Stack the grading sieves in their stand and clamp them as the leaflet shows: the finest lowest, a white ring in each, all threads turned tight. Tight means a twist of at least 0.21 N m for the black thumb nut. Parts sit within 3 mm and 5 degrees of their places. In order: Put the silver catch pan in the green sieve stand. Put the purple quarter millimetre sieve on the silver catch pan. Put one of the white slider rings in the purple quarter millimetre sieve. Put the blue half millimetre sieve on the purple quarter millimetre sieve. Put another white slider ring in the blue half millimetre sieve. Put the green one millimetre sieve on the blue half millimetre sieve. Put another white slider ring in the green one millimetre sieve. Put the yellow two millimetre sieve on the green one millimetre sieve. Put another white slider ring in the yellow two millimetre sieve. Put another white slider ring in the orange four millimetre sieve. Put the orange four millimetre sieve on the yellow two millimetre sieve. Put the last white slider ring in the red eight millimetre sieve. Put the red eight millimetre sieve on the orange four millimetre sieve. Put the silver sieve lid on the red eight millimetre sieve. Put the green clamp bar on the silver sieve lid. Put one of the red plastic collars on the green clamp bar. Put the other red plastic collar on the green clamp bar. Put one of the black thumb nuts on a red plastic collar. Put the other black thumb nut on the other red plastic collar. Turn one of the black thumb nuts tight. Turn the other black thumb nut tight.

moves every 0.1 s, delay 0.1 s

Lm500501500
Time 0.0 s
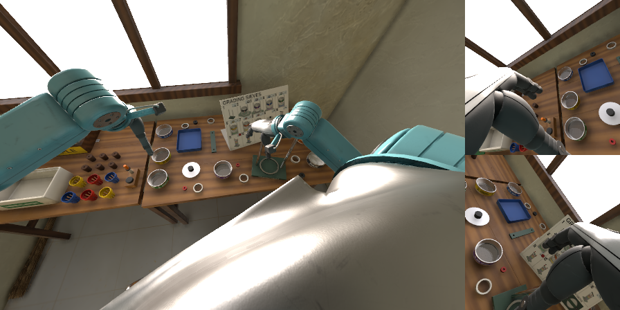C556 R524614338500600500446500584096t515488623i521606624m504606625e596595285 L436587322500600500554500416096t515512623i521394624m504394625e397553252

R500499506501501501500t500506501i500494501m500494500 Lt500494501i500506501m500506500
R500497514502502502500t500511501i500489501m500488500 Lt500489501i500511501m500512500
R499494527505503503500t500511501i500488501m500488500 Lt500489501i500512501m500512500
R499492540507504504500t500512500i500488500m500488500 Lt500488500i500512500m500512500
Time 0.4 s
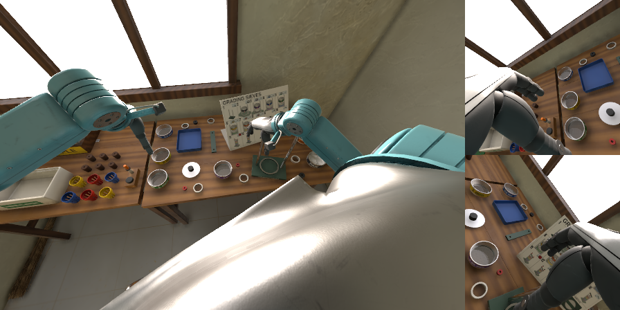C555 R524613344497600503448496585083t515498624i521595626m504596625e594596286 L436587322500600500555500416083t515502624i521405626m504404625e397553252

R500489551510506505500t500512500i500489500m500488500 Lt500488500i500511500m500512500
R501487556512508506500t500512500i500489500m500488500 Lt500488500i500511500m500512500
R503488557514509506500t500513500i500489500m500488500 Lt500487500i500511500m500512500
R508490557515509507500t500511500i500489500m500488500 Lt500489500i500511500m500512500
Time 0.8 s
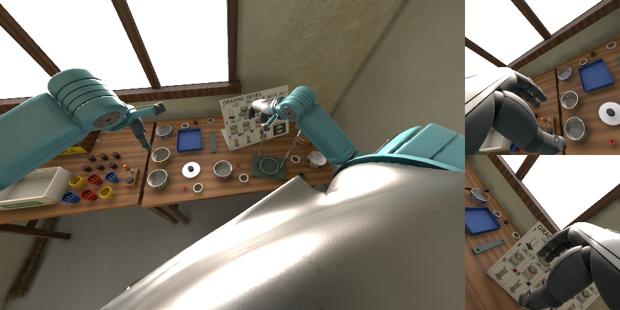C556 R524608367491598520458478588055t515512624i521581626m504582625e589596293 L436587322500600500555500416055t515488624i521418626m504418625e397553252

R511493552514508506500t500510500i500488500m500488500 Lt500490500i500512500m500512500
R513497545513507505500t500509500i500487500m500488500 Lt500491500i500513500m500512500
R511499534510506504500t500509500i500494500m500493500 Lt500491500i500506500m500505500
R508500523507504502500t500509500i500494500m500495500 Lt500491500i500506500m500505500
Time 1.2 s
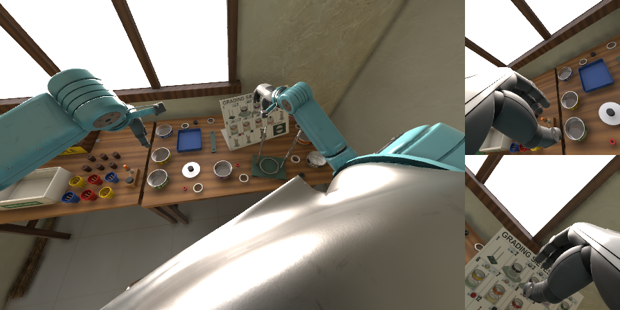C556 R529606387486592537469460586030t515523625i521567626m504568625e586598295 L436587322500600500555500416030t515477625i521433626m504432625e397553252

R505500514505502501500t500501499i500496499 Lt500499499i500503499m500502499
Rt500504499i500493499m500496499 Lt500496499i500507499m500505499
Rt500499500i500499500m500499500 Lt500501500i500501500m499500500
Rt500504500i500498500m500499500 Lt500496500i500502500m500501500
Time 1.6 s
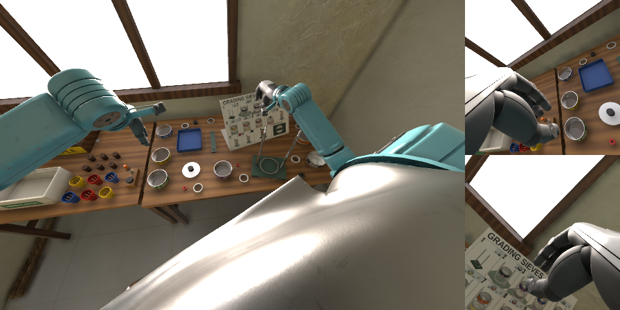C556 R530606391486590542471456585021t515527624i521562625m504565625e585598296 L436587322500600500555500416022t515473624i521437625m504435625e397553252

Rt500500501i500502500 Lt500500501i500498501
Rt500501500i500500499m500499500 Lt500499500i500501500 B501500497
Rt500501500i500502500 Lt500495499i500503499m500502500 B502501488
Rt500501500 Lt500499500i500499500m500500501 B505502475
Li500498500 B507502463
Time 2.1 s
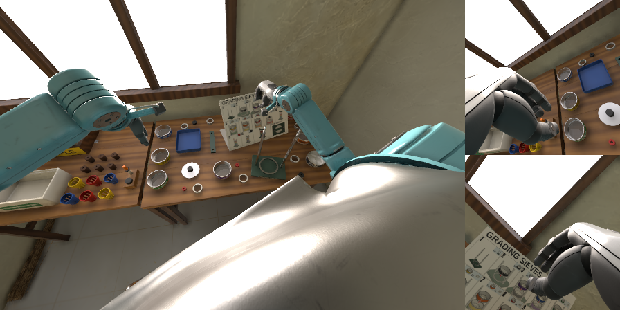C555 R530606391486590542471456585020t515529624i521564625m504564625e585598295 L436587322500600500555500416018t515470624i521439625m504436625e397553254

B509503452
B511503443
B513504435
B514504429
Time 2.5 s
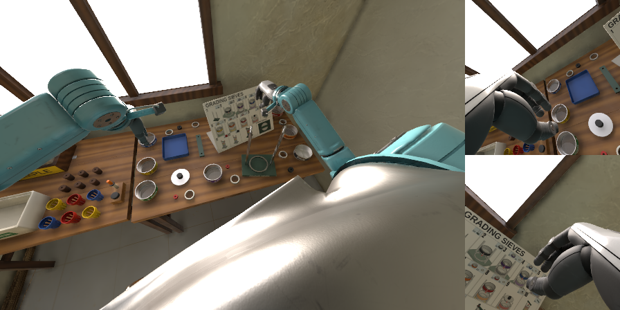C555 R530606391486590542471456585020t515529624i521564625m504564625e586598294 L436587322500600500555500416020t515470624i521436625m504435626e397553256

B514504425
B514504424
B515504424
B514504427
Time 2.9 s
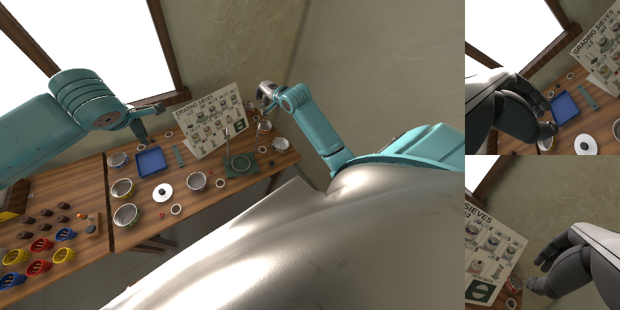C556 R530606391486590542471456585020t515529624i521564625m504564625e585598295 L436587322500600500555500416020t515470624i521436625m504435626e398553252

B513504431
B512504438
B511503446
B508502456
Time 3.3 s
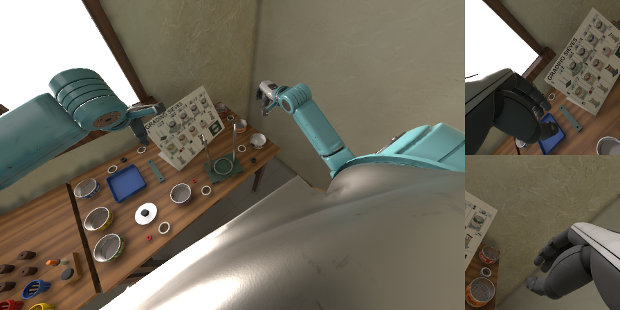C556 R530606391486590542471456585020t515529624i521564625m504564625e586598294 L436587322500600500555500416020t515470624i521436625m504435626e397553254

B506502467
B504502479
B502501491
hold
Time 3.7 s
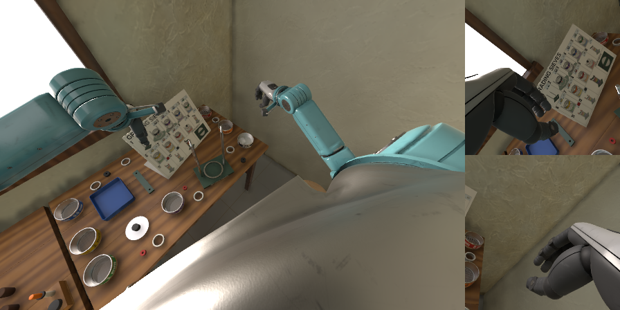C556 R530606391486590542471456585020t515529624i521564625m504564625e585598295 L436587322500600500555500416020t515470624i521436625m504435626e397553252

hold
hold
hold
hold
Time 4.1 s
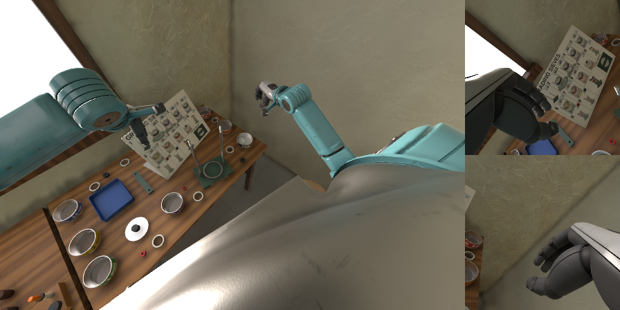C556 R530606391486590542471456585020t515529624i521564625m504564625e585598295 L436587322500600500555500416020t515470624i521436625m504435626e397553252

R500501500 L500501500
R500506500e499507500 L500506500e503515501
R500513500e498514500 L500513500e505530501
R500520500e498521500 L500520500e505538502
R500524501e498524499 L500524501e505540502
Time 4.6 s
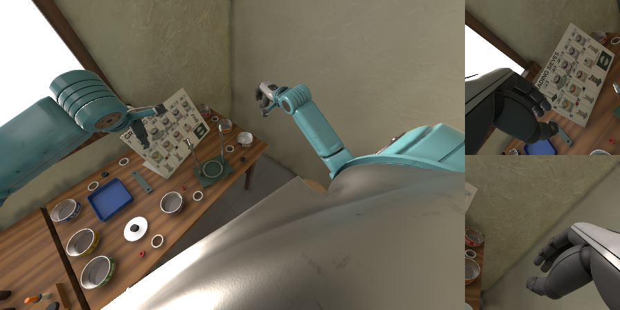C555 R530606390486590542471456585020t515529624i521564625m504564625e585597295 L437587322500600500555500416020t515470624i521436625m504435626e399556252

R500529500e497526498 L500529501e506542501
R500526500e498524498 L500526500e505537501
R500523500e499522500 L500522500e503532502
R500520500e499522501 L500520500e503530503
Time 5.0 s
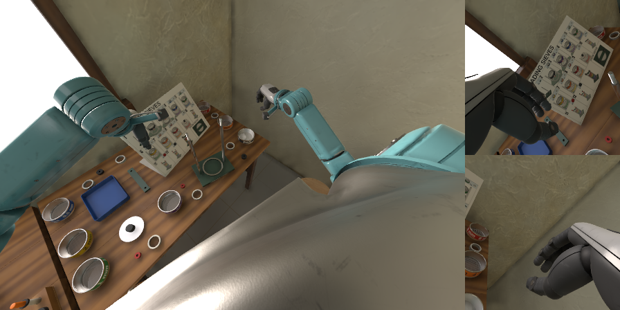C556 R531608389486590542471456585020t515529624i521564625m504564625e585599292 L438589320500600500555500416020t515470624i521436625m504435626e402565251

R500521500e499522501 L500521500e503530503
R500521500e499522501 L500521500e503530503
R500521500e499522501 L500521500e504531503
R500521500e499522501 L500522500e504532503
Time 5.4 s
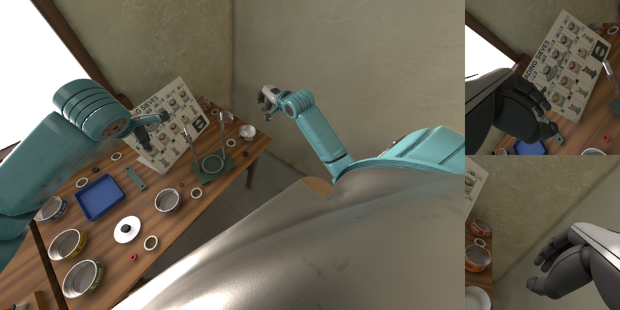C556 R533608387486590542471456585020t515529624i521564625m504564625e586600290 L439589319500600500555500416020t515470624i521436625m504435626e405569250

R500522500e499522500 L501522500e504532503
R500521500e499522501 L501520500e505531504
R500518500e499521501 L500518500e506531505
R500514500e500520503 L500514500e507530506
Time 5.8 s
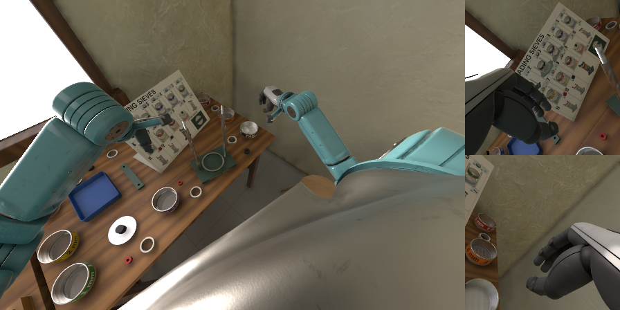C556 R534607385486590542471456585020t515529624i521564625m504564625e587600288 L441588316500600500554500416020t515470624i521436625m504435626e408573249

R500508500e500514502 L500508500e508523505
R500502500 Le506513502
Rm500501500
hold
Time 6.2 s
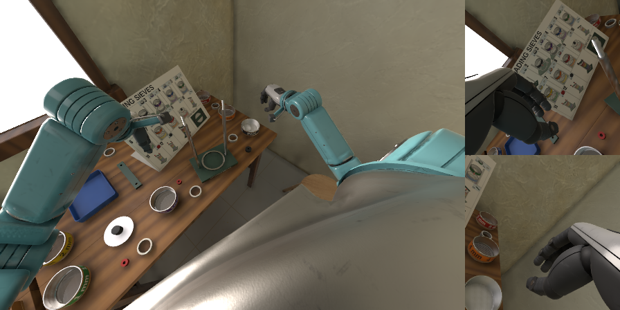C556 R535605383486590542471456585020t515529624i521564625m504564625e588600288 L441586315500600500554500416020t515470624i521436625m504435626e411576250

L500501500
hold
R501503501499498500500 L499503498501501500500
R502507503498494499500 L498509495502503501500e488500490
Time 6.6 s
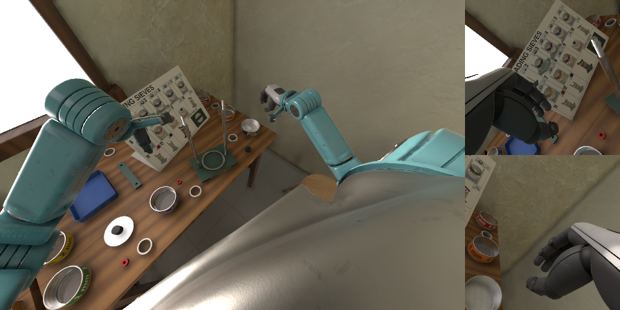C556 R535606384486590541470457585020t515529624i521564625m504565625e588599288 L441587315500600501554500416020t515470624i521436625m504435626e411576249

R504514506497488499500 L496518489504506502500e480503480
R506523509496482498500 L493529483506509504500e476513466
R508529510496479498500 L490539477508512504500
R509533510498479499500 L489544472510514504500
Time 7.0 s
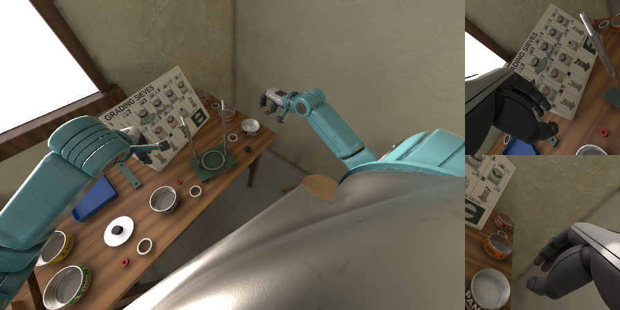C556 R537614387480592532450462578020t515529624i521564625m504565625e598589293 L438598309496599509543510410020t515470624i521436625m504435626e401581235

R509535509500482501500 L489547469511514504500e480522428
R509533507502487502500e503490510 L489548467511514504500
R508530505502491503500 L489547467511514503500
R505527502502493503500 L489545466512513502500
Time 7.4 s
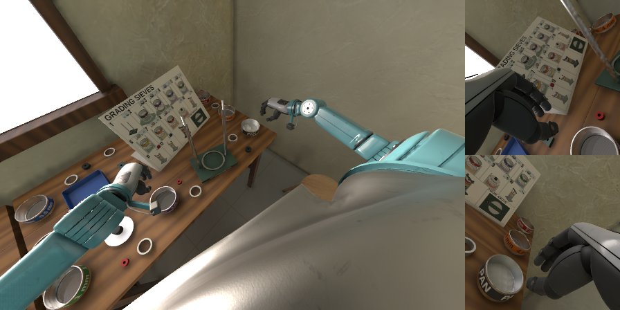C556 R540629390472592528436460565020t515529624i521564625m504565625e601584298 L433618296493596526523527407020t515470624i521436625m504435626e394587205

R503520501502495502500 L491541467512512502500
R502515500502496501500 L493535471510511501500
R501509501 L495527478508508501500
R500505500 L496518485505506500500
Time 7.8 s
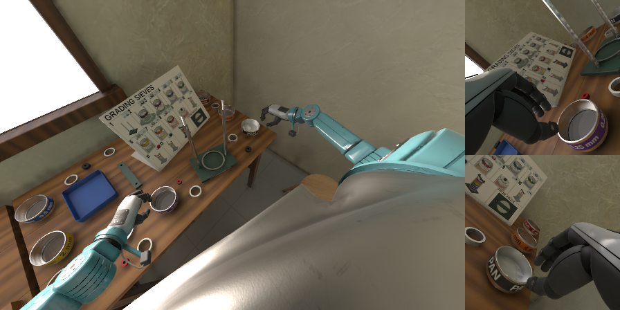C555 R541635390468590529433457561020t515529624i521564625m504565625e597588297 L430631285496592540509540409020t515470624i521436625m504435626e393585186

L498511491503504500500
L499505496
hold
hold
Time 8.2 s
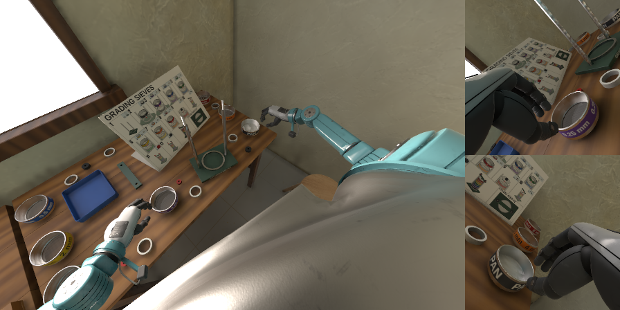C556 R541635390468590529433457561020t515529624i521564625m504565625e596589297 L430635281498590544505544410020t515470624i521436625m504435626e394583179

R494507501
R487514502
R482521503501499501500
R482523503
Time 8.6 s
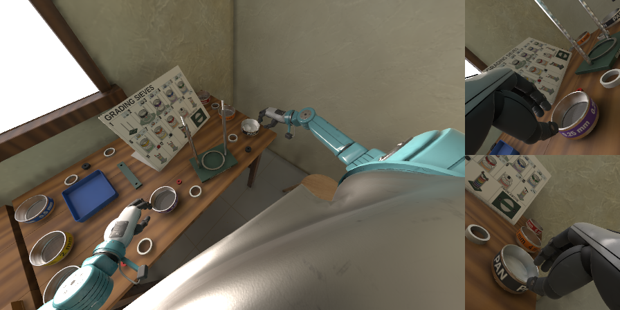C556 R537641391467590529433456560020t515529624i521564625m504565625e591592298 L430635281498590544505544410020t515470624i521436625m504435626e394583179

R487524501500500500500
R494522501
R498518500
R499513500t500503500i500498500m500497500
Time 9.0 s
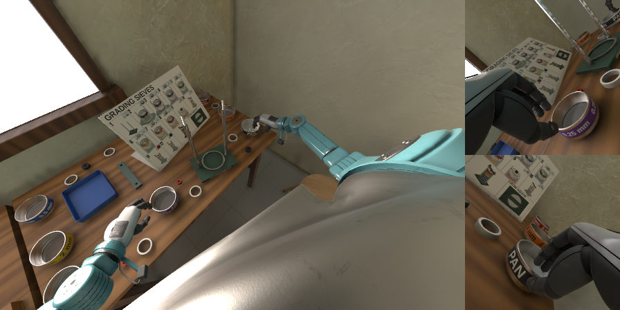C556 R533650391467590529433456560020t515529624i521564625m504565625e583597299 L430635281498590544505544410020t515470624i521436625m504435626e394583179

R500509500t500505500i500496500m500495500
R500506500t500505500m500495500
R500503500t500505500i500496500m500495500
Rt500504500i500496500m500495500
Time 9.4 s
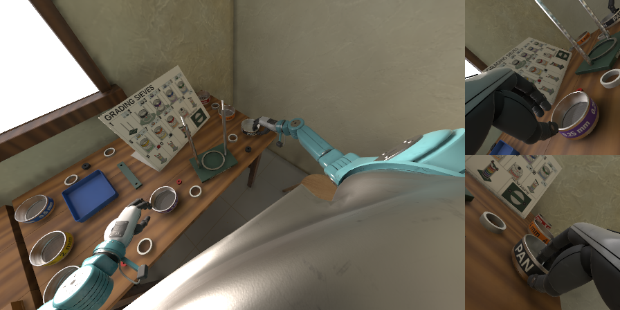C556 R533653391467590529433456560011t515534625i521560625m504559625e581598299 L430635281498590544505544410020t515470624i521436625m504435626e394583179

Ri500496500m500495500
Rt500499500i500496500m500495500
Ri500495500m500495500
Ri500495500m500495500
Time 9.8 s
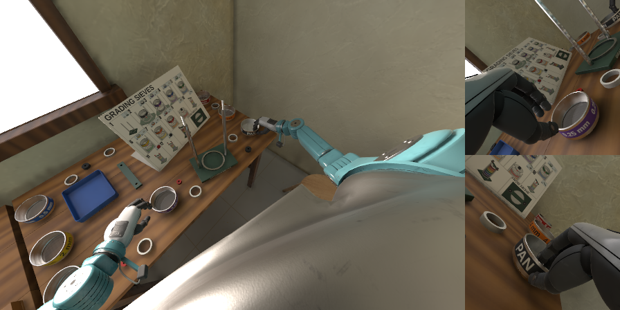C556 R533653391467590529433456560005t515535625i521556625m504554626e581597299 L430635281498590544505544410020t515470624i521436625m504435626e394583179

R500499500i500495500m500500499
R500497500t500504499i500499499m500499499
R501493500t500509497i500498498m500498498
R500488500t500510497
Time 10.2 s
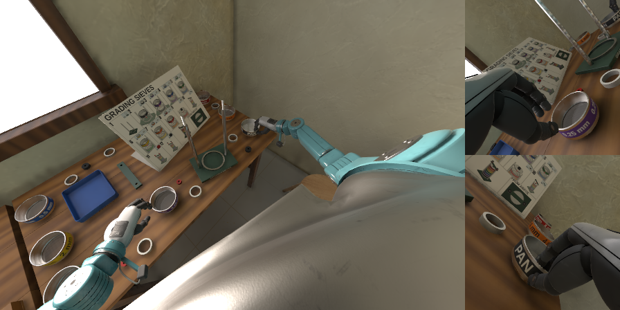C556 R533651391467590529433456560002t515536624i521553625m504553625e582597299 L430635281498590544505544410020t515470624i521436625m504435626e394583179

R500482500i500497499m500497499
R500478500i499496499m500496499
R500478500i499494498m500496498
R500481500t501509498m500495498e513490502
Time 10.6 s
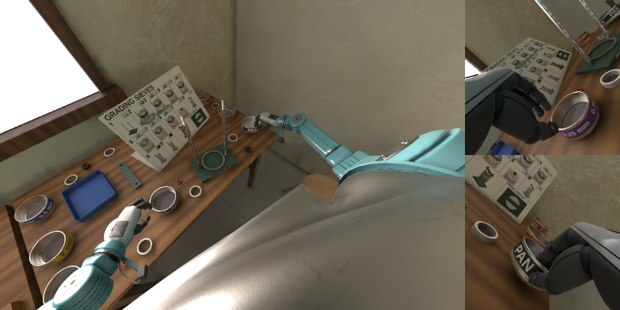C556 R533643391468590529433456560001t515537624i521553625m504553626e588594299 L430635281498590544505544410020t515470624i521436625m504435626e394583179

R500486500e510491502
R500491500m501496498
R500495500 L500500500
Rt500509497
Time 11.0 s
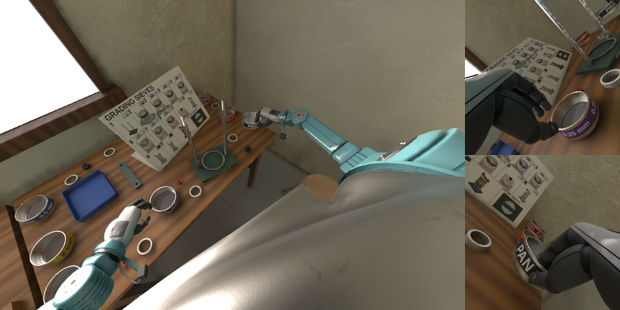C556 R533639391468590529433456560001t516537624i521553625m504552625e591592300 L430636282498590544505544410020t515470624i521436625m504435626e394584179

R500499500
hold
R500499498
R499499491500498501500
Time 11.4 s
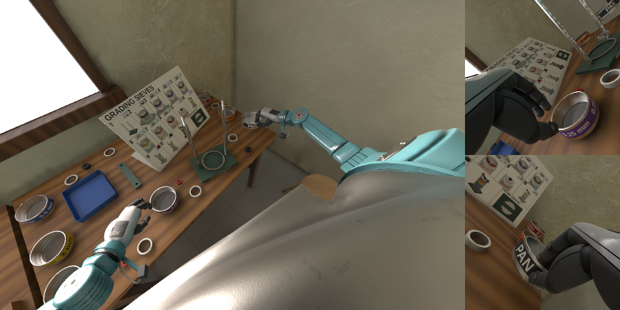C556 R533639391467590529433456560000t516537624i521553625m504552625e591592299 L430636282498590544505544410020t515470624i521436625m504435626e394584179

R498499482501496501500
R496499468501494500500
R494497456501492500500
R491496447500490500500
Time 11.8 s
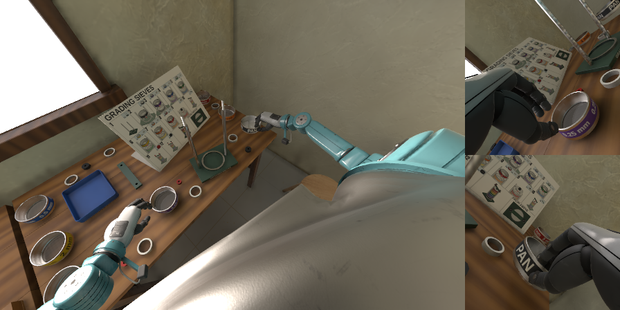C556 R531638378465590527428456554001t516537624i521553625m504552625e597591292 L430636282498590544505544410020t515470624i521436625m504435626e394584179

R487497442500488501500
R483498442500487501500
R479498444501487501500
R476499450501488501500e508497484
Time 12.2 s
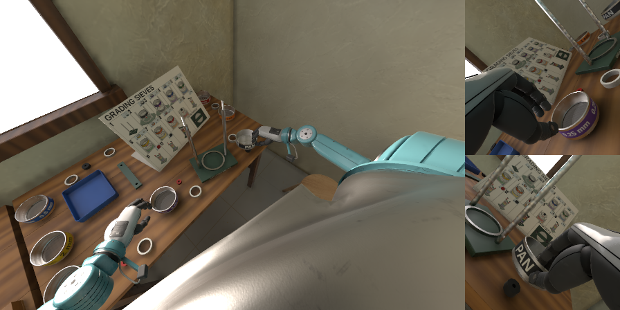C556 R526637357461589522421455542000t516537624i521553625m504552625e603590282 L430636282498590544505544410020t515470624i521436625m504435626e394584179

R474499457500489501500
R473499467500490501500
R471500474500491501500
R466500482501492502500
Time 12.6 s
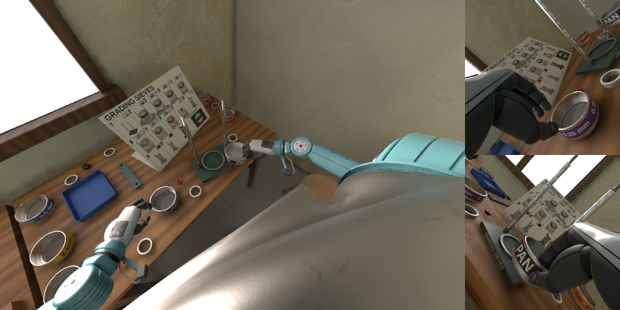C556 R513637339457589516416454528000t516537624i521553625m504552625e604590278 L430636282498590544505544410020t515470624i521436625m504435626e394584179

R462500489501494502500
R460499499501496502500
R460498509
R467501516500501502500m500495497
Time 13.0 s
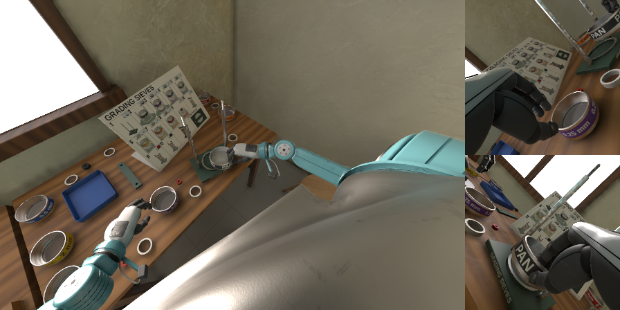C556 R496637337454588514415452522001t516537624i521553625m504552625e595597283 L430636282498590544505544410020t515470624i521436625m504435626e394584179

R476504518
R487509513501502501500
R494511507
R498508503
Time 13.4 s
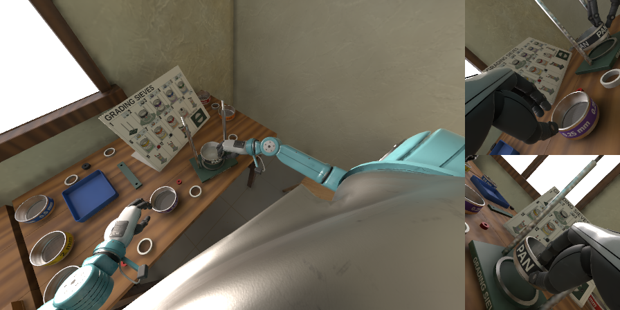C556 R489641343453587516416451523000t516537624i521553625m504552625e587601287 L430636282498590544505544410020t515470624i521436625m504435626e394584179

hold
hold
hold
R500503498 L504507504
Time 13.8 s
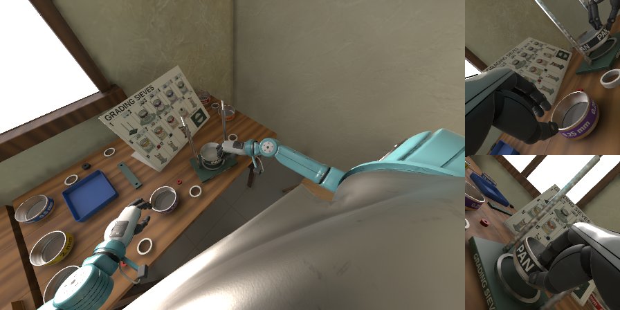C556 R489641343453587516416450523000t516537624i521553625m504552625e586601287 L430636282498590544505544410020t515470624i521436625m504435626e394584179

R499507497499500500500 L508514508
R499510497 L510520511e510516512
R499510498 L510523511e512517512
R500509499 L507524508e513515508
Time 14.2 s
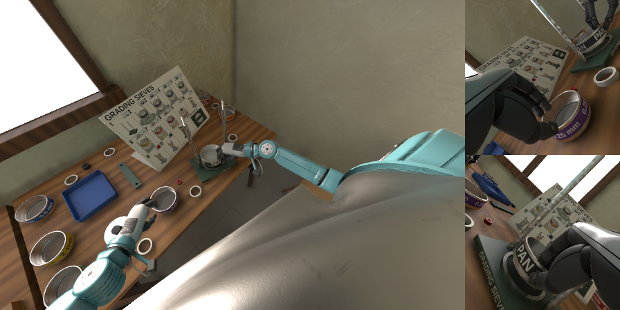C556 R489645342453587515416451524000t516537624i521553625m504552625e585602286 L433643286498590544505544410020t515470624i521436625m504435626e398590183

R500507500 L504522503e512512503
R500505500 L501518500e509508501
R500504500 L500514500t500497500i500502500m500504499e506506500
R500504500 L500509500t500495500i500505500m500506499e504504500
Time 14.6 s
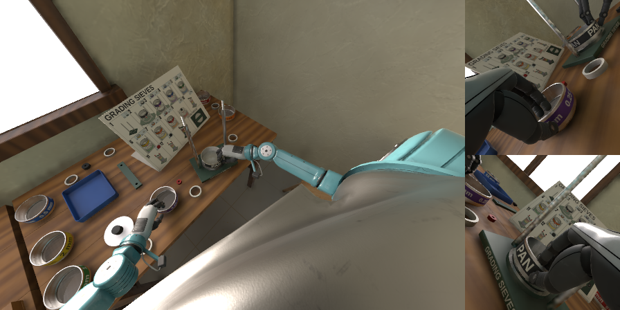C556 R489648342453587515416451524000t516537624i521553625m504552625e584602285 L434651287498590544505544410019t515470624i521436625m504436626e402594184

R500505500500500499500t500507498i500497499m500497499 L500505500e503502500
Rt500502500i500499500m500499500 L500502500t500495500i500505500m500505500e501501500
R500501500t500499500i500501500m500501500 Lt500496500i500505500m500504500
R500500500t500498500i500501500m500501500 Lt500496500i500505500m500504500
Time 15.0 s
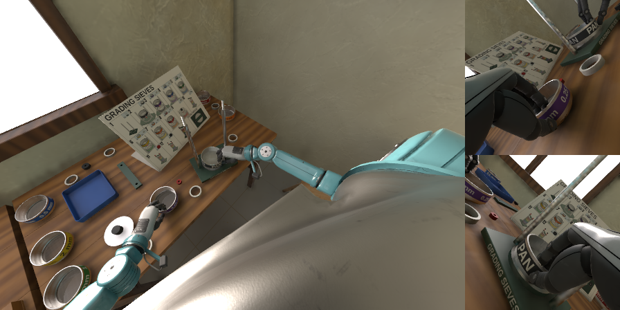C555 R489648342454587515416451524001t516536625i521553625m504552625e584602286 L434653286498590544505544410007t516464624i521442625m504443625e403594184

R500499500t500498500i500502500m500502500 Lt500495500i500505500m500505500
R500497500t500497500i500503500m500503500 Lt500495500i500505500m500505500
R500495500t500495500i500506500m500506500 Lt500499500i500502500m500500499
R500490500t500497500m500507500 L500499500t500495498i500504498m500501499
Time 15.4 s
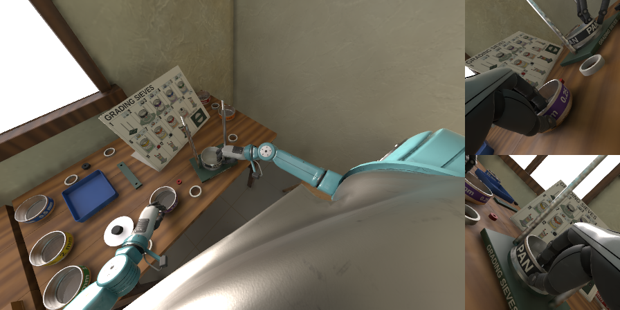C556 R489648342454587515416451524006t515534624i521556625m504555625e584602286 L434652287498590544505544410002t516462625i521445626m504446626e403594184

R500485500t500499500i500504500 L500497500t500491496i499506497m500502498
R500481500 L500492500t501489496i499506497
R500480500 L500488500m500503498
R500484500i500501500 L500483500i500506498m500504498
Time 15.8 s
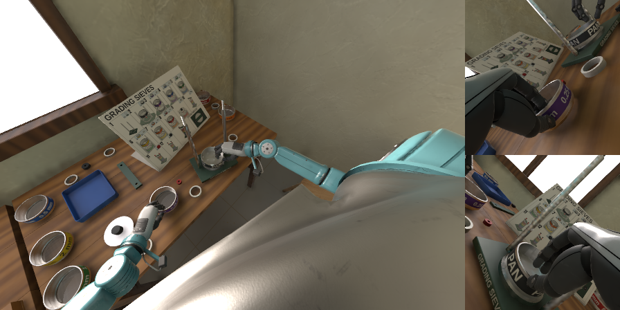C556 R489640342454587515416452524014t515532624i521561625m504561625e587601287 L434650286498590543505543410000t515461624i521446625m504445625e402593184

R500490500 L500479500
R500495500 L500478500i500507498
L500481500
L500486500
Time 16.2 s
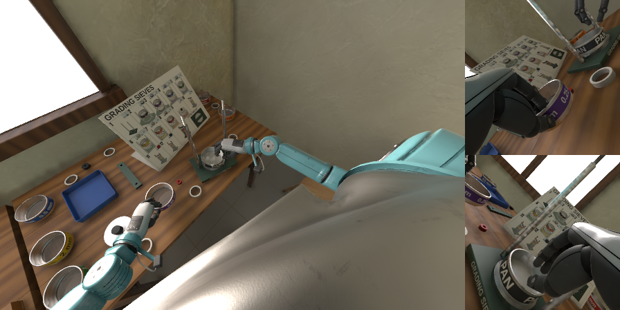C556 R489637342454587515416452524014t515532624i521561625m504561625e587600287 L434641286498590543505543410000t515461624i521447625m504445625e398590184

L500491500
L501495500
hold
hold
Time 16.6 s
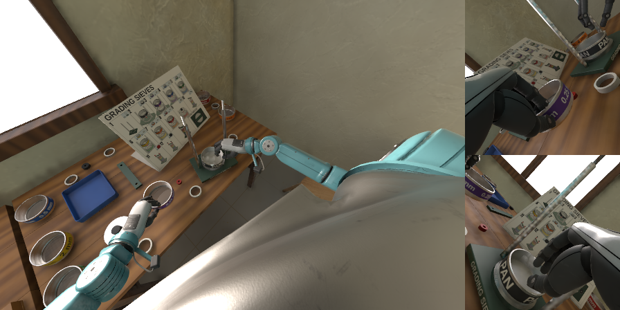C556 R489637342454587515416451524014t515532624i521561625m504561625e587600287 L434639286498590543505544410000t515461624i521447625m504445625e397589184

hold
R500504501499500499500t500499500i500501500m500502500
R500509502498500498500
R500513503498499497500
R500515503498499497500
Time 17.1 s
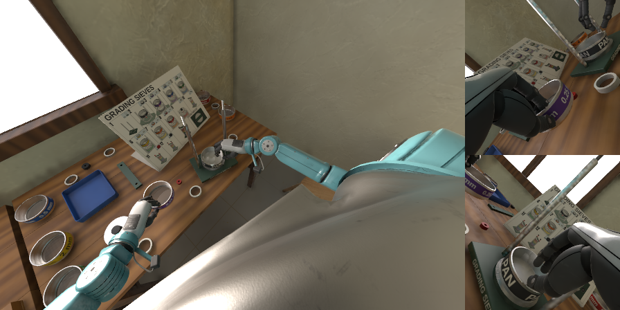C556 R489639342455588514415453524016t515531624i521562625m504562625e587600288 L434639286498590543505544410000t515461624i521447625m504445625e397589184

R500515502
R500515500
R500512500
R500509500t500503500i500499500m500498500
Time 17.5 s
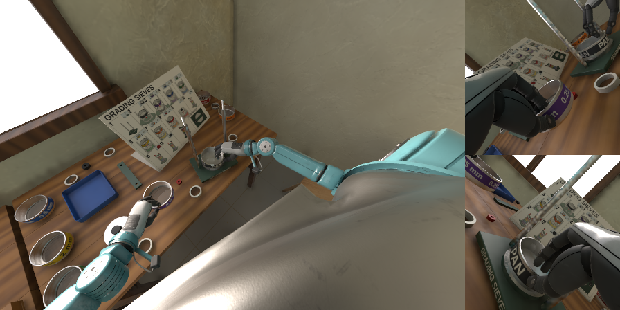C556 R489646343457590512414456525016t515531624i521562625m504563625e584601289 L434639286498590543505544410000t515461624i521447625m504445625e397589184

R500506500t500506500i500496500m500495500
R500505500
Rt500505500i500496500m500495500
Rt500499500i500496500m500495500
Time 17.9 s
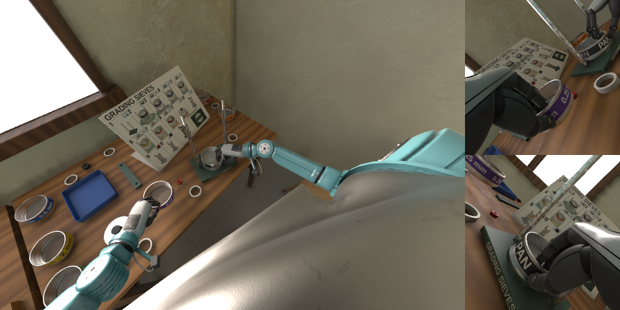C556 R489649343457590512414456525008t515536625i521559625m504559625e584602288 L434639286498590543505544410000t515461624i521447625m504445625e397589184

Ri500496500m500495500
Ri500496500m500495500
Ri500496500m500495500
Ri500496500m500497500
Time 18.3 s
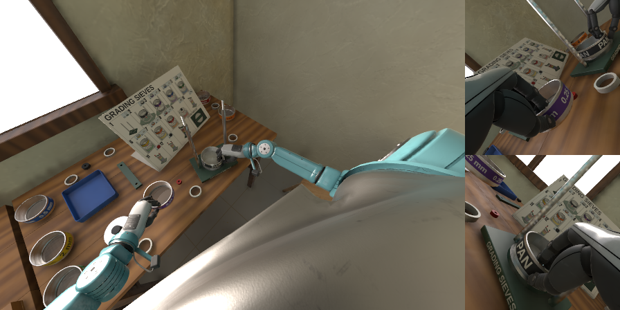C556 R489649343457590512414456525005t515534625i521555625m504554625e584602288 L434639286498590543505544410000t515461624i521447625m504445625e397589184

R500499500t500505499i500499499m500499499
R500497500t500509497i500498498m500499498
R500495500t500507498i500500499m500500499
R500493500i500499499m500498499
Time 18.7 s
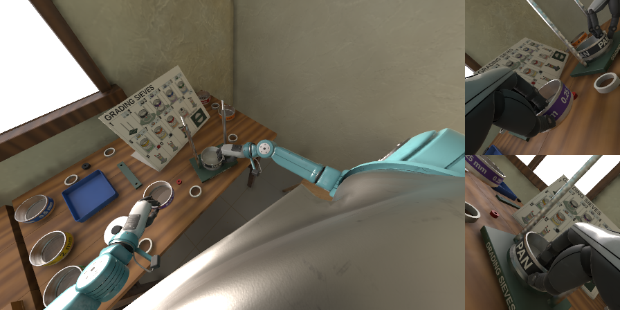C556 R489648343457590512414456524001t515536624i521553624m504553625e584601288 L434639286498590543505544410000t515461624i521447625m504445625e397589184

R501491500t500505499i500497499
R501489500m501496498
R500489500t500507498i499495499
R500489500t501508497i499495498
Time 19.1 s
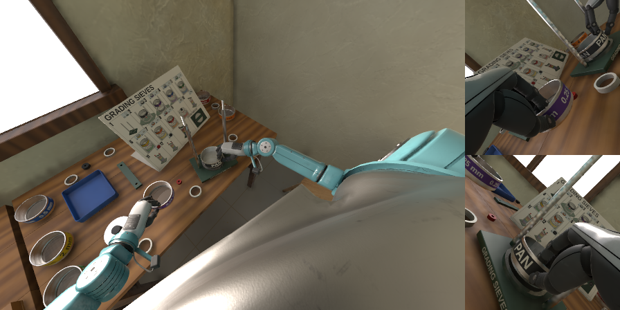C556 R489644343458590512414456525002t515536624i521554625m504553626e585601289 L434639286498590543505544410000t515461624i521447625m504445625e397589184

R500492500t501509497i499494498m500495498
R500495500
hold
hold
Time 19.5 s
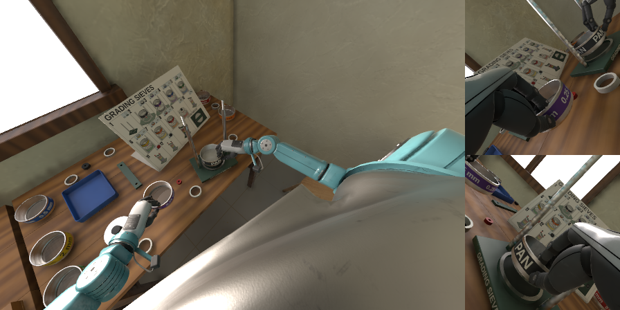C556 R489641343458590512414456525001t515537624i521553625m504553625e586600289 L434639286498590543505544410000t515461624i521447625m504445625e397589184

R500499500
hold
R500500500
R500504499501500503500
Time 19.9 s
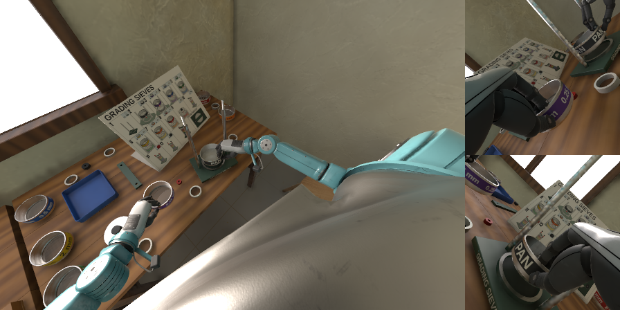C556 R489641343458590512414456525001t515537624i521553625m504553626e586600289 L434639286498590543505544410000t515461624i521447625m504445625e397589184

R501508499502500505500
R502510499502500504500
R501511500501500503500
R500509500
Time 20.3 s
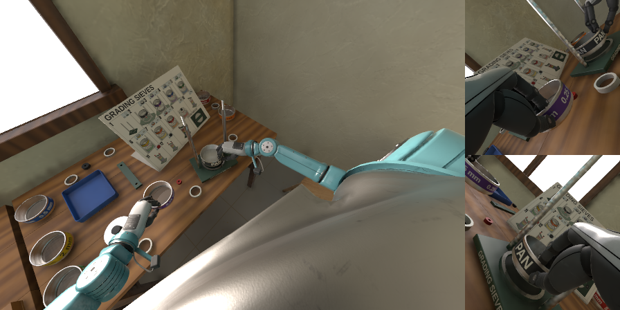C556 R489644343453587514416451524001t515537624i521553625m504552625e586601288 L434639286498590543505544410000t515461624i521447625m504445625e397589184

R500507500
R500505500
R500503500
R500502500
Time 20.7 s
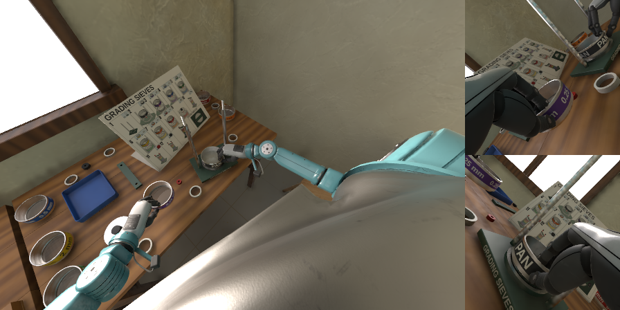C556 R489648343452587514417450524001t515537624i521553625m504552625e584602287 L434639286498590543505544410000t515461624i521447625m504445625e397589184

hold
R500501500
hold
hold
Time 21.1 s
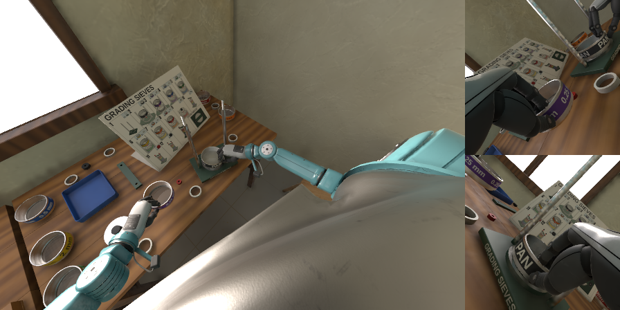C556 R489648343452587514417450523001t515537624i520552625m504552625e584602287 L434639286498590543505544410000t515461624i521447625m504445625e397589184

hold
hold
R501500500
hold
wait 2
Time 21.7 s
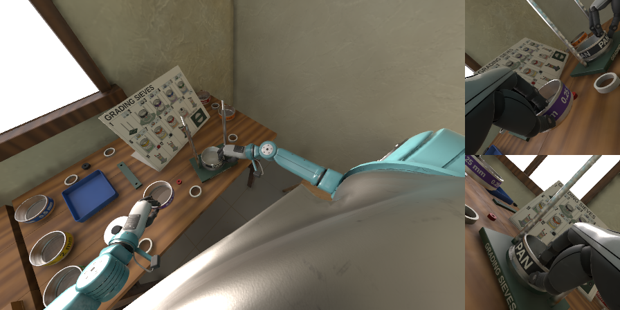C556 R490648343452587514417450524001t515537624i521552625m504552625e584602287 L434639286498590543505544410000t515461624i521447625m504445625e397589184

R501500499
R501501499
hold
Rt501507498i500497499m500497498
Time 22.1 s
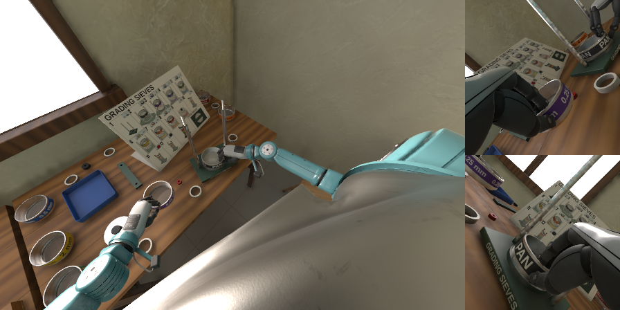C556 R490648343452587514417450524001t515537624i521552625m504552625e584602286 L434639286498590543505544410000t515461624i521447625m504445625e397589184

Rt500502499i500499499m500499499
Rt500499500i500501500m500501500
Rt500499500i500501500m500501500 Lt503490497i499507497
Rt500498500i500502500m500502500
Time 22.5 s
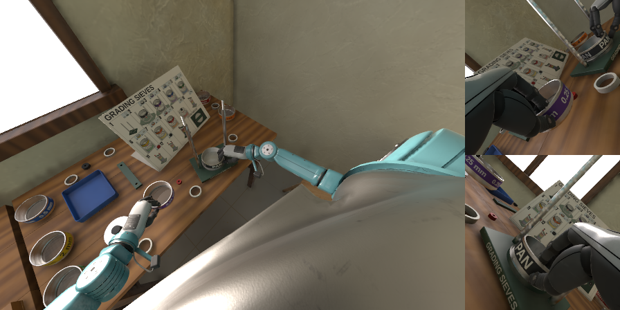C556 R490649343452587514417450523004t515535624i521554625m504554626e584602286 L434639286498590543505544410000t515461624i521447625m504445625e397589184

Rt500497500i500502500m500502500
Rt500495500i500504500m500504500
Rt500497500i500504500m500504500
Rt500499500i500504500m500506500
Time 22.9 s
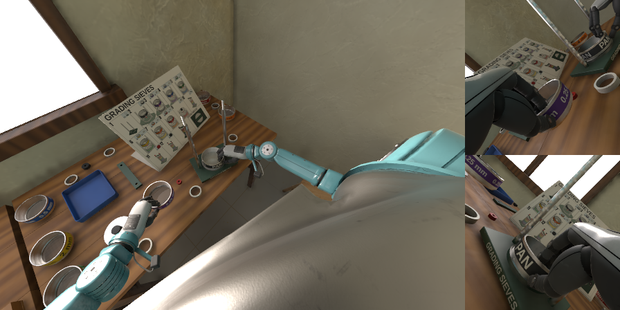C556 R490649343452587514417450523011t515531624i521558625m504557626e584602286 L434639286498590543505544410000t516461624i521447625m504445625e397589184

Rt500501500i500503500
hold
hold
Ri500501501
R500498500
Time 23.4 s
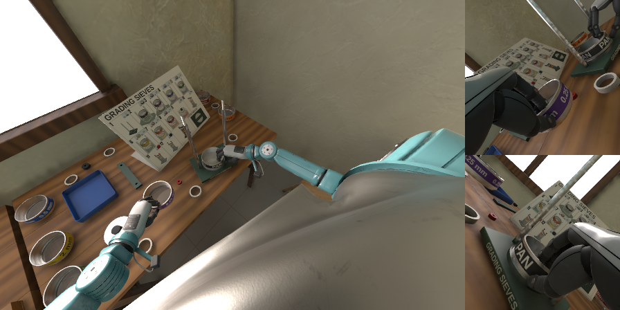C556 R490649343452587514417450523014t515532624i521561625m504562626e584602286 L434639286498590543505544410000t516461624i521447625m504445625e397589184

R500495500
R500490500 Lt501490496m501503499
R500484500
R500481500
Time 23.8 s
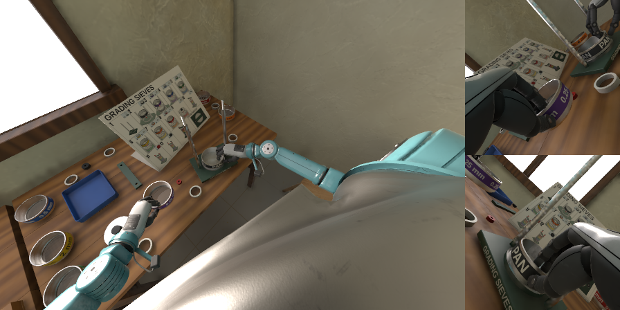C556 R490644343452587514417450523014t515532624i521561626m504562626e586601287 L434639286498590543505544410000t516461624i521447625m504445625e397589184

R500480500
R500484500
R500490500
R500495500
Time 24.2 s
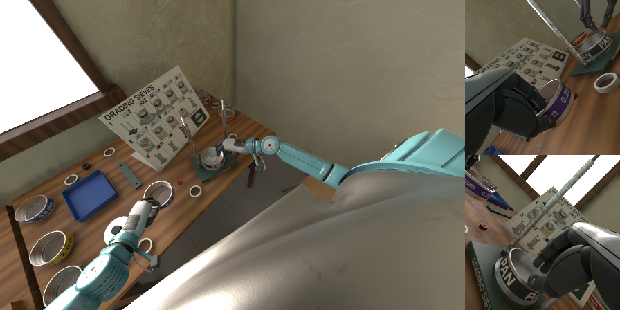C556 R490638343452587514417450523014t515532624i521561626m504562626e589599289 L434639286498590543505544410000t516461624i521447625m505445625e397589184

hold
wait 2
Rt500499500i501502500m500499499
Rt500490502i500513502m500493494
Rt499474503i497529502m501482476
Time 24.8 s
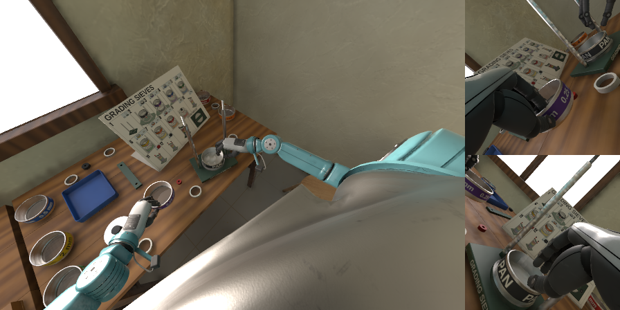C556 R490637343452587514417450523017t515530624i521565626m504560624e589599289 L434639286498590543505544410000t516461624i521447625m505445625e397589184

Rt500464500i496536499m502483461
Rt501466497i495531496m502490462
Rt501478496m501500474
Rm500501487
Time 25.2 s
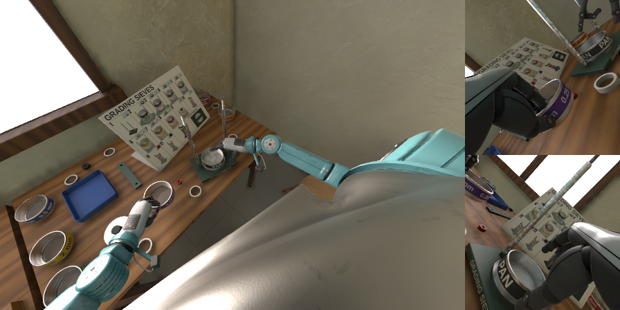C556 R490637343452587514417450523066t516492624i516603625m506543580e589599289 L434639286498590543505544410000t516461624i521447625m505445625e397589184

hold
hold
R496492499500502499500t499510501i499495501
R492484498499503497500t499516501i499490501 L501499501
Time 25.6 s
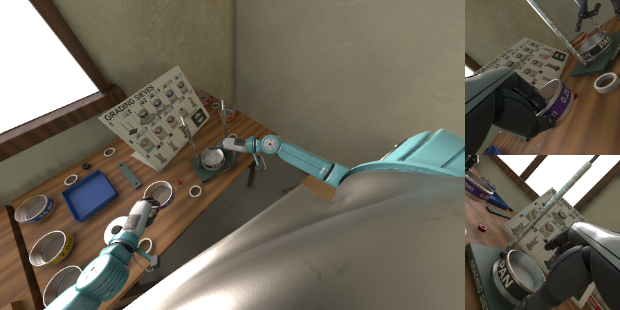C556 R489636343453587514416451524069t515490624i515604624m506544575e589599289 L434639286498590543505544410000t516461624i521447625m505445625e397589184

R488476497498505496500t500515501i500488501 L506497504
R485470498498507495500t500512500i500487500e479513493 L514494509500501500500e502504513
R480461501497510493500t500512500i500487500e465517497 L525490517500503500500e505509523
R475454505496512490500t500514500i500487500e452515510 L534486523500503500500e510513531
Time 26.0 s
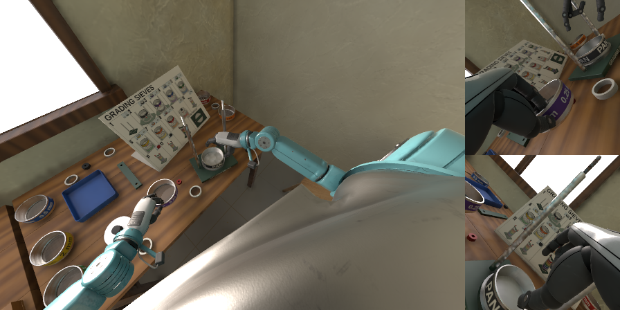C555 R483624342461591515416458534042t515508624i515587625m506544575e580604287 L440637290498590543503543410000t516461624i521447625m505445625e398591190

R471451511495512489500t500513500i500487500 L543484526500504499500e516517537
R470451515494511488500t500510500i500488500 L548483528500505499500e521517542
R470456522493505487500t500508500i500488500 L550486529500505500500e526517544
R471463529493499487500t500508500i500488500 L549489529500504500500e529514543
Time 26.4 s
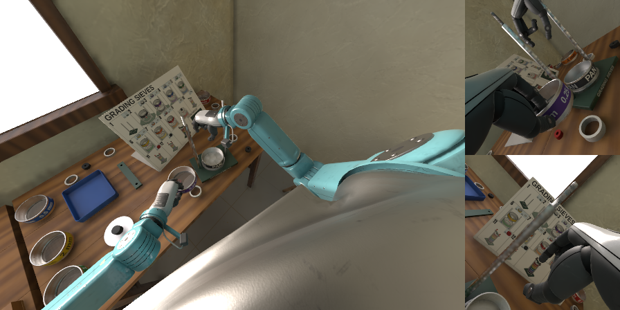C555 R471604348479597512416476549021t515522625i515573625m506543575e555602303 L460630302502590543498543410000t516461624i521447625m505445625e407599207

R481473535494493488500i500496500 L544492528500504499500e528509538
R493483537496488491500t500503499i500496499m500500499 L536494528501504499500e525505534
R510496538497485494500t500501500i500498500 L529497529e523502532
R525508537498484497500i499500500 L524498532
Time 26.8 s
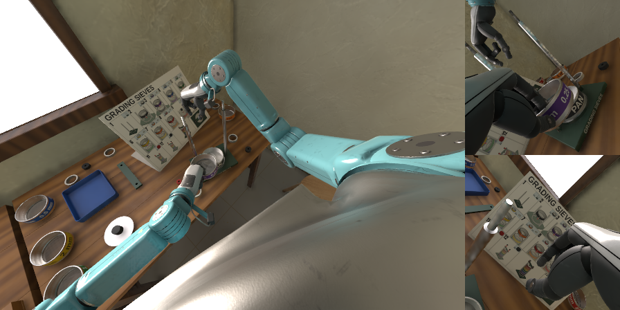C555 R468597363493600503407493536012t515527624i515566625m506543574e544588320 L476628315504590543494543410000t516461624i521447625m505445625e418601222

R536521532500486499500t500503499i500497499 L516498536501497499500
R542531524501489501500t500502500i500498500m500500501 L508499537502494499500
R543539515501494503500 L501502533502492499500
R541543508501498504500t500504499i500496499m500500499 L496506527502492500500
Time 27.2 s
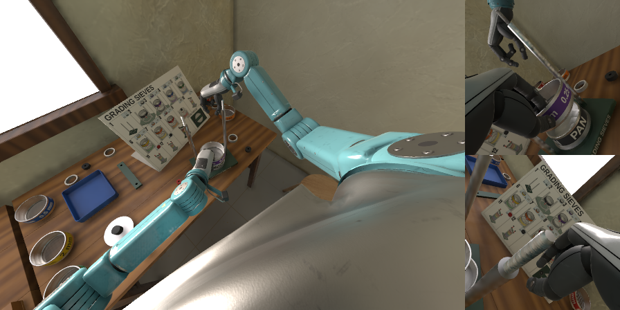C556 R484609374492600501402491520010t515529624i515564625m506543574e555588320 L480628330502590544501544410000t516461624i521447625m505445625e429601233

R534540503501500504500t500501500i500499500m500501500 L496511517501494500500
R527533502501500503500t500502500i500498500 L497512508
R520526502t500504499i500496499m500500499 L498508502
R514520501500500501500t500500501i500500501m500500501 L499502500501499500500
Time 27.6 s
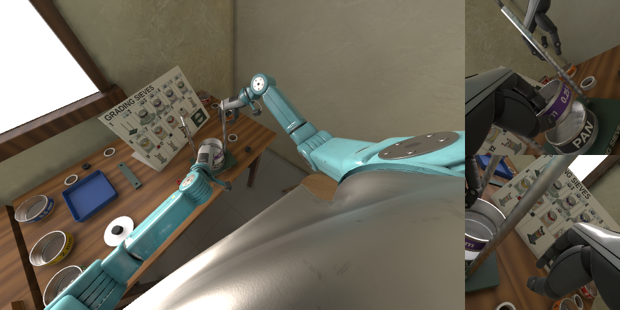C556 R496623375487599502403487520006t515531624i516562625m506544574e565593314 L479632335500589545506545411000t516461624i521447625m505445625e433601234

R508511501500501501500i500502501
Rm500500501 Lt502490497i500506498m500504498
Rt500499500 L500500500
hold
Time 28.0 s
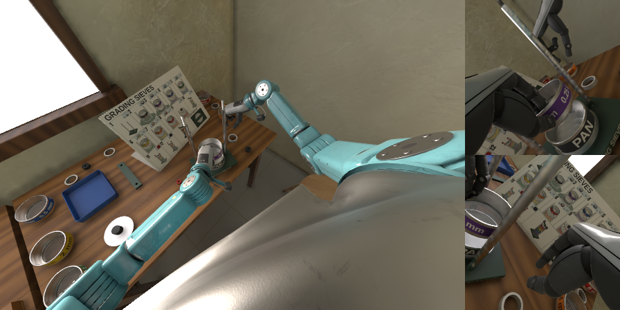C556 R498626375486599503403486521008t515531625i516563626m506544574e566593313 L479632335499589546506545411000t516461624i521447625m505446625e433602234

hold
L501503499501500501500e498499501
L501507499501501502500
L500511499
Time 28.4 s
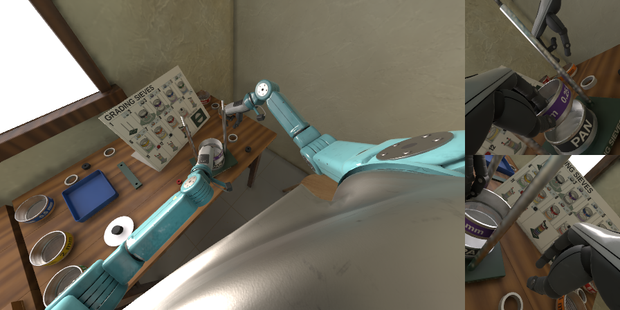C556 R498626375486599503403486521008t515530624i516563626m506544574e566593313 L479634334498589546505546411000t516461624i521447625m505446625e433601234

L500512500500500501500
L501510500
L501507500
L500505499501500500500
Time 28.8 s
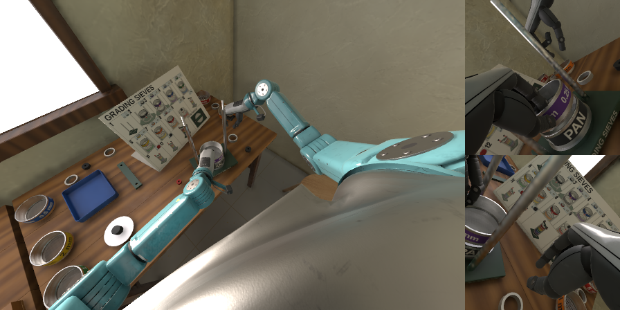C556 R498626375486599503403486521008t515530624i516563626m506544574e566593313 L479638334497589546505546411000t516461624i521447625m505446625e434602234

L500504500
L499505500
L500504500t501492498i499505498m500503499
Lt500497499i500502499m500501499
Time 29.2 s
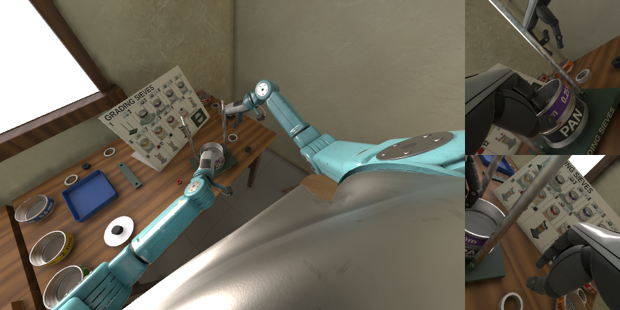C556 R498626375486599503403486521008t515530624i516563626m506544574e566593313 L479640334497588547505547412000t516461624i521447625m505446625e435603233

Lt500501500i500499500m500499500
L500500500t500502500i500499500m500499500
Lt500502500i500498500m500498500
L500498500t500503500i500498500m500498500
L500495500t500505500i500494500m500495500
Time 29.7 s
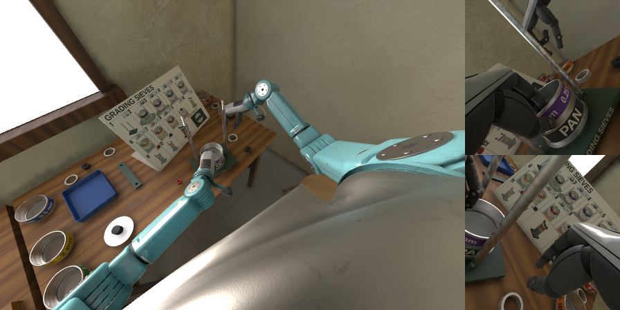C556 R498626375486599503403486521008t515530624i516563626m506544574e566593313 L479640334497588547505547412005t516463624i521444625m505443625e435603233

L500489500t500504500
L499484500
L499481500
L500480500
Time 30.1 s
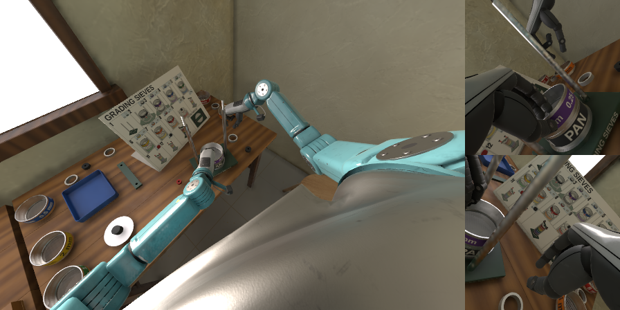C556 R498626375486599503403486521008t515530624i516563626m506544574e566593313 L479635334497588547505547412014t515467624i521439625m505439625e434602234

L501484500
L500490500
L500495501
hold
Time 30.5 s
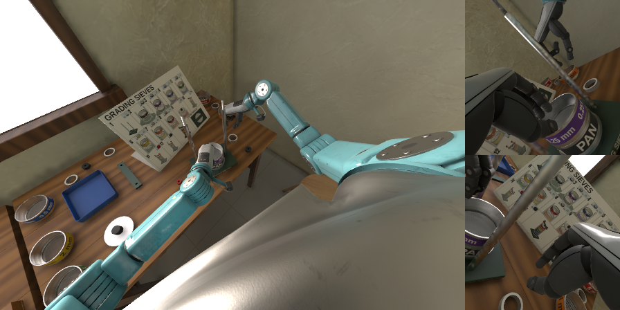C556 R498626375486599503403486521008t515530624i516563626m506544574e566593313 L479629334497588547505547412014t516467624i521439625m505439625e433601235

hold
hold
R506500494 L495501492500499500500t500503500i500497500m500497500e493500495
R513501486500500501500e514508485 L489501482500498500500
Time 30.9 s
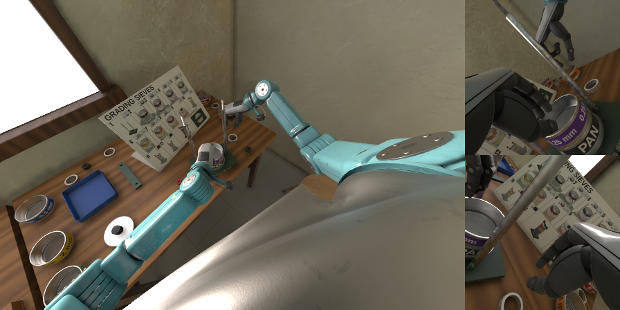C556 R499626375486599503403486521008t515530624i516563626m506544574e566593313 L479629334497588547505547412014t516468624i521439625m505439625e433601235

R522501474501501502500 L478501472500495500500
R527502464501501503500 L467502465499493500500
R523502457501501503500 L456502463498492500500e471503463
R513503453 L448503465498492500500e467498463
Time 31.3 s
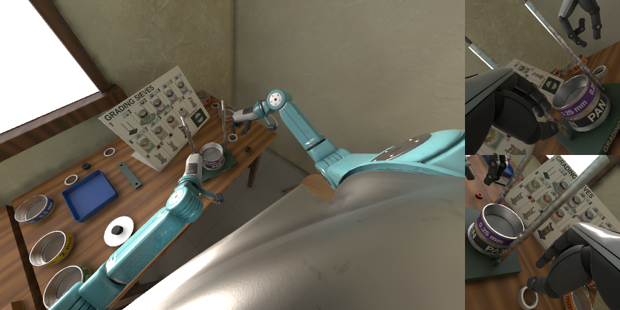C556 R509627361482598504404482522008t515530624i516563626m506544574e579599299 L465630320493589545513546412020t515470624i521436625m504436625e422604221

R496503450 L443503471498491500500e467494465
R480504448499499500500 L440503475498490500500e469490467
R467505450499498500500 L439502478498489500500e471487470
R459505454 L439502480498489499500e473486472
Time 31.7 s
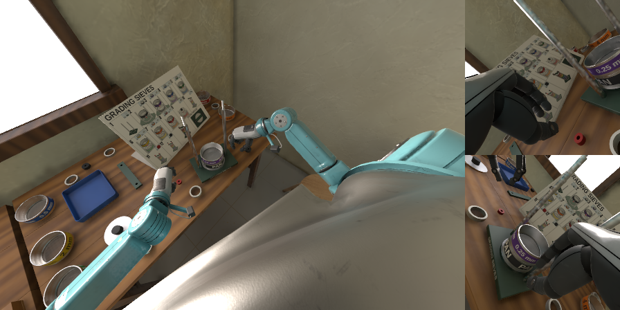C555 R502629339482598504404482521008t515530624i516563626m506544574e582603285 L440631308488590542526543414020t515470624i521436625m504436625e409600207

R453507460499499499500 L438503483498489499500e476485474
R449509464e463516487 L438503484499489500500e478484476
R447512469500499498500e459514487 L438502484499488500500e480483478
R448515472e458511488 L438502484499488500500e483483480
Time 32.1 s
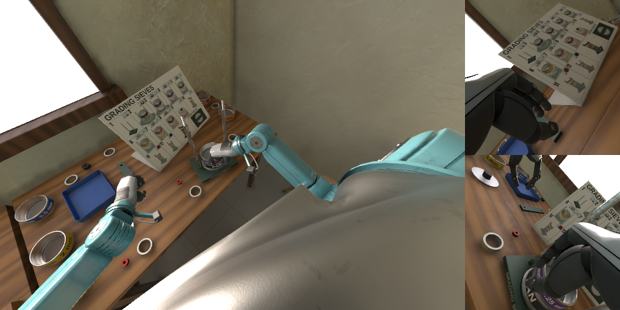C556 R482633323484599503403484520008t515530624i516563626m506544574e568610279 L413632300482591537540542418020t515470624i521436625m504436625e399593196

R454515478500500499500e466507494 L438503485499488500500e485483483
R462513483500500499500e477502504 L438503486500488500500e487485485
R472510488500500499500e488499511 L438502486500487500500e489486488
R481507492e494498512 L438502485500487501500e491487490
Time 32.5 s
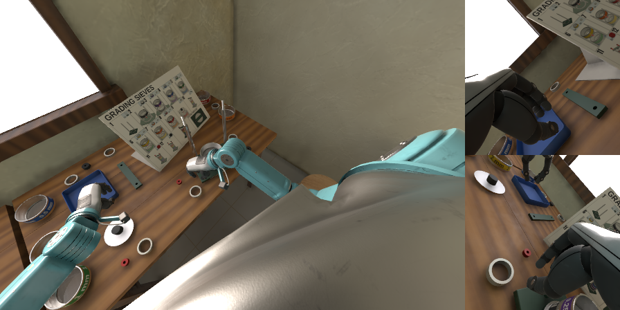C556 R465638315486599503403486520008t515530624i516563626m506544574e557611280 L387633294476591533554541426020t515470624i521436625m504436625e394586189

R491504496e498498507 L438502485500487501500e492488493
L438502485500486501500e493490495
L439502485501486501500e495492498
L439502485501487501500
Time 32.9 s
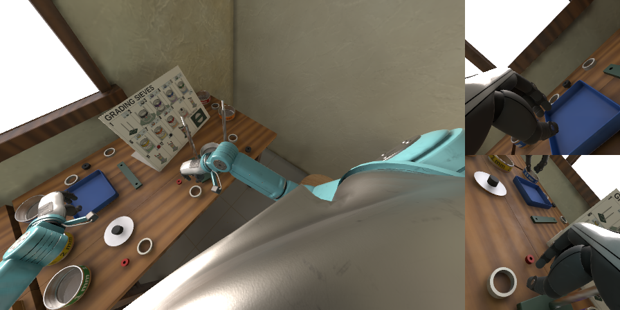C556 R463639314486599503403486520008t515530624i516563626m506544574e557611281 L360634287469591528567542439020t515470624i521436625m504436625e390582187

L439502484500487501500
L441502485500487501500
L448502487501488501500
L457502489501490501500
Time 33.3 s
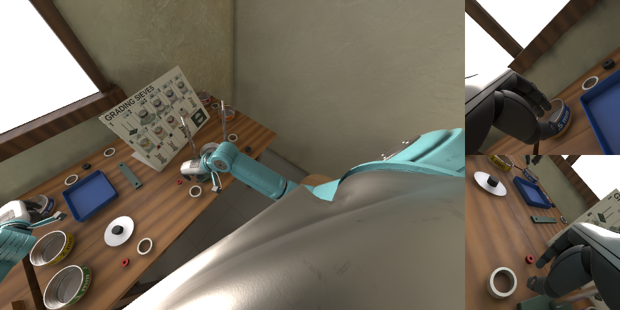C556 R463639315486599503403486520008t515530624i516563626m506544574e557611281 L335635280464590523577543452020t515470624i521436625m504436625e389581190

L468501492500492501500
L478500494500495501500e497498507
L489500497
L497500499500499501500
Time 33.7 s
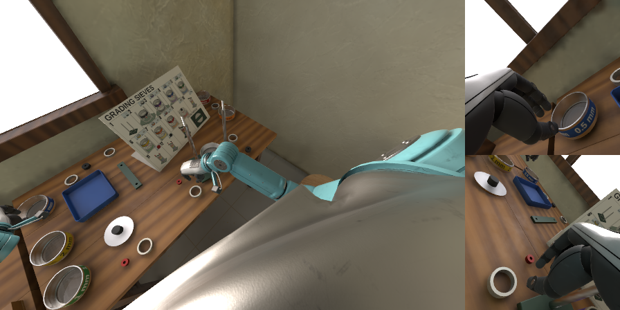C556 R463639314486599503403486520008t515530624i516563626m506544574e557611281 L325635277461590520580544459020t515470624i521436625m504436625e389580192

hold
hold
R495507497
R490514494e496500501
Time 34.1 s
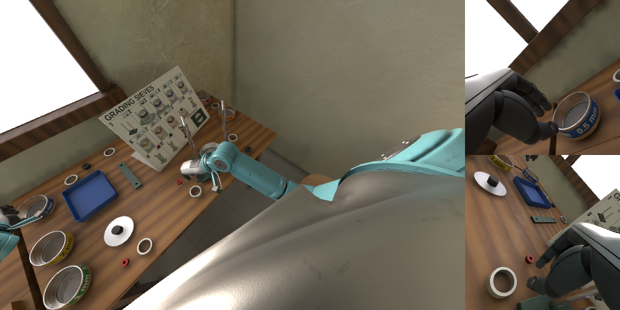C556 R462640314486599503403486520008t515530624i516563626m506544574e556611281 L325635277461590520580544459020t515470624i521436625m504436625e389580193

R487521492e496499504
R488524492e495499502
R491525494e497499503
R495523496500500500500e500499506
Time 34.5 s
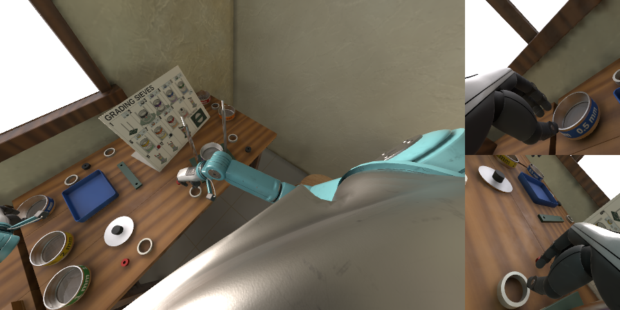C556 R457650311486599503403486520008t515530624i516563626m506544574e555611282 L325635277461590520580544459020t515470624i521436625m504436625e389580193

R499518499e502499505
R500513500t500503500i500496500e501499502
R500509500t500505500i500494500
R500506500t500505500i500494500
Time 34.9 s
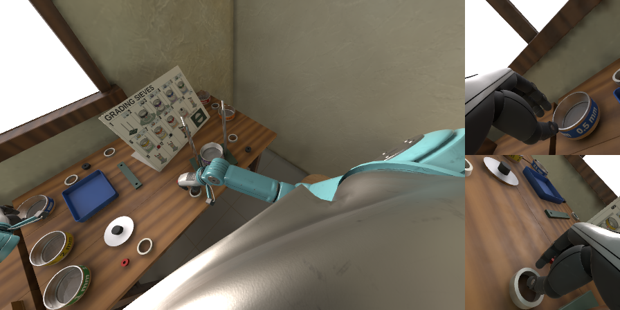C556 R457656311486599503403486520005t515532624i516561626m506544574e555611283 L325635277461590520580544459020t515470624i521436625m504436625e389580193

Rt500505500i501493500
Rt500505500i501493500
Rt500505500i501493499
R500502500t500505500
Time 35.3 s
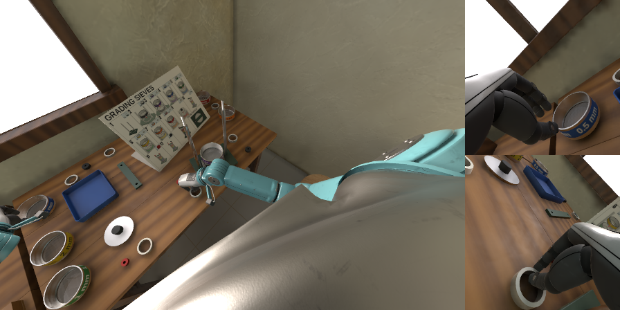C555 R457656311486599503403486520000t515537625i516554626m506544574e555611283 L325635277461590520580544459020t515470624i521436625m504436625e389580193

Rt500503499i500496499
Rt501507497i501492497m500500498
R500501500t501510496i502488496m500500497
R500498500t501511496m500500497
R500493500i502489496m500500497
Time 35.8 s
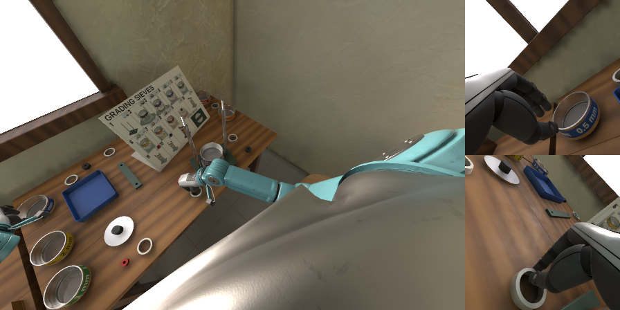C556 R457656311486599503403486520000t515538624i516552626m506544572e555611283 L325635277461590520580544459020t515470624i521436625m504436625e389580193

R500488500t501508497i501492497m500500497
R500483500t501505498i501495498m500500497
R500480500m500500497
R500480501t501506499m500500497
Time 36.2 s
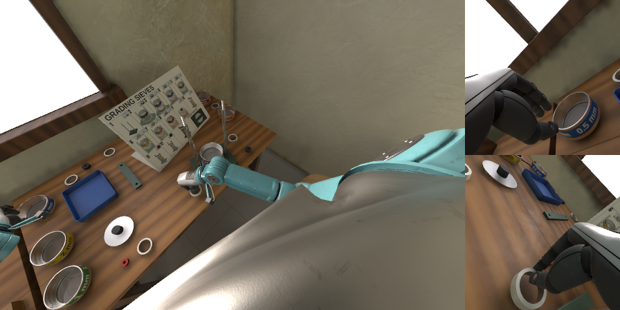C556 R457650311486599503403486520000t515537624i517552626m506544569e555610284 L325635277461590520580544459020t515470624i521436625m504436625e389580193

R500481501
R500486500
R500491499
hold
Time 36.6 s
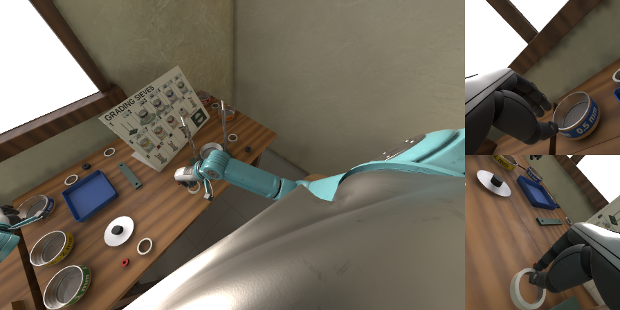C556 R457644311486599503403486520000t515537625i517553626m506544566e555610285 L325635277461590520580544459020t515470624i521436625m504436625e389580193

R500498500
R500500500
hold
hold
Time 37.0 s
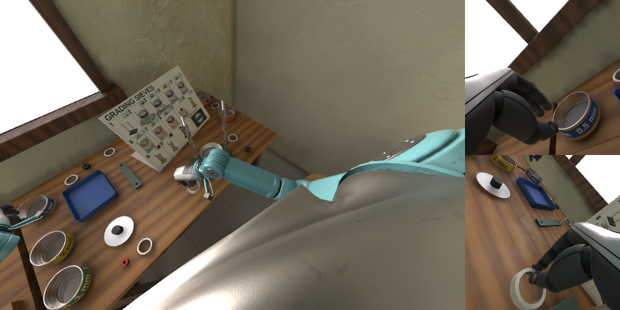C556 R457643311486599503403486520000t515537625i517553626m506544566e555610285 L325635277461590520580544459020t515470624i521436625m504436625e389580193

hold
R505495503500503501500
R511489507500506502500
R519481512501511504500
R526475517502515505500
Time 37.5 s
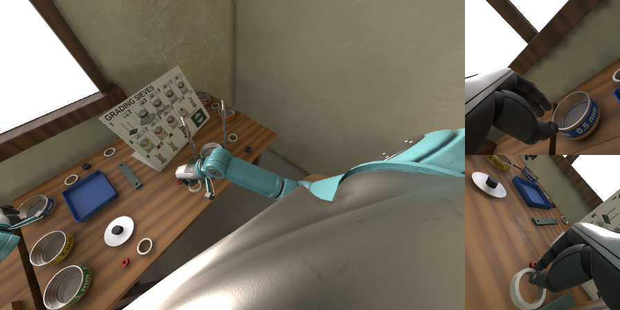C556 R460640313484599504405484526000t515537625i517553626m506544566e559610283 L325635277461590520580544459020t515470624i521436625m504436625e389580193

R532472523503518506500t501506498m500500501
R533472528504520507500t501507498i501493498m500501500
R531477534504520507500t501508497i501492497m500501499
R525483540505519507500t501509497i501491497m500501498
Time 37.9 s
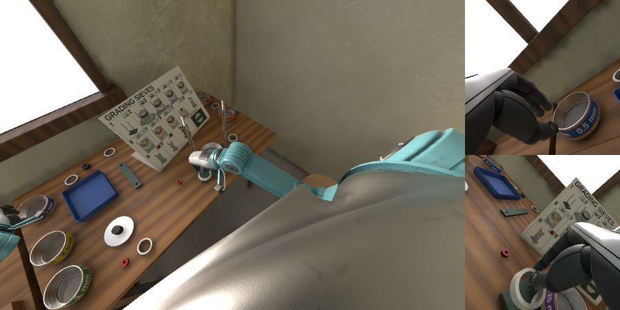C556 R472628324477596514417473549000t515538625i517553626m506544566e568610278 L325635277461590520580544459020t515470624i521436625m504436625e389580193

R514490545505517506500t501508497i501492497m500500497
R502497546504514505500t501509497i501492497
R494503541503510503500t501508498i501492498
R491508533503507502500t502509497i502491497
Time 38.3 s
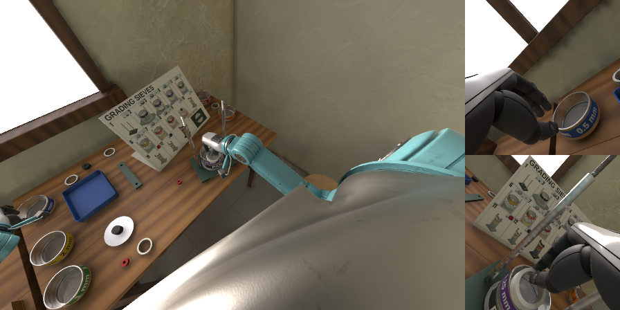C556 R477625343474593525433464565000t515538624i516552626m506545564e563611279 L325635277461590520580544459020t515470624i521436625m504436625e389580193

R492511520502504501500t502510497i502490497
R495511510t502511496i502489496
R498507503t501510497i501491497
R500503501501500500500t501506498i500494498
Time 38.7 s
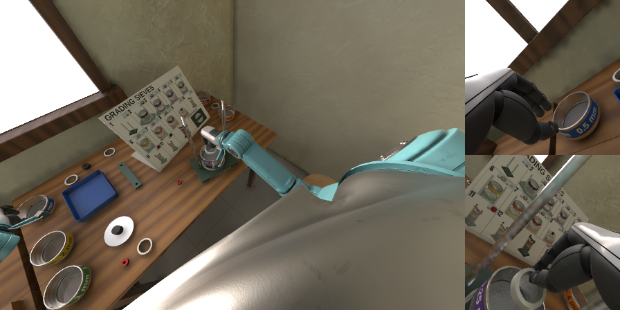C556 R474629351474592528437462567000t515538624i517552626m506545563e560611280 L325635277461590520580544459020t515470624i521436625m504436625e389580193

Rt501505498i500496498m500500501
Rm500500502
R500500500m500500503 L500501501
R500504500i501495499 L498507506
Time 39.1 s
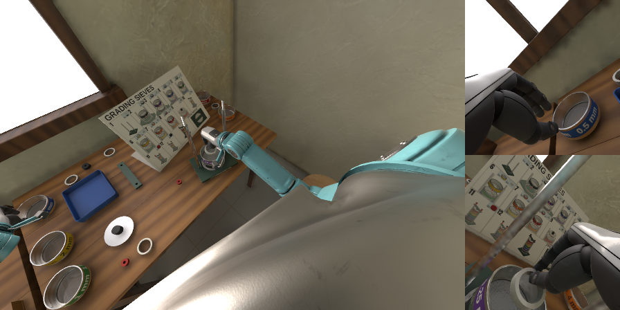C556 R474629351474592528437461567000t515537624i516553626m506544564e560611280 L325635277461590520580544459020t515470624i521436625m504436625e389580193

R501509500 L496514511
R501514500 L495520515
R501516500 L496524515
R500515500 L497525511
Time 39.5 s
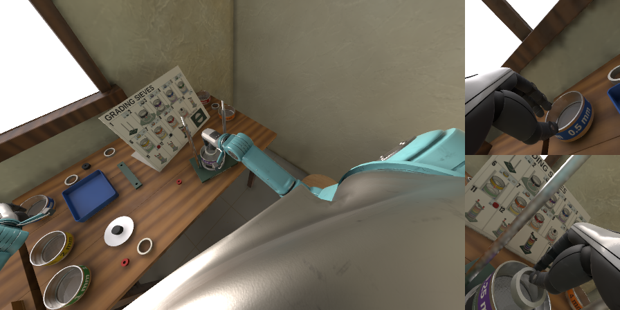C556 R474633351474592529437461567000t515537624i517553626m506545566e560611279 L323642282461590520580544459020t515470624i521436625m504436625e392585202

R500513500500500501500 L498523506
R500510500 L499518502
R500507500 L500513500t500497500i500503500m500503500
R500505500 L500509500t500495500i500505500m500505500
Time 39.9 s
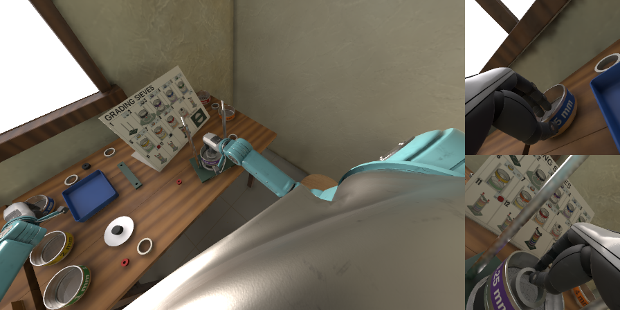C556 R474638351473592529437461567000t515537624i517552626m506545566e561611278 L322650285461590520580544459020t515470624i521436625m504436625e396588209

R500504500t501504499i500496499 L500506500i500505500m500505500
R500503500t500501500i500499500 Lt500496500i500506500m500505500
R500502500t500499500i500501500 L500501499t500496500i500506500m500505500
Rt500499500i500501500 Li500506500m500505500
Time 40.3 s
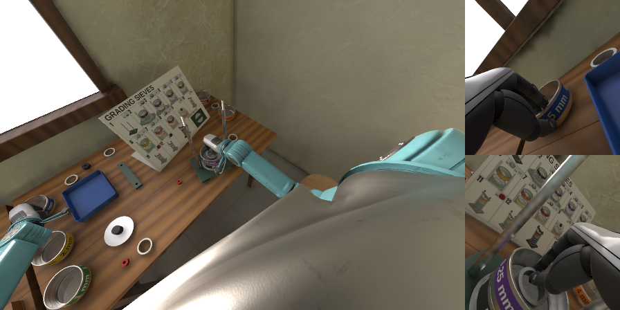C556 R474640351473592529437461567000t515537624i516553626m506545566e560611278 L323653285461590520580544459008t516465624i521442626m505442625e396589210

Rt500498500i500502500 L500500500t500496500i500506500m500505500
R500498499t500498499i499504500 Lt499496500m500505499
R500494499t500495500i499510501m500500501 Lt500499499m500501499
R501489499t501495500i499512499m500499504 L500499500t500494498i499505497m500501499
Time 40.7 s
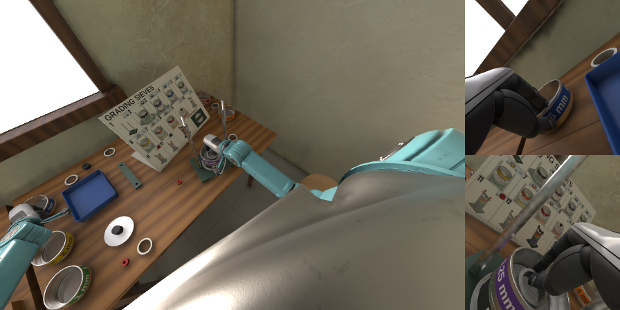C556 R474640351473592528437461567000t515534624i517552626m506545566e561611277 L323653285461590520580544459002t515463625i522446627m504447626e396589210

R502484499t500496500i499510499m500499505 L500497500t501490496i499507496
R503479498t500500501i499504498m500500505 L500492500t501488496i499506497m500502499
R503475497t500503500i500501500m500500502 L500488500m500504498
R503478497t500504500m500500502 L500483500
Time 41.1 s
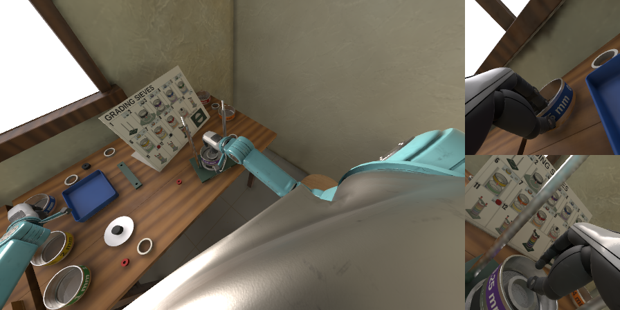C556 R475632350473592528437461567008t515530625i515562625m506544572e562611278 L323650285461590520580544459000t515462624i521448625m504445626e395588208

R502485497i500499500m500500502 L500479499t502490497
R501492498 L500478500e489490488
L500481500e490490491
Rm500500501 L500486500
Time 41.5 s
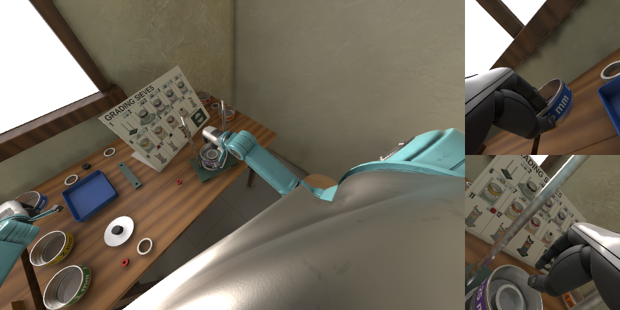C555 R476626349473592528437461567004t515533624i516561625m506544574e562611279 L323642284461590520580544459000t515462624i521448625m504446625e391584203

L500491500
L500495500
hold
hold
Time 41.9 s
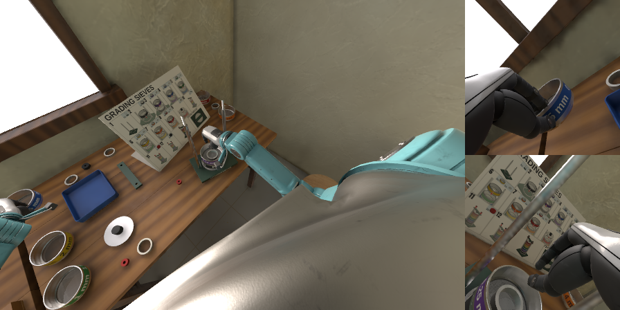C556 R476626349473592529437461567004t515533624i516561625m506544574e562611279 L323639284461590520580544459000t515462624i521448625m504446625e390583202

hold
R508500495500499500500t500497500i500503500 L509499501500502500500
R519500489500498499500 L520498503500504500500
R533501482499497499500 L534495505500506499500
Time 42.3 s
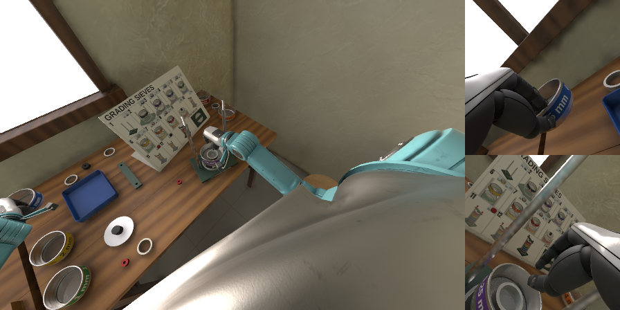C556 R480626346473592528436461566006t515532624i516562625m506544574e566611277 L327638285461590521579544457000t515462624i521448625m504446625e391583200

R543503480498496499500 L545494507500508499500
R548506489498495498500 L554493509499511499500
R549509502498495497500 L559493510499512499500e500499486
R543512519497496497500 L561493510499512499500e500499489
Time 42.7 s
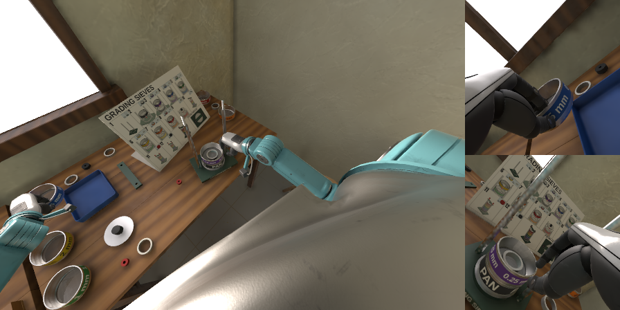C555 R499629342474593524431464563008t515530624i516563625m506544574e588603276 L348635289466591525572542446000t515462624i521448625m504446625e391583193

R534513534496495496500 L561493509499512499500e502501492
R520513549495494494500 L561493509499512498500e504503496
R508512560494493493500e494476561 L561493509499512498500e504505499
R497511564495492493500e476482560 L561493509499513499500e505507502
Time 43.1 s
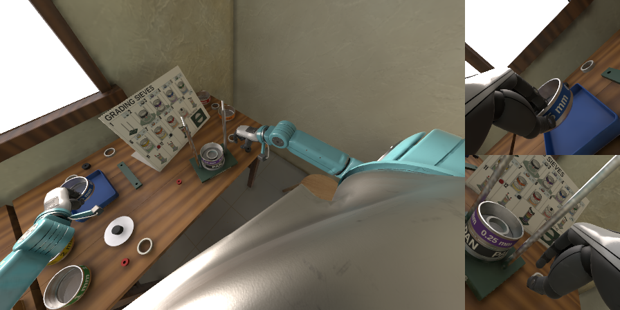C555 R508635361480597516423474558008t515530624i516563625m506544574e594592296 L375633293473592529563540433000t515462624i521448625m504446625e392585191

R491510563495490494500e463487554 L561493509499513499500e506509505
R488508555496490495500e456490545 L561492509499512499500e508510508
R487507545497491496500 L562493508499512499500e509511511
R490504532499494497500 L562493508499513499500e510512513
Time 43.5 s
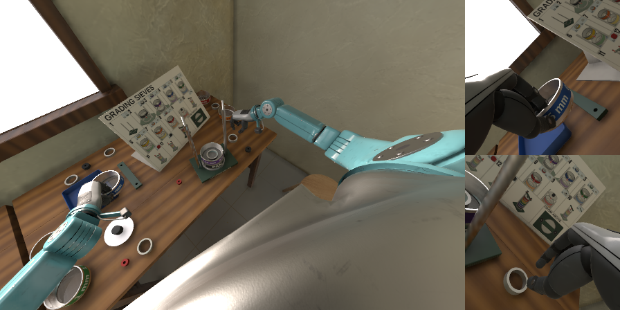C556 R504638384486599507414484548008t515530624i516563625m506544574e577587315 L401630297479592532550538422000t515462624i521448625m504446625e396589194

R494503521500496497500 L561494508499513499500e512513515
R497502510500498498500 L561494508500513500500e515514517
L561493508500513500500e517514520
L562494508500512499500e518514522
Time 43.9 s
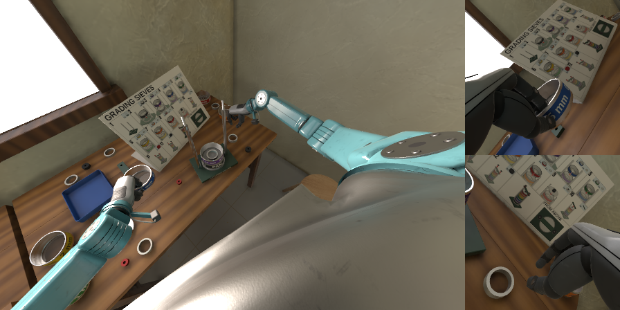C556 R503639390488599506412486545008t515530624i516563625m506544574e570585319 L428627300486593534534537414000t515462624i521448625m504446625e402595201

L561494509500512499500
L561494510500512499500
L560494511500512500500
L556495511500511500500e525509528
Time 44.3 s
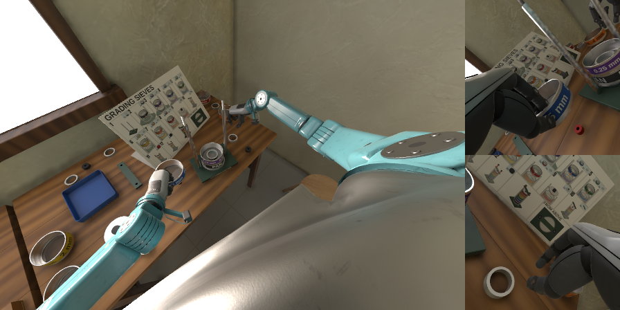C556 R503639390488599506412486545008t515530624i516563625m506544574e570586319 L454625305492593536519537409000t515462624i521448625m504446625e412601212

L550495512500509500500e523505528
L543495514501507500500
L537495516501505500500
L533494521502503500500
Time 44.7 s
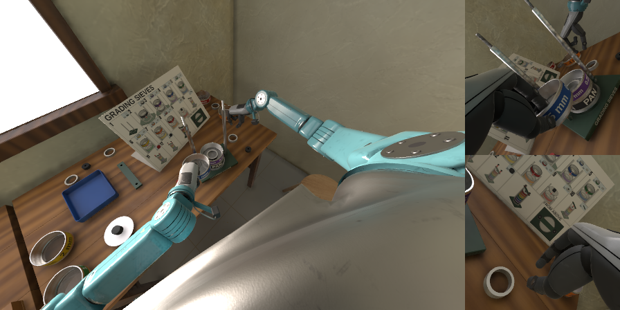C556 R503639390488599506412486545008t515530624i516563625m506544574e570586319 L473623311496593537509537408000t515462624i521448625m504446625e423603223

L529494527503501500500
L521494533503497500500e525496527
L512495536503494500500e524493527
L503498536504492500500e519491524
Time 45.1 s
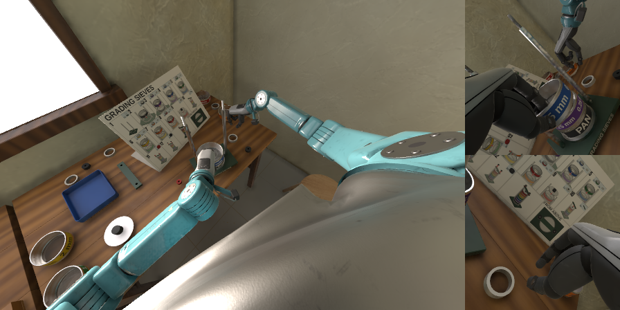C556 R503639390488599506412486545008t515530624i516563625m506544574e570586319 L482621322495592540511540409000t515462624i521448625m504446625e431602232

L498503532504492500500e510487524
R500500500 L496508522503494500500e501487520
L497510512502496500500e497490513
L498507504e497495506
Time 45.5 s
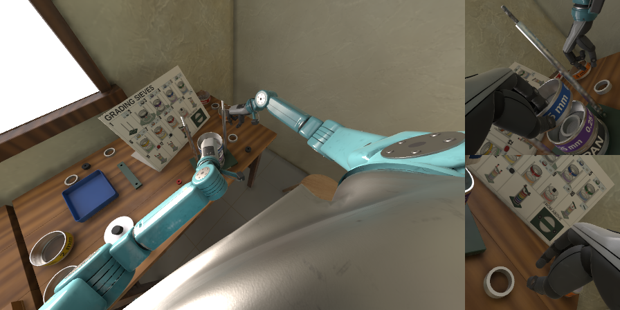C556 R503639390488599506412486545008t515530624i516563625m506544574e570586319 L481623334490590543520544413000t515462624i521448625m504446625e436597243

L499502501
hold
hold
R495507497 L501503500
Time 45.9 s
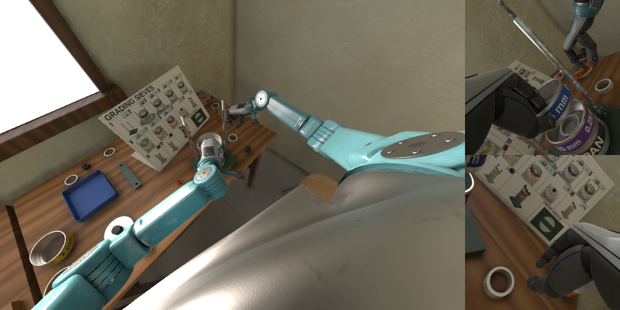C556 R503639390488599506412486545008t515530624i516563625m506544574e570586319 L481624335490590543521545413000t515462624i521448625m504446625e436596243

R489514494 L501507500499500500500e498497503
R486521492 L501511500e497496504
R486523493 L500511500e497496503
R490525495 L500509500e497497503
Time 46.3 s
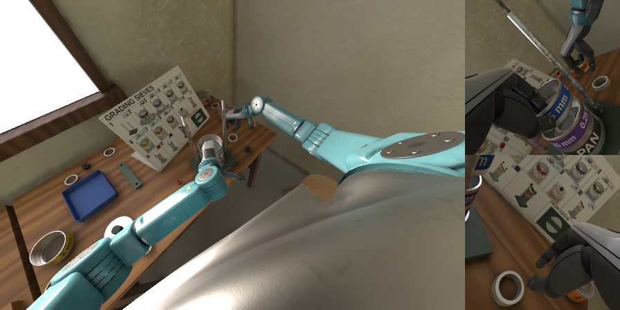C556 R498647387488599506412486545008t515530624i516563625m506544574e565589318 L481628335490590542521544412000t515462624i521448625m504446625e435595244

R494523497 L500506500e496496504
R498518499 L500506500e497496504
R500513500t500503500i500498500 L500505500e497496503
R500508500t500505500i500496500 L500504499
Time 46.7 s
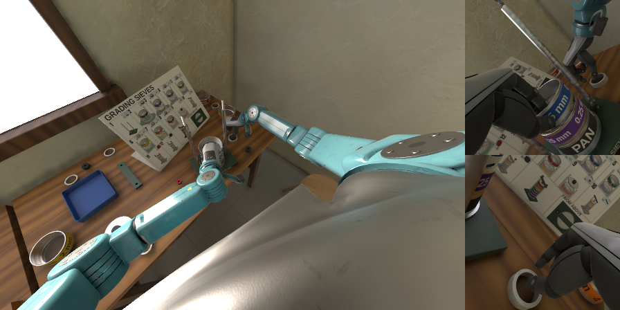C556 R496654386488599506412486545008t515530624i516563625m506544574e562590317 L481630335490590543521544412000t515462624i521448625m504446625e434594246

R500506500t500505500i500496500 L500504500t501492498i500504499m500503499
Rt500505500i500496500 Lt500497499i500501499m500501499
Rt500504500i500495500 L501500500t500501500i500499500m500499500
Rt500504500 Lt500502500m500499500
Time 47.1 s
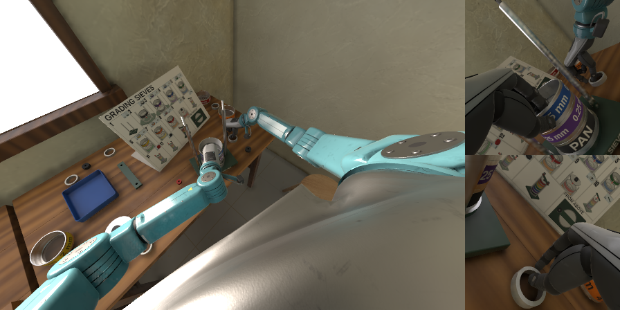C555 R496656386488599506412486545000t515536624i516558625m506544574e560591317 L481631335490590543521544412002t515462624i521446625m504446625e434594246

Rt500504500i501495500 L500499500t500502500i500498500m500498500
Rt500505500i501495500 L500498500t500503500i500498500m500497500
Rt500502500i501497500 L500495500t500505500i500494500m500494500
R500500500t500504498i500496498m500500499 L500489500t500504500i500494500
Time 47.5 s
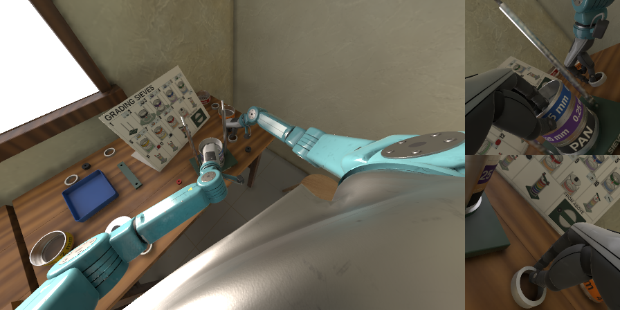C555 R496656386488599506412486545000t515539625i517555626m506544574e560591317 L481630335490590543521544412008t515466624i521444625m504442625e434593246

R500498499t501508497i501492497m500500497 L499485500t500502500
R500494499t501511496i501490496 L499481501
R500489500m500500497 L500480500
R501483501t501511496i502490496m500500497 L501484500
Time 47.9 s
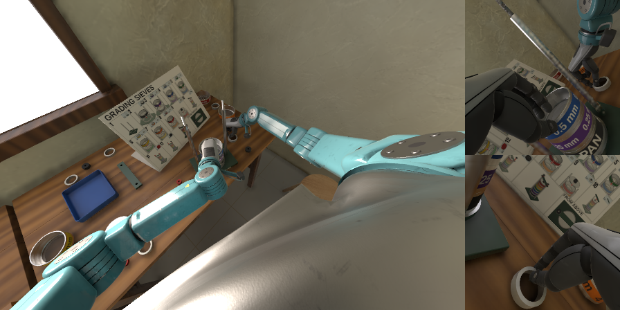C556 R496654386488599506412487545000t515539624i516554625m506544572e562590317 L481623335490590543521544412014t515468624i521439625m504439625e433592247

R500479500m500500497 L500490500e497495504
R500479500m500500497 L500495500
R500481500
R500486500m500500497
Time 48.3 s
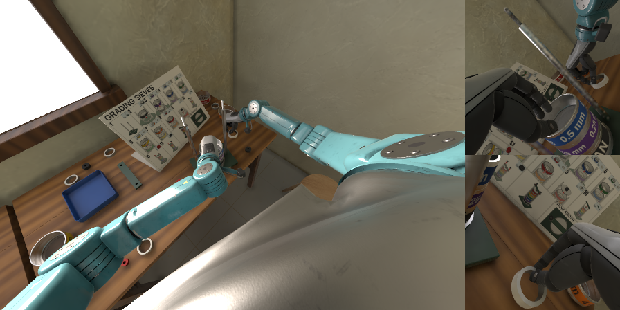C556 R496645386488599506412486545000t515540624i517554625m506544568e566589318 L481620335490590543521544412014t515468624i521439625m504439625e432591248

R500491500
R500496500
Rt501510497m500500497
hold
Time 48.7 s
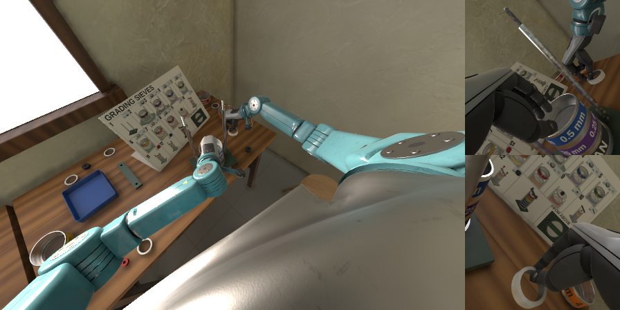C556 R496643386488599506412486545000t515540624i517554625m506544565e567588318 L481620335490590543521544412014t515468624i521439625m504439625e432591248

hold
R503496495500502501500m500501498 L495501493499499499500t500503500i500497500m500497500
R506492488501505502500 L488502484499498499500
R512487477502509503500 L478504473498496500500
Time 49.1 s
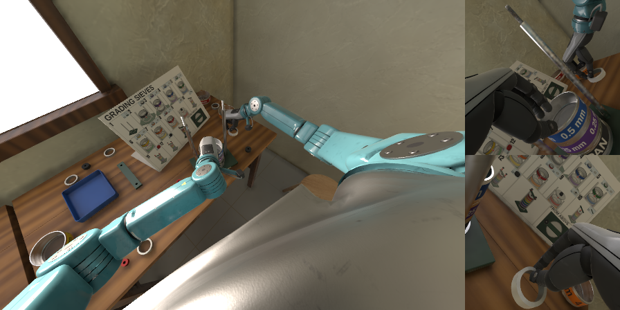C556 R497641384487599507413485548000t515540624i517554625m506545563e571589316 L479621332490590542522543412018t515470624i521437625m504437625e430592246

R516482468503512505500 L470506465498494500500e474508476
R519477459504513506500 L462509459497493499500e468507470
R519473452505513507500 L456510458496493499500e465505465
R515472447505510507500 L452512459495492499500e465503461
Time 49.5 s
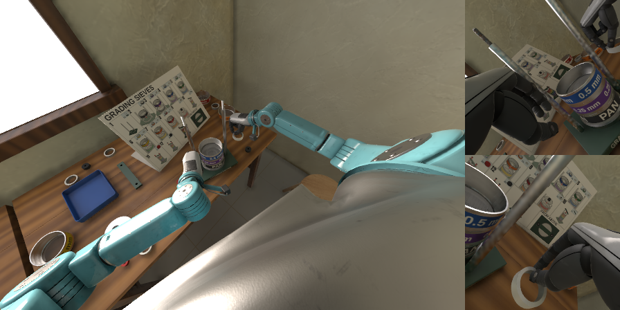C556 R505632368481597516425475561000t515540624i517554625m506545562e590591302 L464624315488592537531539413020t515471624i521436625m504436625e417595233

R509473446505507507500 L451513460496492499500e467499460
R497476450505504506500 L451513461496491499500e468495459
R484478457504502505500 L450513462496491499500e470492458
R470481468503502503500 L450513463496491498500e472489457
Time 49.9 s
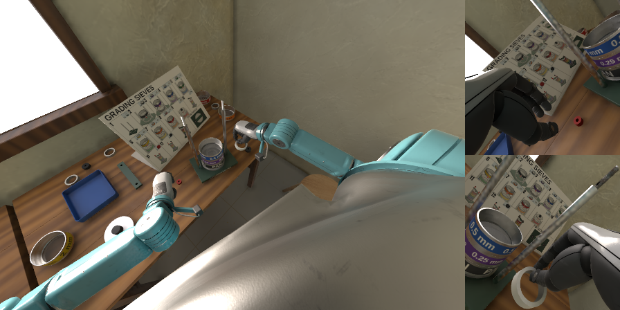C555 R504621347474593525432464564000t515540624i517554625m506545562e595596284 L443629298486594530542533415020t515471624i521436625m504436625e403593216

R460485479502502502500 L451514462497490499500e475487456
R453489495501502502500 L453513460498489499500e479485456
R451494508501502501500 L455513458499488500500e482483456
R457500516500502500500 L458512456500488501500e486482457
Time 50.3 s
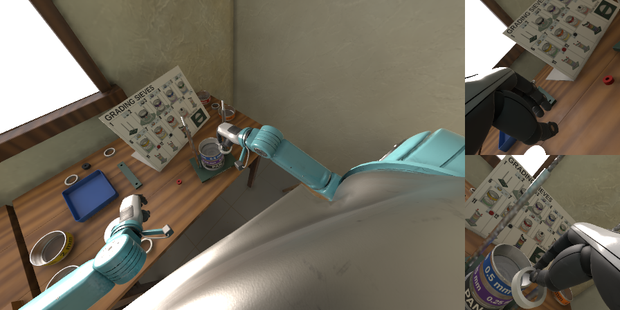C556 R485616344472592528436461566000t515540624i517554625m506545562e576606285 L423635281483595525555530422020t515471624i521436625m504436625e394587197

R466506519500502500500t502511496 L460511453501487501500e490481458
R478510515 L464509450502486502500e492481459
R488511509500501500500 L466507449502486503500e495480462
R496508504 L470504447503486504500e496478465
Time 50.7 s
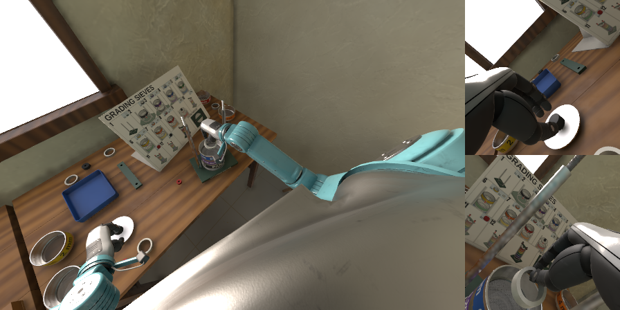C556 R475620350473592528437461567000t516540624i517554625m506545562e564608288 L407639259476594523568533435020t515471624i521436625m504436625e390578179

L472502445503487504500
L475499444503487504500
L478495445502488504500
L482493451502489504500
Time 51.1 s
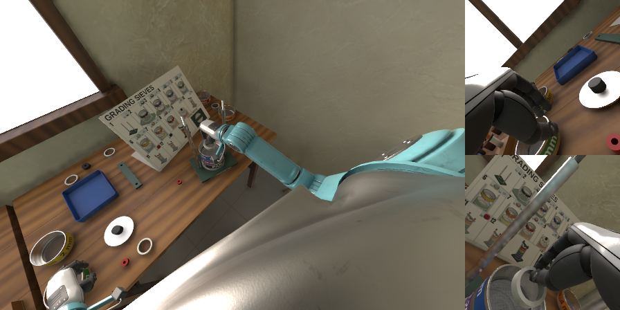C556 R475620350473592528437461567000t516540624i517554625m506545562e564608288 L395638236467592522577540450020t515471624i521436625m504436625e389567166

L486492459501491503500
L491493470501494502500
L494495480500496501500
L497498490
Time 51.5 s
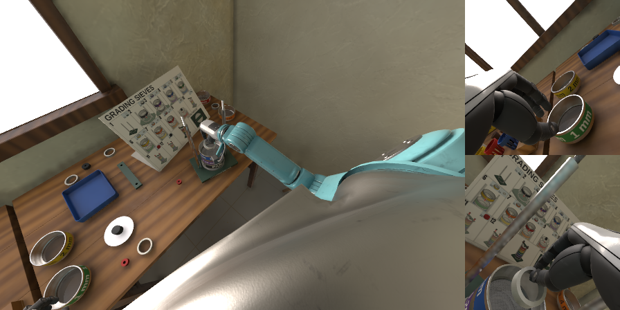C556 R475620350473592528437461567000t516540624i517554625m506545562e564608288 L391635223462590521580543458020t515471624i521436625m504436625e389560161

hold
hold
hold
R500504500 L499507505
R500509500 L497514511500500501500
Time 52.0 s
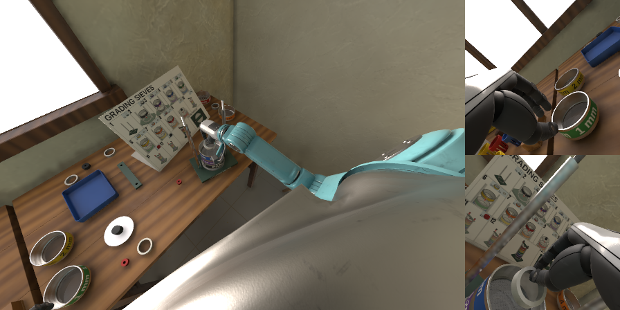C556 R475620350473592528437461567000t516540624i517554625m506545562e564608288 L391635221462590520580543459020t515471624i521436625m504436625e389558161

R500514500 L495520514
R500517500 L495524514
R500516499 L497525510
R500513499 L499523505e503516509
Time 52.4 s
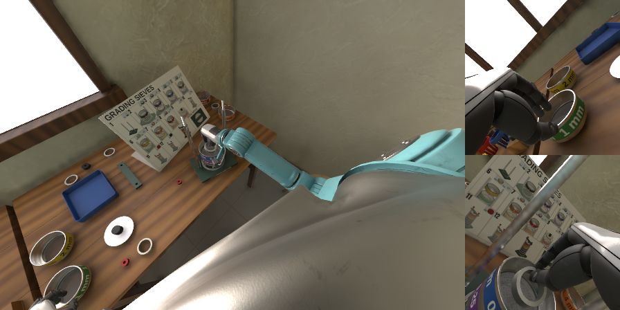C556 R475627350474592528437461567000t516540624i517554625m506545562e565609286 L389646227461590520580544459020t515471624i521436625m504436625e391568164

R500509500 L500518502
R500508501t503510497 L500513501t500498500i500503500m500503500
R500506500 L500509500t500495500i500505500m500505500
R500504500t502508498i501492498 L500506500i500505500m500505500
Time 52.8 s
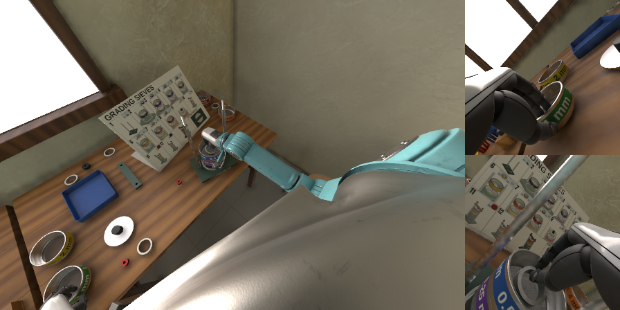C556 R475630350473592528437461567000t516540624i517554625m506545562e565609285 L389651228461590520580544459018t515470624i521437626m504437626e391572166

R500503500t500503499i500497499 Lt500496500i500506500m500506500
R500502500t500499500i500500499 Lt500496500i500506500m500506500
Rt500498500i500501499 Li500506500m500506500
Rt500498500i500501500 Lt500496500i500506499m500506499
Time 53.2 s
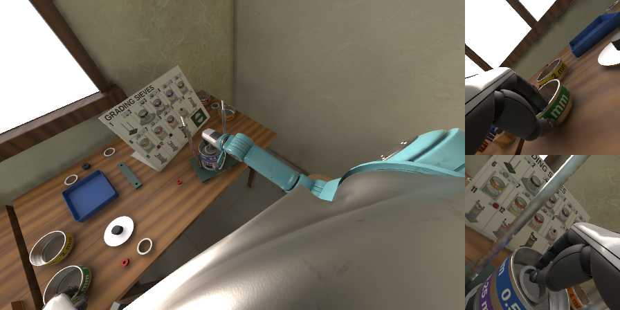C556 R475631350473592528437461567000t516539624i516556625m506545562e565609284 L388652228461590520580544459004t515464624i521445626m504445626e392573167

R500498500t500497500i500502500 Lt500496500
R501495500t500496500i500503500 Lt500499499i499502499m500501499
R501489499m500500501 L500499500t500495498i499504499m500501499
R502484499i499502500m500500502 L500497500t501491497i499506498m500503499
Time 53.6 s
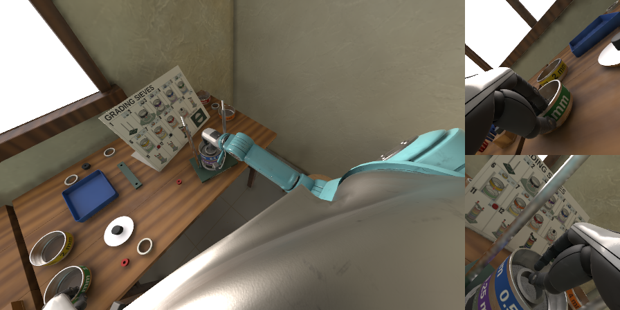C556 R475629350473592528437461567002t515535624i517559625m506545562e565609285 L389652228461590520580544459002t515464624i521447625m504447625e392572167

R503478497t500498500m500499507 L500492500t501490497i500507498m500503499
R503475496i499501500m500497506 L500488500t501489497m500504499
R503478496m500499507 L499483500m500504498
R502484498m500501504 L500479500
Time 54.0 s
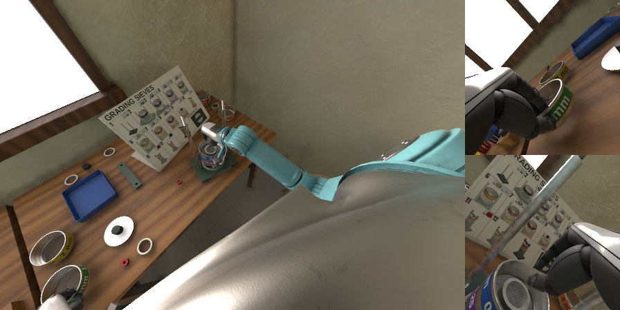C556 R476620349473592528437461567003t515533624i516560625m507543569e566608287 L388648228461590519580544459000t515463624i522448626m504447626e391569166

R501492499m500501504 L500479500
L500481500
R500500500 L500486500
Rm500500502 L500490500
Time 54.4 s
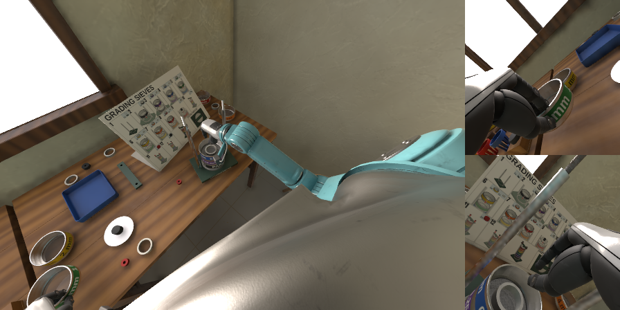C556 R476618348473592528437461567004t515533624i516560625m507544573e566608287 L388640228461590519580544459000t515463624i522448626m504447626e389564164

hold
hold
hold
R497493500499497499500t500497500i500503500 L504499507500503500500
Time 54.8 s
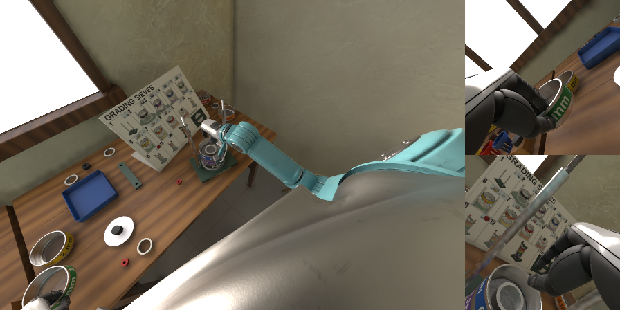C556 R476618348473592528437461567004t515533624i516560625m507544575e566608287 L388639228461590520580544459000t515463624i522448626m504447626e389564164

R494485501498493498500 L509499516500506500500
R490474502496489496500 L515498528500510500500
R487466502495484494500 L521497537500514499500
R485459503494479492500 L525496544500518499500
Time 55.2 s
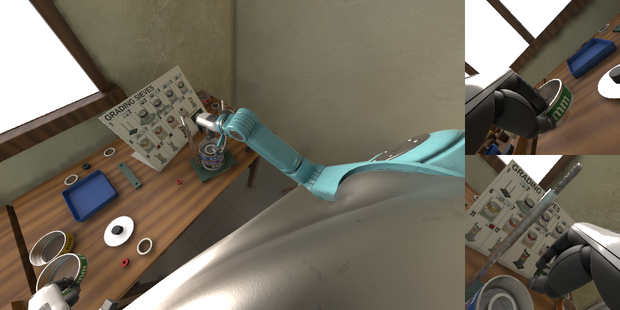C556 R472608348475595520425468558008t515531624i516563625m507544575e563603300 L394638239465590524574543448000t515463624i522448626m504447626e389568166

R487456506494475492500 L528494549500520499500e498514519
R492459512496471492500 L530493550500520499500e498514523
R498464517497468493500 L532492549499520498500
R502470518498471495500 L534490547499520498500
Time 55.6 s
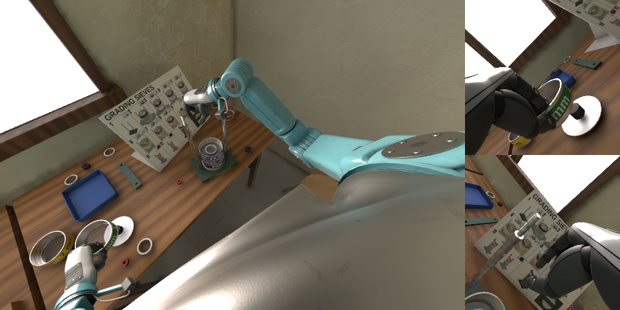C556 R469591353482598505405481524008t515530624i516563625m507544575e556587321 L407636260474591532557541429000t515463624i522449626m504447626e389574175

R502476515499475496500 L535488546499519499500
R502483511499481497500 L537487544499518499500e500514533
R501488508500488499500 L540487542499518499500e501512537
R501494504500494500500 L543486539499517499500e504512539
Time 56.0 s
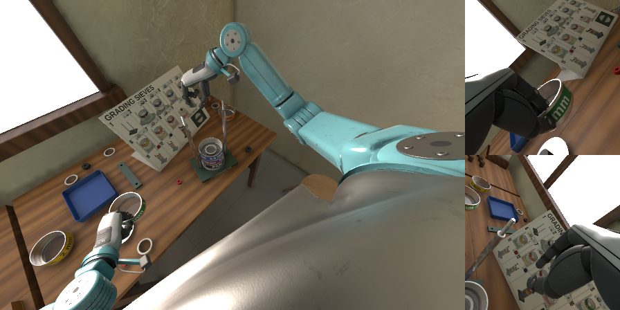C556 R470583357486599500401486496008t515530624i516563625m507544575e551576328 L424630279485592536536539415000t515463624i522449626m504447626e389580189

L545485537499516499500e507512541
L548484535499515499500e510512544
L549483533499513499500e514512546
L551483530500512499500e518511547
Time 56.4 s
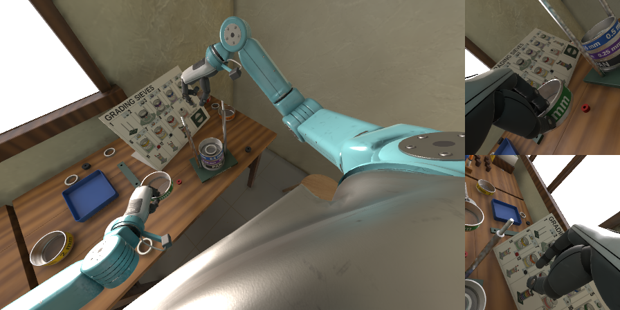C556 R470583358486599499401486494008t515530624i516563625m507544575e551576329 L444624294494593536517537409000t515463624i522448626m504447626e394586208

L552482529500510499500e522510547
L551483527500508500500e527508546
L549484526501506500500e530506543
L543486524501504499500e529504537
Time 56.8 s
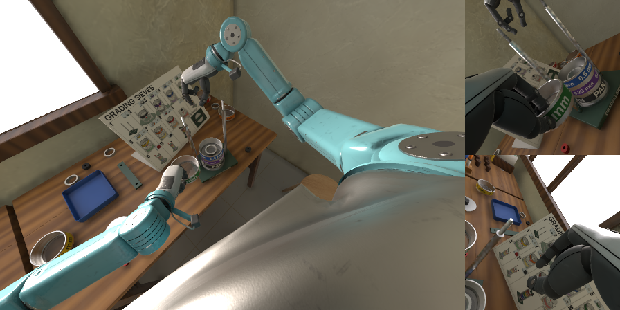C556 R470583358486599499401485495008t515530624i516563625m507544575e551576329 L466617306499593537505537407000t515463624i522449626m504447626e405589228

L536487523501502499500e528503532
L530488525502500500500e528501530
L527489528502498500500e530499528
L519491533502494500500e530498526
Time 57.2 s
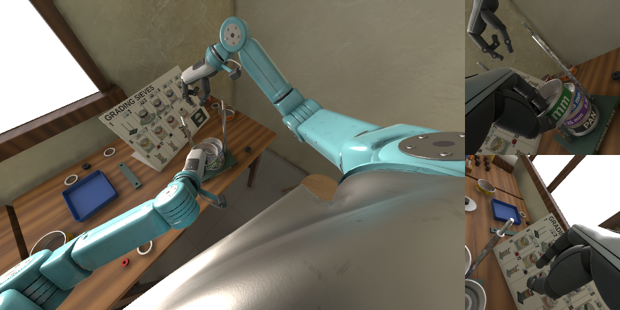C556 R470583358486599499401486495008t515530624i516563625m507544575e551576329 L479612317499592538505538408000t515463624i522449626m504447626e417590241

L512494536502491499500e530497523
L504500535502490499500e526497518
L498505531502490500500e519492516
R500500500 L496510521502492500500e509490513
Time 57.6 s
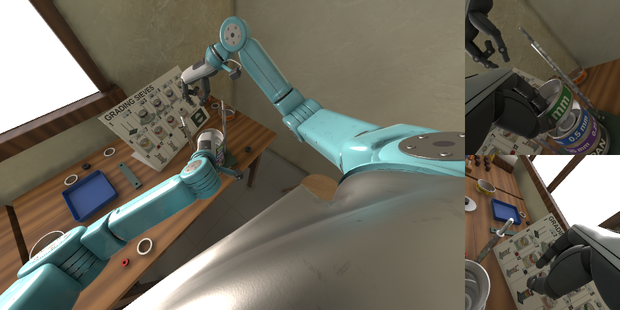C556 R470583358485599499401485495008t515530624i516563625m507544575e551576329 L482612332494592539518540410000t515463624i522449626m504447626e428588250

L496511511502495500500e503495507
L498508504
L499503501
hold
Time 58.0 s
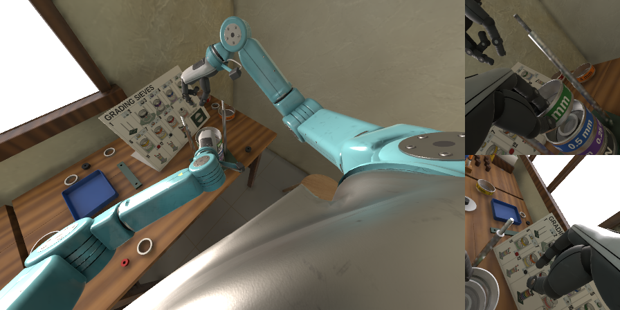C556 R470582358485599499401485495008t515530624i516563625m507544575e551576329 L481615335492591541522541412000t515463624i522449626m504447626e429586252

hold
L500503500
L500507499499500500500
L500509499
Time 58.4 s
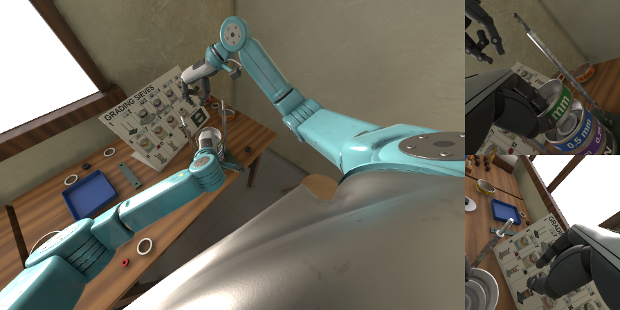C556 R470582358485599499401485495008t515530624i516563625m507544575e551576329 L481616335493591540522541411000t515463624i522449626m504447626e429587251

L501510499
L501509500
L500507500
L500505500
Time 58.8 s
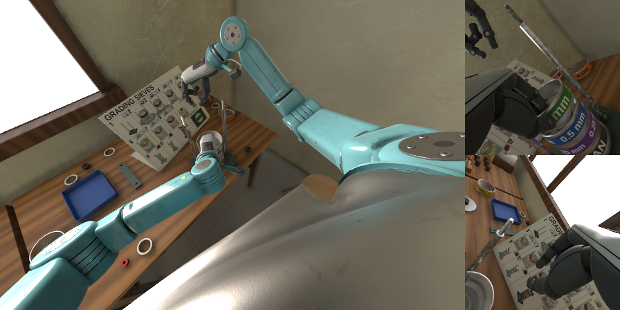C556 R470582358485599499401485495008t515530624i516563625m507544575e551576329 L481620335493591540522540411000t515463624i522449626m504447626e430588250

L500505500
L500504500
L500504500t501492497i499505498
Lt500497499i500502499m500501499
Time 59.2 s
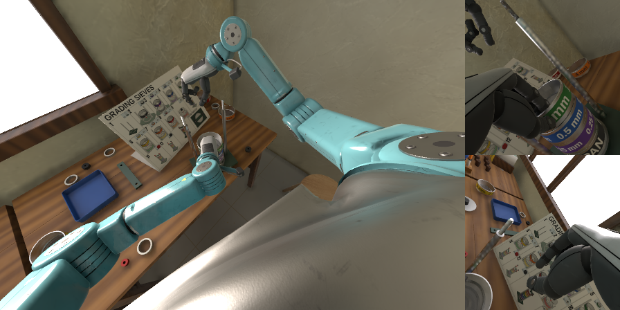C556 R470582358485599499401485495008t515530624i516563625m507544575e551576329 L481622335493592540522540411000t515463624i522449626m504447626e430589250

L500500500t500501500i500499500m500499500
L500499500t500501500i500498500m500498500
L500498500t500502500i500498500m500498500
L500497500t500502500i500497500m500497500
L500495500t500505500i500493500m500493500
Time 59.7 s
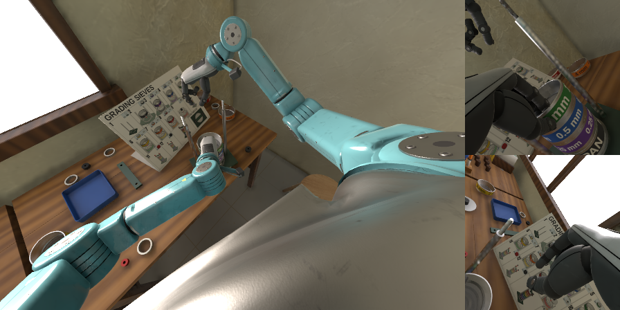C556 R470582358485599499401485495008t515530624i516563625m507544575e551576329 L481622335493591540522540411005t515465624i522446625m504445626e430589250

L500490500i500493500
L500485500t500502500e496492505
L500481500t500499500
L500480500i499499500e494488508
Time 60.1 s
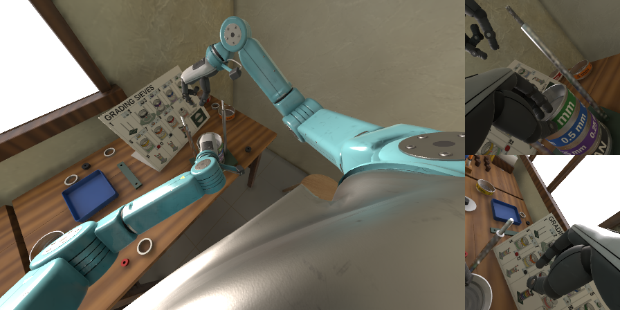C556 R470583358485599499401485495008t515530624i516563625m507544575e551576329 L481617335493591540522541411015t515469624i522439625m504439626e429586252

L500484500e494487509
L500490500e495489507
hold
L500498500m501500500
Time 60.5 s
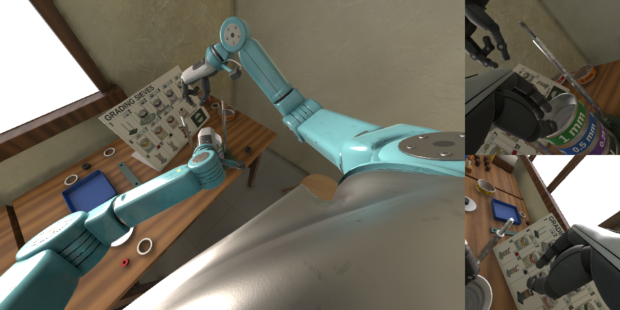C556 R470583358485599499401485495008t515530624i516563625m507544575e551576329 L481611335492591540522541411014t515467624i521439625m504438626e428582255

hold
hold
L495502493500499500500t500503500i500497500m500498500
L489503484500497500500m500497500
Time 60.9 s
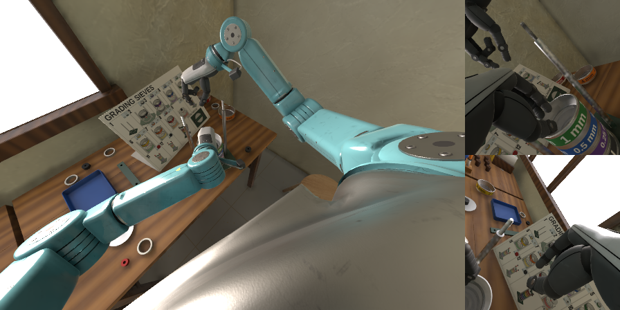C556 R470583358485599499401485495008t515530624i516563625m507544575e551576329 L481611335492591540522540411014t515467624i521439625m504438626e427582254

L479506473500495500500
L470508465499493500500e475509478
L462510459499491500500e470508473
R498500499 L456511458499490500500e468507468
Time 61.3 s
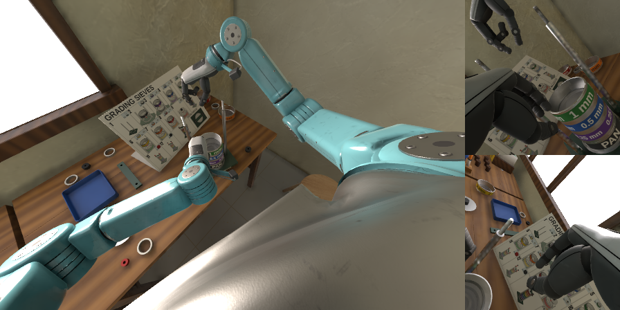C556 R470583358485599499401485495008t515530624i516563625m507544575e551576329 L471614322489592539529540413020t515470624i521436625m504436626e417586245

R492502496500500499500 L452511460498489500500e468506465
R482503492500499498500 L450511462498489500500e469503463
R468506486500498498500 L448511464498489500500e469499461
R457509480500497497500 L447511465498489500500e470496459
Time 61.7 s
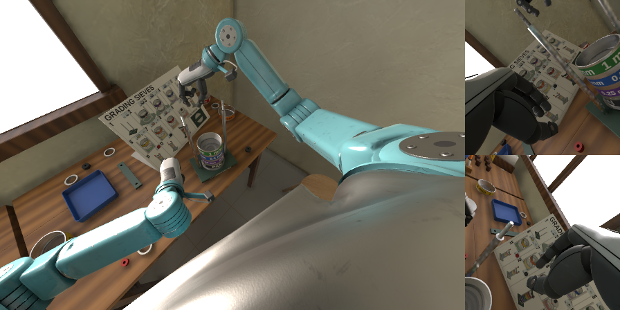C556 R465584355487599499401487494008t515530624i516563625m507544575e545576328 L450618305484592535542538418020t515470624i521436625m504436626e403587229

R452512471501497496500 L447511466499488500500e472493458
R452516464501498496500 L447511467499488500500e475490458
R458522458 L447510467499489500500e477486457
R466526453500499499500 L447509468499489501500e479484457
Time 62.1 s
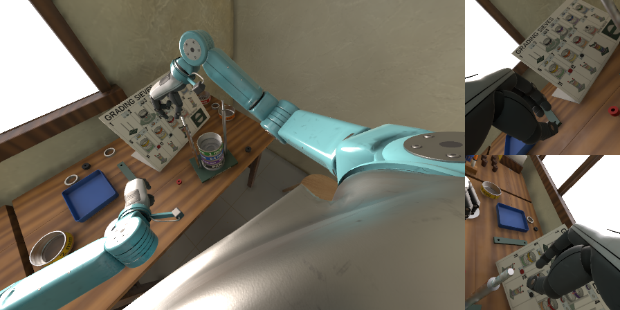C556 R446590342493600499401493490008t515530624i516563625m507544575e530577324 L428623290479593530556537426020t515470624i521436625m504436626e392583210

R474530449500500500500e492517485 L448510467500489501500e482482458
R480531447 L448510467500488501500e485480459
R484533446500501501500 L448510466500488501500e488478460
R486534445500501502500 L448510465501489501500e491477462
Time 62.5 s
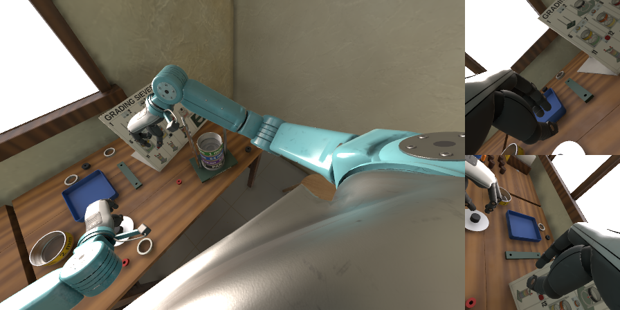C556 R435602321493600500401493490008t515530624i516563625m507544575e527586316 L405627276474593526567537436020t515470624i521436625m504436626e385575192

R488534446500502502500 L448510465501489502500e493476464
R489534446 L449509465501489502500e496477468
R490535446499501502500 L450509465501490502500e497477472
R491536446499501502500 L451510465501491503500
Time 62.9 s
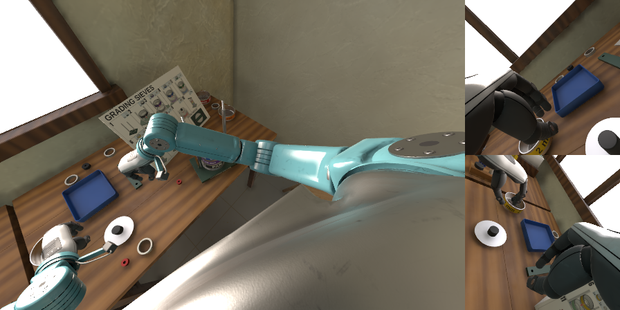C556 R430617297491600500401491492008t515530624i516563625m507544575e526596304 L383631261468592523576540448020t515470624i521436625m504436626e383565178

R491535447500501502500 L456508469501492503500
R491534449500501502500 L464506474501493502500
R492530455500501502500e498511472 L474505481501494501500
R494525462500500502500e497504485 L483504487500496501500
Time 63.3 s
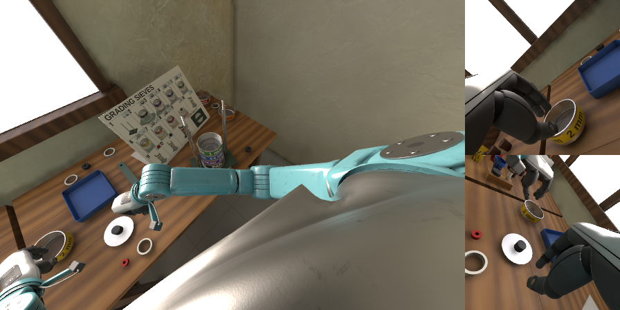C555 R426630278488599499401488494008t515530624i516563625m507544575e525602293 L367634249463590521579543456020t515470624i521436625m504436626e383559172

R496519473e497499497 L491502494
R498513482500500501500e496498502
R499506491e498498503
hold
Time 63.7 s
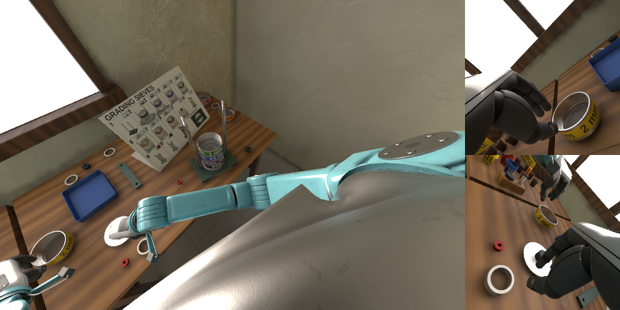C556 R424639264486599500401486494008t515530624i516563625m507544575e523603290 L362635246461590520580544459020t515470624i521436625m504436626e383558171

R500500500
hold
R499501500
R496507496e495498501
R492514492e491495502
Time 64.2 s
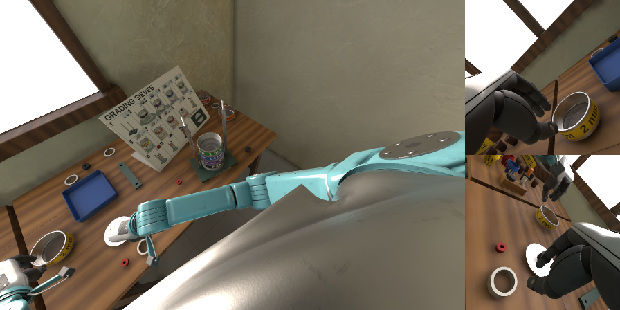C556 R424640264486599500401486494008t515530624i516563625m507544575e522602290 L362635246461590520580544459020t515470624i521436625m504436626e383558171

R489520490e487492503
R489523489499500500500e485491502
R493524492e488493502
R497523496e492495502
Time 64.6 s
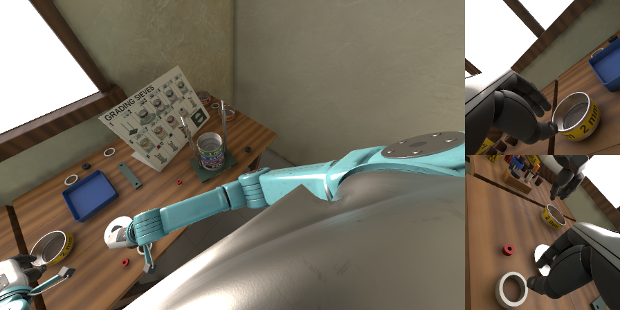C556 R420648260487599499401486495008t515530624i516563625m507544575e517599291 L362635246461590520580544459020t515470624i521436625m504436626e383558171

R499518499e495496502
R499513500t500503500i500497500e497498501
R500509500t500506500i500495500e498499500
R500506500
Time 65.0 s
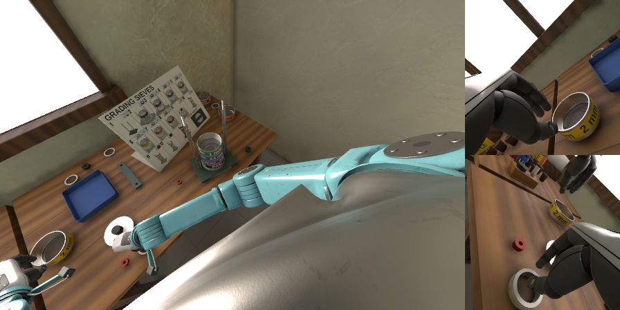C556 R419655259486599499401486495006t515532624i516562626m507544575e515598291 L362635246461590520580544459020t515470624i521436625m504436626e383558171

R500502500t500505500i501495500
Rt500505500i501495500
Ri501495500
Rt500505500i500495500
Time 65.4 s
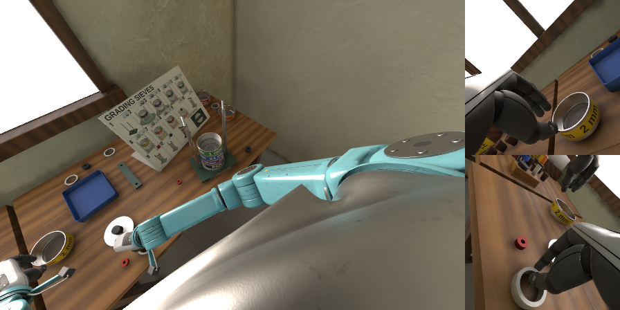C556 R419656259486599499401486494000t515537625i516556626m507544575e515598291 L362635246461590520580544459020t515470624i521436625m504436626e383558171

Rt500501499i500498499
Rt501505498i501495498m500500499
R500501501t501509497i502490496m500500497
R500498500t501512496i502491496
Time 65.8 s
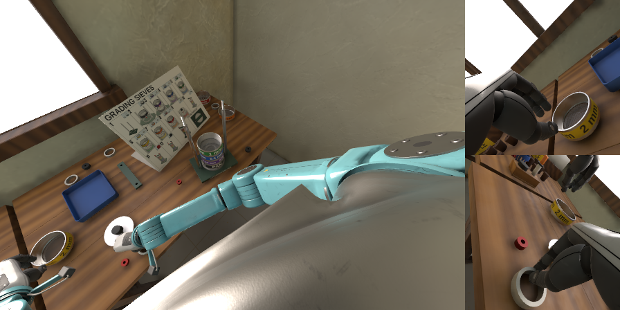C556 R419656259486599499401486494000t515538624i517552626m507544574e515598291 L362635246461590520580544459020t515470624i521436625m504436626e383558171

R501494500t501511496i501493496m500500497
R500488500i501494497m500500497
R500483500t501512496m500500497
R500480500
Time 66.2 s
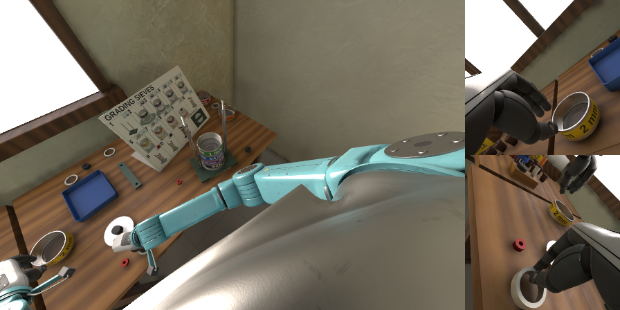C556 R419653259486599499401486495000t515539624i517553626m507544570e515597292 L362635246461590520580544459020t515470624i521436625m504436626e383558171

R500479501t501509497i501490496m500500497
R500481501
R500486500
R500491500m500500497
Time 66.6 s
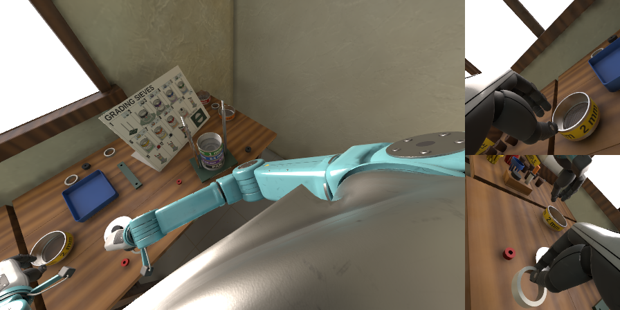C556 R419644259486599499401486495000t515540624i516554625m507544567e515596295 L362635246461590520580544459020t515470624i521436625m504436626e383558171

hold
R500499500
Rm500501498
hold
R501499501
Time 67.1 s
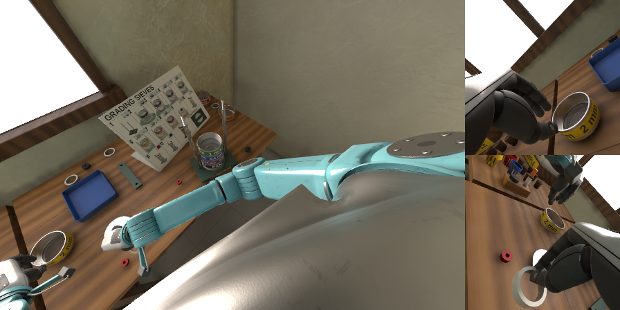C556 R419643259486599499401486495000t515540624i516554625m507545564e515596295 L362635246461590520580544459020t515470624i521436625m504436626e383558171

R505496506500501501500
R512493514500502502500
R523488525500503503500e527501523
R531483534500505504500e537500529
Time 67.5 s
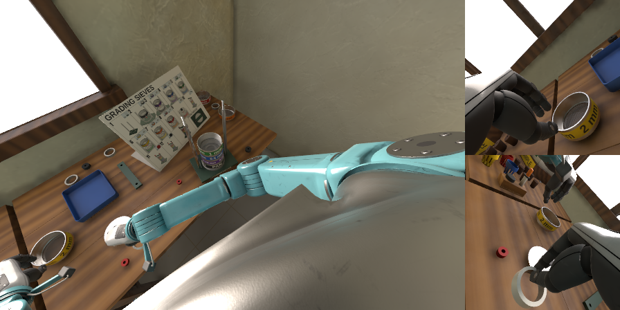C555 R425640265484599499401484497000t515540624i516554625m507545563e521596300 L362635246461590520580544459020t515470624i521436625m504436626e383558171

R536479541500506506500e546498530
R539477544500506506500
R540477546500507505500
R539477547500507505500
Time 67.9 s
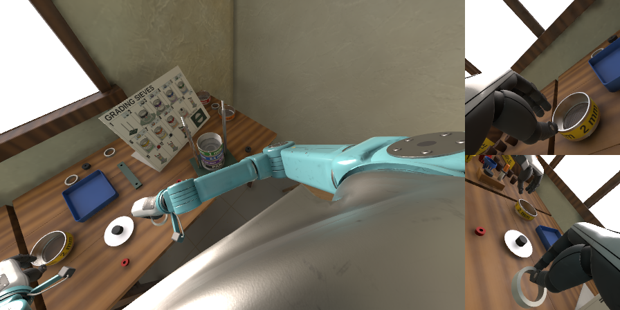C556 R440630284475597501403475506000t515540624i516554625m507545563e542595312 L362635246461590520580544459020t515470624i521436625m504436626e383558171

R538477547501508505500
R539477546501508505500e551481517
R540477544501508505500e552478514
R541477543501509505500e552476509
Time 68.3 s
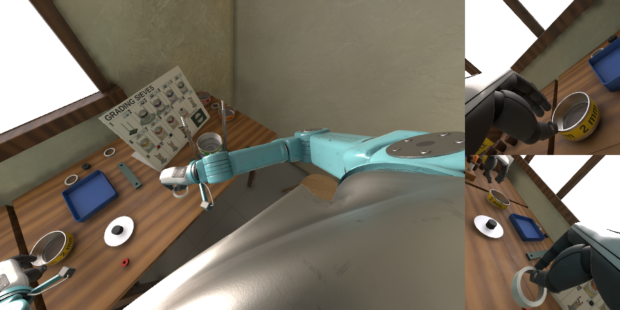C556 R454621301469595505406468516000t515540624i516554625m507545563e559589318 L362635246461590520580544459020t515470624i521436625m504436626e383558171

R541477542501510505500e551474504
R541477543501512504500
R536479545502515503500
R528483547502518503500
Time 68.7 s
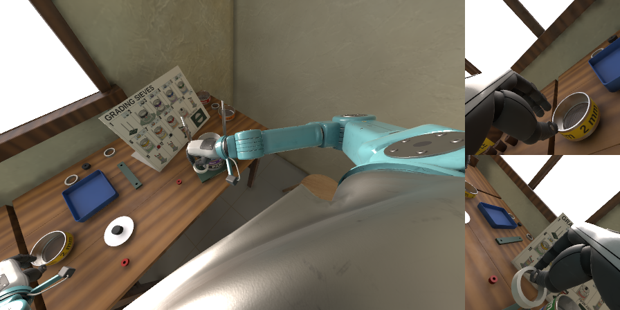C556 R472611320464592512413462530000t515540624i516554625m507545563e580578321 L362635246461590520580544459020t515470624i521436625m504436626e383558171

R515489550501522502500
R504495550500524500500
R496502545500523499500e478512505
R492507537500520499500
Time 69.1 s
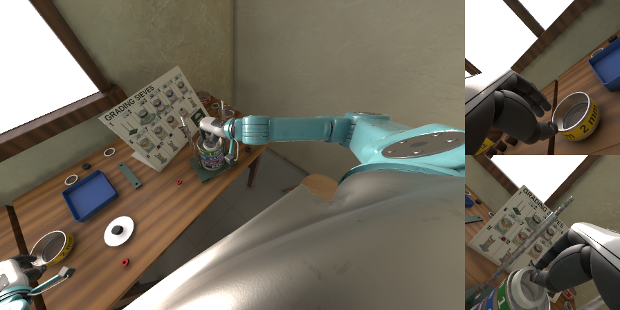C556 R477607343469592525429460558000t515540624i516554625m507545563e583577320 L362635246461590520580544459020t515470624i521436625m504436626e383558171

R493512524500513499500
R495513512500507499500
R498509504
R499504501500501500500
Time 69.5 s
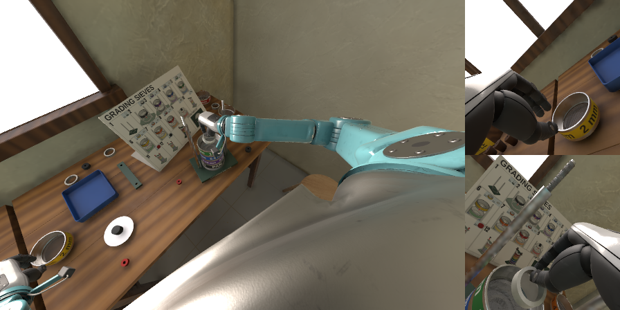C556 R475612350473592528437461567000t515540624i516554625m507545563e577581320 L362635246461590520580544459020t515470624i521436625m504436626e383558171

hold
hold
R500504500 L499507505
R500509499 L497514511
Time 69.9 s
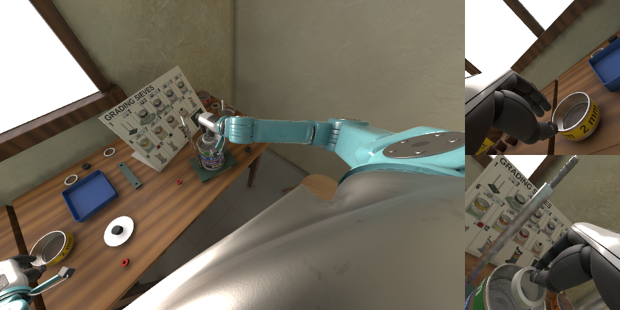C555 R475612350473592528437461567000t515540624i516554625m507545563e577581320 L362636246461590520580544459020t515470624i521436625m504436626e383559171

R499514500 L496521514
R499515500 L496524513
R500515500 L497525509
R500512499 L499523505
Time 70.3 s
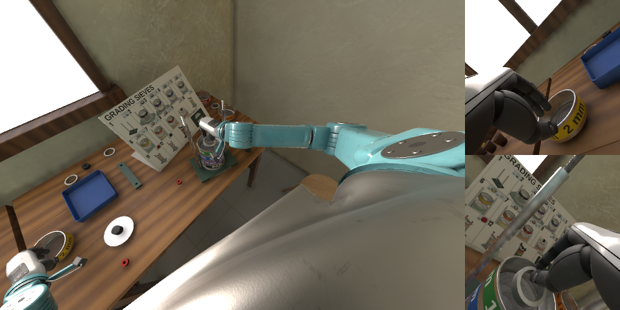C556 R475619350473592528437461567000t515540624i516554625m507545563e577584318 L360645252461590520580544459020t515470624i521436625m504436626e384567177

R500509500 L500518502
R500507500 L500513501t501497500i500503500m500504500
R500506500 L500509500t501494500i500505500m500506500
R500504500t501506498i501492497 L500506500i500505500e500502505
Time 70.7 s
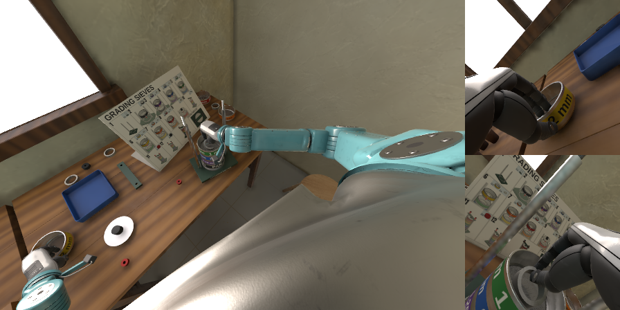C556 R475622350473592528437461567000t515540624i516554625m507545563e577585317 L360652252461590520580544459015t515468624i521438626m504439626e386571180

R500503500t500502499i500497499 L500503500t500495500i500506500m500506500
R500502500t500499500i500501500 Lt500496500i500506500m500506500
Rt500499500i500501500 Lt500496500i500506500m500506500
Rt500498500i500501500 Lt500496500i500506500m500506500
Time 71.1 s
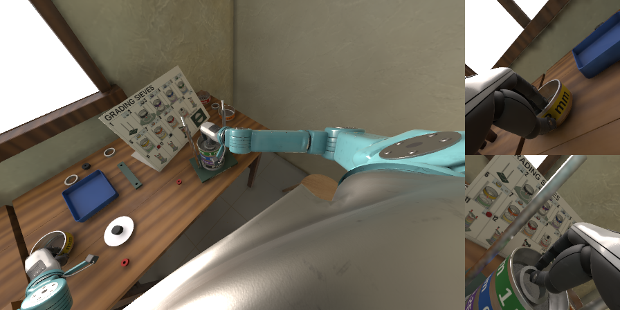C556 R475623350473592528437461567000t515539624i516556626m507545563e577586317 L360652252461590520580544459003t515463625i521445626m504445626e385571181

R500497500t500497500i500502500 Lt500499499i500502499m500501499
R501494500t500496500i499503499 Lt500495498i500504498m500502498
R501489500 L500499500t501490497i500506497m500502498
R502484499i499503500m500498503 L500496500t501489496i500506497m500503498
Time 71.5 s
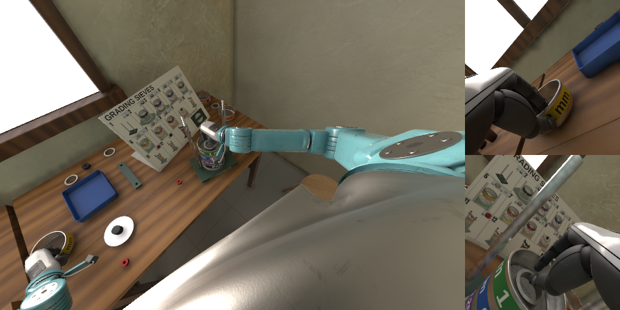C556 R475621350473592528437461567002t515535624i516558625m507545563e577585317 L360652252461590520580543459001t515462624i521446625m504447625e385571180

R502478497m500499504 L500492500
R503476496m500499508e503489507 L500488500i499507497m500504498
R503479496i500501500e502490507 L500483500i499507498
R503485497t500499501 L500479500
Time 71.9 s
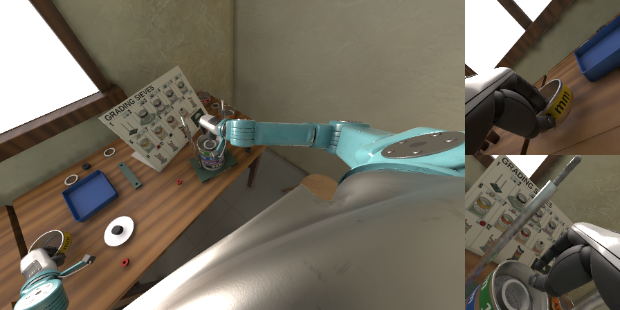C556 R476611349473592528437461567002t515534624i516560625m507543570e578581320 L360648252461590520580543459000t515461624i521447625m504446625e384568179

R501492499m499500502 L500478500
Rm499500502 L500480500
R500500500m500500502 L500486500
Rm500500502 L500491500
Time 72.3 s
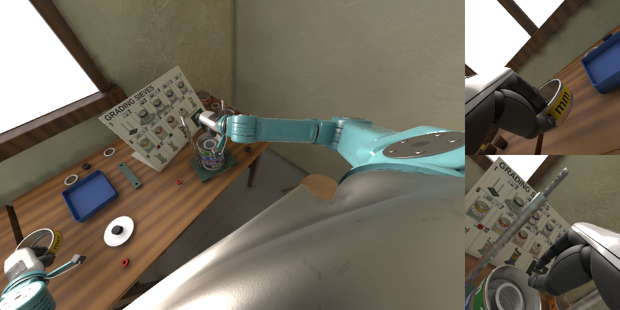C556 R476609349473592528437461567004t515533625i516560625m506543573e578580320 L360640252461590520580543459000t515462624i521447625m504447625e383563176

hold
hold
hold
R496494505499503499500t501497500i500503500 L508497505500501500500
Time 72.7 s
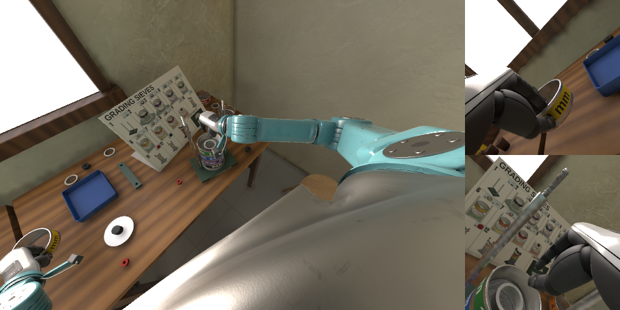C556 R476609348473592528437461567004t515533625i516560625m506543574e578580320 L360639252461590520580543459000t515462624i521447625m504447625e383563176

R491488512497507497500 L518494510500503500500
R484479522494511495500 L530491518500504499500
R482473530491514494500 L540488524499506498500e500510515
R488473539490514494500 L549486529499507498500e500513521
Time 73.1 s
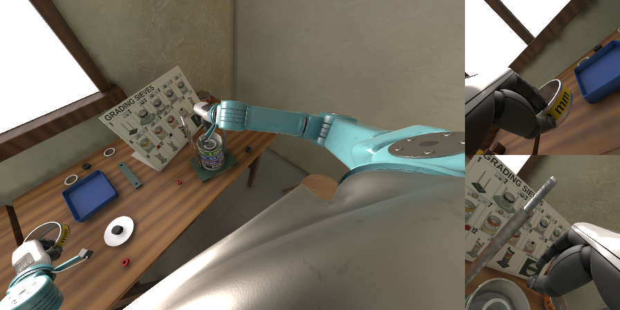C556 R471601357483596524446471579008t515530625i516563625m506544574e565579326 L372635259464591521578542454000t515462624i521447625m504447625e383566179

R497480546491513494500 L553484531499508499500e502517525
R509492553493511495500 L555484531499509498500e504519528
R518503556494510497500 L555484531499510498500e505519531
R525515556496510499500 L555483531498511498500
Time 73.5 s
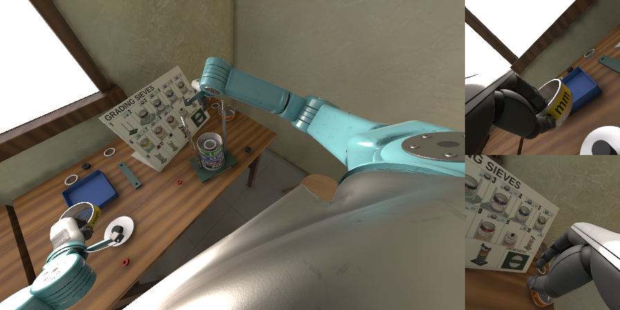C556 R474597378494599514458485590008t515530625i516563625m506544574e556572331 L395629273469592524573539444000t515462624i521447625m504447625e385574191

R528522555499509499500 L554483530498512497500
R529528552500509499500 L554482529498513497500e510514538
R529529549501509500500 L554482528497513497500e511511541
R526527543501508501500 L554482528497514497500e514510542
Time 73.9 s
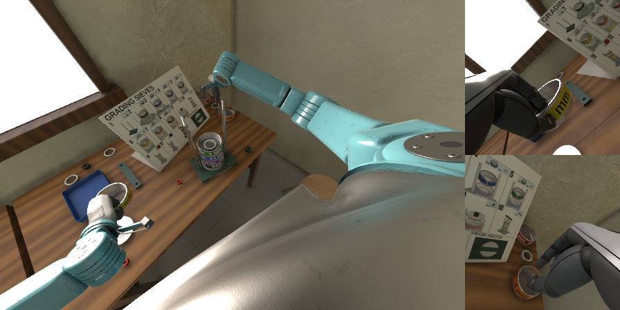C556 R485608400496599512471487595008t515530625i516563625m506544574e556571331 L419621285478594525563534430000t515462624i521447625m504447625e389580208

R522523536502506500500 L553482527497515497500e516507542
R516517527502504500500 L554482526497516497500e517504542
R511511518501503500500 L554482525497517498500e519502542
R506505509 L555483524497517499500e522500542
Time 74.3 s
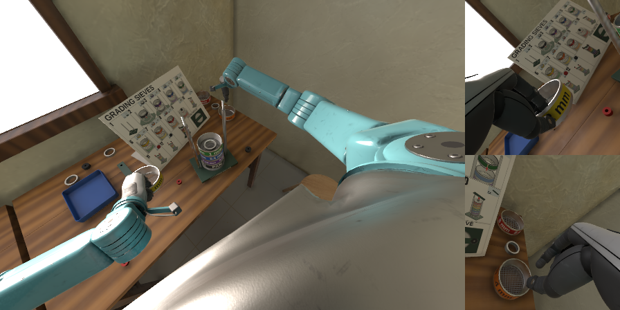C556 R493615412497599513478487597008t515530625i516563625m506544574e553571331 L442614296487596525546528416000t515462624i521447625m504447625e397582226

L555483523498517499500e524498540
R500500500501500500500 L554484523499517499500e525496536
L551485522500516499500e525495533
L545487521501513499500e523495529
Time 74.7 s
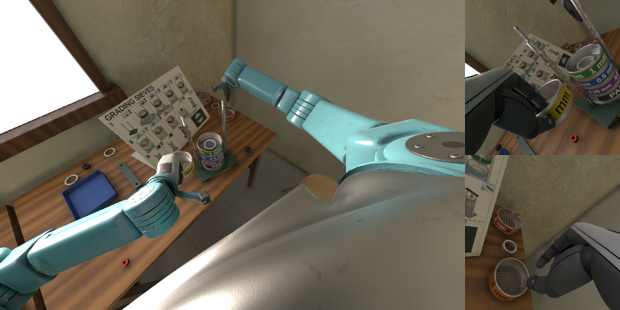C556 R493616413497599514478486597008t515530625i516563625m506544574e553571331 L465607306494597525524526406000t515462624i521447625m504447625e408581242

L538489520502510499500e522495524
R500500500 L532490523503508500500e521495520
L528492526505506500500e521495518
L521494532507502500500e520495516
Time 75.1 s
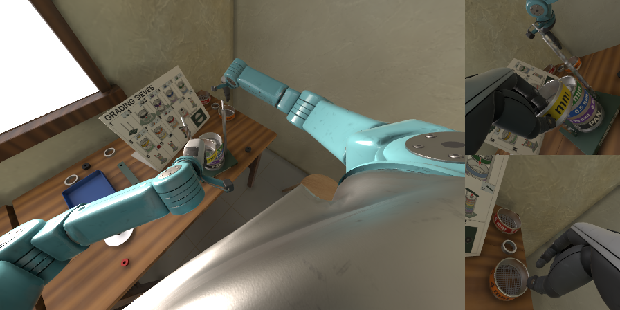C555 R493616413497599514478486597008t515530625i516563625m506544574e553571332 L480603317497596529512529405000t515462624i521447625m504447625e417579252

L513496536509497501500e520496514
L504501536510494501500
L498507531509493501500
L495512521507494501500
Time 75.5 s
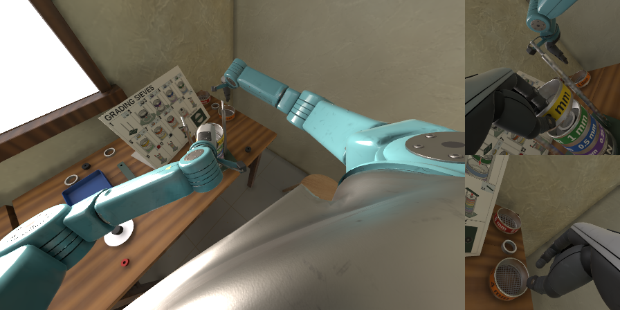C556 R493616413497599514478486597008t515530625i516563625m506544574e553571331 L482603332493591540518540410000t515462624i521447625m504447625e425578256

L496513512505496500500
L497508505
L499503501501499500500
hold
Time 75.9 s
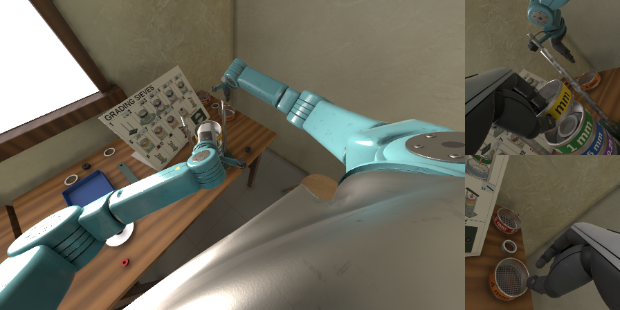C556 R493616413497599514478486597008t515530625i516563625m506544574e553571331 L481607335491590543521544413000t515462624i521447625m504447625e427580256

hold
L500503499
L500507499
L500510499
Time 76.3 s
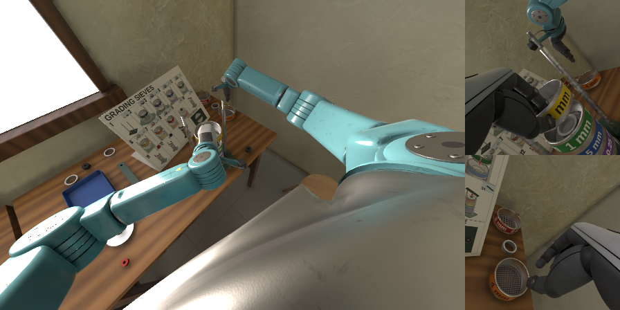C556 R493616413497599514478486597008t515530625i516563625m506544574e553571331 L481608335491590543521544413000t515462624i521447625m504447625e427581255

L500511499
L500510500500500499500
L499507500e498500499
L500505500
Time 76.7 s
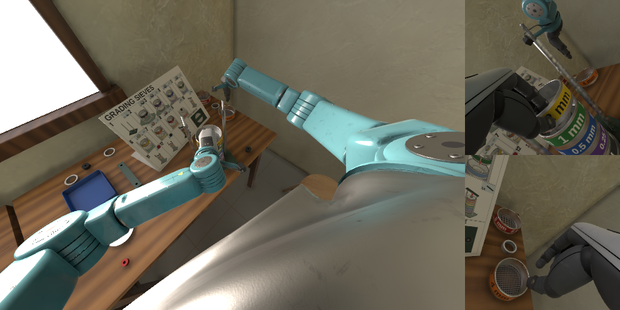C556 R493616413497599514478486597008t515530625i516563625m506544574e553571331 L482612335492590543522544413000t515462624i521447625m504447625e427582254

L500504500
L500505500
L500505500t501492498i499505498m500502499
L500502500t500497499i500502499m500501499
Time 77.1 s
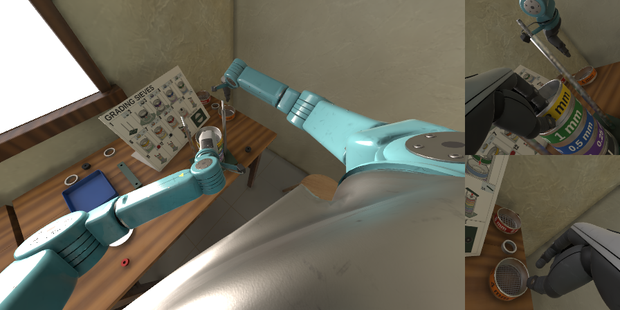C556 R493616413497599514478486597008t515530625i516563625m506544574e553571331 L481614335492590544522544413000t515462624i521447625m504447625e427583254

Lt500501500i500499500m500499500
Lt500502500i500499500m500499500
L500500500t500502500i500498500m500498500
L500498500t500503500i500498500m500498500
L500494500t500505500i500494500m500494500
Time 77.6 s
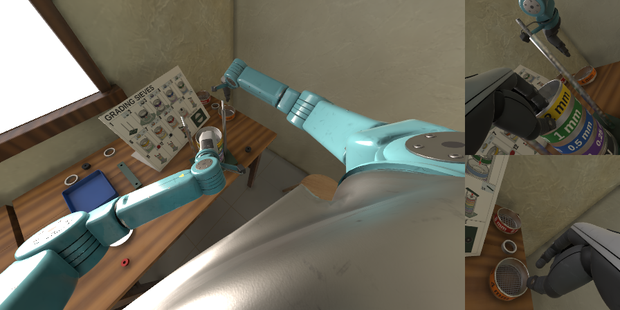C556 R493616413497599514478486597008t515530625i516563625m506544574e553571331 L481614335492590543522544413005t515464624i521445625m504445625e427583254

L500489500i500494500
L500485500t500502500
L500481500m500498500
L500480500
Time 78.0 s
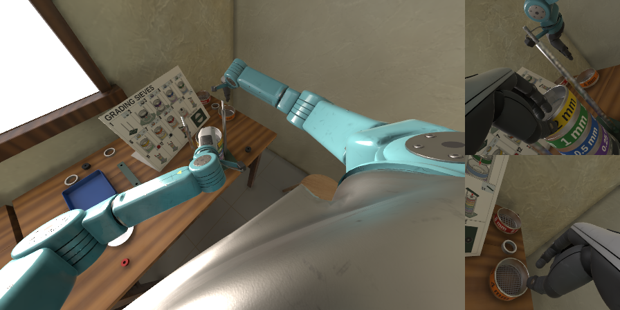C556 R493616413497599514478486597008t515530625i516563625m506544574e553571331 L481609335492590544522544413014t515468624i521439625m504439625e427581255

L500484500e497492505
L500490500
L500495500
hold
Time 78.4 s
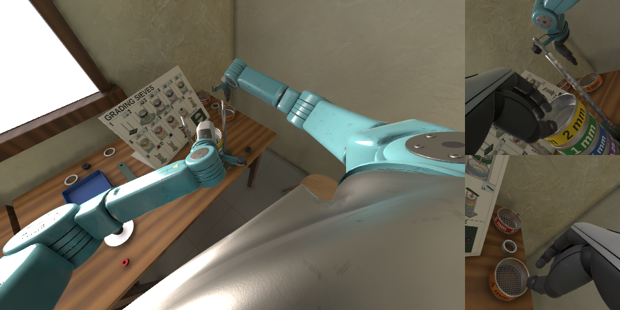C556 R493616413497599514478486597008t515530625i516563625m506544574e553571331 L481603335492590543522544413015t515468624i521439625m504439625e426578257

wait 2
Lt500501501i500498501
Lt500510503i499487503m500507494
Lt500526503i497471502m501518476
Lt501536500i496463498m502518460
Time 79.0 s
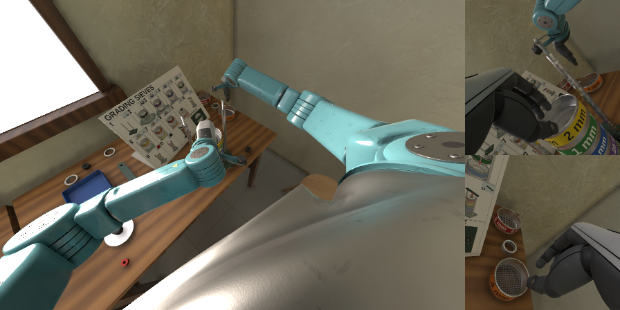C556 R493616413497599514478486597008t515530625i516563625m506544574e553571331 L481603335492590543522544413022t515473626i521431628m504443622e426578257

Lt500534496i495469495m502510462
Lm501500474
Lm500499488
Lt500504499m500499494
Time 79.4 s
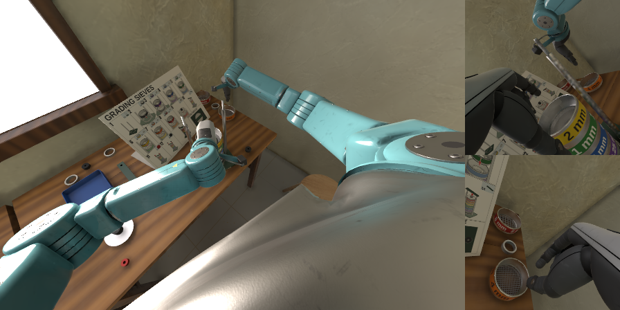C556 R493616413497599514478486597008t515530625i516563625m506544574e553571331 L481603335492590543522544413069t515510624i515395624m506457578e426578257

hold
hold
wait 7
R499492502500502500500 L499497492499500500500t500495501i500512502
R498484504500503500500 L496493482497500500500t500489501i500517502
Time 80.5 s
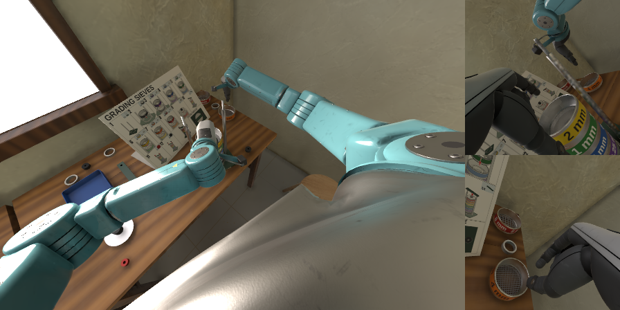C556 R493616413497599514478486597008t515530625i516563625m506544574e552571332 L481603334492590543522544413072t515512623i515395624m506456574e426578256

R496475506500505500500 L491489472494500499500t500489501i500516501
R495470507500506500500 L484486466492499499500t500487500i500512500
R495474507500505500500 L471484468491498499500t500488500i500512500e473493490
R497482505500504500500 L458483475490498499500t500488500i500512500e466488487
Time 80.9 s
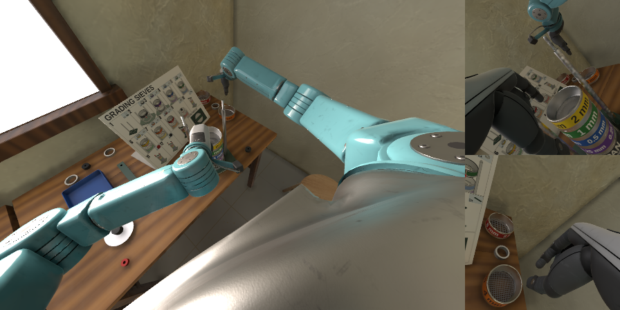C556 R492605416497599514486486598008t515530625i516563625m506544574e548566334 L476598322493593535523536410048t515498624i515414625m506456574e418578253

R499491502 L447483484489497498500t500488500i500512500e462487482
L443485490489496498500t500489500i500512500e463486480
R500500500 L448487493490496498500t500490500i500512500e468486481
L456489495492497499500t500491500i500505500
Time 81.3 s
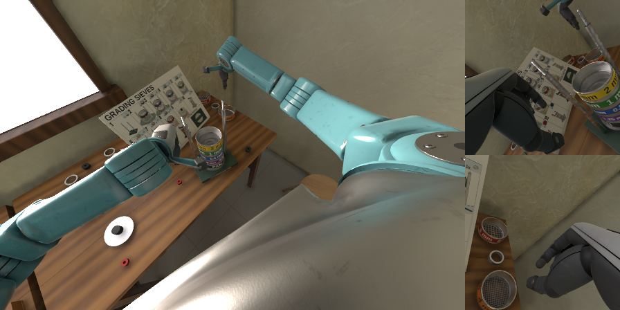C556 R491601416498599514488486598008t515530625i516563625m506544574e547564334 L455592315495598521528522406026t515484624i515429626m506456574e402572245

L468491496495498499500t500490500i500505500
R500500500 L478494497496498499500t500490500i500503500
L489497499498499500500t500499499i500506499
Lt500499500i500502500
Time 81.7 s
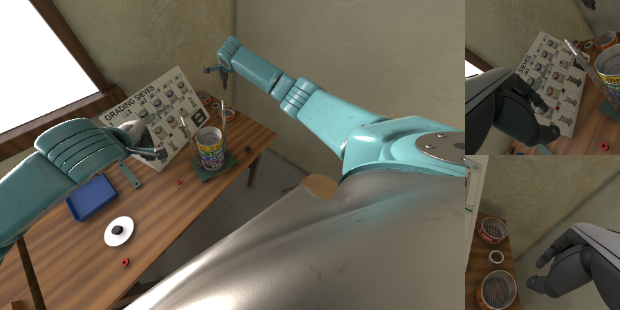C556 R491601417498599514488486598008t515530625i516563625m506544574e547564334 L442588313496599513531514406012t515473625i515436626m506456574e397569241

Li500501500
Lt500495499i500503499m500500499
Lt500498500i500499500m500501500 B501500500
Lt500498500i500501500m500501500 B509498500
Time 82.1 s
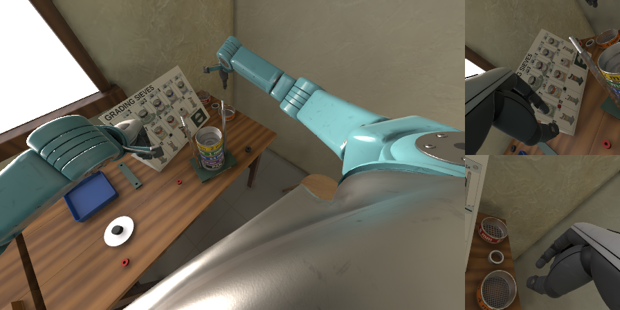C555 R491601417498599514488486598008t515530625i516563625m506544574e547564334 L442588313495599513531514406008t515471624i516439625m506456574e397569241

Lt500496499i500503499m500500499 B522495500
Lt500500501i500499500m500499500 B537492501
Lt500499500 B548490501
Lm500500501 B554489500
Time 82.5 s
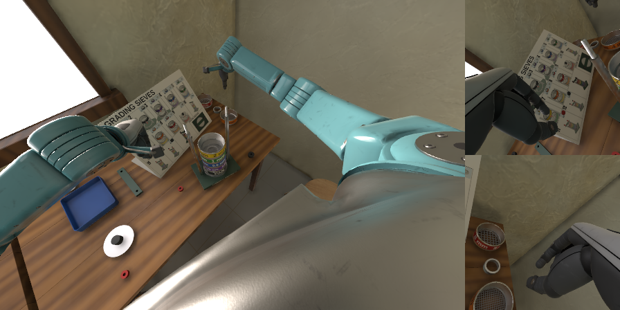C555 R491601417498599514488486598008t515530625i516563625m506544574e547565334 L442588313495599514531514406008t515470624i516438625m506456574e397569241

B552489500
B544491500
B532494500
B517497500
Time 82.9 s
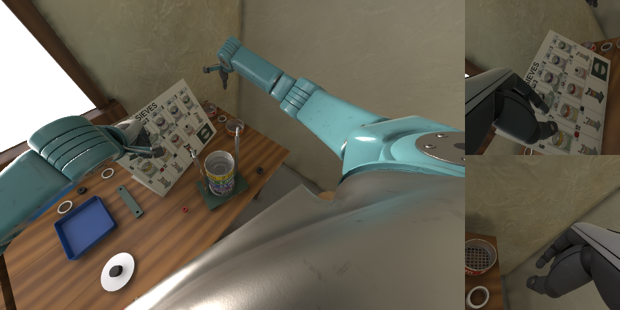C556 R491602416498599514488486598008t515530625i516563625m506544574e547564333 L442589313496599513531514406008t515469624i516437625m506456574e397569240

hold
hold
hold
hold
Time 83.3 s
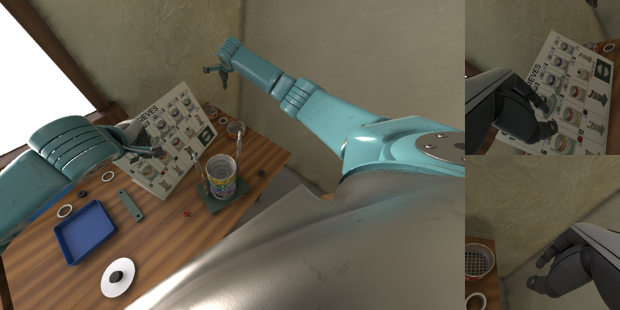C555 R491601417498599514488486598008t515530625i516563625m506544574e547564335 L442588313495599514531514406008t515469624i516437625m506456574e397569241

hold
hold
hold
R500502500 L500502500e502505500
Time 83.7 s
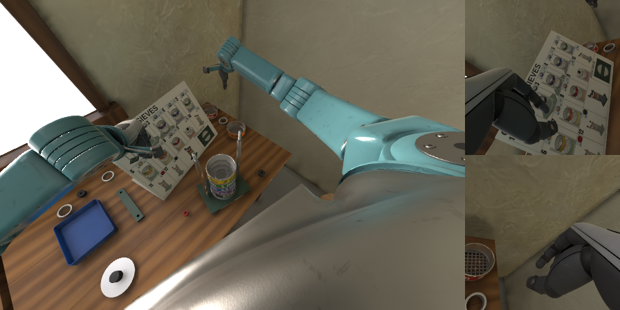C555 R491601417498599514488486598008t515530625i516563625m506544574e547564334 L442588313495599513531514406008t515469624i516437625m506456574e397569241

R500508500e497513499 L500508501e505517501
R500516500e496524499 L500515501e507529502
R499522500e496530500 L499521500e507536502
R499526501e497532500 L499525500e507538502
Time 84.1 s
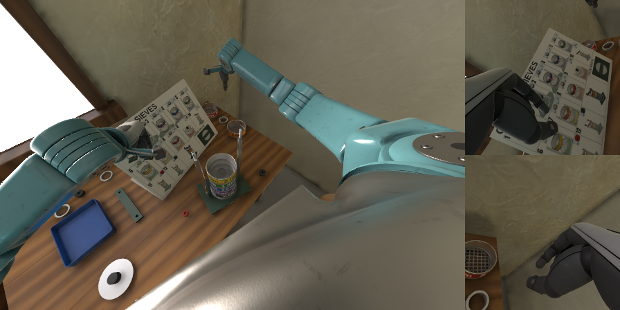C556 R492603415498599514488486598008t515530625i516563625m506544574e547568332 L443589312496599513531514406008t515469624i516437625m506456574e400575239

R500527501e497532500 L500526500e507537502
R500524500e498530501 L500524500500500500500e505533503
R500521500500500500500e499528502 L500521500e504530504
R500519500e499527503 L500519500e503528506
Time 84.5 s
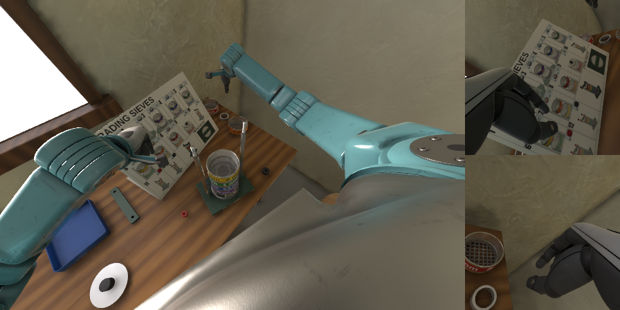C556 R494604412498599514488486598008t515530625i516563625m506544574e548572330 L445591309496599513531514406008t515469624i516437625m506456574e404581237

R500520500e499527503 L500520500e504529506
R500520500e499528503 L500521500e504530505
R500522500e499529502 L500522500e505531505
R500521500e498529502 L500520501e505530506
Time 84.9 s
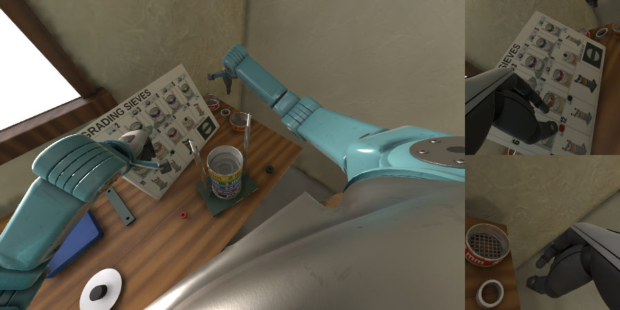C556 R496604409498599514488486598008t515530625i516563625m506544574e550575327 L447591306496599513531514406008t515469624i516437625m506456574e408584236

R500521500e498528502 L500520500e505529506
R500519500e498527502 L500520500e505529506
R500519499e498528502 L500520499e506530506
R500517500e497529502 L500518500e507531507
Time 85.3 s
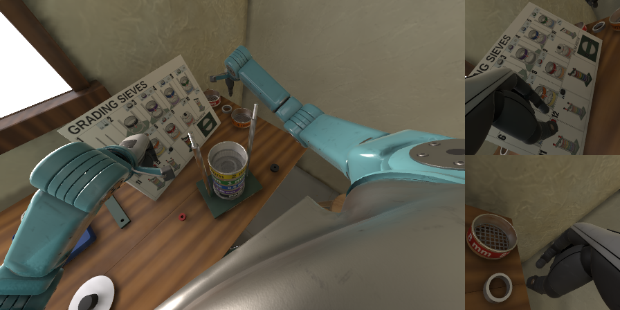C556 R498604406498599514488486598008t515530625i516563625m506544574e552578325 L449590302496599513531514406008t515469624i516437625m506456574e413588235

R500513500e496528503 L501514500e509529510
R500506500e496520502 L501507500e510522508
Re497509500 Le508511504
hold
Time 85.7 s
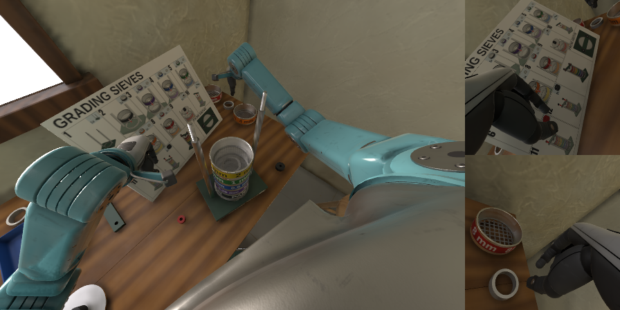C556 R500600403498599514488486598008t515530625i516563625m506544574e552580322 L451587299496599513531514406008t515469624i516437625m506456574e418591235

R500501499
hold
L500501500
L498499498
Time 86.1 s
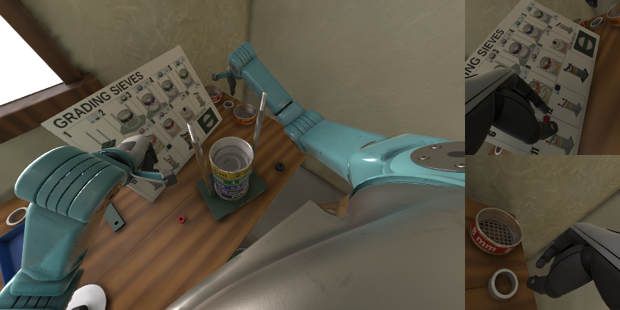C556 R500600403498599514488486598008t515530625i516563625m506544574e552580323 L451587299496599513531514406008t515469624i516437625m506456574e418591235

L494497497498502500500e492495499
L488493494496504499500e482488498
L482489490494506498500e472481496
L475485485493508498500e462473492
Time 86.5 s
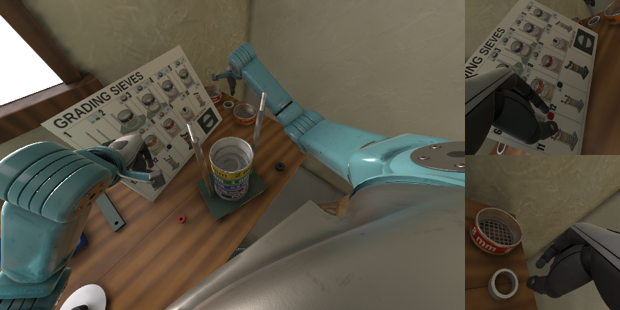C556 R500601403498599514488486598008t515530625i516563625m506544574e552580323 L447585297497599510527510404008t515469624i516437625m506456574e414589235

L468481479491510498500e454465484
L460479474491510498500e449459471
L454482471492508499500e448455455
L450489471494506499500e454457442
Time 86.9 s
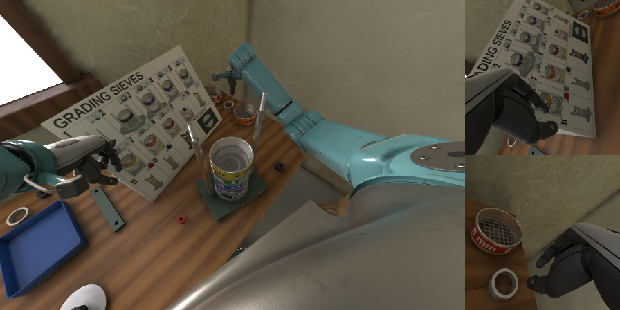C556 R500601403498599514488486598008t515530625i516563625m506544574e552580323 L430577286500600497513497401008t515469624i516437625m506456574e390570222

L448496475e469471438
L446504481500500499500e483486440
L443510486502499500500e493496445
L441515489503497500500e499500452
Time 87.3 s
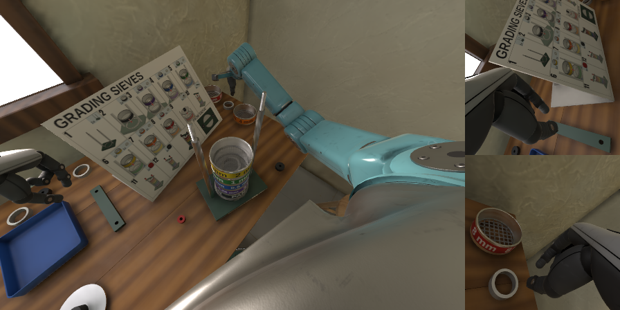C556 R500601403498599514488486598008t515530625i516563625m506544574e552580323 L407577277501600496511496401008t515469624i516437625m506456574e381562197

L441517493503496501500e501498459
L442519496504496501500
L442520498504495501500
L442522498504494501500
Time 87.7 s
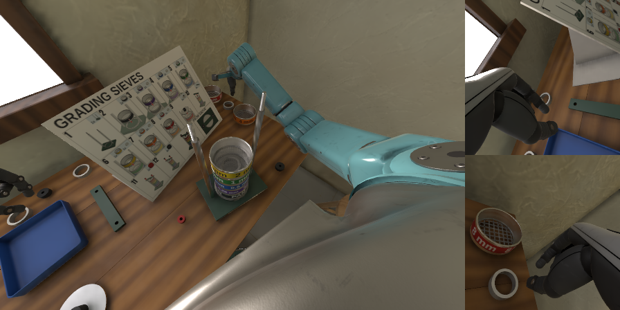C555 R500601403498599514488486598008t515530625i516563625m506544574e552580323 L382585275500600501517501401008t515469624i516437625m506456574e382561182

L443522498504494502500
L444522498505495502500
L445522498505495502500
L449520498505494502500
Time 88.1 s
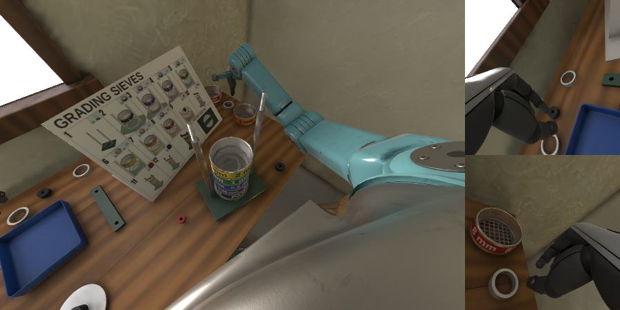C556 R500601403498599514488486598008t515530625i516563625m506544574e552580323 L358594274498600508524508403008t515469624i516437625m506456574e383562179

L457517498504495501500
L466514499503496501500
L476510500502497501500
L486506500502498501500
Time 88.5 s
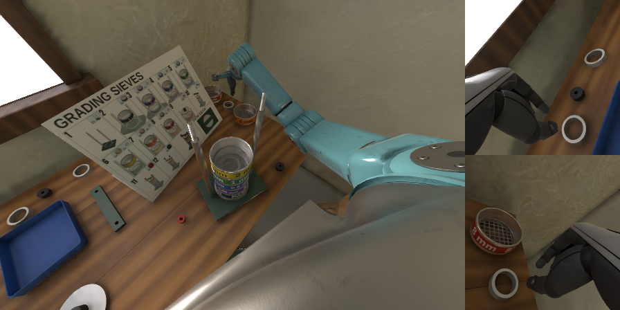C556 R500601403498599514488486598008t515530625i516563625m506544574e552580323 L343600273497599512530513406008t515469624i516437625m506456574e384565182

L494502500
hold
hold
R496507504 L503507506
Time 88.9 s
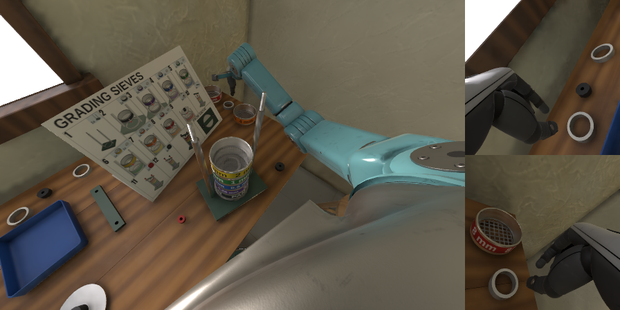C556 R500601403498599514488486598008t515530625i516563625m506544574e552580323 L341601273496599514531514406008t515469624i516437625m506456574e384565182

R493515507 L505515512
R490522509 L507521515
R490524509 L506524514
R493524506 L505525510
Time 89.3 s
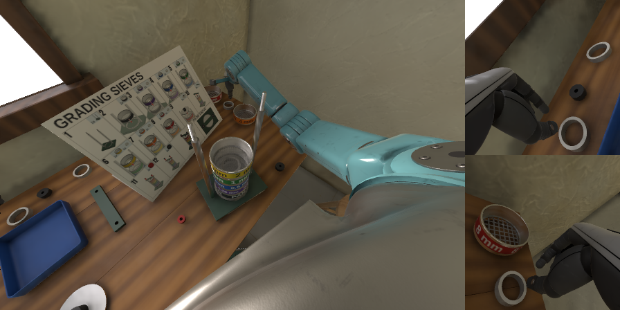C556 R496609406498599513488487598008t515530625i516563625m506544574e547580322 L343609279496599513531514406008t515469624i516437625m506456574e385570186

R497522503 L503524506
R499519501 L501518502
R499514501t500505500i500498500 L500513500t500498500i500501500
R500509500t500507500i500496500 L500509500t500496500i500504500
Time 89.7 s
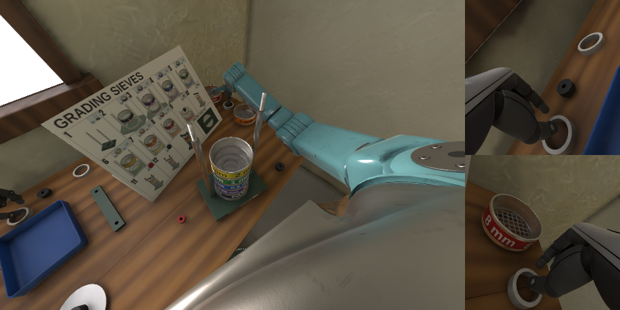C556 R495617407498599514488486598007t515531625i516563625m506544574e546582321 L344617280496599513531514406007t515469624i516438625m506456574e387573188

R500506500i500495500 L500506500
Rt500506500i500495500 L500503500t500496500i500504500
R500503500t499506499i500495500 Lt500497500i501504500
Rt500506499i501495500 L500502501499501500500t500497500i501504500
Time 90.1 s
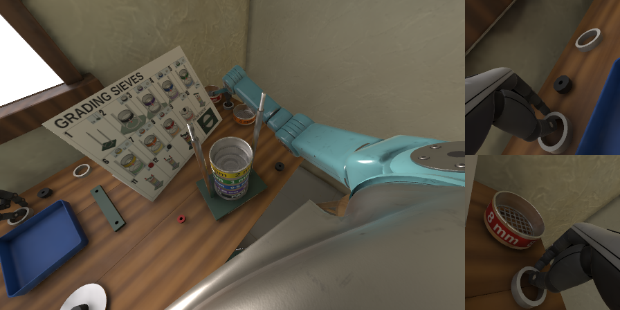C555 R495618407498599514488486598000t515538625i516557626m506544574e545582321 L344618280496599514531514406001t515465624i516442625m506456574e387574189

Rt500505500i501495500 Lt500497500i501504500
Rt500504499i500496499 L500502501500500500500t500497500i500504500
Rt501508497i501493497m500500498 Lt500496500i500504500
R501502500t501511495i502489495m500500497 L500500500t500499500i500501500
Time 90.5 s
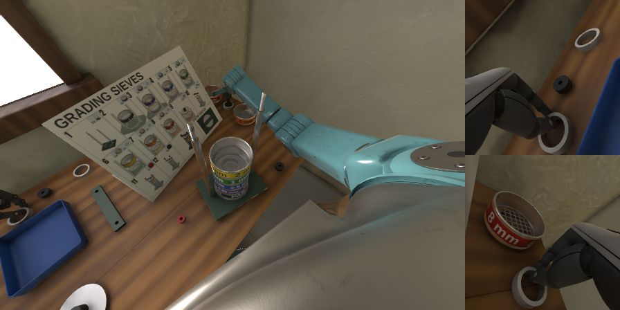C555 R495618407498599514488486598000t515540625i516556626m506544574e546582321 L344618281496599513530514406000t515463624i516446626m506456574e387574189

R501499500t501511496m500500497 L500498500t500496498i500504498m500500499
R500494500m500500497 L500494500t500492497i501508496m500500497
R500488500m500500497 L500488501t501490497i502510496
R500482500t501508498i501493498m500500497 L500483500t501491497m500500497
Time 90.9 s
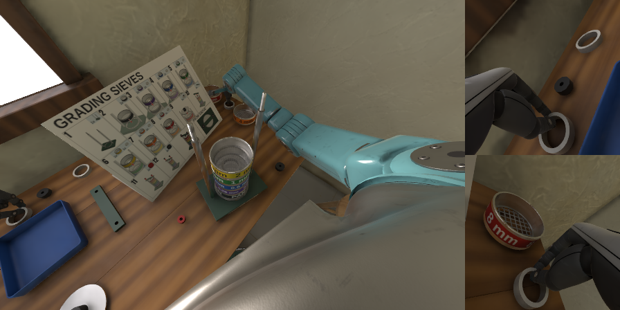C556 R495616407498599514488486598000t515540624i517555625m506544570e546582321 L344615280496599513530514406000t515462624i517447625m506456572e386573188

R500479501t501505499i500496499m500500497 L500479500m500500497
R500479501m500500497 L500479500m500500497
R500481500 L500481500m500500497
R500486499 L500487500
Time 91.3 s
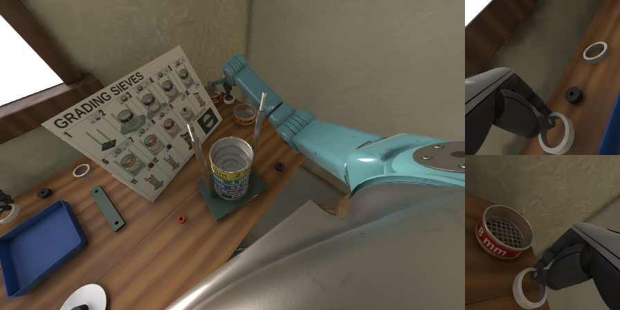C556 R495607407498599514488486598000t515540625i516556626m506544567e546579323 L344607280496599513530514406000t515461624i517447625m506456568e385570188

R500491500 L500491500m500500497
L500495500
R500499500
Lm500500497
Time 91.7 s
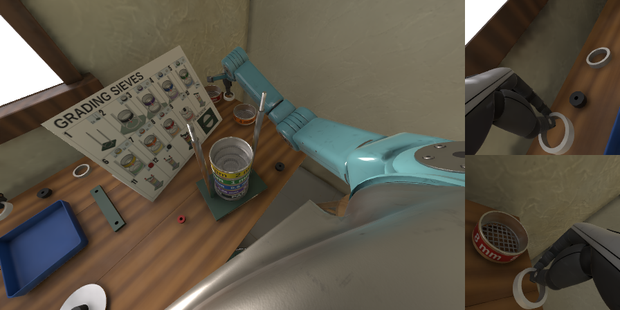C556 R495605407498599514488486598000t515540625i516556626m506544566e546579323 L344604280496599513530514406000t515462624i517447625m506456566e385569188

hold
R500499500 L500500500
R502497497502494500500 L500495500m500499499
R504493493505487501500 L500488500
R509488489508478502500 L500480500
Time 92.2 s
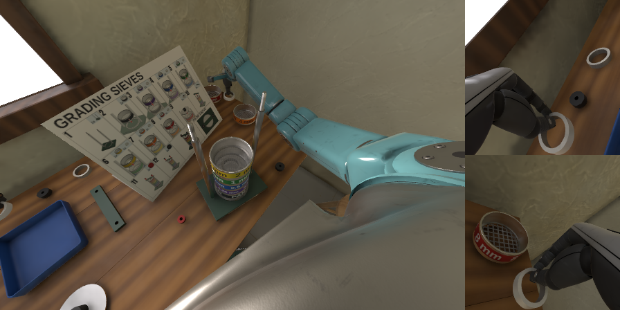C556 R496604406497599516482484597000t515540625i516556626m506544566e550580322 L344603280496599513530514406000t515462624i517447625m506456563e384568188

R511483485511470504500t502506498i501494498 L500476500
R513481483512469505500 L500479500
R512483483510472506500t502507498i501493498 L501486500
R509488487507480505500t501508497m500501499 L500493500
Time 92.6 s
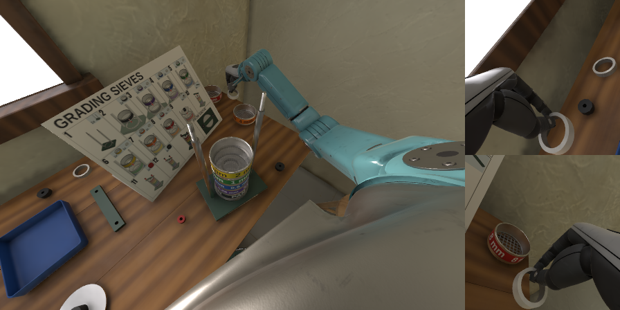C556 R499597401483595527448468579000t515540625i516555626m506544566e570583319 L344594280495599513530514406000t515462624i517447625m506455563e383565188

R506492492504487504500t501510497i501492497m500501498
R502496497502493503500t501508497m500501498
Rt501505498i501495498m500500499
R500500500m500499501
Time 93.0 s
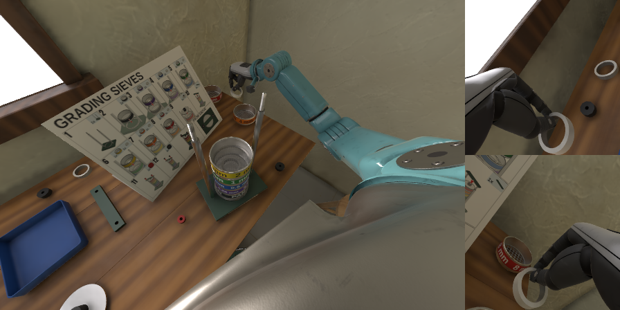C556 R501594398473592529437461567000t515540624i516555625m506545565e575582318 L344593280496599513530514406000t515462624i517447625m506455563e383565188

hold
hold
hold
B496499500
B486497500
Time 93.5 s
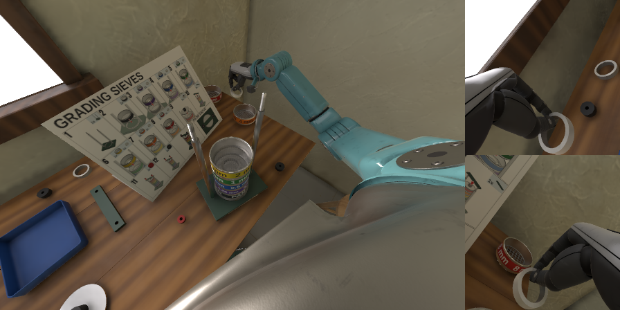C556 R501594398473592529437461567000t515540624i516555625m506544566e576582317 L344593280496599513530514406000t515462624i517447625m506455563e383565188

B473493500
B460489500
B450486500
B444485500
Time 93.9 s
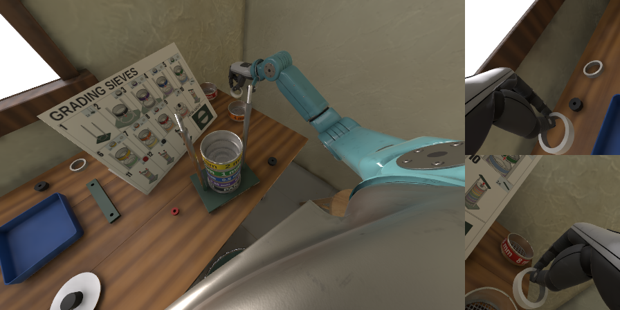C556 R501594398473592529437461567000t515540624i516555625m506544566e578582315 L344593280496599513530514406000t515462624i517447625m506455563e385565186

B442485500
B445486500
B452488500
B462490500
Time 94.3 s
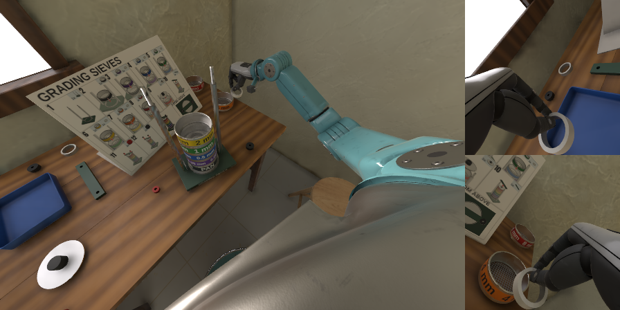C555 R501593398473592529437461567000t515540624i516555625m506544566e577582316 L344593280496599513530514406000t515462624i517447625m506455563e384565187

L499501501 B475493500
B489497500
Lt502491497i501508497
hold
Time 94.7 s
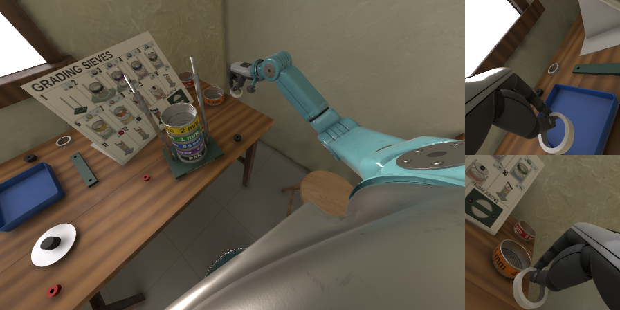C555 R501593398473592529437461567000t515540624i516555625m506544566e575582318 L344593280495599513530514406000t515462624i517447625m506455563e382565189

hold
hold
hold
hold
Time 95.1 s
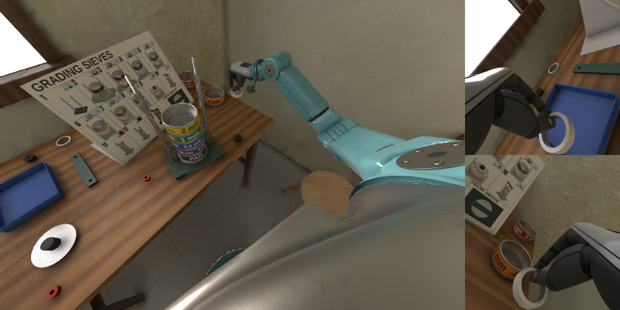C556 R501594398473592529437461567000t515540624i516555625m506544566e575582318 L344593280496599513530514406000t516462624i517447625m506455563e383565188

R496494496
R491486490499499500500
R483475483499497499500
R477467477499496498500
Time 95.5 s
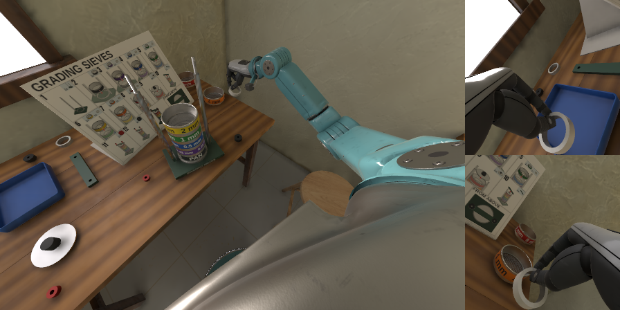C556 R497588394473592527436462566000t515540624i516555625m506544566e574581319 L344593280496599513530514406000t516462624i517447625m506455563e383565188

R472460473499496498500
R470457470498497499500t502506499m500500501
R468455469498497499500t502507498
R467456468498498498500t502508498i501494498m500501500
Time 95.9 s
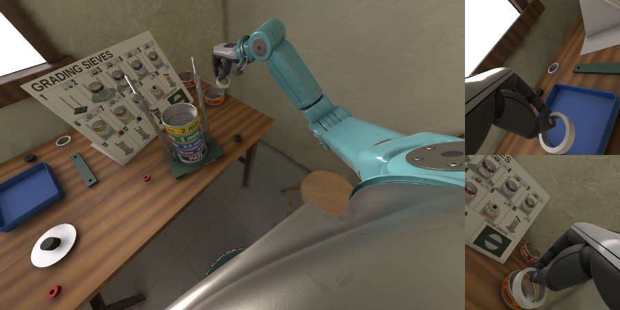C556 R485570381474593524432464564000t516540625i516555625m506544566e565576325 L344593280496599513530514406000t516462624i517447625m506455563e383565188

R466457467498499498500t502509497i501492497m500501498
R466460466498500498500t502510497i501491497
R465464463498501498500t502511497i501490497m500500497
R465470460498502499500t502511496
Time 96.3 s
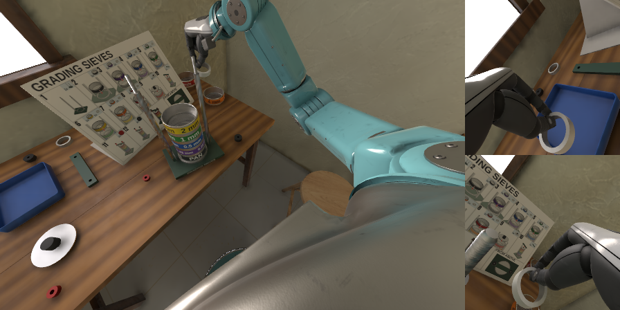C556 R471553366477595522431468565000t516541625i516555625m506545564e549567330 L344593280496599513530514406000t516462624i517447625m506455563e383565188

R469480457499503500500
R475493455501503501500i502489496
R484509455503503503500
R492523457503502504500
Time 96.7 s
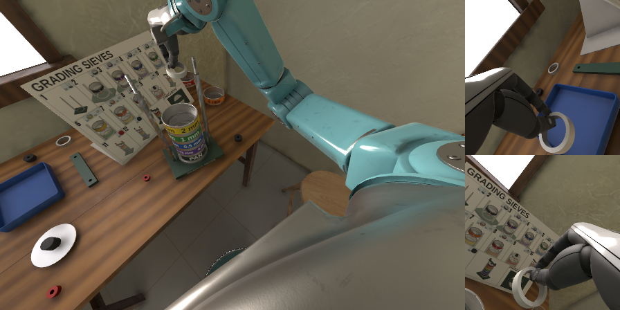C556 R461549350477594524434467567000t516541624i516555626m506545563e538564330 L344593280496599513530514406000t516462624i517447625m506455563e383565188

R499531465503501503500
R501533474503501502500
R501529485t501509497i501492497
R501521493500500501500t501506498i501495498
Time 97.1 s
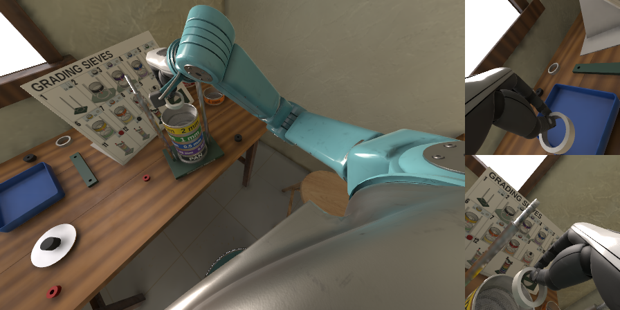C556 R460562336474592529437461567000t516541624i516555626m506545563e539576324 L344593280496599513530514406000t516462624i517447625m506455563e383565188

R501511498t501505499i500496499m500500501
Rm500500502
Rm500499503
hold
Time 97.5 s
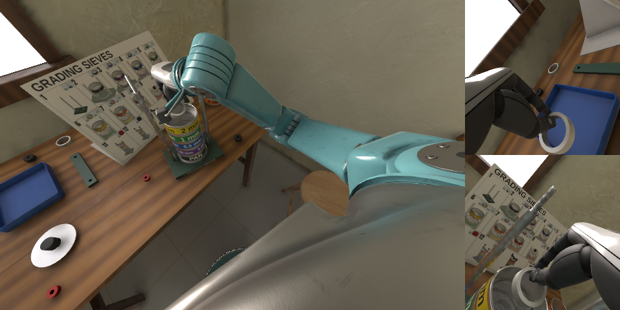C556 R460565335473592528437461567000t516540625i516556626m506544565e541579323 L344593280496599513530514406000t516462624i517447625m506455563e383565188

hold
hold
hold
R499500501
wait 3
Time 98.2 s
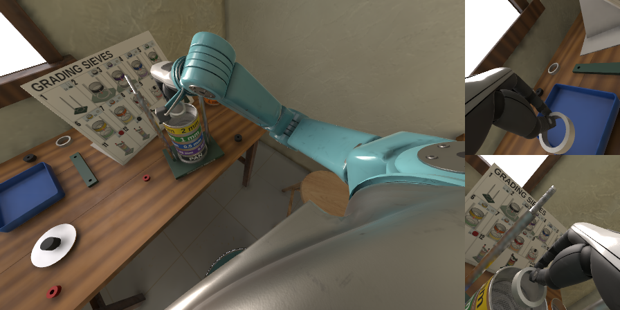C556 R460565336473592528437461567000t516540625i516556626m506544566e541578323 L344593280496599513530514406000t516462624i517447625m506455563e383565188

R501504500
R502509500
R502514500501500500500
R501517500
R501516500
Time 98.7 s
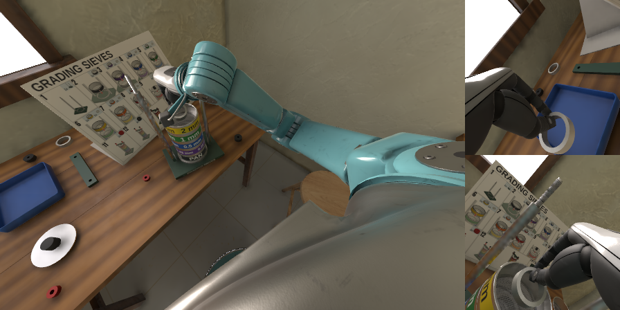C556 R460569336473592529437460567000t516540625i516556626m506544566e544582321 L344593280496599513530514406000t516462624i517447625m506455563e383565188

R501513500
R500509500
R500507500
R500506500e504500501
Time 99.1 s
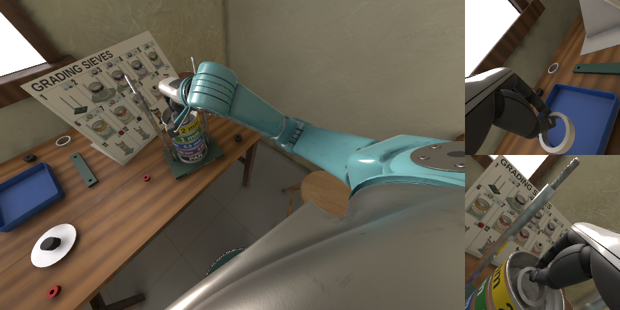C556 R461575336473592529437460567000t516540625i516556626m506544566e546584320 L344593280496599513530514406000t516462624i517447625m506455563e383565188

R500505500t501504499m500500501e503499501
Rt500501500i500498500m500500501
R500502500t500499500i500501500m500500499
Rt500498500m500500499
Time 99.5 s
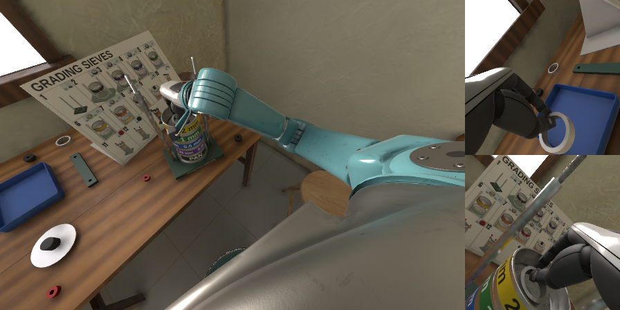C556 R461576336473592529437460567000t516540625i516557627m506544567e547584320 L344593280496599513530514406000t516462624i517447625m506455563e383565188

R500500500t500498500i500502499
R500497500t500497500
R500494500t500493500i499506500m500500501
R501489499t500495500i499504500m500500505
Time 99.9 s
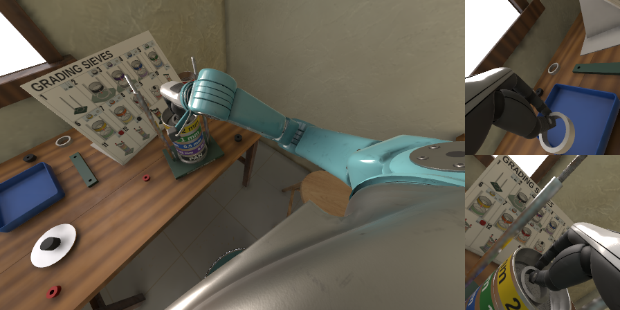C556 R461576336473592529437460567000t515538625i516558626m506544566e547584320 L344593280496599513530514406000t516462624i517447625m506455563e383565188

R502484498i500501500
R503479497m500500505
R503475496m500499503
R503479496m500500502
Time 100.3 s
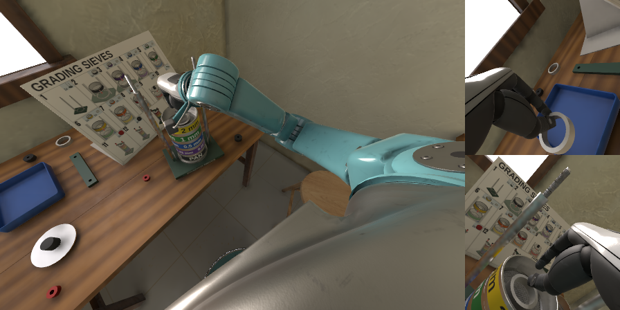C556 R462568335473592529437460567004t515533625i516561626m506544571e543580322 L344593280496599513530514406000t516462624i517447625m506455563e383565188

R502485498m500500502
R501492499
hold
hold
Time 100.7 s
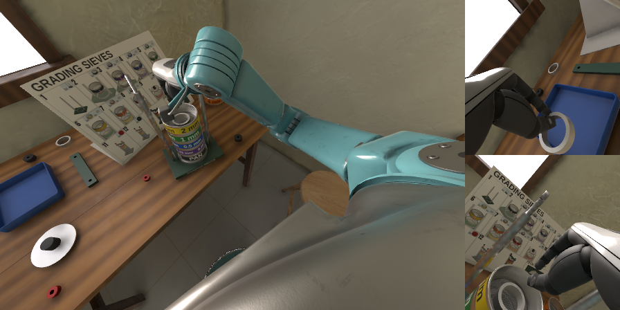C556 R462563334473592529437460567004t515533625i516560626m507543574e541577323 L344593280496599513530514406000t516462624i517447625m506455563e383565188

R500500500
R500498501t500499500i500501500
R497492505499500499500t500496500i500504500
R493485511498499498500
R490476523496498496500i499503500
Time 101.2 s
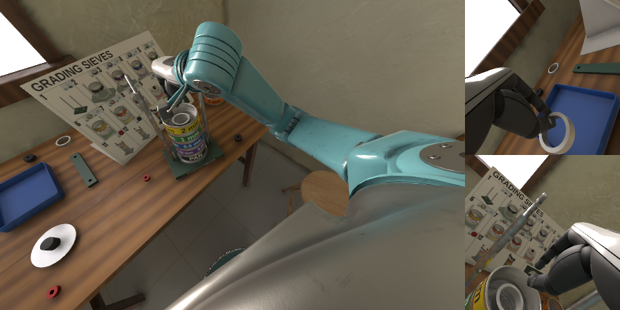C556 R462561335473592529437461567005t515532625i516561626m507543574e540576324 L344593280496599513530514406000t516462624i517447625m506455563e383565188

R491470534495497495500
R496474542495494495500
R504484547496491496500
R516500551498489498500
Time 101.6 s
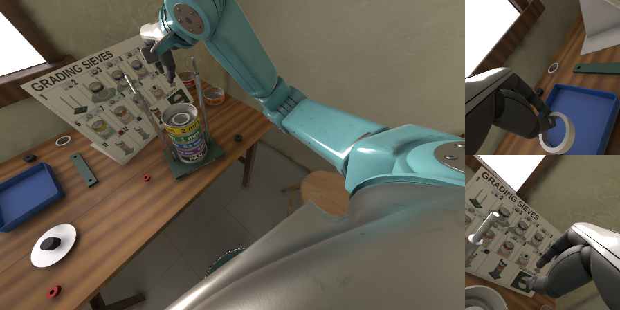C555 R459550350479596520429471565009t515529625i515564626m507543574e536563329 L344593280496599513530514406000t516462624i517447625m506455563e383565188

R526513551500488501500
R531524549501489502500
R532531547502490503500
R531537545503492503500
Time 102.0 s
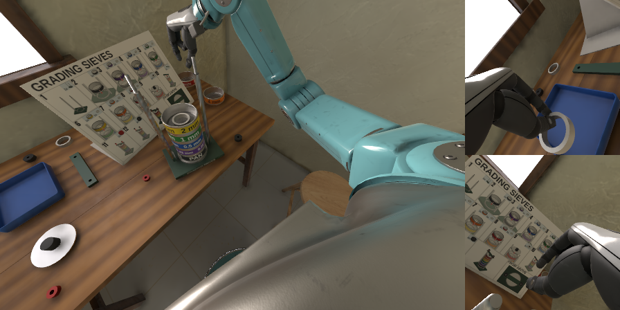C556 R469556371476596515420471552009t515529625i515564626m507543574e550567330 L344593280496599513530514406000t516462624i517447625m506455563e383565188

R531540544503494503500
R529542542503495504500
R528543541502496504500
R528544540502498504500
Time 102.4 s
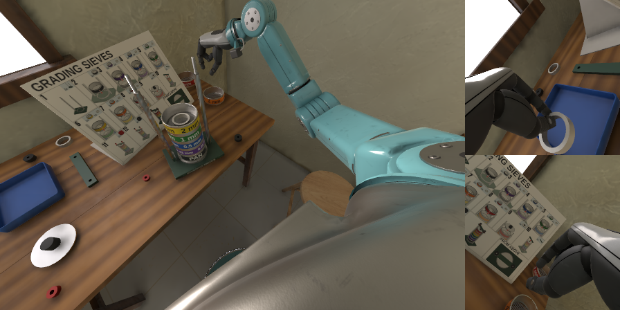C556 R482573389469594516417465544009t515529625i515564626m507543574e560573327 L344593280496599513530514406000t516462624i517447625m506455563e383565188

R527543539503499504500
R524539534503500504500
R520533528503500503500
R514524521502500502500
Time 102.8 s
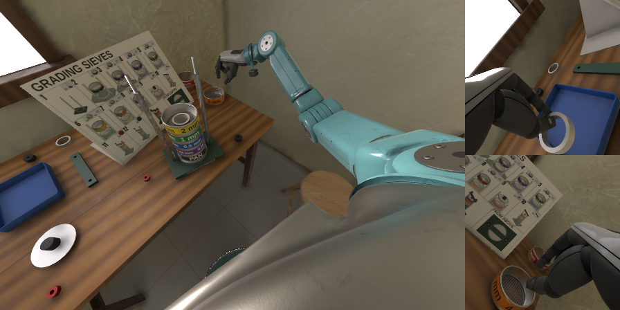C556 R492591405463591518419459541009t515529625i515564626m507543574e560574326 L344593280496599513530514406000t516462624i517447625m506455563e383565188

R509516514501500502500
R505508507
hold
R500500500
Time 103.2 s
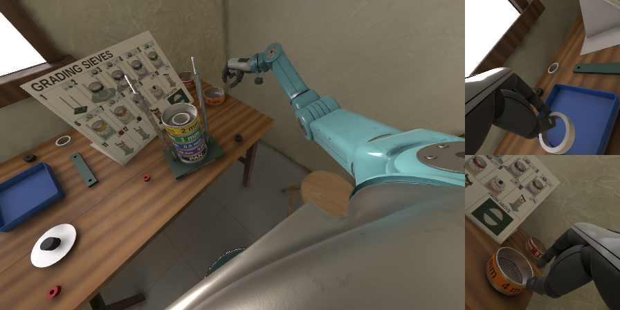C556 R496596410460590519420456541009t515529625i515564626m507543574e558573327 L344593280496599513530514406000t516462624i517447625m506455563e383565188

hold
hold
Rt500496500i500506501m499500504
Rt499483502i499520502m499502520
Rt500469501i502530501m498522542
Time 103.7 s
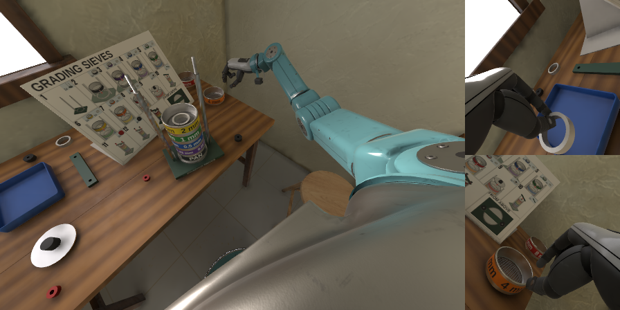C556 R496596410461590520420456541017t515525626i515571627m506543580e558573327 L344593280496599513530514406000t516462624i517447625m506455563e383565188

Rt500464498i505534498m497555546
Rt501474496i506523496m498553530
Ri505513497m500540510
Rm501519500
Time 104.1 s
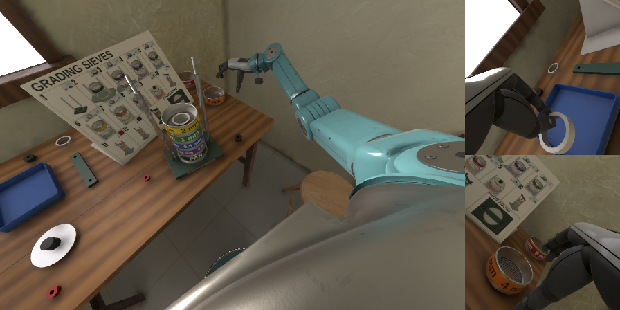C556 R496596410461590519420456541095t515490624i520604624m503597626e558573327 L344593280496599513530514406000t516462624i517447625m506455563e383565188

hold
Rt500499500
hold
Rt500507501i500497501m500498500
R499501500t500513501i500492501m500492499
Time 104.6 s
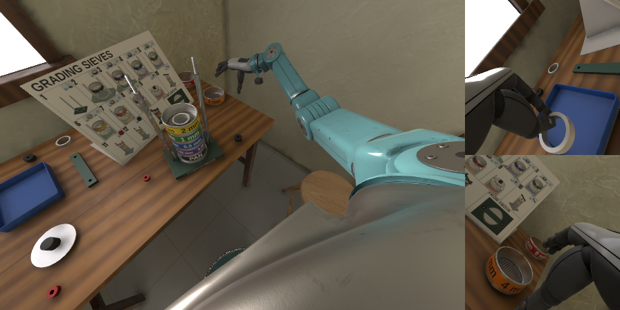C556 R496596410461590519420456541096t515489623i521606624m504605626e558573327 L344593280496599513530514406000t516462624i517447625m506455563e383565188

R498502500t500515501i500488501m500489500
R497502499t499513500i500487500m500488500
Rt499512500i500488500m500488500
R498501499t500514500i500488500m500488500
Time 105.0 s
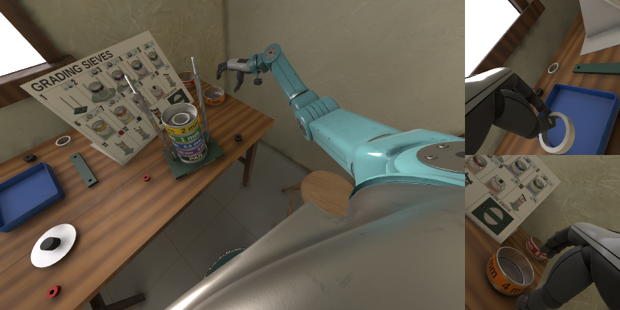C556 R495597410461590519420456541069t515507624i521590625m504591625e557573327 L344593280496599513530514406000t516462624i517447625m506455563e383565188

R498502499t500516500i500487500m500488500
R497502499t500513500i500488500m500488500
R497501500t500510500i500488500m500488500
R498501500t500509500i500488500m500488500
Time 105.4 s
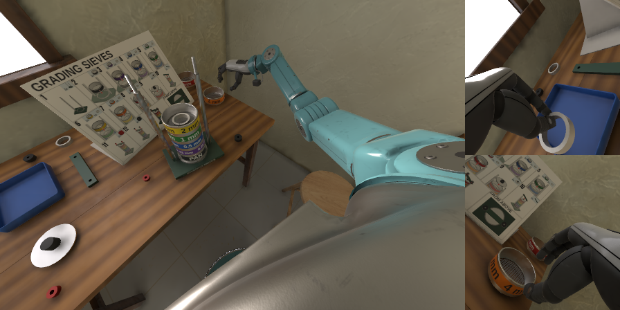C556 R494598410461590519420456541038t515522624i521575625m504577625e557573327 L344593280496599513530514406000t516462624i517447625m506455563e383565188

R498502499t500504500i500489500m500488500
R498502499t500503500i500495500m500495500
R498501500t500503500i500497500m500495500
R498501500t500504499i500498499m500499499
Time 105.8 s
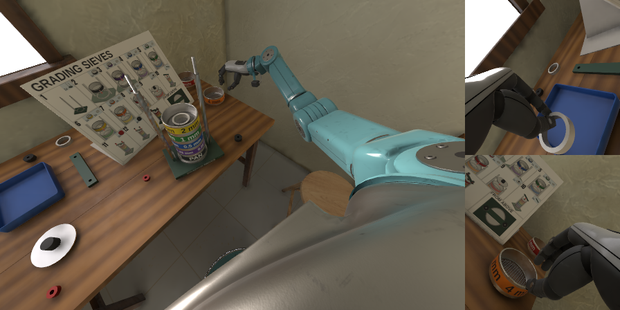C556 R493598410461590519420456541024t515528625i521566625m504567625e556574327 L344593280496599513530514406000t516462624i517447625m506455563e383565188

R498501499t500501500i500499500m500498500
R498502499t500502500i500498500m500499500
R497502499t501505499i500496500m500498500
Rt500499500i499500500m500499500
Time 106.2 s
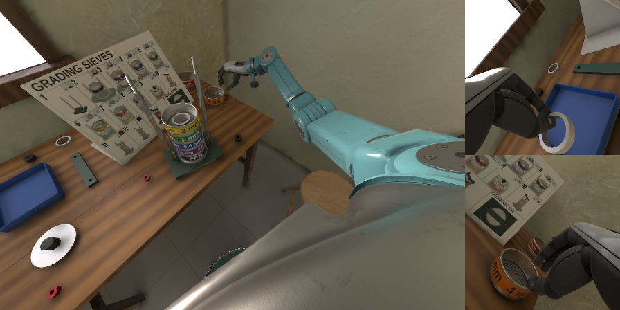C556 R492599409461590520420456541018t515531624i521563625m504564625e556574326 L344593280496599513530514406000t516462624i517447625m506455563e383565188

R498501499t500498500i500501500
R497502499
hold
R498502500
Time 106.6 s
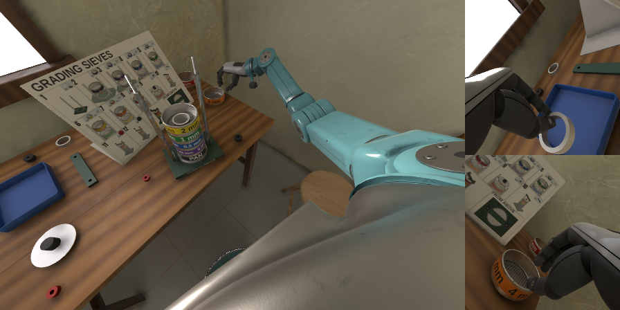C556 R491600409461590520420456541020t515529624i521564625m504564625e555574326 L344593280496599513530514406000t516462624i517447625m506455563e383565188

R498502500
R497501499
R497501499
R498501499
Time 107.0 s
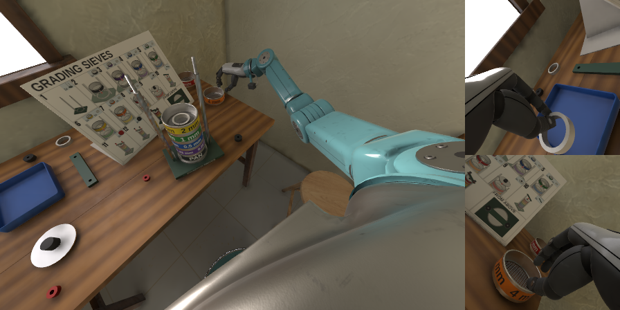C556 R490600409461590519420456541020t515529624i521564625m504564625e555575326 L344593280496599513530514406000t516462624i517447625m506455563e383565188

R498503499
R497511499
R497519499
R498522500
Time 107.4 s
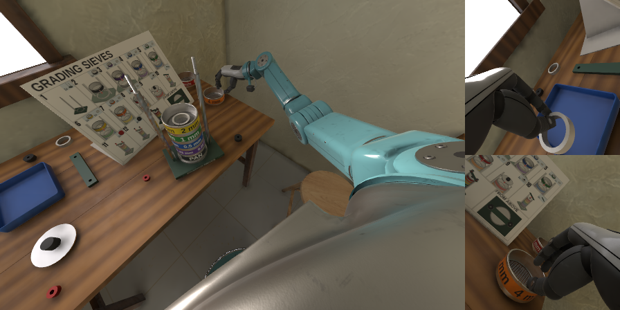C556 R489605408461590519420456541020t515529624i521564625m504564625e553576326 L344593280496599513530514406000t516462624i517447625m506455563e383565188

R500522500
R500518500
R500514500t500502500i500498500m500497500
R500509500t500505500i500495500m500495500
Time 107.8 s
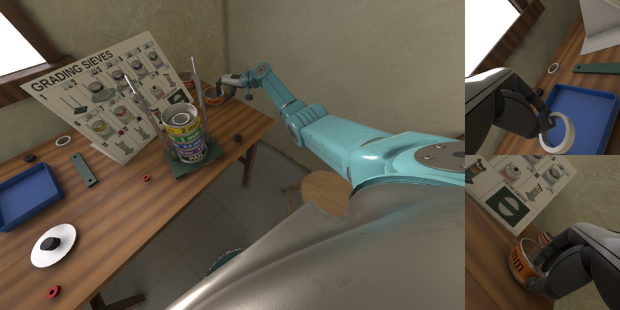C556 R489612408461590519420456541019t515529624i521564625m504564625e551577325 L344593280496599513530514406000t516462624i517447625m506455563e383565188

R500505500
R500502500t500504500i500495500m500495500
Rt500504500i500495500m500495500
Rt500504500i500495500m500495500
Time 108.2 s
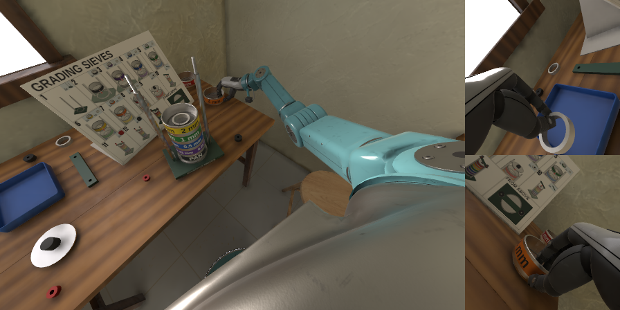C556 R489614408461590519420456541008t515535624i521558625m504557625e551577325 L344593280496599513530514406000t516462624i517447625m506455563e383565188

Rt500504500i500495500m500495500
Rt500504500i500495500m500495500
Rt500502500i500495500m500499500
R500499500t500503499i499497499m500499499
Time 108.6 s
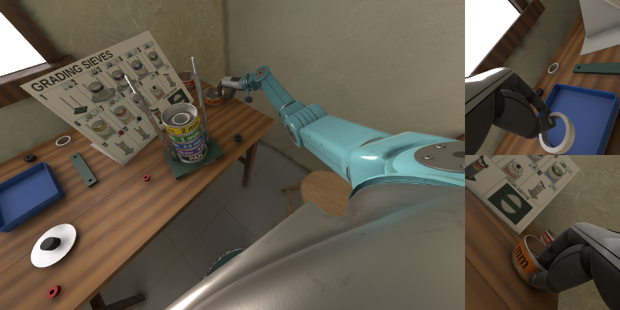C556 R489614408461590520420456541002t515537625i522554626m504553626e551577325 L344593280496599513530514406000t516462624i517447625m506455563e383565188

R500497500t501508497i499495497m500498498
R500493500t501511496i499493496m500497498
R500488500t502512496i500496497
R500482500t502512496i500495498m500495498
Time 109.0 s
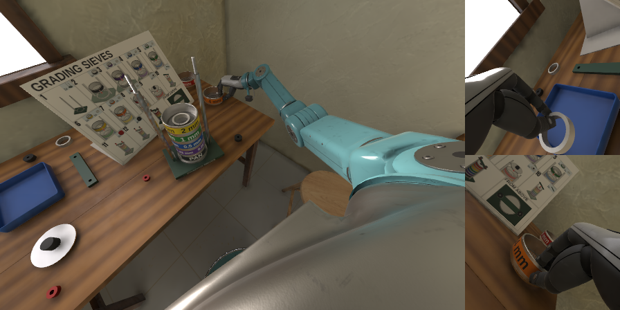C556 R489611408461590519420456541000t515538624i521552625m504554625e552577325 L344593280496599513530514406000t516462624i517447625m506455563e383565188

R500479500t501511497i500494498
R500478500i499493498
R500480500
R500485500
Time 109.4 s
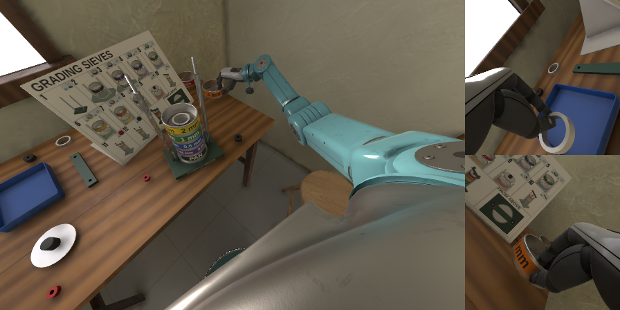C556 R489603408461590520420456541000t515539624i521553626m504554625e553576325 L344593280496599513530514406000t516462624i517447625m506455563e383565188

R500491500
R500496500
hold
hold
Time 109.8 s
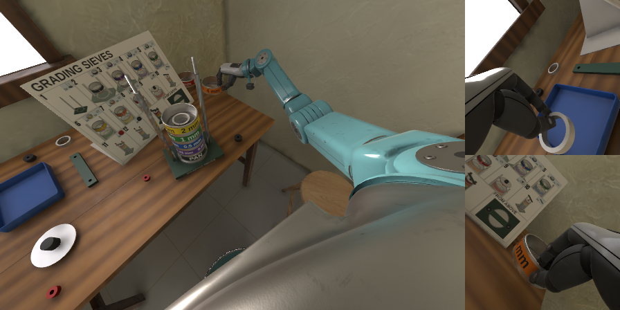C556 R489600408461590519420456541000t515538624i521552626m504553625e554575326 L344593280496599513530514406000t516462624i517447625m506455563e383565188

R498492495
R494484488500499499500
R490472479500497499500
R487463472500497499500
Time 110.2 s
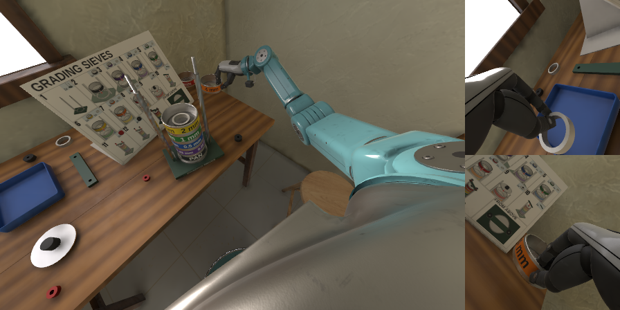C556 R486594403462590519419457539000t515538624i521552626m504553625e556576325 L344593280496599513530514406000t516462624i517447625m506455563e383565188

R485455466500497499500
R483452462499496499500
R482450461499496499500
R483449461500497499500
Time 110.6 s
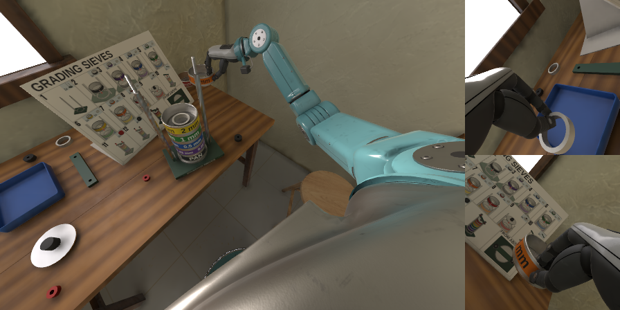C556 R479574388463591517416459536000t515538624i521552626m504553625e559574326 L344593280496599513530514406000t516462624i517447625m506455563e383565188

R483449461500498499500
R483450460499498499500
R483452459499498499500
R485454457500498499500
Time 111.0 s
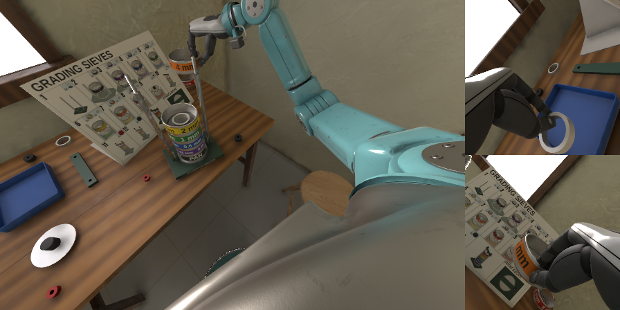C556 R473553371464592516414461534000t515538624i521552626m504553625e555568330 L344593280496599513530514406000t516462624i517447625m506455563e383565188

R487457452
R490461449
R495471447500499500500
R500483447
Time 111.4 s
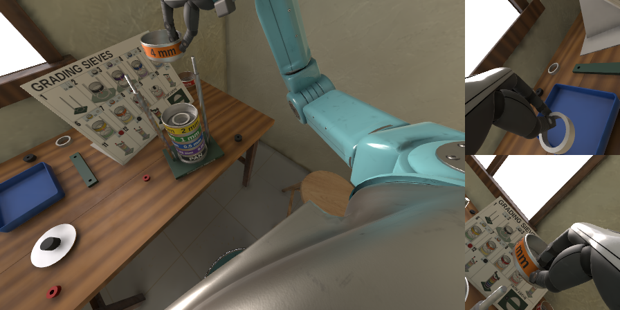C556 R469538352465592516414461533000t515538624i521552626m504553625e550562332 L344593280496599513530514406000t516462624i517447625m506455563e383565188

R506500453500498500500
R510515461500496501500
R512528472500496501500
R512535480500496501500
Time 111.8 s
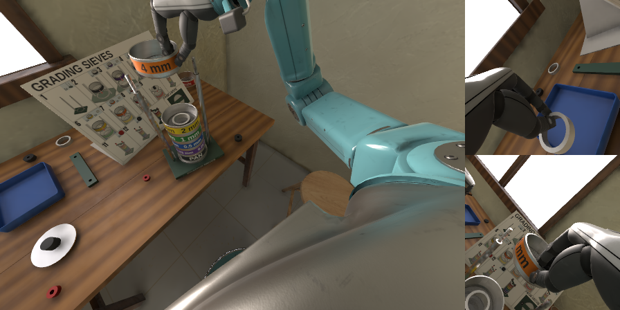C556 R472542332463592515413460529000t515538624i521552626m504553625e551566330 L344593280496599513530514406000t516462624i517447625m506455563e383565188

R510538488500497500500
R507537492500498500500t500511496
R504530496
R502522499
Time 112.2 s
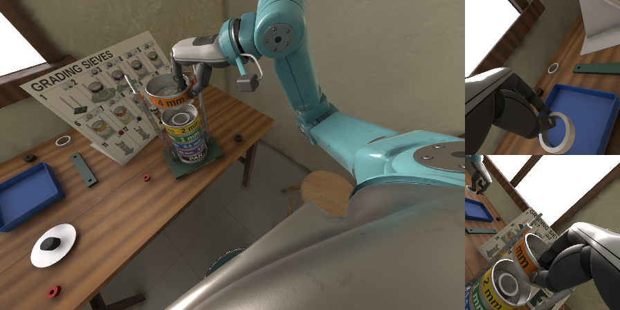C556 R475557328462591514412460526000t515539624i521552626m504553625e561577324 L344593280496599513530514406000t516462624i517447625m506455563e383565188

R501512500
hold
hold
hold
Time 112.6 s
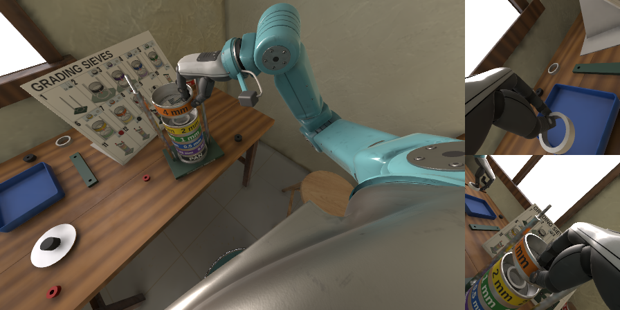C556 R476560328462592514412460526000t515539624i521552626m504553625e562579323 L344593280496599513530514406000t516462624i517447625m506455563e383565188

R500503500
R500507500499499500500
R500510499
R500510500
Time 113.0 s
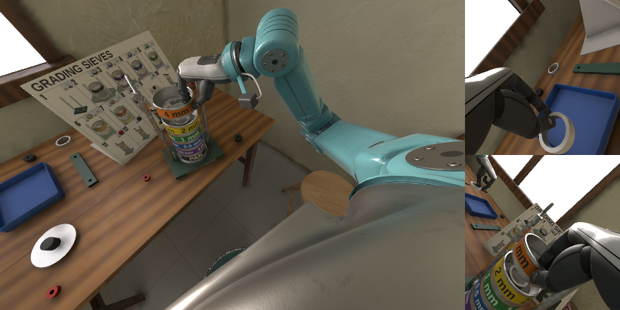C556 R476562328462592513412460526000t515539624i521552626m504553625e564581321 L344593280496599513530514406000t516462624i517447625m506455563e383565188

R500509500
R500507500
R500505500
R500504500
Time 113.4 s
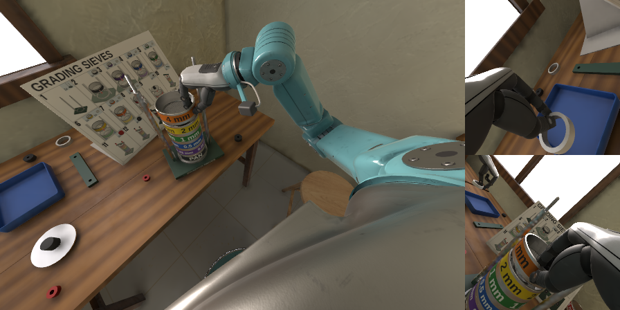C556 R475566328462592513412460526000t515539624i521552626m504553625e565583320 L344593280496599513530514406000t516462624i517447625m506455563e383565188

R500504500
R500504499t500508498i500495498m500497499
Rt500503499i500498499m500499499
Rt500499500i500501500m500501500
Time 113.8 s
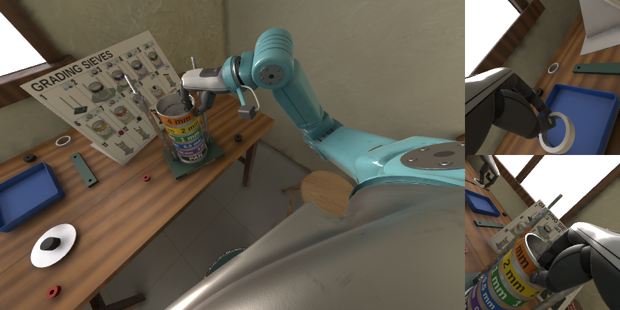C556 R476567328462592513412460526000t515538624i521553626m504554626e566584319 L344593280496599513530514406000t516462624i517447625m506455563e383565188

R500500500t500499500i500501500m500501500
R500499500t500498500i500502500m500502500
R500497500t500497500i500502500m500502500
R500495500t500494500i500508500m500507500
R500490500i500507500
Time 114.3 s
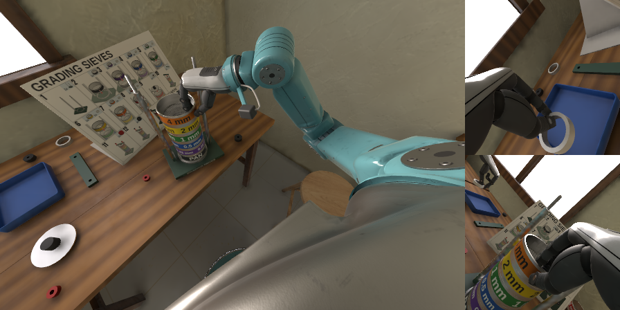C556 R476566328462592513412460526007t515534624i521556626m504557626e566583320 L344593280496599513530514406000t516462624i517447625m506455563e383565188

R500485500t500498500
R500481501m500501500
R500480500
R500484500
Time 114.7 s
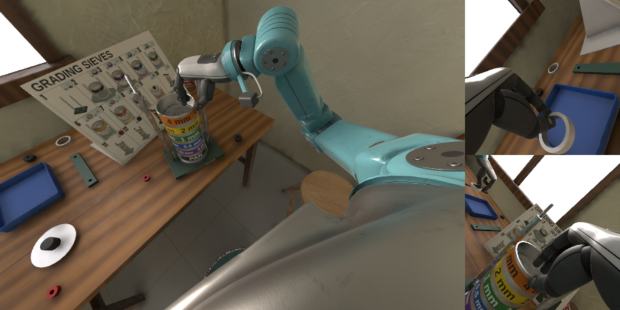C556 R476559328462592513412460526014t515532624i521562626m504561626e562578323 L344593280496599513530514406000t516462624i517447625m506455563e383565188

R500490500
R500495500
R500498500
hold
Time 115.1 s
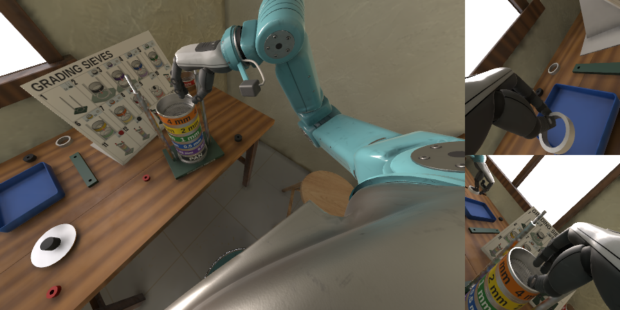C556 R476556328462592513412460526014t515532624i521562626m504561626e561577325 L344593280496599513530514406000t516462624i517447625m506455563e383565188

hold
R492497502499502499500t500498500i500502500m500502500 L507496505
R482493506499504497500t500497500m500503500 L515492511
R470487514498506495500i500502500 L525487519
R464484525497509493500 L534483525501500500500
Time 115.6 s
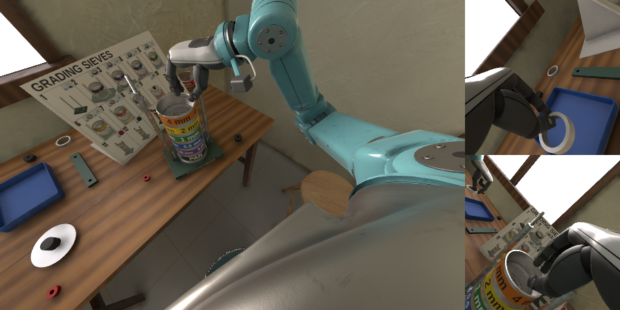C556 R471554330466593513412463530018t515530624i521563626m504563626e552572328 L348591283496599513530514406000t516462624i517447625m506455563e383565191

R466485539497510493500 L542478531
R472489550498509494500 L546476534501500500500
R482497559498507496500 L548475535502499501500
R492504564498506497500 L548475535
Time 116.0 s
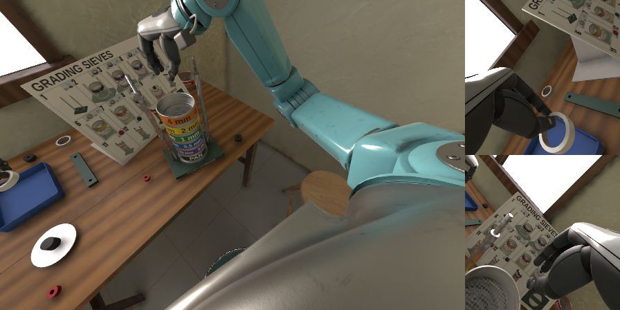C556 R458548347477596513413474542020t515529624i521564626m504564626e539560331 L366582297495599515531515406000t516462624i517447625m506455563e384566203

R499509566499504498500 L549475534502499500500
R504514565500504500500 L549475534
R507520563501505502500 L549476533502499500500
R509526559503506504500 L550476532502499501500
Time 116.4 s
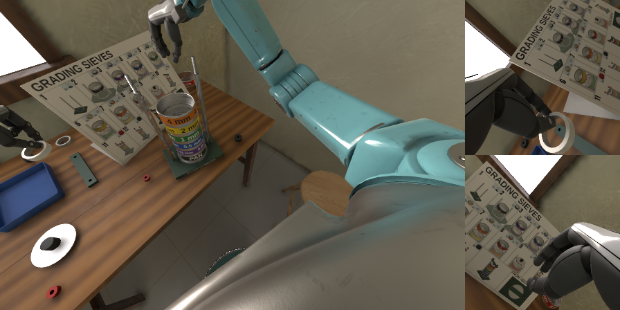C556 R457553374480597511416477548020t515529624i521564626m504564626e538556332 L387571312494598517532518407000t516462624i517447625m506455563e388565222

R511534552505508506500 L550476532502499501500
R512540544506510508500 L550476532502498500500
R512541535507510509500 L550476532502498500500
R510537526507509508500 L551476531502498501500e528478542
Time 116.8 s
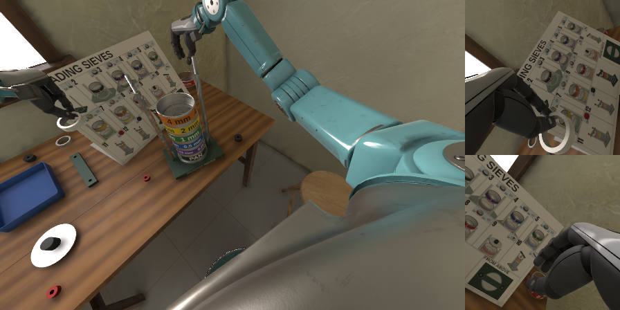C556 R461567395473594520424467556020t515529624i521564626m504564626e542564330 L408561326493598520534521408000t516462624i517447625m506455563e397559241

R508528517506507506500 L552477530502498501500e528473538
R505519511504505505500 L553478528502498501500e528469534
R503510505 L555482524503498501500e532474531
L557485519504498501500e535482527
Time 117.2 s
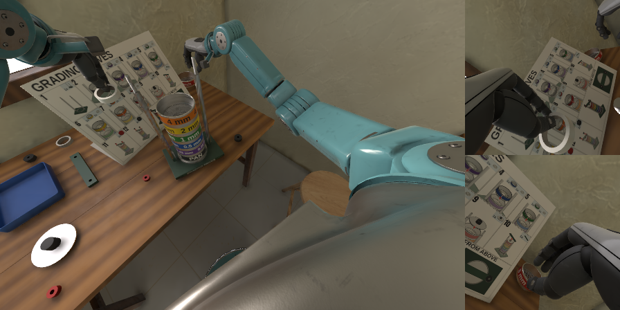C556 R463578402468590529433457560020t515529624i521564626m504564626e545570328 L430551338491597522537524410000t516461624i517447625m506455563e410548256

L558492508506499502500e531492520
L555501497508500503500e520494512
L546510489508500503500e509497505
R499500500 L536516486507501503500e503499502
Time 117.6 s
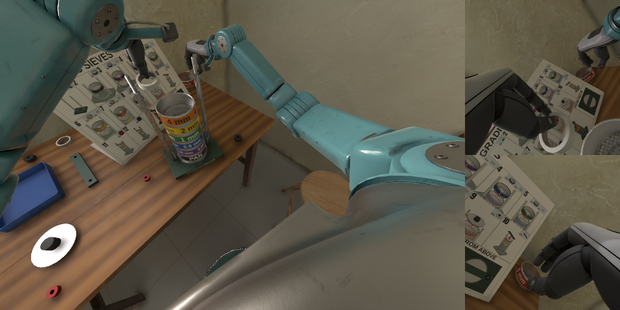C556 R463578402467590529433456560020t515529624i521564626m504564626e545570328 L454549341487594531537533413000t516461624i517447625m506455563e419544262

L522519489505501502500e500504500
L510517494e499507499
L503510498
L501504499
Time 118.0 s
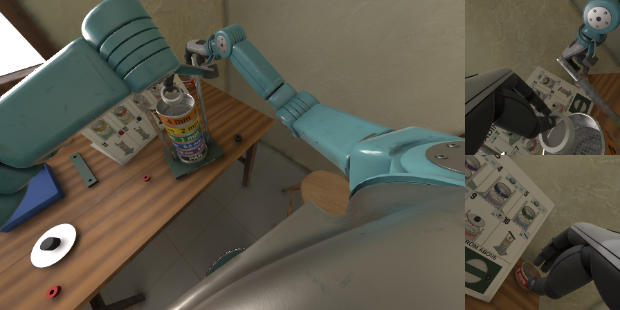C556 R463578402467590529433456560020t515529624i521564626m504564626e545570328 L462556337485592536536539415000t516461624i517447625m506455563e419546262

hold
hold
hold
hold
L499499501
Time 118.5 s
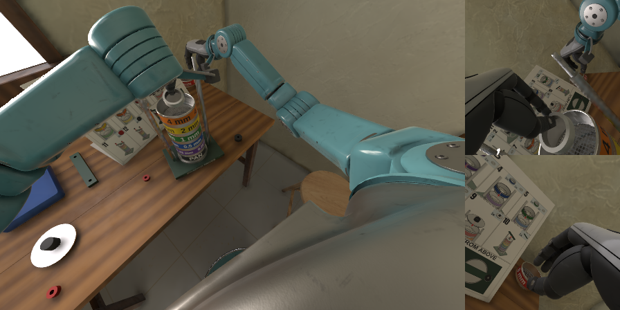C556 R463578402467590529433456560020t515529624i521564626m504564626e545570328 L462557337485592536536539415000t516461624i517447625m506455563e419546262

hold
hold
hold
L500505500
L500510500
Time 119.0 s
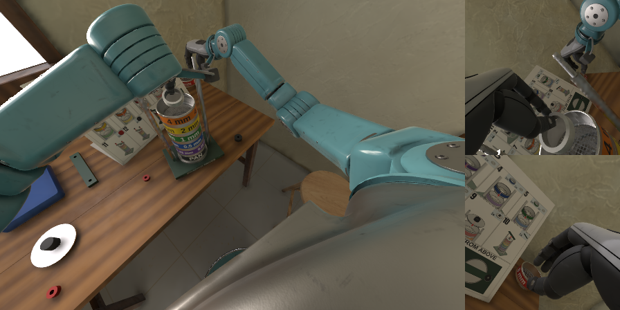C556 R463578402467590529433456560020t515529624i521564626m504564626e545570328 L462557337485592536536539415000t516461624i517447625m506455563e419547262

L500514500
L500517500
L500516500
L500513500
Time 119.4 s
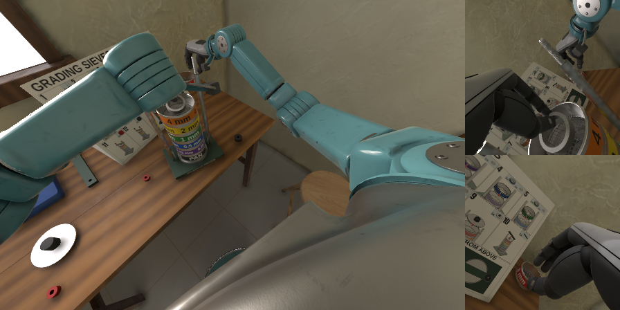C556 R463578402467590529433456560020t515529624i521564626m504564626e545570328 L462563337485592536536539415000t516461624i517447625m506455563e419551261

L500510500
L500508500
L500505500
L500504500t500493498i500506498
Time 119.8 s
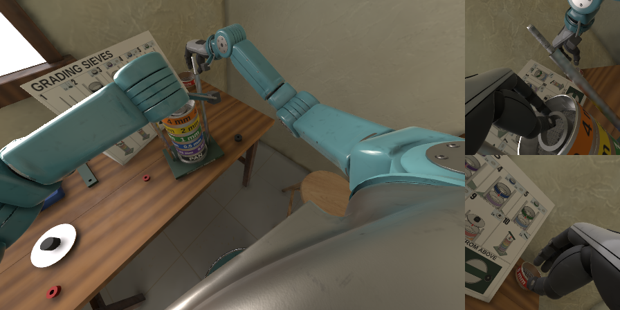C556 R463578402467590529433456560020t515529624i521564626m504564626e545570328 L462567337485592536536539415000t516461624i517447625m506455563e419553261

L500503500t500498499i500502499
L500503500t500501500i501500500
Lt501502500i501499500
L500500500t500502500
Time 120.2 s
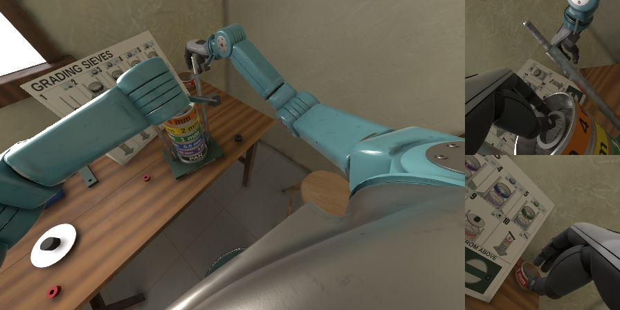C556 R463578402467590529433456560020t515529624i521564626m504564626e545570328 L462568337485592536536539415000t516462624i517445626m506455563e418553260

L500497500t500503500i499498499
L500494499t500503500
L501489498
L501484498i499497500m500499503e500488502
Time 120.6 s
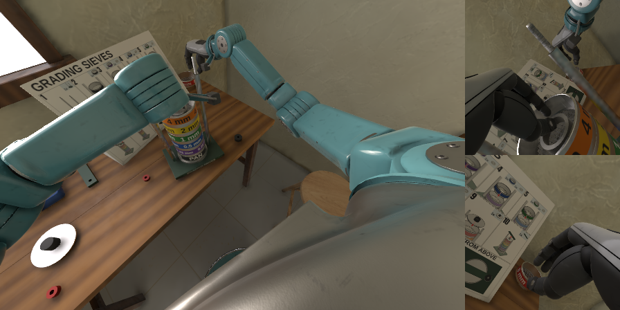C556 R463578402467590529433456560020t515529624i521564626m504564626e545570328 L462565337485592536536539415001t516465624i516443625m506455563e419552261

L502478497m500500505
L502475495i499497501m500503506
L502479496t500501501m500501506
L501485497m500499504
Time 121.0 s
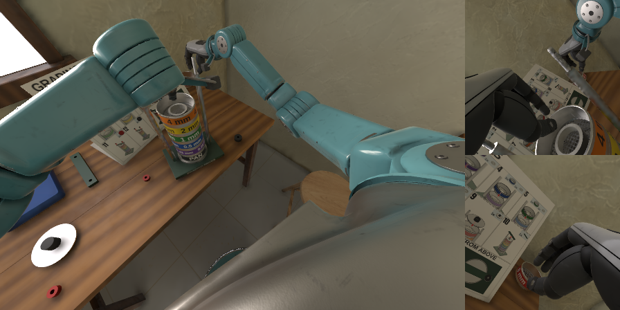C556 R463578402467590529433456560020t515529624i521564626m504564626e544570328 L463556336485592536536539415003t516466624i516440625m507457569e419547262

L500492498m500499504
hold
hold
Lm500500502
R502501501 L499499501t500502500i500498500
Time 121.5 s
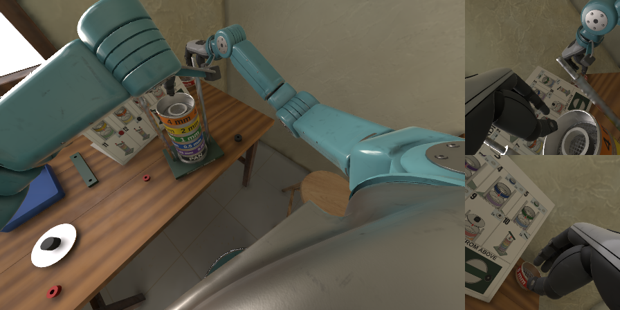C556 R463578402467590529433456560020t515529624i521564626m504564626e544570328 L463554335485592536536539415004t516467625i515440626m507456573e419546262

R508506503 L494496505498500499500t500503500i500497500
R517512505 L487493511496499498500
R530522509 L476489518493499497500
R541529513 L466487521491499497500
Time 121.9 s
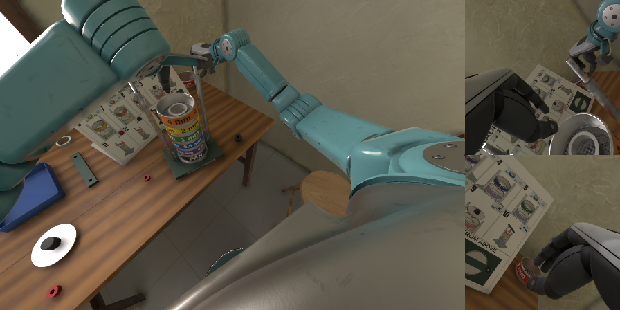C556 R470583404467590529433456560020t515529624i521564626m504564626e550573327 L457552339487594530537533413008t515470625i516437626m507456575e419543262

R544531513500499500500 L458491517492501497500
R540527512 L453499508493503497500e479495489
R530521509 L449509496494505497500e468504480
R520514506 L447517486496506498500
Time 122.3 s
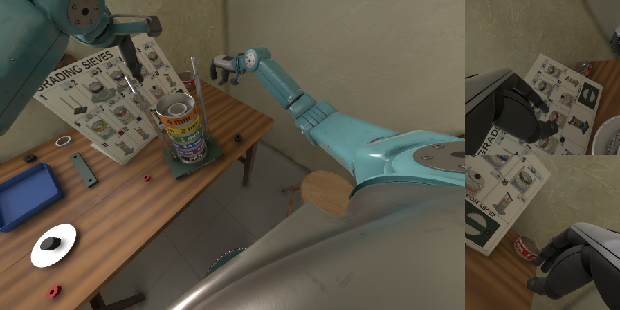C556 R487594409467590529433456560020t515529624i521564626m504564626e560576325 L438551342492598520535521409009t515470625i516437626m507456575e410541257

R509508503 L448524478497507499500
R503502501 L450528475498507499500
L451529473498507499500
L452529472498507500500
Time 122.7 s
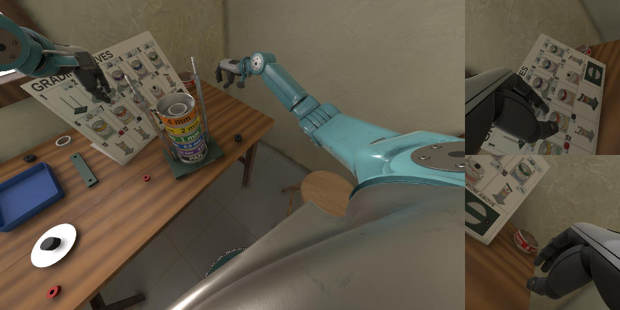C556 R489596410467590529433456560020t515529624i521564626m504564626e562576325 L417562332496598517526517405009t515470625i516437626m507456575e395551242

L453529472499507500500
L454529471499507500500e477513454
L454530471498506499500
L454530470498506499500
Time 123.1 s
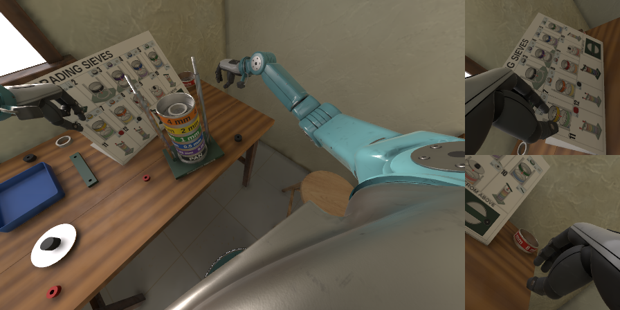C556 R489596410467590529433456560020t515529624i521564626m504564626e562576325 L399573321497599516517516403009t515470625i516437626m507456575e387556227

L455530470499505500500
L457529471499505500500
L462525475499504500500
L469521479499504500500
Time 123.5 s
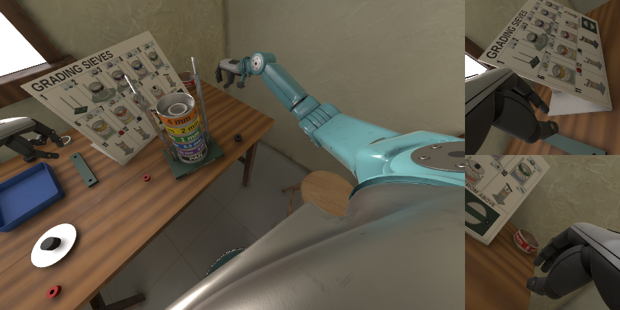C555 R489596410467590529433456560020t515529624i521564626m504564626e562576325 L379587307499599514509514401009t515470625i516437626m507456575e382561207

L478516485
L485511489500502500500
L492505495
hold
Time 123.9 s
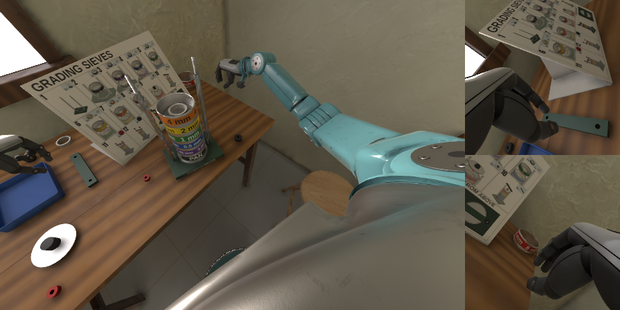C556 R489596410467590529433456560020t515529624i521564626m504564626e562576325 L372591302499599514506514401009t515470625i516437626m507456575e382561202

hold
L501500500
B501500500
B508502500
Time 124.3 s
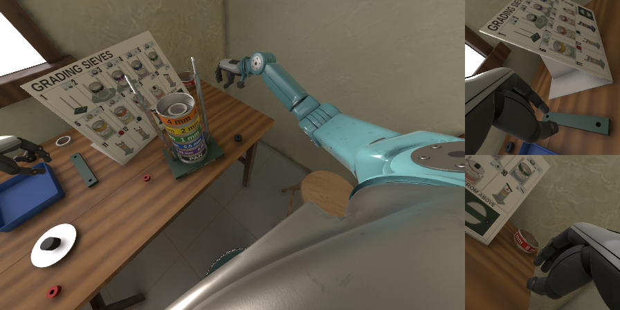C555 R489596410467590529433456560020t515529624i521564626m504564626e561576325 L372591302499599514506514401009t515470625i516437626m507456575e382561202

B520506500
B534509500
B546512500
B553514500
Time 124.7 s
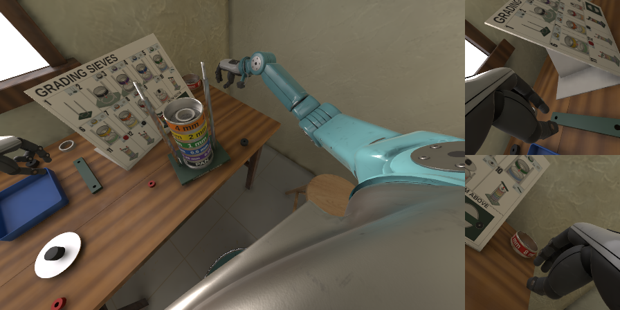C555 R489596410467590529433456560020t515529624i521564626m504564626e561577325 L372591302499599514506514401009t515470625i516437626m507456575e381561202

B557515500
B556515500
B551514499
B542511499
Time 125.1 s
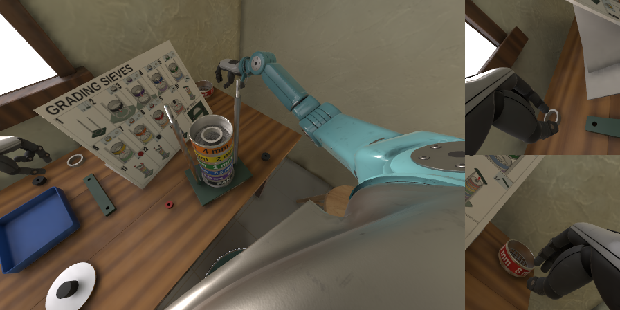C556 R489597410467590529433457560020t515529624i521564626m504564626e562576324 L372592302499599514506514401009t515470625i516437626m507456575e382561202

B531508500
B517505500
hold
hold
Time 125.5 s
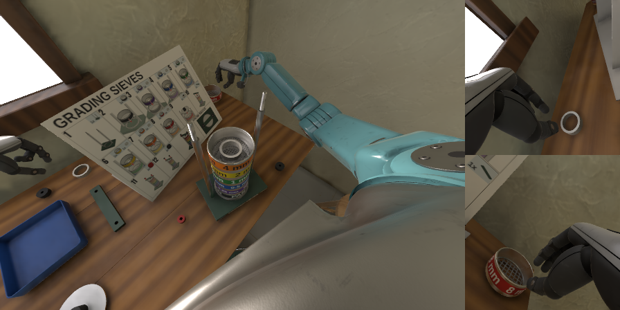C556 R489596410467590529432457560020t515529624i521564626m504564626e562576325 L372592302499599514506514401009t515470625i516437626m507456575e382561202

hold
hold
hold
hold
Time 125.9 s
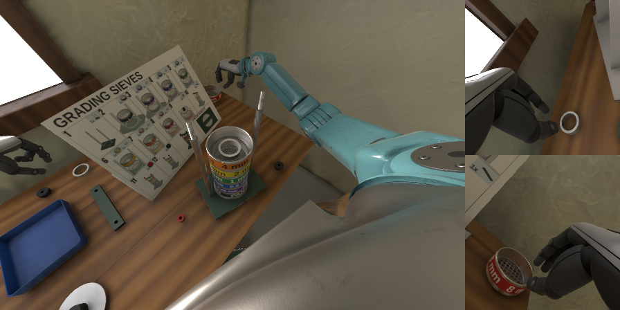C556 R489596410467590529433456560020t515529624i521564626m504564626e562576325 L372592302499599514506514401009t515470625i516437626m507456575e382561202

L497505506
L493511512
L489517519500501500500
L487520523
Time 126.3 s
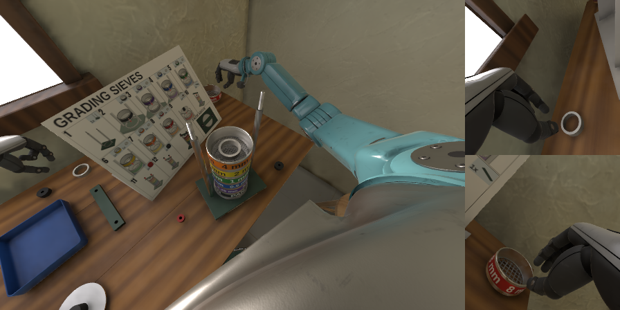C556 R489596410467590529433456560020t515529624i521564626m504564626e561576325 L369596307499599514505514401009t515470625i516437626m507456575e383563207

L488516521
L490510515
L494504507500499501500
hold
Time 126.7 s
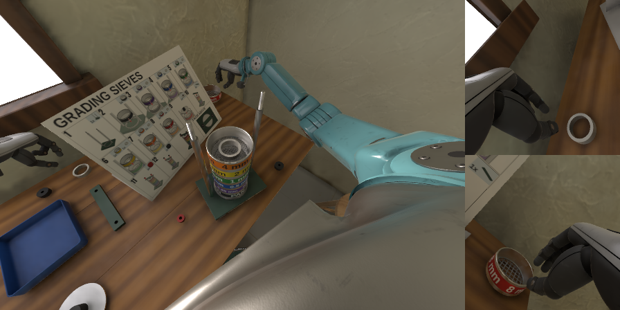C556 R489596410467590529433456560020t515529624i521564626m504564626e562576325 L365601313499599514505514401009t515470625i516437626m507456575e385564215

L500500500
hold
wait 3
L501500499
hold
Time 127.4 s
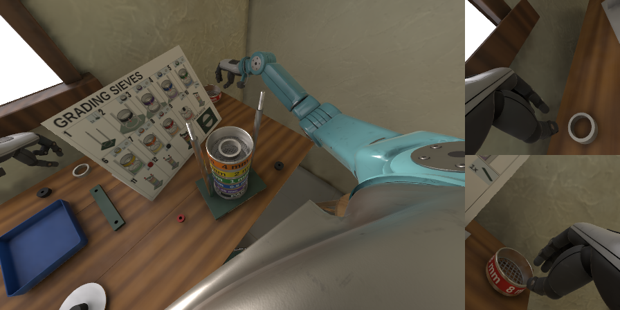C556 R489596410467590529433456560020t515529624i521564626m504564626e561576325 L365601313499599514506514401009t515470625i516437626m507456575e385564214

hold
hold
R495507500 L504507504
R489514500 L508514509
R485521500 L510521512
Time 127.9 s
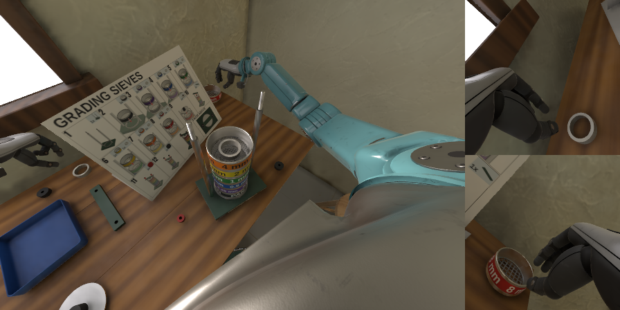C555 R488598410467590529433456560020t515529624i521564626m504564626e560577325 L366603314499599514506514401009t515470625i516437626m507456575e386566216

R485524500500501500500 L509524512
R490525500 L507525508
R495524500 L504523504
R498519500 L502519501
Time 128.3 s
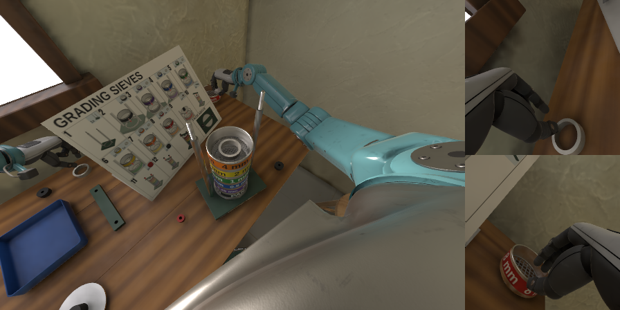C556 R483608410467590529433456560020t515529624i521564626m504564626e555580323 L370612318499599514506514401009t515470625i516437626m507456575e389570219

R500514500t500504500i500496500m500496500 L500514500t500496500i500503500
R500509500t500506500i500494500m500494500 L500509500t500494500i501505500
R500506500i500494500 L500506501t500494500i501506500
Rt500505500i500494500m500494500 Lt500494500i501506500
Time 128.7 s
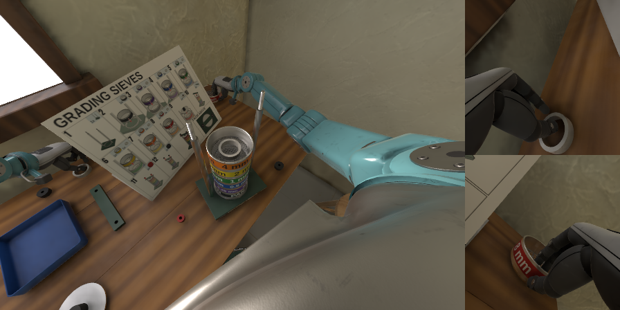C556 R483614410467590529433456560012t515533625i521560626m504560626e553580323 L370618319499599514506514401003t515466625i516440626m507456575e390571219

Rt500505500i500494500m500494500 Lt500495500i500506500
Rt500505500i500494500m500494500 L500502500t500495500i500506500
Rt500505500i500494500m500494500 Li500505500
Rt500503499i500496499m500498499 Lt500495498i501505498m500501499
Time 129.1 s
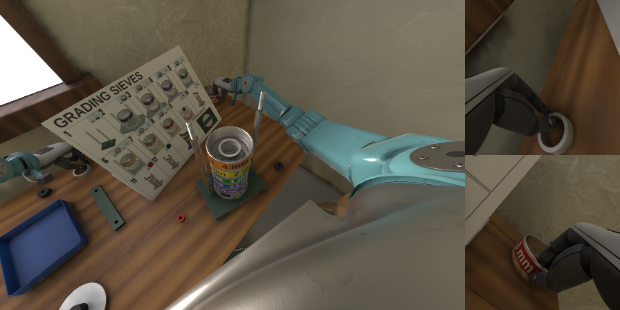C555 R482614410467590529433456560002t515537625i521555627m504554626e553581323 L370618319499599514506514401000t515462625i516445626m507456575e390572220

Rt501507497i500494497m500498498 Lt501491496i502508496m500501497
R500500500t502513495i499493496m501498497 L500501500t501488495i502510495
R499497500t502514495i500498498 L500499499m500500497
R500492500 L500493499t501488496i502511496m500500497
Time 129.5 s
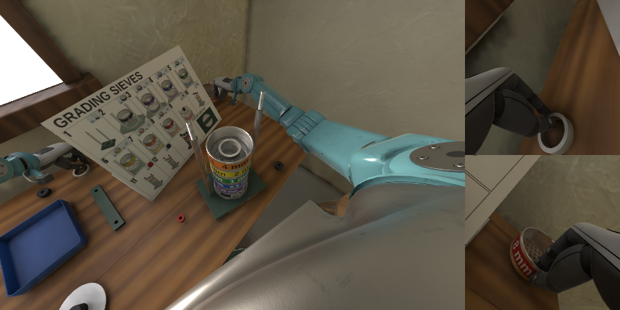C556 R483614410468590529433457560000t514537625i521551626m504554625e554580323 L370618319499599514506514401000t515461624i517446625m507457572e390571219

R500487500t502511496i500496497m500496498 L500488500t501489497m500500497
R500482500t501509497i499493497m500495498 L500482500
R500479500 L500479500i501512496m500500497
R500478500 L500479500t501492497i500509497m500500497
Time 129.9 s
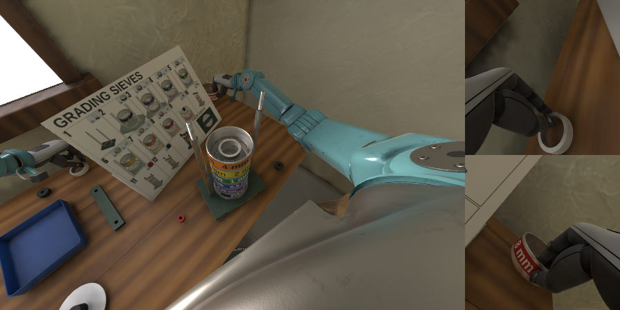C556 R482608410467590529433457560000t515539624i521553625m504555626e555579323 L370612318499599514506514401000t515461624i518446626m507457569e389569219

R500480500 L500481500t501495498i500506498m500500497
R500485500 L499486500m500499498
R500490500 L499491500m500499500
L500495500
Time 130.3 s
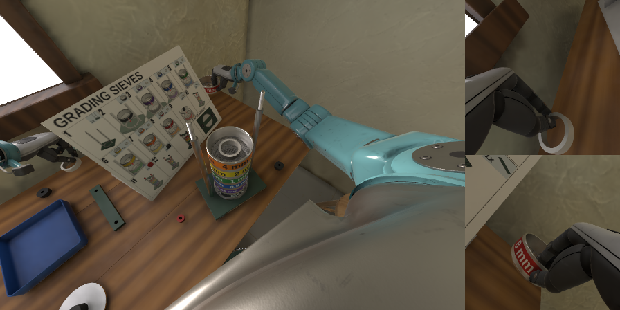C556 R482601410468590529433457560000t515539624i521553625m504555626e556577325 L370605318499599514506514401000t515462624i517446626m507456565e388567219

hold
hold
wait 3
R501500499
hold
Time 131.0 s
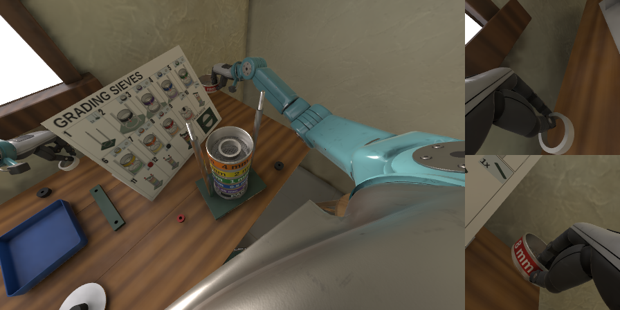C556 R483600410468590529433457560000t515539624i521553625m504555626e556577325 L370604318499599514506514401000t515462624i517446626m507456566e388567219

R501499499501500500500
R500499500
hold
L500500499
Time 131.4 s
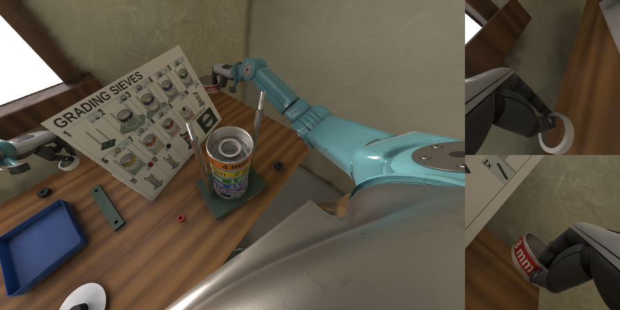C556 R483600410468590530433456560000t515539624i521553625m504555626e556578324 L370605318499599514506514401000t515462624i517446626m507456566e388567219

L496497492500498500500e495496491
L491492483500495500500
L483486471500492500500
L478483463500489500500
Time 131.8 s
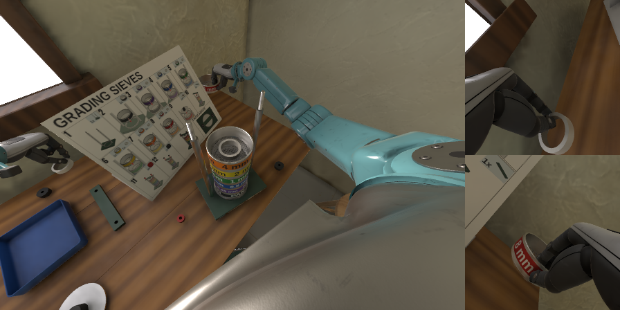C556 R483600410468590529433456560000t515539624i521553625m504555626e556578324 L366601312498599514512514402000t515462624i517446626m507456566e385565212

L475481462500487500500t501493498m500500501
L477483466500488499500
L482487475500491499500
L488492483500494500500
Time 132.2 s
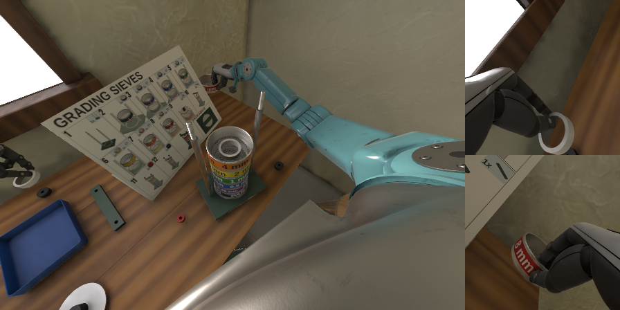C556 R483600410468590530433456560000t515539624i521553625m504555626e556578324 L357594298496599514528514405000t515462624i517446626m507456567e381561199

Ri500494498m500495497 L494496491
L498498497499499500500
L500500500
hold
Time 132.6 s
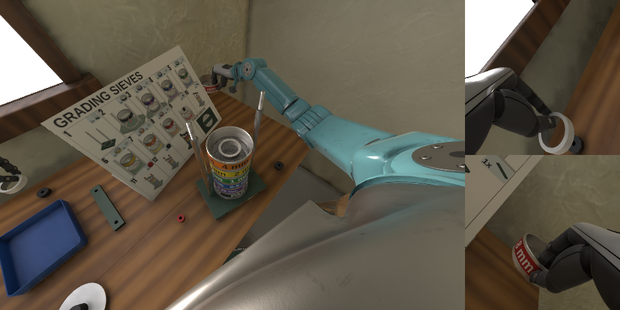C556 R483600410468590529433456560000t515539624i521553625m504554625e556578324 L355593295496599513531514406000t515461624i517446626m507456567e381561197

hold
hold
B496500497
B486502489
B472504479
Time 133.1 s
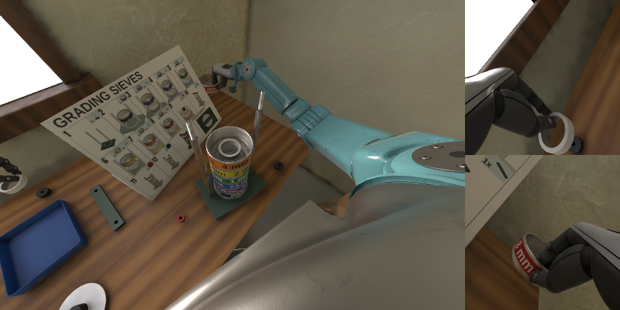C556 R483601410468590529433456560000t515539624i521553625m504554625e558578323 L355594295496599513531513406000t515461624i517446626m507456567e382561196

B459506469
B449508461
B443509455
B441510454
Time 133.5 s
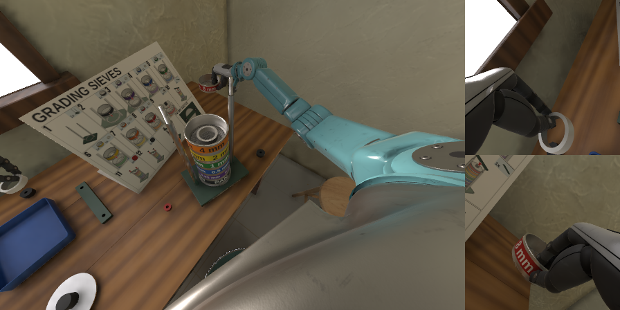C556 R483600410468590529433456560000t515539624i521553625m504554625e560578320 L355593295496599513531513406000t515461624i517446626m507456567e382561196

B444509457
B451508462
B461506469
B474504479
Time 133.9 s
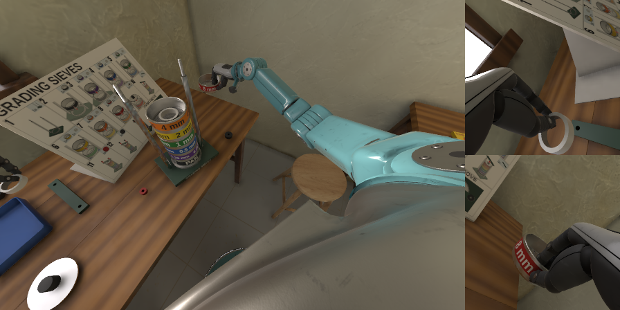C555 R483600410467590530433456560000t515539624i521553625m504554625e558578323 L355593295495599513531514406000t515461624i517446626m507456567e382561197

B488502490
hold
hold
hold
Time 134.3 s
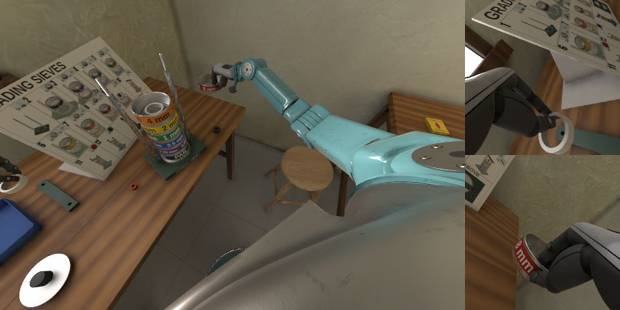C556 R483600410468590530433456560000t515539624i521553625m504554625e556578324 L355593295496599513531514406000t515461624i517446626m507456567e381561197

hold
hold
hold
R495493495500499500500
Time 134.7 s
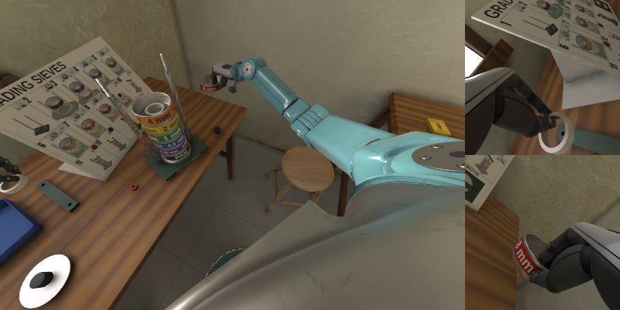C556 R483600410468590529433456560000t515539624i521553625m504554625e556578324 L355593295496599513531514406000t515461624i517446626m507456567e381561197

R489485489500498499500
R481474481499497499500
R475466474499495499500
R470460468499494498500
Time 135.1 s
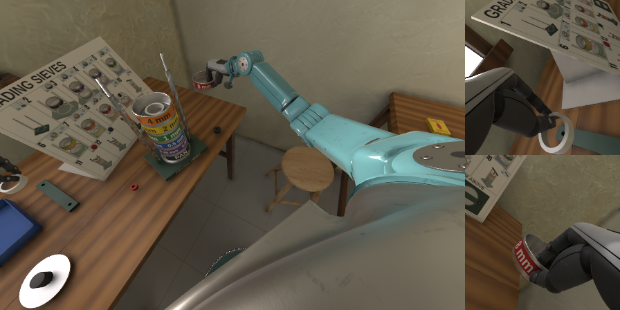C556 R476590402468591527430458557000t515539624i521553625m504554625e555576325 L355593295496599513531514406000t515461624i517446626m507456567e381561197

R467457465499494498500
R466455464499495498500
R467455464498495498500
R468456463498495498500
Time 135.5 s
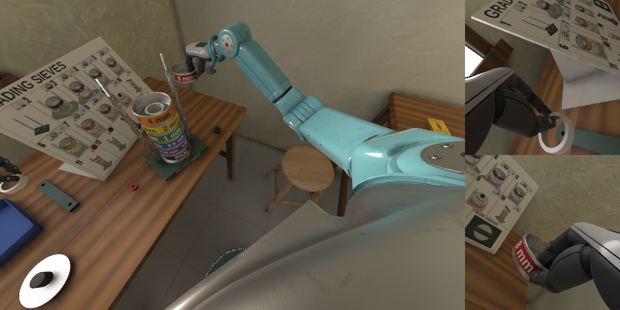C556 R462572387469592523424461552000t515539624i521553625m504554625e547571328 L355593295496599513531514406000t516461624i517446626m507456567e381561197

R469456462499495498500
R470457460499496498500
R472458458499496498500
R475461454500496499500
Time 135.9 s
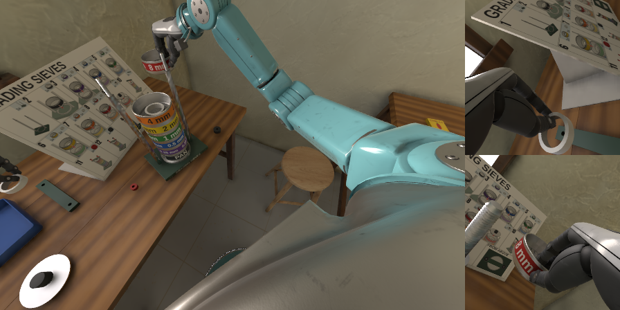C556 R449554370471594520420465548000t515539624i521553625m504554625e536562330 L355593295496599513531514406000t515461624i517446626m507456567e381561197

R481464450500495499500
R492473448500495500500
R505483448501495502500
R519496450502494504500
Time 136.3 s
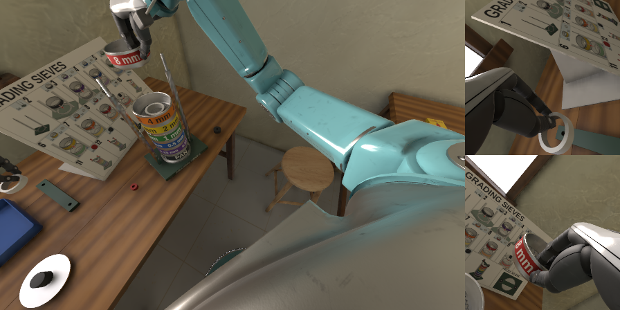C556 R445542348469593519417464542000t515539624i521553625m504554625e530559329 L355593295496599513531514406000t515461624i517446626m507456567e381561197

R530506453502494505500
R533516460502494505500
R529520469502495504500
R520521481501497502500
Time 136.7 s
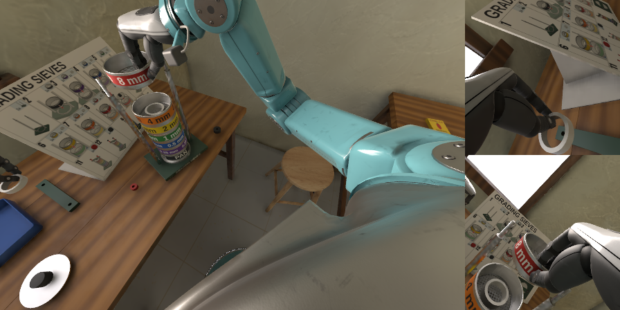C556 R457547331461590520417456534000t515539624i521553625m504554625e540570327 L355593295496599513531514406000t515461624i517446626m507456567e381561197

R511518491500498501500
R505511497
Ri499493497m500496499
hold
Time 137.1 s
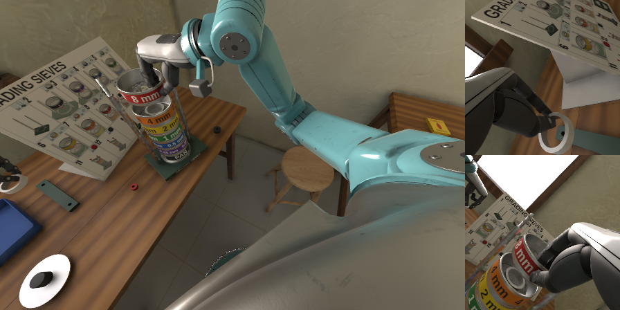C556 R460552328460589519416455532000t515539624i521553625m504554625e545575326 L355593295496599513531514406000t515461624i517446626m507456567e381561197

hold
hold
hold
R499500501
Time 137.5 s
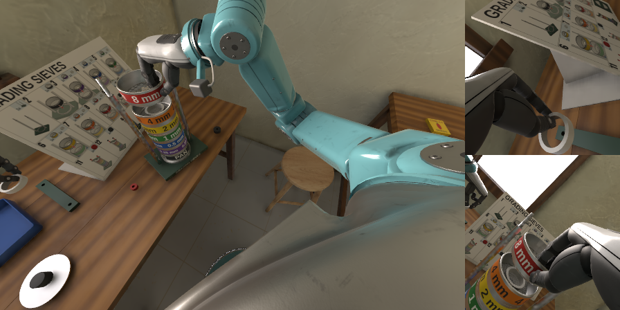C556 R460552328460590519416456532000t515539624i521553625m504555626e545575326 L355593295496599513531514406000t515461624i517446626m507456567e381561197

R499500502
hold
hold
hold
R501503499
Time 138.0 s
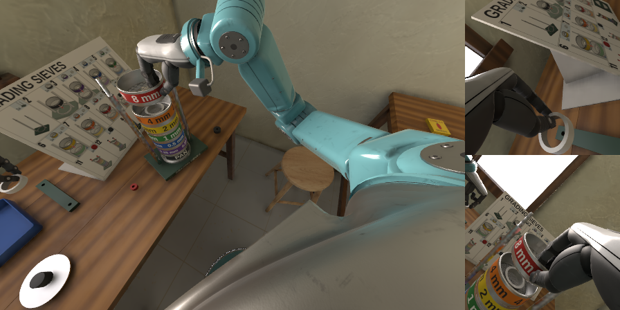C556 R460552329460590519416456532000t515539624i521553625m504555626e545575326 L355593295496599513531514406000t515461624i517446626m507456567e381561197

R501507498501500500500
R500510498
R500510499
R500508500
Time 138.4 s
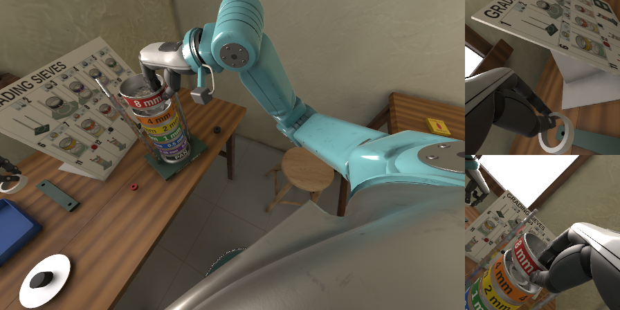C556 R460555328460590520416456532000t515539624i521553625m504555626e546576325 L355593295496599513531514406000t515461624i517446626m507456567e381561197

R500506500
R500505500
R500505500
R500505500
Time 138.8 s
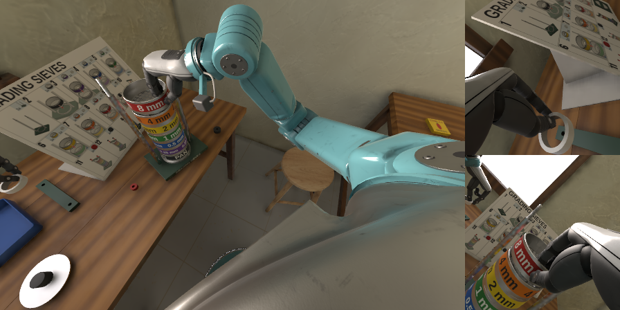C556 R460558328460590520416456532000t515539624i521553625m504555626e548579323 L355593295496599513531514406000t515461624i517446626m507456567e381561197

R500504499500500499500t500507498i500495499
Rt500502499i500498499m500499499
R500500500t500499500i500500499m500501500
Rt500499500i500501500
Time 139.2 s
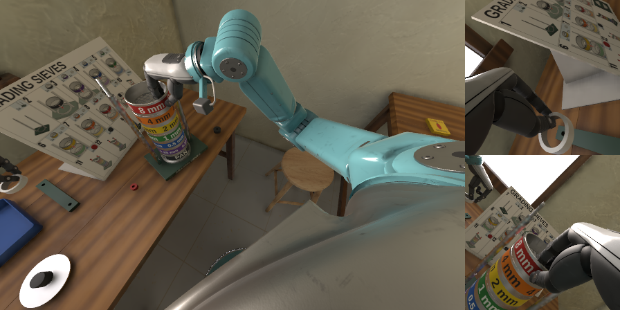C556 R460559328461590520416457532002t515538624i521554625m504555626e548579323 L355593295496599513531514406000t515461624i517446626m507456567e381561197

R500499500t500498500i500502500m500502500
R500497500t500497500i500502500m500503500
R500495500t500495500i500506500m500506500
R500490500m500505500
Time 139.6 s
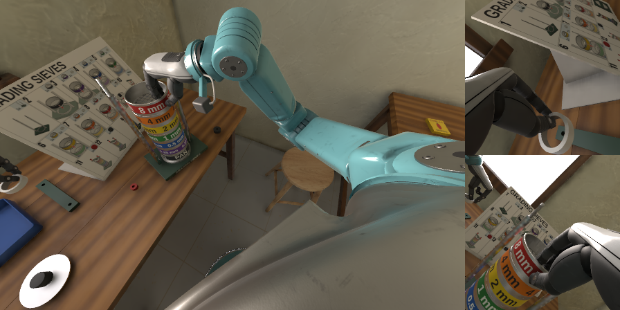C556 R460558328461590520416456532008t515535624i521557625m504559626e547578324 L355593295496599513531514406000t515461624i517446626m507456567e381561197

R500485500
R500481500
R500480500m500500499
R500484500
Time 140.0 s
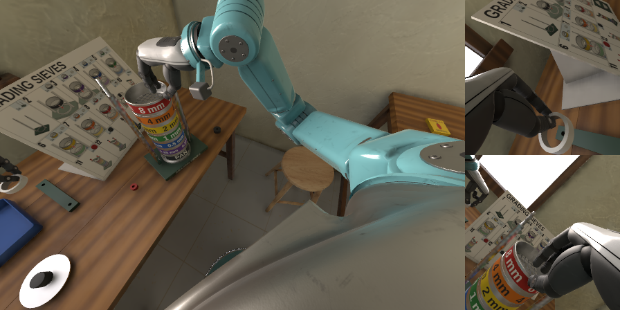C556 R460551328461590520416456532014t515532624i521561626m504562626e544573326 L355593295496599513531514406000t515461624i517446626m507456567e381561197

R500490500
R500495500
hold
hold
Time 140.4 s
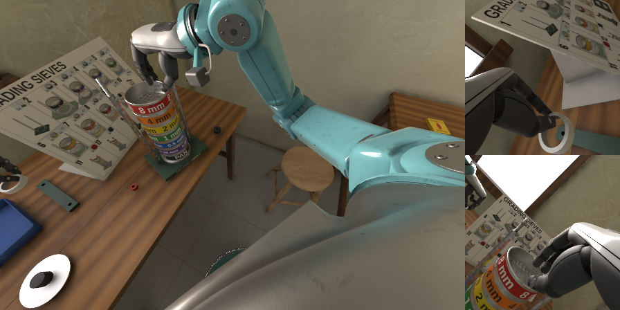C556 R460548328461590520416456532014t515532624i521561626m504562625e543571327 L355593295496599513531514406000t515461624i517446626m507456567e381561197

hold
R509501501499501498500t500494501i500506500m500506501 L506493499501500500500
R520503501498501496500t500489501i500511500m500511501 L513485497502499501500
R531511503497501493500t500490500m500510500 L522473498504499502500
R536523506495502491500 L530464500505499502500
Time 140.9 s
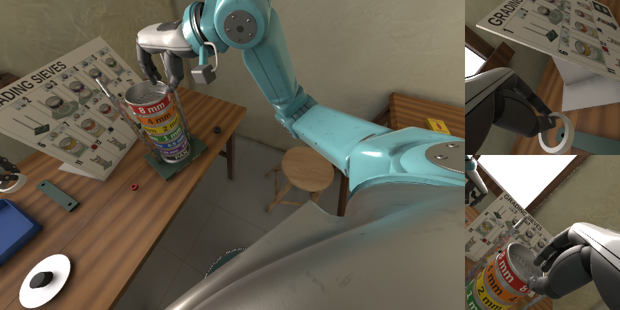C556 R466549328464592518415460533028t515526625i521568626m504569626e548571328 L359589295495599515532516406000t515461624i517446626m507456567e381559194

R534538509494503489500 L537458506506499502500
R529550511493503487500 L541457512506498502500t502492498i501508497m500500499
R526557512492503486500 L543459520505498501500t502491498i501509497m500500498
R524557512492503487500 L544462527505498501500t502490497m500500497
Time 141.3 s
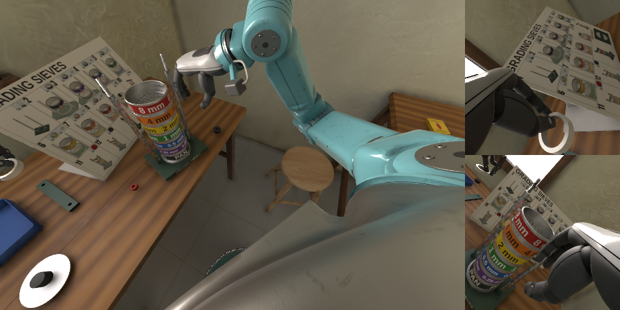C555 R479563332478597512411475539035t515522624i521572626m504573625e559576325 L372574298491597523533524409000t516461624i517446626m507456567e380557196

R521552510493503489500 L544467533504498501500i502510497
R517544509495503491500 L544470537503497501500t502491497i502509497m500499498
R513533507496502493500 L544473539502497501500t501493498i501508497e515487557
R509522504497501495500 L545476540502498501500t500495499i500506498m500500501e519484555
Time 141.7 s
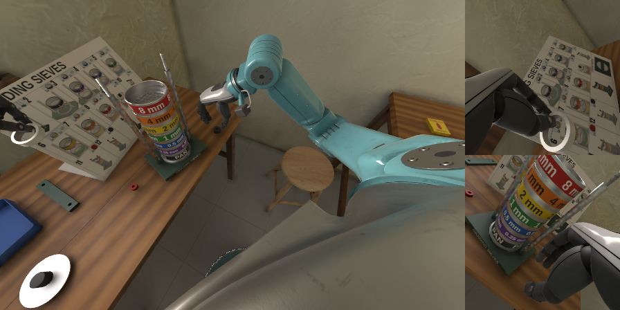C556 R489587336496600502411496545036t515522624i521572626m504573625e572582319 L393557313489595528536530412000t516461625i517447626m507455564e384554222

R504511502 L546478539502497501500e524483554
L549478537502497500500t501494498m500501502
L552479533502497501500m500501502
L554482527502497501500
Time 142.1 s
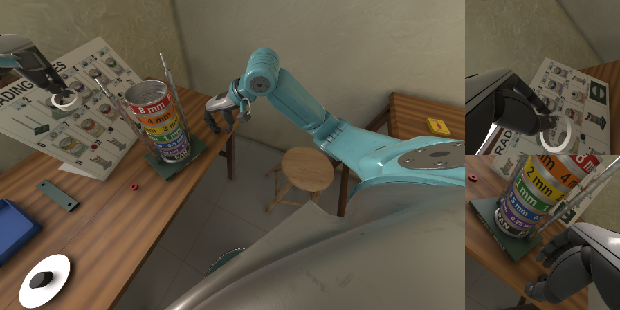C556 R491592337500600500411500545036t515522624i521572626m504573625e573583318 L413548329487595530540533414000t516462625i516446626m507456565e396547244

L556486520503497501500
L555491513503498501500e532487528
L550500506503498502500e524486519
L540508501503498502500t500493498i501507498e516490512
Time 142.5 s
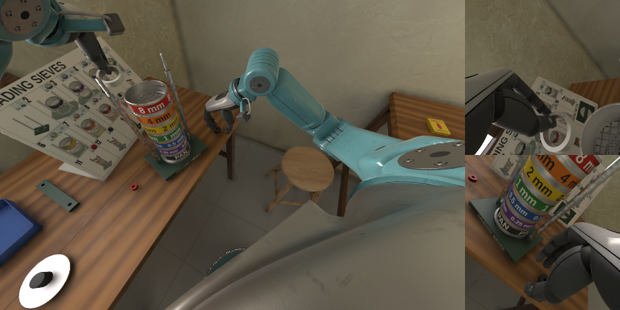C556 R491592337500600500411500545036t515522624i521572626m504573625e573583318 L436543337484593532542536417000t516462625i516446626m507456566e409541257

L526513499t500492498i501508497m500499499
L512514499501500500500t501491497i502509496m500499498
L505510499t501494498i501506498
Lm500501500
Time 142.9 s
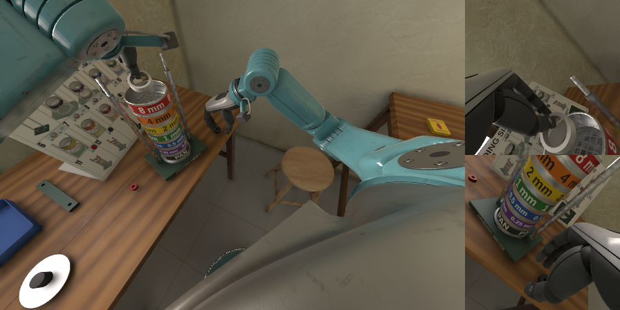C556 R491592337500600500411500545036t515522624i521572626m504573625e573583318 L446547337482592535543539419000t516462625i516447626m507455565e412541258

Lm500501501
Lm500500502
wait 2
L499500501
L498500501
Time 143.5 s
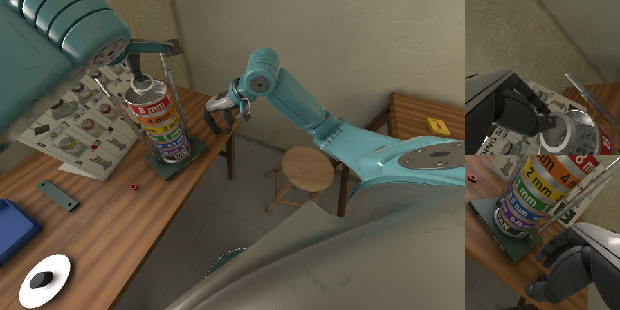C556 R491591337500600500411500545036t515522624i521572626m504573625e573583318 L446548337482592535543539419000t516462625i516447626m507456567e412542258

hold
hold
hold
L500504500
L500509499
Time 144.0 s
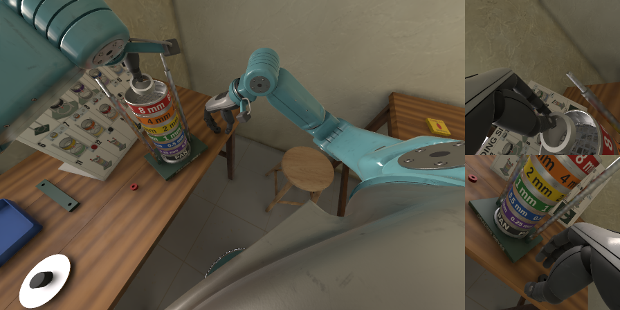C556 R491591337500600500411500545036t515522624i521572626m504573625e573583318 L446548338482592535543539419000t516462625i516447626m507456567e412542258

L500514499
L500517500
L500516500
L500513500
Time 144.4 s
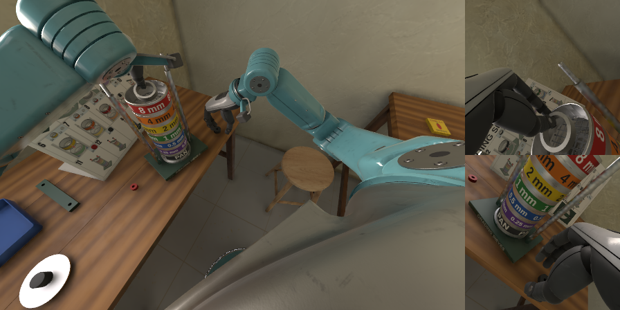C556 R491591337500600500411500545036t515522624i521572626m504573625e573583318 L446554337482592535543539419000t516462625i516447626m507456567e411546257

L500510500
L500507500
L500506500
L500505500t500496499i501505498
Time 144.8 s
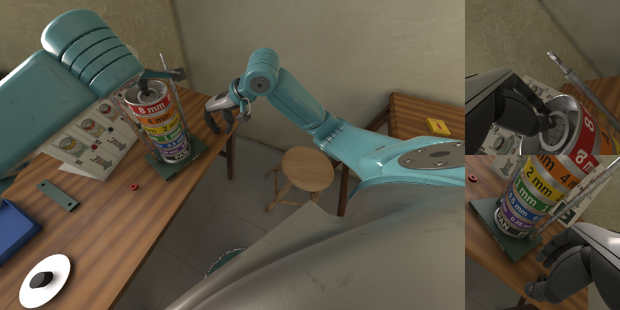C556 R491591337500600500411500545036t515522624i521572626m504573625e573583318 L446558337482592535543539419000t516461625i516446626m507456567e411548257

L500503500t500499500i500502500
L500502500t500501500i500499500
Lt500502500
L500499500t500502500i500499500
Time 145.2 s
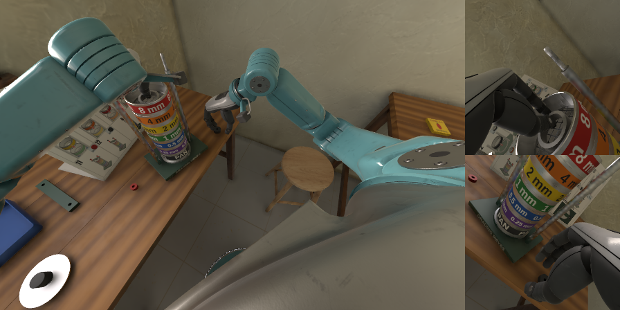C556 R491591337500600500411500545036t515522624i521572626m504573625e573583318 L446559337482592535543539419000t516462625i516445626m507455567e411549257

L500497500t500503500i500498500
L500494499t500505500i499494499m500500501
L501490499t500504500i499495499m500501503
L501484498t500502500m500501504e500488502
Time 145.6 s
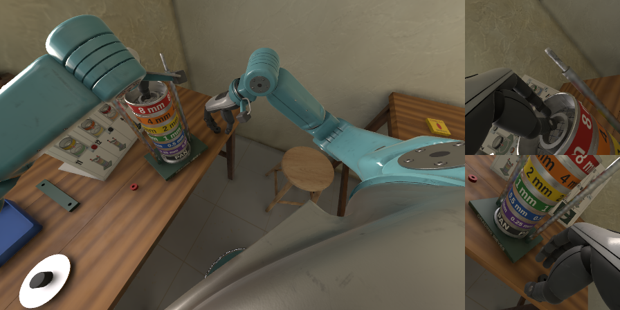C556 R491591337500600500411500545036t515522624i521572626m504573625e573583318 L446558337482592535543539419003t516466625i516442626m507455567e411548257

L502478497i500499500m500501505e501484503
L502475495t500499500e502483503
L502479496e501484502
L502485497m500500502e500486501
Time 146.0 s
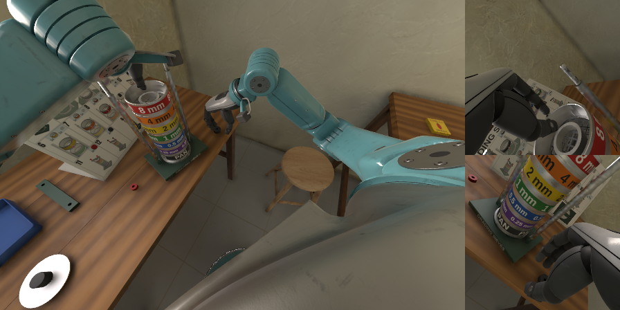C556 R491591337500600500411500545036t515522624i521572626m504573625e573583318 L446549336482592535543539419004t516467625i516440625m507457572e411541258

L501492498e500491500
hold
hold
hold
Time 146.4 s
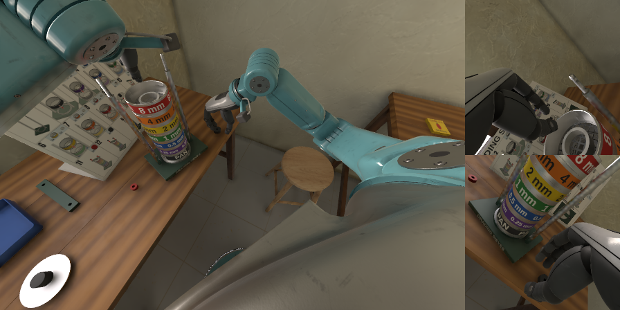C555 R491592337500600500411500545036t515522624i521572626m504573625e573583318 L447546335482592535543539419004t516467625i516440625m507457574e411539258

hold
hold
L499493495499501500500t499505500i499495500e496490498
L498485488498502499500t499511500i499489500e491479494
L494476478496503498500t500515500i500485500e483468486
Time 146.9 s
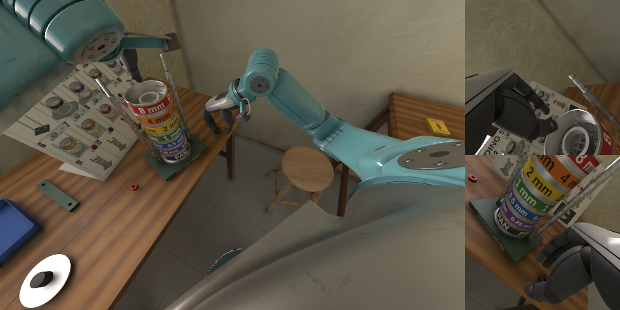C556 R491592337500600500411500545036t515522624i521572626m504573625e573583318 L447544334482592534542538418007t515469625i515438625m507457574e409535257

L490471469494503497500i500488500e479461479
L484475461493503496500e476469474
L478484457492503496500e472482469
L471499455492502496500e468493463
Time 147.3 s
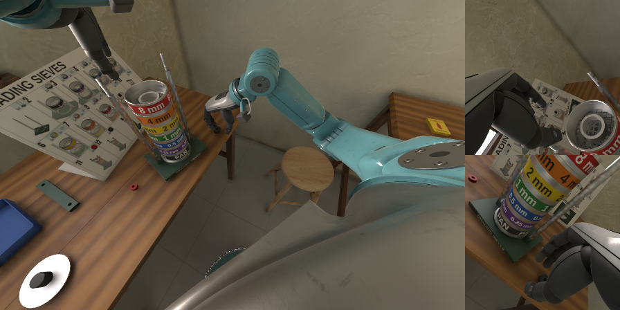C556 R491591337499600500411499545036t515522624i521572626m504573625e573583318 L443534322487595528540531414026t515481625i515424625m507457574e402524249

L466512455492502497500e466505459
L463523457492503497500e467517456
L462530460492504497500e469524452
L463534462492505497500
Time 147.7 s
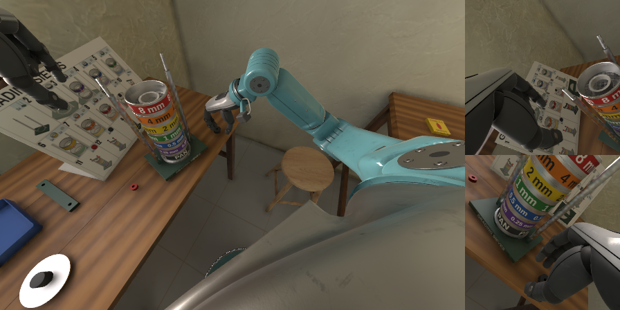C556 R491592337499600500411500545036t515522624i521572626m504573625e573583318 L428540300493598517537518409027t515482625i515424625m507457574e385528227

L464535463492505498500
L464535464493507498500
L465536464493508498500
L465536463494509498500
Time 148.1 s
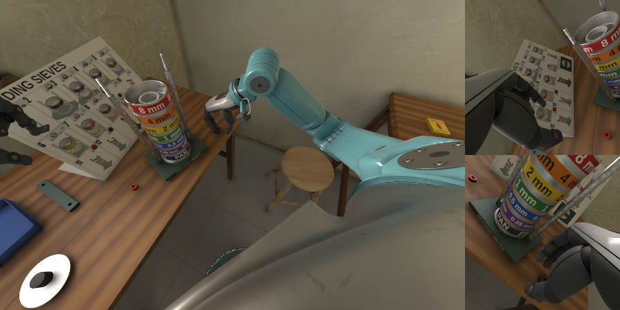C556 R491592337499600500411500545036t515522624i521572626m504573625e573583318 L413554284498600507529508405027t515482625i515424625m507457574e378539202

L467537463494509499500
L469537462495509499500
L471538460496508499500
L474538458497507500500
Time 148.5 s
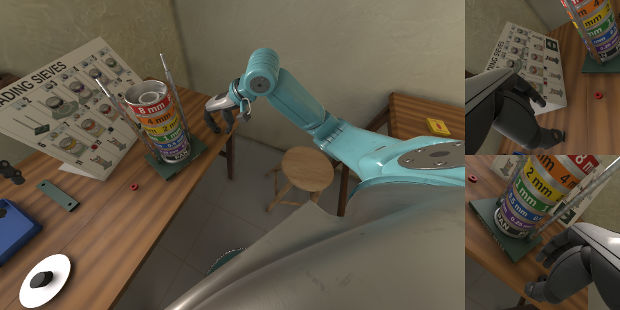C556 R491592337499600500411500545036t515522624i521572626m504573625e573583318 L399570268500600500516500401027t515482625i515424625m507457574e380541174

L476538456498506500500
L479538455499505500500
L481536455500504500500
L486531460501503500500
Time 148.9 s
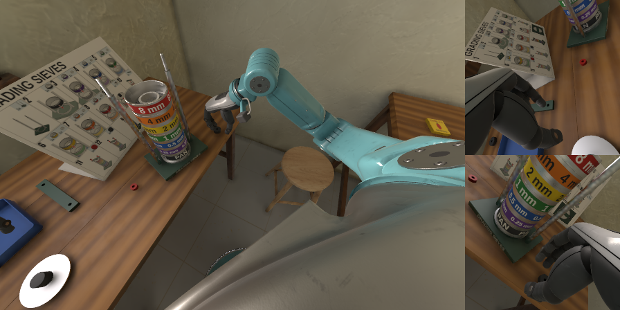C556 R491592337499600500411500545036t515522624i521572626m504573625e573583318 L390587249500600497508497400027t515482625i515424625m507457574e391532152

L489526466502502500500
L493519475
L495512483
L498506492500500500500
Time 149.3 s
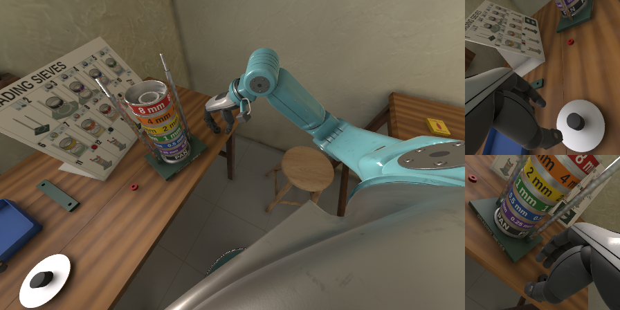C555 R491592337500600500411500545036t515522624i521572626m504573625e573583318 L386597236500600500505500400027t515482625i515424625m507457574e398525145

L499502497
hold
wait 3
L501500501
hold
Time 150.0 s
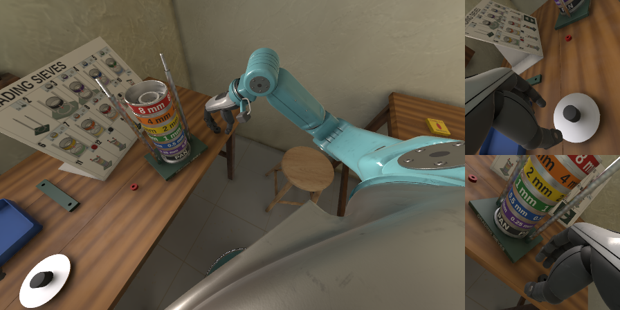C556 R491592337500600500411500545036t515522624i521572626m504573625e573583318 L385598234500600500505500400027t515482625i515424625m507457574e398525144

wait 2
Lt500501500i500499500m499500501
Lt500507501i501491502m499499512
Lt500518501i503482501m498488533
Lt500525499i503476499m498458547
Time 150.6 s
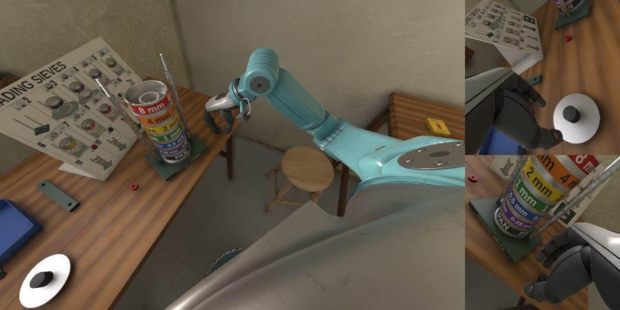C556 R491592337500600500411500545036t515522624i521572626m504573625e573583318 L386598234500600500505500400034t515486625i515418627m506457581e398525144

Lt500523497i505480497m498445538
Lm500454518
Lm500474502
Lm500487499
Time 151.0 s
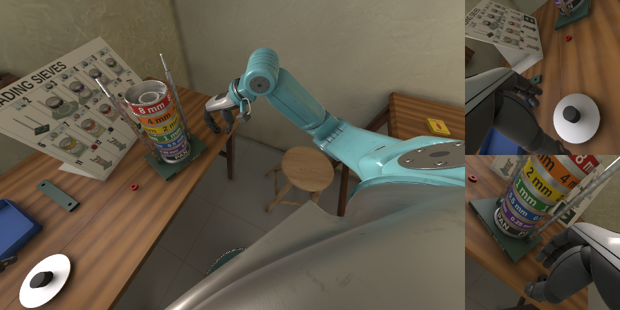C556 R491592337500600500411500545036t515522624i521572626m504573625e573583318 L386598234500600500505500400096t515511623i520397625m504403626e398525144

hold
hold
hold
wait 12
L501501501t500489501i500503500m500506500
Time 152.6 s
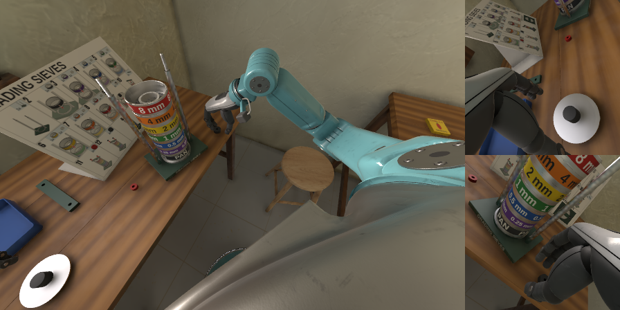C556 R491592337500600500411500545036t515522624i521572626m504573625e573583318 L386598234500600500505500400096t515512623i521397625m504394625e398525144

L502502502t500484501i500509500m500512500
L503503503t500484501i500509500m500513500
L503503503t500486501i500506499m500513501
L503503503t500486500i500507499m500513500
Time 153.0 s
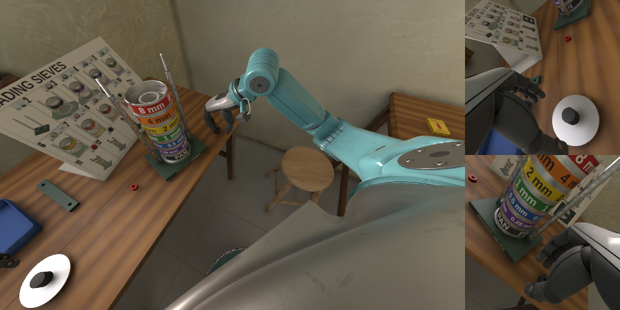C556 R491592337500600500411500545036t515522624i521572626m504573625e573583318 L387599236500600500505500400072t515495624i521408626m504408625e397526145

L503502502t500488500i500510499m500512500
L502502502t500496500i500511500m500512500
L502503503t500497500i501511500m500505500
L503503503t500498500i500505500m500504500
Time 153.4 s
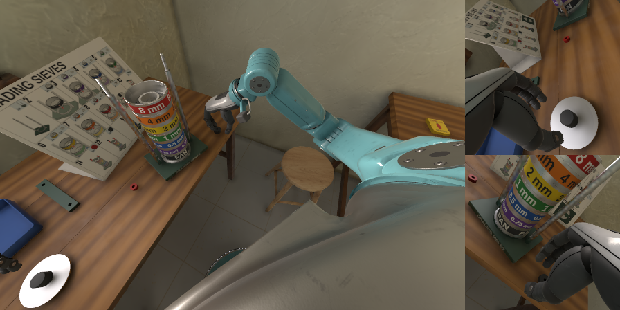C556 R491592337500600500411500545036t515522624i521572626m504573625e573583318 L388600237500600500505500400049t515485624i521420625m504422625e396527146

L503502503t500501500i501500500m500501500
L503502503t500497500i500502500m500503500
L502503503t500499500i500502500m500501500
L503503502t500497500
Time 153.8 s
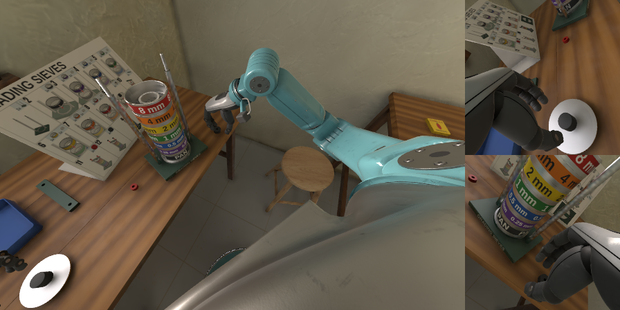C556 R491592337500600500411500545036t515522624i521572626m504573625e573583318 L389601238500600500505500400045t515483624i521423625m504424625e395528147

L503502502t499500500
L503502503
L502504503t500501500
L502511502
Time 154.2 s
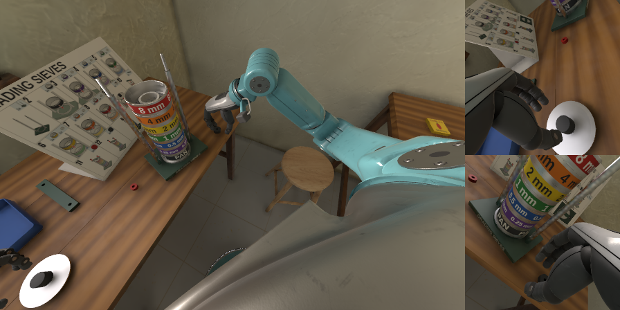C556 R491592337500600500411500545036t515522624i521572626m504573625e573583318 L390602239500600500505500400044t515483624i521423625m504424625e394529148

L502518502
L501522502
L501523501
L500519500501500501500
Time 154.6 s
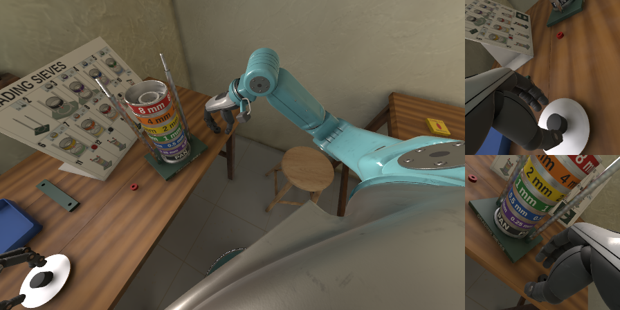C556 R491592337500600500411500545036t515522624i521572626m504573625e573583318 L391611240500600500505500400045t515483624i521423625m504424625e392532151

L500514499t500497500i500503500m500503500
L500509500500500500500t500491500i500508500m500508500
L500505500t500488500i500512500m500512500
L500502500t500488500i500512500m500512500
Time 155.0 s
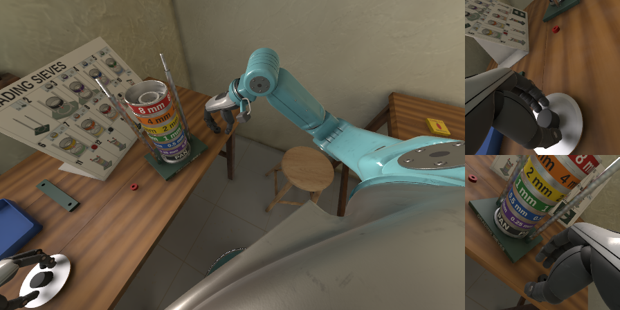C556 R491592337500600500411500545036t515522624i521572626m504573625e573583318 L391615240500600500505500400031t515476625i521430625m504431625e391533152

Lm500507500
Lt500498499i500499499m500499499
Lt501494497i500500498m500500498
L499501500i500500499
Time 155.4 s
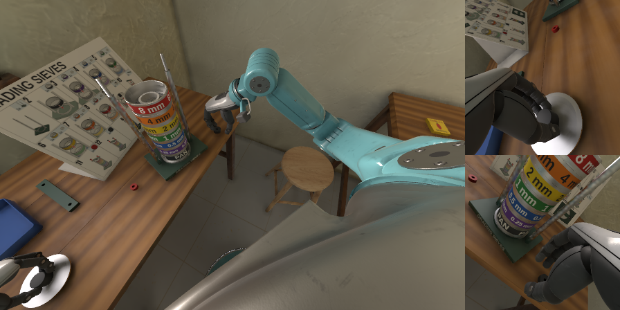C556 R491592337500600500411500545036t515522624i521572626m504573625e573583318 L391615240500600500505500400025t515473624i521434625m504433625e391533152

Lt500493498i500504499m500504499
L500498500
L500496500i500505499
L500492500
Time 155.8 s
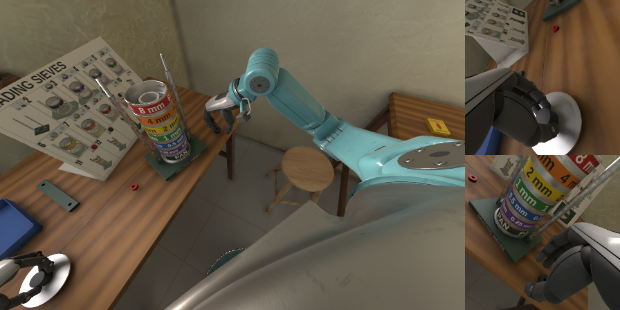C556 R491592337500600500411500545036t515522624i521572626m504573625e573583318 L390615240500600500505500400023t515472624i521435625m504434625e391533152

L500488500
L501483500
L501480500e506497492
L500479500t500492499m501504499e506497493
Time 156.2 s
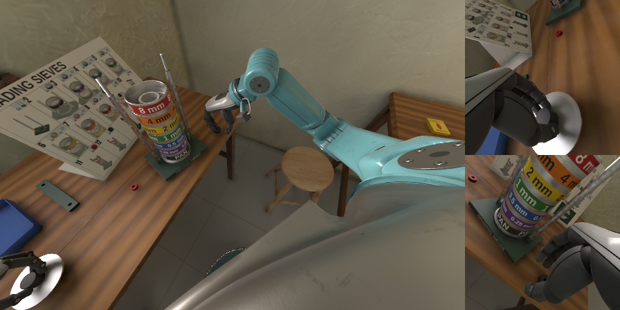C556 R491591337500600500411500545036t515522624i521572626m504573625e573583318 L391608239500600500505500400023t515473624i522435625m504434625e393531149

L500481500t500491498i499505499
L500486500t500490498m501505498
L500491501
L499495500
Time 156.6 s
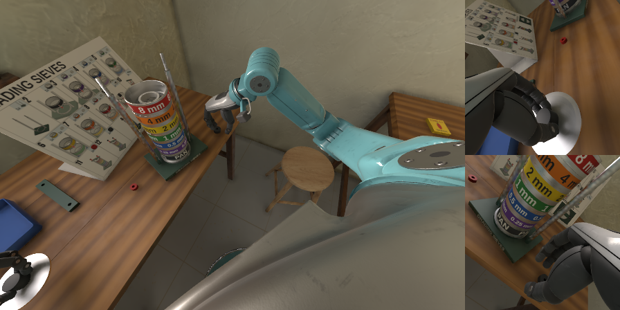C556 R491591337500600500411500545036t515522624i521572626m504573625e573583318 L391602240500600500505500400023t515472624i521435625m504434625e394529148

L500498500
hold
hold
L502493506500501500500
L506484513499502500500
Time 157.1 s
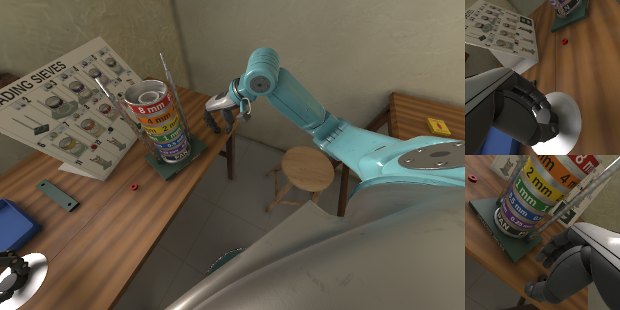C556 R491591337500600500411500545036t515522624i521572626m504573625e573583318 L391601240500600500505500400023t515472624i521435625m504434625e394529148

L511472523497502500500
L516463531497502500500
L521457536497502500500
L525454538498502500500
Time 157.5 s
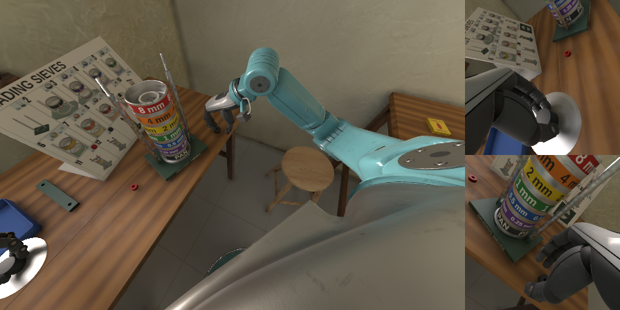C556 R491591337500600500411500545036t515522624i521572626m504573625e573583318 L395590248500600497503497400023t515472624i521435625m504434625e389534154

L529454538498501500500e476518561
L532455538498499500500e479511569
R501500500 L536458538499498500500e486503576
L539463539500497500500e494496578
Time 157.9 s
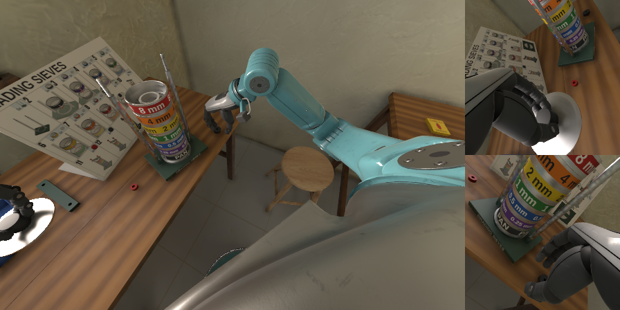C555 R491592337500600500411500545036t515522624i521572626m504573625e573583318 L408569267500600494502494400023t515472624i521435625m504434625e378542187

L542466539501496500500e502488577
L545469539501495501500
L546473540502494501500
L547475541502494500500
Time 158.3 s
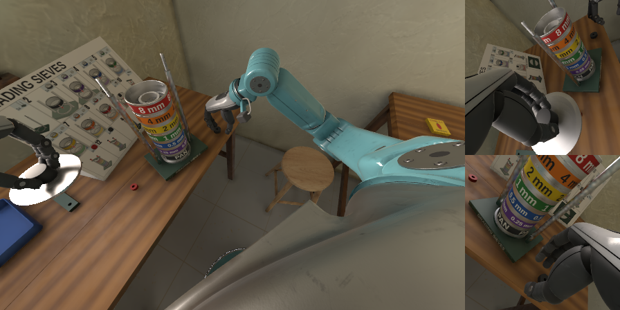C556 R491591337500600500411500545036t515522624i521572626m504573625e573583318 L426555283500600494509494401023t515472624i521435625m504434625e382535220

L546477542502494500500
L544480543502494500500
L539483541502495500500
L533485539502495500500
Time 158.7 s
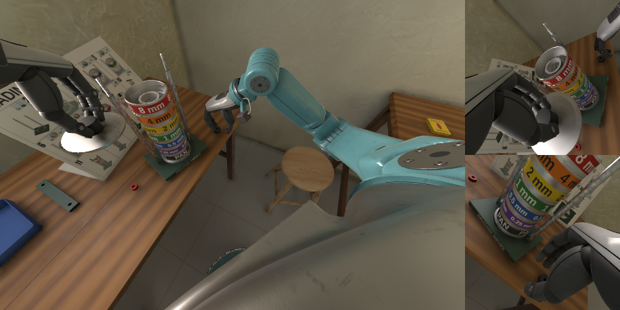C556 R491591337500600500411500545036t515522624i521572626m504573625e573583318 L445546301500600496518496402023t515472624i521435625m504434625e396526243

L525488538502496500500e530480525
L518490537502496500500e527475517
L507491538502496500500e523481513
L499493539502496500500
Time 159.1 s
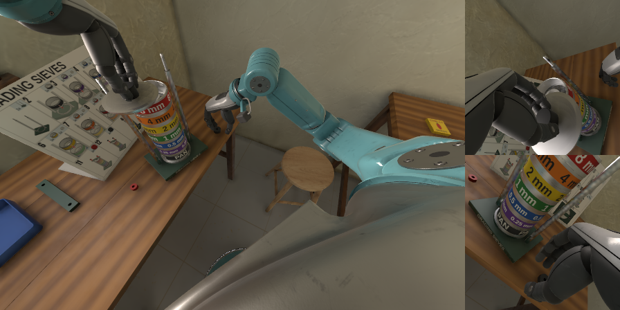C556 R491591337500600500411500545036t515522624i521572626m504573625e573583318 L455541318499600498525498403023t515472624i521435625m504434625e408517253

L490499536502496500500
L485505530502496500500
L486510520
L492513510
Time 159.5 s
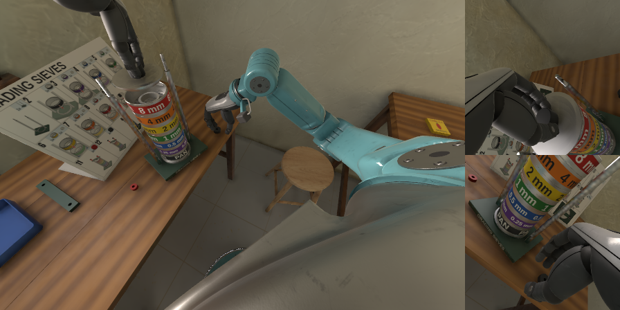C556 R491592337500600500411500545036t515522624i521572626m504573625e573583318 L451541332500600499531500405023t515472624i521435625m504434625e413518256

L496509504
hold
L500500500
hold
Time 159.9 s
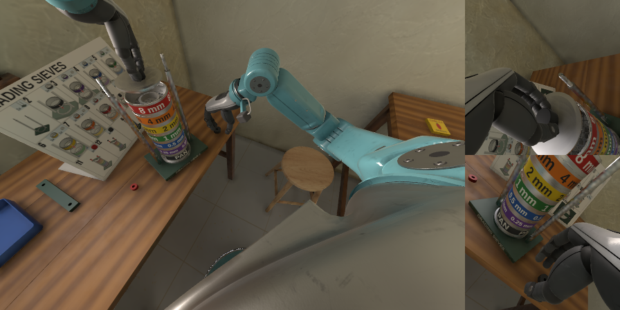C556 R491592337500600500411500545036t515522624i521572626m504573625e573583318 L449544333499600500531500405023t515472624i521435625m504434625e413520256

L500501500
L500504500
L500507500499499500500
L500510500
L501511500
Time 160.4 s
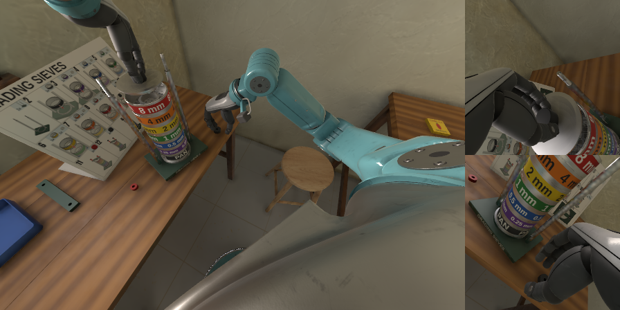C556 R491592337500600500411500545036t515522624i521572626m504573625e573583318 L449546333500600500531500405023t515472624i521435625m504434625e412520257

L500510500
L500507500
L500505500500500499500
L500504500
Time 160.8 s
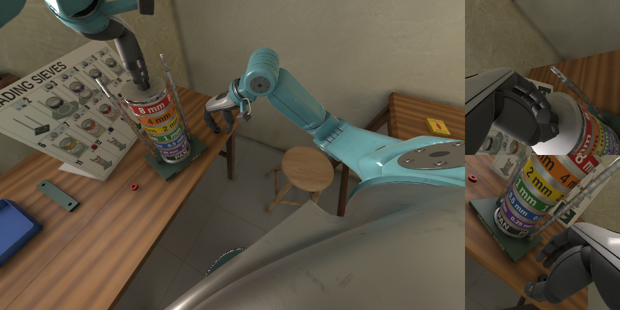C556 R491592337500600500411500545036t515522624i521572626m504573625e573583318 L450550333500600499531499405023t515472624i521435625m504434625e412523257

L500504500
L500504499t501493499i500503500m500504499
Lt500497500i500501500m500501500
L500500500t500501500i500499500m500499500
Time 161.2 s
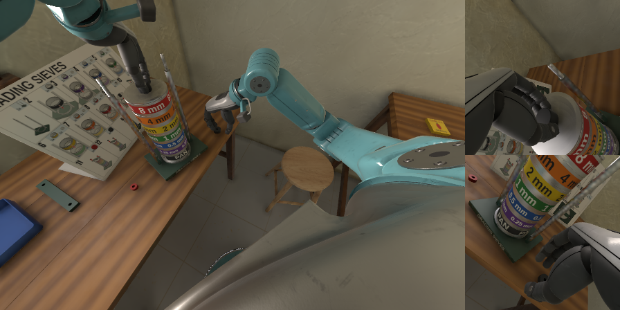C556 R491592337500600500411500545036t515522624i521572626m504573625e573583318 L450552333500600499531499405023t515473624i521435625m504434625e411524257

Lt500501500m500499500
Lt500502500i500498500m500498500
Lt500502500i500497500m500497500
L500499500t500506500i500494500m500494500
L500496500t500507500i500493500m500493500
L500493500i500494500
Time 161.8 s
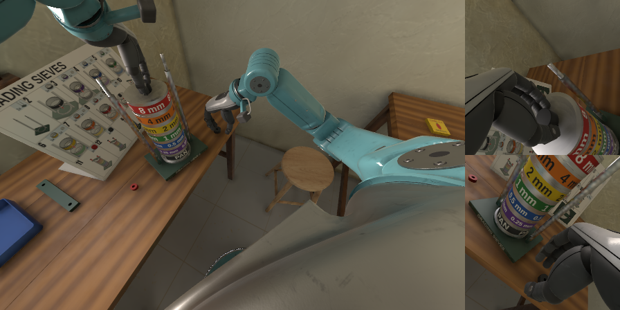C556 R491592337500600500411500545036t515522624i521572626m504573625e573583318 L450551333500600499531499405034t515478625i521430625m504428625e411524257

L500487500i500496500
L500483500t500501500
L500480500e504486499
L500481500
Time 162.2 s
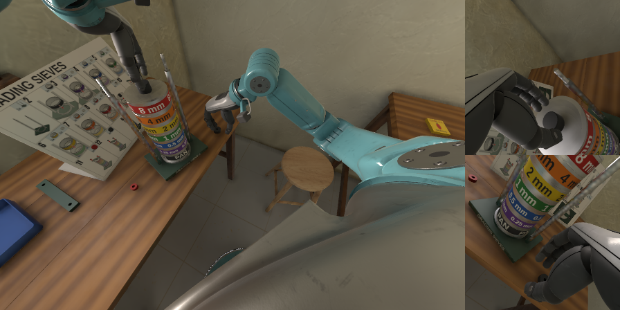C556 R491592337500600500411500545036t515522624i521572626m504573625e573583318 L450545333500600499531499405042t515482625i521425625m504425625e413520257

L500485500
L500490500
L500495500
hold
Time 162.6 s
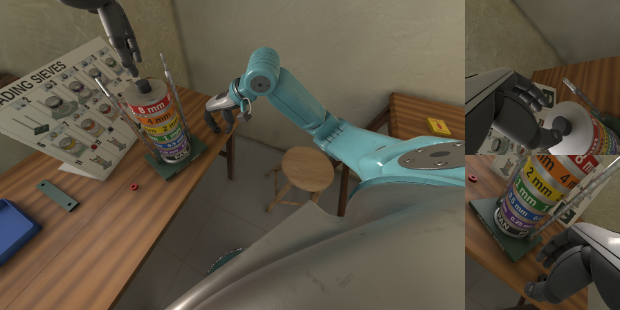C556 R491591337500600500411500545036t515522624i521572626m504573625e573583318 L450539333500600499531499405042t515482625i521425625m504425625e414517256

hold
L495495495500502500500t500501500i500499500m500499500
L489490489500505500500
L478485481499508500500
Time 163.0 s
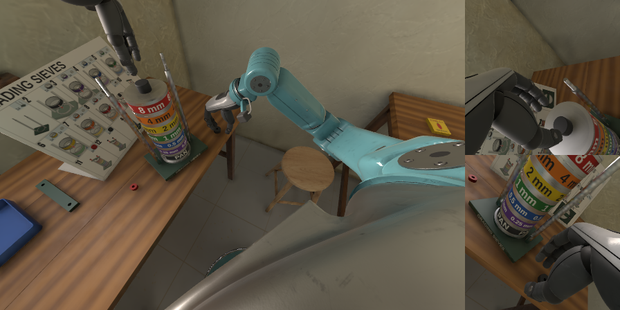C556 R491591337499600500411500545036t515522624i521572626m504573625e573583318 L448538332500600499529499404043t515482625i521425625m504424625e411516255

L469483474498511500500
L460490470499514499500
L454501468499516499500e460513464
L451514469499516500500
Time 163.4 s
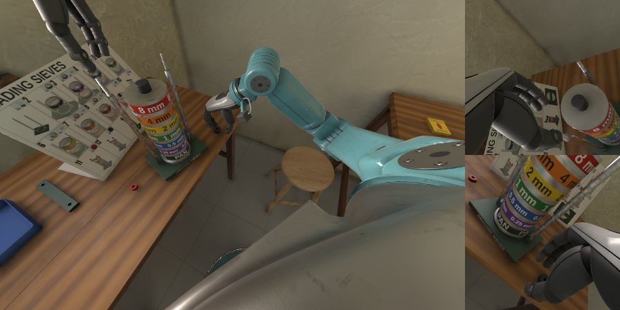C556 R491591337499600500411500545036t515522624i521572626m504573625e573583318 L434533321501600498512498401044t515483625i521424625m504424625e397519243

L453523471500515500500
L455532474500514500500
L456536475501513500500
L457538475501513500500
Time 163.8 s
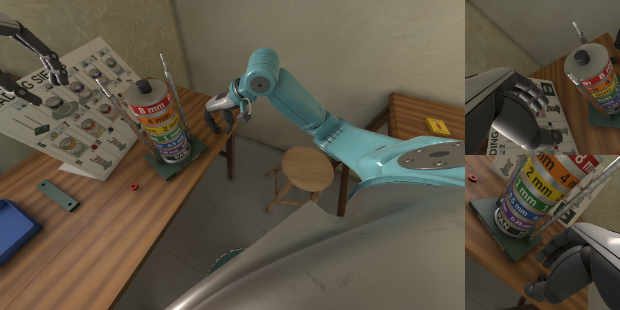C556 R491592337499600500411500545036t515522624i521572626m504573625e573583318 L415544308500600499490498401044t515483625i521424625m504424625e384532225

L457539475501512500500
L457540477501511500500
L457541478501510500500e492519464
L456542480500510500500e495516469
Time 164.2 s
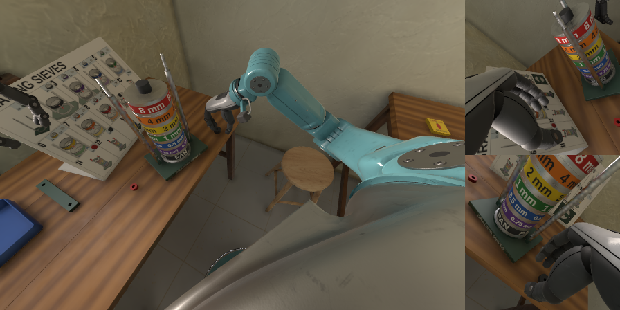C556 R491592337499600500411500545036t515522624i521572626m504573625e573583318 L396561298500600501473501404044t515483625i521424625m504424625e379543209

L456542482500509500500e498515476
L457543486501507500500
L457542489501506500500
L458543492501505500500
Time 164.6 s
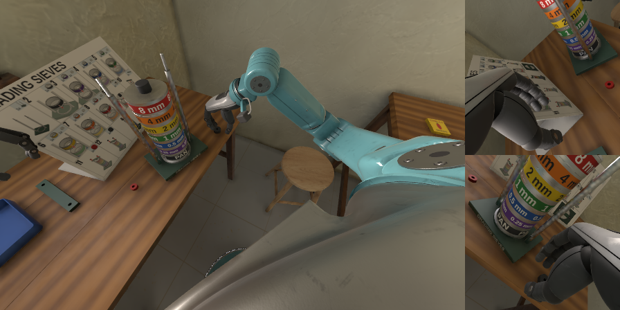C555 R491591337499600500411499545036t515522624i521572626m504573625e573583318 L378579291501600502462502408044t515483625i521424625m504424625e379549201

L459541495500505500500
L464537497500504500500
L469531499
L477524501500501501500
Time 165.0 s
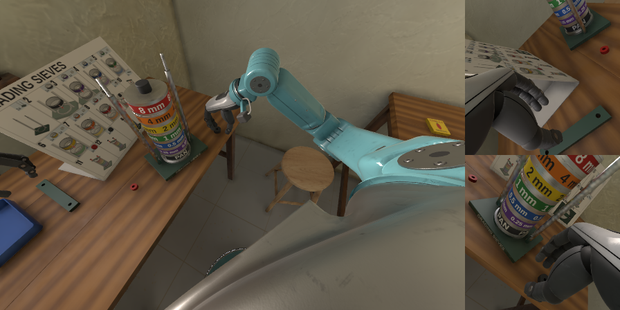C556 R491592337500600500411500545036t515522624i521572626m504573625e573583318 L363594289502600502457503410044t515483625i521424625m504424625e380554204

L485516501
L492508501500501501500
hold
hold
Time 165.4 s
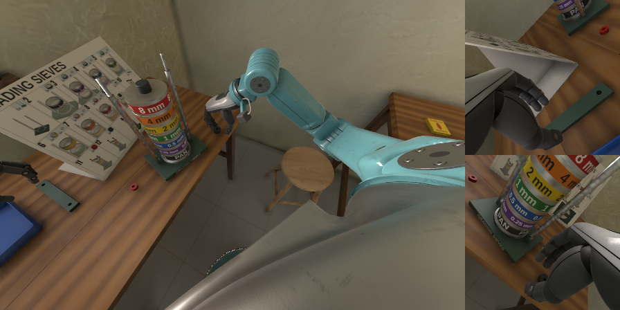C556 R491591337500600500411500545036t515522624i521572626m504573625e573583318 L356601289502600502455503411044t515483625i521424625m504424625e381556210

hold
hold
hold
L505506502
L511514503
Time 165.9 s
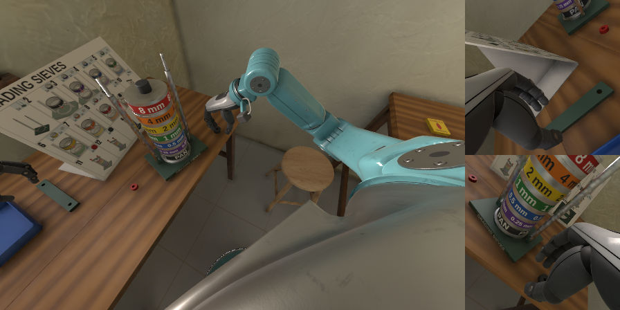C556 R491591337500600500411500545036t515522624i521572626m504573625e573583318 L356601289501600503455503411044t515483625i521424625m504424625e381556210

L515521504
L514524504
L510525503
L505524502e503507500
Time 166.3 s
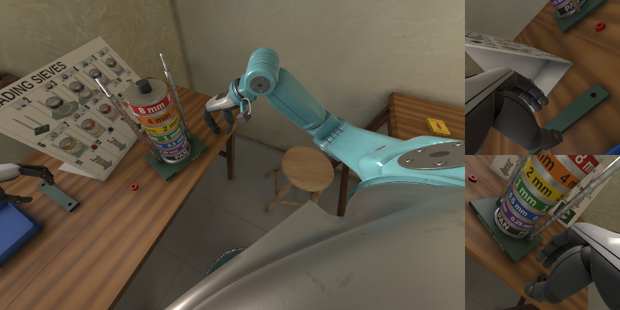C556 R491592337500600500411500545036t515522624i521572626m504573625e573583318 L362610291501600502455503411044t515483625i521424625m504424625e382561209

L502519501
L501514500t500496500i500502500m500503500
L500509500t500491500i500508500m500509500
L500505500t500487500i500511500m500512500
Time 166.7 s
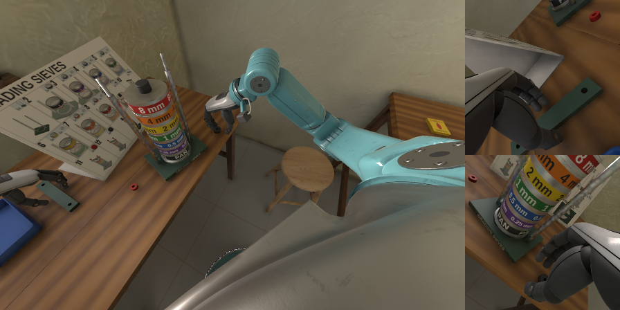C556 R491591337500600500411500545036t515522624i521572626m504573625e573583318 L362618291501600502455503411041t515481625i521425625m504425625e383563209

L500502500t500489500i500511500m500511500
Lt500497499i500501500m500501499
Lt501490497i500503499m500501498
Lt502482494i499508497m500503497
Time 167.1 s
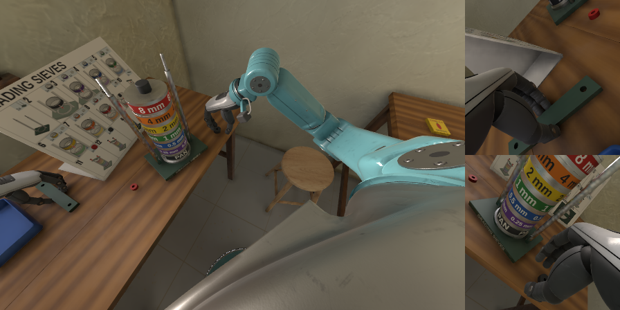C555 R491591337500600500411500545036t515522624i521572626m504573625e573583318 L362618291501600502455503411028t515475625i521433626m504433626e383563209

Lt502480494i499510497m500505498
Lt502480494i499513496m500508498
hold
hold
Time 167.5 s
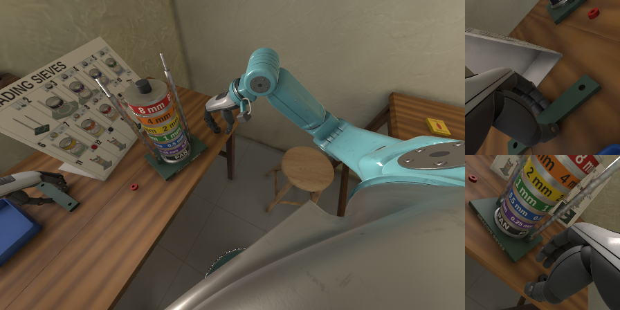C555 R491591337500600500411500545036t515522624i521572626m504573625e573583318 L362618291501600502455503411025t515473624i521433625m504433625e383563209

L500500500
L500498500
L500493500
L500488501
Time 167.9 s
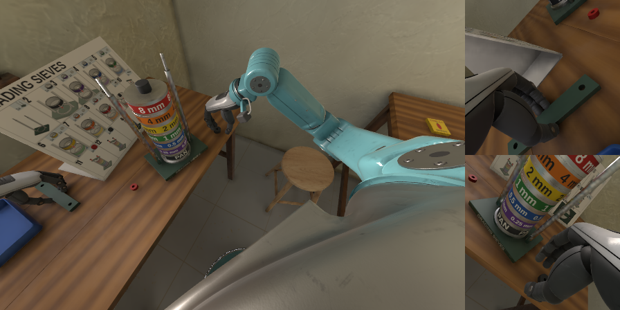C556 R491591337500600500411500545036t515522624i521572626m504573625e573583318 L362617291501600502455503411025t515473624i521433625m504433625e383562209

L500482500
L500478500
L500478500
L500480500
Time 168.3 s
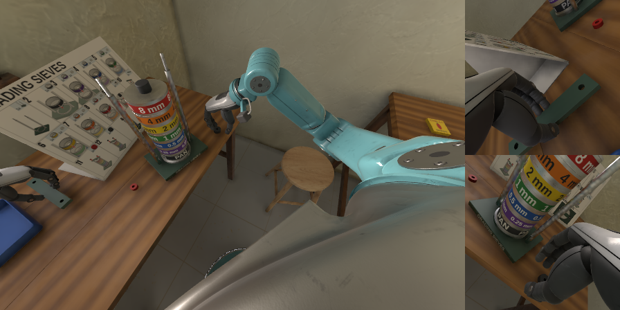C556 R491591337500600500411500545036t515522624i521572626m504573625e573583318 L362609291501600503455503411025t515473624i521433625m504433625e382559208

L501486500t501481494
L500491500
L500495500
hold
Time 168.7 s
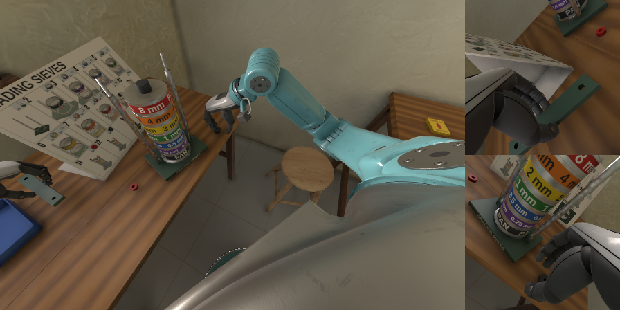C556 R491591337500600500411500545036t515522624i521572626m504573625e573583318 L362605291501600502455503411025t515473624i521433625m504433625e381558208

hold
hold
R500498500 L500498500
R500493500e502491500 L500492500e503497501
R500486499e503482499 L500484500e507493503
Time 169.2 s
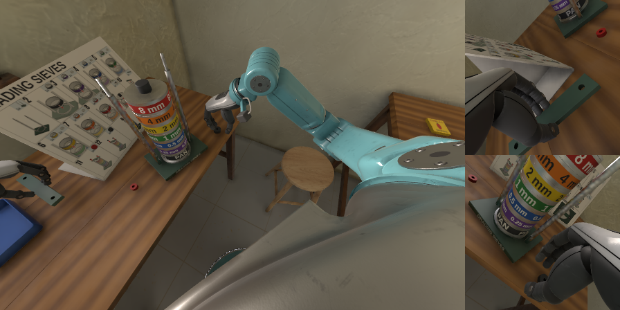C556 R491591337500600500411500545036t515522624i521572626m504573625e573582318 L362604291501600502455503411025t515473624i521433625m504433625e382558208

R501479499501500500500e503475497 L501478500501500501500e509489504
R501475499e502473498 L501475499e509485504
R500474500e501473498 L500474500t500481494e509482505
R500475500e500474497 L500475500e508481506
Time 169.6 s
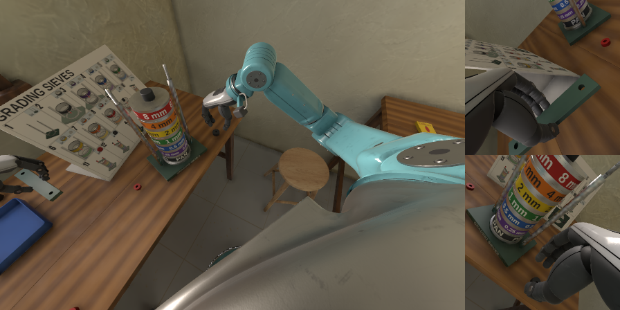C556 R488590341500600501411499545036t515522624i521572626m504573625e571580321 L360603295501600503455503411025t515473624i521433625m504433625e383561214

R500477500e501476496 L500477500e508480506
R500479500e502476496 L500479500e508479506
R500480500e502477496 L500479500e508479506
R500480500e501477496 L500479500e508479506
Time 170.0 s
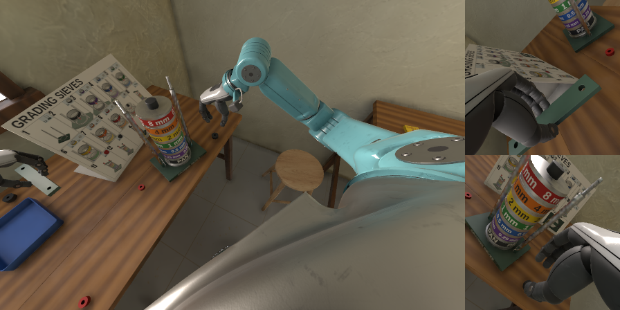C556 R486589344500600501411499545036t515522624i521572626m504573625e569579323 L358603298501600503455503411025t514473624i521433625m504433625e384562220

R500480500e501478496 L500480500e508478506
R500479500e501477496 L500480500e508477506
R500480500e501476496 L500479501e508476507
R500480500e501477496 L500479500e508476507
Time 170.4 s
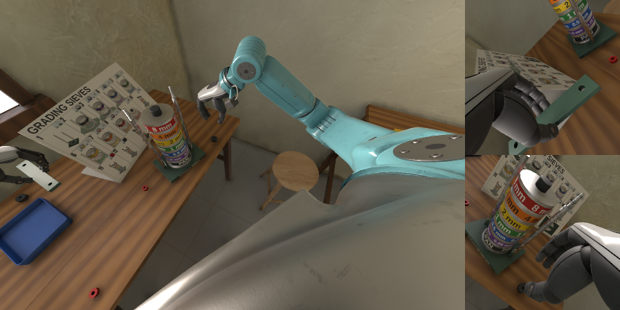C556 R484590347500600501411499545036t515522624i521572626m504573625e567578325 L355603302501600503455503411025t514473624i521433625m504433625e385561225

R500481500e501477496 L500480500e508476508
R500483500e502478496 L500483500499500500500e509476509
R500488501e502481495 L500488500e509478509
R500495501499501500500e501490497 Le506489506
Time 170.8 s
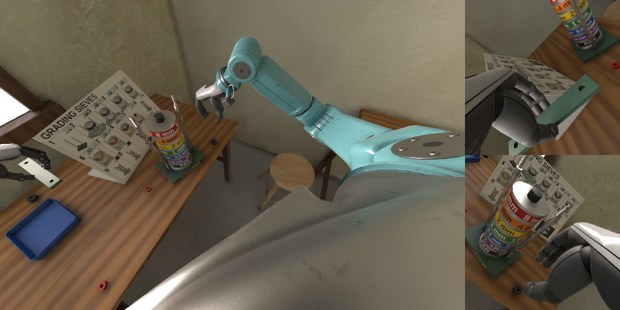C556 R482592350500600501411499545036t515522624i521572626m504573625e566578326 L354605304501600502455503411025t514473624i521433625m504433625e387560232

hold
hold
L499498501
hold
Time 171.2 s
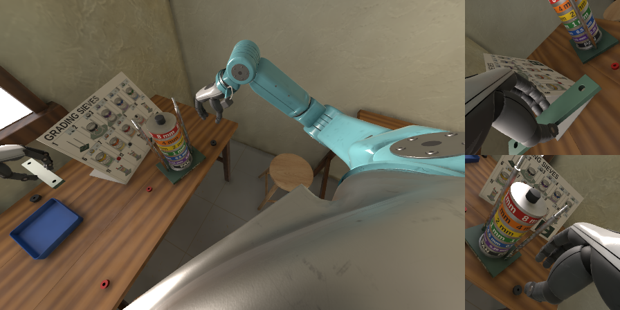C556 R482593350500600500411500546036t515522624i521572626m504573625e566578326 L354606305501600502455502411025t514473624i521433625m504433625e388561233

hold
L503496502500498500500
L508492503499496500500
L516484506498493501500
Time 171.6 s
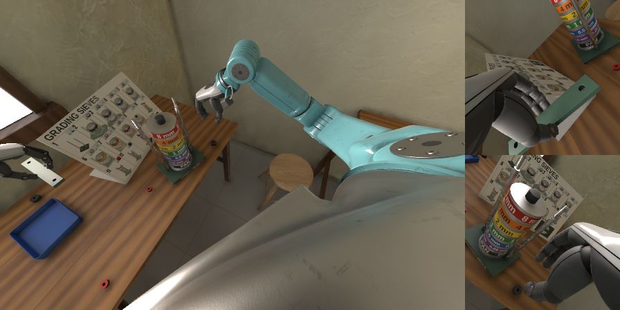C556 R482593350500600500411500546036t515522624i521572626m504573625e566578326 L355605305501600502458502409025t514473624i521433625m504433625e388562231

L524477509498489501500
L533471513498485501500
L539467515497482501500
L543466518496481500500
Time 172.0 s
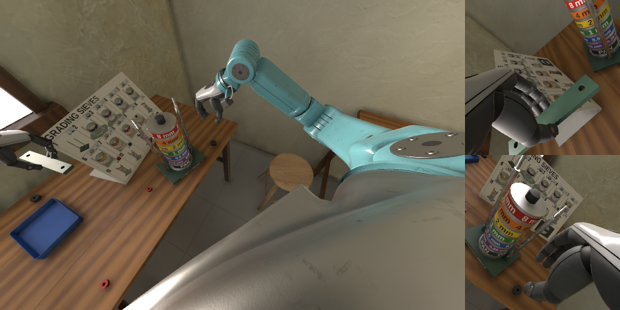C556 R482592350500600500411500546036t515522624i521572626m504573625e566578326 L368593310498600498477497403025t514473624i521433625m504433625e388567227

L543467519497481500500
L544469519497481500500
L545471520497481499500
L545473521497481499500
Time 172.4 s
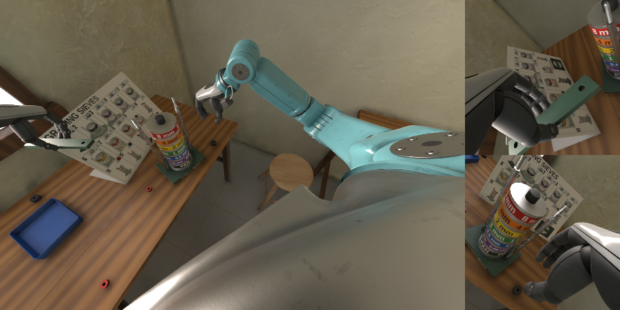C556 R482592350500600500411500546036t515522624i521572626m504573625e566578326 L386580318500600492505492400025t514473624i521433625m504433625e391564235

L545476522498482499500
L542481521498484500500
L537485520499486500500
L535487522500487500500e519485526
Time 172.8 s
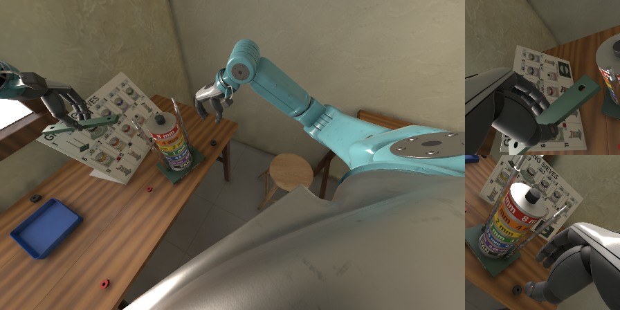C556 R482592350500600500411500546036t515522624i521572626m504573625e566578326 L404572327502599490528490405025t514473624i521433625m504433625e399560248

L537488524500487500500e517477524
L541488527501486500500e519469525
L545488530502484501500e524465525
L546488528504482502500e530467526
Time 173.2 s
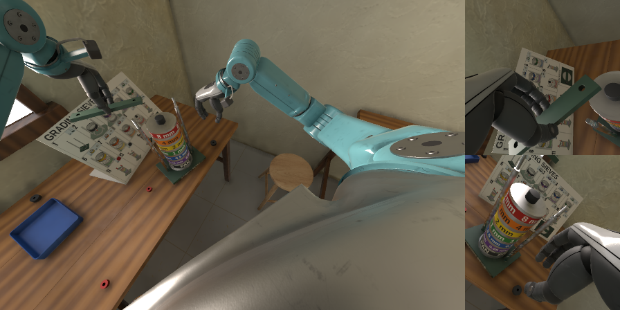C556 R482592350500600500411500546036t515522624i521572626m504573625e566578326 L421567339503600491548491413025t514473624i521433625m504433625e408548259

L544489523505481503500e535473524
L538493516505482503500e532480518
L531498509505485503500e526484514
L520505505503489503500e516491506
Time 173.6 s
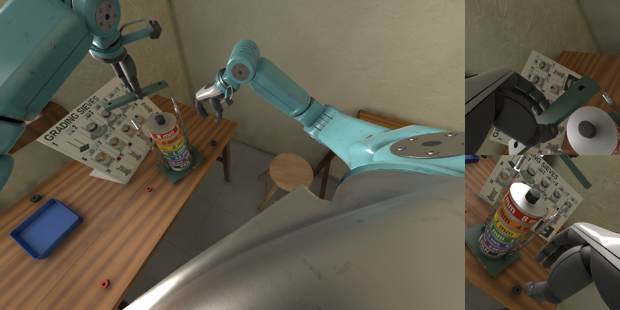C556 R482592350500600500411500546036t515522624i521572626m504573625e566578326 L437565346500600498569499427025t514473624i521433625m504433625e421538268

L510510502502494502500e507495503
L504509500t502482495e500498500
hold
hold
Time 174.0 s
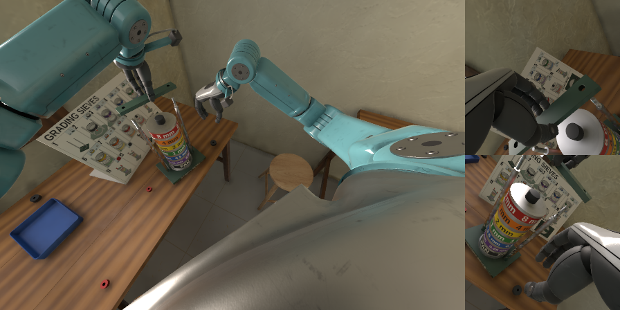C556 R482592350500600500411500546036t515522624i521572626m504573625e566578326 L440568347498600500573501431025t514473624i521433625m504433625e423537268

hold
L501503500500499501500
L502507500501498502500e502500501
L502510500501498502500e500499500
L501511500e499499500
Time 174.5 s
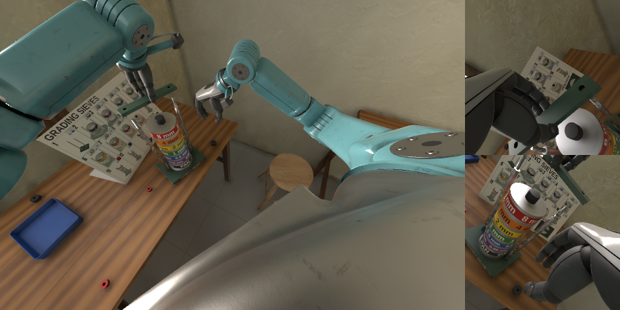C556 R482593350500600500411500546036t515522624i521572626m504573625e566578326 L441570347496600501574503432025t514473624i521433625m504433625e423537268

L500512500500499501500e499502499
L500510500e499500499
L500507499e498498499
L500504500e498496499
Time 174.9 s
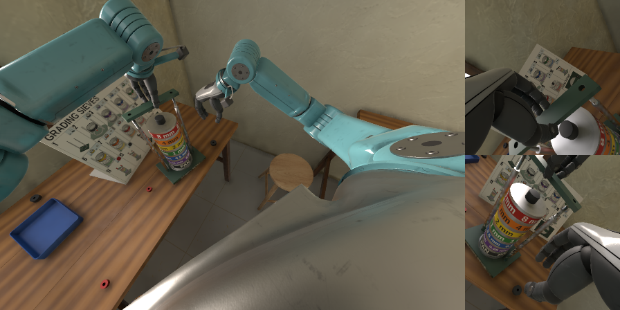C556 R482593350500600500411500546036t515522624i521572626m504573625e566578326 L441575347495600501574504433025t514473624i521433625m504433625e422537268

L500503500e499496500
L500503500e499496499
L500502500e499496499
L500502500e500496500
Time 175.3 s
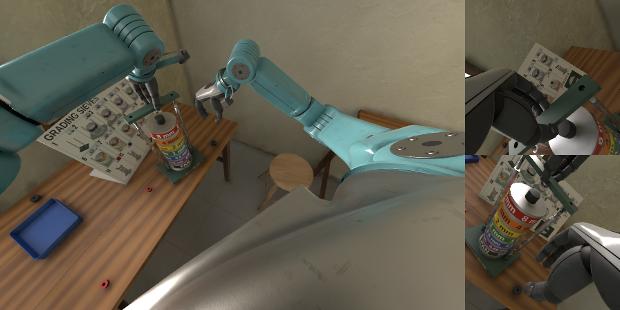C556 R482592350500600500411500546036t515522624i521572626m504573625e566578326 L441576347495600501574504433025t514473624i521433625m504433625e422535268

Le500497500
hold
hold
hold
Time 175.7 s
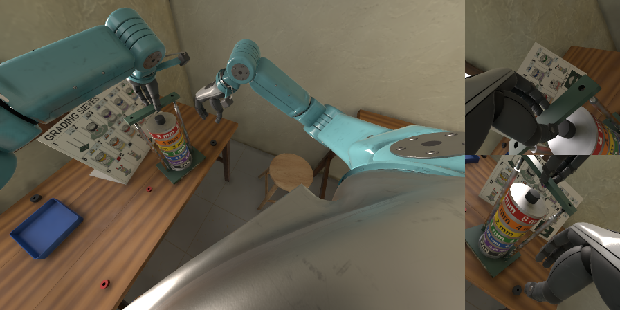C556 R482593350500600500411500546036t515522624i521572626m504573625e566578326 L440577347495600501574504433025t514473624i521433625m504433625e422535268

hold
L500503500t501484496i500511497
L500507500t501487497i500509498m500506498
L500509500t501488497
L500509500t501488497i500507498m500505498
L500509500t501489498
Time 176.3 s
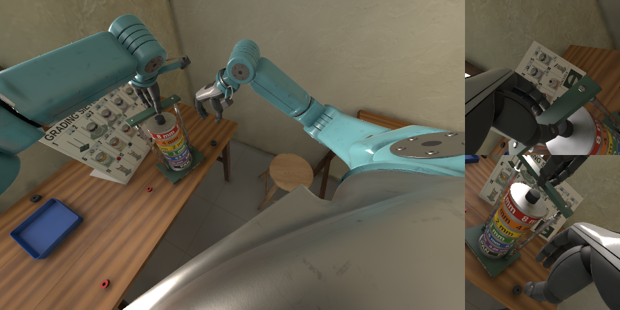C556 R482593350500600500411500546036t515522624i521572626m504573625e566578326 L440580347495600501574504433025t514474624i521434625m504433625e422537268

L500509500i500506498
L500508500t501490498
L500508499m500504499
L500506499i500505499
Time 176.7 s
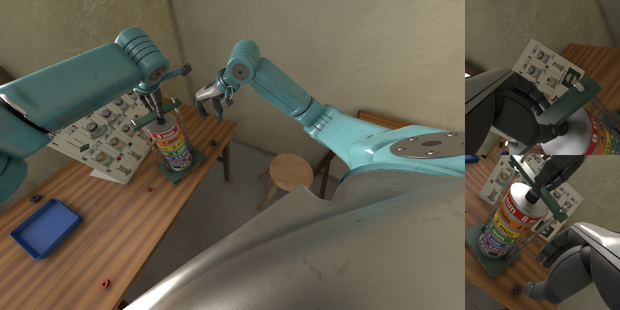C556 R482593350500600500411500546036t515522624i521572626m504573625e566578326 L440584347495600501574504433026t514474625i521434625m504434625e422539268

L500504500t501492498i500504499m500503499
Lt500497500i500502500m500501500
Lt500501500i500499500m500499500
L501499500t500502500
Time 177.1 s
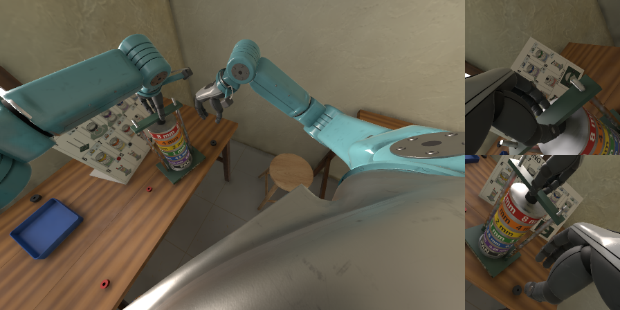C556 R482593350500600500411500546036t515522624i521572626m504573625e566578326 L440585347495600501574504433028t514475625i521433625m504433625e422539268

Lt500502500i500498500m500498500
Lt500502500i500498500m500498500
L500499500t500506500i500494500m500495500
L500497500i500494500m500494500
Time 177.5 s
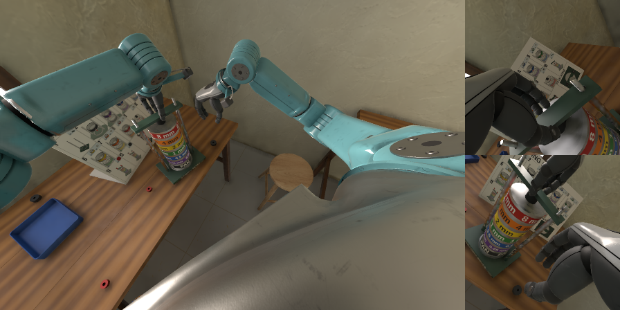C556 R482593350500600500411500546036t515522624i521572626m504573625e566578326 L441585347495600501574504433033t514478625i521430625m504430625e422539268

L500493500t501504500
L500487500
L500482500
L500481500
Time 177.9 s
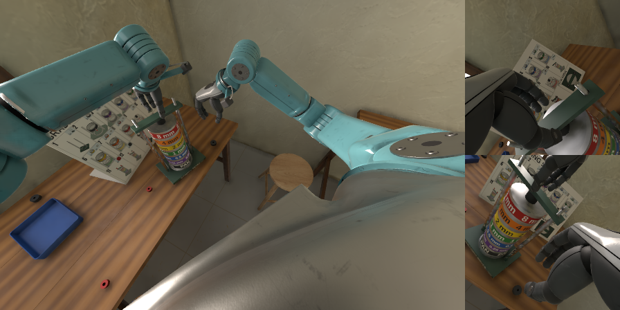C556 R482593350500600500411500546036t515522624i521572626m504573625e566578326 L441580347495600501574504433042t515482625i521425625m504425626e422537268

L500481500
L500485500e501487500
L500490500e500487499
L500495500
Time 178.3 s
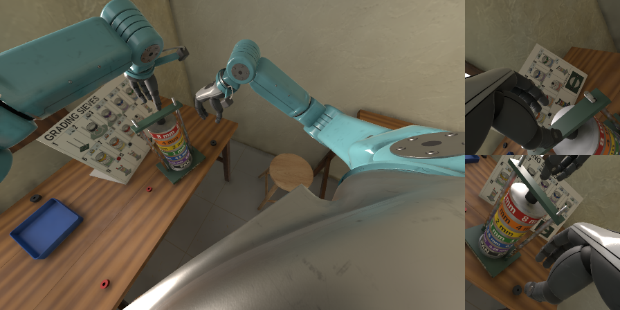C556 R482592350500600500411500546036t515522624i521572626m504573625e566578326 L441573347495600501574504433042t515482625i521425625m504425626e422532268

hold
hold
R497504494500499500500 L494498493500501500500t500497500i500502501m501503500
R492508486500497500500 L488495485500503500500t500494499i500501500m501502499
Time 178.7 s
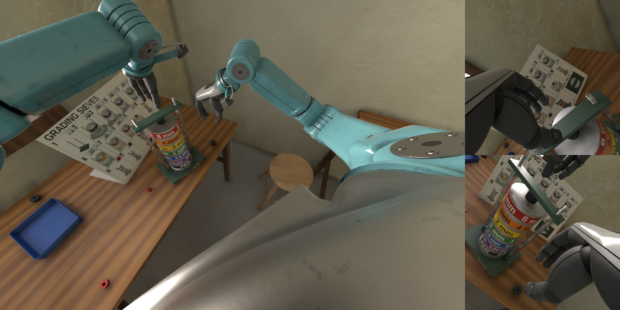C556 R482593349500600500411500545036t515522624i521572626m504573625e566578325 L440573346495600501574504433041t515481625i521425625m504425626e421531267

R485516475501496500500 L478493473500505499500t500490498i500504499m500503499
R480522467501495500500 L470494464500507499500t500499500i500501500m500501500
R475528461500493500500 L465500456499509499500e447503462
R471531458500492501500 L465508451499509499500e447505453
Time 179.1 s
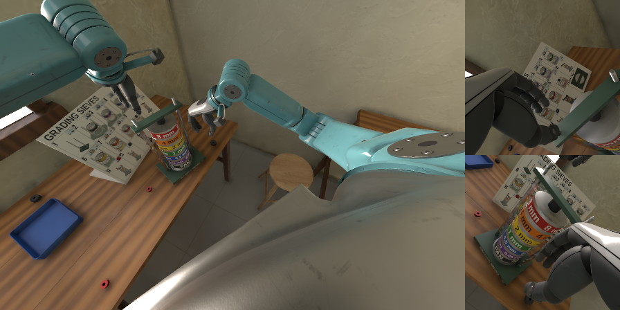C556 R474602337500600501408499538036t515522624i521572626m504573625e562584322 L429570332496600502567504426034t515477624i521427625m504428625e402532255

R467532460500492501500 L467518449498509499500
R464532464500493500500 L469526450498510499500t500501500
R459533472500494500500 L472534452498510499500
R453532479500495500500 L475538454498509498500
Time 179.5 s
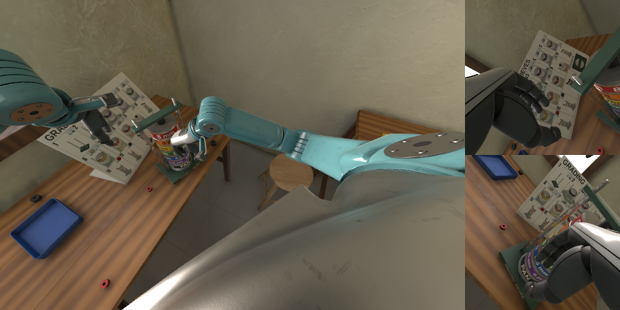C556 R458616322499600501404499529036t515522624i521572626m504573625e550592316 L416581311497600501556502417036t515478624i521427626m504428625e384538233

R449531486500496500500 L479541455499508498500e478518445
R447530491500496500500 L481543456499507499500e484516447
R447529495500497500500 L481544456499507499500e489515446
R449528496500498500500 L482544456499507499500
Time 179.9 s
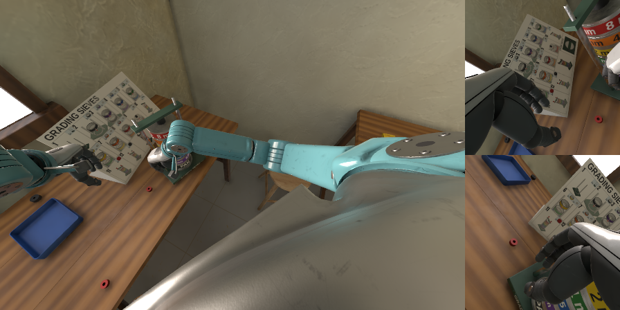C556 R436629316500600500403500523036t515522624i521572626m504573625e531594310 L407599292499600500546500411036t515478624i521427626m504428625e377546210

R455524497500498501500 L483543455499507500500
R463520498500498501500 L484543454499506500500
R473514499e474488494 L486541452500506499500
R481509500e482487500 L488540450500505499500
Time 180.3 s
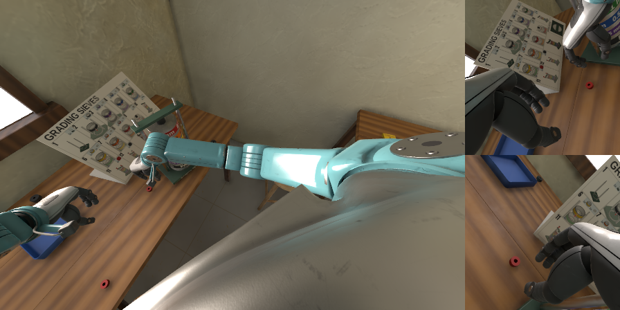C556 R420638315500600500402500520036t515522624i521572626m504573625e516590305 L401617272500600499537499407036t515478624i521427626m504428625e377549186

R491504501e491492502 L491537447500504500500
R497502501500500500500e497498501 L494534445500503500500
Re500500501 L497529443500503500500
L499526443
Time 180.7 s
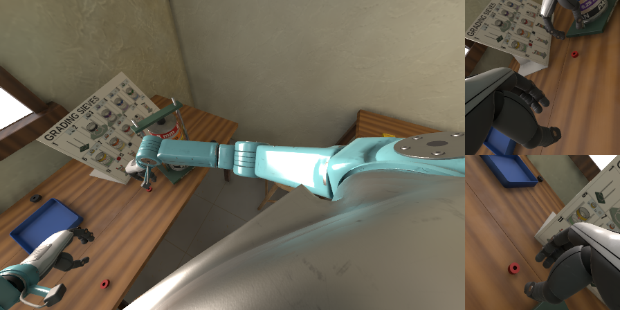C556 R418639315500600500402500520036t515522624i521572626m504573625e513588305 L398631249499600500532500405036t515479624i521427626m504428625e383546167

L501520449500501499500
L502515457
L502510468
L501506478
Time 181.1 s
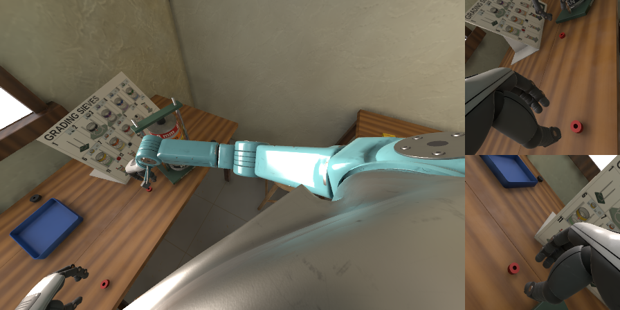C556 R418639315500600500402500520036t515522624i521572626m504573625e513588305 L399638230500600500531500405036t515479624i521427626m504428625e388540157

L500503488
L500501496
hold
hold
R495506497e495497499
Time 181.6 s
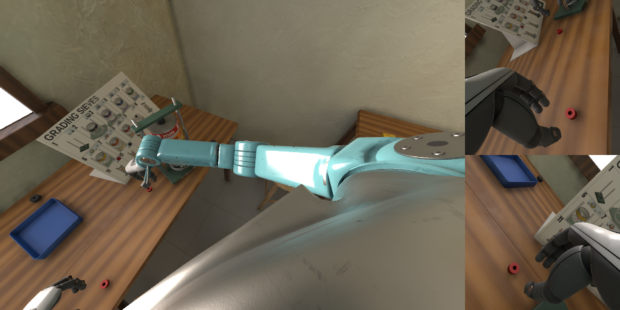C556 R418639315500600500402500520036t515522624i521572626m504573625e513588305 L399639227500600500532500405036t515479624i521427626m504428625e388539155

R490514494e489493497
R487521492e484490495
R487524492e482489493
R491524495e484492492
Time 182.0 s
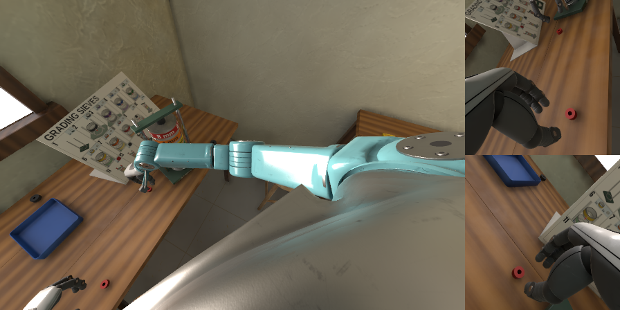C556 R414645313501600500402500520036t515522624i521572626m504573625e507584303 L399639227500600500532500405036t515479624i521427626m504428625e388539156

R495522498e488494492
R498519499e491497493
R499513500t500503500i500497500m500497500e494498495
R500509500t500508500i500491500m500492500e496498497
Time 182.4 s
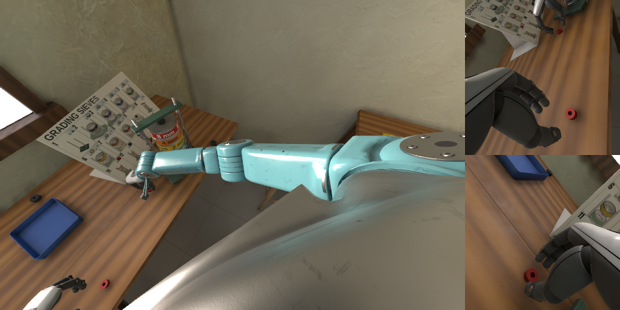C556 R412654311500600500402500520036t515522624i521572626m504573625e503582300 L399639227500600500532500405036t515479624i521427626m504428625e388539155

R500505500t500512500i500487500m500488500e497497498
R500503500t500511500i500488500m500488500
Rt500509500i500493500m501495500
Rt500499500i500497499
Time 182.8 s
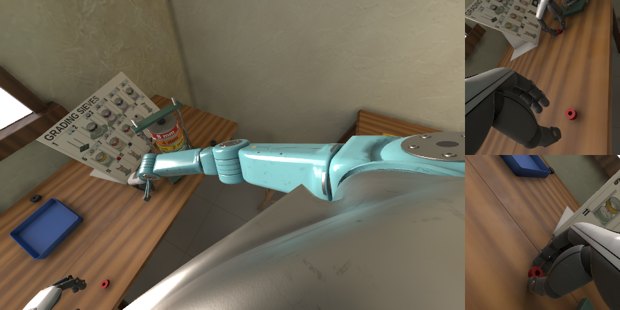C556 R411656311500600500402500520015t515531625i521561626m504561626e502581300 L399639227500600500532500405036t515479624i521427626m504428625e388539156

Rt501504498i499496498
Rt501508497i499494497m500497498
Rt502511496i499493497m500497498
R500499500t501509498i500494499
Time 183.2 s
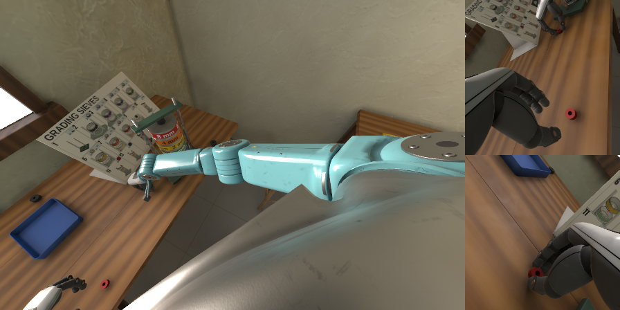C556 R412656311500600500402500520014t515531624i521560625m504561625e502581300 L399639227500600500532500405036t515479624i521427626m504428625e388539156

R500496500i500494499
R500492501e503496509
R500488501i499494498e504493513
R500483500e505491515
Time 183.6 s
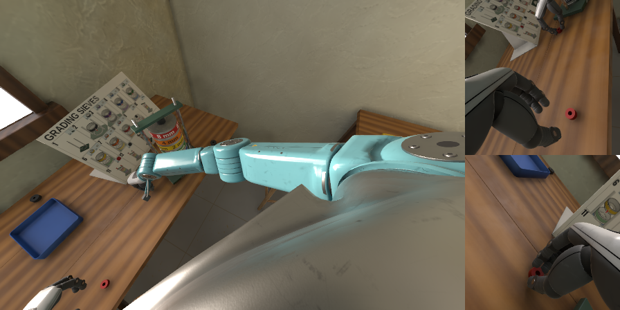C556 R412654312500600500402500520014t515531624i522559626m504561625e503580303 L399639227500600500532500405036t515479624i521427626m504428625e388539156

R500480499e506491514
R500479499e505492512
R500481500e504494510
R499486500t501507498i500495498m500498500e503496507
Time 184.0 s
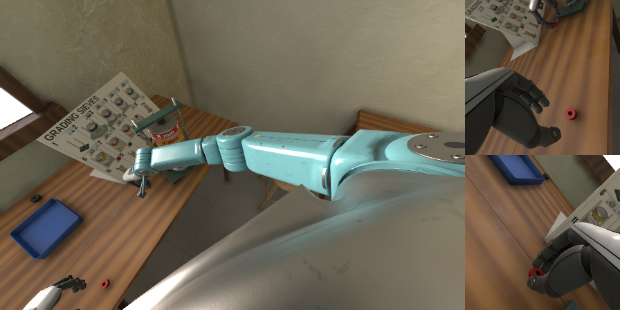C556 R412646311500600500402500520014t515531624i521559626m504561625e505577308 L399639227500600500532500405036t515479624i521427626m504428625e388540156

R500491500e502497505
hold
hold
hold
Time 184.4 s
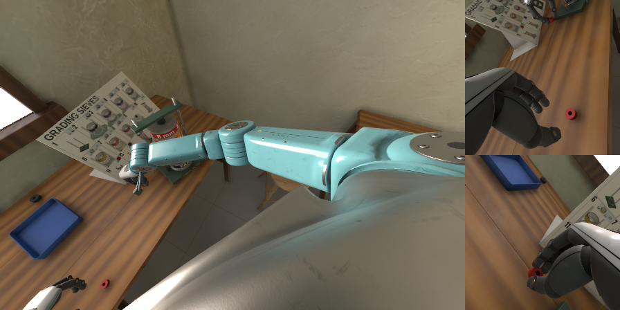C556 R412642311500600500402500520014t515531624i521559625m504561625e506576309 L399639227500600500532500405036t515479624i521427626m504428625e388539156

hold
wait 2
R502492500
R505481501
R509468501
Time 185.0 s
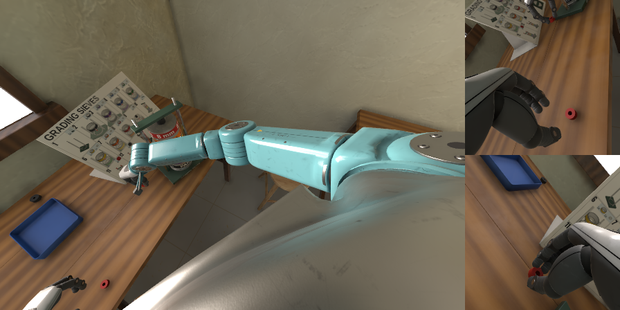C556 R412640311500600500402500520014t515531624i521559625m504561625e507575312 L399639227500600500532500405036t515479624i521427626m504428625e388539156

R512458501500499500500
R515449501
R517444501500499500500t502509498e517476525
R519441501500499500500t502510497i499494498e516472524
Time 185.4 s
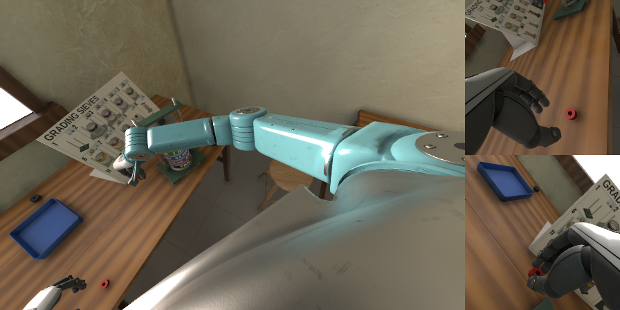C556 R418621312500600500402500519014t515531624i521559625m504561625e514568322 L399639227500600500532500405036t515479624i521427626m504428625e388539156

R521441503m500497499
R522442505500499500500
R524444508
R527447513499499499500i500493498
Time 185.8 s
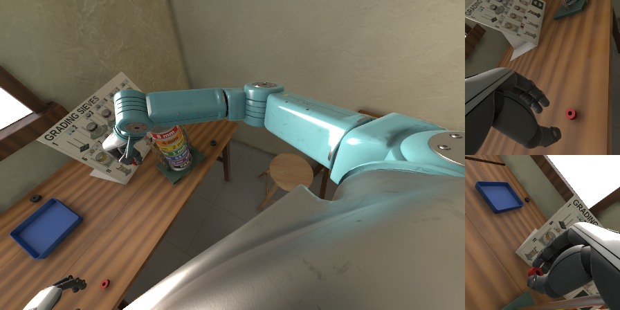C556 R427597314499600501402498518014t515532624i521560625m504561625e522557330 L399639227500600500532500405036t515479624i521427626m504428625e388540156

R530451518499499499500
R531456527
R531462535e530477513
R528469544500501499500
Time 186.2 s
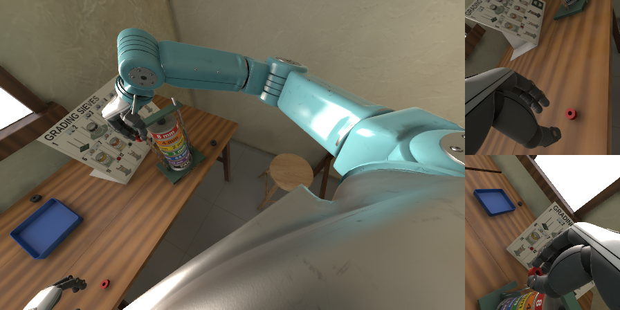C556 R439577323499600501402499517014t515532624i522560626m504561625e533548336 L399639227500600500532500405036t515479624i521427626m504428625e388540156

R524476551500502499500
R519482554
R514487554500502499500
R510495547
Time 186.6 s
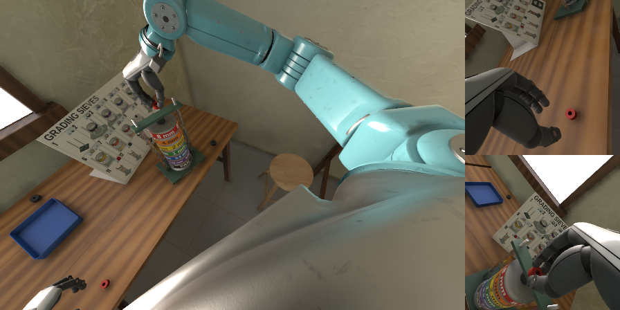C556 R449567344500600500402500519014t515532624i522560626m504561625e541543338 L399639227500600500532500405036t515479624i521427626m504428625e388539155

R507502537500501500500
R504508524
R502511513
R500508505
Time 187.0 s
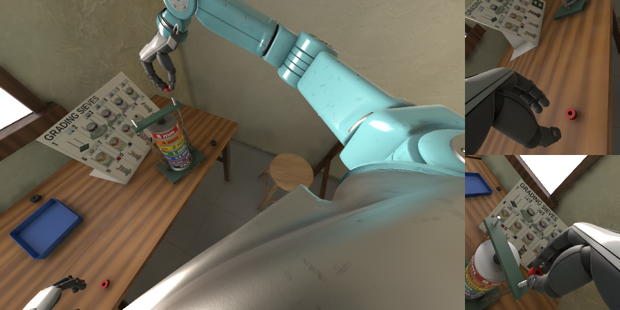C556 R451568358500600500402500520014t515532624i522560626m504561625e541544338 L399639227500600500532500405036t515479624i521427626m504428625e388539155

hold
hold
hold
hold
Rt500509497m500497498
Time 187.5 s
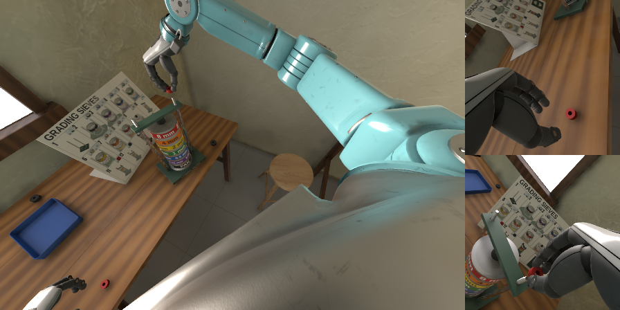C556 R451570359500600500402500521014t515532624i522560626m504561625e541544338 L399639227500600500532500405036t515479624i521427626m504428625e388539155

R500500499
hold
hold
hold
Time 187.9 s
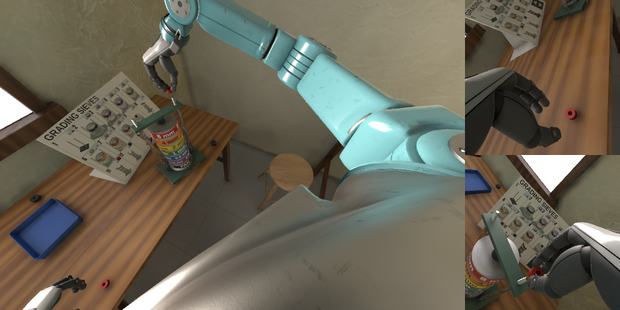C556 R451570358500600500402500521014t515532624i522559625m504561625e541544338 L399639227500600500532500405036t515479624i521427626m504428625e388539156

R500503501
R499506501
R499508501
R500509500
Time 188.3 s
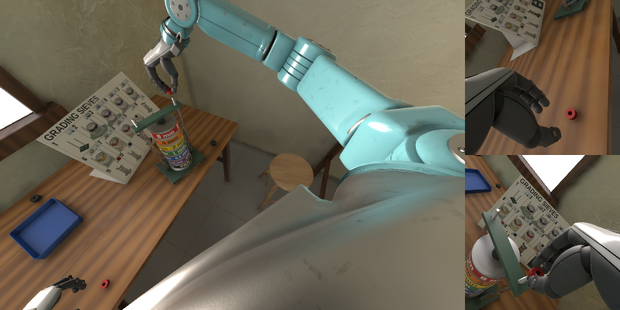C556 R451572359500600500402500521014t515532624i522559625m504561625e541545338 L399639227500600500532500405036t515479624i521427626m504428625e388539155

R500509500
R500507501
R500505501
R500504500
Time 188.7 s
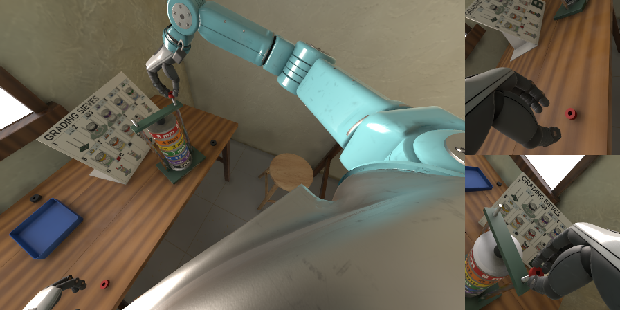C556 R451575359500600500402500521014t515532624i522559625m504561625e541547338 L399639227500600500532500405036t515479624i521427626m504428625e388539155

R500504500
R500503500
R500502500
hold
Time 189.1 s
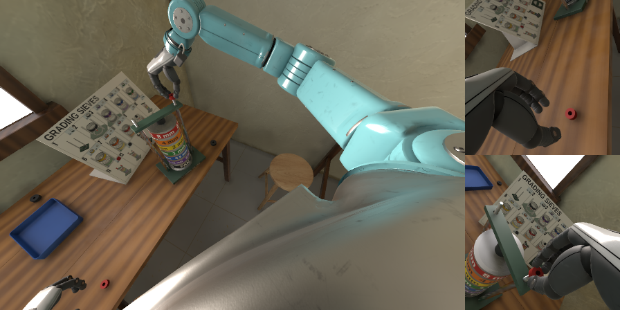C556 R451576359500600500402500521014t515532624i522559625m504561625e542548338 L399639227500600500532500405036t515479624i521427626m504428625e388539156

hold
hold
R500504500 L502507506
R500507500 L505514511
R500509500 L506521514500501500500
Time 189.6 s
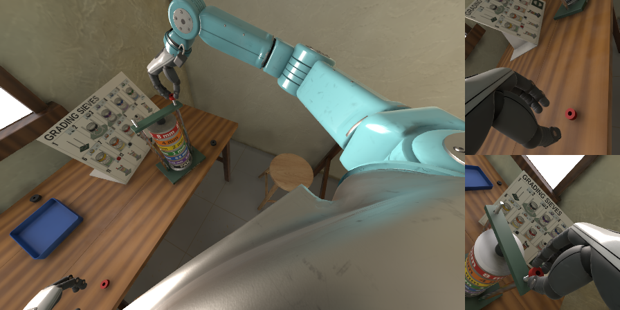C555 R451577359500600500402500521014t515532624i522559625m504561625e542548338 L399641229500600500532500405036t515479624i521427626m504428625e387543159

R500509500 L506524514
R500509500 L505524510
R500508500 L503523506
R500507500 L501518502
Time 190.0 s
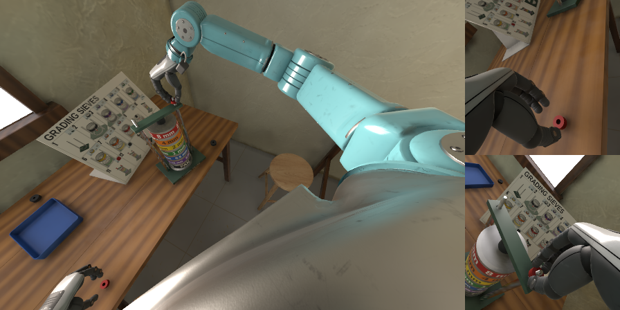C556 R451581359500600500402500521014t515532624i522559625m504561625e542550338 L402651233500600500531500405036t515479624i521427626m504428625e383551167

R500505500t501507498i499495498m500498499 L500513500t500497500i500504500m500503500
Rt500502500i500498500m500499500 L500509500t500491500i500510500m500508500
R500500500t500499500i500501500m500501500 L500506500t500488500i500513500m500512500
Rt500499500i500501500 Lt500488500i500512500m500512500
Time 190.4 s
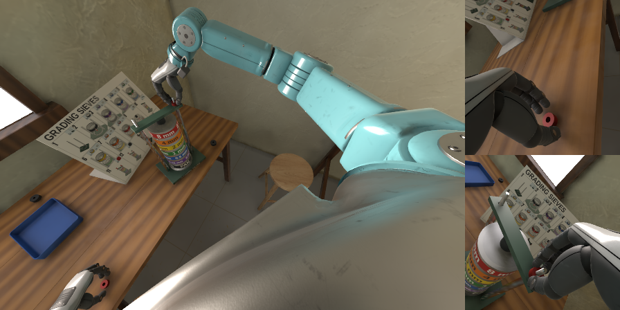C555 R451582359500600500402500521015t514531624i522560626m504561625e542551338 L402656234500600500531500405026t515474625i521433626m504433625e383554169

R500500500t500498500i500502500m500502500 Lt500496500m500505500
Rt500498500i500503500m500503500 Lt500499499i500503499m500501499
R500499500t500494500i500508500m500506500 L500501500t501494497i499503498m500501498
R500496500t501493500i500510500m500508500 Lt501489497i499505498m500502499
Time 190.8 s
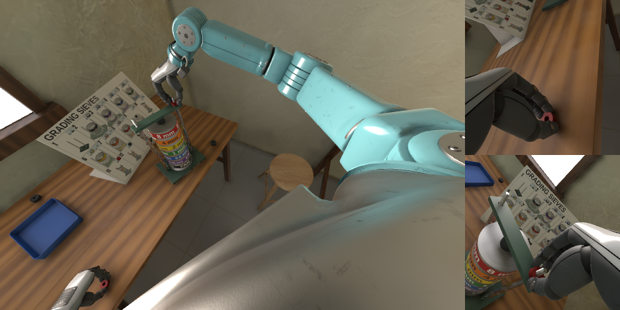C556 R451582359500600500402500521020t514528624i522562626m504564625e542551337 L402656234500600500531500405016t515470625i522441626m504439626e383554169

R500492500t501495500 Lt501492498i499504499
R500487500 L500498500
R500483500e498487502 L500496500
R500480500 L500493500i500505498
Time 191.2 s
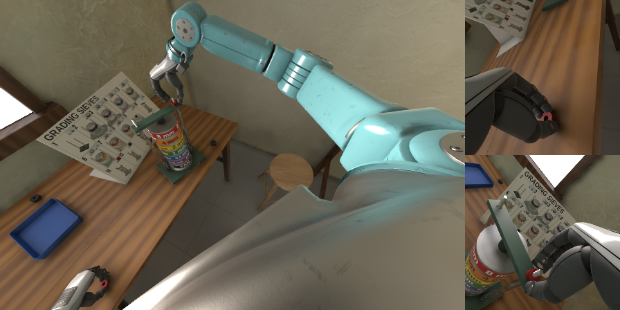C556 R451579359500600500402500521033t515523624i522571626m504571625e542549338 L402656234500600500531500405014t515468624i521440626m504438626e383554169

R500481500 L500489500
R500485500 L500483500
R500490500 L500480500
L500480500
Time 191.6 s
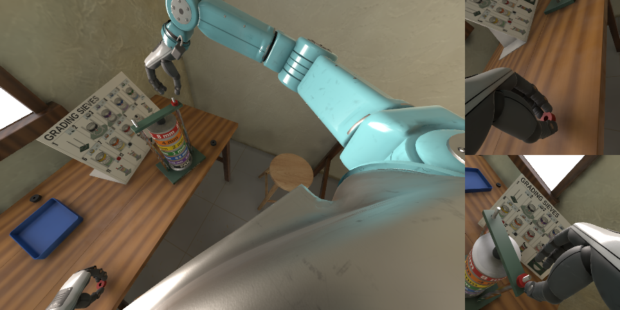C556 R451571359500600500402500521034t515522624i522572626m504571625e541544338 L402650234500600500531500405014t515468624i521440625m504438626e384550165

R500498500 L500481500
R500500500 L500486500
L500491500
L500496500
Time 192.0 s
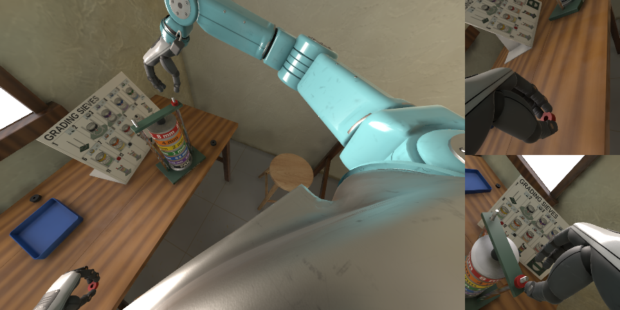C556 R451570359500600500402500521034t515522624i522572626m504571625e541544338 L402643234500600500531500405014t515468624i521440625m504438626e385546162

hold
L500500500
hold
Ri499500500
Rt500496501i500505501m501502501
Rt500486502i501515502m501511502
Rt500474501i502527500m502523502
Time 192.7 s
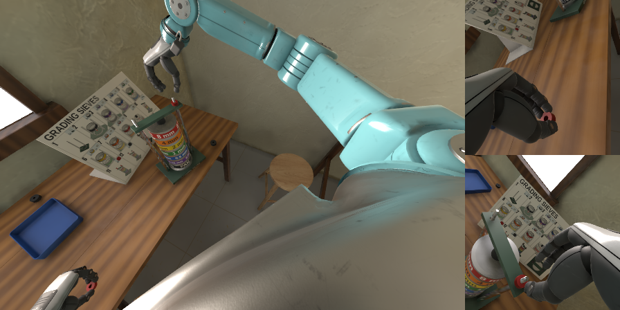C556 R451570359500600500402500521038t515520624i521574626m504572625e541544338 L402643234500600500531500405014t515468624i521440625m504438626e385546162

Rt501473499i502527498m502530500
Rt500478497i501517497m502525498
Ri501509498m501514498
hold
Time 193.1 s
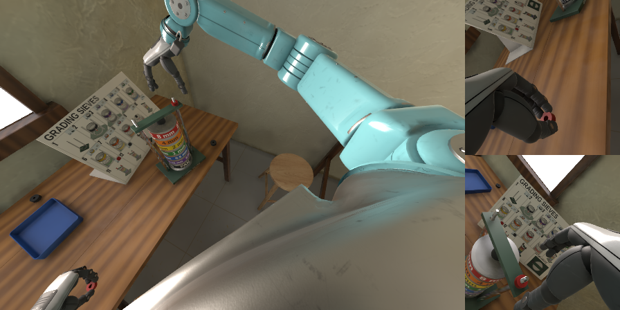C556 R451570359500600500402500521096t515491624i523603625m506603626e541544338 L402643234500600500531500405014t515468624i521440625m504438626e385546162

hold
R505500507500501500500t500502501i500494501m500497500 L500497508t500494498i500504499m500503498
R511503514t500508501i500488501m500492500 L501492518500501500500
R519514523500502501500t500511501i500486501m500488500 L502486531499503500500
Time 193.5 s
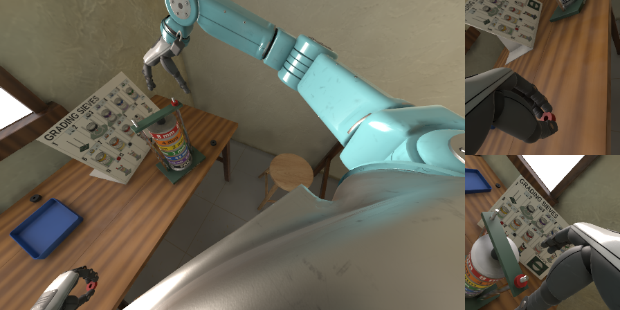C555 R453570361500600500402500521096t515489623i524602625m506604625e543544339 L402642236500600500531500405014t515468624i521440625m504439625e384547164

R523526528t500513501i500489500m500488500 L503480542499503500500e490507524
R524540526i500489500m500488500 L505475549499503500500e488507532
R523551521500501500500i500489500m500488500 L506470552499503500500e488505538
R523558515500500500500t500503498i500489500m500488500 L509467552e488502541
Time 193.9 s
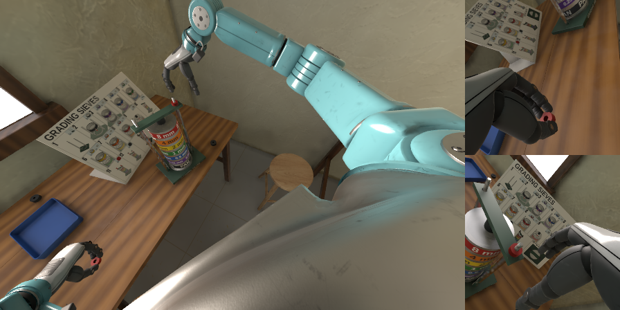C556 R462583371499600500403499523069t515503626i524586626m506589625e550552338 L403633254500600498526498404014t515469624i521440625m504439625e380549176

R522559510t500507499i500496500m500490500 L511464550500501500500
R522559507500499500500t500510500i500497500m500495500 L513461547
R521559505500499500500t500506500m500499500 L515459545
R521559504500499500500i500496500m500497500 L516457543501499500500
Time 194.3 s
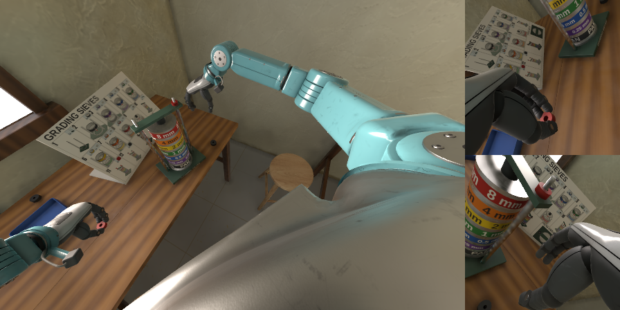C556 R471608375499600500403499522053t515511625i524579626m506579625e557563335 L408617275500600498525498403014t515469624i521440625m504439625e376548194

R520557503500499499500i500499500m500499500 L517456542e500485545
R518550503 L517456541502499501500e503480546
R515541502t500505500i500499500m500498500 L517455540502499501500e507480546
R511530501t500502500i500501500m501500500 L517455540501498500500
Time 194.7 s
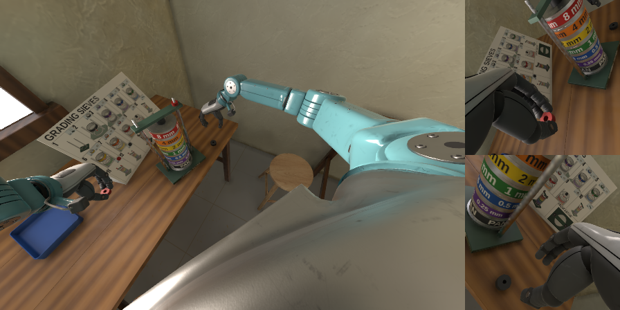C556 R479631377500600500402500521050t515512625i524577626m506577625e559572331 L415599293500600500526500404014t515469624i521440625m504439625e377541214

R507520501t500502500i500499500m500499500 L516456541
R504510500t500502500i500501500m500501500 L516458543501499500500
L516460545
Rt500501500 L515465546501498501500
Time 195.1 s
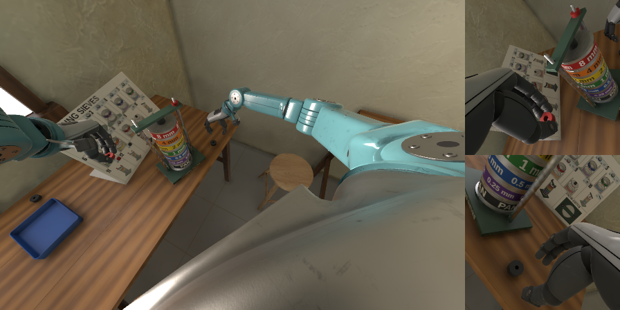C556 R482639377500600500402500521047t515515625i524577626m506577625e559574330 L421582308500600500528500404014t515469624i521440625m504439625e381535228

L514470545e526481539
L513479540
L510487533501499500500t501492498i499505498
L506498522t501491498i499506498m500503499
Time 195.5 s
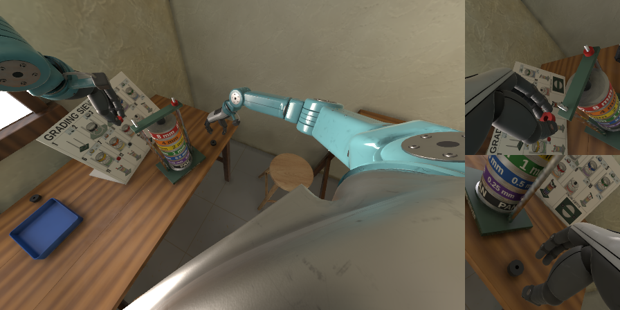C556 R482638377500600500402500521046t515516625i524577626m506577625e559574330 L428569329499600500530500405014t515469624i521440625m504439625e394527246

L503506512t500493499i500504499
L501507505
Li500504499
hold
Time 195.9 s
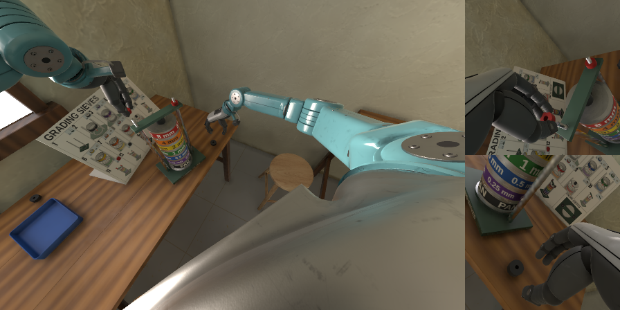C556 R482638377500600500402500521046t515516625i524577626m506577625e559574330 L429570334499600501531501405014t515468624i522441626m504439625e396528249

hold
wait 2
L499500499
hold
hold
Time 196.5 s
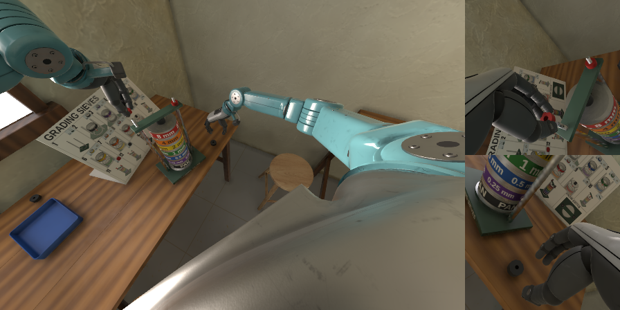C556 R482638377500600500402500521046t515516625i524577626m506577625e559574330 L429570333499600501531501405014t515468624i521441626m504439625e395528249

hold
L500503501499500499500
L500506501498500498500
L500509501
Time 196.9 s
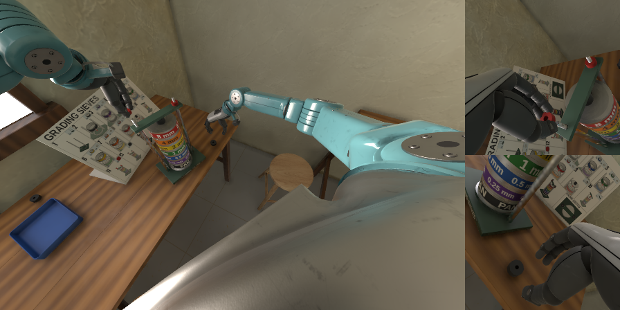C556 R482638377500600500402500521046t515516625i524577626m506577625e559574330 L429571334501600500531499405014t515468624i521441626m504439625e396529249

L500509501499500499500
L500508500
L500507500
L500506500
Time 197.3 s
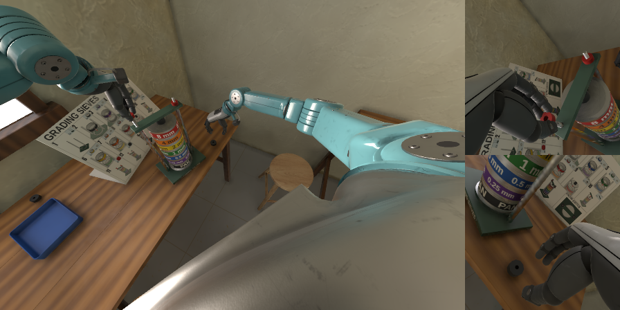C556 R482638377500600500402500521046t515516625i524577626m506577625e559574330 L429574334501600499531498405014t515468624i521441626m504439625e396531249

L500505500
L500504500
L500503500
hold
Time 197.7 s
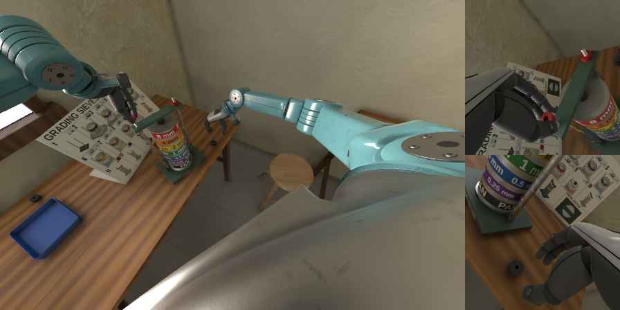C556 R482638377500600500402500521046t515516625i524577626m506577625e559574330 L429576334502600499531498405014t515468624i521441626m504439625e396532249

hold
L500500500
hold
R499501500 L500501500
R494507498 L500504500
R489514495 L500507500t501493498m501502500
R487521493500499500500 L500509500
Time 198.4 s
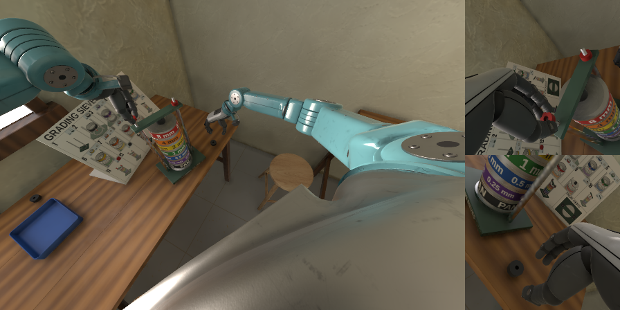C556 R480640376500600500402500521046t515516625i524577626m506577625e556575329 L429577334501600499531498405014t515468624i521441626m504439625e395533249

R487524494e482507496 L500509500
R490524495 L500509500
R494522498 L500508500
R498519499 L500506500
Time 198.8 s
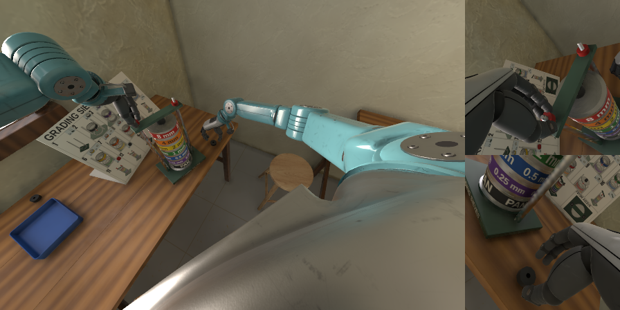C556 R476650374500600500402500520046t515516625i524577626m506577625e549579327 L429581334501600499531498405014t515468624i521440626m505438626e395535249

R500513500t500503500i500497500m500497500 L500504500t501495499i499503499
R501509500t500509500i500491500m500491500 Lt500498500i500501500m500501500
R500506500t500512500i500487500m500488500 L500500500t500501500i500499500m500499500
Rt500511500i500492500m500489500 Lt500501500i500498500m500498500
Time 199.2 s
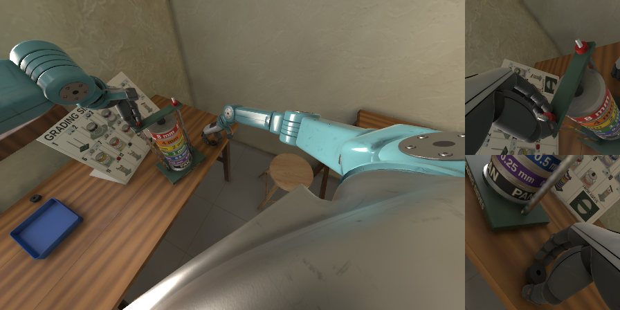C555 R476656374500600500402500520036t515521625i524572626m506572626e546580326 L429583334501600499531498405015t515469625i521440626m505438626e395535249

R500501500t500504499i500497499m500498499 Lt500502500i500498500m500497500
Rt500507498i499498499m500497498 L500500500t500502500i500497500m500497500
Rt501510497i499496499m500496498 Lt500505500i500492500m500494500
L500497500t500507500i500488500m500493500
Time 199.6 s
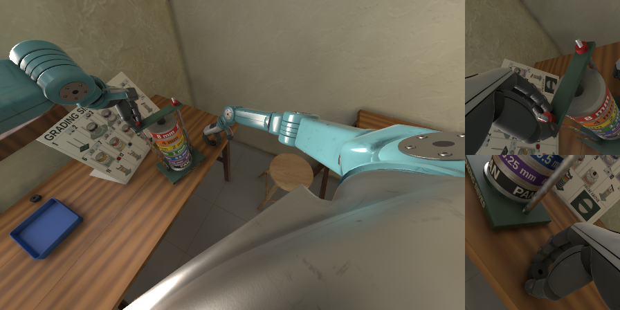C556 R476656374500600500402500521026t515526624i524567625m506568625e547581326 L429582334501600499531498405020t514471625i521438626m505435626e395535249

Rt500509498i500495499m500494498 L500493500t501506500i500488500
R500498500t500505499i500496499m500495499 L500487500i500495500e500490499
R500496500 L500482500i500500499
R500492500 L500480500i500503500
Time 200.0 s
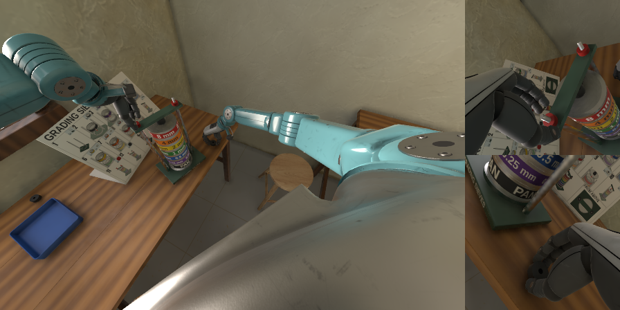C556 R476656374500600500402500521025t516526624i524566625m507567625e547580326 L429579334501600499531498405035t515478625i521426626m504429626e395532249

R500489500 L500481500i500502500
R500483500 L500485500
R500480500 L500490500
R500479500 L500494500
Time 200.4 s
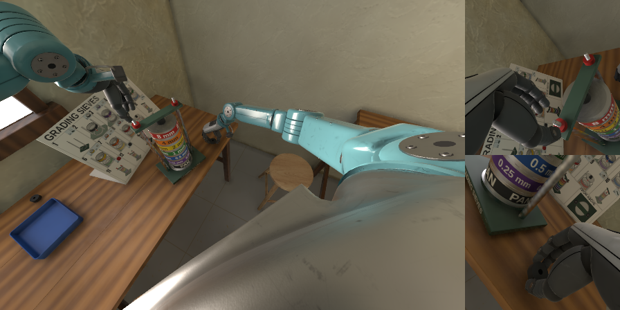C556 R476650374500600500402500521025t515526624i524566625m507567625e551578328 L429572334502600499531498405035t515478625i521429625m504429626e396529249

R500481500 L500498500
R500486500
R500491500
hold
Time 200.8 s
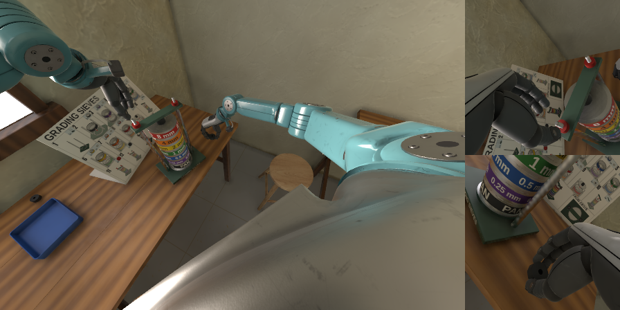C556 R476643374500600500402500521025t515526624i524566625m507567625e554576329 L429571334501600499531498405035t515478625i521429625m504429626e396529249

hold
hold
Lt500501500i500498501
Lt500508501i500490502m500494501
Lt500520501i501480501m500483501
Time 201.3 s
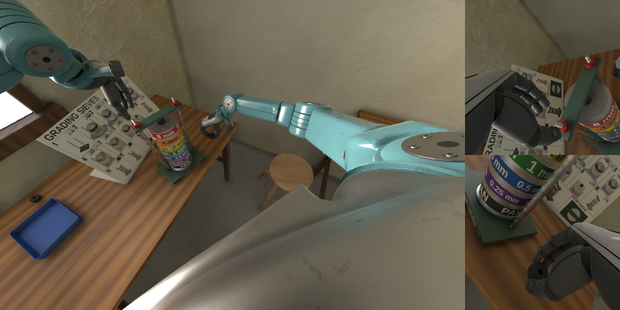C556 R476642374500600500402500521025t515526624i524566625m507567625e554575329 L429571334501600499531498405038t515480625i521425627m504428626e396529249

Lt500528500i502471499m501472501
Lt500527498m502472499
Li502486497m502481498
hold
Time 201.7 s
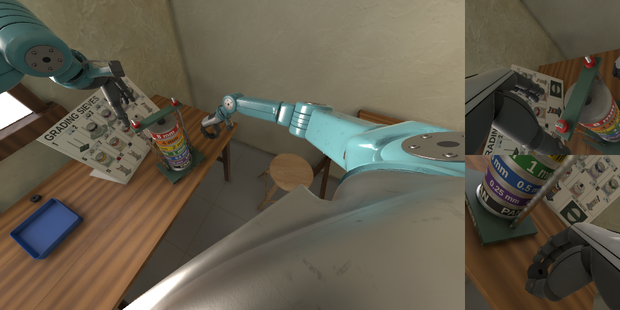C556 R476642374500600500402500521025t515526624i524566625m507567625e554575329 L429571334501600499531498405096t515509624i523398626m506397626e396529249

hold
hold
Li500497499
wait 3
B504500500
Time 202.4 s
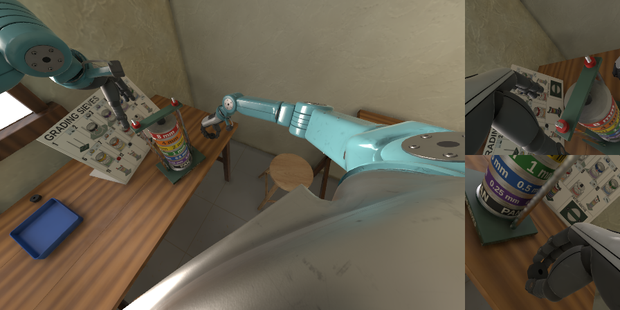C556 R476642374500600500402500521025t515526624i524566625m507567625e554575329 L429571334501600499531498405096t515512623i524395625m507394625e396529249

B515499500
B529498500
R499502503 B543497500
B553496500
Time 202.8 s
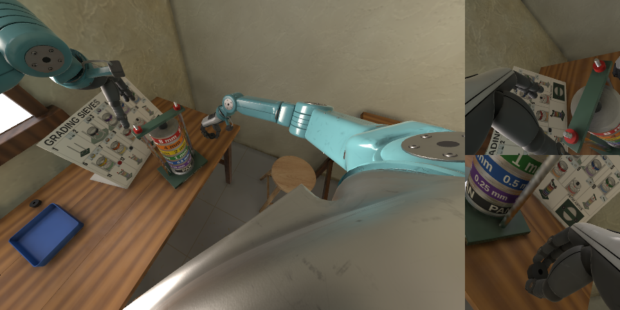C555 R475642374500600500402500521025t515526624i524566625m507567625e554576329 L429571334501600499531499405096t515512623i524395625m507394625e396529250

B557496500
B556496500
B551497500
B542497500
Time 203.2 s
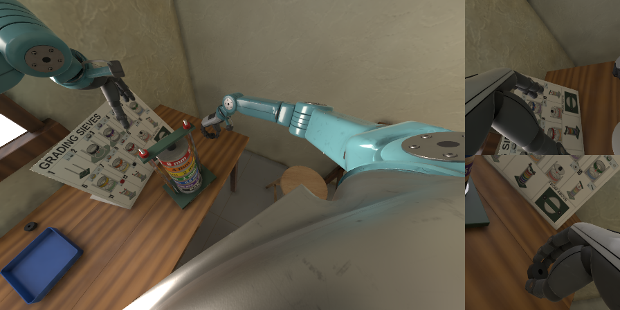C556 R476643374500600500402500521025t515526624i524566625m507567625e554575329 L429571334502600499531498405096t515512623i524395625m507394625e396529249

B529498500
B514499500
hold
hold
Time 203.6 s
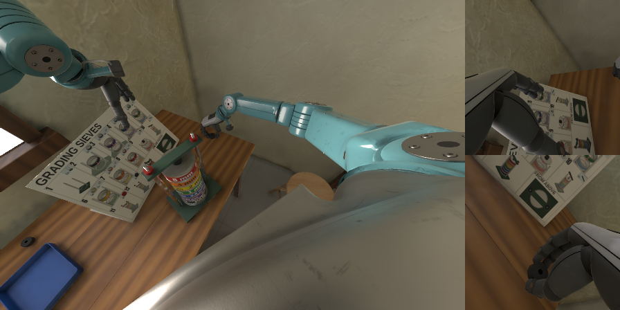C556 R476642374500600500402500521025t515526624i524566625m507567625e554575329 L429571334502600498531498405096t515512623i524395625m507394625e396529249

hold
hold
hold
hold
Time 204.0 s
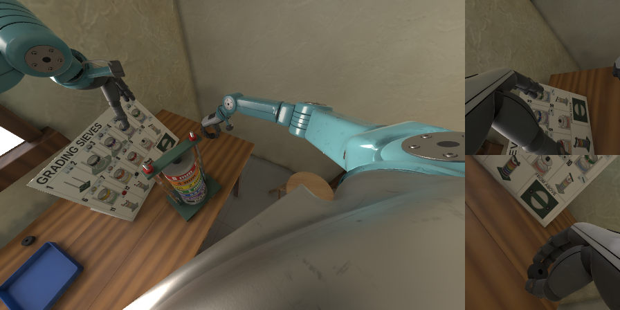C556 R476642374500600500402500521025t515526624i524566625m507567625e554575329 L429571334501600499531498405096t515512623i524395625m507394625e396529249

hold
hold
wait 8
Rt499506499i500498500m500495498
hold
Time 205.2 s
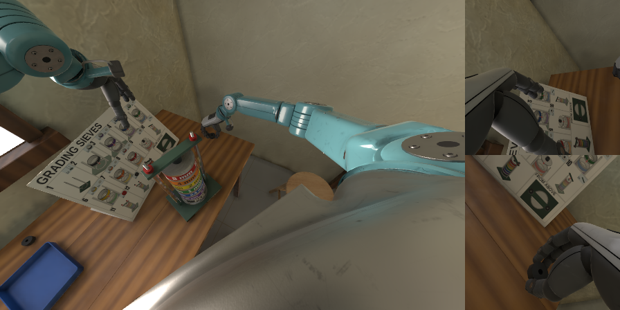C556 R476642374500600500402500521025t515526624i524566625m507567625e554575329 L429571334501600499531498405096t515512623i524395625m507394625e396529249

hold
hold
hold
hold
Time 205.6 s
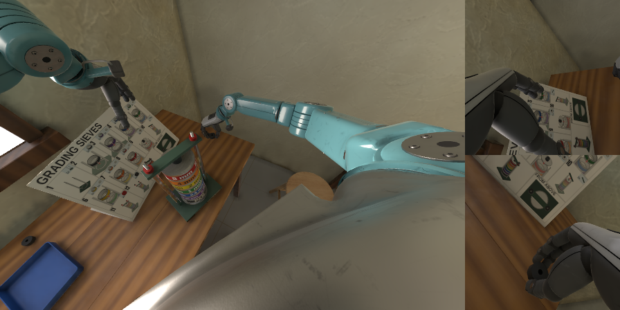C556 R476642374500600500402500521026t515526624i524565626m507567625e554575329 L429571334501600499531498405096t515512623i524395625m507394625e396529249

Rt500508498i499498499
hold
hold
hold
hold
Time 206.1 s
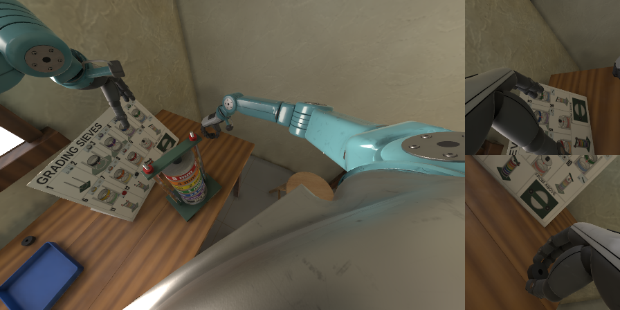C556 R476642374500600500402500521025t515526624i524566625m507567625e554575329 L429571334501600499531498405096t515512623i524395625m507394625e396529249

hold
R499492496 L496502493500498500500t500495501i500501500m500501500
R498483492500499500500 L490505484500496500500t500488501i500507501m500507500
R497471486 L483508471500494500500t500484501i500512501m500512500
R496461481500499500500 L477510462500492500500t500486500m500512500
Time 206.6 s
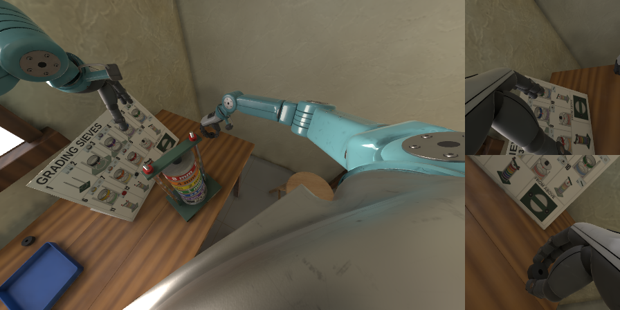C556 R475638372500600500402500520025t515526624i524566625m507567625e557573330 L426572329501600499534498406090t515504624i523402627m506398625e391530244

R496452477500498500500 L473512454500490500500t500487500m500512500
R495448474t501509498i500497499m499494498 L470514450499489500500t500487500i500506499m500512500e475504457
R495445472t501510498 L469515449499488500500t500493500i500509499m500512500e478505455
R495445471499499500500 L468515449499488500500t500494500i500510499m500511500e481505452
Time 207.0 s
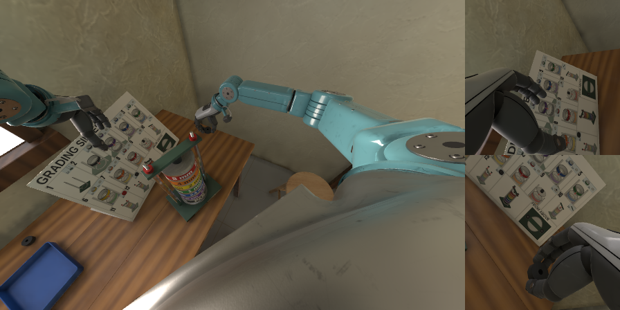C556 R473617362500600501402500518025t515526624i524565625m506567625e564566333 L414577309501600499548499412061t515488624i524411626m506414625e381532226

R496447470 L467516450499488500500i500510500m500505500
R496448469 L467516451499488500500i500505500m500504500
R496449467 L466519452499488500500t500501500i500501500m500501500
R496450465e496479507 L464520454500488500500t500495500i500501500m500504500
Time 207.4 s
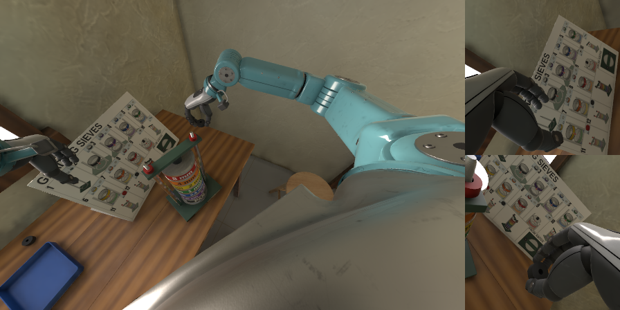C556 R472595349500600500402500517025t515527624i524565625m506567625e565559335 L401585288502600499563498422048t515484624i524421625m506422625e376537204

R498452462500500500500 L462521457500488500500t500499500m500501500
R500455461500501500500 L461522460499489500500t500495500i500504500m500502500
R501461463 L459525466499490500500t500502500i500501500m500499500
R502468467500502500500 L456528472499491500500
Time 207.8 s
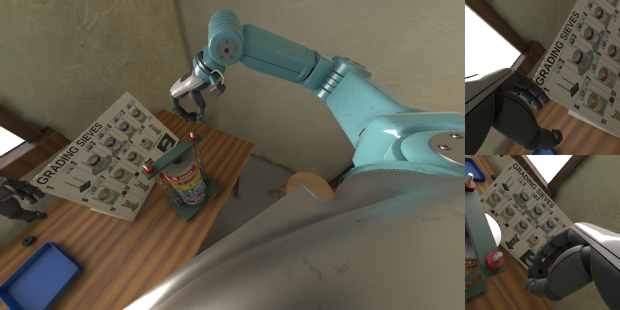C555 R471575333499600501402499518025t515527624i524565625m506567625e562550338 L385594270502600499575498434043t515481624i524423625m506424625e377540183

R503478473 L453532478499492500500
R503488479499501500500 L451534483500493501500t500501500
R503499487 L450536488500494501500
R502507493 L449537491500495500500e499503504
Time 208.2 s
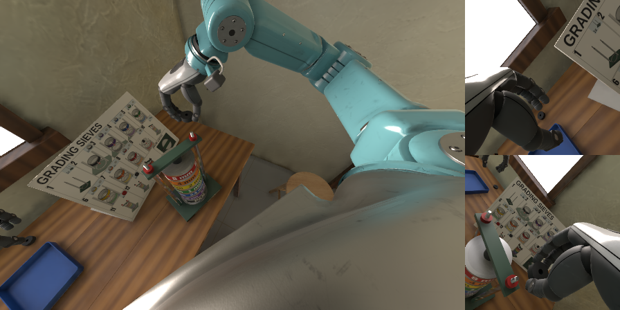C555 R472567322499600501402499520025t515527624i524565625m506567625e560547338 L364607261502600499582498443046t515484624i524423625m506423625e379543176

R500507498 L449537494500495500500e497504511
R500503500 L449536496501495501500
L451538496501495501500
R500500500 L453536496501496502500
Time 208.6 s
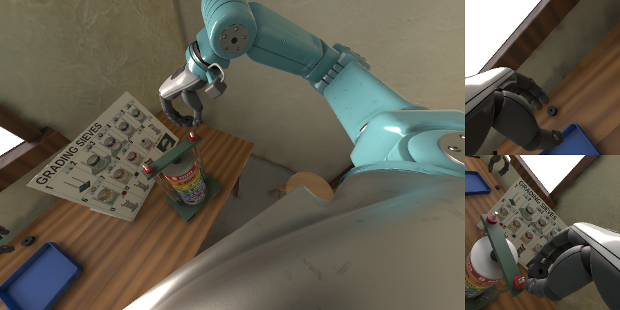C556 R473568321499600500402499520025t515527624i524565625m506567625e561548338 L343623258502600499586498449046t515484624i524423625m506423625e378545181

L458532497500496502500
L465527498500497502500
L475519500501498501500
L484512500501498501500
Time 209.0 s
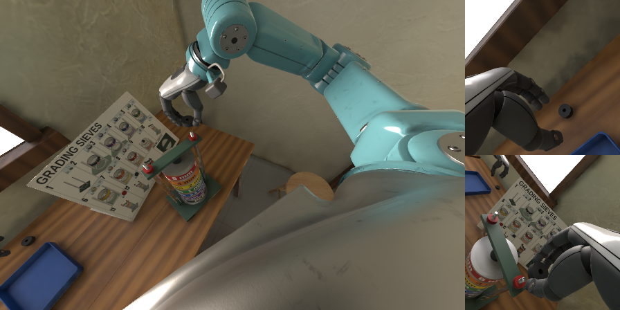C556 R473568321499600500402499520025t515527624i524565625m506567625e561548338 L327635256501600499588499453046t515484624i524423625m506423625e377550188

L492506501
L497502501
hold
hold
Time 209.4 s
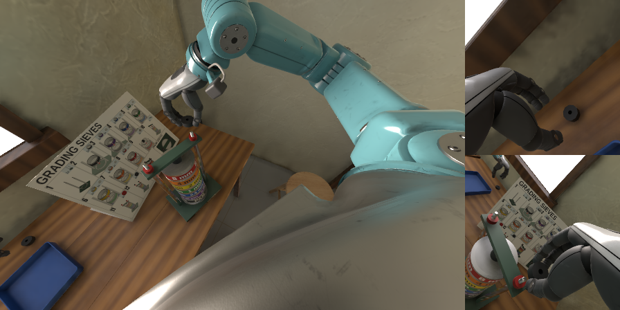C556 R473568321499600500402499520025t515527624i524565625m506567625e561548338 L323638256500600500589500455046t515484624i524423625m506423625e377552192

hold
hold
L501500500
R501500500
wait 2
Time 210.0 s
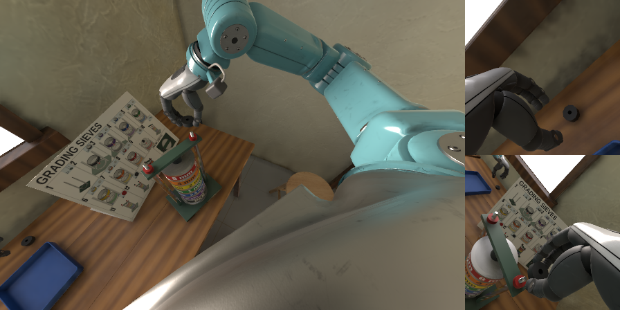C556 R473568321499600500402499520025t515527624i524565625m506567625e561548338 L323638256500600500589500455046t515484624i524423625m506423625e377552192

hold
R499504500501501500500t499509498
R499507500502501499500
R499510499
R499511499
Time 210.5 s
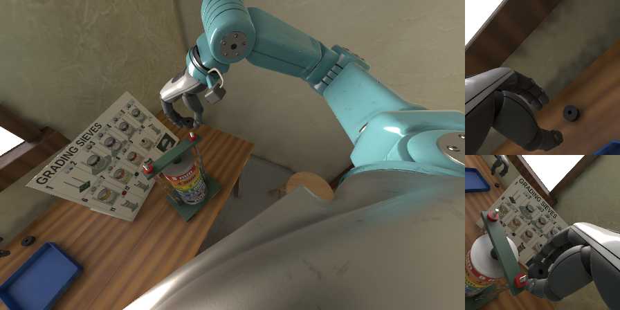C556 R473571321500600502402500521025t515527624i524565625m506567625e560549338 L323638256500600500589500455046t515484624i524423625m506423625e377552192

R500511500 L501500500
R500509501
R500506500
R500504500
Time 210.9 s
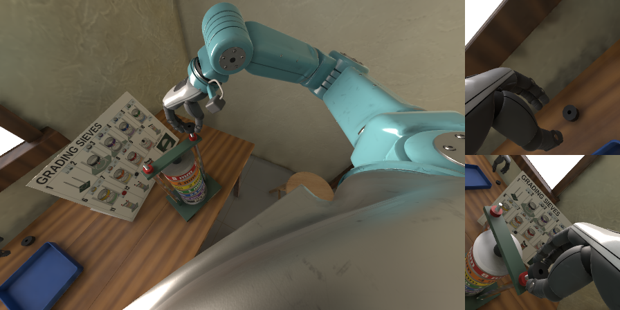C556 R473575321500600502402500521025t515527624i524565625m506567625e561551337 L323638256500600500589500455046t515484624i524423625m506423625e377552192

R500504500
R500504500
hold
hold
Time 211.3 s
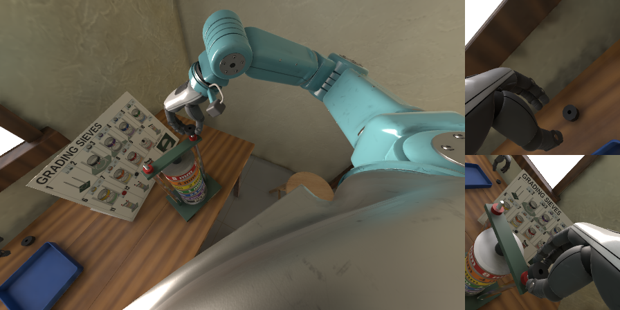C556 R473576321500600502402500521025t515527624i524565625m506567625e561552337 L323638256500600500589500455046t515484624i524423625m506423625e377552192

hold
R500501500 L498507506
R500503500 L496515511
R500505500 L496522515
R500505500 L495524515
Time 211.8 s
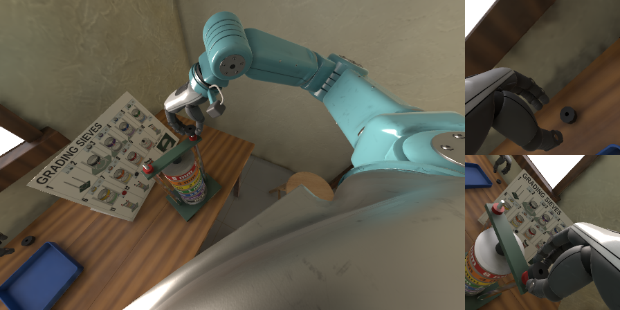C556 R473577321500600502402500521025t515527624i524565625m506567625e562552337 L322642259500600500589500455046t515484624i524423625m506423625e378556198

R500504500 L497525511
R500503500t500507499m501495498 L498523505
Rt500502500i500499500m500498500 L499518502
Rt500499500i500501500m500501500 L499514501t500497500i500503500m500503500
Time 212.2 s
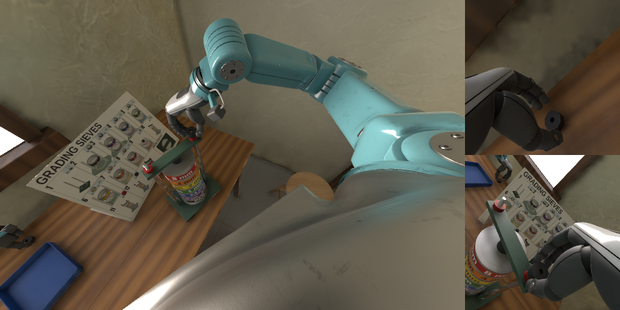C556 R473579321500600502402500521025t515526624i524565625m506567625e562553337 L321653263500600500589500455046t515484624i524423625m506423625e380563206

R500500500t500499500i500502500m499501500 L500509500t500492500i500508500m500508500
Rt500498500i500502500m500502500 L500506499t500488500i500512500m500512500
Rt500498500i500503500m500503500 L500503500t500489500i500511500m500511500
R500499500t500495500i500506500m500506500 Lt500498500i500501500m500501500
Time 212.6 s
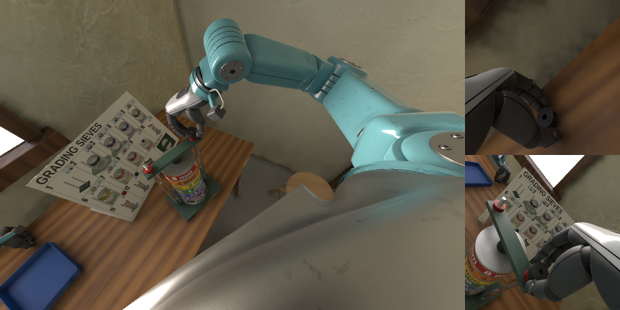C556 R473578321500600502402500521029t515524624i524567625m506569625e562553337 L321656263500600500589500455029t515475624i524432625m506432626e381565208

R500496500t500494500i500507500m500506500 Lt500495498i500501499m500502498
R500493500 Lt501491498i499502499m500504498
R500488500
R500483500 Lt500492498i500504499m500506498
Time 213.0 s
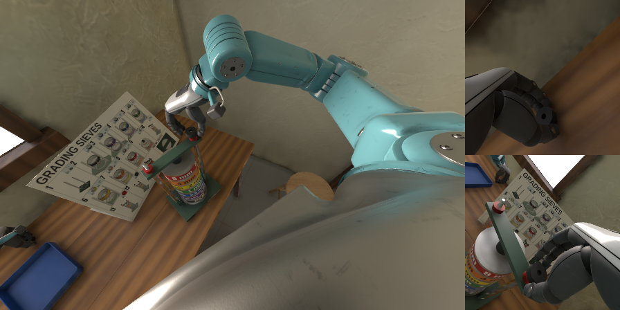C556 R473576321500600502402500521041t515519624i524574625m506575625e561552337 L321656263500600500589500455025t516473624i523434625m506432625e381565208

R500480500 L500498500t500492498i500505499m500507498
R500480500m501500500 L500496500
R500485500 L499492500t500493499i500503500m500506499
R500490500e498491501 L500488500t500494499i500501500m499504499e496489496
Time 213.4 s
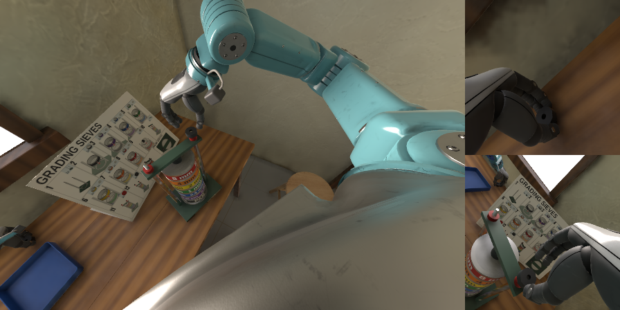C556 R473568321500600502402500521042t515518624i524575625m506575625e559548338 L321655263500600500589500455024t516473624i524435625m507433625e381564207

R500495500 L500483500
R500498500 L500480500
L500480500
L500481500
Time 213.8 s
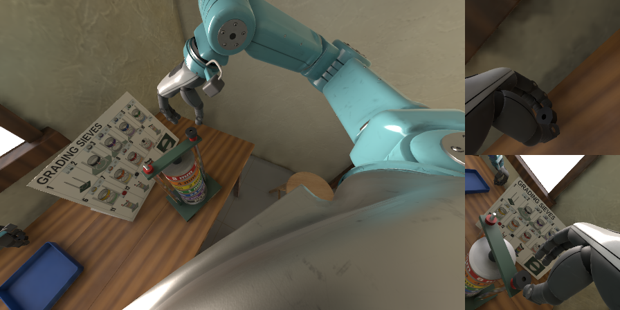C556 R473567321500600502402500521042t515518624i524575625m507575625e559546338 L321648263500600500589500455025t515473624i524434625m506433625e378559203

L500485500
L500491501
L500496500
hold
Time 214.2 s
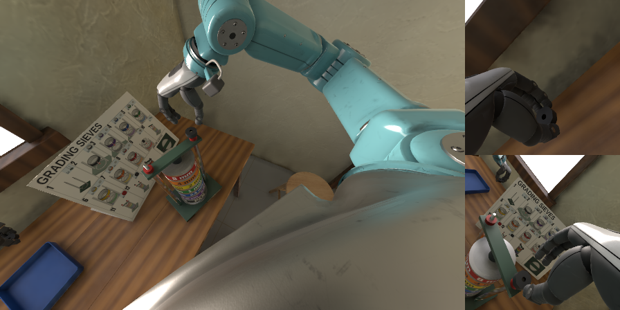C556 R473567321500600502402500521042t515518624i524575625m507575625e559546338 L321643263500600500589500455025t515473624i524434625m506433625e378556201

hold
hold
R500500500500494500500 L506494502
R500500500500486500500 L514487504
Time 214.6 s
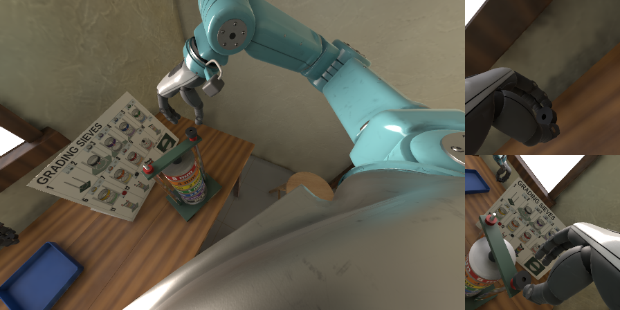C556 R473567321500600502402500518042t515518624i524575625m507575625e560547338 L322642263500600500589500454025t515473624i524434625m506433625e378556200

R500500500499477500500 L525477507500501500500
R501501501499469499500 L533470508500502500500
R501501501499463499500 L540465509500502499500
R501500500499460500500 L544461510t499492498i499503499m500505498
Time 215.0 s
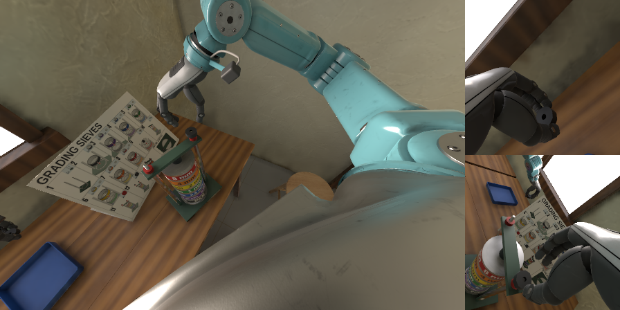C556 R473567321501600501403501476042t515518624i524575625m507575625e559549338 L335630267500600500588500453025t515473624i524434625m506433625e376550192

R501501500500461500500 L547459510499501499500t499491498e499484487
R501501501500465500500 L548459510499501500500t500490498i499504499e499484492
R500500501500473500500 L548460508500502500500i500503499e499486495
R500500500500481500500 L549461507m500506498
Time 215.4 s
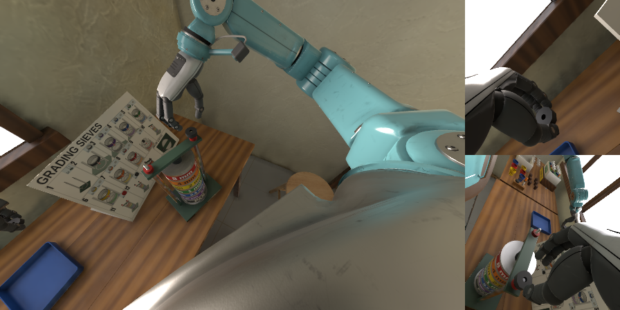C556 R473567321500600500427500432042t515518624i524575625m507575625e552550338 L355612271499600500587501451024t515473624i523435625m506433625e376543188

R500501500500490500500 L550462506499502499500
L550462506499502499500
L550465507500503500500
L550467508500505499500
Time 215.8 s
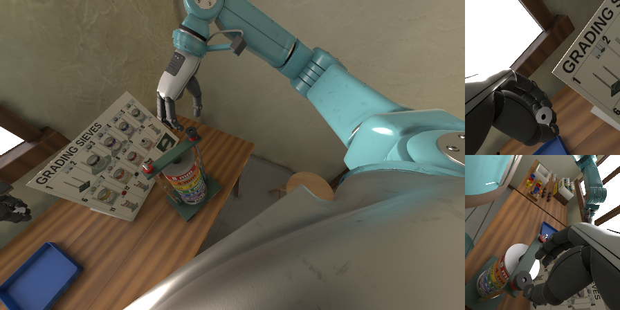C556 R473567321500600500433500426042t515518624i524575625m507575625e550550338 L375596273499600501586502449024t515473624i524435625m506433625e376539190

R500500500 L551470512499507499500
L552471516499508499500e499486533
L553474519499510499500e502484540
L552476521498511499500e504485543
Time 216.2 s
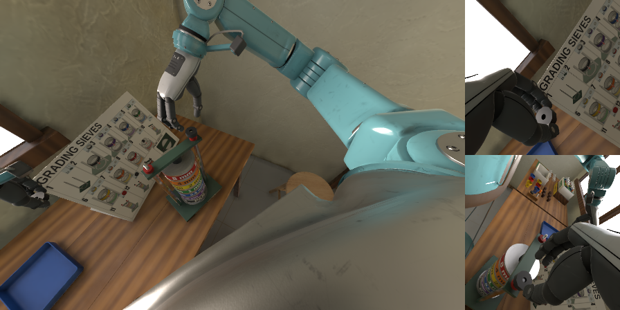C556 R473567321500600500433500426042t515518624i524575625m507575625e550550338 L395585279499600501580501441024t515473624i524435625m506433625e375536199

L553478522498511498500e508486547
L553478522499511499500e512486548
L554478520500510499500e516484547
L555479517500510499500
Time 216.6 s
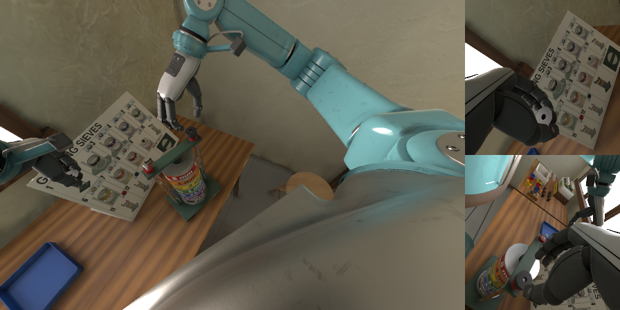C556 R473567321500600500433500426042t515518624i524575625m507575625e550550338 L420575289501600499568499427024t515473624i524435625m506433625e380528224

L555480514501510500500
L553482512501509500500
L547487510501508500500
L539494507501506500500e523484527
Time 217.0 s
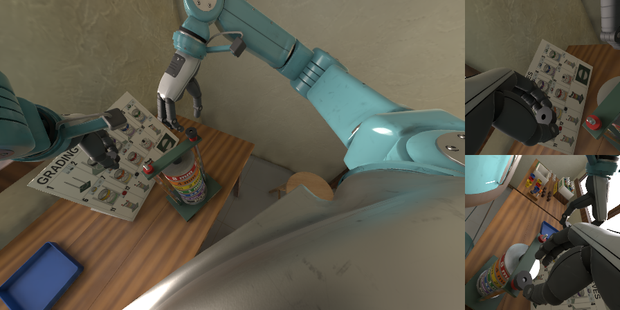C556 R473567321500600500433500426042t515518624i524575625m507575625e550550338 L442568294500600500558500419024t515473624i524435625m506433625e391523241

L526501504500504500500e519482516
L515506502500503500500e510490508
L506506501
hold
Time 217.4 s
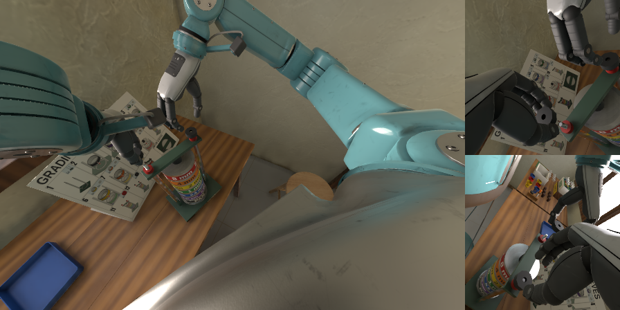C556 R473567321500600500433500426042t515518624i524575625m507575625e550550338 L450569296500600500554500416024t515473624i524435625m506433625e396518246

hold
L500500500
hold
L500503500
L500507500
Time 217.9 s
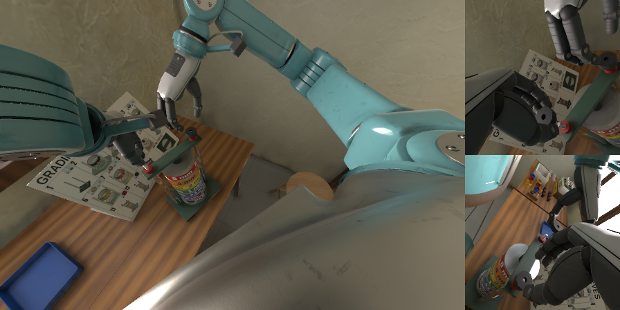C556 R473567321500600500433500426042t515518624i524575625m507575625e550550338 L450569296500600500554500416024t515473624i524435625m506433625e396519246

L500510500499500501500
L500511500
L500511500
L500509500
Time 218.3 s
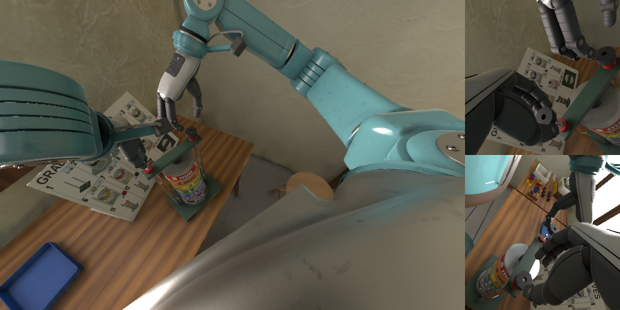C556 R473567321500600500433500426042t515518624i524575625m507575625e550550338 L450573296499600499555500416024t515473624i524435625m506433625e396520247

L500506500
L500504500
L500504500
L500504500
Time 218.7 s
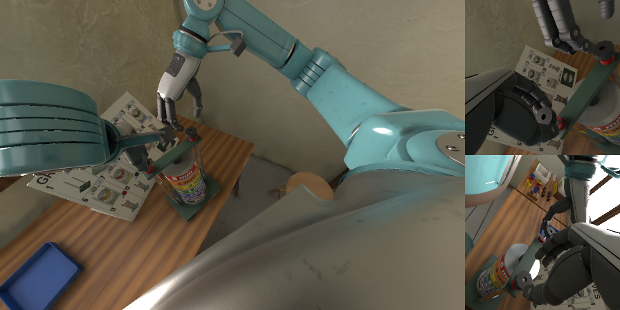C556 R473567321500600500433500426042t515518624i524575625m507575625e550550338 L450576296499600499554500416024t515473624i524435625m506433625e396522248

hold
hold
hold
L500502500
L500503500
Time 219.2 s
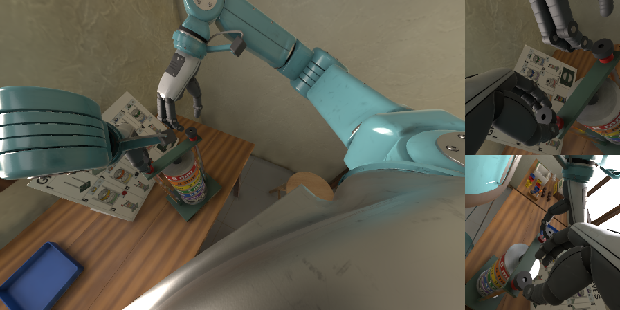C556 R473567321500600500433500426042t515518624i524575625m507575625e550550338 L450577296499600499554500416024t515473624i524435625m506433625e396523248

L500504500
L500504500
L500504500
L500503500t501493499m500504499
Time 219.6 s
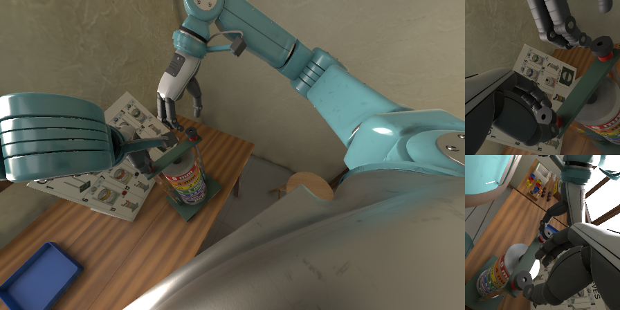C556 R473567321500600500433500426042t515518624i524575625m507575625e550550338 L450578296499600499554500416024t515473624i524435625m506433625e396524248

Lt500498500i500501500m500501500
Lt500501500i500499500m500499500
Lt500501500i500498500m500499500
Lt500502500i500498500m500498500
Lt500502500i500497500m500498500
L500499500t500506500i500494500m500494500
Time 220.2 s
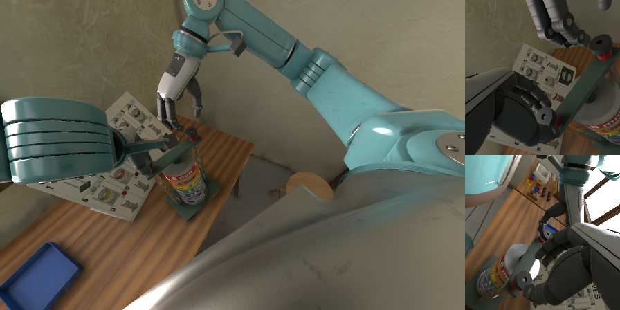C556 R473567321500600500433500426042t515518624i524575625m507575625e550550338 L450579296499600499554500416029t515475625i524433625m506431626e396524248

L500496500t500506500i500494501
L500493500i500495501
L500487500
L499482500i500498500
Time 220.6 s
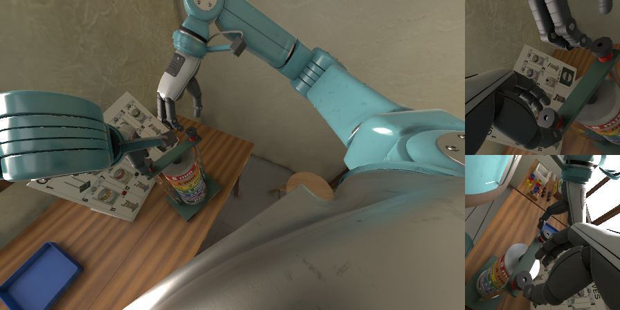C556 R473567321500600500433500426042t515518624i524575625m507575625e550550338 L450576295499600499554500416041t515481625i524426626m506425626e396523248

L499480500
L500481500e501487496
L500485500e501489497
L500490500e500494498
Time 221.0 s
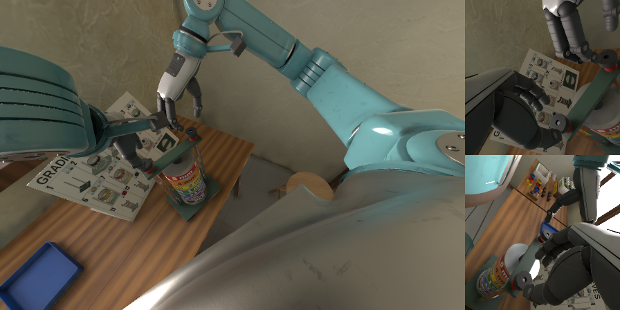C556 R473567321500600500433500426042t515518624i524575625m507575625e550550338 L450568296499600499554500416042t515481625i524425626m506425626e396518246

L500495500e500497499
hold
hold
hold
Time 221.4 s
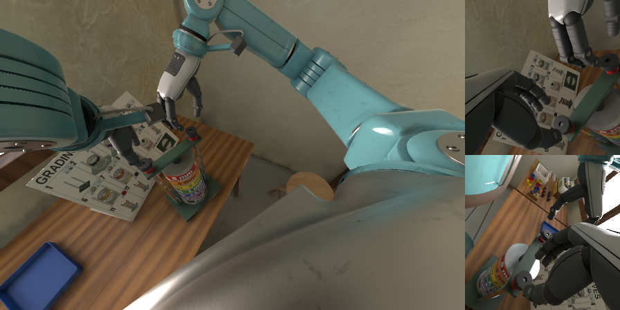C556 R473567321500600500433500426042t515518624i524575625m507575625e550550338 L450566295499600499554500416042t515481625i524425626m506425626e396517246

R506494504 L500500500500508500500
R512488508 L500500500500517500500
R518481512 L500499500499528499500
R521477514 L500499499499536499500
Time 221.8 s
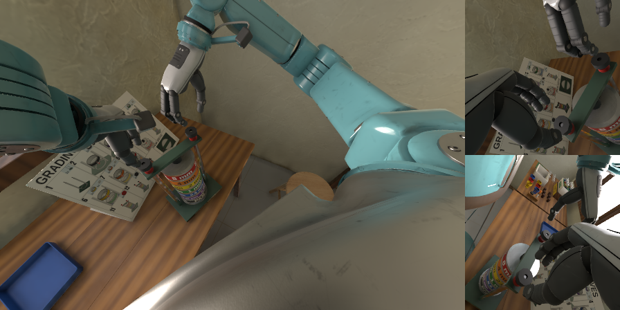C556 R478562324500600500433500426042t515518624i524575625m507575625e553548338 L450566295499600499533499406042t515481625i524425626m506425626e392519241

R519479512 L499499499500541499500e476514469
R514485508 L499500499500542499500
R507493504 L500500499500541500500
L500500500501538500500
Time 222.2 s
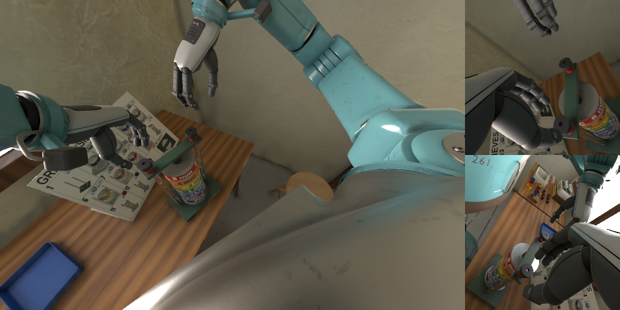C555 R484556328500600500433500426042t515518624i524575625m507575625e557545339 L450567295499600499475499403042t515481625i524425626m506425626e384526231

R500500501 L499500500501533499500
L499500499501527499500
L500501499500520500500
L500502500500514500500
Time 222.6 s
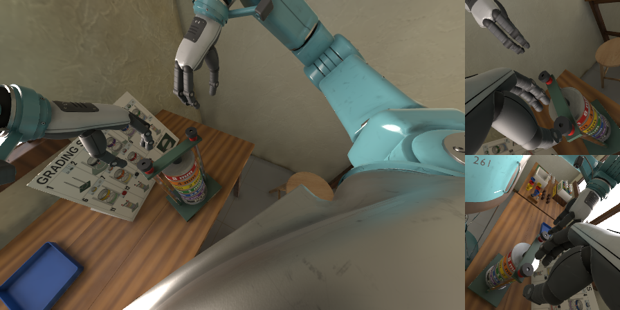C555 R484556328500600500433500426042t515518624i524575625m507575625e557545339 L450566295500600500438500421042t515481625i524425626m506425626e382531228

L500503500500508500500
hold
hold
hold
R479524487 L498503502
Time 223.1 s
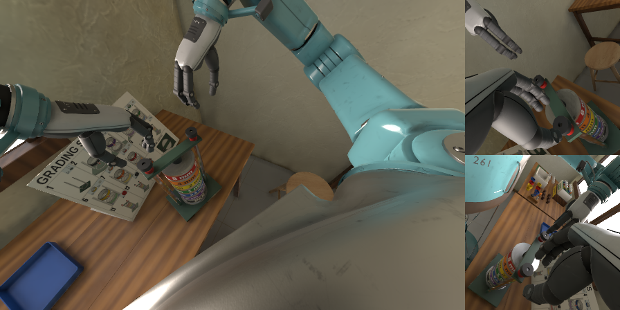C556 R484556328500600500433500426042t515518624i524575625m507575625e556545339 L450567295500600500433500426042t515481625i524425626m506425626e382532228

R461546477 L497506503
R469542481500499500500 L497511502
R488524493500498500500 L499513501500498500500
R499515499500493501500 L502514500500492500500e499501498
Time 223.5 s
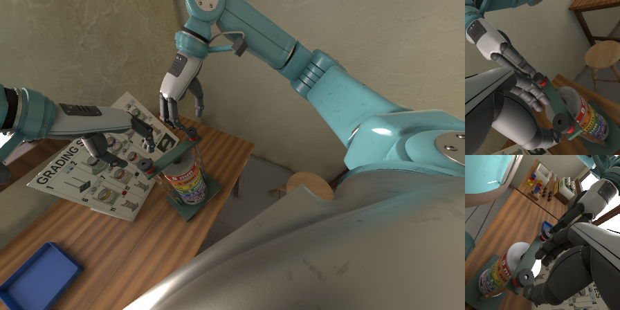C556 R473570321501600500434500425042t515518624i524575625m507575625e550553338 L449570296500600500433500425042t515481625i524425626m506425626e382534228

R501514500500484501500e492503499 L501514499500484500500
R500513500500471500500 L499513499500471500500
R499511501500459500500t500503500i500498500m500497500 L499511499500459500500t500497500i500504500m500503500
R500509500500452500500i499499500m500498499e463487498 L500509499500452500500t501495499i500503499m500502499
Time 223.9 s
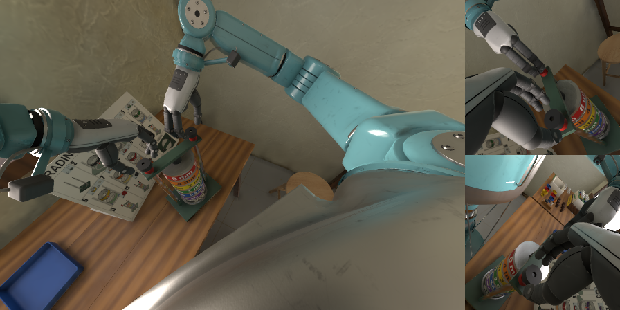C556 R473575321500600500453500412042t515518624i524575625m507575625e546554337 L449576295500600500453500412042t515481625i524425626m506425626e381533228

R500507500500449500500t501507499i499497500m500496499e465470499 L501507500500449500500t500497500i500503500m500503500
R500504501501452500500t500504500i500496500m500496500e468464497 L501504500501451500500t500495500i500505500m500505500
R500502501501458500500t500504500m500496500e472466495 L500501500501457500500
R500500501500470500500t500503500i500496500m500496500 L500500499500469500500t500496500i500505500m500505500
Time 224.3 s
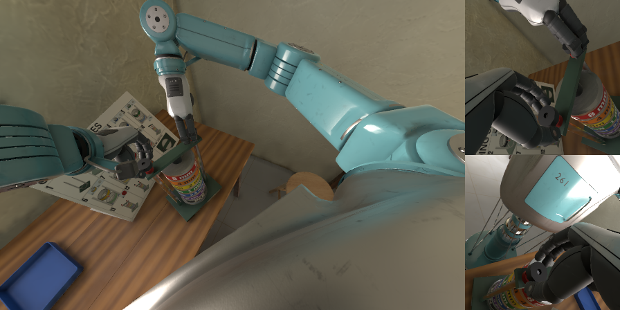C556 R473579321500600500529500404032t515524624i524571625m507571625e528541335 L449579295500600500529500404032t515476624i524430626m506430625e390530242

R500500501500483500500t500504500i500496500m500496500 L500501499500483500500t500499500i500501500m500501500
R500500500500499500500t500499500i500499500m500499500e500497500 L501500500500499500500t501495499i499502499m500502499
R500500499500514500500t500503499 L500500500500514500500t501491498i499504499m500503499
R500500499500530500500t500507499i500499500m499498499 L500500501500530500500t501490498
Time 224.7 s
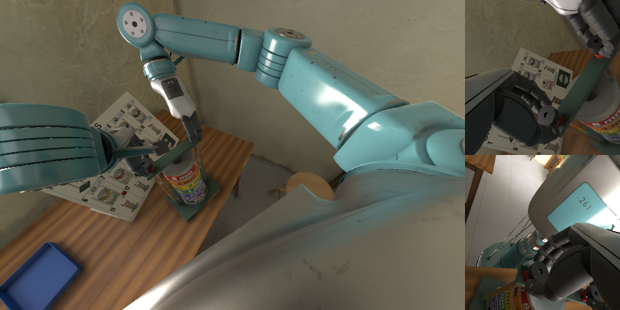C556 R473578321500600500545500410028t515524624i524568625m507568625e527539335 L449579295500600500545500411027t515474624i524432625m506433625e391530244

R500501499500542500500t501510498i499497500m499496499 L500501501499542500500t501490498i500506499m500504499
R500500500500550501500i499497499e546503509 L500500501500550500500m500504499
R501500499500553501500t502510498i499496499m500495499 L501500501500552500500
R501500499500551500500t502510498 L501500501500551500500e489500478
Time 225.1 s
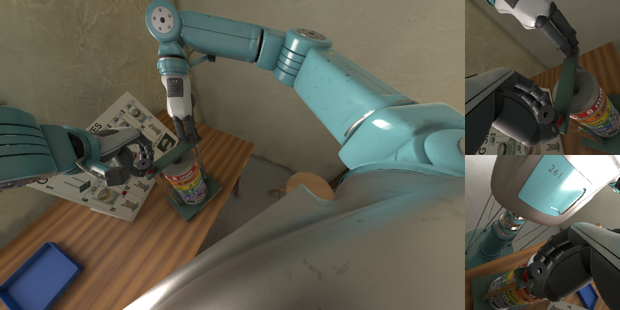C556 R473579321500600501484501401025t514527624i523567625m506567625e545540339 L449579295500600499484499401025t515473624i524433625m506434625e383534230

R500500499499548500500 L501500501500549499500
R500500499500548501500e541493499 L501500501501548499500
R500500499500548501500 L501500501501547500500t500491498m500503499
R500500499500547501500 L501500500500547500500t500492498i499504499m500502499
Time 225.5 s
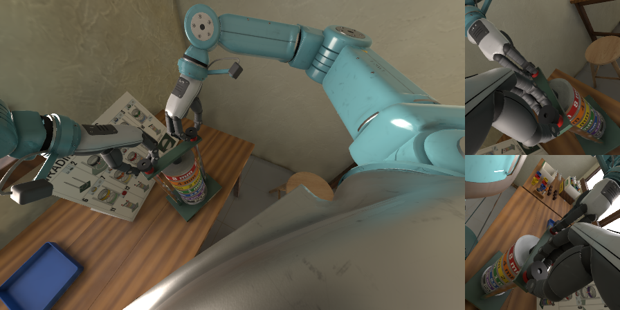C556 R473579321501600501423501436025t514527624i523567625m506566625e561538339 L449579296500600500424500435025t516473624i524433625m506435625e382536229

R500500499499546501500 L502500500500548500500
R500500499499546500500 L502500500500548500500t500493498
R499500499500547500500 L502500500500548501500e523504535
R499500499500547500500e491499502 L502500499500548501500t499491498
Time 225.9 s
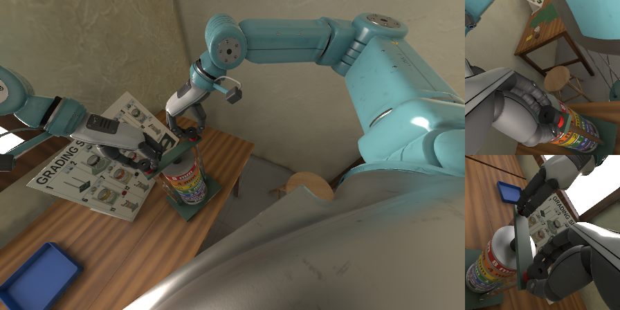C556 R473579321501600500400501499025t513527624i523567625m506566625e567533338 L449579296501600500400501498025t516474624i524433625m506435625e389541241

R499500499500546501500 L501500499500546501500t499489498i500505499e527495533
R499500500501544501500t503509498m500496499 L501500499500544501500t499491498i500504499
R499500499501534500500t502504500i500499500m500499500 L501500499500535501500t500496500i500502500m500501500e523494523
R499500500501522500500t500499500i500501500m500501500 L501500499500522501500t500501500i499500500m500499500
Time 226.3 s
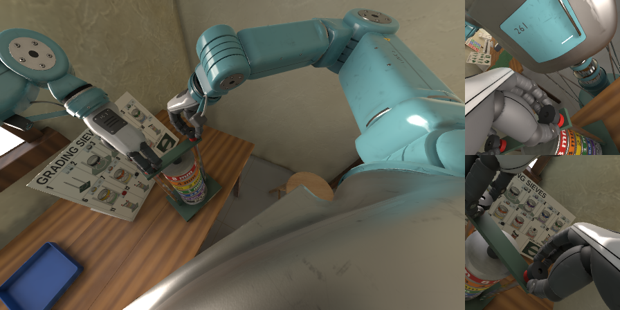C556 R472579321500600500419500559025t513527624i523567625m506567625e558533339 L450579296501600500419500558025t516474624i524433625m506435625e399539253

R499500500500505500500t500499500m500501500 L501500499500505501500t500502500i499499500
R499500500500490499500t501498500i500502500m500502500 L500500499500490501500t500502500i500498500m500498500
R500500500500473499500t501498500i500503500m500502500 L499501500500474501500t500502500i500497500m500497500
R500500499500460500500t501495500i500505500m500505500 L499501500499460501500t500504500i500495500m500494500e475500474
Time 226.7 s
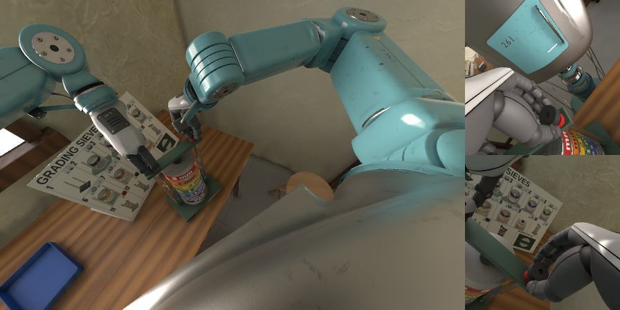C556 R472579321500600500419500559029t513524624i523568625m506569625e560534339 L450579296500600501419500558029t516477625i524431625m506433625e397540251

R501500500500454500500t501494500i500506500m500506500 L499500500499454500500t499506500i500494500m500493501
R501500501500453500500 L498499500500453500500t499504500
R500500501500452500500 L498500500501453500500m500496500e476493465
R500500501500452500500t501499500 L499500499500452500500
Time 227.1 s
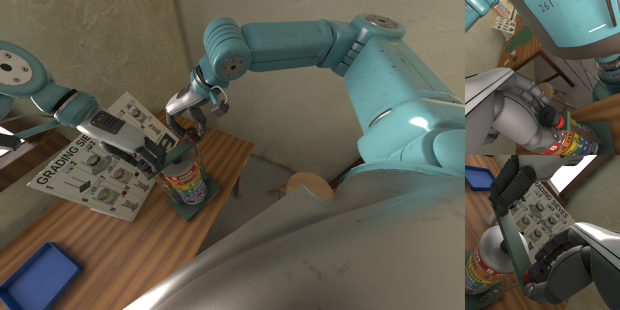C556 R473579321501600500400501496041t514519624i523574625m506574625e567536338 L449579296499600500400499496041t515481625i524425626m506426626e386538237

R501500500500452501500 L499500499500452499500
R501500500500453501500 L500500499500453499500
R500500500500454500500 L500499500500455499500e493480483
R500500500500454500500 L500499499500455499500
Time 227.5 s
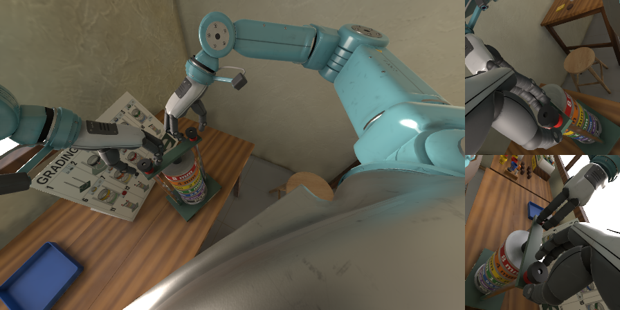C556 R473579321500600500425500434041t515518624i523575625m506575625e557541339 L449579296499600500426499433042t515482625i524425626m506425625e382531228

R500500500500454500500e460501500 L500500499500455500500e500503504
R500500500501453500500t500505500i500496500m500495500 L500500500500453500500t500493500i500505500m500505500e506515516
R500500501501450500500 L499500501501449500500m500510500
R500500501500449500500t500505500i500496500m500495500 L500499500501449500500i500506500m500504501
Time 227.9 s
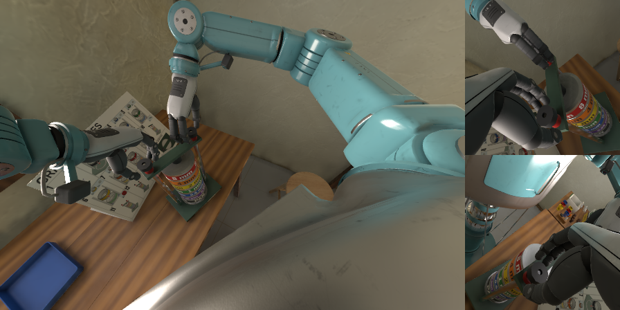C556 R473579321500600500484500401037t515520624i523573625m506573625e540541338 L449579295500600499484499401037t515479625i524427626m506427625e384532233

R500501500501453500500t500504500i500496500m500495500e459486491 L501499500501452500500t500495500i500506500m500505500
R500501500501462500500t500504500i500496500m500496500e471480492 L500500500500461500500t500497499i500502499m500500499
R500500501501475499500t500504500i500496500 L500500500500474500500t500493498i500503499m500503499
R500500501501491499500t500502499i500501500 L500500500500490500500t502489498i499504499m500504499
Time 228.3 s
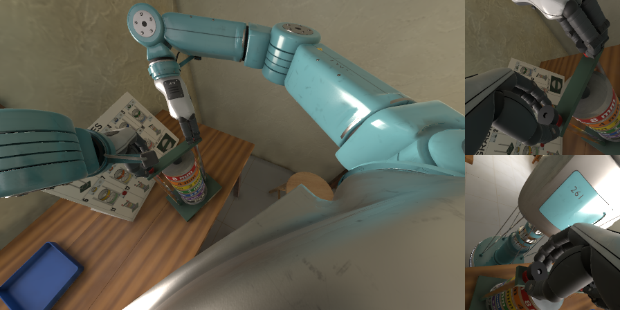C556 R473579321500600499544500410028t515525624i523568625m506567625e526536335 L449579295500600500544500410028t515474625i524432625m506432625e392531245

R499500500501506500500t500505499i500500499m500498499 L500500500500506501500t502490498
R500500499500522501500t500509498i500498499m500496498 L499500501500522501500t502490498m500504499
R500500499500537500500e531501509 L500500501499537500500i499505499m500504499
R500500500500547500500m500495498 L500500501499547499500e476506463
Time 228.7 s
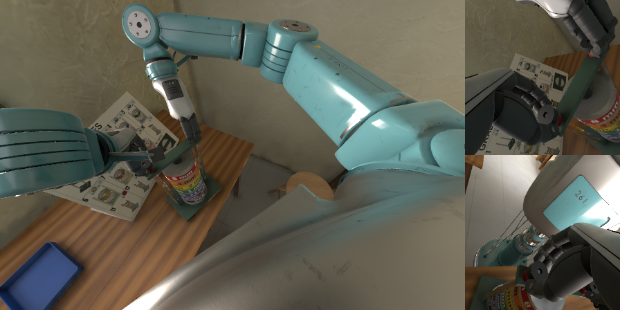C556 R473579321500600500529500404026t515526624i524567624m506567625e533537337 L449579295500600500529500404025t516473624i523432625m506434625e388532239

R500500500500551500500t501506499m500496499 L500500501500552499500i500505499
R501500499500552501500i500499500 L501500501500552500500e486504473
R500500499500550501500 L501500501501550500500e493500484
R500500500499548500500t501508498 L501500501501548499500
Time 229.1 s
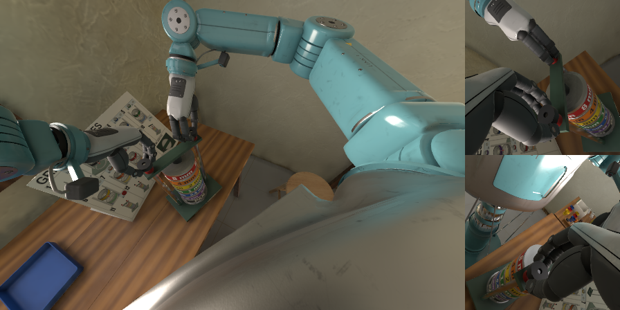C556 R473579321500600501457501410026t515526624i524566624m506567625e552536339 L449579295499600499457499410025t516473624i524433625m506434625e382533228

R500500500499547500500t501509498i499498500m500495499e536490497 L501500501500547499500
R500500499500546500500t502510498m500495498 L502501501500547500500
R500500499500545501500 L502500500500546500500t499491498i499504499m500502499
R500500499500544501500t502510498i500497500m500494498 L502500500500545500500i500503499
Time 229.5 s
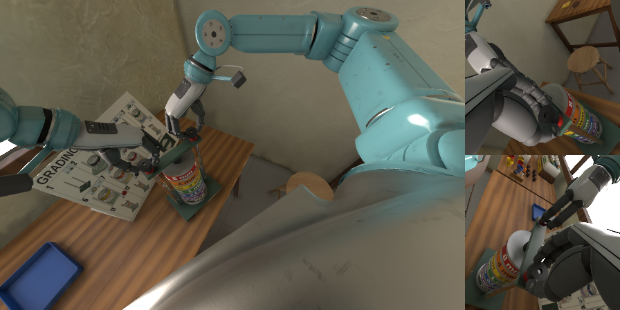C556 R473579321501600501410501457025t515526624i523566625m506567625e565531338 L449579296500600500410500456025t516474624i524433625m506434625e384538233

R500500499499543500500 L502500500500544500500t499491498
R499500499499543500500 L502500499500544501500
R499500500500544500500e489503503 L502500499500544501500e524500532
R499500500501544500500 L502500499500544501500t499490497i499504499e525493530
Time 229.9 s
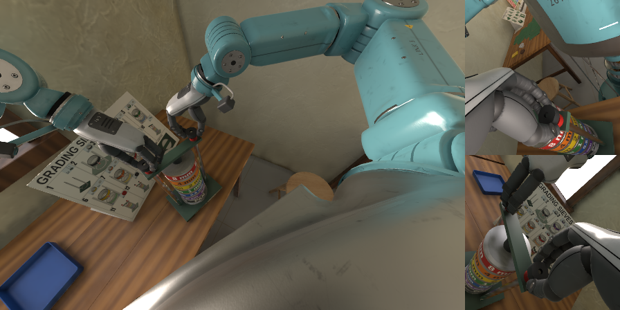C556 R473579321501600500402501519025t514526624i524566625m506567625e566528337 L449579296500600500402500518025t516474624i524433625m506434625e392541245

R499500500500542500500 L502500499500543501500t499489497
R499500500500533500500 L502500499500533501500
R499500500501521500500t504509498 L501500499500521501500e514496513
R499500500501511500500t504508498 L501500499500511501500
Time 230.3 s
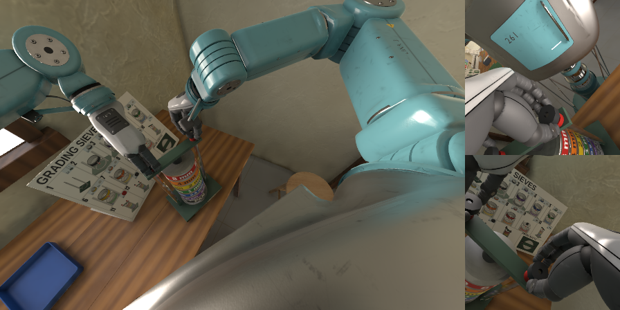C556 R472579321500600499424500566025t514526624i524566625m506567625e557528338 L450579296501600500424501565025t516473624i524433625m506434625e400539254

hold
hold
R500500499500499499500t502507499i500498499m500496499 L501500499500500501500t499492498i500503499
R500500499500498499500t501503500i500499500m500498500 L501500499500498501500t499497500i500501500m500501500
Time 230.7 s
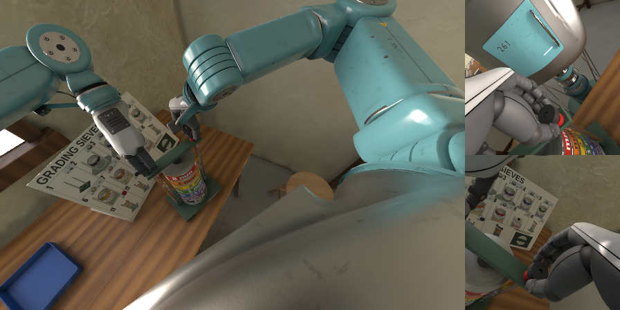C556 R472579321499600500429499570025t515526624i524565625m506567625e556528338 L450579296501600500428501570025t516473624i524433625m506434625e401539255

R500500499500492499500t500499500i500501500m500501500 L501500499500492501500t500501500i500499500m500499500
R500500499500483499500i500501500 L500500499500483501500t500501500i500499500
R500500500500469499500t500498500i500502500m500502500 L500500499500470501500t500501500i500498500m500498500
R500501500500458499500t500497500i500503500m500502500e527503497 L499500499500458500500t500501500i500497500m500497500e472499470
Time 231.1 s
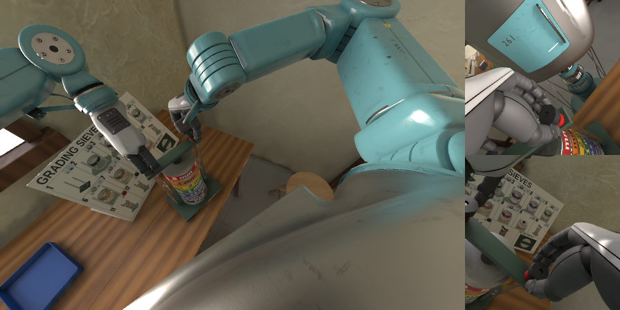C556 R472579321500600500417500556028t515525624i524567625m506568626e561529338 L450579296500600500417500556029t516476625i524432625m506433625e397540251

R501500500500454500500t500494500i500506500m500505500 L498500499500454500500t501504500i500495500m500494500
R500499500500454501500t500494500i500507500m500506499 L498500499500454500500t500506499i500495500m500493500
R500500501500454501500 L499500500500455500500i500496500
R500501502500455500500t500498500m500503500 L499500500500455500500t499503500e483488471
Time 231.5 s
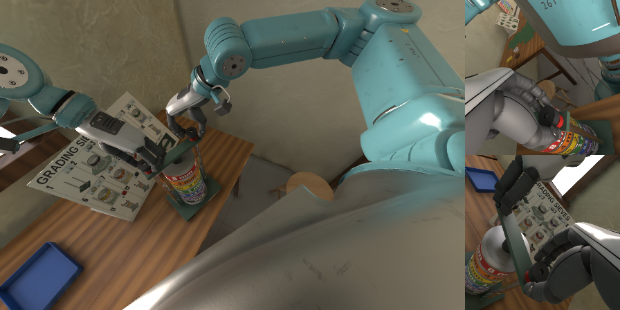C555 R473579321500600500400500493039t515519624i524573625m506574625e567531338 L449579296499600500400499493039t516480624i524426625m506427625e386538237

R500500501500454500500 L499500500500455499500
R500500499500454500500 L499500499500455499500
R501500499500454500500 L500500499500455499500t500499500
R501500500500454500500 L500500499500456499500
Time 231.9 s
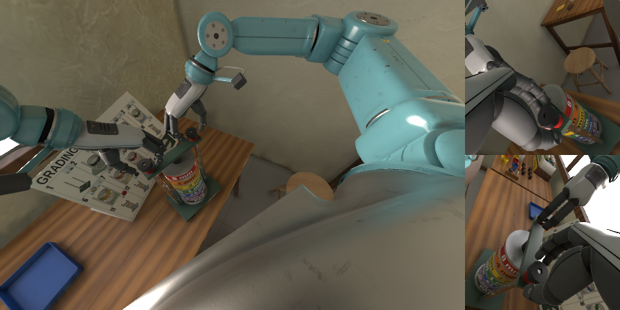C555 R473579321500600500426500433042t515518624i524575625m507576625e558537339 L449579296499600500426499433042t515482624i524425625m506425625e382531228

R500500501500454500500 L500500499500455500500e501505504
R499500500501453500500t500506500i500495500m500495500 L500500500500453500500t500495500i500504500m500504500
R500500501501450500500e453497495 L500500500500449499500
R500500501501449500500i500495500m500495500 L500499500501449500500t500495500i500504500e519497534
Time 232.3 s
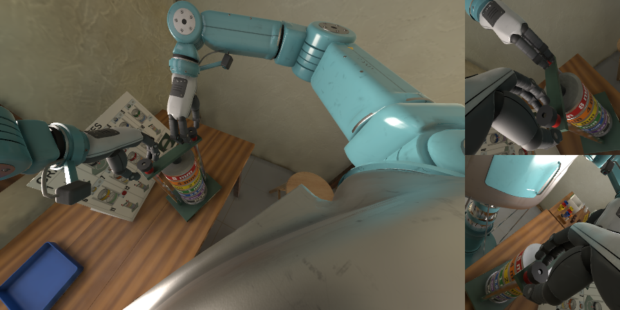C556 R473579321500600500485500401037t515521624i524573625m507573625e540538338 L449579295500600499483499401038t515480624i524427625m506427625e384531233

R500500500501452500500t500504500i500495500m500495500e458492490 L500499500501452500500t500496500i500504500m500504500
R500501500501461499500t500504500i500495500m500495500 L500500500500460500500t500496500i500504500m500504500
R500500501501473499500t500501500i499500500m500499500 L500500500500473500500t500496500i500504500
Rt500504499i500500499m500499499 Lt500498500i500501500m500500501
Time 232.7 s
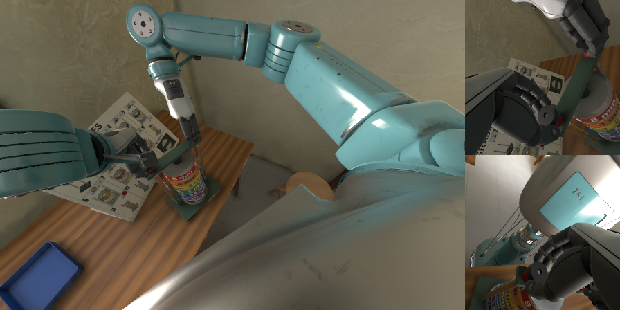C556 R473579321500600499546499411028t515524625i524567625m506567626e526537335 L449580295500600500545500411028t515475624i524432625m506432625e392531245

R500500500501505500500t500508498i500498499m500498498e504497502 L500500500500504501500t500495499i499502500m500501500
R500500499501521500500 L500500500499520501500t501492498i499503499m500503499
R500500500501536500500t500504499i500500501m499500500 L500500500499536500500e478502470
R500500499500546500500t501504499 L499500501500546499500t500492498i499504499
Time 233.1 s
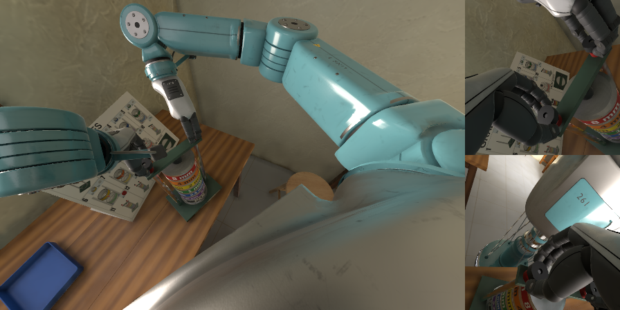C556 R473579321500600500533500406026t515526624i524567625m507567624e532536336 L449579295500600500532500405026t516473624i524432625m506433625e388531240

R500500499500552501500t501505499i499499500m500499500e548500509 L500500501500552499500
R501500499500553501500t502506499m500498499 L500500501500553500500t500491498i500506499m500504499
R501500499500550501500t502507499i500498499 L500500501501551500500e491501481
R500500499499548501500t502508498i500498499m500498499 L500500501500548499500i500505499
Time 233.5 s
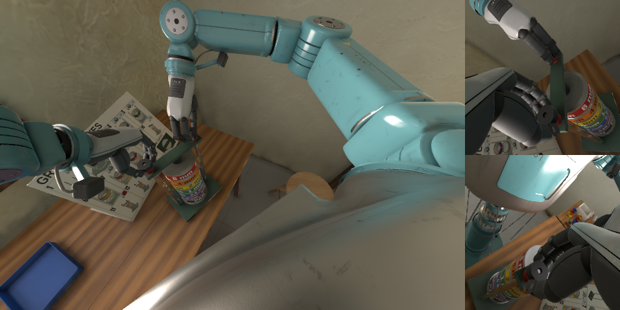C556 R473579321500600501460501408026t514526624i523567625m506567624e551536339 L449579295499600499460499408025t516473624i524433625m506433625e382533228

R500500499499548500500e540489497 L501500501500547499500
R500500499500547500500t502510498i500496499m500496499 L501500501500547500500
R500500499500546501500t502509498 L501500501501546500500
R500500499500545501500 L502500501500545500500
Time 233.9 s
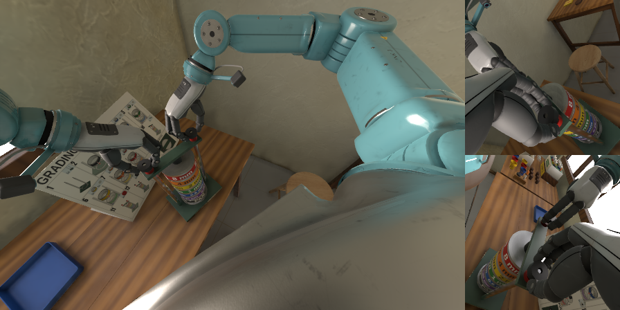C555 R473580321501600500411501455025t514527624i524567625m506567624e565531338 L449580296500600500411500454025t516473624i524433625m506434625e384538232

R500500499500544501500t503509498 L502500500500545500500
R499500499500543500500 L502500500500545500500
R499500499501543500500e491503503 L502500500500544500500t498490497m500502499
R499500499501543500500 L502500500500544501500e526494532
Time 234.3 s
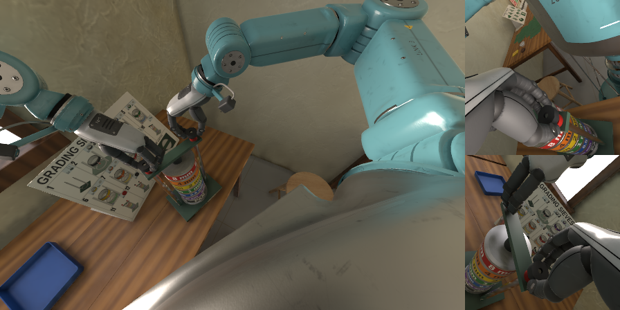C556 R473580321501600499400501509025t513527624i524566625m506567624e567528337 L449580296500600500400500509025t517474624i524433625m506434625e389541242

R499499499501543501500t504508499i499497500 L502500500500543501500t498491498i499503499
R499499499501534501500t502503500i500499500m500499500 L502500499500534501500t499496500i500501500m500501500
R499499500501522501500t500499500i500500499m500501500 L502500499500522501500t500501500i499500500m500499500e516496516
R499500500501505500500t500499500i500501500 L502500500500506501500t500501500i500499500
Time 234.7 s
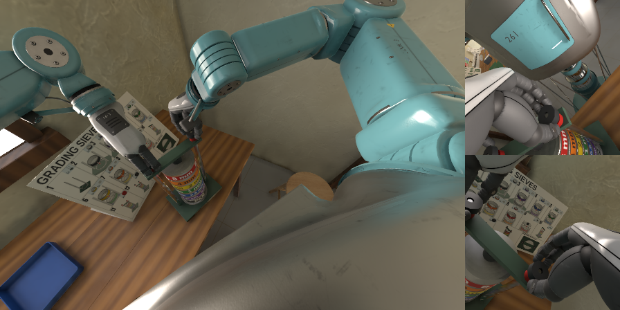C556 R473579321500600499424500565026t513526624i524567625m506567625e557528338 L450579296501600500424501565026t517474624i524433625m506434625e400539254

R499500500501490500500t500498500i500502500m500502500 L501500500500490501500t500502500i500498500m500498500
R500500500500473499500t500498500i500503500m500502500 L500500500500473501500t499502500i500497500m500497500
R501500500500459499500t501496500i500505500m500505500 L499500500500460501500t499504500i500495500m500495500e474500473
R501500500500454500500t501495500i500506500m500505500e524502496 L498500500500454500500t499505500i500494500m500493501
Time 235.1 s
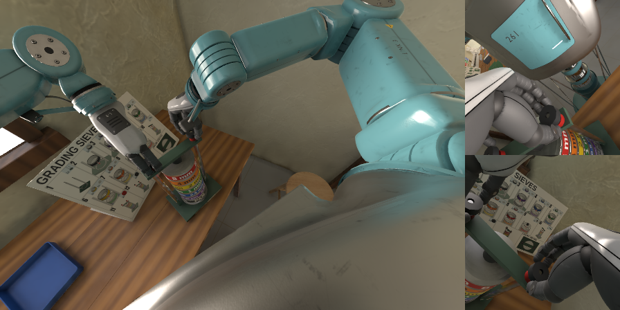C556 R472579321500600500415501553030t513524624i524568625m506569625e560529338 L450579296500600500415500552031t517477625i524431625m506432625e397539251

R501500500500454501500t502495500 L498500499500454500500t499504500
R500499500500454501500m500503500 L499500499500455500500
R500500501500454500500i500501500 L499501500500455499500t499501500e481490469
R500501501500454500500 L499500500500455499500
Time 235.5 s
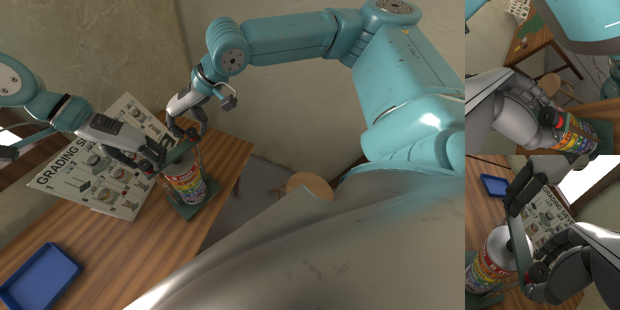C555 R473579321500600500402500481041t514519624i524574625m506575625e566532338 L449579296499600500402499480041t516481625i524425625m506425626e385536234

R500500500500454500500 L499500499500455499500
R501500499500454500500m500500501 L500499499500455500500
R501500500500454500500 L500500499500455500500
R500500500500454500500i500501500 L500500499500455499500e500505501
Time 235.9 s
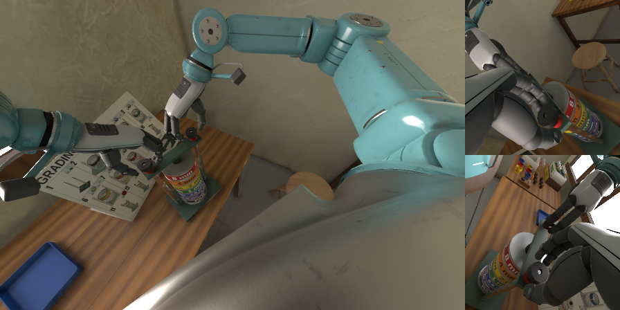C555 R473579321500600500435500424041t515519624i524574625m506576625e554537339 L449579295499600500434499424042t516482625i524425625m506425626e382529227

R500500500501453500500t501503501i500497501m500496500 L499500500500454499500t500495500i500504500m500504500e505513512
R500501500501450500500t501504501i500494501m500494500 L499500500500450500500t500494500i500505500m500506500
R500500501500449500500t500505500i500496500 L500499500501448500500
R500501501500451500500t500505500i500494500m500494500e457494491 L501499500501450500500t500495500i500505500m500506500
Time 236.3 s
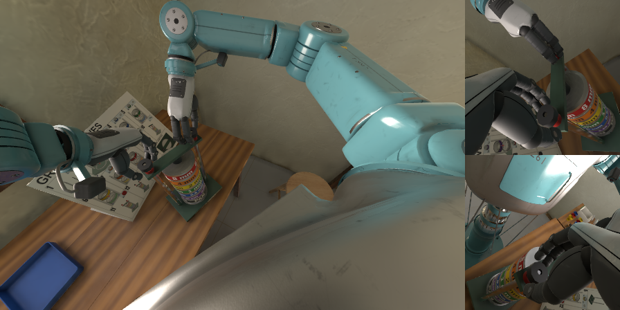C555 R473579321500600500500500400035t515521625i524571626m506571626e536539338 L449580295500600499498499400034t516477625i524429625m506429626e386531236

R499500501501458500500t500505500 L500499500500458500500t499496500i500505500
R500500501501471500500t500504500i500496500e478491493 L500500500500470501500t500499499i499500500m500501499
R500500500501486500500t500503499i499499499m500498499 L500500500500485501500t500496499i499501500m500502499
R500500500501502500500t500506498i499498499m500496498 L500500500500502501500t501493498i499502499m500503498
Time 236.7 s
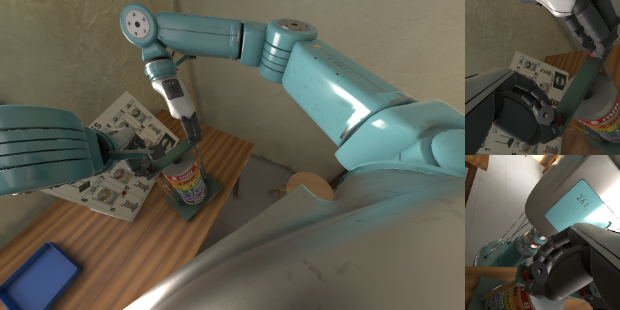C556 R473579321500600499548499412027t516525625i524567626m506567626e527536335 L449579295500600500547500412027t515475625i524432625m506433626e393530245

R500500500501517499500t500509498i499497499 L499500500500517500500t501495499i500502499m500503499
R500500499500533500500t500509498i500496499m500496499 L500500500499532500500t501494499i500504499m500504499
R500500499500545500500e538502510 L500500501499544500500e476505464
R500500499500551500500t500510498i500496499m500494498 L500500501500551500500t499495499
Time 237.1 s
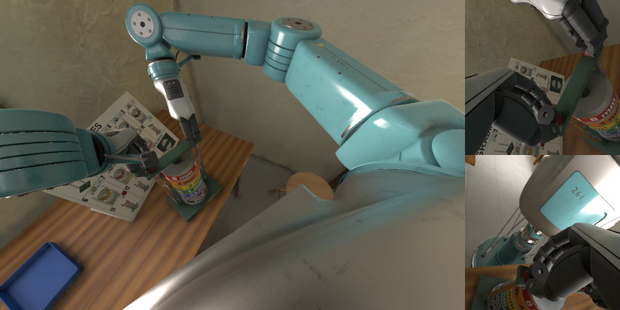C556 R473579321500600500520500402025t515526624i524565625m506567625e535536337 L449579295499600499519499402026t516473624i524432625m506434625e386531237

R500500499500552500500 L500500500500553499500t499494499
R500500499500551501500t501510498e548497504 L501500501500551499500t499492498e490501479
R500500500500549501500 L501500501500549499500t500492498i499504499m500504499
R500500500500548500500 L501500501501548500500t500491498
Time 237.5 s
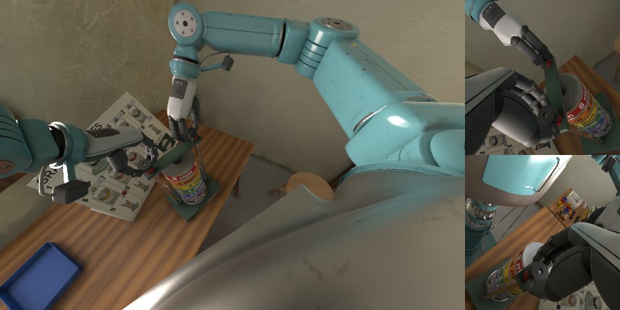C556 R473579321500600501448501415025t515526624i524565625m506566625e555535339 L449579295500600499448499415025t515473624i524432625m506434625e381533227

R500500500499547500500e534488496 L501500501501547500500t500490498i499505499e505508512
R500500500499546501500 L501500501500546500500
R500500500500545501500 L502500501500546500500
R499500500500544500500 L502501500500545500500
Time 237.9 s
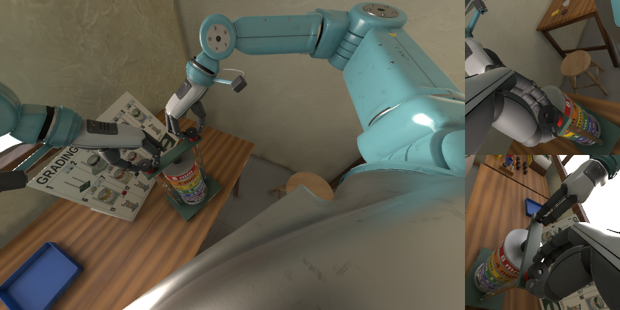C555 R473579321500600500406500467024t515526624i524565625m506567625e567529337 L449579296500600500406500466025t516473624i523433625m506435625e385537235

R499500500500544500500 L502501500500544500500e520505531
R500500500500544500500e493504502 L502500500500544501500
R500500500500544500500 L502500500500544501500
R499500500500544500500t503509498 L502501500500544501500
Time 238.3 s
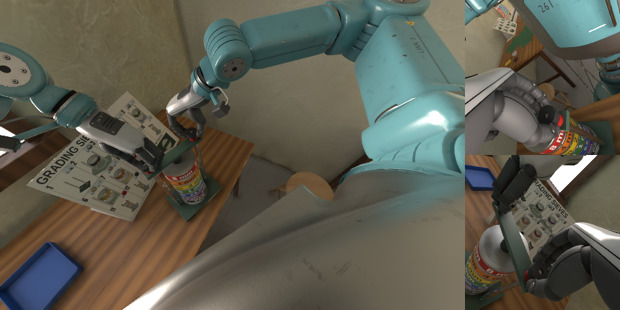C556 R473580321501600500404501529024t514527624i524565625m506567625e564529338 L450579296501600500404500529025t516474624i523433625m506435625e394539247

R499499500501537500500t503508498 L502500499500537501500
R500499500501525500500 L502500499500525501500
R500500500501513500500 L502500499500514501500
hold
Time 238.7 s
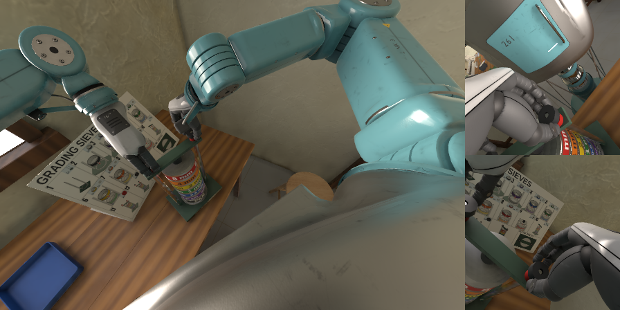C556 R473579321500600500427500568024t515527624i524565625m506567625e556528338 L450580296501600500426501568025t517473624i523433625m506435625e401540255

Rt503509498
Ri499496499 Lt497490498i500504499
Lt497491498
Rt501504499i500498500m500497499 Lt499496499i500502500m500501500
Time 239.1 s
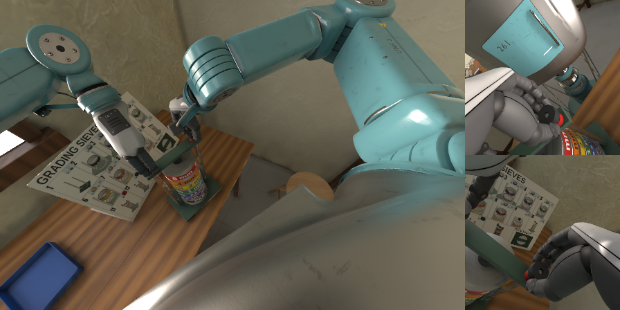C556 R473580321500600500428499570024t515527624i524565625m506567625e556528338 L450580296501600500428500570025t516474624i524433625m506435625e401540255

Rt499500500i501500500m500501500 Lt501500500i499500500m500499500
R500500500500495499500t500499500i500501500 L501500499500495501500t500501500i499499500
R500500500500487499500t500498500i500502500m500502500 L501500499500487501500t500501500i500498500m500498500e491498492
R500500500500475500500t500498500i500502500m500502500 L500501499499475501500t499501500i500497500m500497500
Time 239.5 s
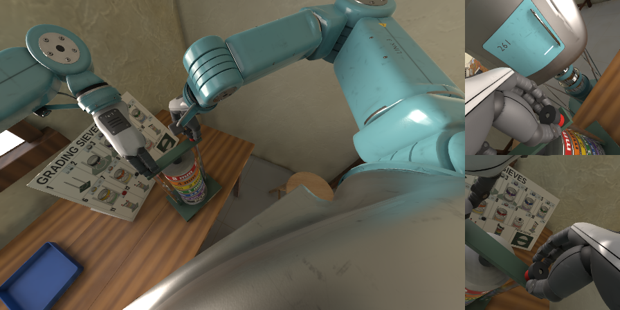C556 R472580321500600500425500566027t515525624i525566625m506568625e557528338 L450579296501600501424500565028t517476625i523432625m506435625e399539253

R500500500500463500500t500496500i500503500m500503500 L499501500499462501500t500502500i500496500m500496500
R501500500500456500500t500494500i500507500m500506500e525503496 L499501500500455500500t500506500i500494500m500492500e472499468
R501500501500455500500 L499500499500454500500t500506499
R500499501500455500500i499505500 L499499499500455500500t499504499m500495500
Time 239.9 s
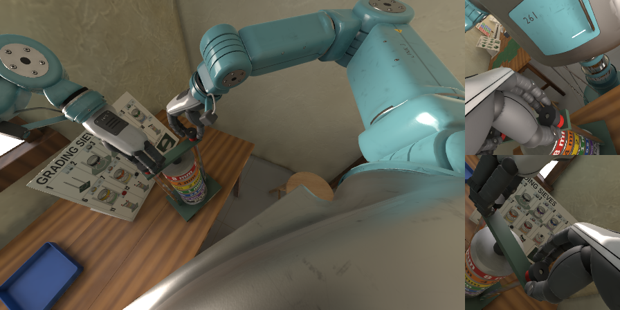C556 R473580321500600500401500517037t514521624i524571625m506573625e567530337 L450580296500600500401500516038t516480625i523427625m506428625e389539242

R500500501500455500500 L499500500500456500500t499501500
R500500500500455500500e486520504 L498500500501456500500e484486471
R501501500500455500500 L499500500501455499500
R501501500500455500500t501500500 L500499499500455499500t500499500
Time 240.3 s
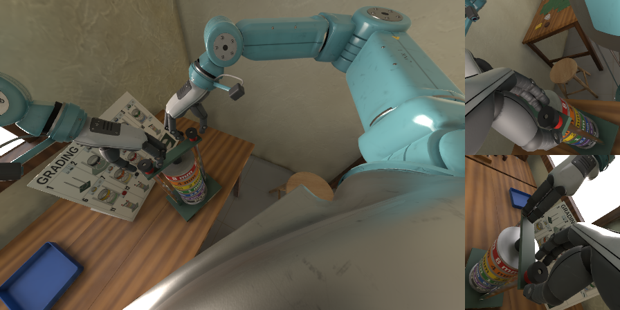C556 R473579321500600500411500454041t514519624i524575625m506575625e563537338 L449580296499600500412499453043t515482624i523425625m506425625e382534230

R500500500500455500500 L500499499500455499500
R500500500500455500500 L500500499500455499500e500499499
R500500500500454500500t500503500i500498500m500497500 L500500499500454500500t500497500i500502500m500502500e503512510
R500500500501451500500t500505500i500496500m500495500 L500500500500451500500t500495500i500505500m500505500
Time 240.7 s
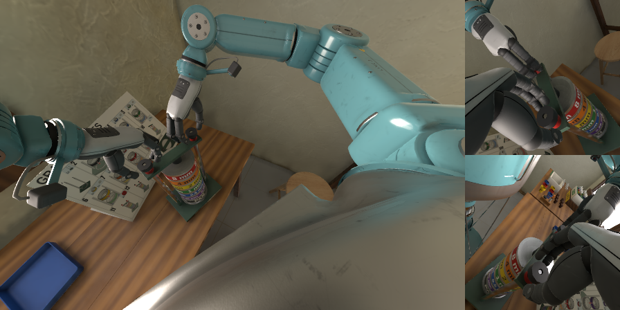C556 R473580321500600500458500409041t515519624i524575625m506575625e547540339 L449580295500600499459499409042t515482624i523425625m506425625e382532229

R500500501501449500500m500495500 L500500501501448500500
R500500501501452500500t500504500i500496500m500495500e456494492 L500499501501450500500t500496500i500505500m500505500
R500500501501457499500t500504500i500496500m500495500e463489491 L500499500500456500500t500496500i500505500m500505500
R500500501501469499500i500496500 L500500499500468500500t500496500
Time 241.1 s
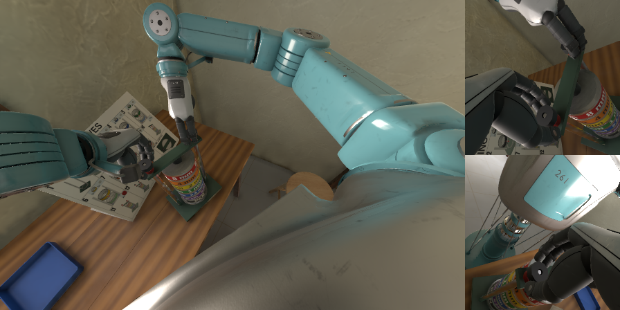C556 R473579321500600499527500404031t515524624i523570625m506569625e530538336 L449580295500600500529500404031t515477624i523431625m506431625e390531243

R499500500501482500500t500499500i500501500m500499500 L500500499500482500500t500496500i501500500
R499500499501499500500t500503499i500501500m500499499 L500500499500499500500t500498499i500501499m500501499
R500500499501514500500t500507498i500498499m500497498 L499501500500514500500t500495498i500503499m500503498
R501501500500530500500t500508498e523500508 L499501500499530500500t500492498i499505499m500505498
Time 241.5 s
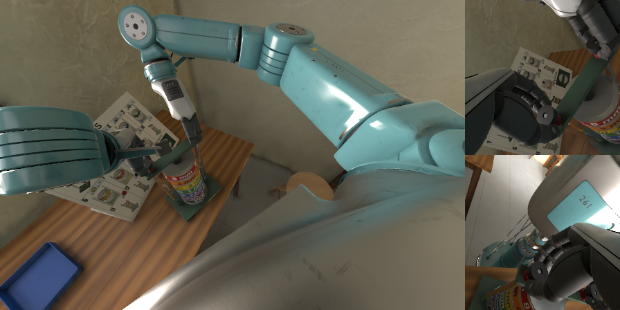C556 R473579321500600500543500410029t516524624i524569625m506567625e528538335 L449579295500600500545500411027t516474624i524432625m506432625e391531244

R501500500500542500500t501508498m500497499 L500500500499542500500
R501500499500549500500t502509499i500498500m500496500 L500500500500550500500i499505499e477505462
R501500499500552500500m500496499 L500500501500553500500
R501500499500552501500i500497500e548497503 L501500501501551500500e488500477
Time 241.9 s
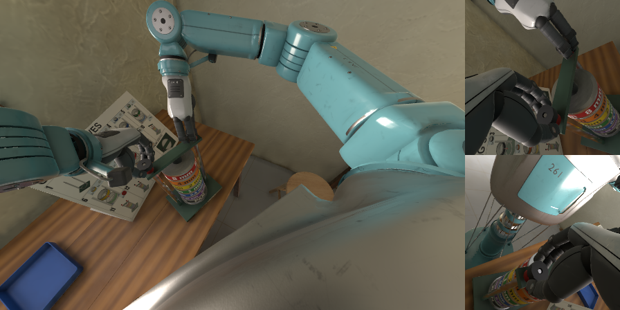C556 R473579321501600501484501401026t514526624i524567625m506566625e545538339 L449580295500600499485499401026t516473624i524433625m507433625e383533230

R500500499500549501500t502510498i499496500m500495499 L501500501501549499500t499492498
R500500499499548501500t503510498 L500500501500548499500
R500501499499547501500t503511498m500494499 L501500501500547499500
R500501499500547500500i500497499e529487496 L501500501500547500500
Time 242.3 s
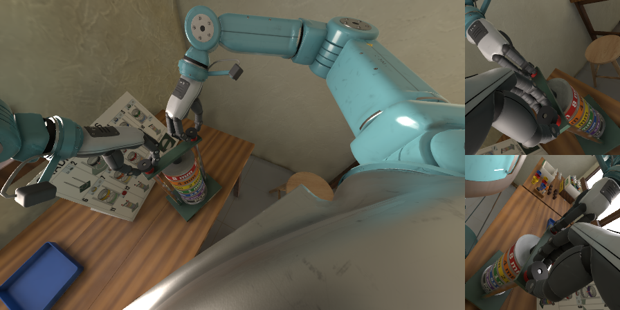C556 R473579321500600501423501436025t515526624i523566625m507566625e562536339 L449580295500600499424499435026t515474624i523434625m507434624e382536229

R500501499500546500500 L501500501500547500500
R500501499500545501500t503510498m499495498 L502500501500546500500
R500501498500545501500t503509498i500498499m499496498e504495499 L502500501500545500500e521505531
R500500498500545501500t503508498e494505502 L502500500500546500500
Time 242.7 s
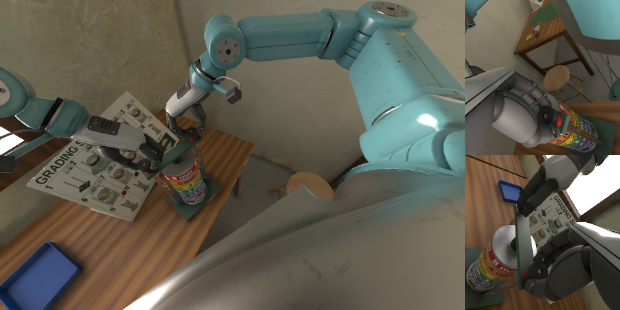C556 R473579321501600501400501497025t515526624i524566625m506566625e567530337 L450579295500600500400500496026t516475624i523434625m507434624e389540241

R499500499500545501500m500496499 L502500500500546500500t500490498m500502500e526496532
R499500499500544501500t503509498i499497500m500495499 L502500500500544500500i500503500
R499500499500536501500t501505499i500499500m500498499 L502500500501536501500t499495499i500501500m500501500
R499500499500524501500t500501500i500501500m500501500 L502500499500525501500t499500500i500500499m500500499e517496516
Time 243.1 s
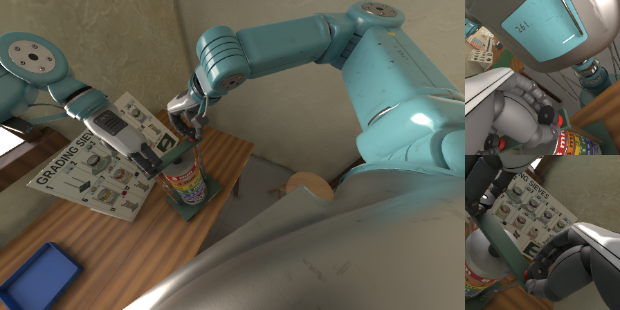C556 R473580321501600500418500557026t515526624i524566625m506566625e558531339 L450580296501600500417501556026t517475624i524434625m507435625e399540253

R499500499500508500500t500499500 L502500500500509501500t499501500i500499500m500499500
R500500499501493500500t501498500i500502500m500502500 L501500500500493501500t499501500i500498500m500497500
R500500499500477500500t501498500i500503500m500502500 L500500500500477501500t499502500i500497500m500496500
R501500499500462500500t500497500i500504500m500504500 L499500500500462501500t499503500i500496500m500496500e476500476
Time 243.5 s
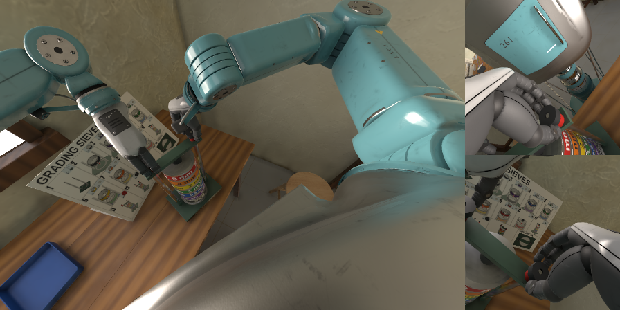C556 R472580321500600500420500560029t515524624i524568625m506568625e560532339 L450580296501600500420500560030t516477624i524432625m507433625e398540252

R501500500500455500500t500494500i500506500m500507500 L499500499500454501500t500505499i500494500m500493500
R501500501500453500500t500495500 L499500499500453500500t500504500m500494501
R500500501500453500500 L499500500500453499500i500496500e475493464
R500500501500453500500i500502500 L498500500500453499500t499500500
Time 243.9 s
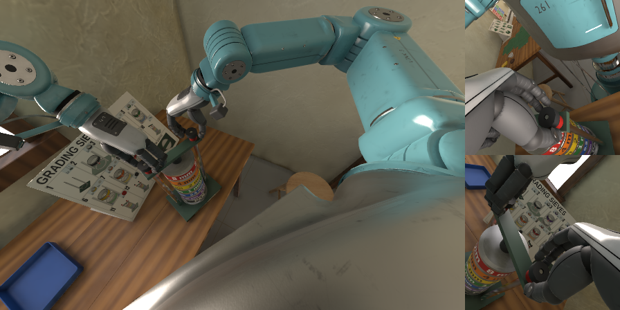C555 R473580321501600500400501500041t515519624i524574625m506575625e567534338 L450580296500600500400500499041t516482624i524426625m507426625e387538238

R500500500500453500500 L498500500500453500500
R500500500500454500500 L499500499500454500500
R501500500500454500500 L500500499500455500500
R501500500500454500500e466506503 L500500499500455499500
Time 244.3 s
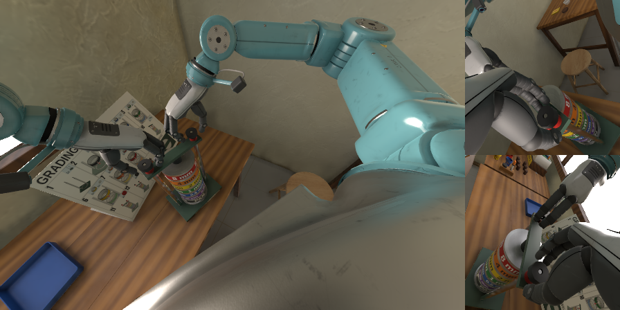C556 R473579321501600500422501438042t515518624i524575625m506576625e559539339 L449580295499600500423499437042t515482624i524425625m507425625e382531228

R500500500500455500500 L500500499500455499500e500504501
R500500500500454500500t500504500i500497500m501496500 L500500500500454500500t500496500i500503500m500504500e504512512
R500501500500451500500t500505500i500491500m501495500 L500499501501450500500t500495500i500508500m500505500
R500501501500449500500t500505500m500495500 L500499500501448500500i500509500m500505500
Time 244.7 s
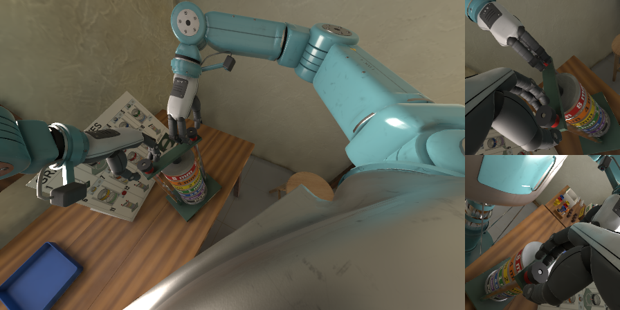C556 R473579321500600500469500405041t515519624i524575625m506575625e547539339 L449580295500600499470499405041t515481624i524425625m507426625e382532229

R500501501501452500500t500504500i500496500m500495500e457495492 L500500500501451500500t500496500i500504500m500505500
R500500501501459500500t500504500i500497500m500495500e466490492 L499500500500458500500t500497500i500499500m500505500
R500500500501471499500t500504500m500496500 L500500500500470500500t500497500
R500499499501486500500t500500499i500501500m500499500 L500499499500485500500t500497500m500500499
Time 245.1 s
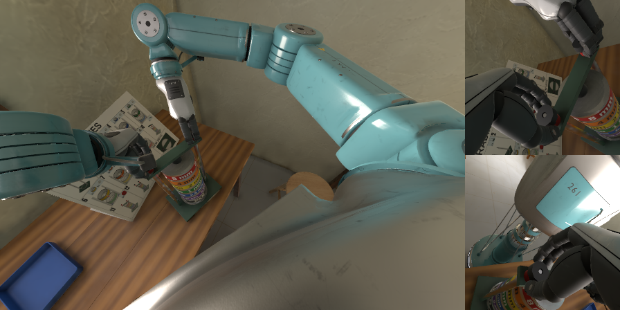C556 R473579321500600499541499409028t515524624i524567625m507568625e527537335 L449579295500600500543500409029t515475624i524431625m507432626e392530245

R500500500501502500500t500504499i500499500m500499499 L500500499500502501500t500499500i500501500m500502499
R500500500500517500500t500508498i499497499m500498498 L500500500500517500500t501495499i499504499m500505498
R500500499500533500500t500510498i499496499m500496498e526501507 L500501500499532500500t501493498i499505499m499506498e480502474
R500500499500544500500t501509498 L500500500499544500500t500495499i500503500m500504499
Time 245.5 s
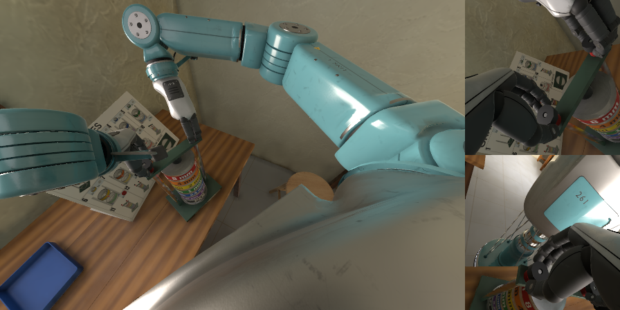C556 R473579321500600500532500405026t515526624i524566625m507567624e532537336 L449579295500600500534500406027t516474624i524432625m507433625e389531240

R501500499500550500500t502509498i500496499 L501500500500551500500t499495499i500503500m500504499
R500500499500552500500e548499506 L501500501500553499500t499494499e482506468
R500500499500550500500 L501500501500551499500t499492498i500504499m500505498e490498479
R500500499500548501500 L501500501501548500500m500505499
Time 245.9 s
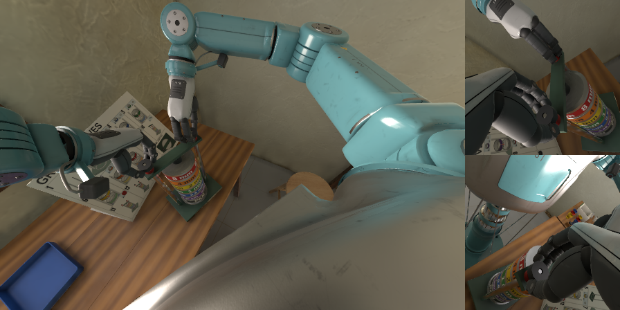C556 R473580321501600501461501408025t515526624i524566625m507566624e551537339 L449580295500600499463499407026t516474624i524433625m506433625e382533228

R500500499500547501500 L501500501501547500500t500491498
R500500499499546501500 L501500501500548500500i499502500
R500500499499546500500 L501500501500547500500
R500500499500545500500e519483496 L502500500500546500500
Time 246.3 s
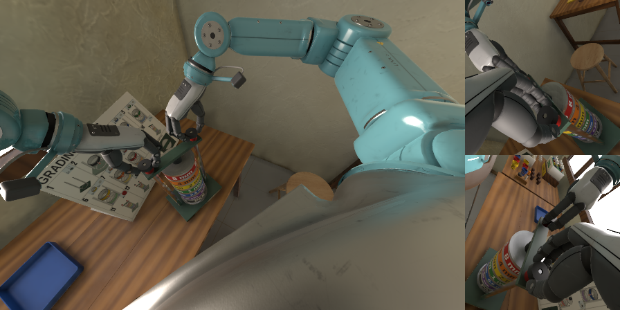C556 R473580321500600500412500453025t514526624i524566625m507566624e565534338 L449580296500600500412499452026t516474624i524434625m506434625e383537232

R500500499500545500500 L502500500500546500500
R500500499500545500500e501498500 L502500500500546500500
R499500499500545500500e490507503 L502500500500546500500
R499500500501544501500 L503500500500546501500e527495533
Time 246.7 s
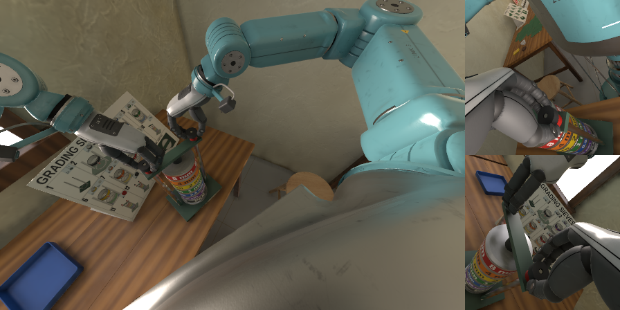C556 R473580321501600500401501517025t513526624i524566625m507567624e566532338 L450580296501600500401501516026t517474624i523433625m506434625e392541245

R499500500501543500500t504509498i499496499m500496499 L503500499500544501500t497491498m500503499
R499500500501534500500 L503500499500535501500
R499500500501522500500 L502500499500523501500i500502499e516496515
R500499500501511500500 L502500499500512501500
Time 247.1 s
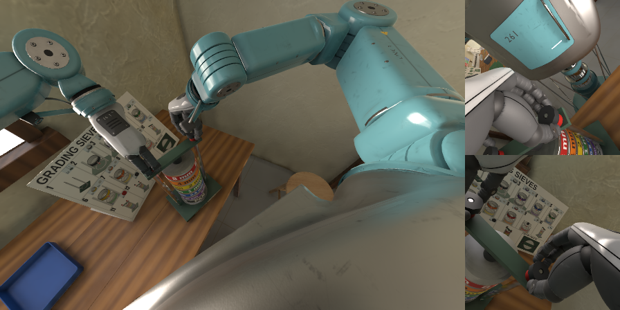C556 R473580321500600500424500565025t514526624i524566625m507567624e557531339 L450580295501600500424500565026t517475624i523434625m507435625e400539254

Lt496490497
hold
Rt504509498
Rt504507499i499496499 Lt497492498m500502499
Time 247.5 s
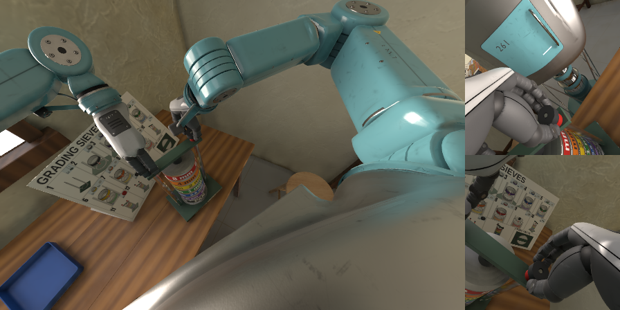C556 R473580321500600500428500570025t514526624i524566625m507567625e556531339 L450580296501600500428500570026t516475624i524434625m507434625e401539255

Rt502503500i500498500m500498500 Lt499497500i500501500m500501500
R499500500500499499500t499500500i500501500m500501500 L502500500500499501500t500501500i500499500m500499500
R500500500500493499500t500499500i500501500 L502500500500493501500t500501500
R500500500500485500500t500498500i500502500m500502500 L501500500500485501500t500501500i500498500m500498500
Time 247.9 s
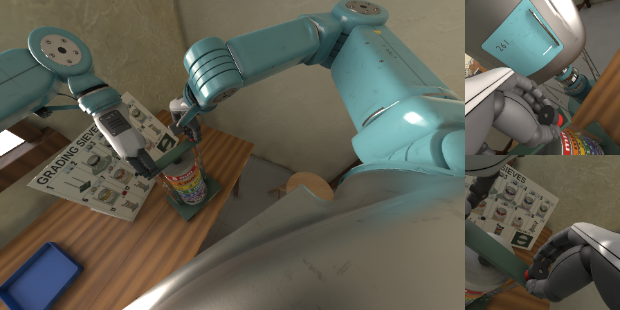C556 R472580321500600500427500569027t514525624i524567625m506568625e556531339 L450580296501600500427500568028t517476624i524433625m507434625e400539254

R500500500500472500500t500497500i500502500m500502500 L500500499499473501500t500501500i500497500m500497500
R500500500500460499500t500495500i500505500m500505500 L499500499499460500500t500504500i500495500m500494500e474500473
R501500500500454499500t501495500i500506500m500506500 L499500499500454500500t499506500i500494500m500492500
R500500500500453500500 L498500500500453500500m500494500
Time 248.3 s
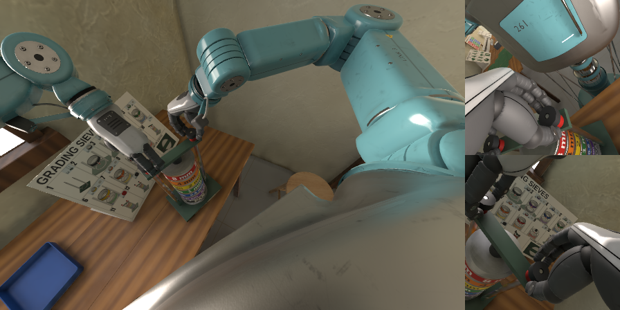C556 R473580321501600500404501529034t514522624i524571625m506572625e566533338 L450580296500600500404500529035t516479624i524429625m507429625e391539244

R500500501500453501500i500503500 L498500500500453500500t499502500e477492466
R500500501500454501500t500498500 L499500500500453500500
R501500500500454500500 L500499499501454500500t500499500i500499500
R501500500500454500500 L500500499501455499500t500499500
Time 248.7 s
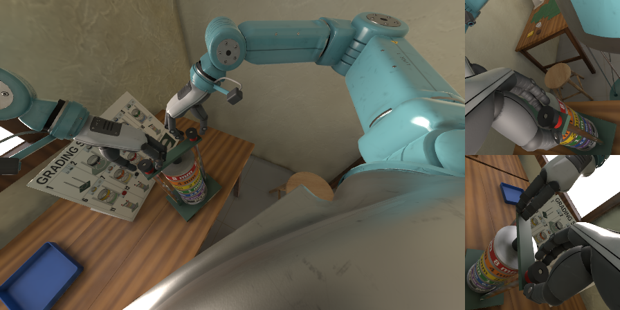C556 R473580321500600500407500463041t515519624i524575625m507575625e564537338 L449580296499600500408499461043t515483624i524425625m507425625e383534231

R500500500500455500500e472507503 L499500499500456499500
R500500500500457500500 L500500499500457499500
R500500500500457500500 L500499500500457499500e501505503
R500501500500455500500t500504500i500497500m500497500 L500500500500455499500t500496500i500503500m500504500e503515512
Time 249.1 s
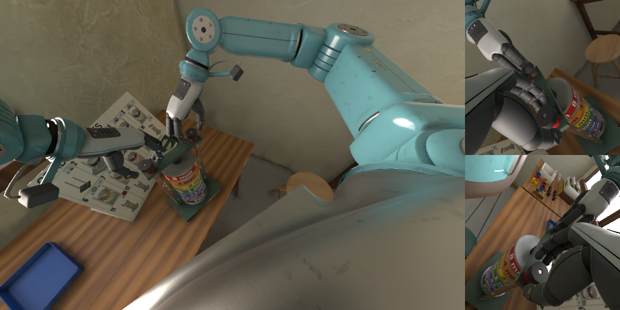C555 R473580321500600500448500415042t515518624i524575625m507576625e550540339 L449580295499600500449500414042t515482624i524425625m507425625e382531228

R499501501501452500500t500505500i500496500m500491500 L499500500500450500500t500495500i500508500m500505500
R500499501501450500500i500496500m500495500e454495493 L500499500500448500500i500509500m500505500
R501499500501452500500t500504500i500496500m500495500 L501499500501451500500t500496500i500504500m500505500
R500500500501458500500i500496500m500497500e466490491 L500500500501458500500t500496500i500499500m500505500
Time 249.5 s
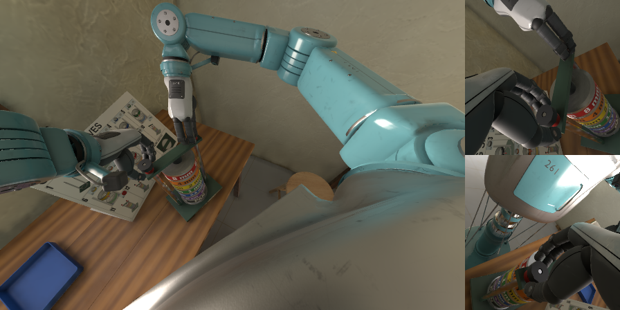C556 R473580321500600499516500401033t515523624i524571625m506569625e532539337 L449580295500600500517500402032t516477624i524432625m507430625e388531240

R499501501501471499500t500503500i500496500 L499500500500471501500m500501500
R499500501501486499500t500501500i499500500m500500499 L499500499500485501500t499500500i499500500m500501499
R500500500500502500500t501504499i499500499m500499499 L501500499500502500500t500497499i499504500m500503499
R501500500500517500500t501507498i499498499m500497498 L501500500499517500500t500493498i499506499m499505498
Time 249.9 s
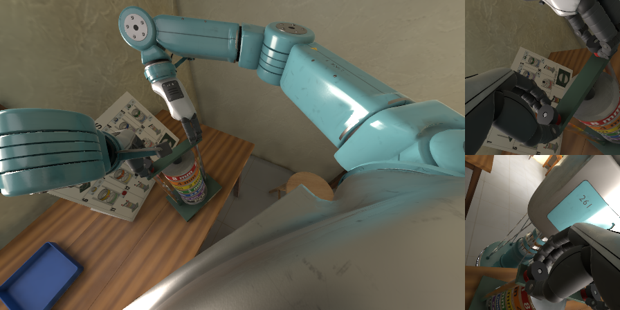C556 R473580321501600500548500412029t515524624i524568625m506568625e526537335 L449580295500600501550501413029t515475624i524430625m507431625e393530246

R501500499501533500500t501508498m500496499e527501508 L500500501499533500500t501492498
R501500499501544500500i500497500m500495499 L500500500500545500500m500504499
R501500499500550501500t501507499e546500509 L501500500500551500500i500505499
R500500499500552501500t501508499 L501500500500552500500t500492498
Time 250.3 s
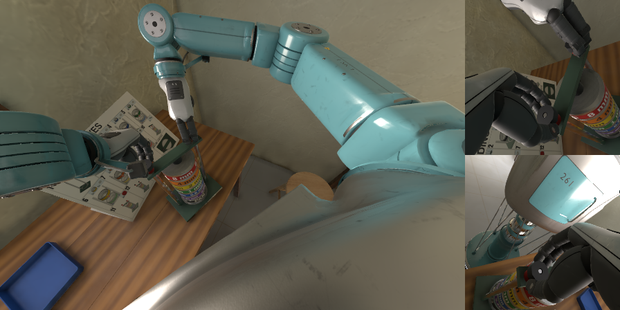C556 R473580321500600501500501400026t515526623i523566625m507567625e541538338 L449580295500600500501500400025t516473624i523432625m506433625e384533233

R501500499500550500500i500497500m499495499 L501500501500550499500m500504499e490499479
R501500499499547500500t502509499 L501500501500547499500
R500500499499546501500t502509498e539492498 L501500501500546500500
R500501500500547501500t503510498i500497499m500494498 L502500501500547500500e505509512
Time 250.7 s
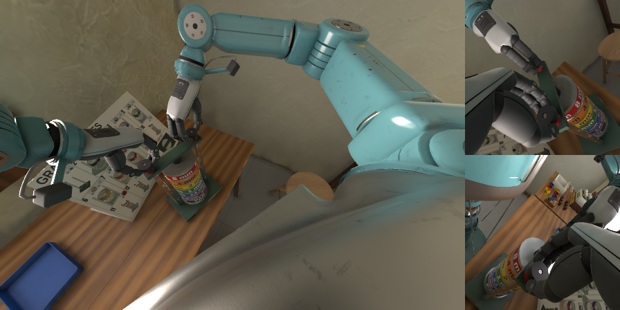C556 R473580321501600500434501425025t514526624i523566625m506566625e559536339 L449580295500600499435499424025t515473624i524433625m506434625e382534228

R500501499500546501500 L502500500500547500500
R500500499500545501500 L502500500500547500500e513511525
R500500499500545500500 L502500500500547500500
R500501499500545500500e503499500 L503500500500546500500
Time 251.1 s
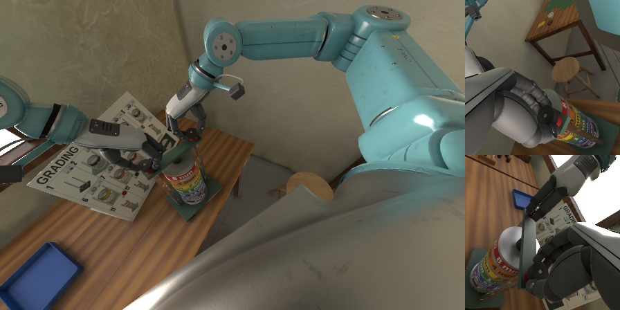C556 R473580321501600500402501482025t514526624i524565625m506566625e567530337 L449580296500600500402500481025t516474624i524433625m506435625e387538237

R500501499500545501500e491510502 L503500500500546500500
R500500499500545501500 L503500499500546500500m500502499
R500500499500544500500t503509498 L503500499500545501500t499491498e529499532
R500500499501535500500t501504500i500499500m500497500 L502500499500536501500t499496499i500501500m500501500
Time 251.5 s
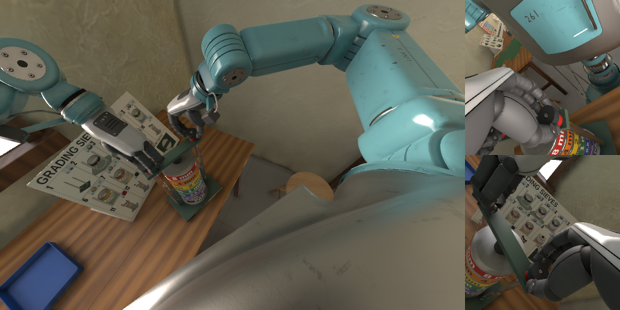C556 R473580321500600499411500546025t514526624i524565625m506566625e561532338 L450580296501600500411501545025t517474624i524433625m506435624e397540251

R500500499501523500500t500499500i500501500m500501500 L502500499500523501500t499500500i500499500m500499500
R500500499501506500500t500499500 L502500499500507501500t499501500i500499500
R500500499500491500500t501498500i500502500m500501500 L501500500500492501500t499501500i500498500m500497500
R501501499500475499500t501498500i500502500m500502500 L500500500499475501500t499502500i500497500m500497500e484498485
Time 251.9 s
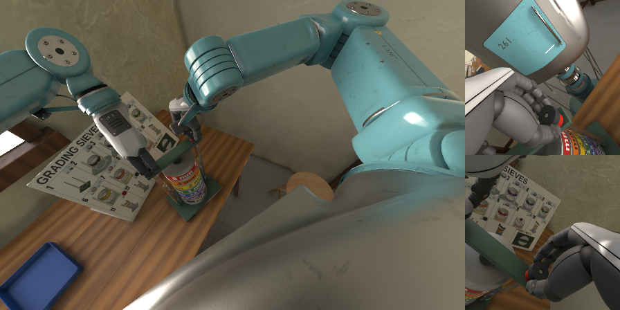C556 R472580321500600500424500566028t514525624i524567625m506568625e558532339 L450580296501600500424500565028t517477624i524432625m506435624e400540253

R501501500500461499500t500496500i500504500m500504500 L500500500499461501500t499503500i500496500m500495500
R501500500500454500500t500494500i500506500m500507499e527503496 L499500499500454501500t499506500i500494500m500492501
R500499500500453501500i500506500m500506500 L498500499500452500500t499506500
R500500501500453500500t501497500m500503500 L498500499500453500500t499504500
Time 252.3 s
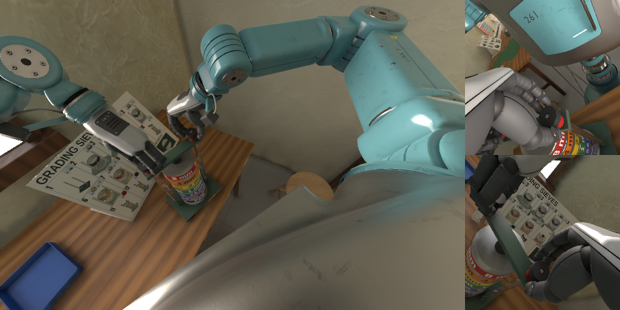C556 R473580321501600500401501515037t514520624i524572625m506574625e567533338 L450580296499600500401499514039t516481624i524427625m506428625e389539241

R500500501500453500500 L499501500500453500500t499500500e479489466
R500500501500453500500 L499500500501453499500m500499500
R501500500500453500500 L499499499501454499500t500498500
R500500499500454500500 L500499499500455499500
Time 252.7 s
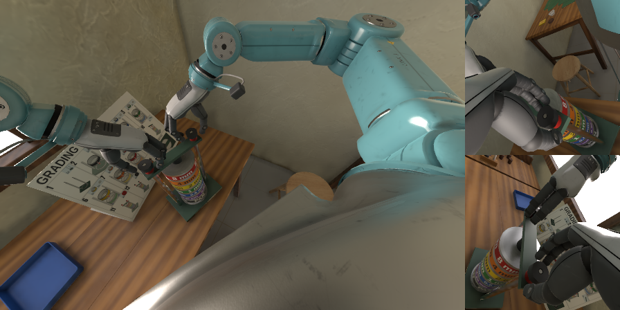C556 R473580321501600500410501457041t515519624i524575625m506575625e564536338 L449580296499600500411499455043t515483624i524425625m506425625e383535231

R500500500500455500500 L500500499500456499500
R501500500500456500500e463503501 L500500500500456499500e501504503
R500500500500455500500t500505500i500497500m500496500 L500500500500455500500t500497500i500503500m500504500e504514513
R500500501500452500500t500506500i500492500m500495500 L500500500500450500500t500495500i500504500m500505500
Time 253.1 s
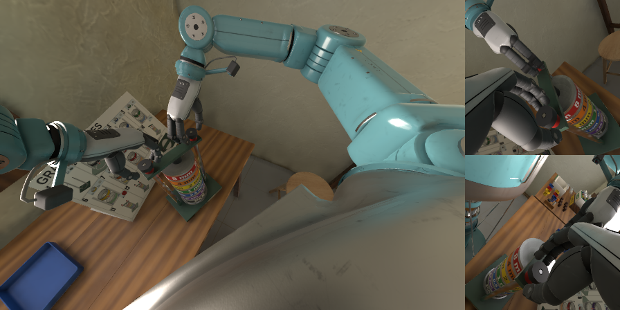C555 R473580321500600500462500407041t515519624i524575625m506575625e546539339 L449580295500600500463500407042t515481624i524425625m506425625e382533230

R500501501500449500500i500496500 L500499500500448500500i500504500m500505500
R500501500501451500500t500504500i500496500m500495500e457494491 L500499500501451500500t500496500i500504500m500505500
R500500500501459500500t500499500i500497500m500495500 L500500500501458500500t500497500i500504500m500505500
R500499500501471500500t500500499i500501500m501500500e478492493 L500500500500470500500t500497500i500504500
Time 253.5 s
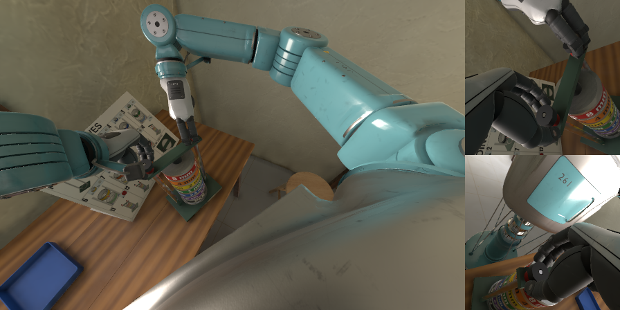C556 R473580321500600499531499405030t515524624i524569625m506569625e529538336 L449580295500600500532500405031t515477624i524430625m506431625e391532243

R500500500501485500500t500504499i499500500m500500499 L500500499499485500500t500496500i500501500m500501500
R499500500501502500500t500509499i499499500m500499499 L500500499500502501500t500499500m500502499
R500501500501517500500t500510498i499496499m500497499 L500501499500517501500t500495499i499502499m500504498
R501501499500533500500t500510498m500497499e527501508 L500501500499532500500t501492498i499505499m500506498
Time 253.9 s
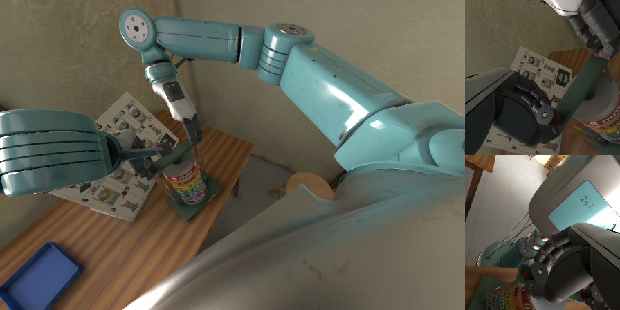C556 R473580321500600500543500410027t516526624i523568625m506568624e528538335 L449580295500600500545501411028t515474624i524431625m506432626e391532244

R501500499500544500500i500496499m500496499 L500500500499544499500
R501500499500551500500t502509498i500497500 L501500500500551499500t500492498i499506499m500505499e476505461
R500500498500553500500 L501500500500553500500
R500500499500550500500e546497503 L501500501500550500500e490499480
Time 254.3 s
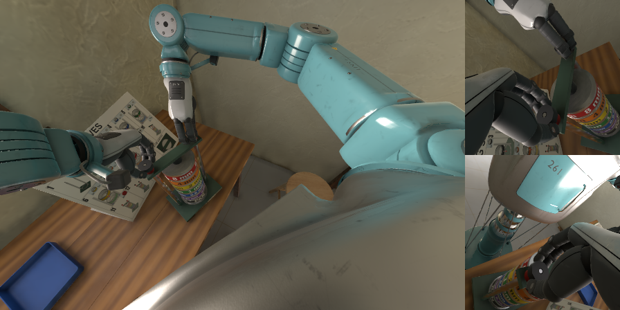C556 R473580321500600501480501402025t514526624i523566625m507567624e546538339 L449580295500600499482499402025t515473624i524432625m506434625e383533230

R500500499499547501500 L501500501501547499500
R500500499500546501500 L501500500501546499500
R500500499500546500500e534489496 L501500500500547500500e505507512
R500500499500546500500 L502500500500548500500
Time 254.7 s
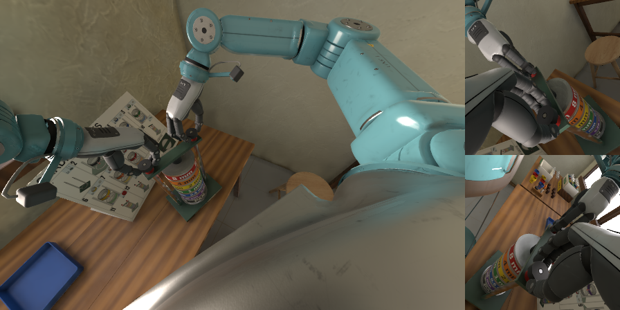C556 R473580321501600501422501437025t514526624i523566625m507567624e562535339 L449580295500600500424500436025t515474624i523433625m506435625e382535229

R500500499500546501500 L502500500500547500500
R500500499500545501500t503510498i500497499m499496499 L502500500500546500500
R500501499500545501500e502497499 L502500500500546500500e521505533
R500501499500545500500e490505502 L502500500500546500500
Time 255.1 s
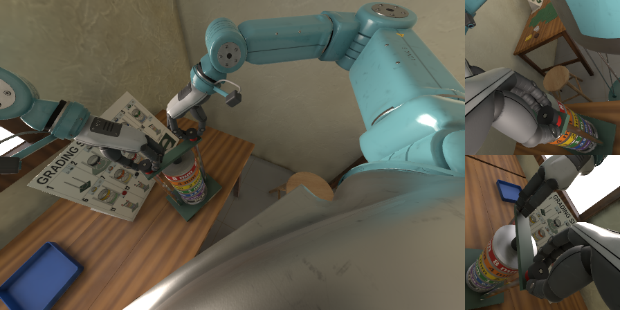C556 R473580321501600500400501499025t514527624i524566625m506567625e567531337 L450580296500600500400500498025t516475624i523434625m506436625e389540241

R499500499500545500500 L502500500501545501500t499489498i500503500m500502500
R499500500500544500500 L503500499500544501500
R499500500501535501500 L502500499500536501500
R499500500501523500500 L502500499500524501500t498491498m500501499
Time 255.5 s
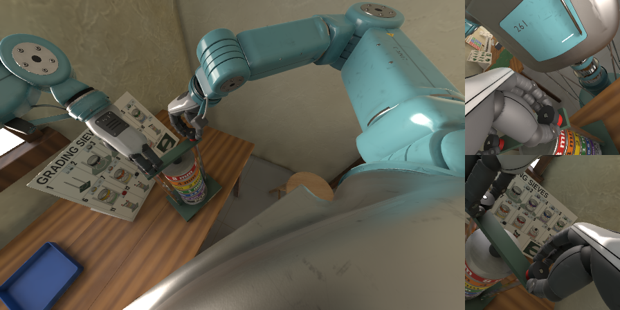C556 R473580321500600499419501558025t514527624i524566625m506567625e558531339 L450580296501600500418501557025t516475624i524434625m506436625e399540253

R500500500501512500500 L502500499500513501500t497493498i500502499m500500499
Lt497494498i500501499
Lm500499500
Lt498491498m500502499
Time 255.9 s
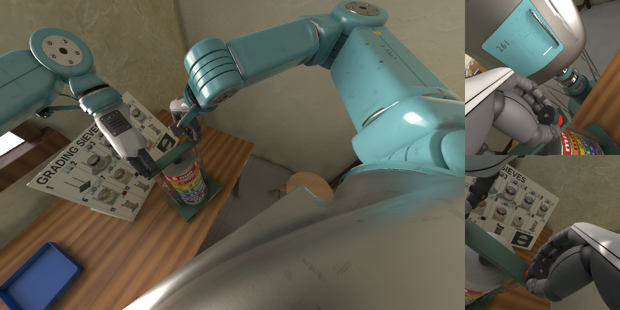C556 R473580321499600500428500570025t515527624i524566625m506567625e556531339 L450580295501600500428501570026t516475624i524434625m506435625e401540255

Rt504508499 Lt498490498i500502500m500503499
Rt502504500i500499500m500498500 Lt499496499i500501500m500501500
R500500500500499500500t499500500i500501500m500501500 L501500500500499501500t500501500i500499500m500499500
R500500499500494500500t500499500 L501500500500494501500t500502500m500498500e496497496
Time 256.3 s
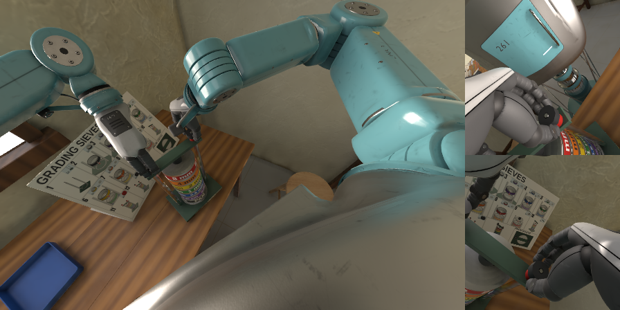C556 R473580321500600500428500570026t515526624i524566625m506568625e556531339 L450580295501600500428501570026t516476624i524434625m506436624e401540255

R500500500500487500500t500498500i500502500m500502500 L501500500500486501500t500502500i500498500m500497500
R500500500500474499500t500498500i500502500m500502500 L499500500500473501500t500502500i500497500m500497500
R500501500500461499500t500496500i500504500m500504500 L499500499500461500500t500504500i500495500m500495500e474501473
R501501500500454500500t500494500i500506500m500505500 L498500499500454500500t500505500i500494500m500492500
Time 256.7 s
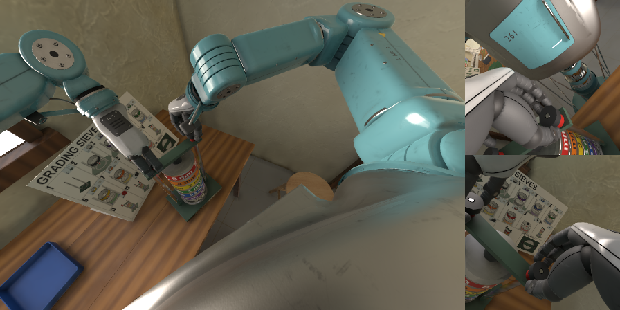C556 R472580321501600500412501547030t515524624i524569625m506570625e563533338 L450580296500600500411500546032t516479624i524431625m506433624e394540248

R501500500499453500500 L498500500500453500500t500504500i500495500m500493501
R501499501500454500500i500504500m501503500 L499500500500453500500t500501500e476492466
R500499501500453501500 L499500500501453500500i500498500
R500500500500453500500 L499500499500453500500t500499500m500499500
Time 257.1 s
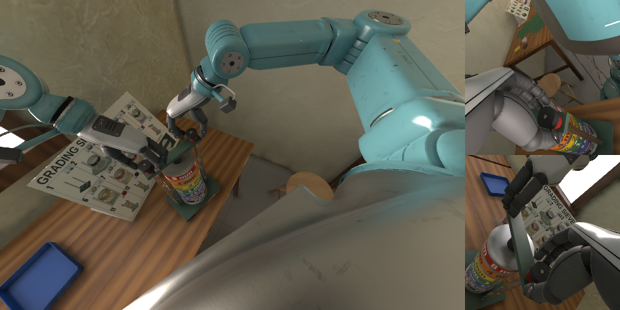C556 R473580321501600500402501481041t515519624i524575625m506575625e566535338 L450580296499600500402499479042t515483624i524426625m506425625e384537234

R500500500500454500500e476508504 L500499499500454499500
R501501500500454500500 L500500500500455499500
R501501500500455500500 L500500499500455499500e498490493
R500500500500455500500 L500500499500455500500e501507503
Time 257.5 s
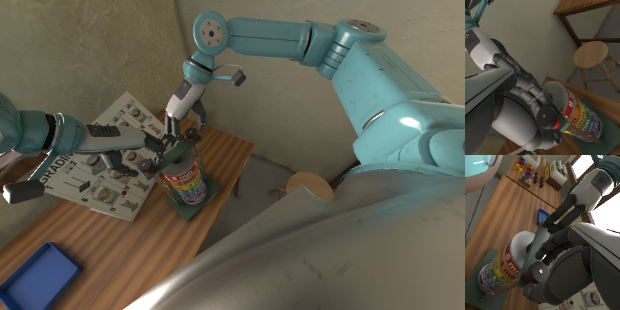C556 R473580321500600500435500424041t515519624i524575625m507575625e555539339 L450580295499600500436499423042t515482624i524425625m506425625e382530227

R500500500500454500500t500505500i500497500m500496500 L500500500500453500500t500496500i500504500m500504500e505512514
R500500500500450500500t500506500i500491500m500491500 L499500501501449499500t500495500i500509500m500505500
R500501501501449500500i500494500m500496500 L500500501501448500500i500504500m500505500
R500500501501452500500t500504500i500496500m500495500e458492491 L500499500501451500500t500496500i500504500m500505500
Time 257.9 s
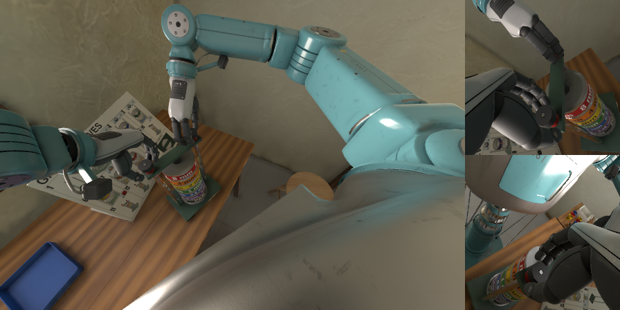C556 R473580321500600499499499400032t515523624i524570625m507570625e536540338 L449580295500600500501500400034t516478624i524430625m506428625e386533237

R500500500501460500500t500501500i500497500m500497500 L500499499500459500500t499496500i500503500m500505500
R500500500501473499500t500503499i500499500m500498500 L500499499500472500500
R499500500501487499500t500507498i499498499m500498499 L500500500500487501500t500499500i499500500m500501500
R499500500501503500500t500510498i499497500m500497499e502496501 L500501499499503501500t500498500i499501500m500503499
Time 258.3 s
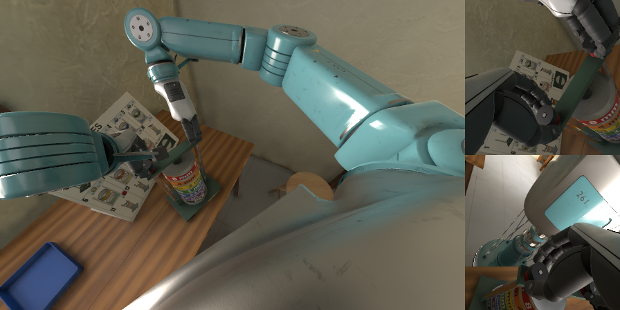C556 R473580321500600499545499411028t516524625i524567625m507567625e527538335 L449580295501600501548500412028t515475624i524432625m507431626e392532246

R500500499501519500500t499505499i500499500m500498499e515497505 L500501499499519500500t501494498i499502499m500504498
R501500499501534500500t499506499i500498500m500497499 L500500500499534500500t501491498i499504499m500505498
R500500498500545500500 L500500500500545500500e476504464
R500500499500551501500t501507499i500498499 L500500500500552499500t500492498i500505499m500506498
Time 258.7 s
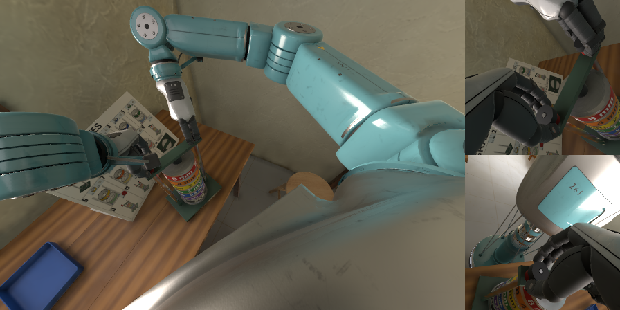C556 R473580321501600501515500401026t515525624i524566625m507567625e537538338 L449580295499600499518499402026t516473624i523433625m507432625e386533237

R500500499500552501500t502508499e549498506 L500500500500553499500e483503467
R500500499500550500500i500498499m499496499 L501500501500551499500t499492498m500505499
R500500499499548500500t502509498 L501500501501548500500e496501492
R500500499499547501500t502510498i499497500 L501500501501547500500
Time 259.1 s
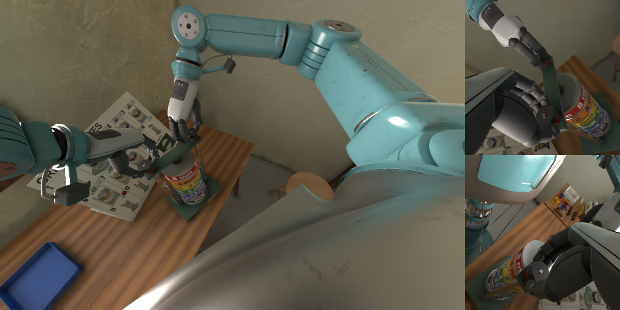C556 R473580321501600501452501412026t515525624i524566625m507567625e551537339 L449581295500600499454499411025t516473624i524434625m507433625e382534228

R500500500500546501500m500496499 L501500501500547500500
R500500499500546500500t503510498i499496500m500495499e526483495 L501500501500548500500
R500500499500545500500t503511498 L502500501500547500500
R500500500499545501500 L502500501500546500500
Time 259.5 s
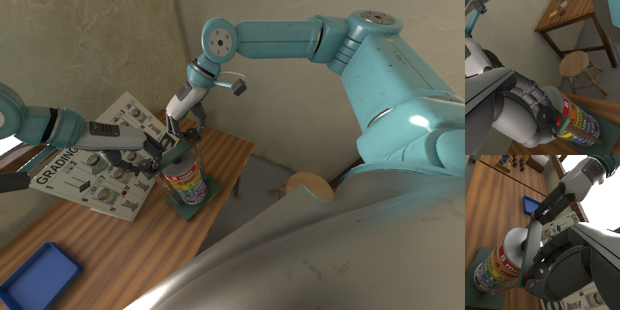C556 R473581321501600501405501470025t515526624i523565625m506567625e567531338 L449581296500600500405500468025t516474624i524434625m507434625e385539235

R500501500499545501500e499503500 L503500501500546500500
R499500500500545500500t503508499m500495499 L503500500500546500500
R499500500500545500500t503506499i500497499m500496499 L503500500500546501500e527497533
R500500500501543500500t502505499i500498499m500497499 L503500500500544501500t498492499i499502500m500502500
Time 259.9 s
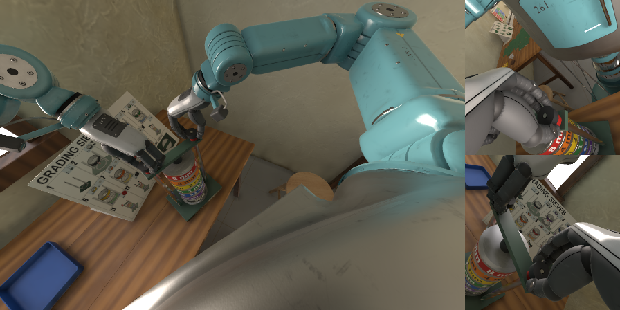C556 R473580321500600500406500534025t515526625i523565625m506567626e564531338 L450580295501600500406501533025t517475624i524435625m507435625e395541248

R500500501501533500500t501502500i500499500m500499500 L503500500500534501500t499497500i500501500m500501500e523493523
R500500501500520500500t499500500i500501500m500500499 L503500500500521501500t499500500i500499500m500499500
R501500501500504499500t499499500m500501500 L503500500500504501500t499501500
R501501501500489499500t500498500i500502500m500501500 L502500500499488501500t499501500i500498500m500498500
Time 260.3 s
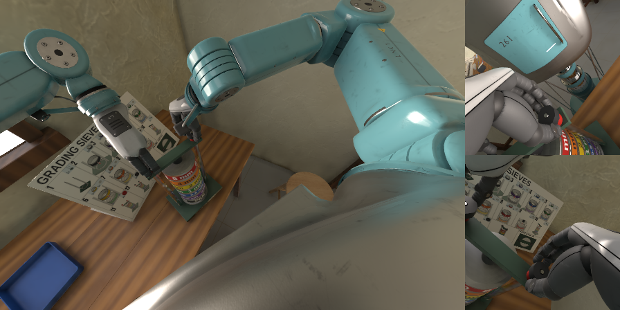C555 R472580321499600500426500567026t515526625i524566625m506568626e557530339 L450580296501600501426500567027t518476625i524434625m507435625e400539254

R501501500500472499500t500497500i500503500m500502500 L500501500499472501500t499502500i500497500m500497500
R501500500500459500500t500494500i499507500m500505500 L499501500500459501500t499504499i500494500m500493500e474500473
R501500500500453500500t500493500i500508500m500506500 L499500499500453500500t498506499i500494500m500492500
R500499500500453500500t500495500i500506500 L498499499500453500500t498504500i500495500
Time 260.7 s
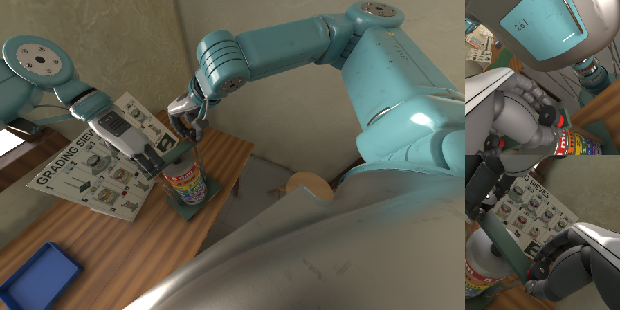C556 R473580320501600500404501529035t515522625i523571625m507572626e566532338 L450581296500600500404500528036t517480624i524429625m507429625e391540244

R500500501500453501500 L498500500500453500500t499501500e477492466
R500500501500453501500 L499500500500453500500i500498500
R501500501500454500500 L499500499500454499500
R500500500500455500500 L499500499500455499500
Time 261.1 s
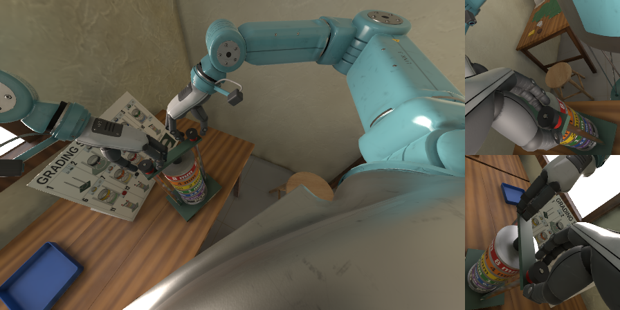C556 R473580321500600500407500462042t514518625i524576625m507576626e564536338 L450581296499600500408499460043t516482624i524425625m507425625e383535231

R500500499500455500500 L499500499500456500500e495480486
R501500500500456500500 L501499499500457500500e498487494
R501500500500457500500 L501499499500457499500e501506503
R500501500501455500500t501507500i500495500m500495500 L500500500500454499500t500496500i500504500m500504500e504514513
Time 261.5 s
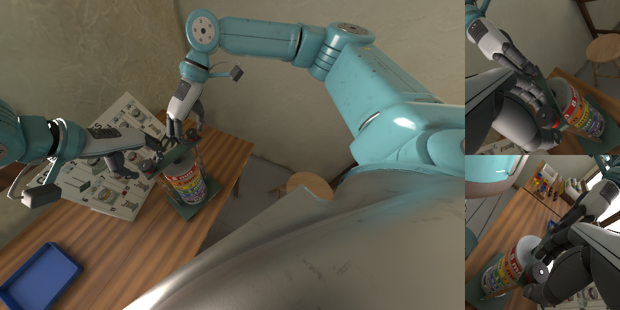C556 R473580321500600500449500414042t514518625i524576625m507576626e550539339 L450581295499600500450499414043t516482624i524425625m507425625e382532228

R499501501501451500500m500494500 L499500501500450500500t500490500i500509500m500505500
R499500501500450500500t500507500i500495500m500494500 L500499501501448500500t499496500i500504500m500505500
R500500500500452500500t500505500i500495500m500494500e458493491 L500499500501451500500t499497500i500504500m500505500
R500500500501460500500t500500499i500495500 L500500499500459501500t500497500i500503500m500505500
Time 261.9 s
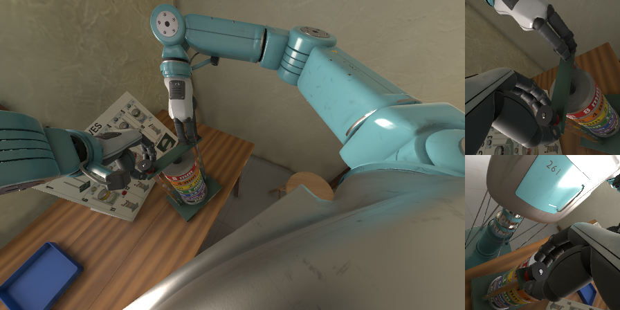C556 R473580321500600499517499401031t515524625i524571625m506570626e532539336 L450580295501600500519500402031t515476624i524431625m507430625e389532240

R500500500501472500500t500504499i500499500m500498499 L500500499500472501500t500497500m500501500
R499500500501487500500t499508498i500499499m500498498e490495497 L500500499500487501500t500499500i499500500
R499500499501503500500t499511498i500498499m500497498 L500500499500503500500t500499500i499501500m499503499
R500500499501519500500 L499501499499518500500t501495498i499503499m499505498
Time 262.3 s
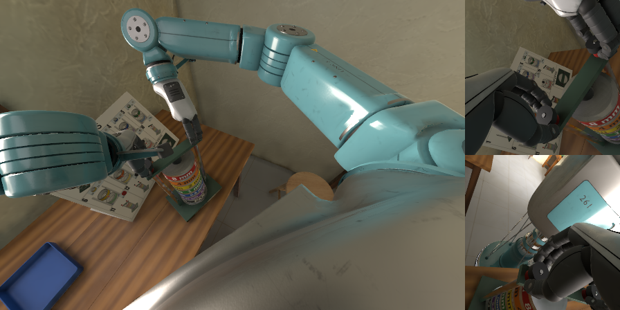C556 R473580321500600499547500412026t517526624i524567625m506567625e527537335 L450580295500600500549501413028t515474624i524432625m507430626e393532246

R500500499501534500500t499510498i500497500m500496499 L499501500499534500500t501492498i499505499m499506498e480501472
R500500498501545500500t500511498m499495499 L500500500500546500500
R500500498500551500500t500507498i500499500m499496499e546500508 L500500500500552500500t499492499i499505499m500505499
R500500499499552500500 L500500500500552499500
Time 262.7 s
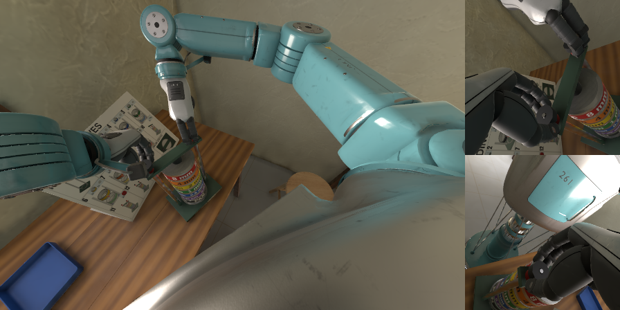C556 R473580321500600501497501400025t516526625i524565625m506566625e542538338 L449580295499600500499500400025t516473624i523433625m506433625e384533233

R500500499499549500500m500498500 L501500501500549499500e490500480
R500500499500546501500 L501500501500547500500t500492498i500504499
R500499499500546501500t501509498m500497499e537492498 L500500501501547500500
R499500500500546500500t502510498i499499499m500496498 L501500501501547500500
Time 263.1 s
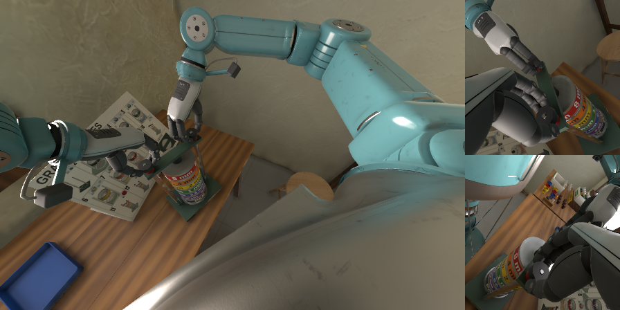C556 R473580321500600501432501426025t515526624i524566625m506567625e559536339 L449580295499600499434499425025t516474624i524434625m506434625e382535228

R499500500500546500500t503511498i499498499m500495498 L501500501500547500500
R499499500500546501500e519483495 L502500501500547500500
R500499500499545501500 L502500500500546500500t497490497m501503499
R500500499499545501500e502500500 L503500500500546500500t496491497m501502499
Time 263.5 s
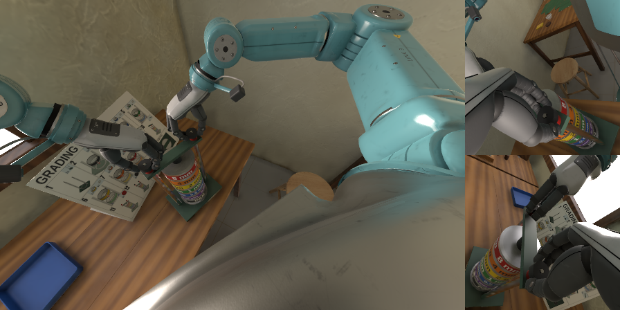C556 R473580321501600501403501476025t516527624i523566624m506567625e567531338 L450580296500600500403500475025t518474624i524434625m506435625e385539235

R499500500499545500500 L503500500500546500500t494491498i500502500e525504535
R499499500500545500500e478504504 L503500501500546501500
R499499500500544500500 L503500500500545501500m500501500e529492532
R500499501500535501500 L503500500500535501500t492491497
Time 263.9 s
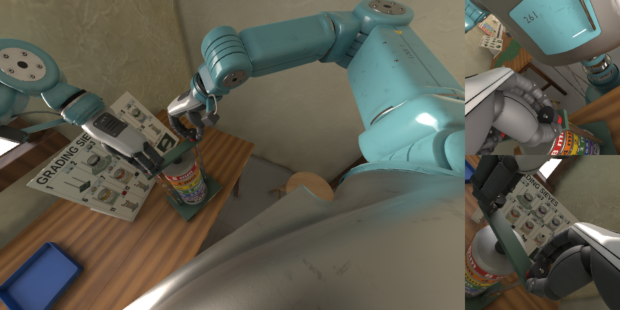C555 R473580321500600500412500547024t515528624i523566624m506568625e561531339 L450580295501600500411500546025t521474624i524434625m507435624e397540251

R500499501500522500500 L503500501500523501500t490491497
R500499501500511499500 L503500500499513501500t491490497
hold
R501500501501502500500 Lt494491498
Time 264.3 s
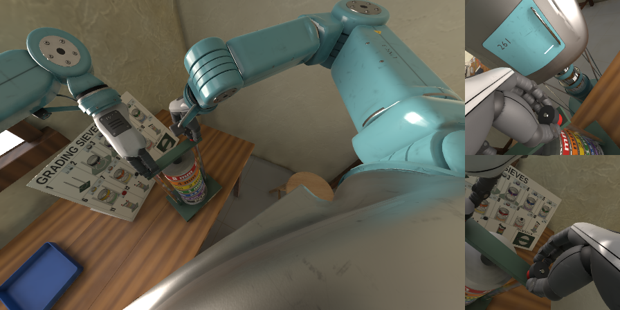C556 R472580320500600500428500569024t515528624i523566624m507568625e555531339 L450580296501600500428501569025t517474624i524434625m506435625e401539255

hold
Rt504509498m499493498
Rt504508498m499494498 Lt495491498m501500500
R501499501500500500500t501503499i500499500m500498499 L503500500500500501500t498496499i500501500m501500500
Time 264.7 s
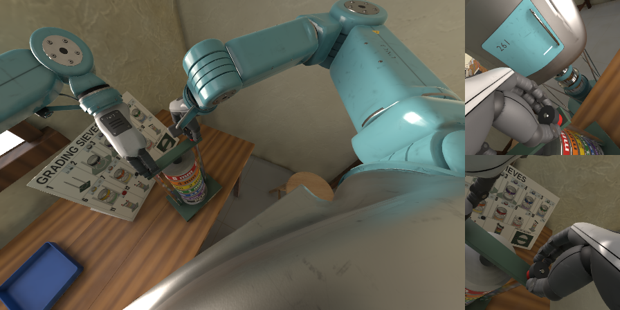C556 R473580321500600501428500570024t515527624i523566624m506568625e555531339 L450580296501600500428501569025t517475624i524434625m506435625e401539255

R501499500499499500500t499500500i500501500m500501500 Lt500501500i500499500m500499500
R501500500500493500500t499499500 L502500499500494501500
R501500500500485500500t500498500i500502500m500502500 L501500499500486501500t499502500i500498500m499498500
R501500500500472500500t500498500i500503500m500503500e523501498 L500501499500473501500t499501500i500497500m500497500e482499482
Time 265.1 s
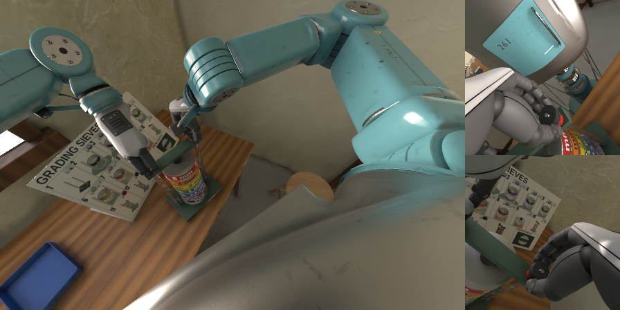C556 R473580321500600500424500564027t515526624i523567625m506569625e558531339 L450580296500600500423500564029t518477624i524433625m507435625e399539253

R501500500499460499500t500495500i500505500m500505500 L499501500500460500500t499503500i500494500m500494500
R501500499500454500500t500493500i500507501m500505500 L499500500500454500500t499506500i500493500m500492501
R500500500500453501500 L499500499500453500500t498506500e474496466
R500500501500454501500t500506500i500497501m500495500 L499500500500454500500t498499500i500505500m500504501
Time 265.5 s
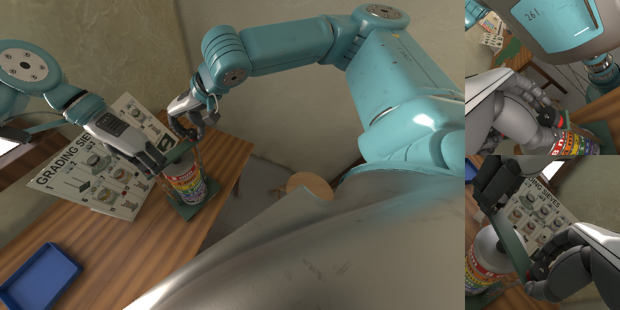C556 R473580320501600500401501512038t515520624i524573625m506574626e567533338 L450580296500600500401500512040t517482624i524426625m506428625e389539241

R500500501500456500500t500506500i500495500m500495500 L499500500500456500500t499498500i500506500m500505500
R500500499500463500500t500506500i500494500m500495500 L499499500500464499500m500506500
R500500499500474500500t500501500i500498500m500499500 L499499500500475499500t500497500m500501500e491490483
R500500500500490500500t500504499i500498499m500498499 L500500500500490499500t500493499i499502499m500503499
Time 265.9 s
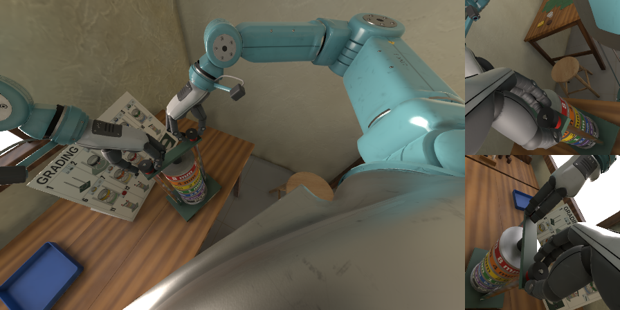C556 R473580321500600500410500457030t515525624i524569626m506570626e564536338 L450580296500600500410500456034t515481624i524431625m506432626e383535231

R500500500500506500500t500508498i500496499m500497499 L501500500500506500500t500495500i500503500m500502500
R500500500500521500500t500510498i500496499m500496499 L500500500500522500500t500495500
R500500500501535500500m500497499 L501500500500536500500t500498500i500501500m500501500
R499500500501543500500t502510498i500497500m500495499 L501500501500544500500t499494499i499501500m500502499
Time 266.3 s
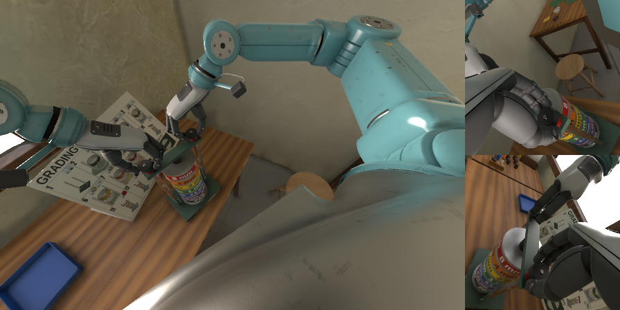C555 R473580321500600500404500471026t514527624i524566625m507568625e567534338 L450580295500600500405500470028t517477625i524434625m506434626e385537235

R499500500500545500500t504510498e498501500 L501500501500546500500t499490498i499503499m500504498e522505534
R499500500499546500500t506510498i499497499e488510503 L502500500500546500500
R499500499499546501500i499496499 L502500500500545500500t499489498i500505499m500505499
R499499499500543501500t508510498 L502499500500543500500t496490498
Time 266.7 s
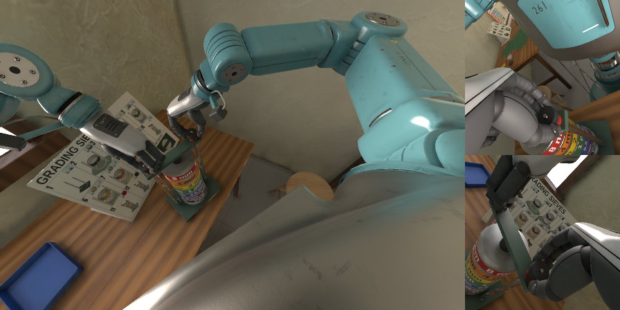C556 R473580321501600500406501535025t512527624i524565625m507568625e563536338 L450581295500600500406500534025t520475624i523435625m506436624e395539248

R500500501501532500500t505508498i499498499 L502500501499533500500t493490498
R500500502500520500500t506509498m499493497 L503500501499521500500t491491498m500503499
R500500501500510500500 L502500500500510500500t489492498i499504499m500502499
L501500499500504500500t492494498i499503499m501500500
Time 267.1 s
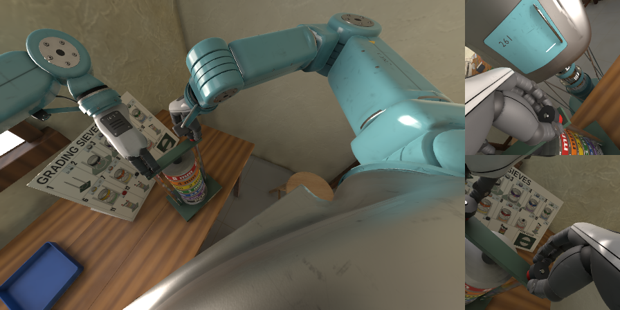C556 R472580321500600500427500569025t513527624i524565625m507568625e555535339 L450581296500600500427500568024t520475625i524434625m506438624e401539255

Rt507510498i499497500m499494498 Lt493495498i500502499m500499500
L502500500t495496499
Rt505507499i499498500m500496499 Lt497497499
R501500501t502503500i500499500m500499500 L501500500t500498500i500501500
R502500502500500500500t500499500i500501499m500501500 L500500499500500500500t501500500i499499500
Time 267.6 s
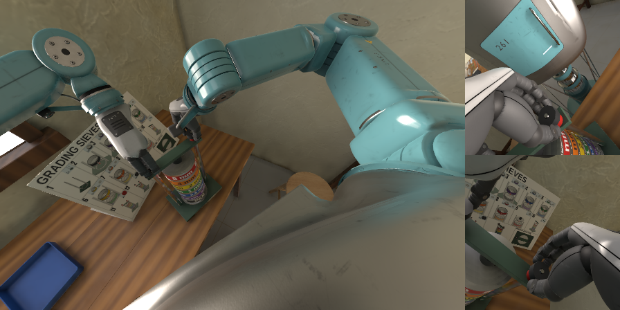C555 R472580321500600500428500569025t513527624i524565625m506568625e555535339 L450581295500600500428500569026t517477624i524434625m506437624e401539255

Rt500499500i500502500m500501500 Lt500501500i499498500m500499500
R501500501500499500500t500498500i500502500m500502500 L500500500500498500500t500501500i500497500m500498500
R501500500500492500500t500498500i500502500m500503500 L500500500500493500500t500502500i500497500m500497500e495497496
R500500500500483500500t500495500i500504500m500504500 L500500500500485500500t500505500i500494500m500492500
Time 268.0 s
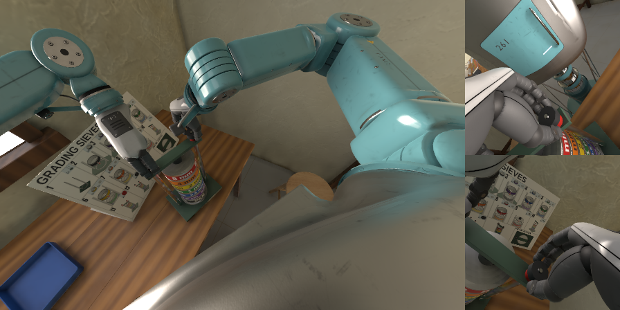C556 R473580321500600500426500568029t513525624i524568625m506570625e557535339 L450581295500600500426500568030t517478625i523432625m506435624e400539254

R500501499499470500500t501496500i499506500 L500500500500472500500t499504500m500492501
R500501499499459500500t502496500m500502500 L499500500500461500500t498501500
R500500500500455500500t502498500 L499500500500457500500m500497501e473497468
R500499501500458500500t502504500i500498500m500497500 L500499500500460499500t499495500i500502500m500503500
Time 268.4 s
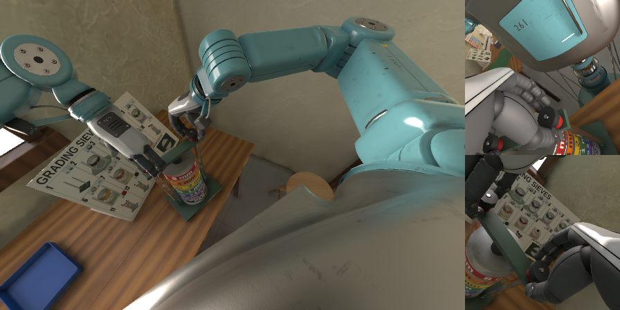C556 R473581321501600500404501526038t514520624i524574625m506573625e566537338 L450581295499600500404499529040t516482625i523427625m506427625e391539244

R500499501500469501500t501510500i500491500m500491500 L500499500500471499500t499490500i500508501m500509500
R500500500500480501500t500512500i500489500m500488500 L500500500500482500500t500487500i500511501m500512500
R500500500500490500500t500511500i500489500m500488500 L500500500500492500500t500499500i500512500m500512500
Rt500501499i500496500m500499499 Li500507499m500506499
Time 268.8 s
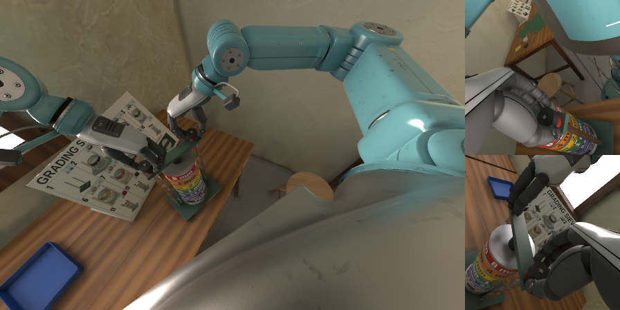C556 R473580321500600500401500487025t515526625i524566625m506567626e567538338 L450580295500600500400500491026t514476625i523435626m506436626e387538238

Rt501515495i499496498m500494496 Lt501489497m500504498
R501501500501501500500t502529489i498490496m499487493 L500501500500501500500t503472492i499509496m500508495
R500500500501505500500t502532487i498487495m499484493 L499500499500505500500t505460485i498515494m499514492
R500500500500511500500t501525491i498490497m500487495 L500500499500511500500t505459483i497518493m499517491
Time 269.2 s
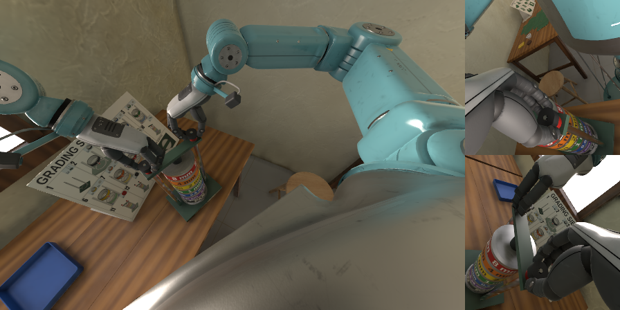C556 R473580321500600500401500487023t516528624i524565625m506566625e567538338 L450581295500600500400500492024t514475625i524437626m506437625e387538238

R500500500500520500500t502526490i498489496e500493500 L501500500500519500500
R500500500500528500500t504530489i498487496m500485494 L501499499500526500500
R500500501500533500500t506533486i498486495m499483492 L502499499500532500500i497519493e517499522
R500500501500536500500t509534485i497486495m498481492 L502500499499535500500m500516492
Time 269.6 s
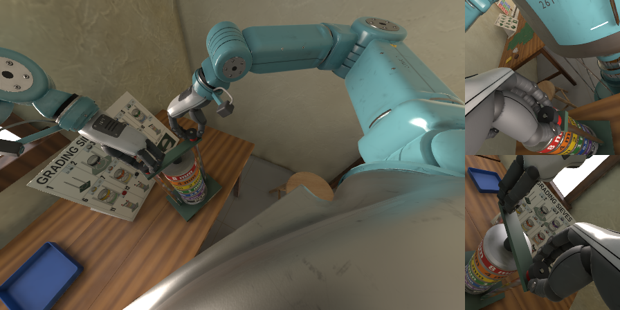C556 R473580321500600500402500518022t511528624i525564625m507567625e566536338 L450580296500600501402500521022t519474624i524436626m505438625e392539245

R500499501501536500500 L501500498499534500500t498462484
R500499502501533500500t511534485 L501499498500531500500
R500499502500525500500 L500499498500524500500t494462484m500513494
R501499503500518500500t514534485i497486495m500481491 L500499498500517500500
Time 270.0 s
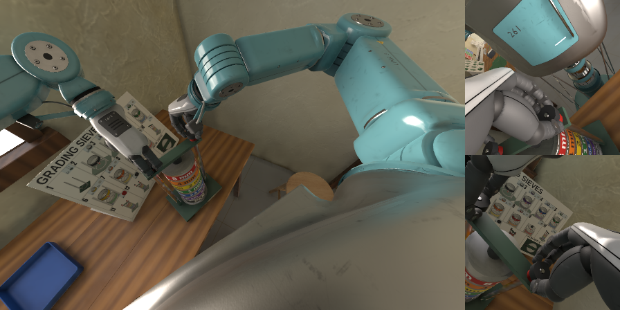C556 R473580320500600500418500557021t509529623i525564625m505567625e559535339 L450581296500600500418500557020t523473624i525436626m505440624e398539252

R501499503501510499500 L500499498499510500500t491462484
hold
Rt516534485 Lt489462483i496520492m501513493
L500499498500502500500
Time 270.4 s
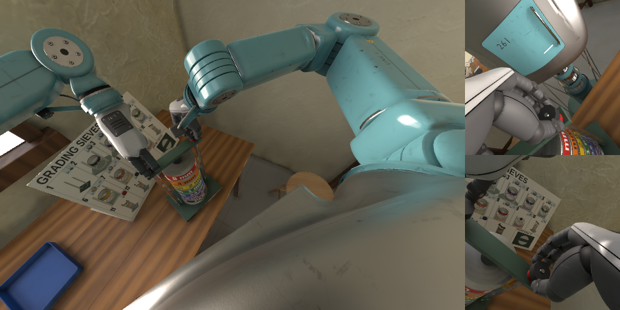C556 R472581320500600500427500569021t508529623i525563624m506567625e555535339 L450581296500600500427500568020t524473624i524436626m505440624e401539255

Rt513526491i497489497m499485494 Lt496471489i497515494m500510495
R502499502500499500500t505509498i499496499m500495498 L500499498500499500500t496490498i500505499m500504499
R502499502500496500500t500499500i500501500m500501500 L500500498500496500500t500501500i501500500m499500500e496497497
R501500502500494499500t500499500i500501500m500501500 L500500498500494500500i501499500m500499500
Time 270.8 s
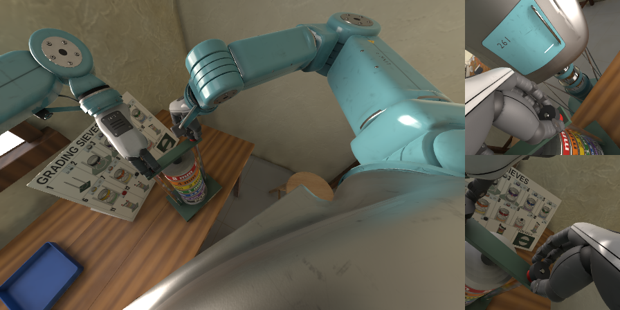C556 R473580320499600500426499567022t508528623i526564625m506568625e556535339 L450581296500600500425500567022t525474625i524435626m505440625e401539255

R501500502500492499500t500498500i500502500m500501500 L500500498499493500500t500501500i500498500m500498500
R501500502500492499500t500498500i499502500m500502500 L499500499499492500500t499501500i500497500m500497500
R501500502500493500500t501494500i499506500m500505500 L500500499500493500500t498504500i500495500m500492500
R501500500500494500500t504489500i499513500m500510500 L500499499500494500500t494509499i500491500m501485500
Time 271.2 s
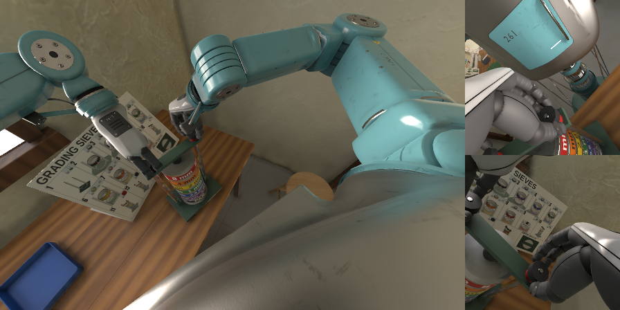C556 R473580321500600500418500558030t508525624i525568625m506571626e559536339 L450580295500600500418500557029t524478625i524432626m504436625e398539252

R501499500500494500500t505489501i499515500m500510500 L500499500500495500500t492512499i500489500m502482500
R500496500500494500500t505493500i499508500m500505499e504496499 L500496500500495500500t494507499m502488500
R500492500500493500500t503497500e505492499 L500492500500493500500t496502500m501495500
R501485500500490500500t502499500 L499485499500490500500
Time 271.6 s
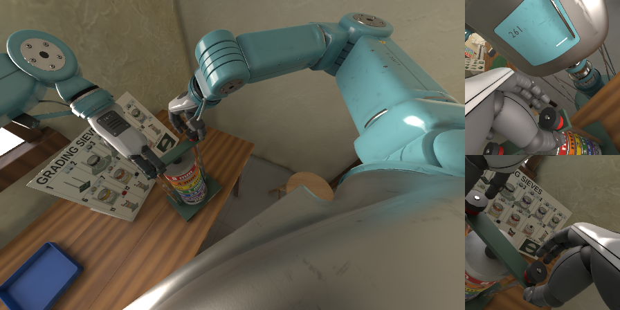C556 R473578321500600500413500550050t514515624i524580625m506579625e562534338 L450579295500600500413500550052t516487624i524421626m506420625e396538250

R502479503500487500500 L497479497500487500500m500501500
R507474508500484500500 L493474492500484500500e485485482
R512474513499482500500 L488474487500482499500e480484474
R517476519500481500500 L483476481500481499500
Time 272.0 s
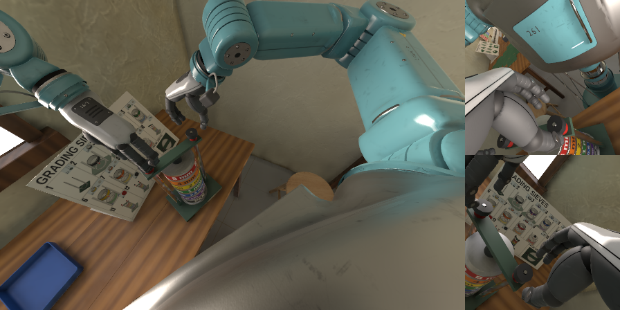C556 R476568324500600500404500529050t514514624i524580625m506579625e569530337 L447569292500600500404500529051t515486624i524421626m506421625e390533243

R521480523500482500500 L479480476500482500500
R522486524500483500500 L478486475500484500500
R520491523500485499500 L479491478500486500500
R515496517500489499500 L485495484499489500500
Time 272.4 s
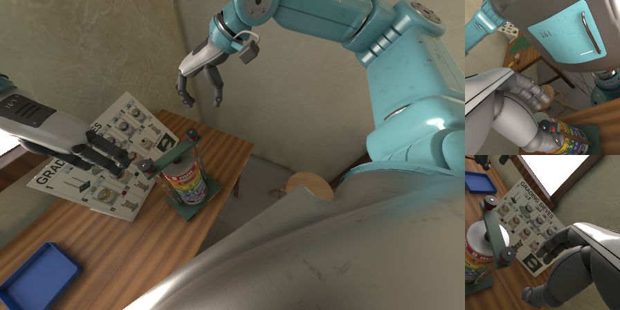C555 R484562334500600500400500505050t514514624i524580625m506579625e578531334 L439562282500600501400500505051t515486624i524421626m506421625e381530227

R509498511500494500500 L490498490499493500500
R505499505500497500500
L499500499
L500500500
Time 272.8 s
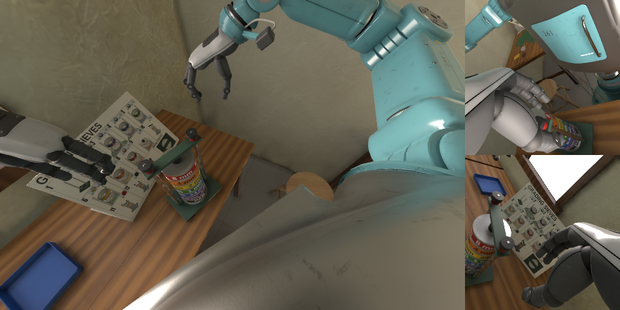C556 R487561337500600500400500499050t514514624i524580625m506579625e580532334 L436561279500600500400500498051t515486624i524421626m506421625e380530222

hold
hold
hold
hold
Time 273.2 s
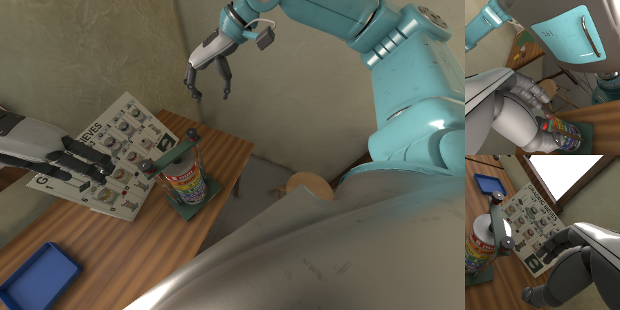C556 R487561337500600500400500499050t514514624i524580625m506579625e580532334 L436561279500600500400500499051t515486624i524421626m506421625e380530222

hold
hold
hold
hold
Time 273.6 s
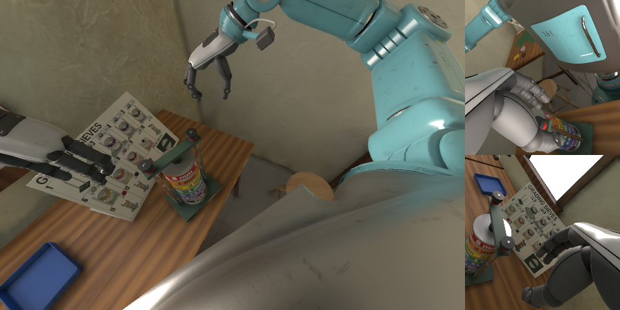C556 R487561337500600500400500499050t514514624i524580625m506579625e580532334 L436561279500600500400500499051t515486624i524421626m506421625e380530222

done
